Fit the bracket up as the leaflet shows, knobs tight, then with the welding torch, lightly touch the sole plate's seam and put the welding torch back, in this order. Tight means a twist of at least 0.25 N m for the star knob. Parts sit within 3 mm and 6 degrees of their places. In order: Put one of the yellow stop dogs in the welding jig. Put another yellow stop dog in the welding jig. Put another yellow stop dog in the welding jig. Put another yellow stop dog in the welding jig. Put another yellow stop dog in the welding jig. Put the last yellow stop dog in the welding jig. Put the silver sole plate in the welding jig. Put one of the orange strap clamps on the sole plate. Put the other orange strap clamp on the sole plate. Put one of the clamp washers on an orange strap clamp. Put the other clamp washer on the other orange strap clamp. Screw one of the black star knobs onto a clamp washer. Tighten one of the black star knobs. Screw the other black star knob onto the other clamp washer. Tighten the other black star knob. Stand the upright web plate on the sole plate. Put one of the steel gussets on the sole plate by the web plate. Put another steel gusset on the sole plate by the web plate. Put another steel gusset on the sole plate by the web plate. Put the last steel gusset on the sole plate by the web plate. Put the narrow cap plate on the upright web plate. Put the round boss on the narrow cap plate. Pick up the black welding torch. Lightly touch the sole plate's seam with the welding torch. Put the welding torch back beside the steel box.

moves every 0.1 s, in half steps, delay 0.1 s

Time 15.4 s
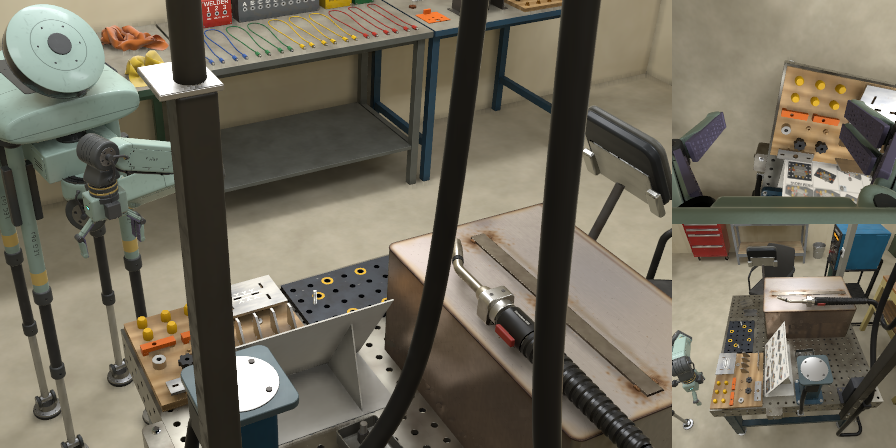C532 R375782673500600500579500562120e420763739

hold
R500494500
R500482500e500482500
R500466500e500464500
R500454500e500454500
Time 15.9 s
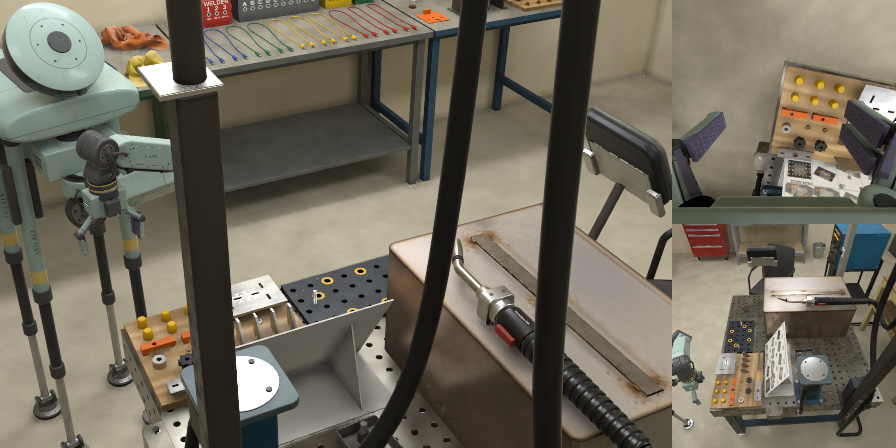C532 R375779673500600500579500562120e419762739

R500446500e498452499
R500450500e498456499
R500456500e500458500
R500464500e502462501
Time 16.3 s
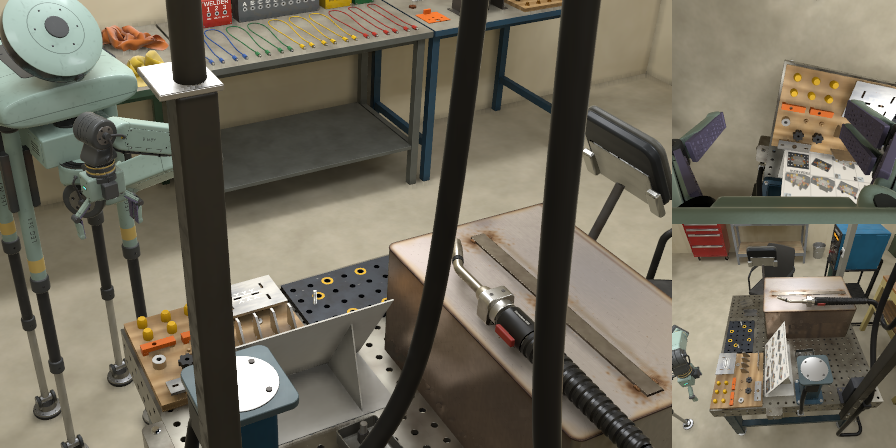C532 R375768673500600500579500562120e419752739

R500474500e504466502
hold
hold
hold
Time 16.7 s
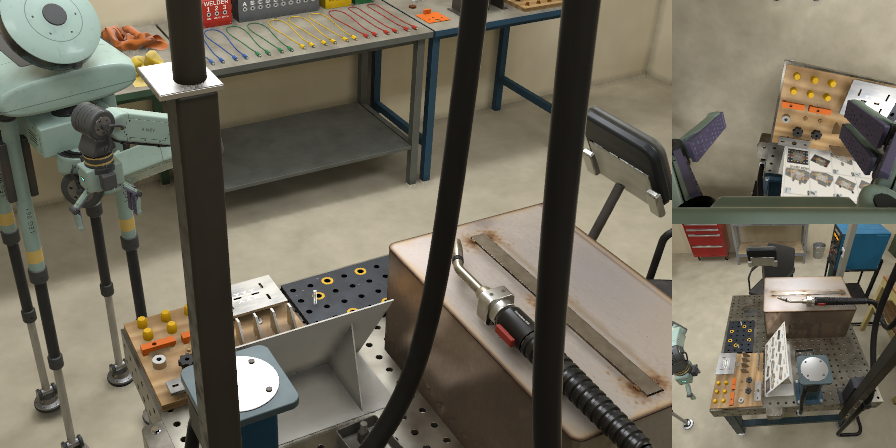C532 R374764673500600500579500562120e420745739

hold
hold
hold
B500502500
B500505499
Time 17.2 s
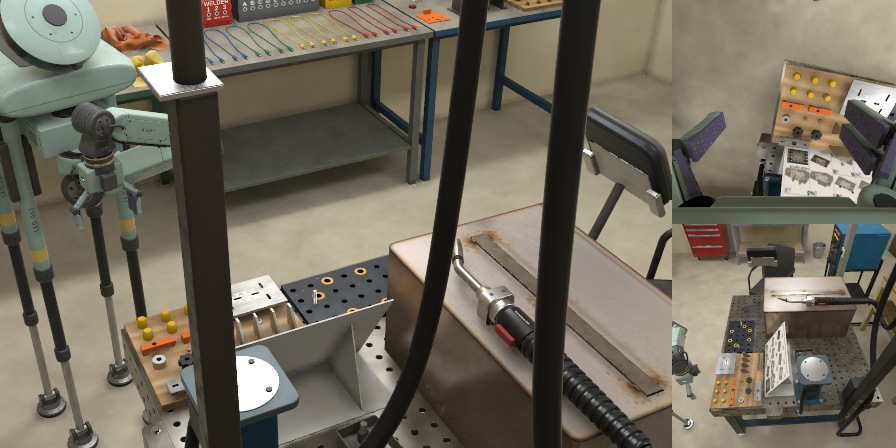C532 R375764673500600500579500562120e420745739

B499508498
B499512498
B498515497
B498519496
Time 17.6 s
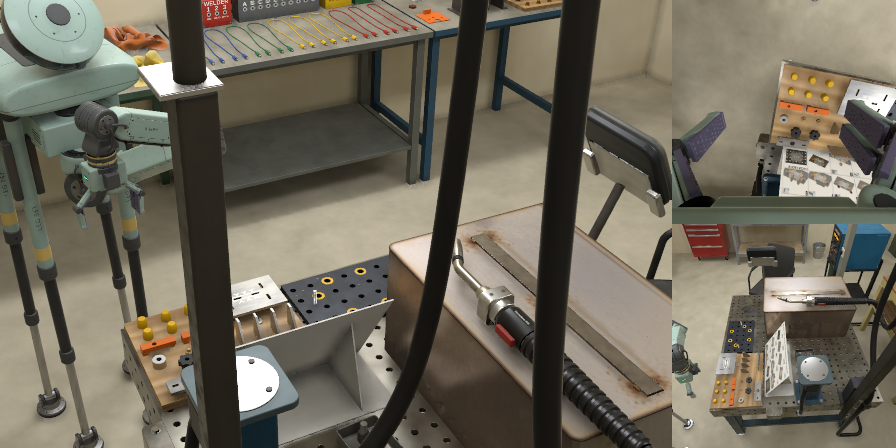C532 R376764675500600500579500561120e422745741

B498521496
B498524496
B498527495
B497530494
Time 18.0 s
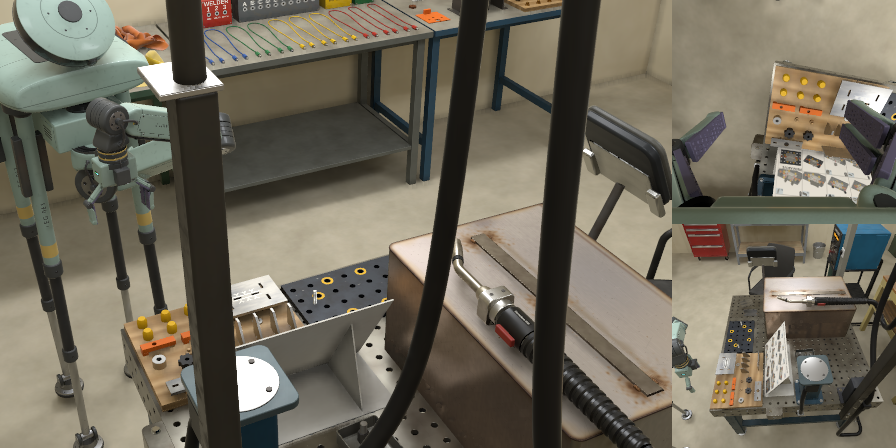C532 R381764680500600500580500560120e428745745

B497532494
B497534494
B497537493
B497539492
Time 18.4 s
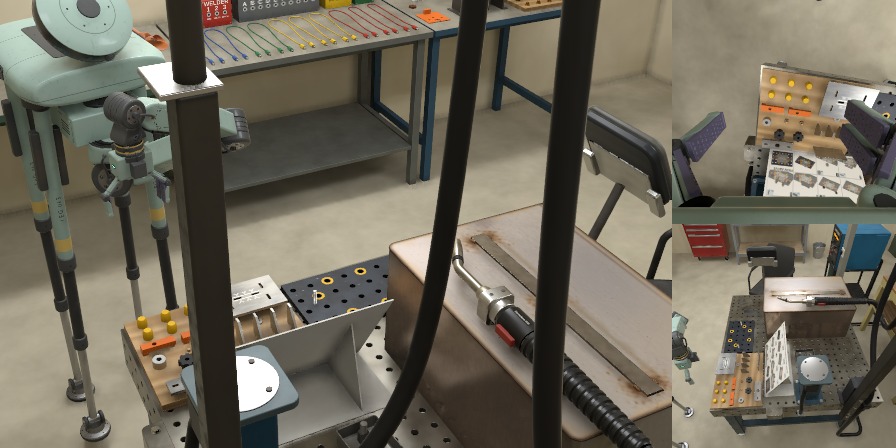C532 R389764688500600500581500559120e437745752

B496540492
B496541492
B496543492
B496543492
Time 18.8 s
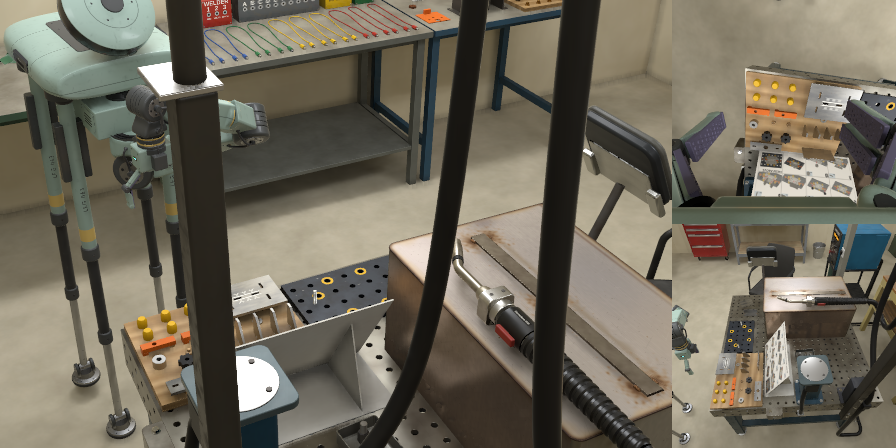C532 R399764698500600500582500557120e448745761

B496544492
B496545491
B496546491
B496547491
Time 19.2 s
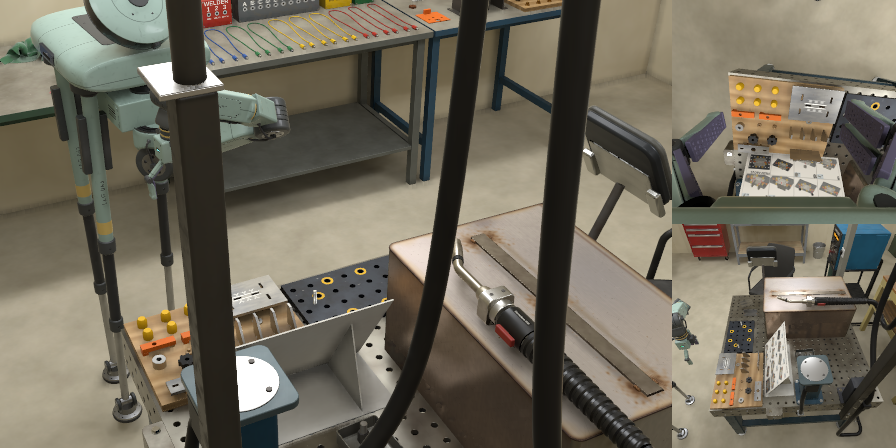C532 R412764710500600500584500555120e465745773

B496546492
B496545492
B496545491
B497543491
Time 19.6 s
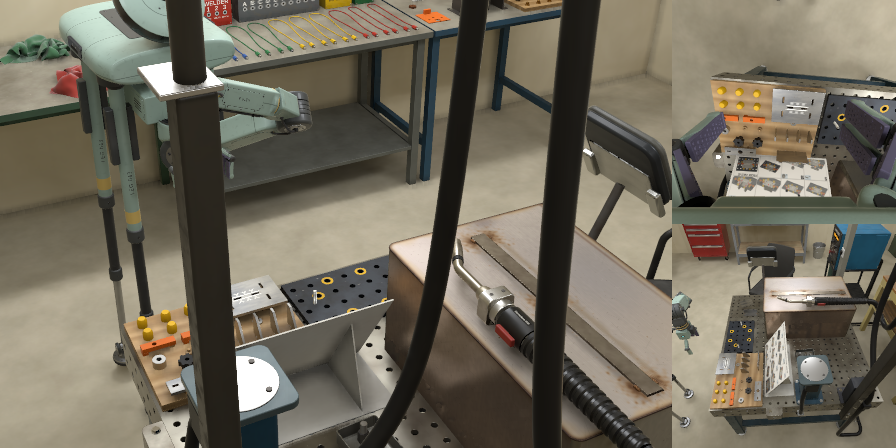C532 R423764720500600500585500553120e475745780

B497542492
B496540493
B496539493
B497538493
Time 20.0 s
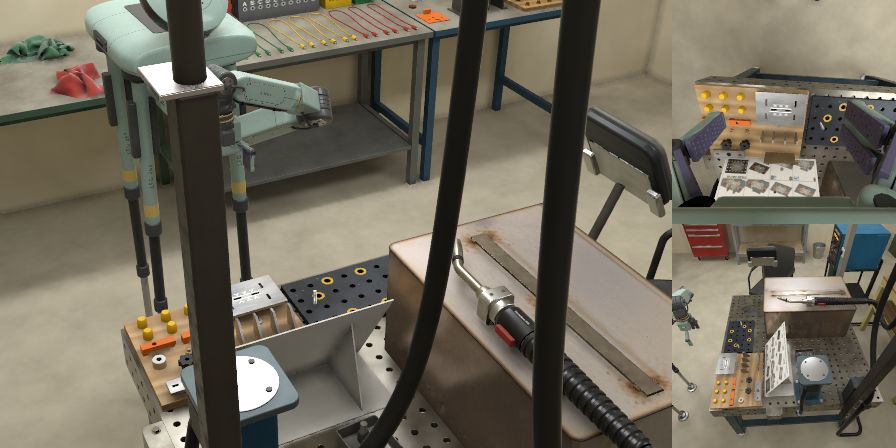C532 R435764729500600500586500551120e488745788

B497535493
B497532493
B497530494
B498528495
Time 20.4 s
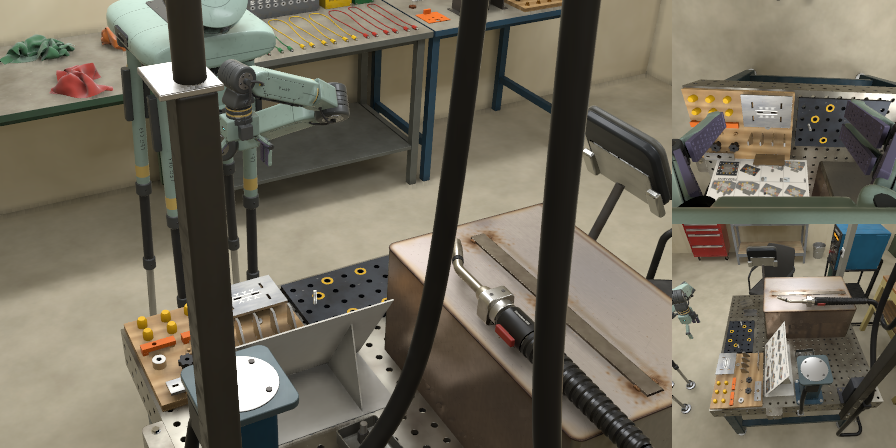C532 R445764737500600500587500549120e499745795

B498525496
B498522496
B498519496
B498516497
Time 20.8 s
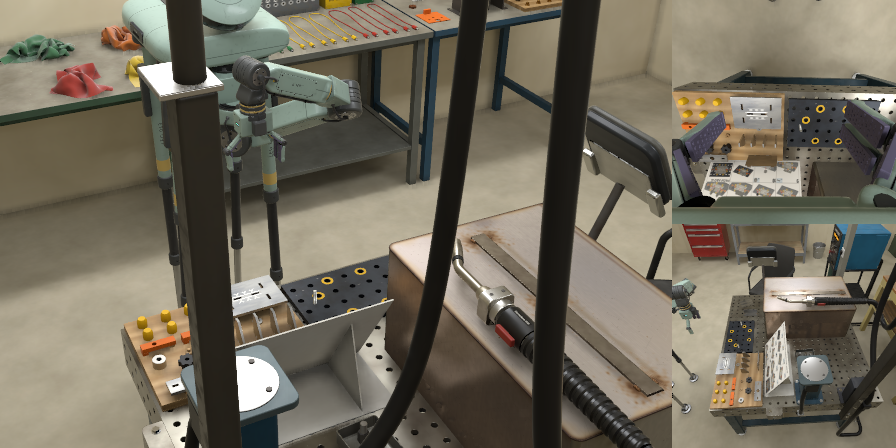C532 R452764742500600500588500548120e507745800

B499513498
B499510498
B500506498
hold
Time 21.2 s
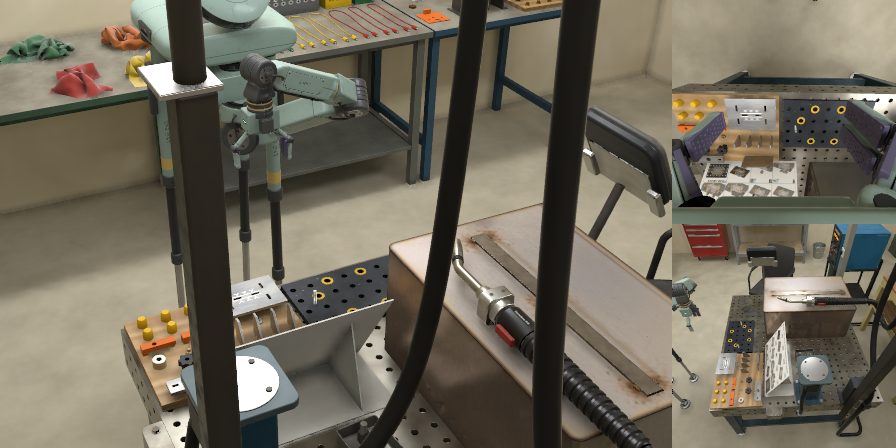C532 R456764745500600500588500547120e512745802

hold
hold
hold
R473484486503502519460
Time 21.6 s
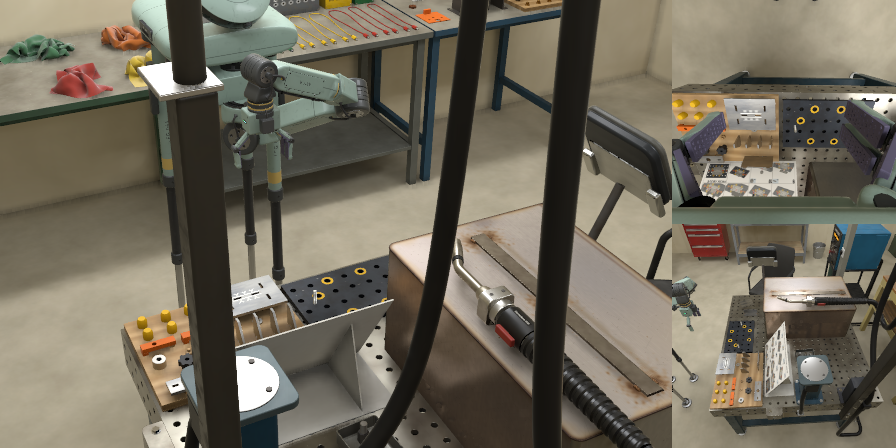C532 R456764745500600500588500547120e512745802

R443468471505506537460
R416452457508508556460
R399440451513510569460
R392430452521512577460
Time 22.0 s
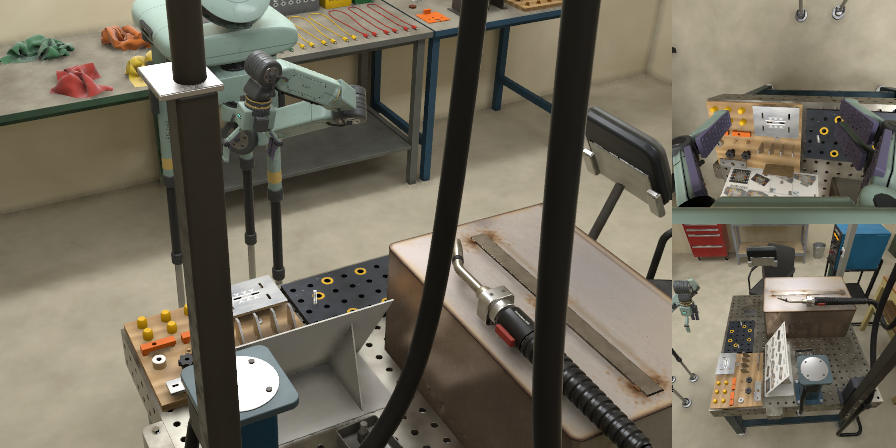C532 R445758740475597504587520544108e510749794

R392422457531516579460e458548407
R398416464541520581460
R411414469550526579460
R425412471558532576466
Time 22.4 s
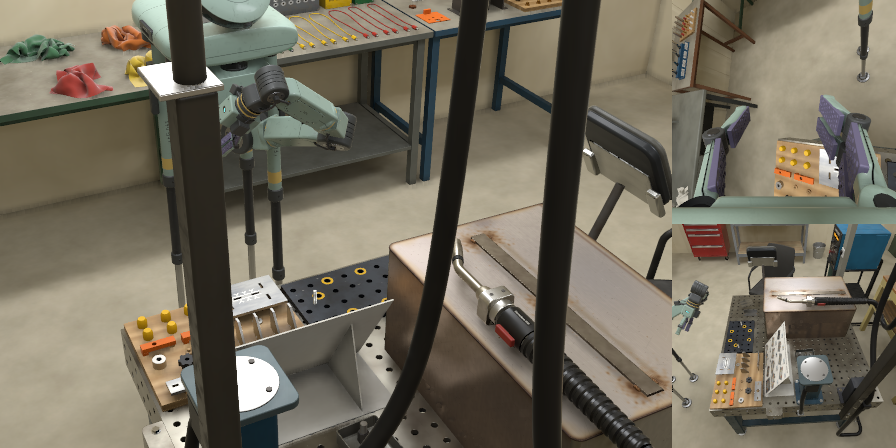C532 R423741731430566528570556544072e501759774

R441416474563538571500
R463424475565544566500
R483434473563550561500e401570432
R502444466562556558500e398564444
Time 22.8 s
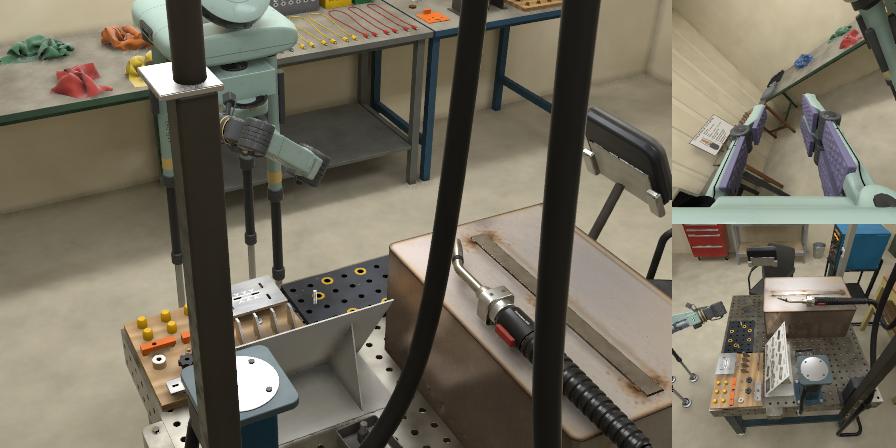C532 R410723725424504565551565556038e482774754

R518452460561562555500e390566452
R536468453555568553500e386562461
R551484448548572554500
R567504442539574556500
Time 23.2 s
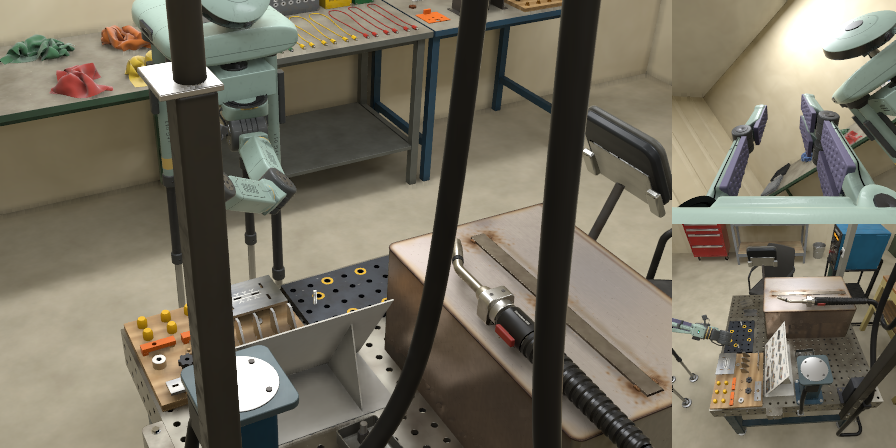C532 R414713717468448580553560560038e459787744

R581522435532578560500
R589548432520576563500
R594570430512574567500
R588590434504568570500e406536509
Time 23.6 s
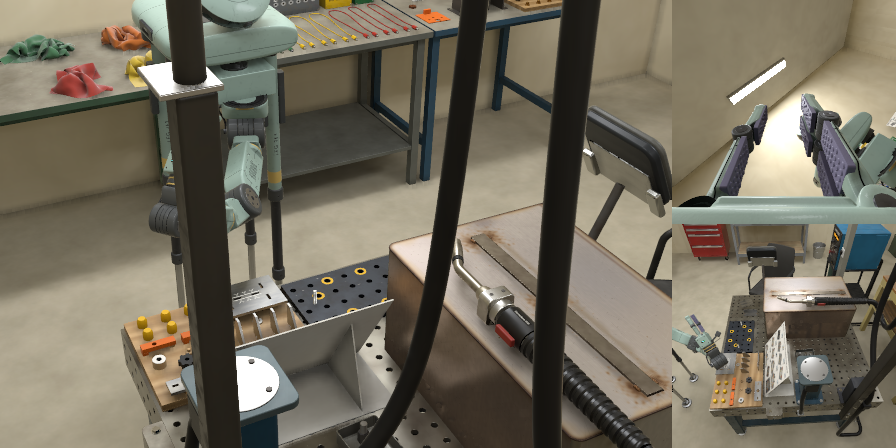C532 R430717703535432564555571545038e437796741

R581604440496560573500e397532516
R565616446490550572500e399520521
R554626452486542572500e412508522
R539634456482536575500e417498525
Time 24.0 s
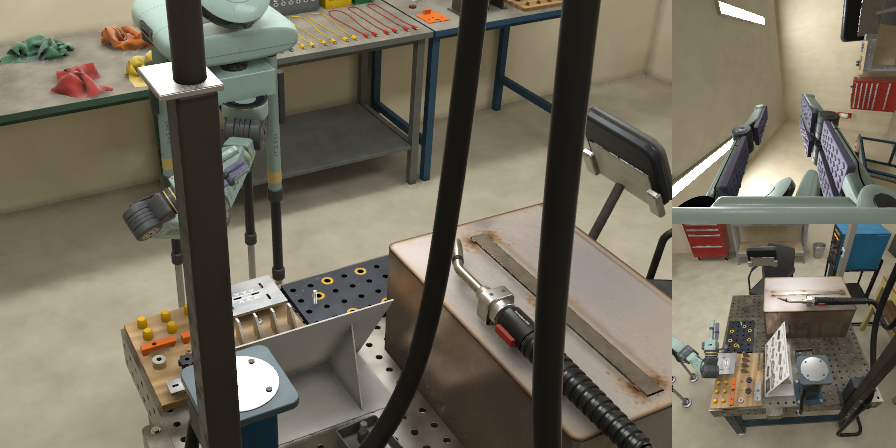C532 R447738690586465538528593524038e417801744

R525638463480528574500e424490523
R507642468477522577500e425480526
R492640474476516579500e432472525
R473638482477510582500e431458527
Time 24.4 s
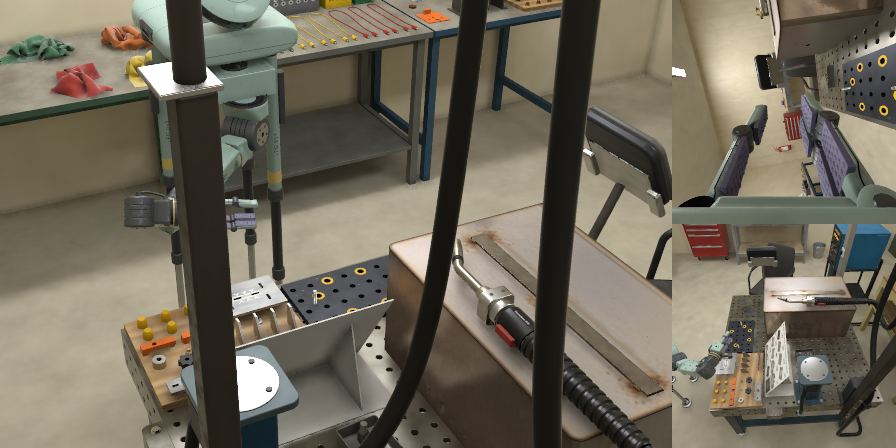C532 R453767682596519519479597509038e401800749

R455634487477504582500e435450528
R433630493478498584500e446444524
R418616497480492585500e456440525
R403602501482488586500e464438521
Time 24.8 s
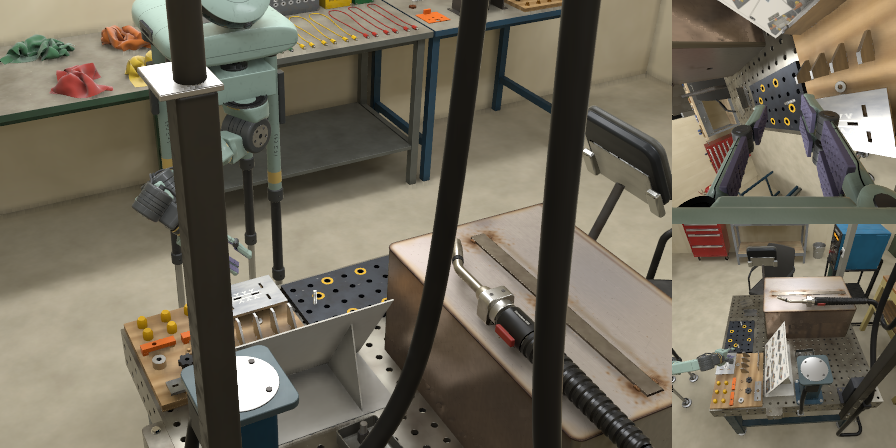C532 R444797679569572508428569496038e388790755

R395590504485486583500e471436522
R404588506489486574500e475454522
R421586505492488558500
R457574503494492533500
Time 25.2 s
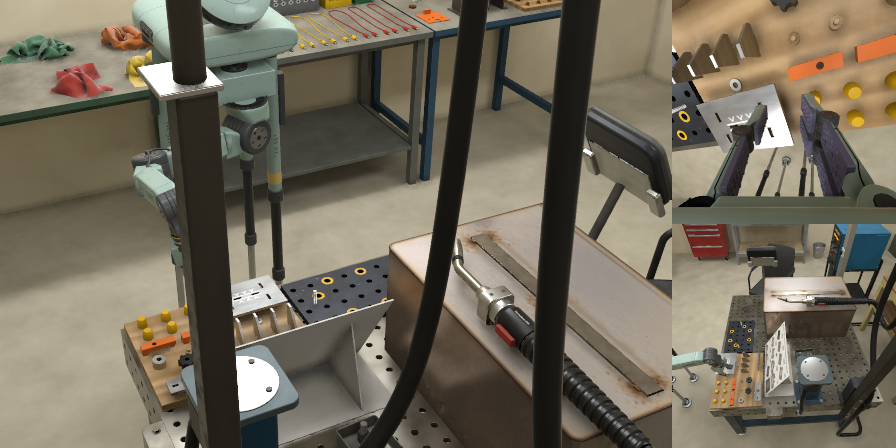C532 R422818679515599502403515482038e381779760

R481566503498498514500
R497536501
hold
hold
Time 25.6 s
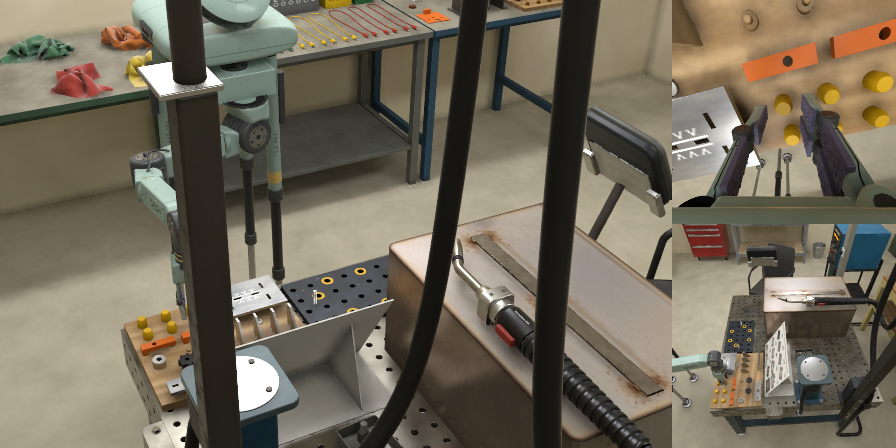C532 R417831680500600500402500479038e379782761

hold
R501500498
R500508500
R501524503
R501534503
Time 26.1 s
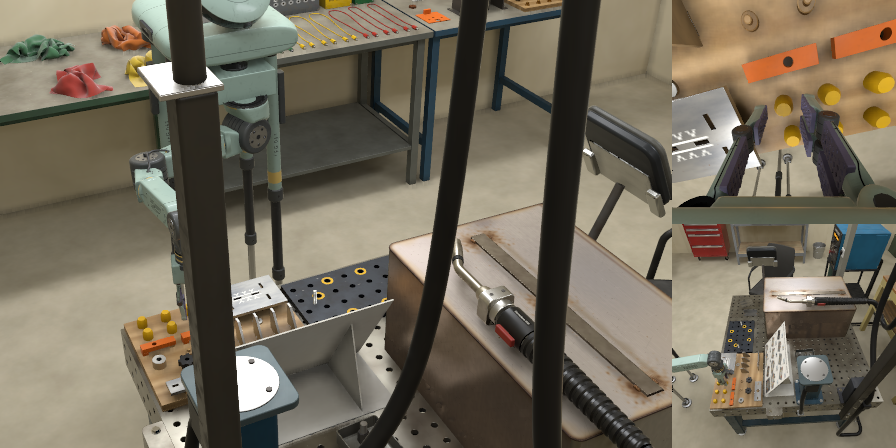C532 R417831680500600500402500479038e379782761

R501534503
R499526502500498500478
R500512500
hold
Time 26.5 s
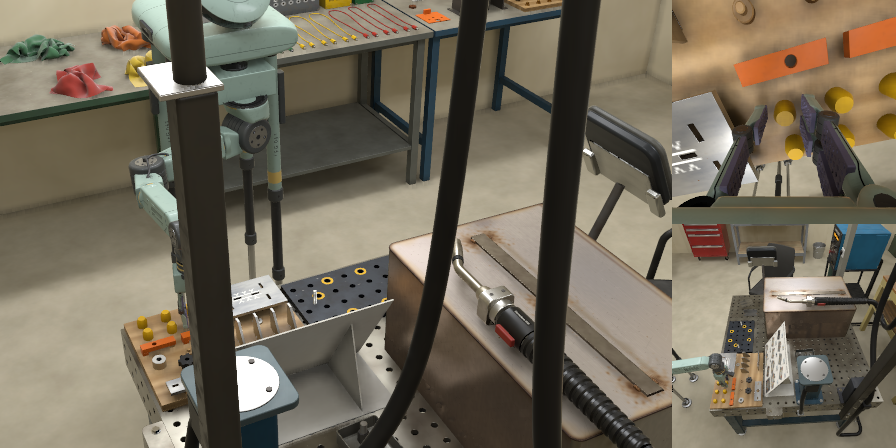C532 R417838680500600500402500479037e378785762

hold
R500500500
hold
R500484500
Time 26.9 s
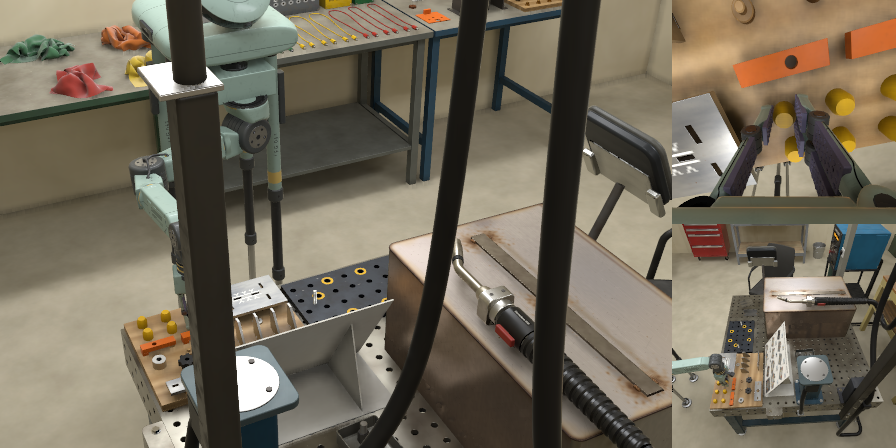C532 R417838680500600500402500478024e378786762

R500456500
R510424502
R525400507
R554404511
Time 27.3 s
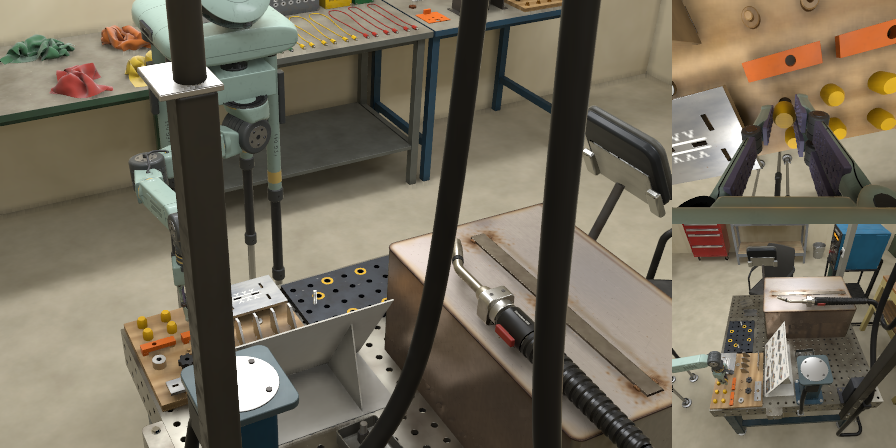C532 R417830680500600500402500479024e379781762

R588432519e534440482
R611468525
R618492526
R623508528
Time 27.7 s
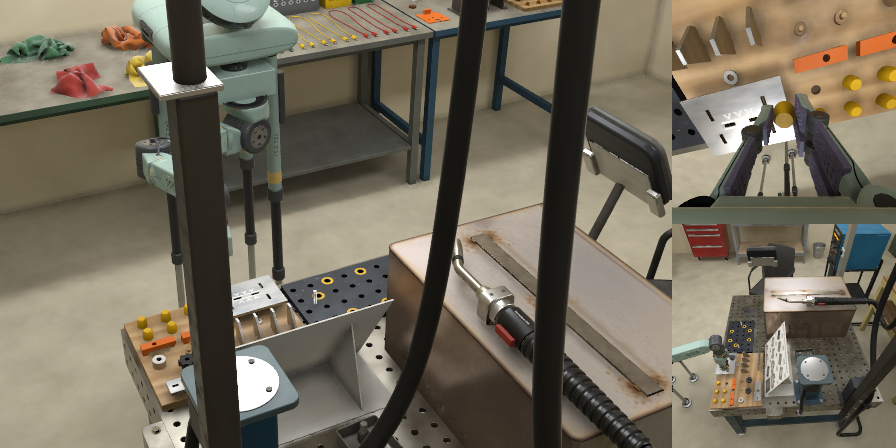C532 R434815684499600500402499478024e385770758

R621512527
R621512527
R619512526
R623512528
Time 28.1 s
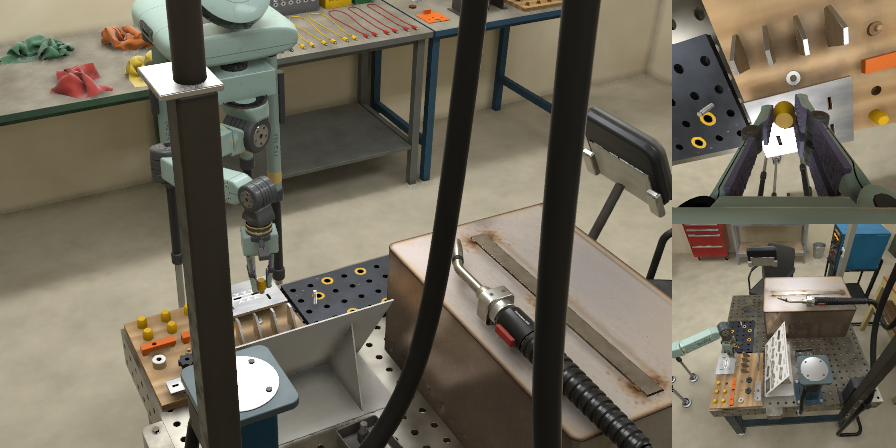C532 R461817690500600500402500479024e396770752

R621510527
R621510527
R623510528
R621512527
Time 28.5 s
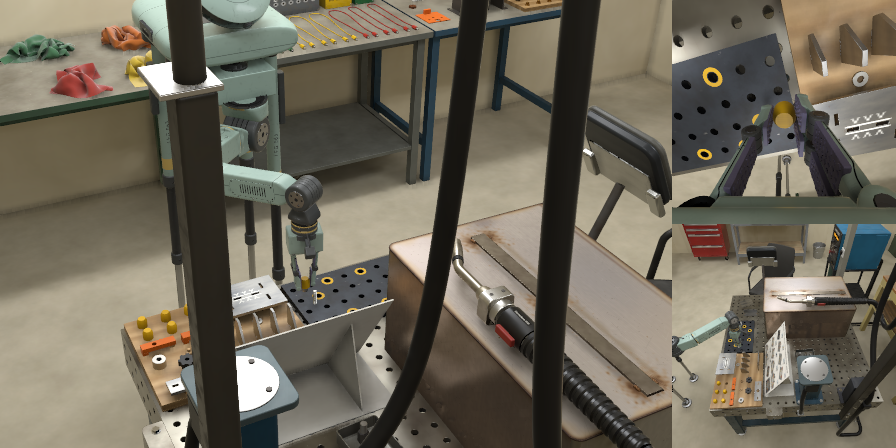C532 R487819696500600500402500478024e413770745

R621512529
R621512527
R619510526
R613518526
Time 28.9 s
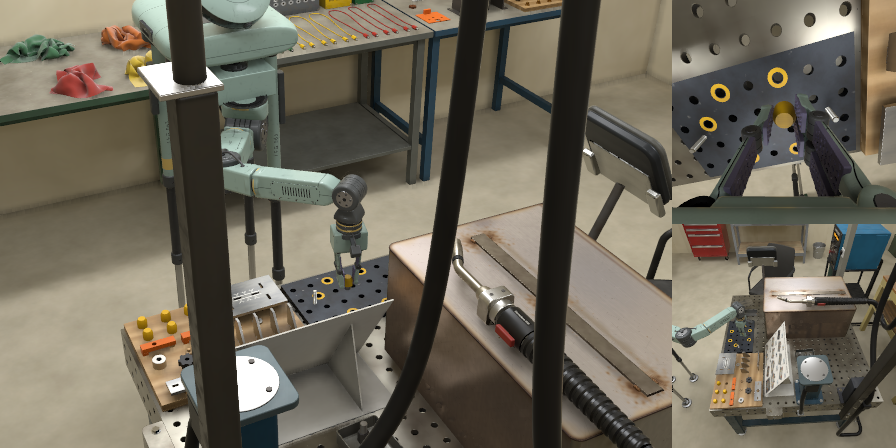C532 R514822702500600500402500479024e434770742

R603532524
R572544516
R538552508e528534501
R513542501
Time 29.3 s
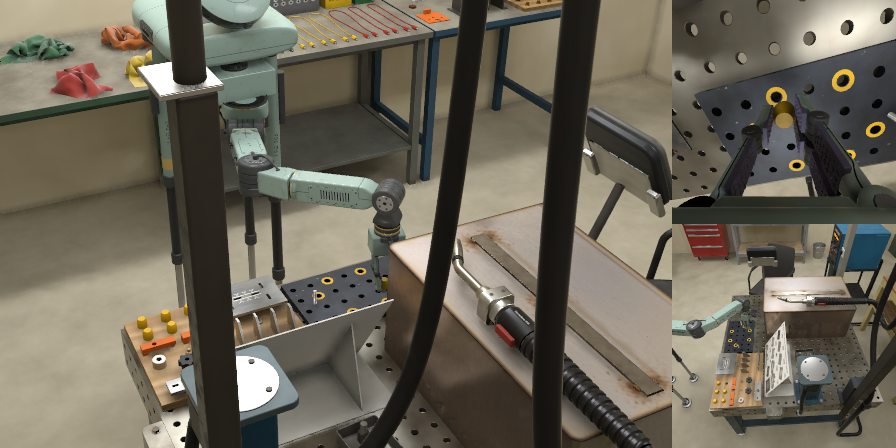C532 R535829707499600500402499478024e453774743

R502520501
hold
hold
hold
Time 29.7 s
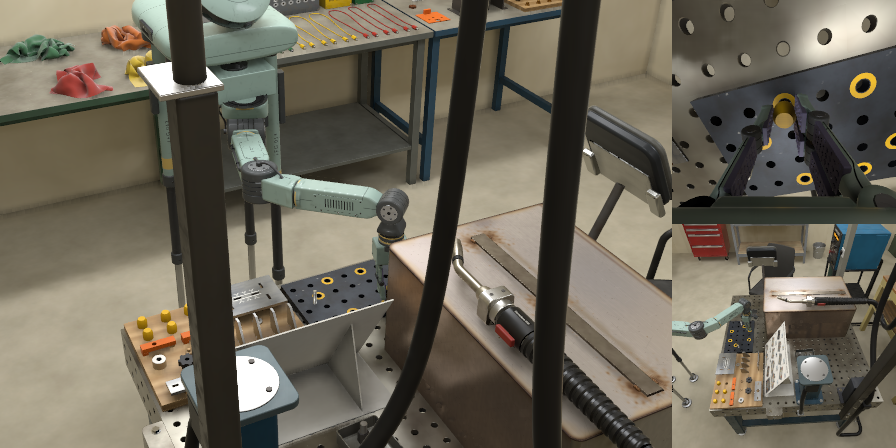C532 R537834707500600500402500479024e454777743

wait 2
R500500500
R500502500
R500506500
R499510502
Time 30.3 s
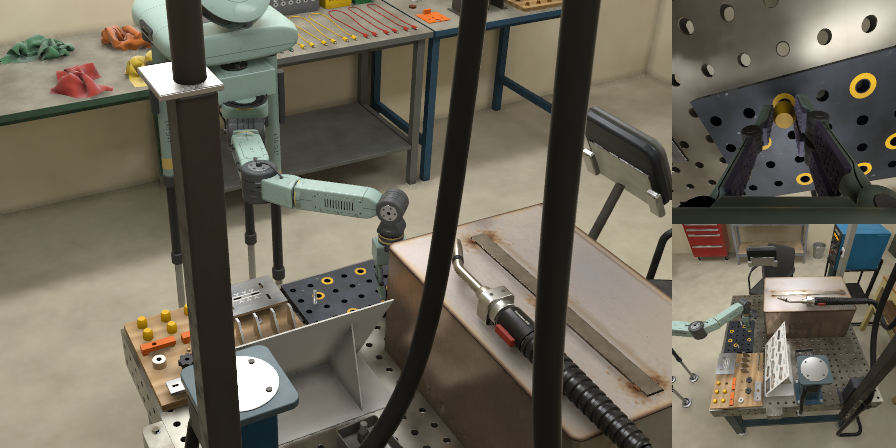C532 R537835707500600500402500478024e454778743

R499512502
R500512500
R500510500
R500512500
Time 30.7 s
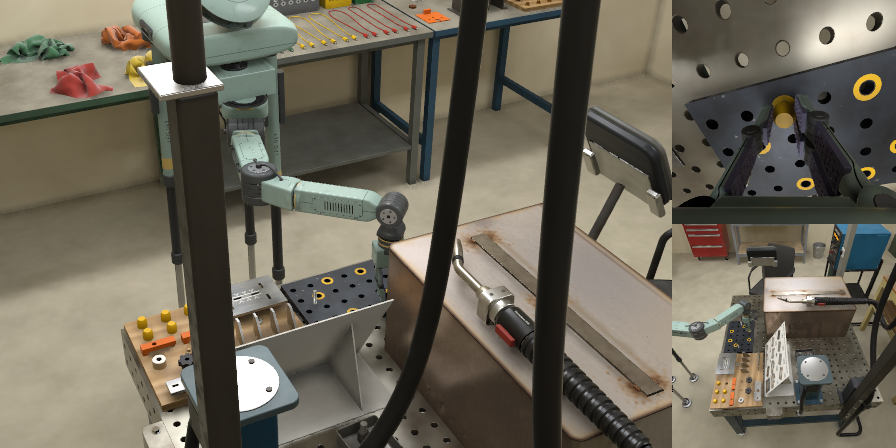C532 R537837707500600500402500479024e454779743

R500512500
R500510500
R500506500
hold
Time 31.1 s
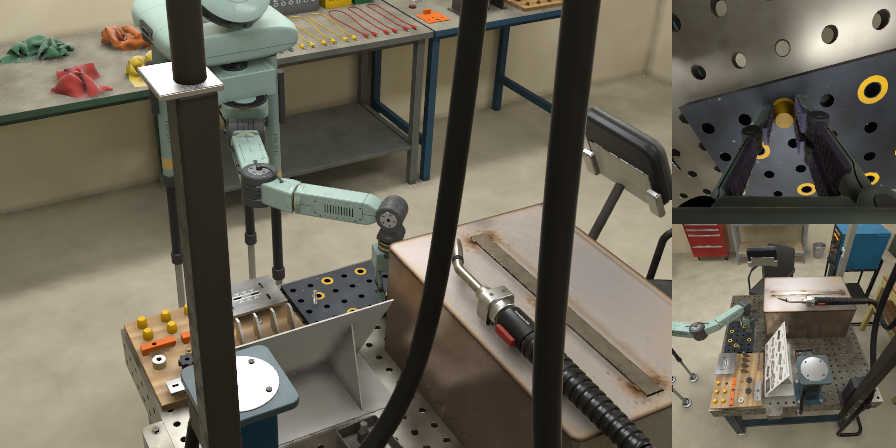C532 R537839707500600500402500478024e454780743

hold
R500502500500500500511
hold
hold
hold
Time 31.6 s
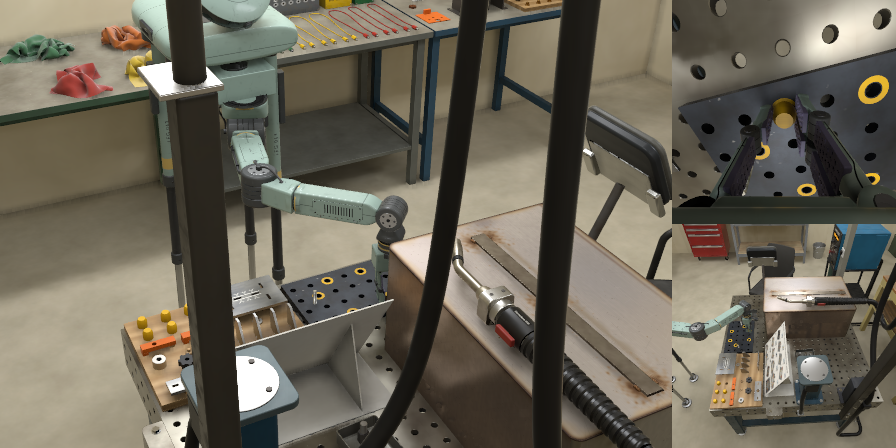C532 R537840707500600500402500478028e453780743

hold
hold
R500488500
R500460500
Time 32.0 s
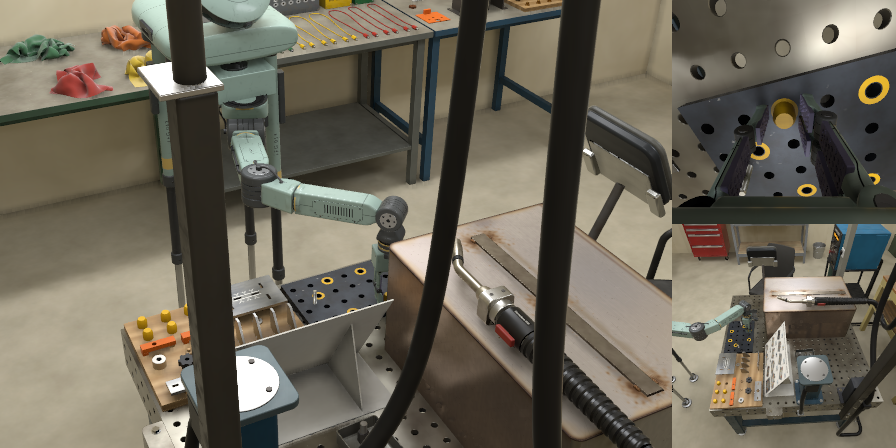C532 R537840707500600500402500478035e453780743

R494430499
R477406498
R452402494500500500504
R420428489
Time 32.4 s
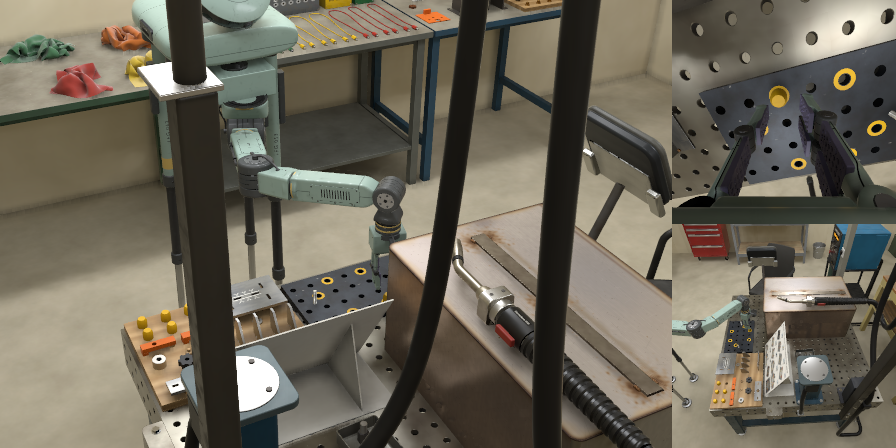C532 R534823707500600499402500478035e452773743

R393458486
R378488484
R374506484
R374514484
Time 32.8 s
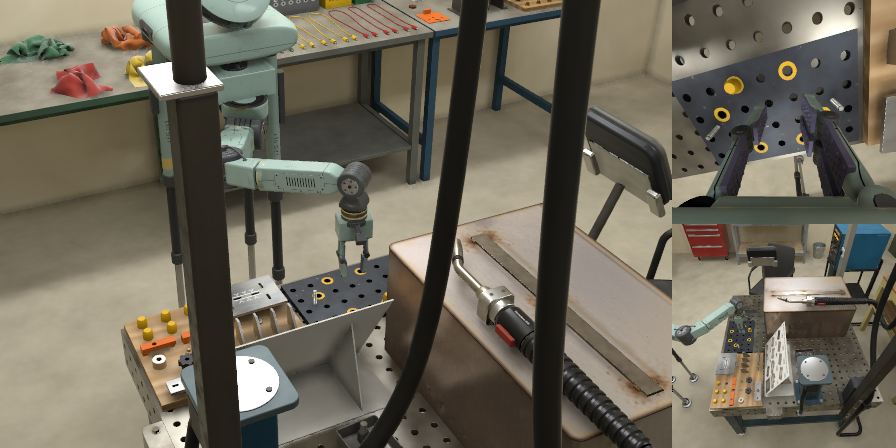C532 R510816704501600499402500479039e432768743

R376512485
R376512485e400516524
R374512484
R372512483
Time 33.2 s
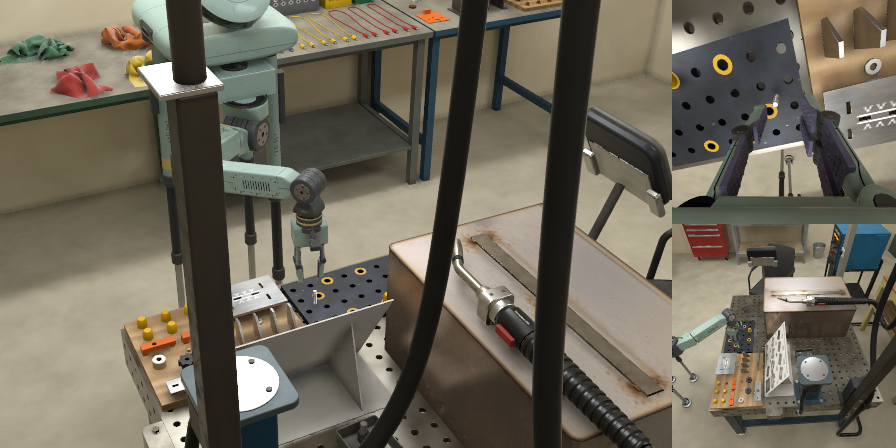C532 R484818701501600499402501478039e409770746

R372512483
R376512485
R374512484
R376510485
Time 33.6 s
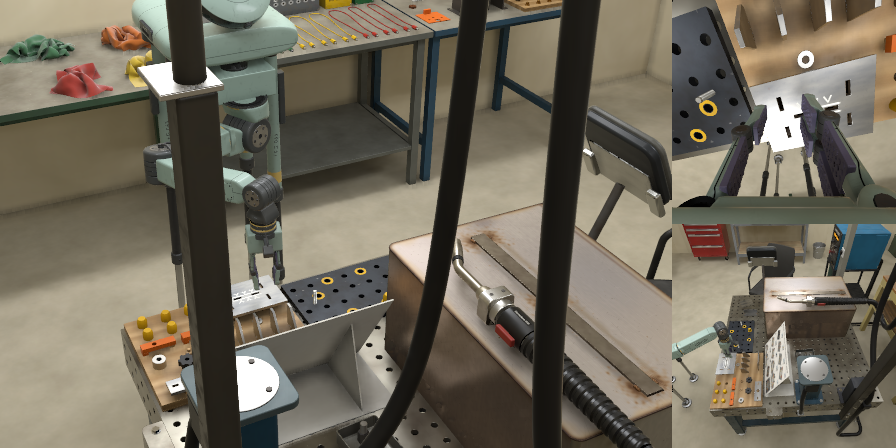C532 R456821697501600500402501478039e390772755

R377510485
R372512483
R378512484
R380514484e461514535
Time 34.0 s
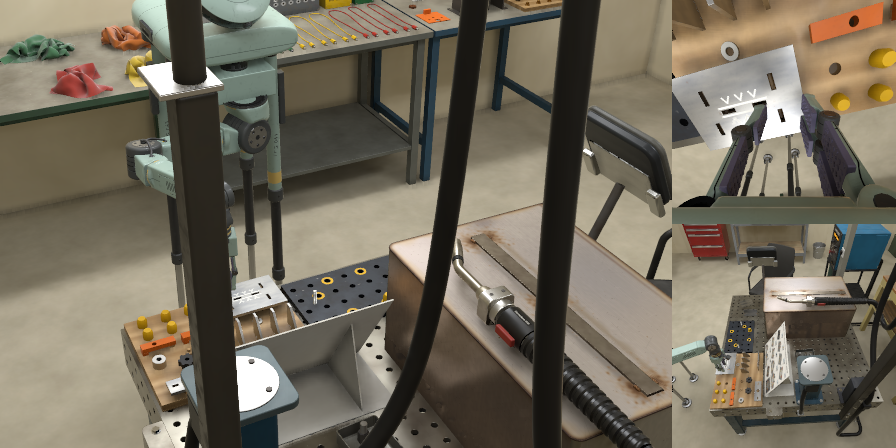C532 R429823694501600500402501478039e376774764

R399520486e471516526
R436536491e482520516
R473540497e490520509
R492526499
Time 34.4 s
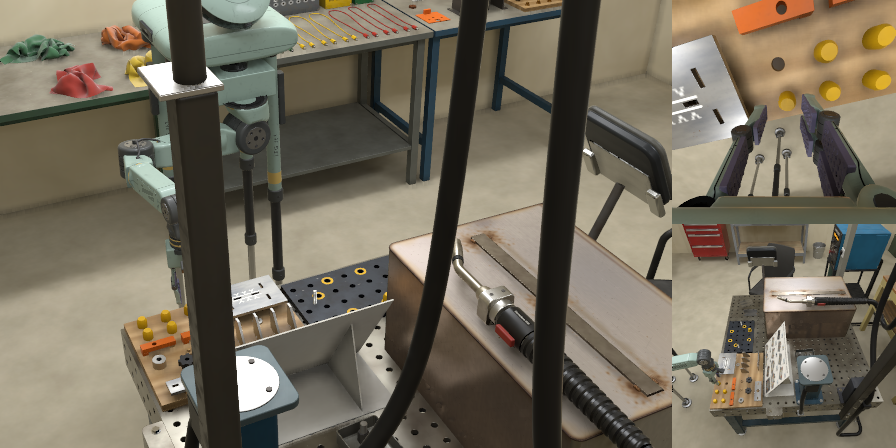C532 R411829692501600500402501478039e369777771

hold
R502502501
hold
hold
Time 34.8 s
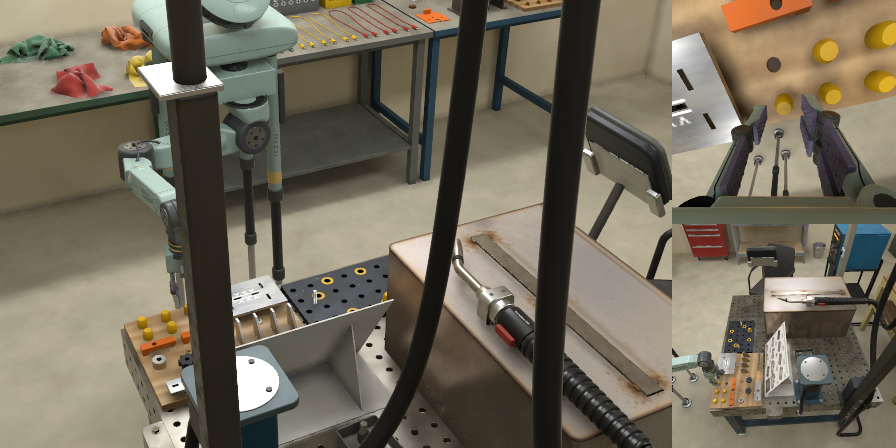C532 R411831691500600500402500478039e369779771

R500514500
R501528498500502500500
R501536498
R500532500500500500477
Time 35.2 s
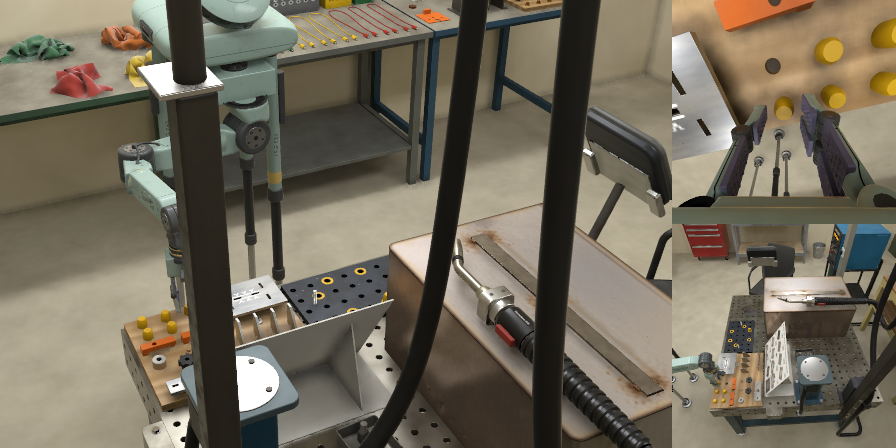C532 R411835691500600500402500479039e369781771

R502518501
R500506500
R500500500
hold
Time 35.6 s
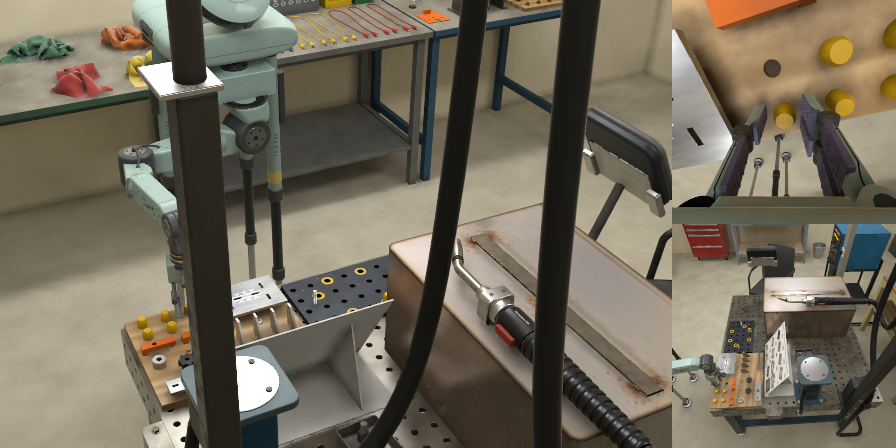C532 R411838691500600500402500479038e369783771

hold
hold
hold
R500494500
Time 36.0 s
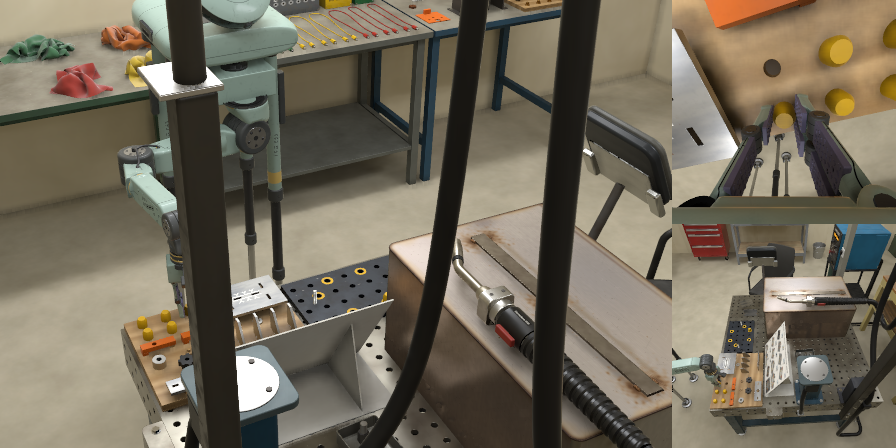C532 R411838691500600500402500479024e369783771

R500468500
R506436501
R536416503
R569418502
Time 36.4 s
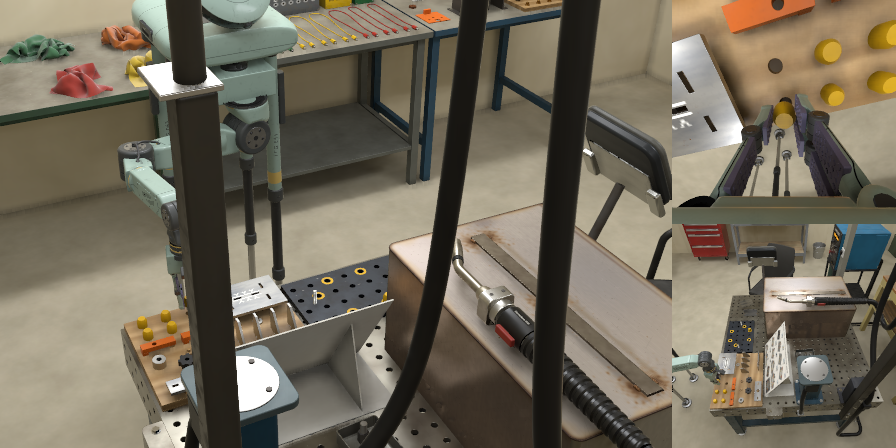C532 R412829691500600500402500479024e369779771

R603448504
R622482506
R633496506
R633500506500500500500
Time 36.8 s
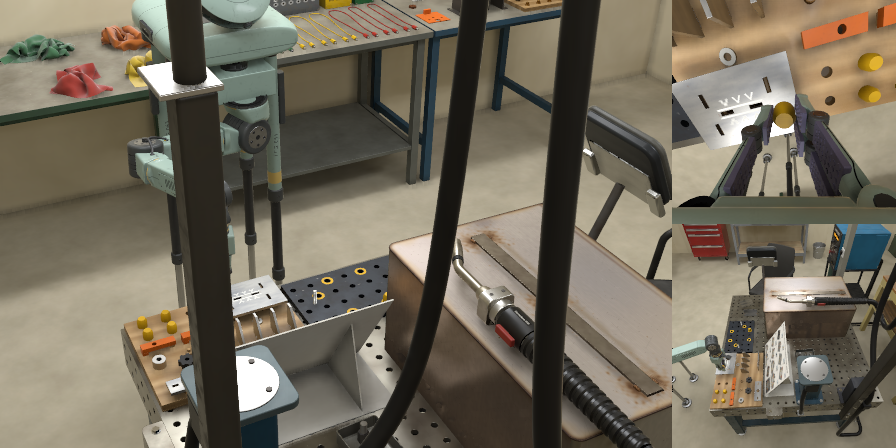C532 R435820692500600500402500479024e378773764

R633500506e573504449
R631500505
R633500506
R630500507
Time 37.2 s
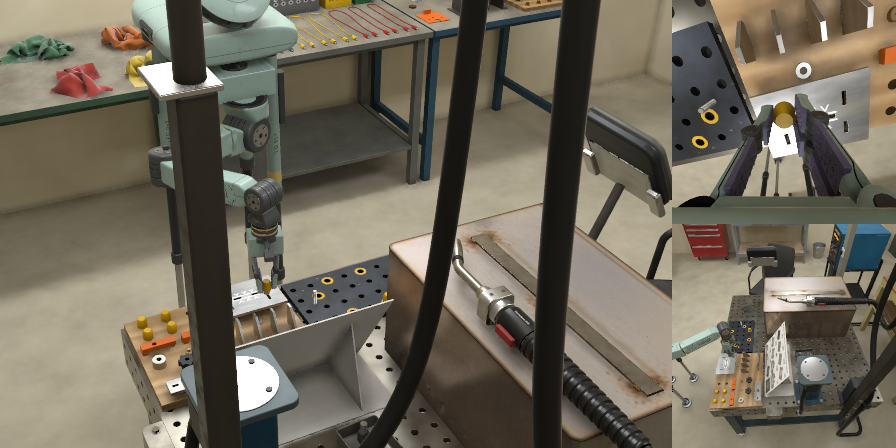C532 R468820694499600500402499479024e398772750

R630500507
R635500507
R629500504
R627504505
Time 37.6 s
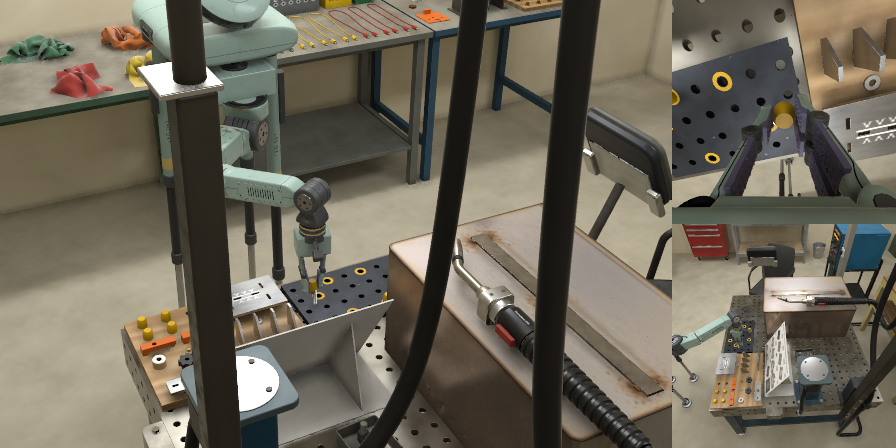C532 R492820695499600501402500479024e415771745

R607528506
R581552505
R546560500
R520558500
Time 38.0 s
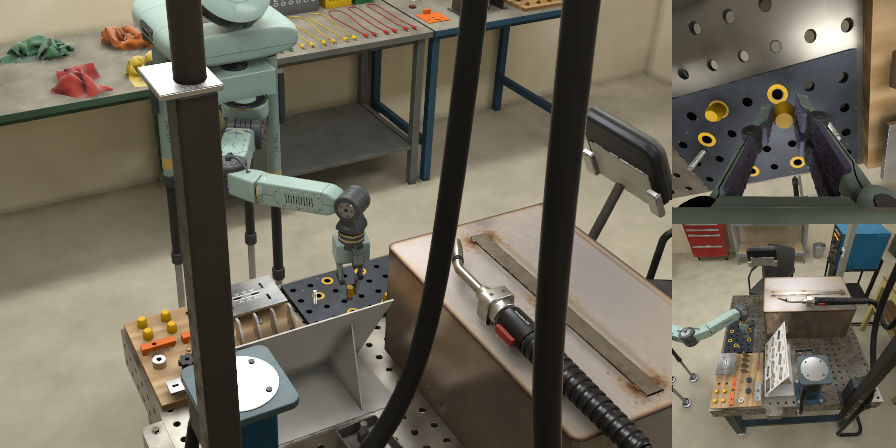C532 R514828696499600500402499479024e435773742

R503536499
hold
hold
R498498499
hold
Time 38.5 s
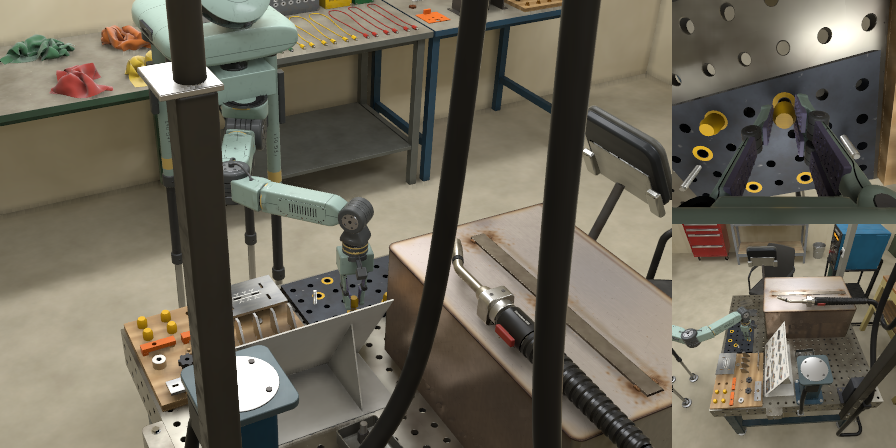C532 R515834696500600500402500479024e436777741

hold
hold
R498498499
hold
hold
R500500500
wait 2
R501502498
R503506499
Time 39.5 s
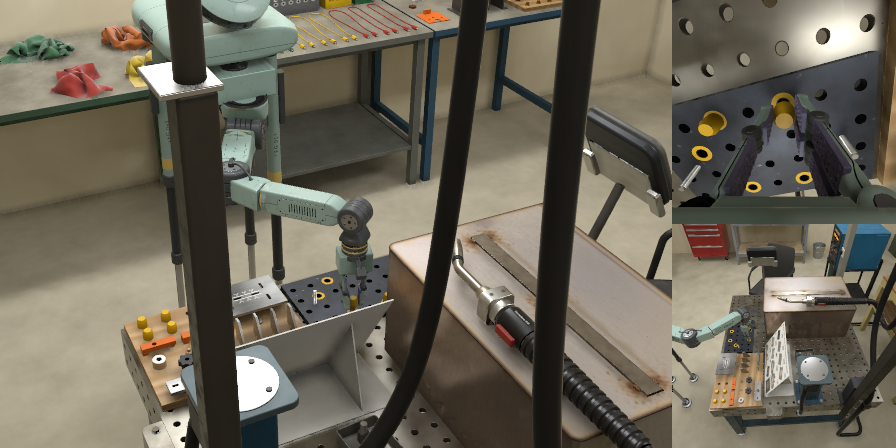C532 R514834696500600500402500479024e436777741

R502510501
R500512500
R500510500
R500510500
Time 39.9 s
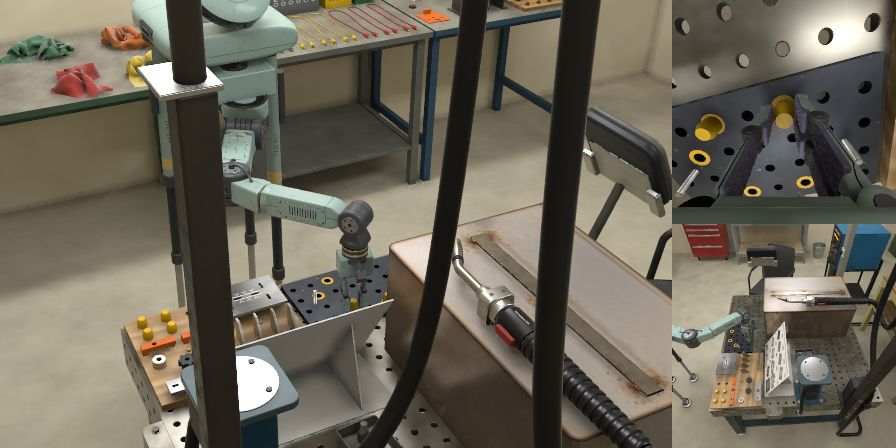C532 R515836696500600500402500479024e436778741

R500512500
R499512502
R499510502
R500508500
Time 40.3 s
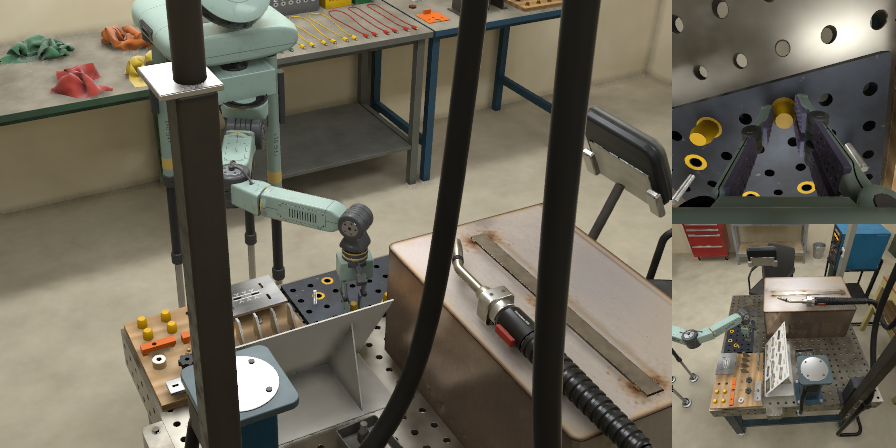C532 R515839696500600500402500479024e436780741

hold
R500502500
hold
hold
R500504500500500500511
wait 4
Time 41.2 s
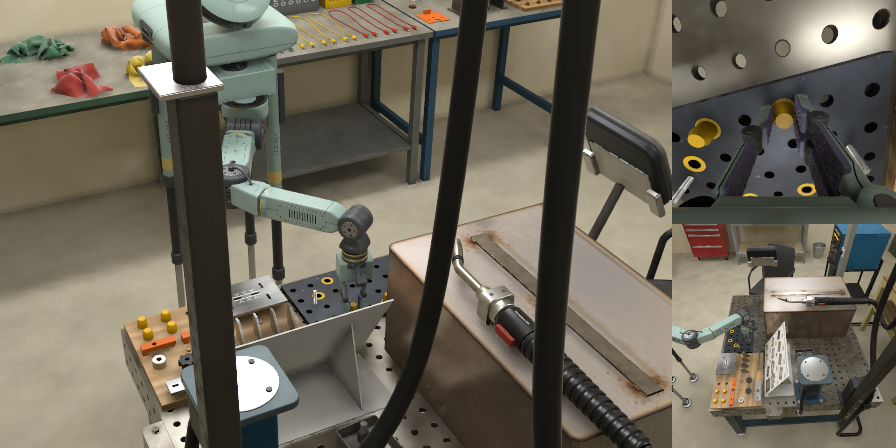C532 R515839696500600500402500479024e436780741

hold
hold
hold
R500488500
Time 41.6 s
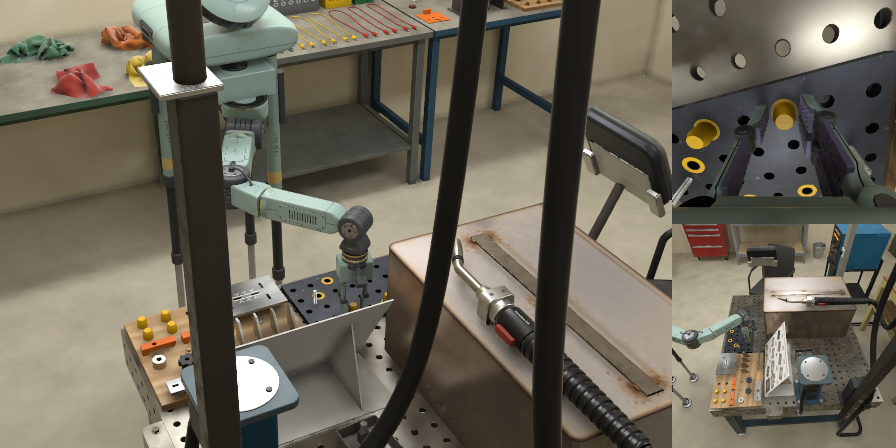C532 R515840696500600500402500479035e436780741

R498460499
R492430499
R478404495
R454402491500500500504
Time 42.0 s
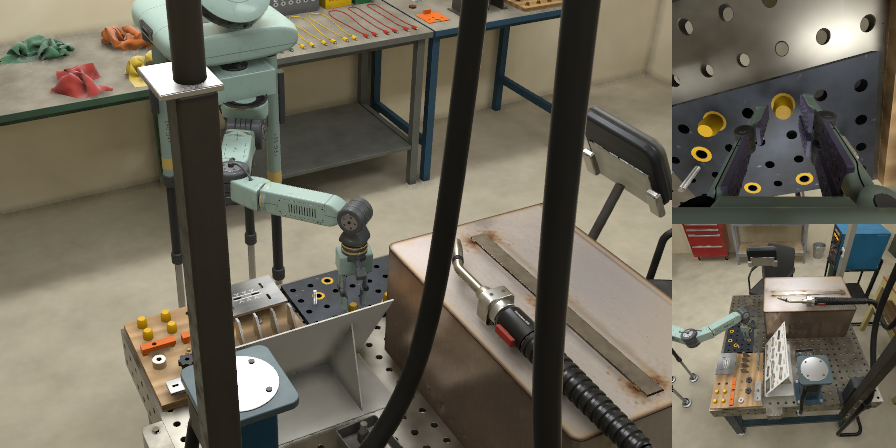C532 R514832696500600500402500479035e436776741

R420428484
R391458478e422490507
R380488475502500501500e411502513
R378508475e415506515
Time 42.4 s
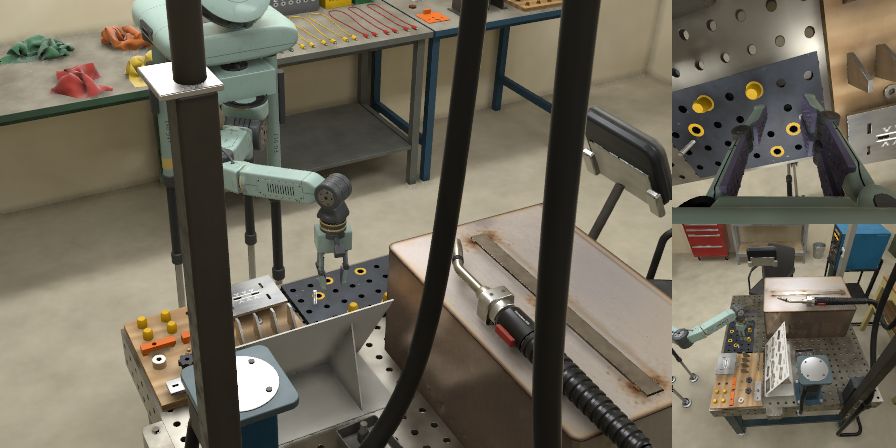C532 R498816693500600499402500479039e424769743

R375514476
R377512476
R378512475
R376512474
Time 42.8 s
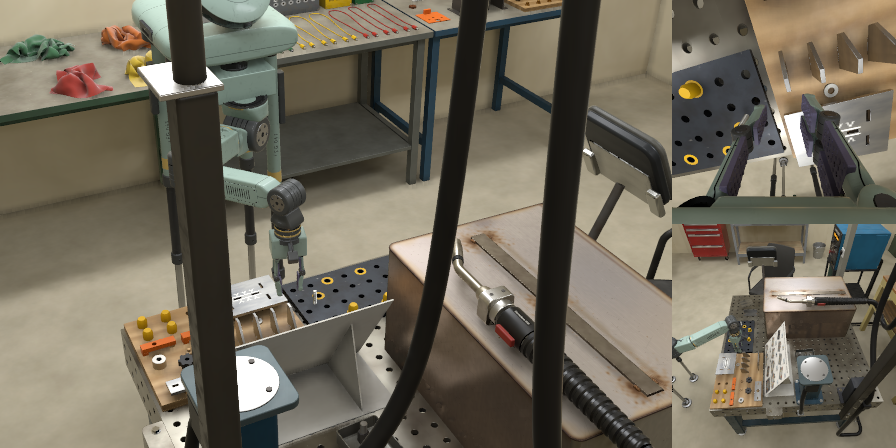C532 R472818687500600500402500479039e405771748

R376512474
R375512476
R377512476
R376512474
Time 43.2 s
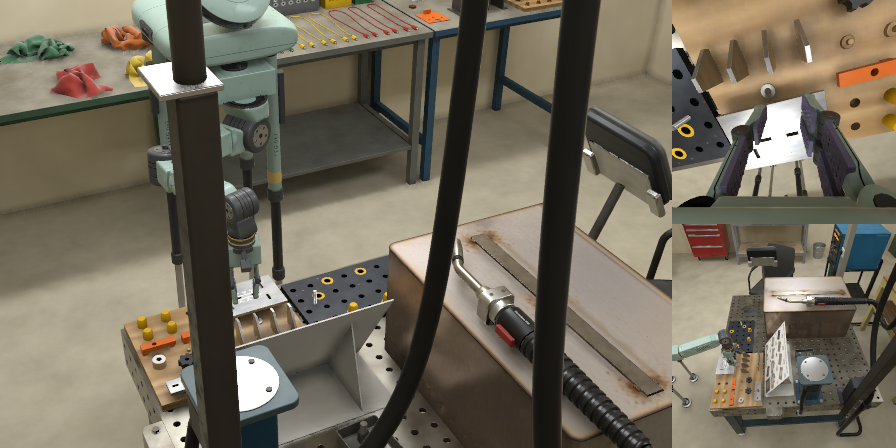C532 R445820682500600500402500479039e391772754

R374512473
R378514475
R382516476
R399522482
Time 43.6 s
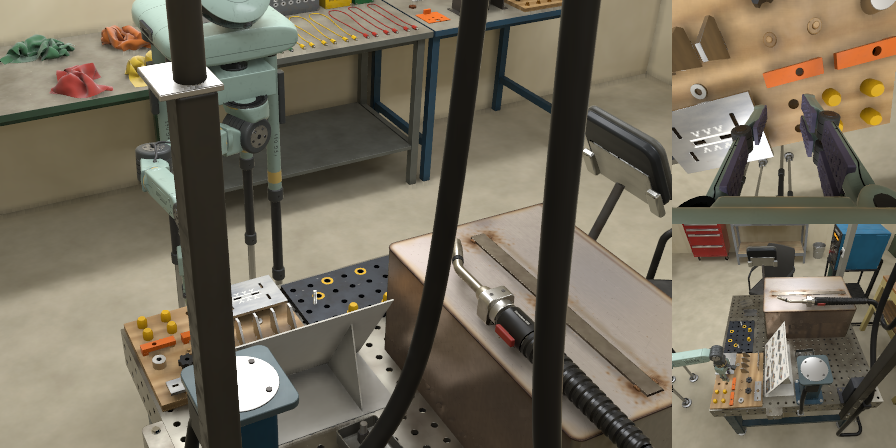C532 R418823676500600500402500479039e383774759

R439536489
R472540494
R493526497
hold
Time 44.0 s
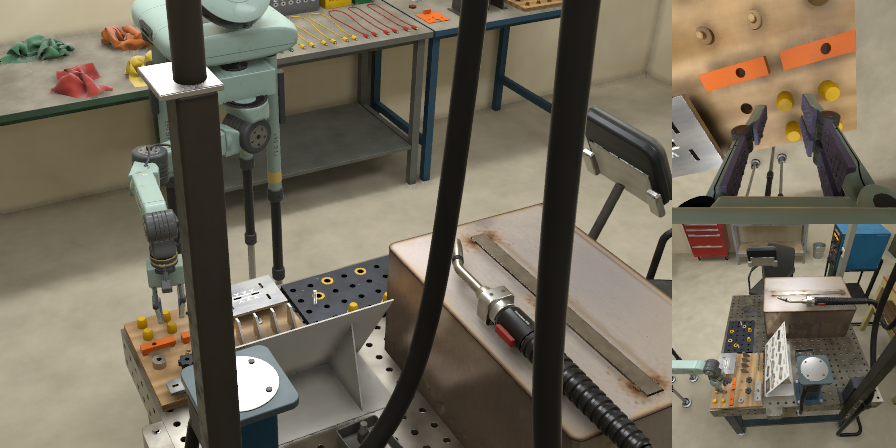C532 R403830674500600500402500479039e380777761

hold
hold
hold
R500516500
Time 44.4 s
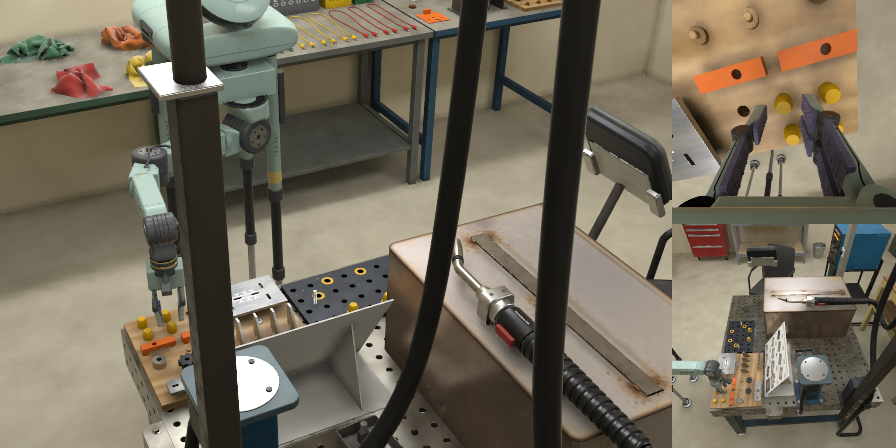C532 R403831673500600500402500479039e380777761

R500530500
R500536500
R502532501500500500477
R502520501
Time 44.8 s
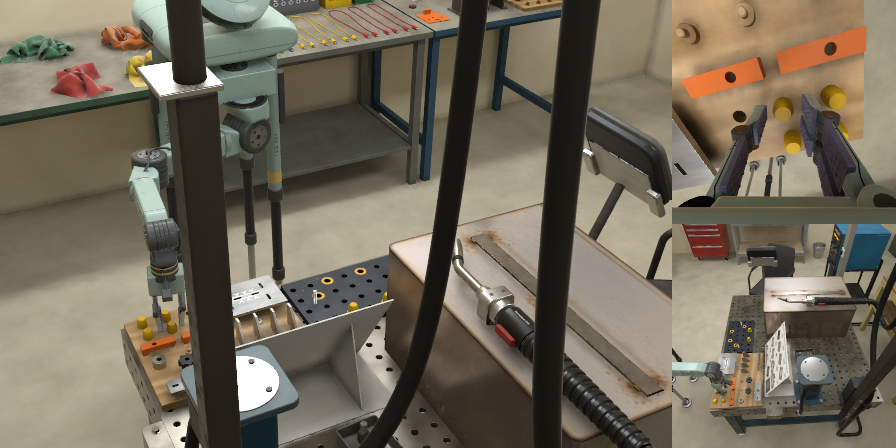C532 R403836673500600500402500479039e380780761

hold
hold
hold
hold
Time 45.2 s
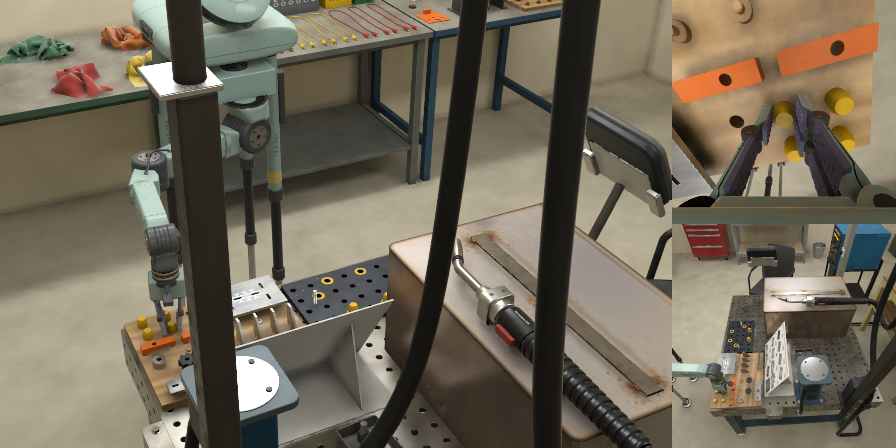C532 R403838674500600500402500479024e380781761

R500494500
R500466500
R505436502
R534416513e504468502
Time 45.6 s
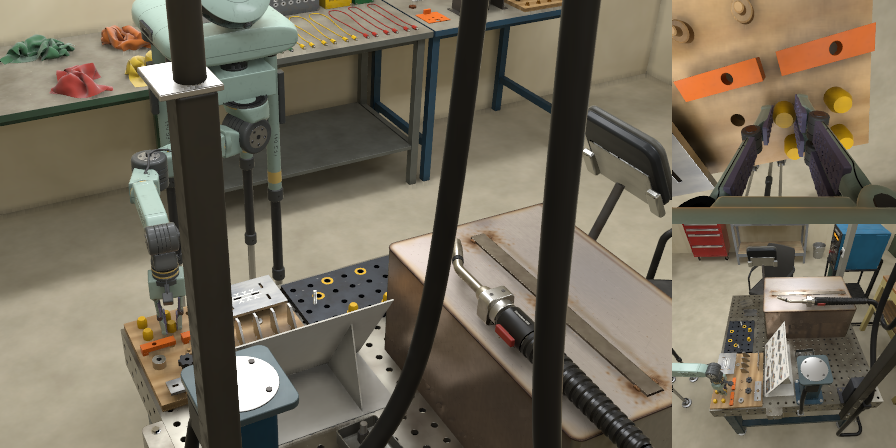C532 R403836673500600500402500479024e380780761

R566416523e510466498
R597448534
R615482542
R624496546
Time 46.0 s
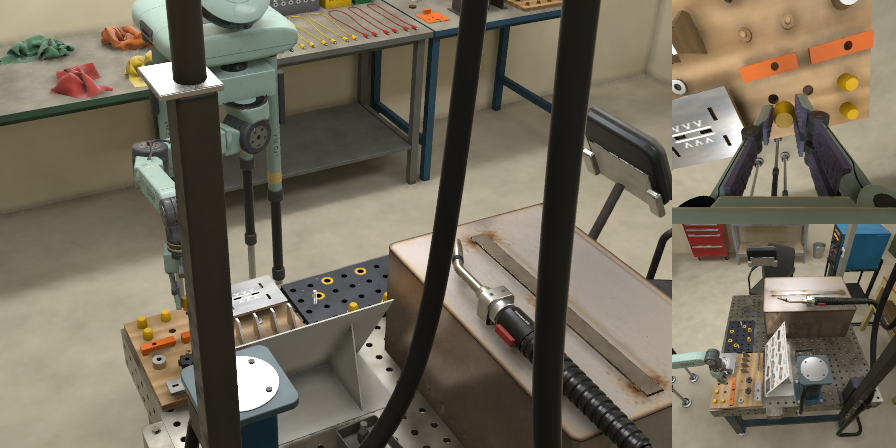C532 R416821678499600500402499479024e381773761

R628500547
R630500548
R628500547
R626500547
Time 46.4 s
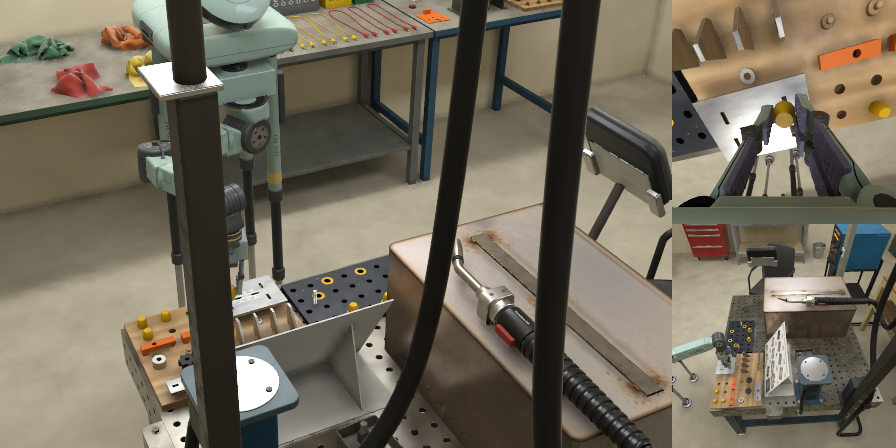C532 R443820688499600500402499479024e386772757

R626502547
R626502547e560504468
R624500546
R627500545
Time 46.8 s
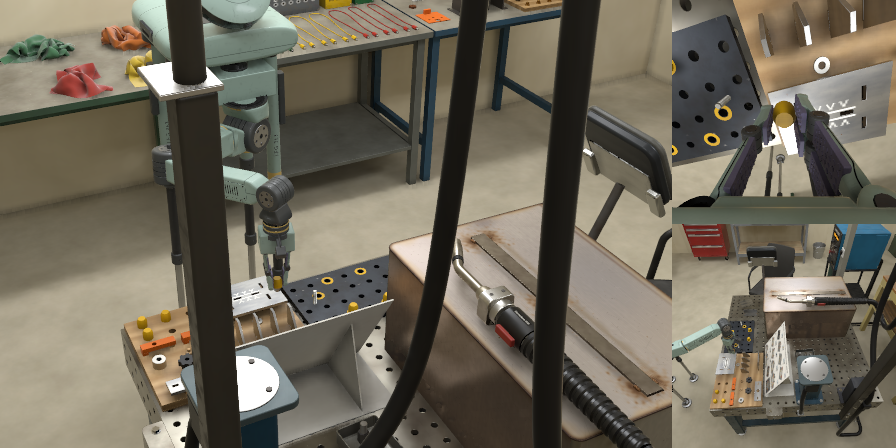C532 R470820698499600500402499479024e398771751

R624500546
R624498546
R628498547
R626500547
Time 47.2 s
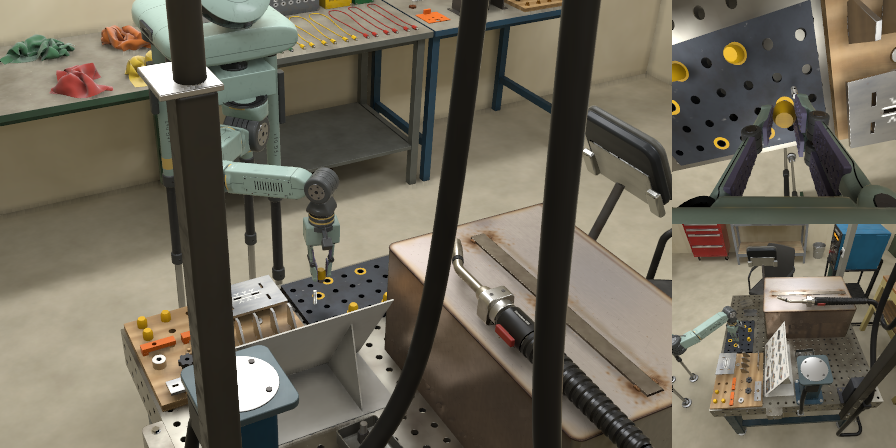C532 R497820708499600500402499479024e416770745

R622500545
R625500544
R619506542
R599526537
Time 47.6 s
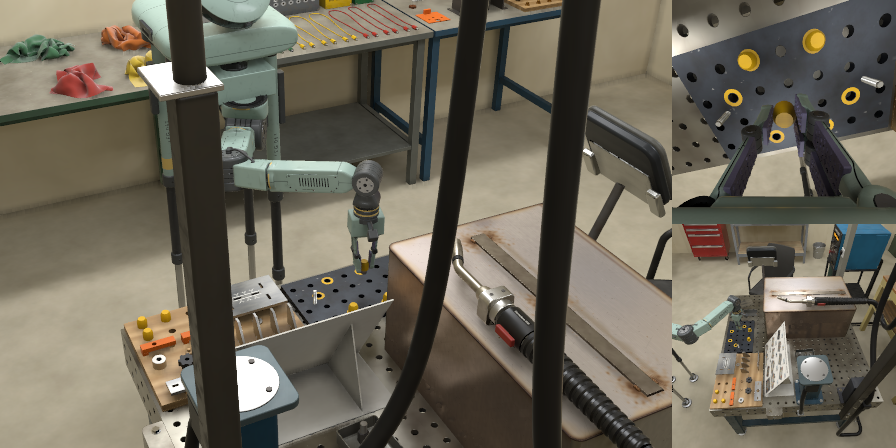C532 R525821718499600501402499479024e439769742

R578550530
R546562516
R519560506e514536498
R503534499e497528497
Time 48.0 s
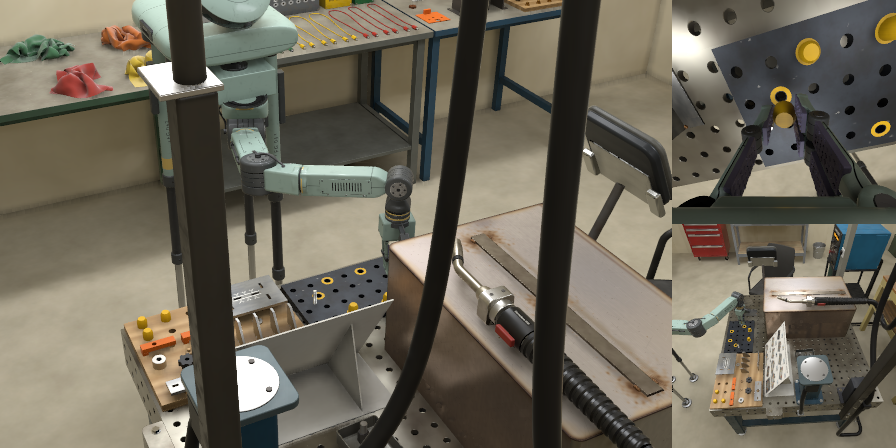C532 R542830724499600500402499479024e454773743

R498512499e496510498
hold
hold
hold
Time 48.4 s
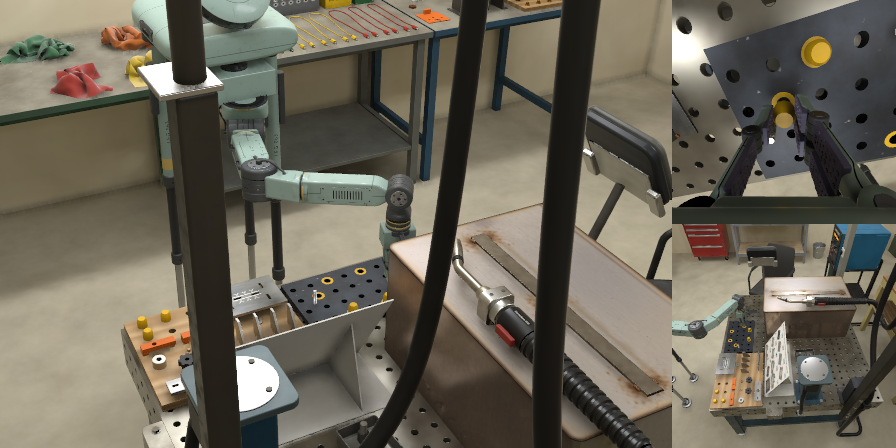C532 R542834724500600500402500479024e454776743

R500502500
R500504500
R500508500
R500510500
R500512500
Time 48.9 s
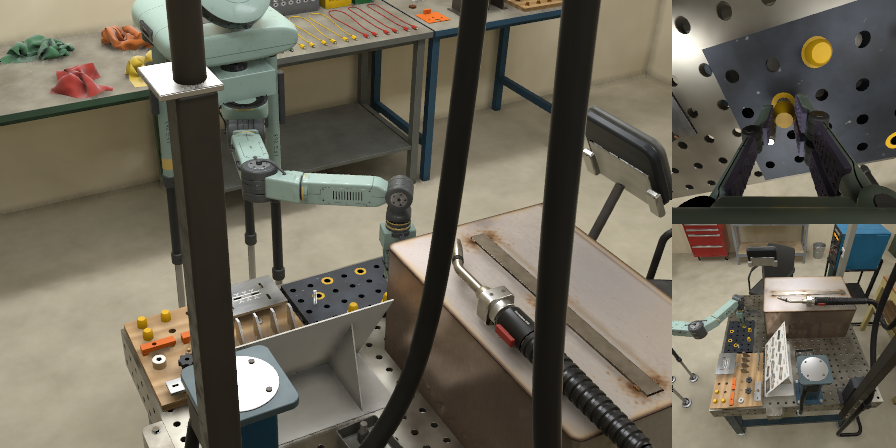C532 R542835724500600500402500479024e454777743

R500512500
R499512502
R499512502
R499510502
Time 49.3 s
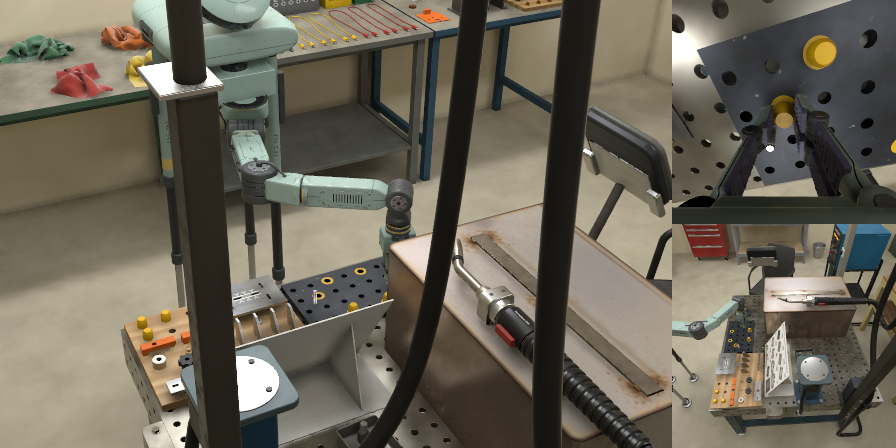C532 R542838724500600500402500479024e454778743

R499510502
R499508502
hold
hold
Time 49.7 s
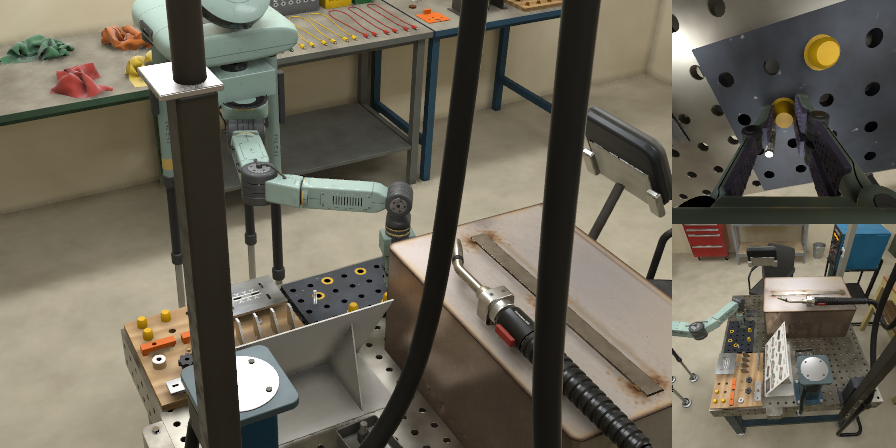C532 R542839724500600500402500479024e454779743

R500500500500500500500
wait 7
R500500500500500500511
hold
hold
hold
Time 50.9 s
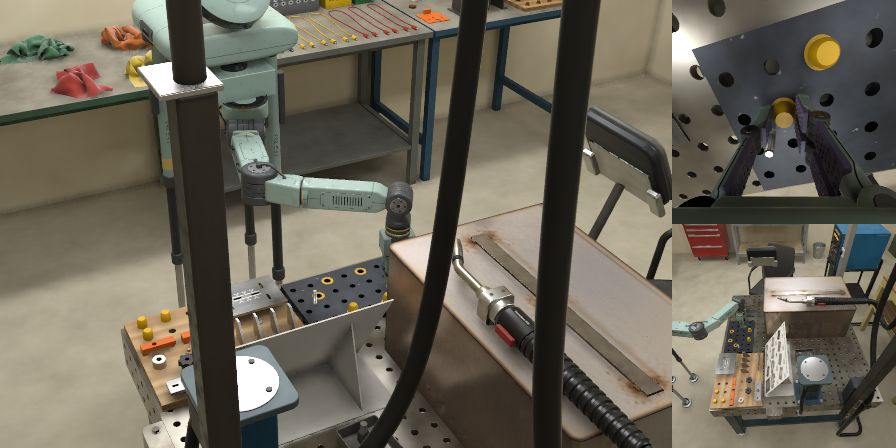C532 R542839724500600500402500479028e454779743

R500496500
R500472500
R496442498
R480412496500502500500
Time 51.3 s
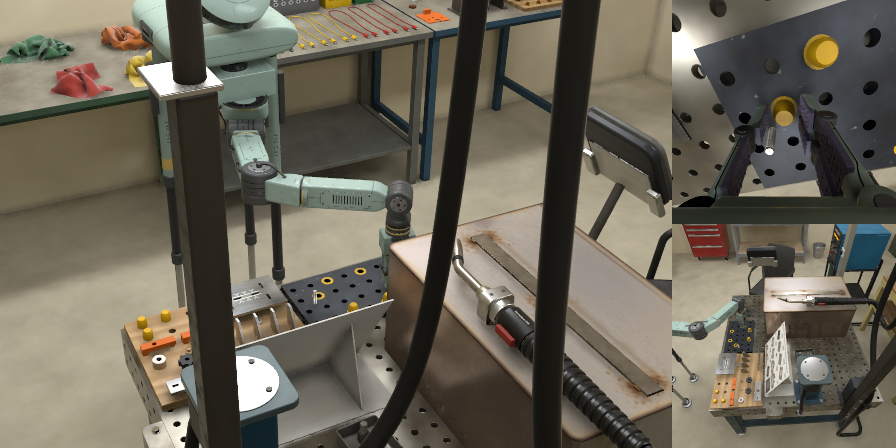C532 R542837724500600500402500479035e454778743

R458396490502502501504
R426416479502504501500
R396450469500506500500
R377484466500506500500
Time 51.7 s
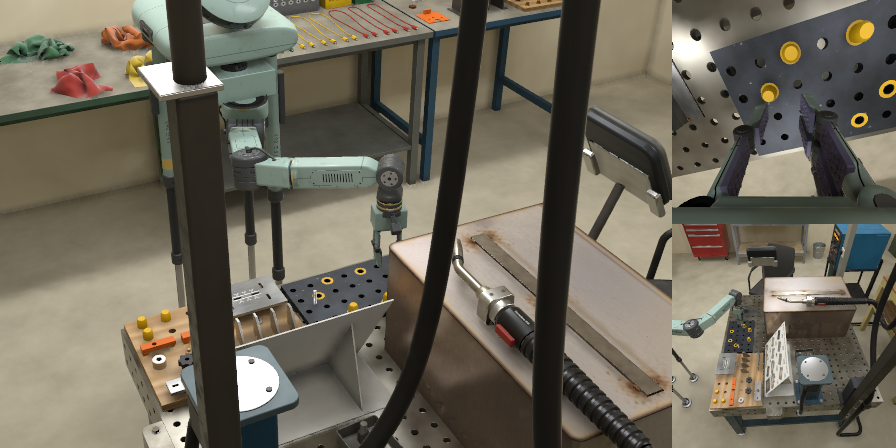C532 R533818722500600500402500481038e446768743

R371502465502506501500
R369510464502506501500
R369510464502506501500e392514516
R369512464502508501500e396516522
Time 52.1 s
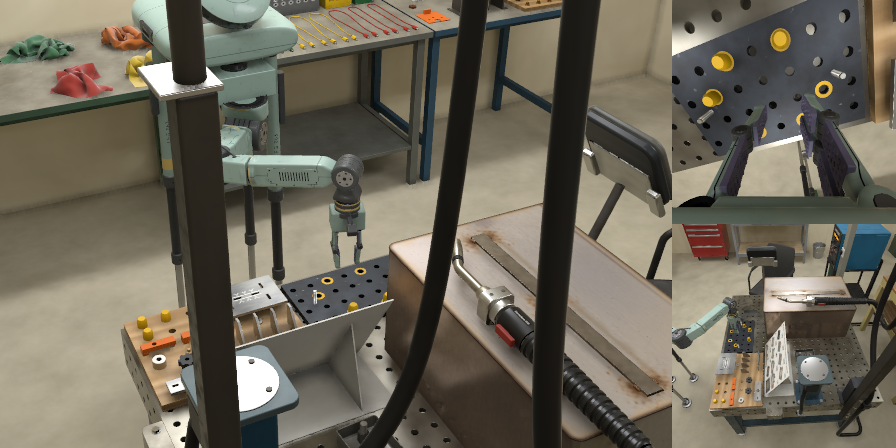C532 R507816715501600499401500485039e421767744

R371512465502508501500e402512529
R369510464499506502500e409512532
R373510466499506502500
R376510465502506501500
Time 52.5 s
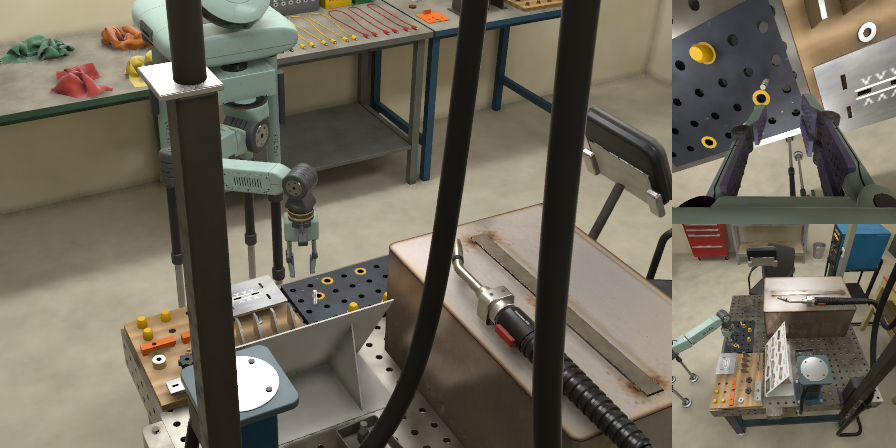C532 R478819707501600500400501491039e399770750

R374510464502506501500
R371510465501508503500
R373510466499508502500
R374510464500506500500
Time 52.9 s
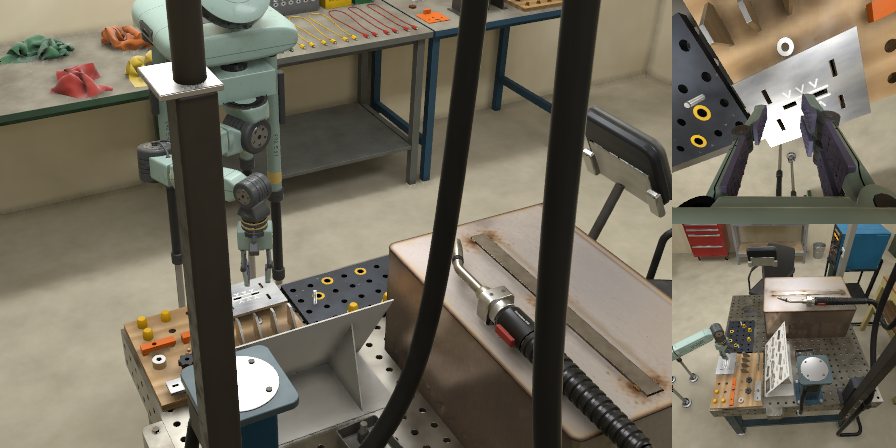C532 R451821699500600500400500496039e384772759

R374510464500506500500
R373510466499506502500
R371510465499508502500
R375510467499508502500
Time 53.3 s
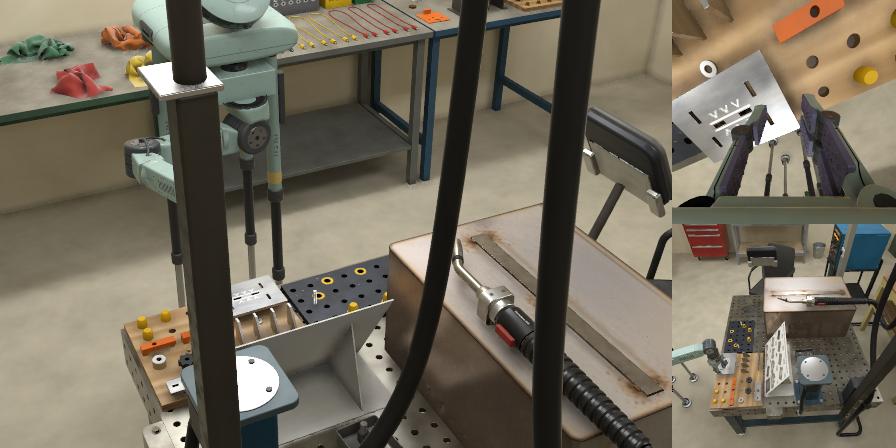C532 R423823692501600500400501500039e374774767

R381514467499506502500
R418528477
R457542488499502502500
R485534494
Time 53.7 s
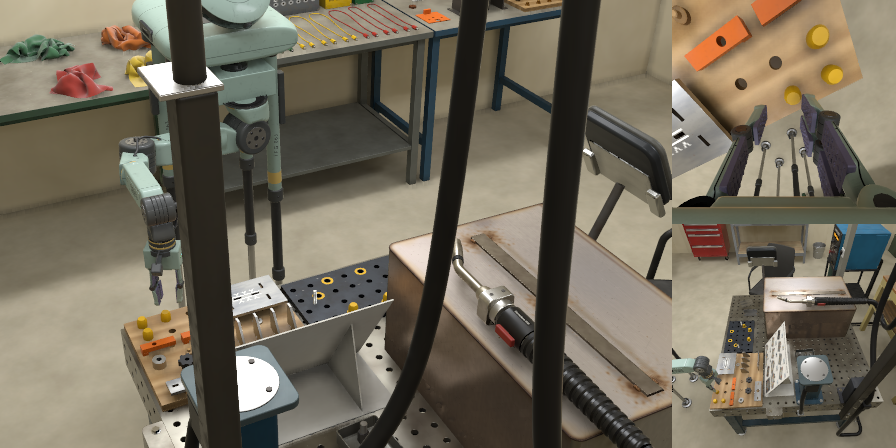C532 R399827685501600500400501505039e370776770

hold
hold
hold
hold
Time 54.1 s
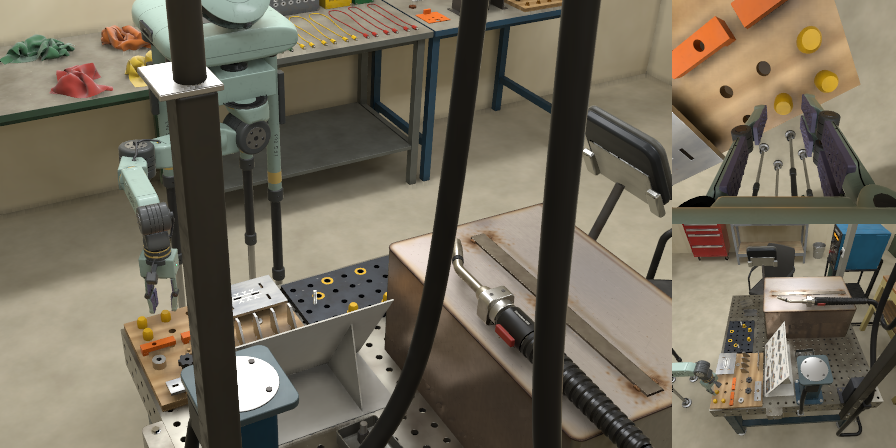C532 R397831685500600500400500505039e370778770

hold
R502500501
hold
R502500501
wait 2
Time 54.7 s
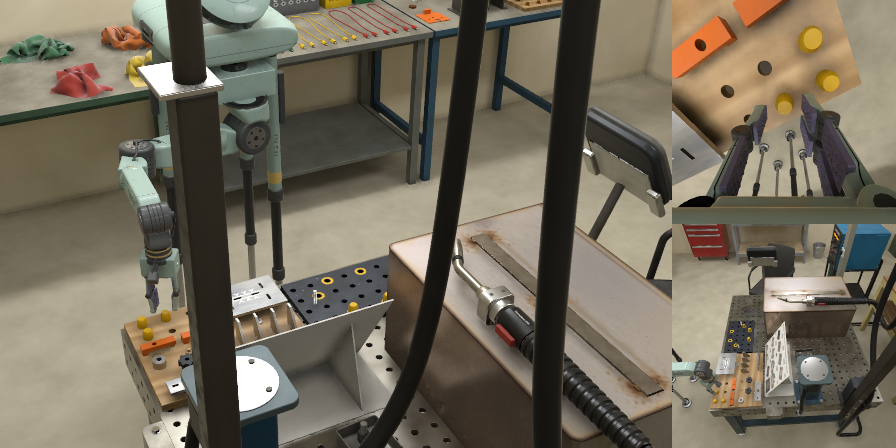C532 R398831685500600500400500505039e370778770

R500516500
R500530500
R500536500
R500532500500500500477
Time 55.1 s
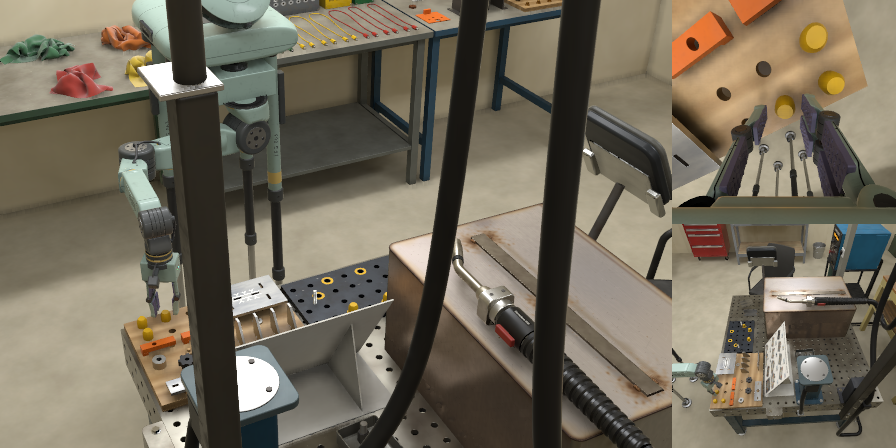C532 R398835685500600500400500505039e370779770

R500520500
hold
hold
hold
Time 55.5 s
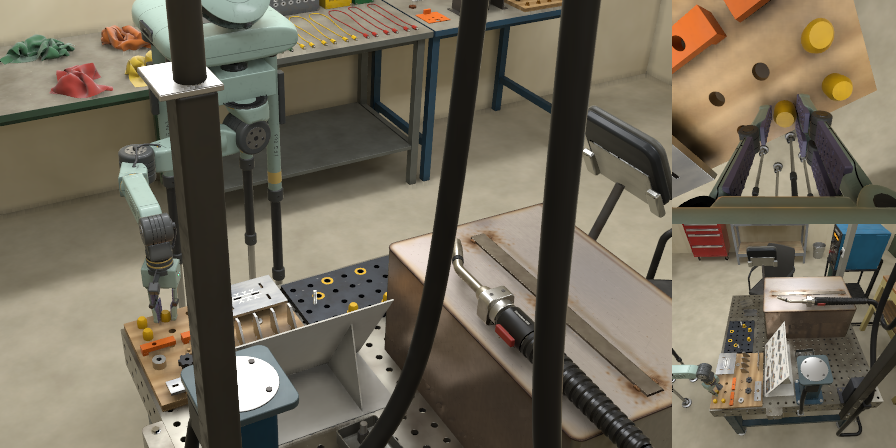C532 R398838685500600500400500505024e369781770

hold
R500494500
R500468500e503490499
R506436501e503478497
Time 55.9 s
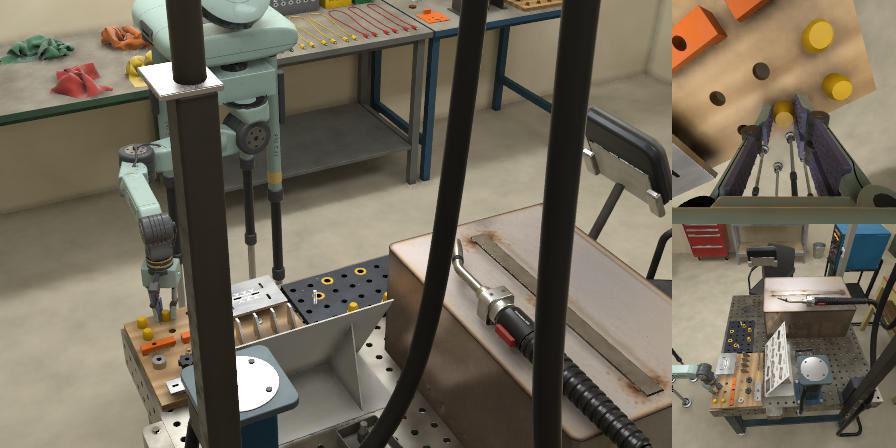C532 R398837685500600500400500505024e369781771

R533416510e508462497
R564416519e511458494
R595448529e516474488
R616472534
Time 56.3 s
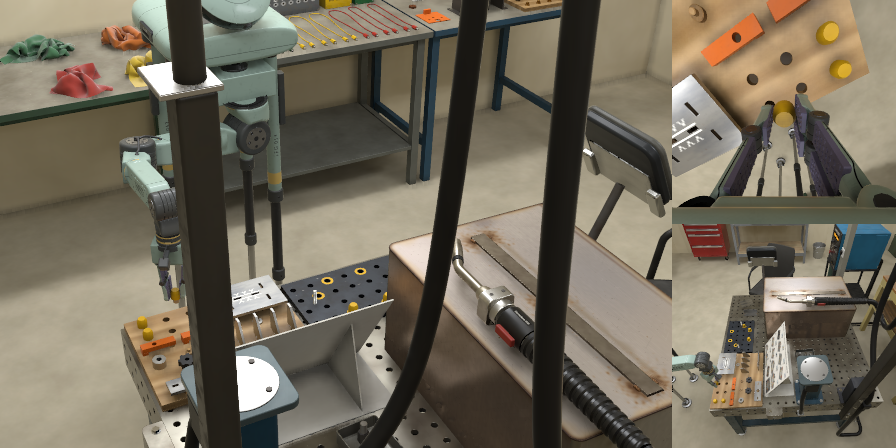C532 R407821688500600499400500505024e371775770

R624492537
R625494538501500498500
R625496538
R630496538
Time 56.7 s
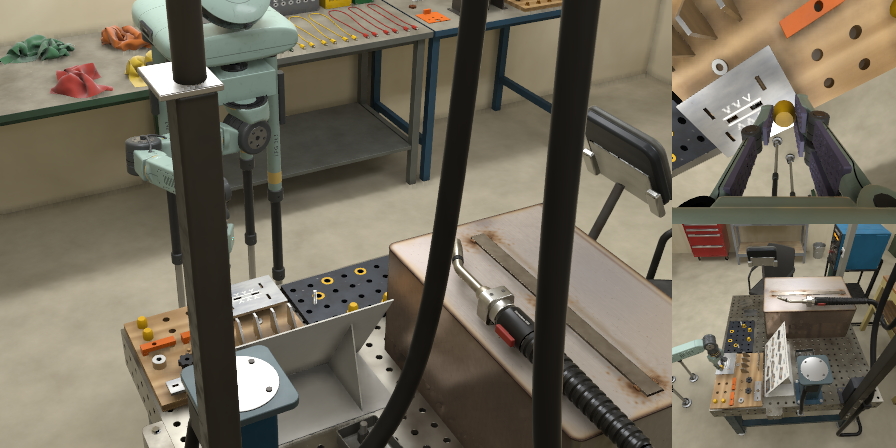C532 R434819696500600500400500505024e376772765

R626494536
R625494538
R624496537
R624498537e571498459
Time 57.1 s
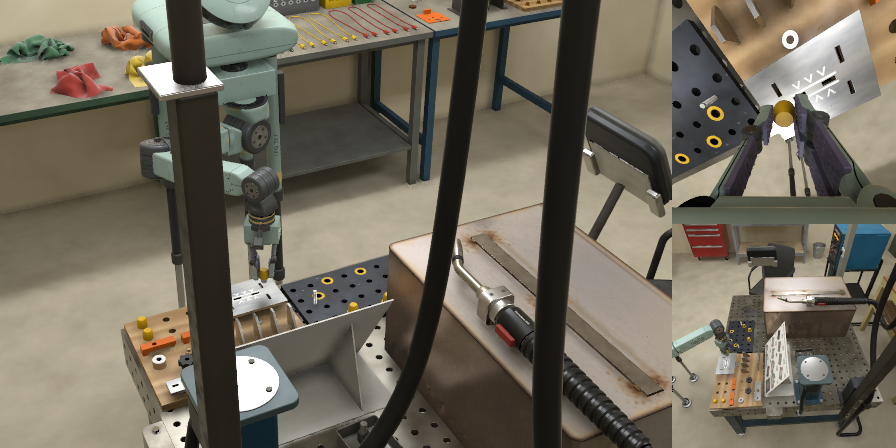C532 R461818704500600500400500505024e387769757

R622504536
R610518533
R586542527
R558562517
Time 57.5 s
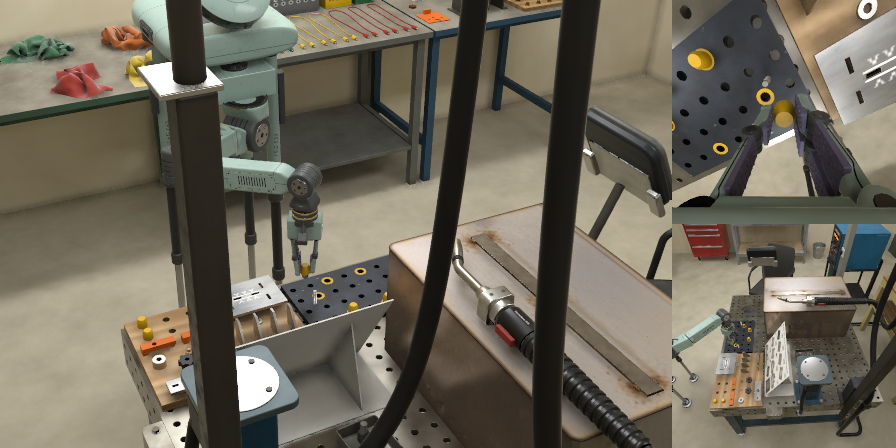C532 R486820711499600500400499505024e403769749

R529568508
R512558503
R502534501
R500512500
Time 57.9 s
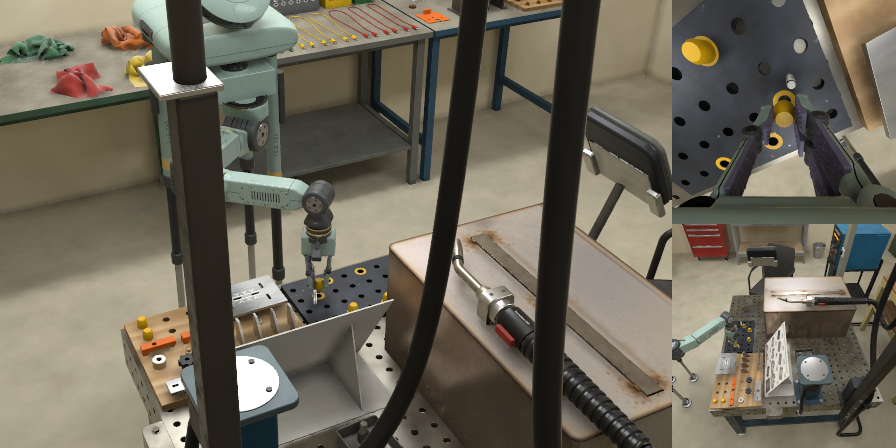C532 R492834713500600500400500505024e408775746

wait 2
R500500500
R500504500
R499508502
R499510502
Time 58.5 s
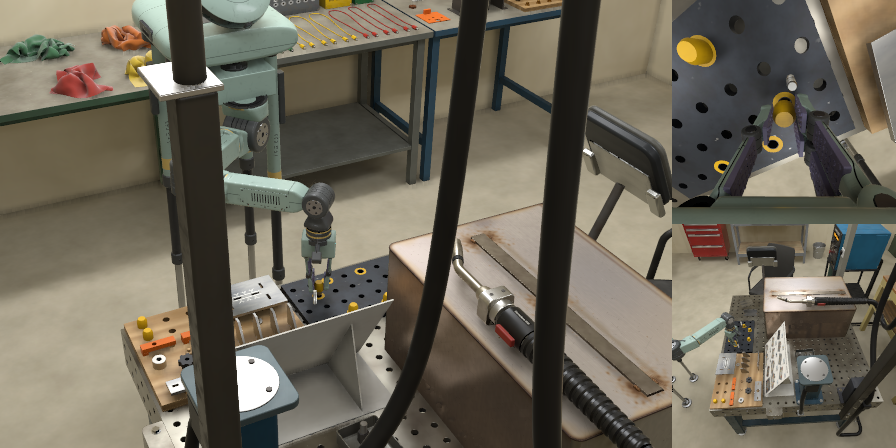C532 R492835713500600500400500505024e408776746

R500512500
R500512500
R500512500
R500510500
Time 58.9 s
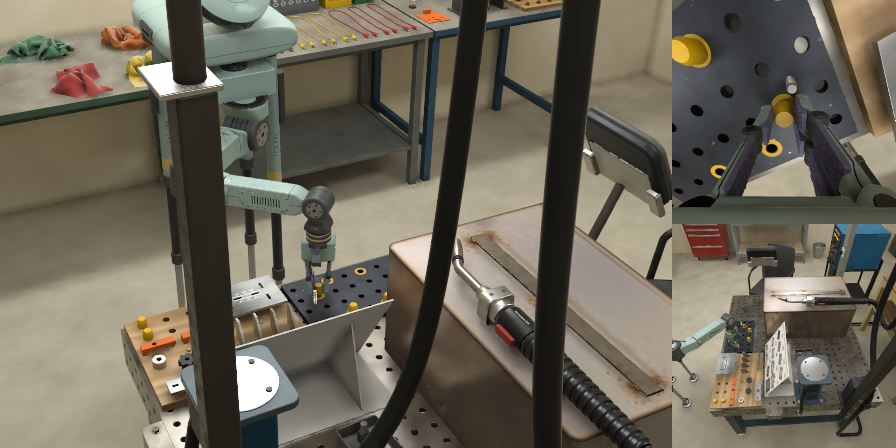C532 R492837713500600500400500505024e408777746

R500510500
R502510501
R502510501
hold
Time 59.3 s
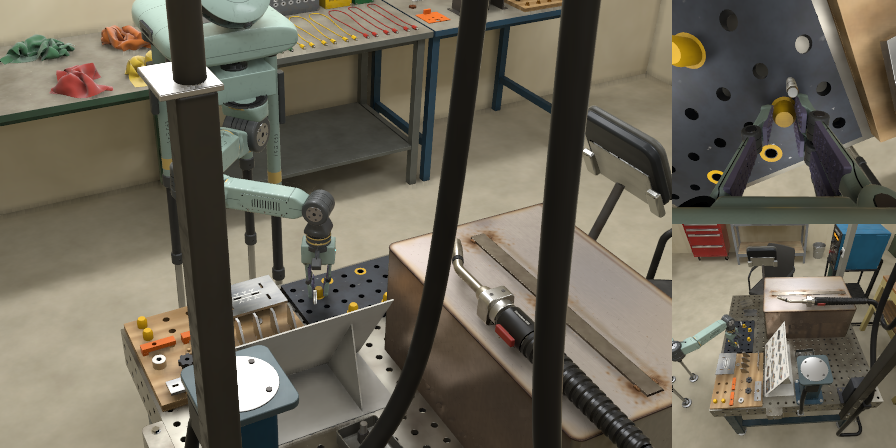C532 R492839713500600500400500505024e408778746

hold
R500500500
hold
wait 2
R500500500500500500511
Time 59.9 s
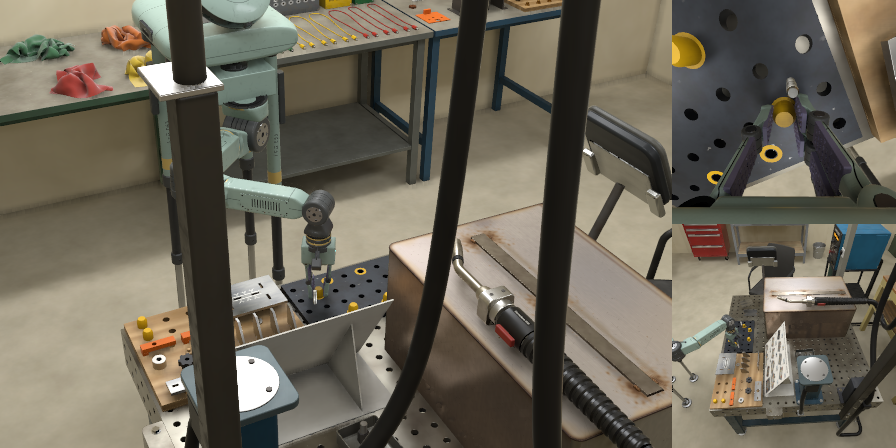C532 R492839713500600500400500505024e408778746

hold
hold
hold
R500494500
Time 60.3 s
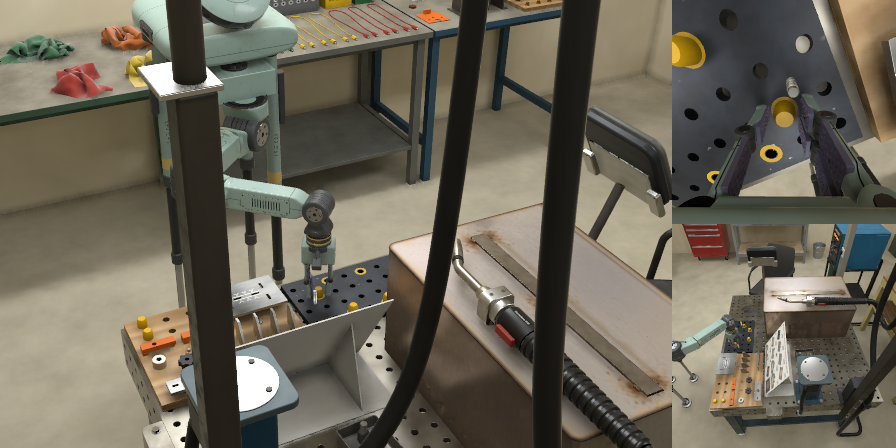C532 R492839713500600500400500505035e408778746

R500472500
R496444498
R480418491
R458410481500500500503
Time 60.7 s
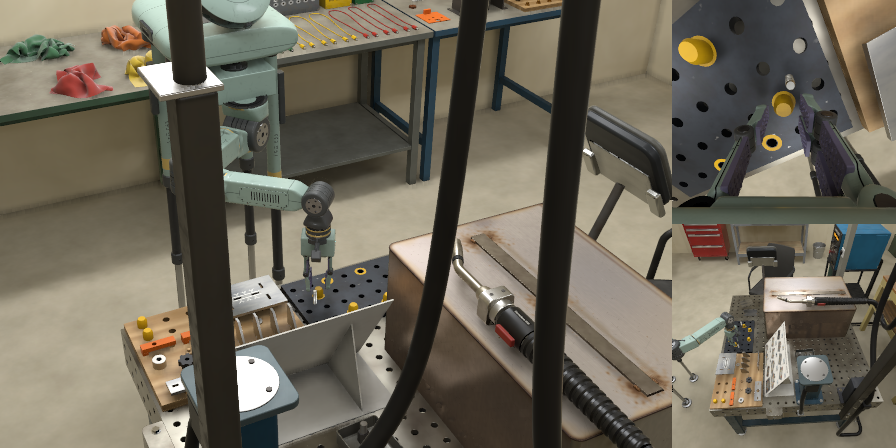C532 R491831713500600500400500505035e408775746

R427432468
R402466455
R389492449
R388506451
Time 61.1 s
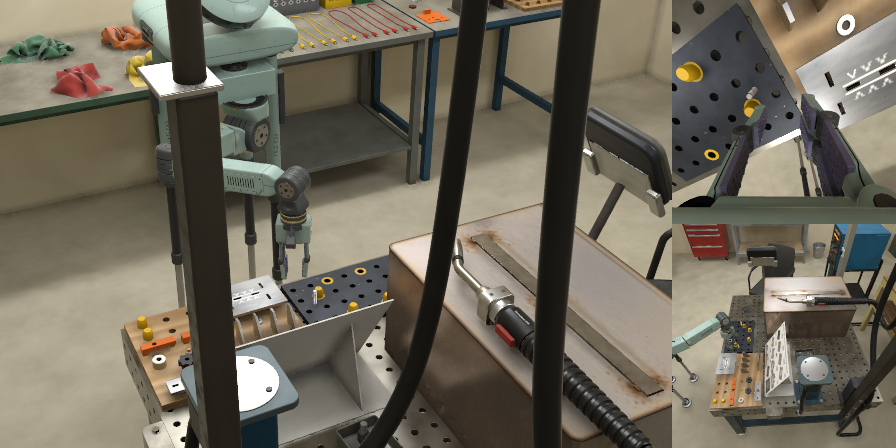C532 R474819705500600500400500505038e399768751

R389510449
R385508447e455518524
R387508450e459516523
R388508451
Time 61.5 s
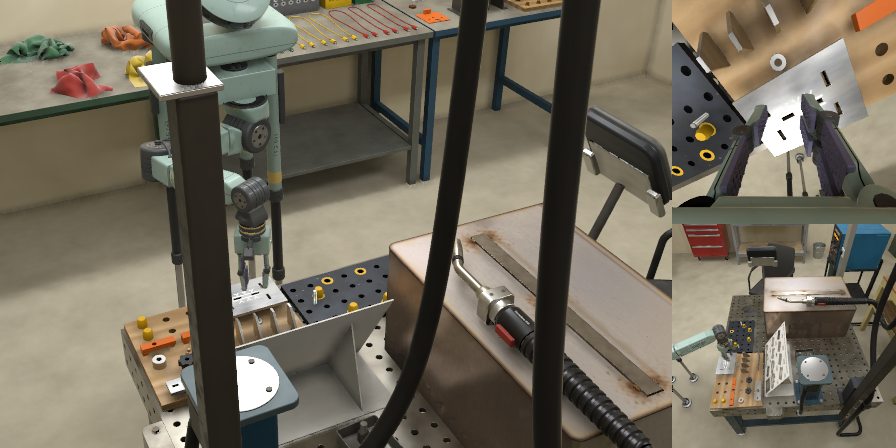C532 R450821694501600500400501505038e387771756

R387508448
R389508449
R389508449
R388506451
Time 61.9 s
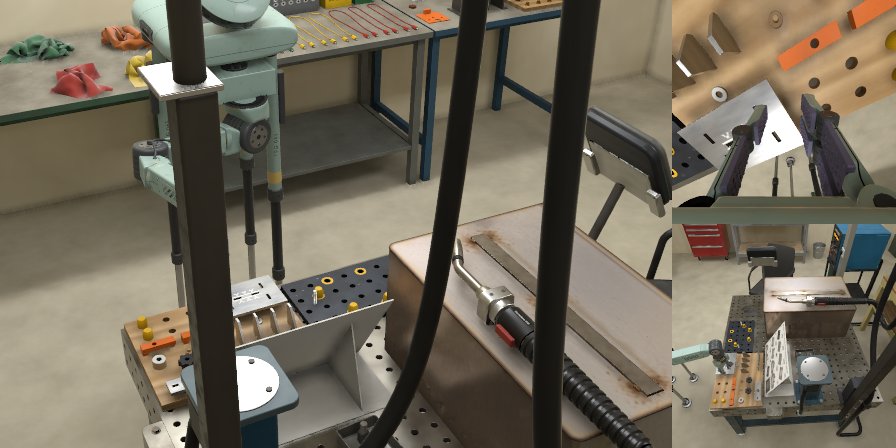C532 R426822683501600500400501505038e381773760

R387508450
R391508450
R393512451
R406516456
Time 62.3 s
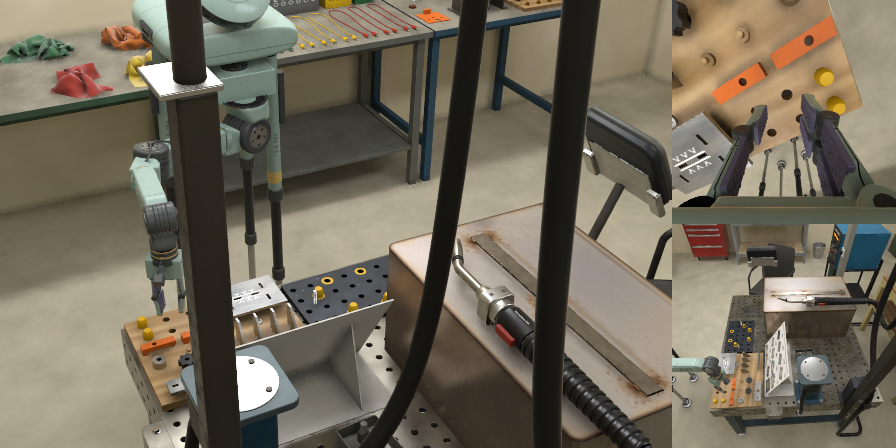C532 R402824672501600501400501505038e382774760

R437532470
R472540483
R494528493
hold
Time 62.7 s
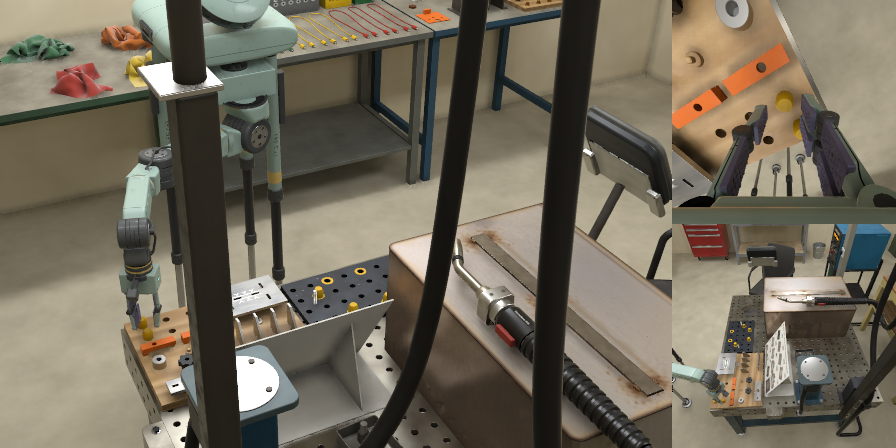C532 R390831667501600500400501505038e385777757

hold
R500502500
R501516498
R501528498
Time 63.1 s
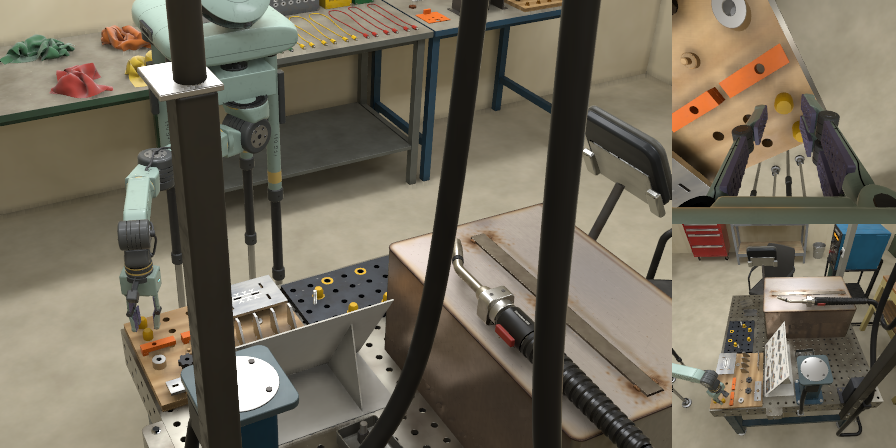C532 R390831667500600500400500505038e385777757

R501534498
R500532500500500500478
R500520500
hold
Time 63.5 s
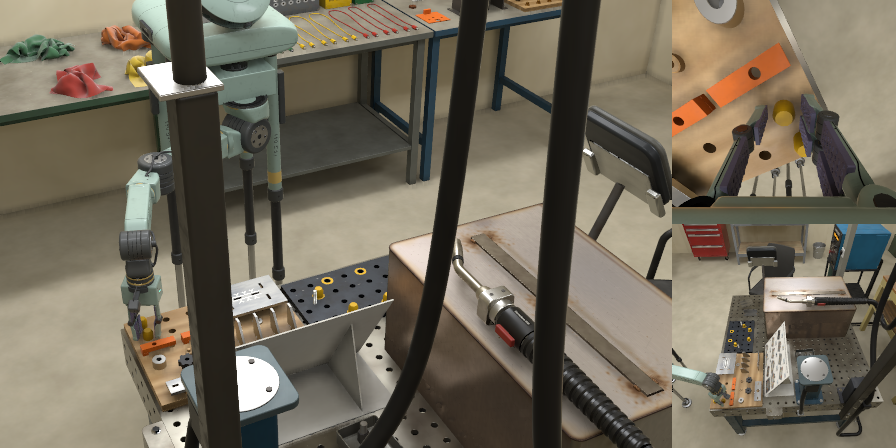C532 R390838667500600500400500505035e385781757

hold
hold
hold
R500494500
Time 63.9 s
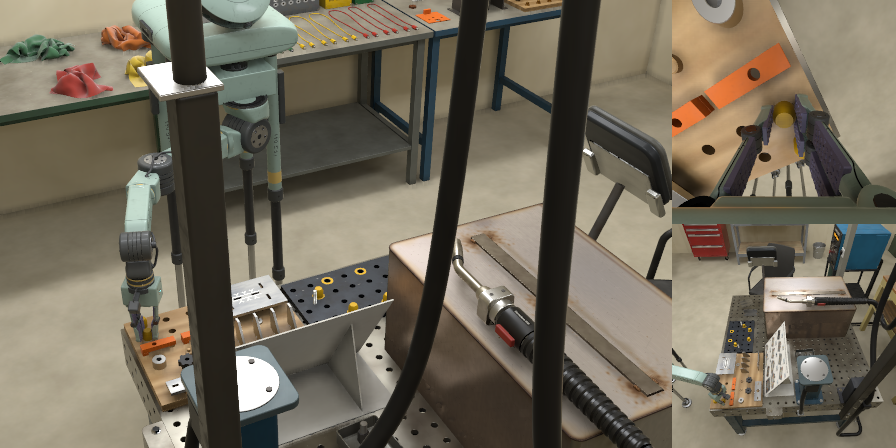C532 R390839667500600500400500505024e385781757

R502468501
R507436503
R530416517
R557420534
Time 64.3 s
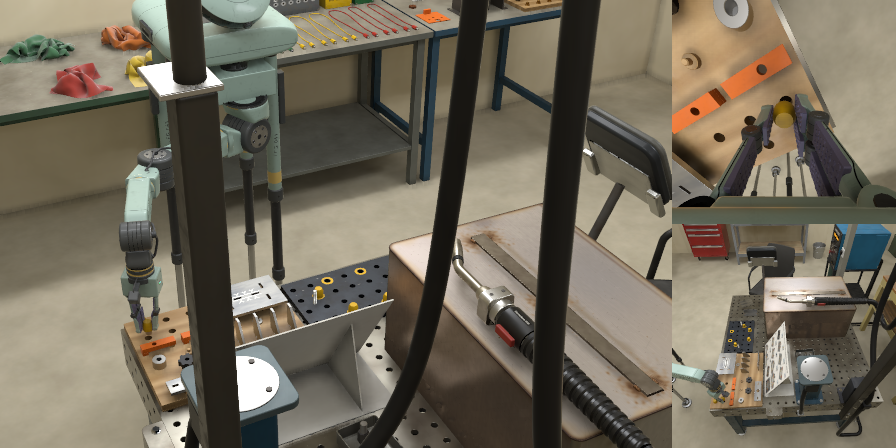C532 R391830667500600500400500505024e385777757

R587448549
R607482560
R615500566e481506513
R618504569
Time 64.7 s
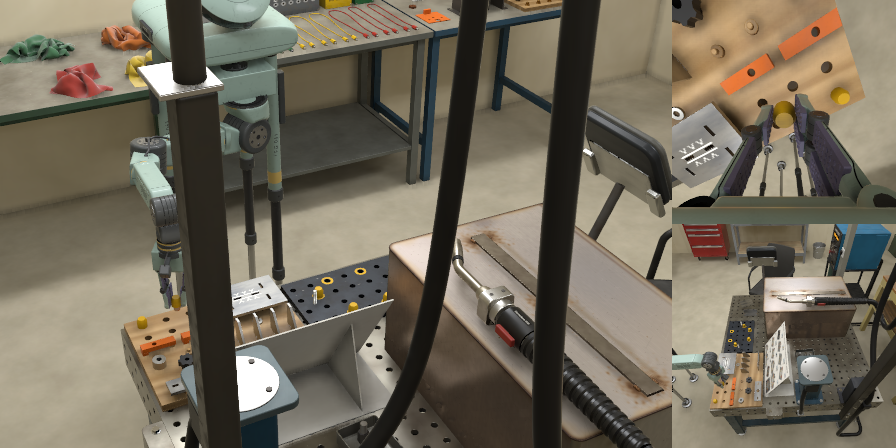C532 R411821678499600499400499505024e380771762

R614504568
R617504567
R617504567
R615504566
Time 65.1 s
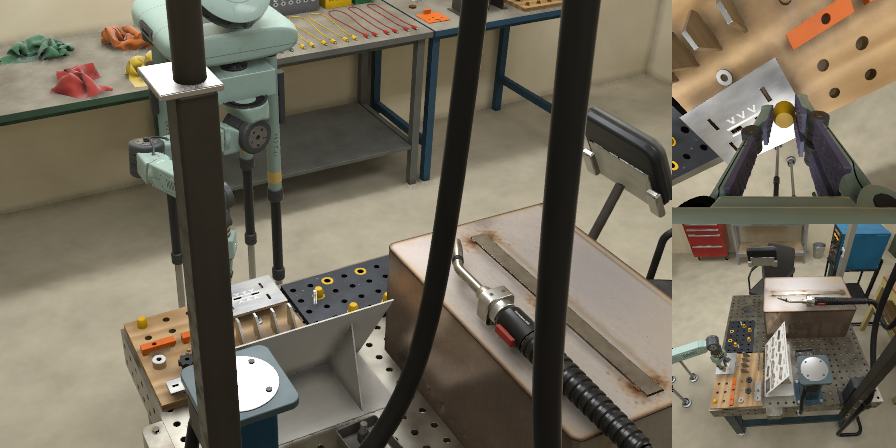C532 R435821693499600499400499505024e378772763

R617504567
R618504565
R617504567
R613504565
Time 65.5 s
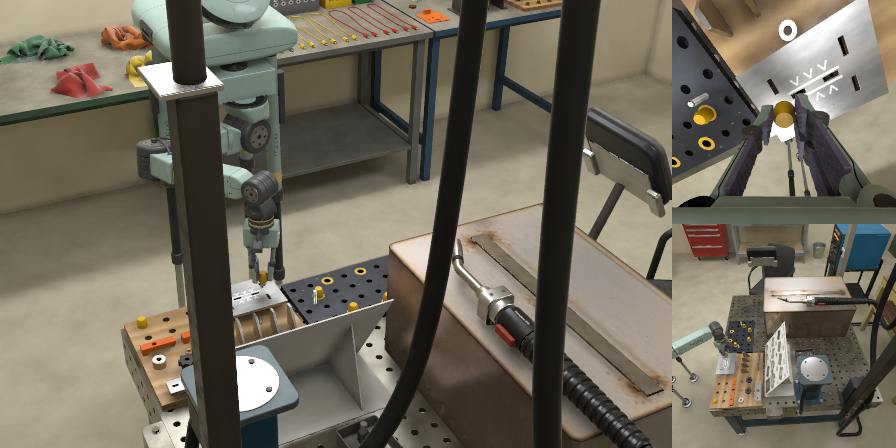C532 R460822707499600499400499505024e385770758

R615504566
R615504566e569504463
R612502564e574502465
R613502565
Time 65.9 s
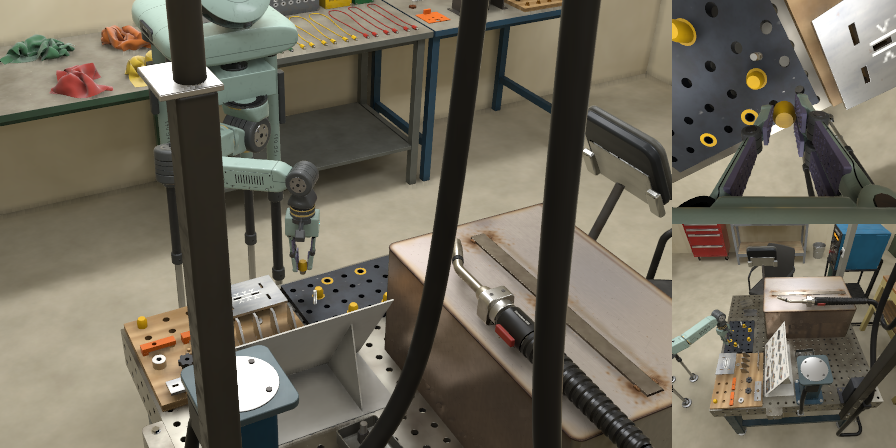C532 R485823721499600500400499505024e398769751

R613504565
R612506564
R603516559
R589528550
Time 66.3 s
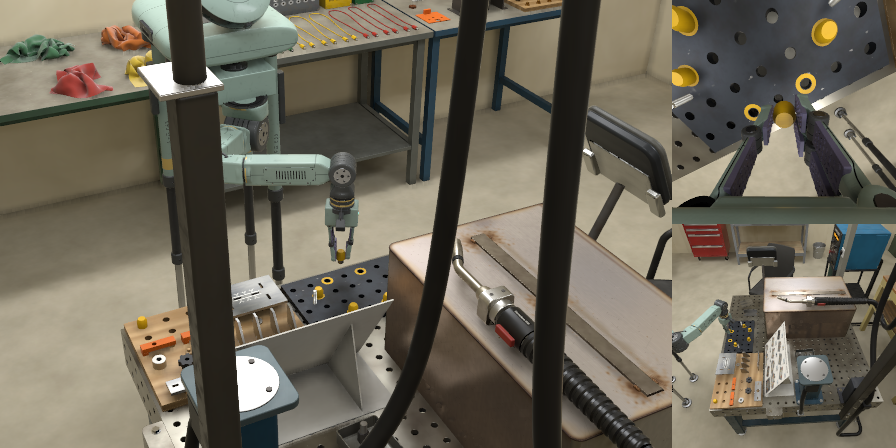C532 R509824735499600500400499505024e417768745

R556544531
R526552516
R505534502
hold
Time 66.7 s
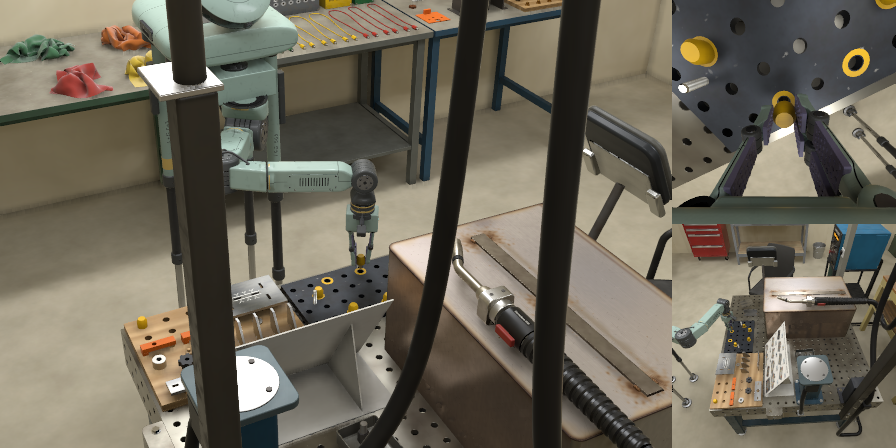C532 R520834741499600500400499505024e429771742

hold
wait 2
R500502500
R500504500
R500508500
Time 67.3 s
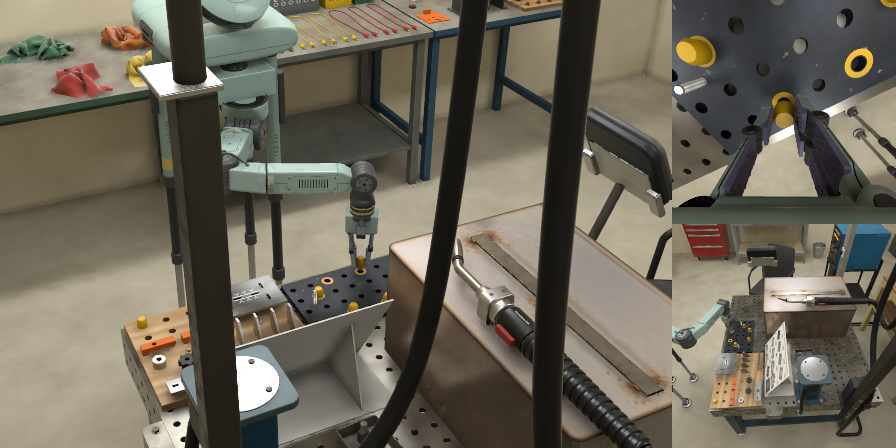C532 R520834741500600500400500505024e429772742

R500510500
R500510500
R500510500
R500510500
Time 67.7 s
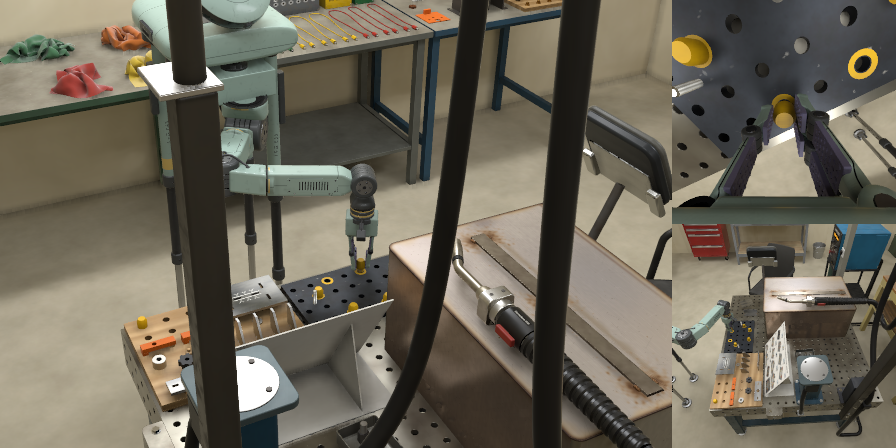C532 R520836741500600500400500505024e429773742

R500512500
R500512500
R500510500
R500506500
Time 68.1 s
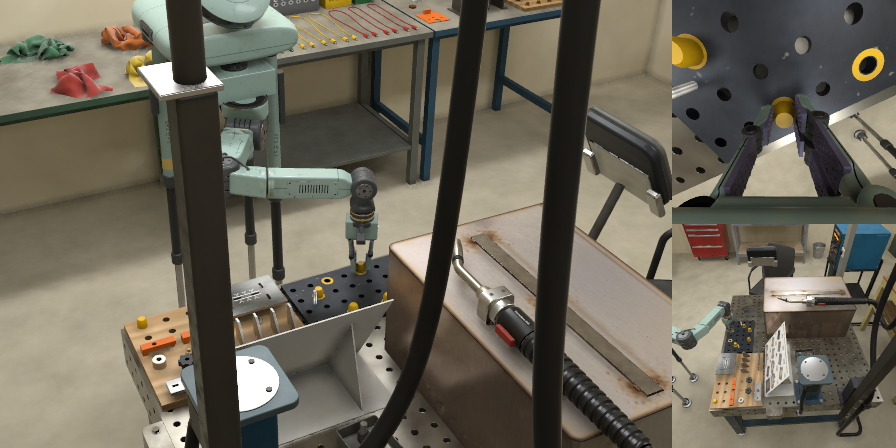C532 R520839741500600500400500505024e429774742

hold
hold
R500502500500500500511
hold
hold
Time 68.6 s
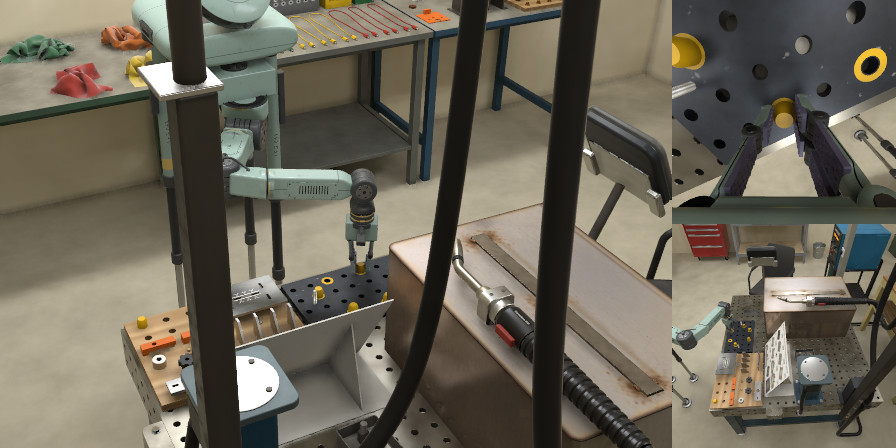C532 R520840741500600500400500505024e429774742

hold
R500488500
R500458500
R492426494e491472505
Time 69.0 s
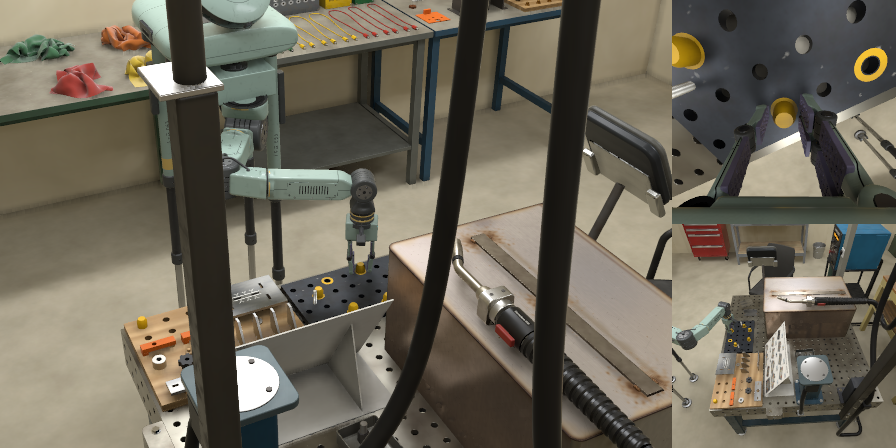C532 R520839741500600500400500505035e429774742

R468406484
R440412473502496501504
R407442457502494501500
R389476449500494500500
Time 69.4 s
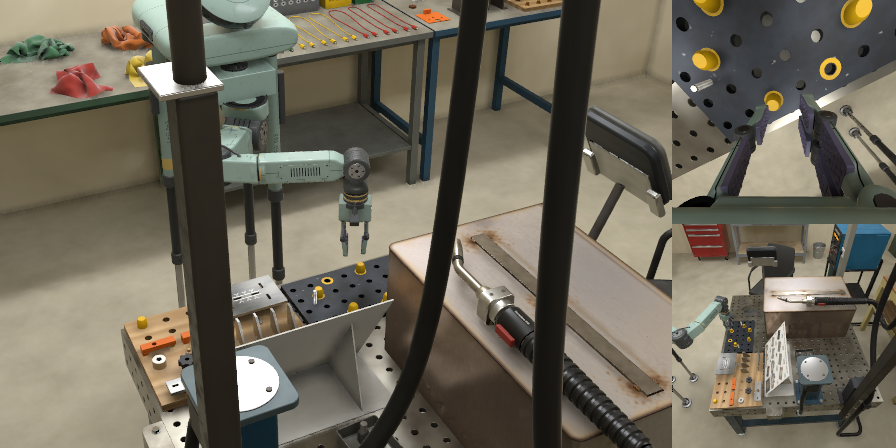C532 R513821738500600500400500504035e423766744

R377496442500494500500
R380502445502494501500
R381504443501494503500e410518535
R381504443499492502500e418518538
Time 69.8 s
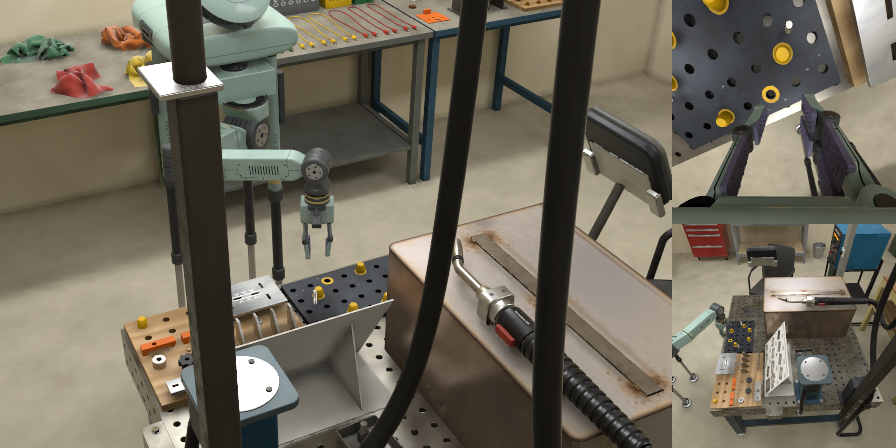C532 R488818726501600500400501499039e401767750

R378504444499492502500e423518540
R378502444499494502500
R378504444500494500500
R379504442500494500500
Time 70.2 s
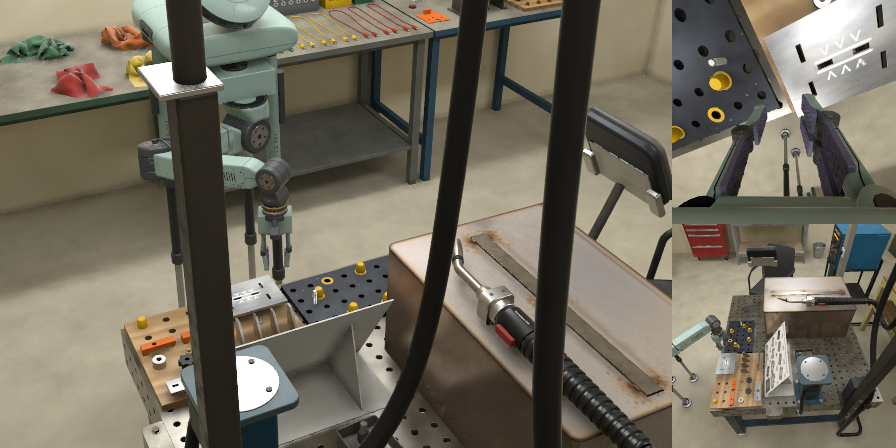C532 R462819714500600500400500494039e384771759

R381504443499494502500
R379504442499494502500
R378504444499492502500
R378502444499492502500
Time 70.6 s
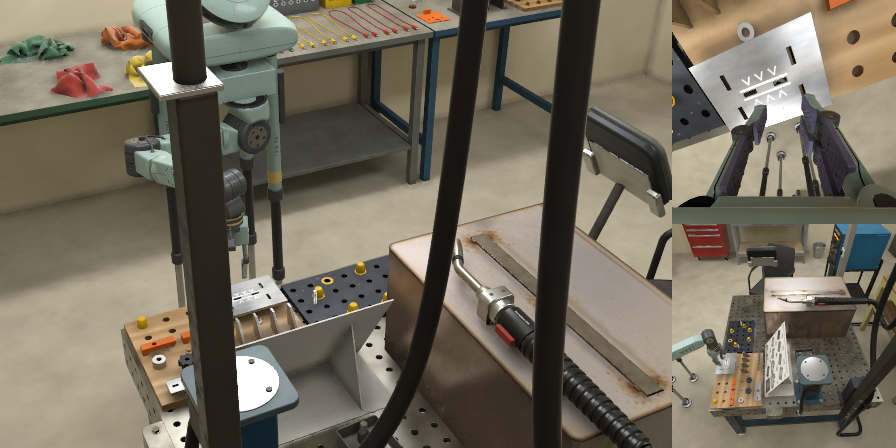C532 R436820702501600500401501489039e374773767

R383502444499494502500
R379504442499494502500
R379504442499494502500
R384508445499494502500
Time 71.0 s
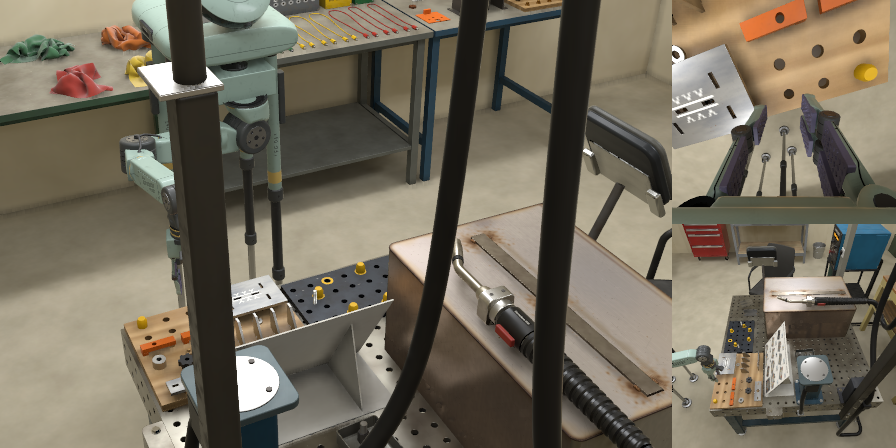C532 R410820690501600501401501484039e371774770

R395518450497494501500
R413534459497494501500
R450550476
R481550487
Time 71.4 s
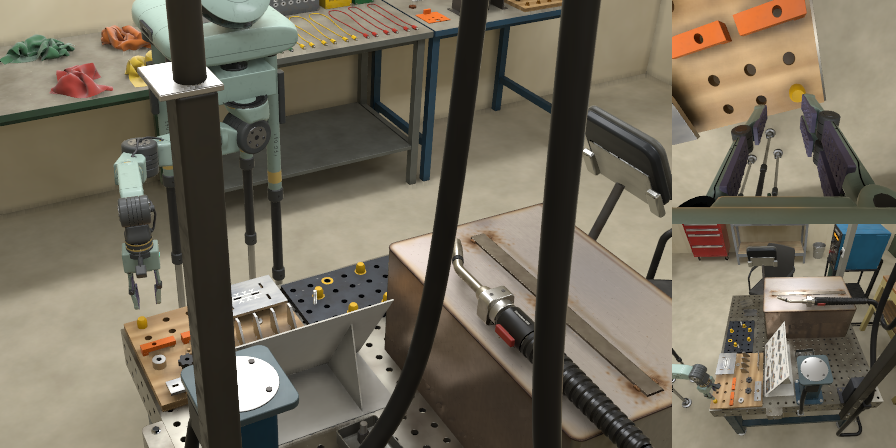C532 R387824679501600501402501479039e373775768

R498528495
hold
hold
R503514499
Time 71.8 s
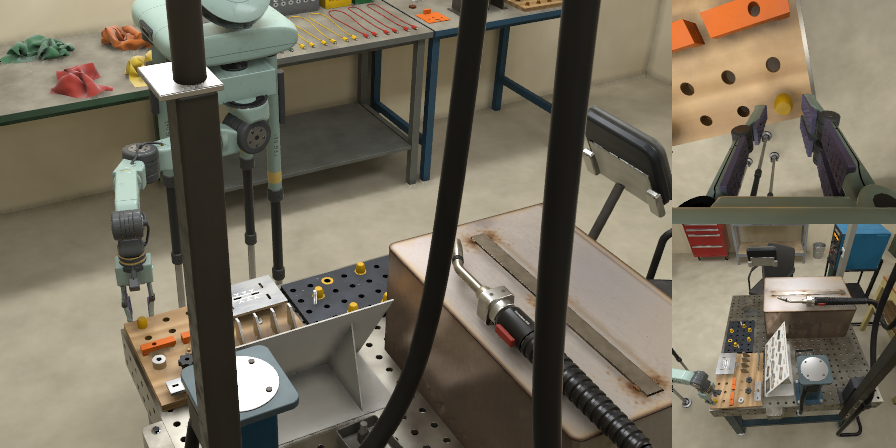C532 R384831678500600500402500479039e373778767

R503530499
R501536498
R501532498500500500477
R500518500
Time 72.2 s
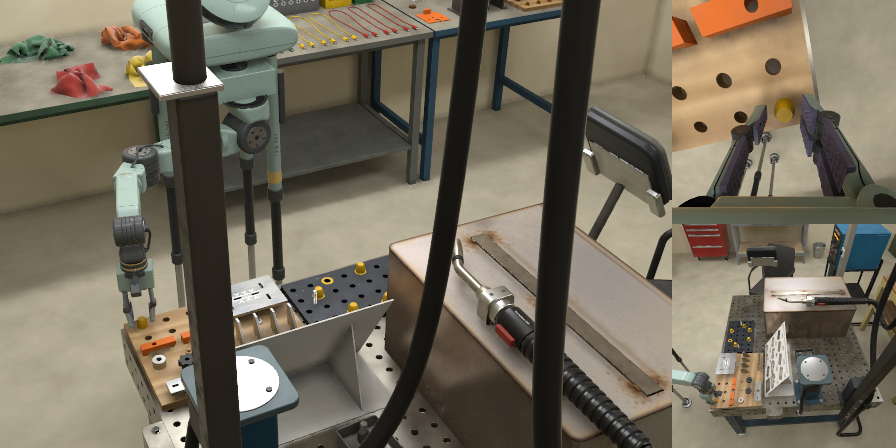C532 R384836678500600500402500479039e373781767

hold
R500500500
hold
hold
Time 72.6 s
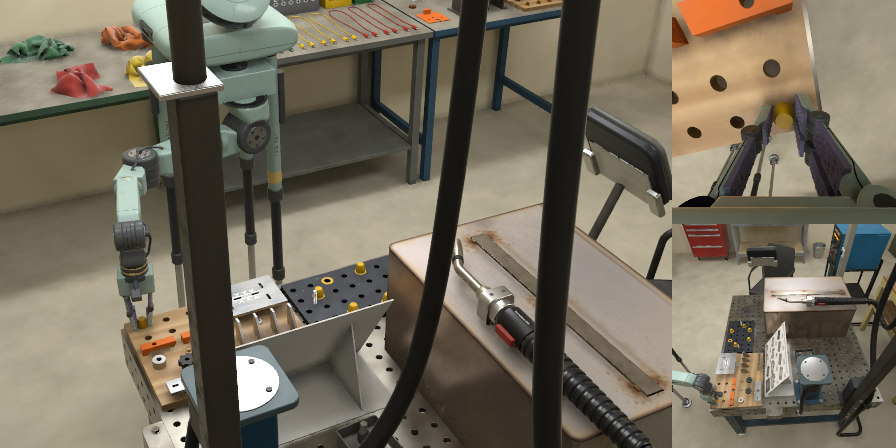C532 R384838678500600500402500479024e373782767

R500496500
R502468501
R505438502
R528418515500496500500e500466500
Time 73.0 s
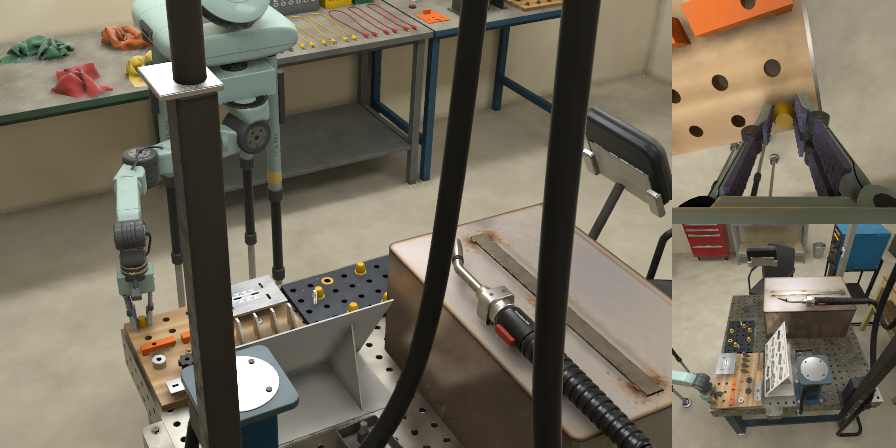C532 R384836677500600500402500479024e373781767

R559414526500492500500
R585444540500488500500
R607474549502486501500
R618492554502484501500
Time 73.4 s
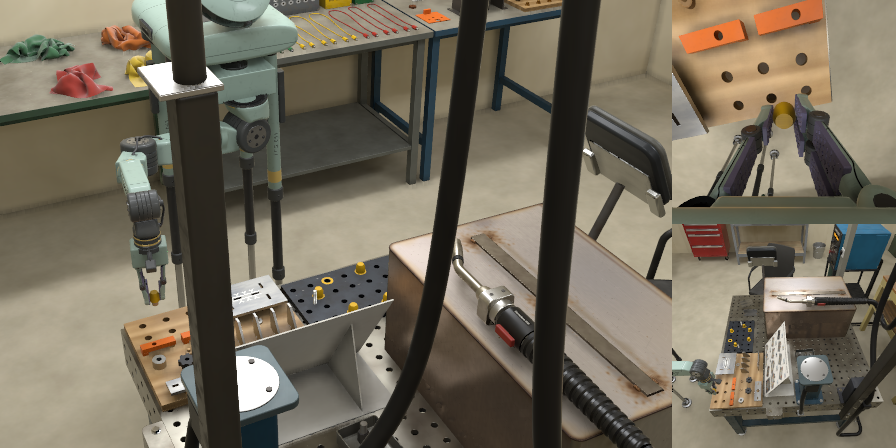C532 R396820683500600499403500474024e371774769

R624496557503484499500
R619496557501484498500
R618496554501484498500
R618496554503484499500
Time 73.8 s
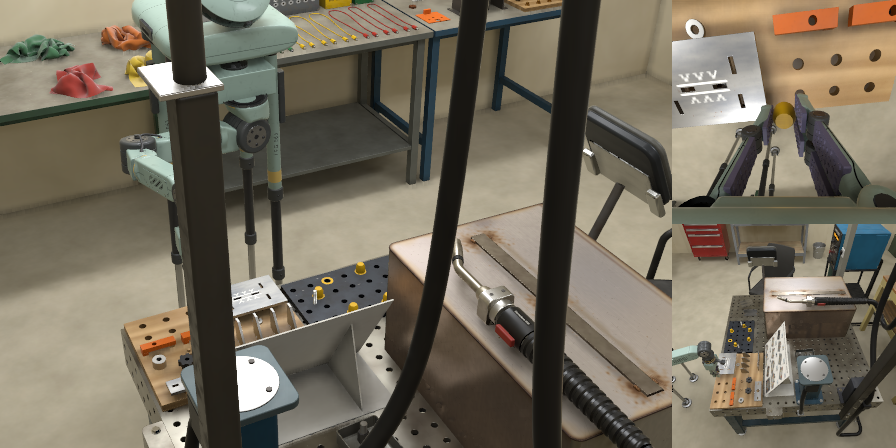C532 R421819695499600499407499463024e372773769

R618498554503484499500
R624498557501484498500e539500467
R620496555501484498500e545504463
R620496555501484498500
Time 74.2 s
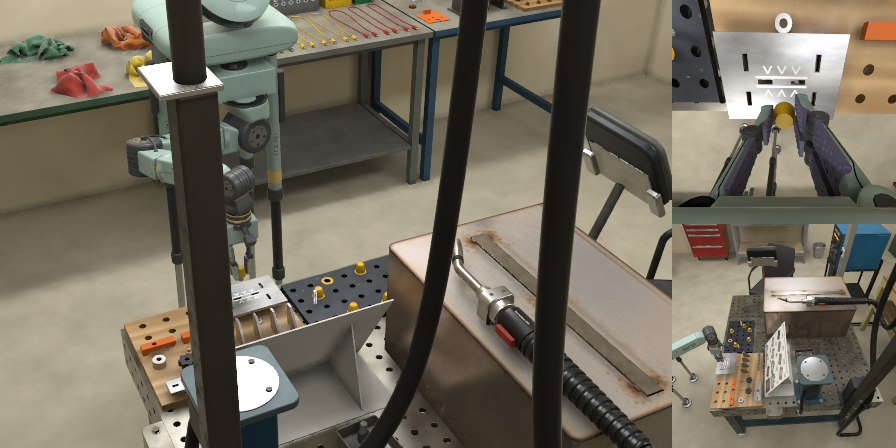C532 R447818706499600499412499452024e378772763

R618496554501484498500
R620496555501484498500
R618498554500484500500
R613506552500486500500
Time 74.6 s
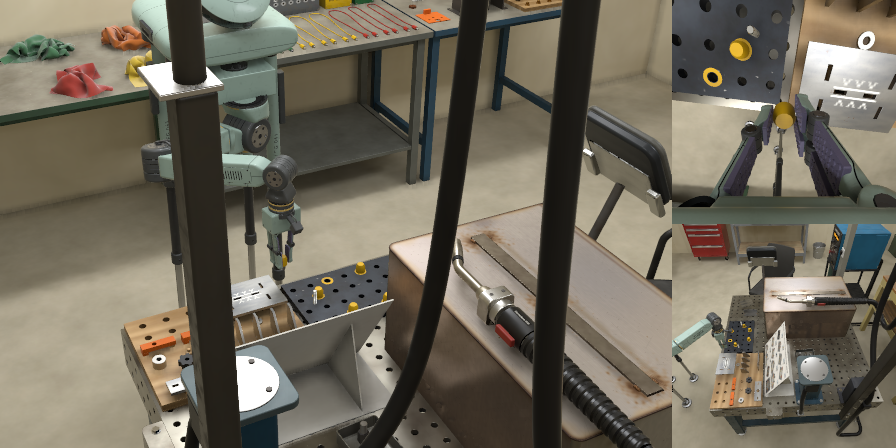C532 R472817718500600500419500442024e391770755

R602520547501486498500
R580544537501490498500
R551564523501494498500
R526566511501496498500
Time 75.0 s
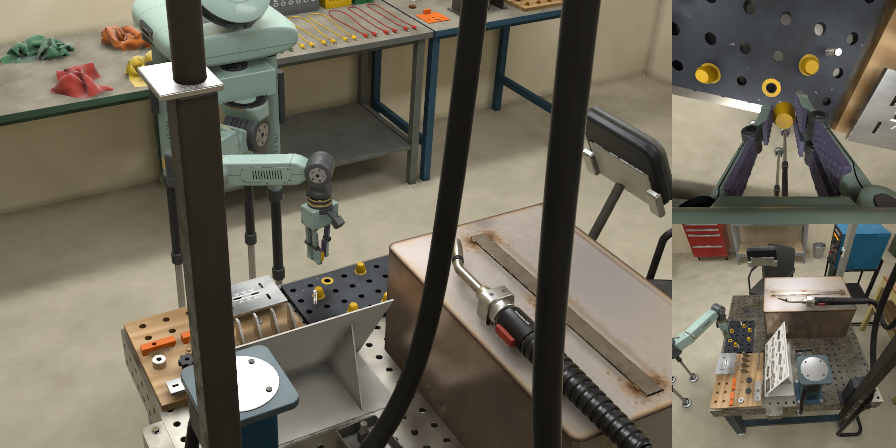C532 R494822728499600500425499434024e406771747

R511558505
R502534501
hold
hold
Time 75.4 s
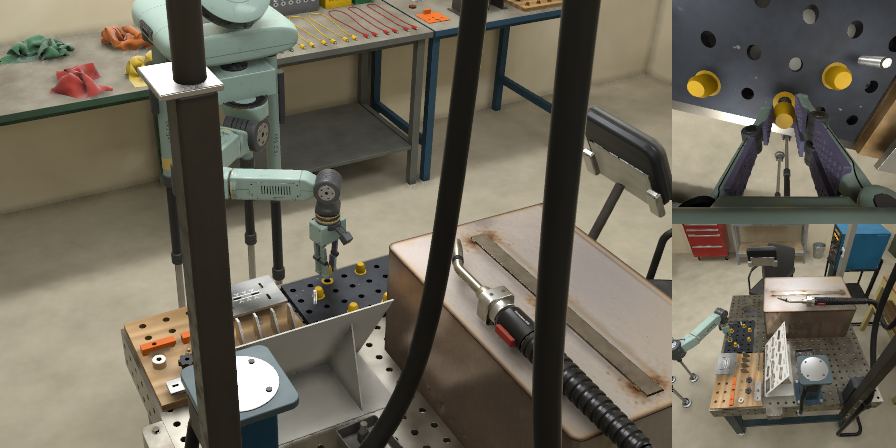C532 R498834730500600500426500433024e409776746

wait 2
R500500500
R500502500
R501504498
R501508498
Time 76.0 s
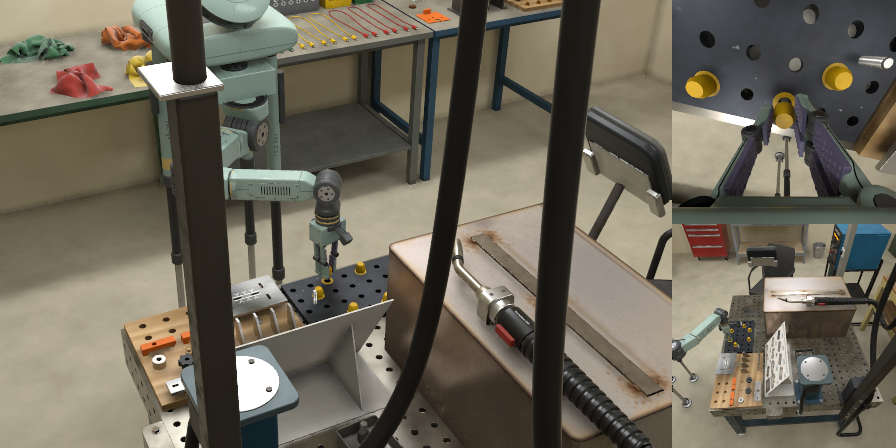C532 R497834729500600500426500433024e408776746

R500510500
R500510500
R500510500
R500512500
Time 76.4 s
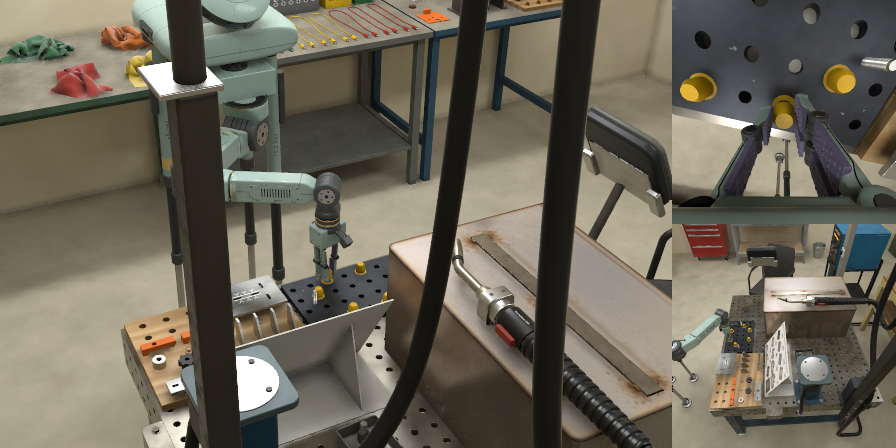C532 R498837729500600500426500433024e409777746

R499512502
R499510502
R500510500
R500508500
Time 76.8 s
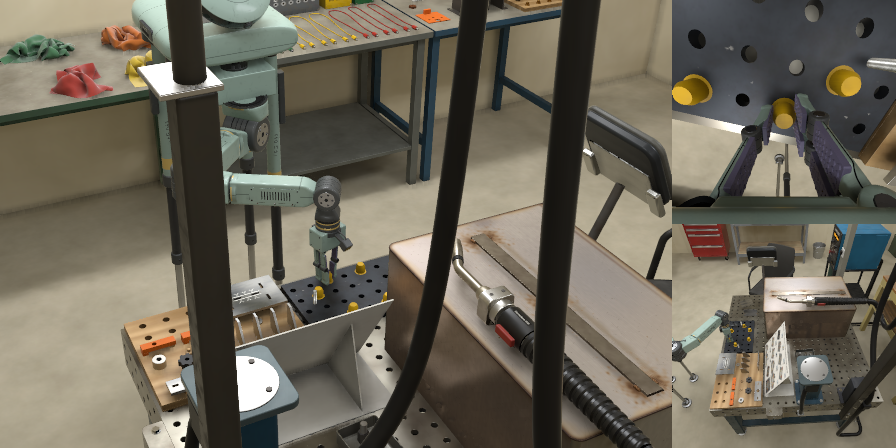C532 R498839729500600500426500433024e408779745

hold
hold
R500500500
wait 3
R500500500500500500511
hold
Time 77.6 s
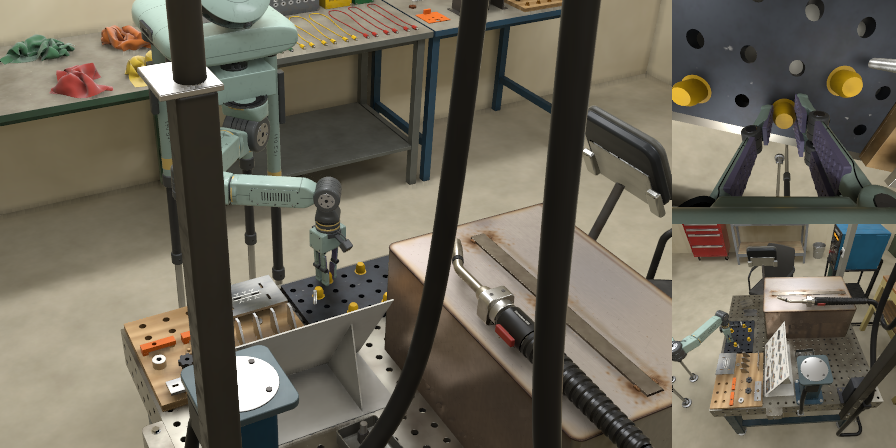C532 R498839729500600500426500433024e409779745

hold
hold
R500494500
R500466500
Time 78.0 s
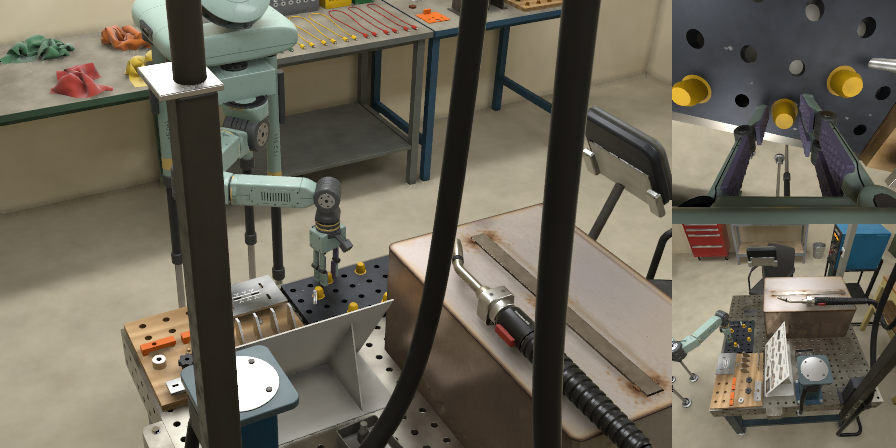C532 R498839729500600500426500433035e409779745

R490438498499502497500
R458424492498512486500
R421430485497522472500
R393456479495530463500
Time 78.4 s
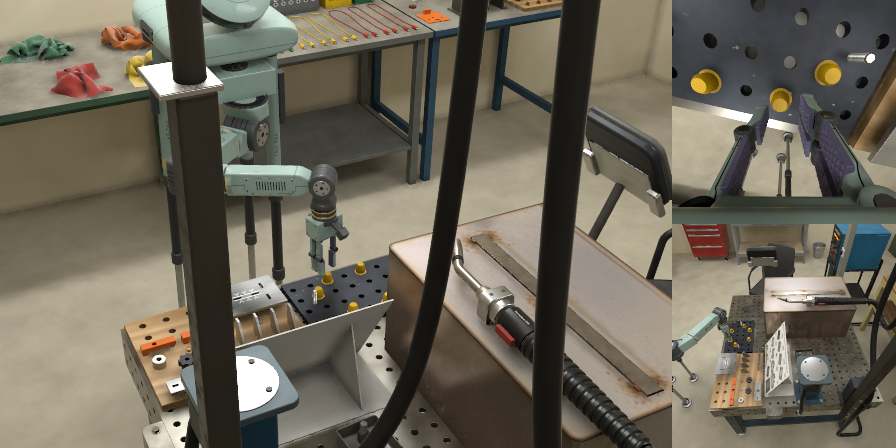C532 R492827728507600498422504437035e396775751

R377480476493536457500
R372492474492536455500
R372492474492536453500e374600641
R370492473492538453500e402610649
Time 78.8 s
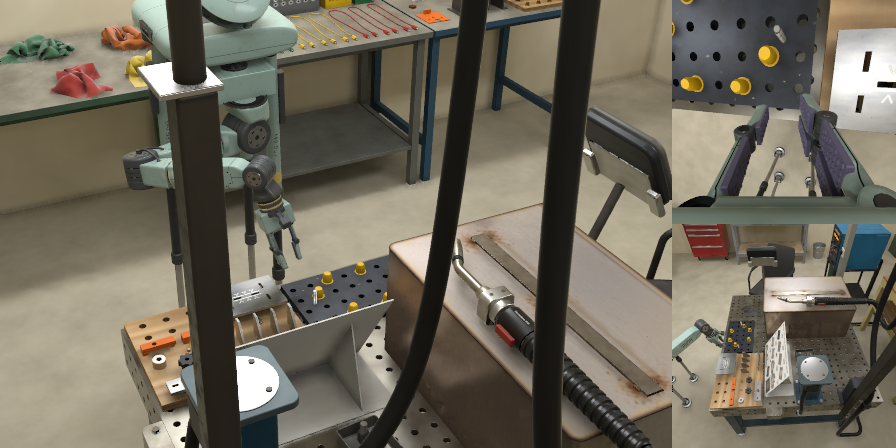C532 R469822724532594489414524455035e370784769

R372494472493536456500
R373498470493536456500
R374502469493536456481
R373506466492538455500
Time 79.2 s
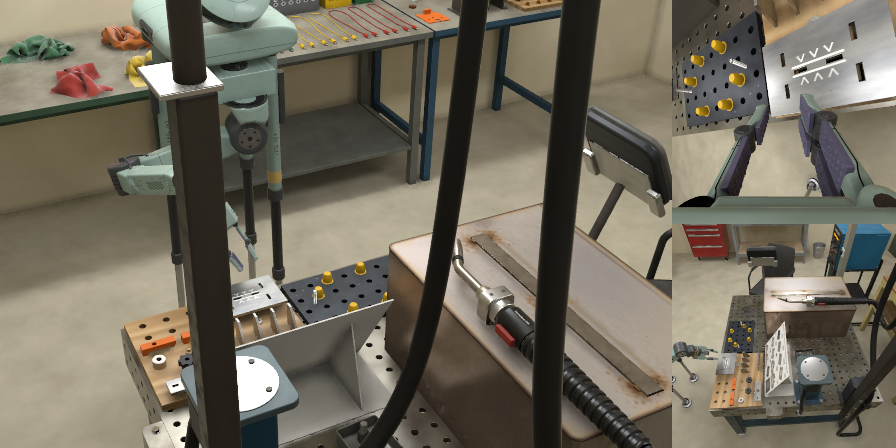C532 R441821718557577471418552476035e354808801

R372510463492538455500
R374514460492536455500
R374518458493536456500e544590550
R376524454493538456500e552588530
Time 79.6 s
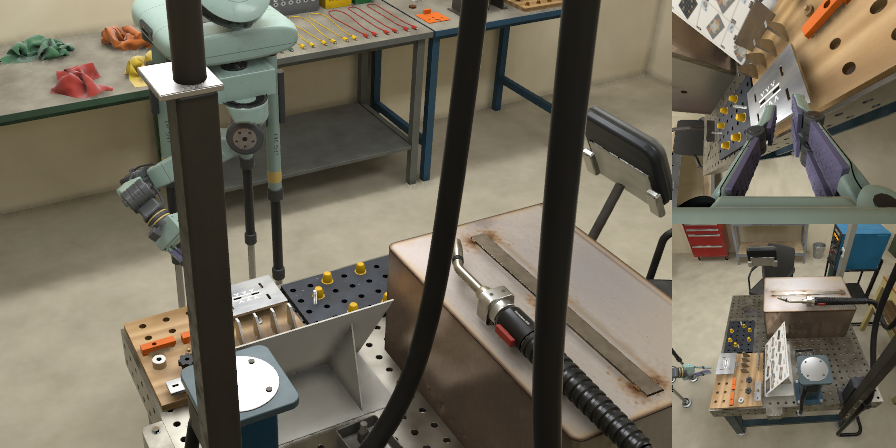C532 R414822710569552449437577492016e357828822

R379528453492538455500e558582512
R379532451491538457500e556568501
R380536449493538456500
R385536449493536456500
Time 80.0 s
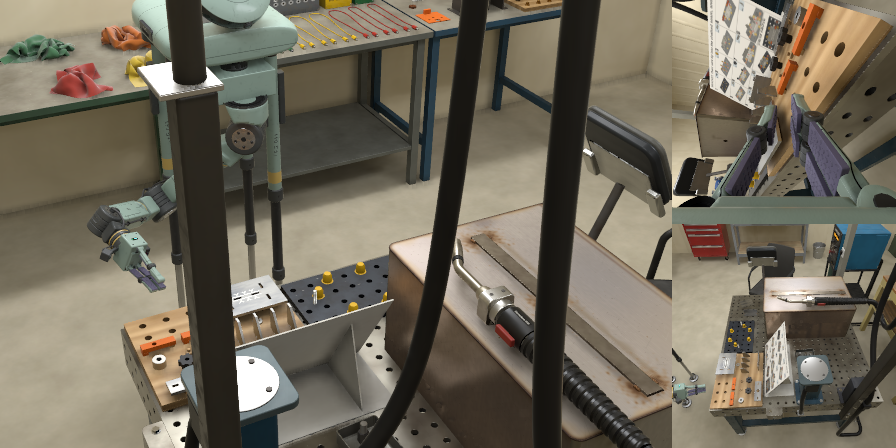C532 R387828700565525428465594501016e369845826

R390536452492534459500
R412528461495528467500
R438520473497522477500
R470508484499512488500
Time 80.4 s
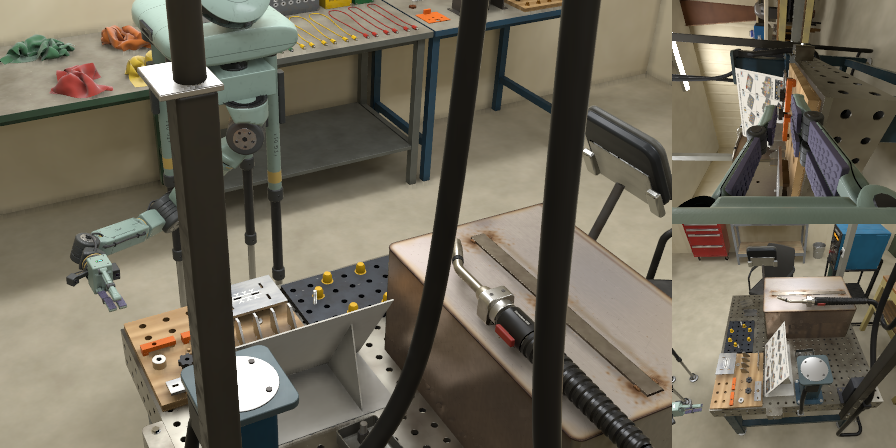C532 R364835691551504414495600501016e375851822

hold
hold
hold
hold
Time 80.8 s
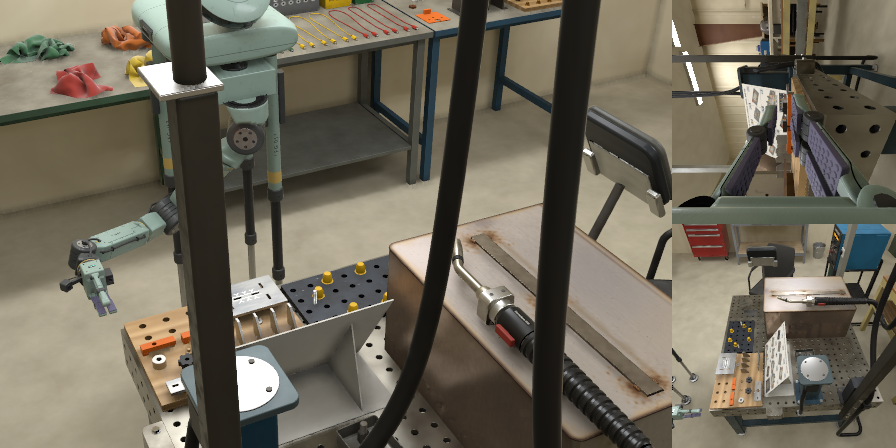C532 R360837689546500411500600500016e376852821

hold
B500501500
B500505500
B500510500
B500515500
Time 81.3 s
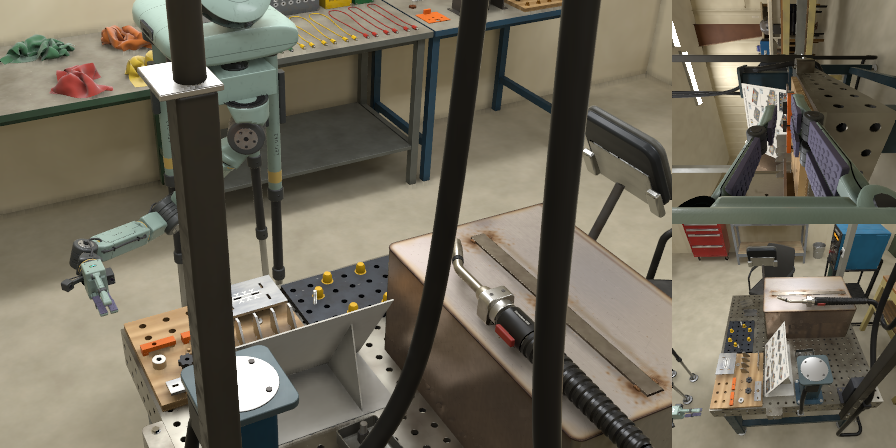C532 R361837690546500411500600501016e377852821

B500519500
B500524500
B500528500
B500532500
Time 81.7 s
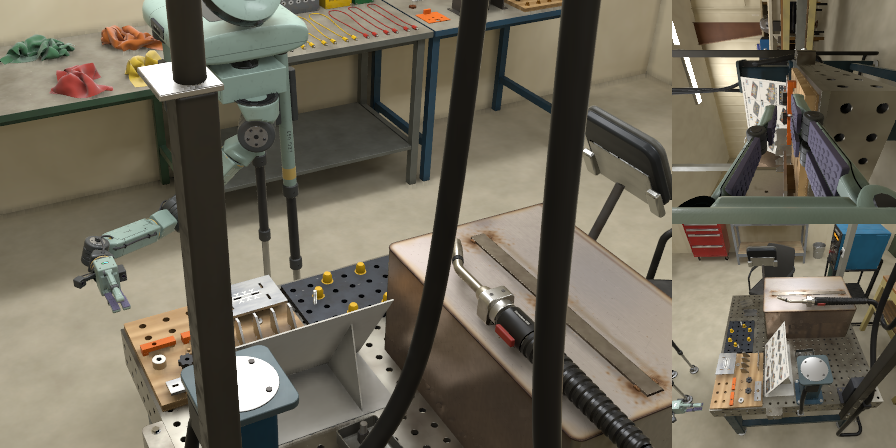C532 R369837694546500411500600501016e384852825

B500534500
B500537500
B500539500
B500542500
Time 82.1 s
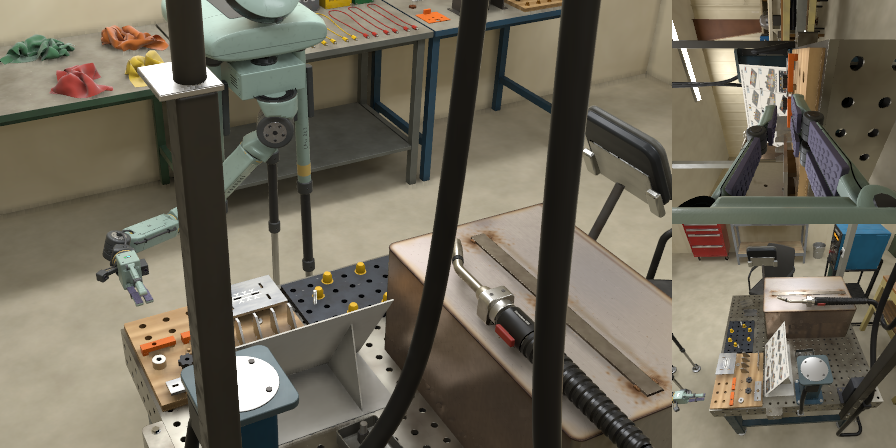C532 R383837701546500411500600501016e397852831

B500543500
B500544501
B500543501
B500543500
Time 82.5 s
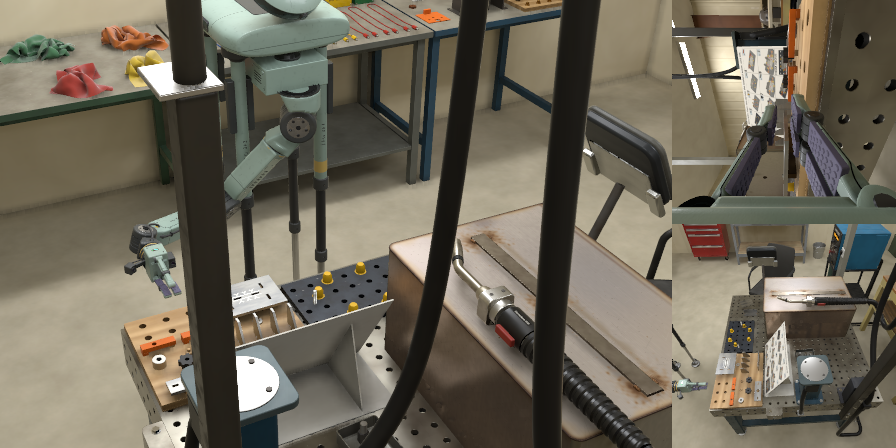C532 R402837710546500411500600501016e417852842

B501542500
B501541500
B500538500
B500536500
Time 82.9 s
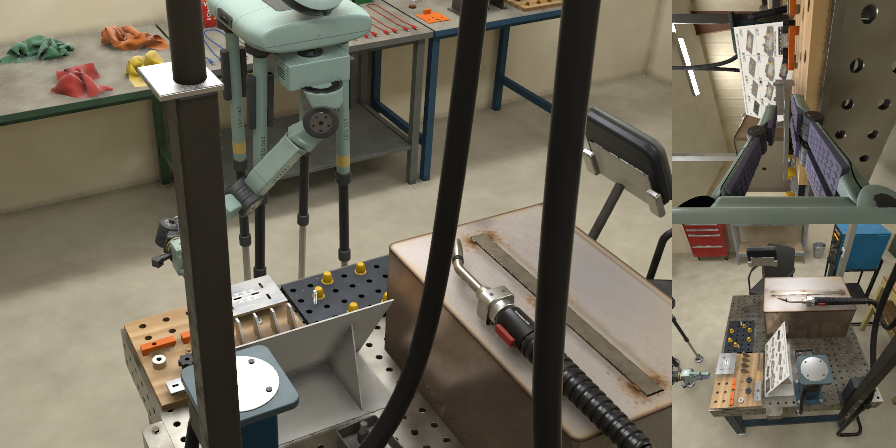C532 R416836717546501411500600501016e429852848

B500533500
R500500500 B500529500
B500525500
B500521500
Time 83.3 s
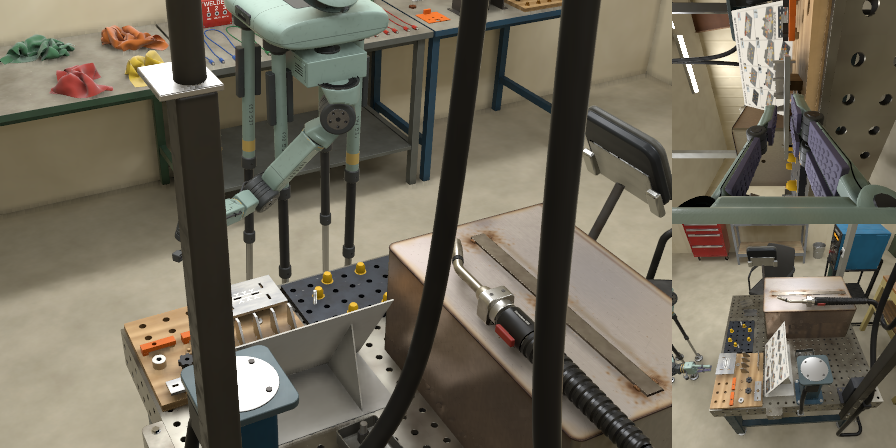C532 R428836724546501411500600501016e442852855

B500517500
B500512500
B500507500
hold
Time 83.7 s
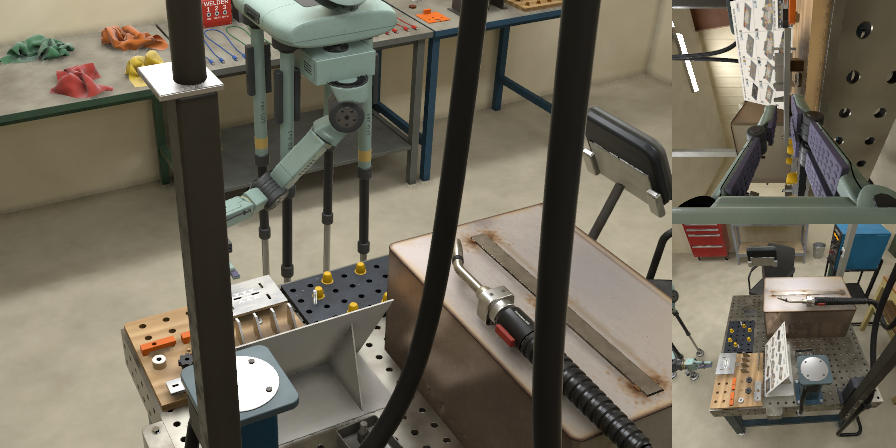C532 R433836727546501411500600501016e449852859

hold
R508502482
R519502462
R523504453
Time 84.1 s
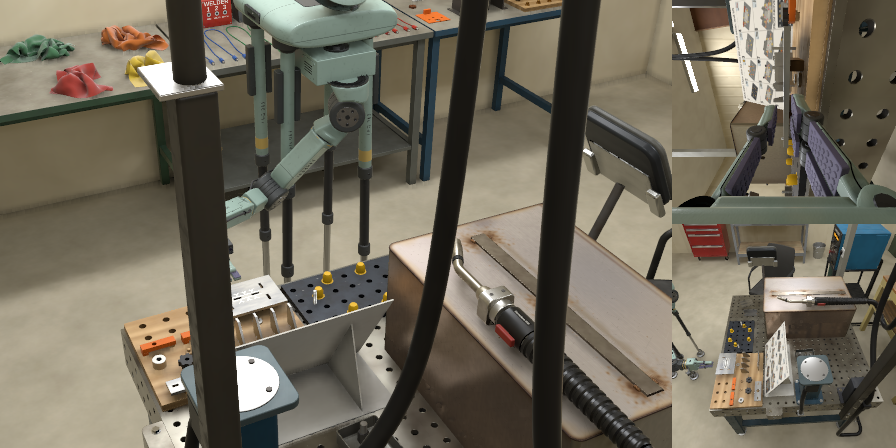C532 R435837725547501411500600501016e449851858

R522502455500502500500
R520500459
R520500461
R518500464
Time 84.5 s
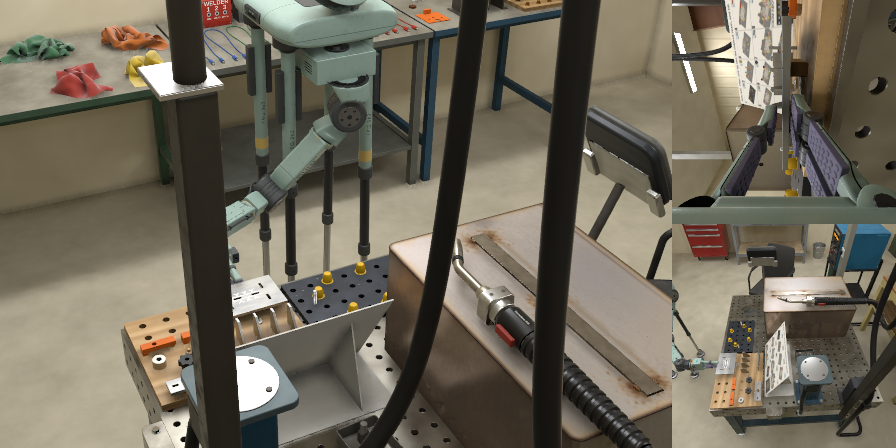C532 R439837715546501411500600501016e449850851

R518500469
R511500481
hold
hold
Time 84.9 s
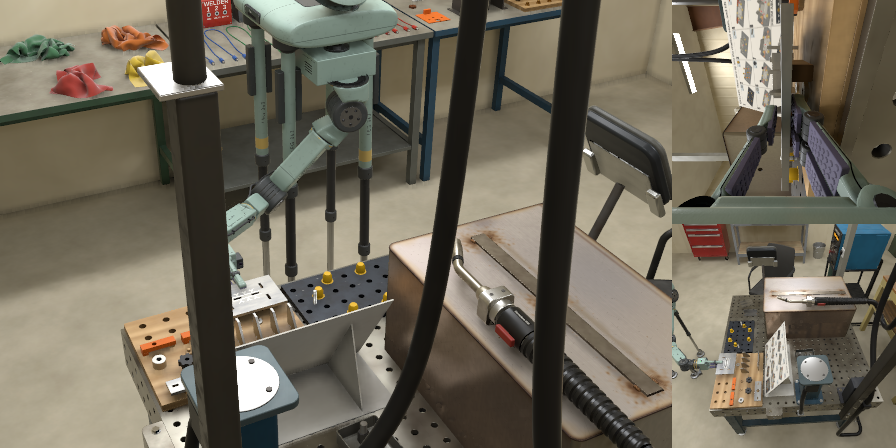C532 R442837709546501411500600501016e449848847

R500500500500500500484
hold
hold
hold
hold
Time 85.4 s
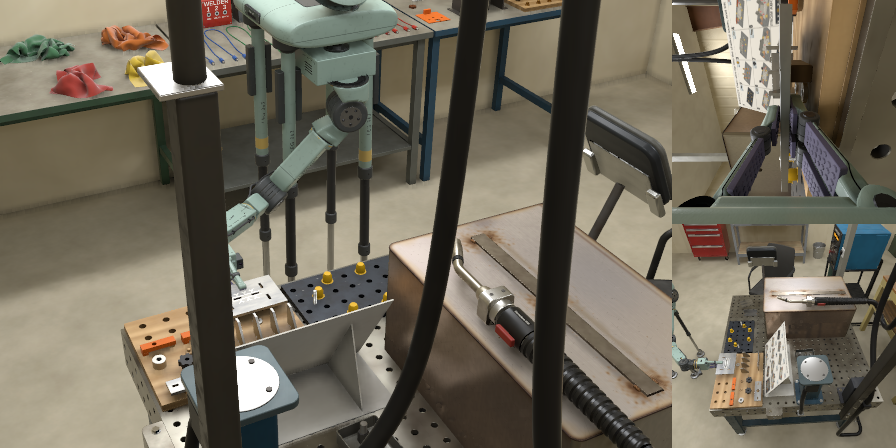C532 R442837709546501411500600501008e449848847

hold
R499492502
R501472503
R505448502
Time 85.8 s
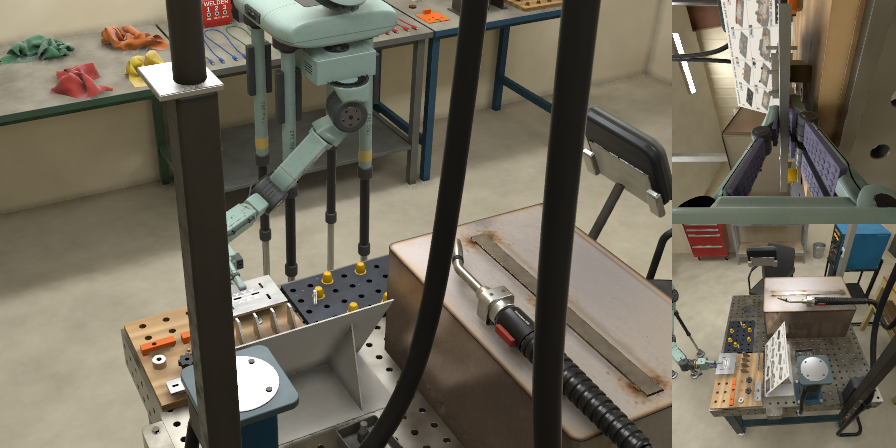C532 R442837709546501411500600501008e449848847

R525432509500500500500
R548426515500500500500
R577446519504498502500
R593468521505498504500
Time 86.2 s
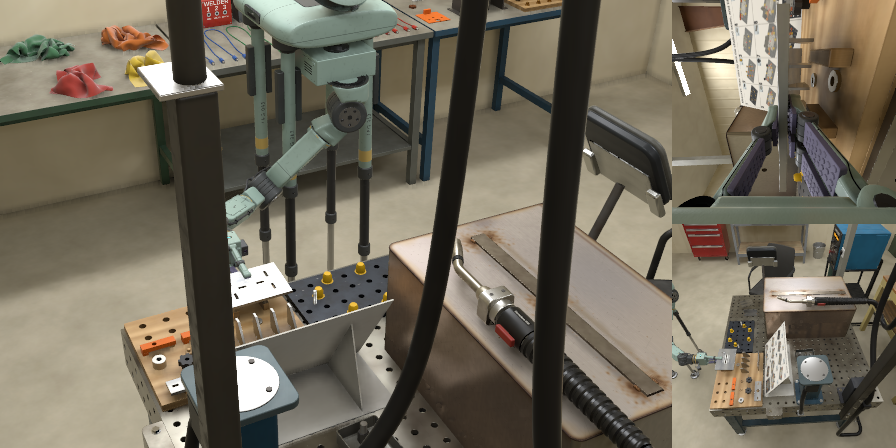C532 R447827711545506411498600505008e445845850

R602484525507498505500
R604484526507498503500
R604484526507496503500
R602484525507496503500
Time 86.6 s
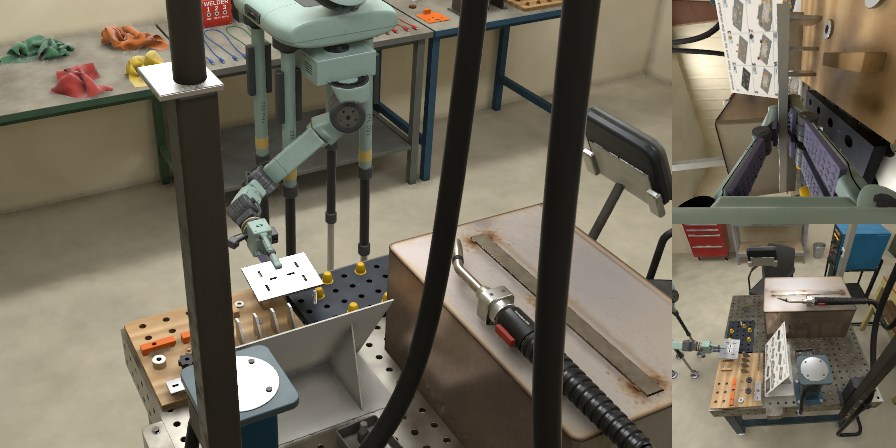C532 R468823715544516412493599514008e442843855

R599486524507498503500
R599486524509498504500
R594490524511496505500
R587494521511496505500
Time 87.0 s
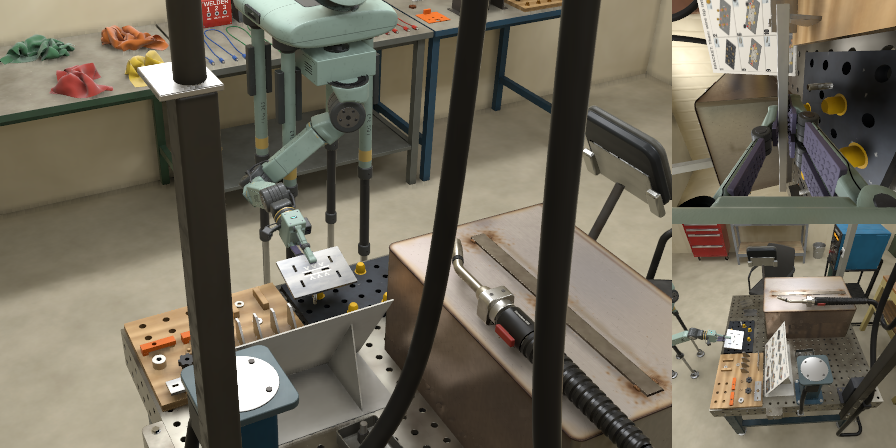C532 R489822720543527414488596524008e441842853

R577498519511498505500
R573500519511498505500e507494464
R560500518508498506500e506490467
R548500515507498505500e504490471
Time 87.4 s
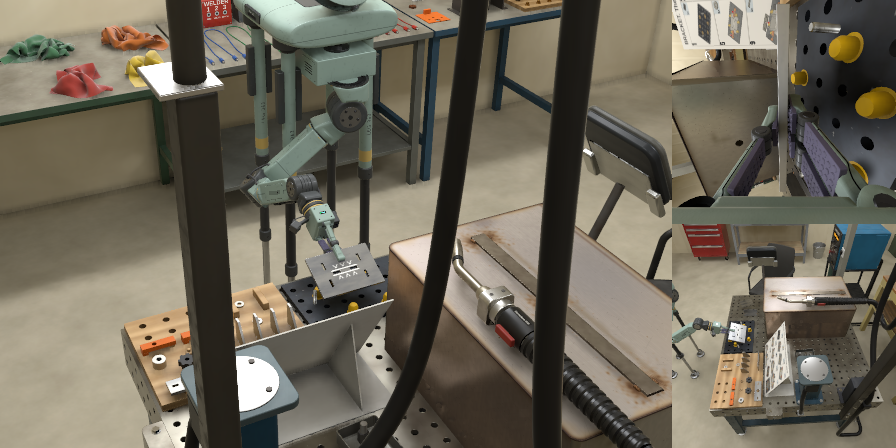C532 R507823724542539418483592535008e442840845

R526496509502500501500e505496485
hold
R497494501496500498500
R499494502
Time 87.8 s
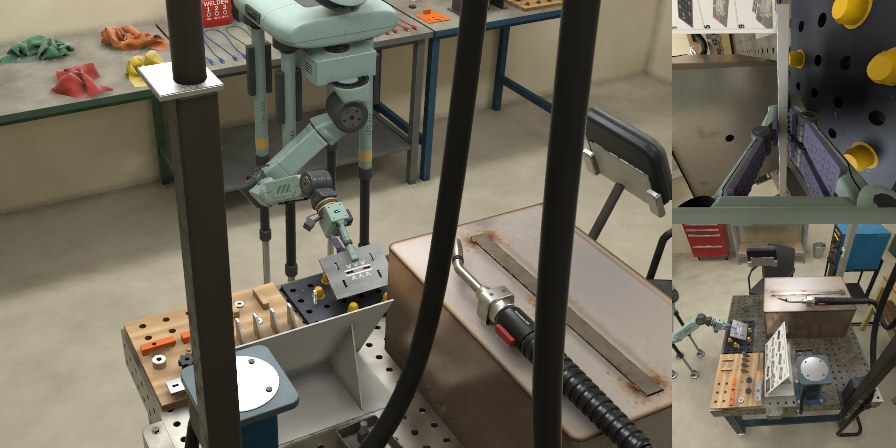C532 R513824726541545420480589540008e442838840

R499496502
R499506502
R498516499
R498522499
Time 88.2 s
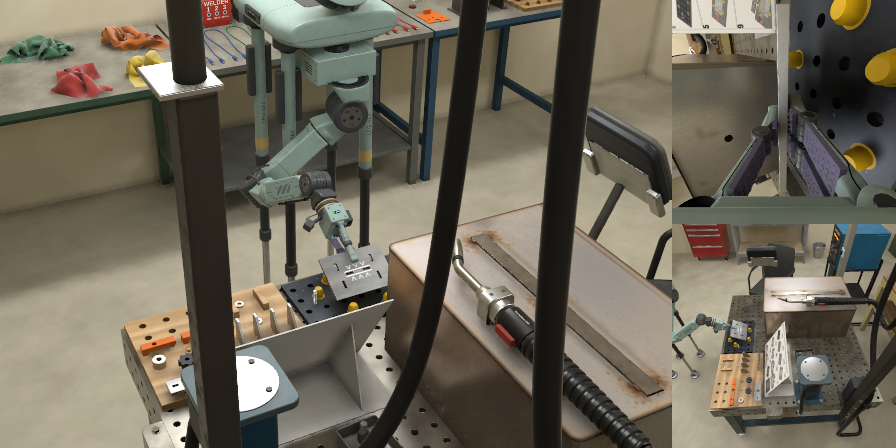C532 R513825726541545420480589540008e443839841

R497522501
R498524504
R499520502
R501510503
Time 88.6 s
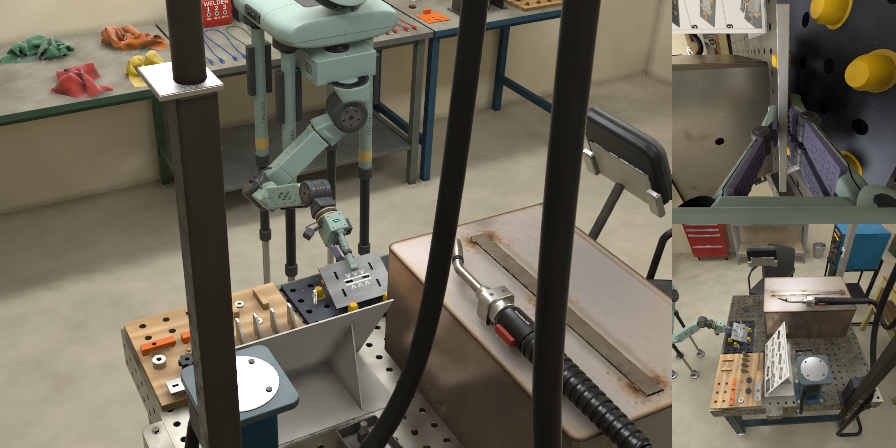C532 R513831725541545420480589540008e445843843

R501502503497500497500
hold
hold
R499494502498500499500
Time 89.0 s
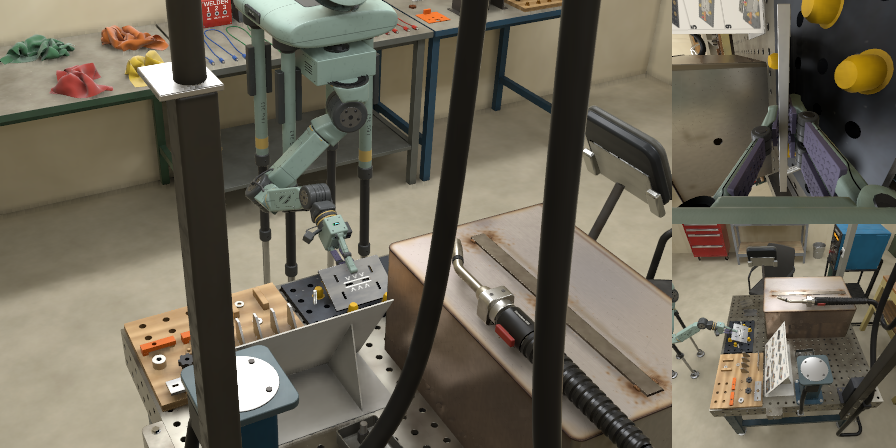C532 R513833725541543419481590538008e446845845

hold
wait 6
R499494502498500499534
R499498502500500500500
hold
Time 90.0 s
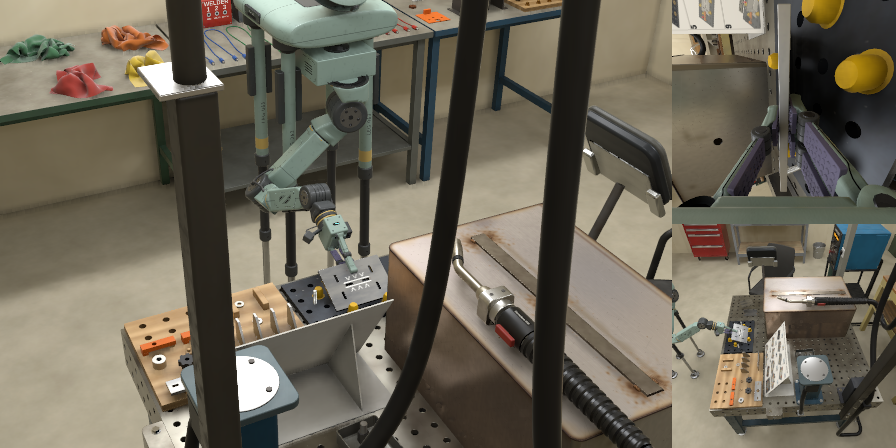C532 R513833725541543419481590538012e446845845

R500500500
hold
hold
hold
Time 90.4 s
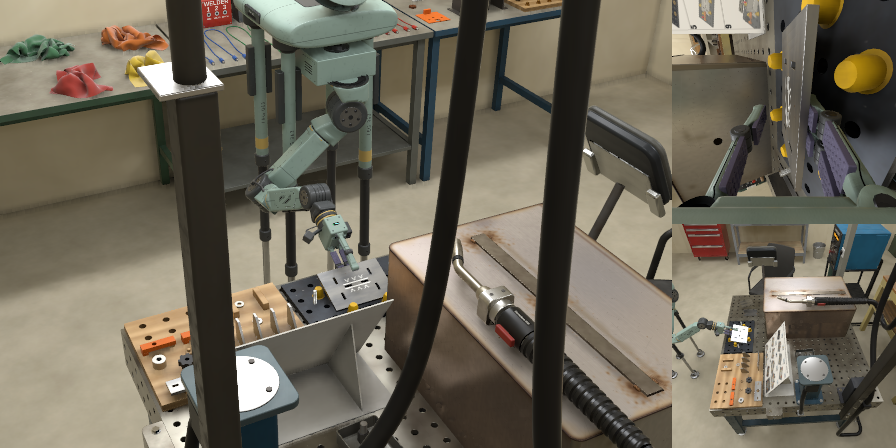C532 R513833725541543419481590538043e447845845

R500500500505500502500
R503504499513500506500
R503504499520498509500
R503502499525498513500
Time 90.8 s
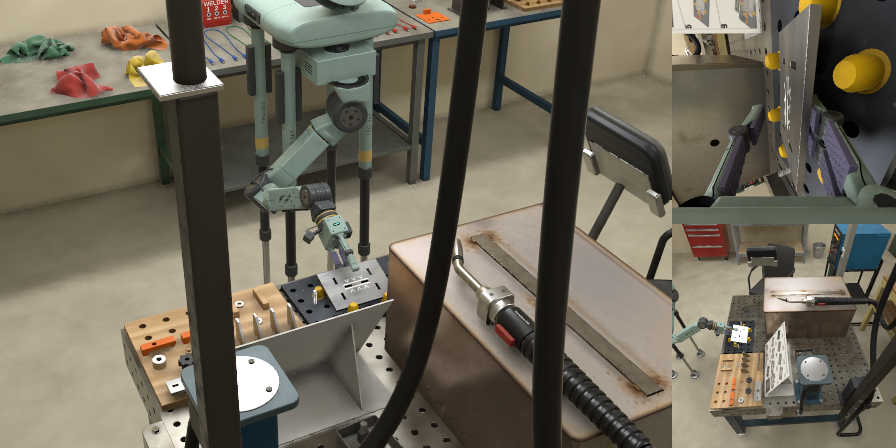C532 R513834725540547421479588542044e446844843

R500502500527500514500
R499500502528500515500
R498500505528500515500
R494500508528500517500
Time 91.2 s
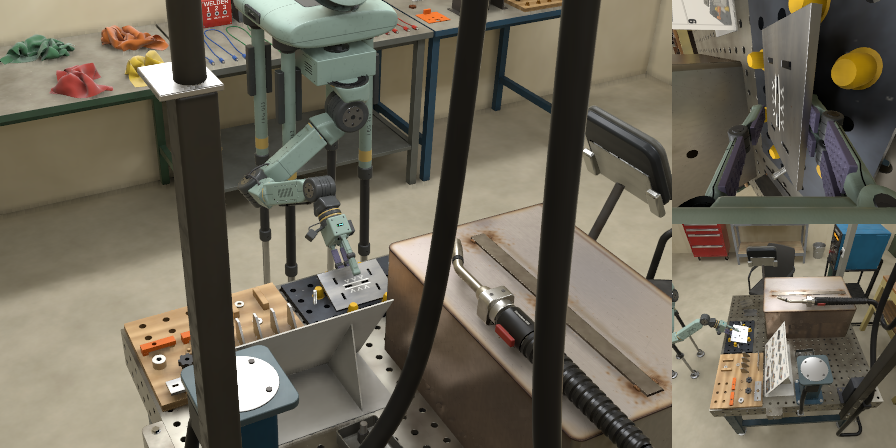C532 R513835725535564432471576558043e442833833

R493500510528500517500
R496500509528500515500
R497500507527500514500
R496502505523500512500
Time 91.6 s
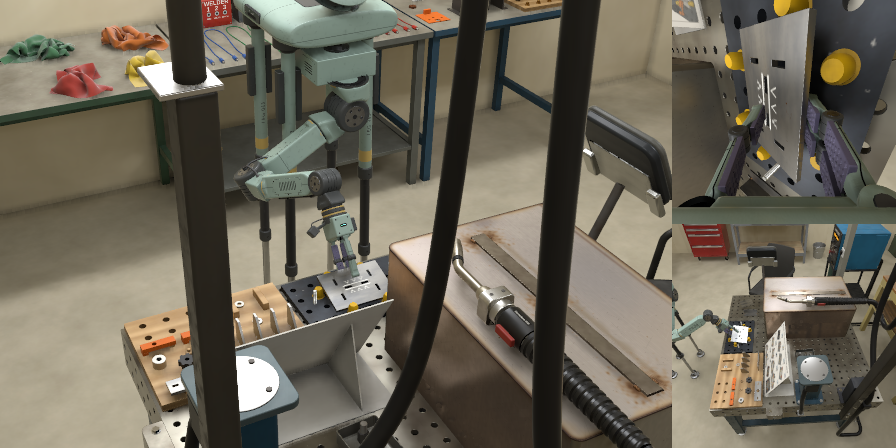C532 R513835727528580447464559572043e441822823

R496500505516500509500
R495500507508500506500
R495498511505500504500
R494496515
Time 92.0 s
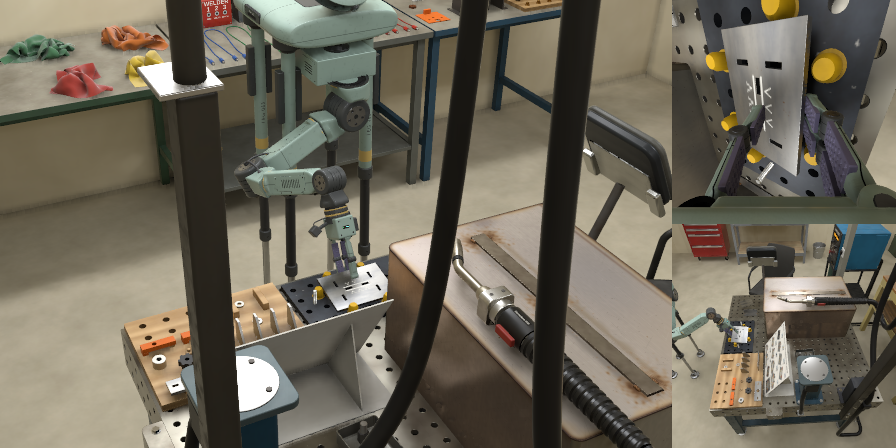C532 R512836728522588458460548578043e442816817

R494482515
R492464514
R495452522507500503500
R496446533516500507492
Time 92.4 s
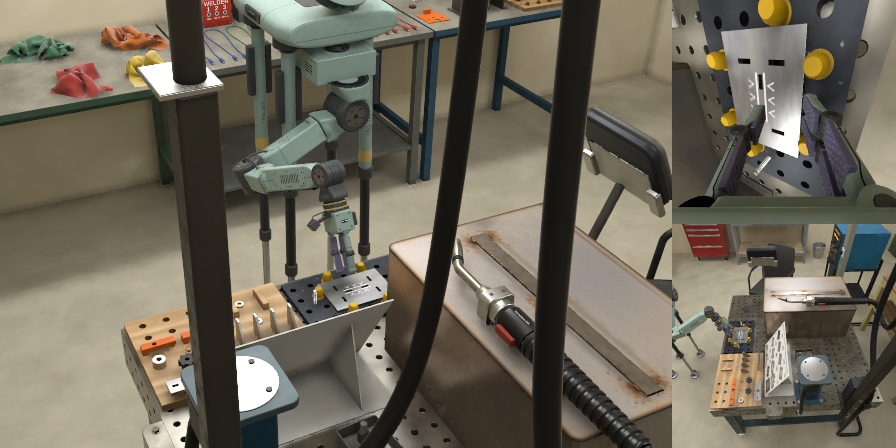C532 R510832731521588458460547579042e441813818

R499456541521500512500
R502470545525500513500e502434475
R504480545528498515500e502422477
R502484545529498513500e501420483
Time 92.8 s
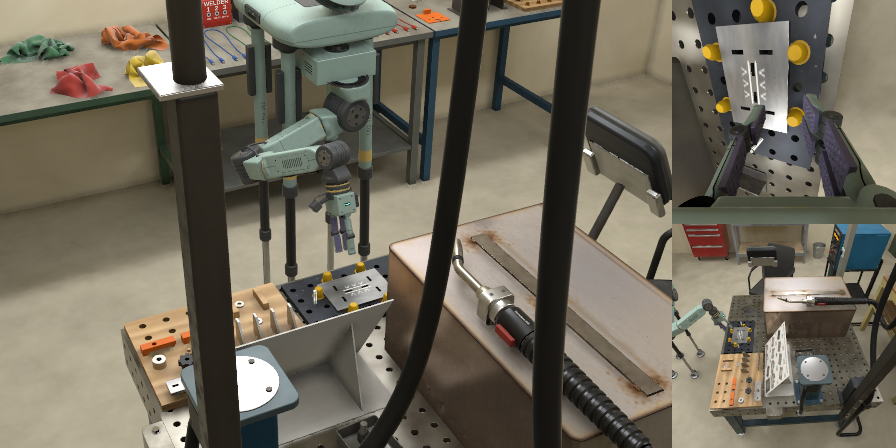C532 R510822740514595471457532584042e440802813

R501486546529500513500e505422485
R502484545527500514500
R501486538523500512500e508434491
R501490529518500508500e510436493
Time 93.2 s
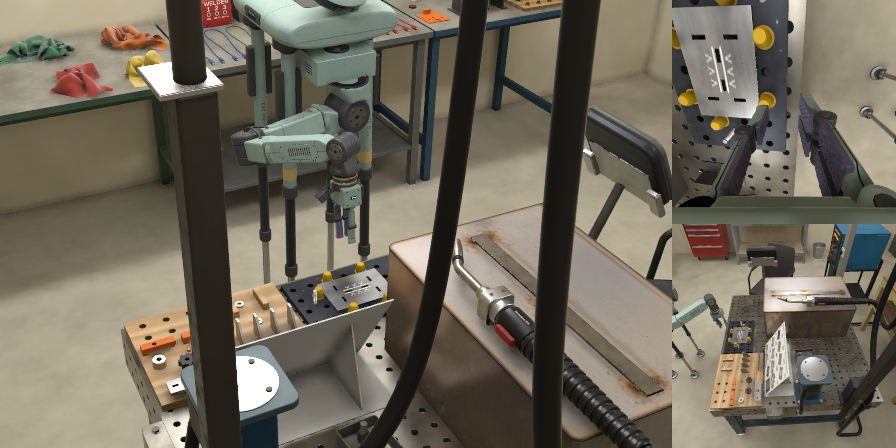C532 R511819750505599491454510588034e441786810

R501494518513500506500e506462496
R501498507
hold
hold
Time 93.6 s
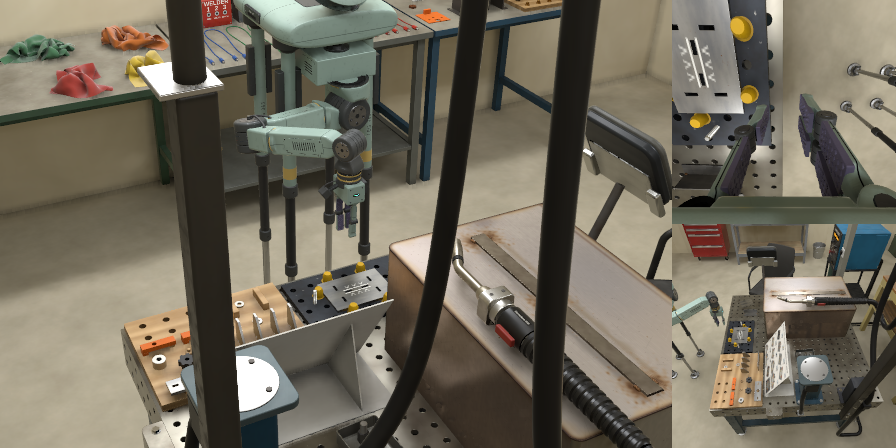C532 R511818754500600500454500589034e443777809

hold
B501498500
B502495500
B502491500
B503487500
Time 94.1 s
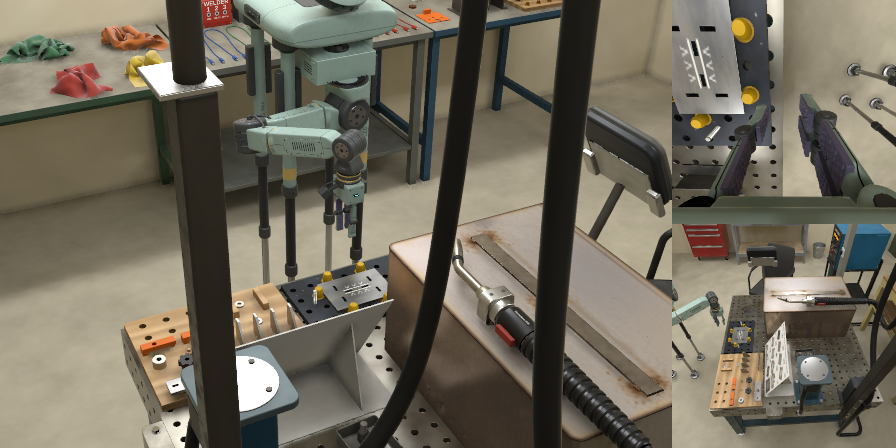C532 R510817753500600500454500589034e442777808

B505483500
B506480499
B506478499
B507474500
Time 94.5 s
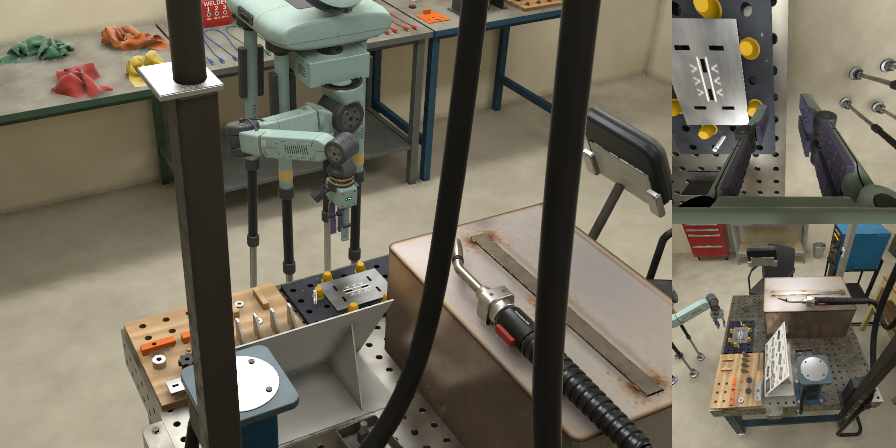C532 R505818748500600500454500589034e437777803

B508471500
B509468499
B510466499
B511464499
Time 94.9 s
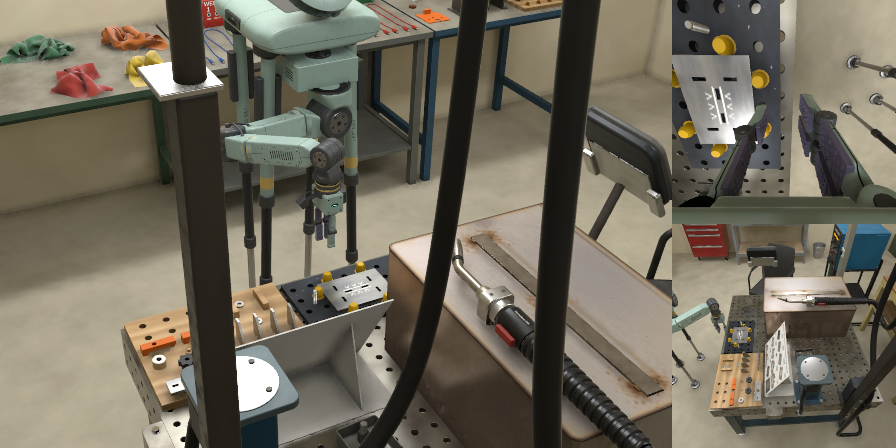C532 R494817738500600500454500589034e424777792

B511462500
B511460500
B512457499
B512457499
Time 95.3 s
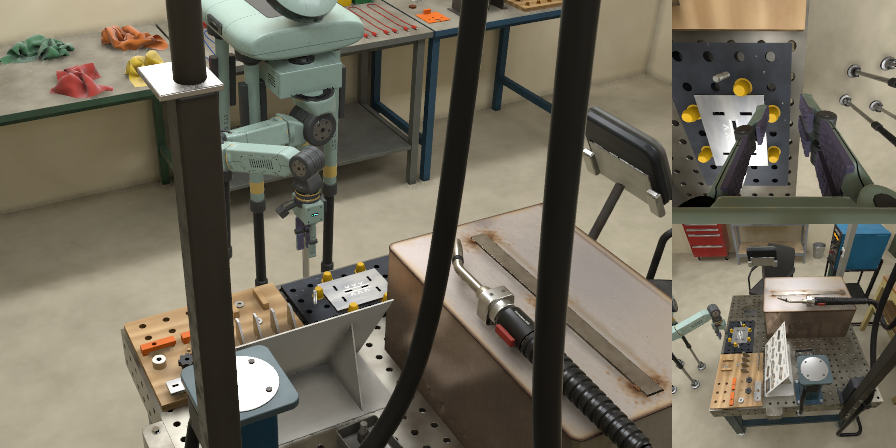C532 R483817728500600500454500589034e415777783

B512457499
B513455499
B513455499
B513454499
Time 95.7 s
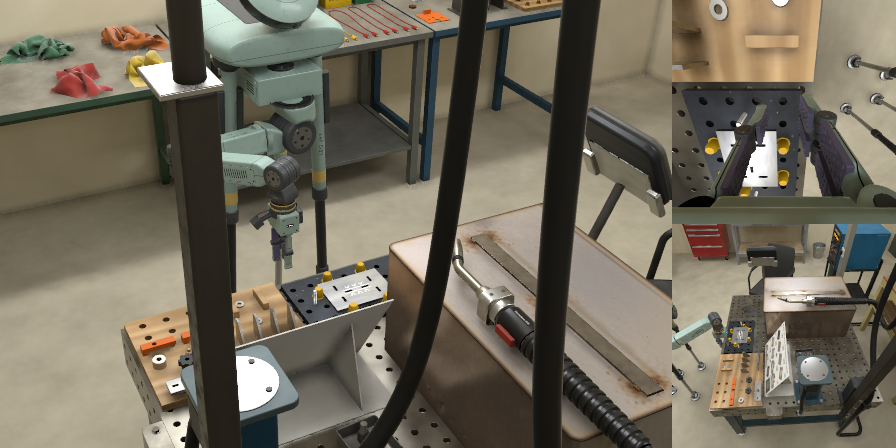C532 R468817714500600500455500589034e400777770

B513455499
B513456499
B512457500
B512457500
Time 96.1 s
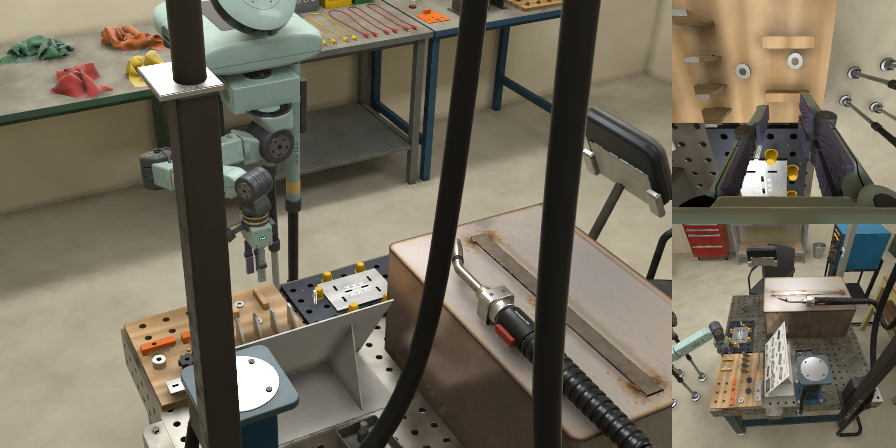C532 R453818700500600500455500589034e385777756

B511459499
B511460499
B511462499
B511464499
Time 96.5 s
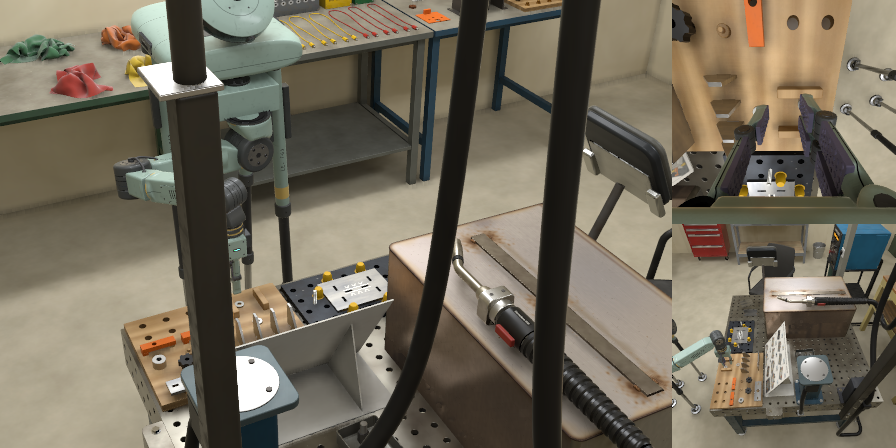C532 R437818686500600500455500589034e368777741

B510466499
B509469500
B508472500
B507476500
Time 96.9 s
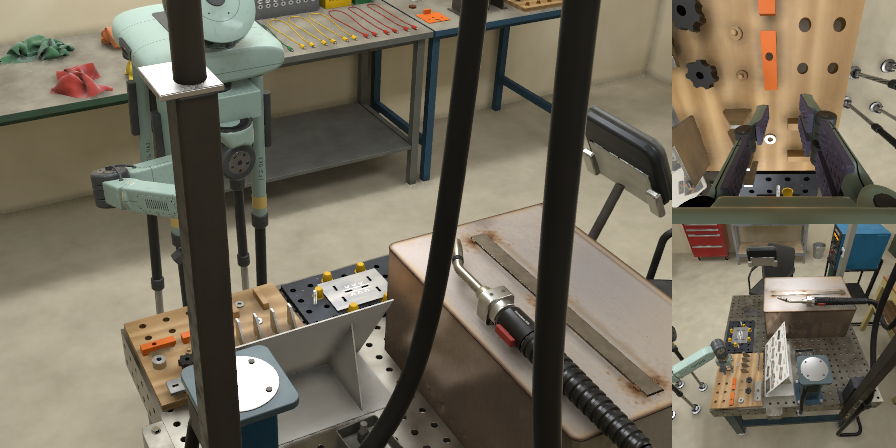C532 R427818677500600500455500589034e360777733

B506478499
B505482499
B504485500
B503488500
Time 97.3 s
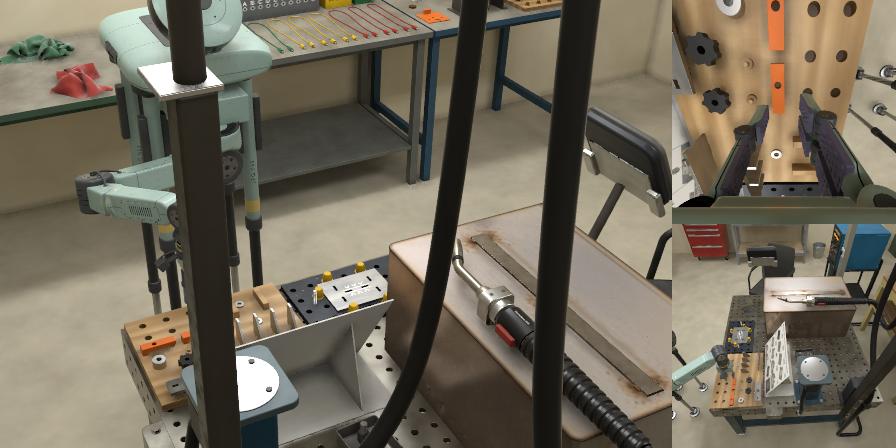C532 R420818670500600500455500590034e352777726

B502492500
B501496500
hold
hold
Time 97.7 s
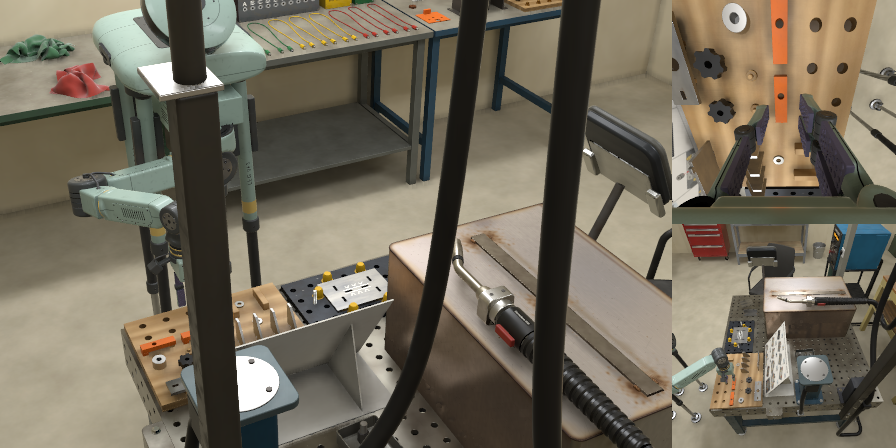C532 R417817667500600500455500590034e350777724

hold
R496530494e495492507
R493562490e491494511
R491570490e493516506
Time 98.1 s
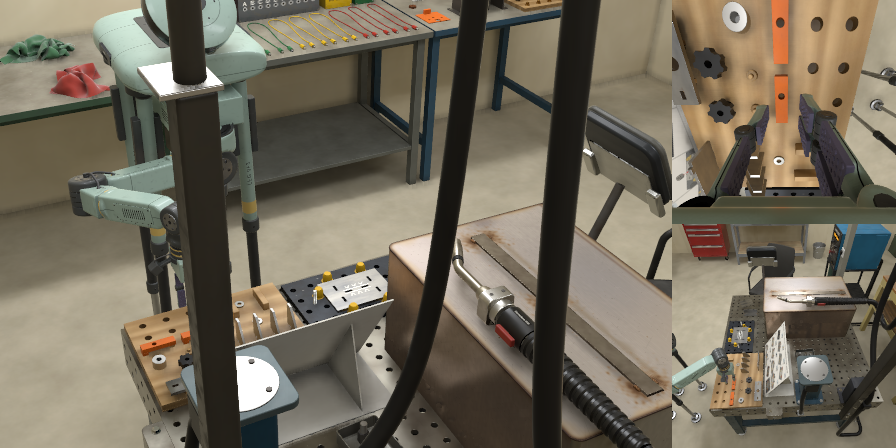C532 R417820667500600500455500589034e349777724

R491558490e494526504
R494534493
hold
R500500500
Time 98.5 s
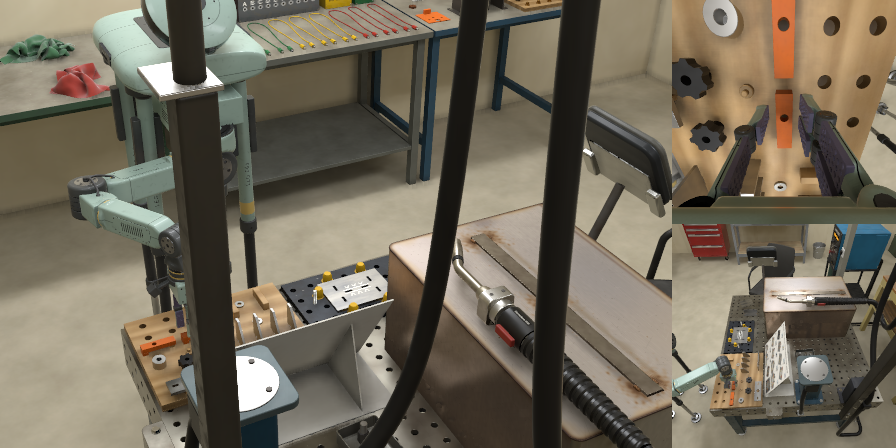C532 R415832665500600501455500590034e348780725

hold
R500502500
R500512500500498500500
R500522500
R500524500
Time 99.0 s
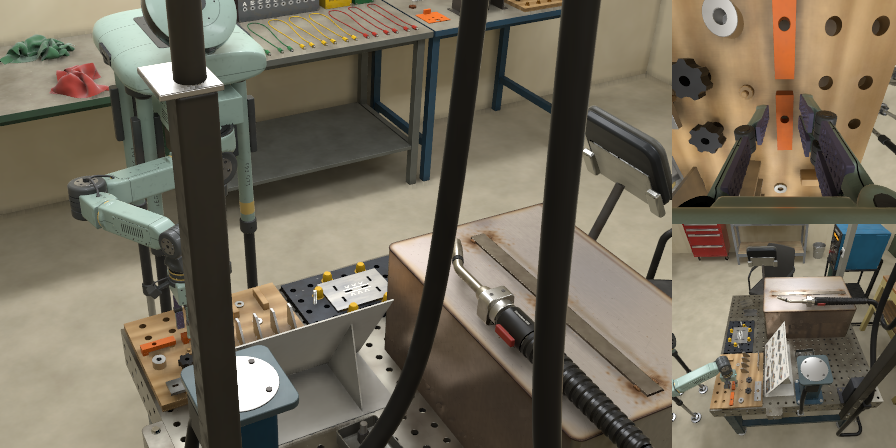C532 R415833665500600500455500589034e348781725

R499522502500500500478
R499514502
hold
hold
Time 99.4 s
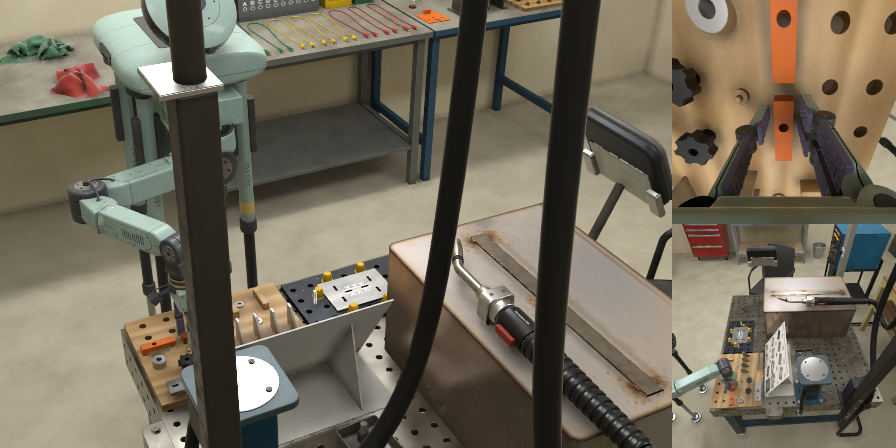C532 R415838665500600500455500589030e348783725

hold
hold
R501496498
R501470498
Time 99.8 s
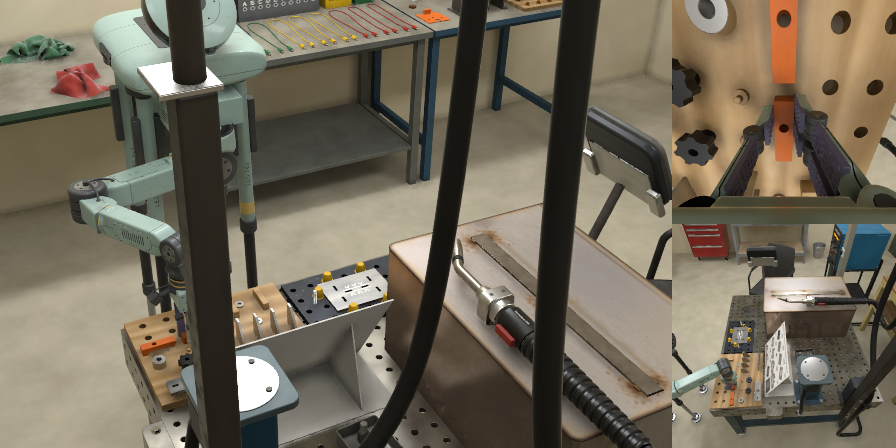C532 R415838665500600500455500589021e348783725

R502438501500498500500
R517412510500488500500
R537402521500474500500e517432492
R567428536500454500500e527436483
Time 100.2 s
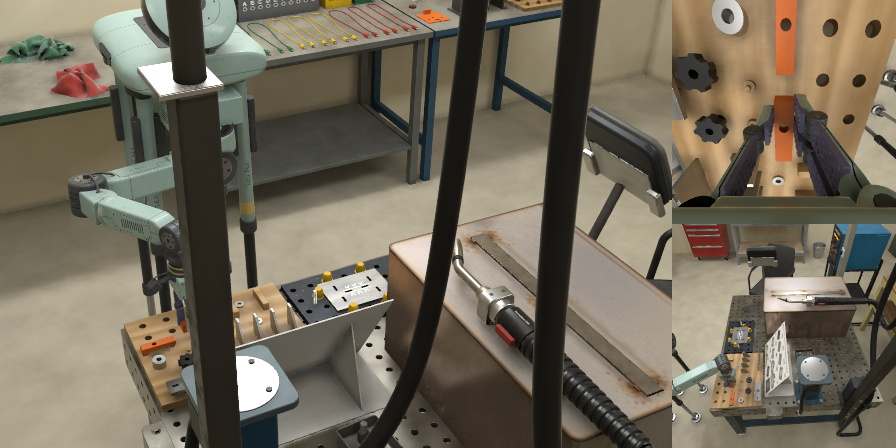C532 R417826666500600500451500587021e349777724

R595456548500438500500
R607484556502428501500
R608498556502426501500
R610504557501424498500
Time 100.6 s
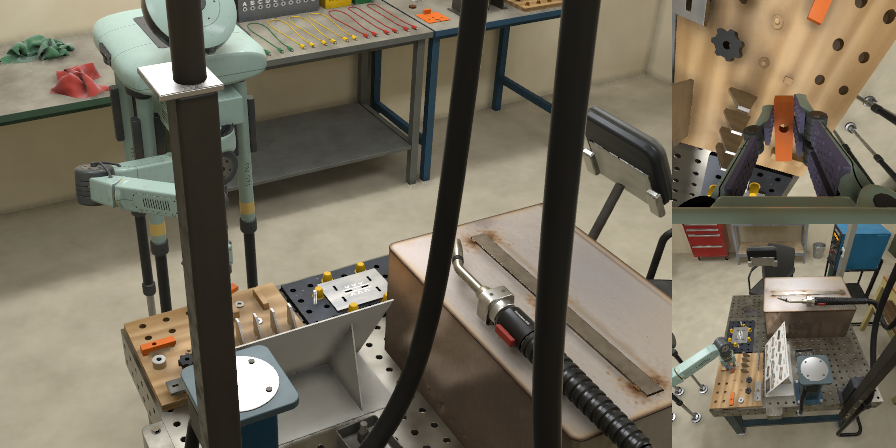C532 R435815675499600500420499560021e357767718

R612504558501424498500
R610502557501426498500
R608502556501426498500
R608502556501426498500e589514452
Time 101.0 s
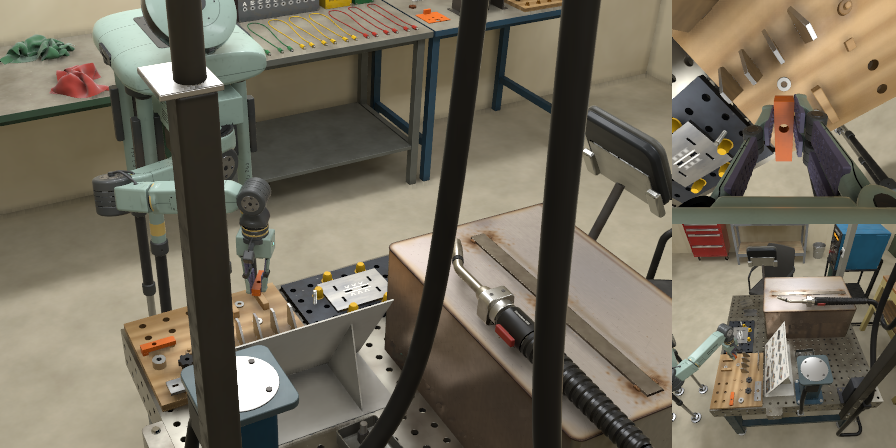C532 R458816687499600500400499507021e372768707

R609502559501424498500
R608502556500426500500
R610502557500426500500
R610502557501426498500
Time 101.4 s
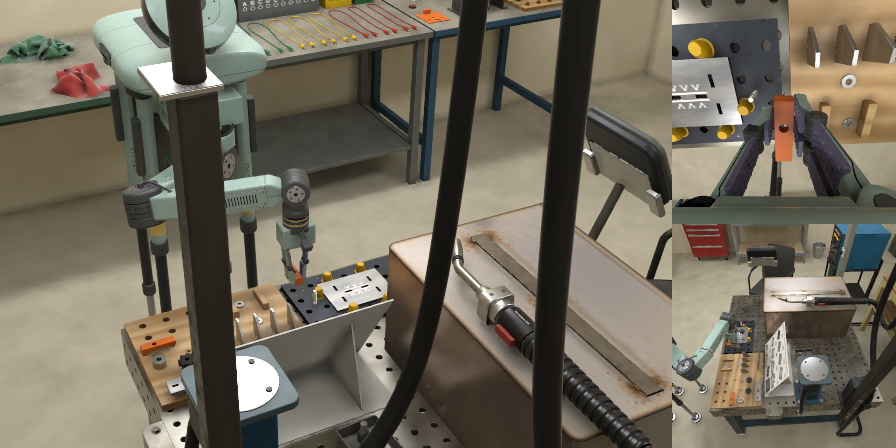C532 R482817700499600500412499453021e393769698

R607504556501426498500
R608504556501426498500
R610502557501426498500
R610502557501426498500e620514509
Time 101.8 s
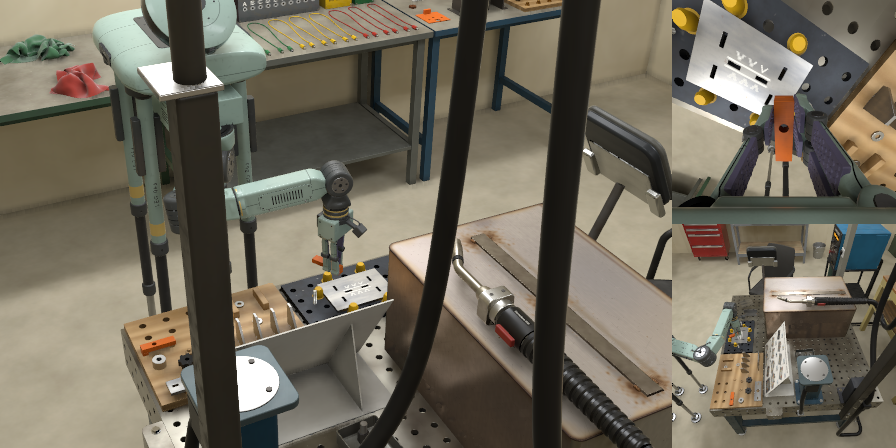C532 R505818712499600500450500413021e418770694

R607502556499426497500
R608502556499426497500
R606504553498428499500
R598516550500432500500
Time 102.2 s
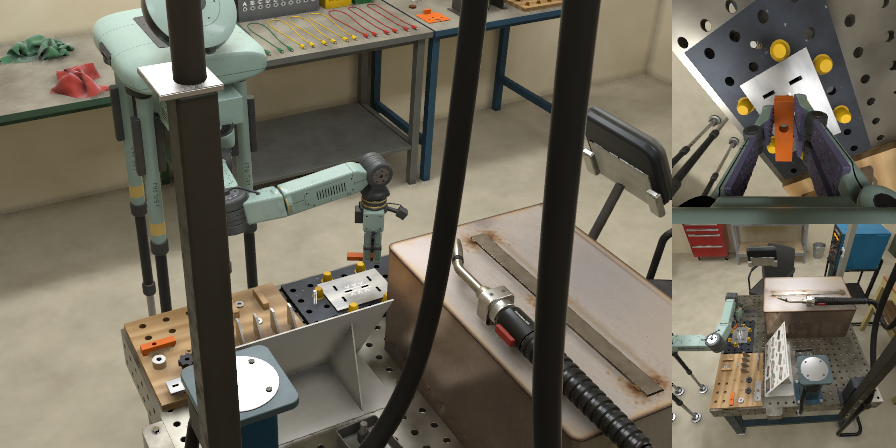C532 R529818724500600500504500400021e444772698

R582532543501444498500
R552546525499464497500
R524550510499484497500
R504530500
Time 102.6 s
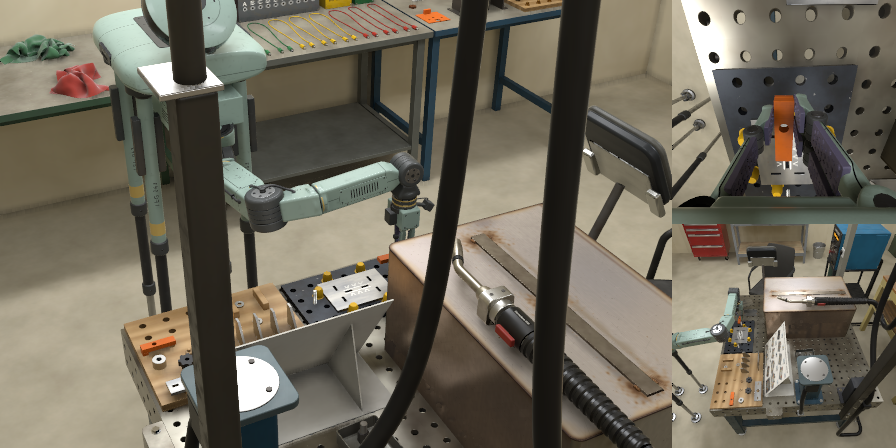C532 R547825734499600500544500410021e462775705

R499512497
hold
hold
hold
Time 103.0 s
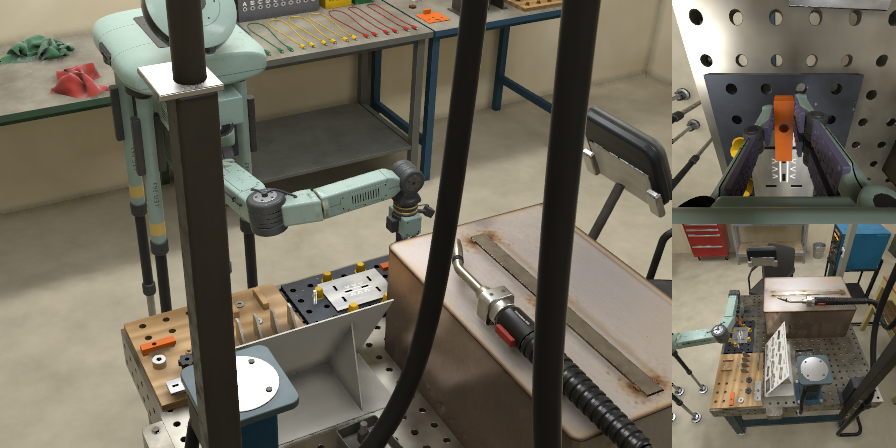C532 R547829734500600500545500411021e462777705

R499500497
R499502497500498500500
R500508500
R500510500
R500510500
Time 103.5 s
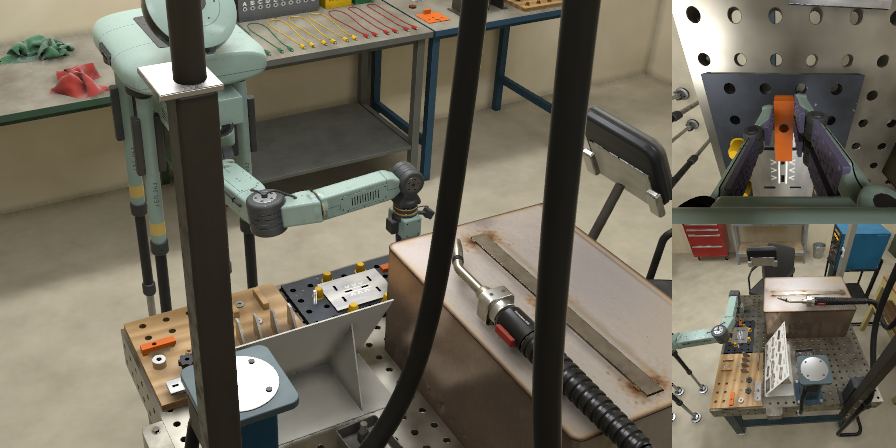C532 R547830733500600500546500411021e461777705

R500510500
R500514500
R500520500
R500500500
hold
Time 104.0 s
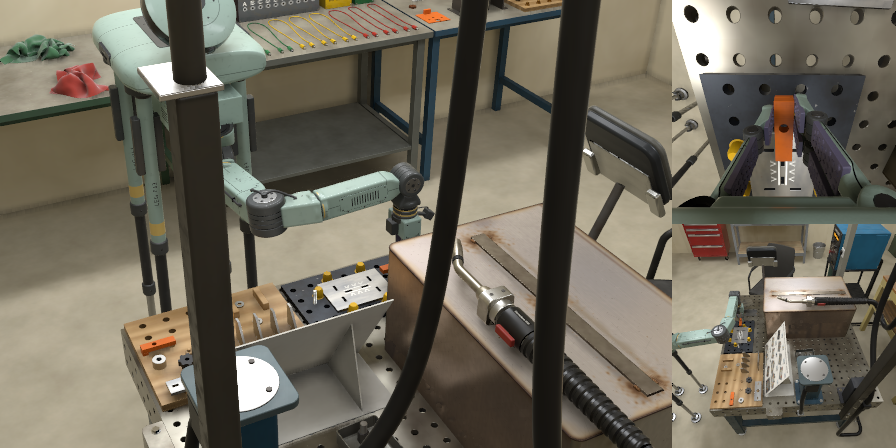C532 R547831733501600499546499411021e462778705

hold
hold
hold
hold
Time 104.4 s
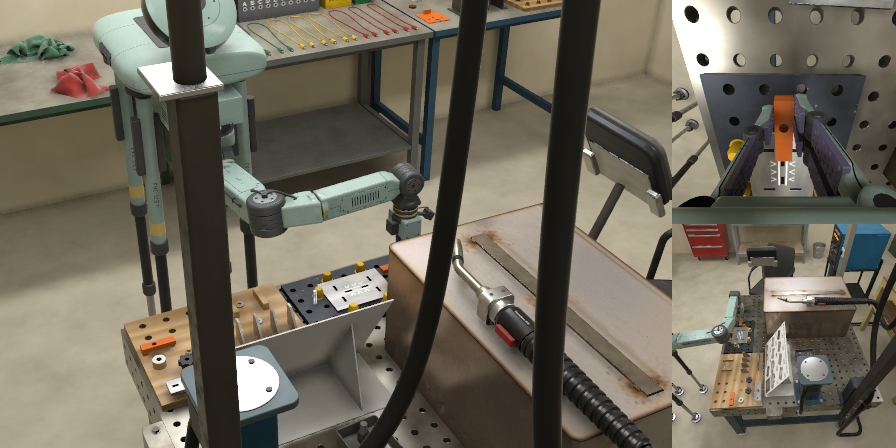C532 R547831733500600500546500411021e462778705

hold
R498502499
R498504499
R498506499
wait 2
R498508499
hold
R497506501
R500506500
R500506496
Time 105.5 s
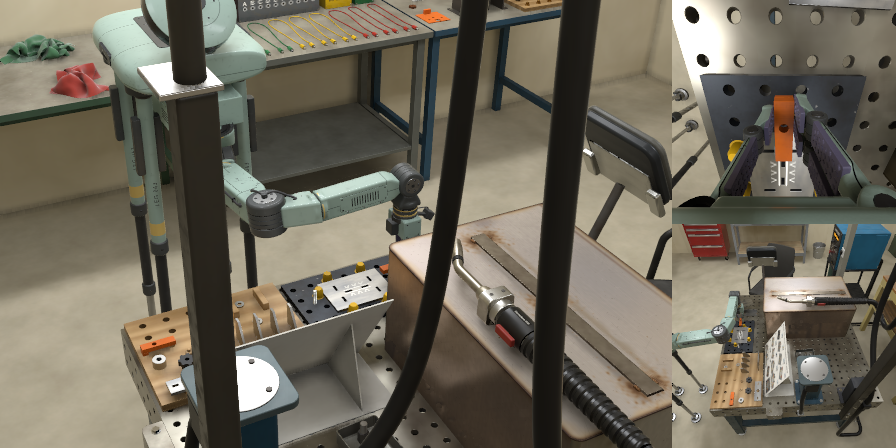C532 R547831734501600500546500411021e461778705

R497502497
R499502497
R498504499499500502500
R498508499
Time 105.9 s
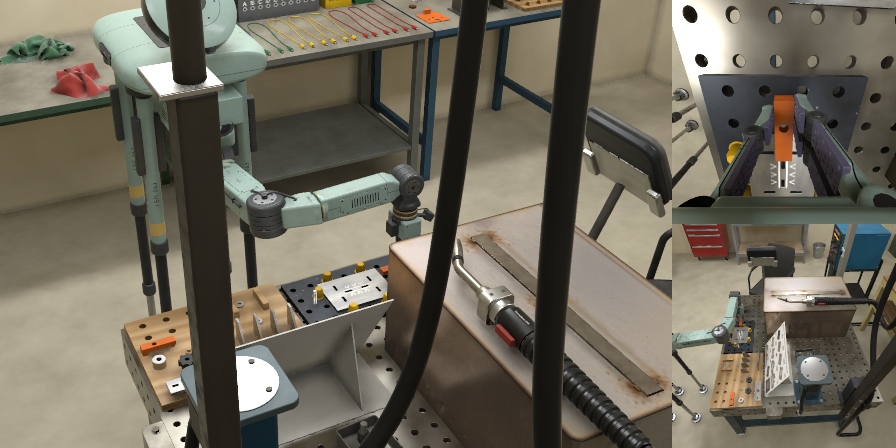C532 R547832734500600500546500411021e461778705

R500508500
R500508500
R500506500
R500508500501500498500
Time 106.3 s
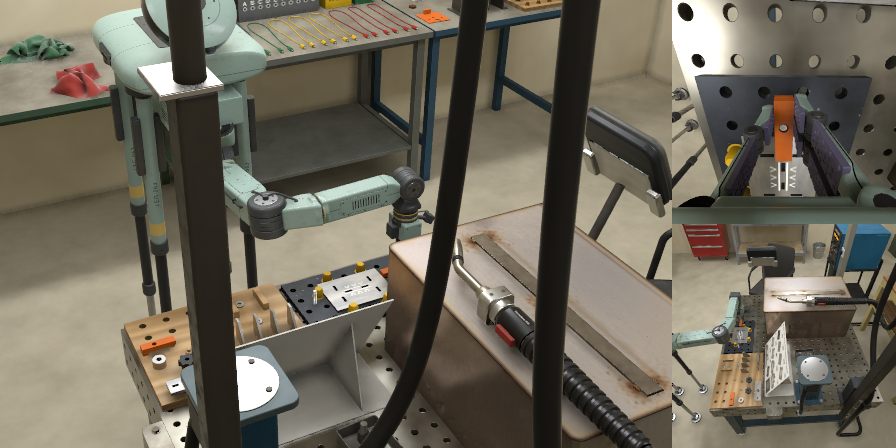C532 R547834734500600500546500411021e462779705

R500510500
R500510500
R500510500
R500512500
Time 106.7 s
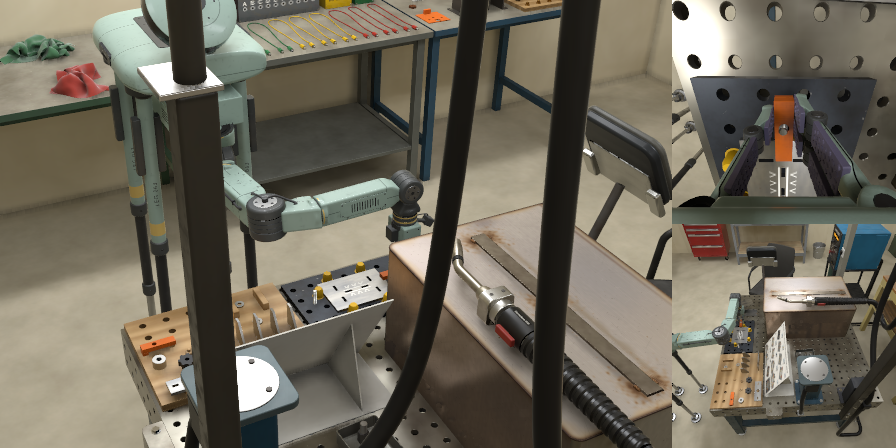C532 R547836734501600500546500411021e461781704

R500512500
R500512500
R500512500
R500512500
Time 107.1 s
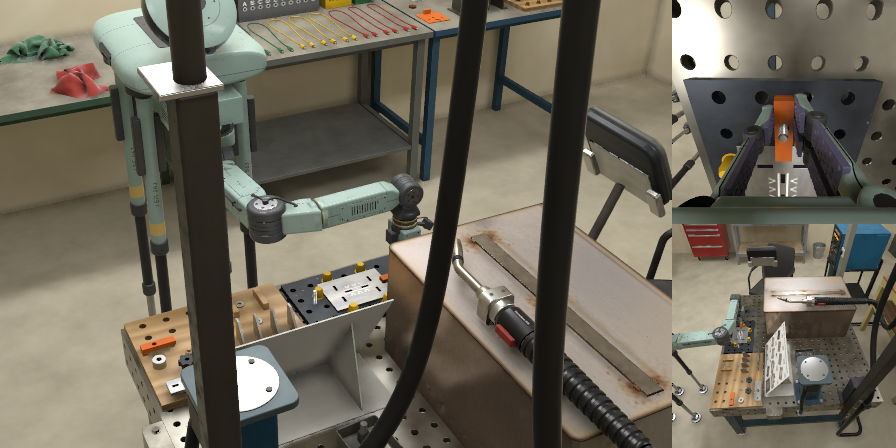C532 R547839734501600500546500411021e461782704

R500514500
R500516500
R500516500501500503500
R500514500
hold
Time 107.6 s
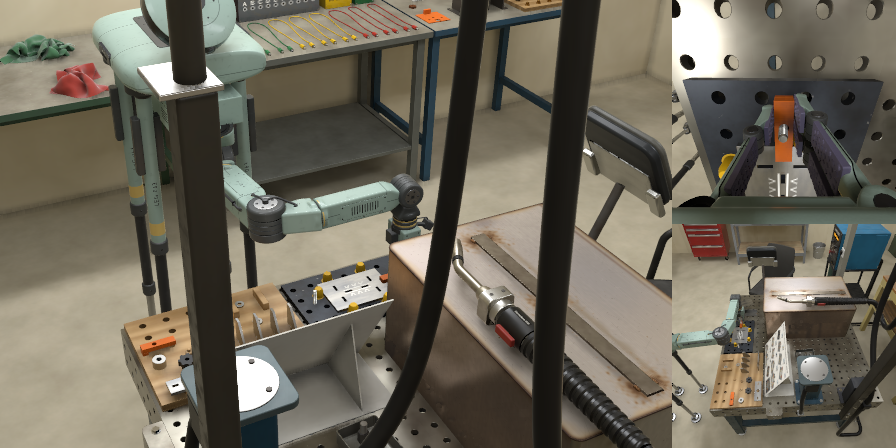C532 R547839734500600500546500411021e462782704

R499512502499500502500
hold
R501500498500500500500
hold
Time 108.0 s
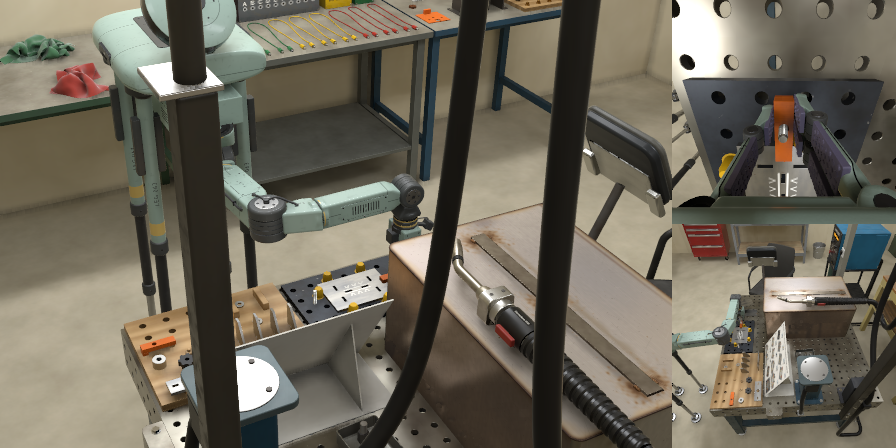C532 R547839734500600500546500411021e462782705

hold
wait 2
R500502500500500500510
hold
hold
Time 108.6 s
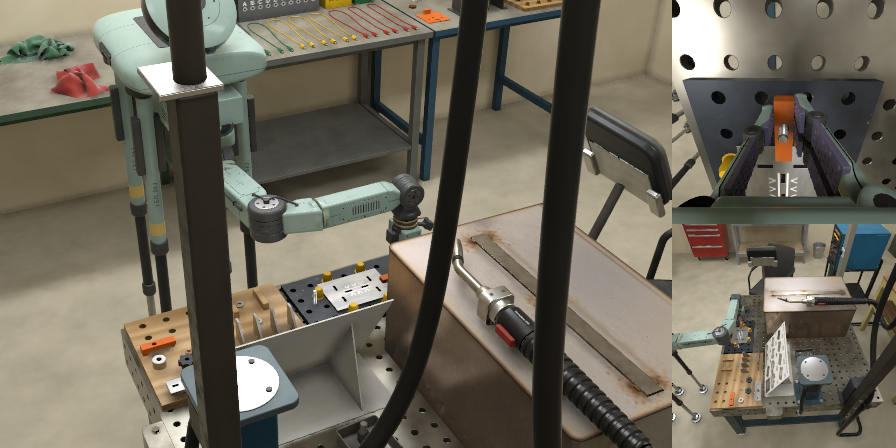C532 R547839734500600500546500411022e462782705

hold
R500492500
R500464500
R496432498
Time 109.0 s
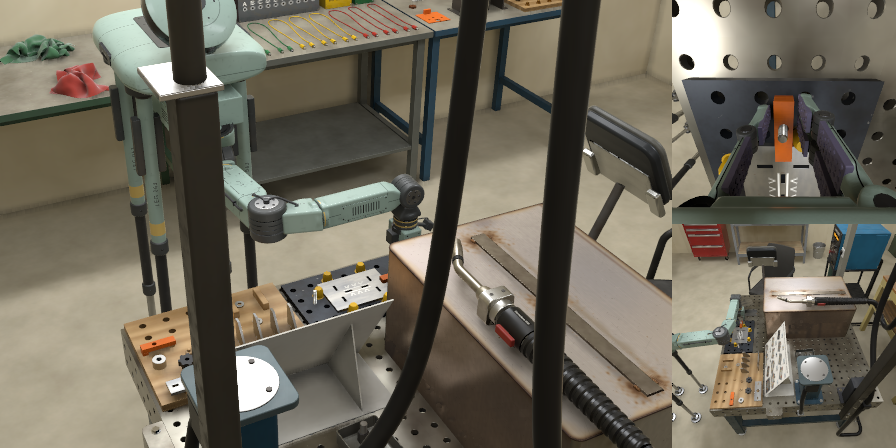C532 R547838733500600500546500411031e462781705

R483406490
R461396479500500500503
R431420463
R404450449e402462465
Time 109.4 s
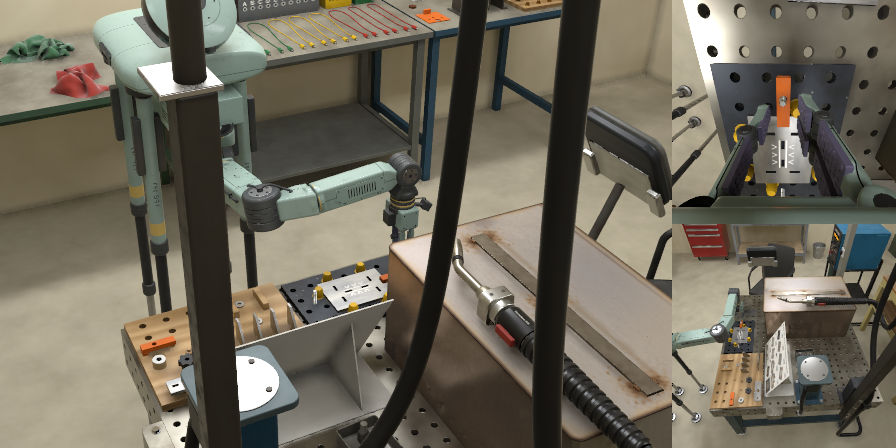C532 R542818730500600500546500411033e454770702

R386480441e380466465
R382500439
R381508439
R382510439
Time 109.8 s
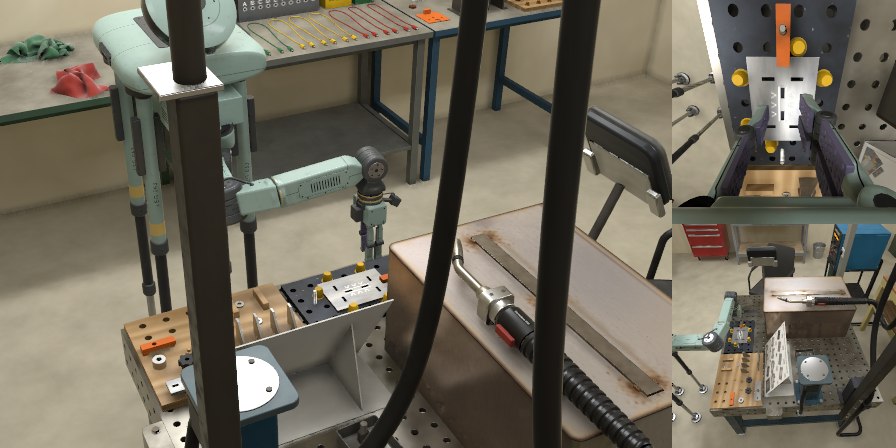C532 R521814720501600499546499411034e434766696

R382510439
R381510437
R381510437
R382510439e377494527
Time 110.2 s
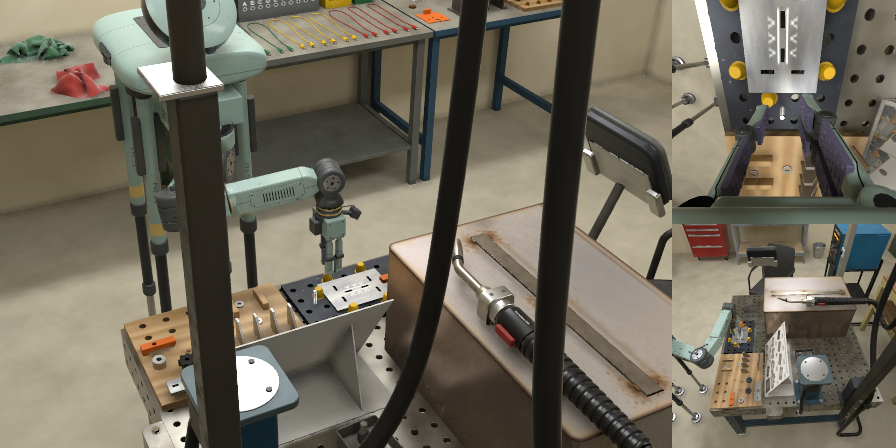C532 R496815707501600500546499411034e407769695

R382508439e379488536
R382506439
R383508438
R385510438
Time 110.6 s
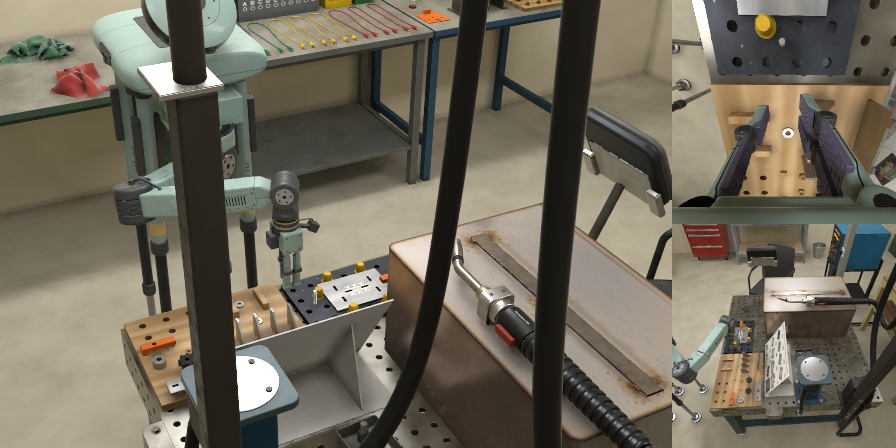C532 R470817693501600500546500411034e381769702

R385508438
R382508439e420496557
R382508439e428484560
R384506440e442492553
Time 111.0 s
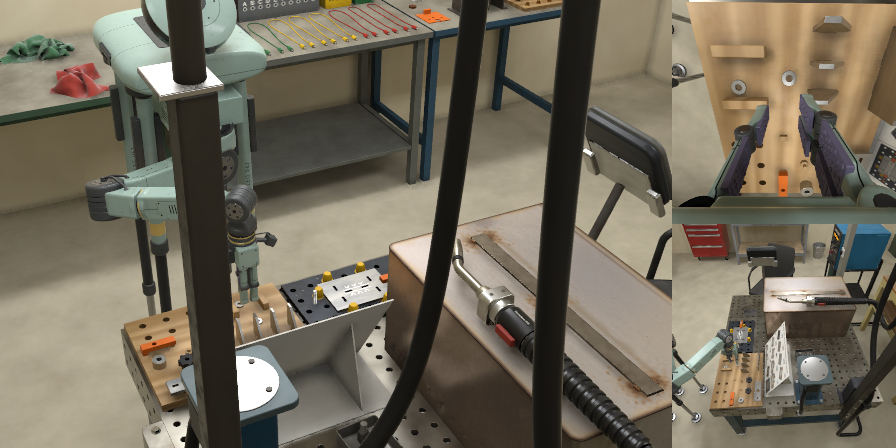C532 R445819680501600500546500411034e362772713

R384506440
R383508438
R384508440
R386512441
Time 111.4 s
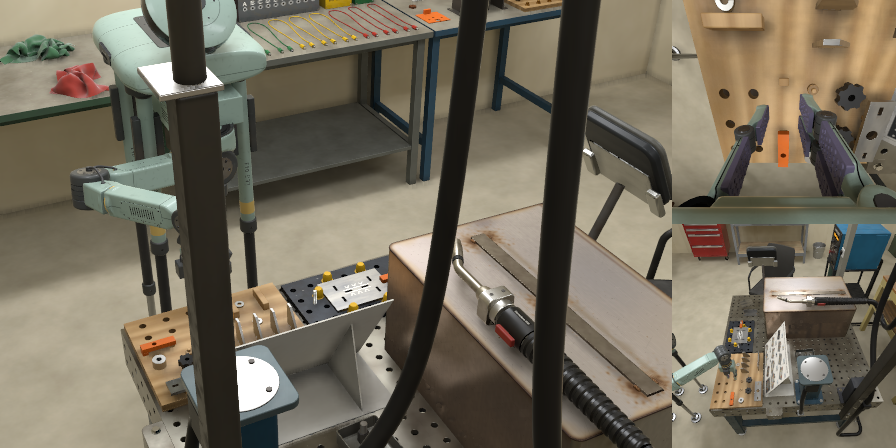C532 R420820667501600500546500411034e350772723

R397522446
R412536452
R449548471
R477552488
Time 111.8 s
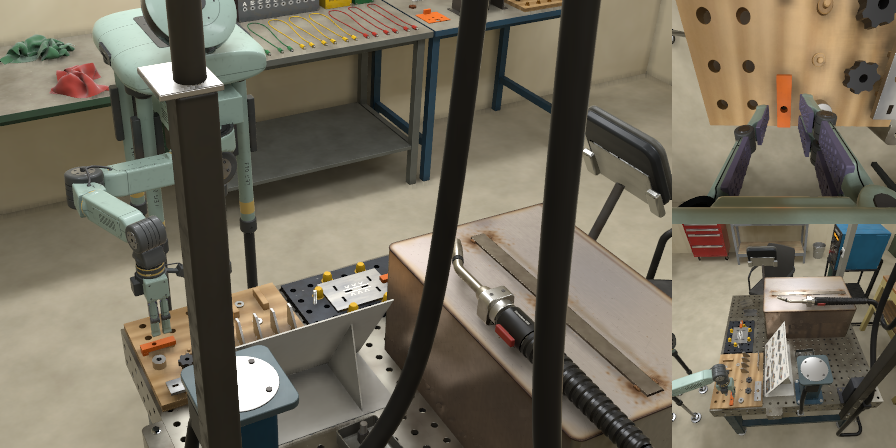C532 R398825656501600501546500411034e346776729

R497532497
hold
hold
hold
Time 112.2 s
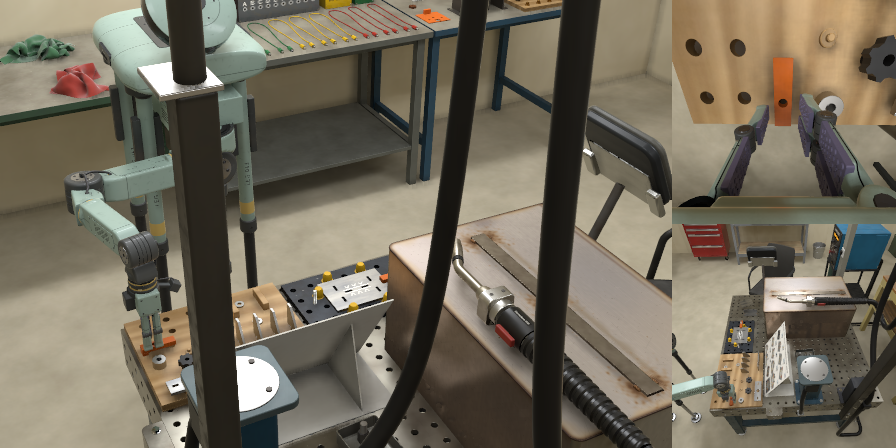C532 R395832654500600500546500411034e345779729

R499512502
R499522502
R499526502
R500522500498502499479
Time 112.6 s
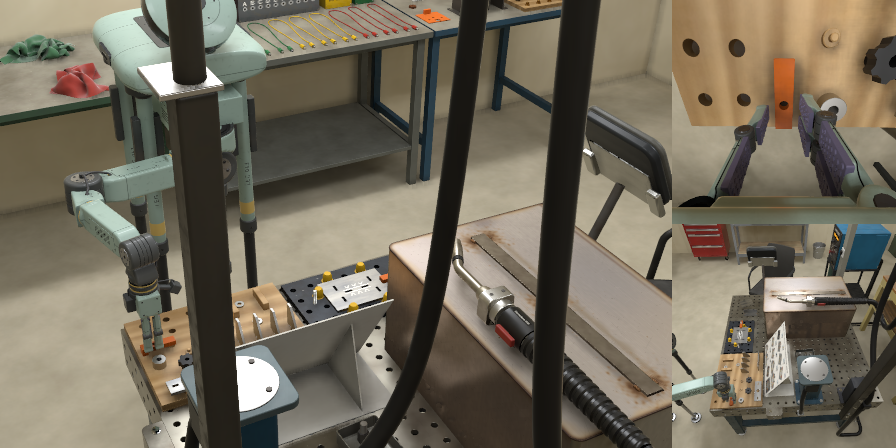C532 R395834654500600500546500411034e345780729

R500514500
R500506500500500500500
hold
hold
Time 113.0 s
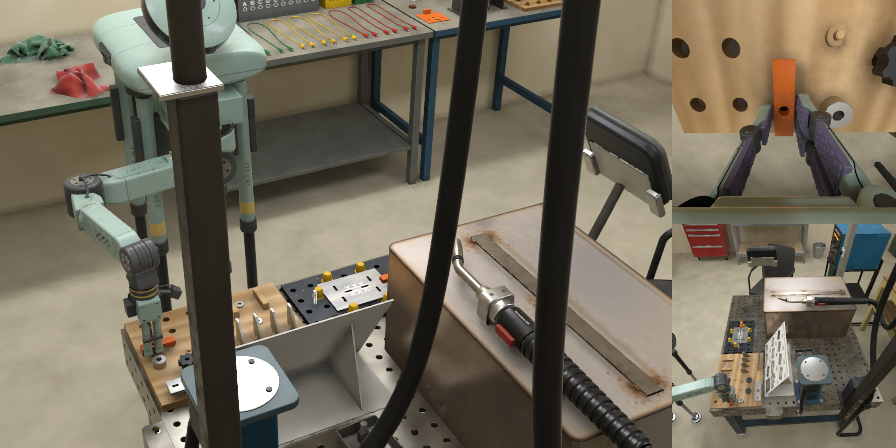C532 R394838654500600500545500411022e344782730

hold
R502494501
R502468501
R504434502
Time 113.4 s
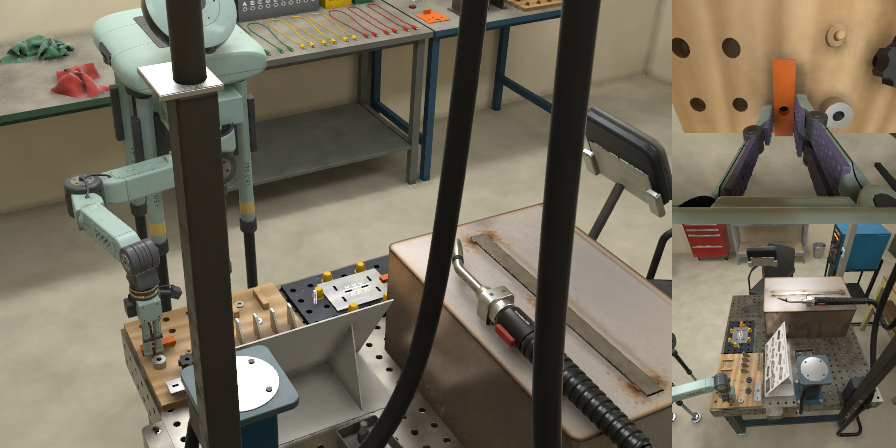C532 R395837654500600500545500411021e344782730

R516402509
R537394521
R572418536500500500490
R598456550e524448484
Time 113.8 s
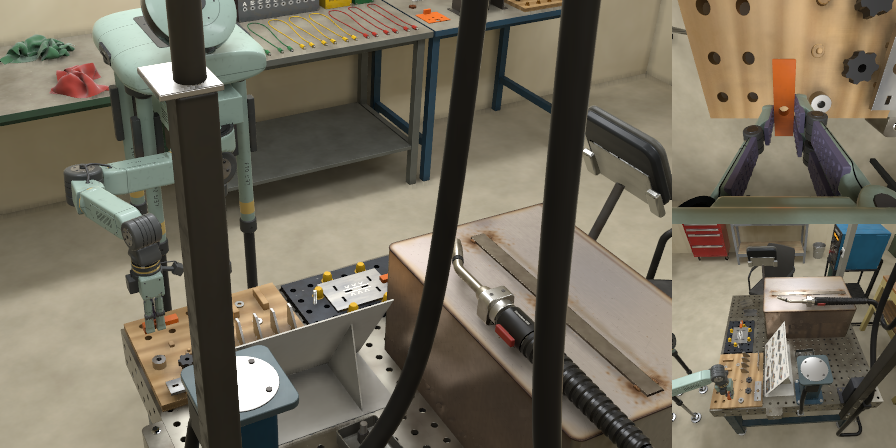C532 R399819657500600499545499411021e346772729

R614486559e529454480
R617504562e532472472
R619514563
R619516561
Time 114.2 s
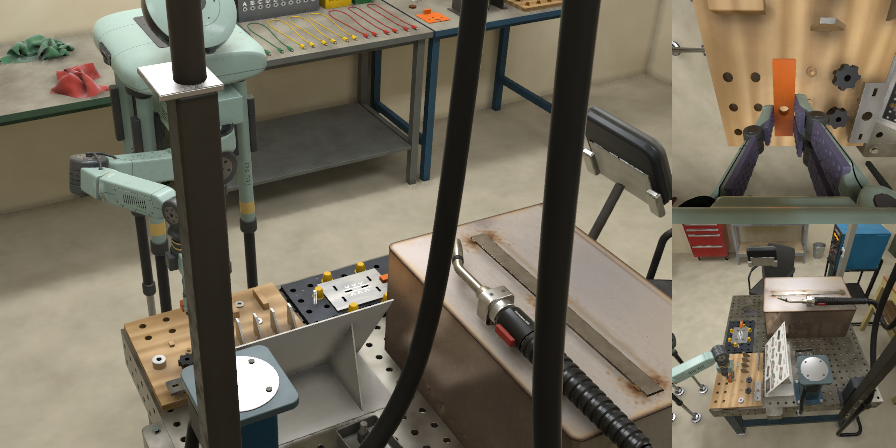C532 R421814668499600499545499411021e351764725

R618516561
R617514562
R617514562
R619514561e580510441
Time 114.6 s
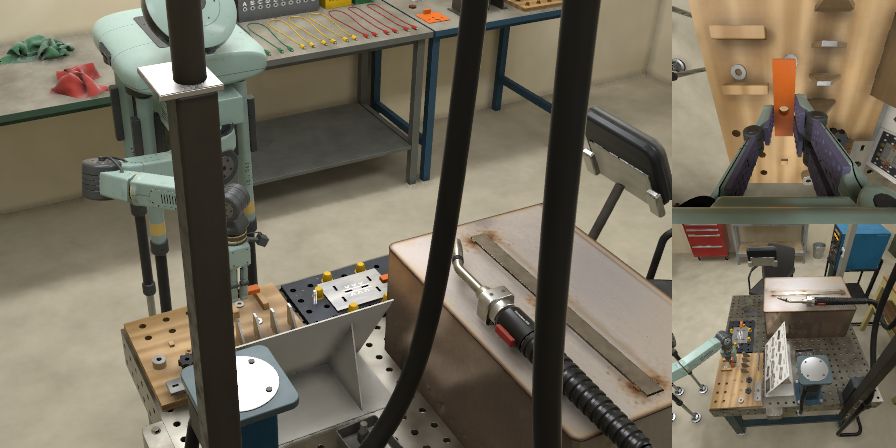C532 R446817682499600499545500411021e363761715

R618514561
R617514562
R615514562
R608518556
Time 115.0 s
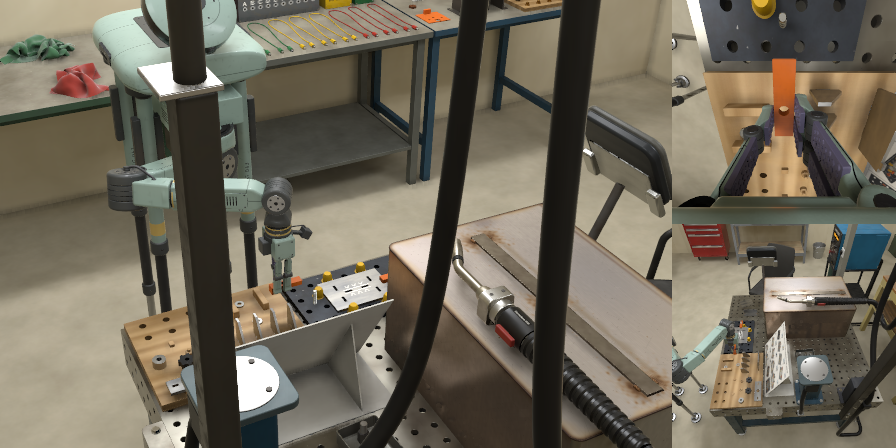C532 R472821695499600499545500411021e382761703

R572534536501500498500
R538544519
R511532505
hold
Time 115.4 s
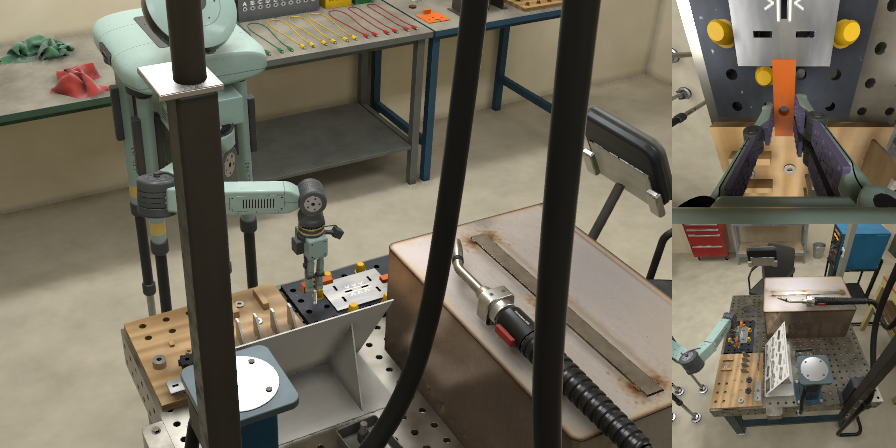C532 R488828703499600500545500411021e398763698

hold
R500498500
hold
R497502501
R497504501
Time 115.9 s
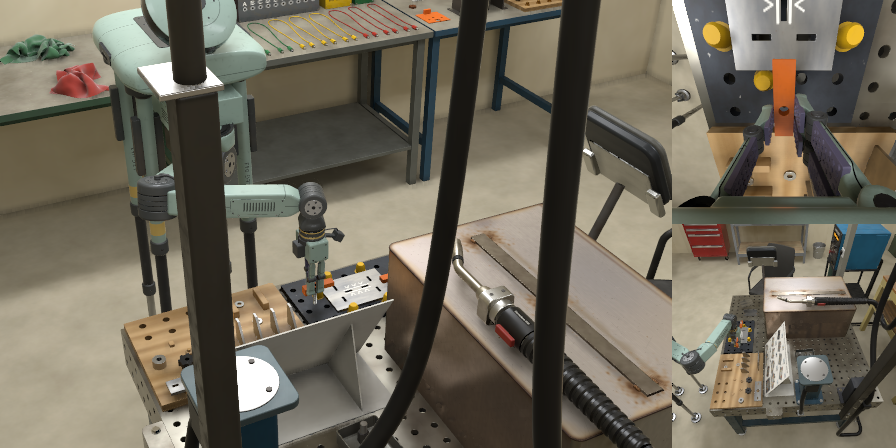C532 R488829704500600500545500411021e398764697

R498506499
R500508500
R500510500
R500512500
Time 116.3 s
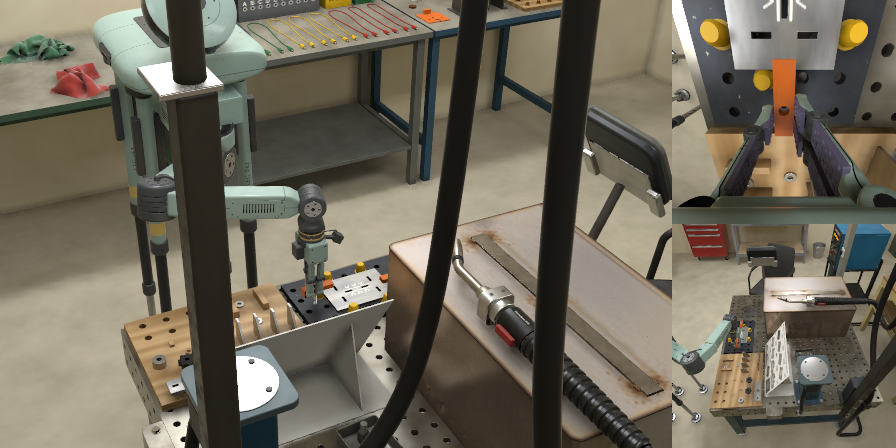C532 R488831704500600500545500411021e398764697

R500512500
R500510500
R500510500
R500510500
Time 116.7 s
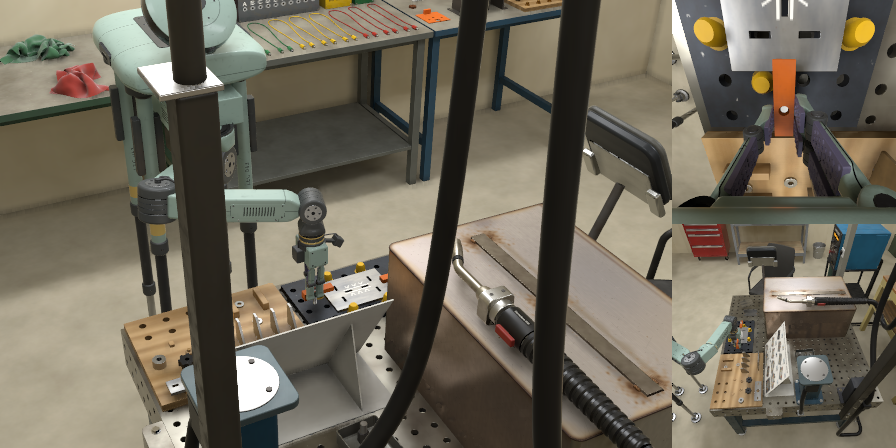C532 R488833704500600500545500411021e398765697

R500510500
R499510502
R499510502
R500510500
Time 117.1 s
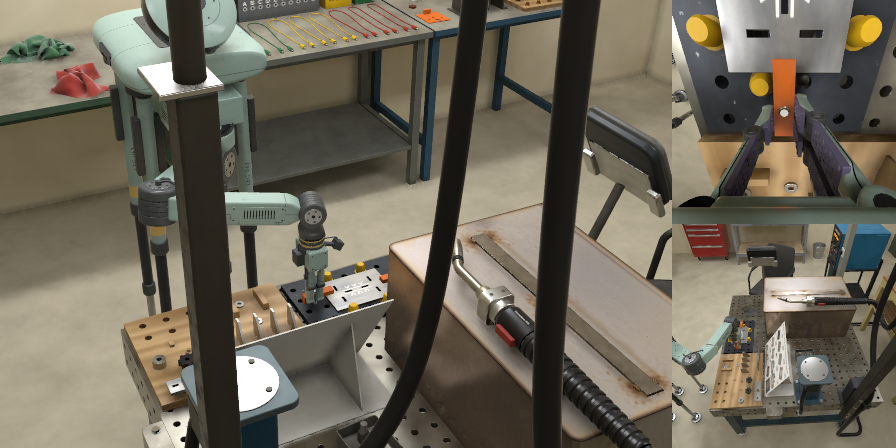C532 R488835704500600500545500411021e398767697

R500512500
R500510500
R500510500
hold
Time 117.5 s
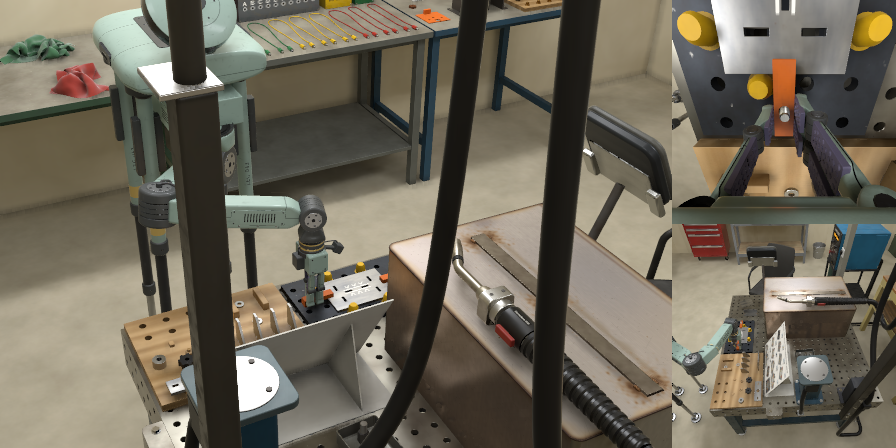C532 R488838704500600500545500411021e398768696

R500502500
hold
hold
R500504500500500500510
hold
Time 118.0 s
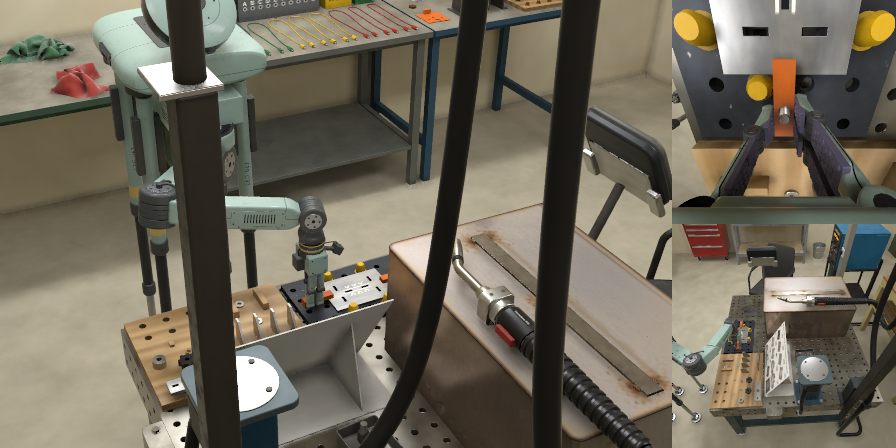C532 R488839704500600500545500411021e398768696

hold
hold
R500492500
R498468499
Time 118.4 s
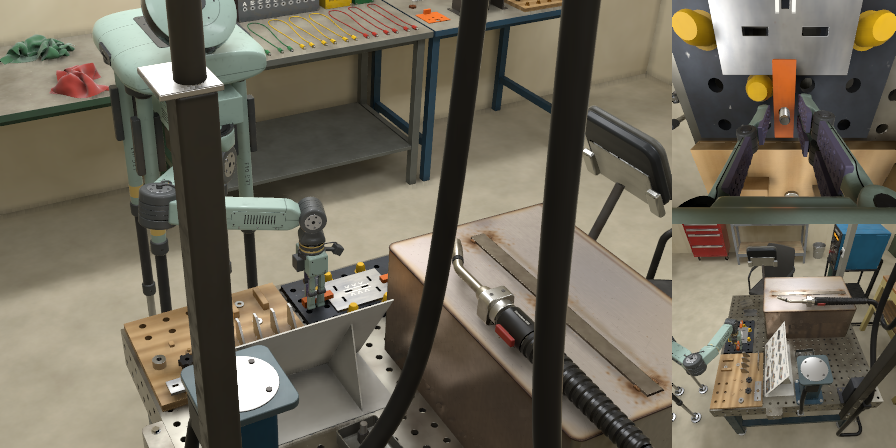C532 R488839704500600500545500411031e398768696

R495440496500506500500
R481418487500526500500
R466412478502548501507
R454428471502562501500
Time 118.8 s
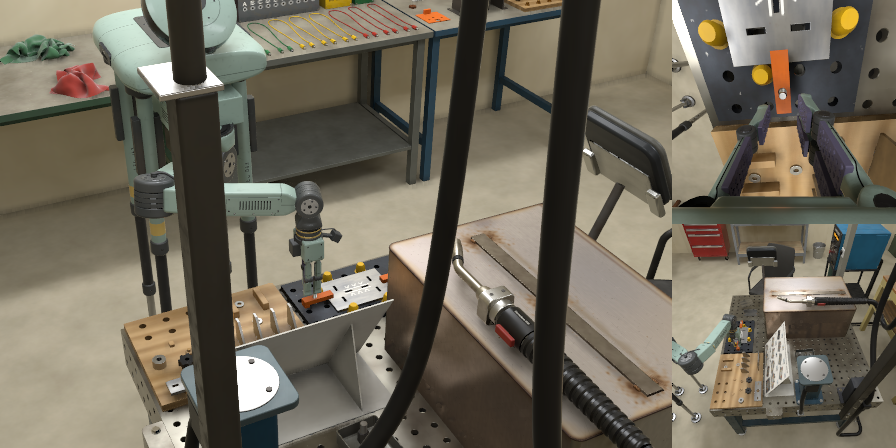C532 R485825702500600500533499406031e396762698

R448450468500568500500
R445466465500574500500
R445474465500574500500e452498520
R447482466500572500500e457514514
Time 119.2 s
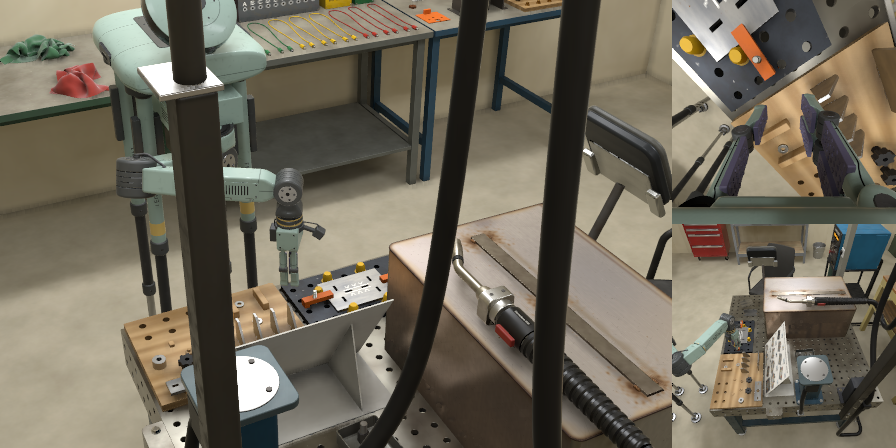C532 R474815695501600500482500402038e385754705

R445492465502574501500e459504519
R447504466501572503500e461490524
R448518468499572502500e464492523
R456540472500562500500e468502519
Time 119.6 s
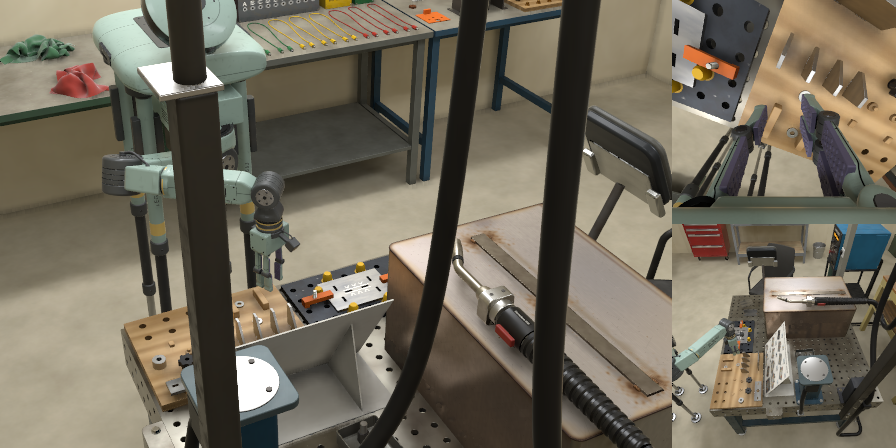C532 R463814688500600500434500425038e376755709

R462558477500552500500e473512512
R474568484500536500500
R484572491499522502500
R493564495
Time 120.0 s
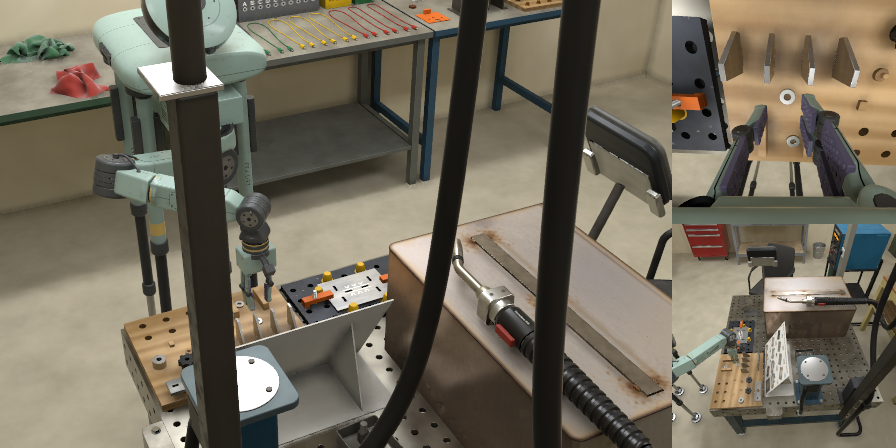C532 R456827683500600500412500452038e370757711

R498550499500502500500
R497528501
hold
R500500500
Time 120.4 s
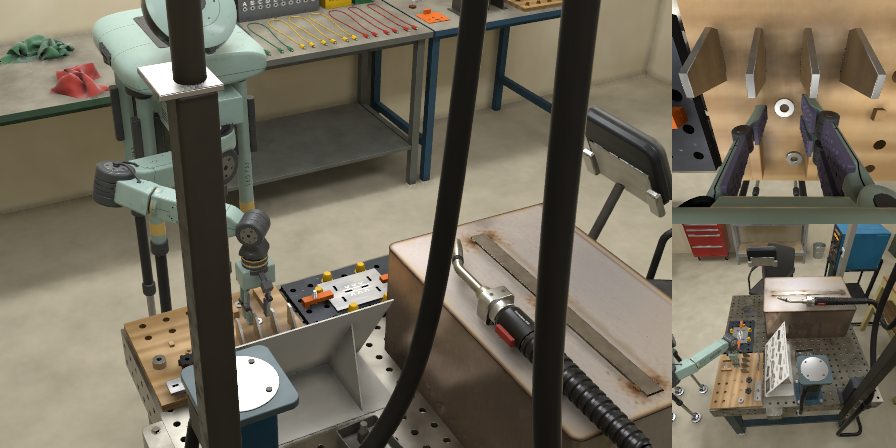C532 R455836683500600500411500454038e370761710

hold
R500502500
R500514500
R500522500498500499478
R500516500
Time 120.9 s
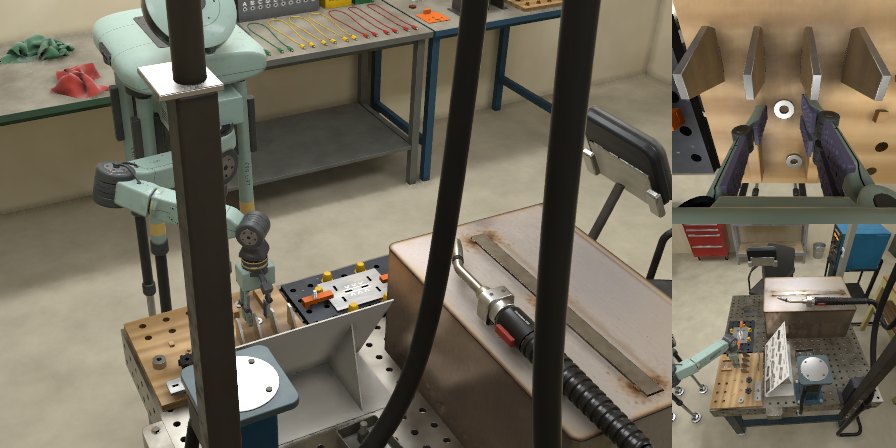C532 R455838683500600500411500454038e370762710

R500506500
hold
hold
hold
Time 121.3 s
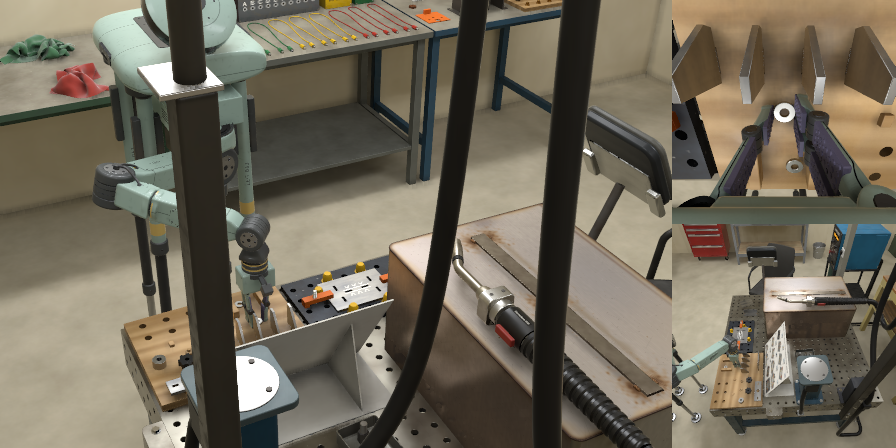C532 R455839683500600499411500454023e370763710

R500494500
R500468500500500500492
R504438502
R514412508
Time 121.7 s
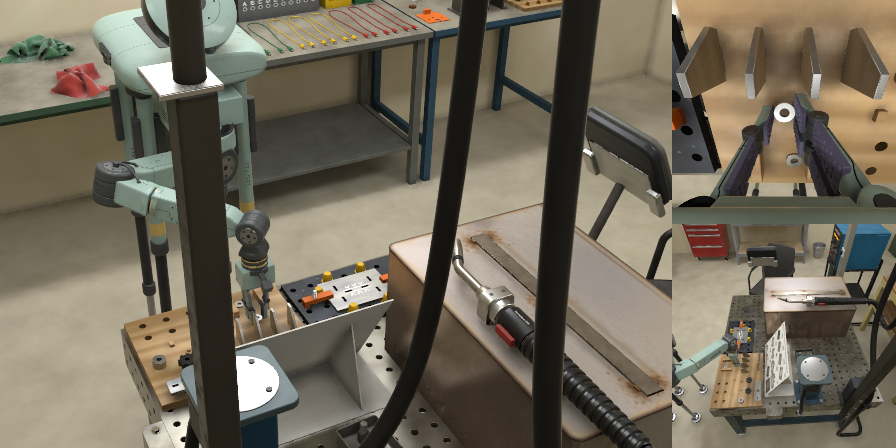C532 R455834683500600499411500454023e369762710

R531404518e522466499
R559422535502500501500e543492477
R582454551e564500465
R597490558e580494461
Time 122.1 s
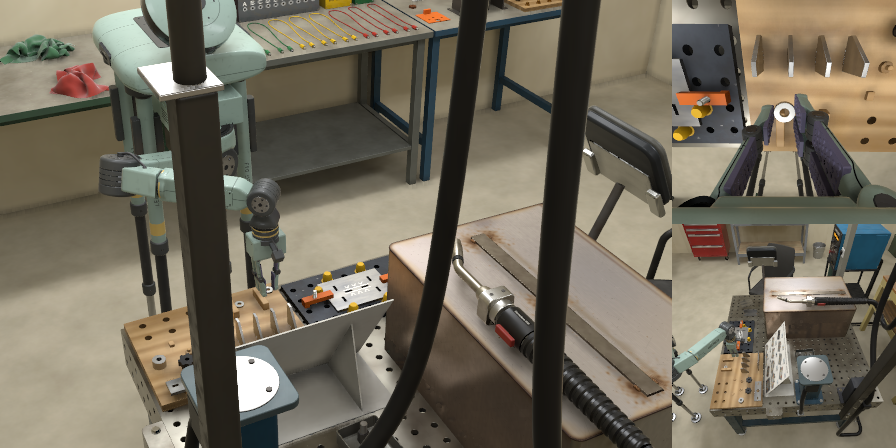C532 R464816689500600500411500454023e374755709

R601516560e588494464
R595534557e589504467
R580542551
R551548533
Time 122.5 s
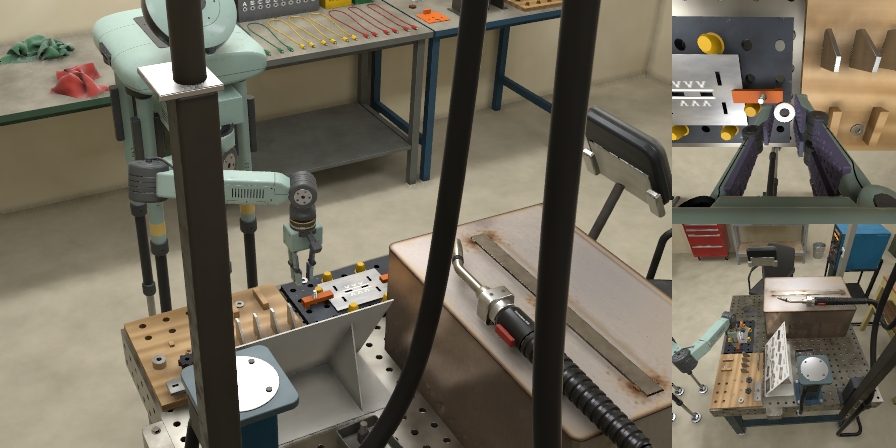C532 R485820701499600500411499454023e393755702

R524548515
R507528503
R502510501
hold
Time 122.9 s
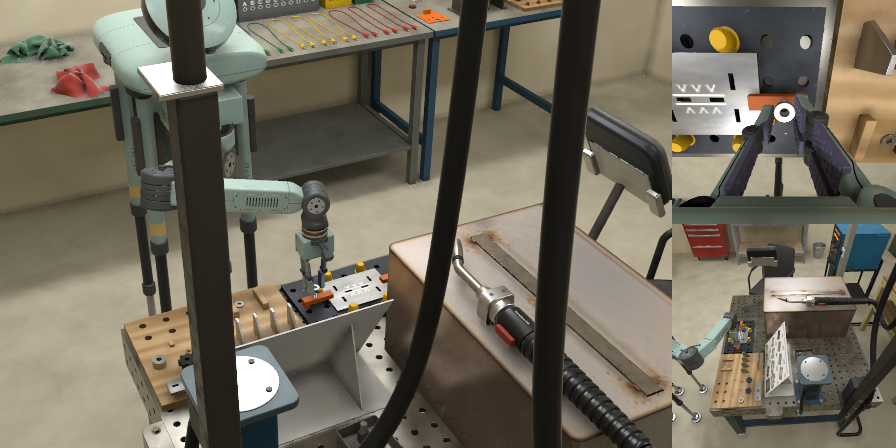C532 R490828704500600500411500454023e400758699

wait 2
R500502500
R499504502
R501508503
R500510500
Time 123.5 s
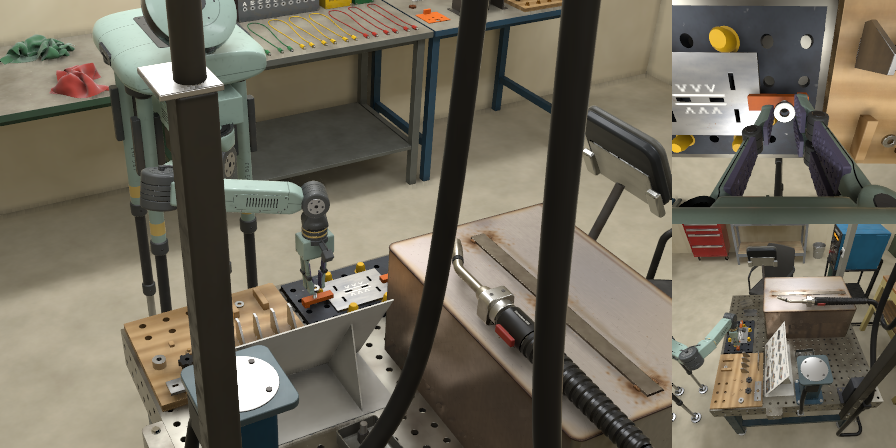C532 R490829704500600500411500454023e400758699

R500512500
R500512500
R500512500
R500512500
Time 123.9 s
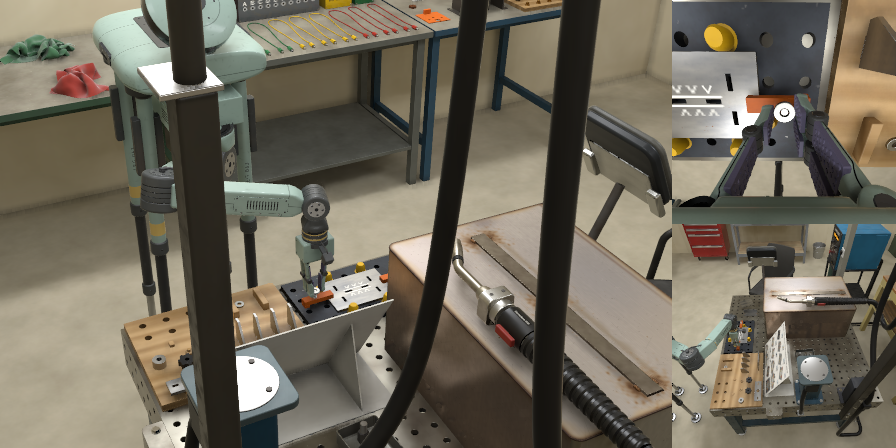C532 R490831704500600500411500454023e400759698

R500510500
R500510500
R500512500
R500512500
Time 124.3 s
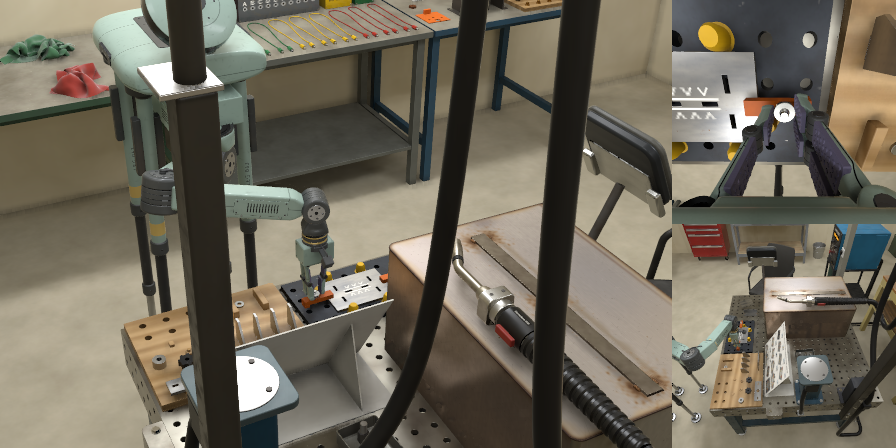C532 R490833704500600500411500454023e401760698

R500510500
hold
hold
R500500500
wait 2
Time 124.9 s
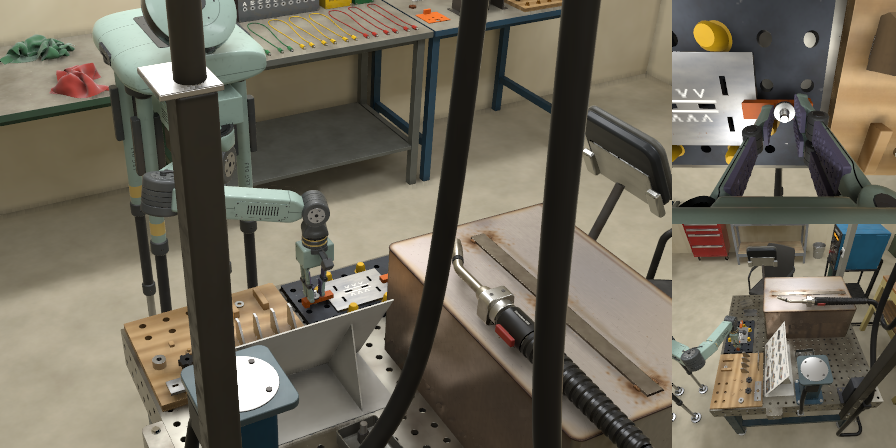C532 R490835704500600500411500454023e401761698

hold
R500500500500500500512
hold
hold
hold
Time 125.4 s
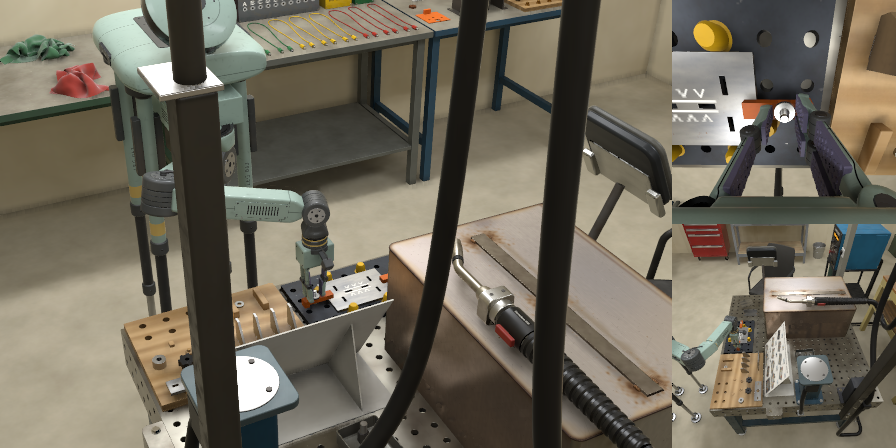C532 R490835704500600500411500454029e401761698

R500490500
R500466500
R494440499500492500500
R477420498500474500500
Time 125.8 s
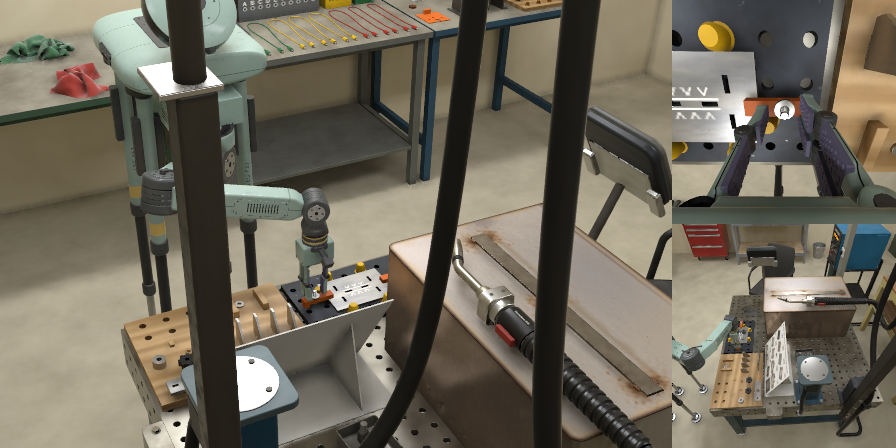C532 R490832705500600500411500454035e400759698

R459422495500456500497
R445452496500440500500
R437482494499432502500
R434502495501428503500
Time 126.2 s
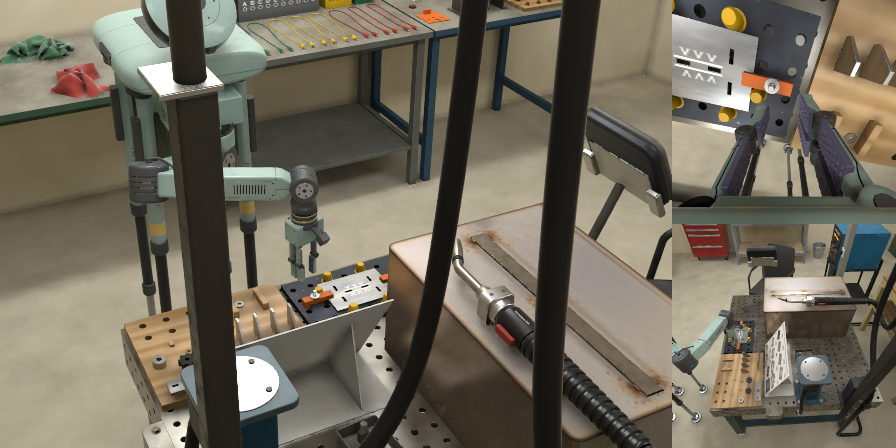C532 R482817704501600499428500430032e391755702

R434512495502428501500
R435516493500428500500
R434518495500426500500
R434518495499426502500
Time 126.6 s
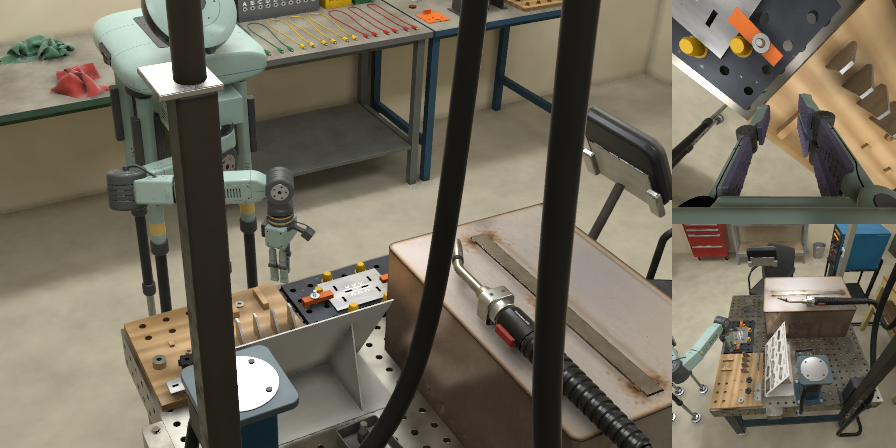C532 R468819703501600500474500403032e377763705

R434518495499428502500e443546525
R434516495499428502500
R437518494502430501500
R437522494501430503500
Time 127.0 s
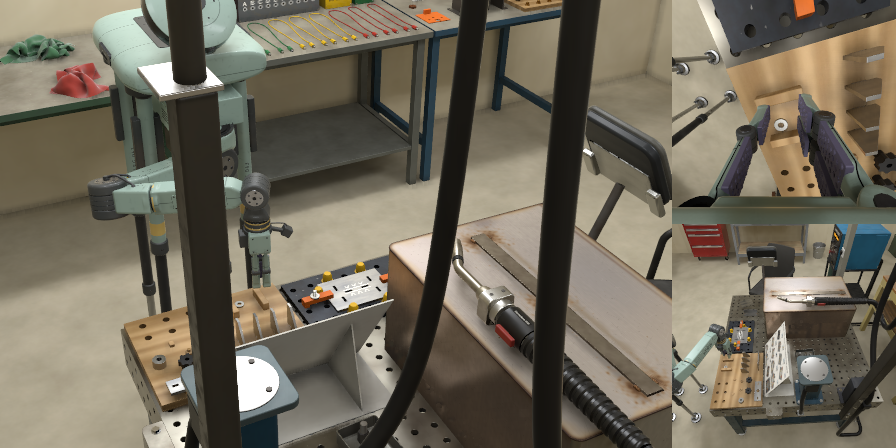C532 R454822702501600499528499404032e364772711

R447528496499440502500
R466538498500460500500
R483540499500480500500
R494524499
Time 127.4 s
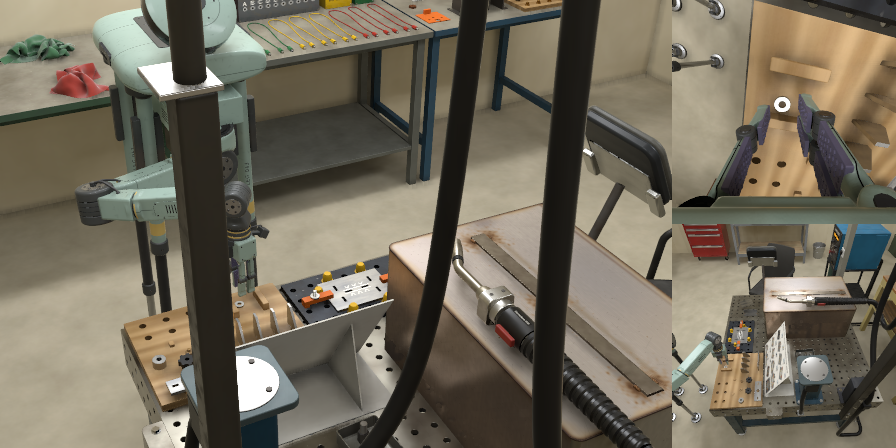C532 R443829701501600500565500424032e355781718

R498506499499498502500
hold
hold
R500514500
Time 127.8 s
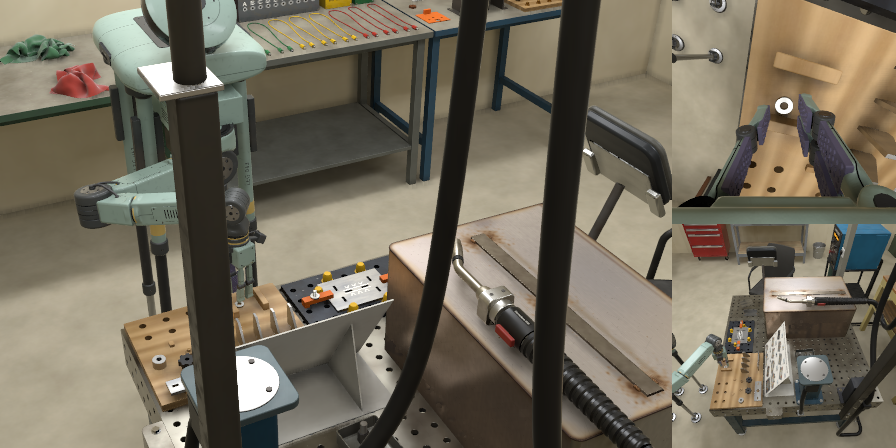C532 R442832701500600500567500426032e354782718

R498528499
R498534499
R500530500500500500484
R500518500
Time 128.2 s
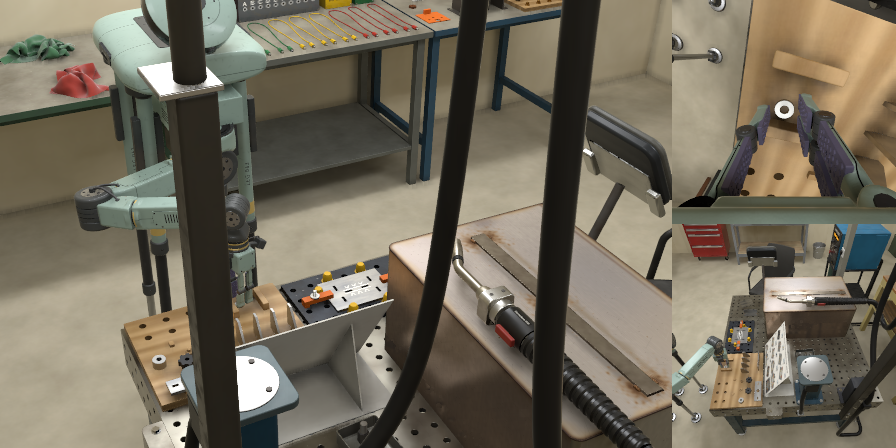C532 R442836700500600500567500426032e354784719

R500506500
hold
hold
hold
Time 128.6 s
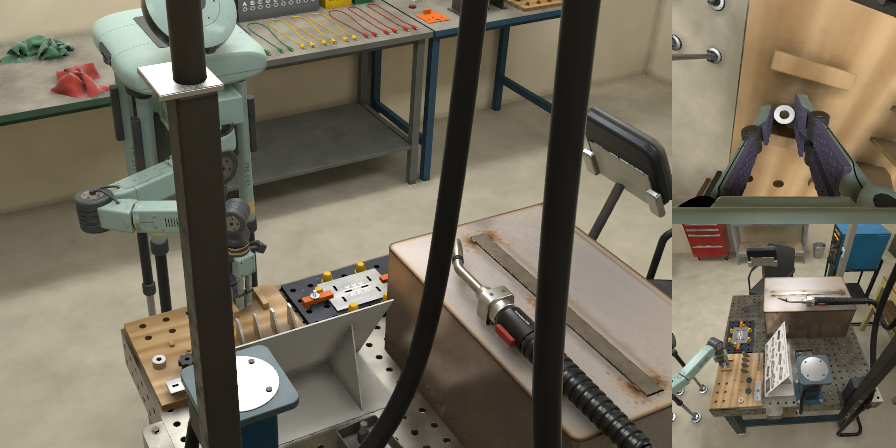C532 R442839701500600500567500426024e354785719

R500496500500500500492
R500472500
R502442501
R515414505
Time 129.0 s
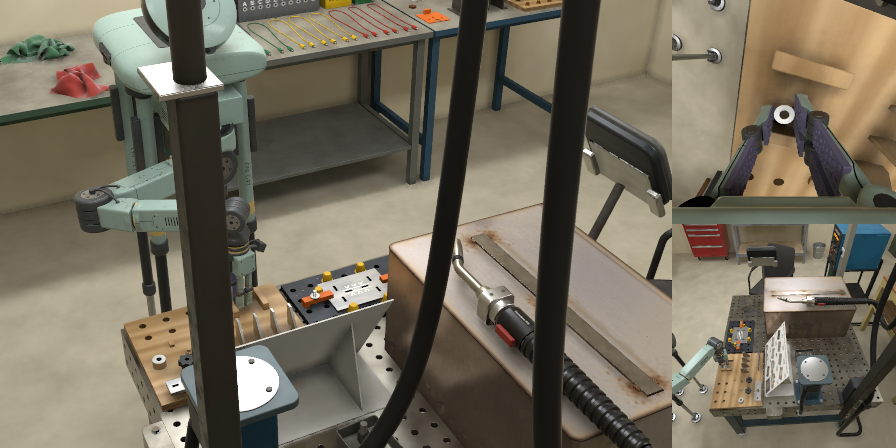C532 R442836701500600500567500426023e354784719

R535404511502498501500e530416481
R567424521502494501500e557412464
R598452530500492500500
R614482535500492500500
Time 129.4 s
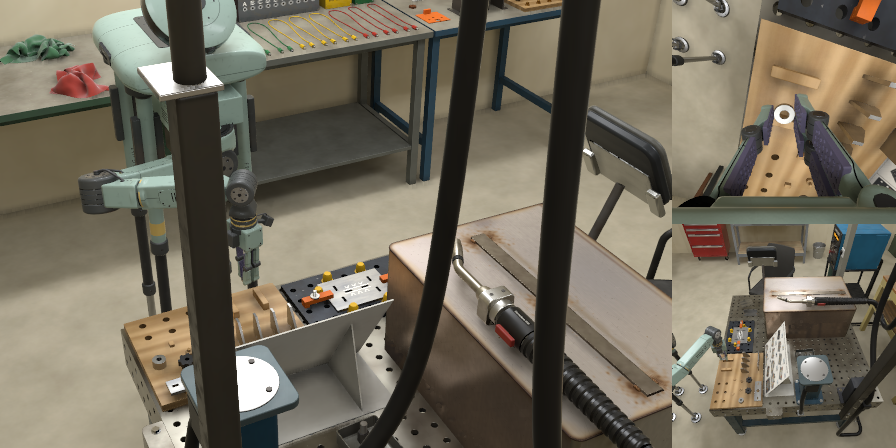C532 R450818703500600500569500427023e361769714

R619496537501492498500
R615504536501492498500
R619504537501492498500
R619504537501492498500
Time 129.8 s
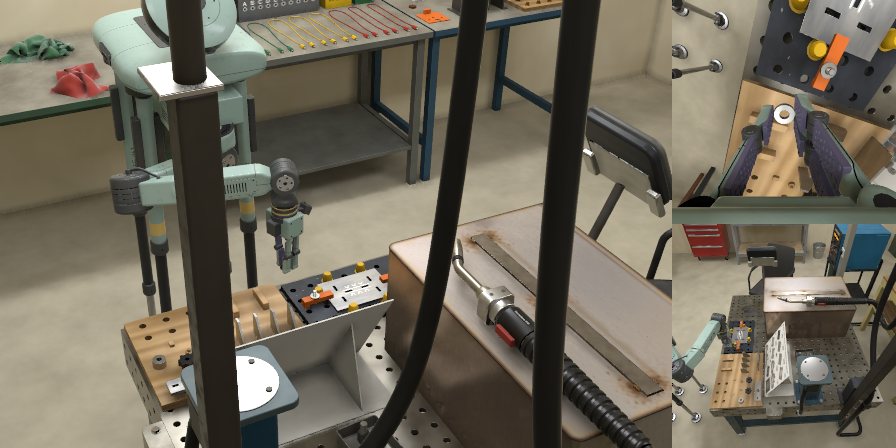C532 R474816711499600500573501432023e385763702

R619504537499492497500
R617504536499492497500
R617504536499490497500
R619504537499490497500
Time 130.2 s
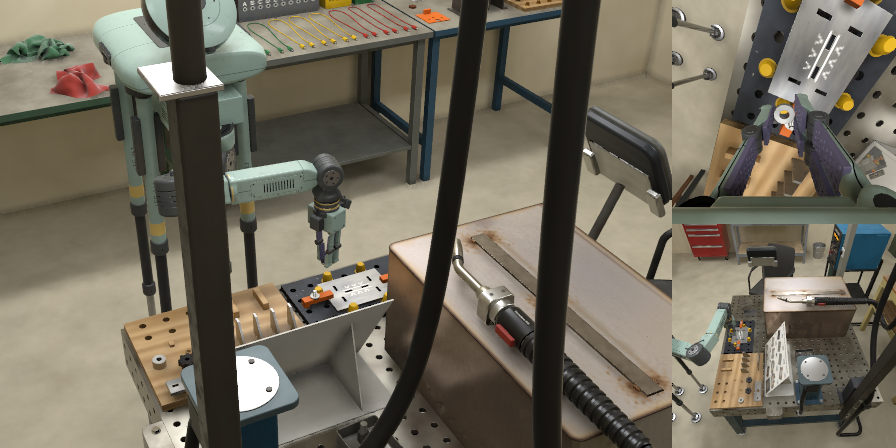C532 R500817719499600500577501436023e413760696

R617504536499492497500
R617504536499492497500
R614508535498492499500
R603520530500492500500
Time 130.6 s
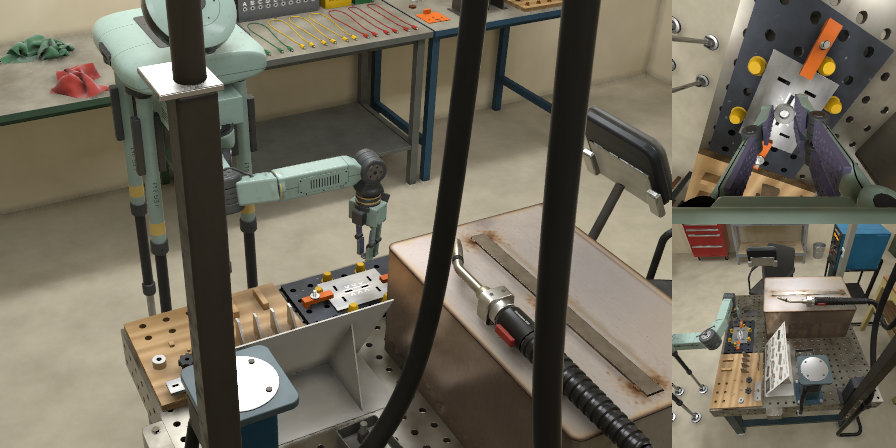C532 R529818728499600500582501442023e446760701

R589534526501492498500
R556548516
R525552507
R507536499
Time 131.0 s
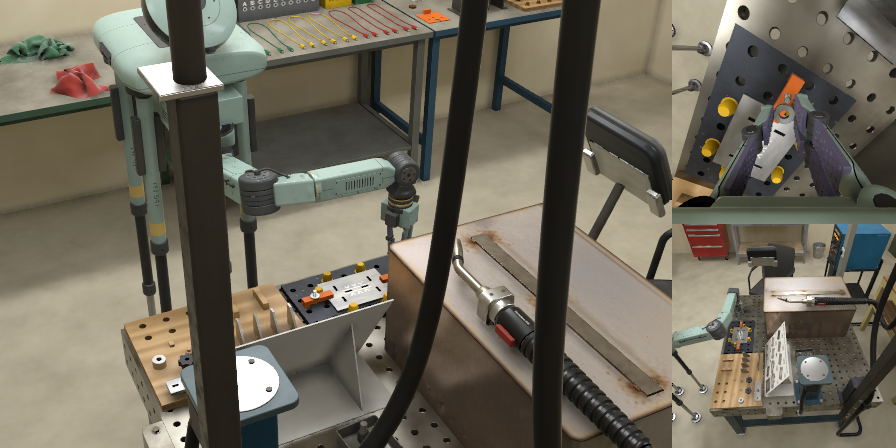C532 R544824733499600501584501446023e458764705

R499514497
hold
hold
hold
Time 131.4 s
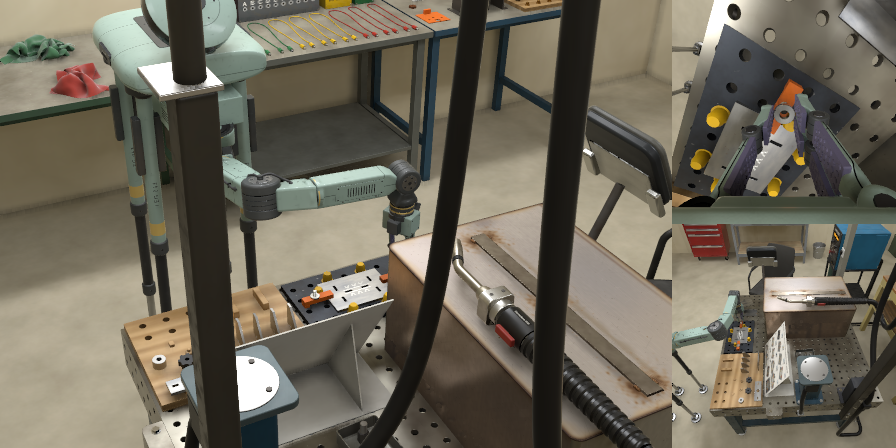C532 R545828733500600500584500446023e458767705

R499502497
R499506497
R499510497
R500512500
R500512500
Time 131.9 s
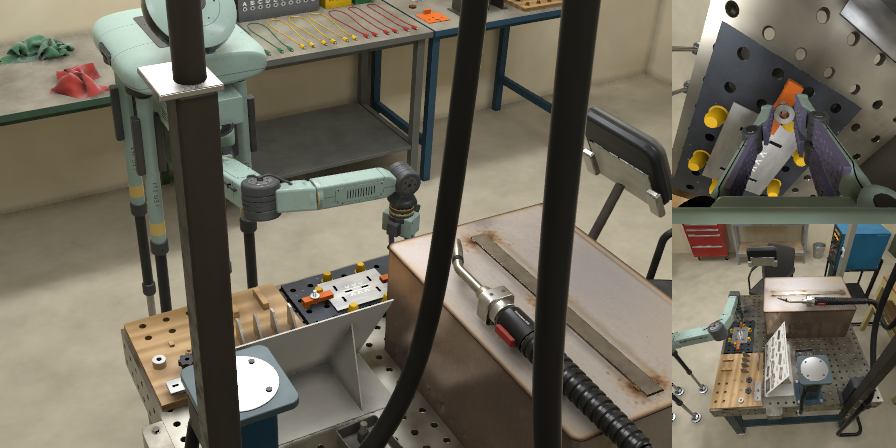C532 R544830732500600500584500445023e458767705

R500512500
R500516500
R500514500
R500512500498500499500
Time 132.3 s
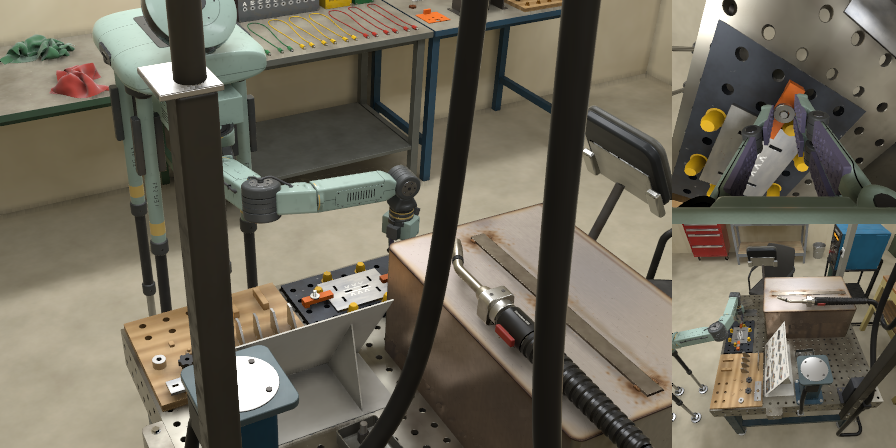C532 R544832732500600501584501446023e458768704

R500512500
R500512500
R500512500
R500510500
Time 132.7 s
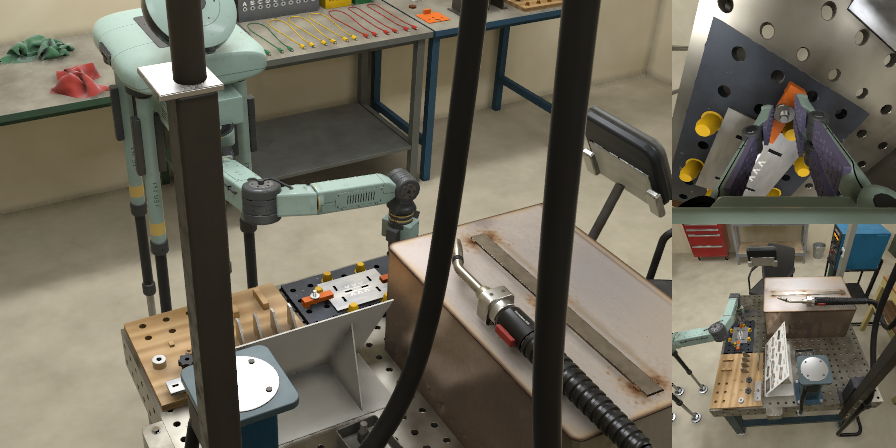C532 R544835732500600500584500446023e458769704

hold
hold
R500500500
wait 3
R500500500500500500512
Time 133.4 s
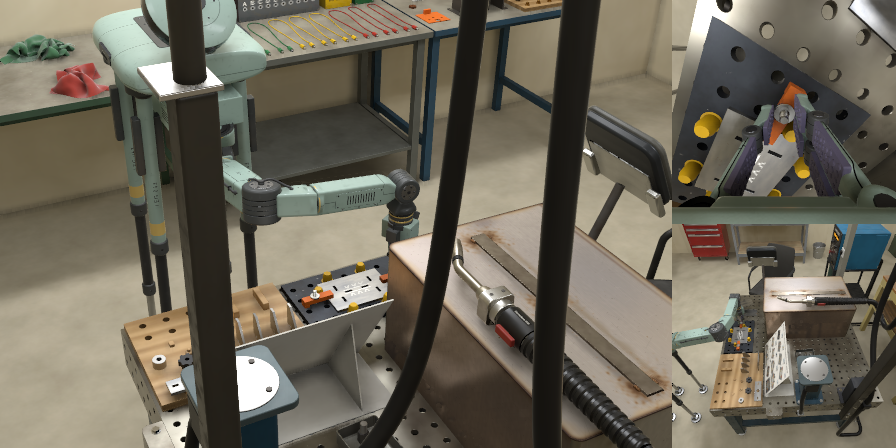C532 R544835733500600500584500446023e459770704

hold
hold
hold
hold
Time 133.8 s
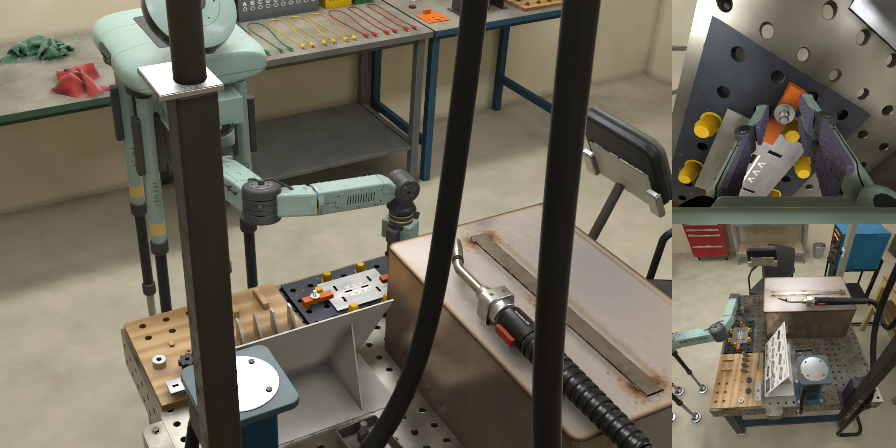C532 R544835733500600500584500446035e458770704

hold
R500492500
R501466498
R497436497
R485408489500498500500
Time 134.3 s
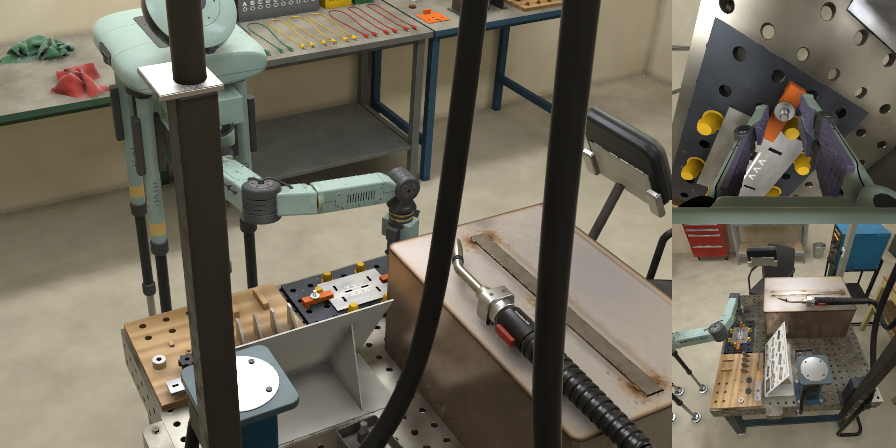C532 R544832732500600500584500446035e458768704

R469398476500494500517
R443414455500488500500
R422444439501482503500
R410476427501480503500
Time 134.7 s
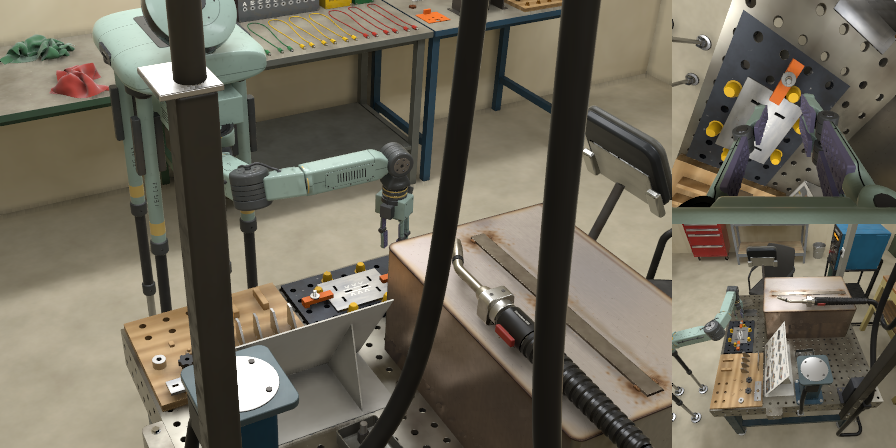C532 R535811725501600499587499451044e446758702

R401498422500478500500
R398512420500478500500
R400516423501478503500
R402516424501478503500
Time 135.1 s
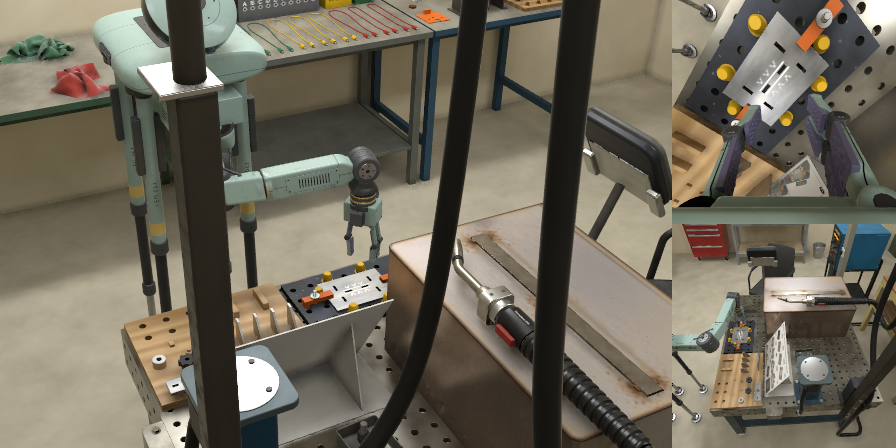C532 R517810711501600500593499464052e428760697

R403516422499478502500
R401516422499480502500
R400516423499480502500
R399516421499478502500
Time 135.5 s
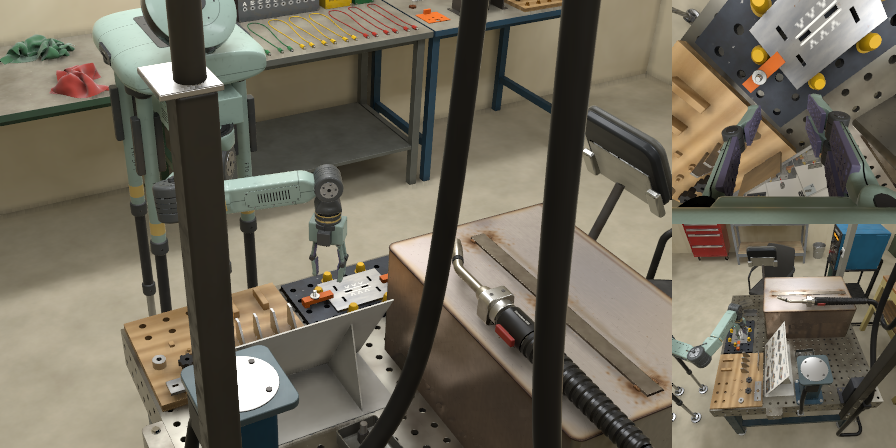C532 R496813694501600500598499479052e406764696

R401514422500478500500
R402514424502480501500
R402514424499480502500
R403516422499478502500
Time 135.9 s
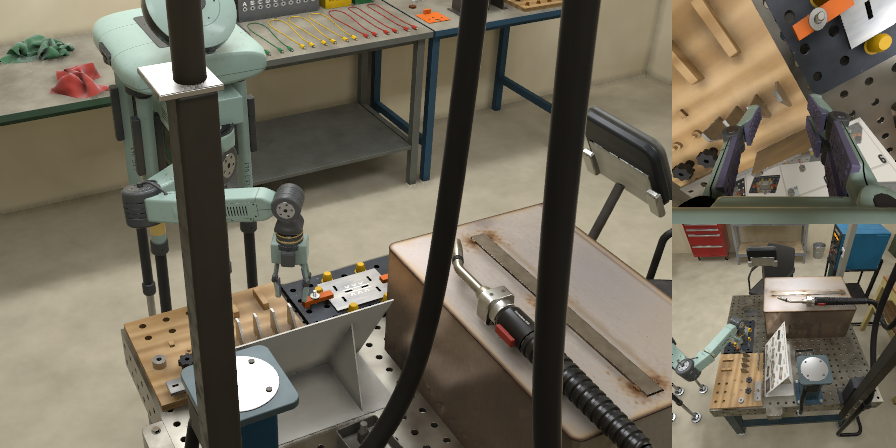C532 R474816677501600501600499495052e387770699

R399516421499478502500
R400516423499478502500
R404516425499478502500
R406516426497480501500
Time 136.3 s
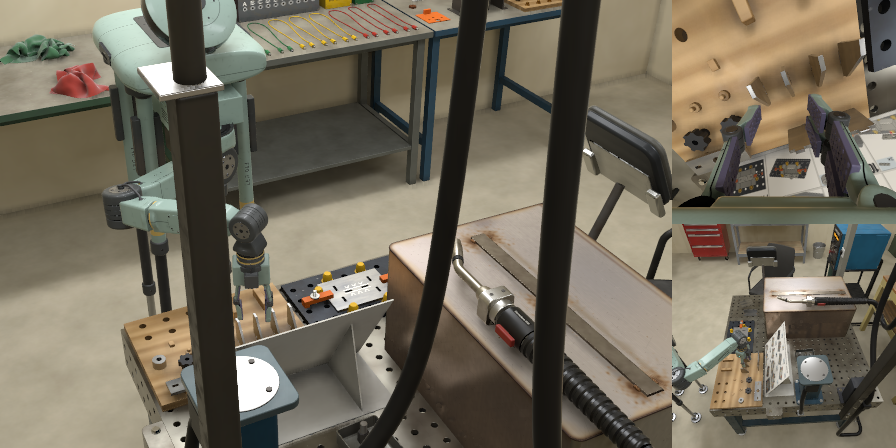C532 R453820661500600501599499512052e375774704

R417522435498482499500
R448536460500488500500
R478542481
R496528494
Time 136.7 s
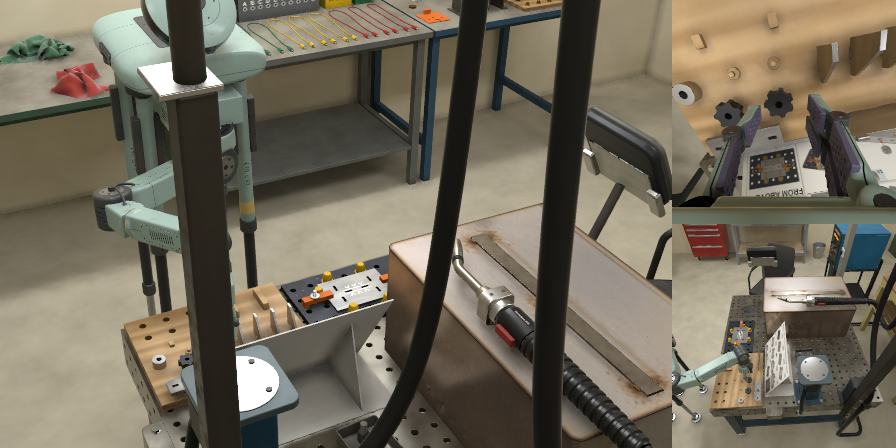C532 R436825648501600501597499524052e369777707

R500508500497500501500
hold
hold
R500514500500494500500
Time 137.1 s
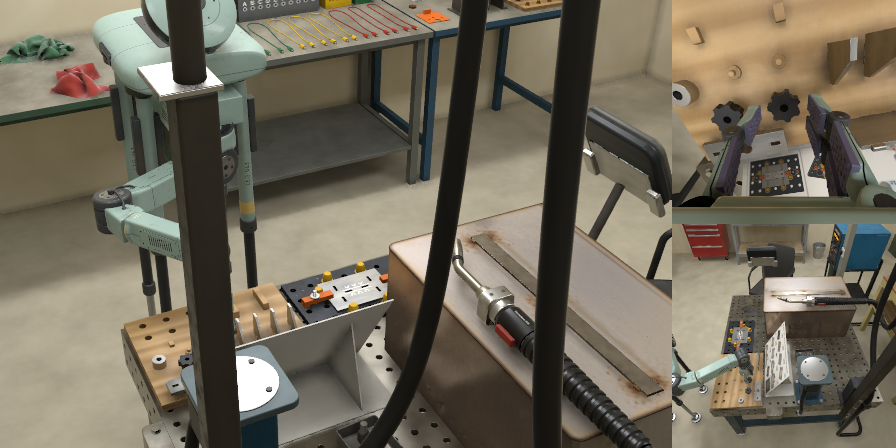C532 R435829647500600500597500525052e368779707

R500526500500488500500
R500534500500490500500
R500530500500496500477
R499520502
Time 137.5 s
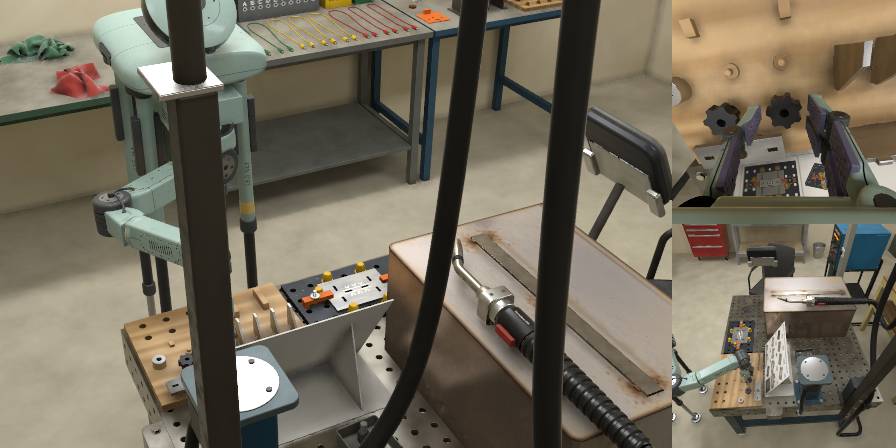C532 R435833647500600500595500530052e368781707

hold
R500500500
hold
hold
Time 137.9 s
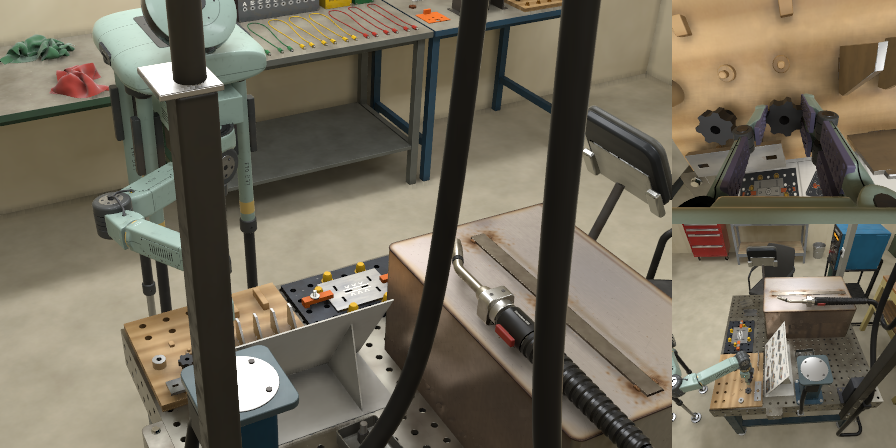C532 R435836647500600500595500531036e368782707

R500494500500500500492
R502472501
R503444503500498500500
R513418515500492500500e508468497
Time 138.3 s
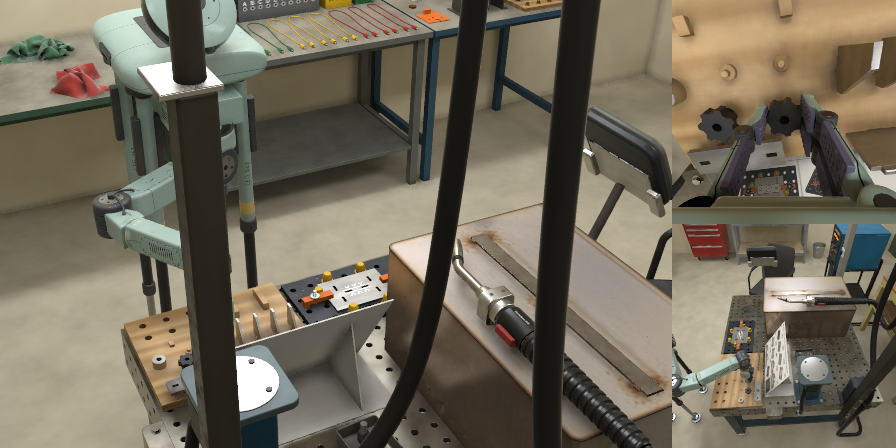C532 R435833647500600500595500530036e368781707

R528406530500484500500e512458497
R552426551500470500500e513440501
R572448571500460500500e518444499
R579478583502456501500e524474491
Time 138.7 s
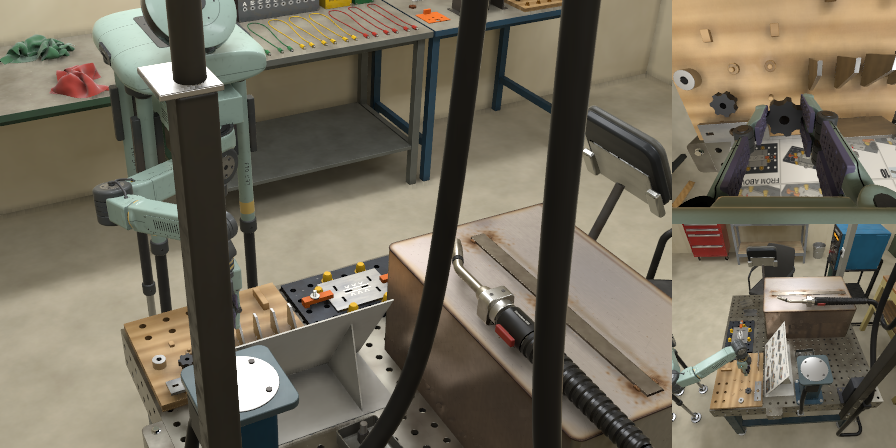C532 R441816654500600500591500542036e370771707

R580498586502454501500e529496484
R584504587502450501500e535500480
R583504585501452498500
R584504587501452498500
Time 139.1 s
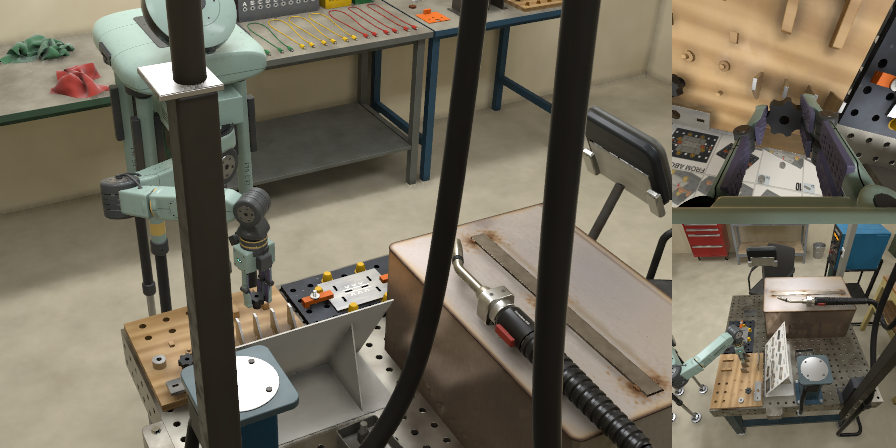C532 R459813672499600499571501571036e376767705

R582504586503452499500
R586504588502450501500
R581508584500454500500
R572520575501458498500
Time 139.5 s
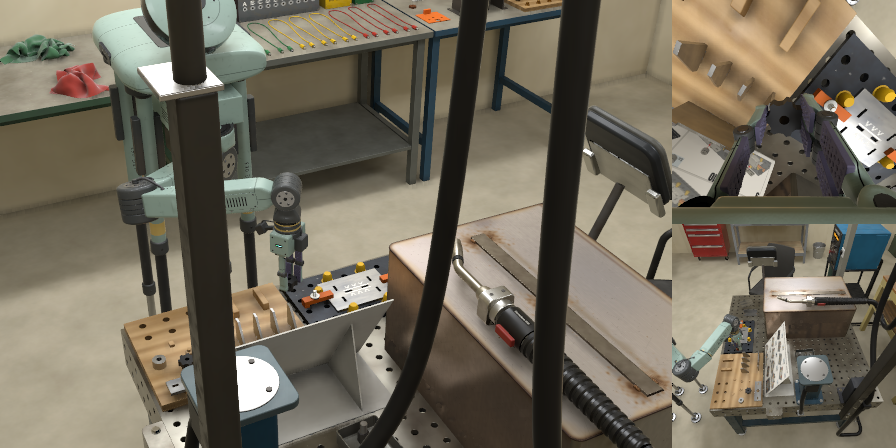C532 R477814691499600500541500591036e388768699

R558534561501466498500
R537546536501480498500
R516550518501490498500
R503530503
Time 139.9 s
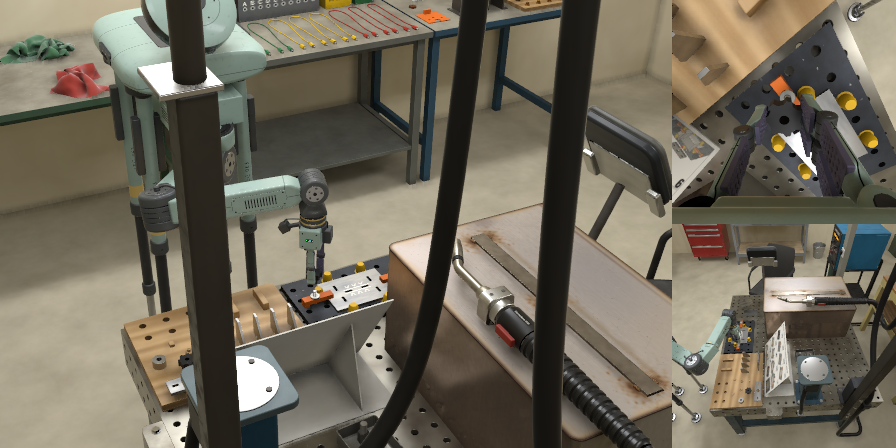C532 R489821704500600500517500599036e400771695

hold
R500500500
hold
hold
R501502498
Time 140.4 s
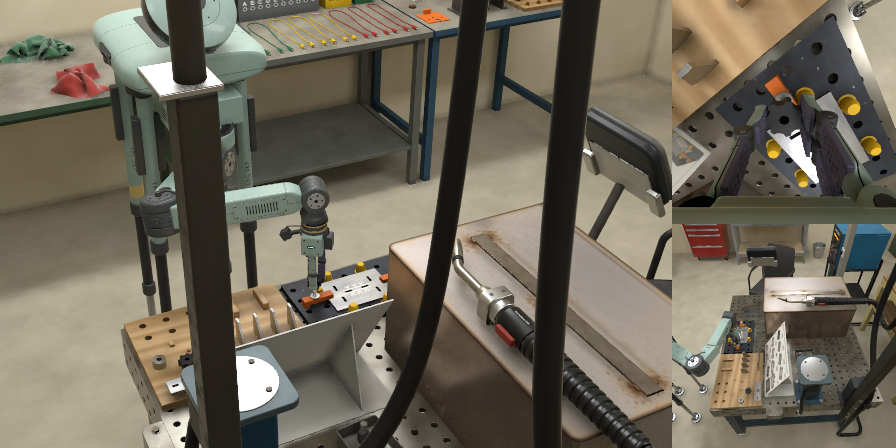C532 R490825704501600500515500599036e400773695

R501506498
R500510500
R500512500
R500510500
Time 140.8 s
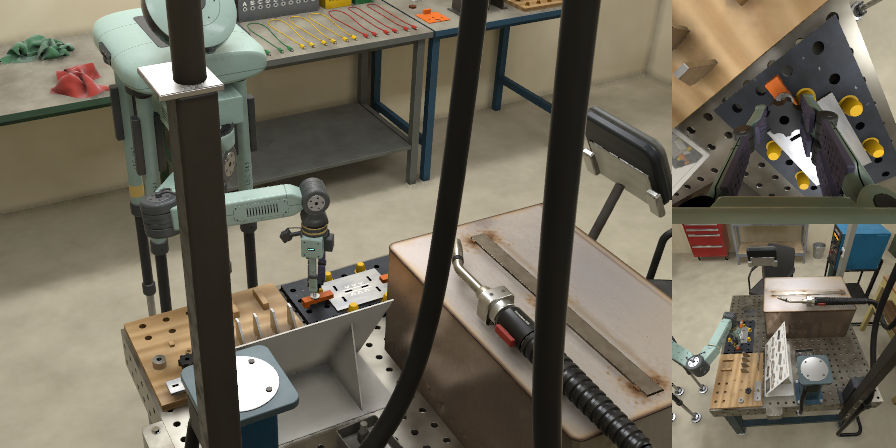C532 R490826704500600500515500599036e400773695

R500510500
R500516500
R500500500
hold
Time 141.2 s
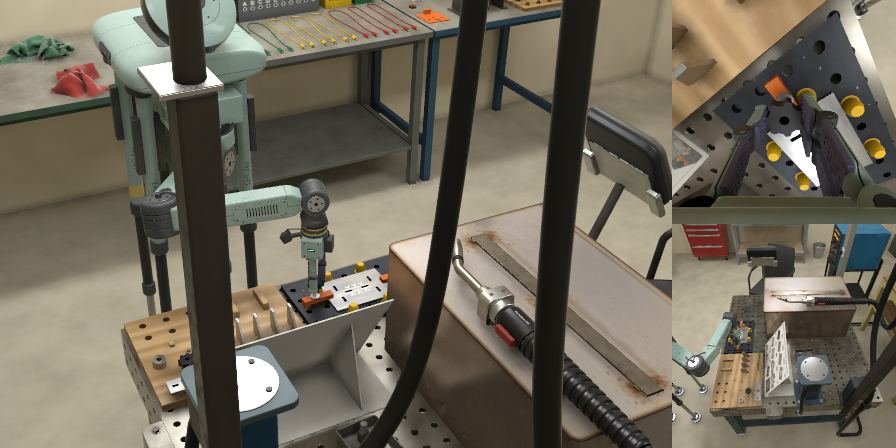C532 R490827704501600500515500599036e400774695

hold
hold
R500500500
hold
hold
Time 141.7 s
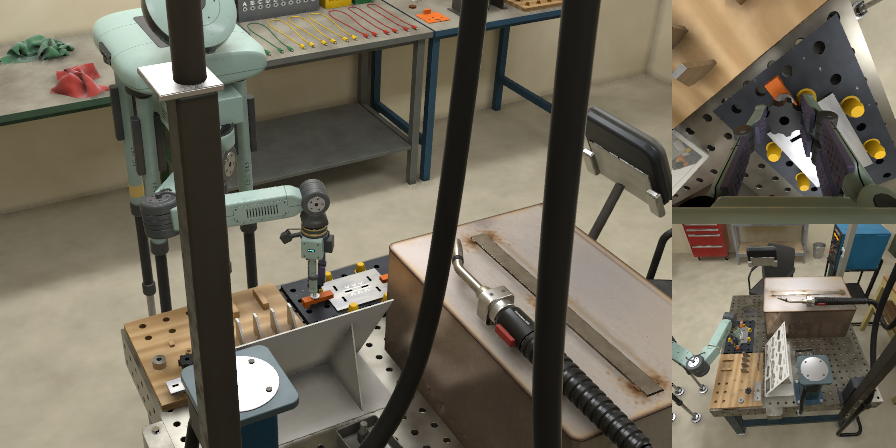C532 R490827704500600500515500599036e400774695

R500502500
R500504500
R500506500
R500506500
R500504500
R500504500
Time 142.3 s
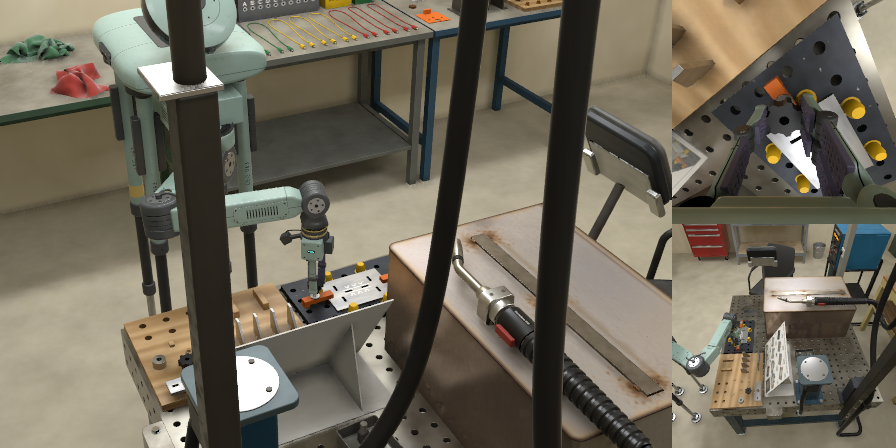C532 R490828704500600500515500599036e400774695

R501506498
R501506498
R501506498
R501506498
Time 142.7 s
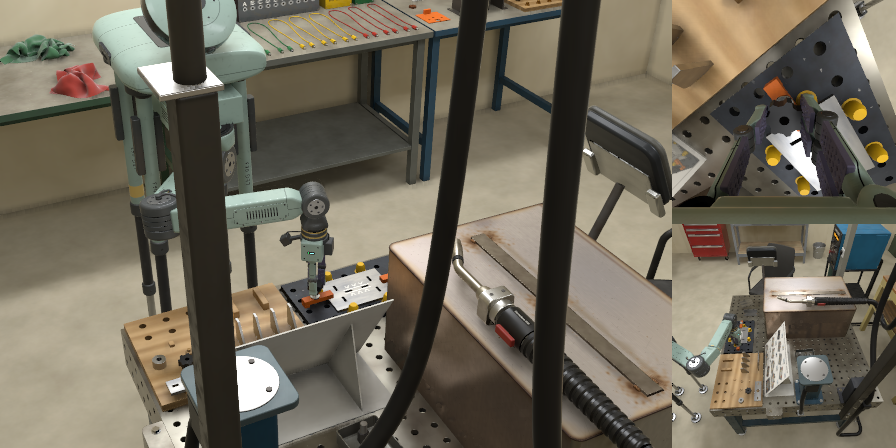C532 R490829704500600500515500599036e400775695

R501506498
hold
hold
hold
R501508498
R500508500
R500506500
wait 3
R503508499
R501506498
R499506497
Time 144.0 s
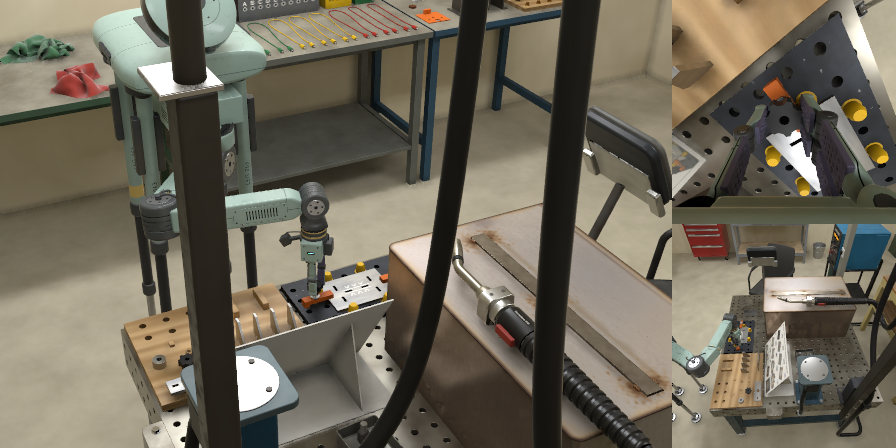C532 R490829704501600500515500599036e400775695

R498506499
hold
R497508501
R499508502
hold
R501506503
hold
R504506502
hold
R504508500
hold
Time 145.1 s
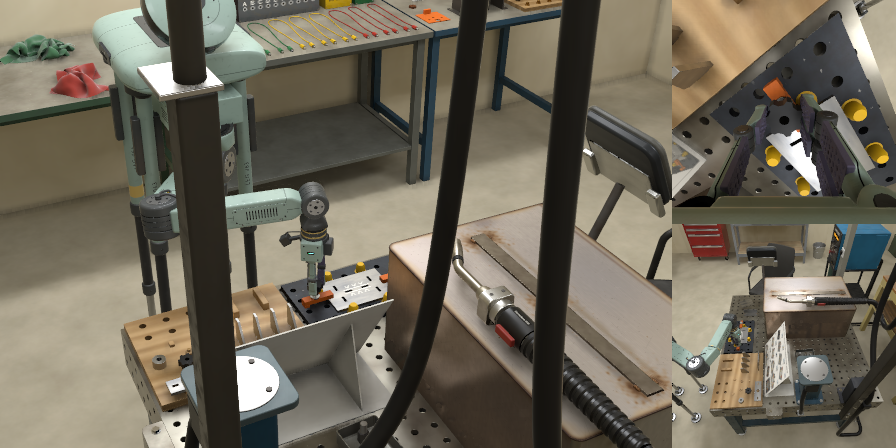C532 R490829704500600500515500599036e400775695

R505506498
R504506495
R504506495500500500500
hold
R502508495
R501506494
R498506495
R496506498
R496508500
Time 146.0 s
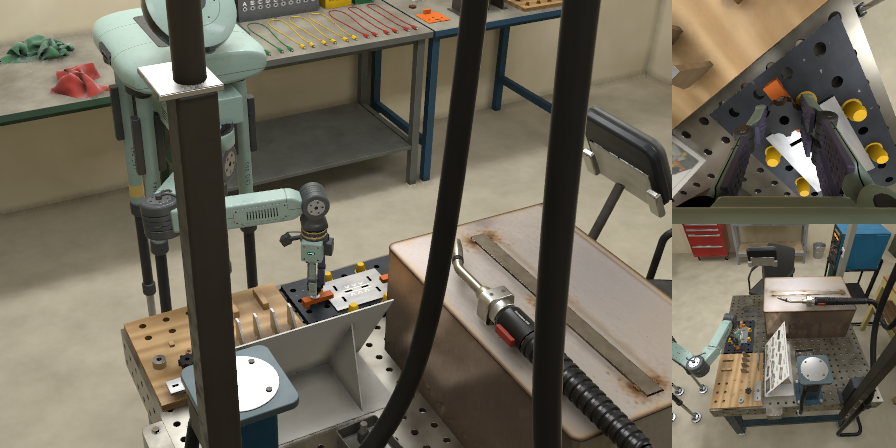C532 R490829704500600500515500599036e400775695

R495508502
R497506503499502502500
hold
R495508502
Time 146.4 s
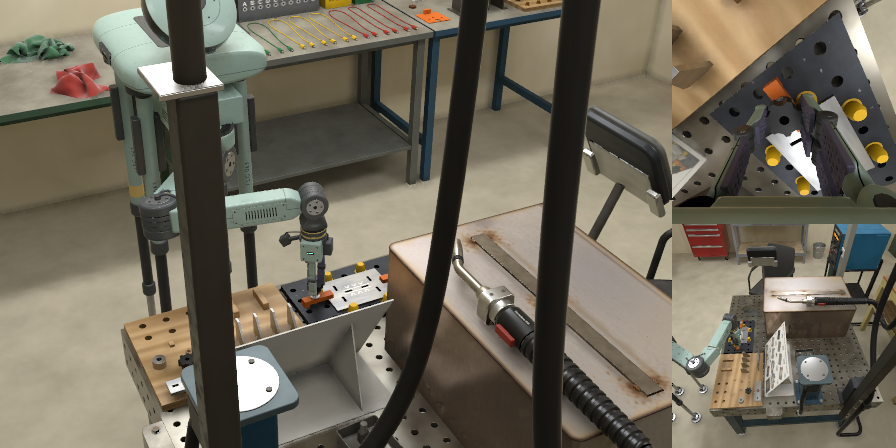C532 R490829704501600500516500599036e399775695

R492508503
R493506506
R494508508501500503500
R495508507
R498508504
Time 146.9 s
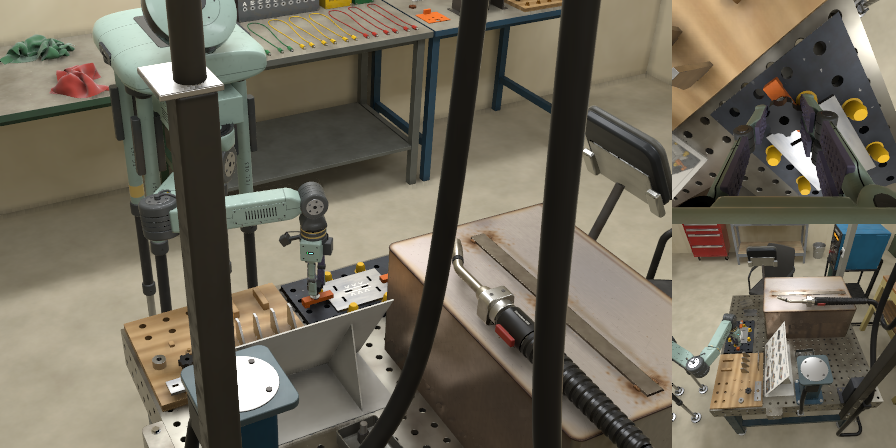C532 R490829704501600499516500599036e399775695

R501508503502500501500
hold
R501508498501500498500
R501506498
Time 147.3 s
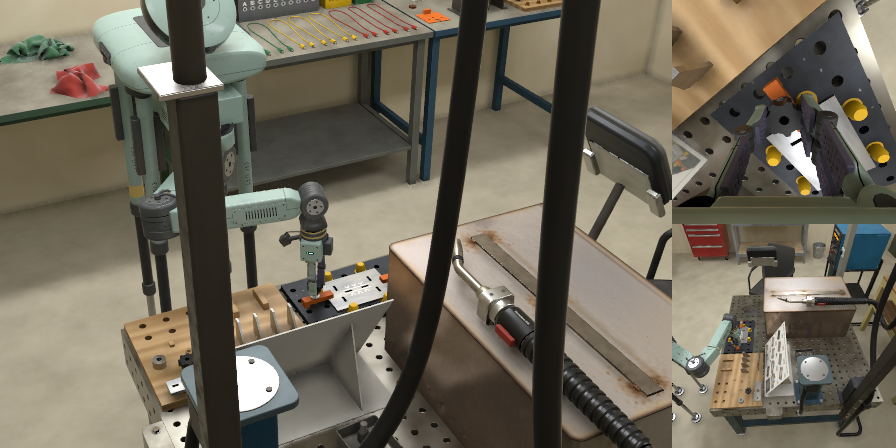C532 R490829704501600500516500599036e399775695

R499504502
R499502502
R499504502
R498504504
R498506505
R499506508
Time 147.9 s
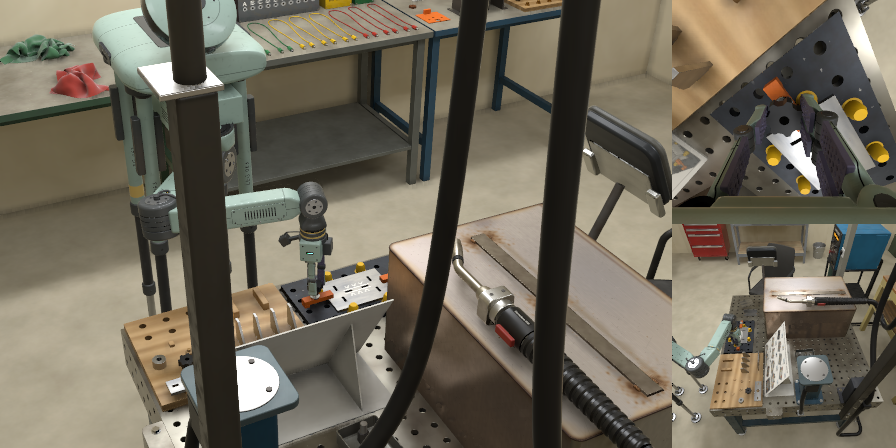C532 R490829704502600499516500599036e399775695

R498506510
hold
R499508513
R500506511
R501506507
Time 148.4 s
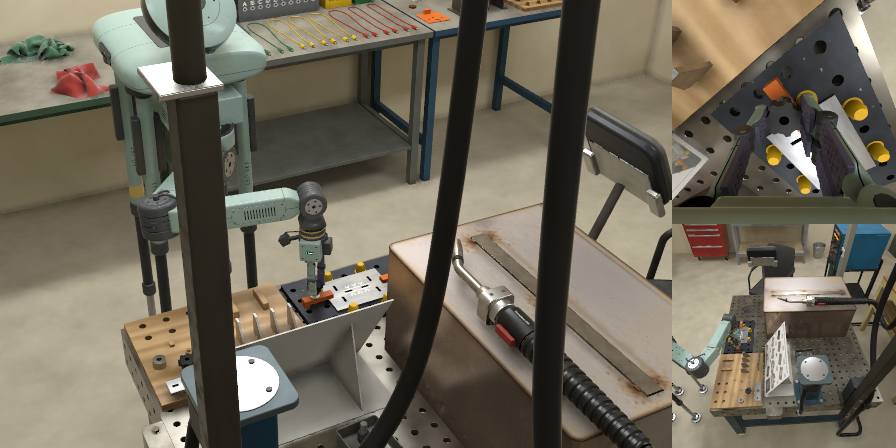C532 R490829704502600499517501599036e398775695

R501506503504498502500
R503508499
R502506496
R502508496
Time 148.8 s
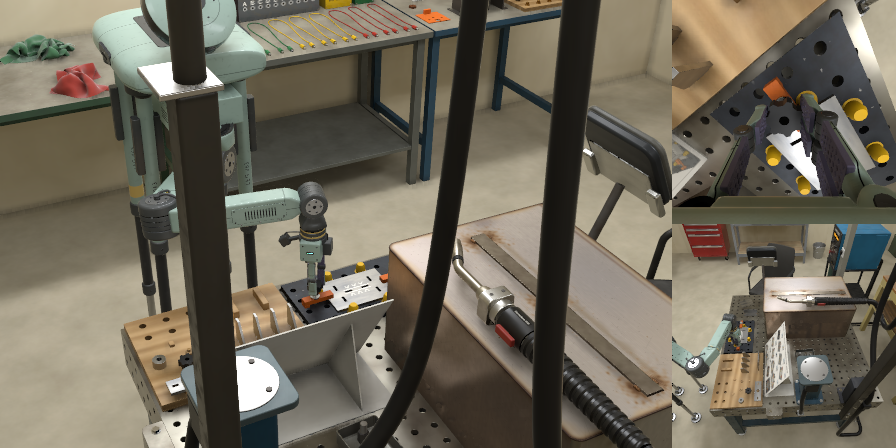C532 R490829704502600500516500599036e399775695

R500506496
R500506496500502500500
R499508497
hold
R502506496
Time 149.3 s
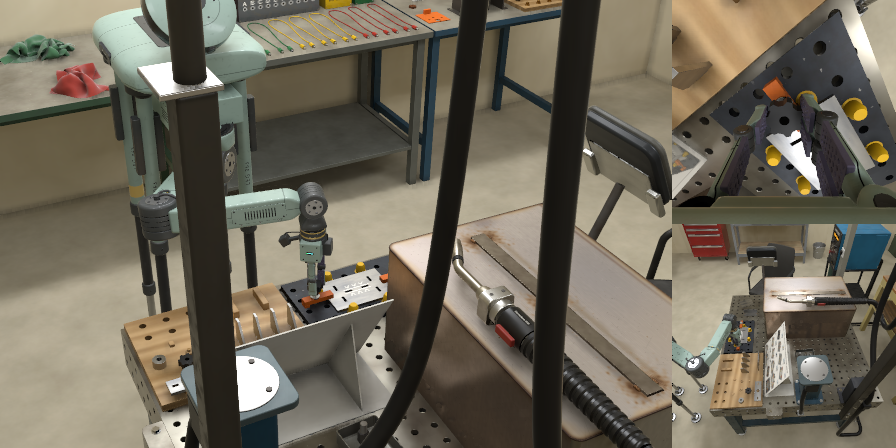C532 R490829704502600500516500599036e399775695

R503506497
hold
R505506498
R508508497
R511506496
hold
R508506497
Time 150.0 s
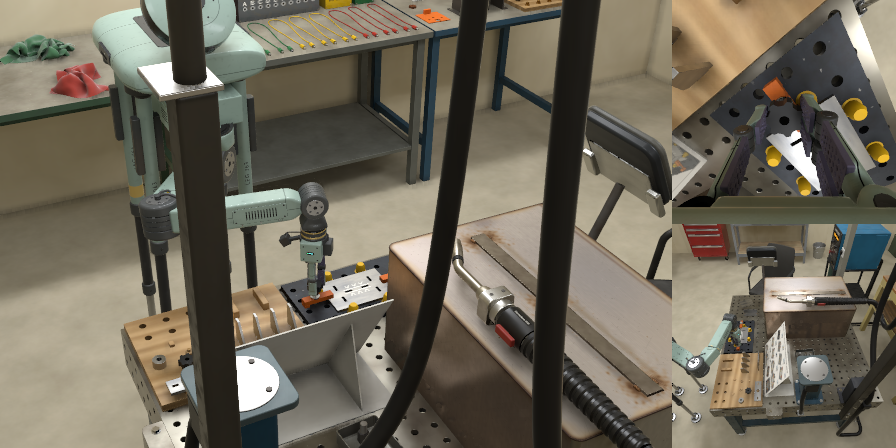C532 R490829704501600500516500599036e400775695

R503508499
R502508501500500500500
R502508501
R502508501501500503500
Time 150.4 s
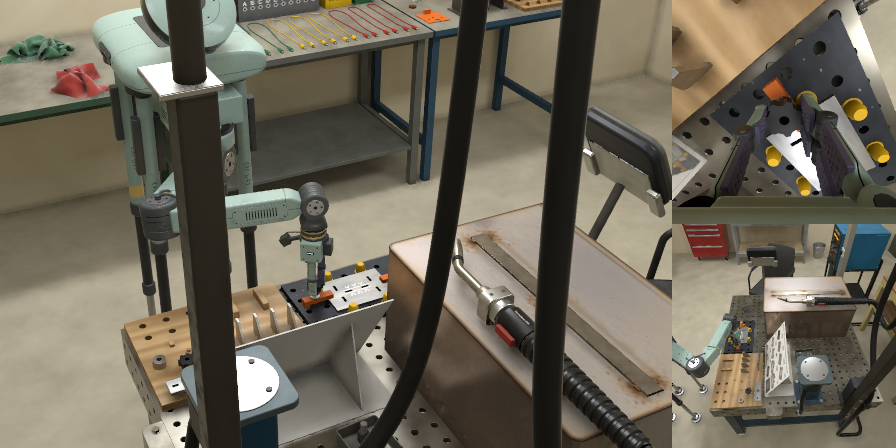C532 R490829704501600500516500599036e400775695

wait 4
R502506501
hold
R501506498
R500504491
R502502490
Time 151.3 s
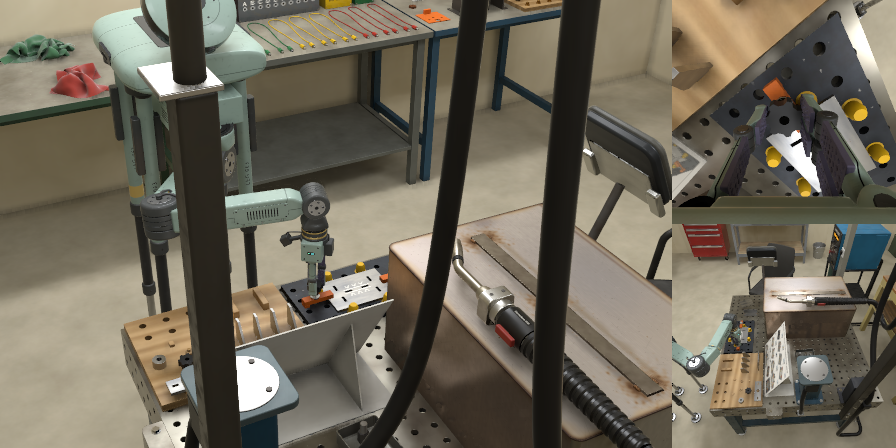C532 R490829704500600500516500599036e400775695

R503500488
hold
R500504489
R500506491
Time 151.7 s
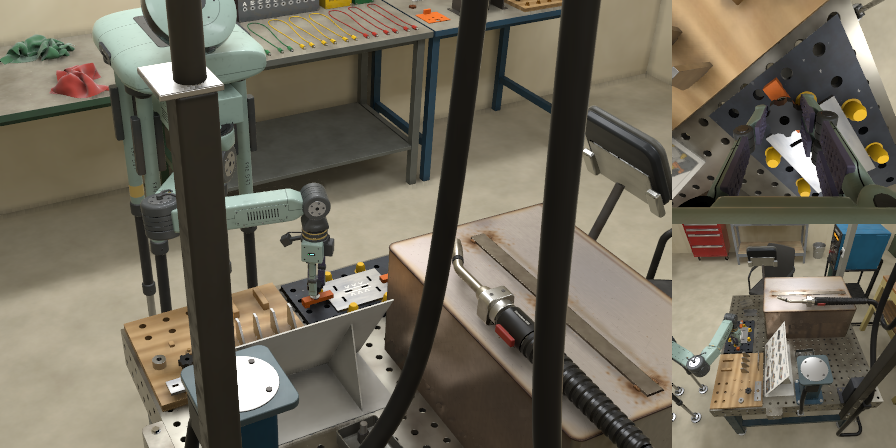C532 R490829704499600501516499599036e400775695

R500508491
R501508494498500499500
R499508497
R500506500
R499506502
R498508504
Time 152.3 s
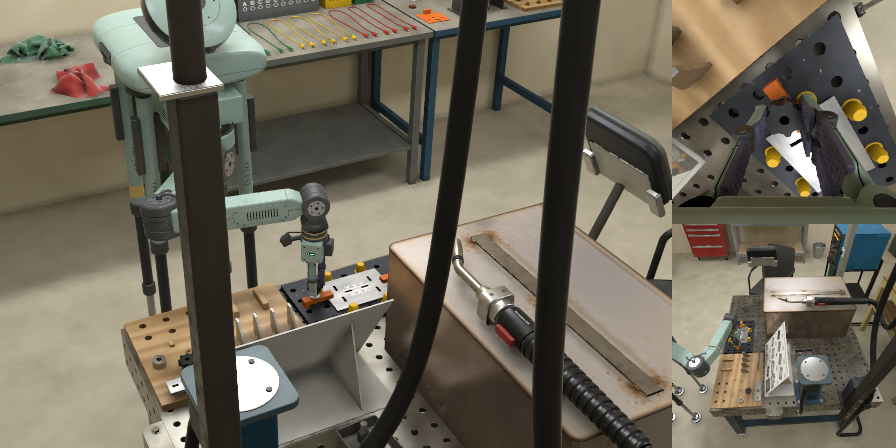C532 R490829704500600501516499599036e400775695

R498506504
R498506504500498500500
hold
R498508504
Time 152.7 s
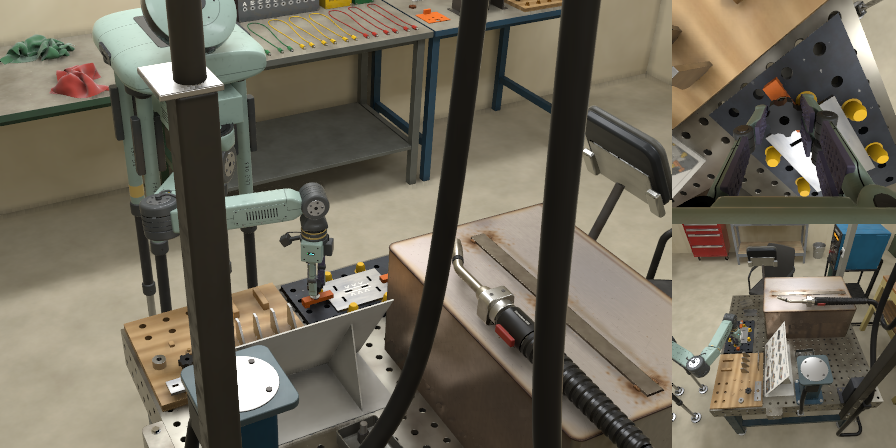C532 R490829704500600500515499599036e400775695

R497508503
R496506505
R493506506
R492508508
hold
R492506508
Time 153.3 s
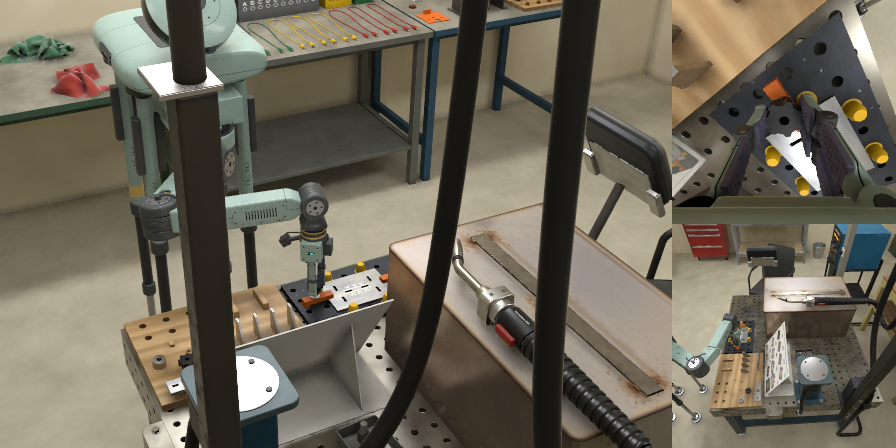C532 R490829704501600500515500599036e399775695

R494502504
R497500501
R501500498
R502502496
R502506496
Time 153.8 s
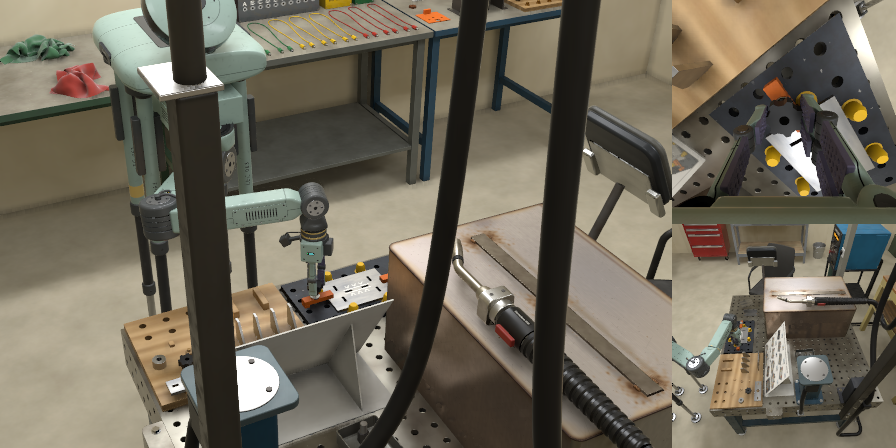C532 R490829704501600500515500599036e400775695

R502508496
hold
R501508498500502500500
R500508500
R499508502
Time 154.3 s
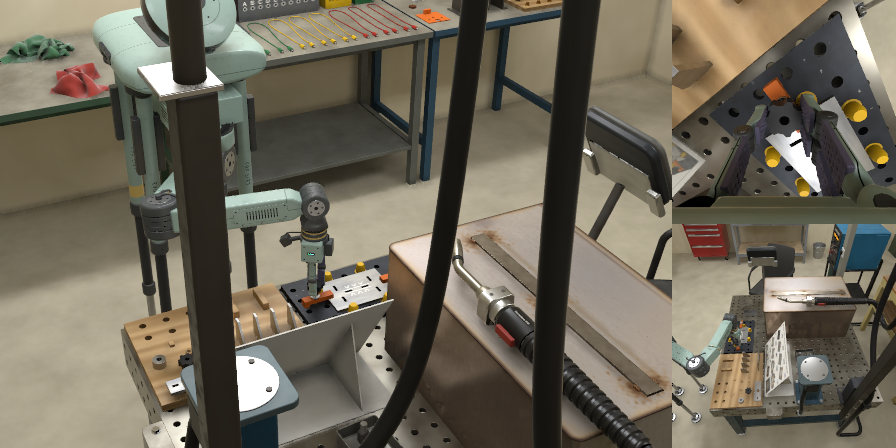C532 R490829704500600500516500599036e400775695

R499506502
hold
R498506504
hold
R499508506
R499508508
R498506510
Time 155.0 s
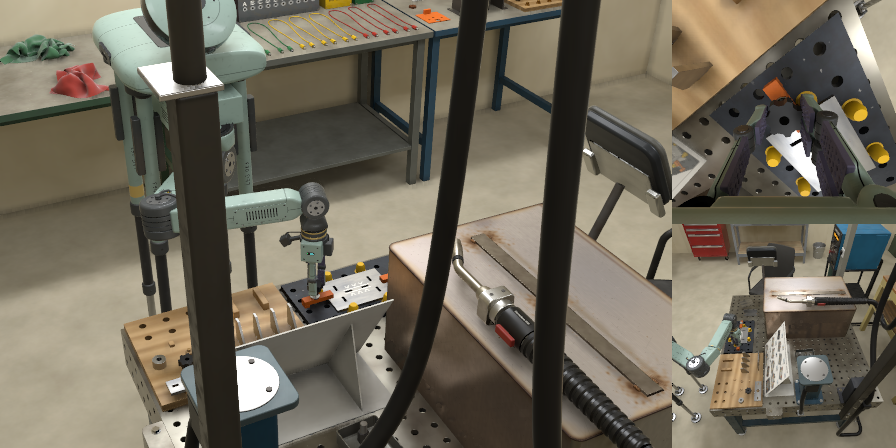C532 R490829704501600500516500599036e400775695

R500506511
R501506512
R502506510
R502508505
R502506501
R501506498
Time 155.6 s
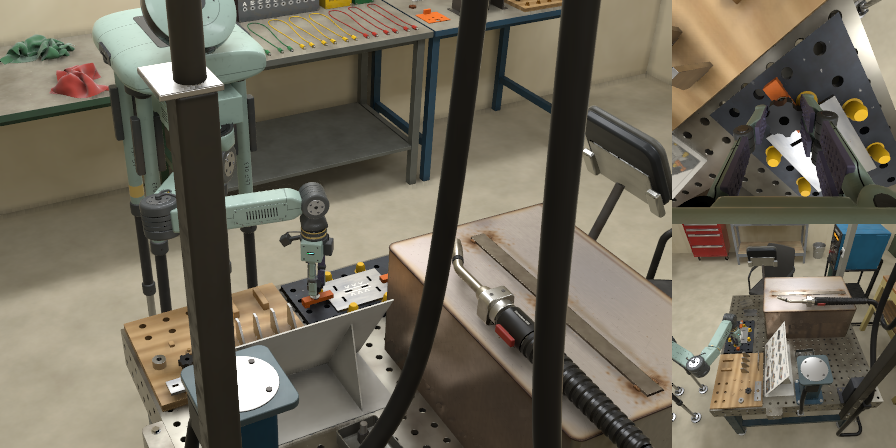C532 R490829704500600500516500599036e400775695

R502508496
R501508494
R500506496
hold
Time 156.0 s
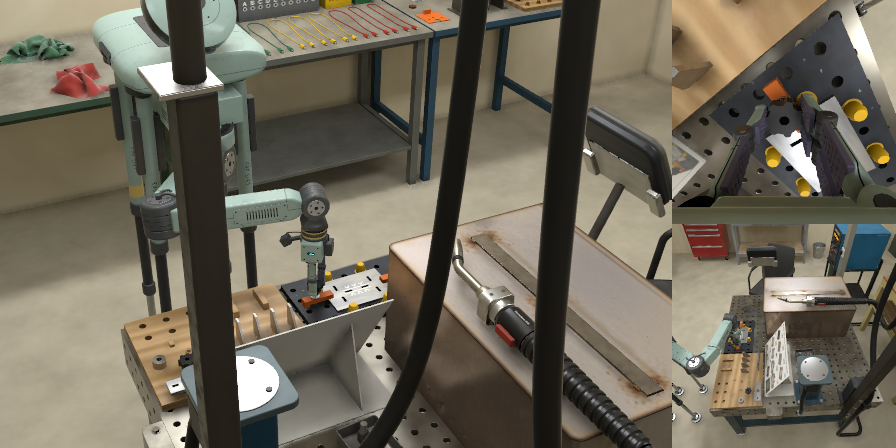C532 R490829704500600500516500599036e400775695

R499506497
hold
R502508496
R503508497
R503506499
R505506498
R508508497
R510506498500502500500
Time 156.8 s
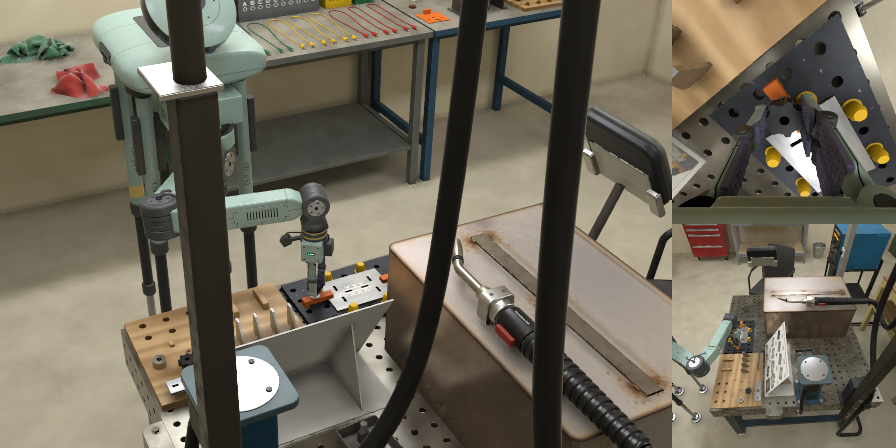C532 R490829704500600501516500599036e400775695

R512506499
hold
R506502501
R502500501501498498500
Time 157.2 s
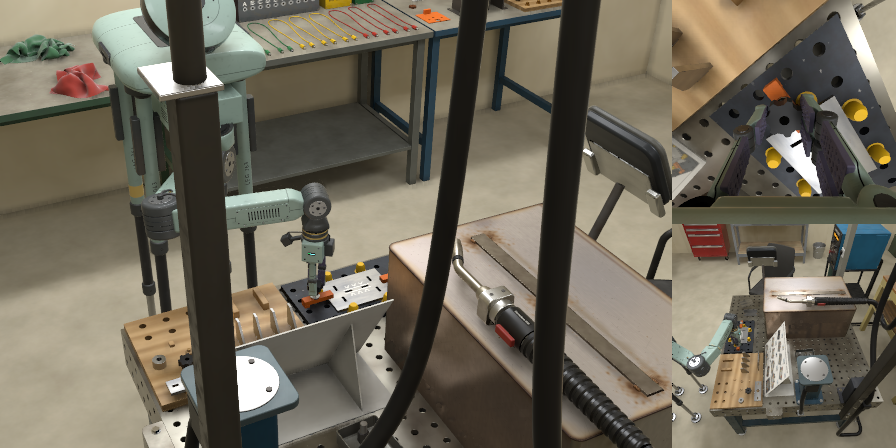C532 R490829704499600501516500599036e401775695

R499500502
R497502503
R495504502
R497506503
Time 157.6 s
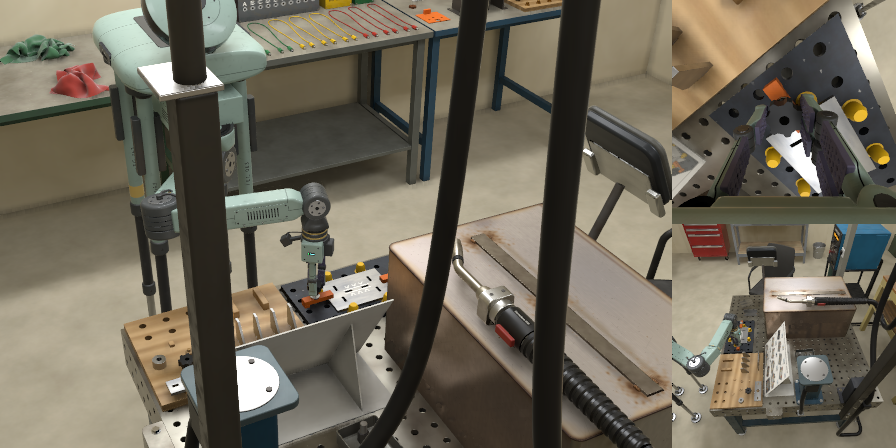C532 R490829704500600500516500599036e400775695

R497506503500500500500
R497508501
R498508499
R500506500
R501508498
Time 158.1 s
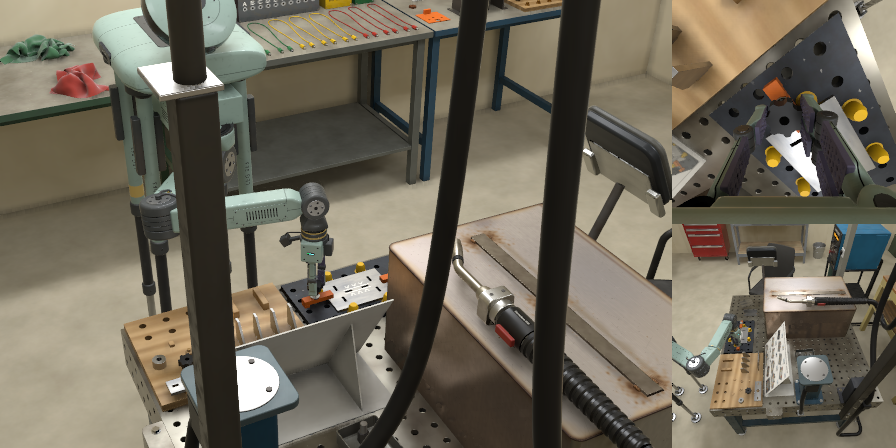C532 R490829704500600500516500599036e400775695

hold
R499506497
R502506496
R502508495
R501506492
R502506490
R503508488
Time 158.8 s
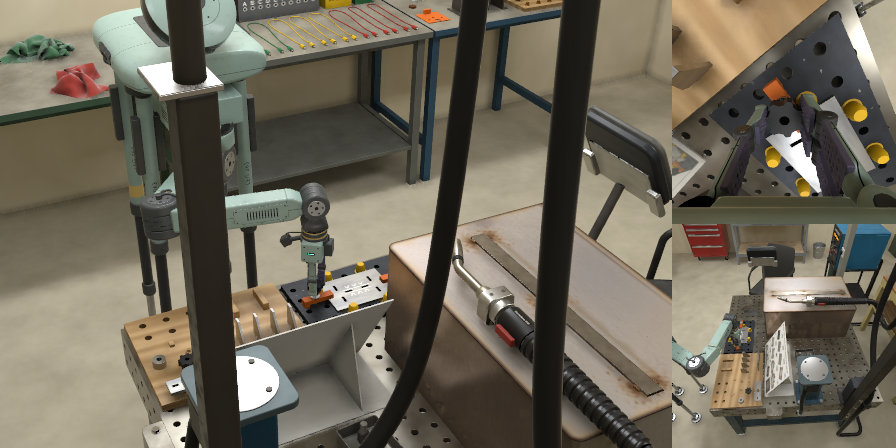C532 R490829704500600501515499599036e400775695

hold
R502506490
R501506494498502499500
hold
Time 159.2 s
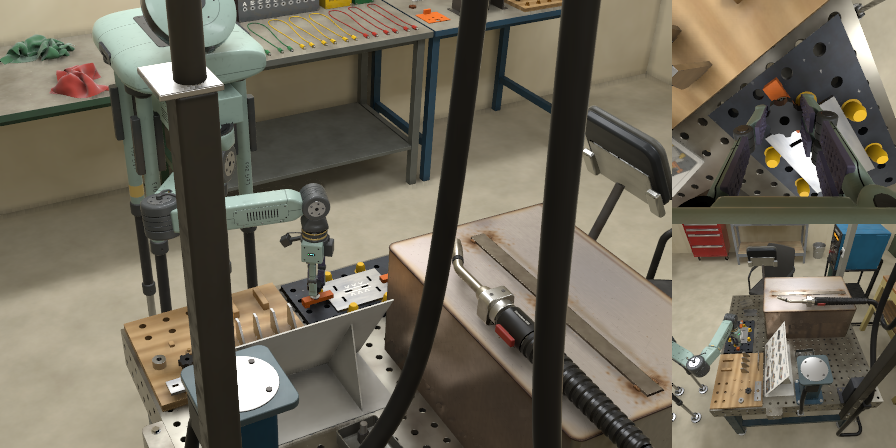C532 R490830704500600501515499599036e400775695

hold
R501506494498550499500
R501506494498598499500
R501506494497618501500
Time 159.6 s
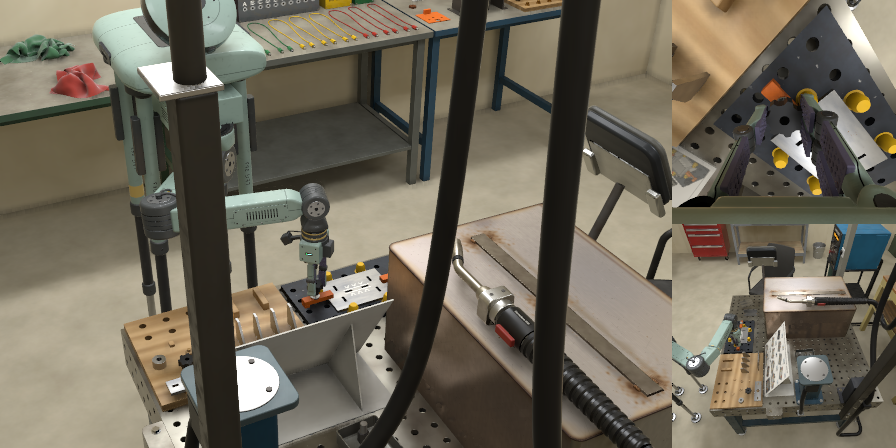C532 R490830704500600501549499587036e400773695

R501506494499616502500
R501506494500618500500
R501506494497620501500
R500506491497620501500
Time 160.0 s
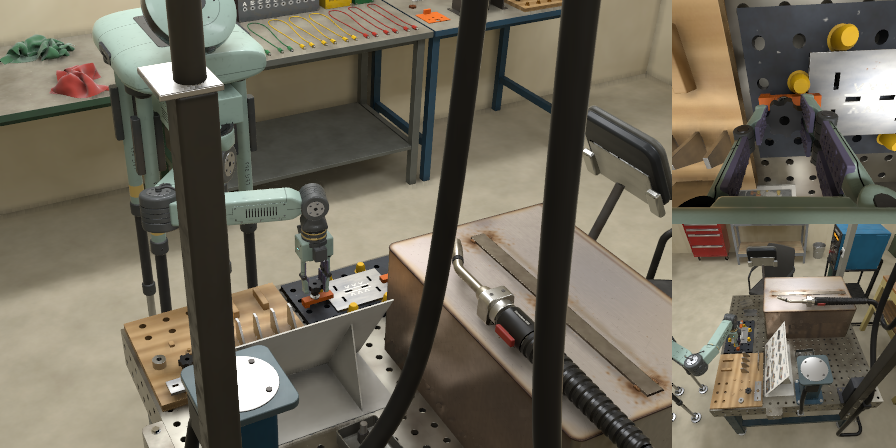C532 R490830704501600501595499531036e399770696

R500506491498620499500
R500506491499620502500
R500506491499620502500
R500506491497620501500
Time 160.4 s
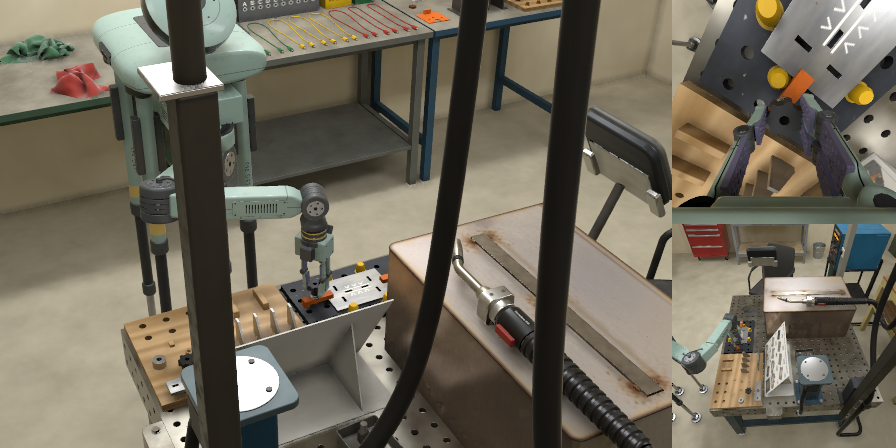C532 R490830704501600501585500447036e399765697

R499506493497618501500
R499506493497620501500
R499506493499616502500
R497506492499620502500
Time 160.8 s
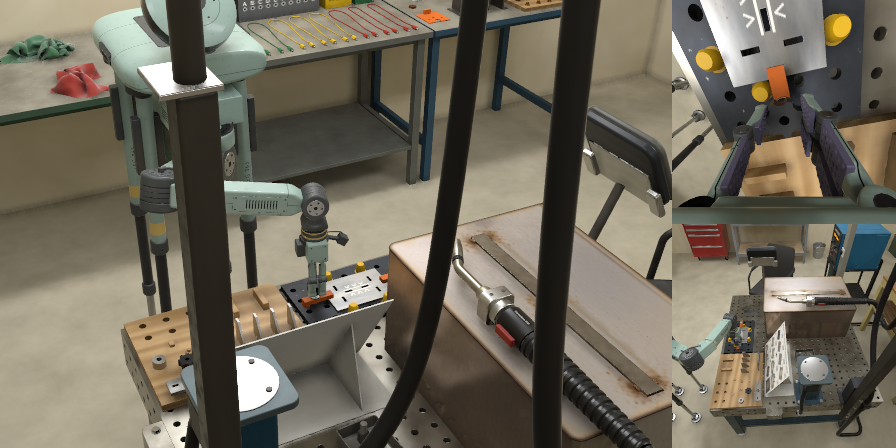C532 R490830704501600500514500401036e400759698

R497506492499620502500e502496501
R497506492499618502500e497510497
R497506492499618502500
R499506493499618502500e501502498
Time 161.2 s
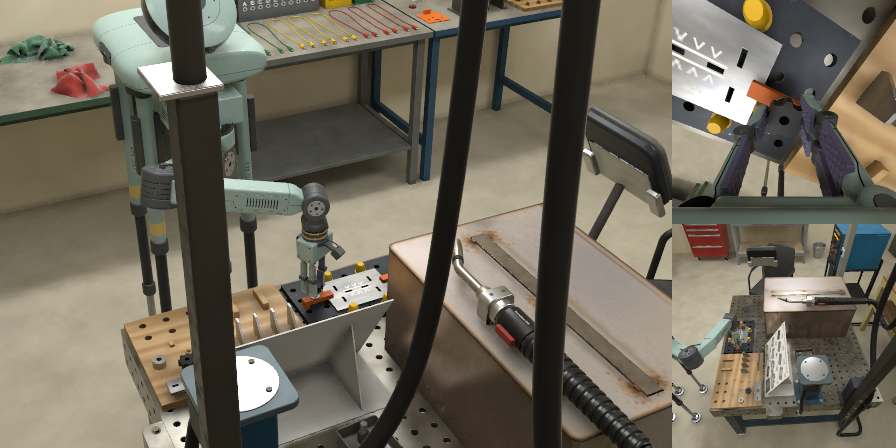C532 R490830704500600500434500425036e400757699

R499506493499620502500e499508497
R496506494499618502500
R498506495499618502500e499506497
R498506495499620502500e500510496
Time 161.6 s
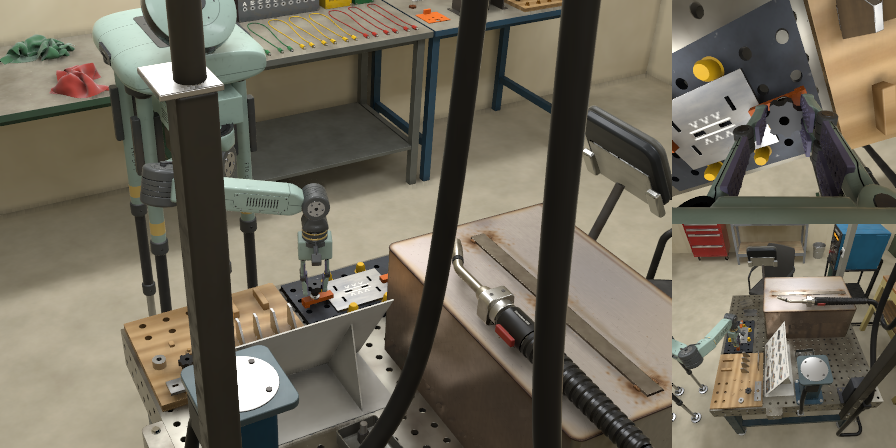C532 R490830704500600500400500503036e401756699

R498506495499620502500
R498506495499618502500
R498506495499610502500
R498506495499570502500
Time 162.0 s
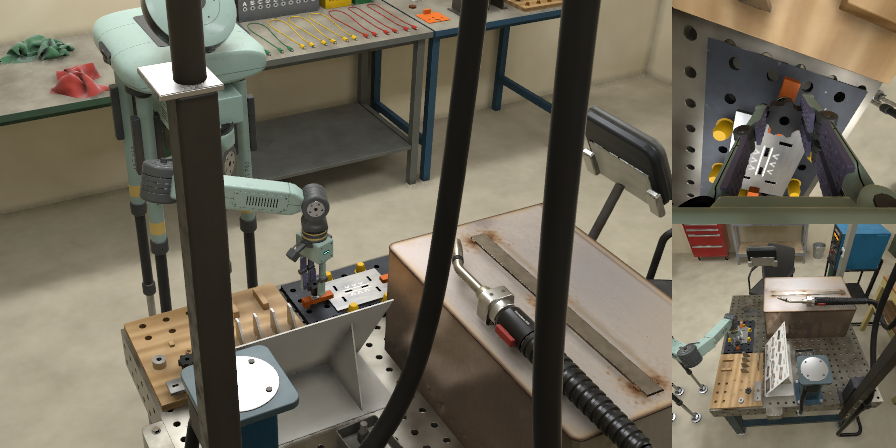C532 R490830704500600501445499583036e401752700

R498506495499528502500
hold
hold
R500500500500500500500
hold
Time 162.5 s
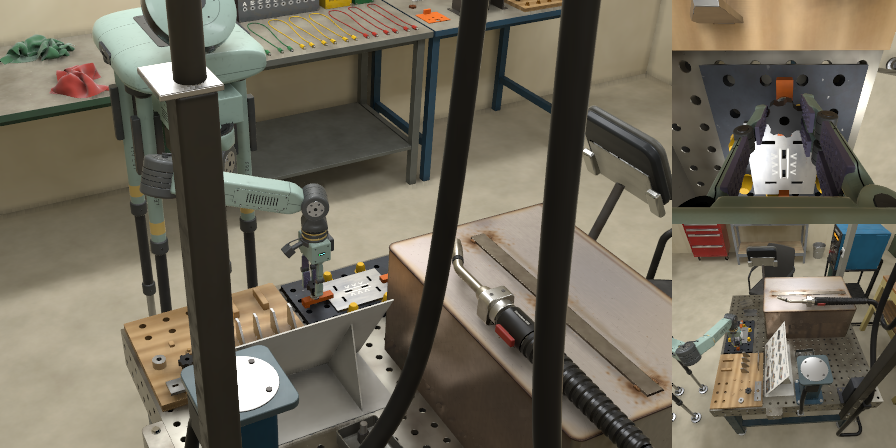C532 R490830704500600501455499589036e401751701

hold
hold
R501500498500500500512
hold
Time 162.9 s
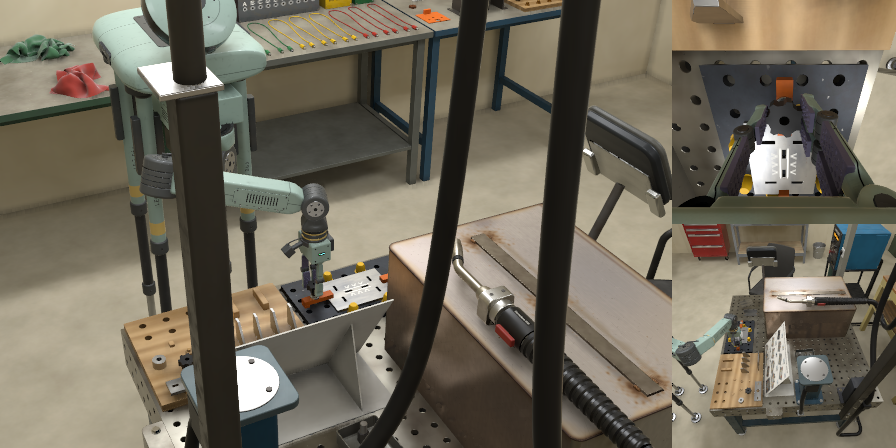C532 R490830704500600501455499589036e401751701

hold
hold
R500502500500498500500
R498504499499462502500
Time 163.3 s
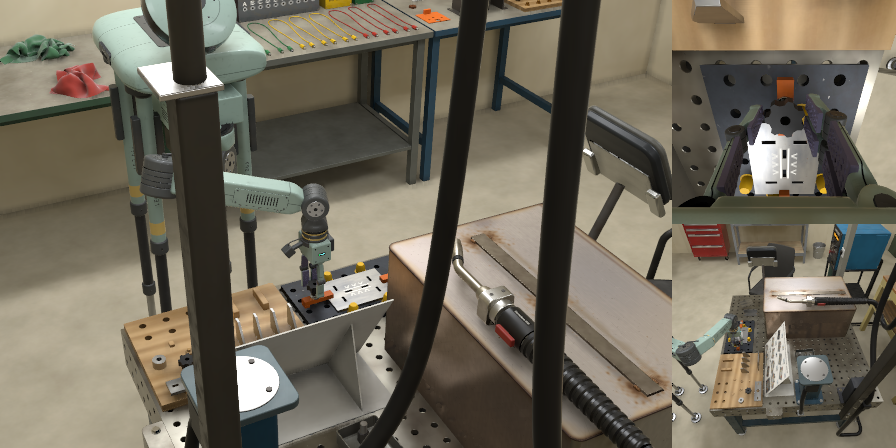C532 R490830704500600501454500589048e401751701

R499504497499414502500
R499502497500388500500
R501502498500382500500
R500502500500380500500
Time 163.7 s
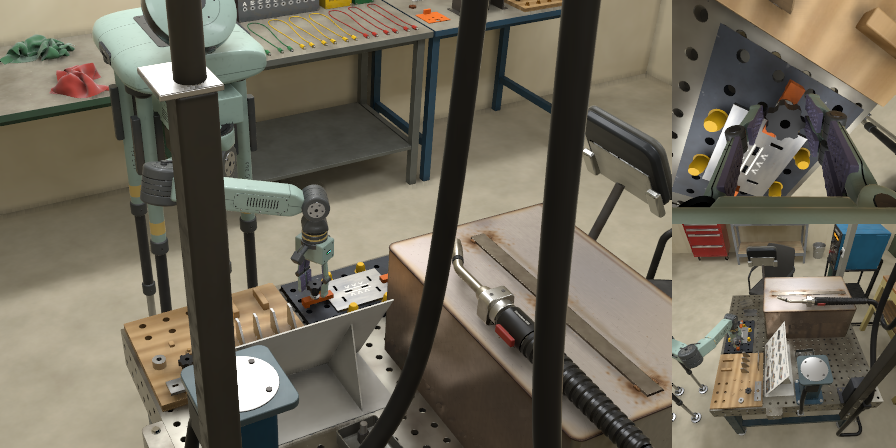C532 R490830703499600500411499545048e401755699

R500500500500382500500
R500500500500382500500
R500500500500384500500e497532492
R500500500500382500500
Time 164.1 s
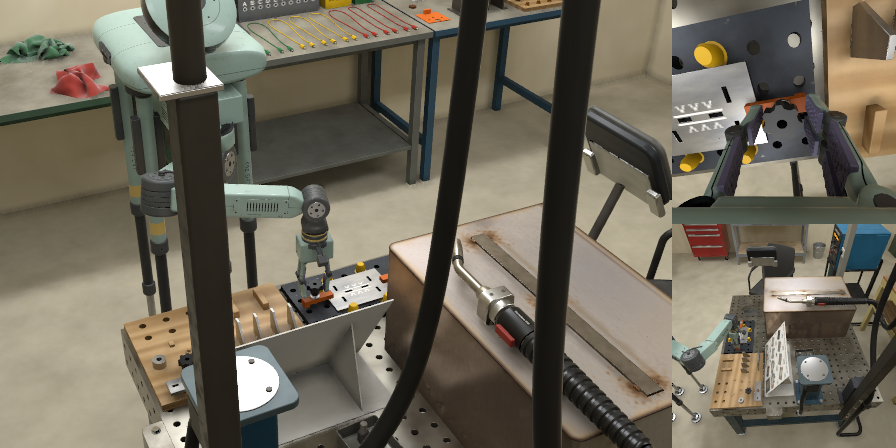C532 R490831703499600500408499461048e400761697

R500500500500380500500
R500500500500380500500
R500500500500382500500
R500502500500384500500
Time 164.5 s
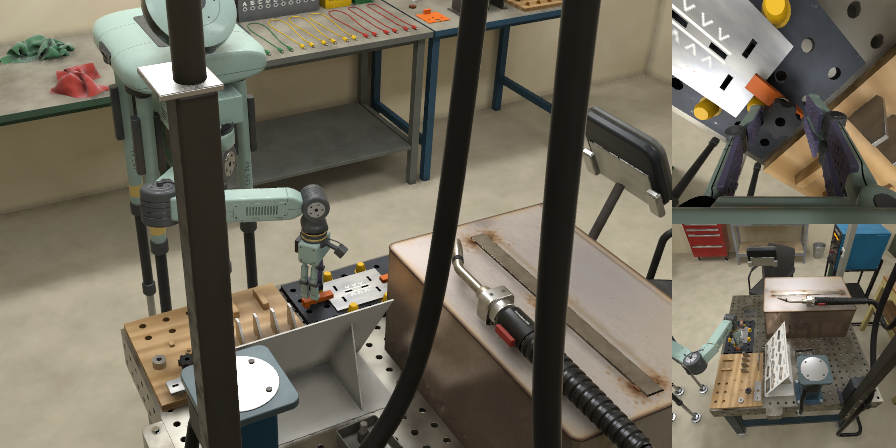C532 R490830703500600499473499404048e400767696

R500502500500382500500
R500500500500382500500
R500500500500382500500
R500500500500384500500
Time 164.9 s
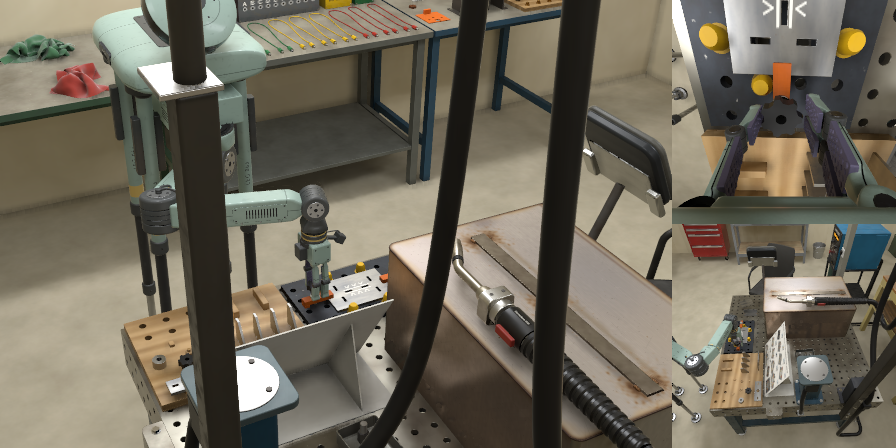C532 R490831703500600500557500418048e399771695

R500500500500380500500e502526496
R500500500500382500500
R500500500500382500500
R500500500500380500500
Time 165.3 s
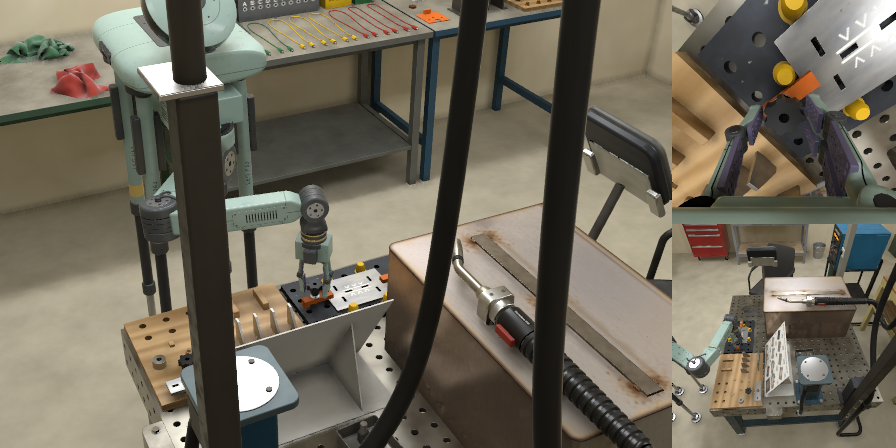C532 R490831703501600501600499491048e399776695

R500500500500384500476
R500500500500424500500
R500500500500470500500
hold
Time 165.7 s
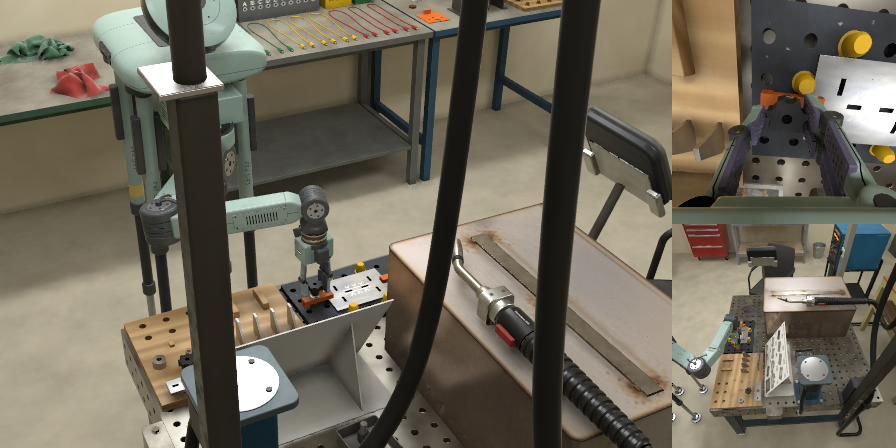C532 R490831704501600501583499556038e400779695

hold
hold
R496500498499504502500
R496502498499540502500
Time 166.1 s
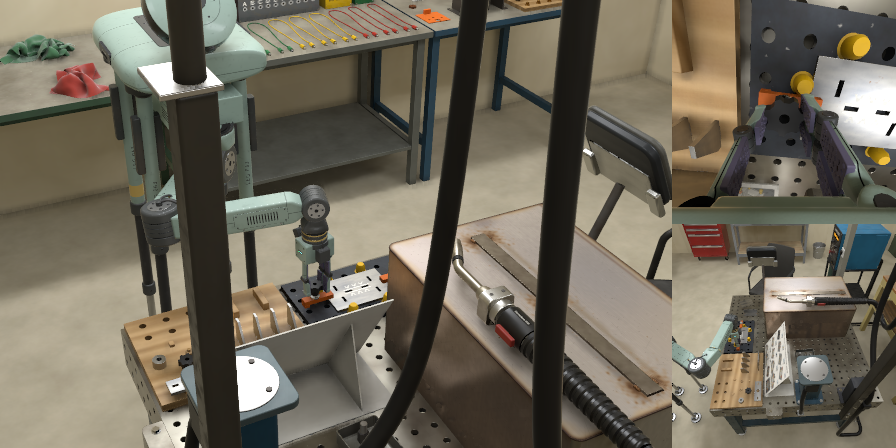C532 R490831704501600501582499557036e400779695

R496502498499586502500
R496502498499612502500
R496502498499622502500
R499502497499620502500e497488501
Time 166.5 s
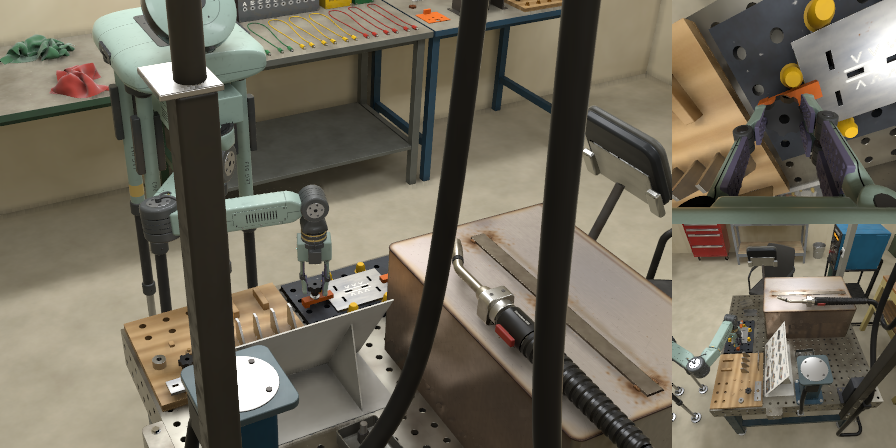C532 R490831704501600501600499497036e400776695

R499502497500620500500
R501502498500622500500
R502502496500622500500
R502502496500622500500
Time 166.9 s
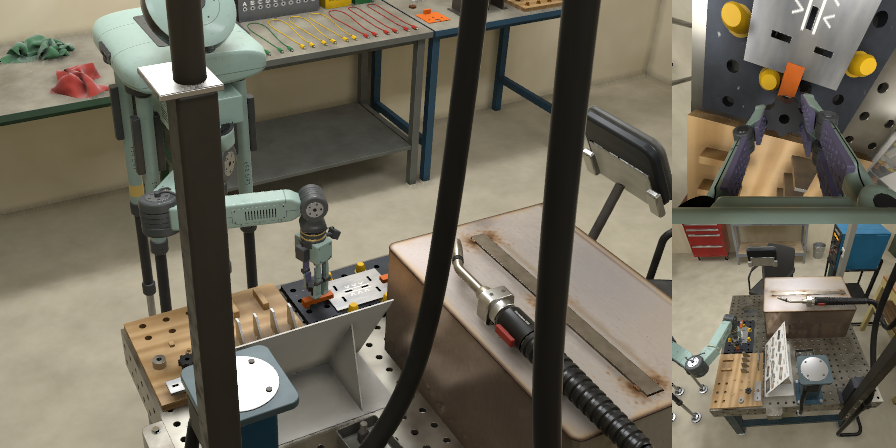C532 R489831704501600500562499421036e399773695

R502502495500622500500
R502502495500624500500
R503502493500620500500
R503500493500624500500e503480503
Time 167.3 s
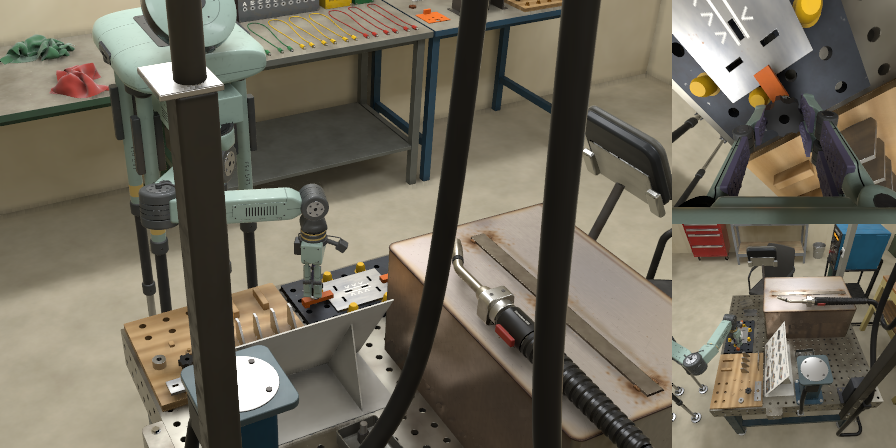C532 R489831705500600500479500402036e399768696

R504500491500622500500e503482503
R502500490498620499500e502476505
R502500490498624499500e504474506
R500500489497624501500e499472506
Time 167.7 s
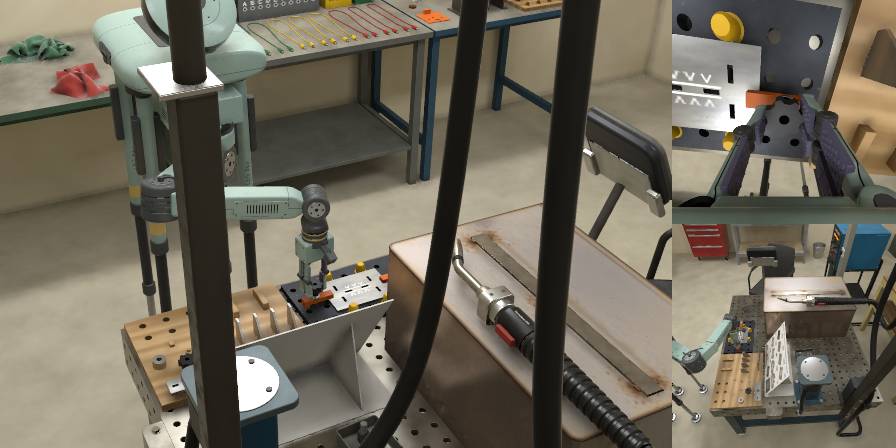C532 R490831705500600501411500454036e400764697

R500500489497622501500
R499500488497624501500
R498500490497622501500
R498500490499622502500
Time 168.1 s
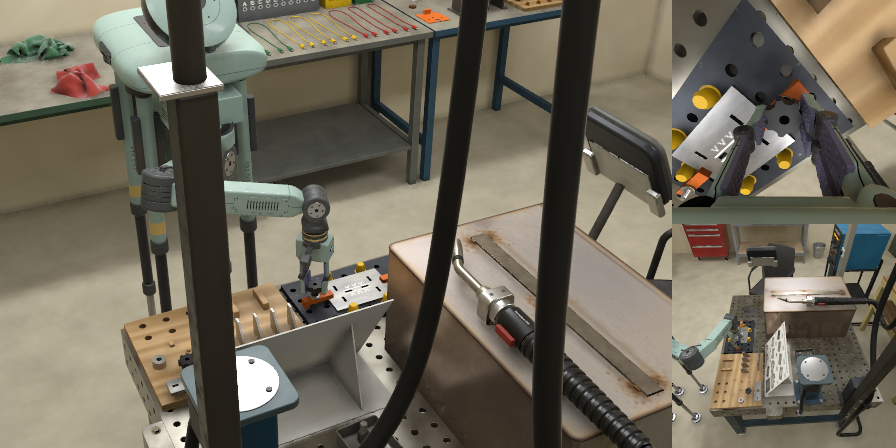C532 R490831705500600501408500540036e401758698

R496500489498618504500
R495500491498580504500
R495500491499534502500
R495500491499510502500
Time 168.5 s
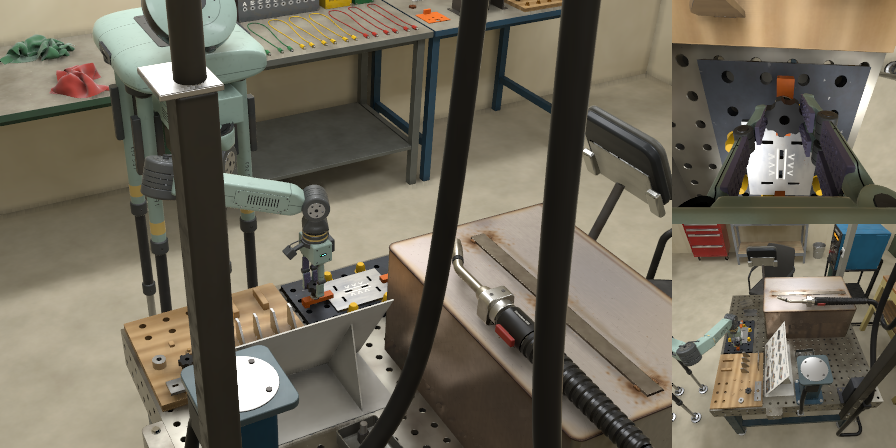C532 R490831704500600501453499588036e402752700

hold
R500500500500500500500
hold
hold
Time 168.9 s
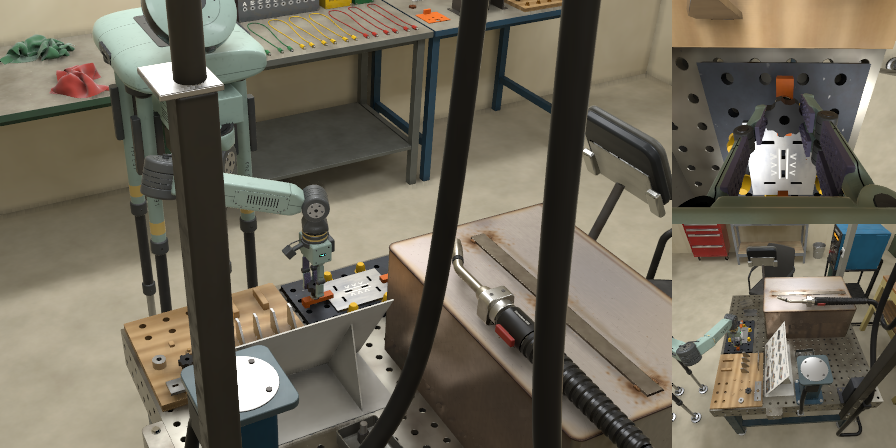C532 R490831704500600501454499589036e401751700

hold
R498500499500500500512
hold
hold
hold
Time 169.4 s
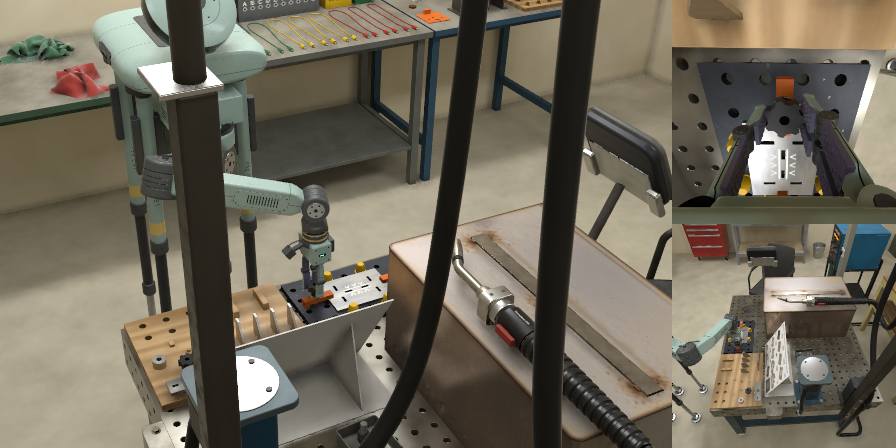C532 R490831704500600501454499589040e401751700

hold
R499500497499472502500
R496500494497426501500
R498500495499394502500
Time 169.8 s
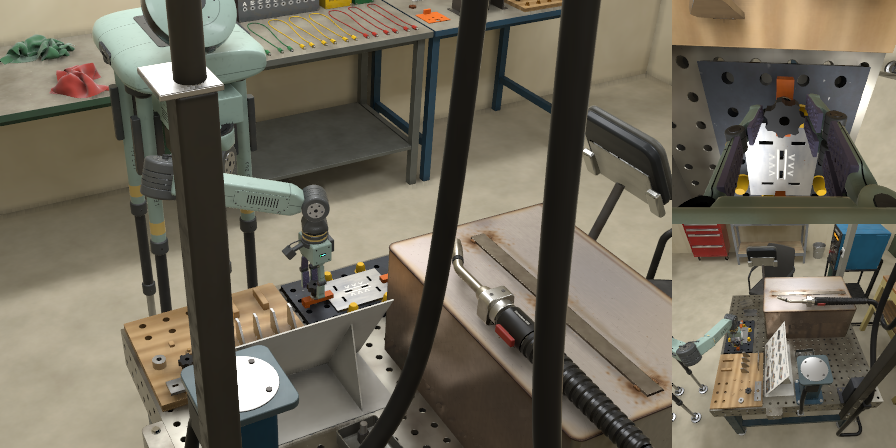C532 R490831704500600501447499585048e402752700

R499500497500382500500
R500500500500382500500
R498502499500384500500
R500500500500384500500
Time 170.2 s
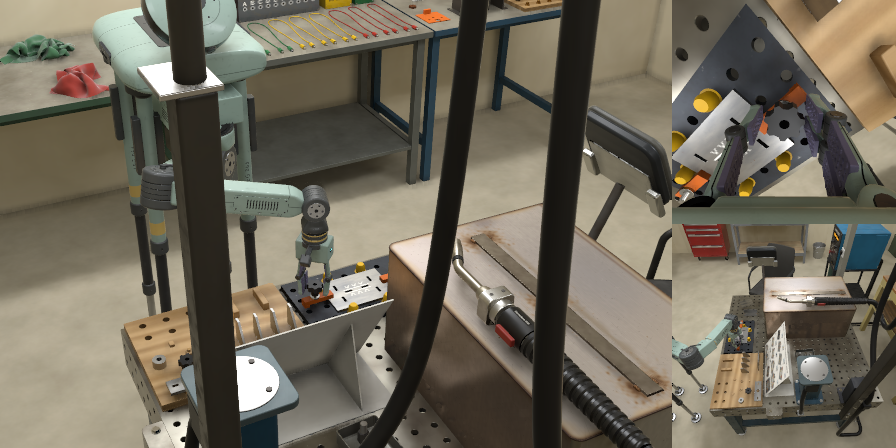C532 R490831703499600500402499518048e401758698

R500500500500382500500
R500500500500380500500e497532492
R500500500500384500500
R500502500500382500500
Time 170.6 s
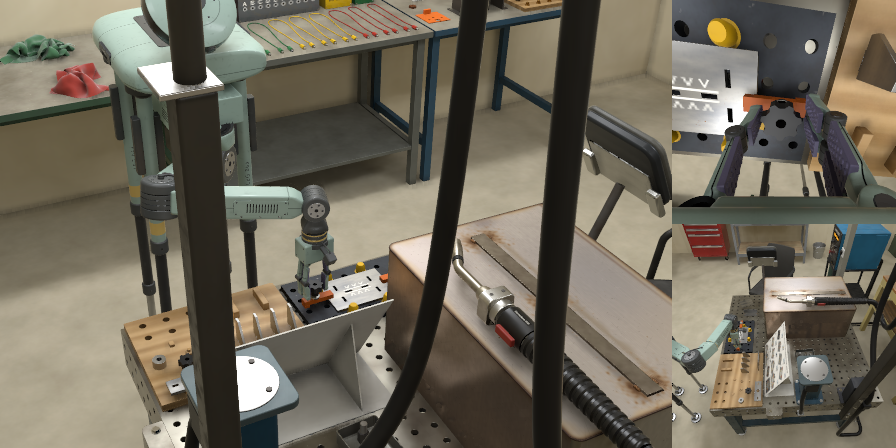C532 R490831703499600500423499436048e400764697

R500502500500384500500
R502500501500382500500
R500500500500380500500
R500500500500382500500
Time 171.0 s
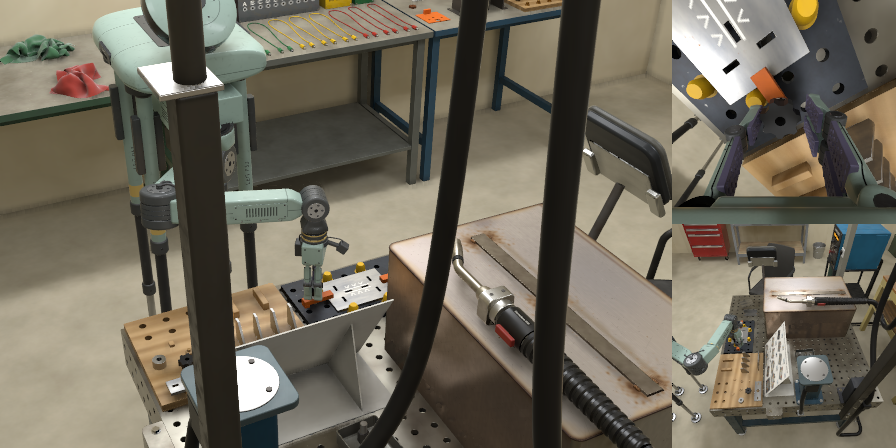C532 R490831703500600500501500400048e400769696

R500500500500380500500
R500500500500380500500
R500500500500384500500e499522497
R500500500500382500500
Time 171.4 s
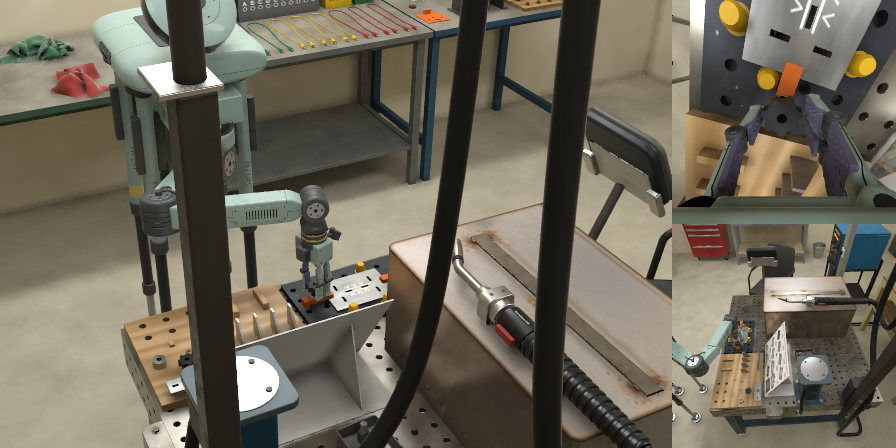C532 R490831703500600500578500438048e399773695

R500500500500380500500
R500500500500380500500
R500500500500384500476
R500500500500412500500
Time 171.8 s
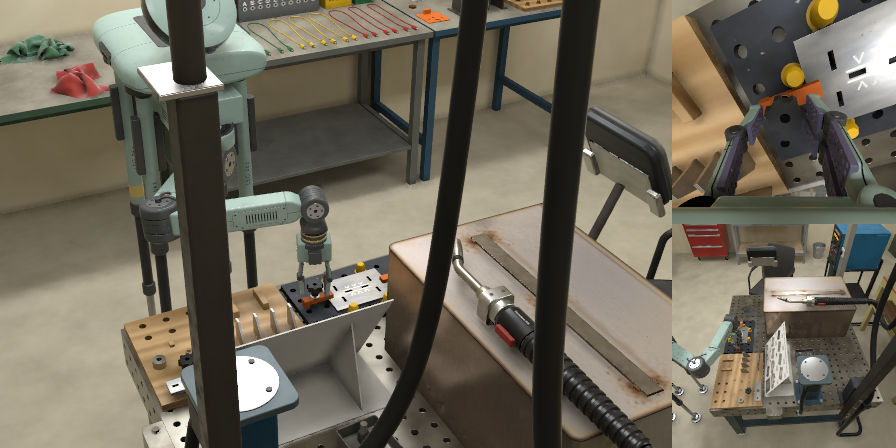C532 R490831703501600501598499520048e399777695

R500500500500460500500
hold
hold
hold
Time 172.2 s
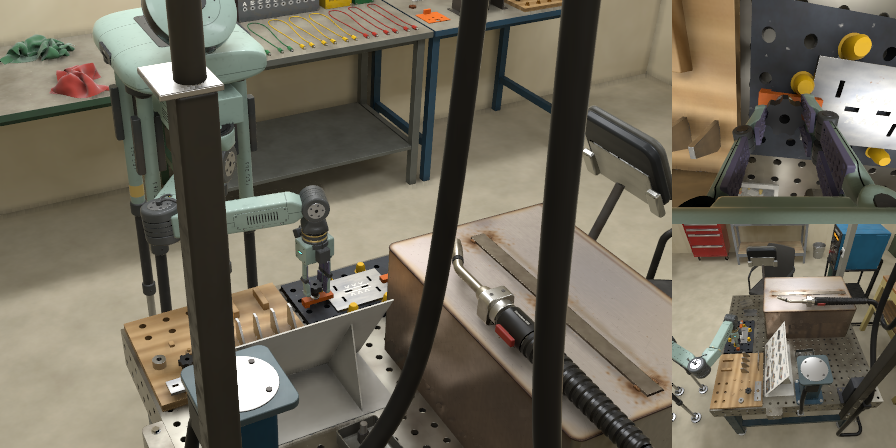C532 R490831704501600501582499557036e400778695

hold
R496500498499532502500
R496500498499578502500
R496500498500610500500e499492502
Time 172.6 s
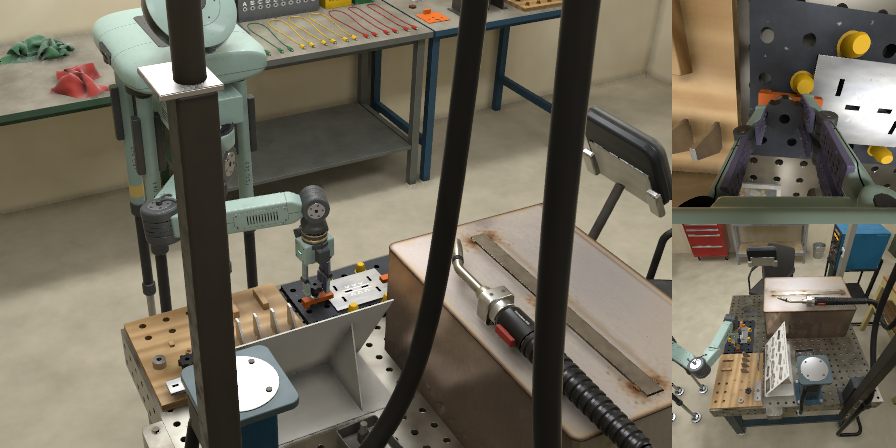C532 R490831704501600501590499543036e400777695

R496500498500622500500
R498500499499622502500
R499500497500620500500
R501500498500620500500
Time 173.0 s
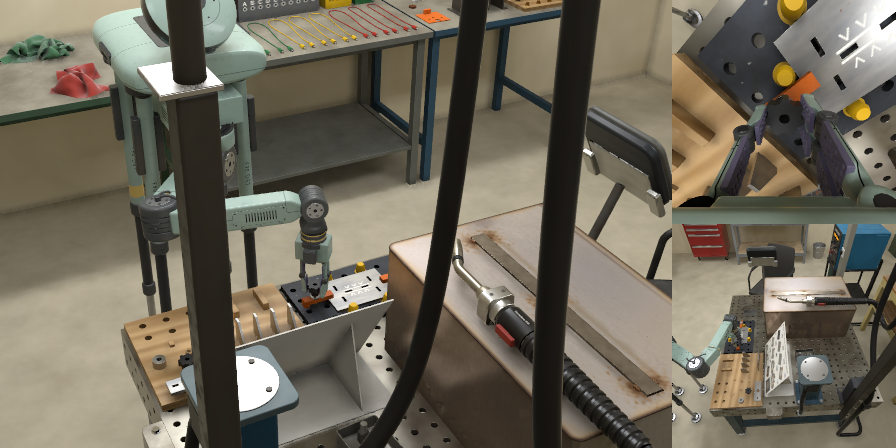C532 R490831704501600500595499469036e399775695

R502500496500620500500
R502500496500622500500
R502500495500620500500
R502500495500620500500e504484502
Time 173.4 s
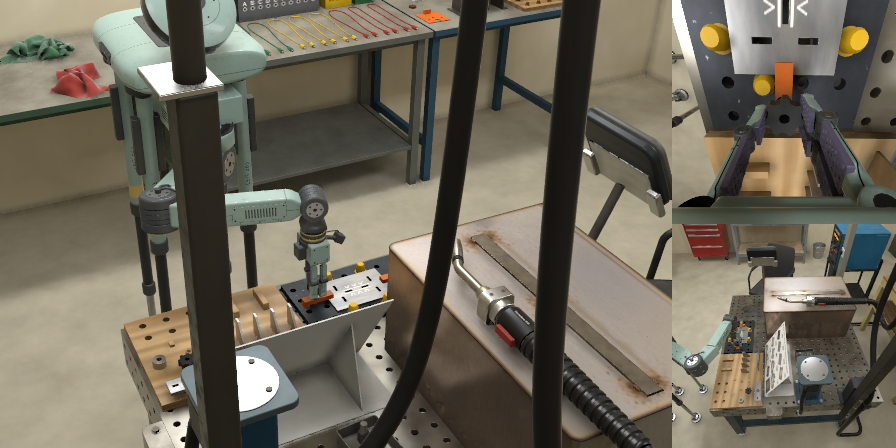C532 R489831704500600499537499407036e399771696

R503500493500620500500
R503500493500622500500
R504500491498622499500
R502500490498620499500
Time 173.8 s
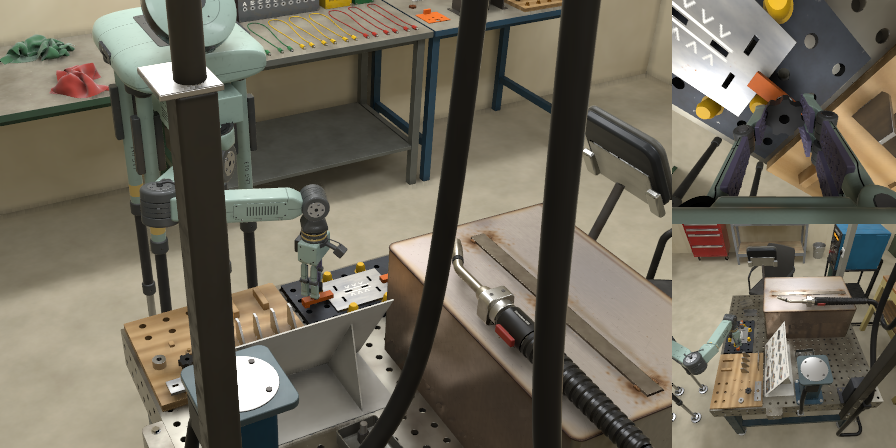C532 R489831705499600500451500413036e400766696

R502500490498622499500
R500500489498620499500
R500500489497622501500e499476506
R499500488497622501500
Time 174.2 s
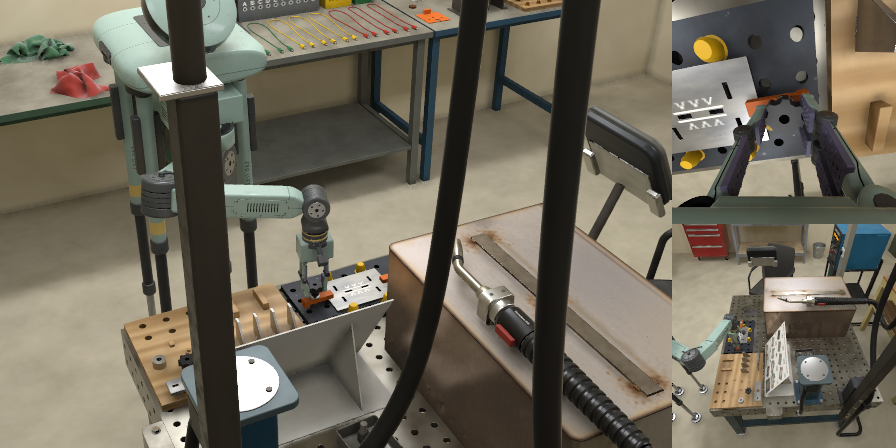C532 R490831705500600501402500481036e400761697

R499500488497622501500
R497500488497622501500
R496500489498622504500
R496500489498592504500
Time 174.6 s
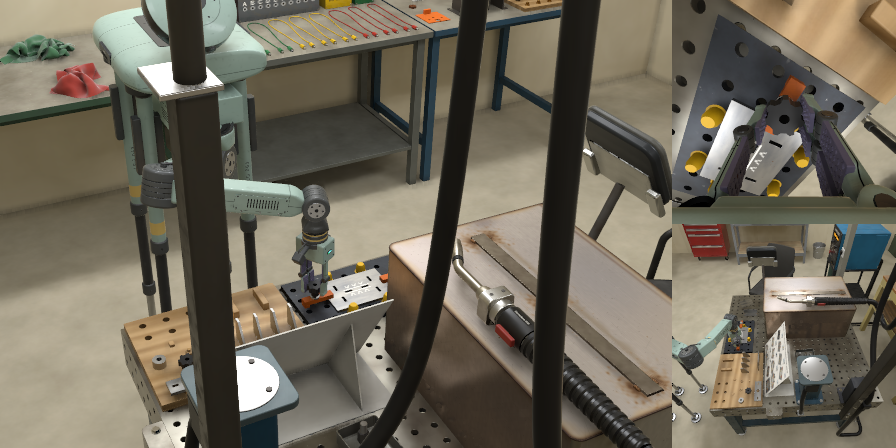C532 R490831705500600501423500564036e401755699

R495500491499542502500
R493500490499514502500
hold
R500500500500500500500
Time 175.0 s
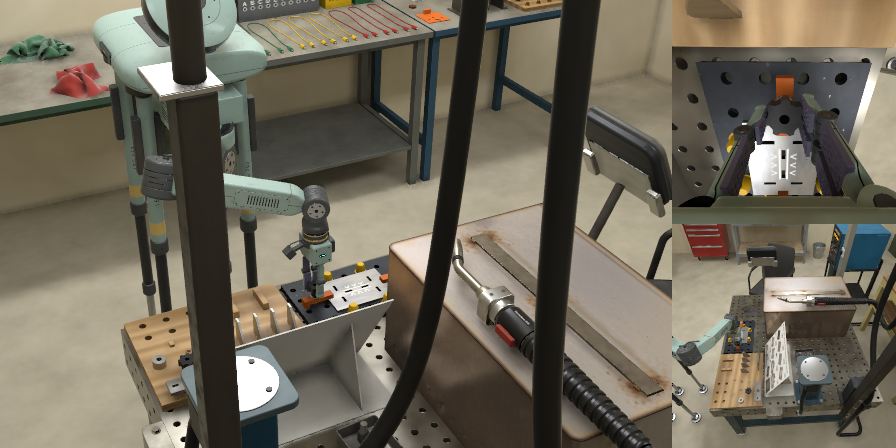C532 R491831705500600501455499589036e402752700

hold
hold
hold
hold
R500500500
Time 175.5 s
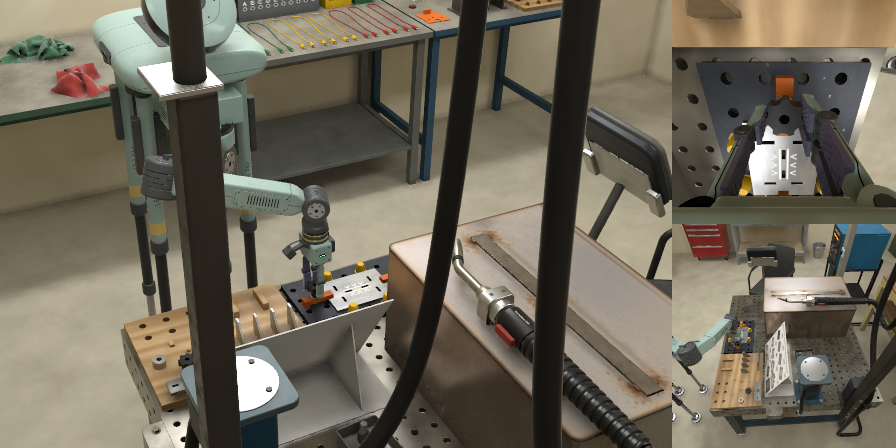C532 R491831705500600501455499589036e402752700

hold
hold
hold
R500500500500500500513
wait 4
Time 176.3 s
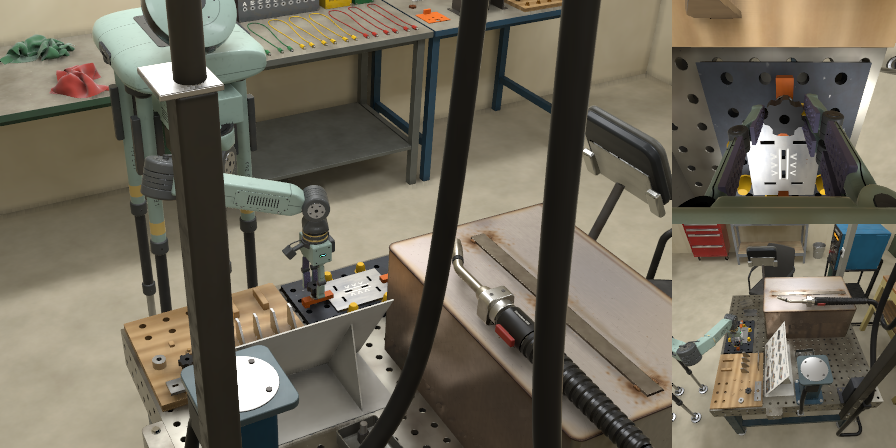C532 R491831705500600501455499589048e402752700

hold
R500500500499486502500
R497500497499444502500
R494500493499402502500
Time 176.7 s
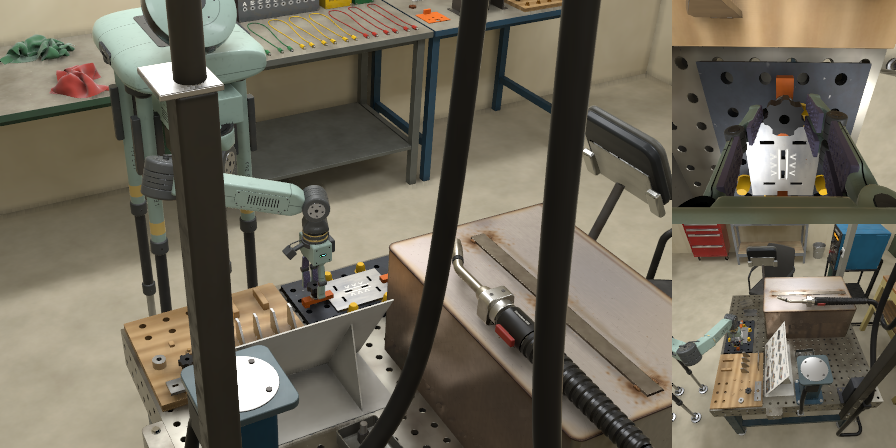C532 R491831705500600501451499587049e402752700

R496502494500384500500
R499500497500382500500
R500500500498382499500
R500500500498382499500
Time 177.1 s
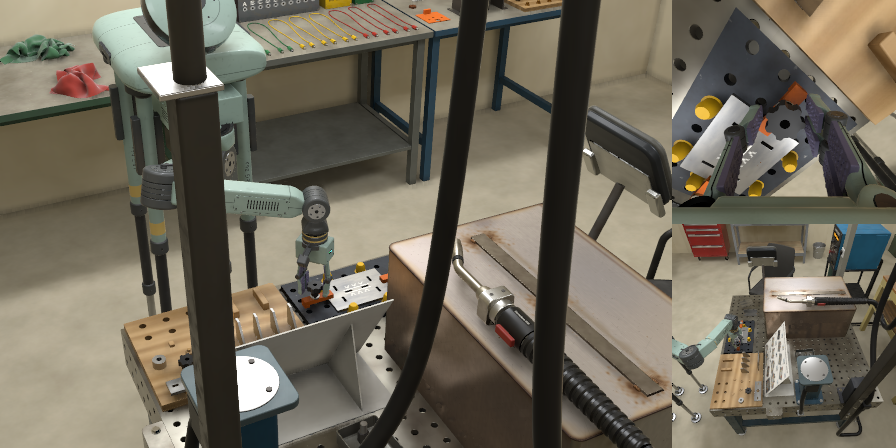C532 R490831704499600500404499527049e401757698

R500500500500382500500
R500500500500382500500e497534492
R500500500500382500500
R500500500500382500500
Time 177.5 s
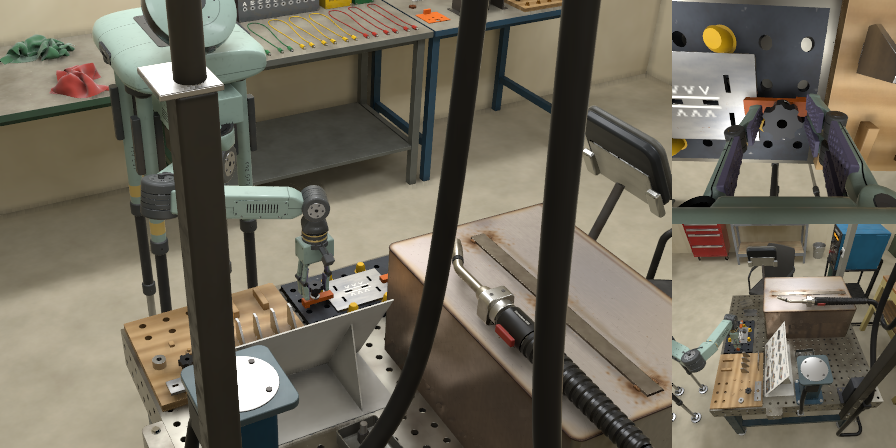C532 R490831704500600499425500434049e400765697

R500500500500382500500
R500500500500384500500
R500502500500382500500
R500502500500382500500
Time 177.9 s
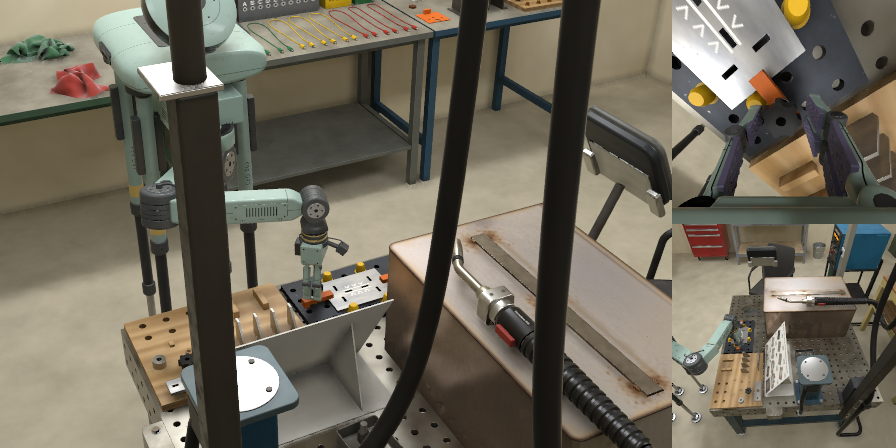C532 R490831704501600500493500400049e399769696

R500500500500380500500
R500498500498380499500
R500500500498380499500
R500502500500382500500
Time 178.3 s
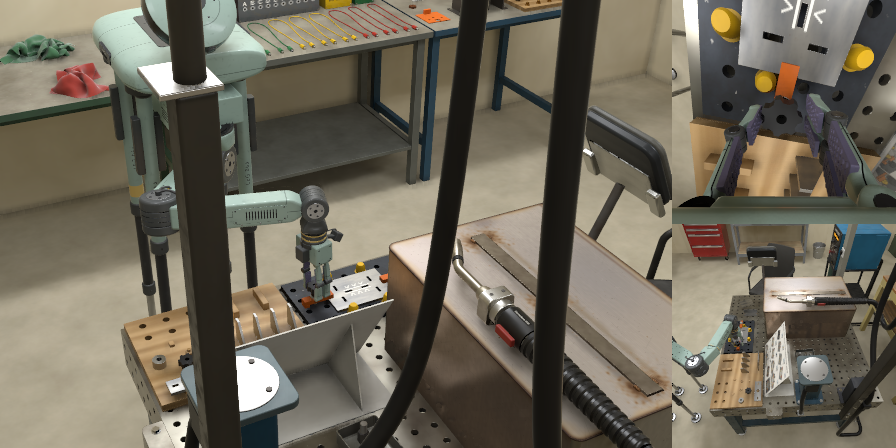C532 R490831704501600500572499431049e399773695

R500500500499382502500e502524496
R500500500499384502500
R502500501500382500500
R500500500500394500475
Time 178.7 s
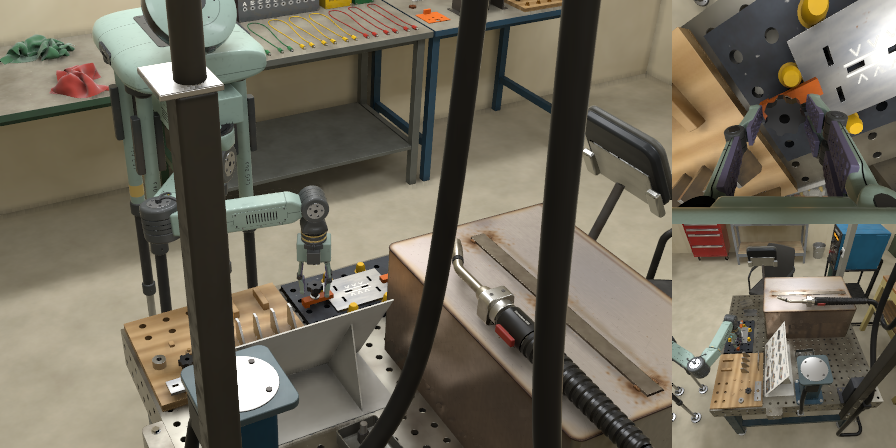C532 R490831704501600500599499511049e400777695

R500500500500440500500
hold
hold
hold
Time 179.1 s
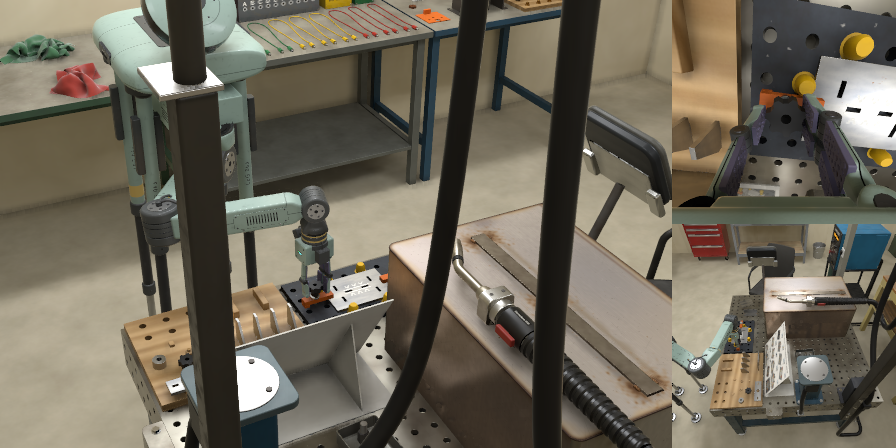C532 R490831704501600501582499557038e400779695

hold
R498500499500516500500
R496500498500560500500
R496500498500600500500
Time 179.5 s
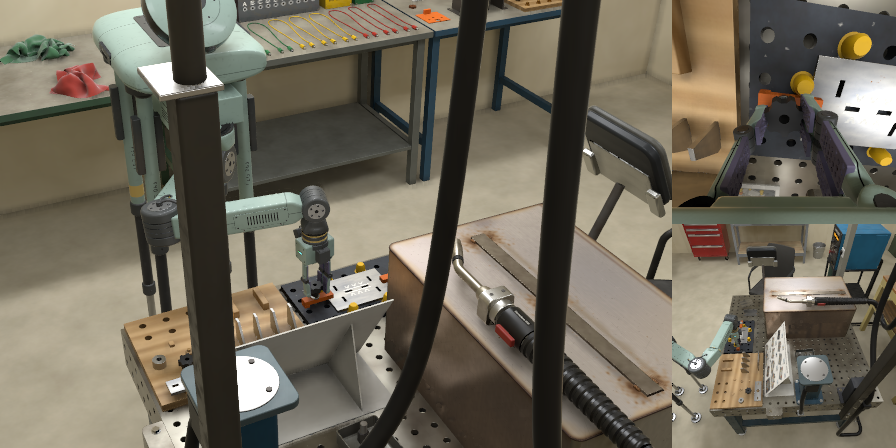C532 R490831704501600501584499554036e400779695

R498500499500616500500
R498500499500618500500
R501500498500622500500
R501500498500620500500
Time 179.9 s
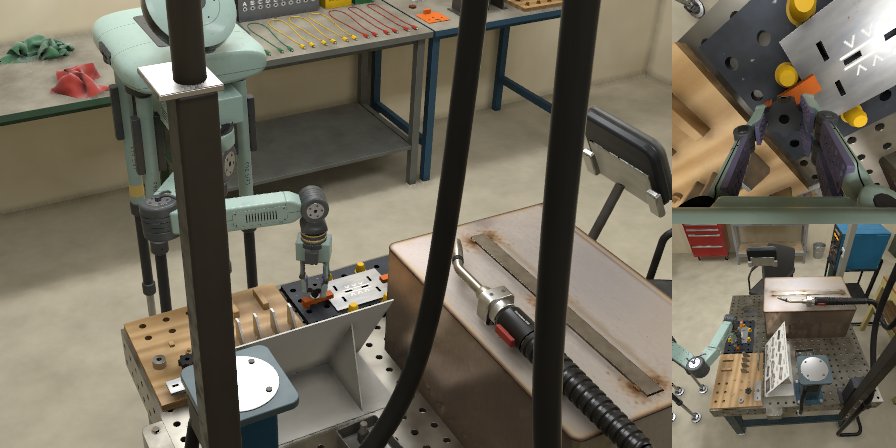C532 R490831704501600500597499478035e399775695

R501500498500620500500e504486502
R502500496500620500500
R503500497500620500500
R504500495500620500500
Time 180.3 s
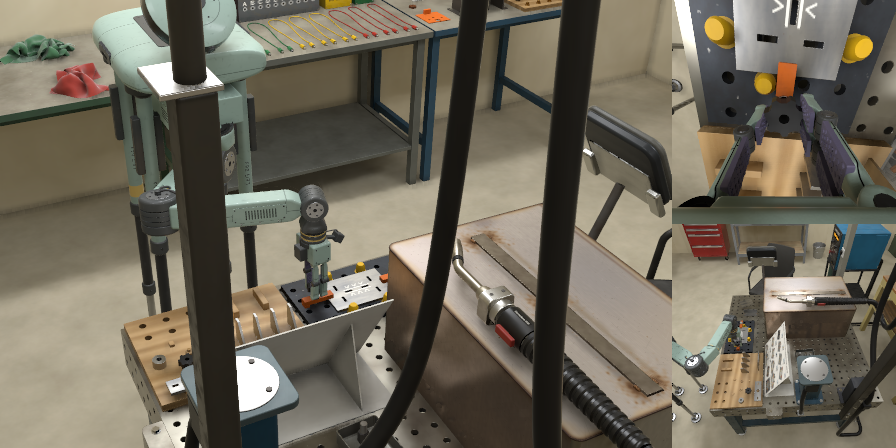C532 R489831704501600499545499411035e399772695

R504500495500620500500
R505500493500622500500
R503500493500618500500
R504500491499618497500e500480504
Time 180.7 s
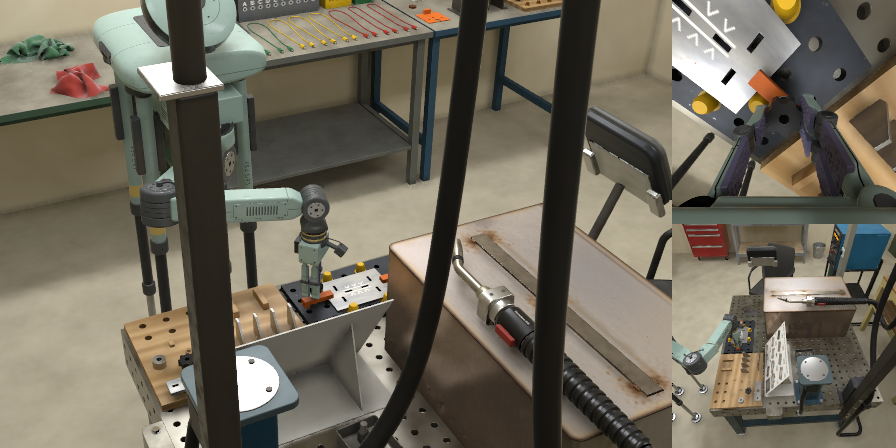C532 R489831705499600499459499409035e400766696

R504500491498620499500e498482504
R502500490498620499500
R502500490498620499500
R500500489498622499500
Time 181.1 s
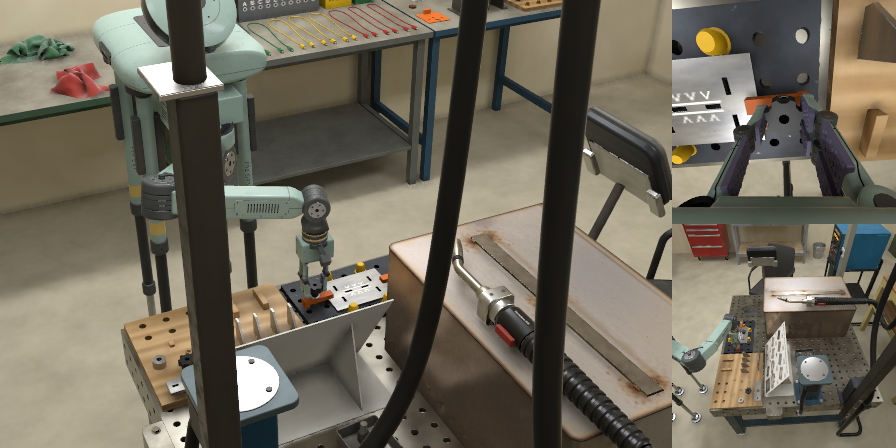C532 R490831705499600500404499473035e400762697

R500500489498620499500
R499500488497618501500
R498500490497620501500
R498500490499602502500e503476508
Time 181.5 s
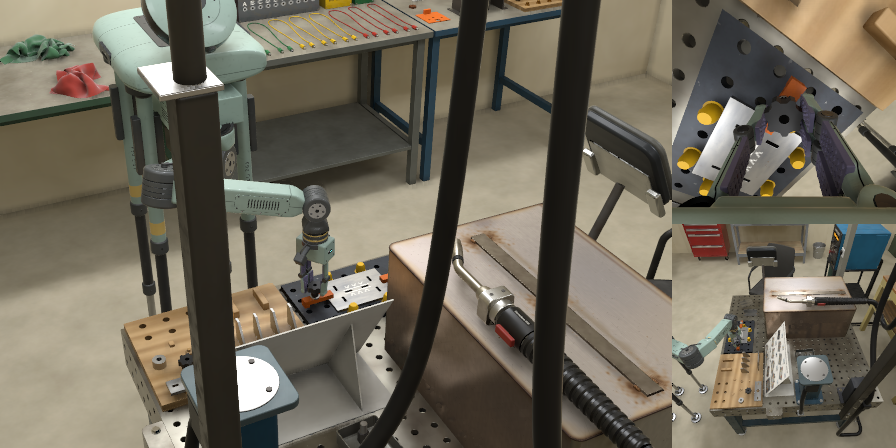C532 R490831705500600501419499558035e401755699

R495500491499560502500
R495500491499520502500
hold
hold
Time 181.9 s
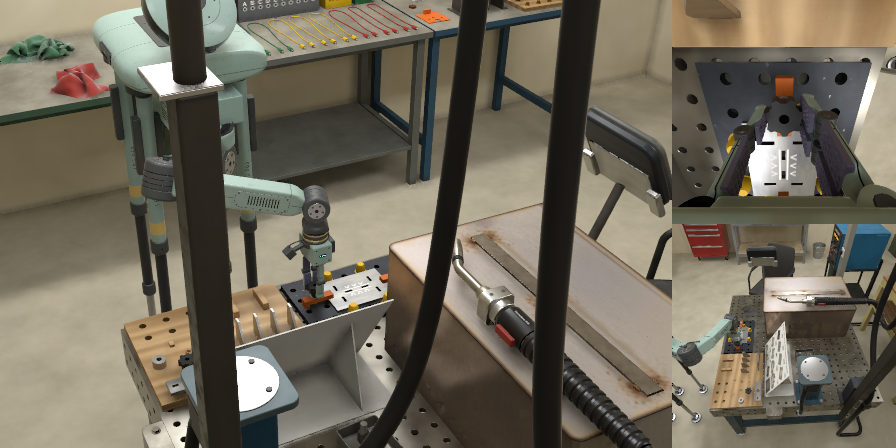C532 R491831705500600501455499589035e402752700

R500500500500500500500
hold
hold
hold
R500500500
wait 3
R500500500500500500513
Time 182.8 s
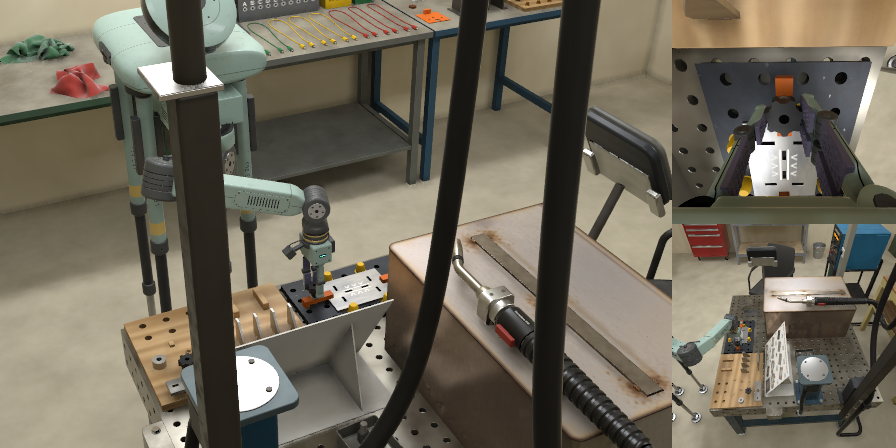C532 R491831705500600501455499590035e402752700

hold
hold
hold
R500500500500496500500
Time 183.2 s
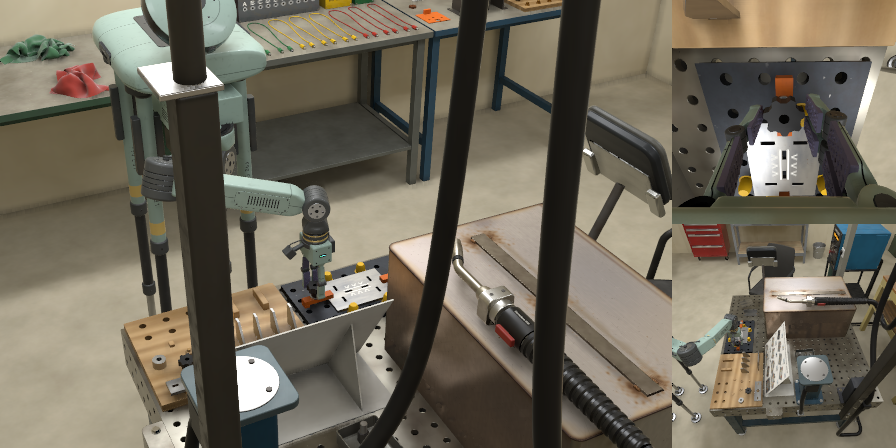C532 R491831705500600501456499590049e402752700

R497500497499460502500
R494500493499414502500
R496500494500388500500
R499500497500384500500
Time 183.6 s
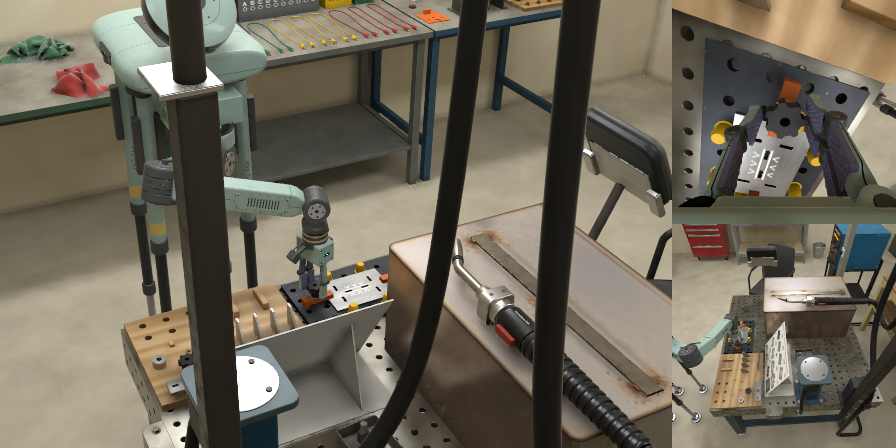C532 R490831704499600500423499563049e401754699

R500500500498386499500
R500502500498382499500
R500500500500384500500
R500500500500384500500e499532493
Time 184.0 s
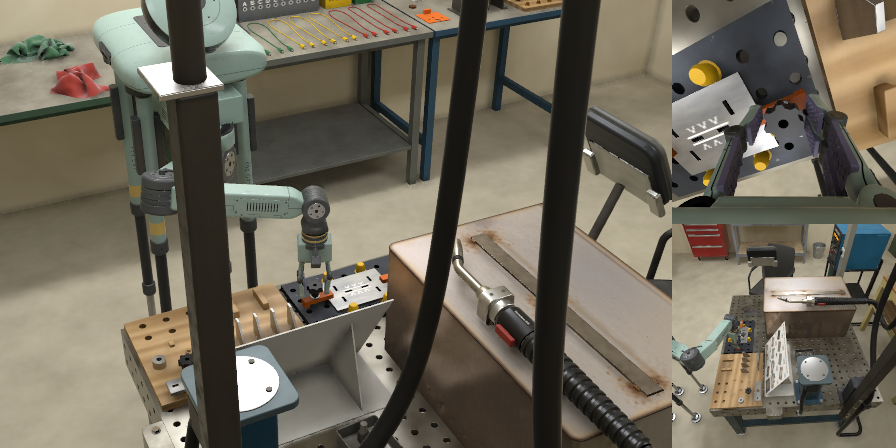C532 R490831704500600500401500483049e400760698

R500500500500382500500
R500500500500382500500
R500500500500384500500
R500500500500386500500
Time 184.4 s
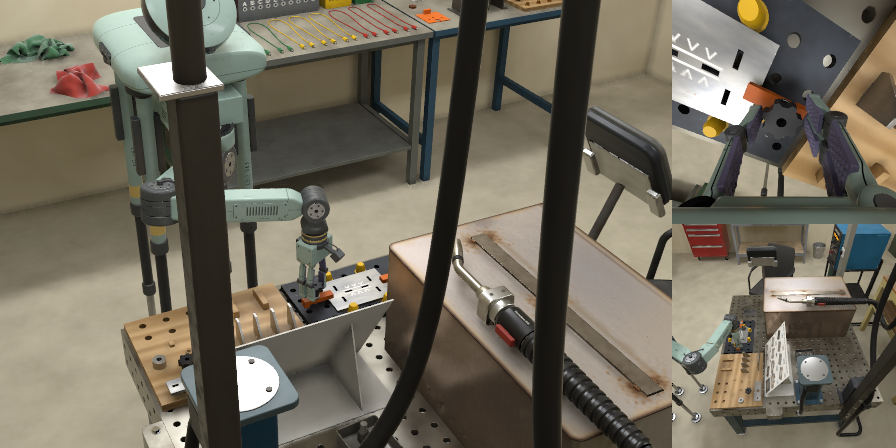C532 R490831704500600500450500413049e400766696

R500500500500384500500
R500500500498384499500
R500502500500382500500
R500502500500382500500
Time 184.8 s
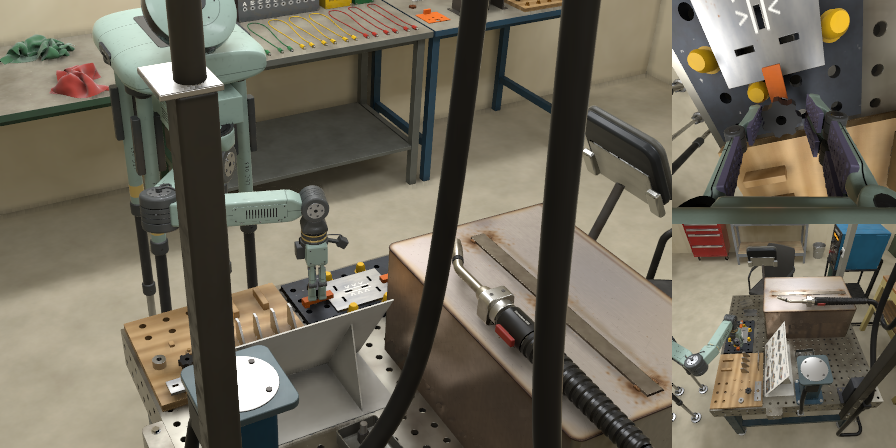C532 R490831704501600499533499406049e399770696

R501500498500382500500
R500500500500386500500
R500500500500386500500
R500500500498382499500
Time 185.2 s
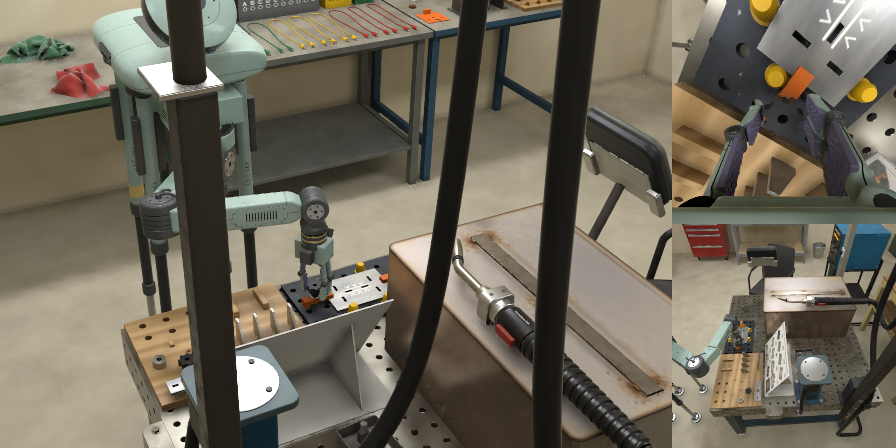C532 R490832704501600501594499465049e399774695

R500500500498382499500e505518498
R500500500500384500500
R500500500500382500500
R500500500499384502500
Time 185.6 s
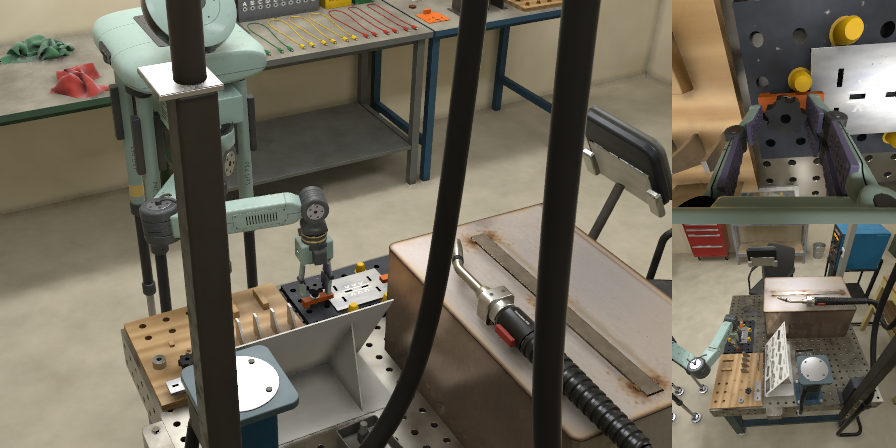C532 R490831703501600501587499549049e400778695

R500500500499384502500
R500500500500386500476
R500500500500420500500
hold
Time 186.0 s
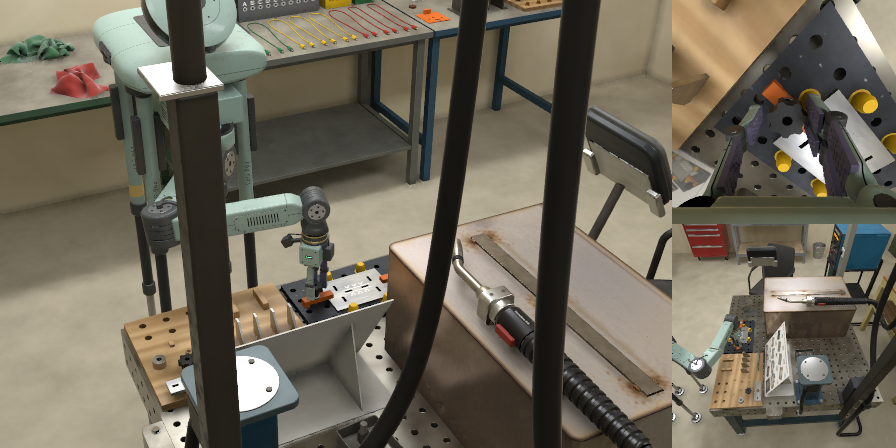C532 R490831703500600501523499597049e400780694

R502500501500494500500
R500500500
hold
hold
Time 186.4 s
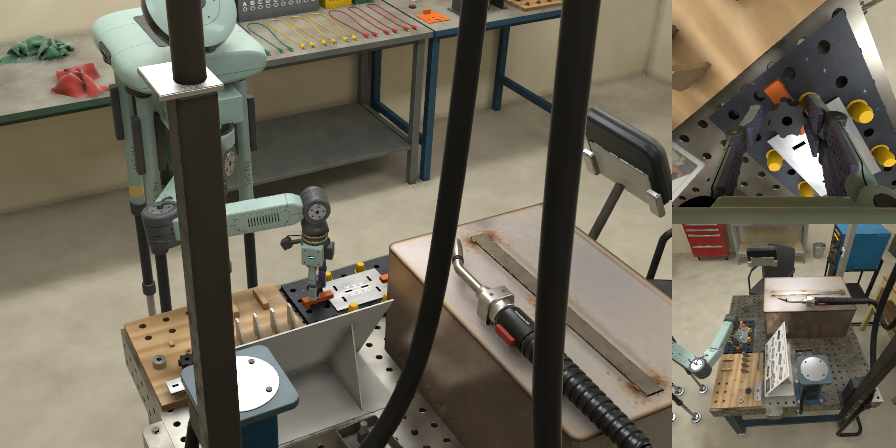C532 R490831704499600501516499599046e401780694

hold
hold
hold
R500500496498504499500
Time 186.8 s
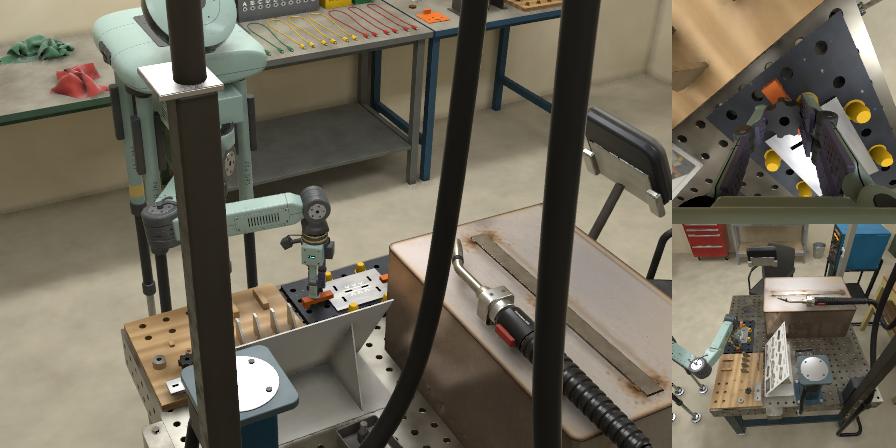C532 R490831704499600501516499599036e401780694

R500500496498542499500e496504500
R500500496500588500500
R500500496500612500500
R500500496500620500500
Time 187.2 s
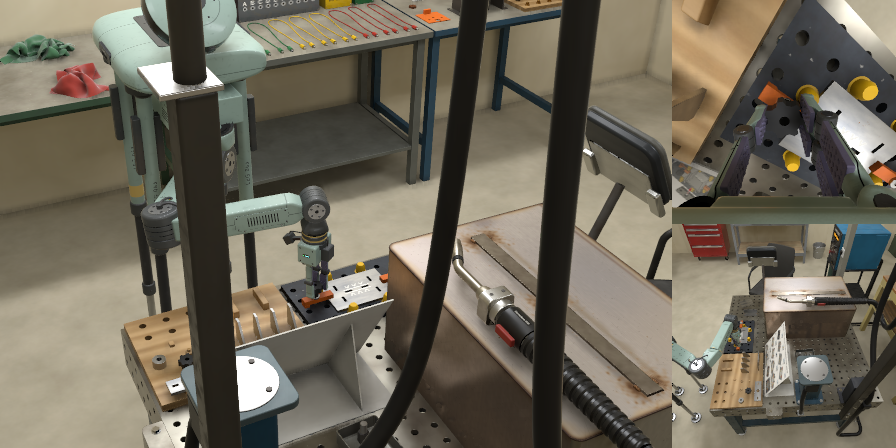C532 R490831704500600501554499584035e400780694

R500500496500624500500
R500500496500622500500
R501500494499620502500
R501500494499620502500e497486501
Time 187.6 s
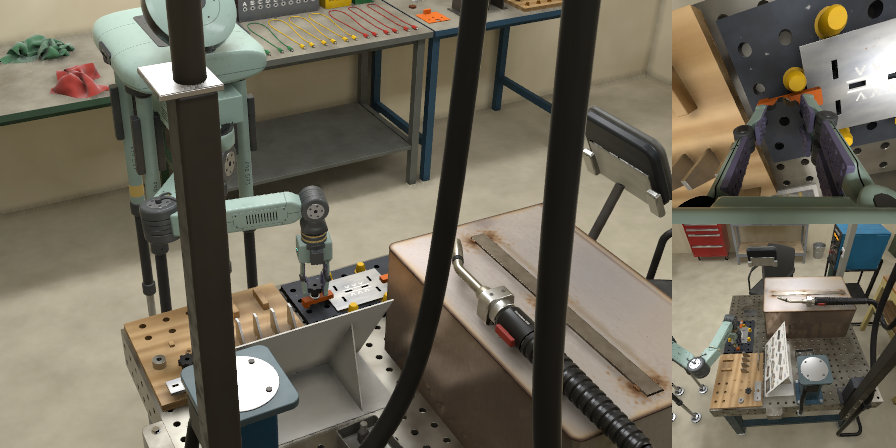C532 R490831704501600501599499511035e400777695

R501500494499624502500
R501500494499620502500
R501500494499620502500
R501500494499620502500e502486501
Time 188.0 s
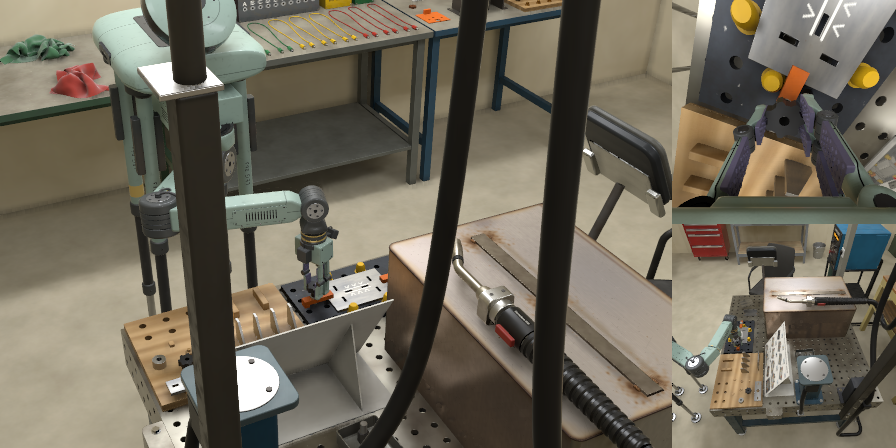C532 R490832704501600500570499429035e399774695

R501500494499620502500
R501500494500622500500
R501500494500622500500
R501500494500622500500
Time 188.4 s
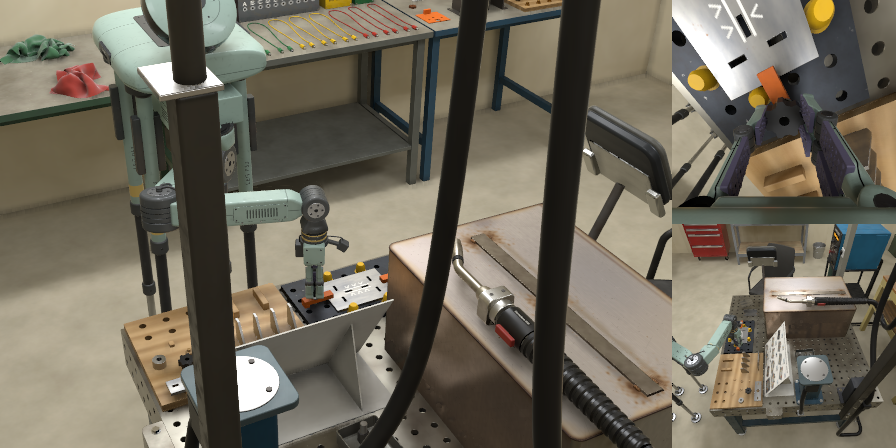C532 R490832704500600499490499401035e400770696

R501500494500622500500
R499500493500618500500
R499500493500584500500
R499500493500534500500
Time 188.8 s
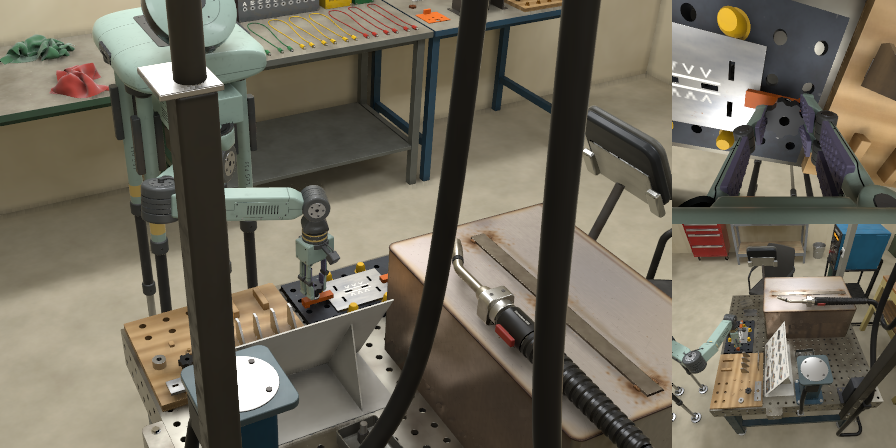C532 R490832704500600499419499441035e400765697

hold
hold
R499500493500538500500
R499500493500574500500
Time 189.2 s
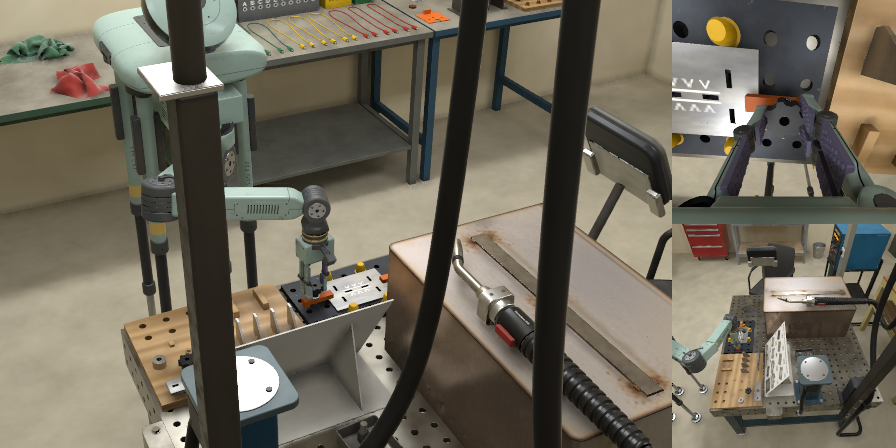C532 R490832704500600500414499450035e400764697

R499500493500584500500
R499500493500578500500e498488504
R499500493498572499500
R499500493497568501500
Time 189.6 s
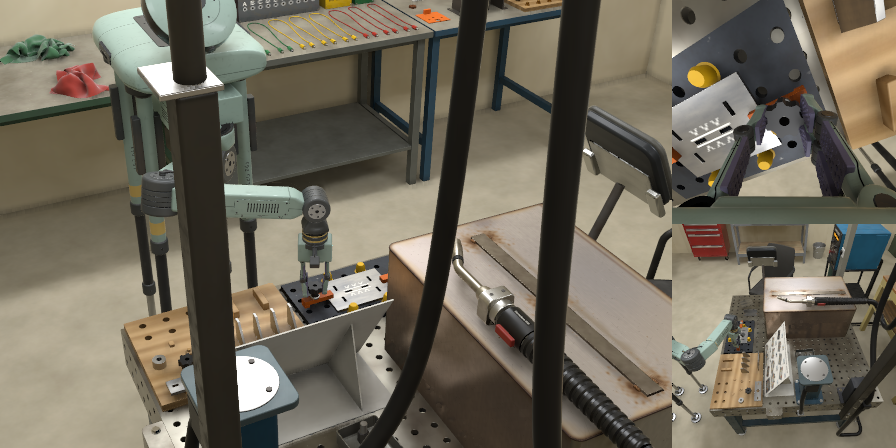C532 R490832704500600501400500506035e401761697

R499500493497562501500
R499500493499556502500
R499500493499552502500
R498500495499546502500
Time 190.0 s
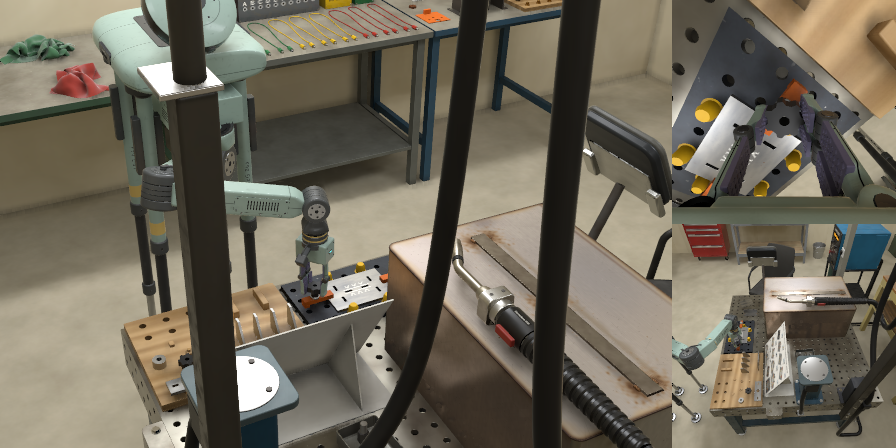C532 R490832704500600501411499547035e401758698

R498500495499540502500
R498500495499532502500
R498500495499520502500
hold
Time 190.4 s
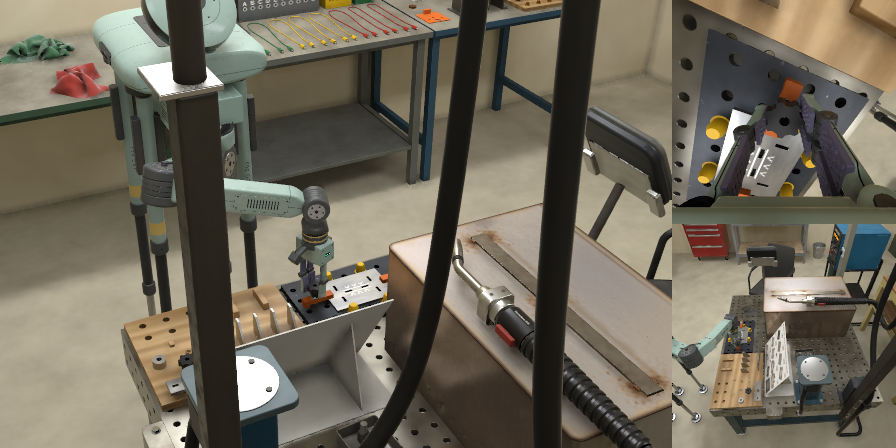C532 R490832704500600501425499566036e401755699

hold
R500500500500500500500
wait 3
R500500500500500500513
hold
hold
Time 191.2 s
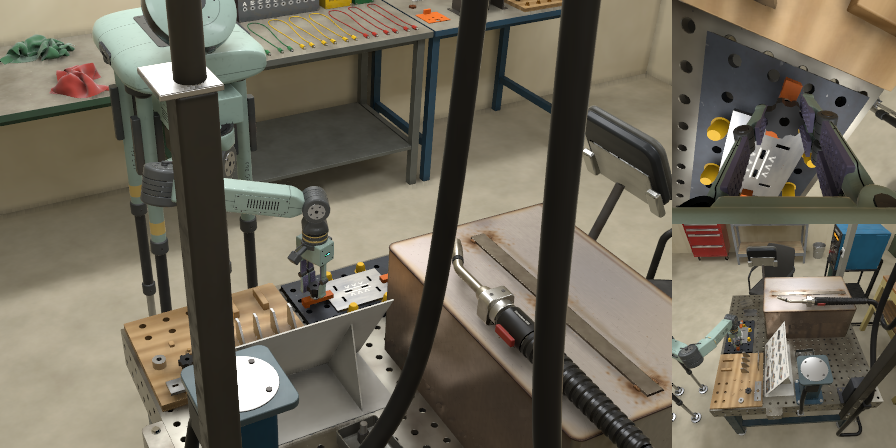C532 R490832704499600501426499567036e401755699

hold
R500498500
R499478497500504500500
R496450494e491504500
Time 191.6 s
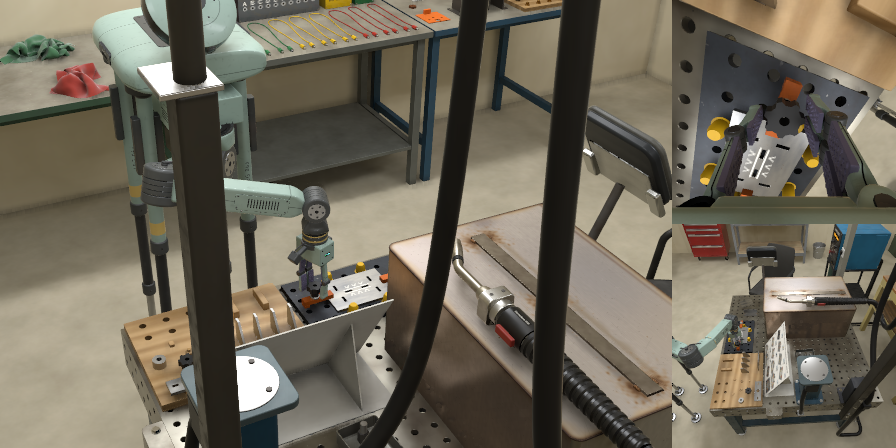C532 R490832704499600501426499567049e401755699

R486426483498494499500e477506503
R470416469500484500503e465492511
R446440450500470500500e447496516
R424476429500456500500e430518515
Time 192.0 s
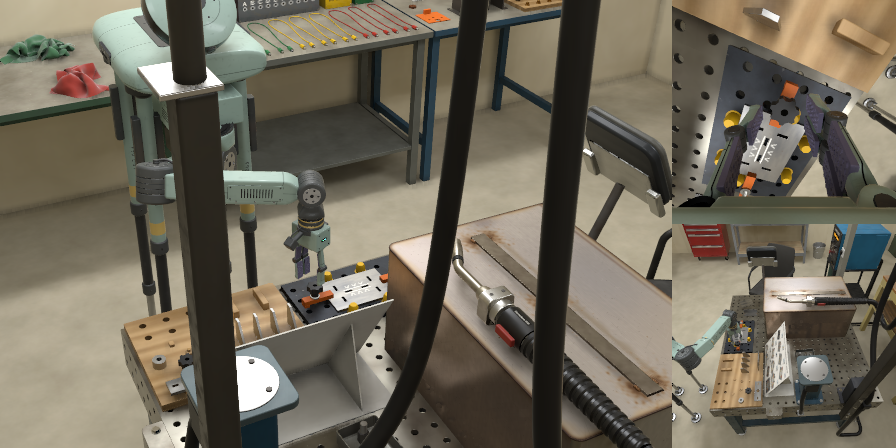C532 R487817701500600500423500564049e396754700

R412504417500448500500e426534515
R410512417500448500500e429538517
R413514420499450502500e437534518
R410514417499448502500e444534519
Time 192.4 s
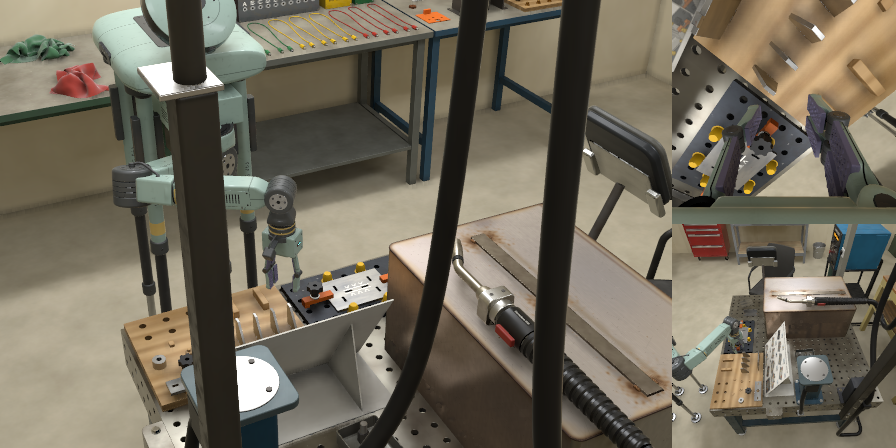C532 R469815685501600500406500533052e381760704

R414514418500448500500
R410516417498448499500
R413514420497450501500
R413514420499450502500
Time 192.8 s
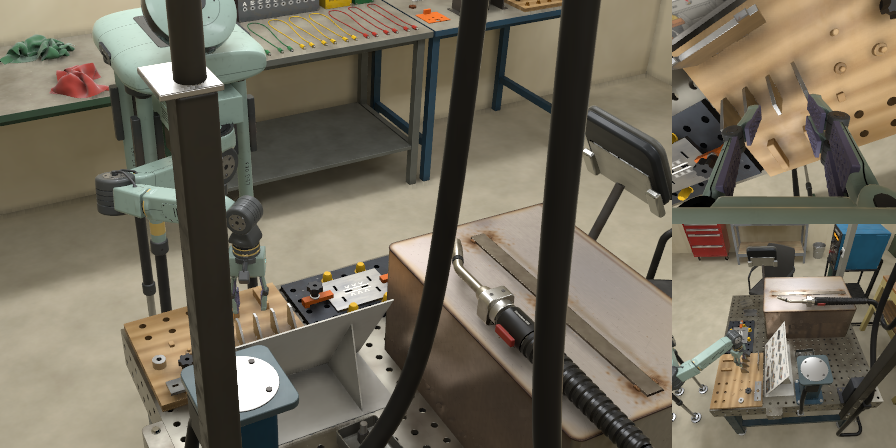C532 R450818667501600501400501495052e370767708

R412514417500448500500
R413514420498448499500
R413516420497448501500
R421520426497452501500
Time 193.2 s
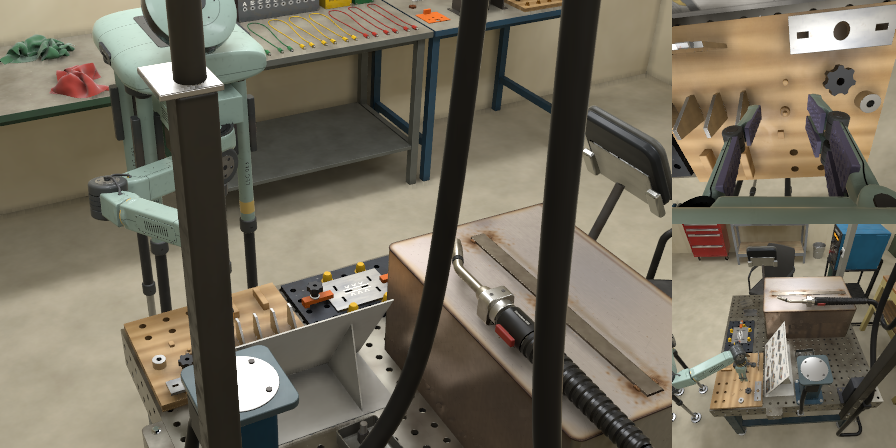C532 R431821649501600501409501458052e365772710

R446532448499468502500
R473542473499482502500
R493532490
hold
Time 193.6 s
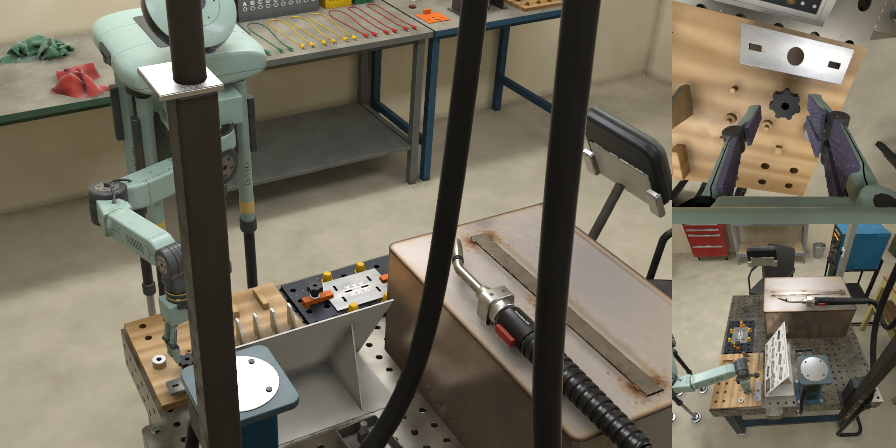C532 R419828638500600502422501437052e365776710

R500500500498500499500
hold
hold
R502510501500496500500
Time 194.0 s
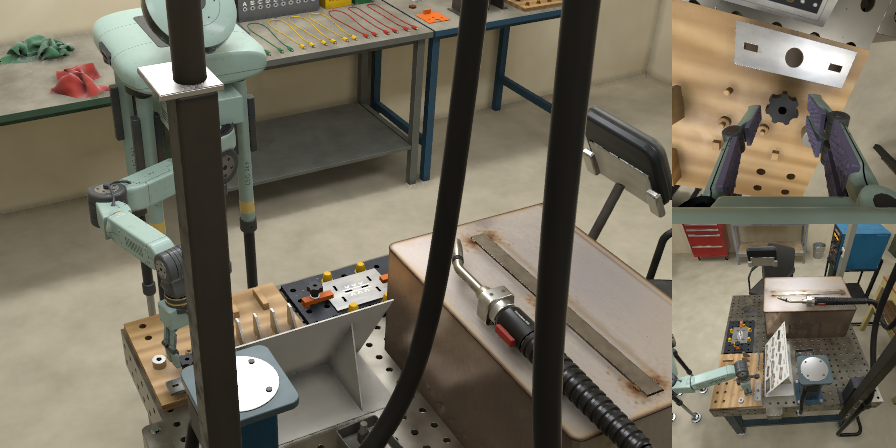C532 R418829638501600501423501436052e364777710

R500520504497490501500
R500528504497490501500
R501528503500496500477
R500520500
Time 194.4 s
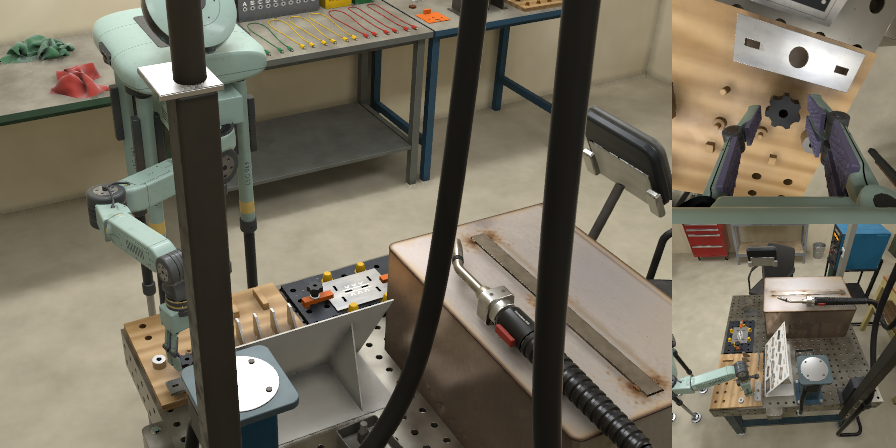C532 R418833638500600499426500432052e364778711

R500510500500500500500
hold
hold
hold
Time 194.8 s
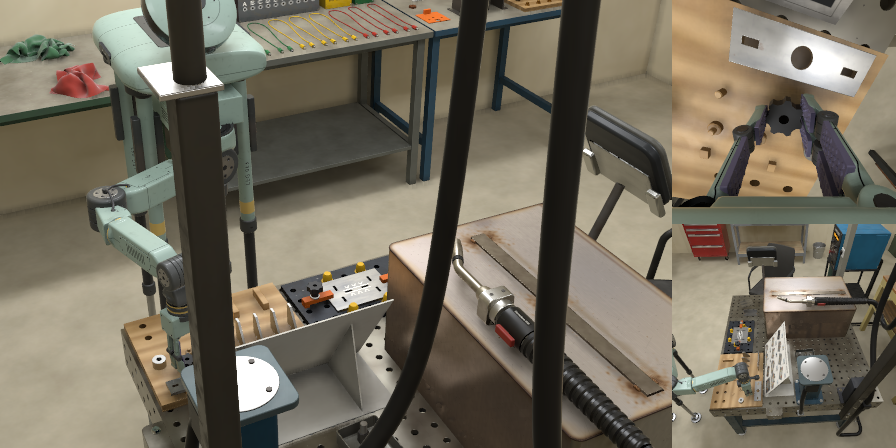C532 R418836639500600500427500432036e364780711

R500496500
R502472501500498500492
R504442502500496500500
R521420516500480500500
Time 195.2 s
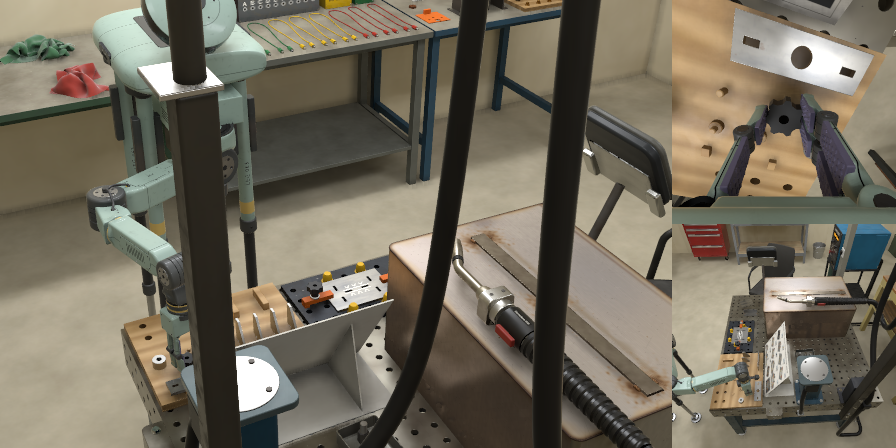C532 R419834638500600500427500432036e364778711

R546412534500458500500
R567434551500440500500e514476493
R579466559502428501500
R583492560502424501500
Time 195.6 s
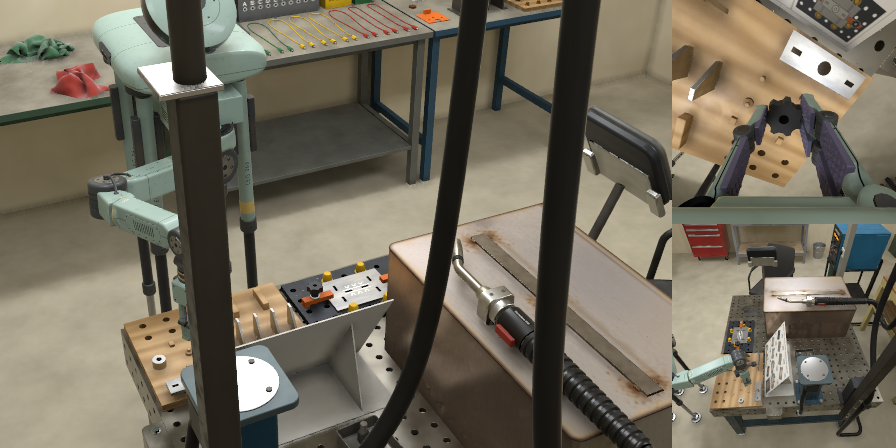C532 R427817645500600499449499414036e365771710

R586498564502420501500
R584500563501422498500
R587500565501420498500e534486482
R584500561502422501500e538474484
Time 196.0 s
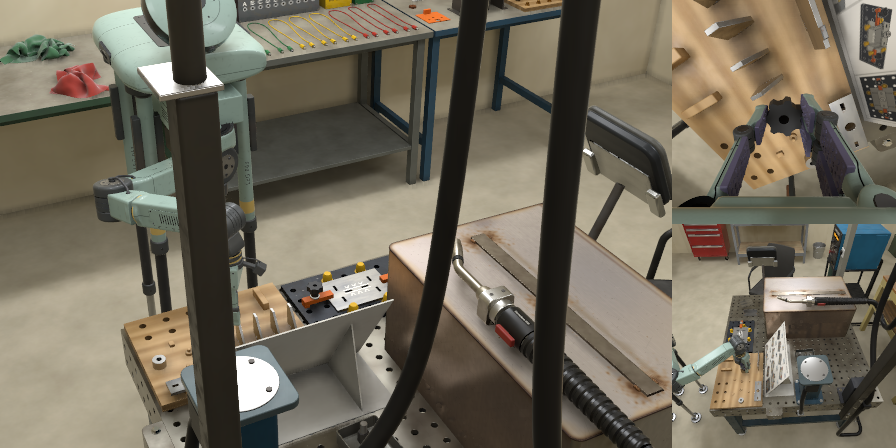C532 R445816659500600500505499400036e370771707

R584498563502422501500
R586500564501422498500
R584500561501422498500
R583500560501422498500
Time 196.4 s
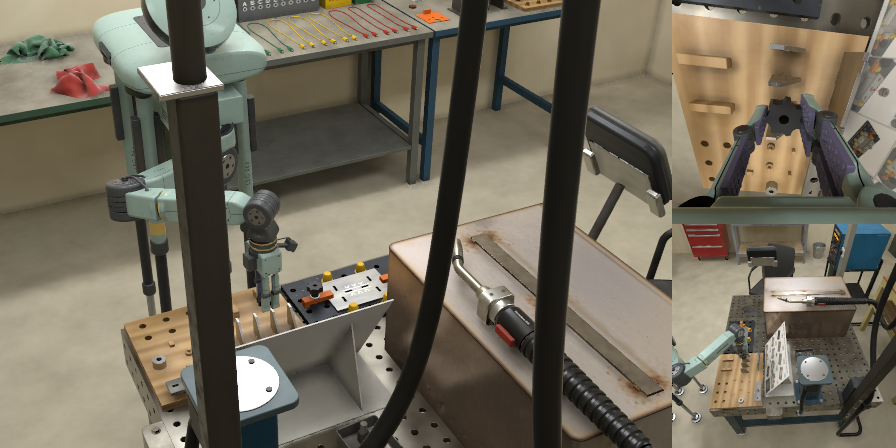C532 R464815672500600500560500420036e380768702

R586500564500420500500
R586498564500422500500
R584498563500424500500
R586500564501422498500
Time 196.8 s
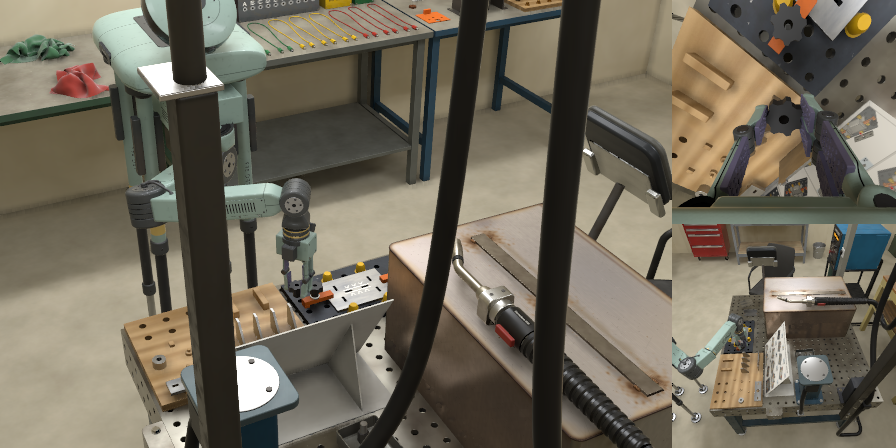C532 R482815686500600500594500466036e394769697

R584500563501420498500
R584498561500422500500
R586498564500420500500
R584500563500422500500e584488502
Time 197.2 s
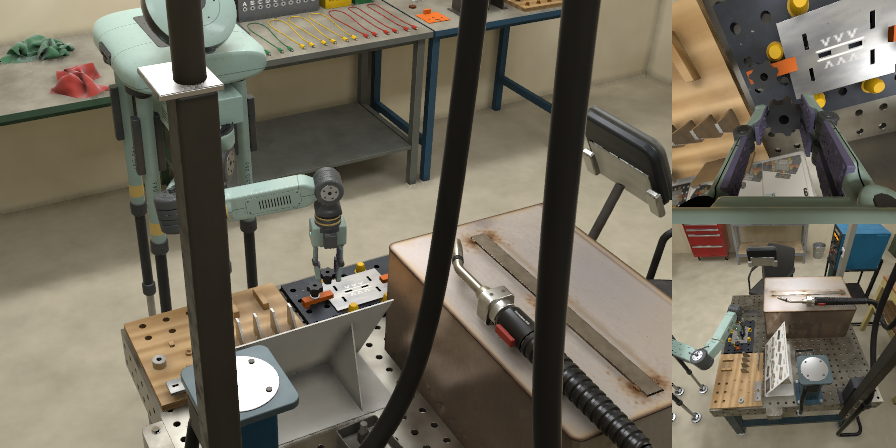C532 R501815699500600500597500525036e412770694

R586500564501420498500e586476509
R586498564501422498500
R586498564501422498500
R584500563501422498500
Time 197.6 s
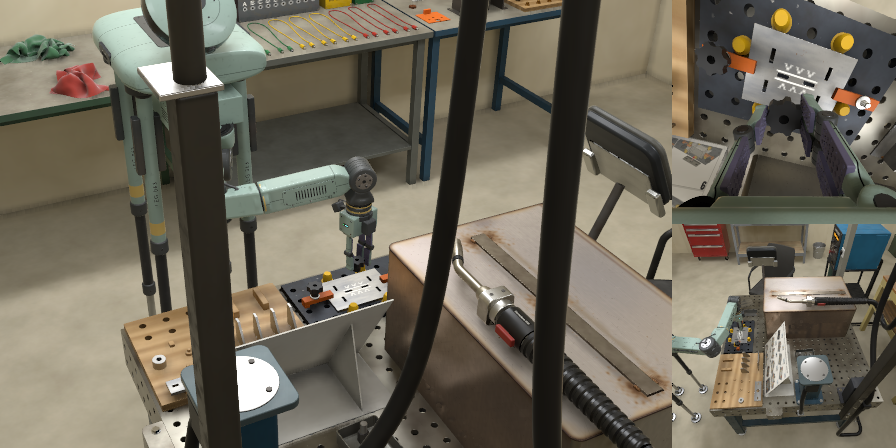C532 R519815713499600500567500574036e431767696

R583500560498422499500
R579510559498426499500
R574524556501430498500
R553542539501450498500
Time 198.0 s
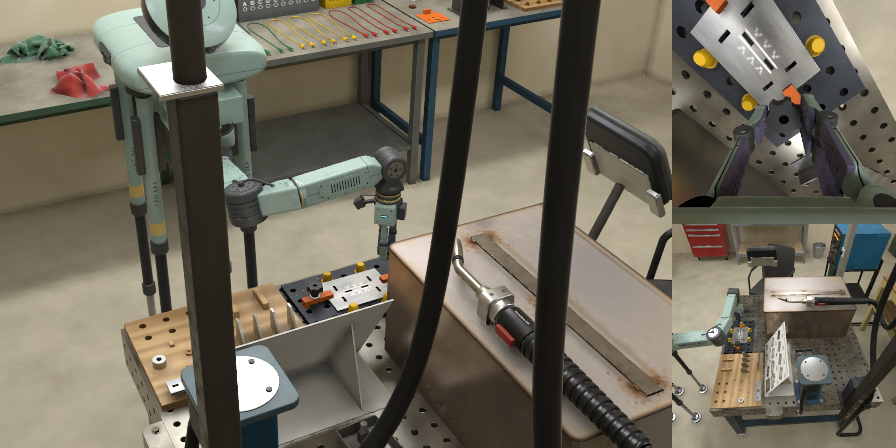C532 R537816726499600500516500599036e452768701

R525552518499476497500
R508538506
hold
hold
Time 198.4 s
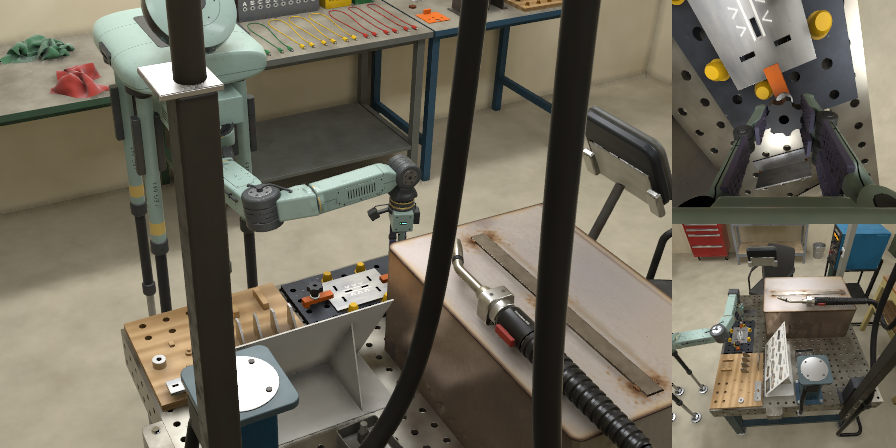C532 R544825732500600500491500600036e459773704

hold
hold
R501502498
R501506498
R501508498502500501500
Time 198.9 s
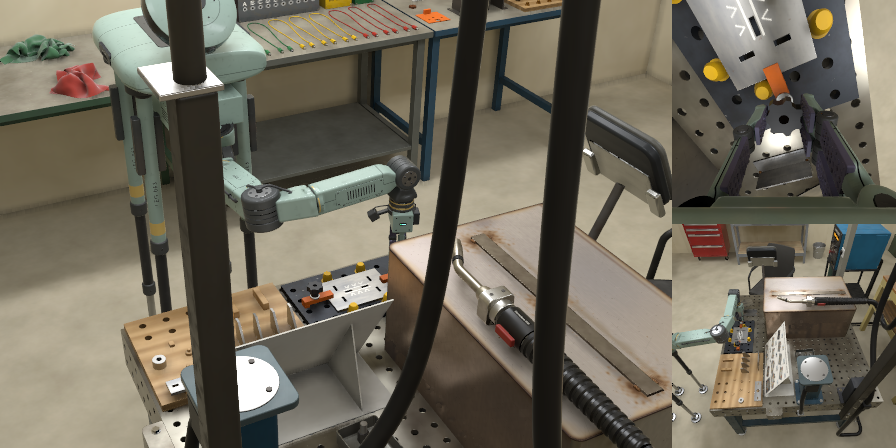C532 R544825732500600500491500600036e459774704

R500510500
R500512500
R500512500
R500514500
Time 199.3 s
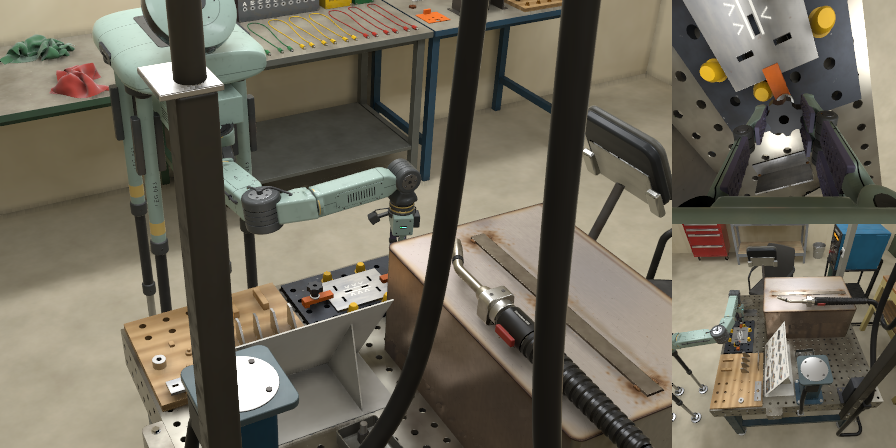C532 R544827732500600500491499600036e459775704

R500518500
R500502500
hold
hold
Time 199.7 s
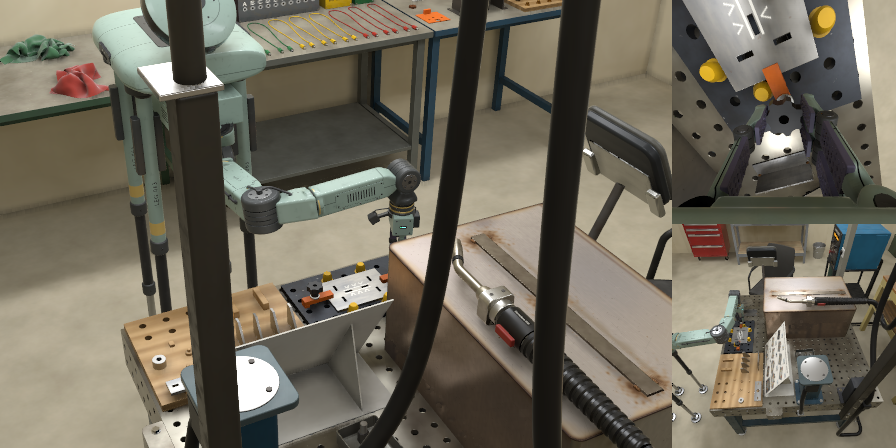C532 R544827732500600500491499600036e459775704

R500502500
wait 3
R500504500
R500506500
hold
hold
R500508500
hold
hold
R502506501
hold
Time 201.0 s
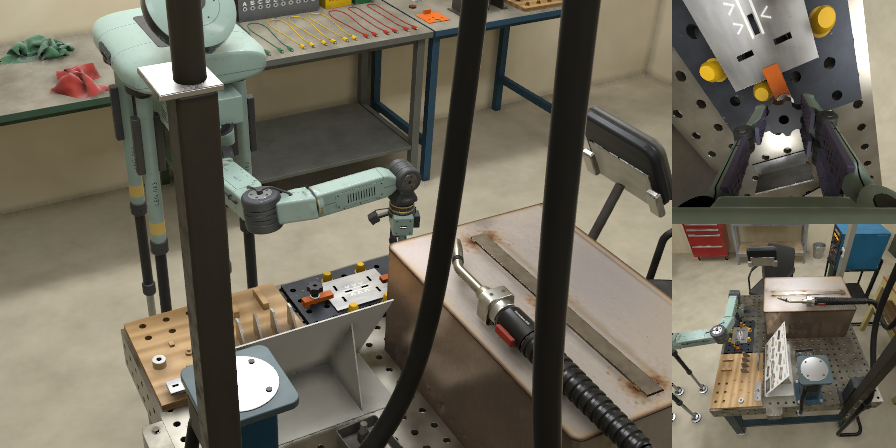C532 R544827732500600500491500600036e459775704

R501508498
R499506497
hold
R498508499
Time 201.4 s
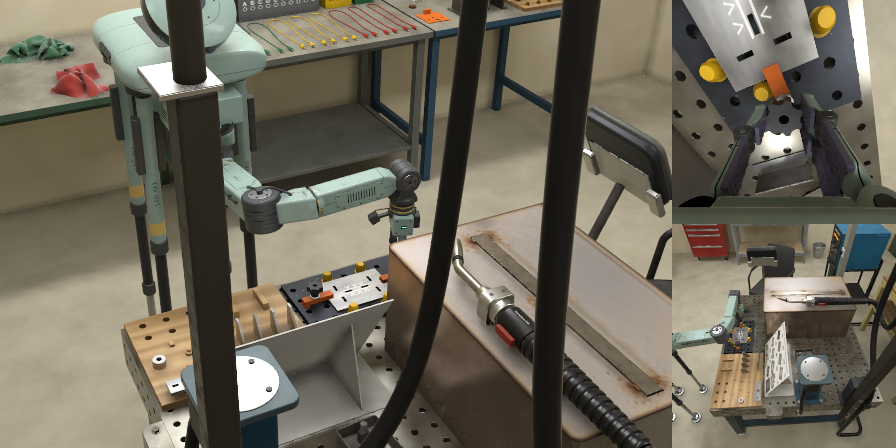C532 R544827732500600501491499600036e459775704

hold
R496508500
R497506501
hold
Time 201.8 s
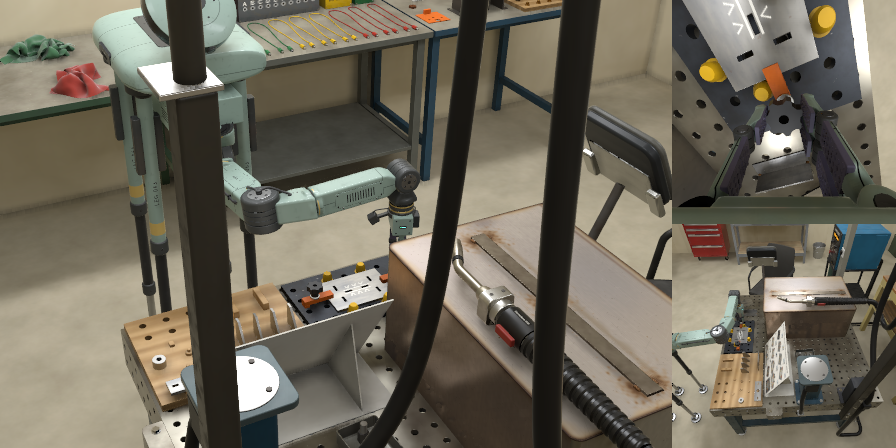C532 R544827732500600501491500600036e459775703

R500506500
hold
R498504499
R498506499
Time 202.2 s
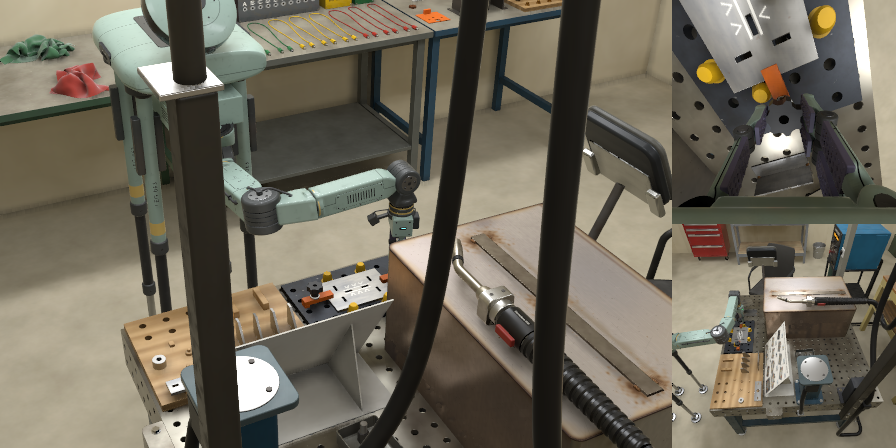C532 R544828732500600501491499600036e459775703

R500508500
R500510500
R500510500
R498510499
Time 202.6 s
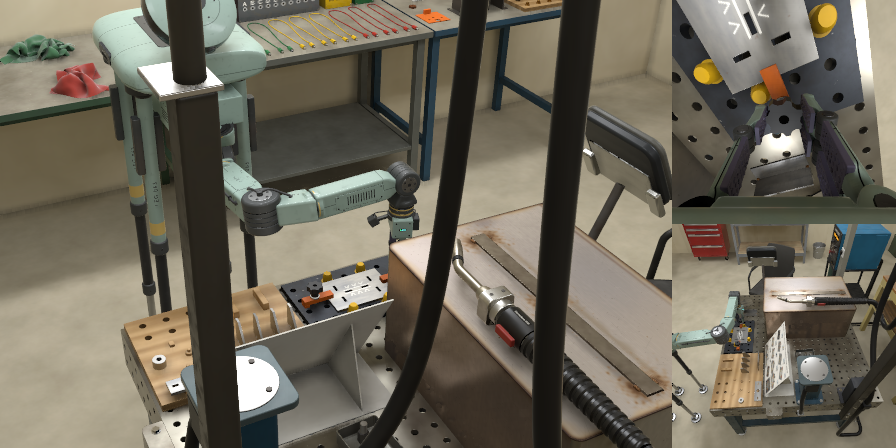C532 R544829732500600500491500600036e459776703

R500512500
R500512500500500500500
hold
R500510500
hold
hold
R500502500
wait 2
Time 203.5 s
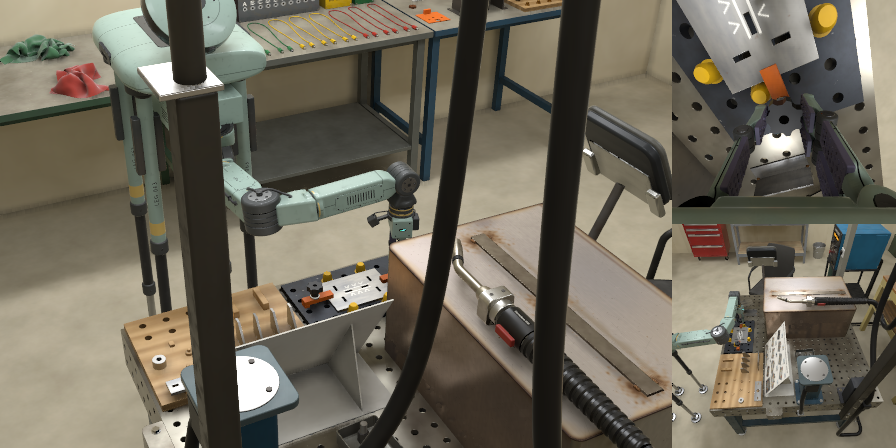C532 R544829732500600500491500600036e459776703

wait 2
R500502500500548500500
R500502500500596500500
R500502500500618500500
R501502498500616500500
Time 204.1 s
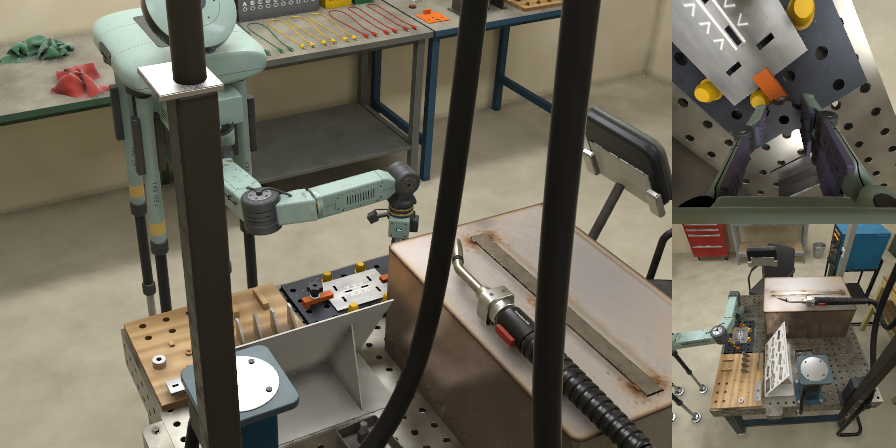C532 R544829732500600500526500596036e458775703

R501502498500618500500
R501502498500616500500
R501502498500616500500
R501502498500616500500
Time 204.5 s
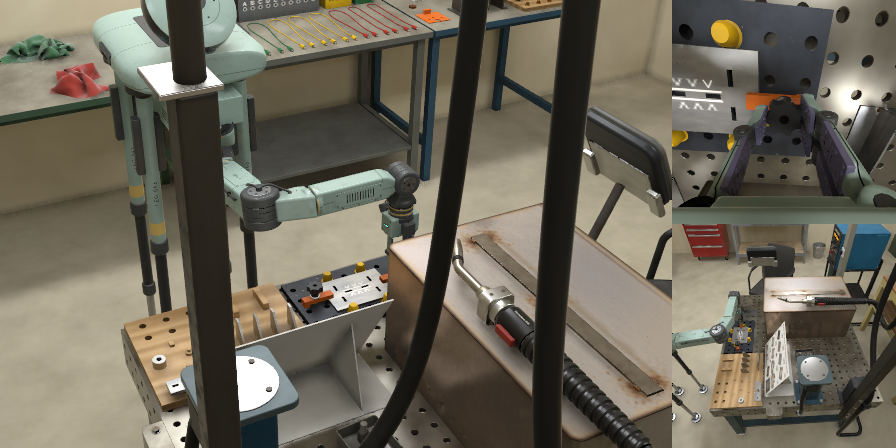C532 R544829732500600500591500542036e458773704

R501502498500616500500
R501502498500618500500
R501502498500618500500e499492502
R501502498500616500500
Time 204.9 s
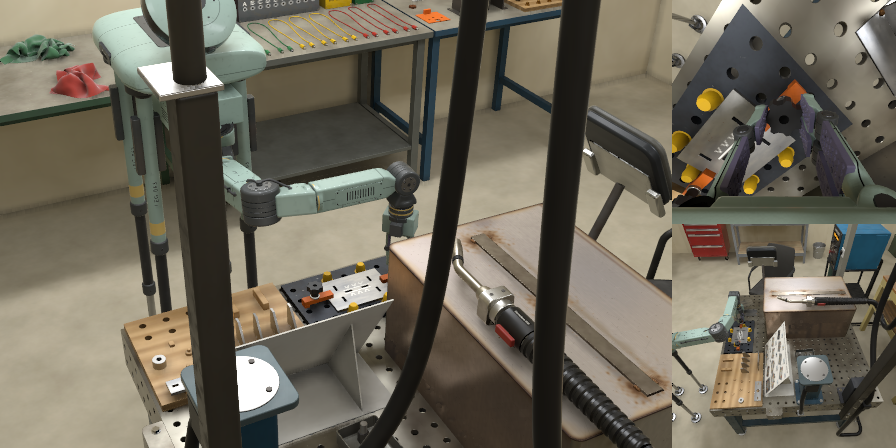C532 R544829732500600500591500457036e458770704

R501502498500618500500
R499502497500618500500
R498502499500616500500
R498502499500618500500
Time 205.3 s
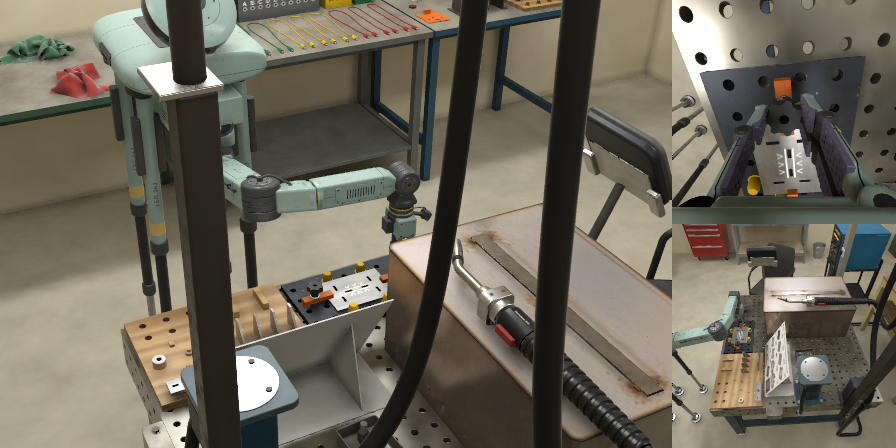C532 R544829732500600500527500404036e458767705

R500502500500618500500
R500502500500618500500
R500502500500616500500
R498502499500616500500e499488502
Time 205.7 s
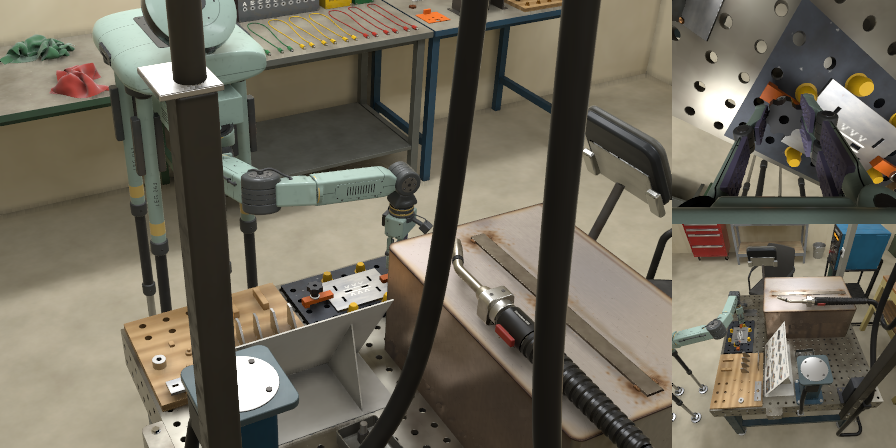C532 R544829732500600500442499418036e458763706

R500502500500618500500
R500502500500616500500
R500502500500616500500
R500502500500618500500
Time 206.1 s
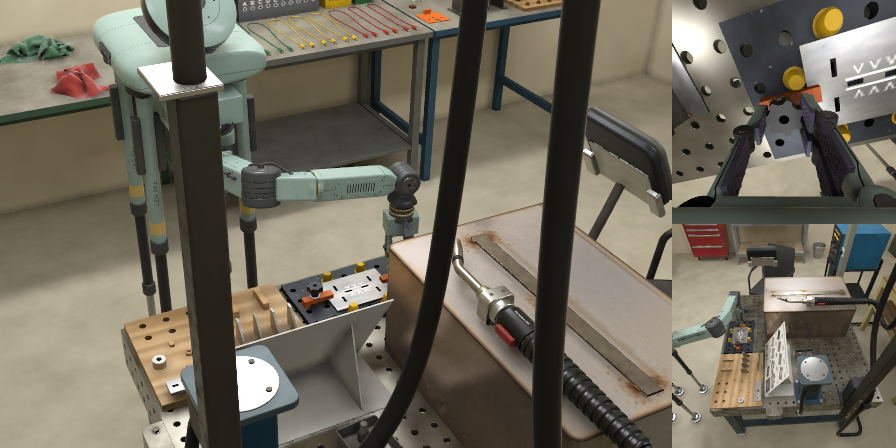C532 R544829732500600500400500491036e458760706

R500502500500618500500
R500502500500608500500
R500502500500568500500
hold
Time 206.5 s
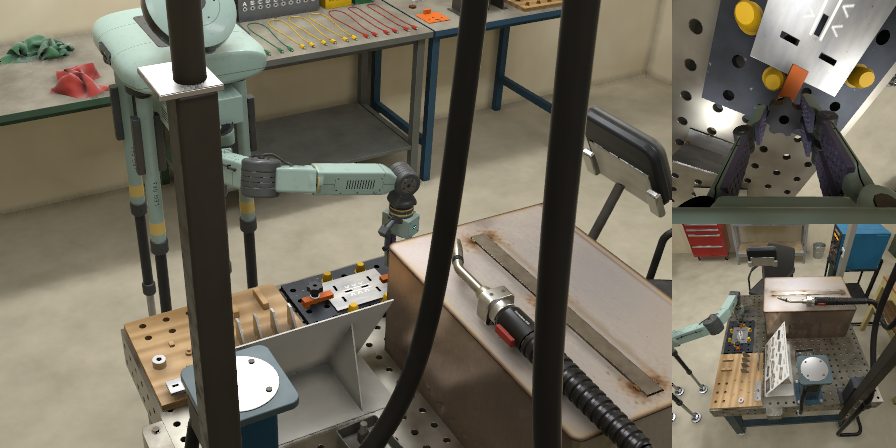C532 R544829732500600500427499569036e458754708

R500502500500504500500
hold
hold
R500502500500498500512
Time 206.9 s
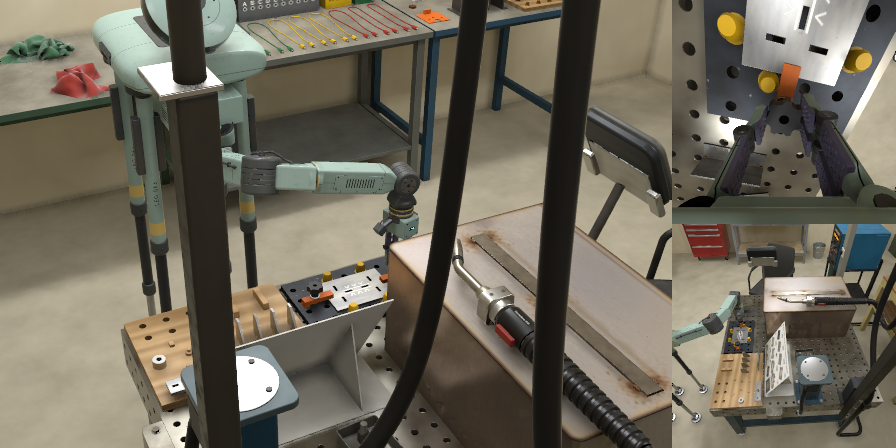C532 R544829732500600500436500577036e458754709

hold
hold
hold
R500498500500492500500
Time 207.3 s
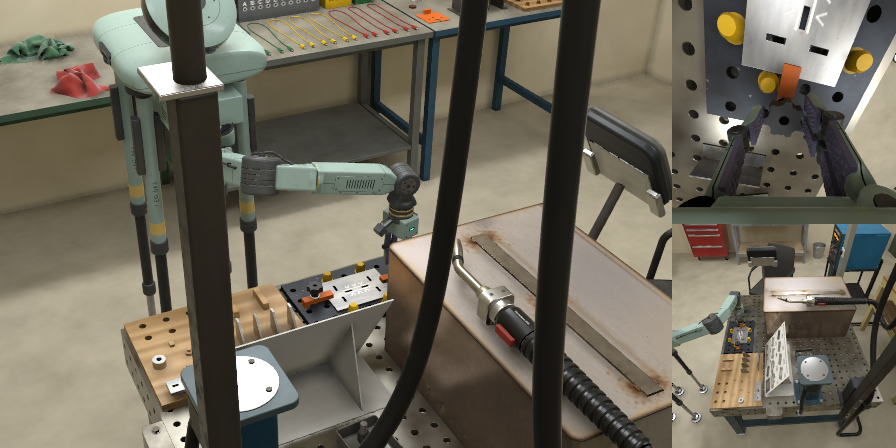C532 R544830732500600500436499576048e458754709

R500498500500452500500
R500500500500408500500
R500502500500386500500
R502500501500382500500
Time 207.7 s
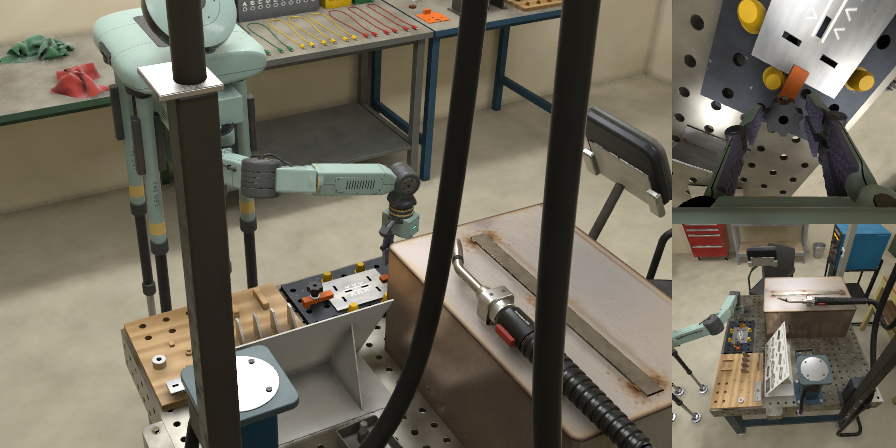C532 R544830732499600500413499549048e458756708

R501500498500380500500
R500500500500380500500
R500500500500380500500
R500500500500382500500
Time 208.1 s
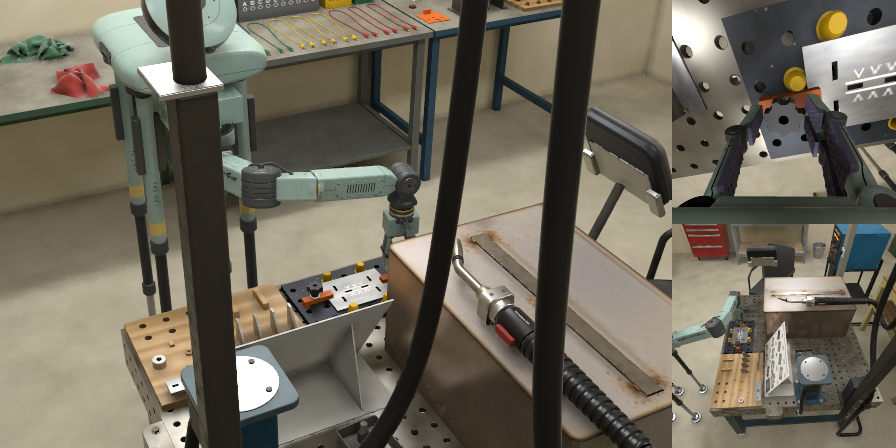C532 R544830732499600500407499464048e458761706

R501500498500384500500
R500500500500382500500
R500502500500382500500
R500500500501380498500
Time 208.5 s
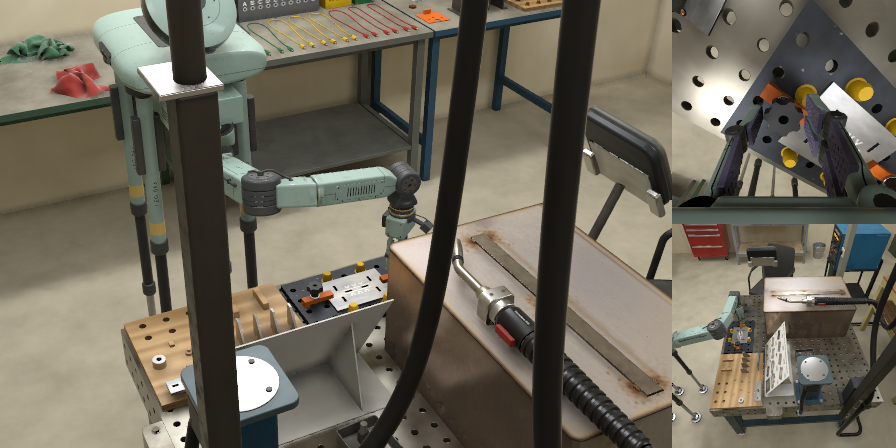C532 R544830732499600499467499406048e458765705

R500500500500380500500
R500500500500380500500
R501500503500382500500
R500500500500382500500
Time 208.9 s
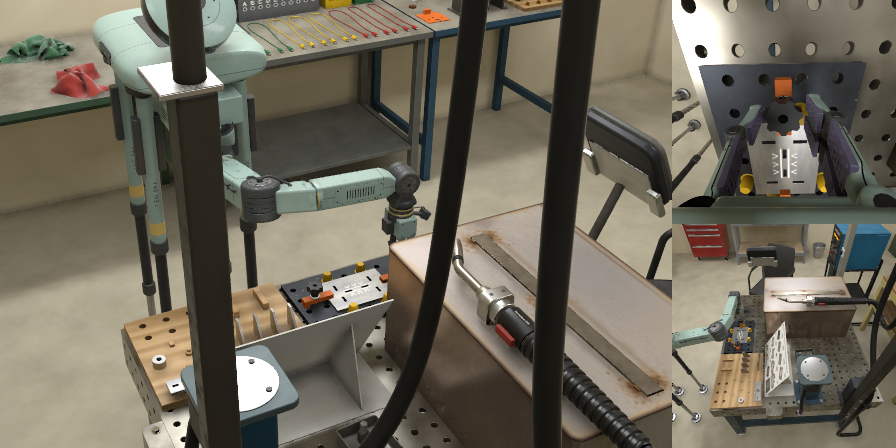C532 R544829732500600500553500415048e458768704

R500500500500380500500
R500500500500382500500
R500502500500384500500
R500502500500382500500
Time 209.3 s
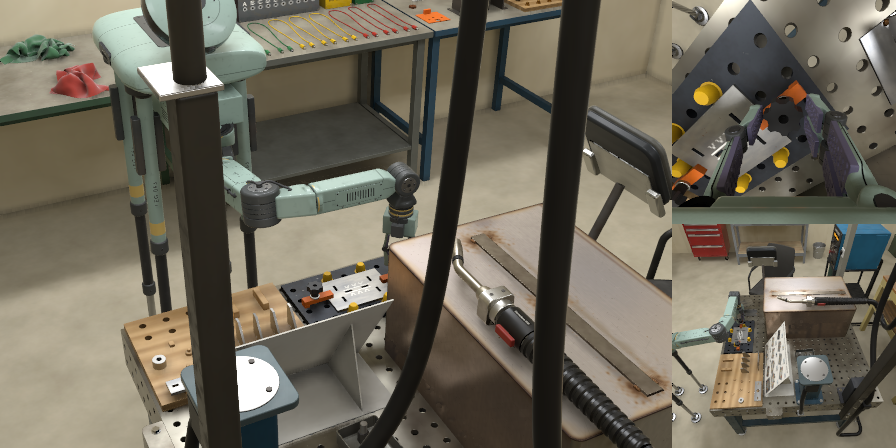C532 R544829732500600500599500487048e458771704

R500500500500380500500
R500500500500388500476
R500500500500428500500
hold
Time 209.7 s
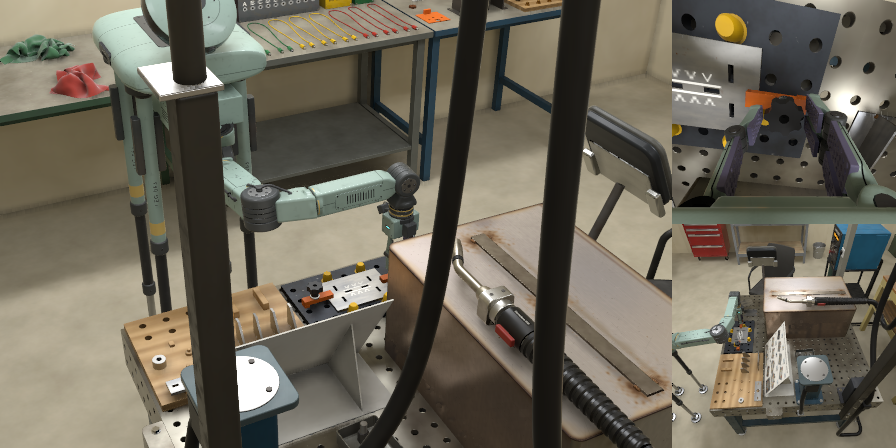C532 R544830732500600501575499566048e458774703

hold
hold
hold
R500500500500508500500
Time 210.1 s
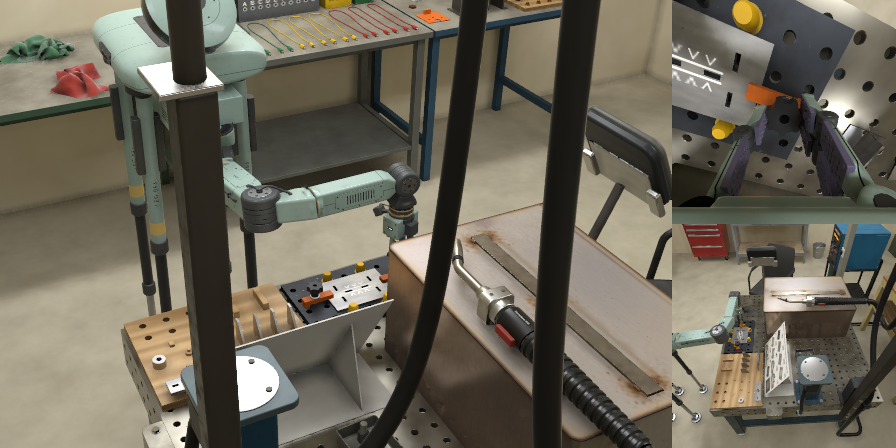C532 R544830732500600501567499574036e458774703

R500500500500548500500
R500500500500592500500e498500499
R500500500500614500500
R500500500500618500500
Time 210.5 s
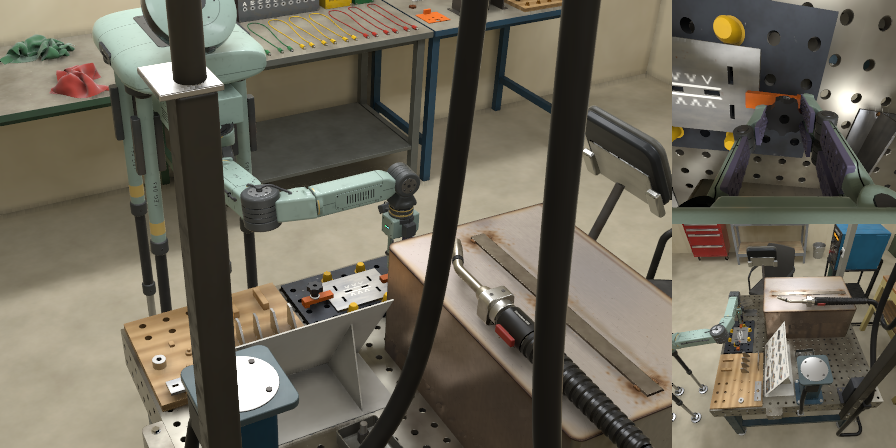C532 R544830732500600501588500547036e458773703

R500500500500618500500
R500500500500618500500
R502500501500618500500
R502500501500618500500
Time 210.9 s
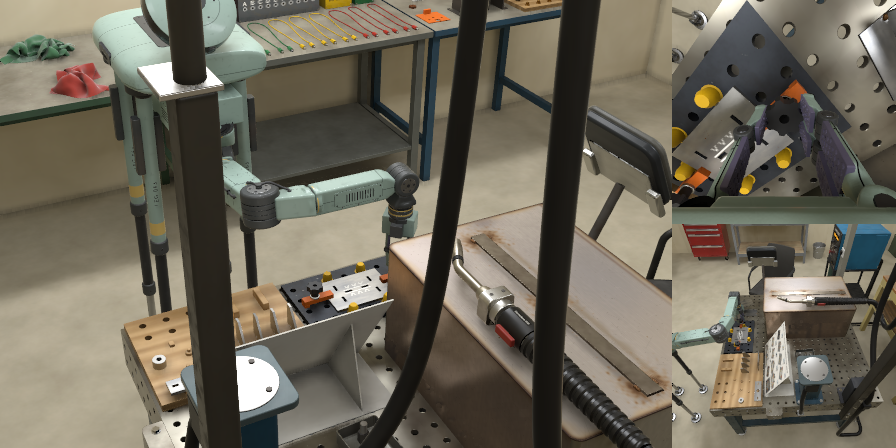C532 R544830732501600500592499462036e458771704

R502500501500618500500
R502500501500618500500
R501500498500616500500
R501500498500620500500
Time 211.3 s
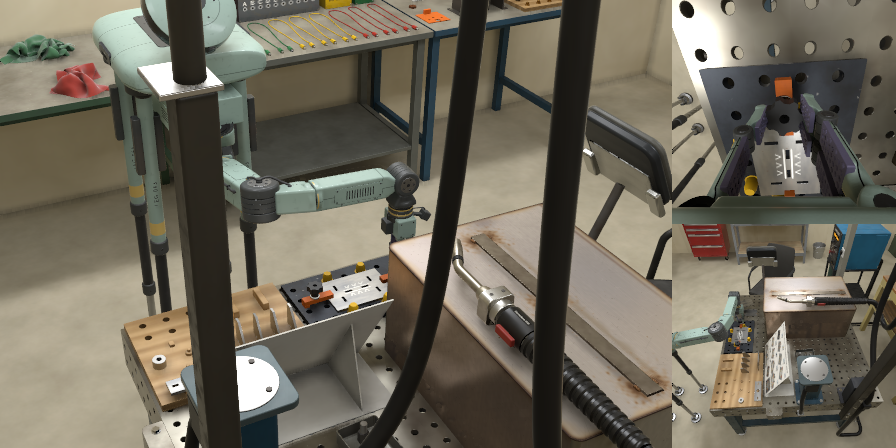C532 R544830732500600499530499405036e458768704

R501500498500620500500
R501500498500618500500
R501500498500618500500
R501500498500620500500
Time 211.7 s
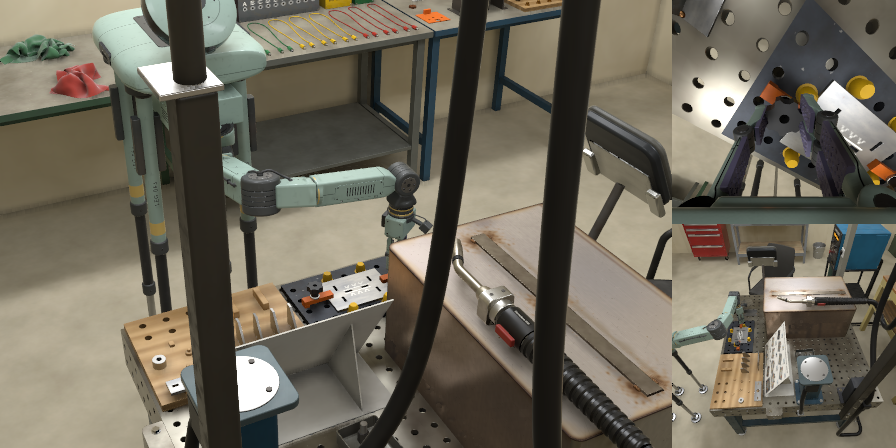C532 R544830732500600499446499416036e458764705

R501500498500620500500
R501500498500622500500
R499500497500620500500
R499500497500616500500e498486504
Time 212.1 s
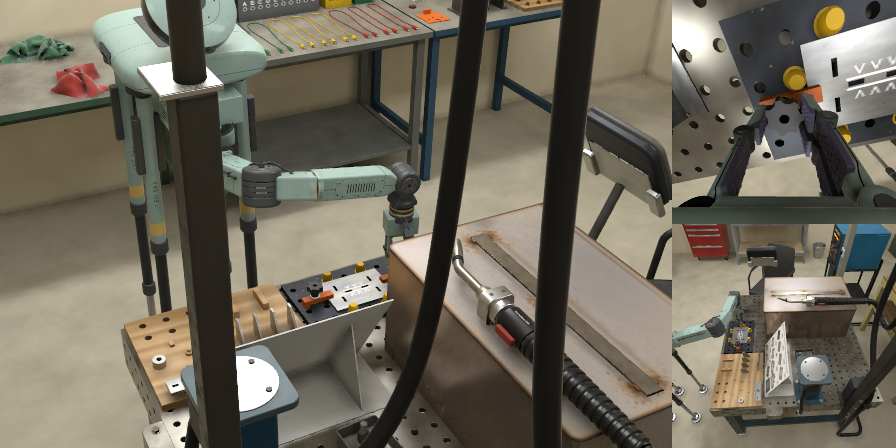C532 R544830732499600500400499491036e458759707

R499500497500618500500
R498500499500610500500
R498500499500572500500
hold
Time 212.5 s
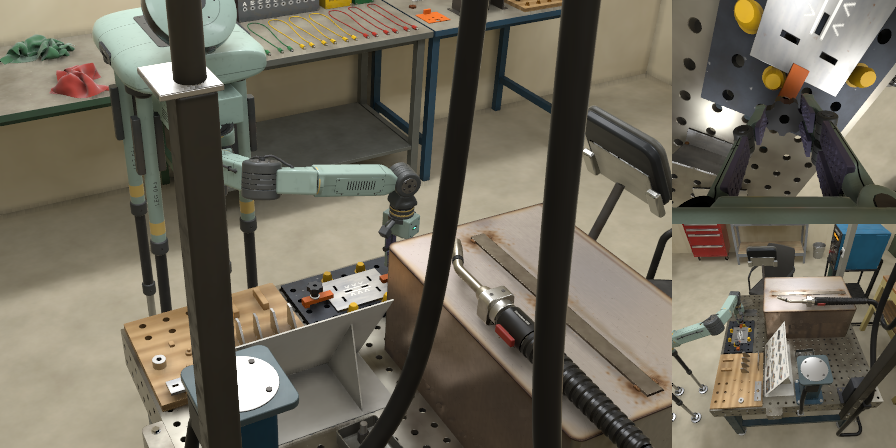C532 R544830732499600500427499569036e458755708

R498500499500504500500
hold
R498500499500500500512
hold
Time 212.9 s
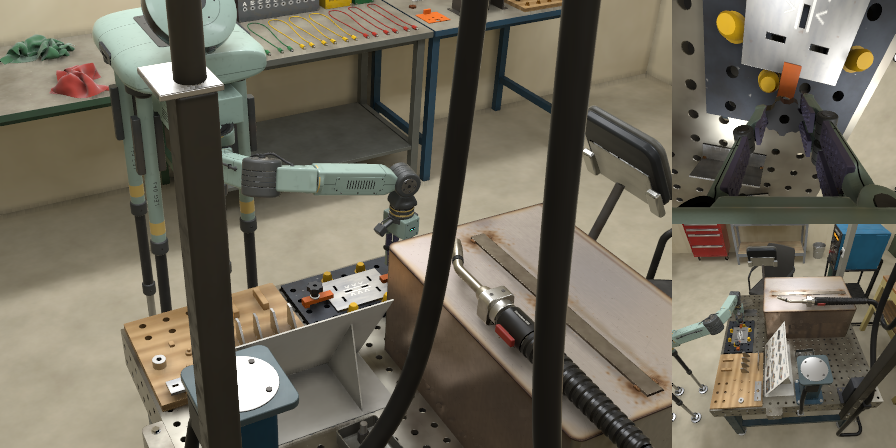C532 R544830732500600500436499577036e458755708

hold
hold
R500500500500490500500
R500500500500450500500
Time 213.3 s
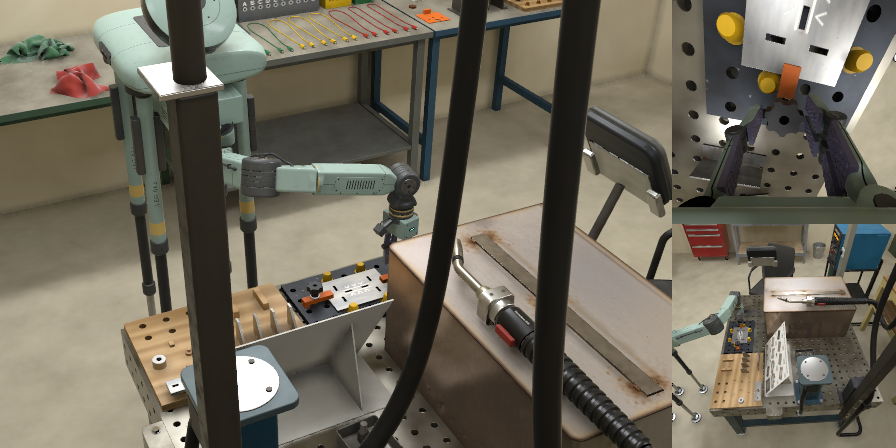C532 R544830732500600500436499577048e458755708

R500500500500406500500
R500500500500386500500
R500500500500382500500
R502500501500382500500
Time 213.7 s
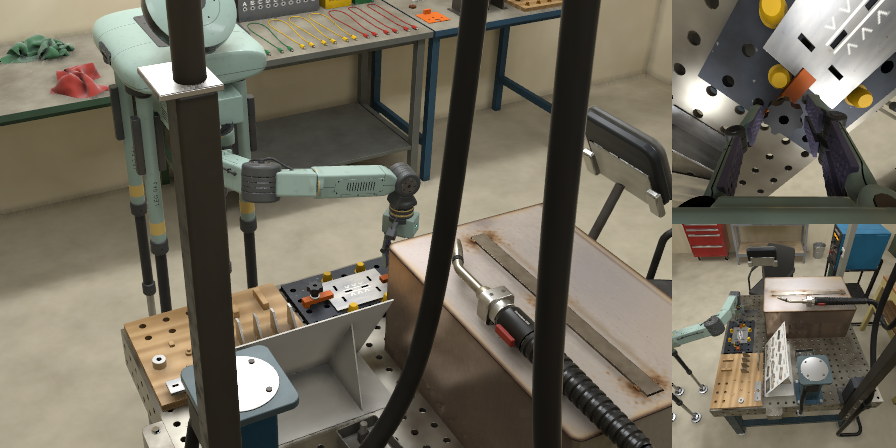C532 R544830732499600500404499529048e458758707

R500500500500382500500
R500500500500384500500
R500502500500382500500
R500500500500382500500
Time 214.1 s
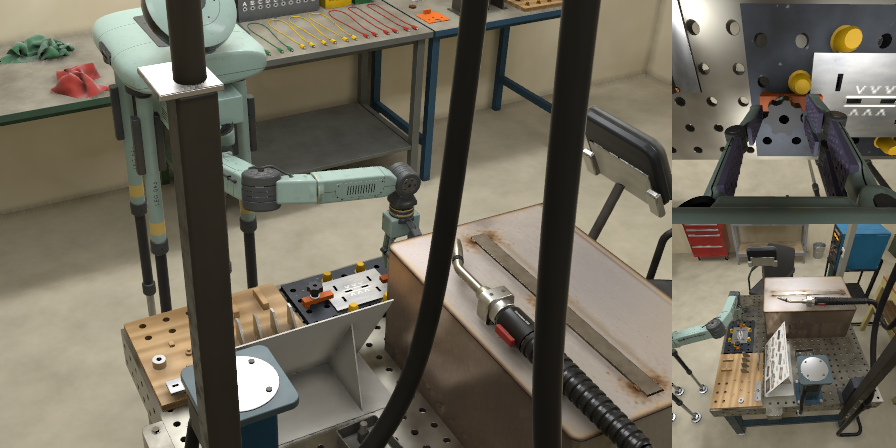C532 R544830732499600500417499445048e458762706

R500500500500380500500
R500500500500384500500
R500500500500384500500
R500500500500382500500
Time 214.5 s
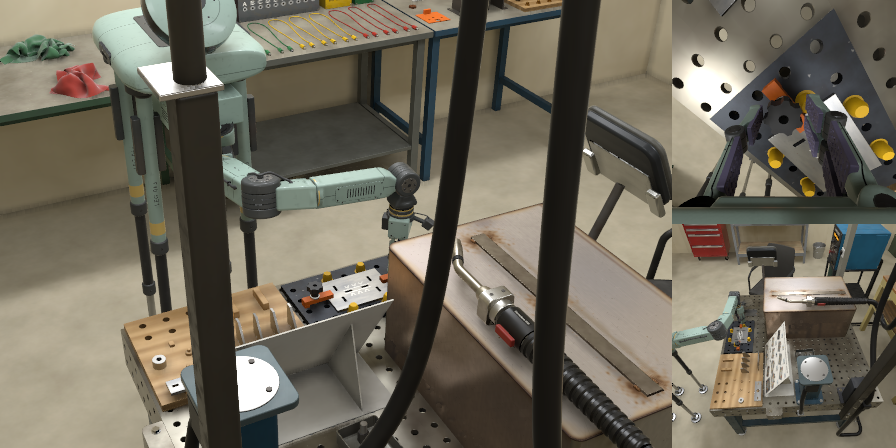C532 R544830732500600499490499401048e458766705

R500500500500380500500
R500500500500384500500
R500500500500382500500
R500500500500380500500
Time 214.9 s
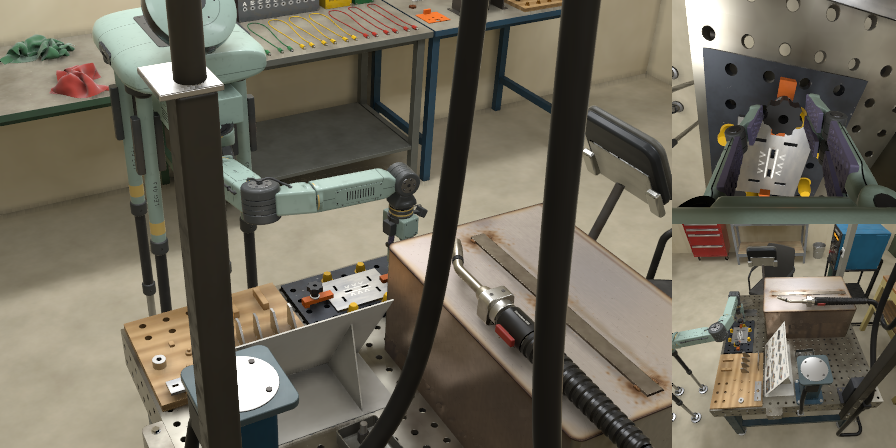C532 R544830732500600500570499428048e458769704

R500502500500380500500
R500502500500382500500
R500500500500380500500
R500500500500384500500
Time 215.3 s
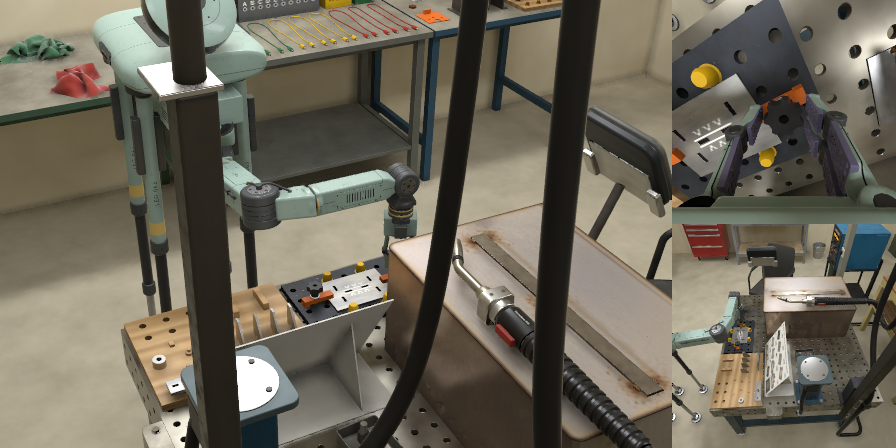C532 R544830732501600500600499510048e458772703

R499500502500390500476
R499500502500430500500
R500500500500476500500
hold
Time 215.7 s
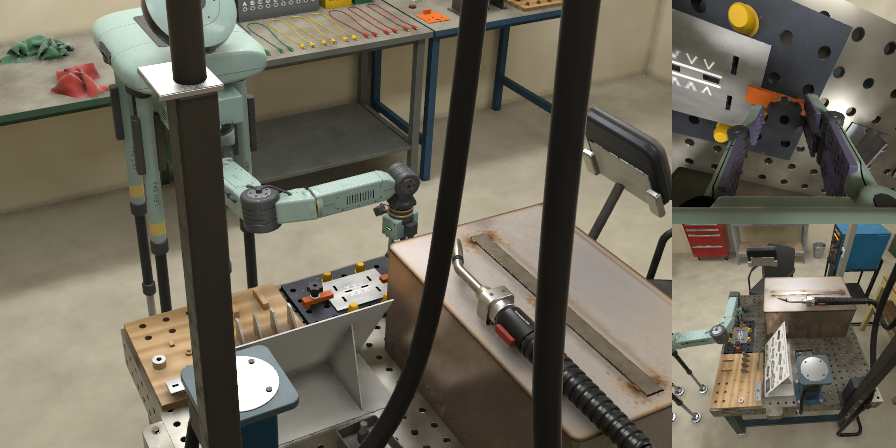C532 R544830732500600501568499573041e458774703

hold
hold
R502500501498508499500
R502500501500550500500
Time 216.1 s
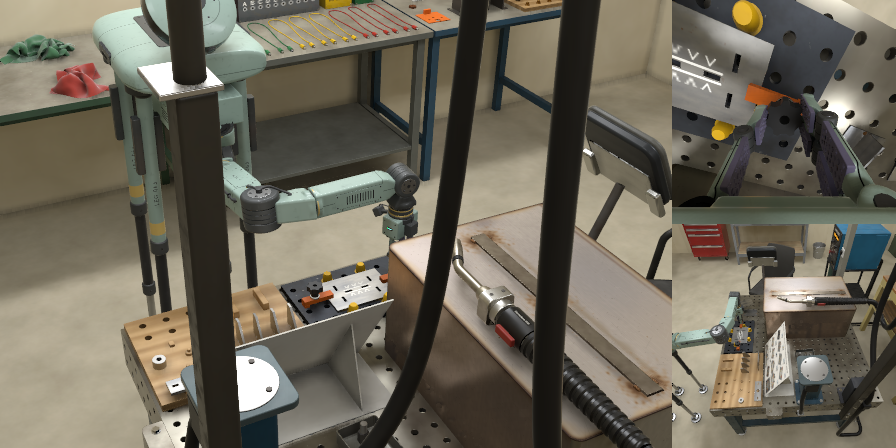C532 R544830732500600501567499574036e458774703

R503500499500594500500e502500501
R501500498500614500500
R501500498500618500500
R501500498500618500500
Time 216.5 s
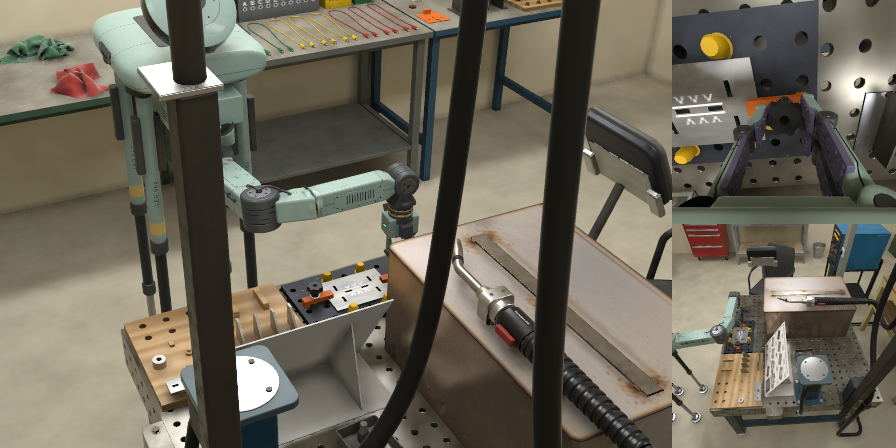C532 R544830732501600500599499516036e458773703

R501500498500620500500
R501500498500618500500
R501500498500618500500
R501500498500620500500
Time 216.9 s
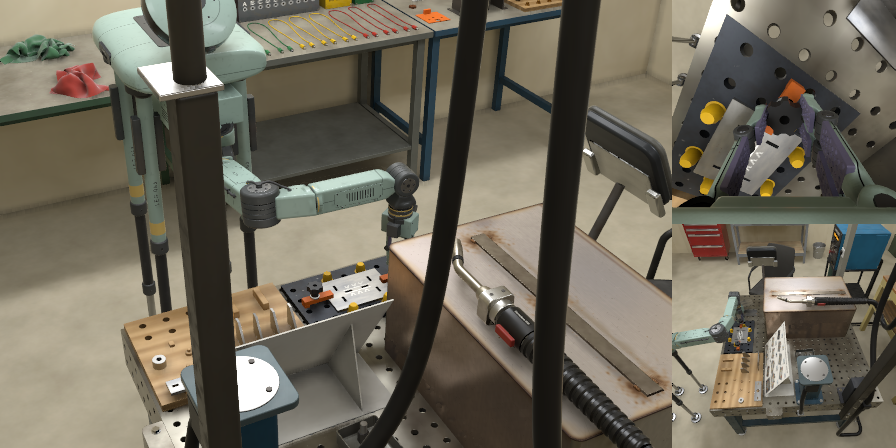C532 R544830732501600500582499443036e458771704

R501500498500622500500
R501500498500622500500
R499500497500618500500
R499500497502620501500
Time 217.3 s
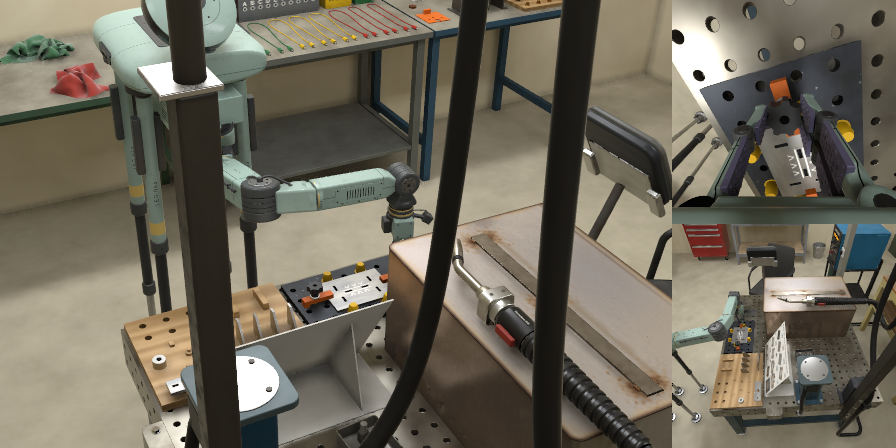C532 R544830732500600499508499400036e458767704

R499500497502616501500
R498500499500620500500
R498500499500620500500
R498500499500618500500
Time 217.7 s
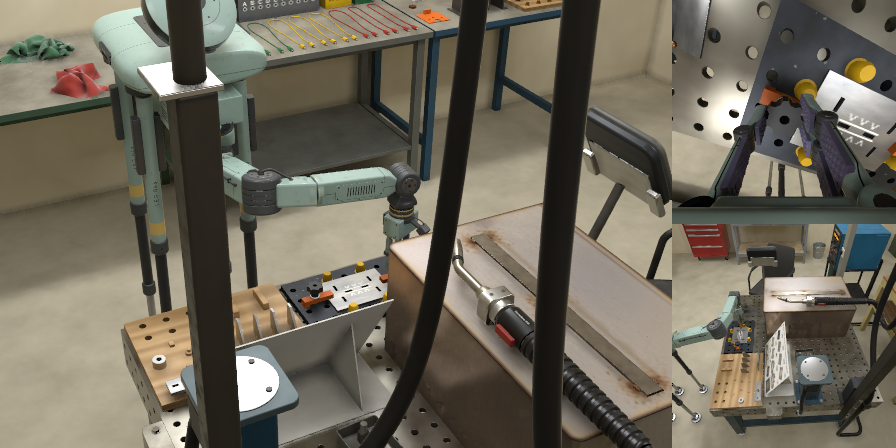C532 R544830732500600499428499431036e458763705

R498500499500618500500
R498500499500620500500
R498500499500618500500e498482505
R500500500500616500500
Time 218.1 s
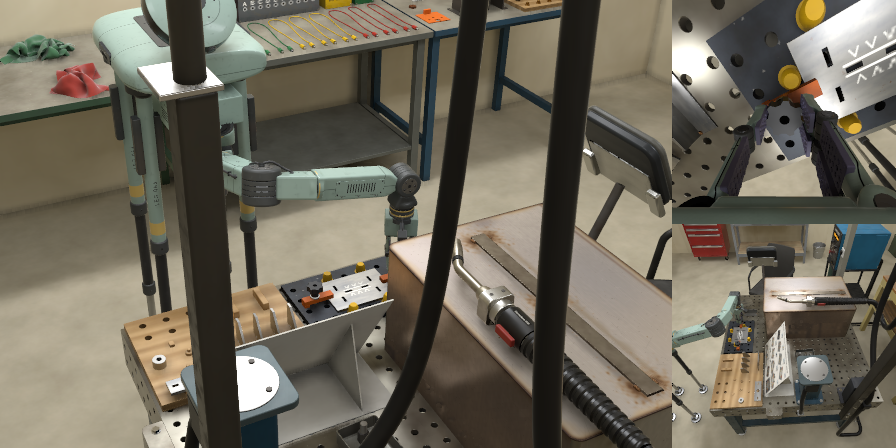C532 R544830732499600500401499513036e458759707

R500500500500610500500
R500500500500572500500
hold
hold
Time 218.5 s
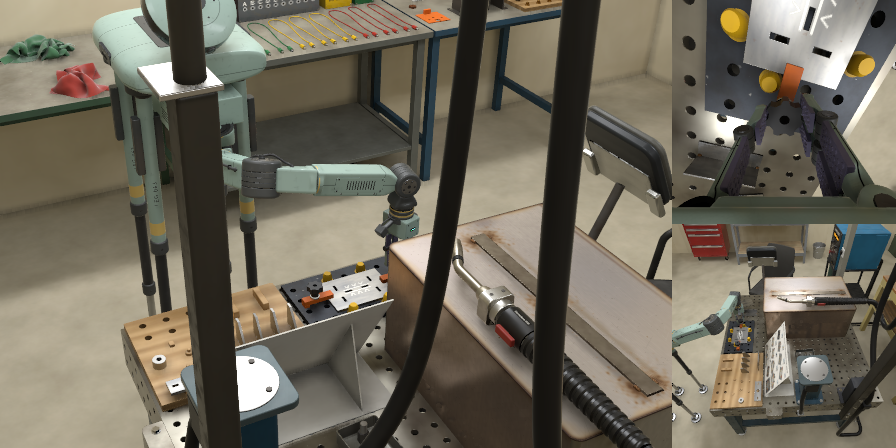C532 R544830732499600500434499575036e458755708

hold
R500500500500500500512
hold
hold
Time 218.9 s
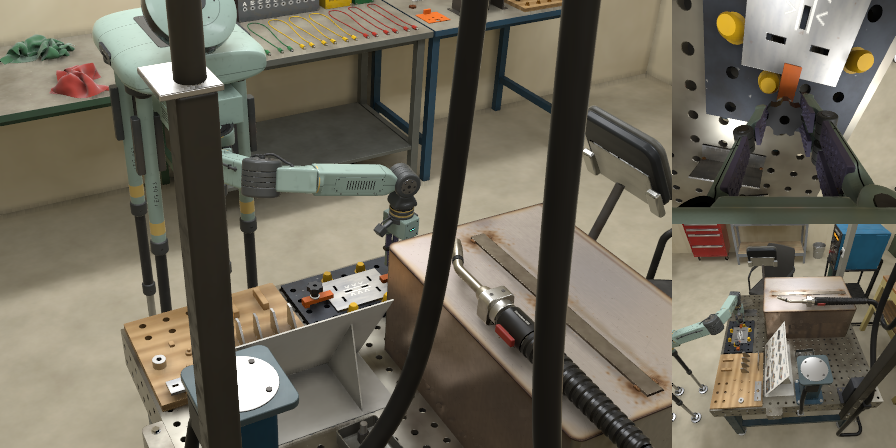C532 R544830732499600500436499577037e458755708

hold
hold
hold
R500500500500474500500
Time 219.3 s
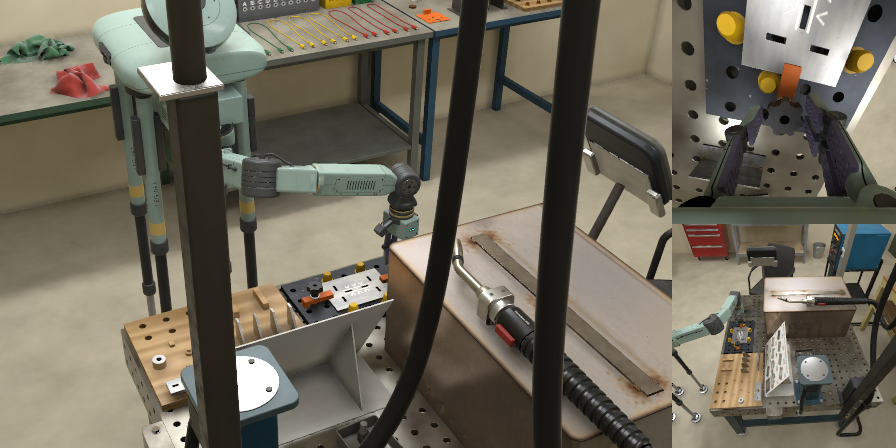C532 R544830732499600500436499576048e458755708

R500500500500426500500
R500500500501392498500
R500500500500382500500
R500500500500380500500
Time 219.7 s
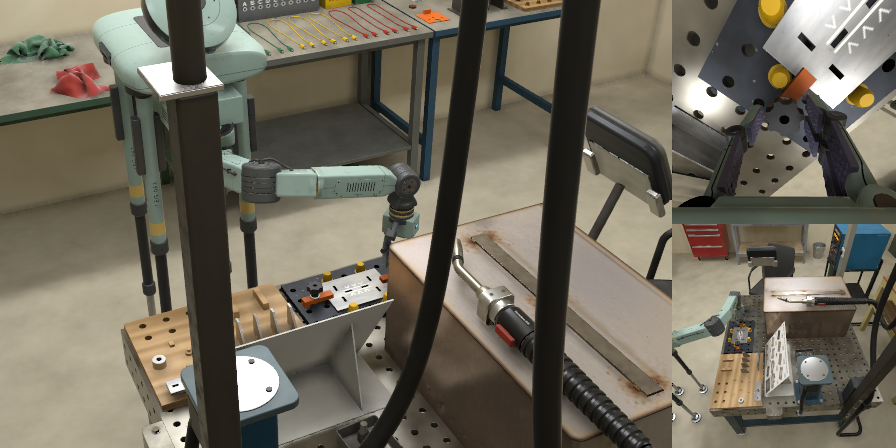C532 R544830732500600500405500530048e458758707

R499500502500380500500
R500500500500384500500
R500500500500382500500
R500500500500380500500
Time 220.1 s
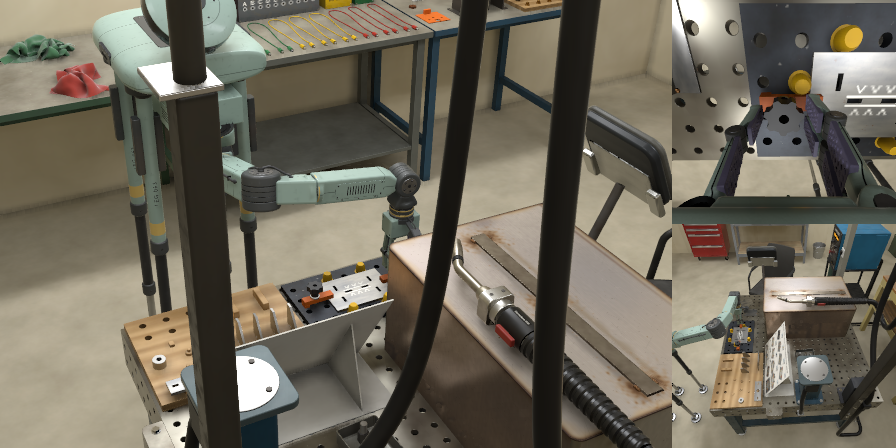C532 R544830732499600500417499445048e458762706

R500502500500382500500
R500502500500384500500
R500500500500384500500
R500500500500382500500
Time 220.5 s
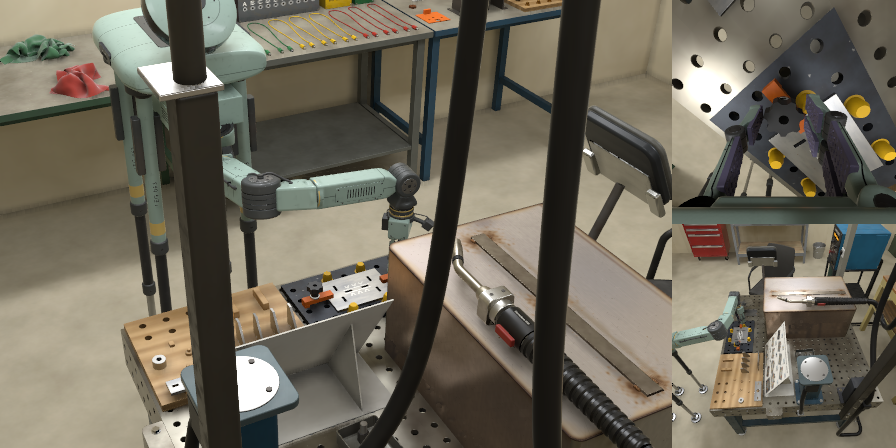C532 R544830732500600500490500401048e458766705

R500500500500382500500
R500500500500382500500
R500500500500382500500
R500500500500382500500
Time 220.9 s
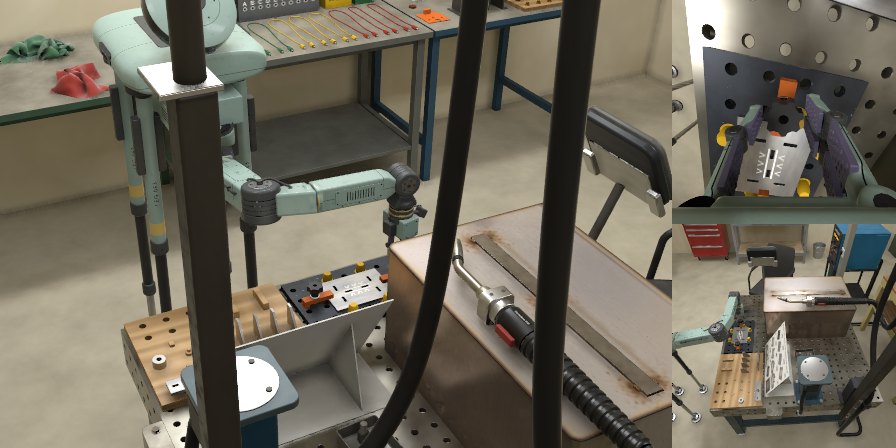C532 R544830732500600500571499429048e458769704

R500500500500384500500
R500500500500382500500
R500500500500382500500
R500500500500384500500
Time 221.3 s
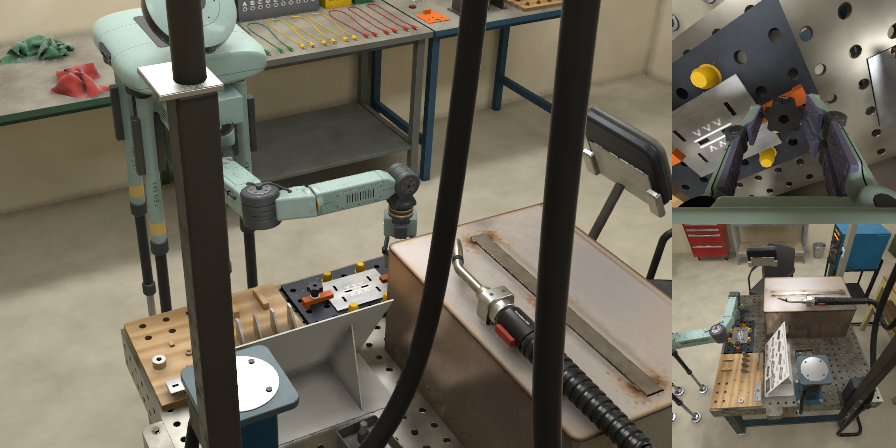C532 R544830732501600500600499509048e458772704

R500500500500382500500
R500500500500406500476
R500500500500454500500
hold
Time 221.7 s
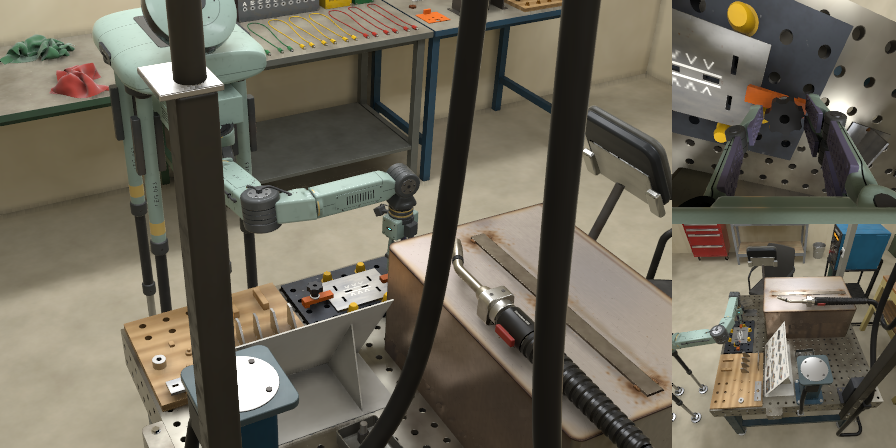C532 R544830732500600501568499573046e458774703

hold
hold
hold
R500500500500526500500
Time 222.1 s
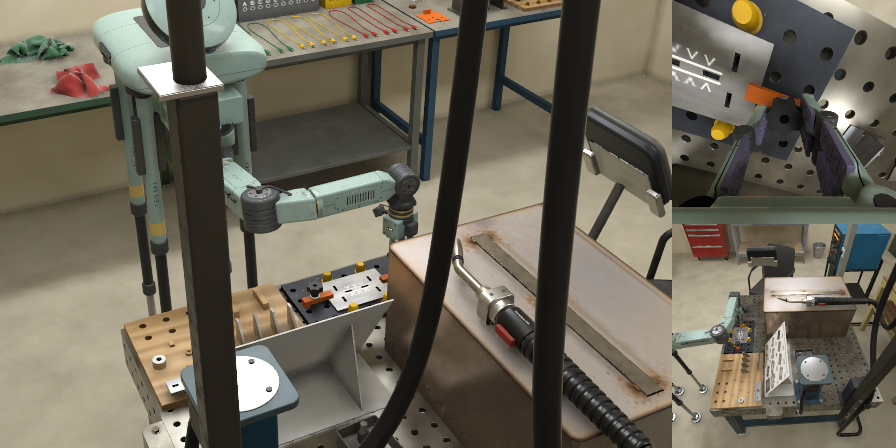C532 R544830732500600501567499574036e458774703

R500500500500574500500e500500500
R500500500500608500500
R500500500500616500500
R500500500500618500500
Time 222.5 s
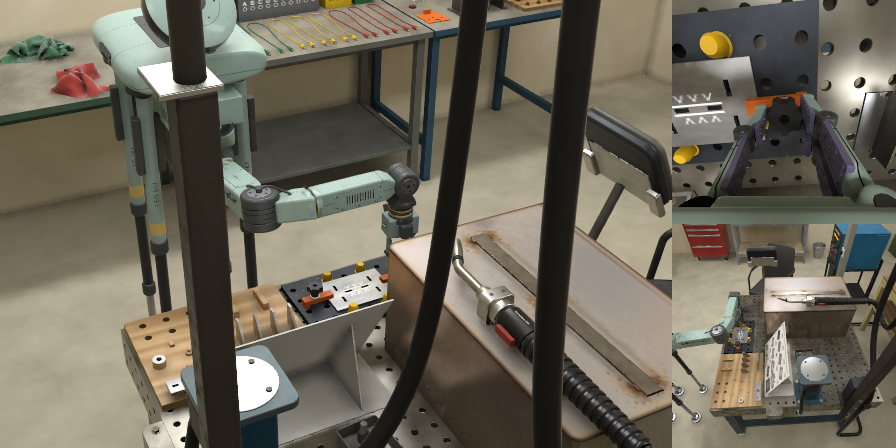C532 R544830732501600500596499527036e458774703

R500500500500620500500
R500500500500620500500
R500500500500618500500
R500500500500618500500
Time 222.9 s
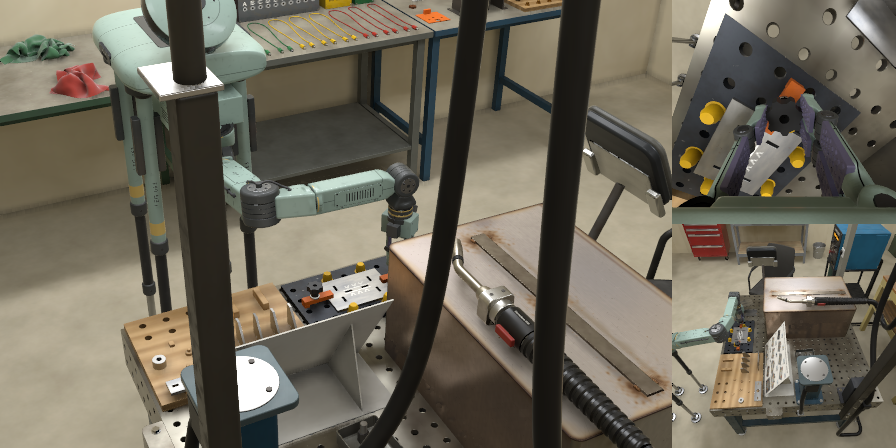C532 R544830732501600500582499442036e458771704

R500500500500618500500
R501500498500616500500
R501500498502620501500e499490502
R501500498500620500500
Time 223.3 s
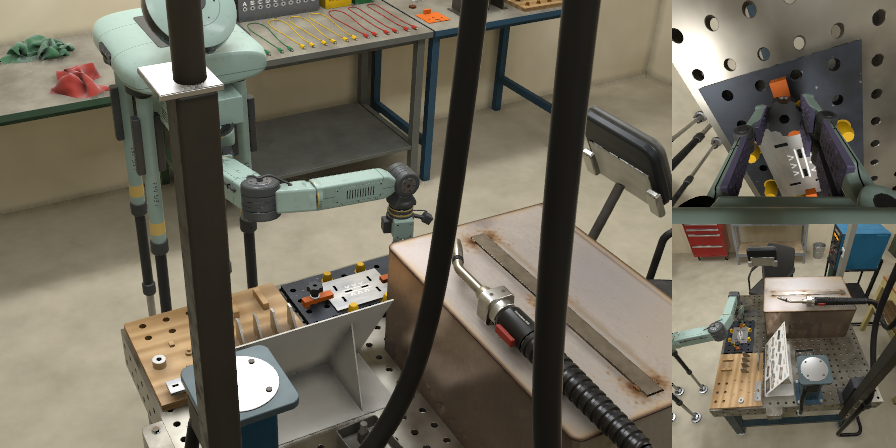C532 R544830732500600499507499400036e458767704

R501500498500618500500
R501500498500620500500
R501500498500618500500
R501500498500616500500
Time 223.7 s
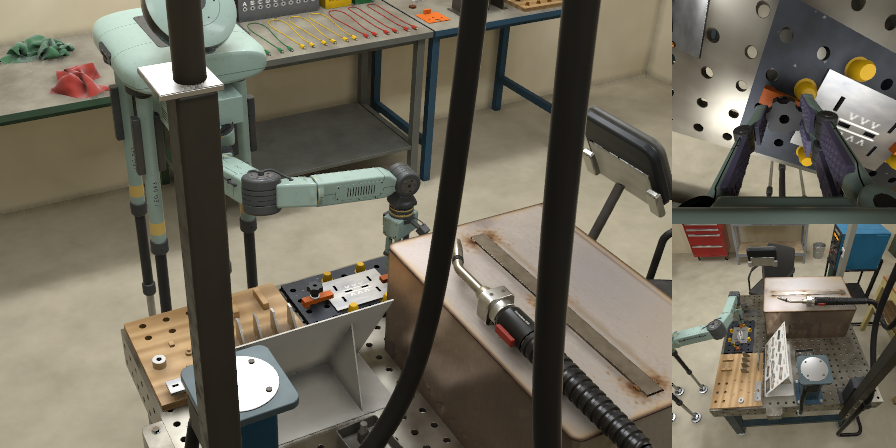C532 R544830732499600499427499431036e458764705

R501500498500618500500
R501500498500620500500e497486503
R499500497500618500500
R498500499500620500500
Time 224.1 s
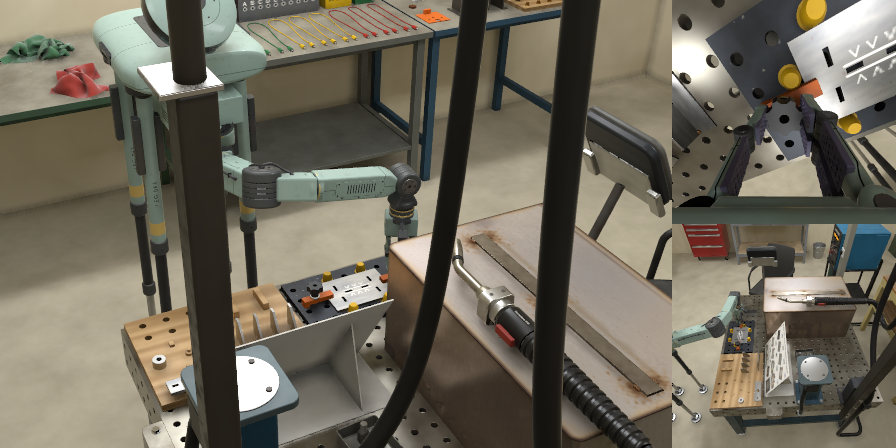C532 R544830732499600500401499511036e459760706

R498500499500620500500
R498500499500592500500
R498500499500546500500
hold
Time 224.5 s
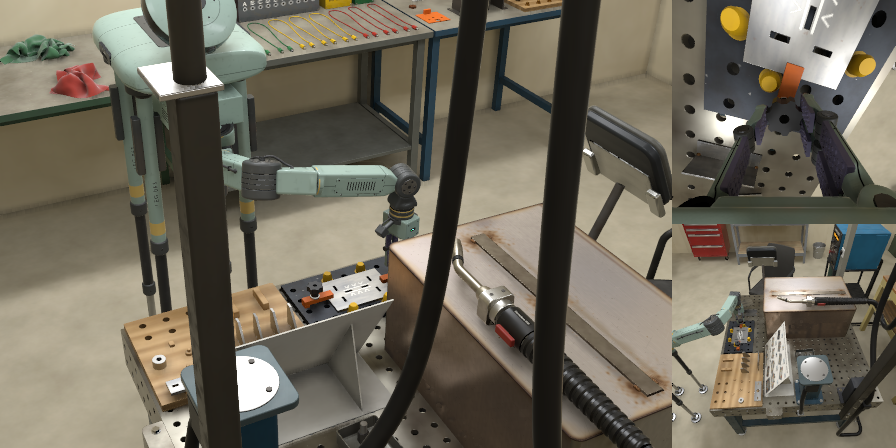C532 R544830732499600501434499575036e458756708

hold
R498500499500500500512
hold
hold
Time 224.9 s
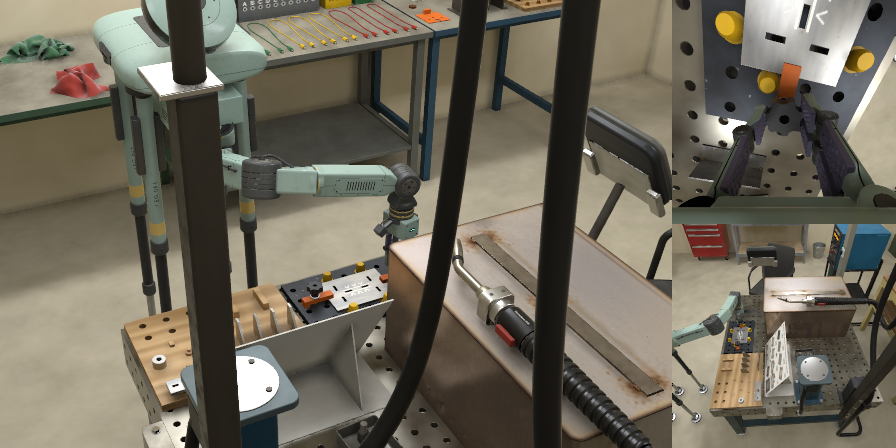C532 R544830732499600501436499577042e458756708

hold
R502500501500490500500
R502500501500450500500
R500500500500408500500
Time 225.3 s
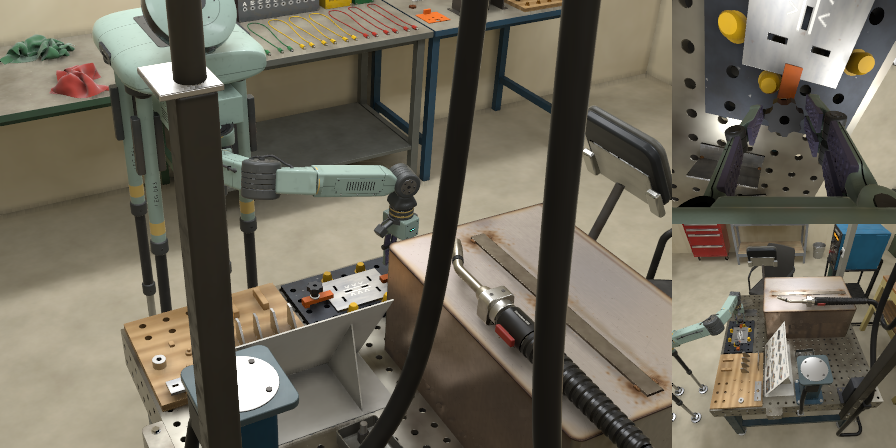C532 R544830732499600500431499572048e458756708

R500500500500388500500
R500502500500384500500
R500500500500382500500
R498500499500382500500
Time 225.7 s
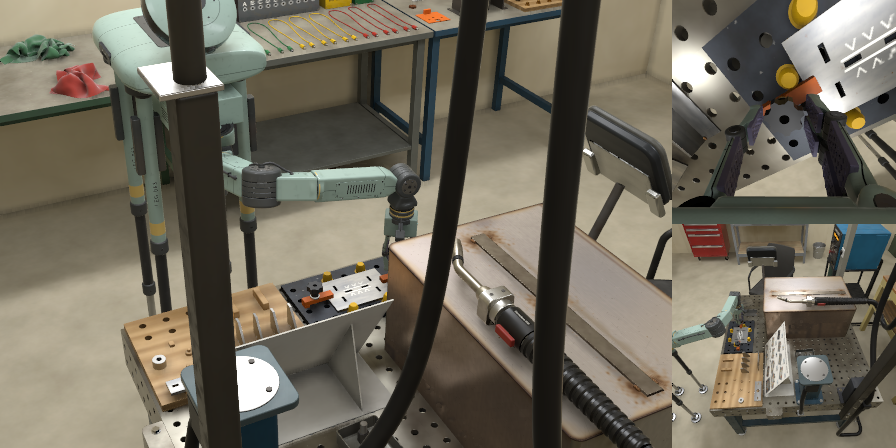C532 R544830732499600500400499499048e458760707

R500500500501382498500
R500500500500382500500
R500500500500384500500
R500500500500386500500
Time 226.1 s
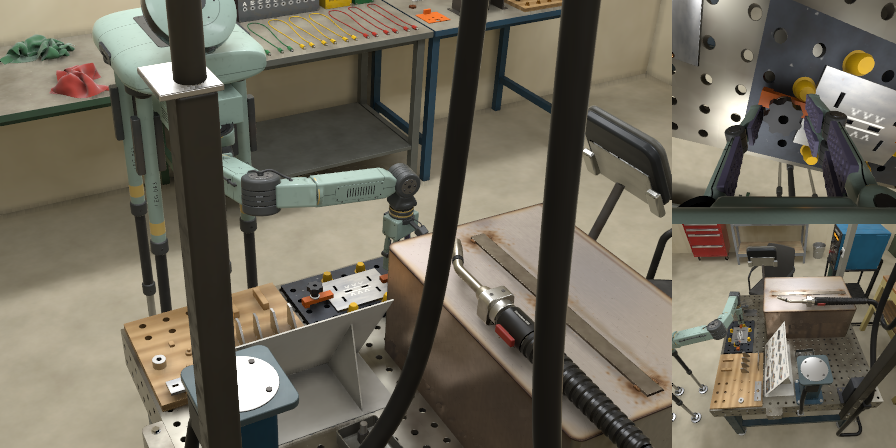C532 R544830732499600500437499423048e458764705

R500502500500382500500
R500500500500384500500
R500500500500384500500
R500500500500386500500
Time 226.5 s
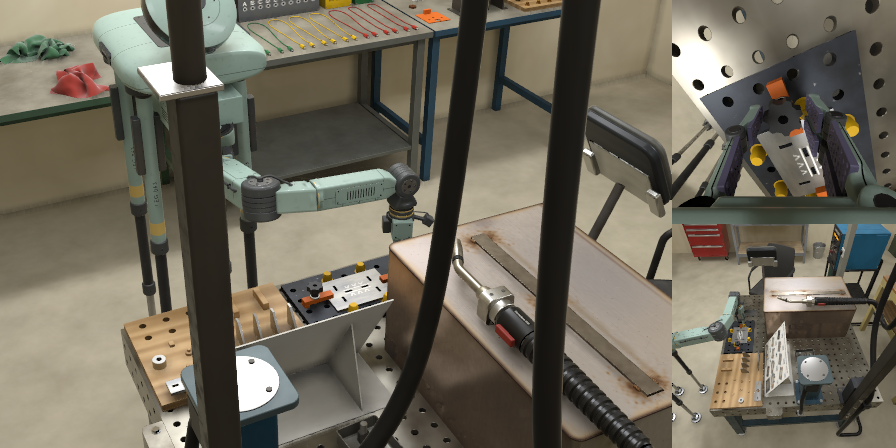C532 R544830732500600499519500402048e458768704

R500500500500386500500
R500500500500384500500
R499500502500384500500
R499500502500382500500
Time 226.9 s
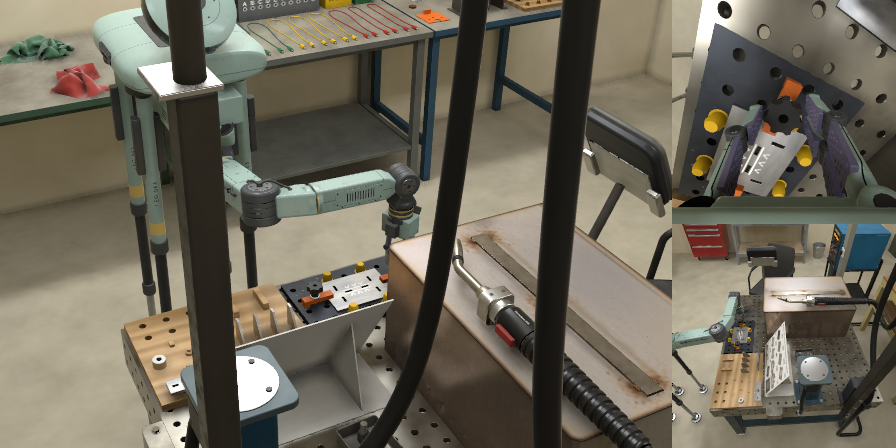C532 R544830732500600500586500450048e458770704

R500500500500384500500
R501500498500384500500
R500500500500384500500
R500502500500384500500
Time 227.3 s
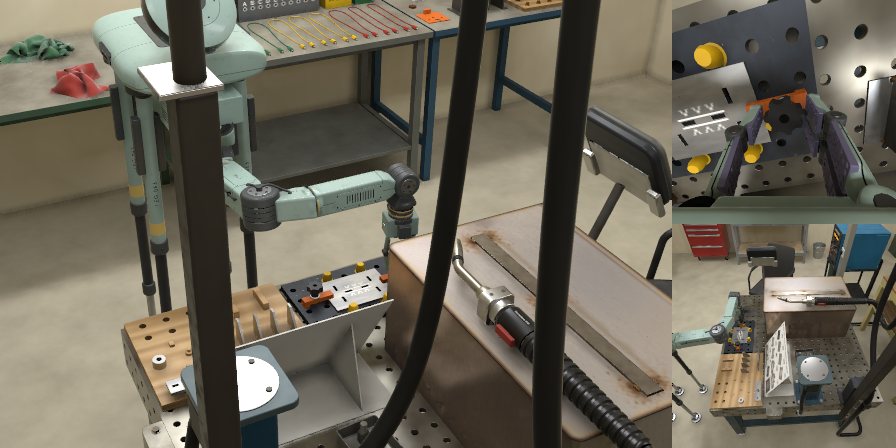C532 R544830732500600500594500534048e458773703

R500500500500384500500
R502500501500384500500
R502500501500386500500
R500500500500390500476
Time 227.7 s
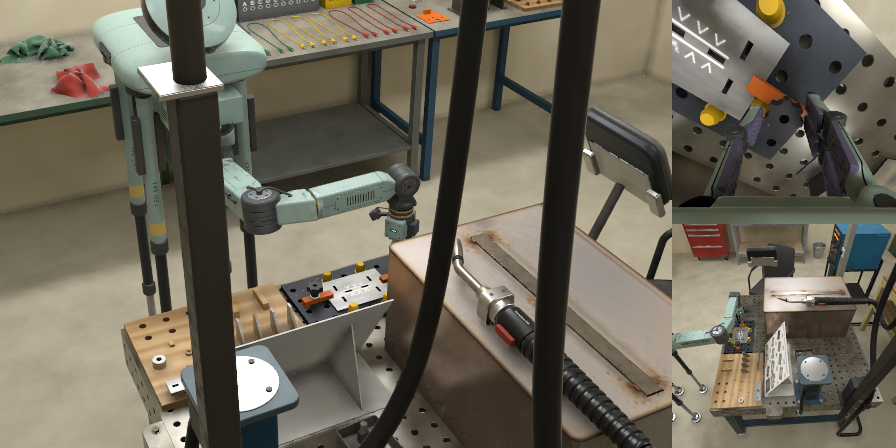C532 R544830732500600501535499594048e458775703

R498500499500434500500
R500500500500476500500
hold
hold
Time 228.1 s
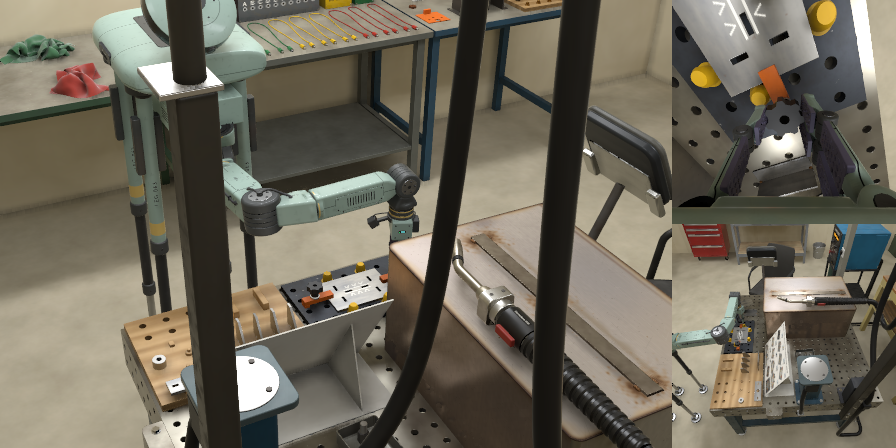C532 R544830732500600501494499600036e459776703

hold
R500500500500508500500
R500500500500550500500e496502498
R500500500500594500500
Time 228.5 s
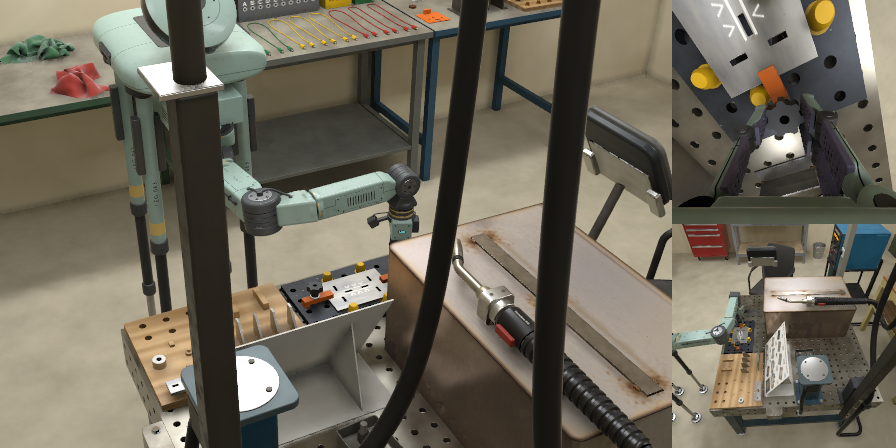C532 R544830732500600501501499600036e459776703

R502500501500616500500
R502500501500620500500
R502500501500622500500
R500500500500620500500e502496501
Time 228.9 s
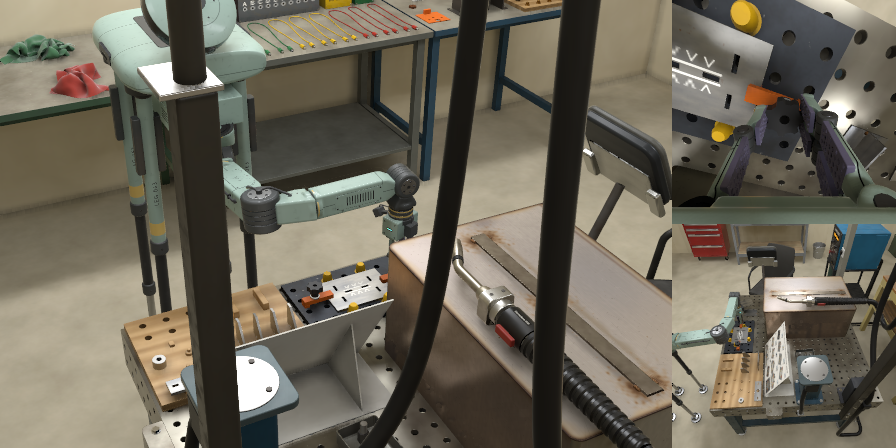C532 R544830732500600501576499565036e458775703

R501500498500618500500
R501500498500620500500
R501500498500618500500
R501500498500618500500
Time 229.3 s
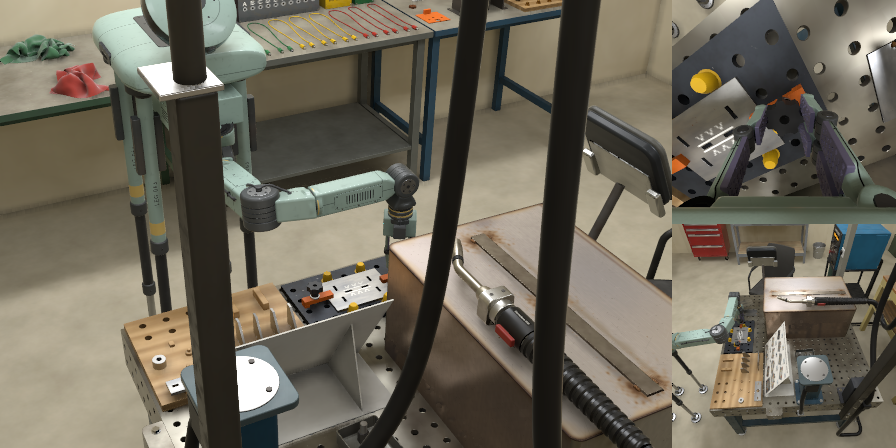C532 R544830732501600500599499483036e458773703

R501500498500622500500
R501500498500620500500
R501500498500618500500
R501500498500620500500
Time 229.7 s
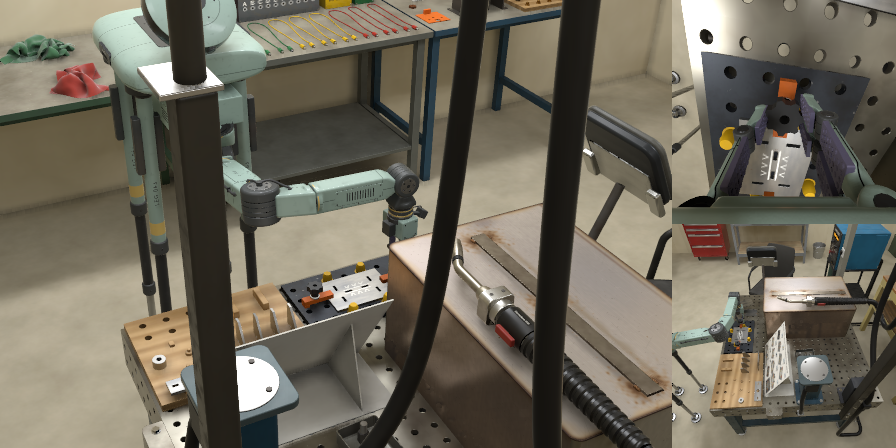C532 R544831732501600499549499413036e458770704

R501500498502620501500
R499500497502618501500
R499500497502620501500
R498500499502614501500
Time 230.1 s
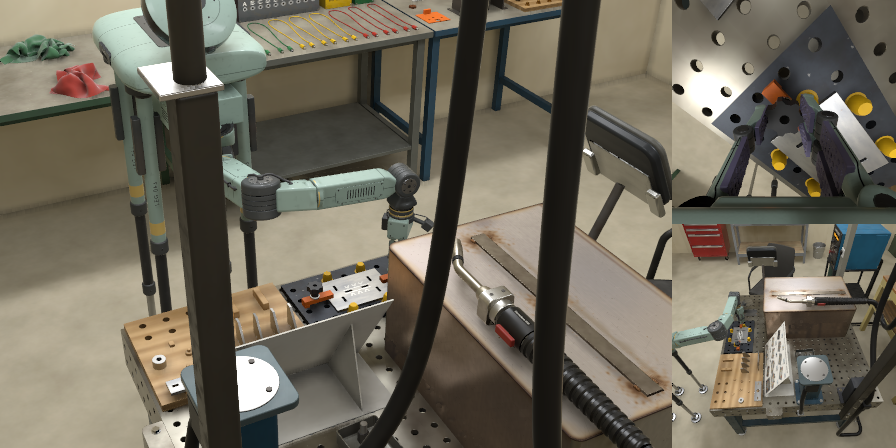C532 R544831732500600499463499407036e458767705

R498500499500572500500
hold
hold
hold
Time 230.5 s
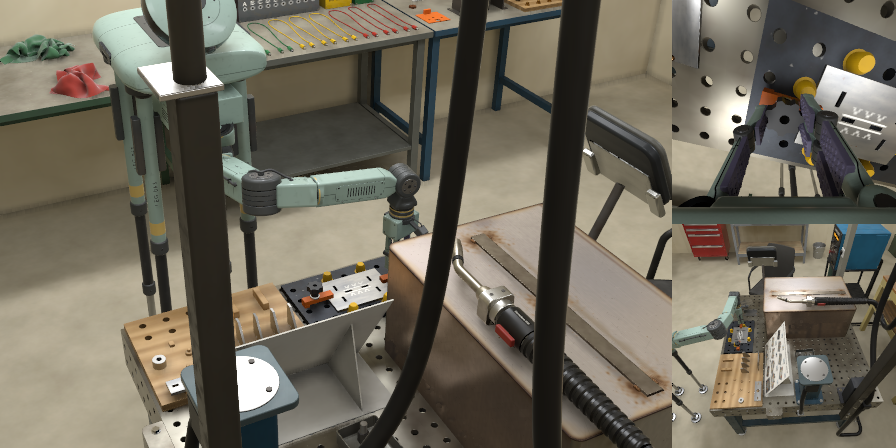C532 R544831732500600499428499431036e458764705

R498500499500536500500
R498500499500570500500
R498500499500580500500e496494500
R498500499500576500500
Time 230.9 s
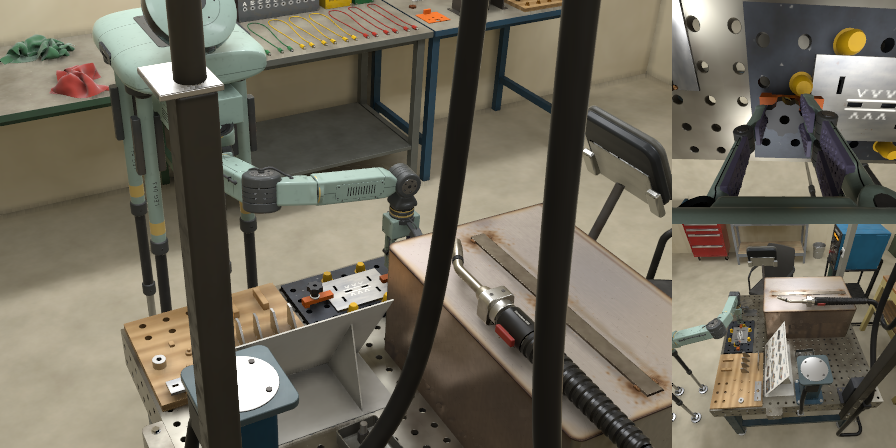C532 R544831732499600499409499458036e459763706

R498500499500570500500
R498500499500564500500
R498500499500560500500
R498500499500554500500
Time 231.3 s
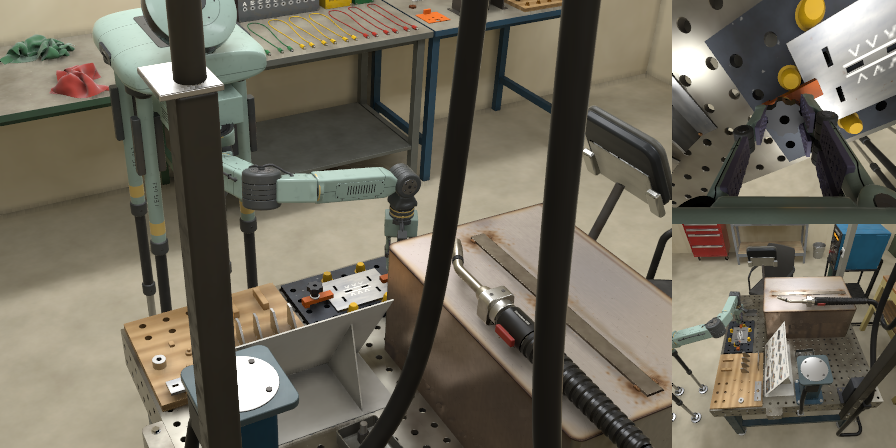C532 R544831732499600500400499507036e459761706

R500500500500548500500
R500500500500542500500
R500500500500536500500
R500500500500530500500
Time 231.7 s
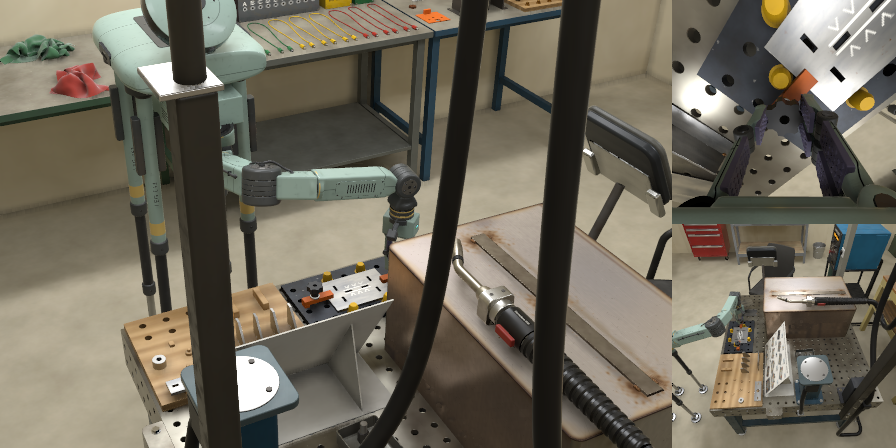C532 R544831732499600500408499540036e459759707

R500500500500520500500
hold
hold
R500500500500502500512
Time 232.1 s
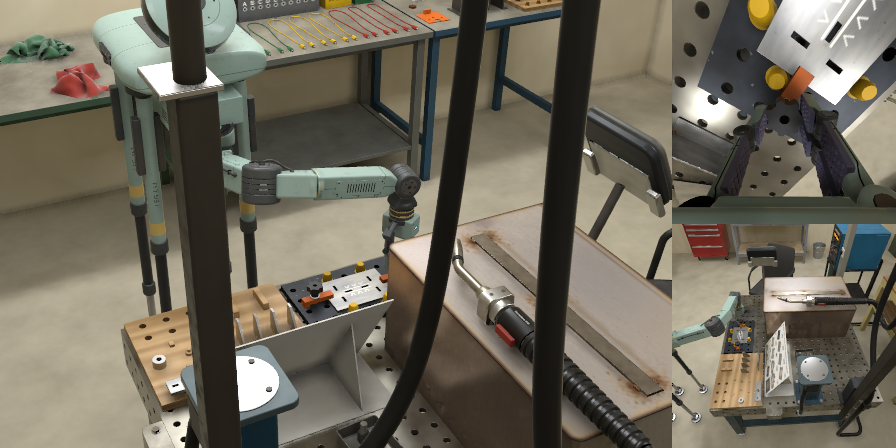C532 R544831732499600500413499549036e458758707

hold
hold
hold
R500496500
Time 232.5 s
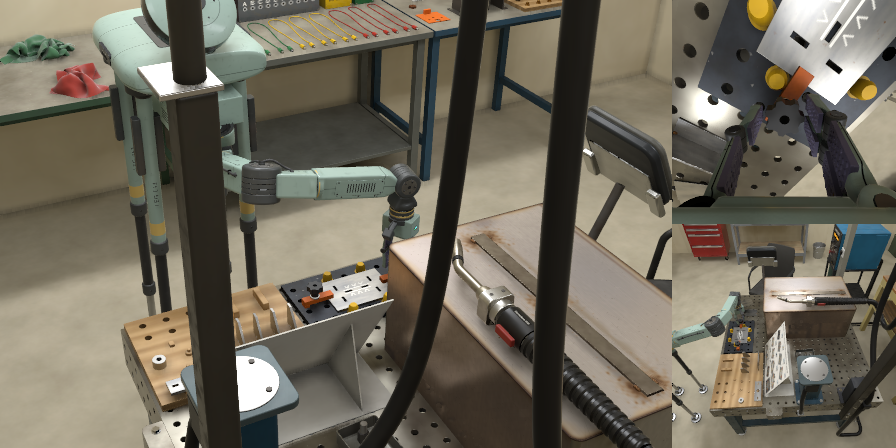C532 R544831732499600500413499550048e458758707

R500470500
R496440498500498500500
R488414488500488500500e479478497
R475404472500474500474e469494486
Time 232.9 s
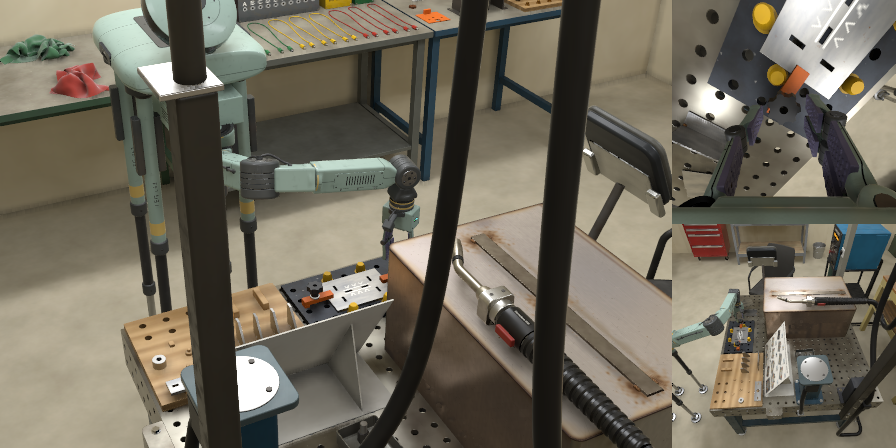C532 R544822732499600500413500549048e458755708

R456426446500454500500e450502476
R438456427500436500500
R431484419500428500500
R431498419499426502500
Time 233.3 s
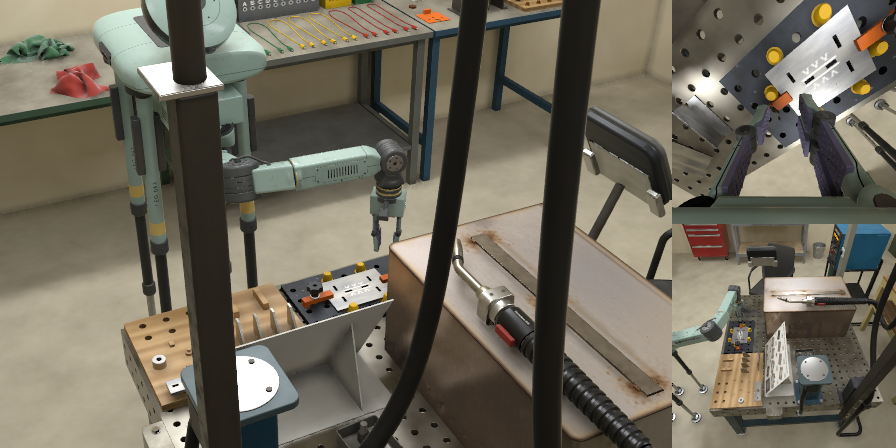C532 R533808720500600500401500513029e447755703

R430504417499424502500
R430504417500424500500
R429504418500426500500
R429504418499426502500
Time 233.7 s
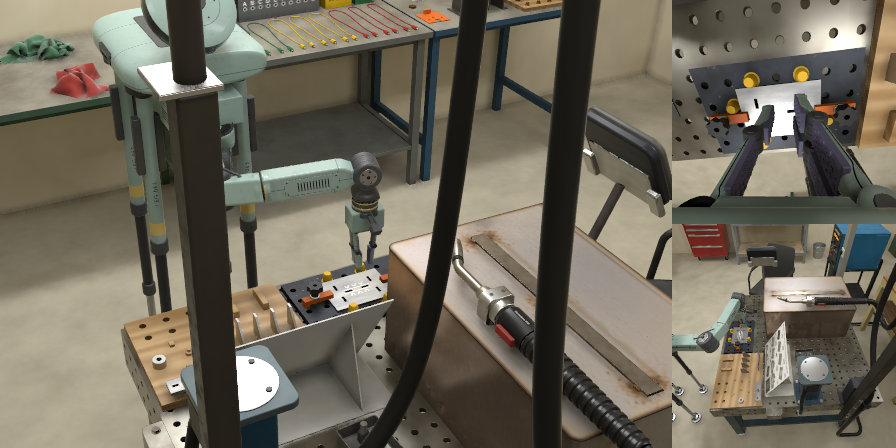C532 R518809702501600500409501459022e431759697

R430504417499424502500
R428504416499424502500
R433502420500426500500
R431504419500426500500e445510500
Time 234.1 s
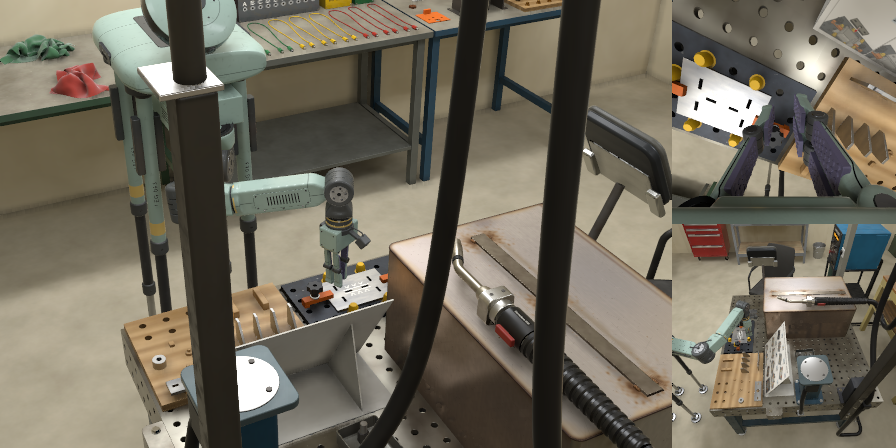C532 R503809684500600500445500417022e416764695

R432504422499426502500e447498505
R429504418497424501500e454498506
R430502417498424499500
R430506417500426500500
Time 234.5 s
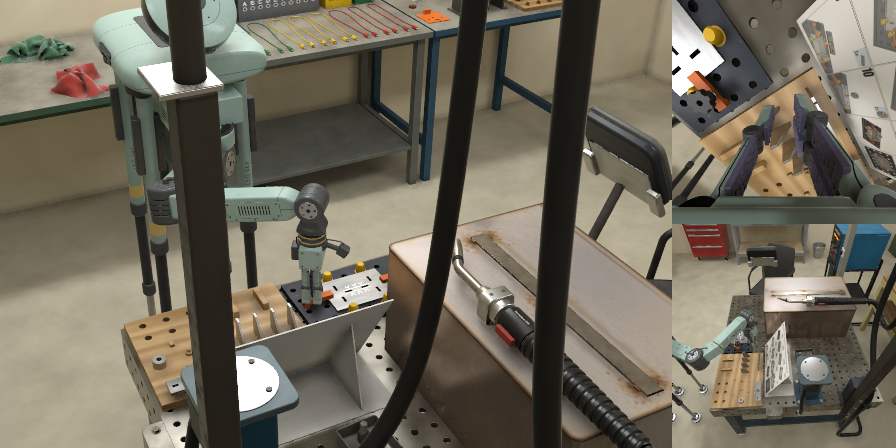C532 R488810667500600500497500400022e405765696

R436518426499432502500
R445534436499440502500
R467546461500462500500
R484550482498482499500
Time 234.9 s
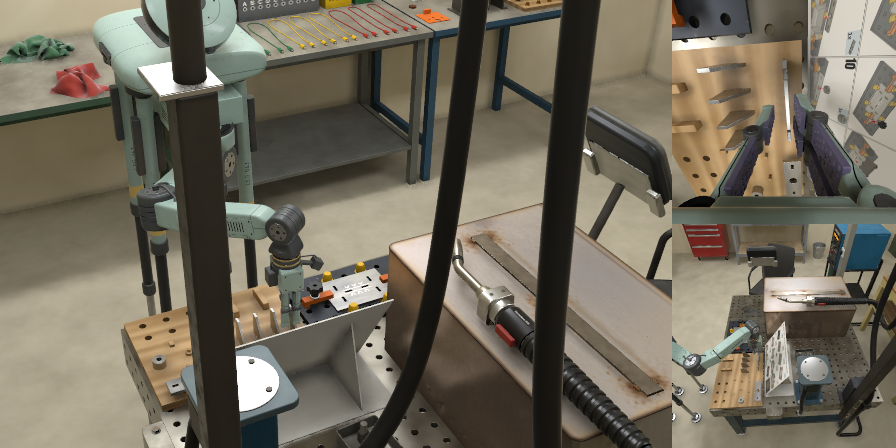C532 R474816651500600501543501410022e398771696

R497532497
R500510500
hold
hold
R502516501
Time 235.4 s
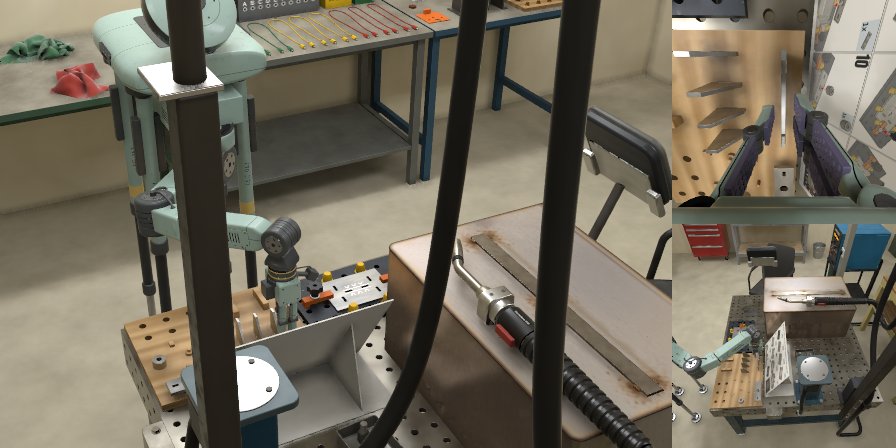C532 R474821651500600500546500411022e397773696

R502532501501502503500
R500542500
R500540500
R499538502
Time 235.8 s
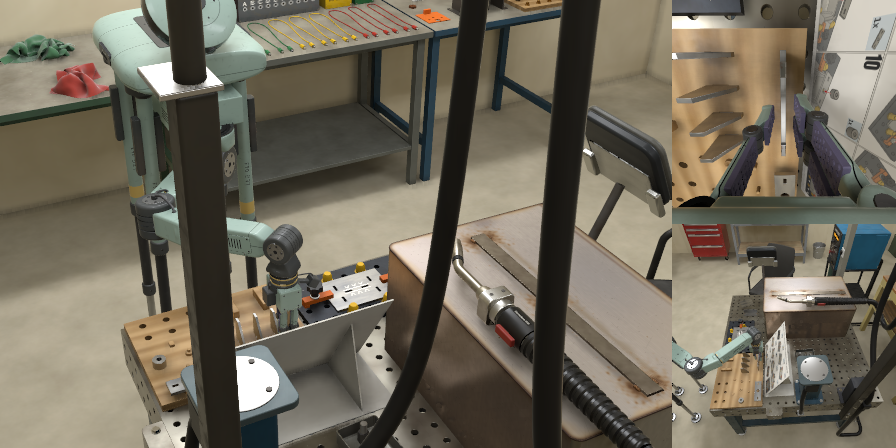C532 R474826651499600500545501411022e397775696

R500534500498500499478
R500520500
hold
R500500500
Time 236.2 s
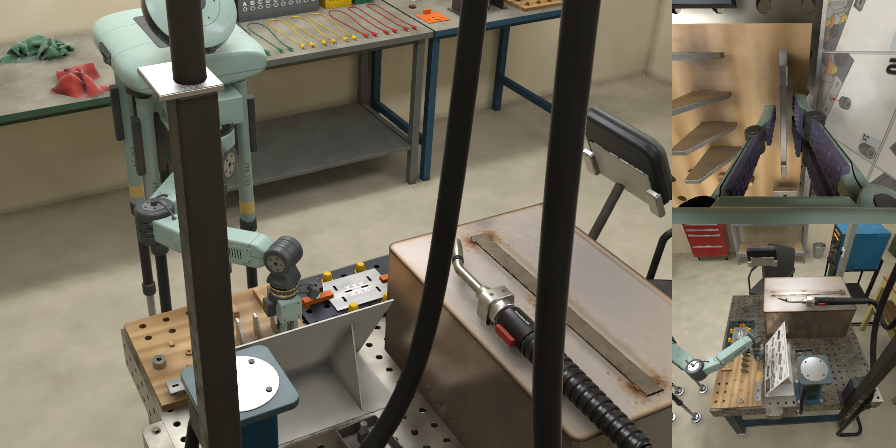C532 R474833651499600500545500411015e396779695

hold
hold
R500496500
R501468503
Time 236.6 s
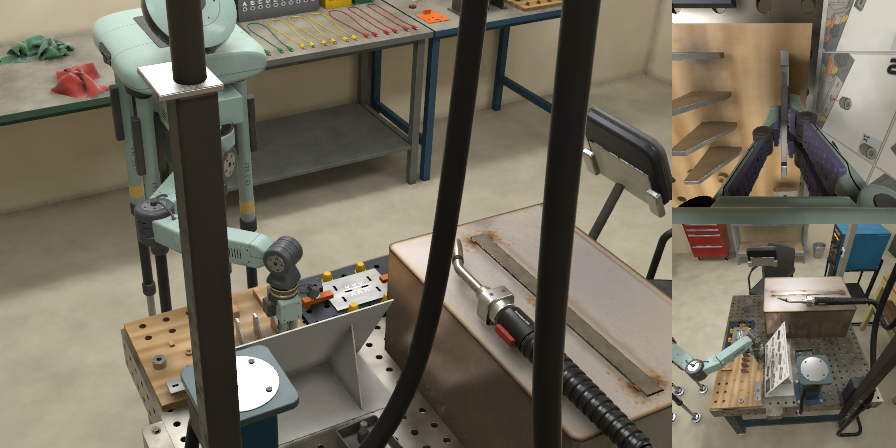C532 R474833651499600500545500411006e396779695

R507438510
R526422540
R547428573
R561448595
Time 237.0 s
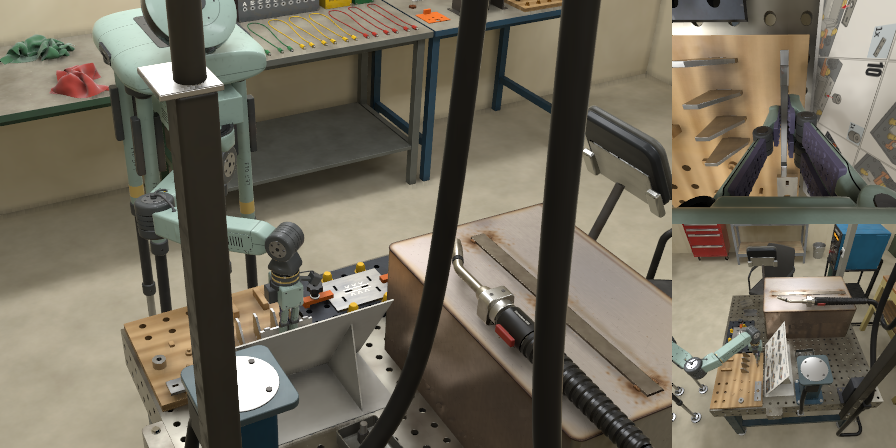C532 R476823654500600500545500411006e397774696

R569462607
R567470606
R569470611e548488495
R570470609e559488495
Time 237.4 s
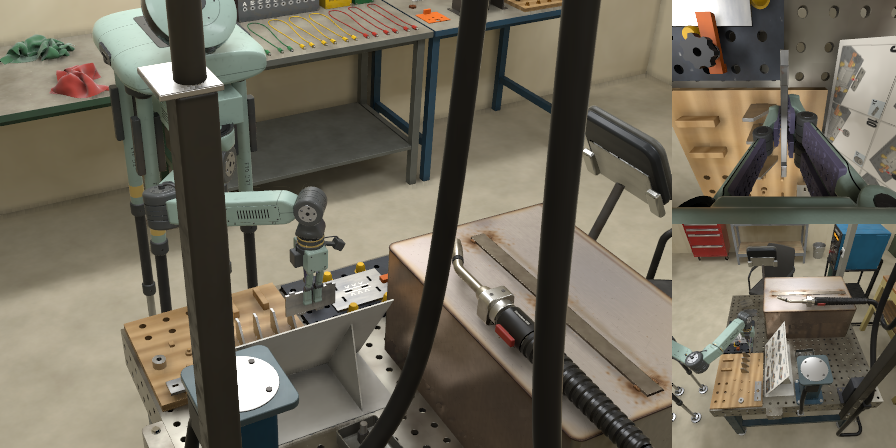C532 R490814676499600499545499411006e403768695

R571472612503498499500e566482499
R569478607e565478502
R566488603
R558512591
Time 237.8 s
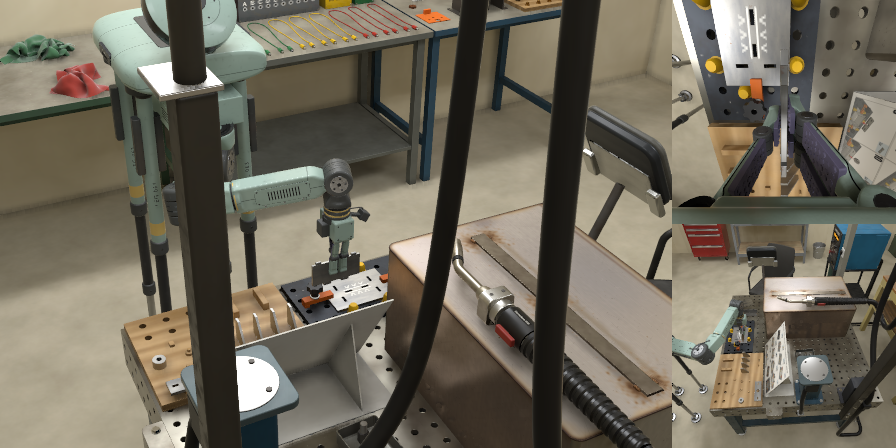C532 R505809699500600500546500411006e417764695

R549538578
R534560552
R520574533
R511570516
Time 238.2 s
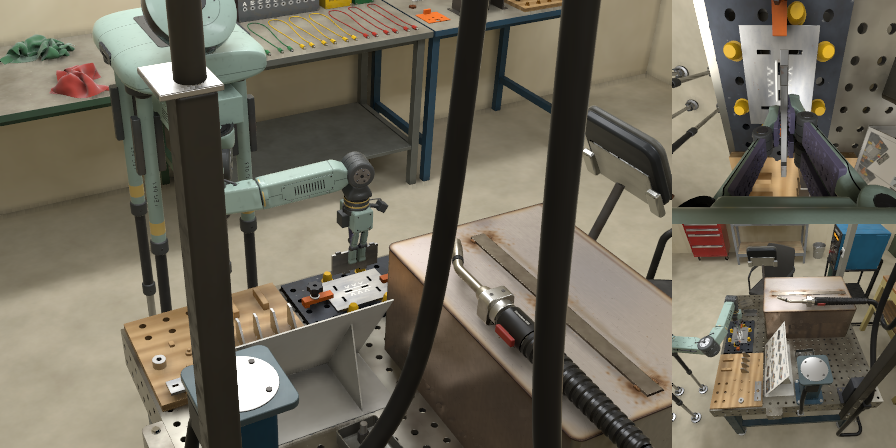C532 R516816716499600500546500411006e429765696

R504558506
R500532500
hold
hold
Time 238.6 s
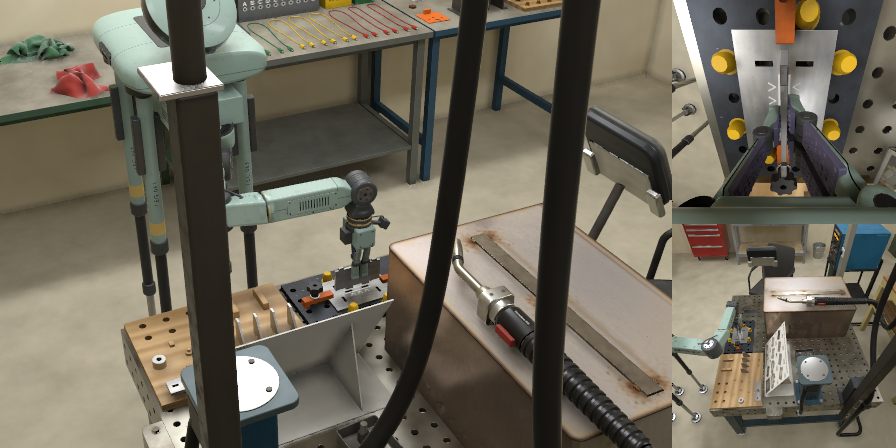C532 R517829718500600500546500411006e430771695

hold
hold
R500498500
R499502502500502500500
R499506502
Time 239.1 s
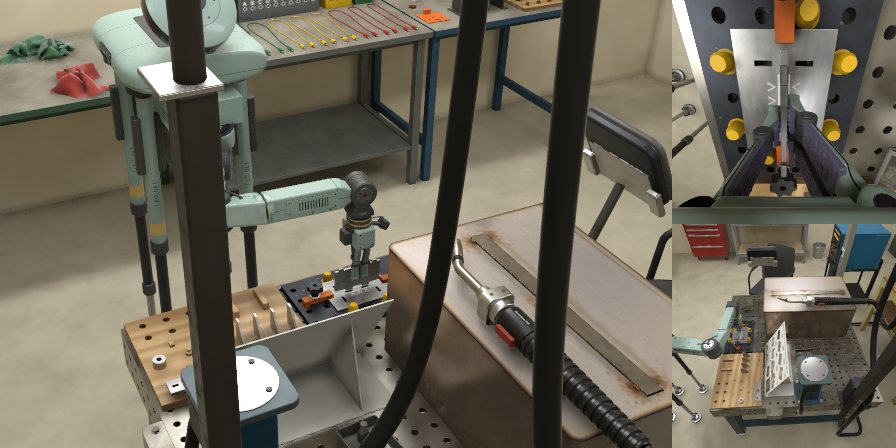C532 R517829718500600500546500411006e430771695

R500508500
R500508500
R500510500
R500510500
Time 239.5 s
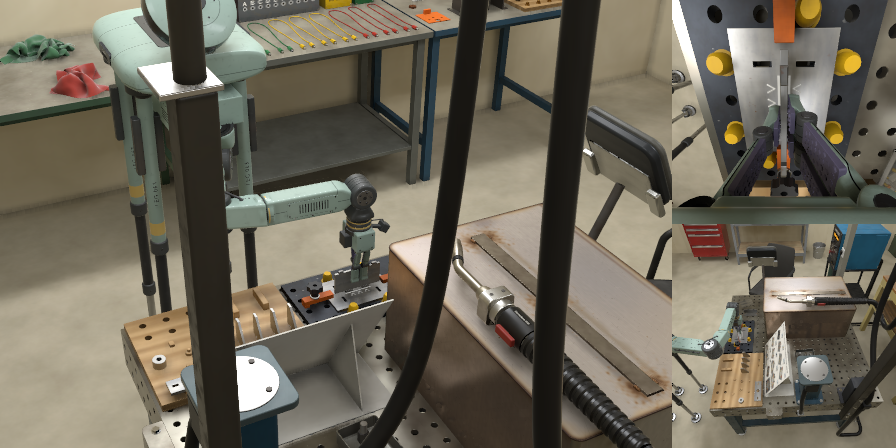C532 R517831718500600500545500411006e430772695

R500506500
hold
hold
R500504500500500500510
hold
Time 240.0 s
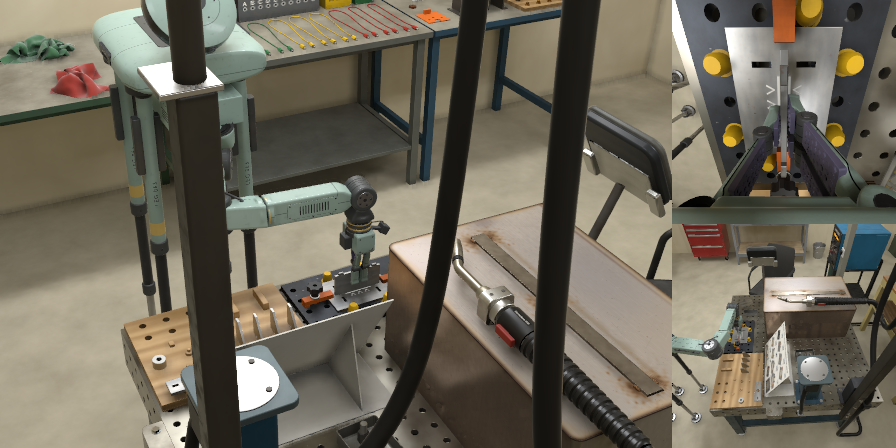C532 R517832718500600500545500411006e430773694

hold
hold
R499492502
R499468502
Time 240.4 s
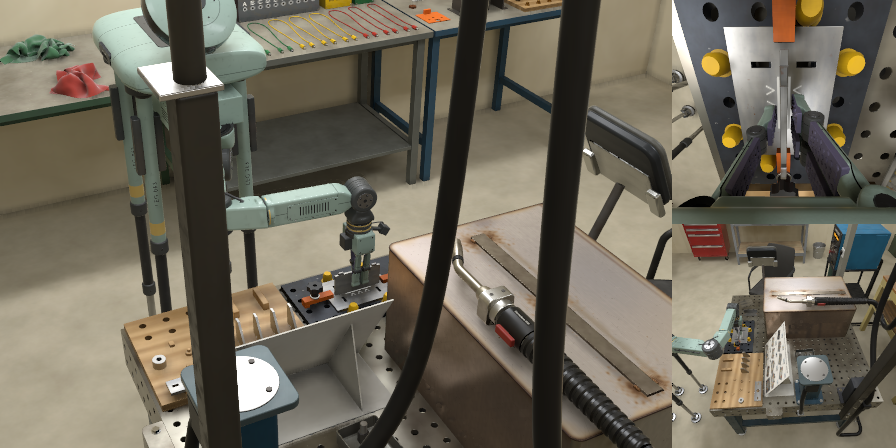C532 R517833718500600500545500411016e430773694

R498440499
R497412497500502500500
R491398490500510500500
R476400474500528500500
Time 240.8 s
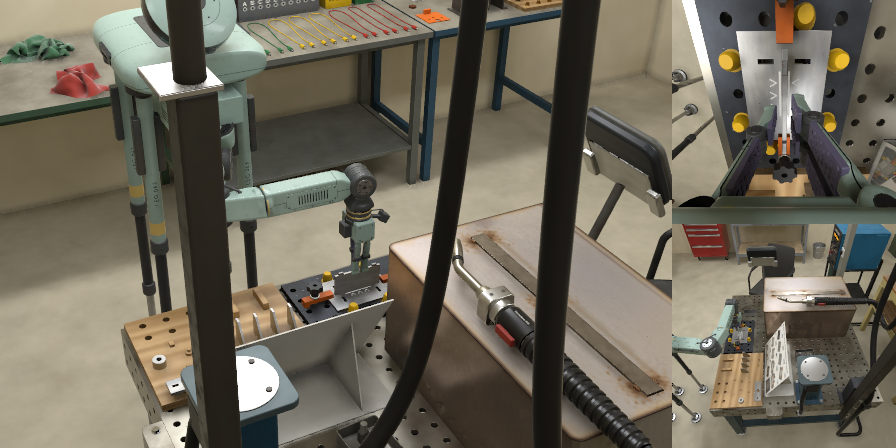C532 R517821718500600500544500410016e430767695

R459418458502546501504
R445452445502560501500e442476503
R438484438499568502500
R439512436499570502500
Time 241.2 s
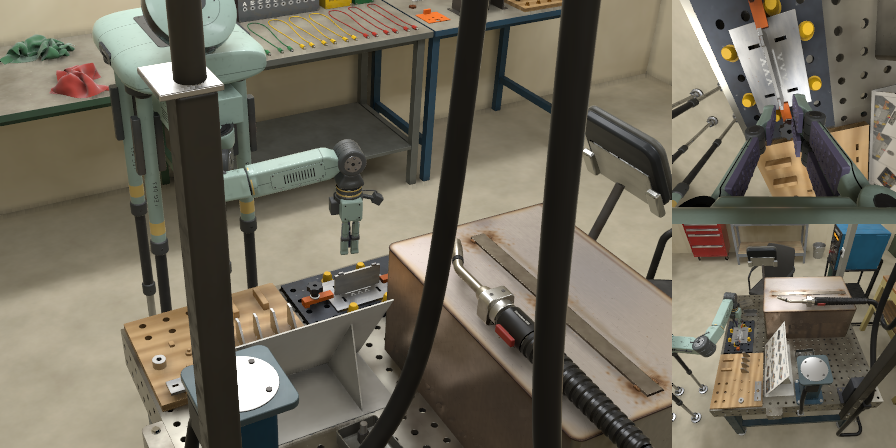C532 R509803710500600500515500401020e421758697

R437524435500572500500
R437528435500572500500
R437530435500570500500
R437530435500570500500
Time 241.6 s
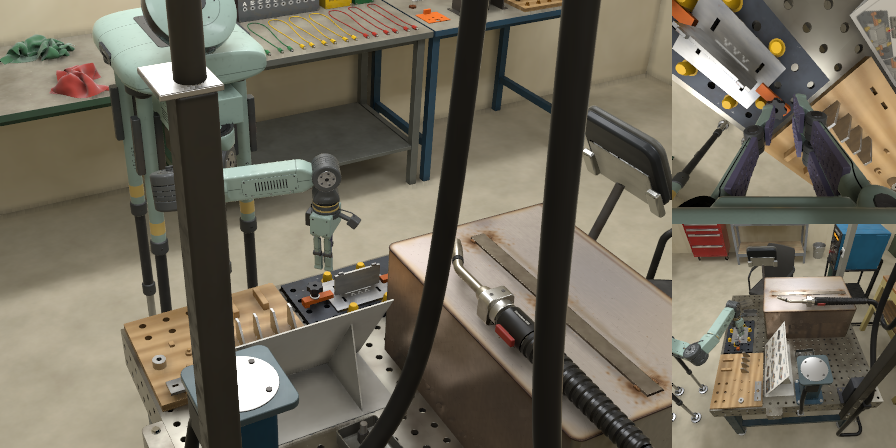C532 R495807696500600500463500407020e405758698

R436532437500570500500
R439532440499568502500
R447536446499560502500
R466544463500540500500
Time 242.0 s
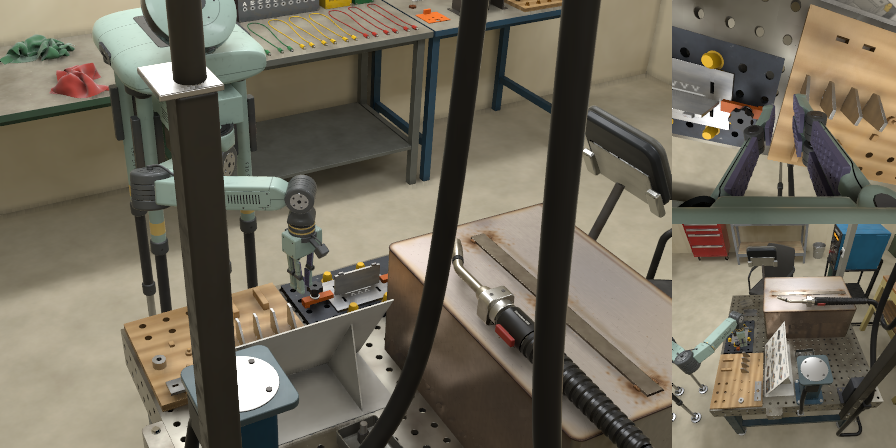C532 R482814683500600500421500438020e393759700

R483544484500518500500
R495528496
hold
hold
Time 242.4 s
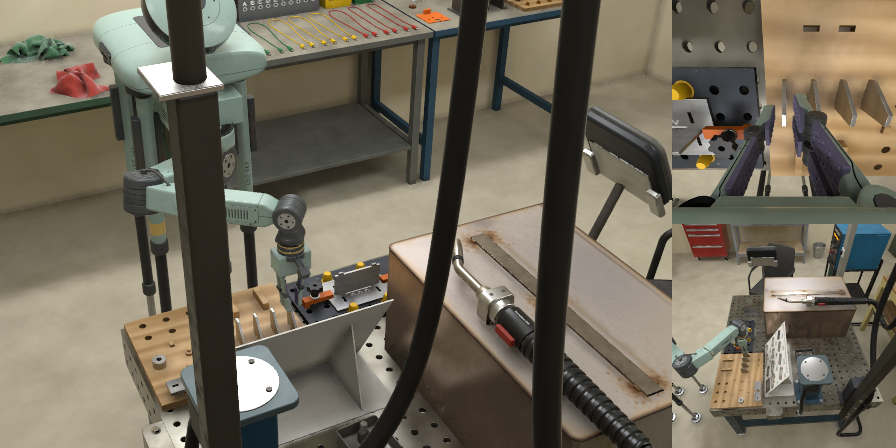C532 R477822678500600501411500454020e389761700

R502502501
R501516498
R501530498500498500500
R500536500
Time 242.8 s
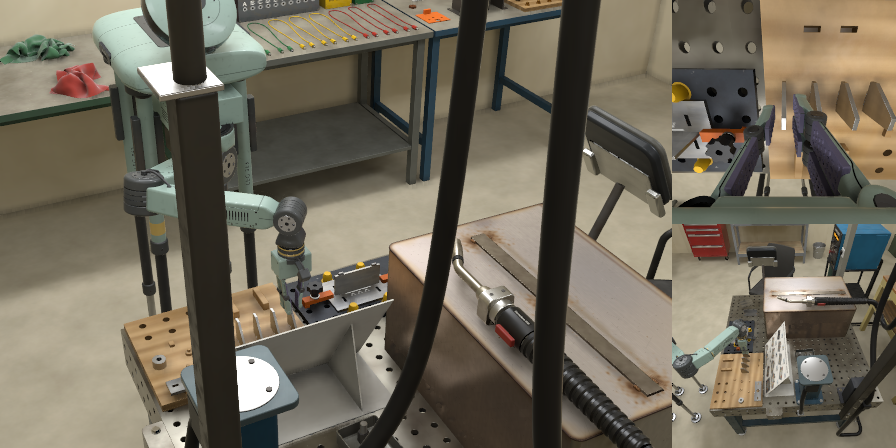C532 R477825677500600500411500454020e390762700

R500538500
R500538500
R502534501500500500480
R500520500
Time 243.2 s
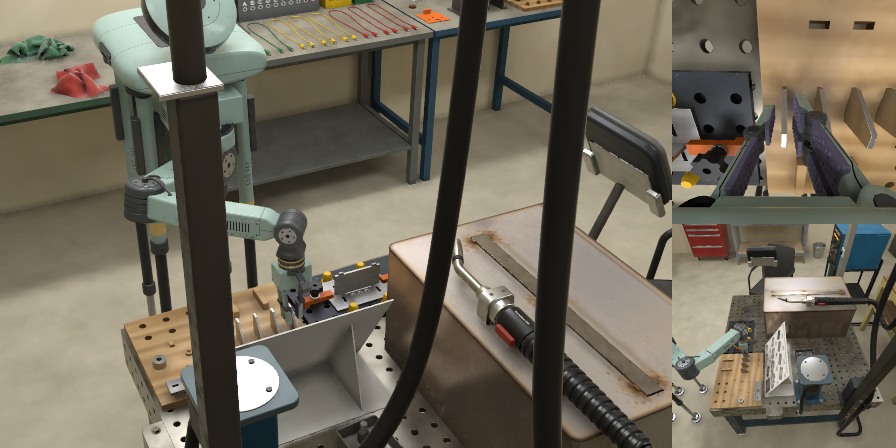C532 R477833677500600500412500453020e390766699

hold
hold
hold
hold
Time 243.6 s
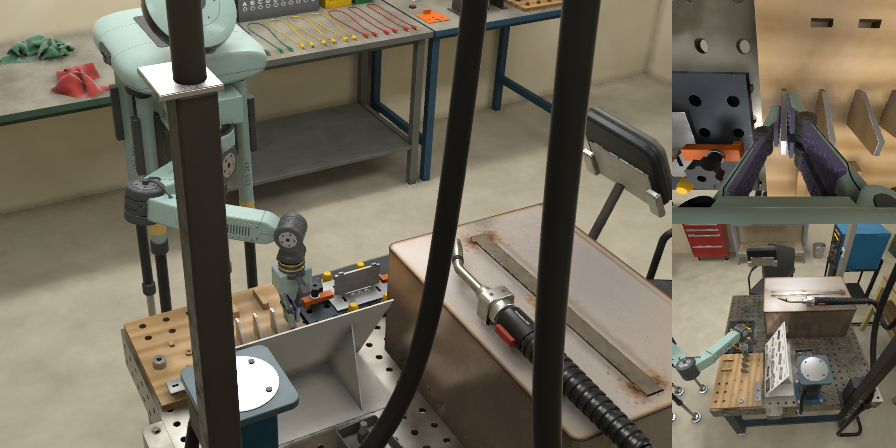C532 R477834677500600500412500453006e390767699

R500494500
R500472500
R504444502e498484504
R517420512e514466504
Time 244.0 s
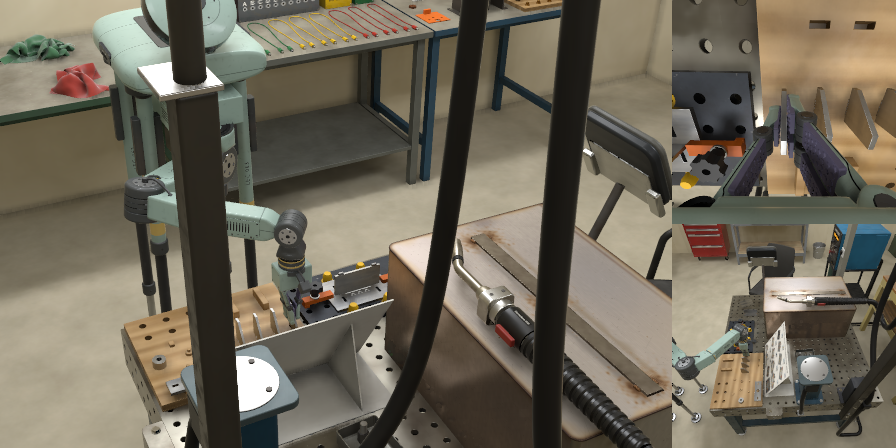C532 R477830677500600500412500453006e390766699

R533412523e530456502
R561430540
R582462556
R593496563
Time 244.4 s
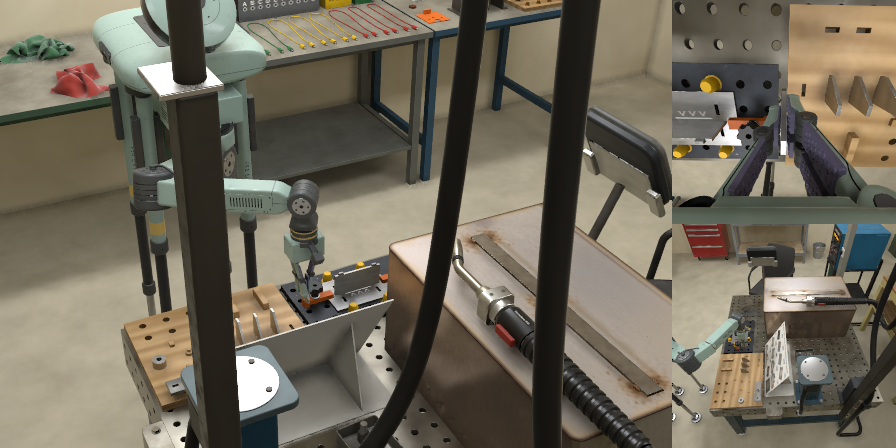C532 R487815684500600500412500453006e396758699

R594514563
R597522567
R595522566499502497500
R595522566
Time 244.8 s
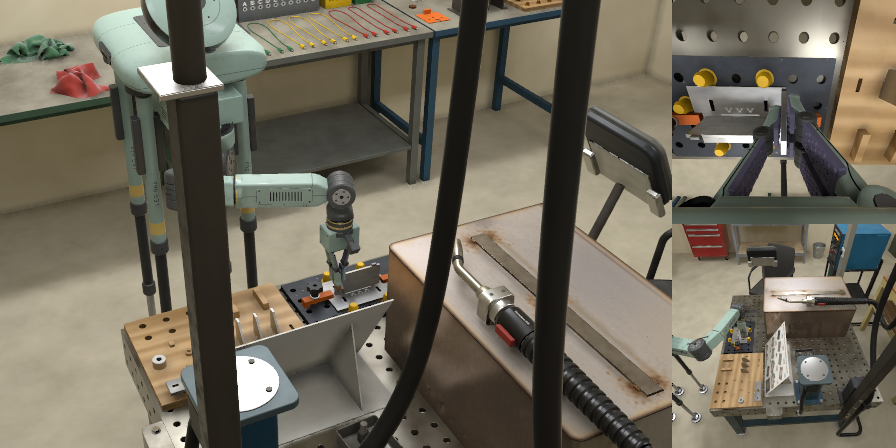C532 R508817698499600500411499453006e415757697

R594522565
R589526561
R582530556
R556538538
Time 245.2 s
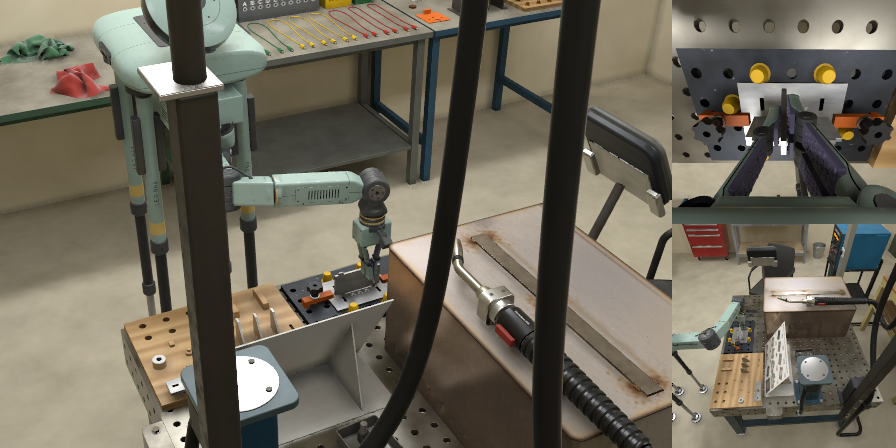C532 R529824713500600500411500454006e440759699

R523542517
R505528502
hold
hold
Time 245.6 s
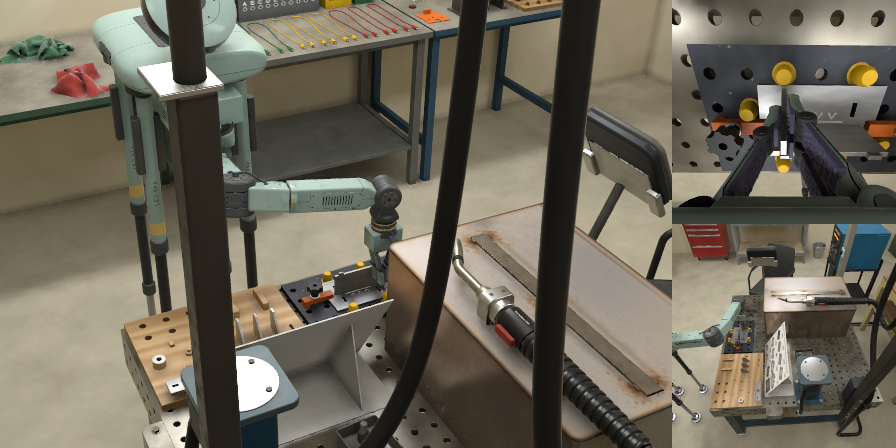C532 R533830715500600500411500454006e444762700

hold
R497500501
R498502505
R496502509
R495504511502500501500
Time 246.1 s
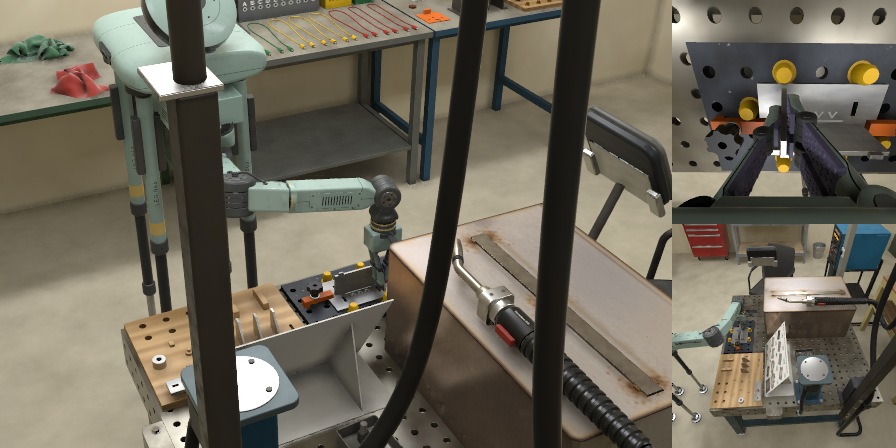C532 R532830716500600500411500454006e443762699

R497506507
R499510502
R500512500
R500512500
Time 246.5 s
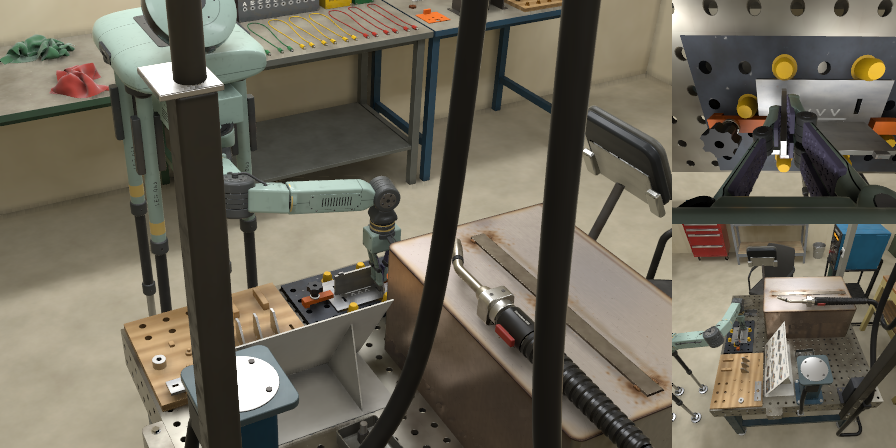C532 R532832717500600500411500454006e443763699

R500514500
R500516500
hold
hold
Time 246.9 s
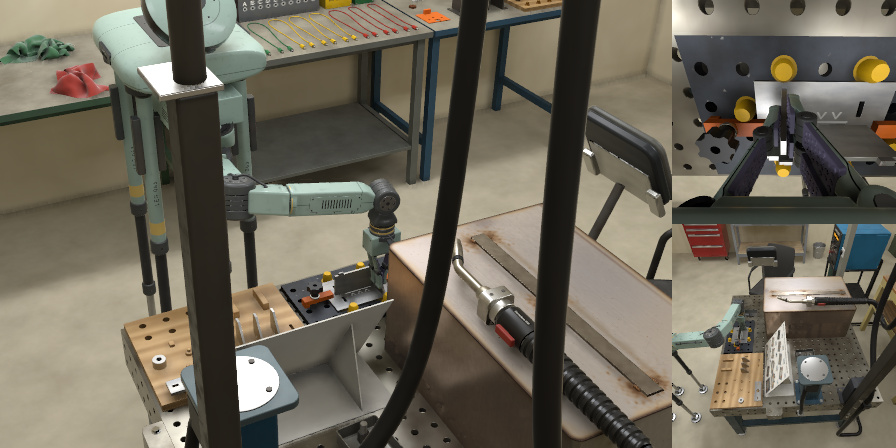C532 R532833717500600500411500454006e443764699

R500500500
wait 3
R500500500500500500510
hold
hold
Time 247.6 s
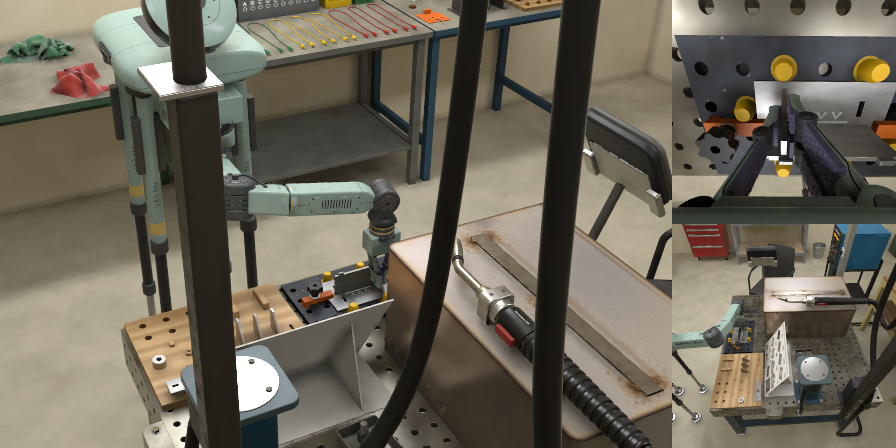C532 R532833717500600500411500454009e443764699

hold
R500498500
R500476500
R500448500
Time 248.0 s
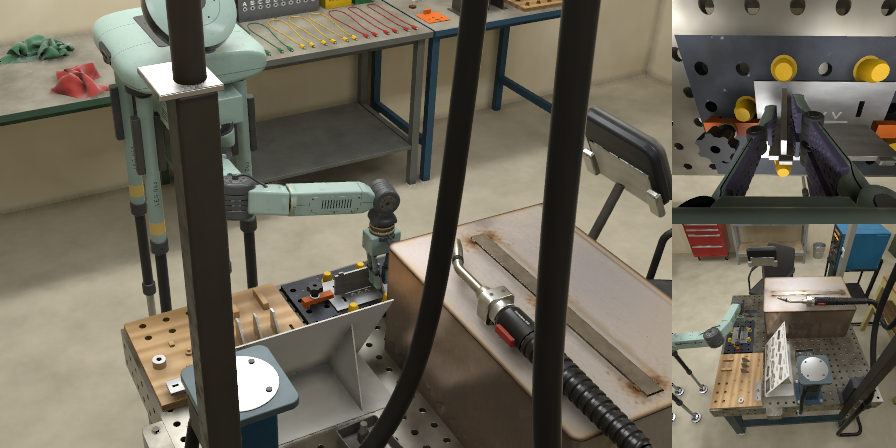C532 R532833717500600500411500454016e443764699

R500414500
R495394498
R476394485
R455402469500500500504
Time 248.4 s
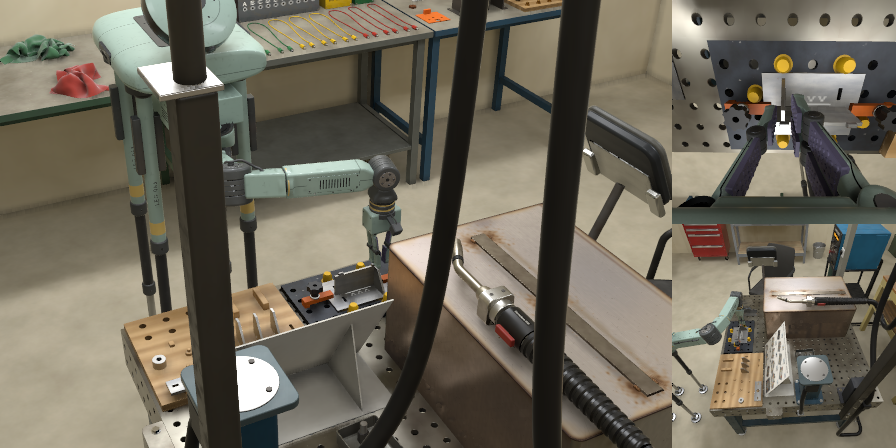C532 R531814717501600500411501454016e442756701

R430436452
R411470439
R402498430
R400510430
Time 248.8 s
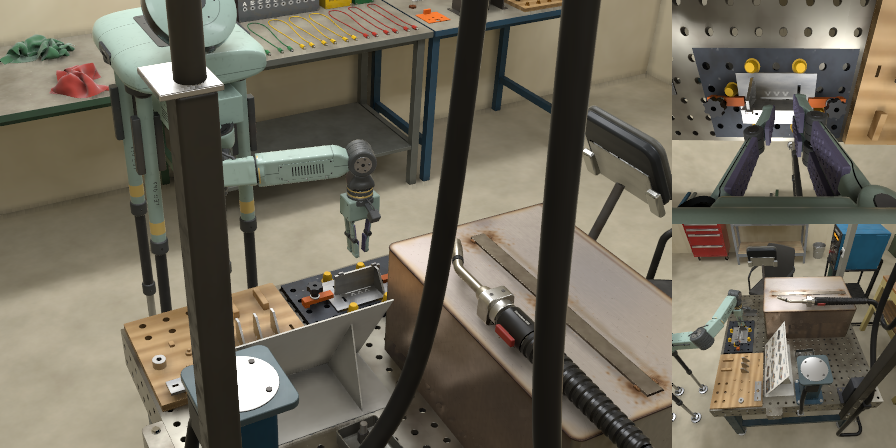C532 R515802705501600500411501454020e427749700

R401514432e407520494
R401514432
R401514432
R397516431
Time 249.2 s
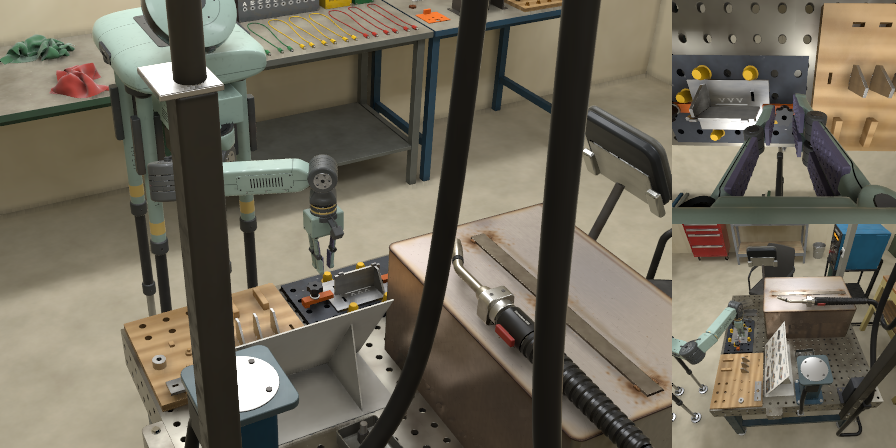C532 R493805690501600500411501454020e406753699

R403518433
R406524435
R425540447
R444558462
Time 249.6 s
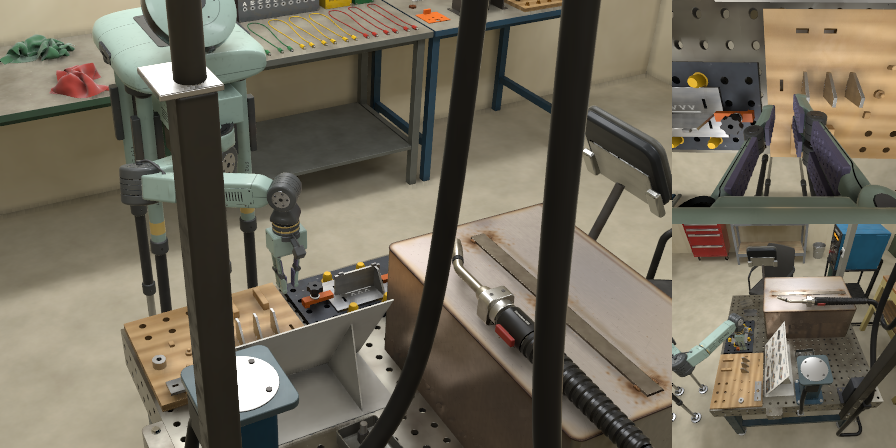C532 R473809677501600500411501454020e388757702

R469564480
R489556491499500502500
R499534497
R500512500
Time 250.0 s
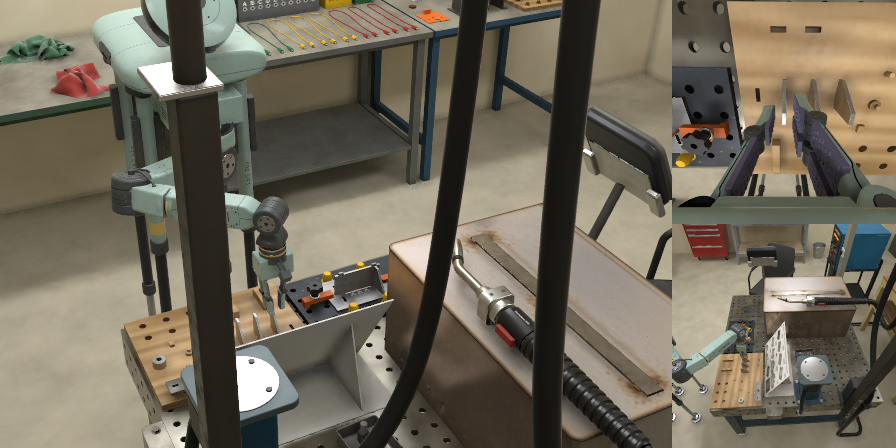C532 R467822673500600501411500454020e382763703

hold
hold
R500516500
R500532500500498500500
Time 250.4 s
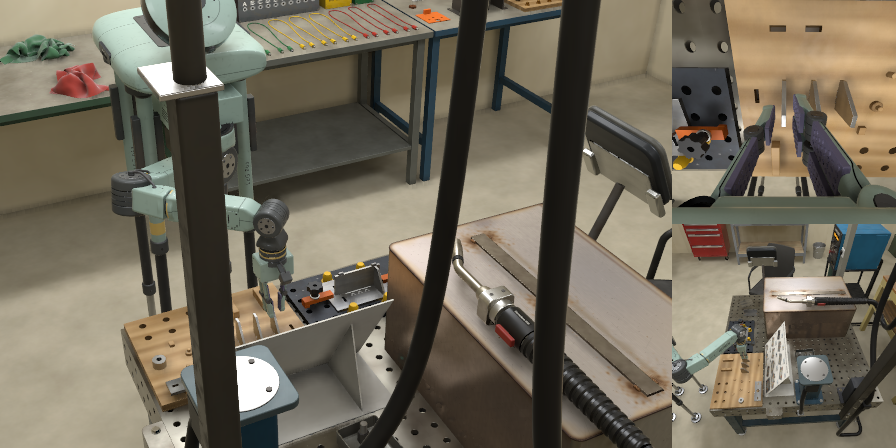C532 R467823672500600500411500454020e382764703

R500538500
R500538500
R500536500
R500534500500500500480
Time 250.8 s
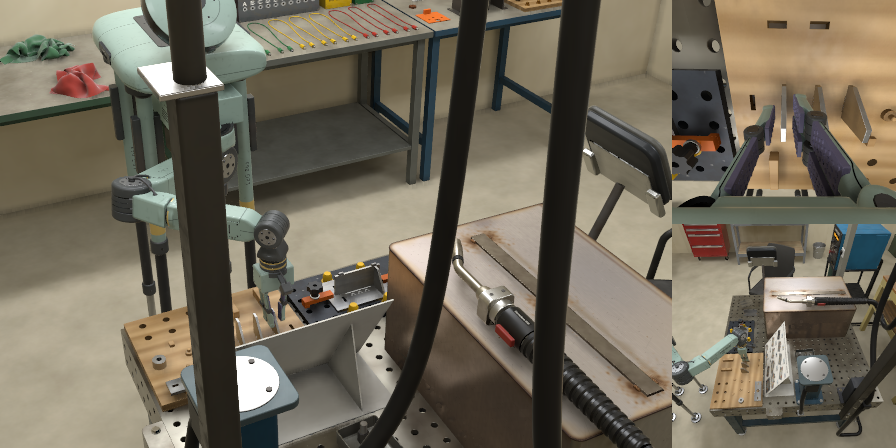C532 R467831672500600500412500453020e381767702

R500520500
hold
hold
hold
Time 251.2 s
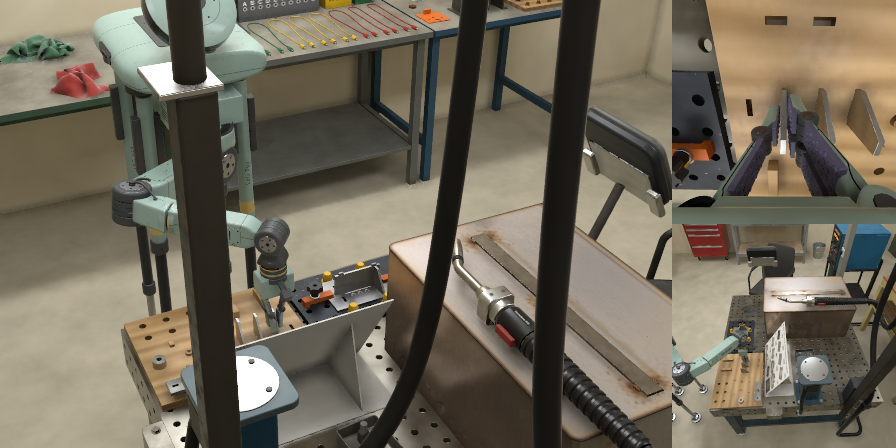C532 R467834673500600500412500453006e381769701

hold
R500494500
R502470501
R505442504500494500500
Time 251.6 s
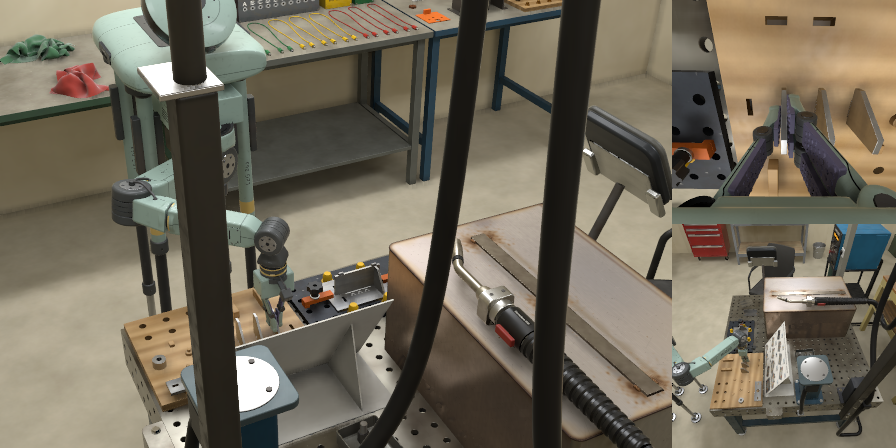C532 R467832673500600500412500453006e381768702

R518424519500472500500e511476500
R531424533500448500500
R542444545499434502500
R546468549499428502500
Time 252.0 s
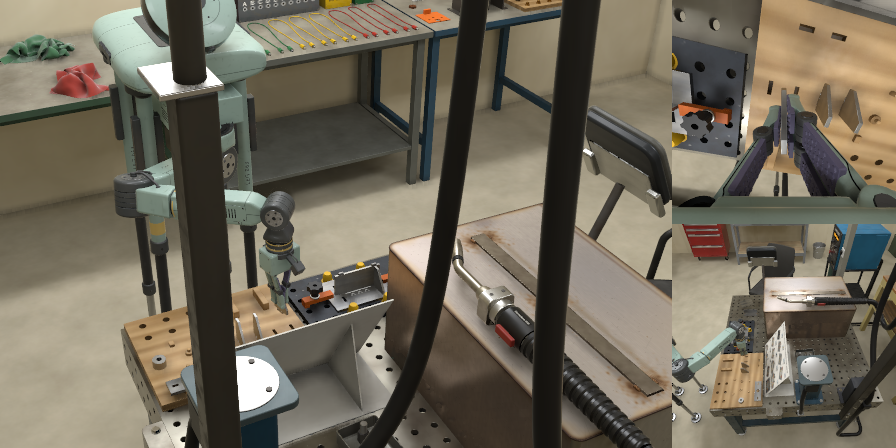C532 R472818677500600500427500432006e384764702

R548484550500426500500
R548488550503424499500
R546490549502426501500
R546488549500426500500
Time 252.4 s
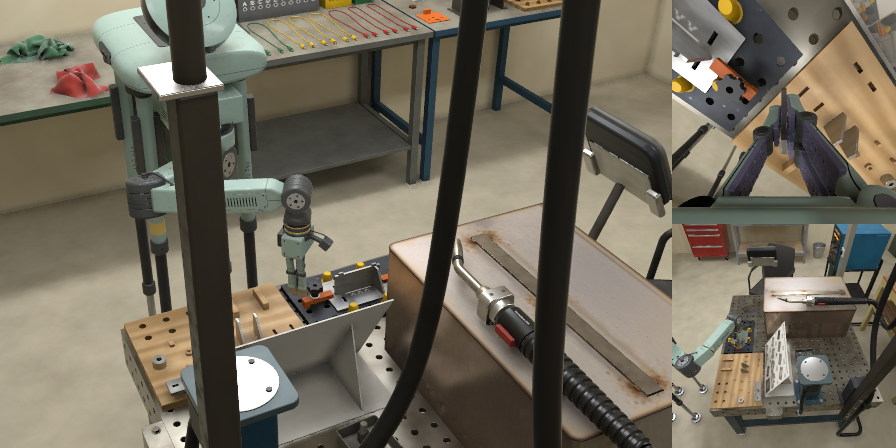C532 R482814688500600500474500403006e392763699

R547488551500426500500
R547490551501426498500
R546490549501426498500
R546488549500426500500
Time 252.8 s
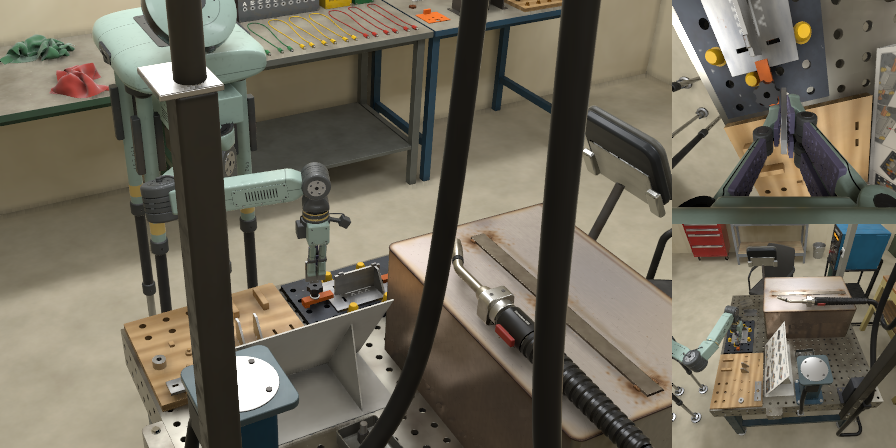C532 R492812699500600500530500405006e401764696

R546488549500426500500
R548488550500426500500e555490498
R548488550500426500500e553476504
R548488550500424500500e553482504
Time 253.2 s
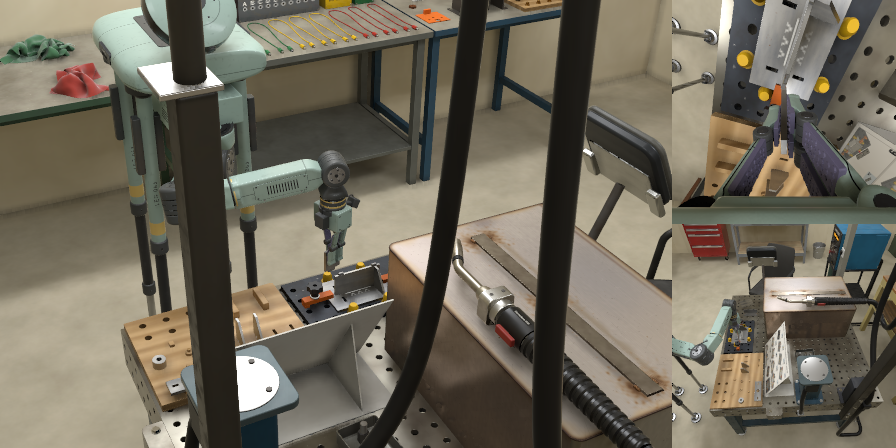C532 R503809711500600500580500440006e416762695

R547490551501424498500e558502502
R548494550501426498500
R546504549500426500500
R545514551500426500500
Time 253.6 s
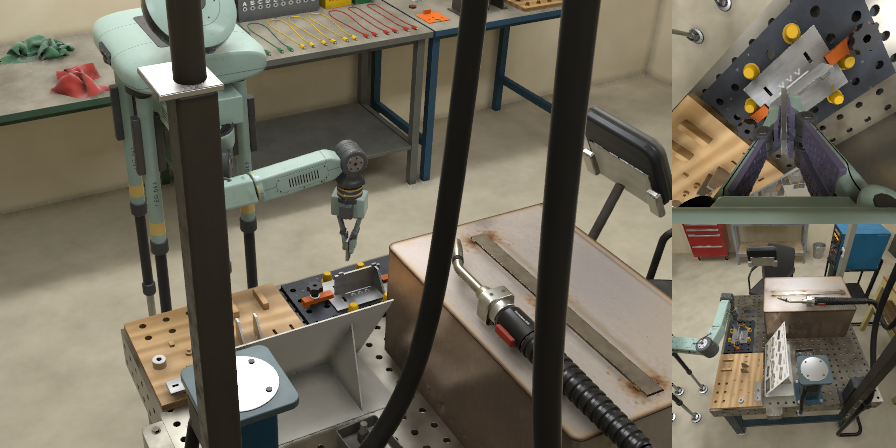C532 R513808720500600500599500485006e425763696

R544530548500428500500
R541546542500434500500
R529562533500452500500
R521570522501468498500
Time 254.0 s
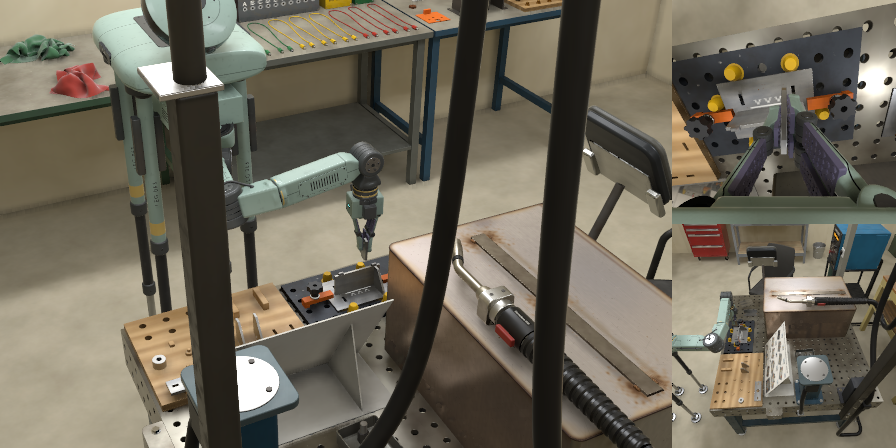C532 R522816730499600500594501535006e438768697

R510566511501484498500
R503556503501492498500
R501532503
R500510500500500500500
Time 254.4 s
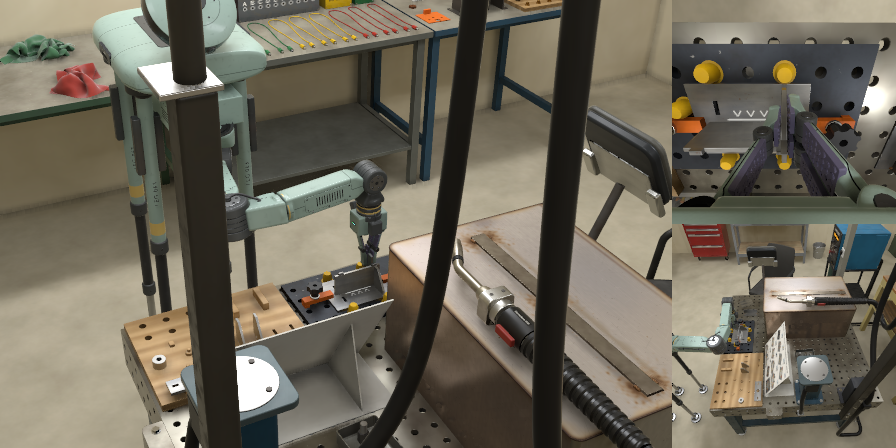C532 R524829732500600500589500546006e441776696

hold
hold
hold
R502500496
R504500491
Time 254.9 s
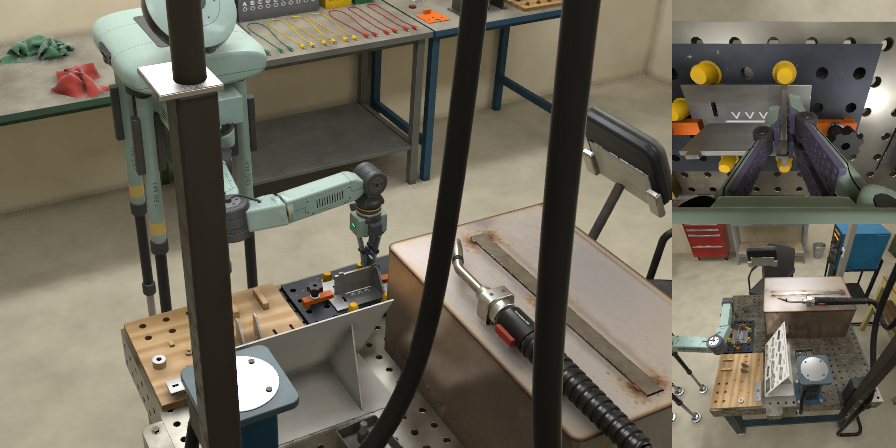C532 R524830732500600500589500545006e441776696

R505500489
R504502491
R502506496
R501510498
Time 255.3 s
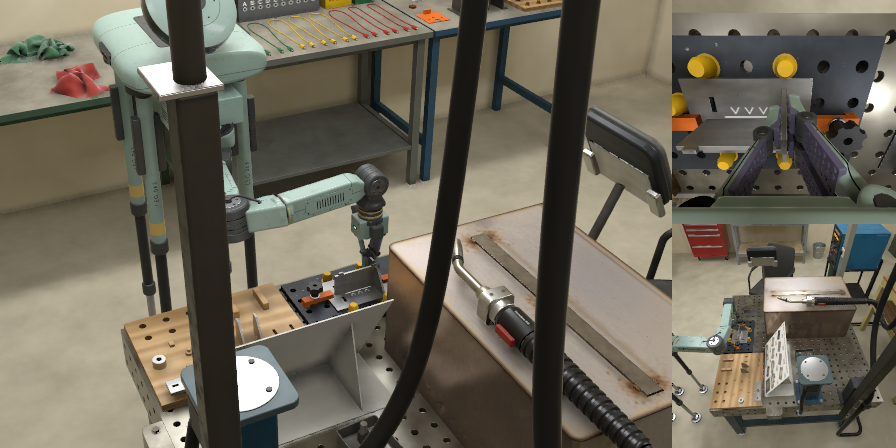C532 R525830730500600500589500545006e441777696

R500512500
R498512499
R498510499
R498508499
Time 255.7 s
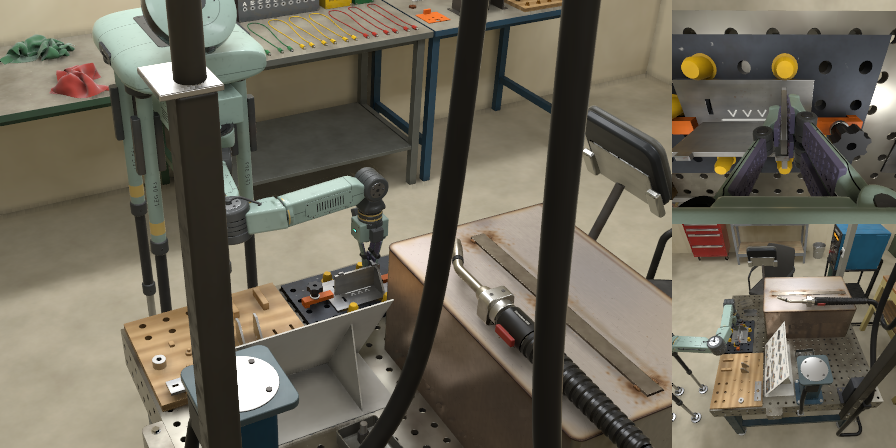C532 R525833730500600500589499545006e441778696

hold
hold
R500500500499500502510
hold
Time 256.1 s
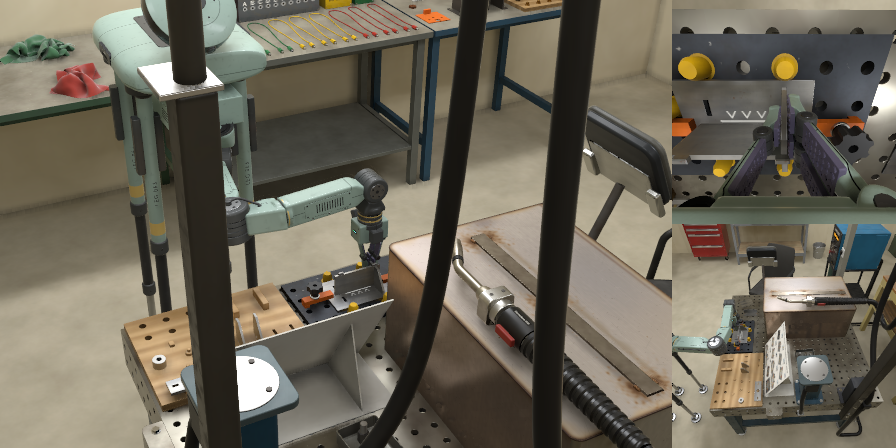C532 R525833730501600500589499545006e441778696

hold
hold
R500498500
R500474500
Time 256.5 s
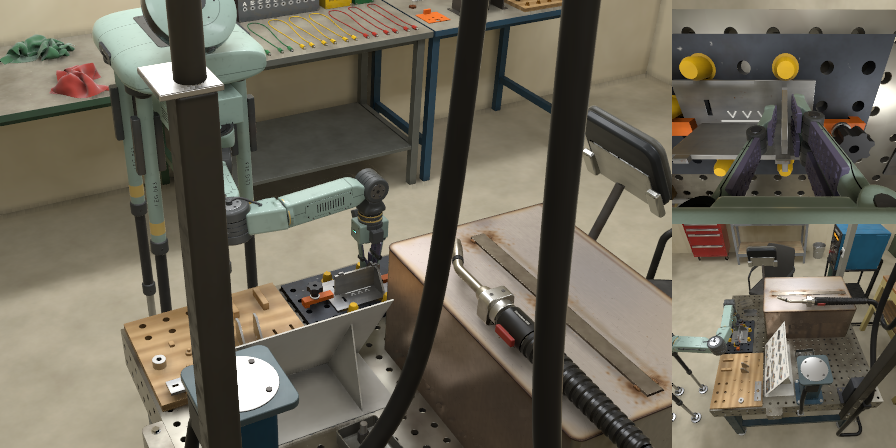C532 R524833730500600500589500545016e441778696

R500444500
R499414497
R496394494
R480390480e473422508
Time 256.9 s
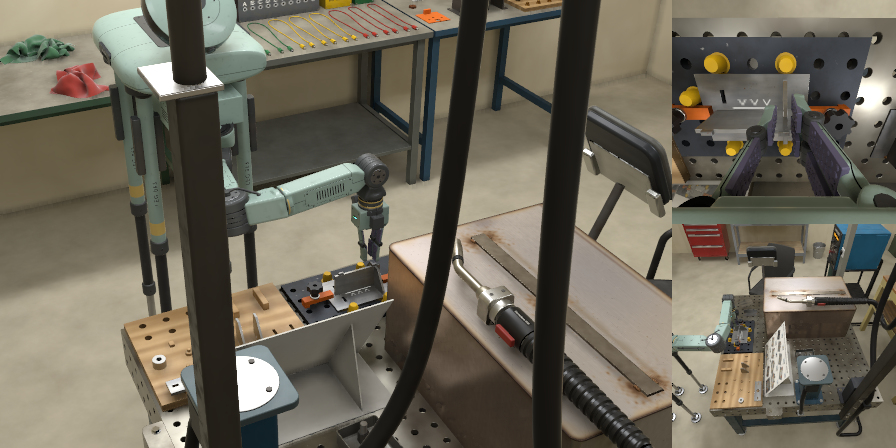C532 R524819730500600500589500545016e441772697

R459404464500500500504e448428503
R436432441e424460495
R419468425
R414496418e399504491
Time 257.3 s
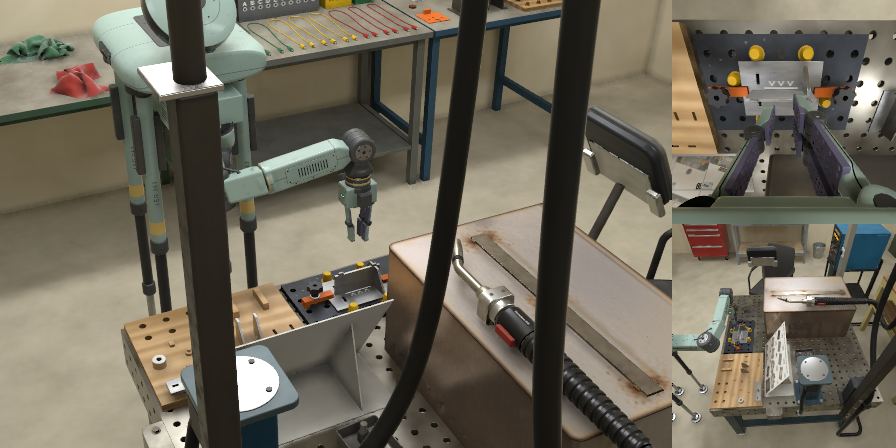C532 R514802721501600500589500545020e431760697

R410508417e393488501
R410514417e395492506
R412514417
R411514415
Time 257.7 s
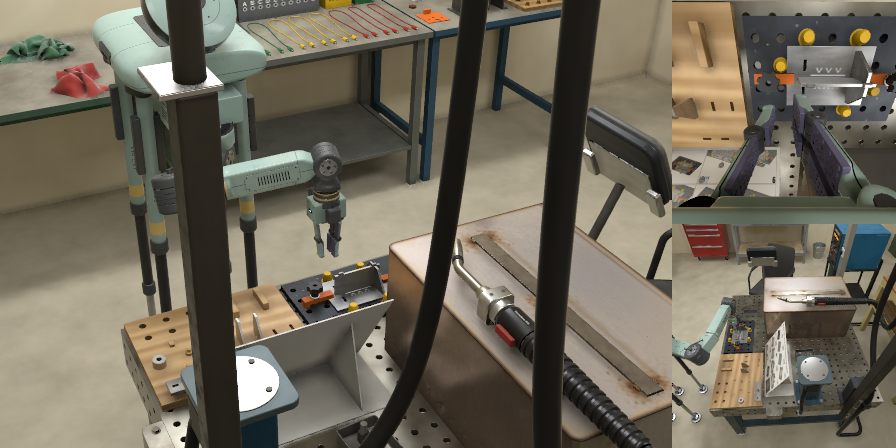C532 R495803703501600500589499545020e408759697

R411512415e416506518
R412512417e421486526
R410512417e425494526
R415514421
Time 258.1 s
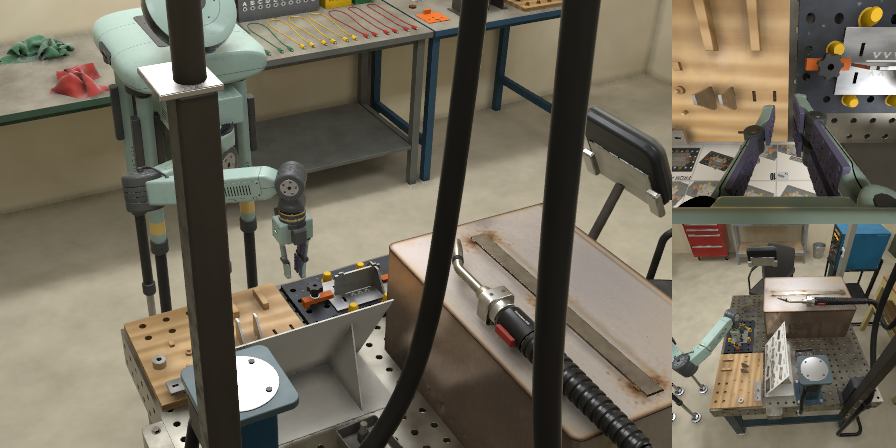C532 R475806685500600500589500545020e390760700

R418522423
R432538437
R449558456
R474564475
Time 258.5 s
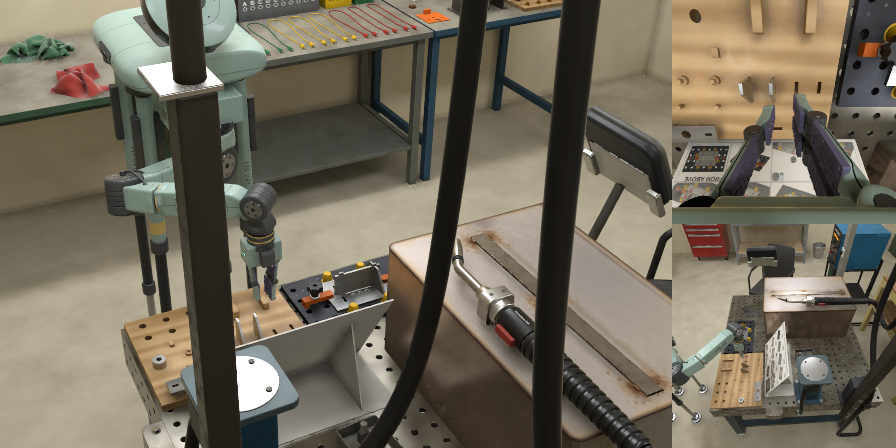C532 R459812670500600501589499545020e378765704

R490558489
R497534497
R500510500
hold
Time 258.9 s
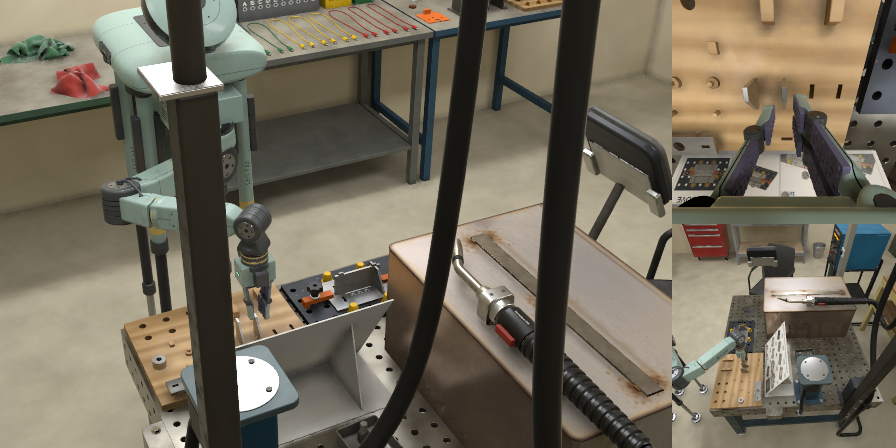C532 R457822667500600500589500545020e375771704

hold
R500516500
R500532500
R500538500
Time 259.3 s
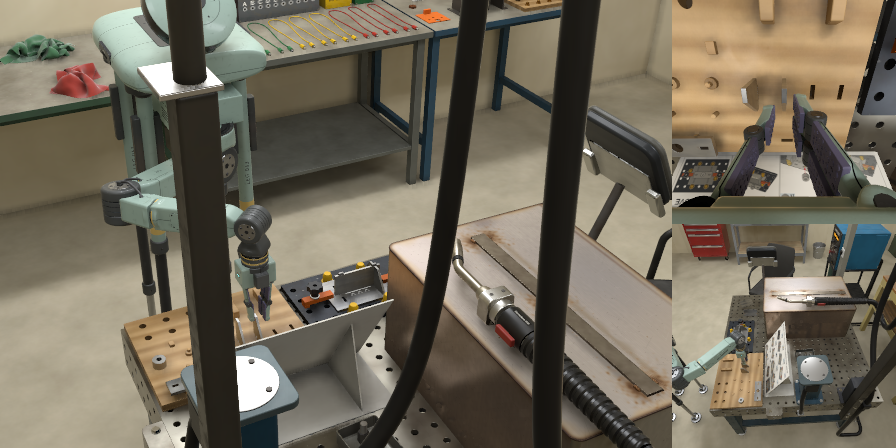C532 R457824667500600500589500545020e375771704

R500540500
R500536500
R499532502500500500480
R500520500
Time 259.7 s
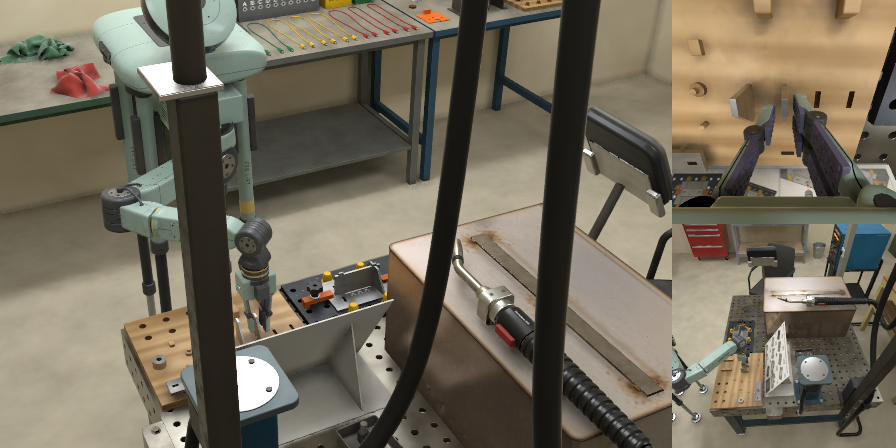C532 R457833667500600500589500545020e374775704

hold
hold
hold
hold
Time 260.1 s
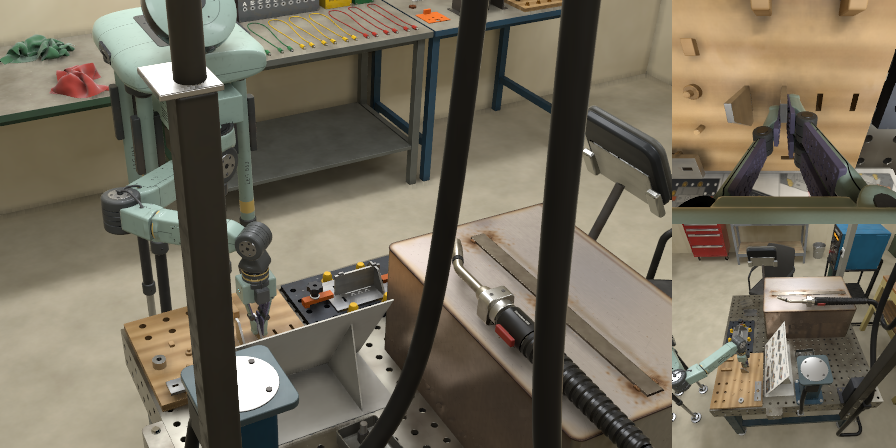C532 R457834667500600500589500545006e374777704

R500494500
R502470501
R508446506
R532434523
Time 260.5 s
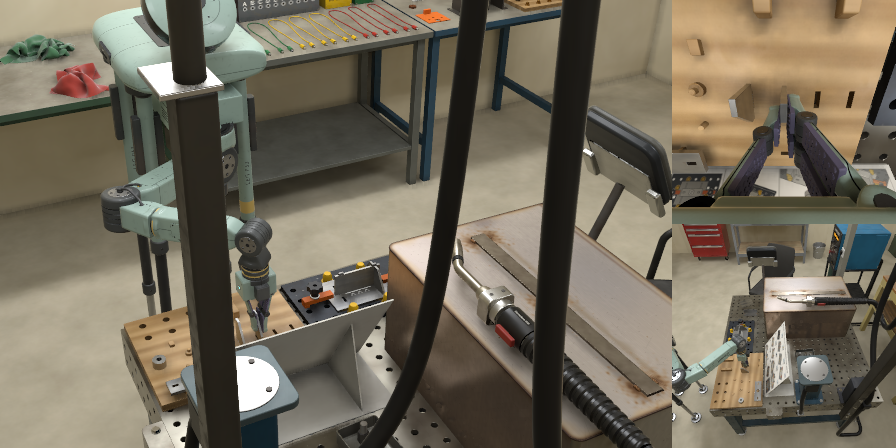C532 R457830668500600500589500545006e374775704

R560438542
R584454557
R594474563
R596482564
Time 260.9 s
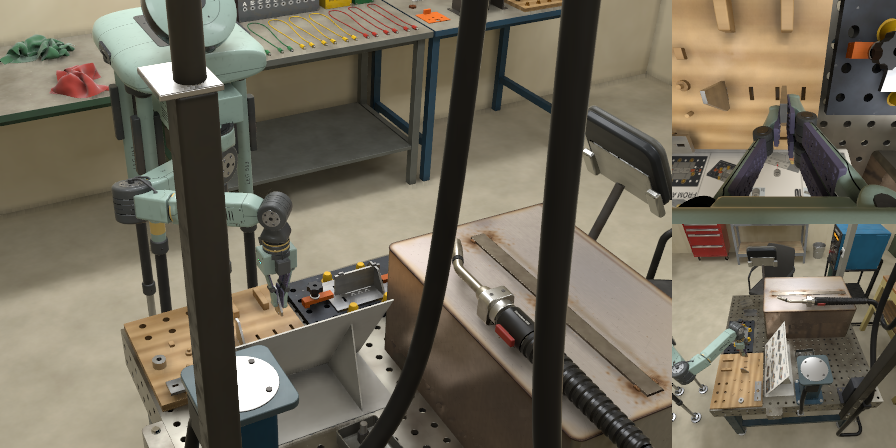C532 R471819677500600500589500545006e382768701

R599482568
R601482568
R597486567
R593498563
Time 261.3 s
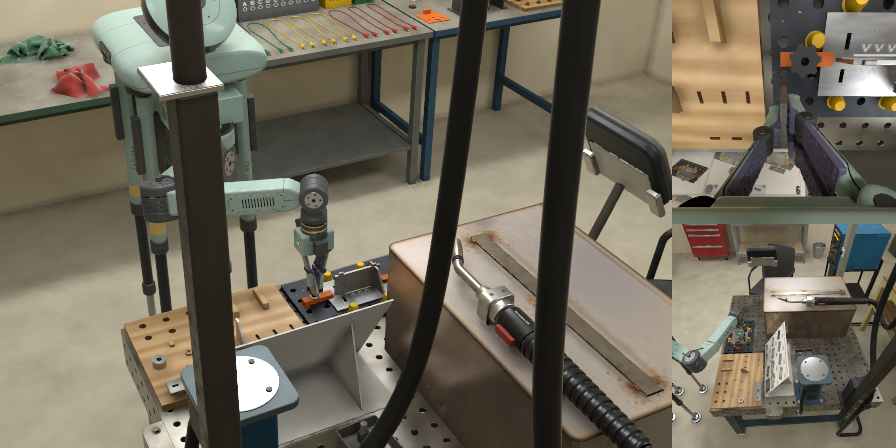C532 R493815692499600500589501545006e400764697

R582514556
R564538543
R544558530
R520562513
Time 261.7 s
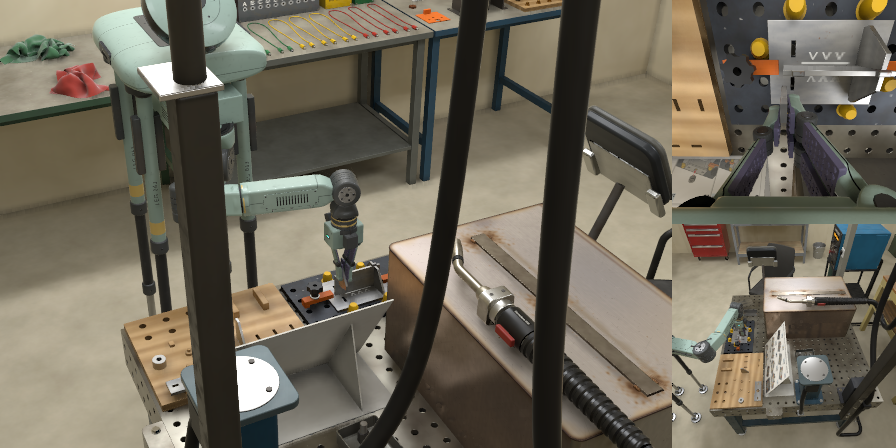C532 R508821703499600500589501545006e418764695

R508554506
R501530503
hold
hold
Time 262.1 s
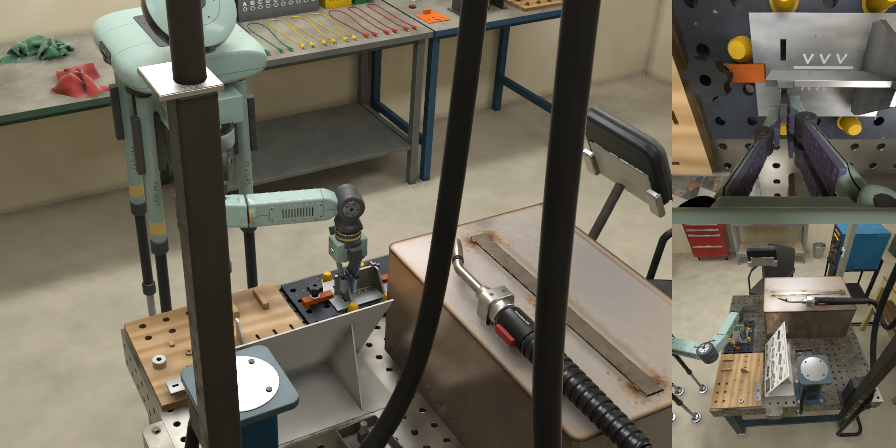C532 R510830704500600500589500545006e420769694

hold
hold
R498500504
R495502507
R494502508
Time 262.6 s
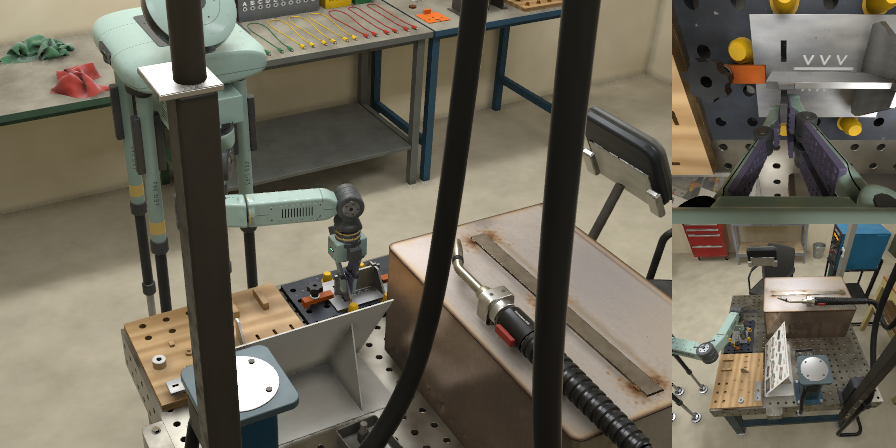C532 R510830704500600500589500545006e420769694

R493502510
R493500510
R495502507500502500500
R498508505
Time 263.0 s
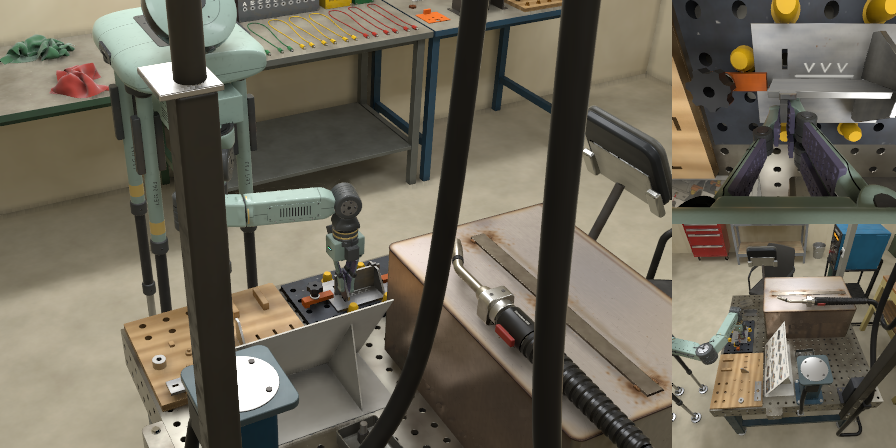C532 R509830706500600499589500545006e419769694

R498512504502500501500
R498512504
R498512504
R498516504
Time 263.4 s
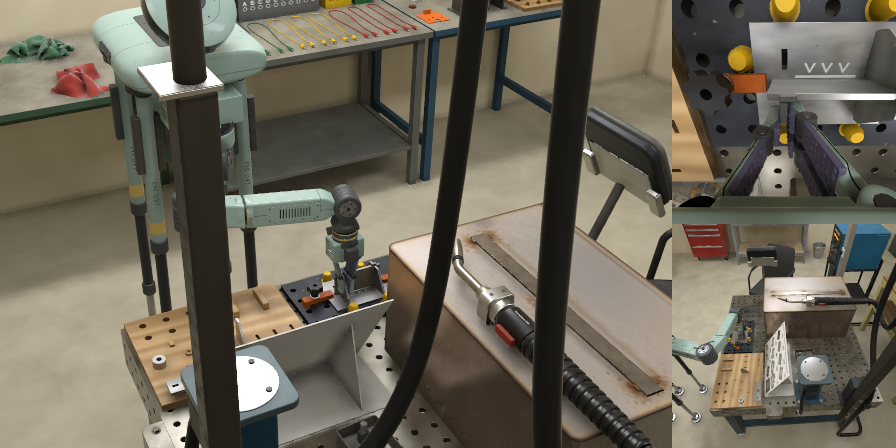C532 R509832706501600499589500545006e419770694

R500500500500500500500
R499500502502500501500
hold
hold
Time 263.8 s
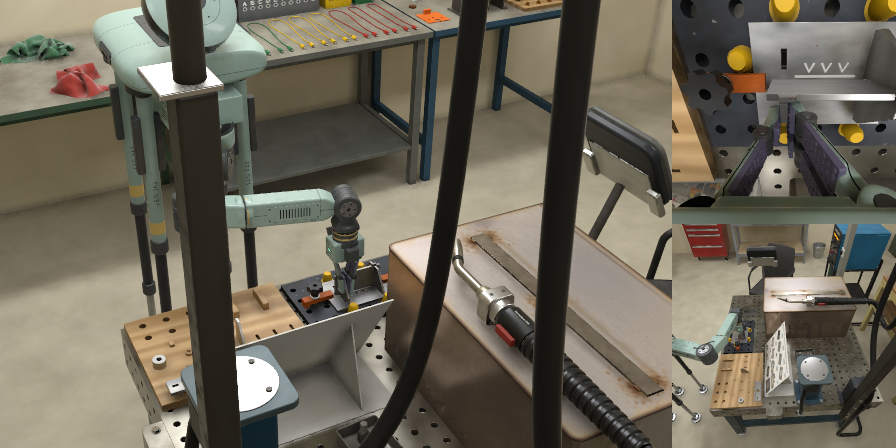C532 R509832706501600500589500545006e419770694

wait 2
R498500504
R498502505
R498504505
R498506504
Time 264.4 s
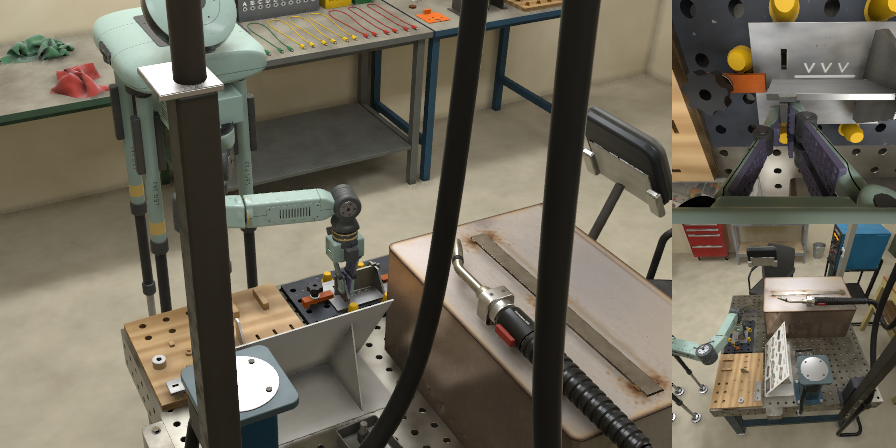C532 R509832706501600499590499545006e419770694

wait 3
R499508502
hold
R500506500
hold
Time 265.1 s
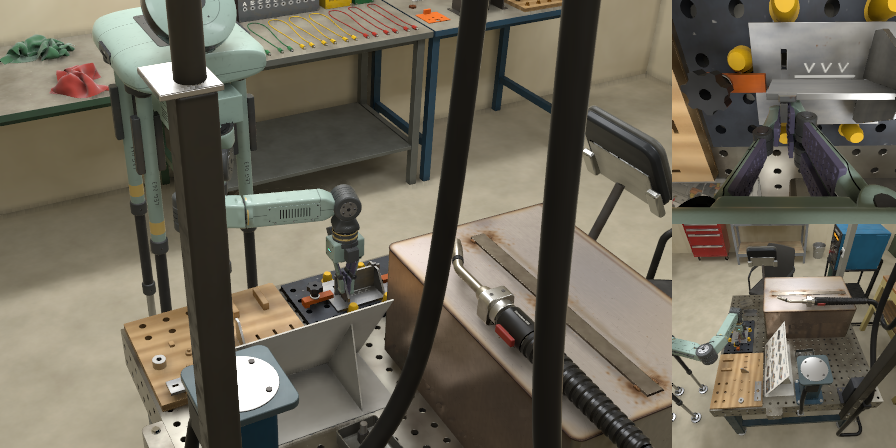C532 R509832706501600499589500545006e419770694

R497506501
R498506504
hold
R501506503
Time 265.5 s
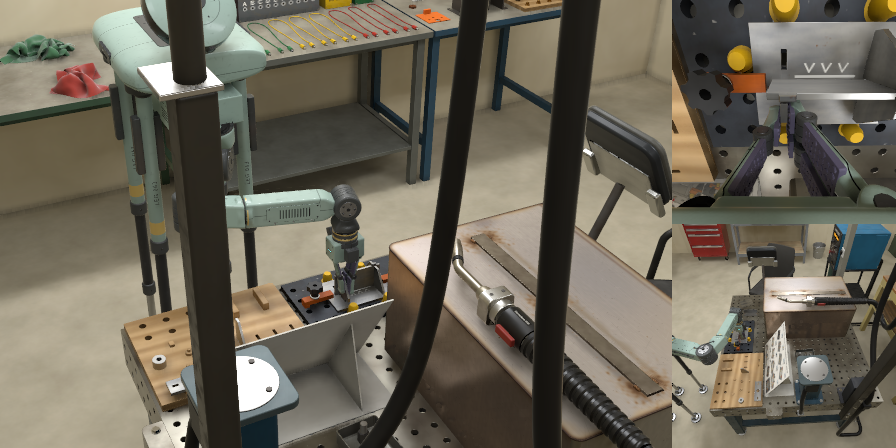C532 R509832706501600500589499545006e419770694

R500506500
hold
R497508501
R497506501
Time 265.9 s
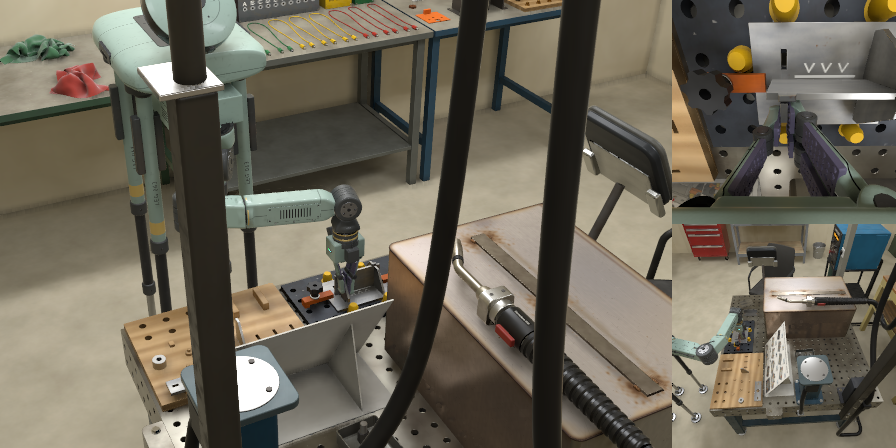C532 R509832706501600500589500545006e419770694

R496506500
R495506502
hold
R496508505
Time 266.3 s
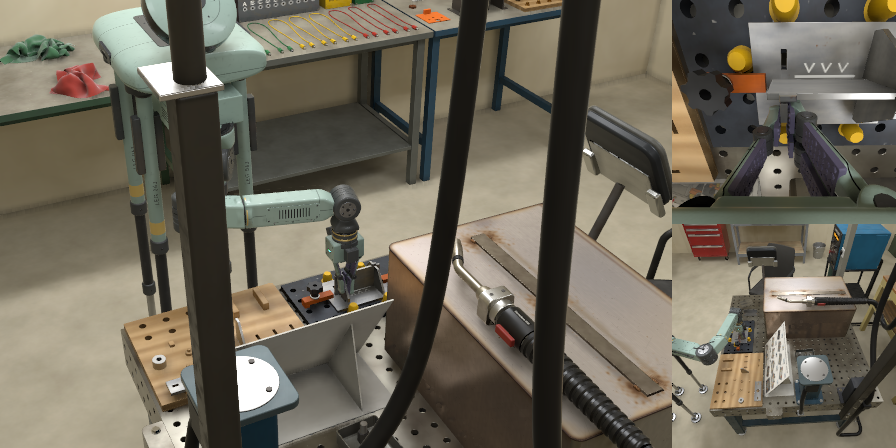C532 R509832706501600500590499545006e418770694

hold
R497506507
hold
R499508506
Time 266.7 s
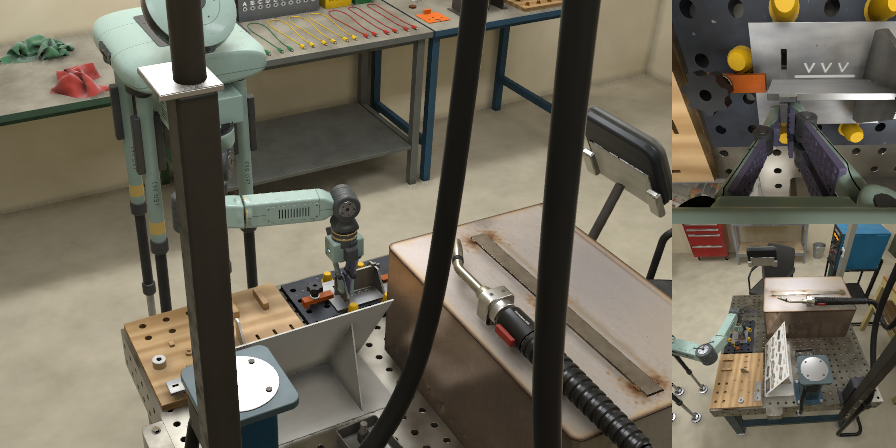C532 R509832706502600499590499544006e418770694

R501508507
R501506507
R502506505
hold
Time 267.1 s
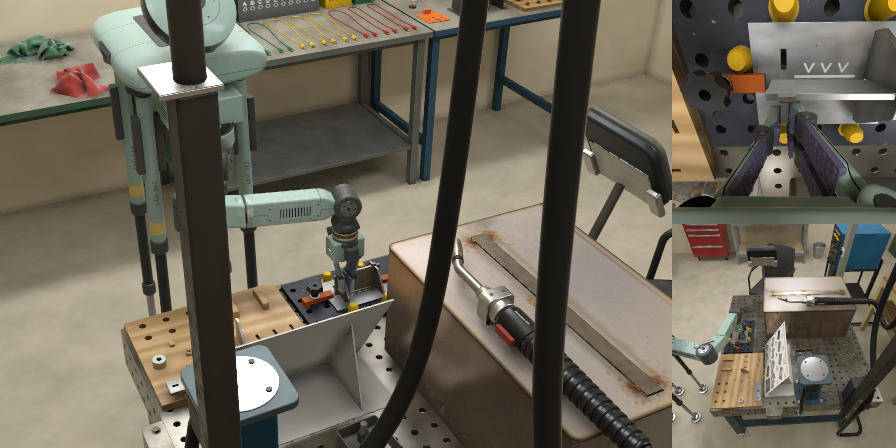C532 R509832706501600499590500544006e419770694

R501506503
R502506501
hold
R500508500
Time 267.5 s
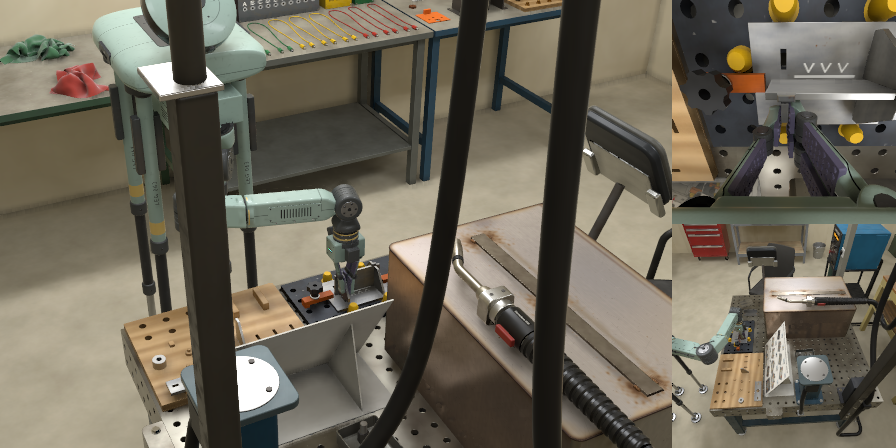C532 R509832706500600499589500545006e419770694

R499506497
R497506497
hold
R496506498
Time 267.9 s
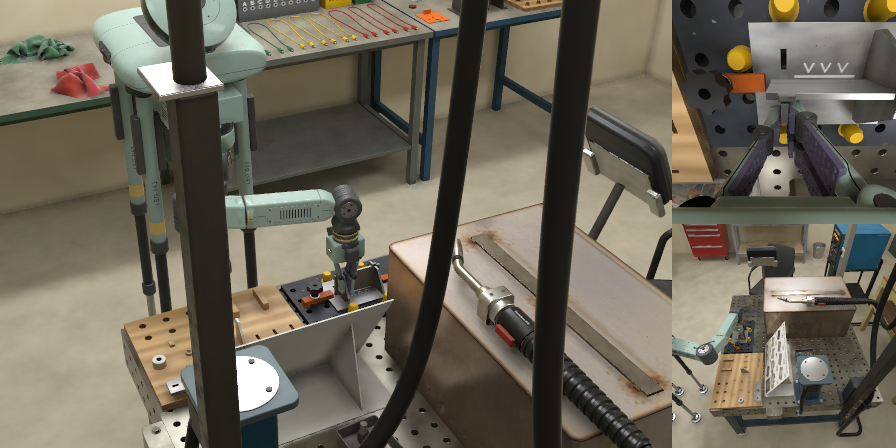C532 R509832706501600500589499545006e419770694

hold
R498502499
R500504500
R500506500502500501500
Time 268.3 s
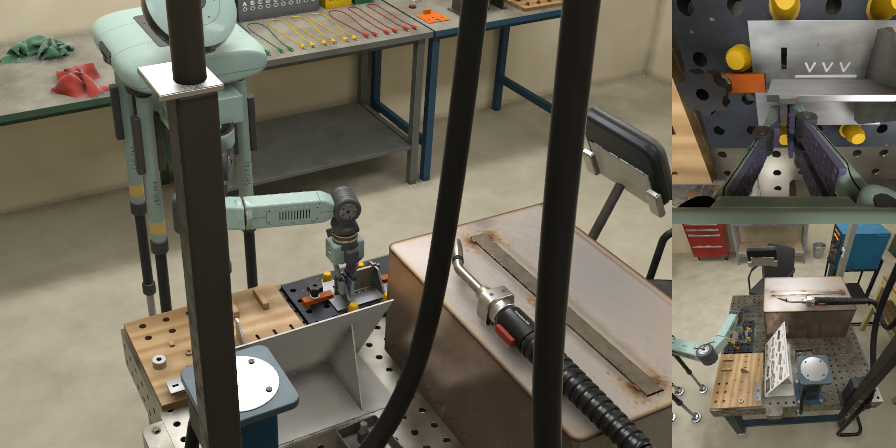C532 R509833706501600500589499545006e419771694

R498508499
R498508499
R500510500
R500512500502500501500
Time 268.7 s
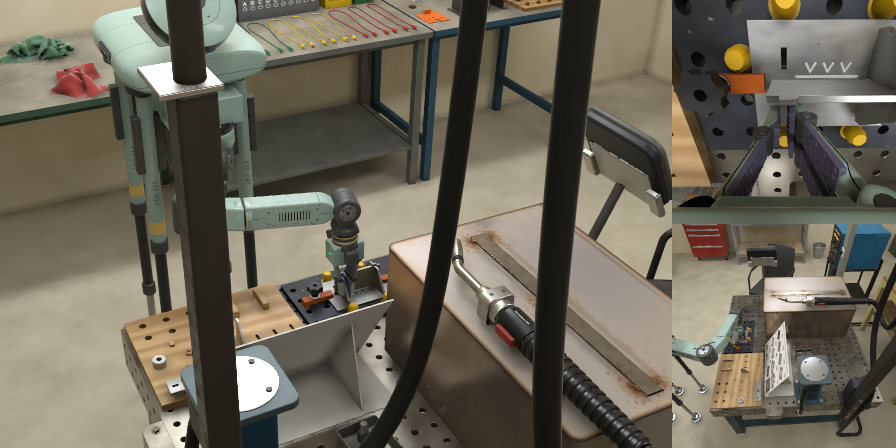C532 R509833706501600501589498545006e418771694

hold
R498514499
R498512499
hold
R500512500501500503500
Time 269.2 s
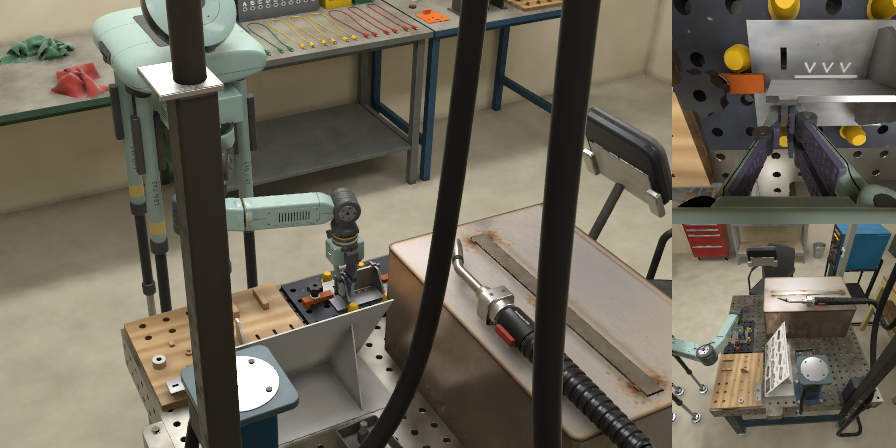C532 R509833706502600501589498545006e418771694

R501500498500500500500
hold
hold
R500500500
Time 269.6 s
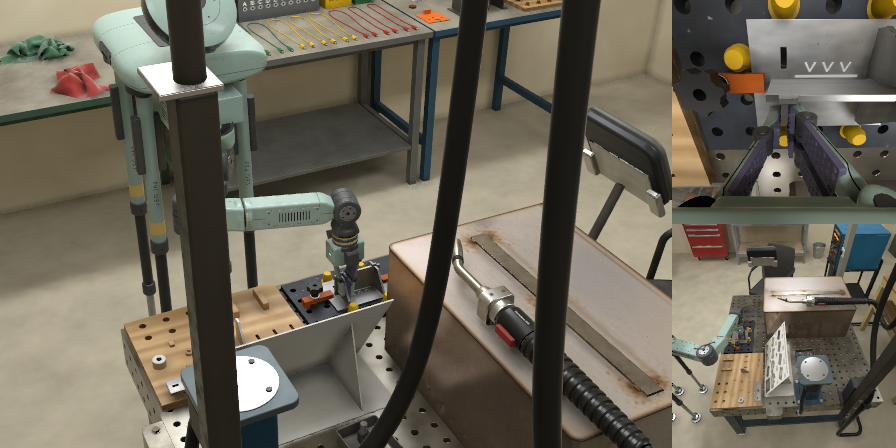C532 R509833706502600501589498545006e418771694

hold
R500502500500500500510
hold
hold
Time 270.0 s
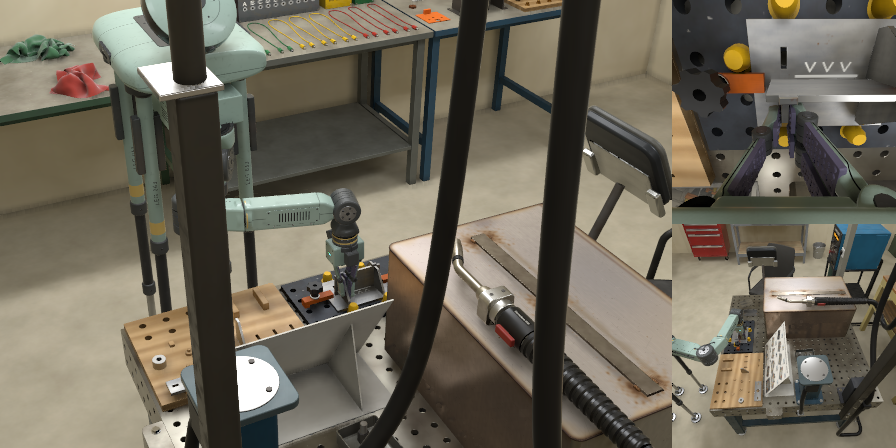C532 R509834706502600501589498545010e418771694

hold
R500494500
R500470500
R500438500
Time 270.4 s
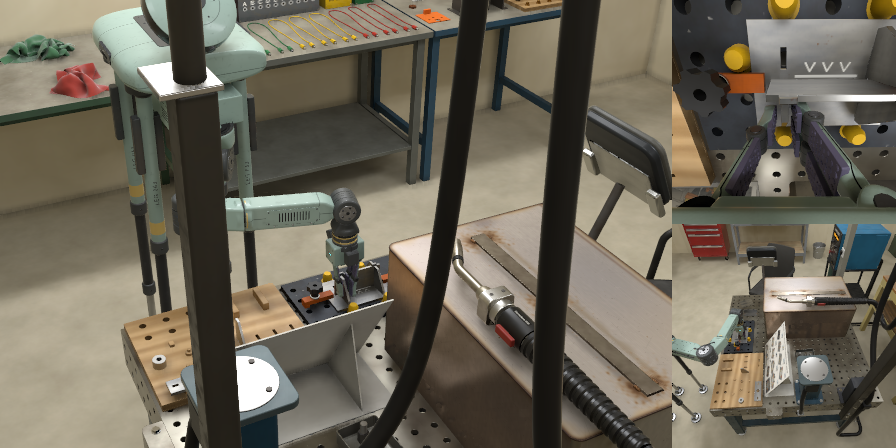C532 R509833706502600501589498545016e418771694

R498408499
R492390494
R471390481
R448406464499500502504
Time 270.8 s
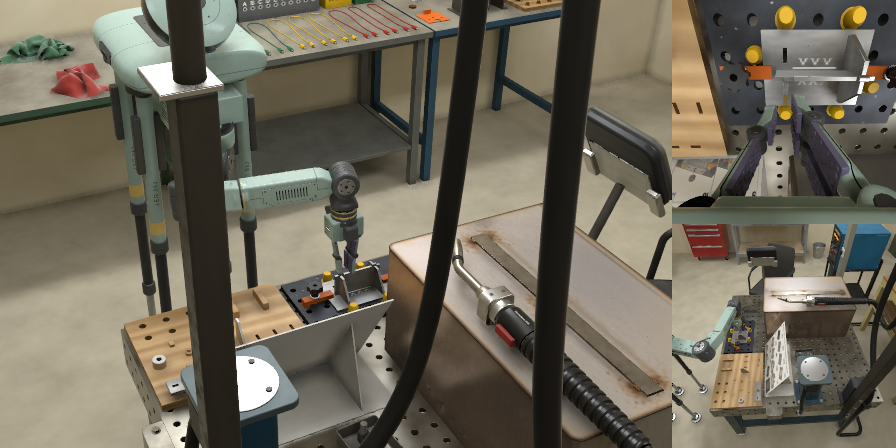C532 R508812705502600501589498545016e418762695

R421442446
R406484435
R399514427
R397528426
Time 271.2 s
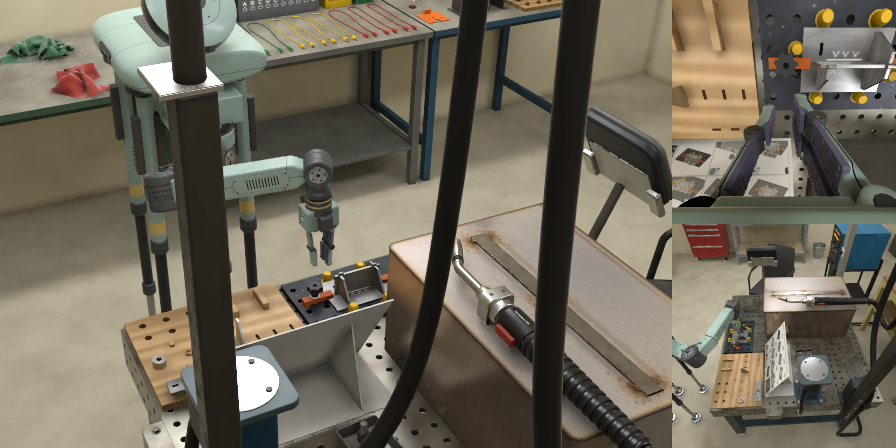C532 R491802693502600500589498545020e404758698

R398534429
R397534431
R399534432498498504500
R402532430
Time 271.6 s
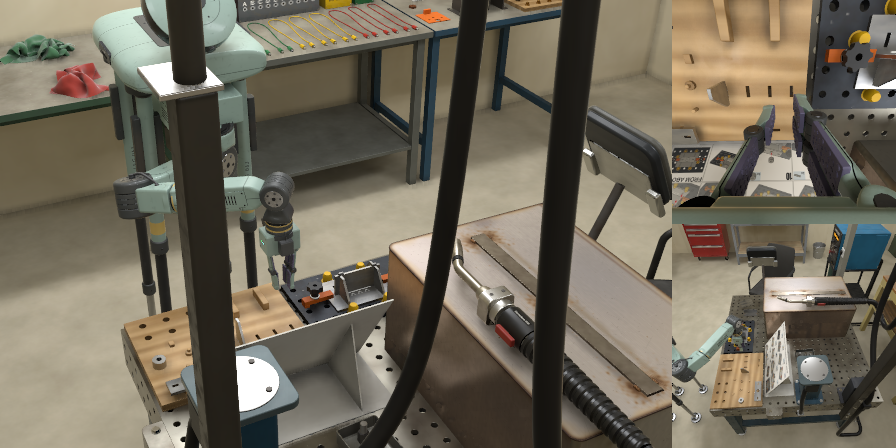C532 R468809677502600501589498545020e384765701

R404534431
R411536439
R442544459
R471548481
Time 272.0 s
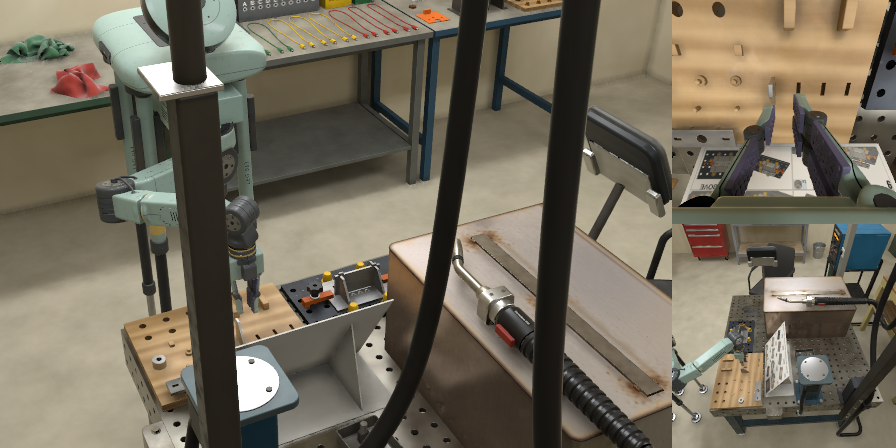C532 R449817664501600500589499546020e371771706

R493530495
R501510498
R502500501
hold
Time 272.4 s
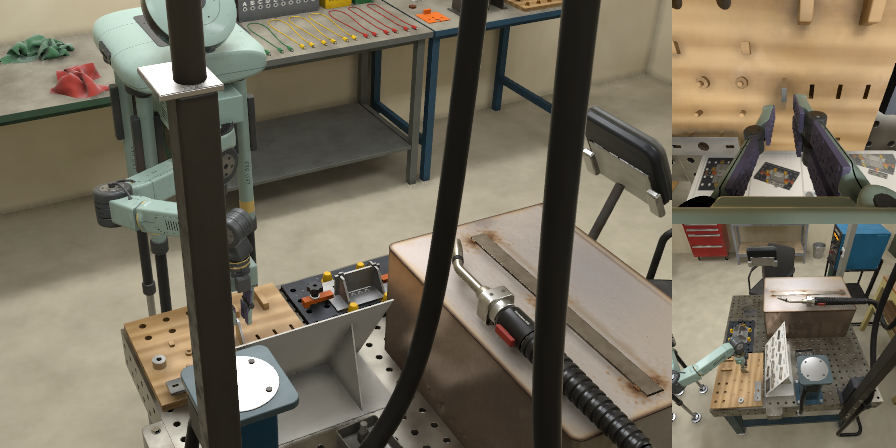C532 R447822662500600500589500546020e369774707

R500502500
R500516500500502500500
R500530500500504500500
R500538500
R500538500
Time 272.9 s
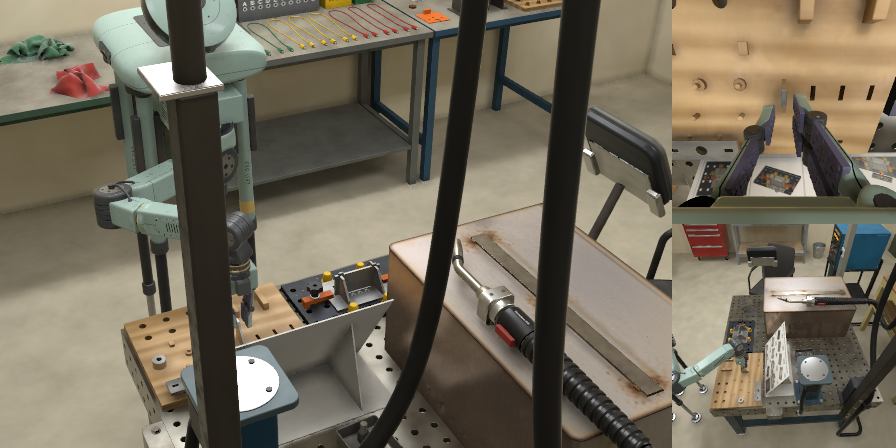C532 R447826662500600500590500544020e369776707

R500536500
R500532500500500500480
R500520500
hold
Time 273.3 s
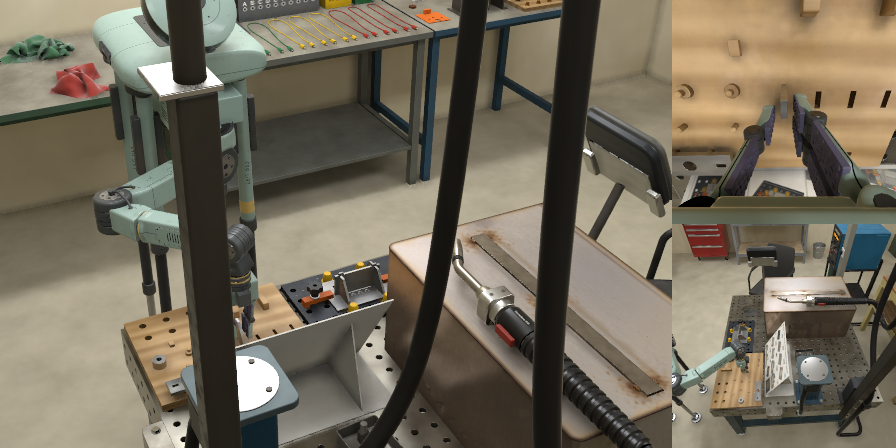C532 R447833662500600500590500544020e368779707

hold
hold
hold
R500494500
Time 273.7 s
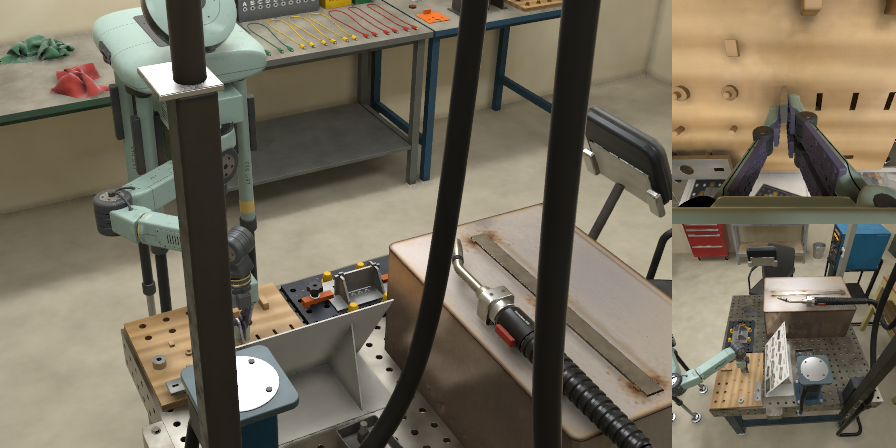C532 R447834662500600500590500544006e368780707

R501468503500504500500
R506438507500510500500
R523430523500536500500
R539440541502562501500
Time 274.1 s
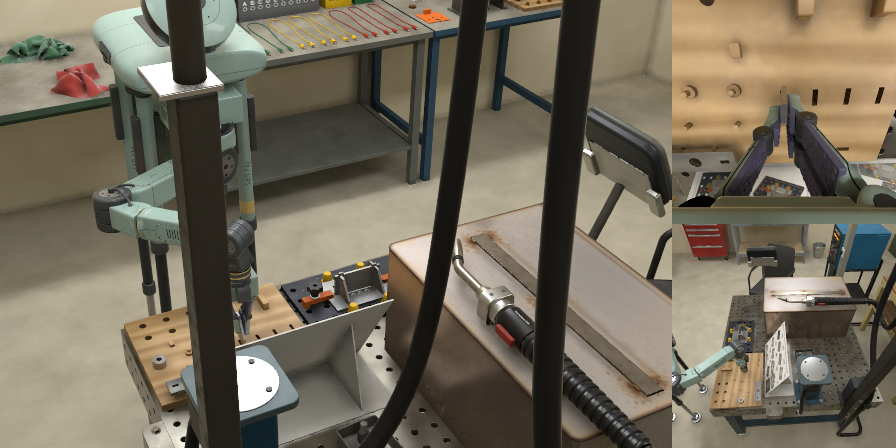C532 R447828663500600500591500541006e369776707

R548462550502574501500
R549476552502580501500
R547484551500580500500
R548484554500582500500
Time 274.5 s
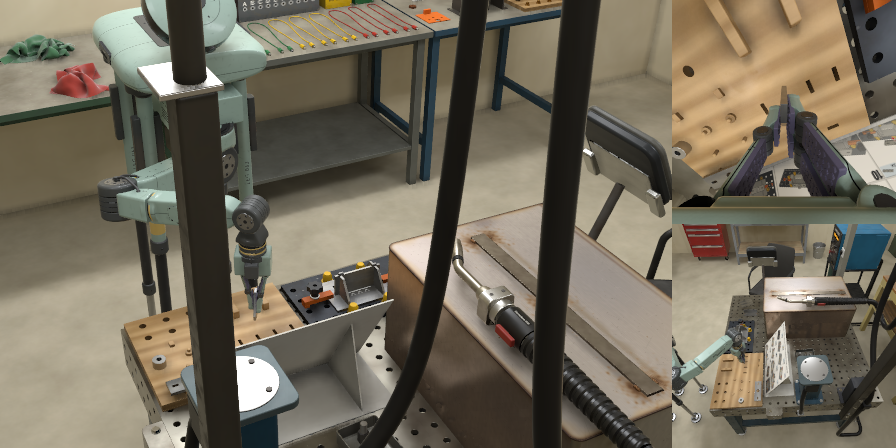C532 R457819673499600500600501491006e373769706

R547484551501580498500
R547484551501580498500
R549484552501580498500
R547486551502580501500
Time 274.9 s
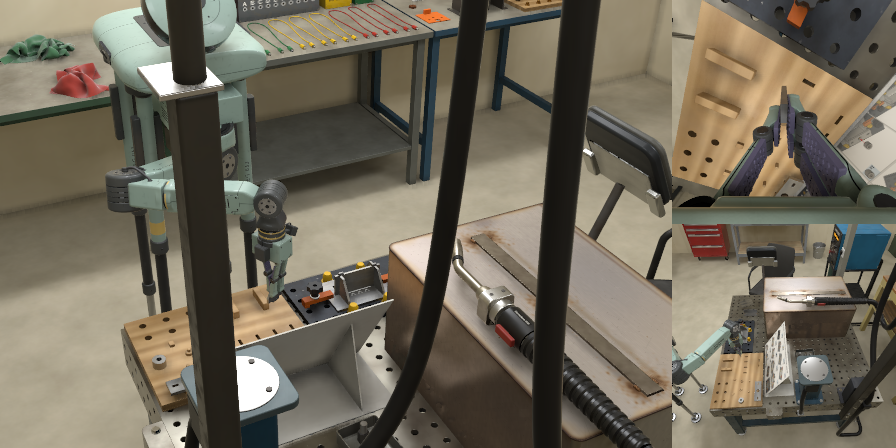C532 R467815684500600500577500436006e379762704

R547486551501580498500
R548484554501580498500
R547484551501580498500e542488490
R549484552500582500500e546498485
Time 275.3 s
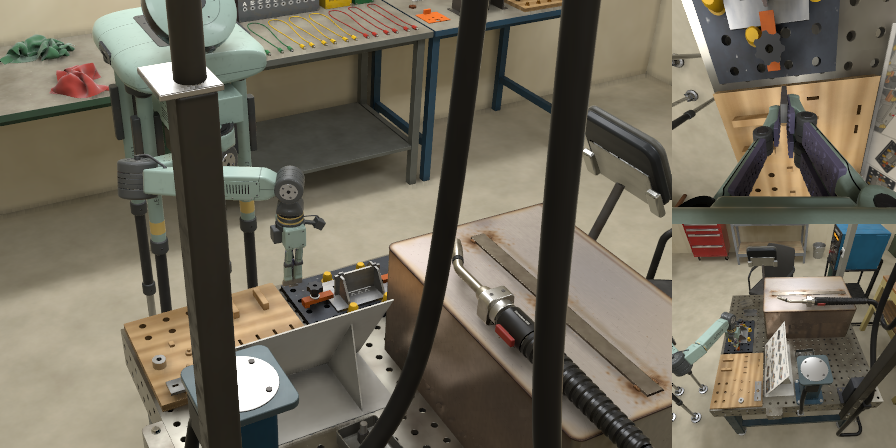C532 R479812697500600500521500402006e390753703

R549488552502582501500e549506482
R547488551500580500500e549496489
R547494551501578498500e551504488
R547502551501578498500e552496492
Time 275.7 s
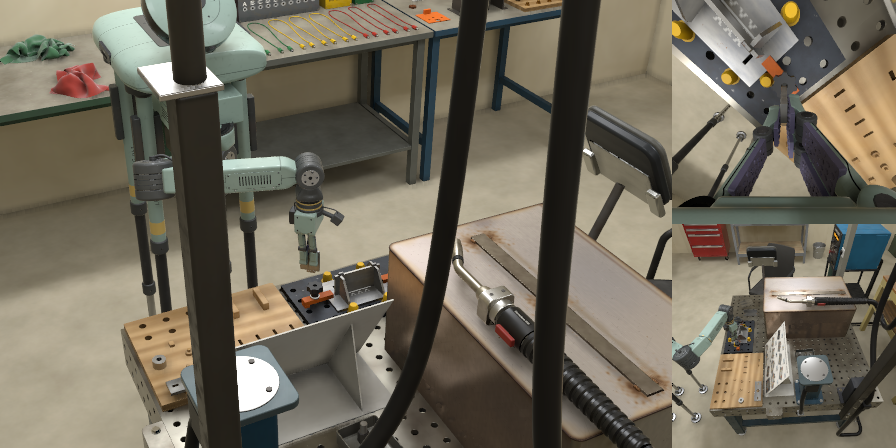C532 R488809707500600500469500405006e398753701

R547522551501580498500e556512487
R544540548500574500500e554520487
R534560537500558500500e544520489
R524570526501540498500
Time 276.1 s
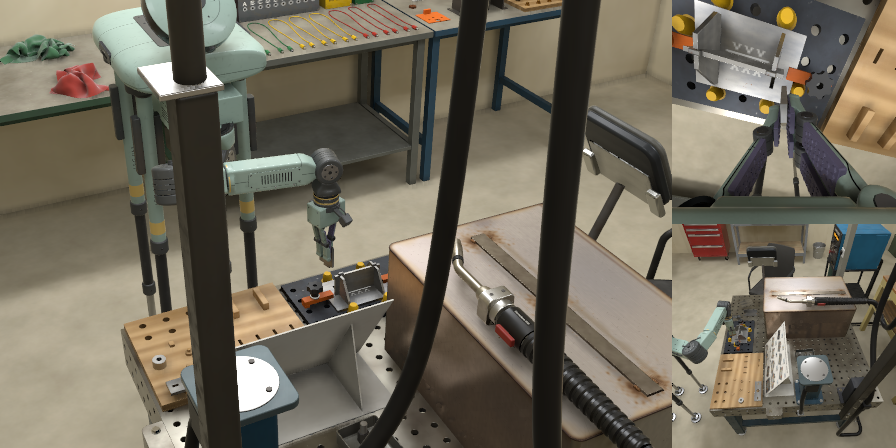C532 R498814718500600500422500438006e410755698

R513570515501522498500
R505560504500510500500
R499534502
hold
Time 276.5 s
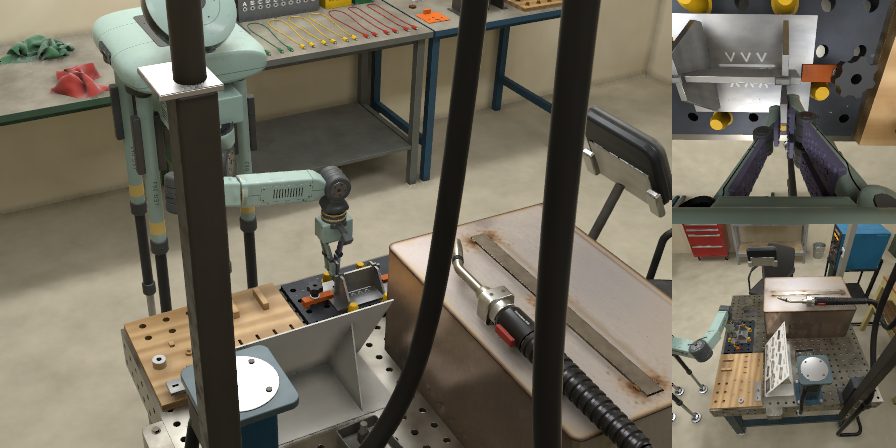C532 R502828721500600500411500454006e415759696

hold
hold
R501500498
R502500495
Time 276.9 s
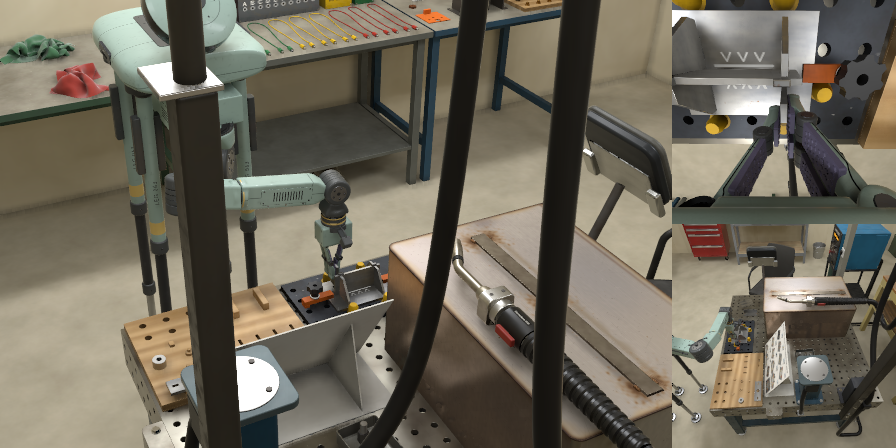C532 R501830721500600500411500454006e415760696

R504500491
R505500489
R506502492501500498500
R506502492
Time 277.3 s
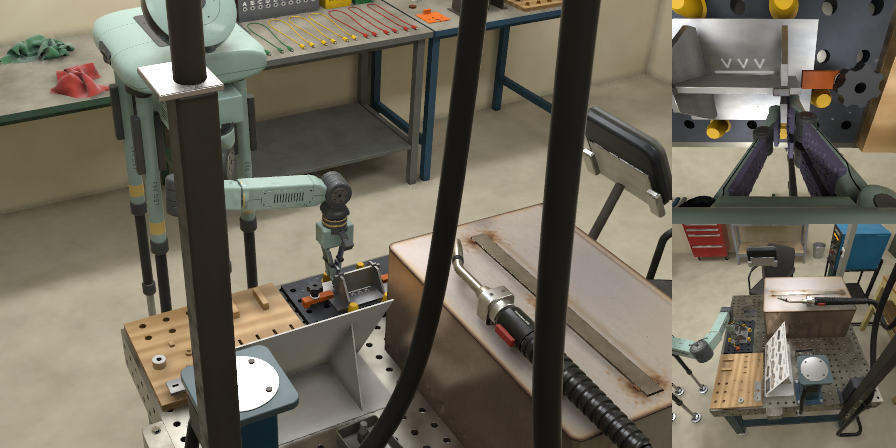C532 R502830720500600500411500454006e415760696

R503504493
R502508496
R501512498
R501512498
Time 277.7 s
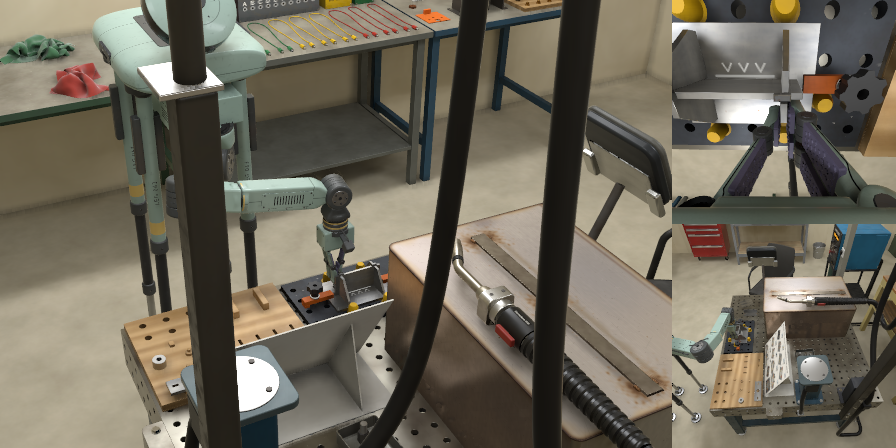C532 R503831719501600501411501454006e415761696

R499512497
R500516496
R501500498
hold
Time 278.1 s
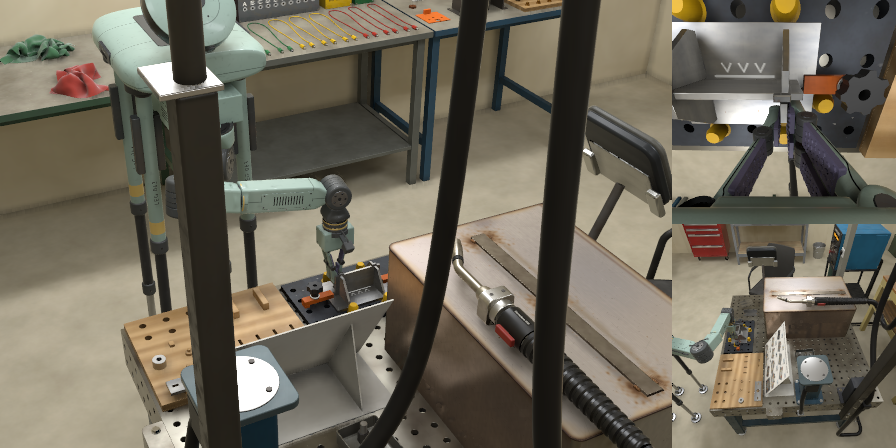C532 R503832719501600501411501454006e415761696

hold
hold
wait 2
R499502497
hold
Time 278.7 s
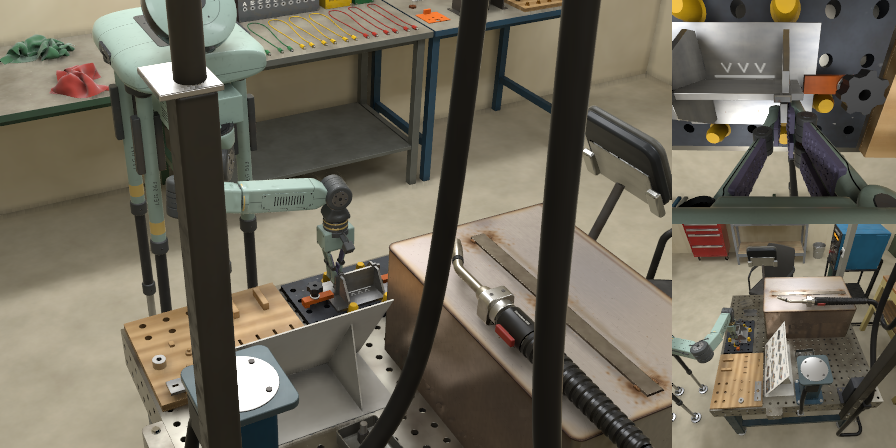C532 R503832719501600501411501454006e415761696

R500504496
R502506496
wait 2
R499506497
hold
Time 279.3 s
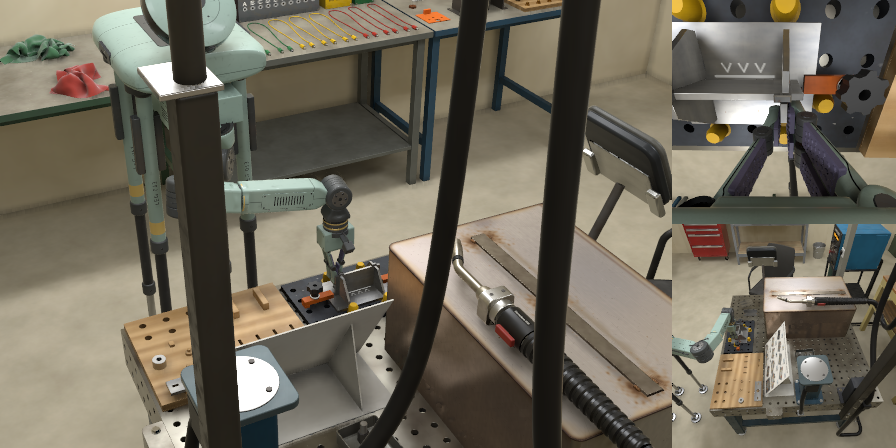C532 R503832719501600501411501454006e415761696

R498506499
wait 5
R501506498
hold
R502508496
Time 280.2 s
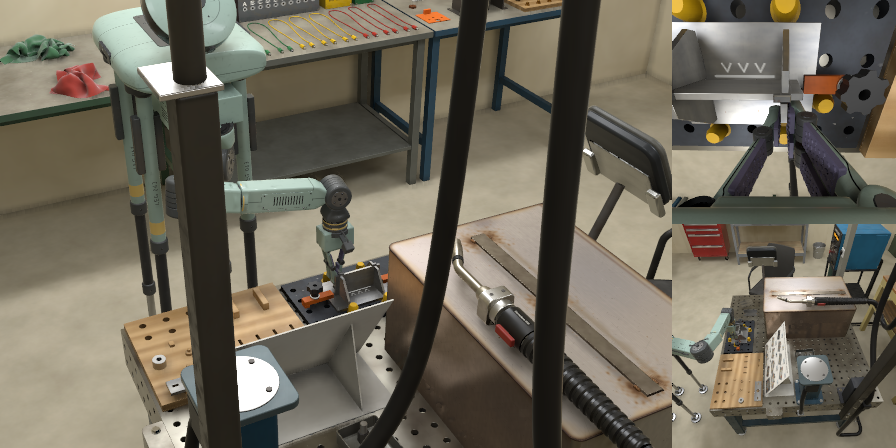C532 R503832719501600501411501454006e415761696

R500506496
R497506497
hold
hold
hold
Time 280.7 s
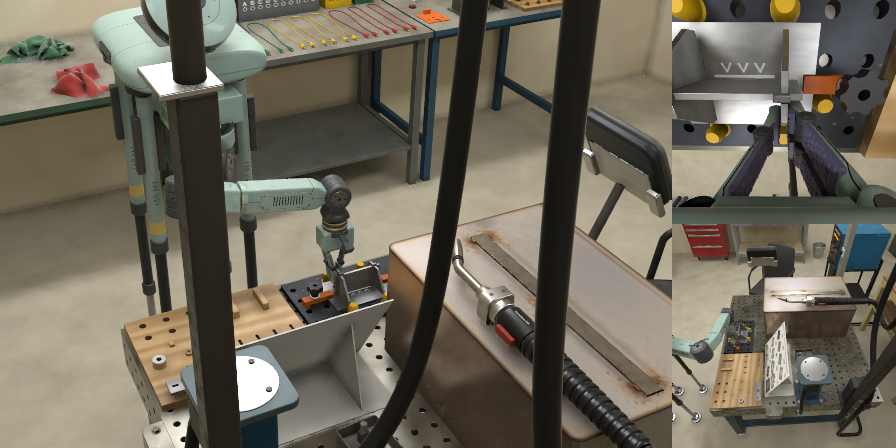C532 R503832719501600501411501454006e415761696

R498508499
R499506502
hold
R502506501
R504506502
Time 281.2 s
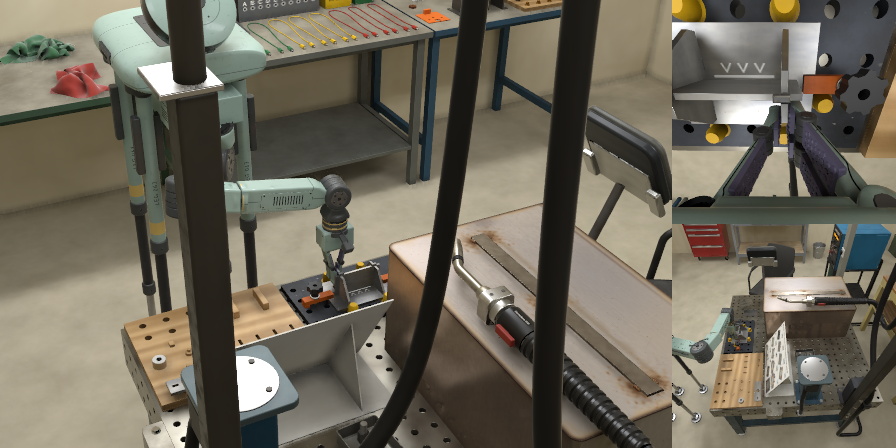C532 R503832719501600500411501454006e415761696

hold
R504506502
R504506500
R503506497
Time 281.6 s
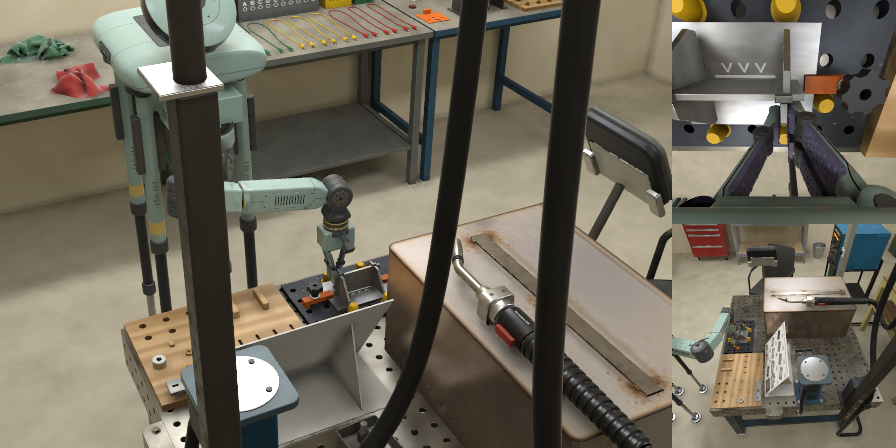C532 R503832719501600500411501454006e416761696

R502506496
R501506494
R500506491
R498506490
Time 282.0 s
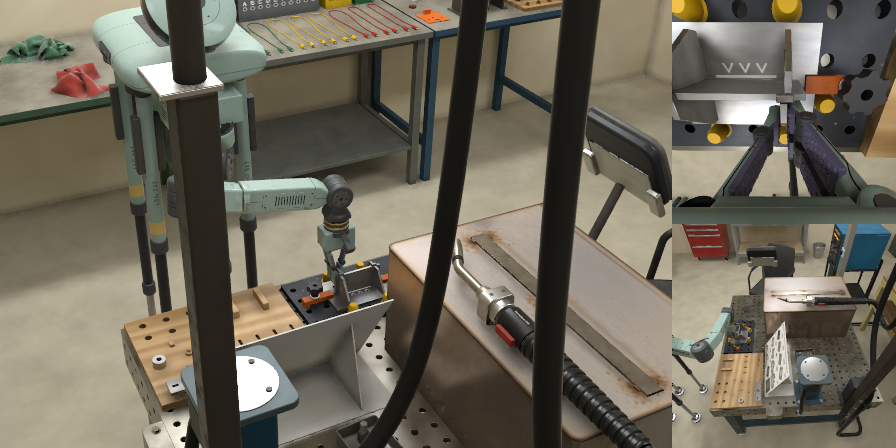C532 R503832719501600501411501454006e416761696

R498506490
R497508488
R496506489
R495506491
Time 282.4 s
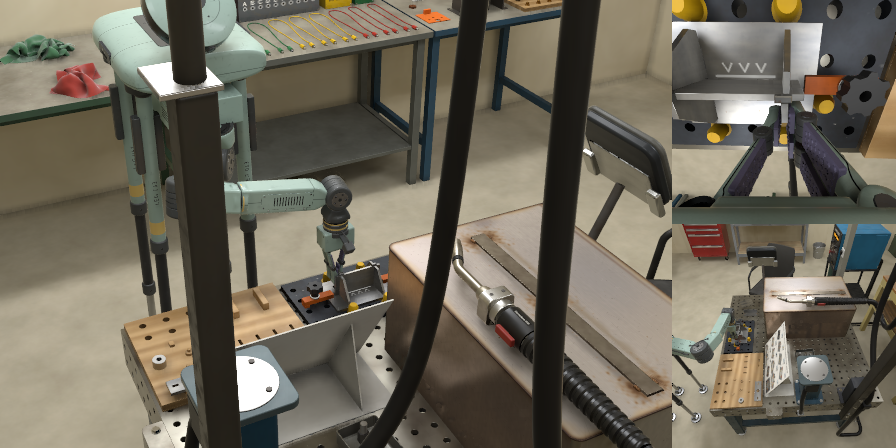C532 R503832719501600502411502454006e415762696

R498508495
R498506499496500500500
R497506501
R499506502
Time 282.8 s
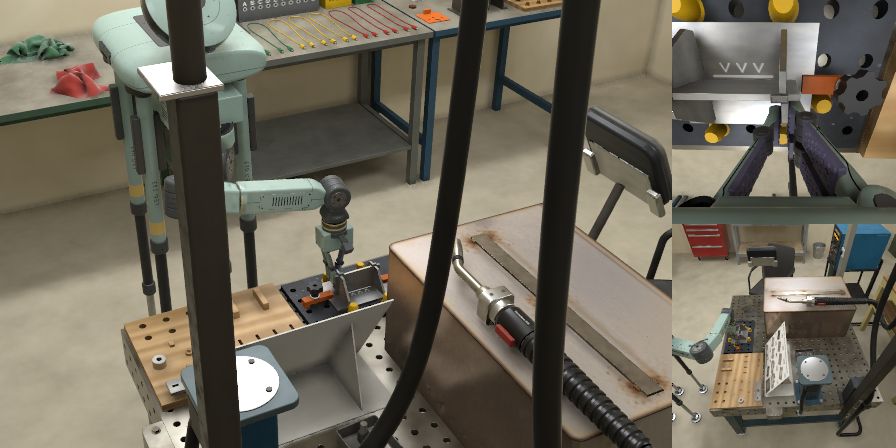C532 R502832719501600501411501454006e414761696

R501506498500498500500
hold
R501508498
R500504500
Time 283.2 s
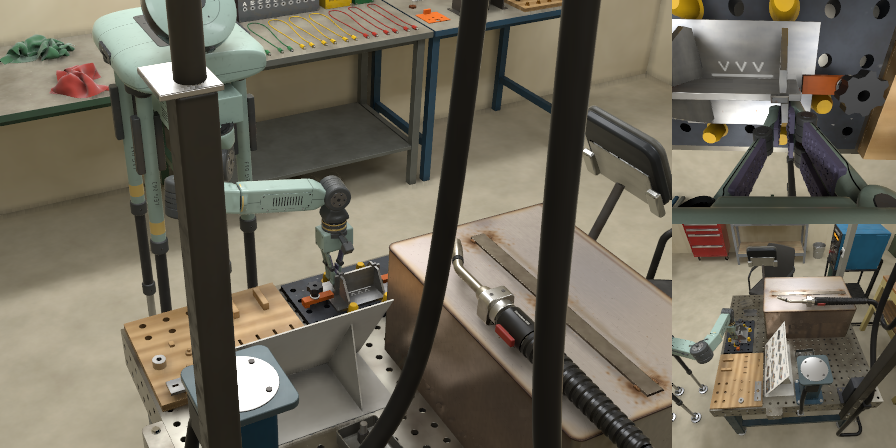C532 R502833719501600501412501453006e415762696

R500504500
R500506500
R500508500
R500510500
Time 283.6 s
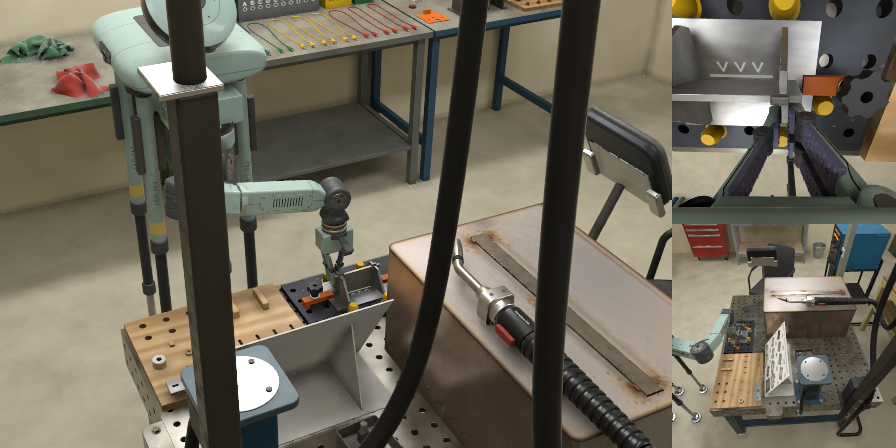C532 R502833719501600500412501453006e415762696

R500512500
hold
hold
hold
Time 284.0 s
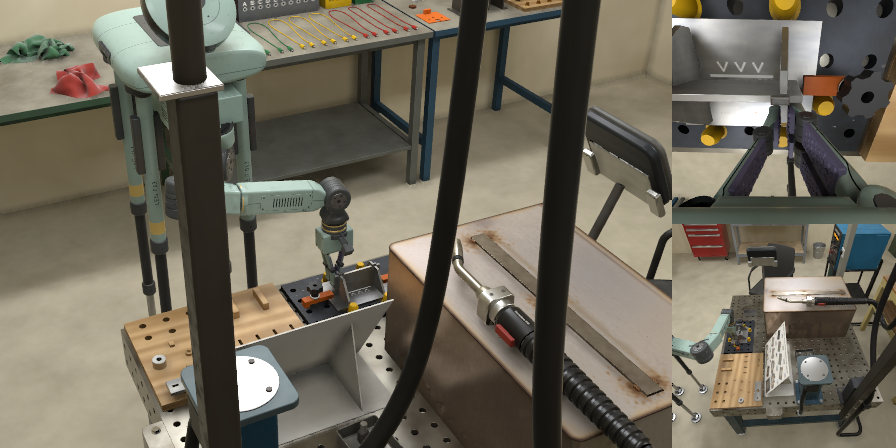C532 R502833719501600500412501453006e415762696

hold
hold
hold
R501500498
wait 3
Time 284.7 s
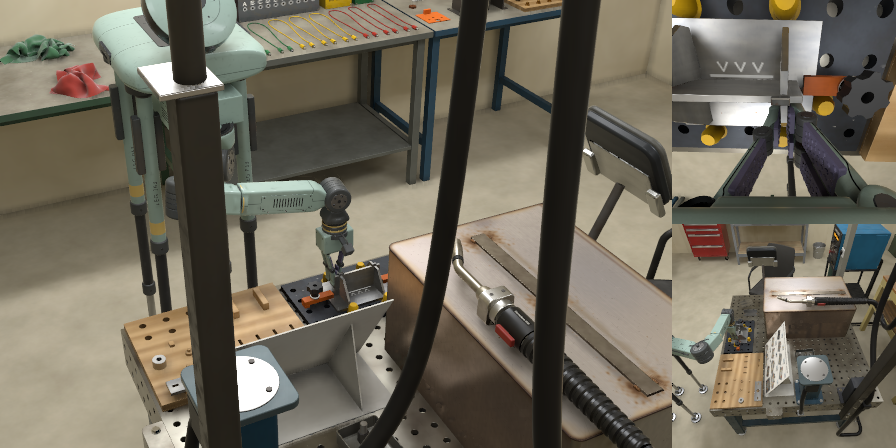C532 R502833719501600500412501453006e415762696

hold
R500502500500500500510
hold
hold
hold
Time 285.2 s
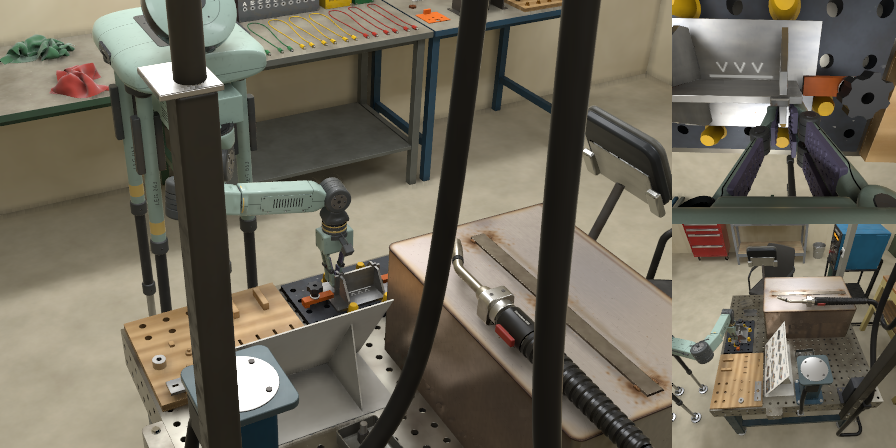C532 R502834719501600501412501453014e415762696

R500488500
R500460500
R500428500
R497402497500498500500
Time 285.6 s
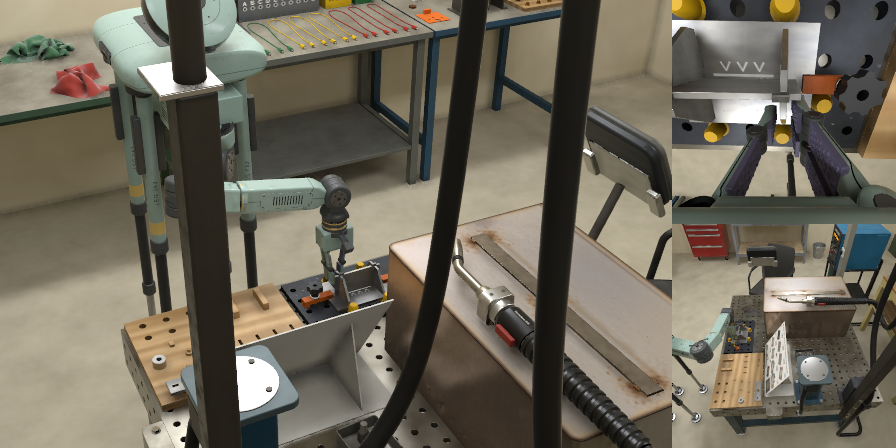C532 R502830719501600501412501453016e414760696

R488390484500492500500
R469394460500482500500
R449422436500470500540
R432460416499460502540e431520502
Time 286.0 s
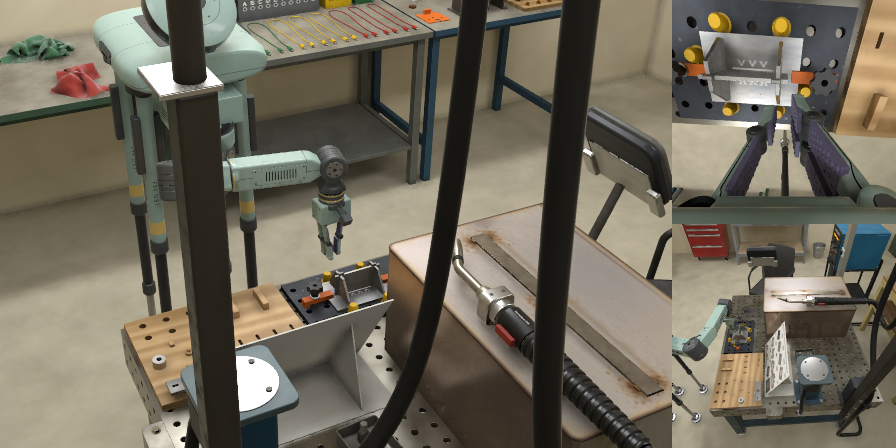C532 R499808715502600500415502447016e409751699

R421492406499456502540
R419510401499454502535
R417516400499454502500
R417518400499452502500
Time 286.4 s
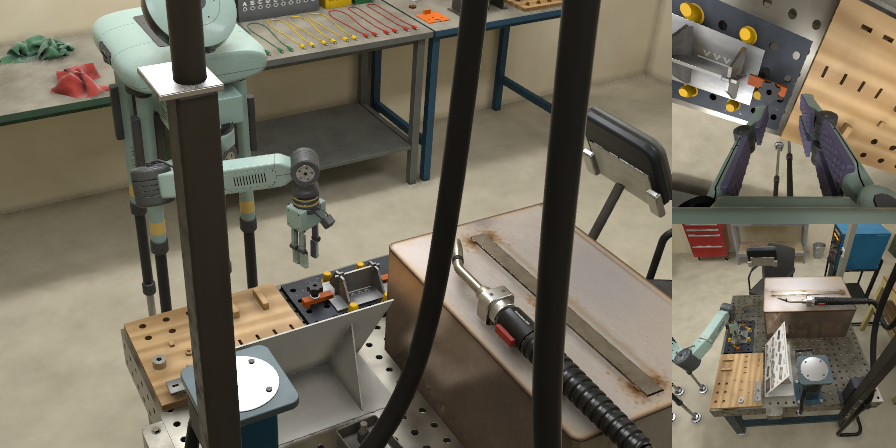C532 R484803696501600500435501424040e394757700

R419518401499452502500e444512517
R419516401499452502500e450502519
R417516400497454501500
R418516403498454499500
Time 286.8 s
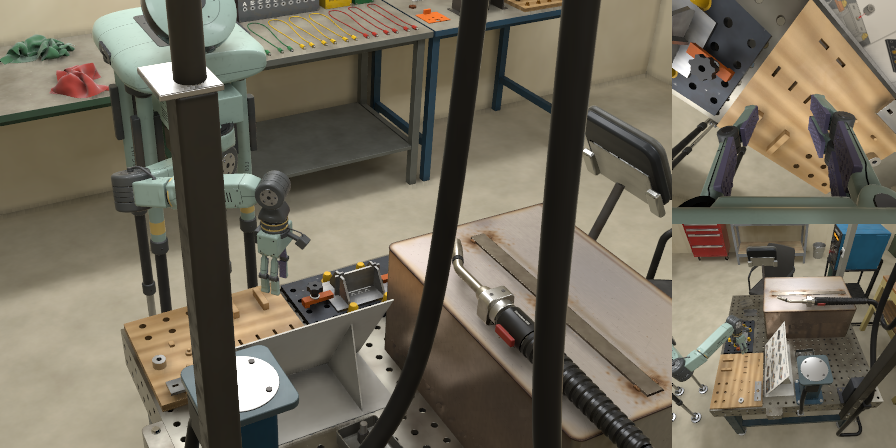C532 R466807675501600501466501406058e381762703

R417518400499454502500
R419516401499454502500
R423516403497454501500
R421516402497454501500
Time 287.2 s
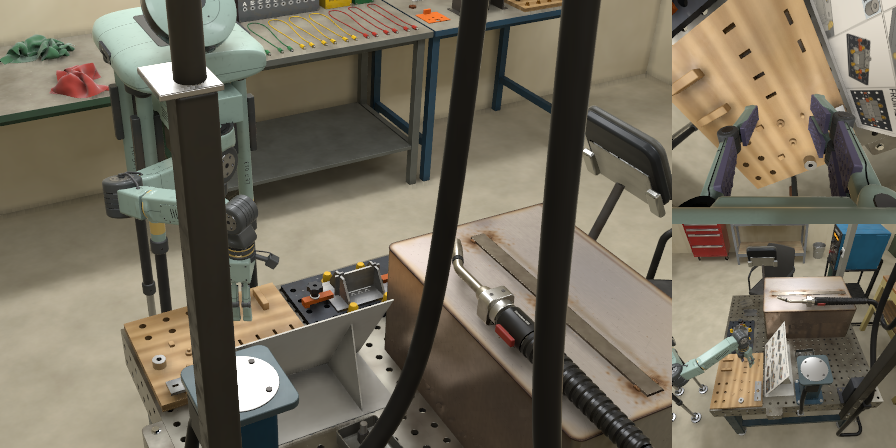C532 R448810653501600502500502400058e376767704

R423522407497454501500
R429532414497458501500
R440548423497464501500
R457564444497474501500
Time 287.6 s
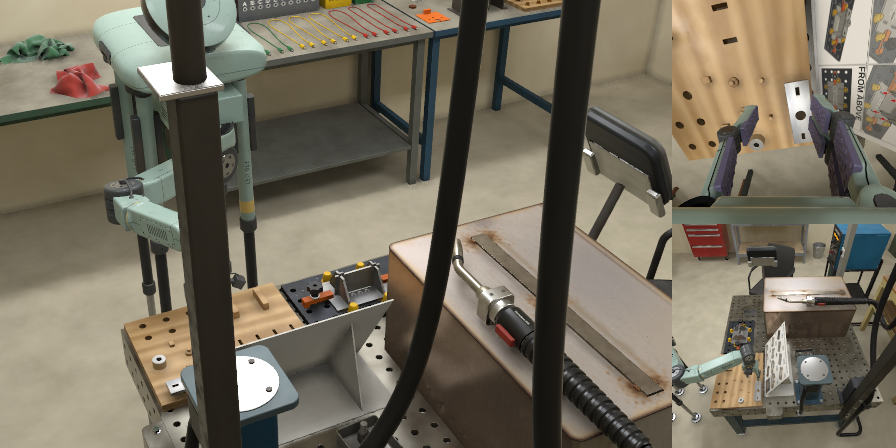C532 R432814634501600501533501406058e377770703

R473574466497484501500
R489568484497492501500
R496552494
R501528498
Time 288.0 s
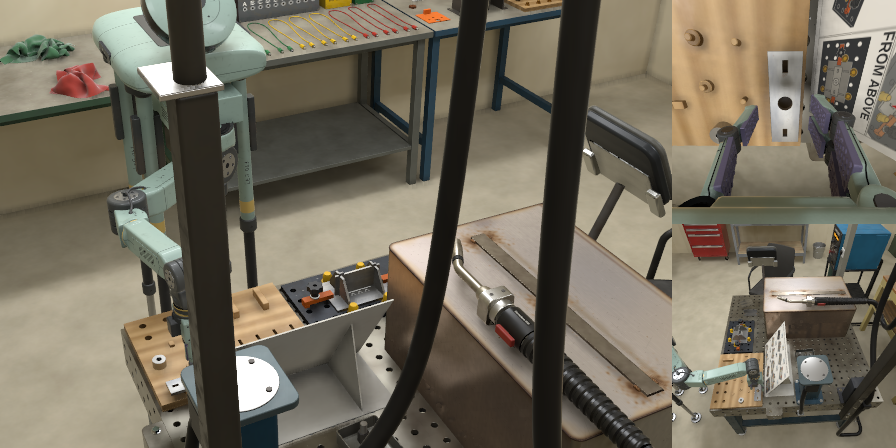C532 R425829625500600501546501411058e378777702

hold
hold
hold
R500516500500502500500
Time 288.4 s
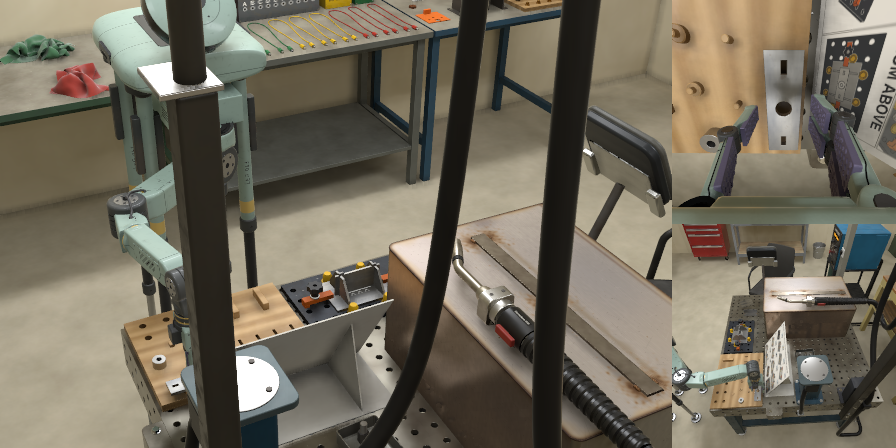C532 R425832625500600500546500411058e378779702

R497532501500502500475
R497526501
R500508500
hold
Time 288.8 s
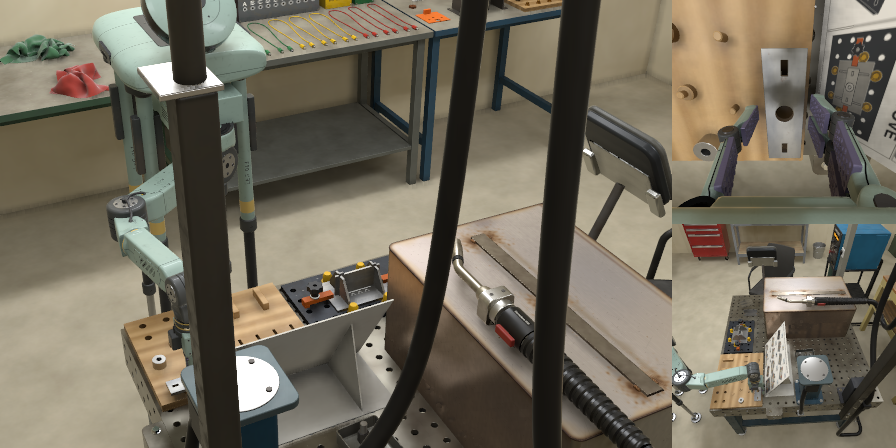C532 R425836625500600500545500411052e378781702

hold
hold
hold
hold
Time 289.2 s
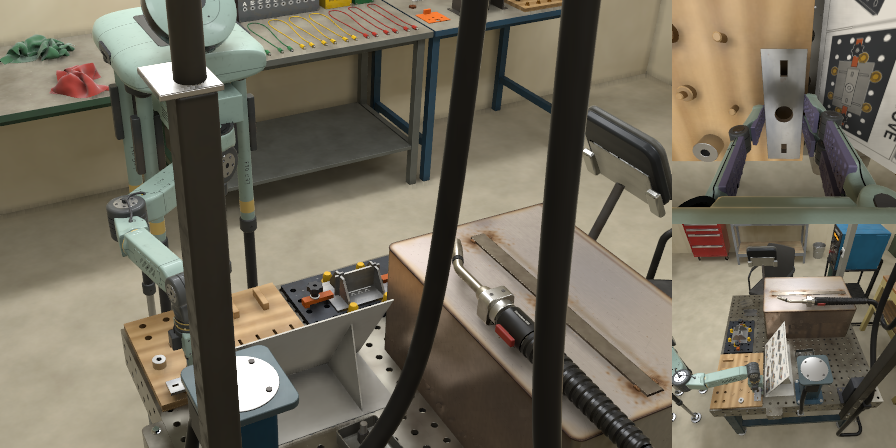C532 R425836625500600500545500411042e378781702

R500496500
R503470503
R510438511
R538430538
R567444567
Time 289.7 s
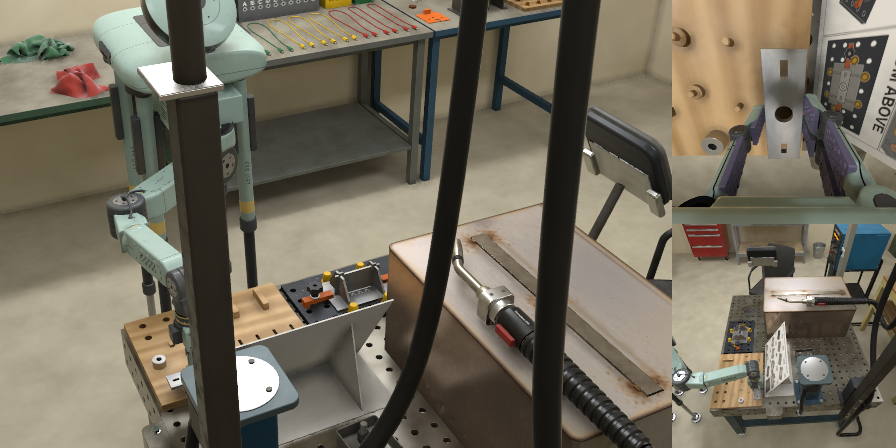C532 R426830626500600500545500411042e378778702

R585468585
R590480592
R593488596e511502494
R597488597
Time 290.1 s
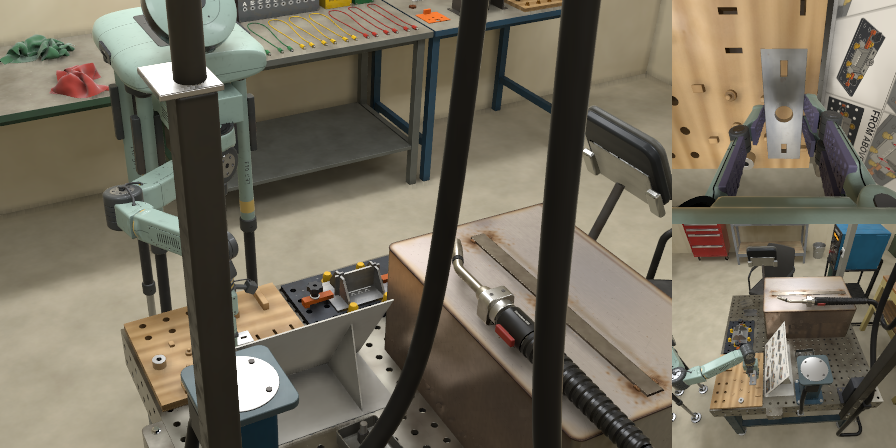C532 R442822643500600500545500411042e376774703

R599488598
R594488594
R594488594
R595488597
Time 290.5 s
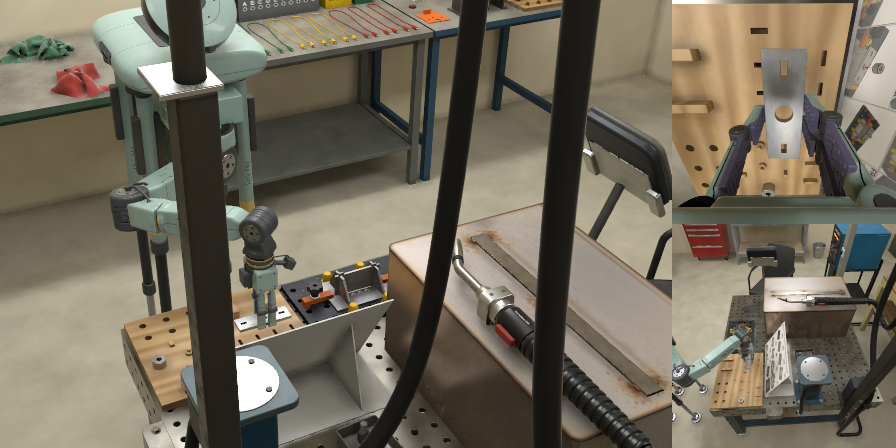C532 R463820663500600500545500411042e382773701

R593488596
R597488597
R594486594
R595486597
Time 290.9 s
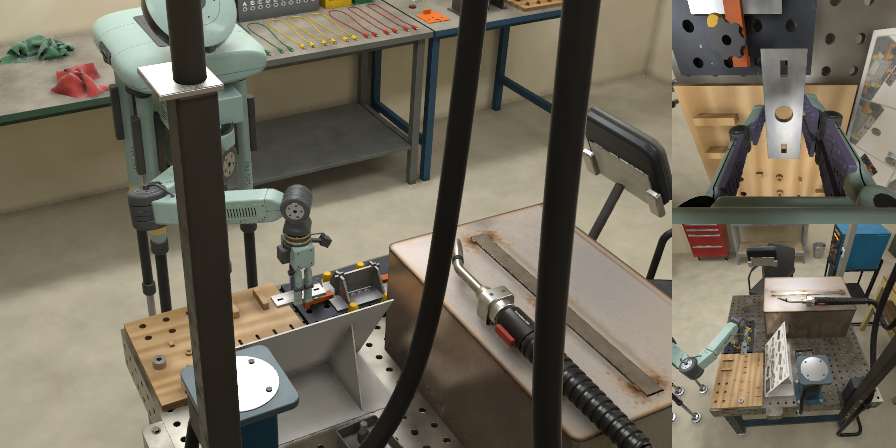C532 R483818684500600500545500411042e395769697

R592488595
R592488593501498498500
R591490590e598492500
R583496585
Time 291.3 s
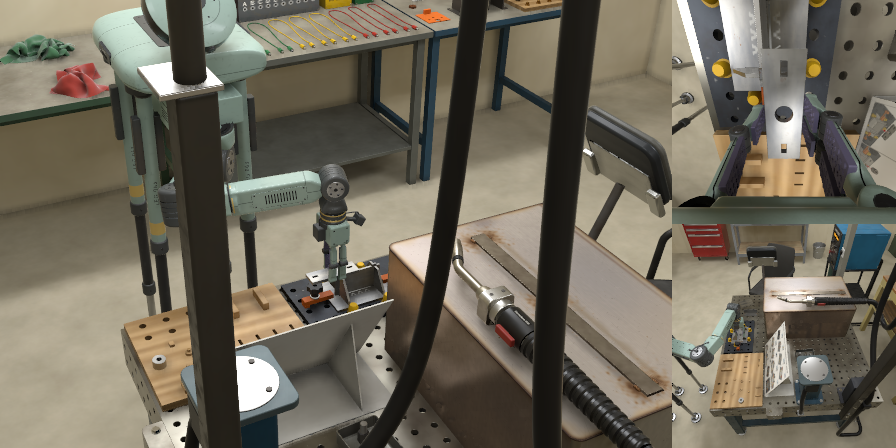C532 R504815705500600500545500411042e414765695

R560516562
R531534533
R509528508
hold
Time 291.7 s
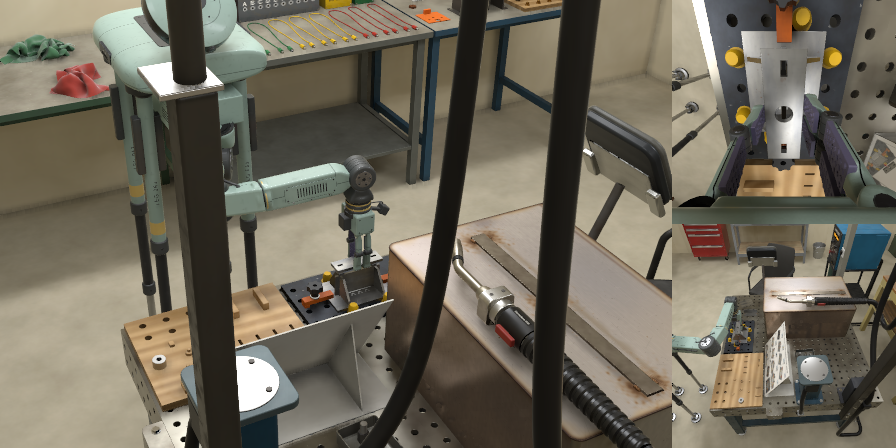C532 R517819718500600500546500411042e429766695

R500498500
hold
hold
R496500498499500502500
R495502496
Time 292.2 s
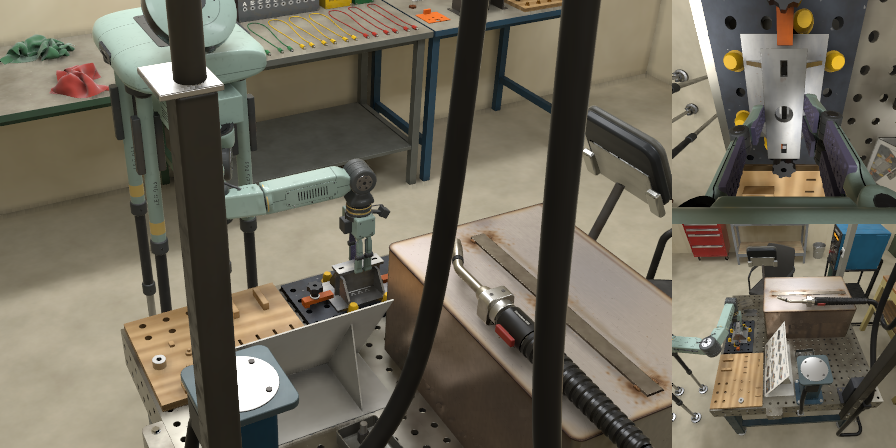C532 R517820718501600500546500411042e429767695

R497506497
R500510500
R499510502
R500510500
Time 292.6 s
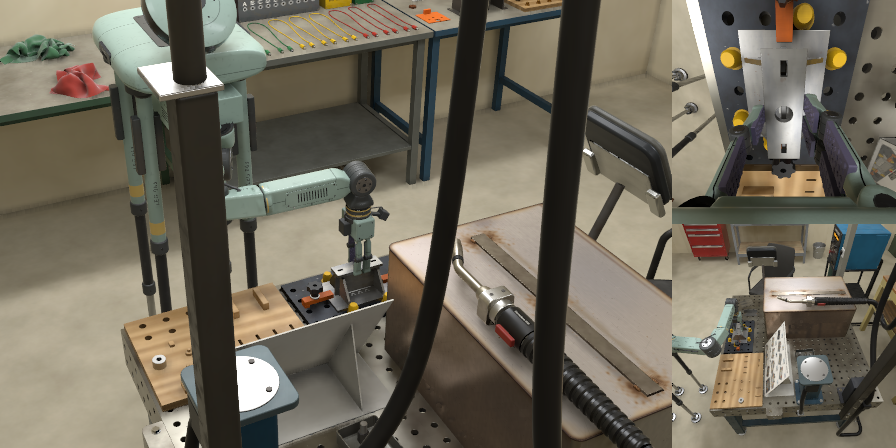C532 R517822718500600500546500411042e429767695

R500514500
R500500500
hold
hold
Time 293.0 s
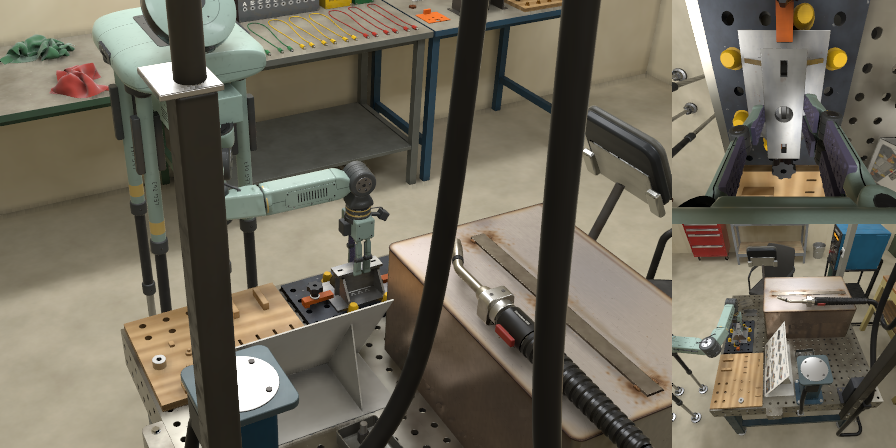C532 R516822718500600500546500411042e429767695

hold
hold
hold
hold
hold
R500502500
R500504500
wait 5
R502506501
R503504499
R501504498
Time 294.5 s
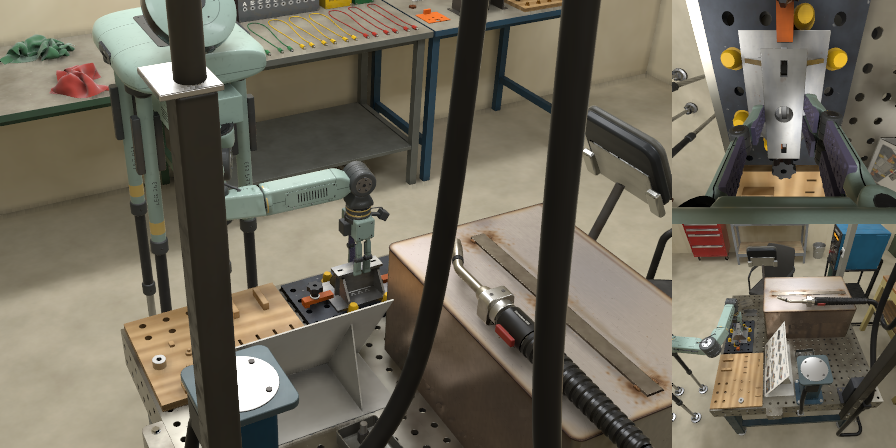C532 R517822718500600500546500411042e429767695

R499504497
R498504499
R497504501
hold
R496504500
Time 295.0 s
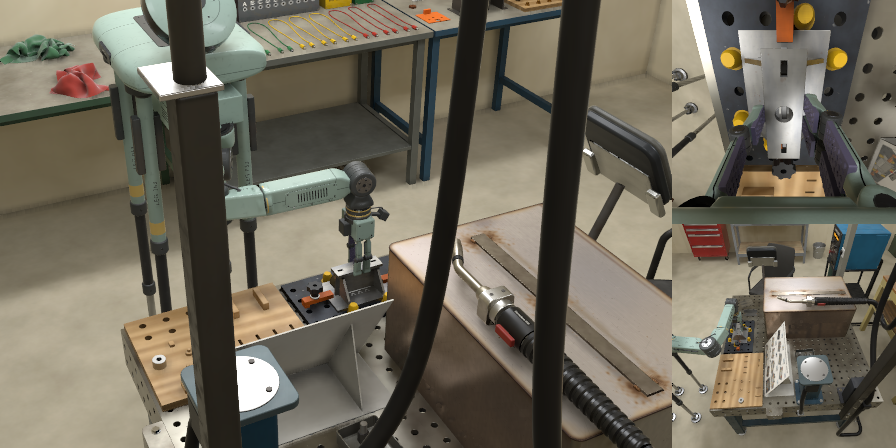C532 R516822718500600500546500411042e429767695

R497504501
R499506502500502500500
R501504503
R504504502
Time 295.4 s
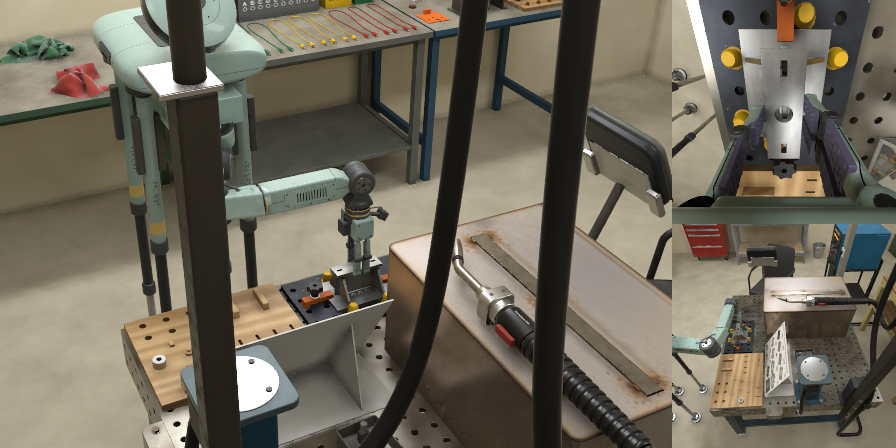C532 R516822718500600500545500411042e429767695

R505504502
R506504501
hold
R502504501
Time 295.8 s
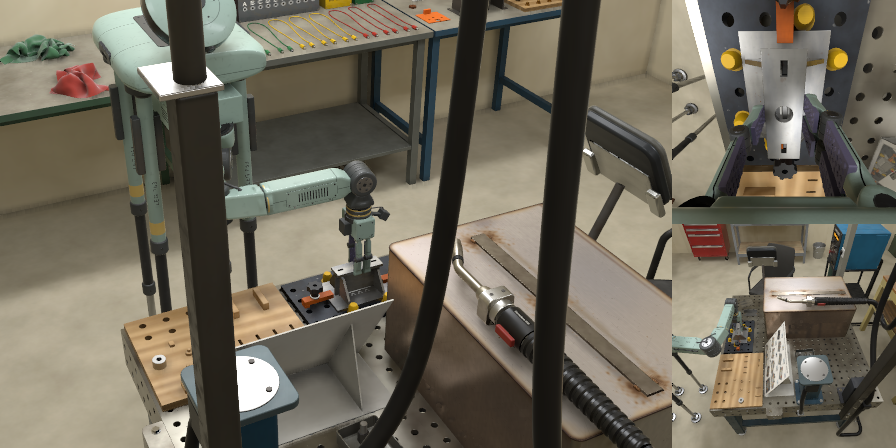C532 R517822718499600499545500411042e430767695

R499504502
hold
R500506500
R500506500
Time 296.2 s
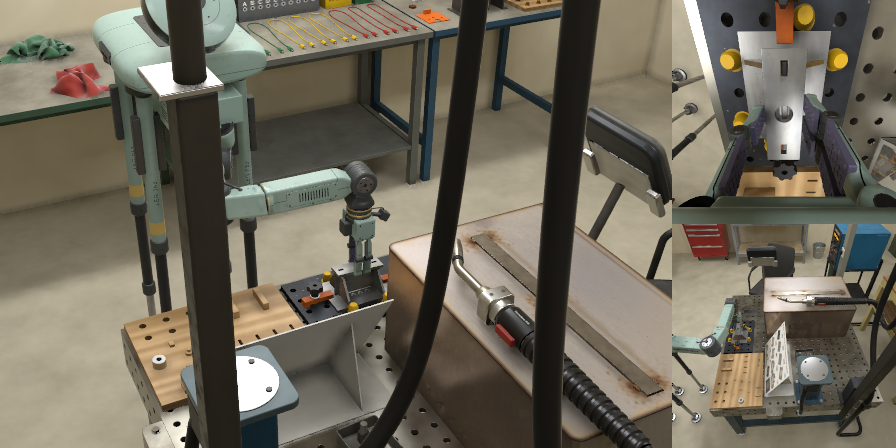C532 R517822718499600499545500411042e430767695

R500506500
R500508500500498500500
hold
R500510500
hold
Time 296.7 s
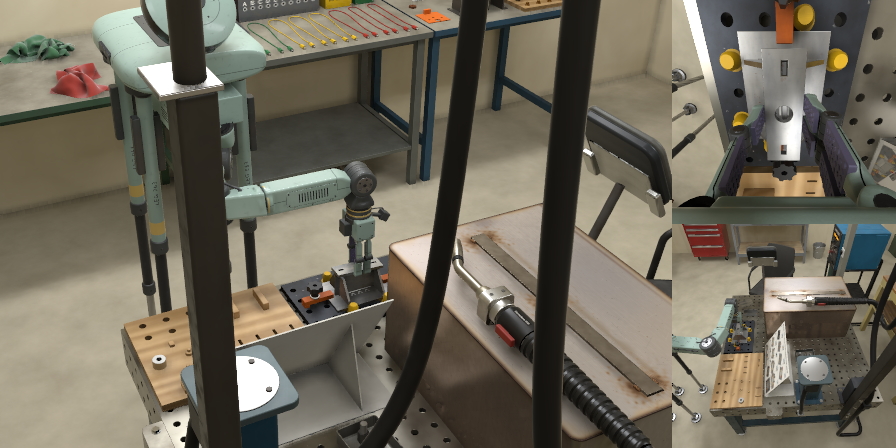C532 R517822718500600499545499411042e430767695

R500508500
R500506500
R500504500
hold
R500504500500500500500
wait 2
R499504502
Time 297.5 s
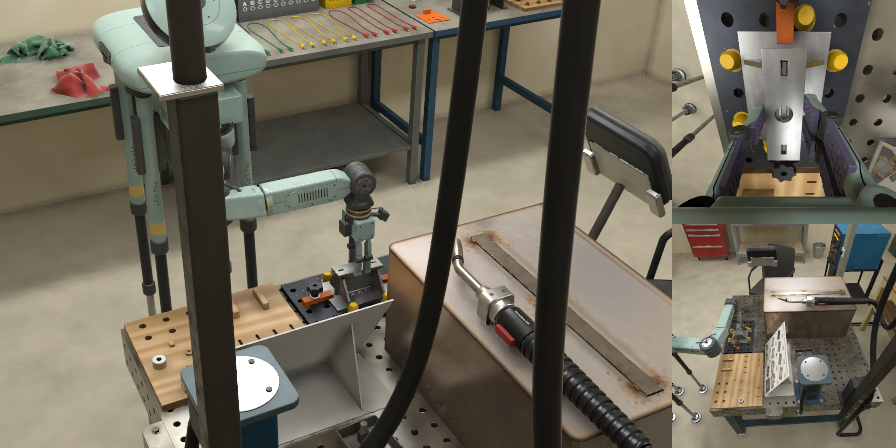C532 R517823718500600499546499411042e430767695

R502504501
R503504499
R501504498
hold
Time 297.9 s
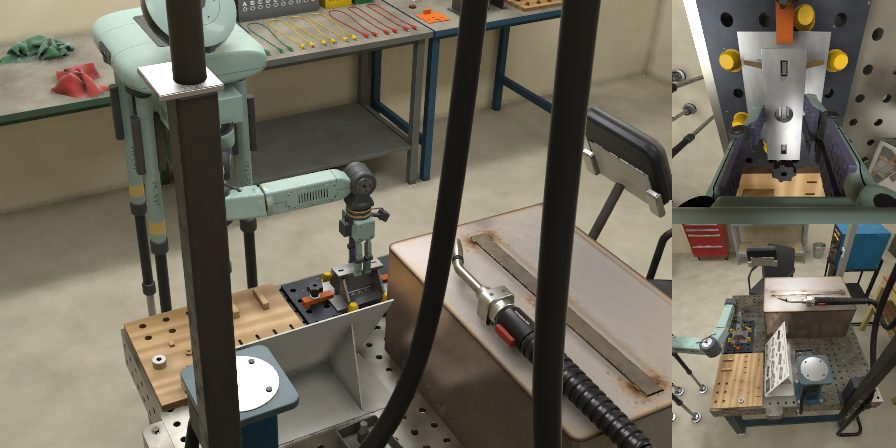C532 R517823718500600499545499411042e430768695

R500502500
R502502501500498500500
R502504501501498498500
R500504500
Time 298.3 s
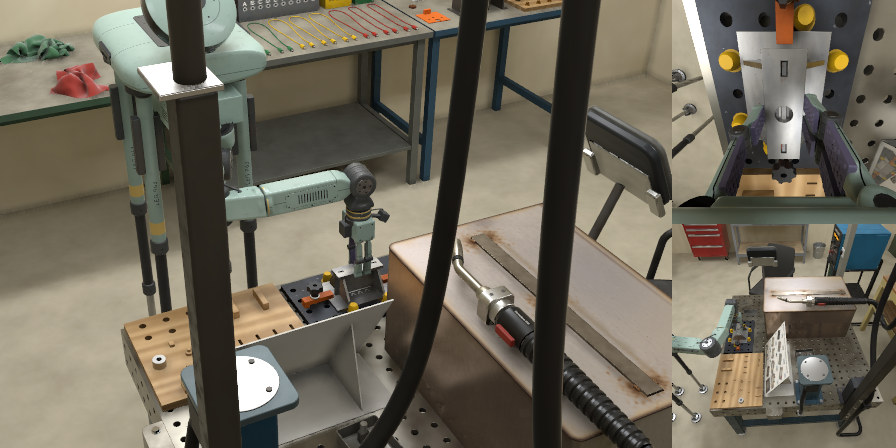C532 R517823718500600500546499411042e429768695

R500506500501500498500
R500508500
hold
R502510501
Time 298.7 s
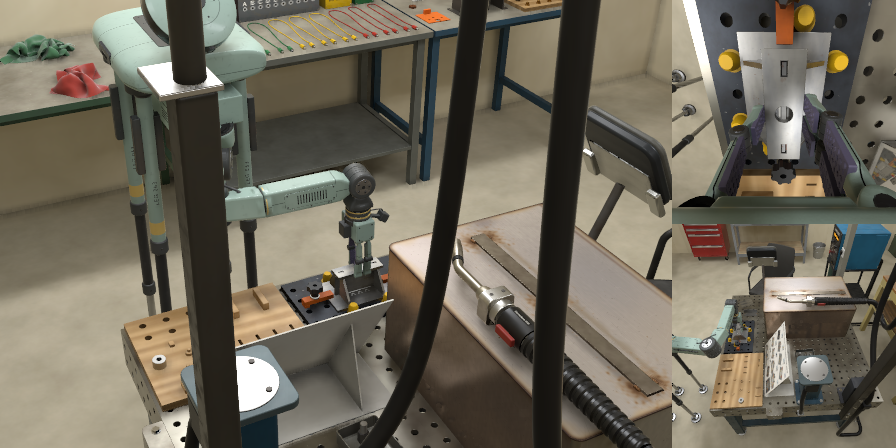C532 R517823718501600500546499411042e429768695

hold
hold
R500510500
hold
R500500500500500500500
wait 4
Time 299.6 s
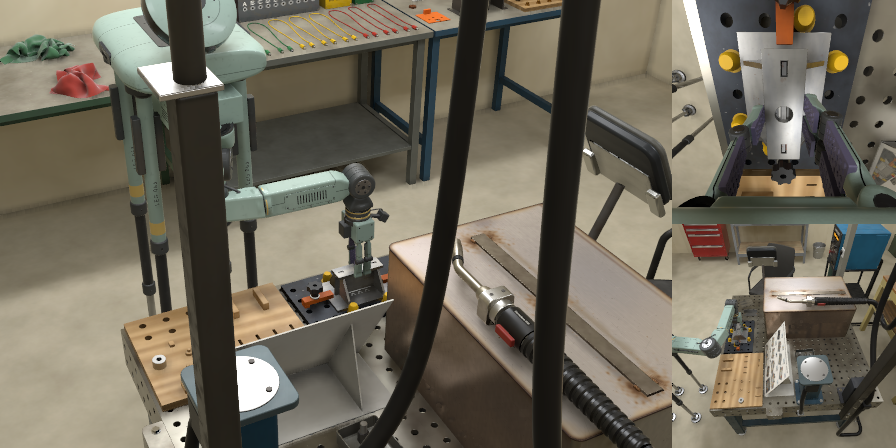C532 R517823718501600500546499411042e429768695

R502502501500500500510
hold
hold
hold
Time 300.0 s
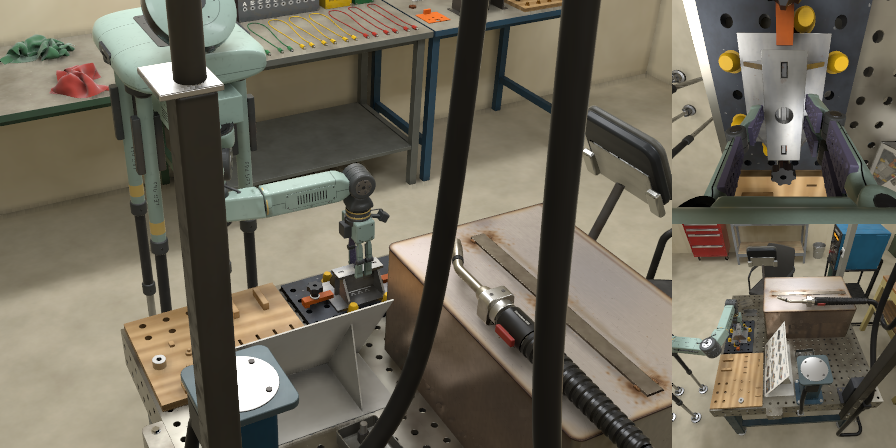C532 R517824718501600500546499411050e429768695

hold
hold
R499482497
R495452496
R475440482
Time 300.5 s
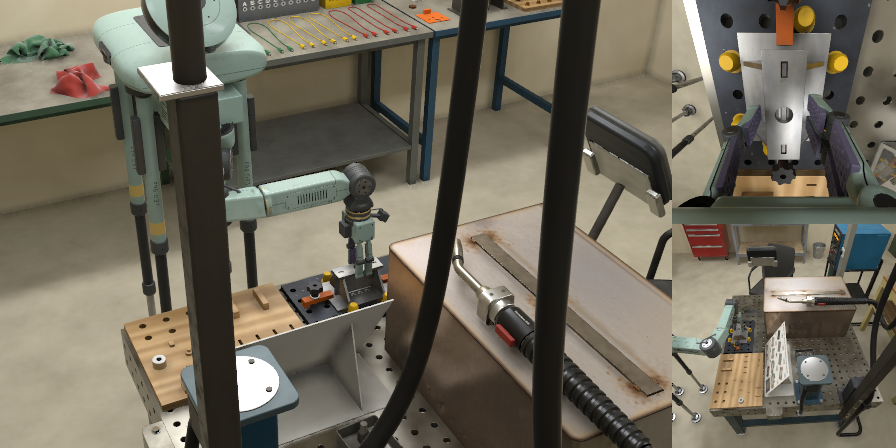C532 R517822718501600500546499411052e429768695

R439452460
R408474440500500500494
R395496430
R392508428501500503500
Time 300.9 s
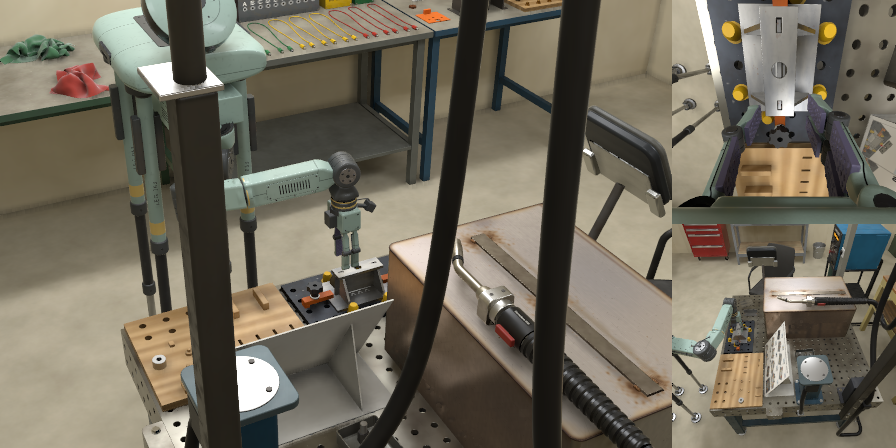C532 R502812708502600500546499411049e409764695

R394512429
R390512427
R390510427
R392510428
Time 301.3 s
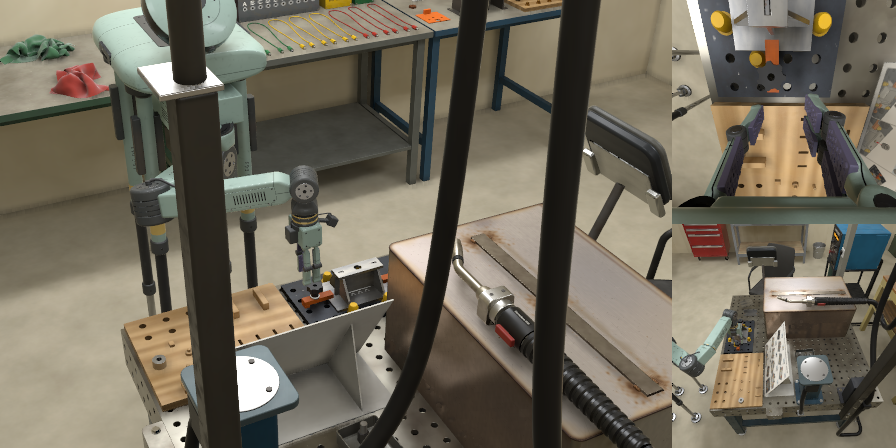C532 R482814695501600500546500411046e392767698

R393512426e415496539
R393512426e420488543
R392508428
R390510427
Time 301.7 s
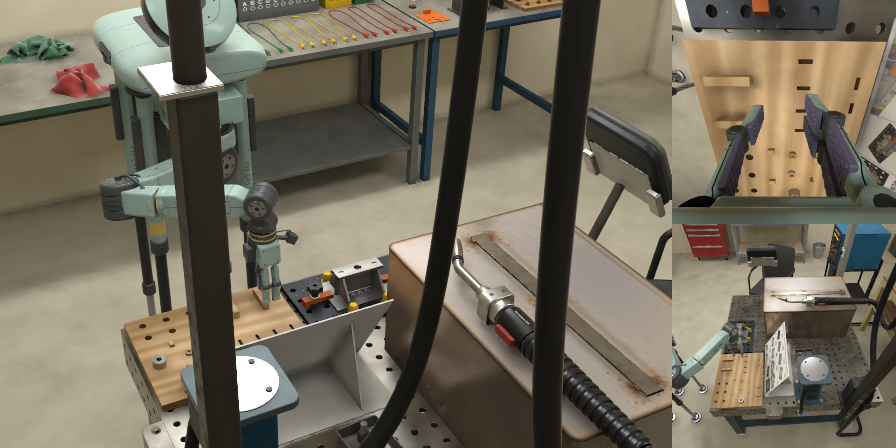C532 R458816679501600500546500411046e372768706

R390512427
R392510428
R390510427
R393512426
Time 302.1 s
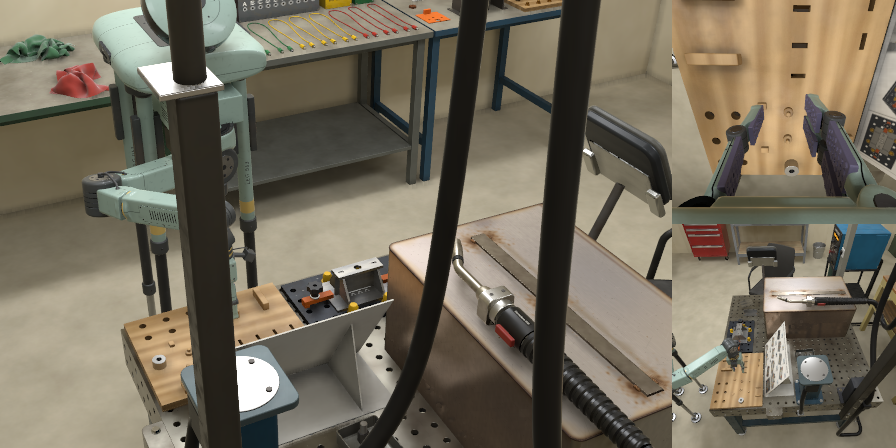C532 R432819662501600501546500411046e358772715

R391512426498502504500
R399516432
R406528437
R431544452
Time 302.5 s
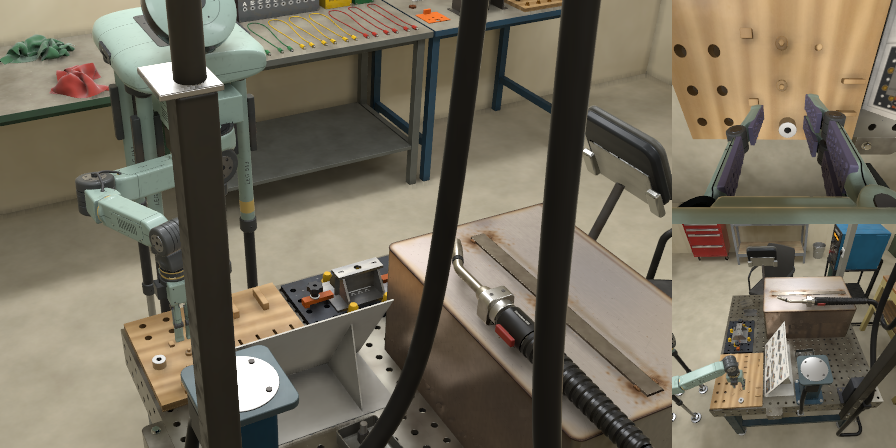C532 R411821648500600501545500411046e356773718

R467554475
R489546491
R499522497
hold
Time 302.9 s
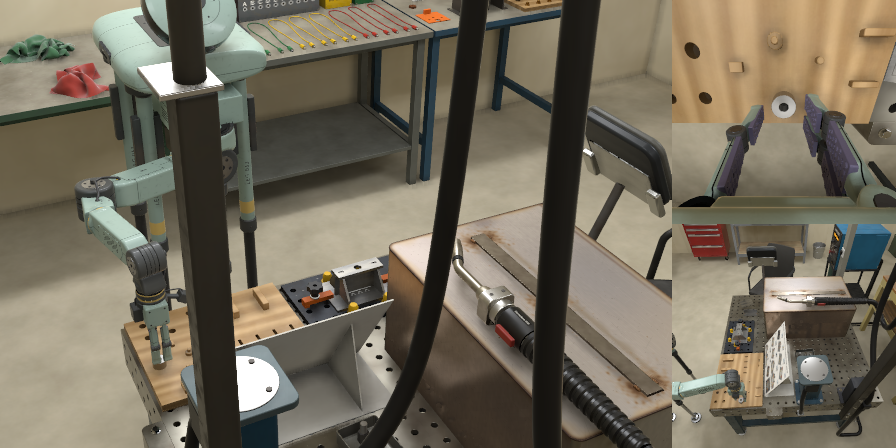C532 R402831641500600500545500411046e355778718

hold
R499512502
R498526504
R501532503500498500500
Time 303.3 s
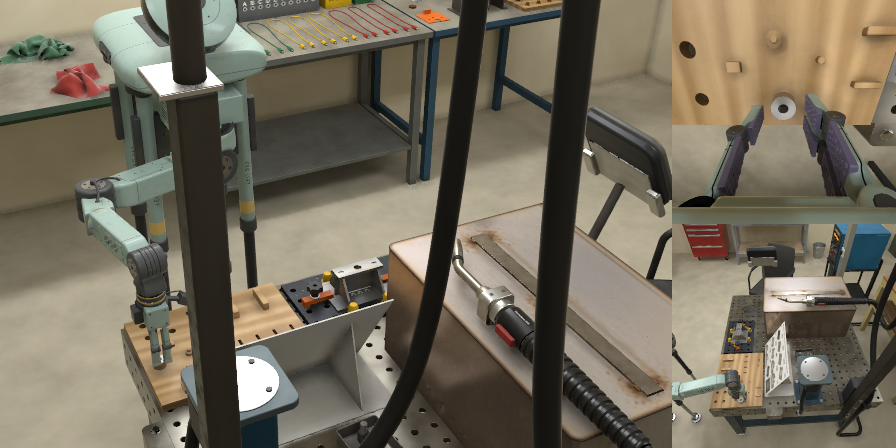C532 R401833642500600500545500411046e354779718

R502526501500498500477
R500516500
hold
hold
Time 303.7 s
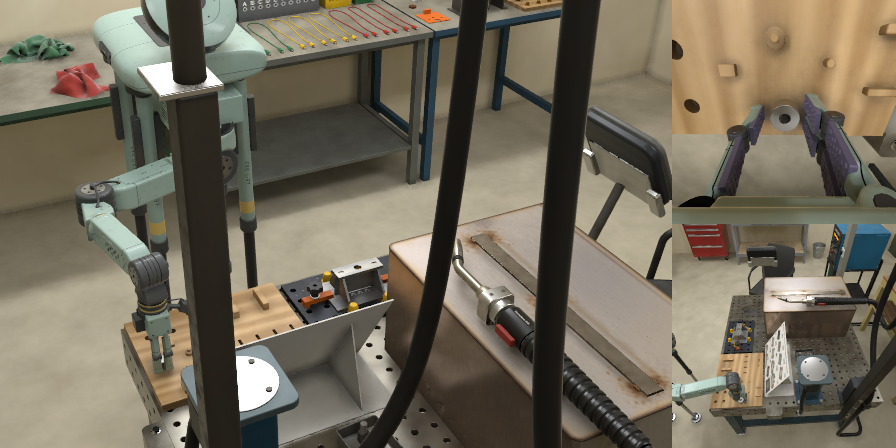C532 R402838642500600500546500411042e354782719

hold
hold
R502494501
R502468501498500499492
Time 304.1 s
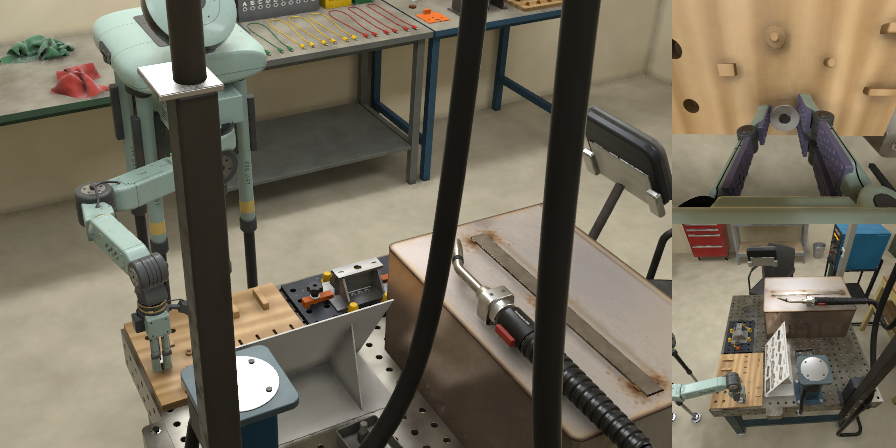C532 R401838642500600500546500411030e354782719

R508440506
R539432526
R573442547e510478493
R595462562502500501500
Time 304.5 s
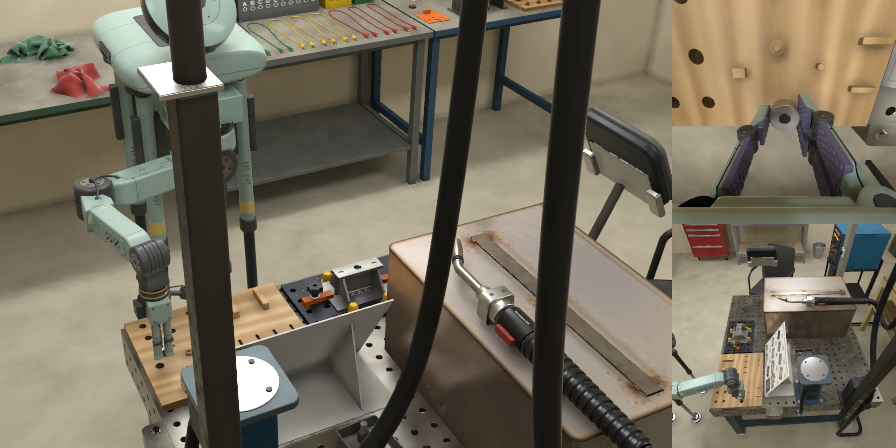C532 R405828644500600499546499411030e354776719

R604478567
R606486571
R606486571
R610486573
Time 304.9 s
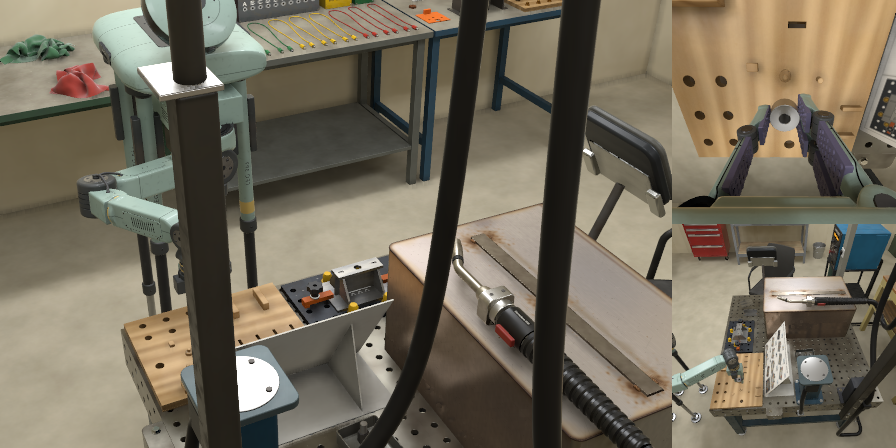C532 R426822658499600499546499411030e358773716

R610486573
R606486571
R606486571
R608486572
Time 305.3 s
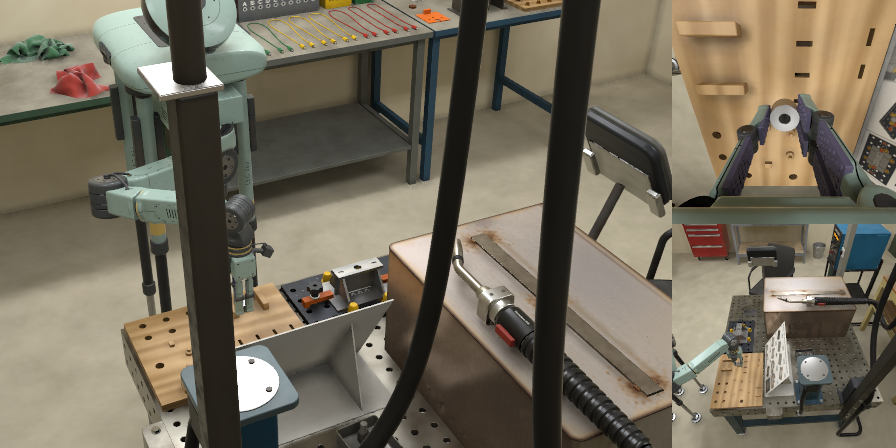C532 R450819674499600499546500411030e367770709

R608486572
R606486571
R608486572
R610484573
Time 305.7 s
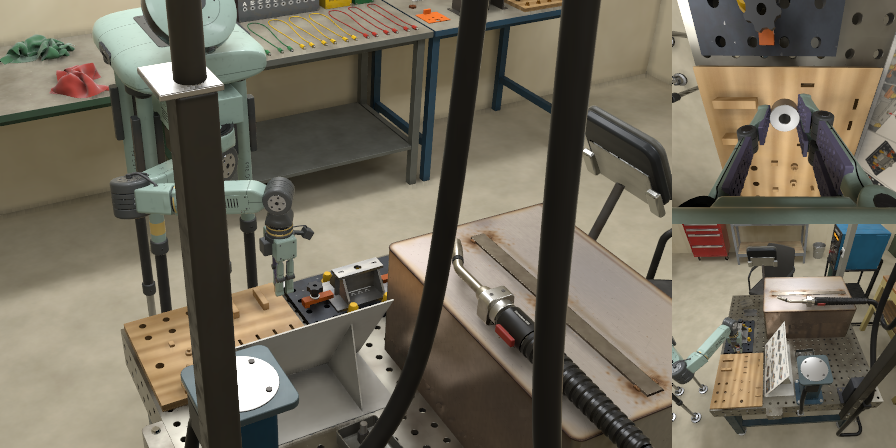C532 R473816689499600499546500411030e384765701

R605486568
R606486571
R606486571
R606486571e613492497
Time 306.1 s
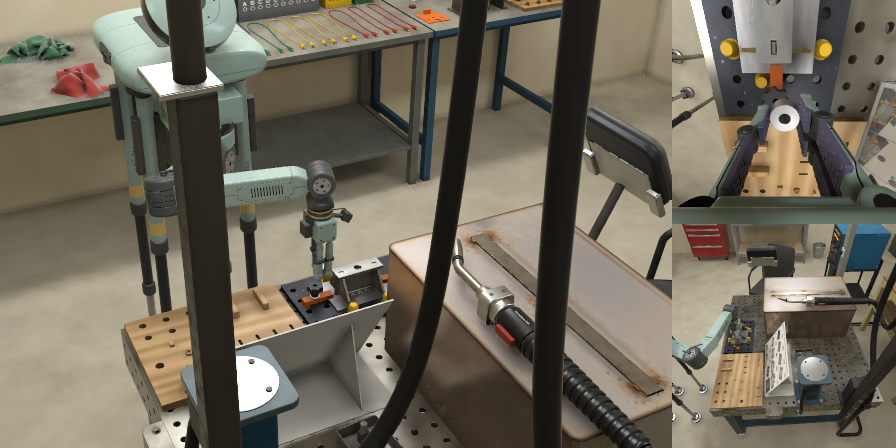C532 R496813704499600500546500411030e407760697

R595492562e601496503
R565516542
R534536522
R510528507
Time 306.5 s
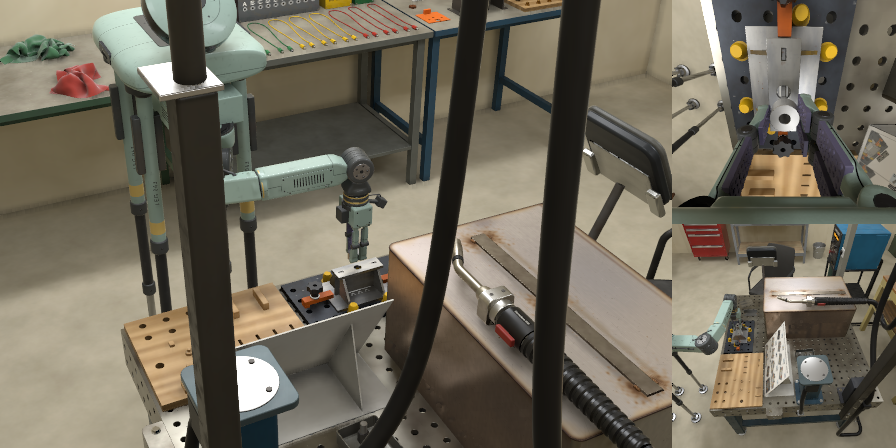C532 R516813718499600499546500411030e428759697

hold
R498500499
hold
hold
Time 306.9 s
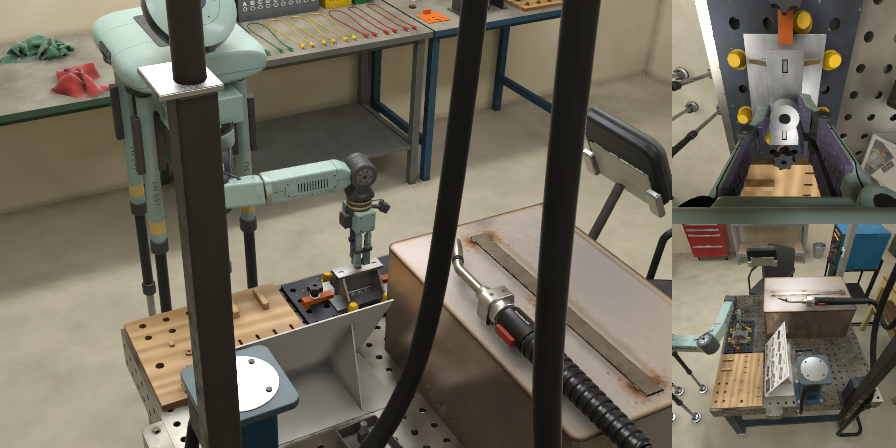C532 R517817718500600500546500411030e429761697

hold
R500500500
R500504500
R502506501
R500508500
R500510500
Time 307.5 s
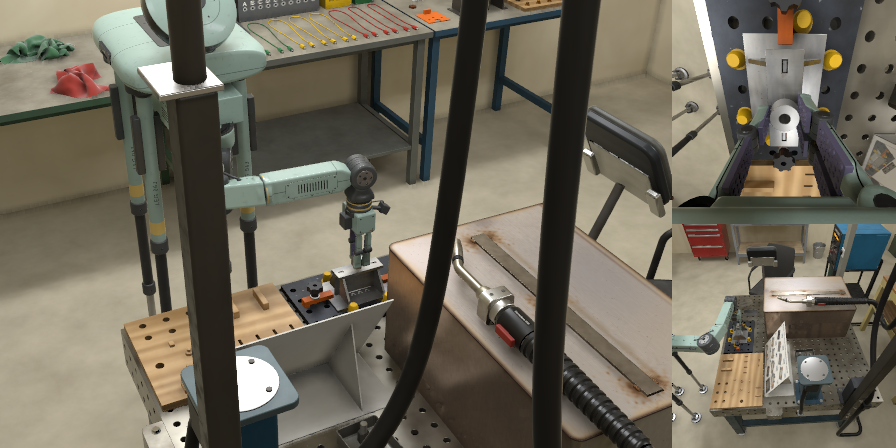C532 R517818718500600500546500411030e429761697

R500512500
R500512500
R500510500
hold
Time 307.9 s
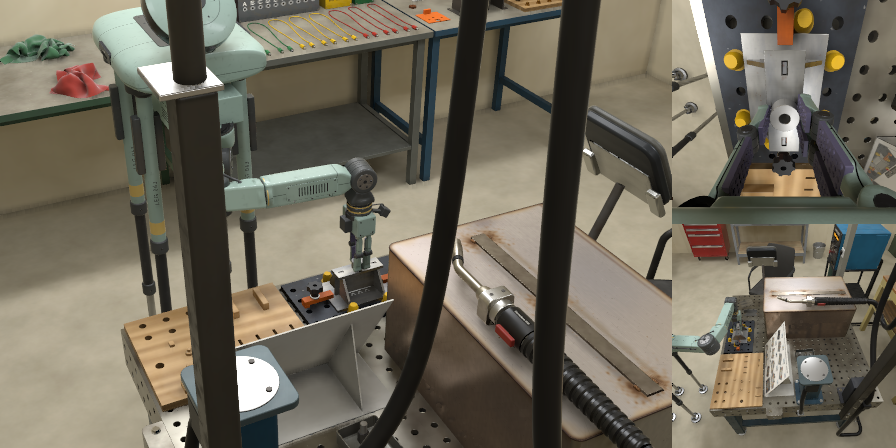C532 R517820718500600500546500411030e430762696

R500504500
hold
hold
R500500500
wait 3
R500500500500500500511
hold
hold
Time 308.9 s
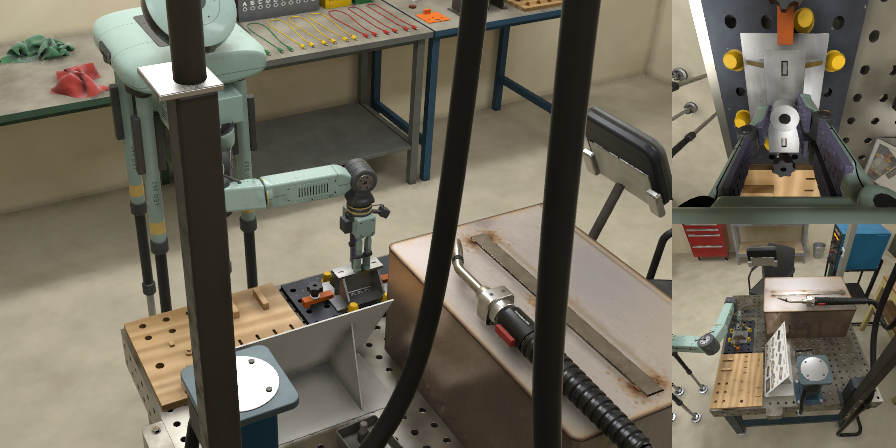C532 R517820718500600500546500411031e430762696

hold
R500496500
R500472500
R499442497501502498500
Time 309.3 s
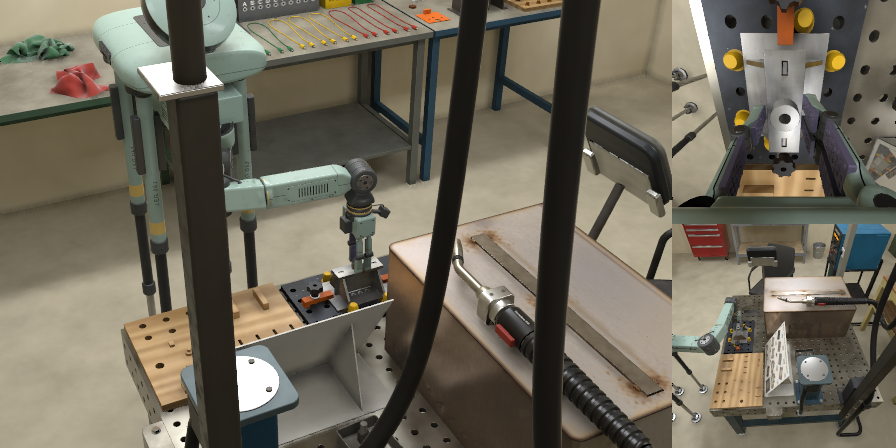C532 R517820718500600500546500411041e430762696

R494406489500514496500
R490386478497528492540
R484376462495546487540
R479382449495562482540
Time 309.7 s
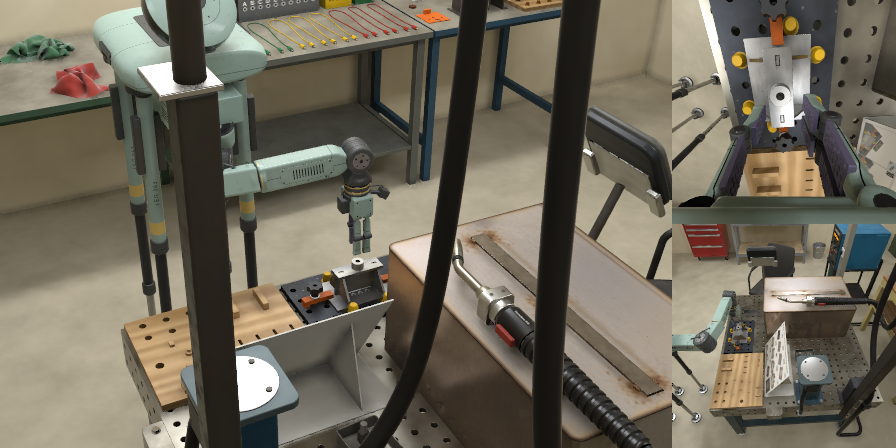C532 R516802716503600499536497407041e426753699

R481384435493572477540e453468512
R485388426493574477534e463478510
R492400414493572477500e479474513
R498408405492570479500e498480510
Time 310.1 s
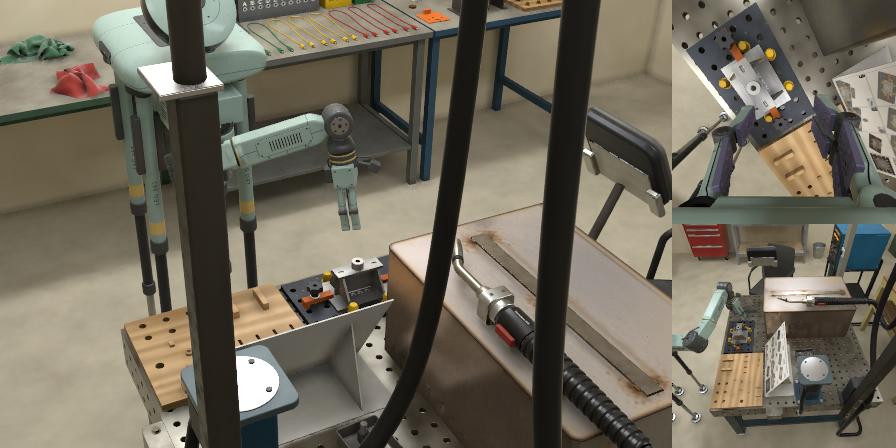C532 R512776703516598489486491401070e416744702

R509420395494566480500e513480510
R518428385494564480500e529476513
R526442382492556483500e550494507
R532454377491552485500e566500505
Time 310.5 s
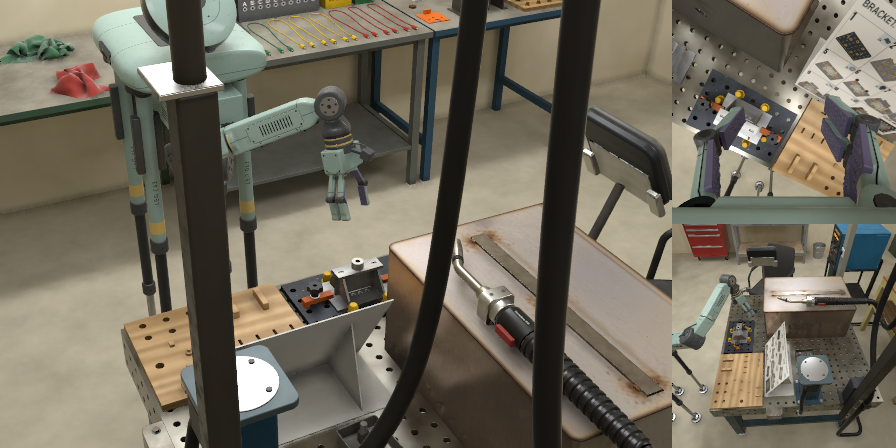C532 R513758681522594475439493421086e419739704

R536468378493546486500e574496511
R539474382492540488500
R535480402493530490500
R528486427494522493500
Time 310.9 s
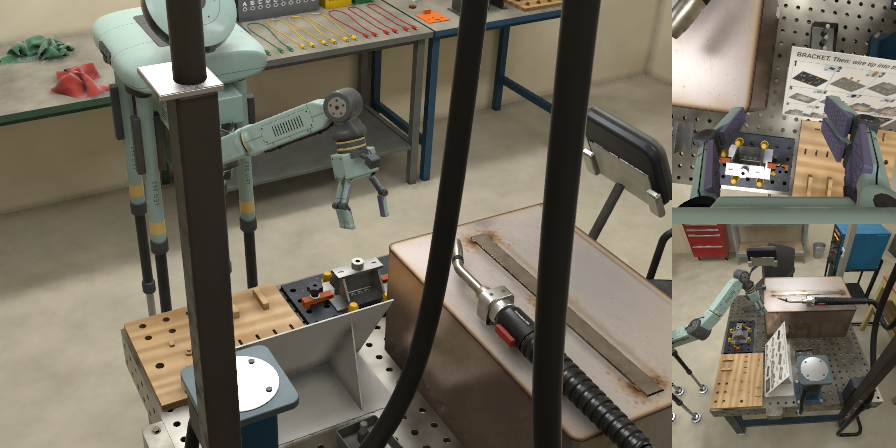C532 R520750655521591465415499447086e435739707

R516494459493512495500
hold
hold
hold
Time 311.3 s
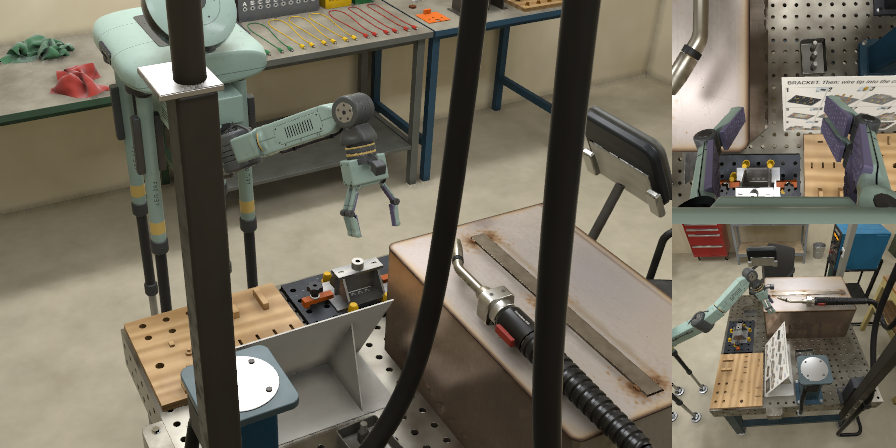C532 R524748645520590461410501456086e445738710

hold
hold
B502501500
B509505500
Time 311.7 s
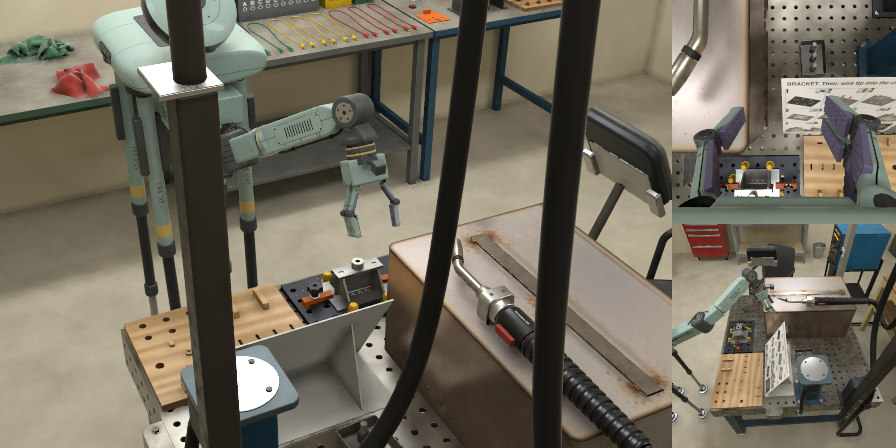C532 R524748645520589460410500456086e445738710

B520511500
B532518500
B542524500
B548527500
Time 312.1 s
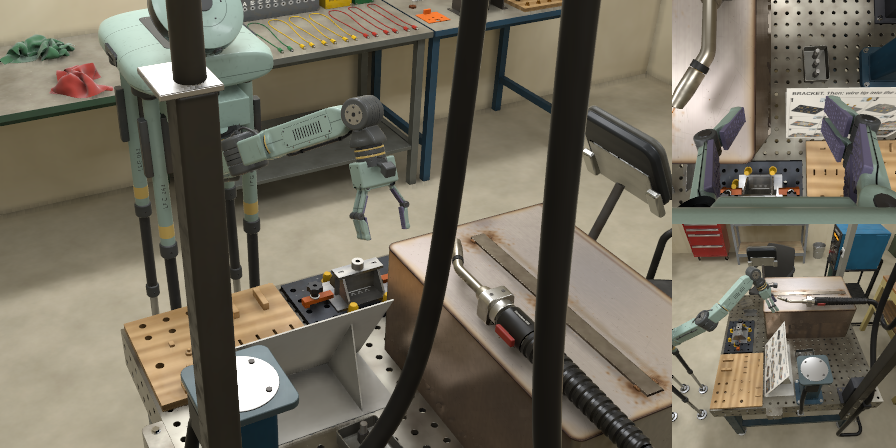C532 R531747640520589460410501456086e452738705

B554530500
B555530501
B555531501
B552529500
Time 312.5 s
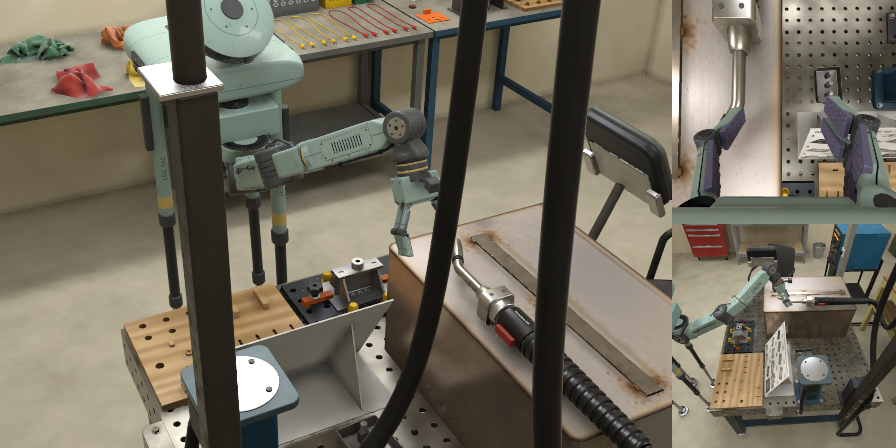C532 R553748626520589460410500456086e473738691

B547526500
B540522500
B530517500
B519511500
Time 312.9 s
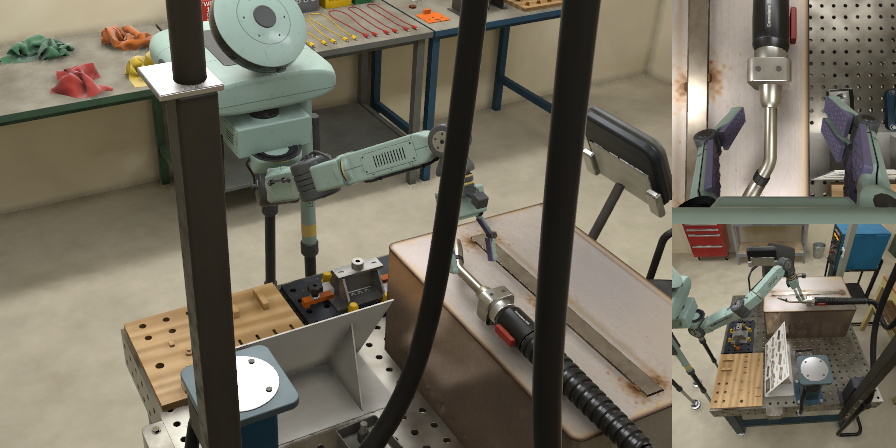C532 R573748612520590460410500456086e493738678

B509505500
hold
hold
hold
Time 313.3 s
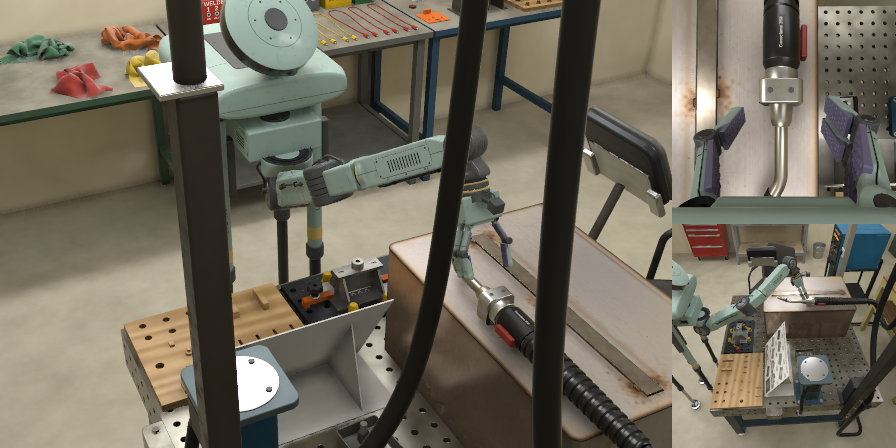C532 R577748609520589460410500456086e498738674

hold
hold
hold
R511524490
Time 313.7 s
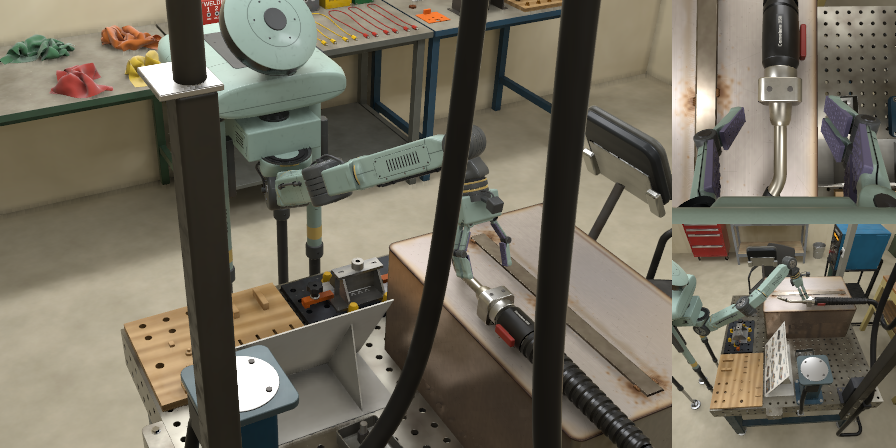C532 R577748609520589460410500456086e498738674

R520548478
R524564471
R519560471
R513552475
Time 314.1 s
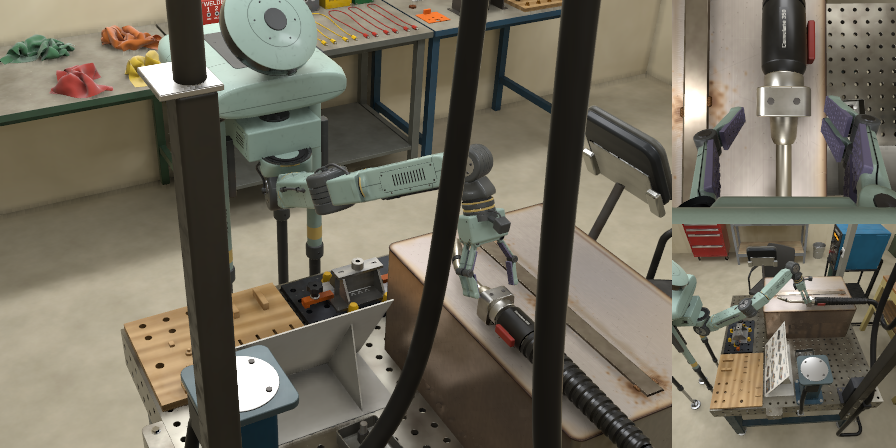C532 R581758605520590460410500456086e500743673

R510542483
R507526490
hold
hold
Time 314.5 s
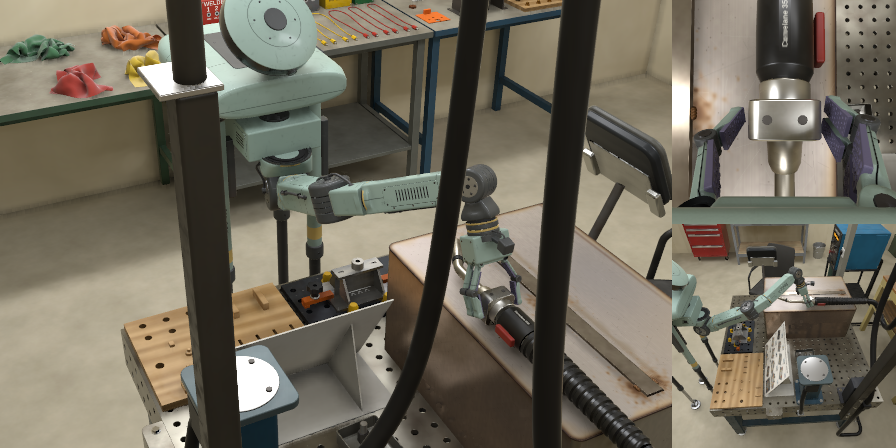C532 R583766601520589460410500456086e501747671

R500498500500500500460
R500500500500500500460
R500500500500500500460
R500500500500500500460
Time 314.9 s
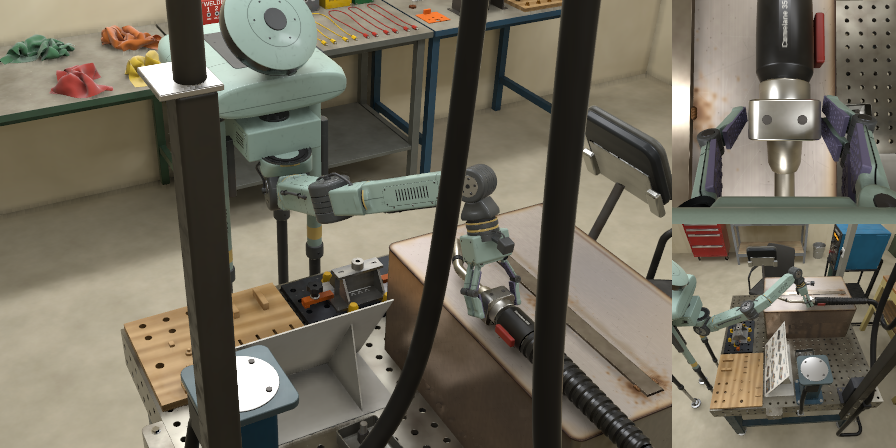C532 R583765601520589460410500456079e501747671

R500500500500500500460
R500500500500500500460
R500500500500500500490
R500500500500500500490
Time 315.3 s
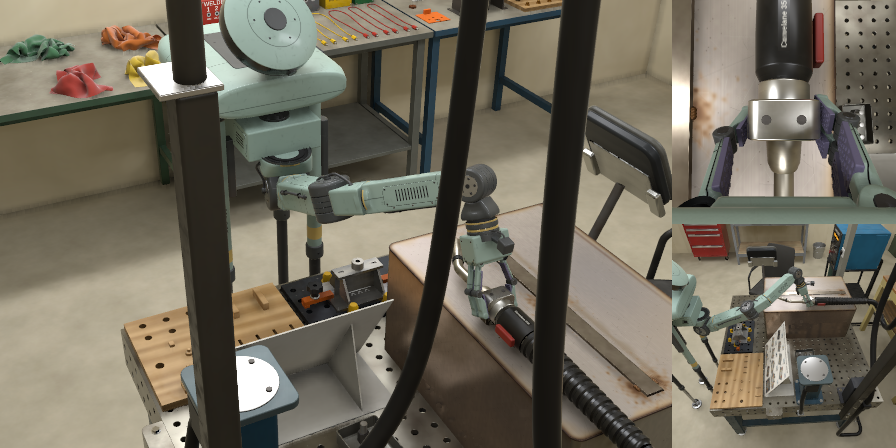C532 R583765601520589460410500456064e501747671

R500500504500500500490
R493496525
R485494550
R477494566500500500500
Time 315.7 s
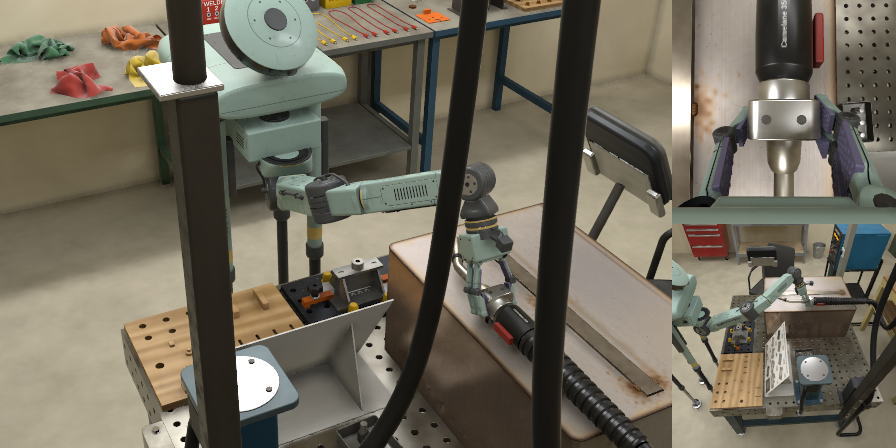C532 R582765604520589459410500457064e499747670

R476494570
R476494570
R477494573503498499500
R477496573
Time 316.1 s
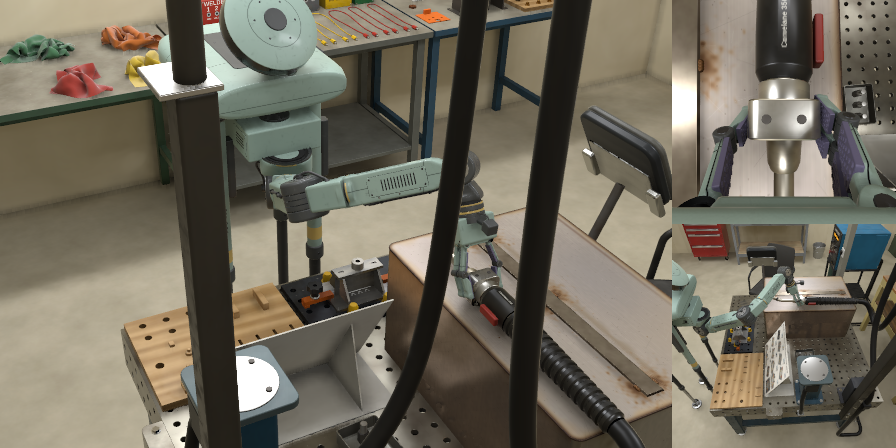C532 R577765619519589459409500458064e486745667

R476496568502498501500
R480500561
R484504552502500501500
R491504531
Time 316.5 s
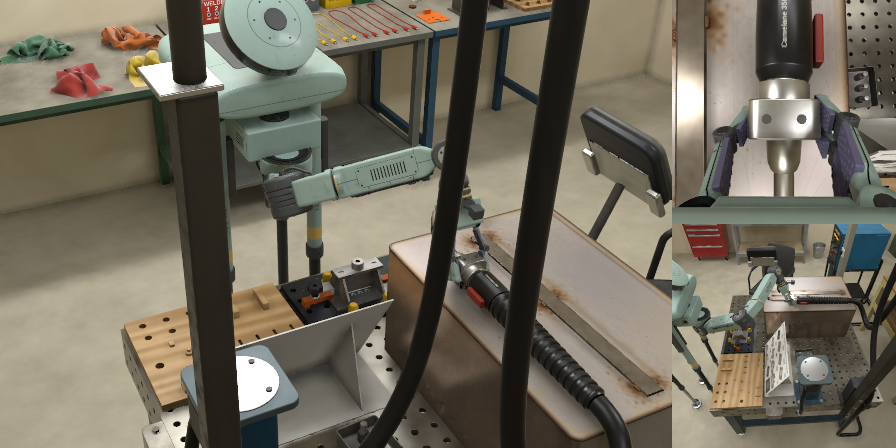C532 R573765632520589458409500458064e477743667

R495504517
hold
hold
hold
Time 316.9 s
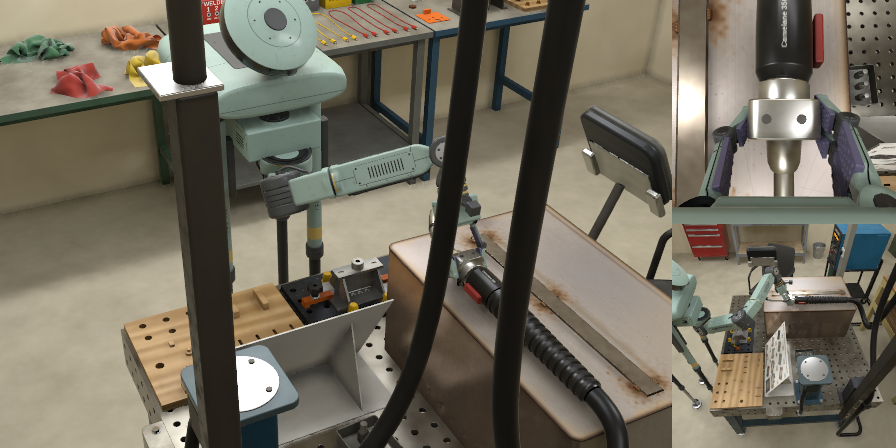C532 R572765634520588457409500458064e475742667

hold
R499498502500500500500
hold
hold
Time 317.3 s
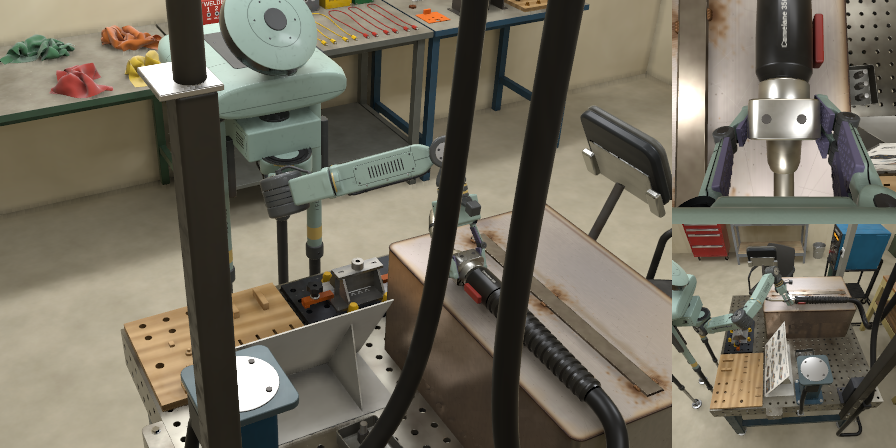C532 R572765634520588457409500458064e475742667

hold
R499498502
hold
hold
hold
R500498500500500500518
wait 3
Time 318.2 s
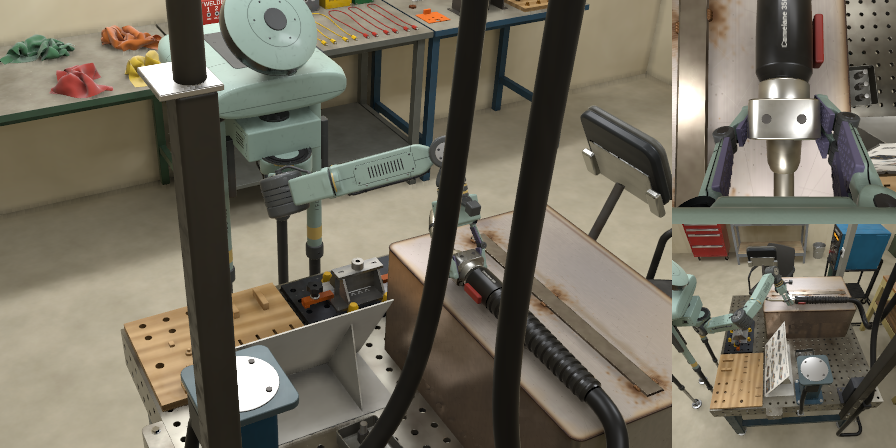C532 R572765634520588457409500458064e475742667

hold
hold
hold
hold
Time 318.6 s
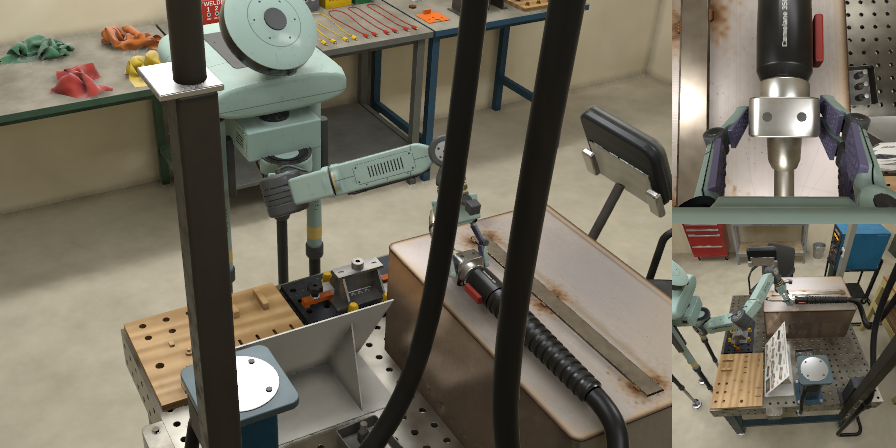C532 R572765634520588457409500458080e475742667

hold
R498482504505500502500e514508498
R498458505e524506500
R505434493500500500500e531488509
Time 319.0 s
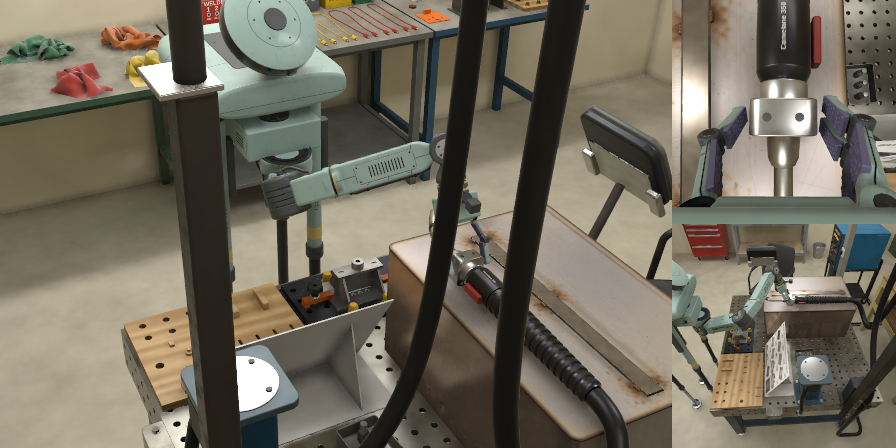C532 R572762635520589459409500458082e476743667

R513416471495500498500
R528436440485500494500
R541478411478500490500e538518497
R549506393474500489500e541538487
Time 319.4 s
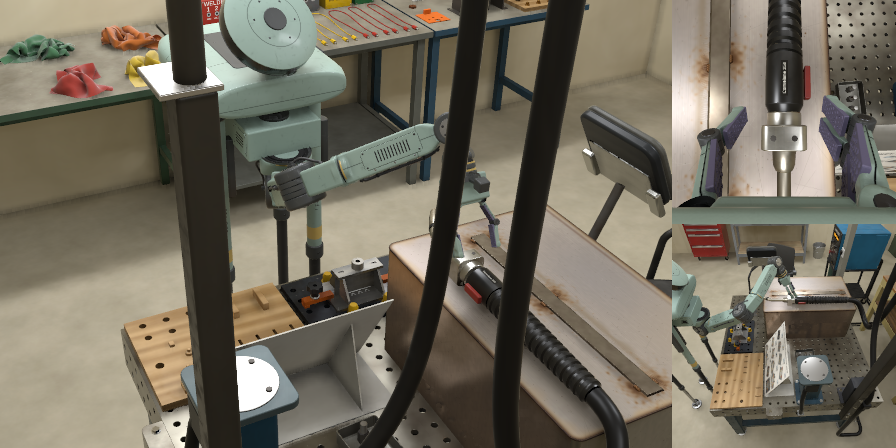C532 R576748626522586453409500458082e484739670

R553516385474500489500
R549520393476500490500
R546526400482500492488
R541530417488500493500
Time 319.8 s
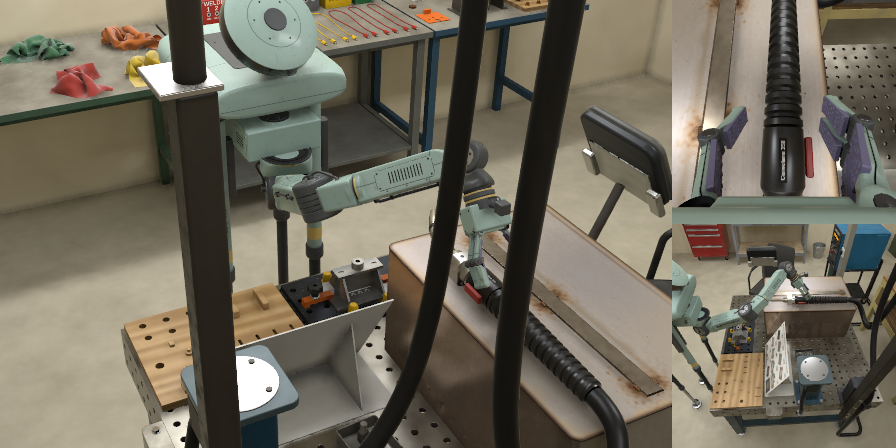C532 R586752603528576441409500458082e493745669

R530528441
R517518466495500498500
R506508485
hold
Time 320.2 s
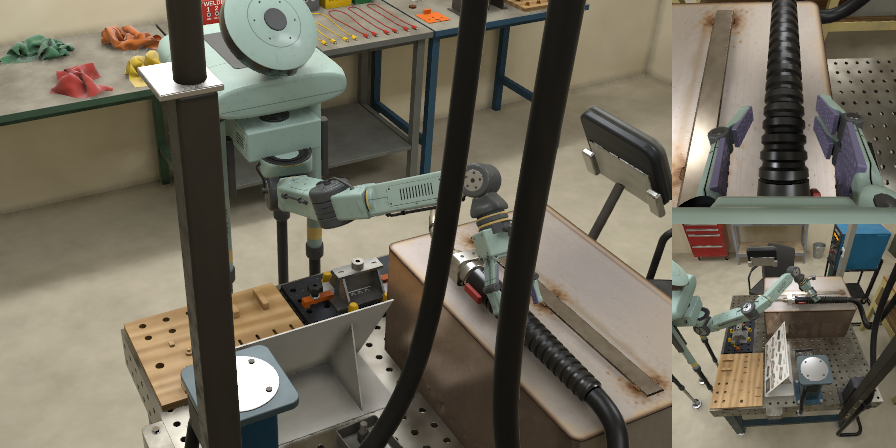C532 R592757592529573438409500458070e502749670

hold
R508514486498500499500
R514528473496500498500
R516536468
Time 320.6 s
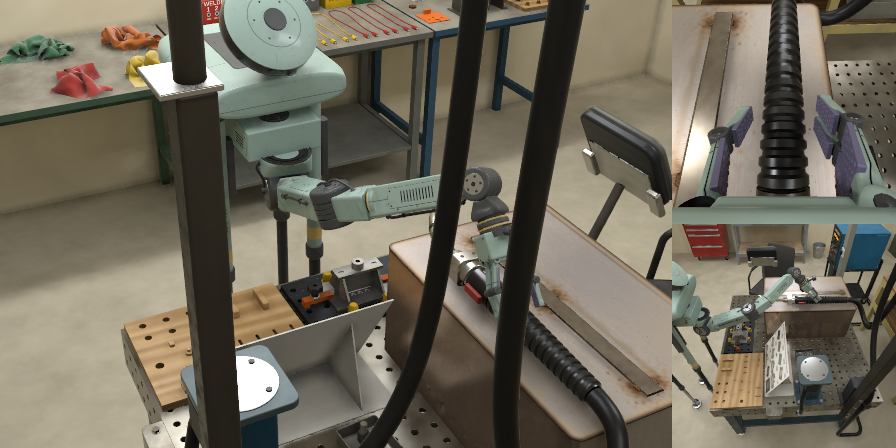C532 R593758590530572437409500458070e502750670

R515532467496500498500
R514532469
R512528473496500500500
R507516484
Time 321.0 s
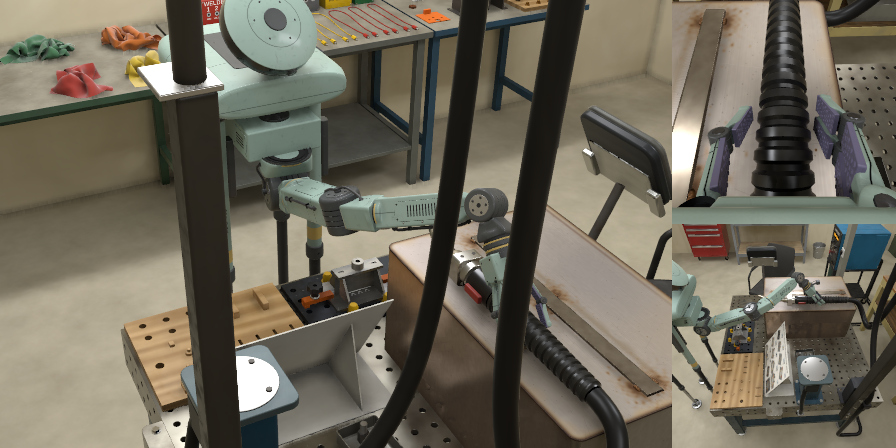C532 R596766583530571436409500458070e507754670

hold
hold
R500500500500500500460
R501502498500500500460
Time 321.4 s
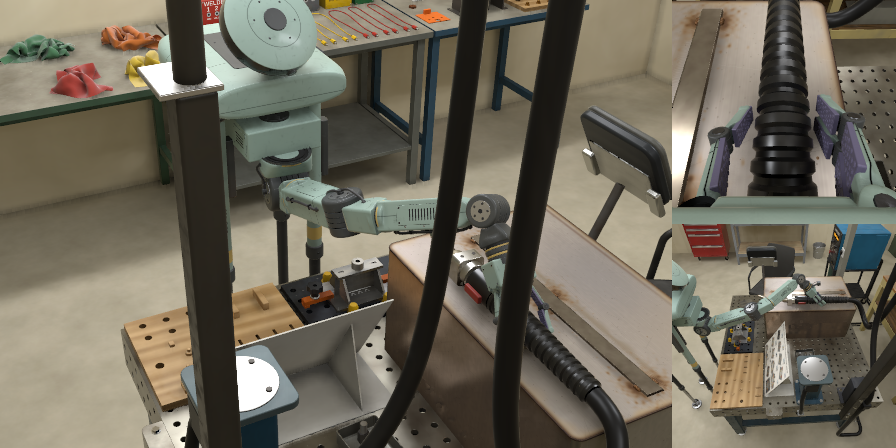C532 R596767582530570435409499458070e509755671

R500500500500500500460
R500500500500500500460
R500500500500500500460
R498500499500500500490
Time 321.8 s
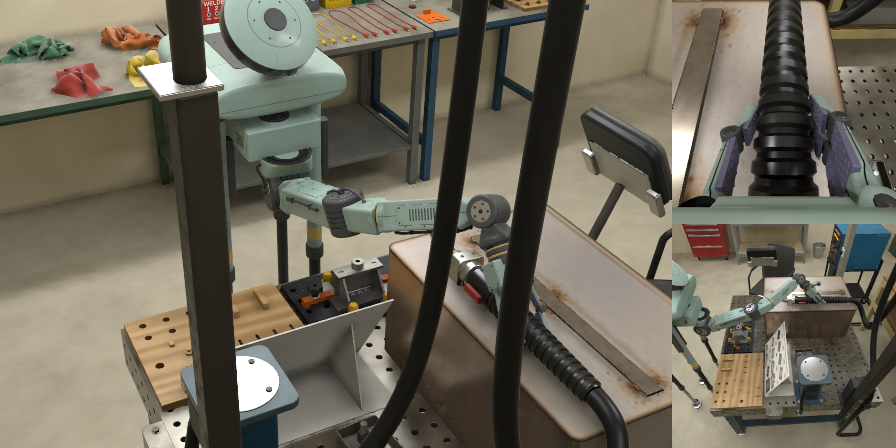C532 R597767582530570435410499457054e509756671

R498500499500500500490
R498500499500500500490
R498498499501500498500
R498488504502500490500
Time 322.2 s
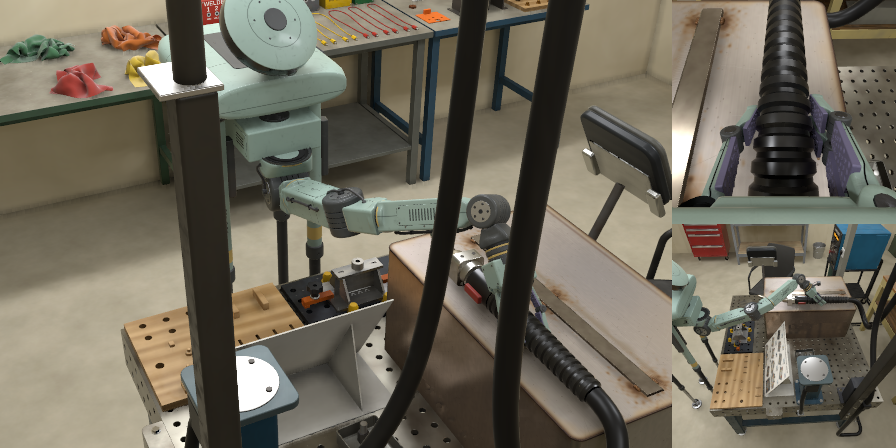C532 R597767582530570435410499457054e509755671

R497476507505498483500
R494456515507494475500
R490434524508490471500
R484418530514488473500
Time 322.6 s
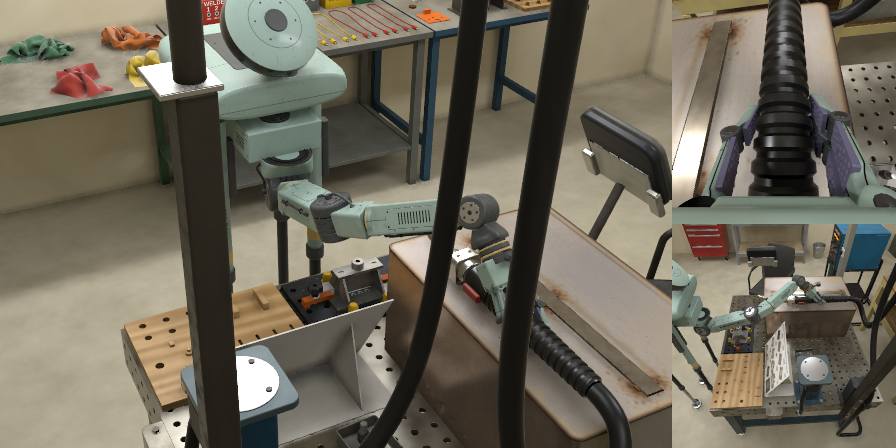C532 R596764583541568439412514455054e502756668

R480410535518490479500
R481410538516494483500
R481414542512496483500
R480420539510498483500
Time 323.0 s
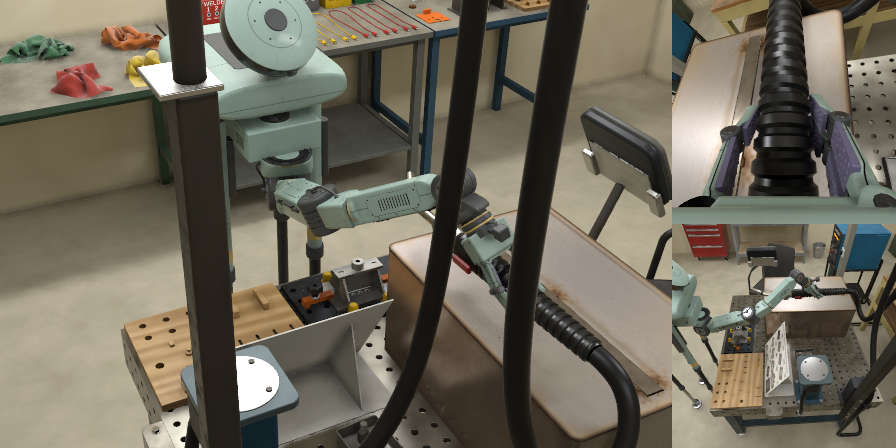C532 R592748590555568452419532451054e496752667

R479420539508498482500
R480420539506496481500
R480418546506492481500
R476422549510486483500
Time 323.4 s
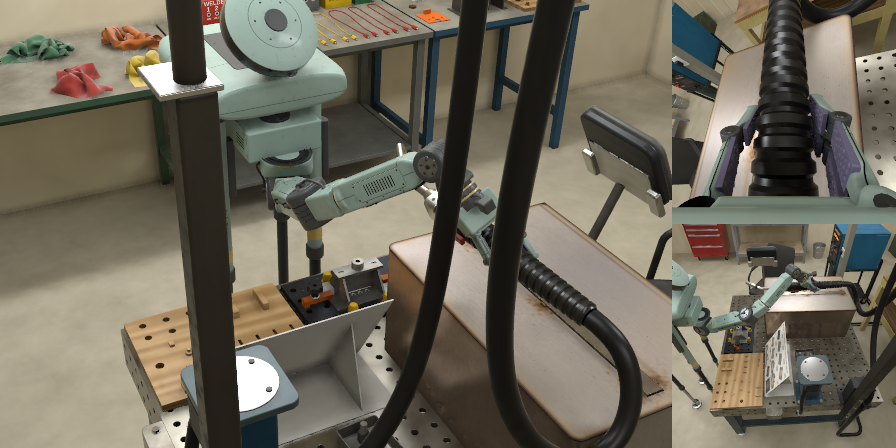C532 R589734597564564458424545453054e490747667

R471430555510480483500
R467448564507476488500
R463470573506476496500e460518487
R467488571503482499500e456526485
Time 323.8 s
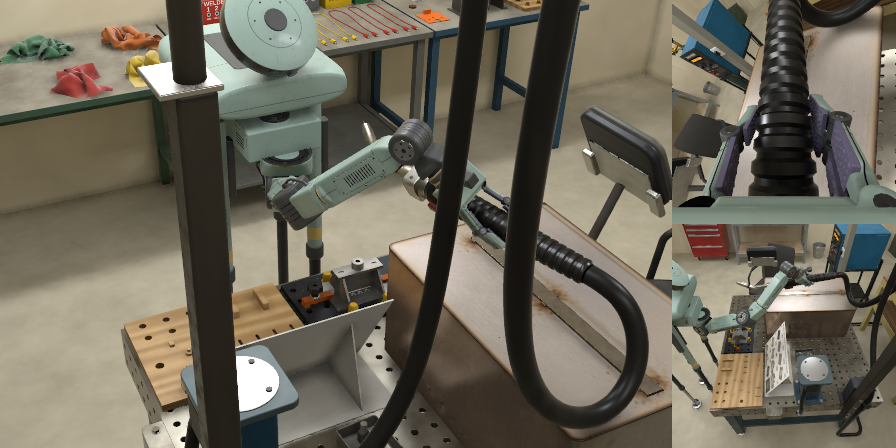C532 R583724609576559473437555445054e483747666

R475504566496490498500e448532484
R490526552489494495500e445546480
R508546536484496493500e454556480
R522558519483498490500e464564482
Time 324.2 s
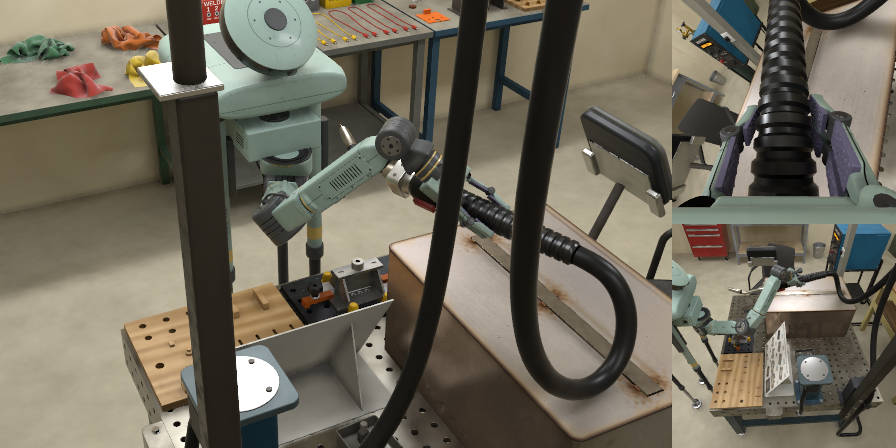C532 R580728621579556474442553438054e472754662

R529562508483498490500e473560486
R529556508483500495500e484548491
R526550509483500499500e492536494
R526542511482502505500
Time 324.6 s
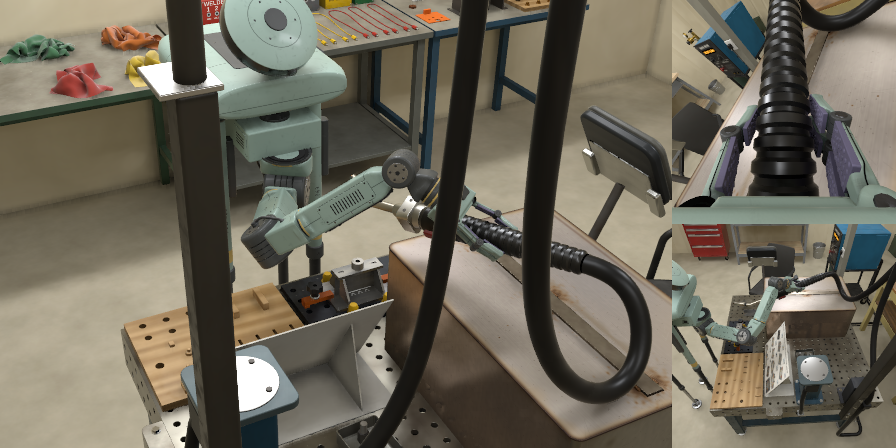C532 R587742623582546466445546430054e466767659

R521534512483502510500
R514522513485502513500
R509512510488502512500
R504504506494502508500
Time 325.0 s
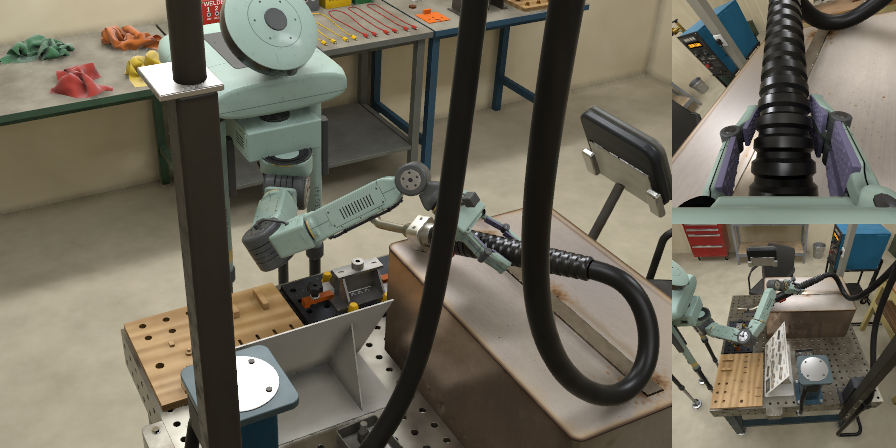C532 R591750625578546458441533426054e466769658

hold
R498500499500500500500
hold
hold
R497494501
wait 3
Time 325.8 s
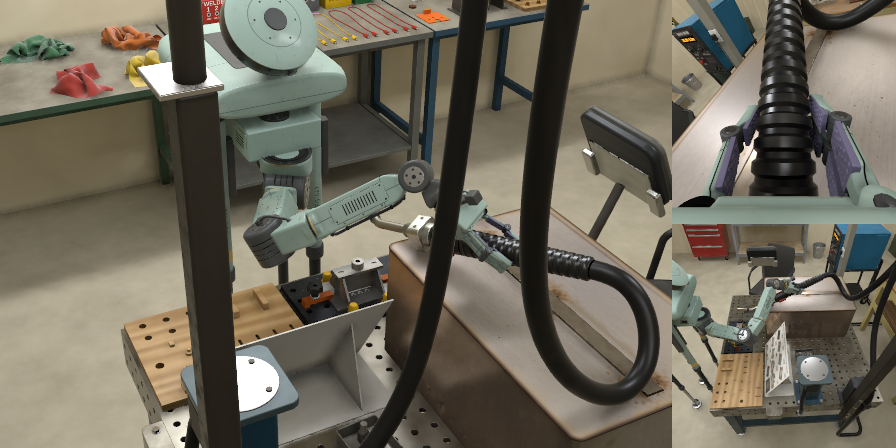C532 R592750625577547457440530426054e467767659

R497494501
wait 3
R499494502500500500526
R499500502
hold
hold
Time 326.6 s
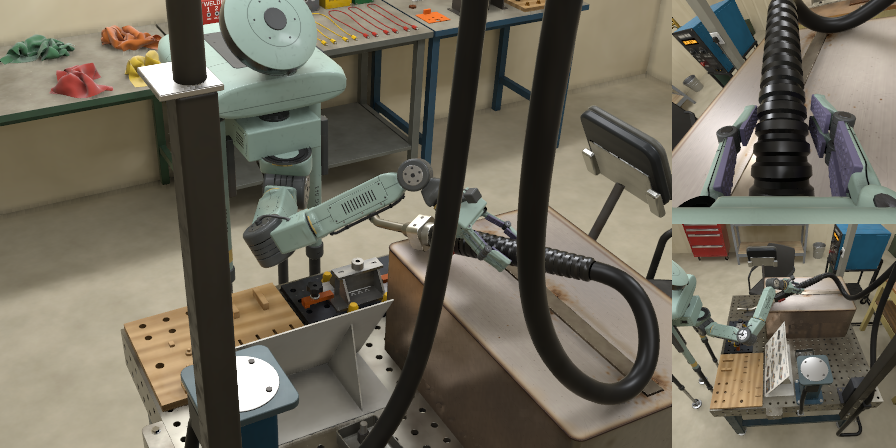C532 R591749625577546457440531426062e467767659

hold
hold
hold
R507502494504498506500
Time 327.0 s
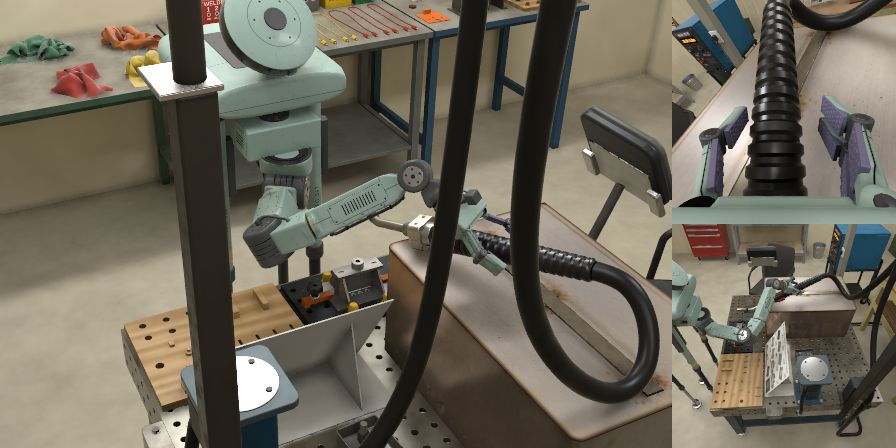C532 R591750625577547457440531426080e467767659

R516502488507496514500
R523500482511494525500
R528496477517494531500
R530490476518492534500
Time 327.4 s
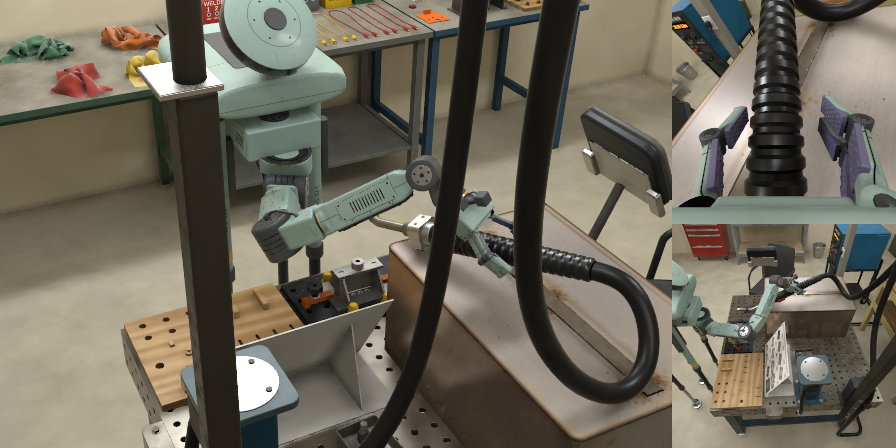C532 R595750622571560463439527426080e478760661

R530490476519492532500
R524490480516492529500
R520492485512494523500
R510494491507498514500
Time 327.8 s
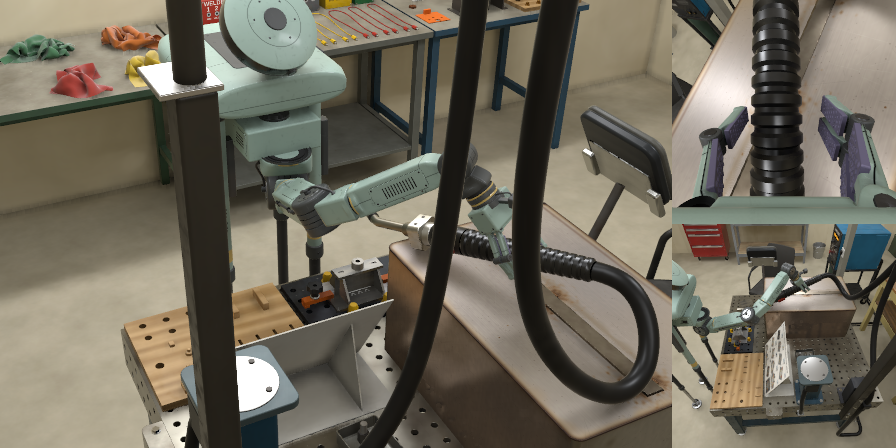C532 R600749618559577475438524425080e496750668

R504498495
R500500496499502502500
hold
hold
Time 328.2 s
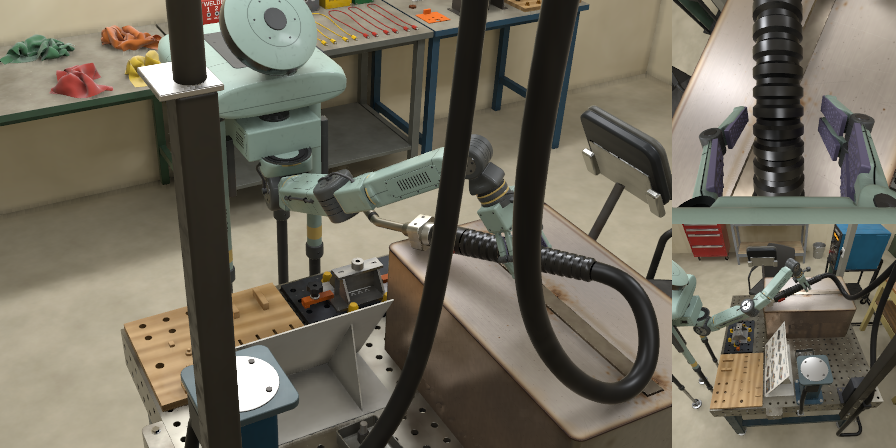C532 R602748617554581479437523426080e505746673

R512512499
R520526494499500502500
R527534492498500504500
R526534492
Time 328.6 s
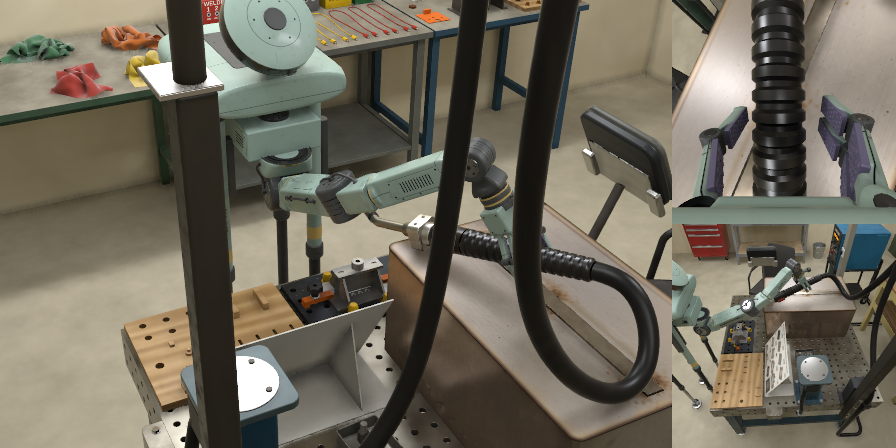C532 R604750616554581478437522426080e507747673

R523532493
R519526491499502502500
R513514495
hold
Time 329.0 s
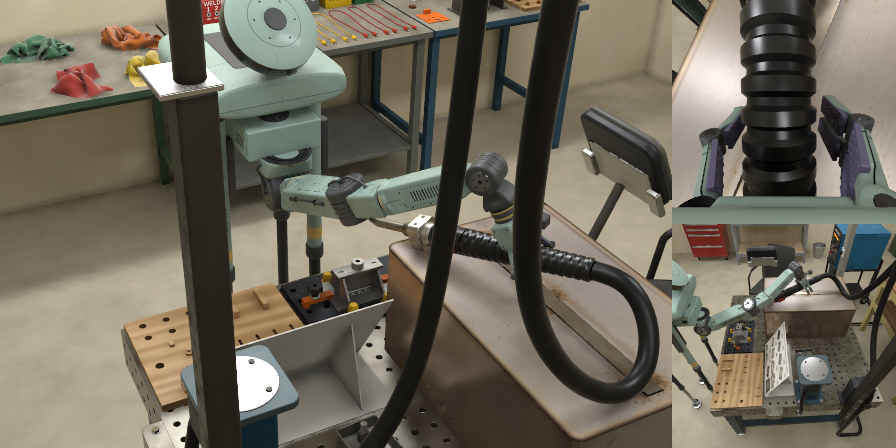C532 R609757614552582478436520426080e513750675

hold
R500500500498500499460
R500500500500500500460
R499500502500500500460
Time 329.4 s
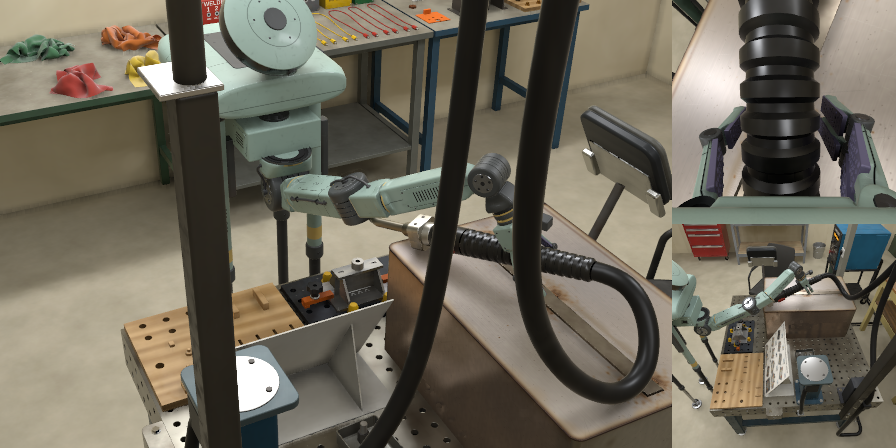C532 R610758614552582477436520426080e513750675

R499500502500500500460
R500500500500500500460
R501500498500500500460
R502500501500500500460
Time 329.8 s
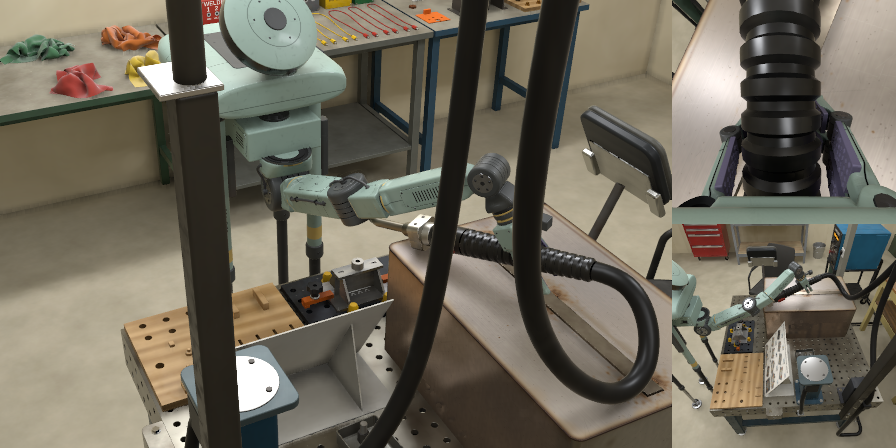C532 R610758614552582477436520426050e513750675

R500500500500500500460
R500500500500500500490
R499498502500500500490
R500496504499498497490
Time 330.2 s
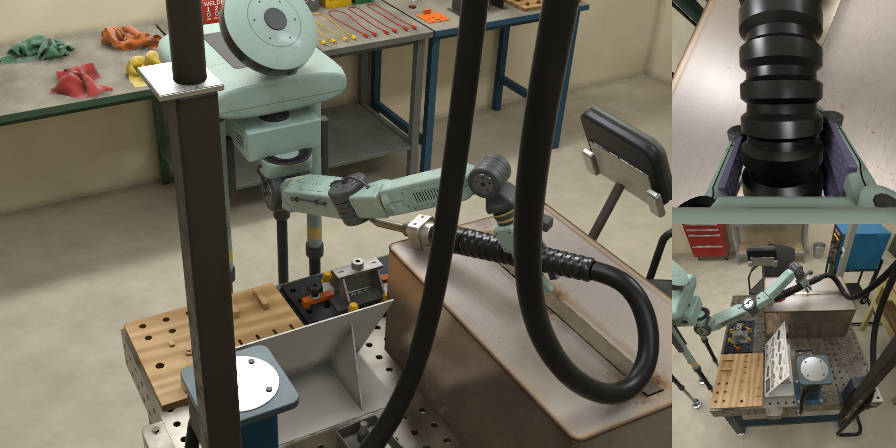C532 R610758614552582477436520426039e513750676

R502484510499496493500
R506470516501494487500
R508454526501490478500
R510442533501488472500
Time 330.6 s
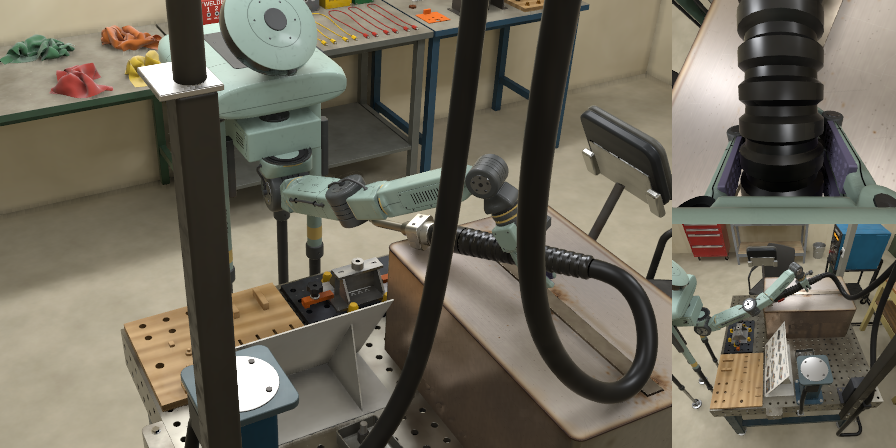C532 R609757615555581479437523426035e511750674

R508436536500486470500
R505434533499488471500
R497428531501490472500
R497426531501490472500
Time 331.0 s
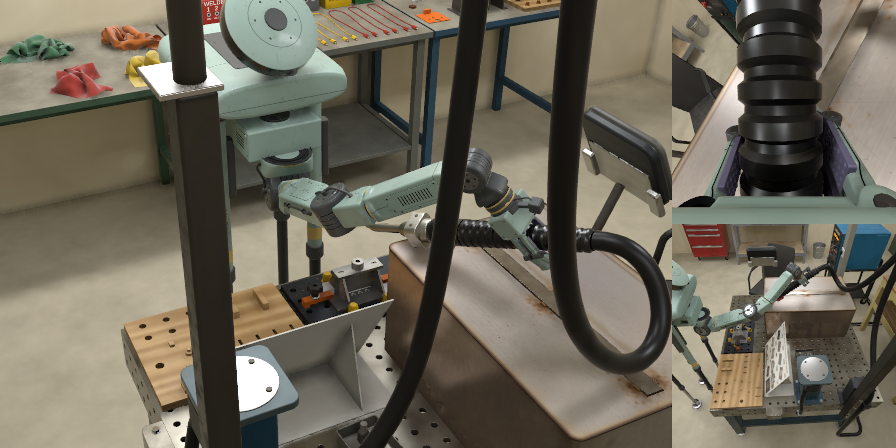C532 R612747621571569487451536421035e503753669

R494430534501490474500
R490434537500488476500
R486432537500488476500
R483432538499490478500
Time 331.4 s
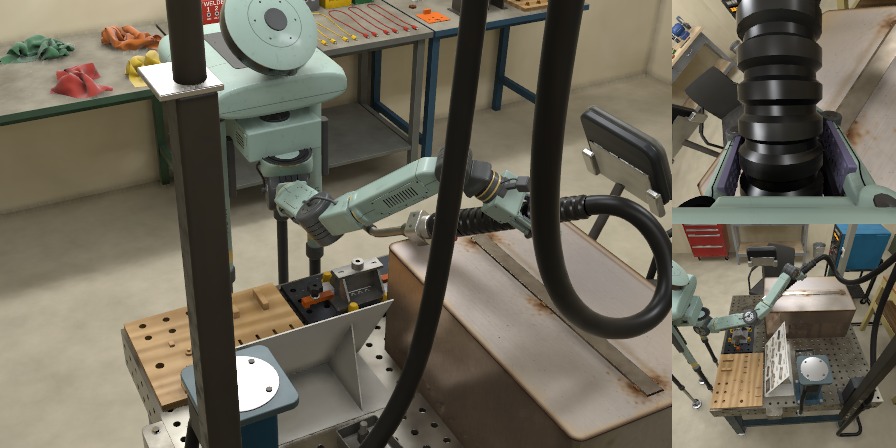C532 R611735628585552495467547418035e495757665

R480432539499490478500e482518492
R479432543499488478500e488518493
R474432543496488479500e485514494
R473430547494488478500e483512495
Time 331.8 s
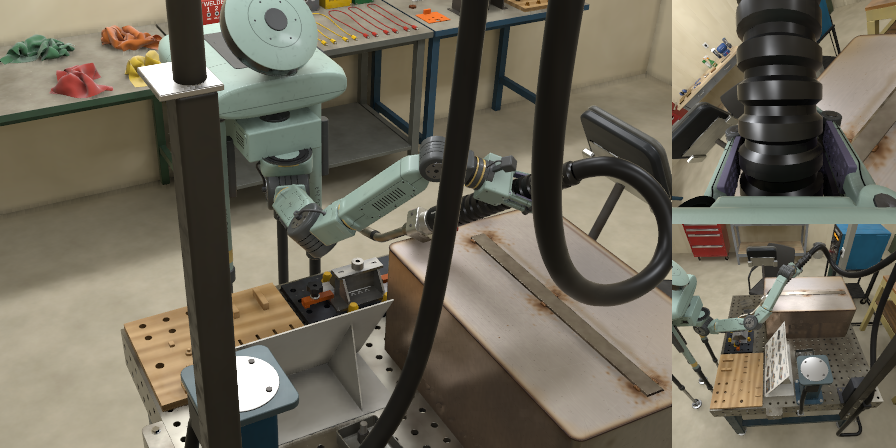C532 R609723636594535504484552416034e491763662

R468430552494488478500e483506495
R468430554494488478500
R464432556492488479500
R463432560491488476500
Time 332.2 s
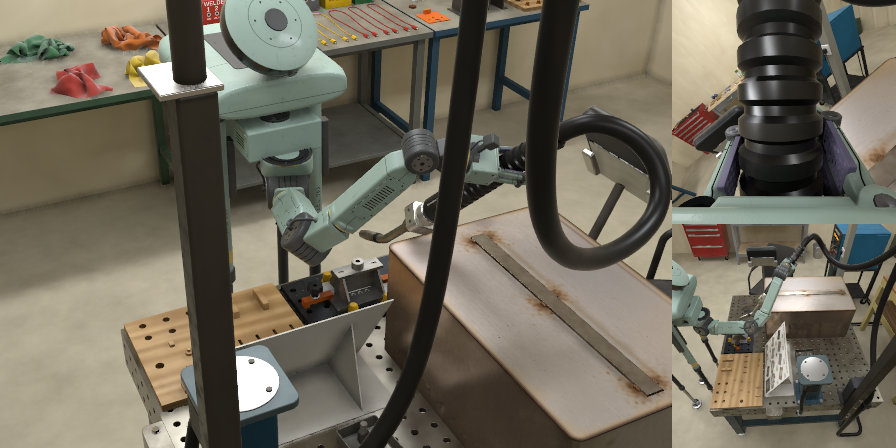C532 R603710646598518513502552415035e487767660

R458436565491488476500
R458438567488486477500
R454440569488486477500
R448440573487486475500
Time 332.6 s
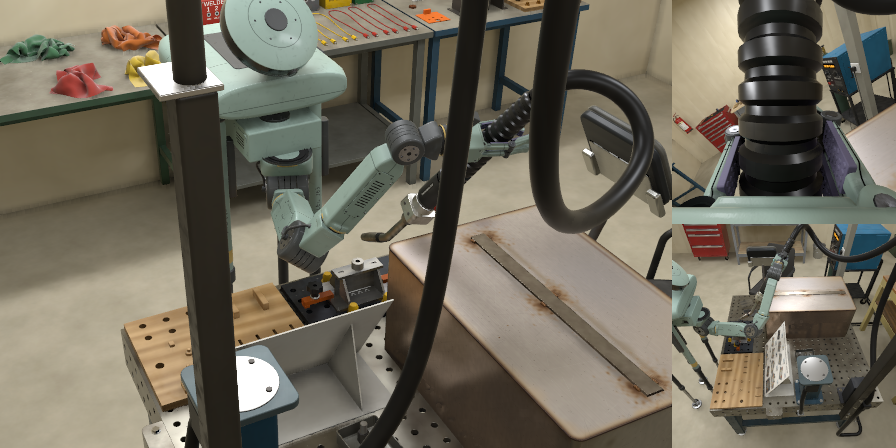C532 R596699659597502524520547414035e485771659

R441446570487490475500
R433452562486492478500e486516496
R424458554483494479500e486518496
R419460550482496477500e480518496
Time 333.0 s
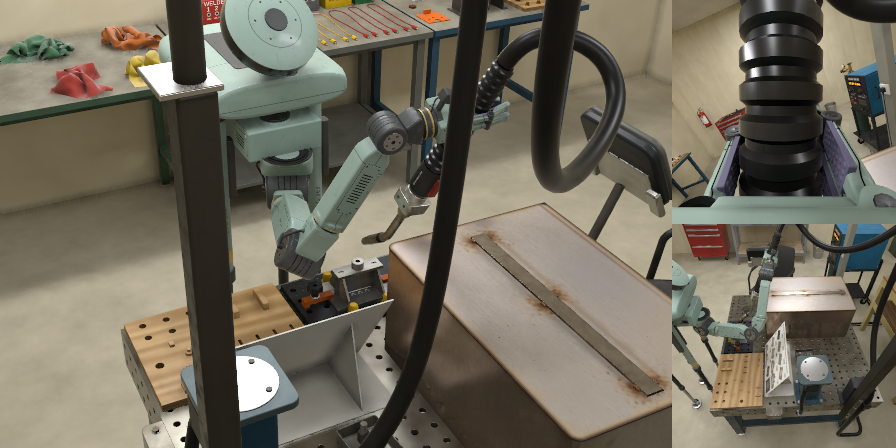C532 R584690674593488534536537414035e483776658

R418462547482496477500e476524496
R421464546484496478500
R438472536484498482500
R456476526488500484500
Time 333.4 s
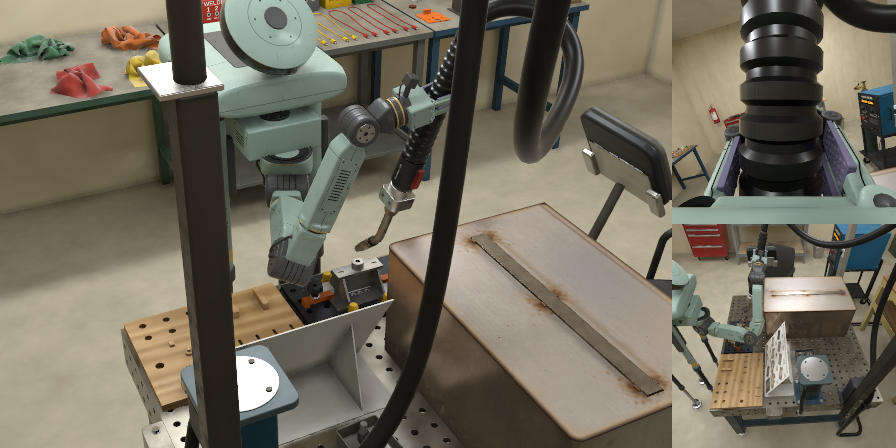C532 R568684684589480540544525414036e478780657

R476482514490502487500
R490486507
R497488503491504492500
hold
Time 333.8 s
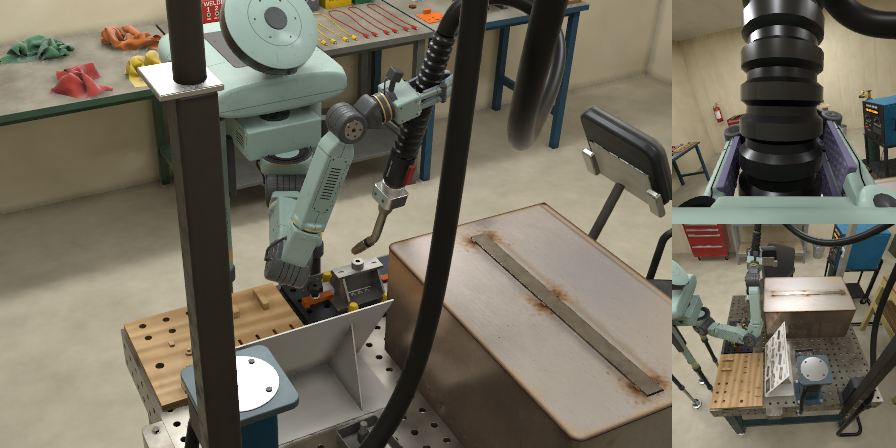C532 R562682688588477542547520414036e477781657

hold
hold
hold
hold
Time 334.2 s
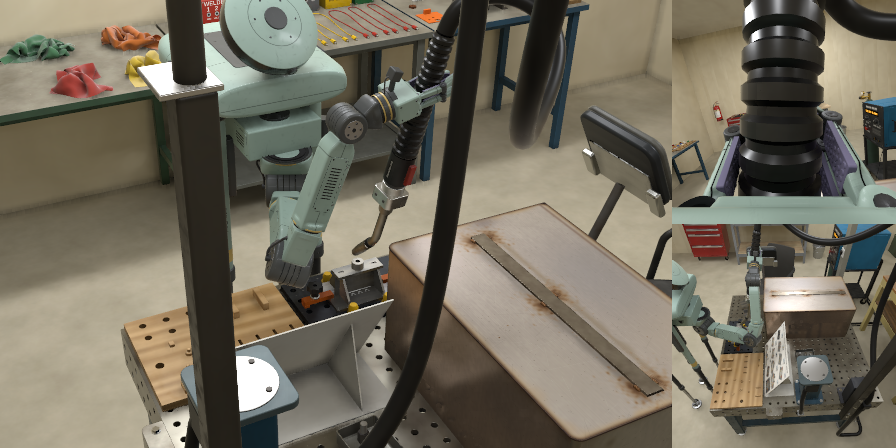C532 R562682688587477543547519414036e477781657

R497490503
R498492504
R500496509492506492500
R502502516491510492500
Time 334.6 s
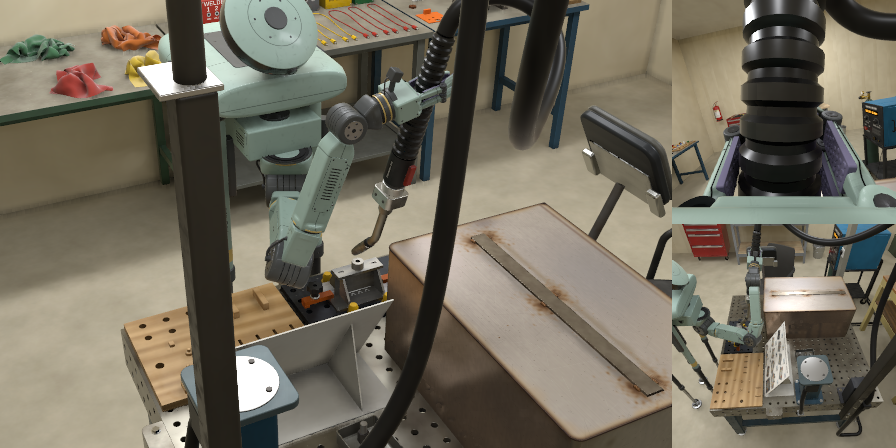C532 R562682688588477542547519414036e477781657

R502514521487512490500
R503524523487510490500
R504534517489508491500
R502538510490506493500
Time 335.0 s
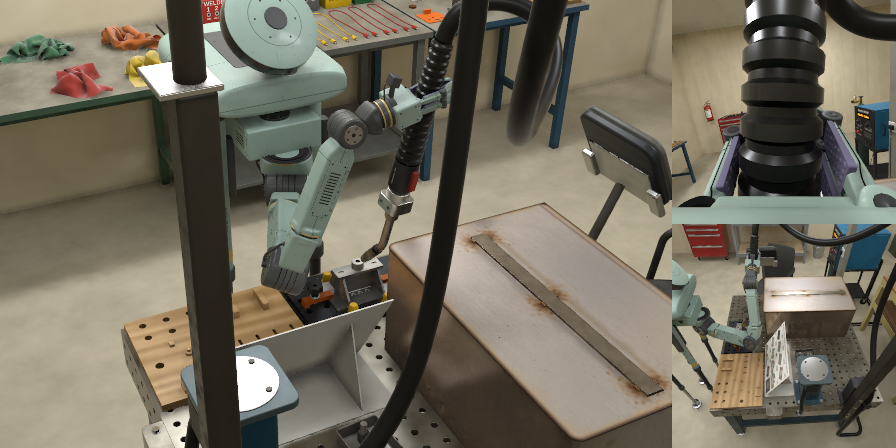C532 R564690692589474538542514410036e474788657

R499538506
R499536506493504497500
R502530505495504498500
R502526505e503524503
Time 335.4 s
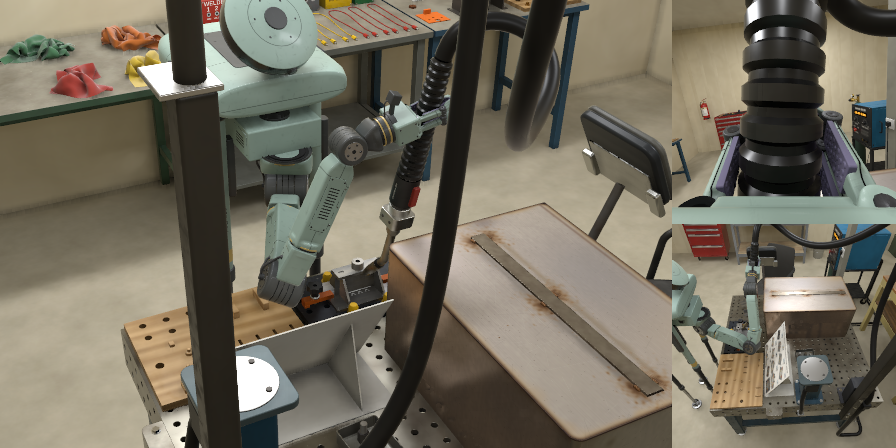C532 R564699692589475537541514410036e472795658

R503522508495502498500e503520503
R505520509495502498500e501524503
R505518509495502498500e501524503
R503518508495502498500
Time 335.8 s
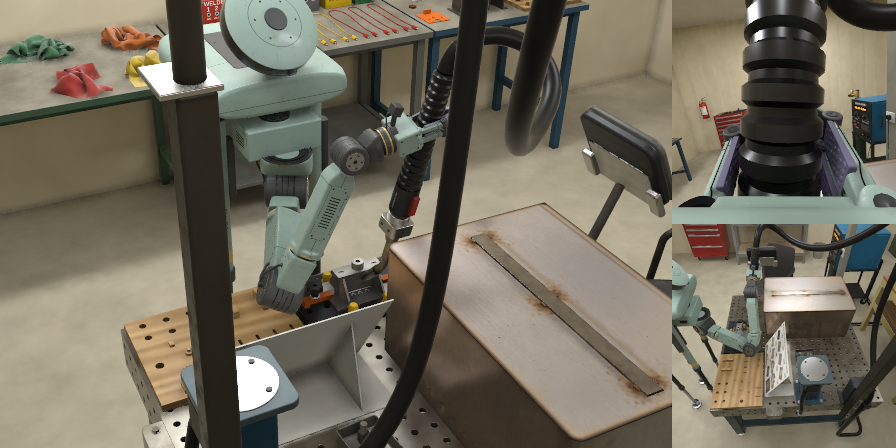C532 R565706693590476537541515410036e472801659

R503518508495502498500
R502516510495502498500
R501506507
hold
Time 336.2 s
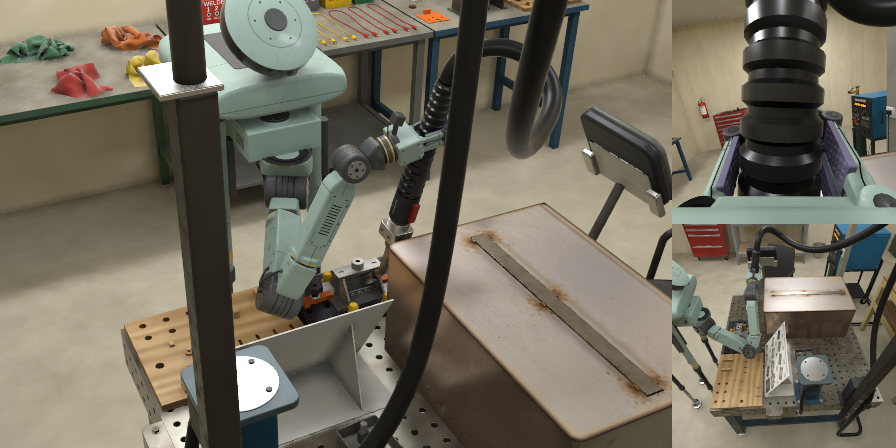C532 R566711693590477536540517410036e471805660

hold
R498490505
hold
hold
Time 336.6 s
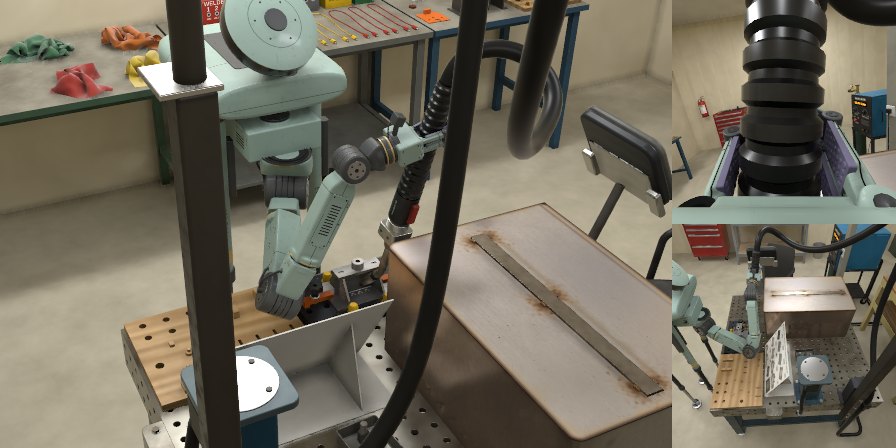C532 R566712693590478536540517410036e471806660

R498494505
R498496505
R498498505
R498498505
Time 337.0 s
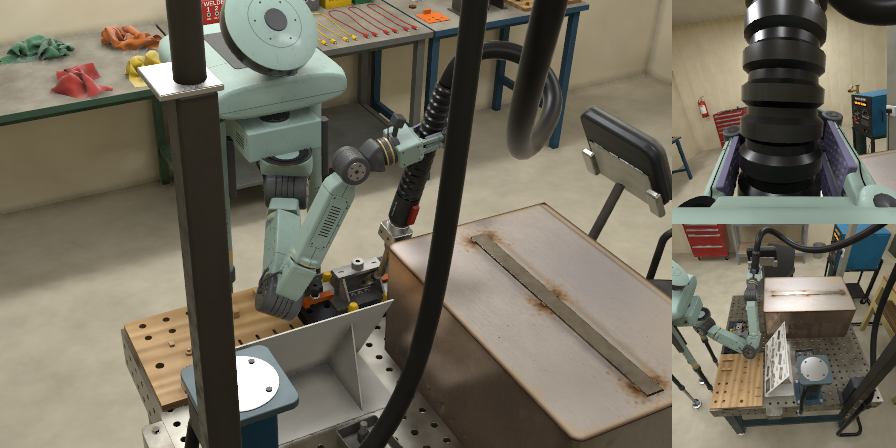C532 R566712694590477536540517410036e471806660

R498498505
R498498505
hold
R498494505
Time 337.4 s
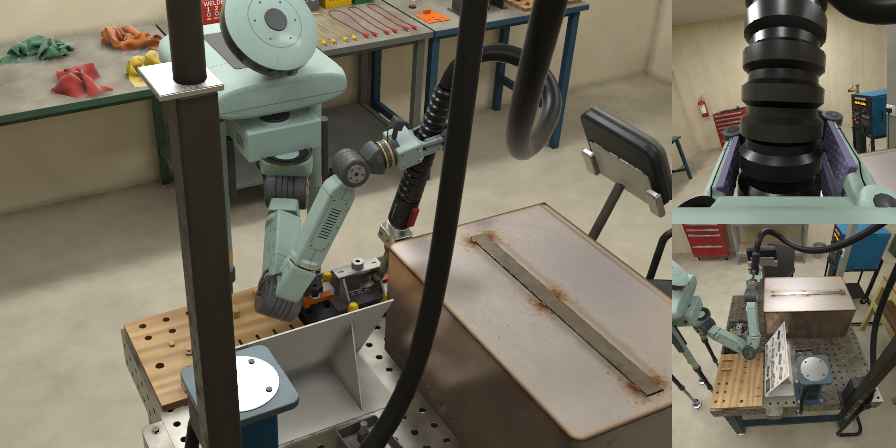C532 R566714694590477536540517410036e470808660

hold
R498492505
R498492505
R498494505
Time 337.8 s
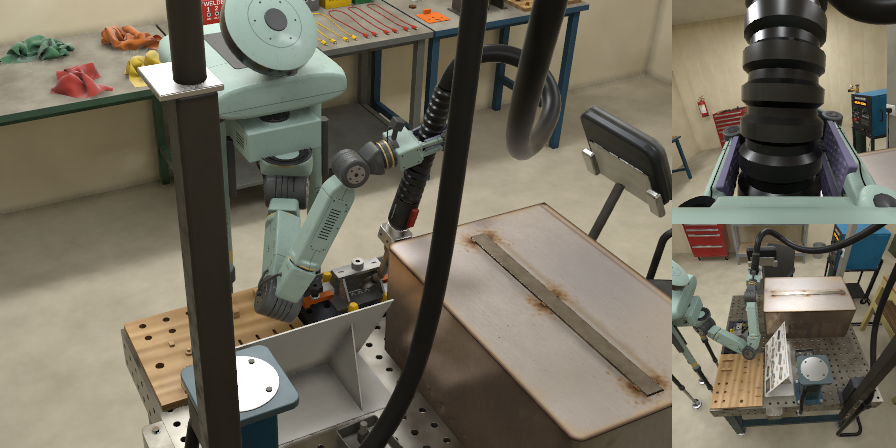C532 R566714694590477536540517410036e470808660

hold
hold
R498494505
hold
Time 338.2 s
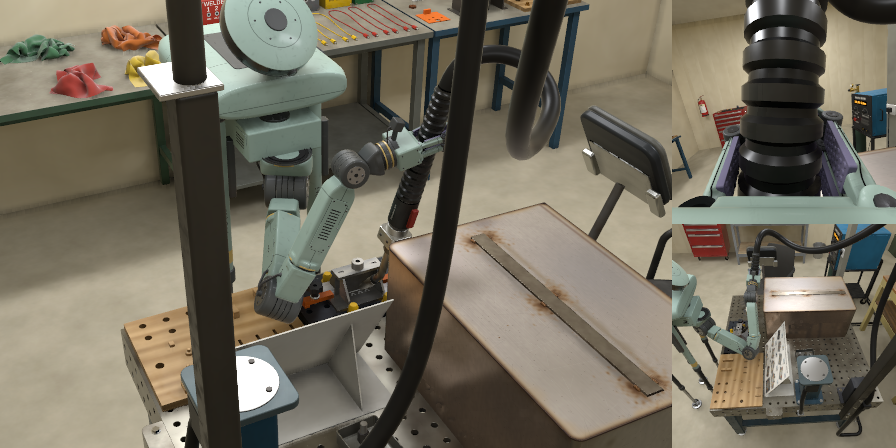C532 R566715694590478536540516410036e470809660

R498492504496502498500
hold
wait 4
R499492508493500495500
R499492508492500494500
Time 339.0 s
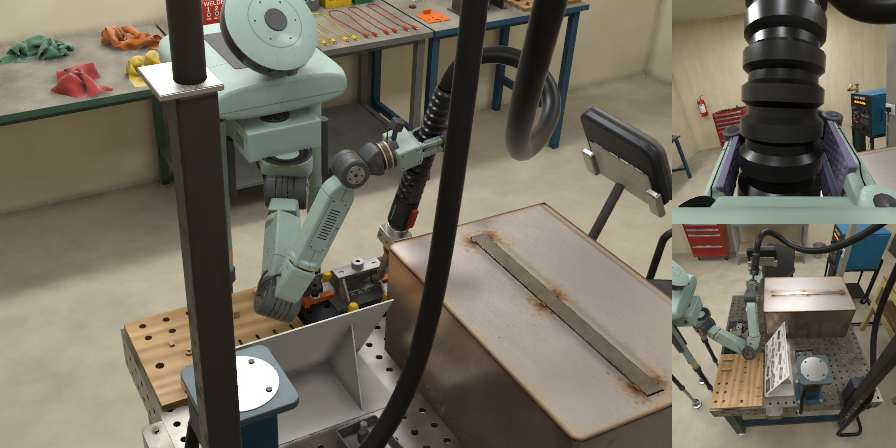C532 R566715694591478536540517410036e470808660

hold
hold
R498492505492502494500
hold
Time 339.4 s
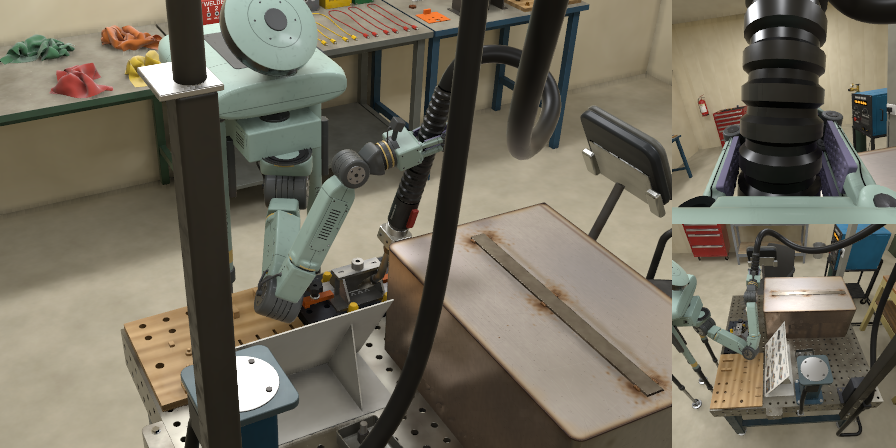C532 R566715694590478536540516410036e470808660

R498492505
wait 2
R504480495489502495500
R507464488
R501446487490502493500
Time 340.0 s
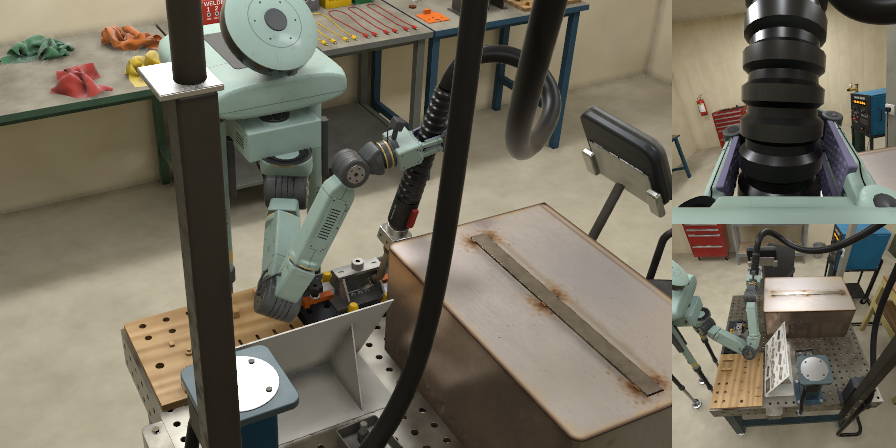C532 R567714693591478536540516409036e470807660

R492432492491502490500
R486420496490504487500
R485416500490504487500
R491406500
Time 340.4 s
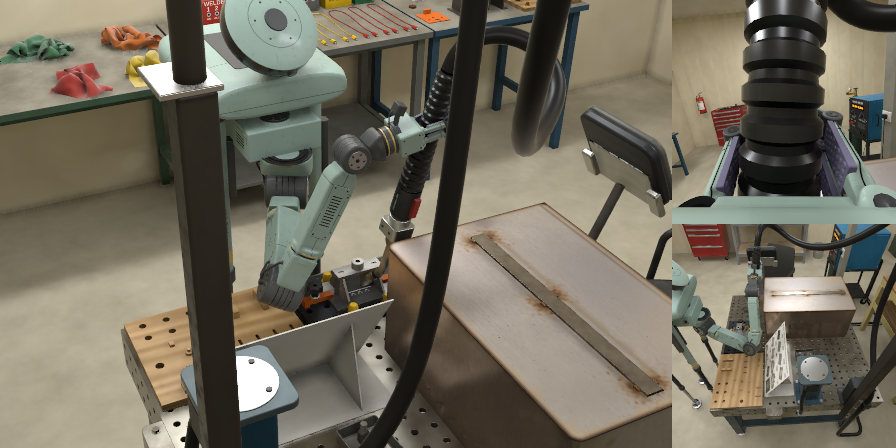C532 R566703691590479537540512409036e472797658

R501402498494502493500
R522416486499502497500
R542442468505504504500
R558480453509506508500e531470505
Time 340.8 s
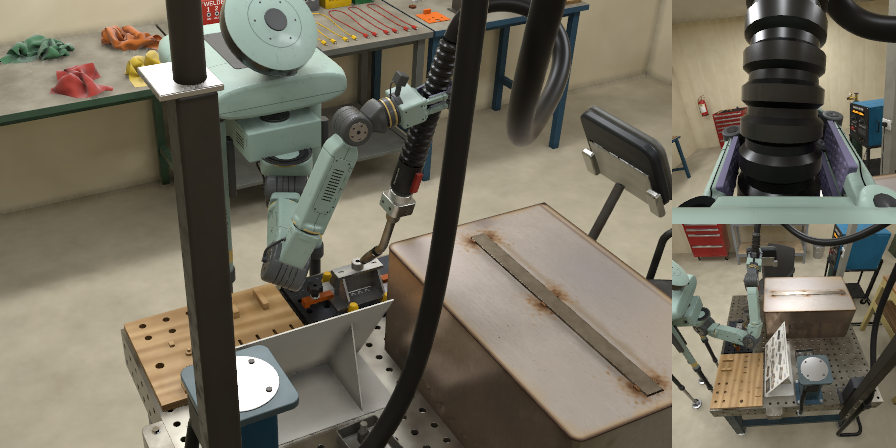C532 R567686689590479538541514410036e476781657

R563506447511506509500e529492504
R564522443512508512500e527492503
R561524442511508514500
R555528439511510516500
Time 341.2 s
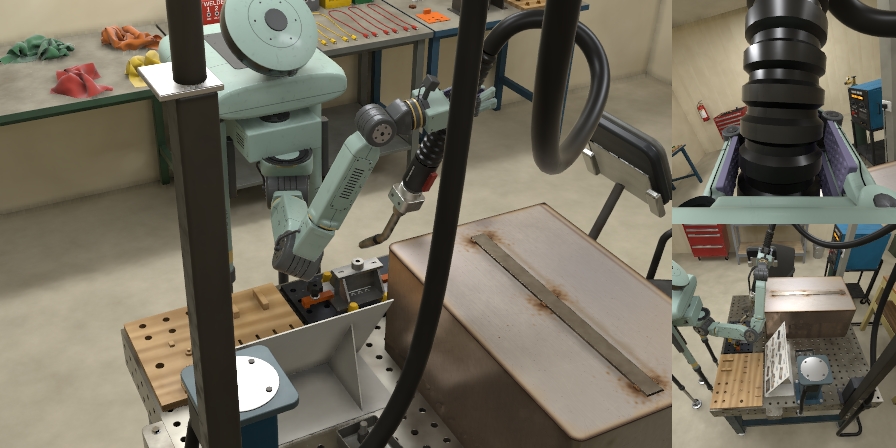C532 R581687678593486535537529412036e482776658

R550530437506514516500
R543532436504518517500
R538534434503520519500
R533538434504520521500
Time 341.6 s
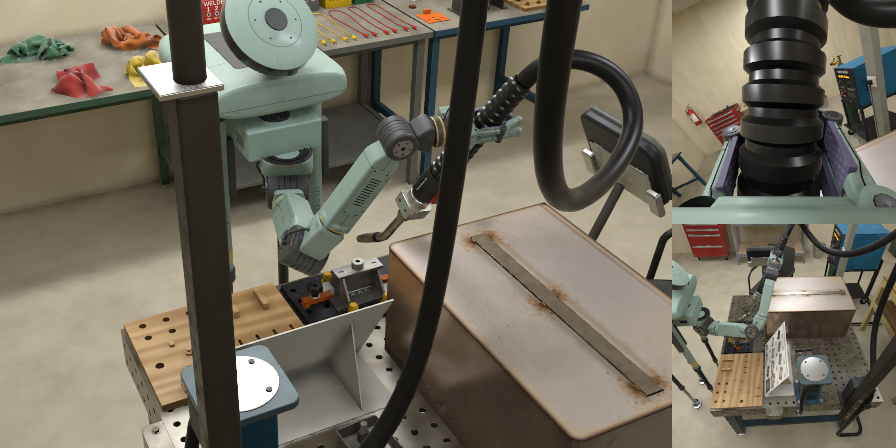C532 R593696664596498528526541413036e485773659

R530540437504520521500
R528542440501520522500
R528542447501520522500
R523542453501518522500
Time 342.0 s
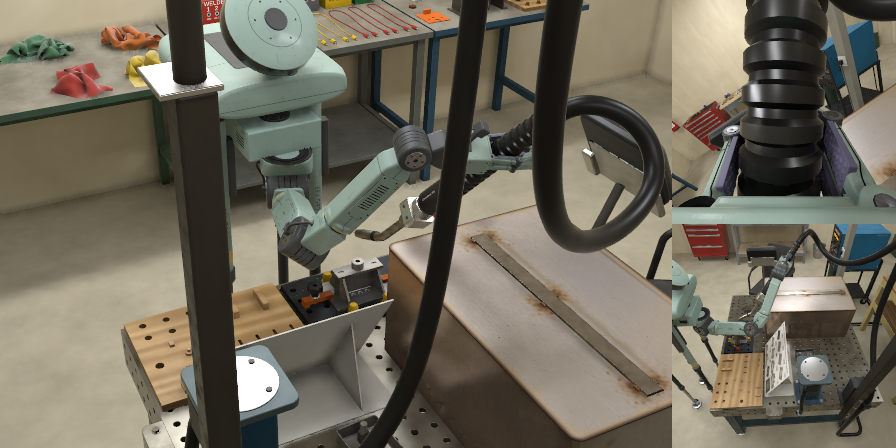C532 R601707649598513517509548413036e486768660

R521542457500518524500
R517544457499518526500e517472510
R516544459499518526500e521474512
R513542464499516526500e519466513
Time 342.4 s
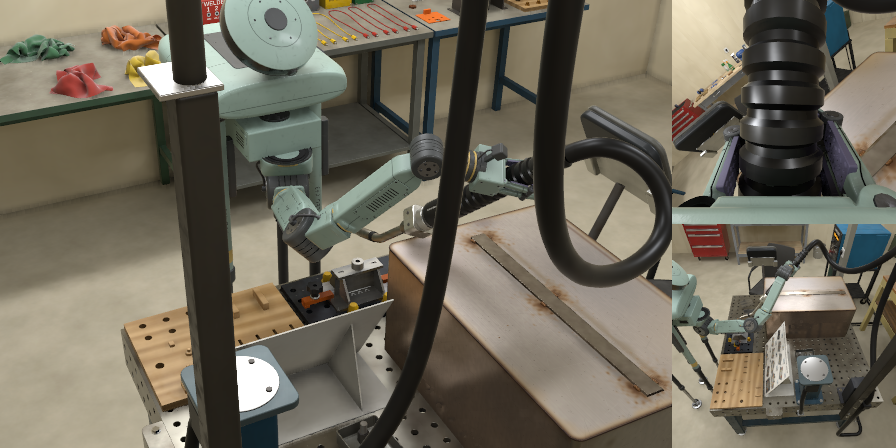C532 R607719638595529507491550414035e489764661

R510544467499516528500
R507542468496516529500
R505544469496514529500
R502544470494512528500
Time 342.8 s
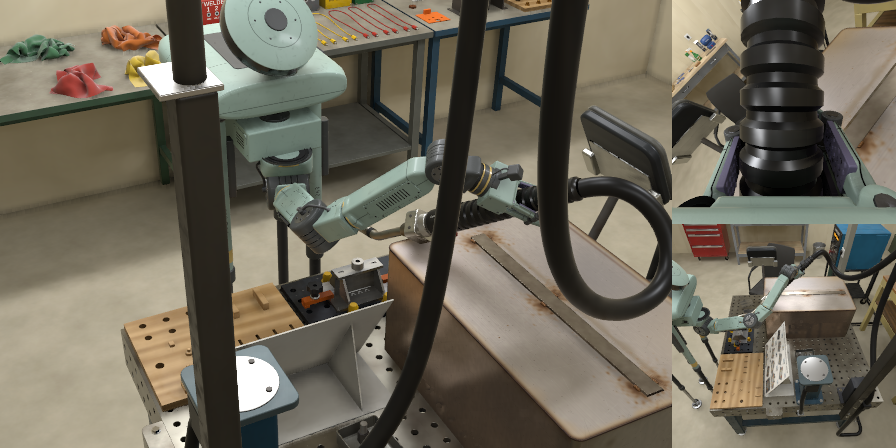C532 R611731630589546498473548416034e494759664

R499544473494512528500
R496544474492512527500
R493542475492510527500
R493542477492510527500
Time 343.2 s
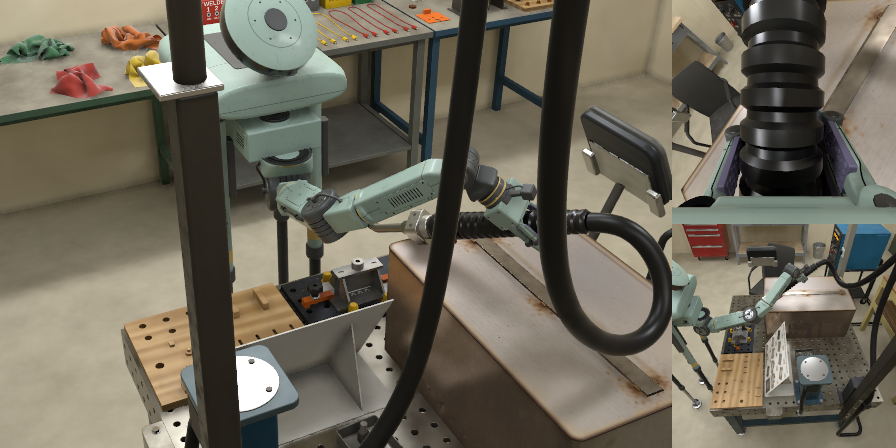C532 R612742623577563489456540419034e499755667

R491540476492510527500
R490538478491510525500
R489536480491508525500
R489528484493506521500
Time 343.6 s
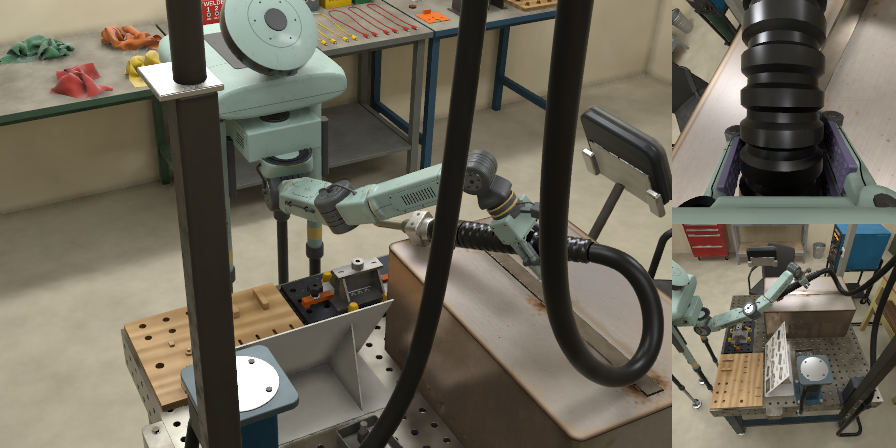C532 R611753617562576481443528423034e506752671

R490522487495504515500
R491516490499502508500
hold
hold
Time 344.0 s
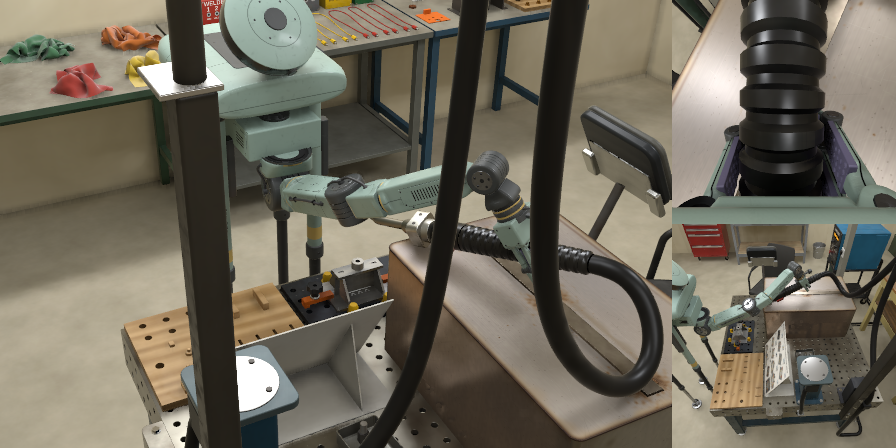C532 R610756615554581476438519424033e511750674

R495510496
hold
hold
R498494499498502499500
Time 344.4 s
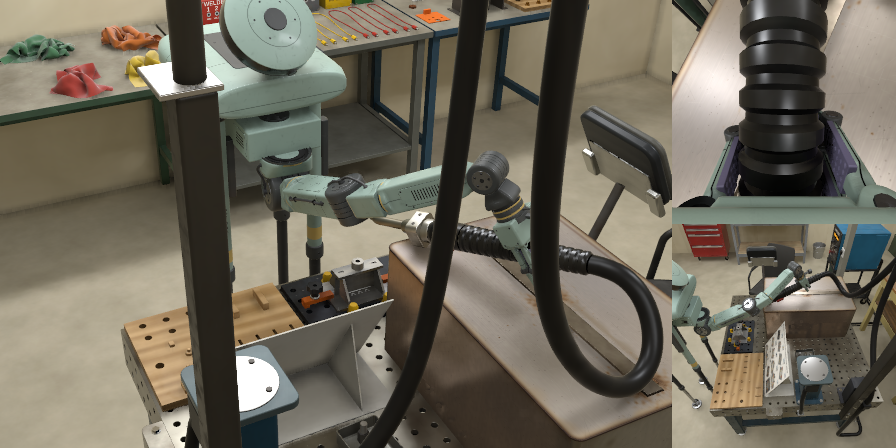C532 R610757615553581476437518424032e511750674

hold
hold
R499498502501500498500
R497492501498502499500
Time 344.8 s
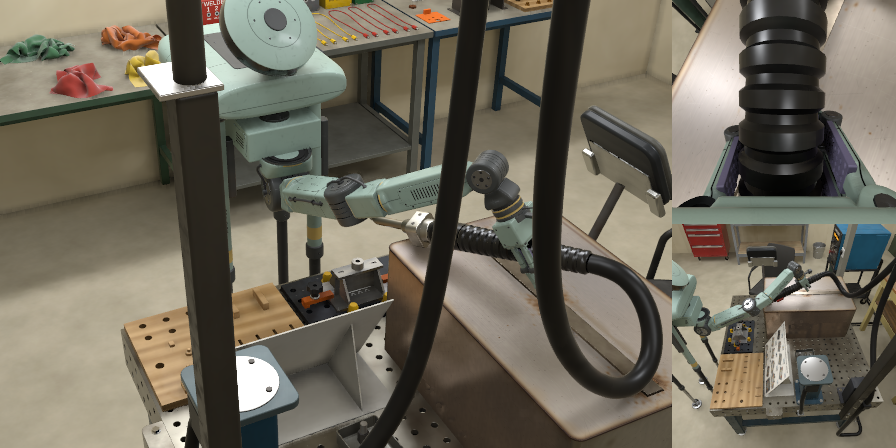C532 R610756615553581475437518425032e511750674

R497492501
hold
R499494502499500497500
R499494502499500497535
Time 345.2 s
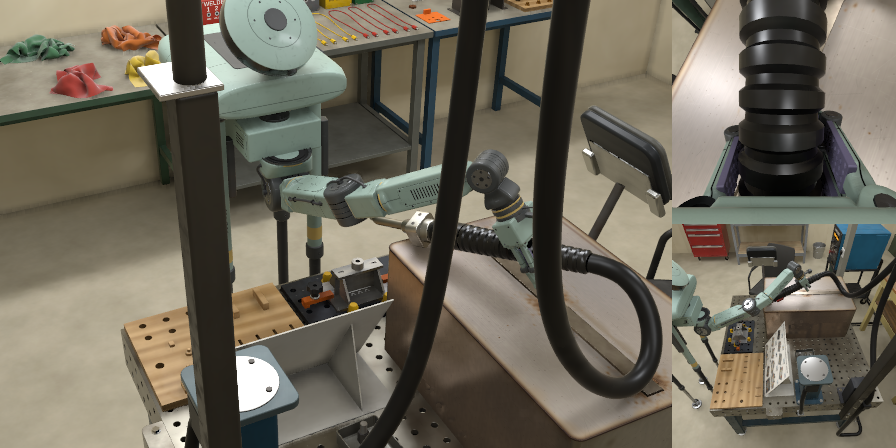C532 R609756615553581475437518425032e511749674

R500500500500500500500
hold
R500502500
hold
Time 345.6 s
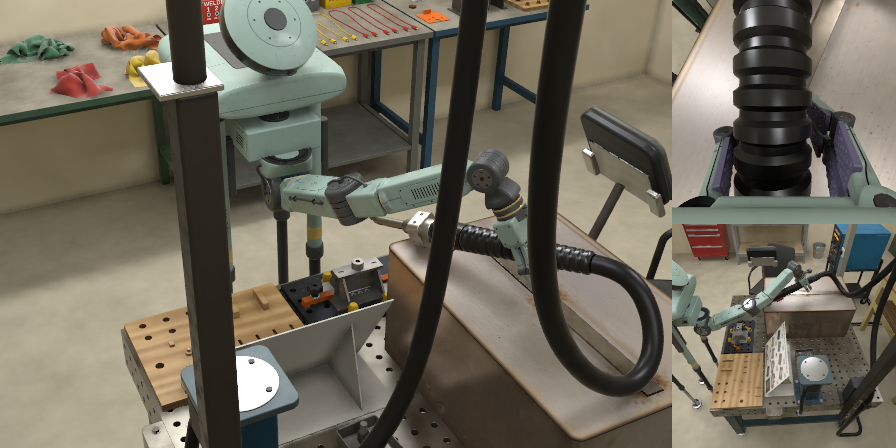C532 R610756615553581475437518424059e511749675

hold
hold
hold
hold
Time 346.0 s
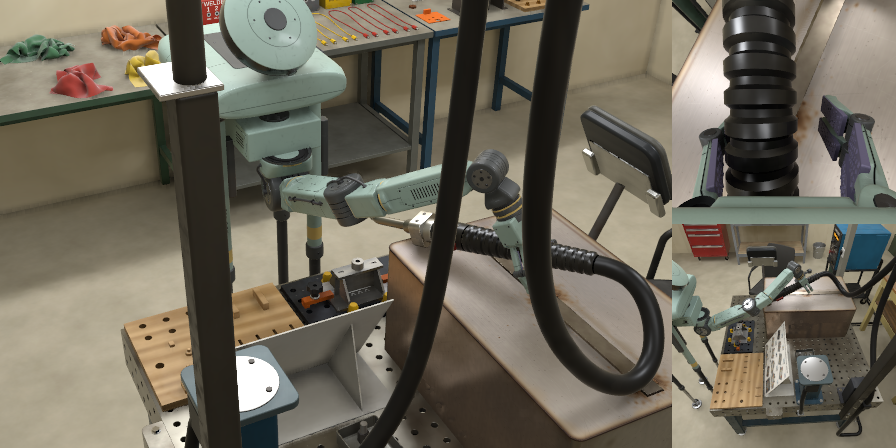C532 R610756615553581475437518424080e511750674

R490492502504498502500
R478478506505498502500
R461450514504498502500
R445422522
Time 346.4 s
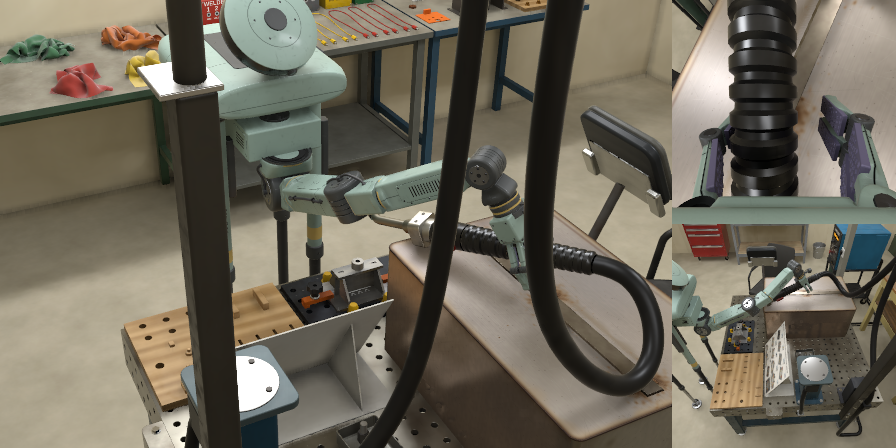C532 R607753616552582477437519424080e511748675

R431416537
R422434553499500497508
R419466565496502494500
R423498571496502494500
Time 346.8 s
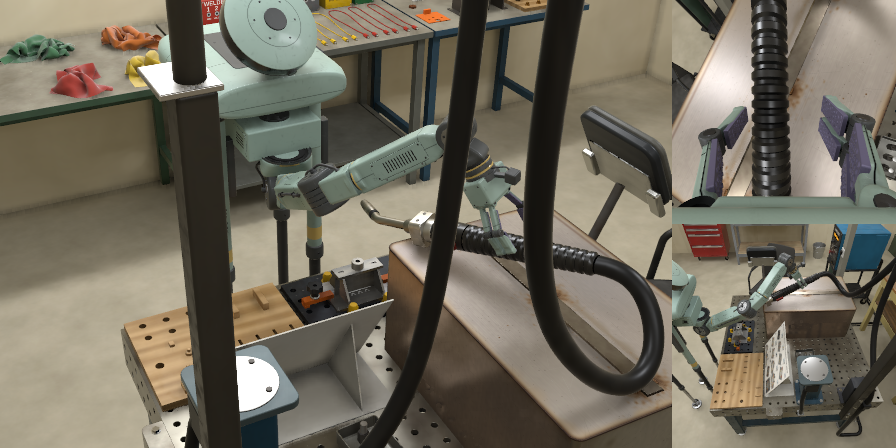C532 R592737625554581475437519424083e497742672

R428516575496500494500e389528469
R424522583496500494500e394532477
R419522585496502494500e398530488
R418522586496502494500
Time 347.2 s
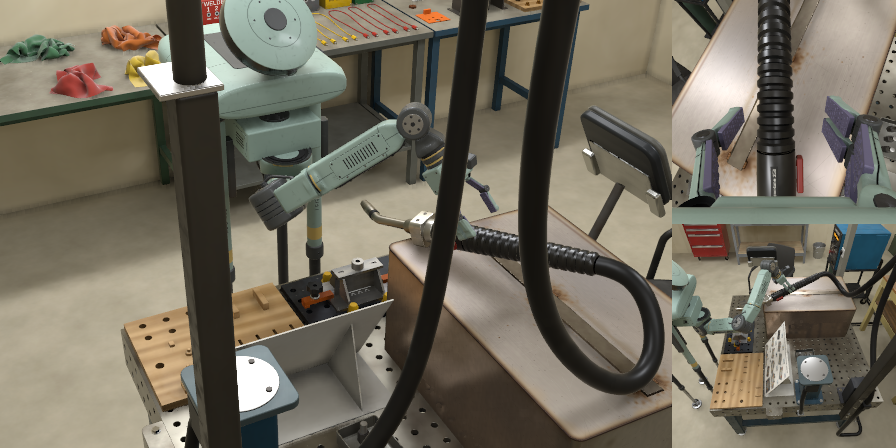C532 R575740642557576470437518425088e470747665

R421522585496500494500
R421526585498500495500
R422530584498500495500
R425538581499500497500
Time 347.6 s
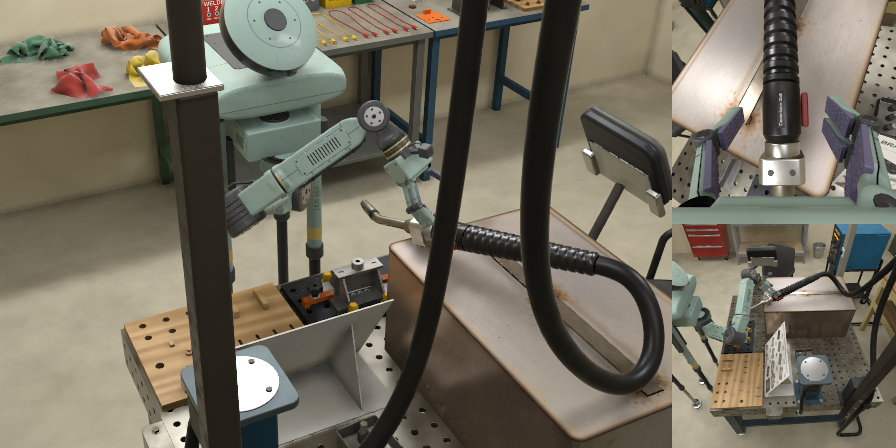C532 R558745660561572466437518425088e450752665

R434540571501500498500e444532508
R452534553e463526505
R469526536e479518504
R486514518
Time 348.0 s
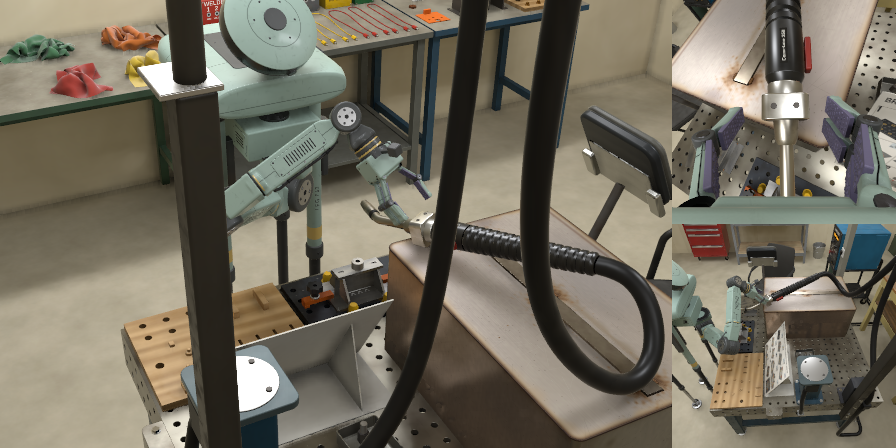C532 R545753674562570465436519425088e437758668

hold
hold
hold
R511512494499498502500
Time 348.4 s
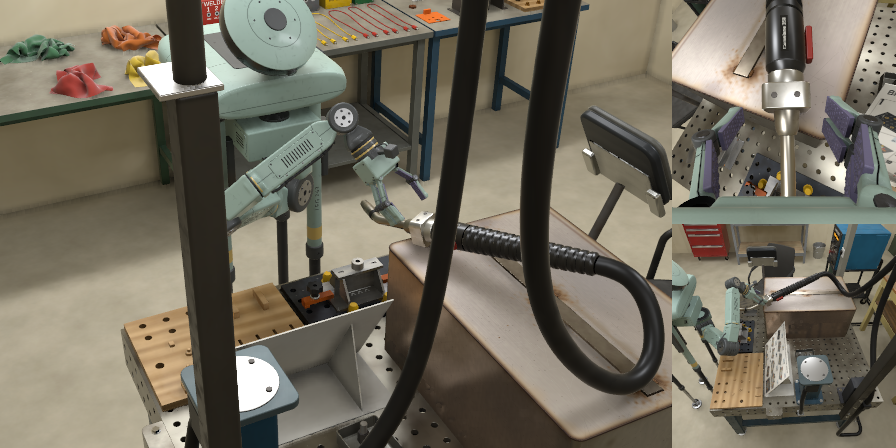C532 R544754675562570466437519425088e435760668

R521526487497498503500
R530536482496498505500
R532538481496496505500
R527534483
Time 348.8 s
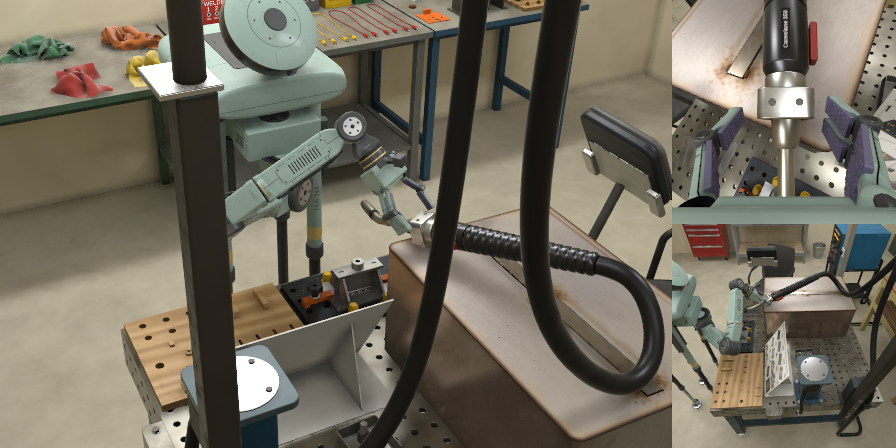C532 R549759672561571465438516423088e438761667

R522528486497498501500
R512516492
R503504497499500502500
hold
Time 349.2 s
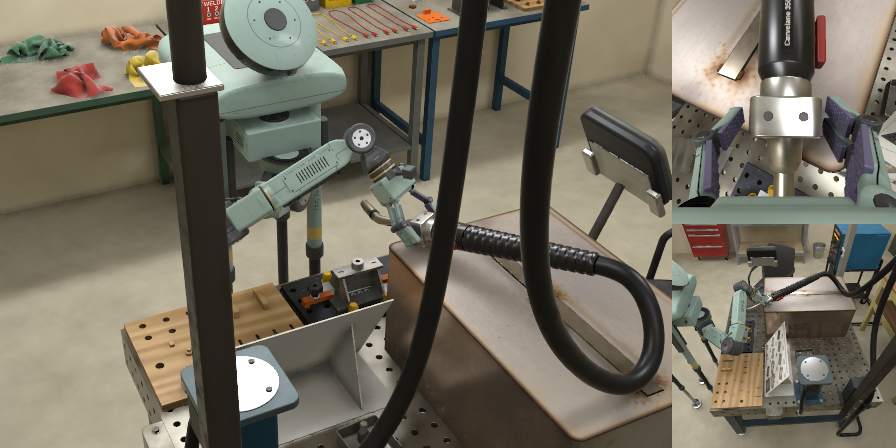C532 R553764670560572465438514422088e440763665

R500500500500500500460
R500500500500500500460
R500500500500500500460
R500500500500500500460
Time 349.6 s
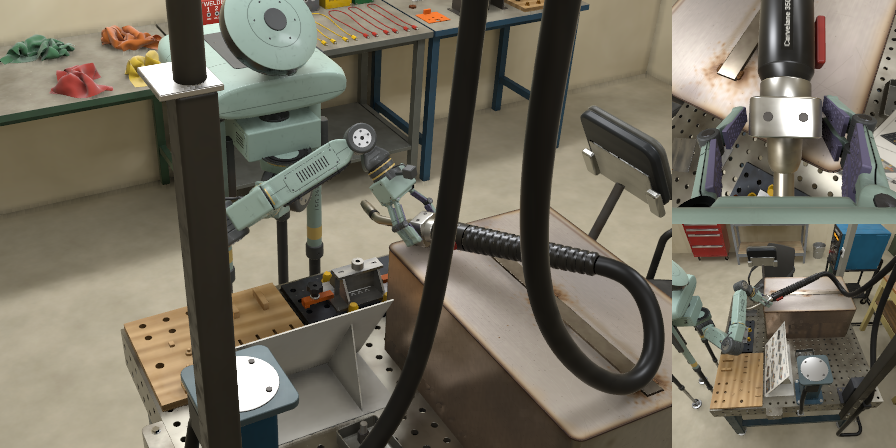C532 R553764670560572465438513422075e440762665

R500500500500500500460
R500500500500500500460
R501500503500500500490
R501500503500500500490
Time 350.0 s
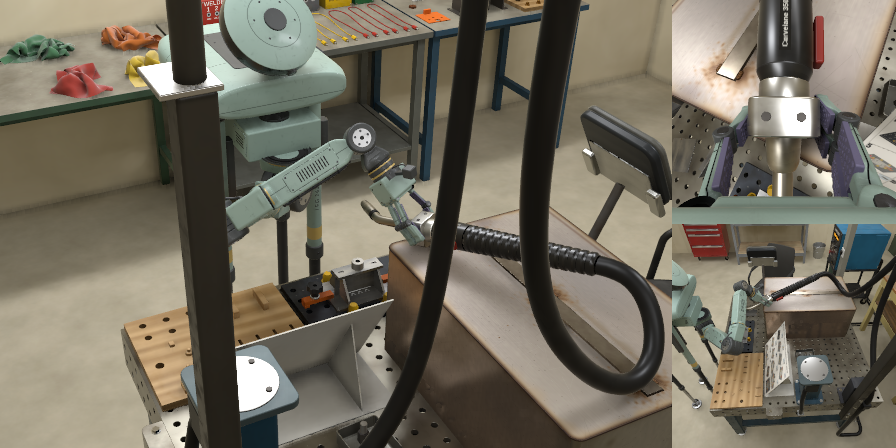C532 R552764669560572465438513423064e440762665

R503500499500500500490
R507498484
R516494463503500499500
R521494442
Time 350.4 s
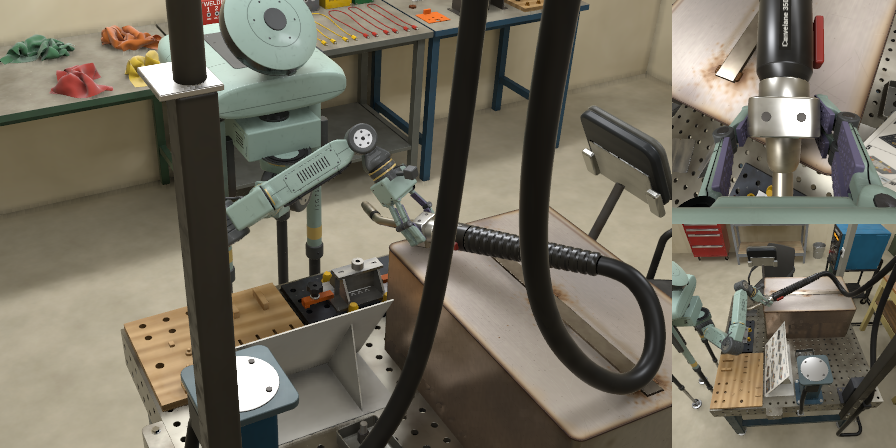C532 R553764668560572465439513422064e440762665

R523496427503504499500
R527498420502506501500
R527498418502510505500
R530500426502516514500e552474492
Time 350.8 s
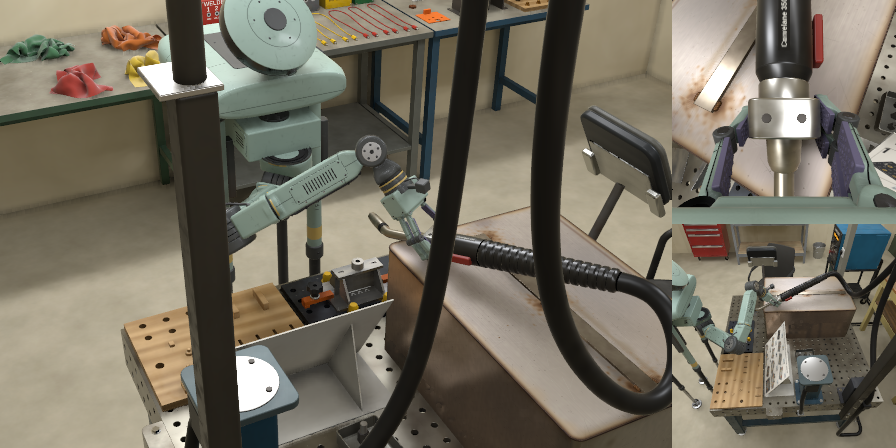C532 R559764653559574468439515422064e444764663

R532502427506524522500e570452496
R536502433503522523500e574448502
R532502438504518521500
R533502436503520519500
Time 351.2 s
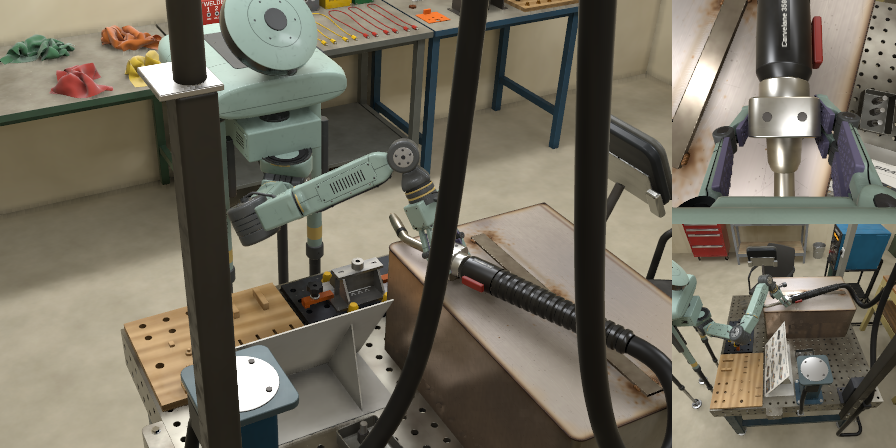C532 R566765637541583463427507432064e458756662

R533500434502518514500
R535500435503514508500
R535500430501512503500
R537500427499512502500
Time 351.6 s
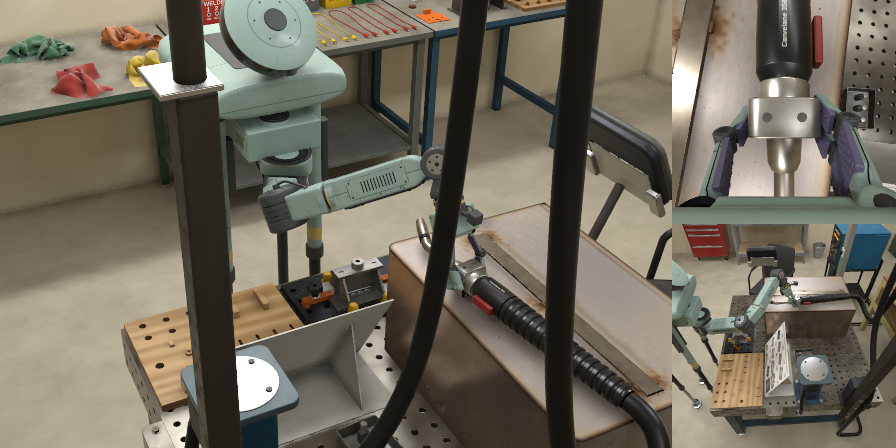C532 R573765623526588460417500444064e475749664

R536500428500512500500
R532500431500510500500
R528500436498510499500
R525502448499508497500
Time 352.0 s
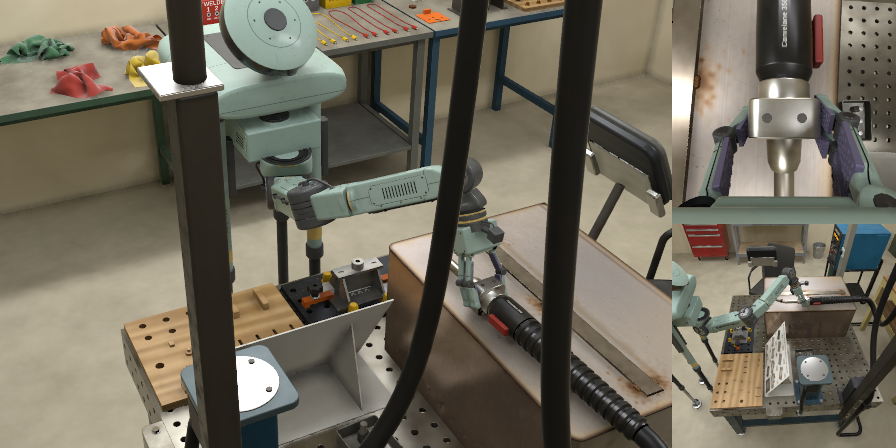C532 R580765608522588459413499451064e490749667

R520504461
R510504476
hold
R502504496
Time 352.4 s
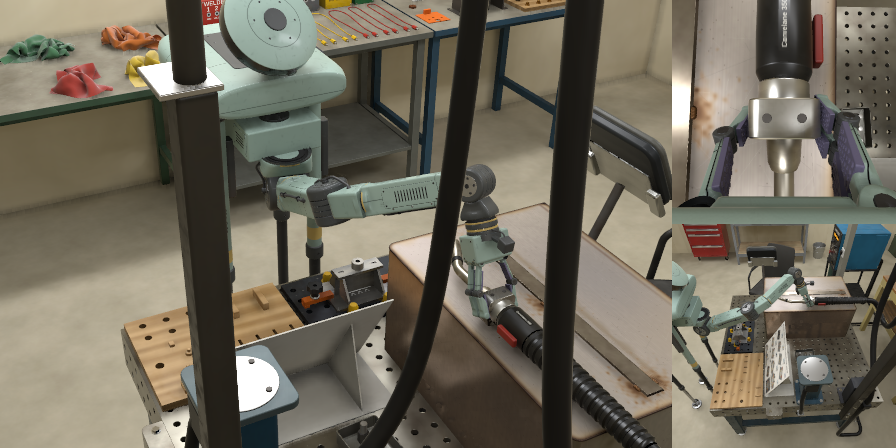C532 R583765601521588458411499454064e501749670

hold
hold
hold
hold
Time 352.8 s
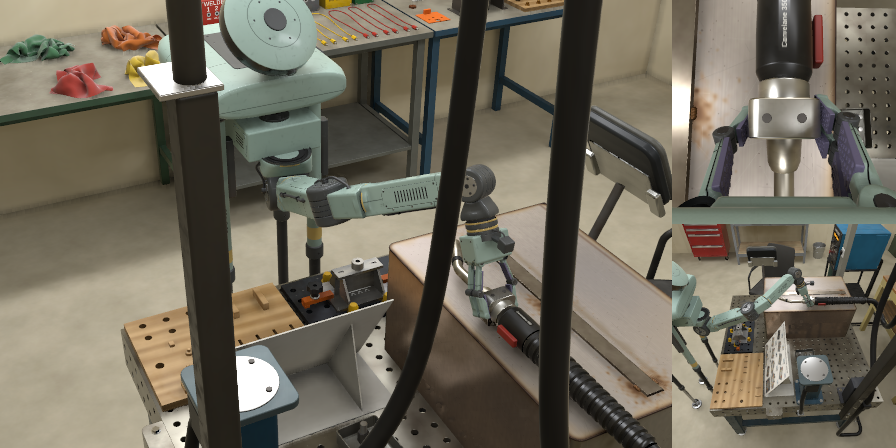C532 R583765601521588458411499454064e500749670

R501502498500500500500
hold
hold
hold
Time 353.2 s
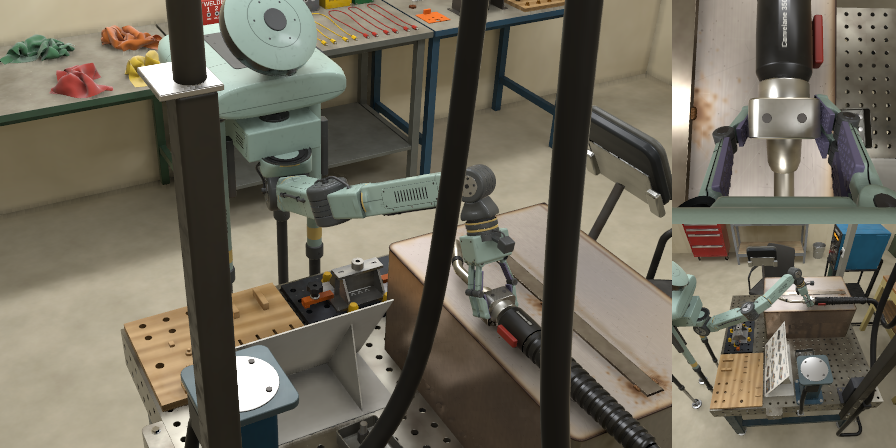C532 R583765601521588458411499454064e501749670

R500502500500500500522
hold
hold
R500500500
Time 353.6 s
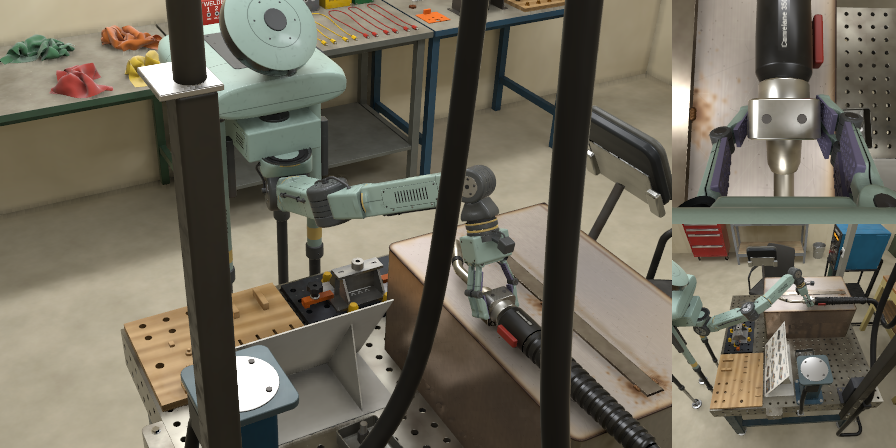C532 R583766601521588458411499454071e500749670

hold
hold
R498490505
R492468514499500497500
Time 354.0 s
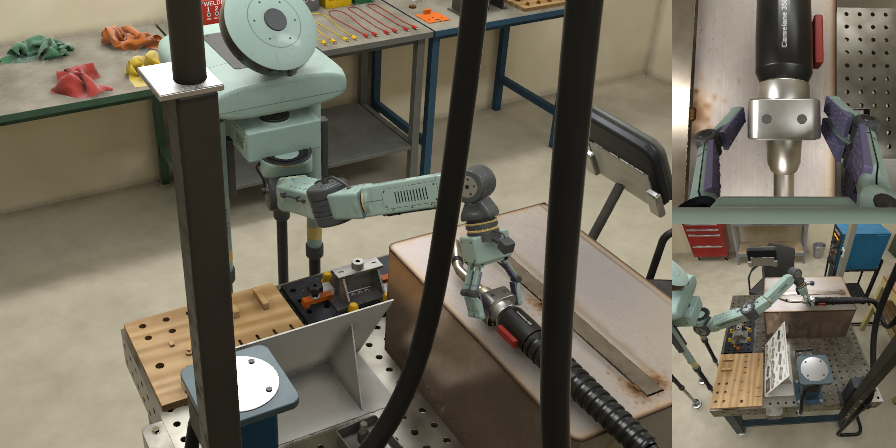C532 R583765601521588458411499454086e500749670

R484444530
R474424550498500499500
R468418569495500498500
R458432584493500497500e431476494
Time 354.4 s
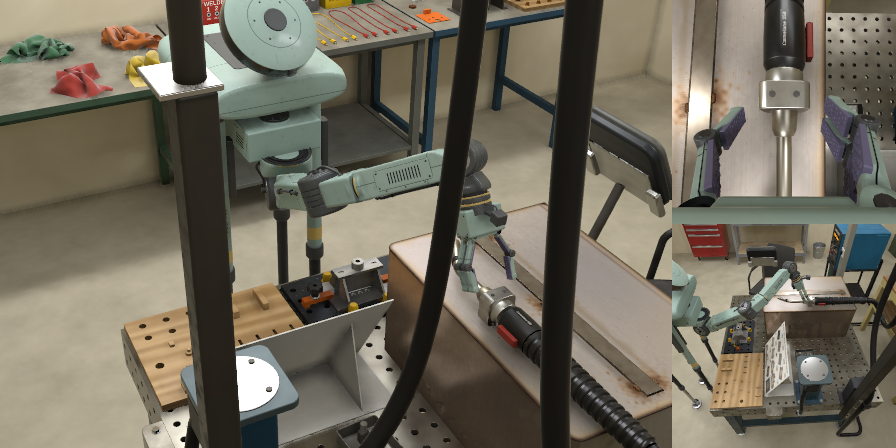C532 R578750611523587455411500454086e492741671

R452442595491500496500e423488490
R453448593489500495500e429486497
R456454585491500496500e441482505
R466464568493500497500
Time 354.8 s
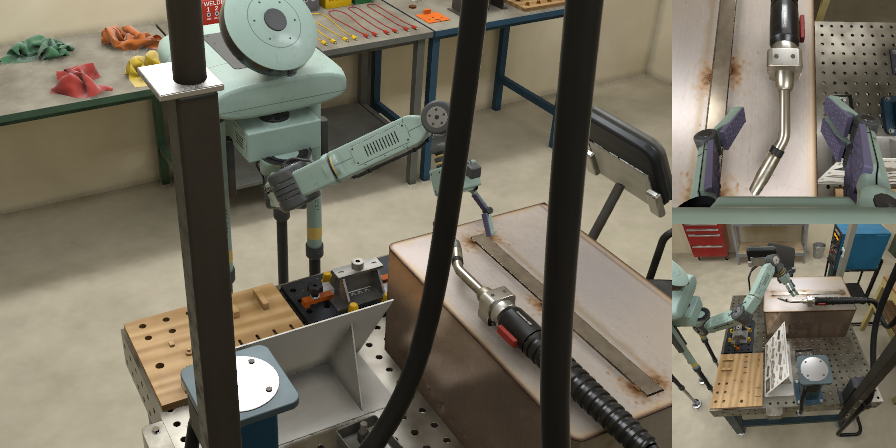C532 R570740629526582449411499454086e480739670

R478478545
R490490522500500500500
hold
hold
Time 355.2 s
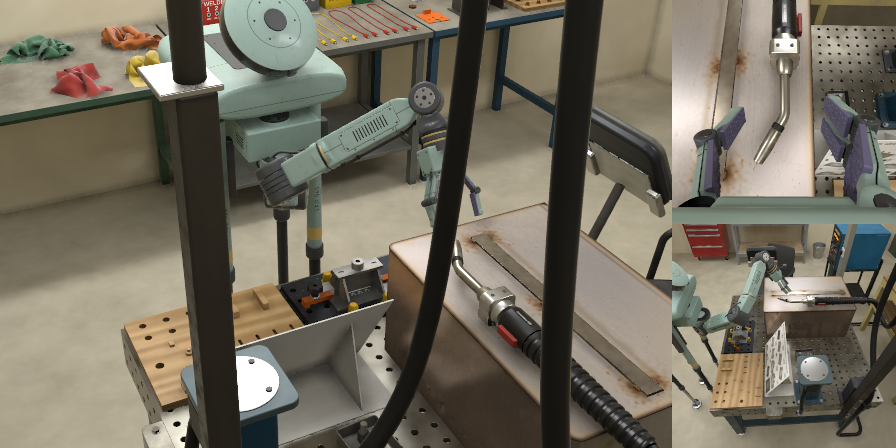C532 R565735637527580446411499454086e473736671

hold
hold
hold
hold
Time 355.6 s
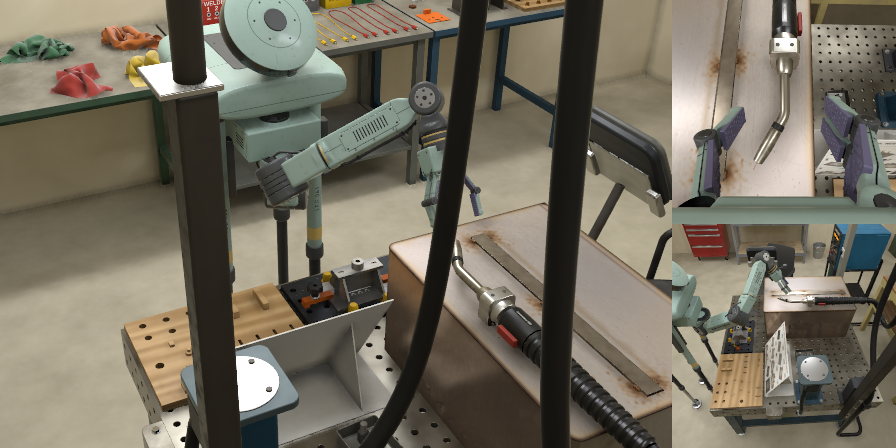C532 R566735637527580447411499454086e474736671

hold
hold
hold
hold
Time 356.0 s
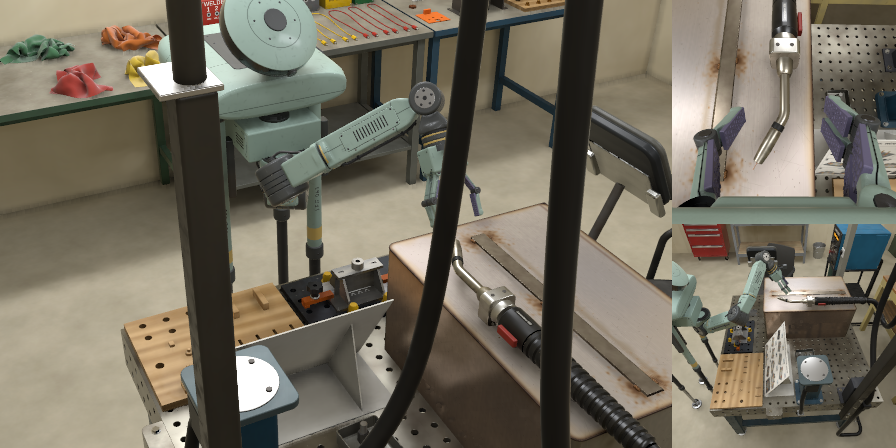C532 R566735637527580447411499454086e474736671

done
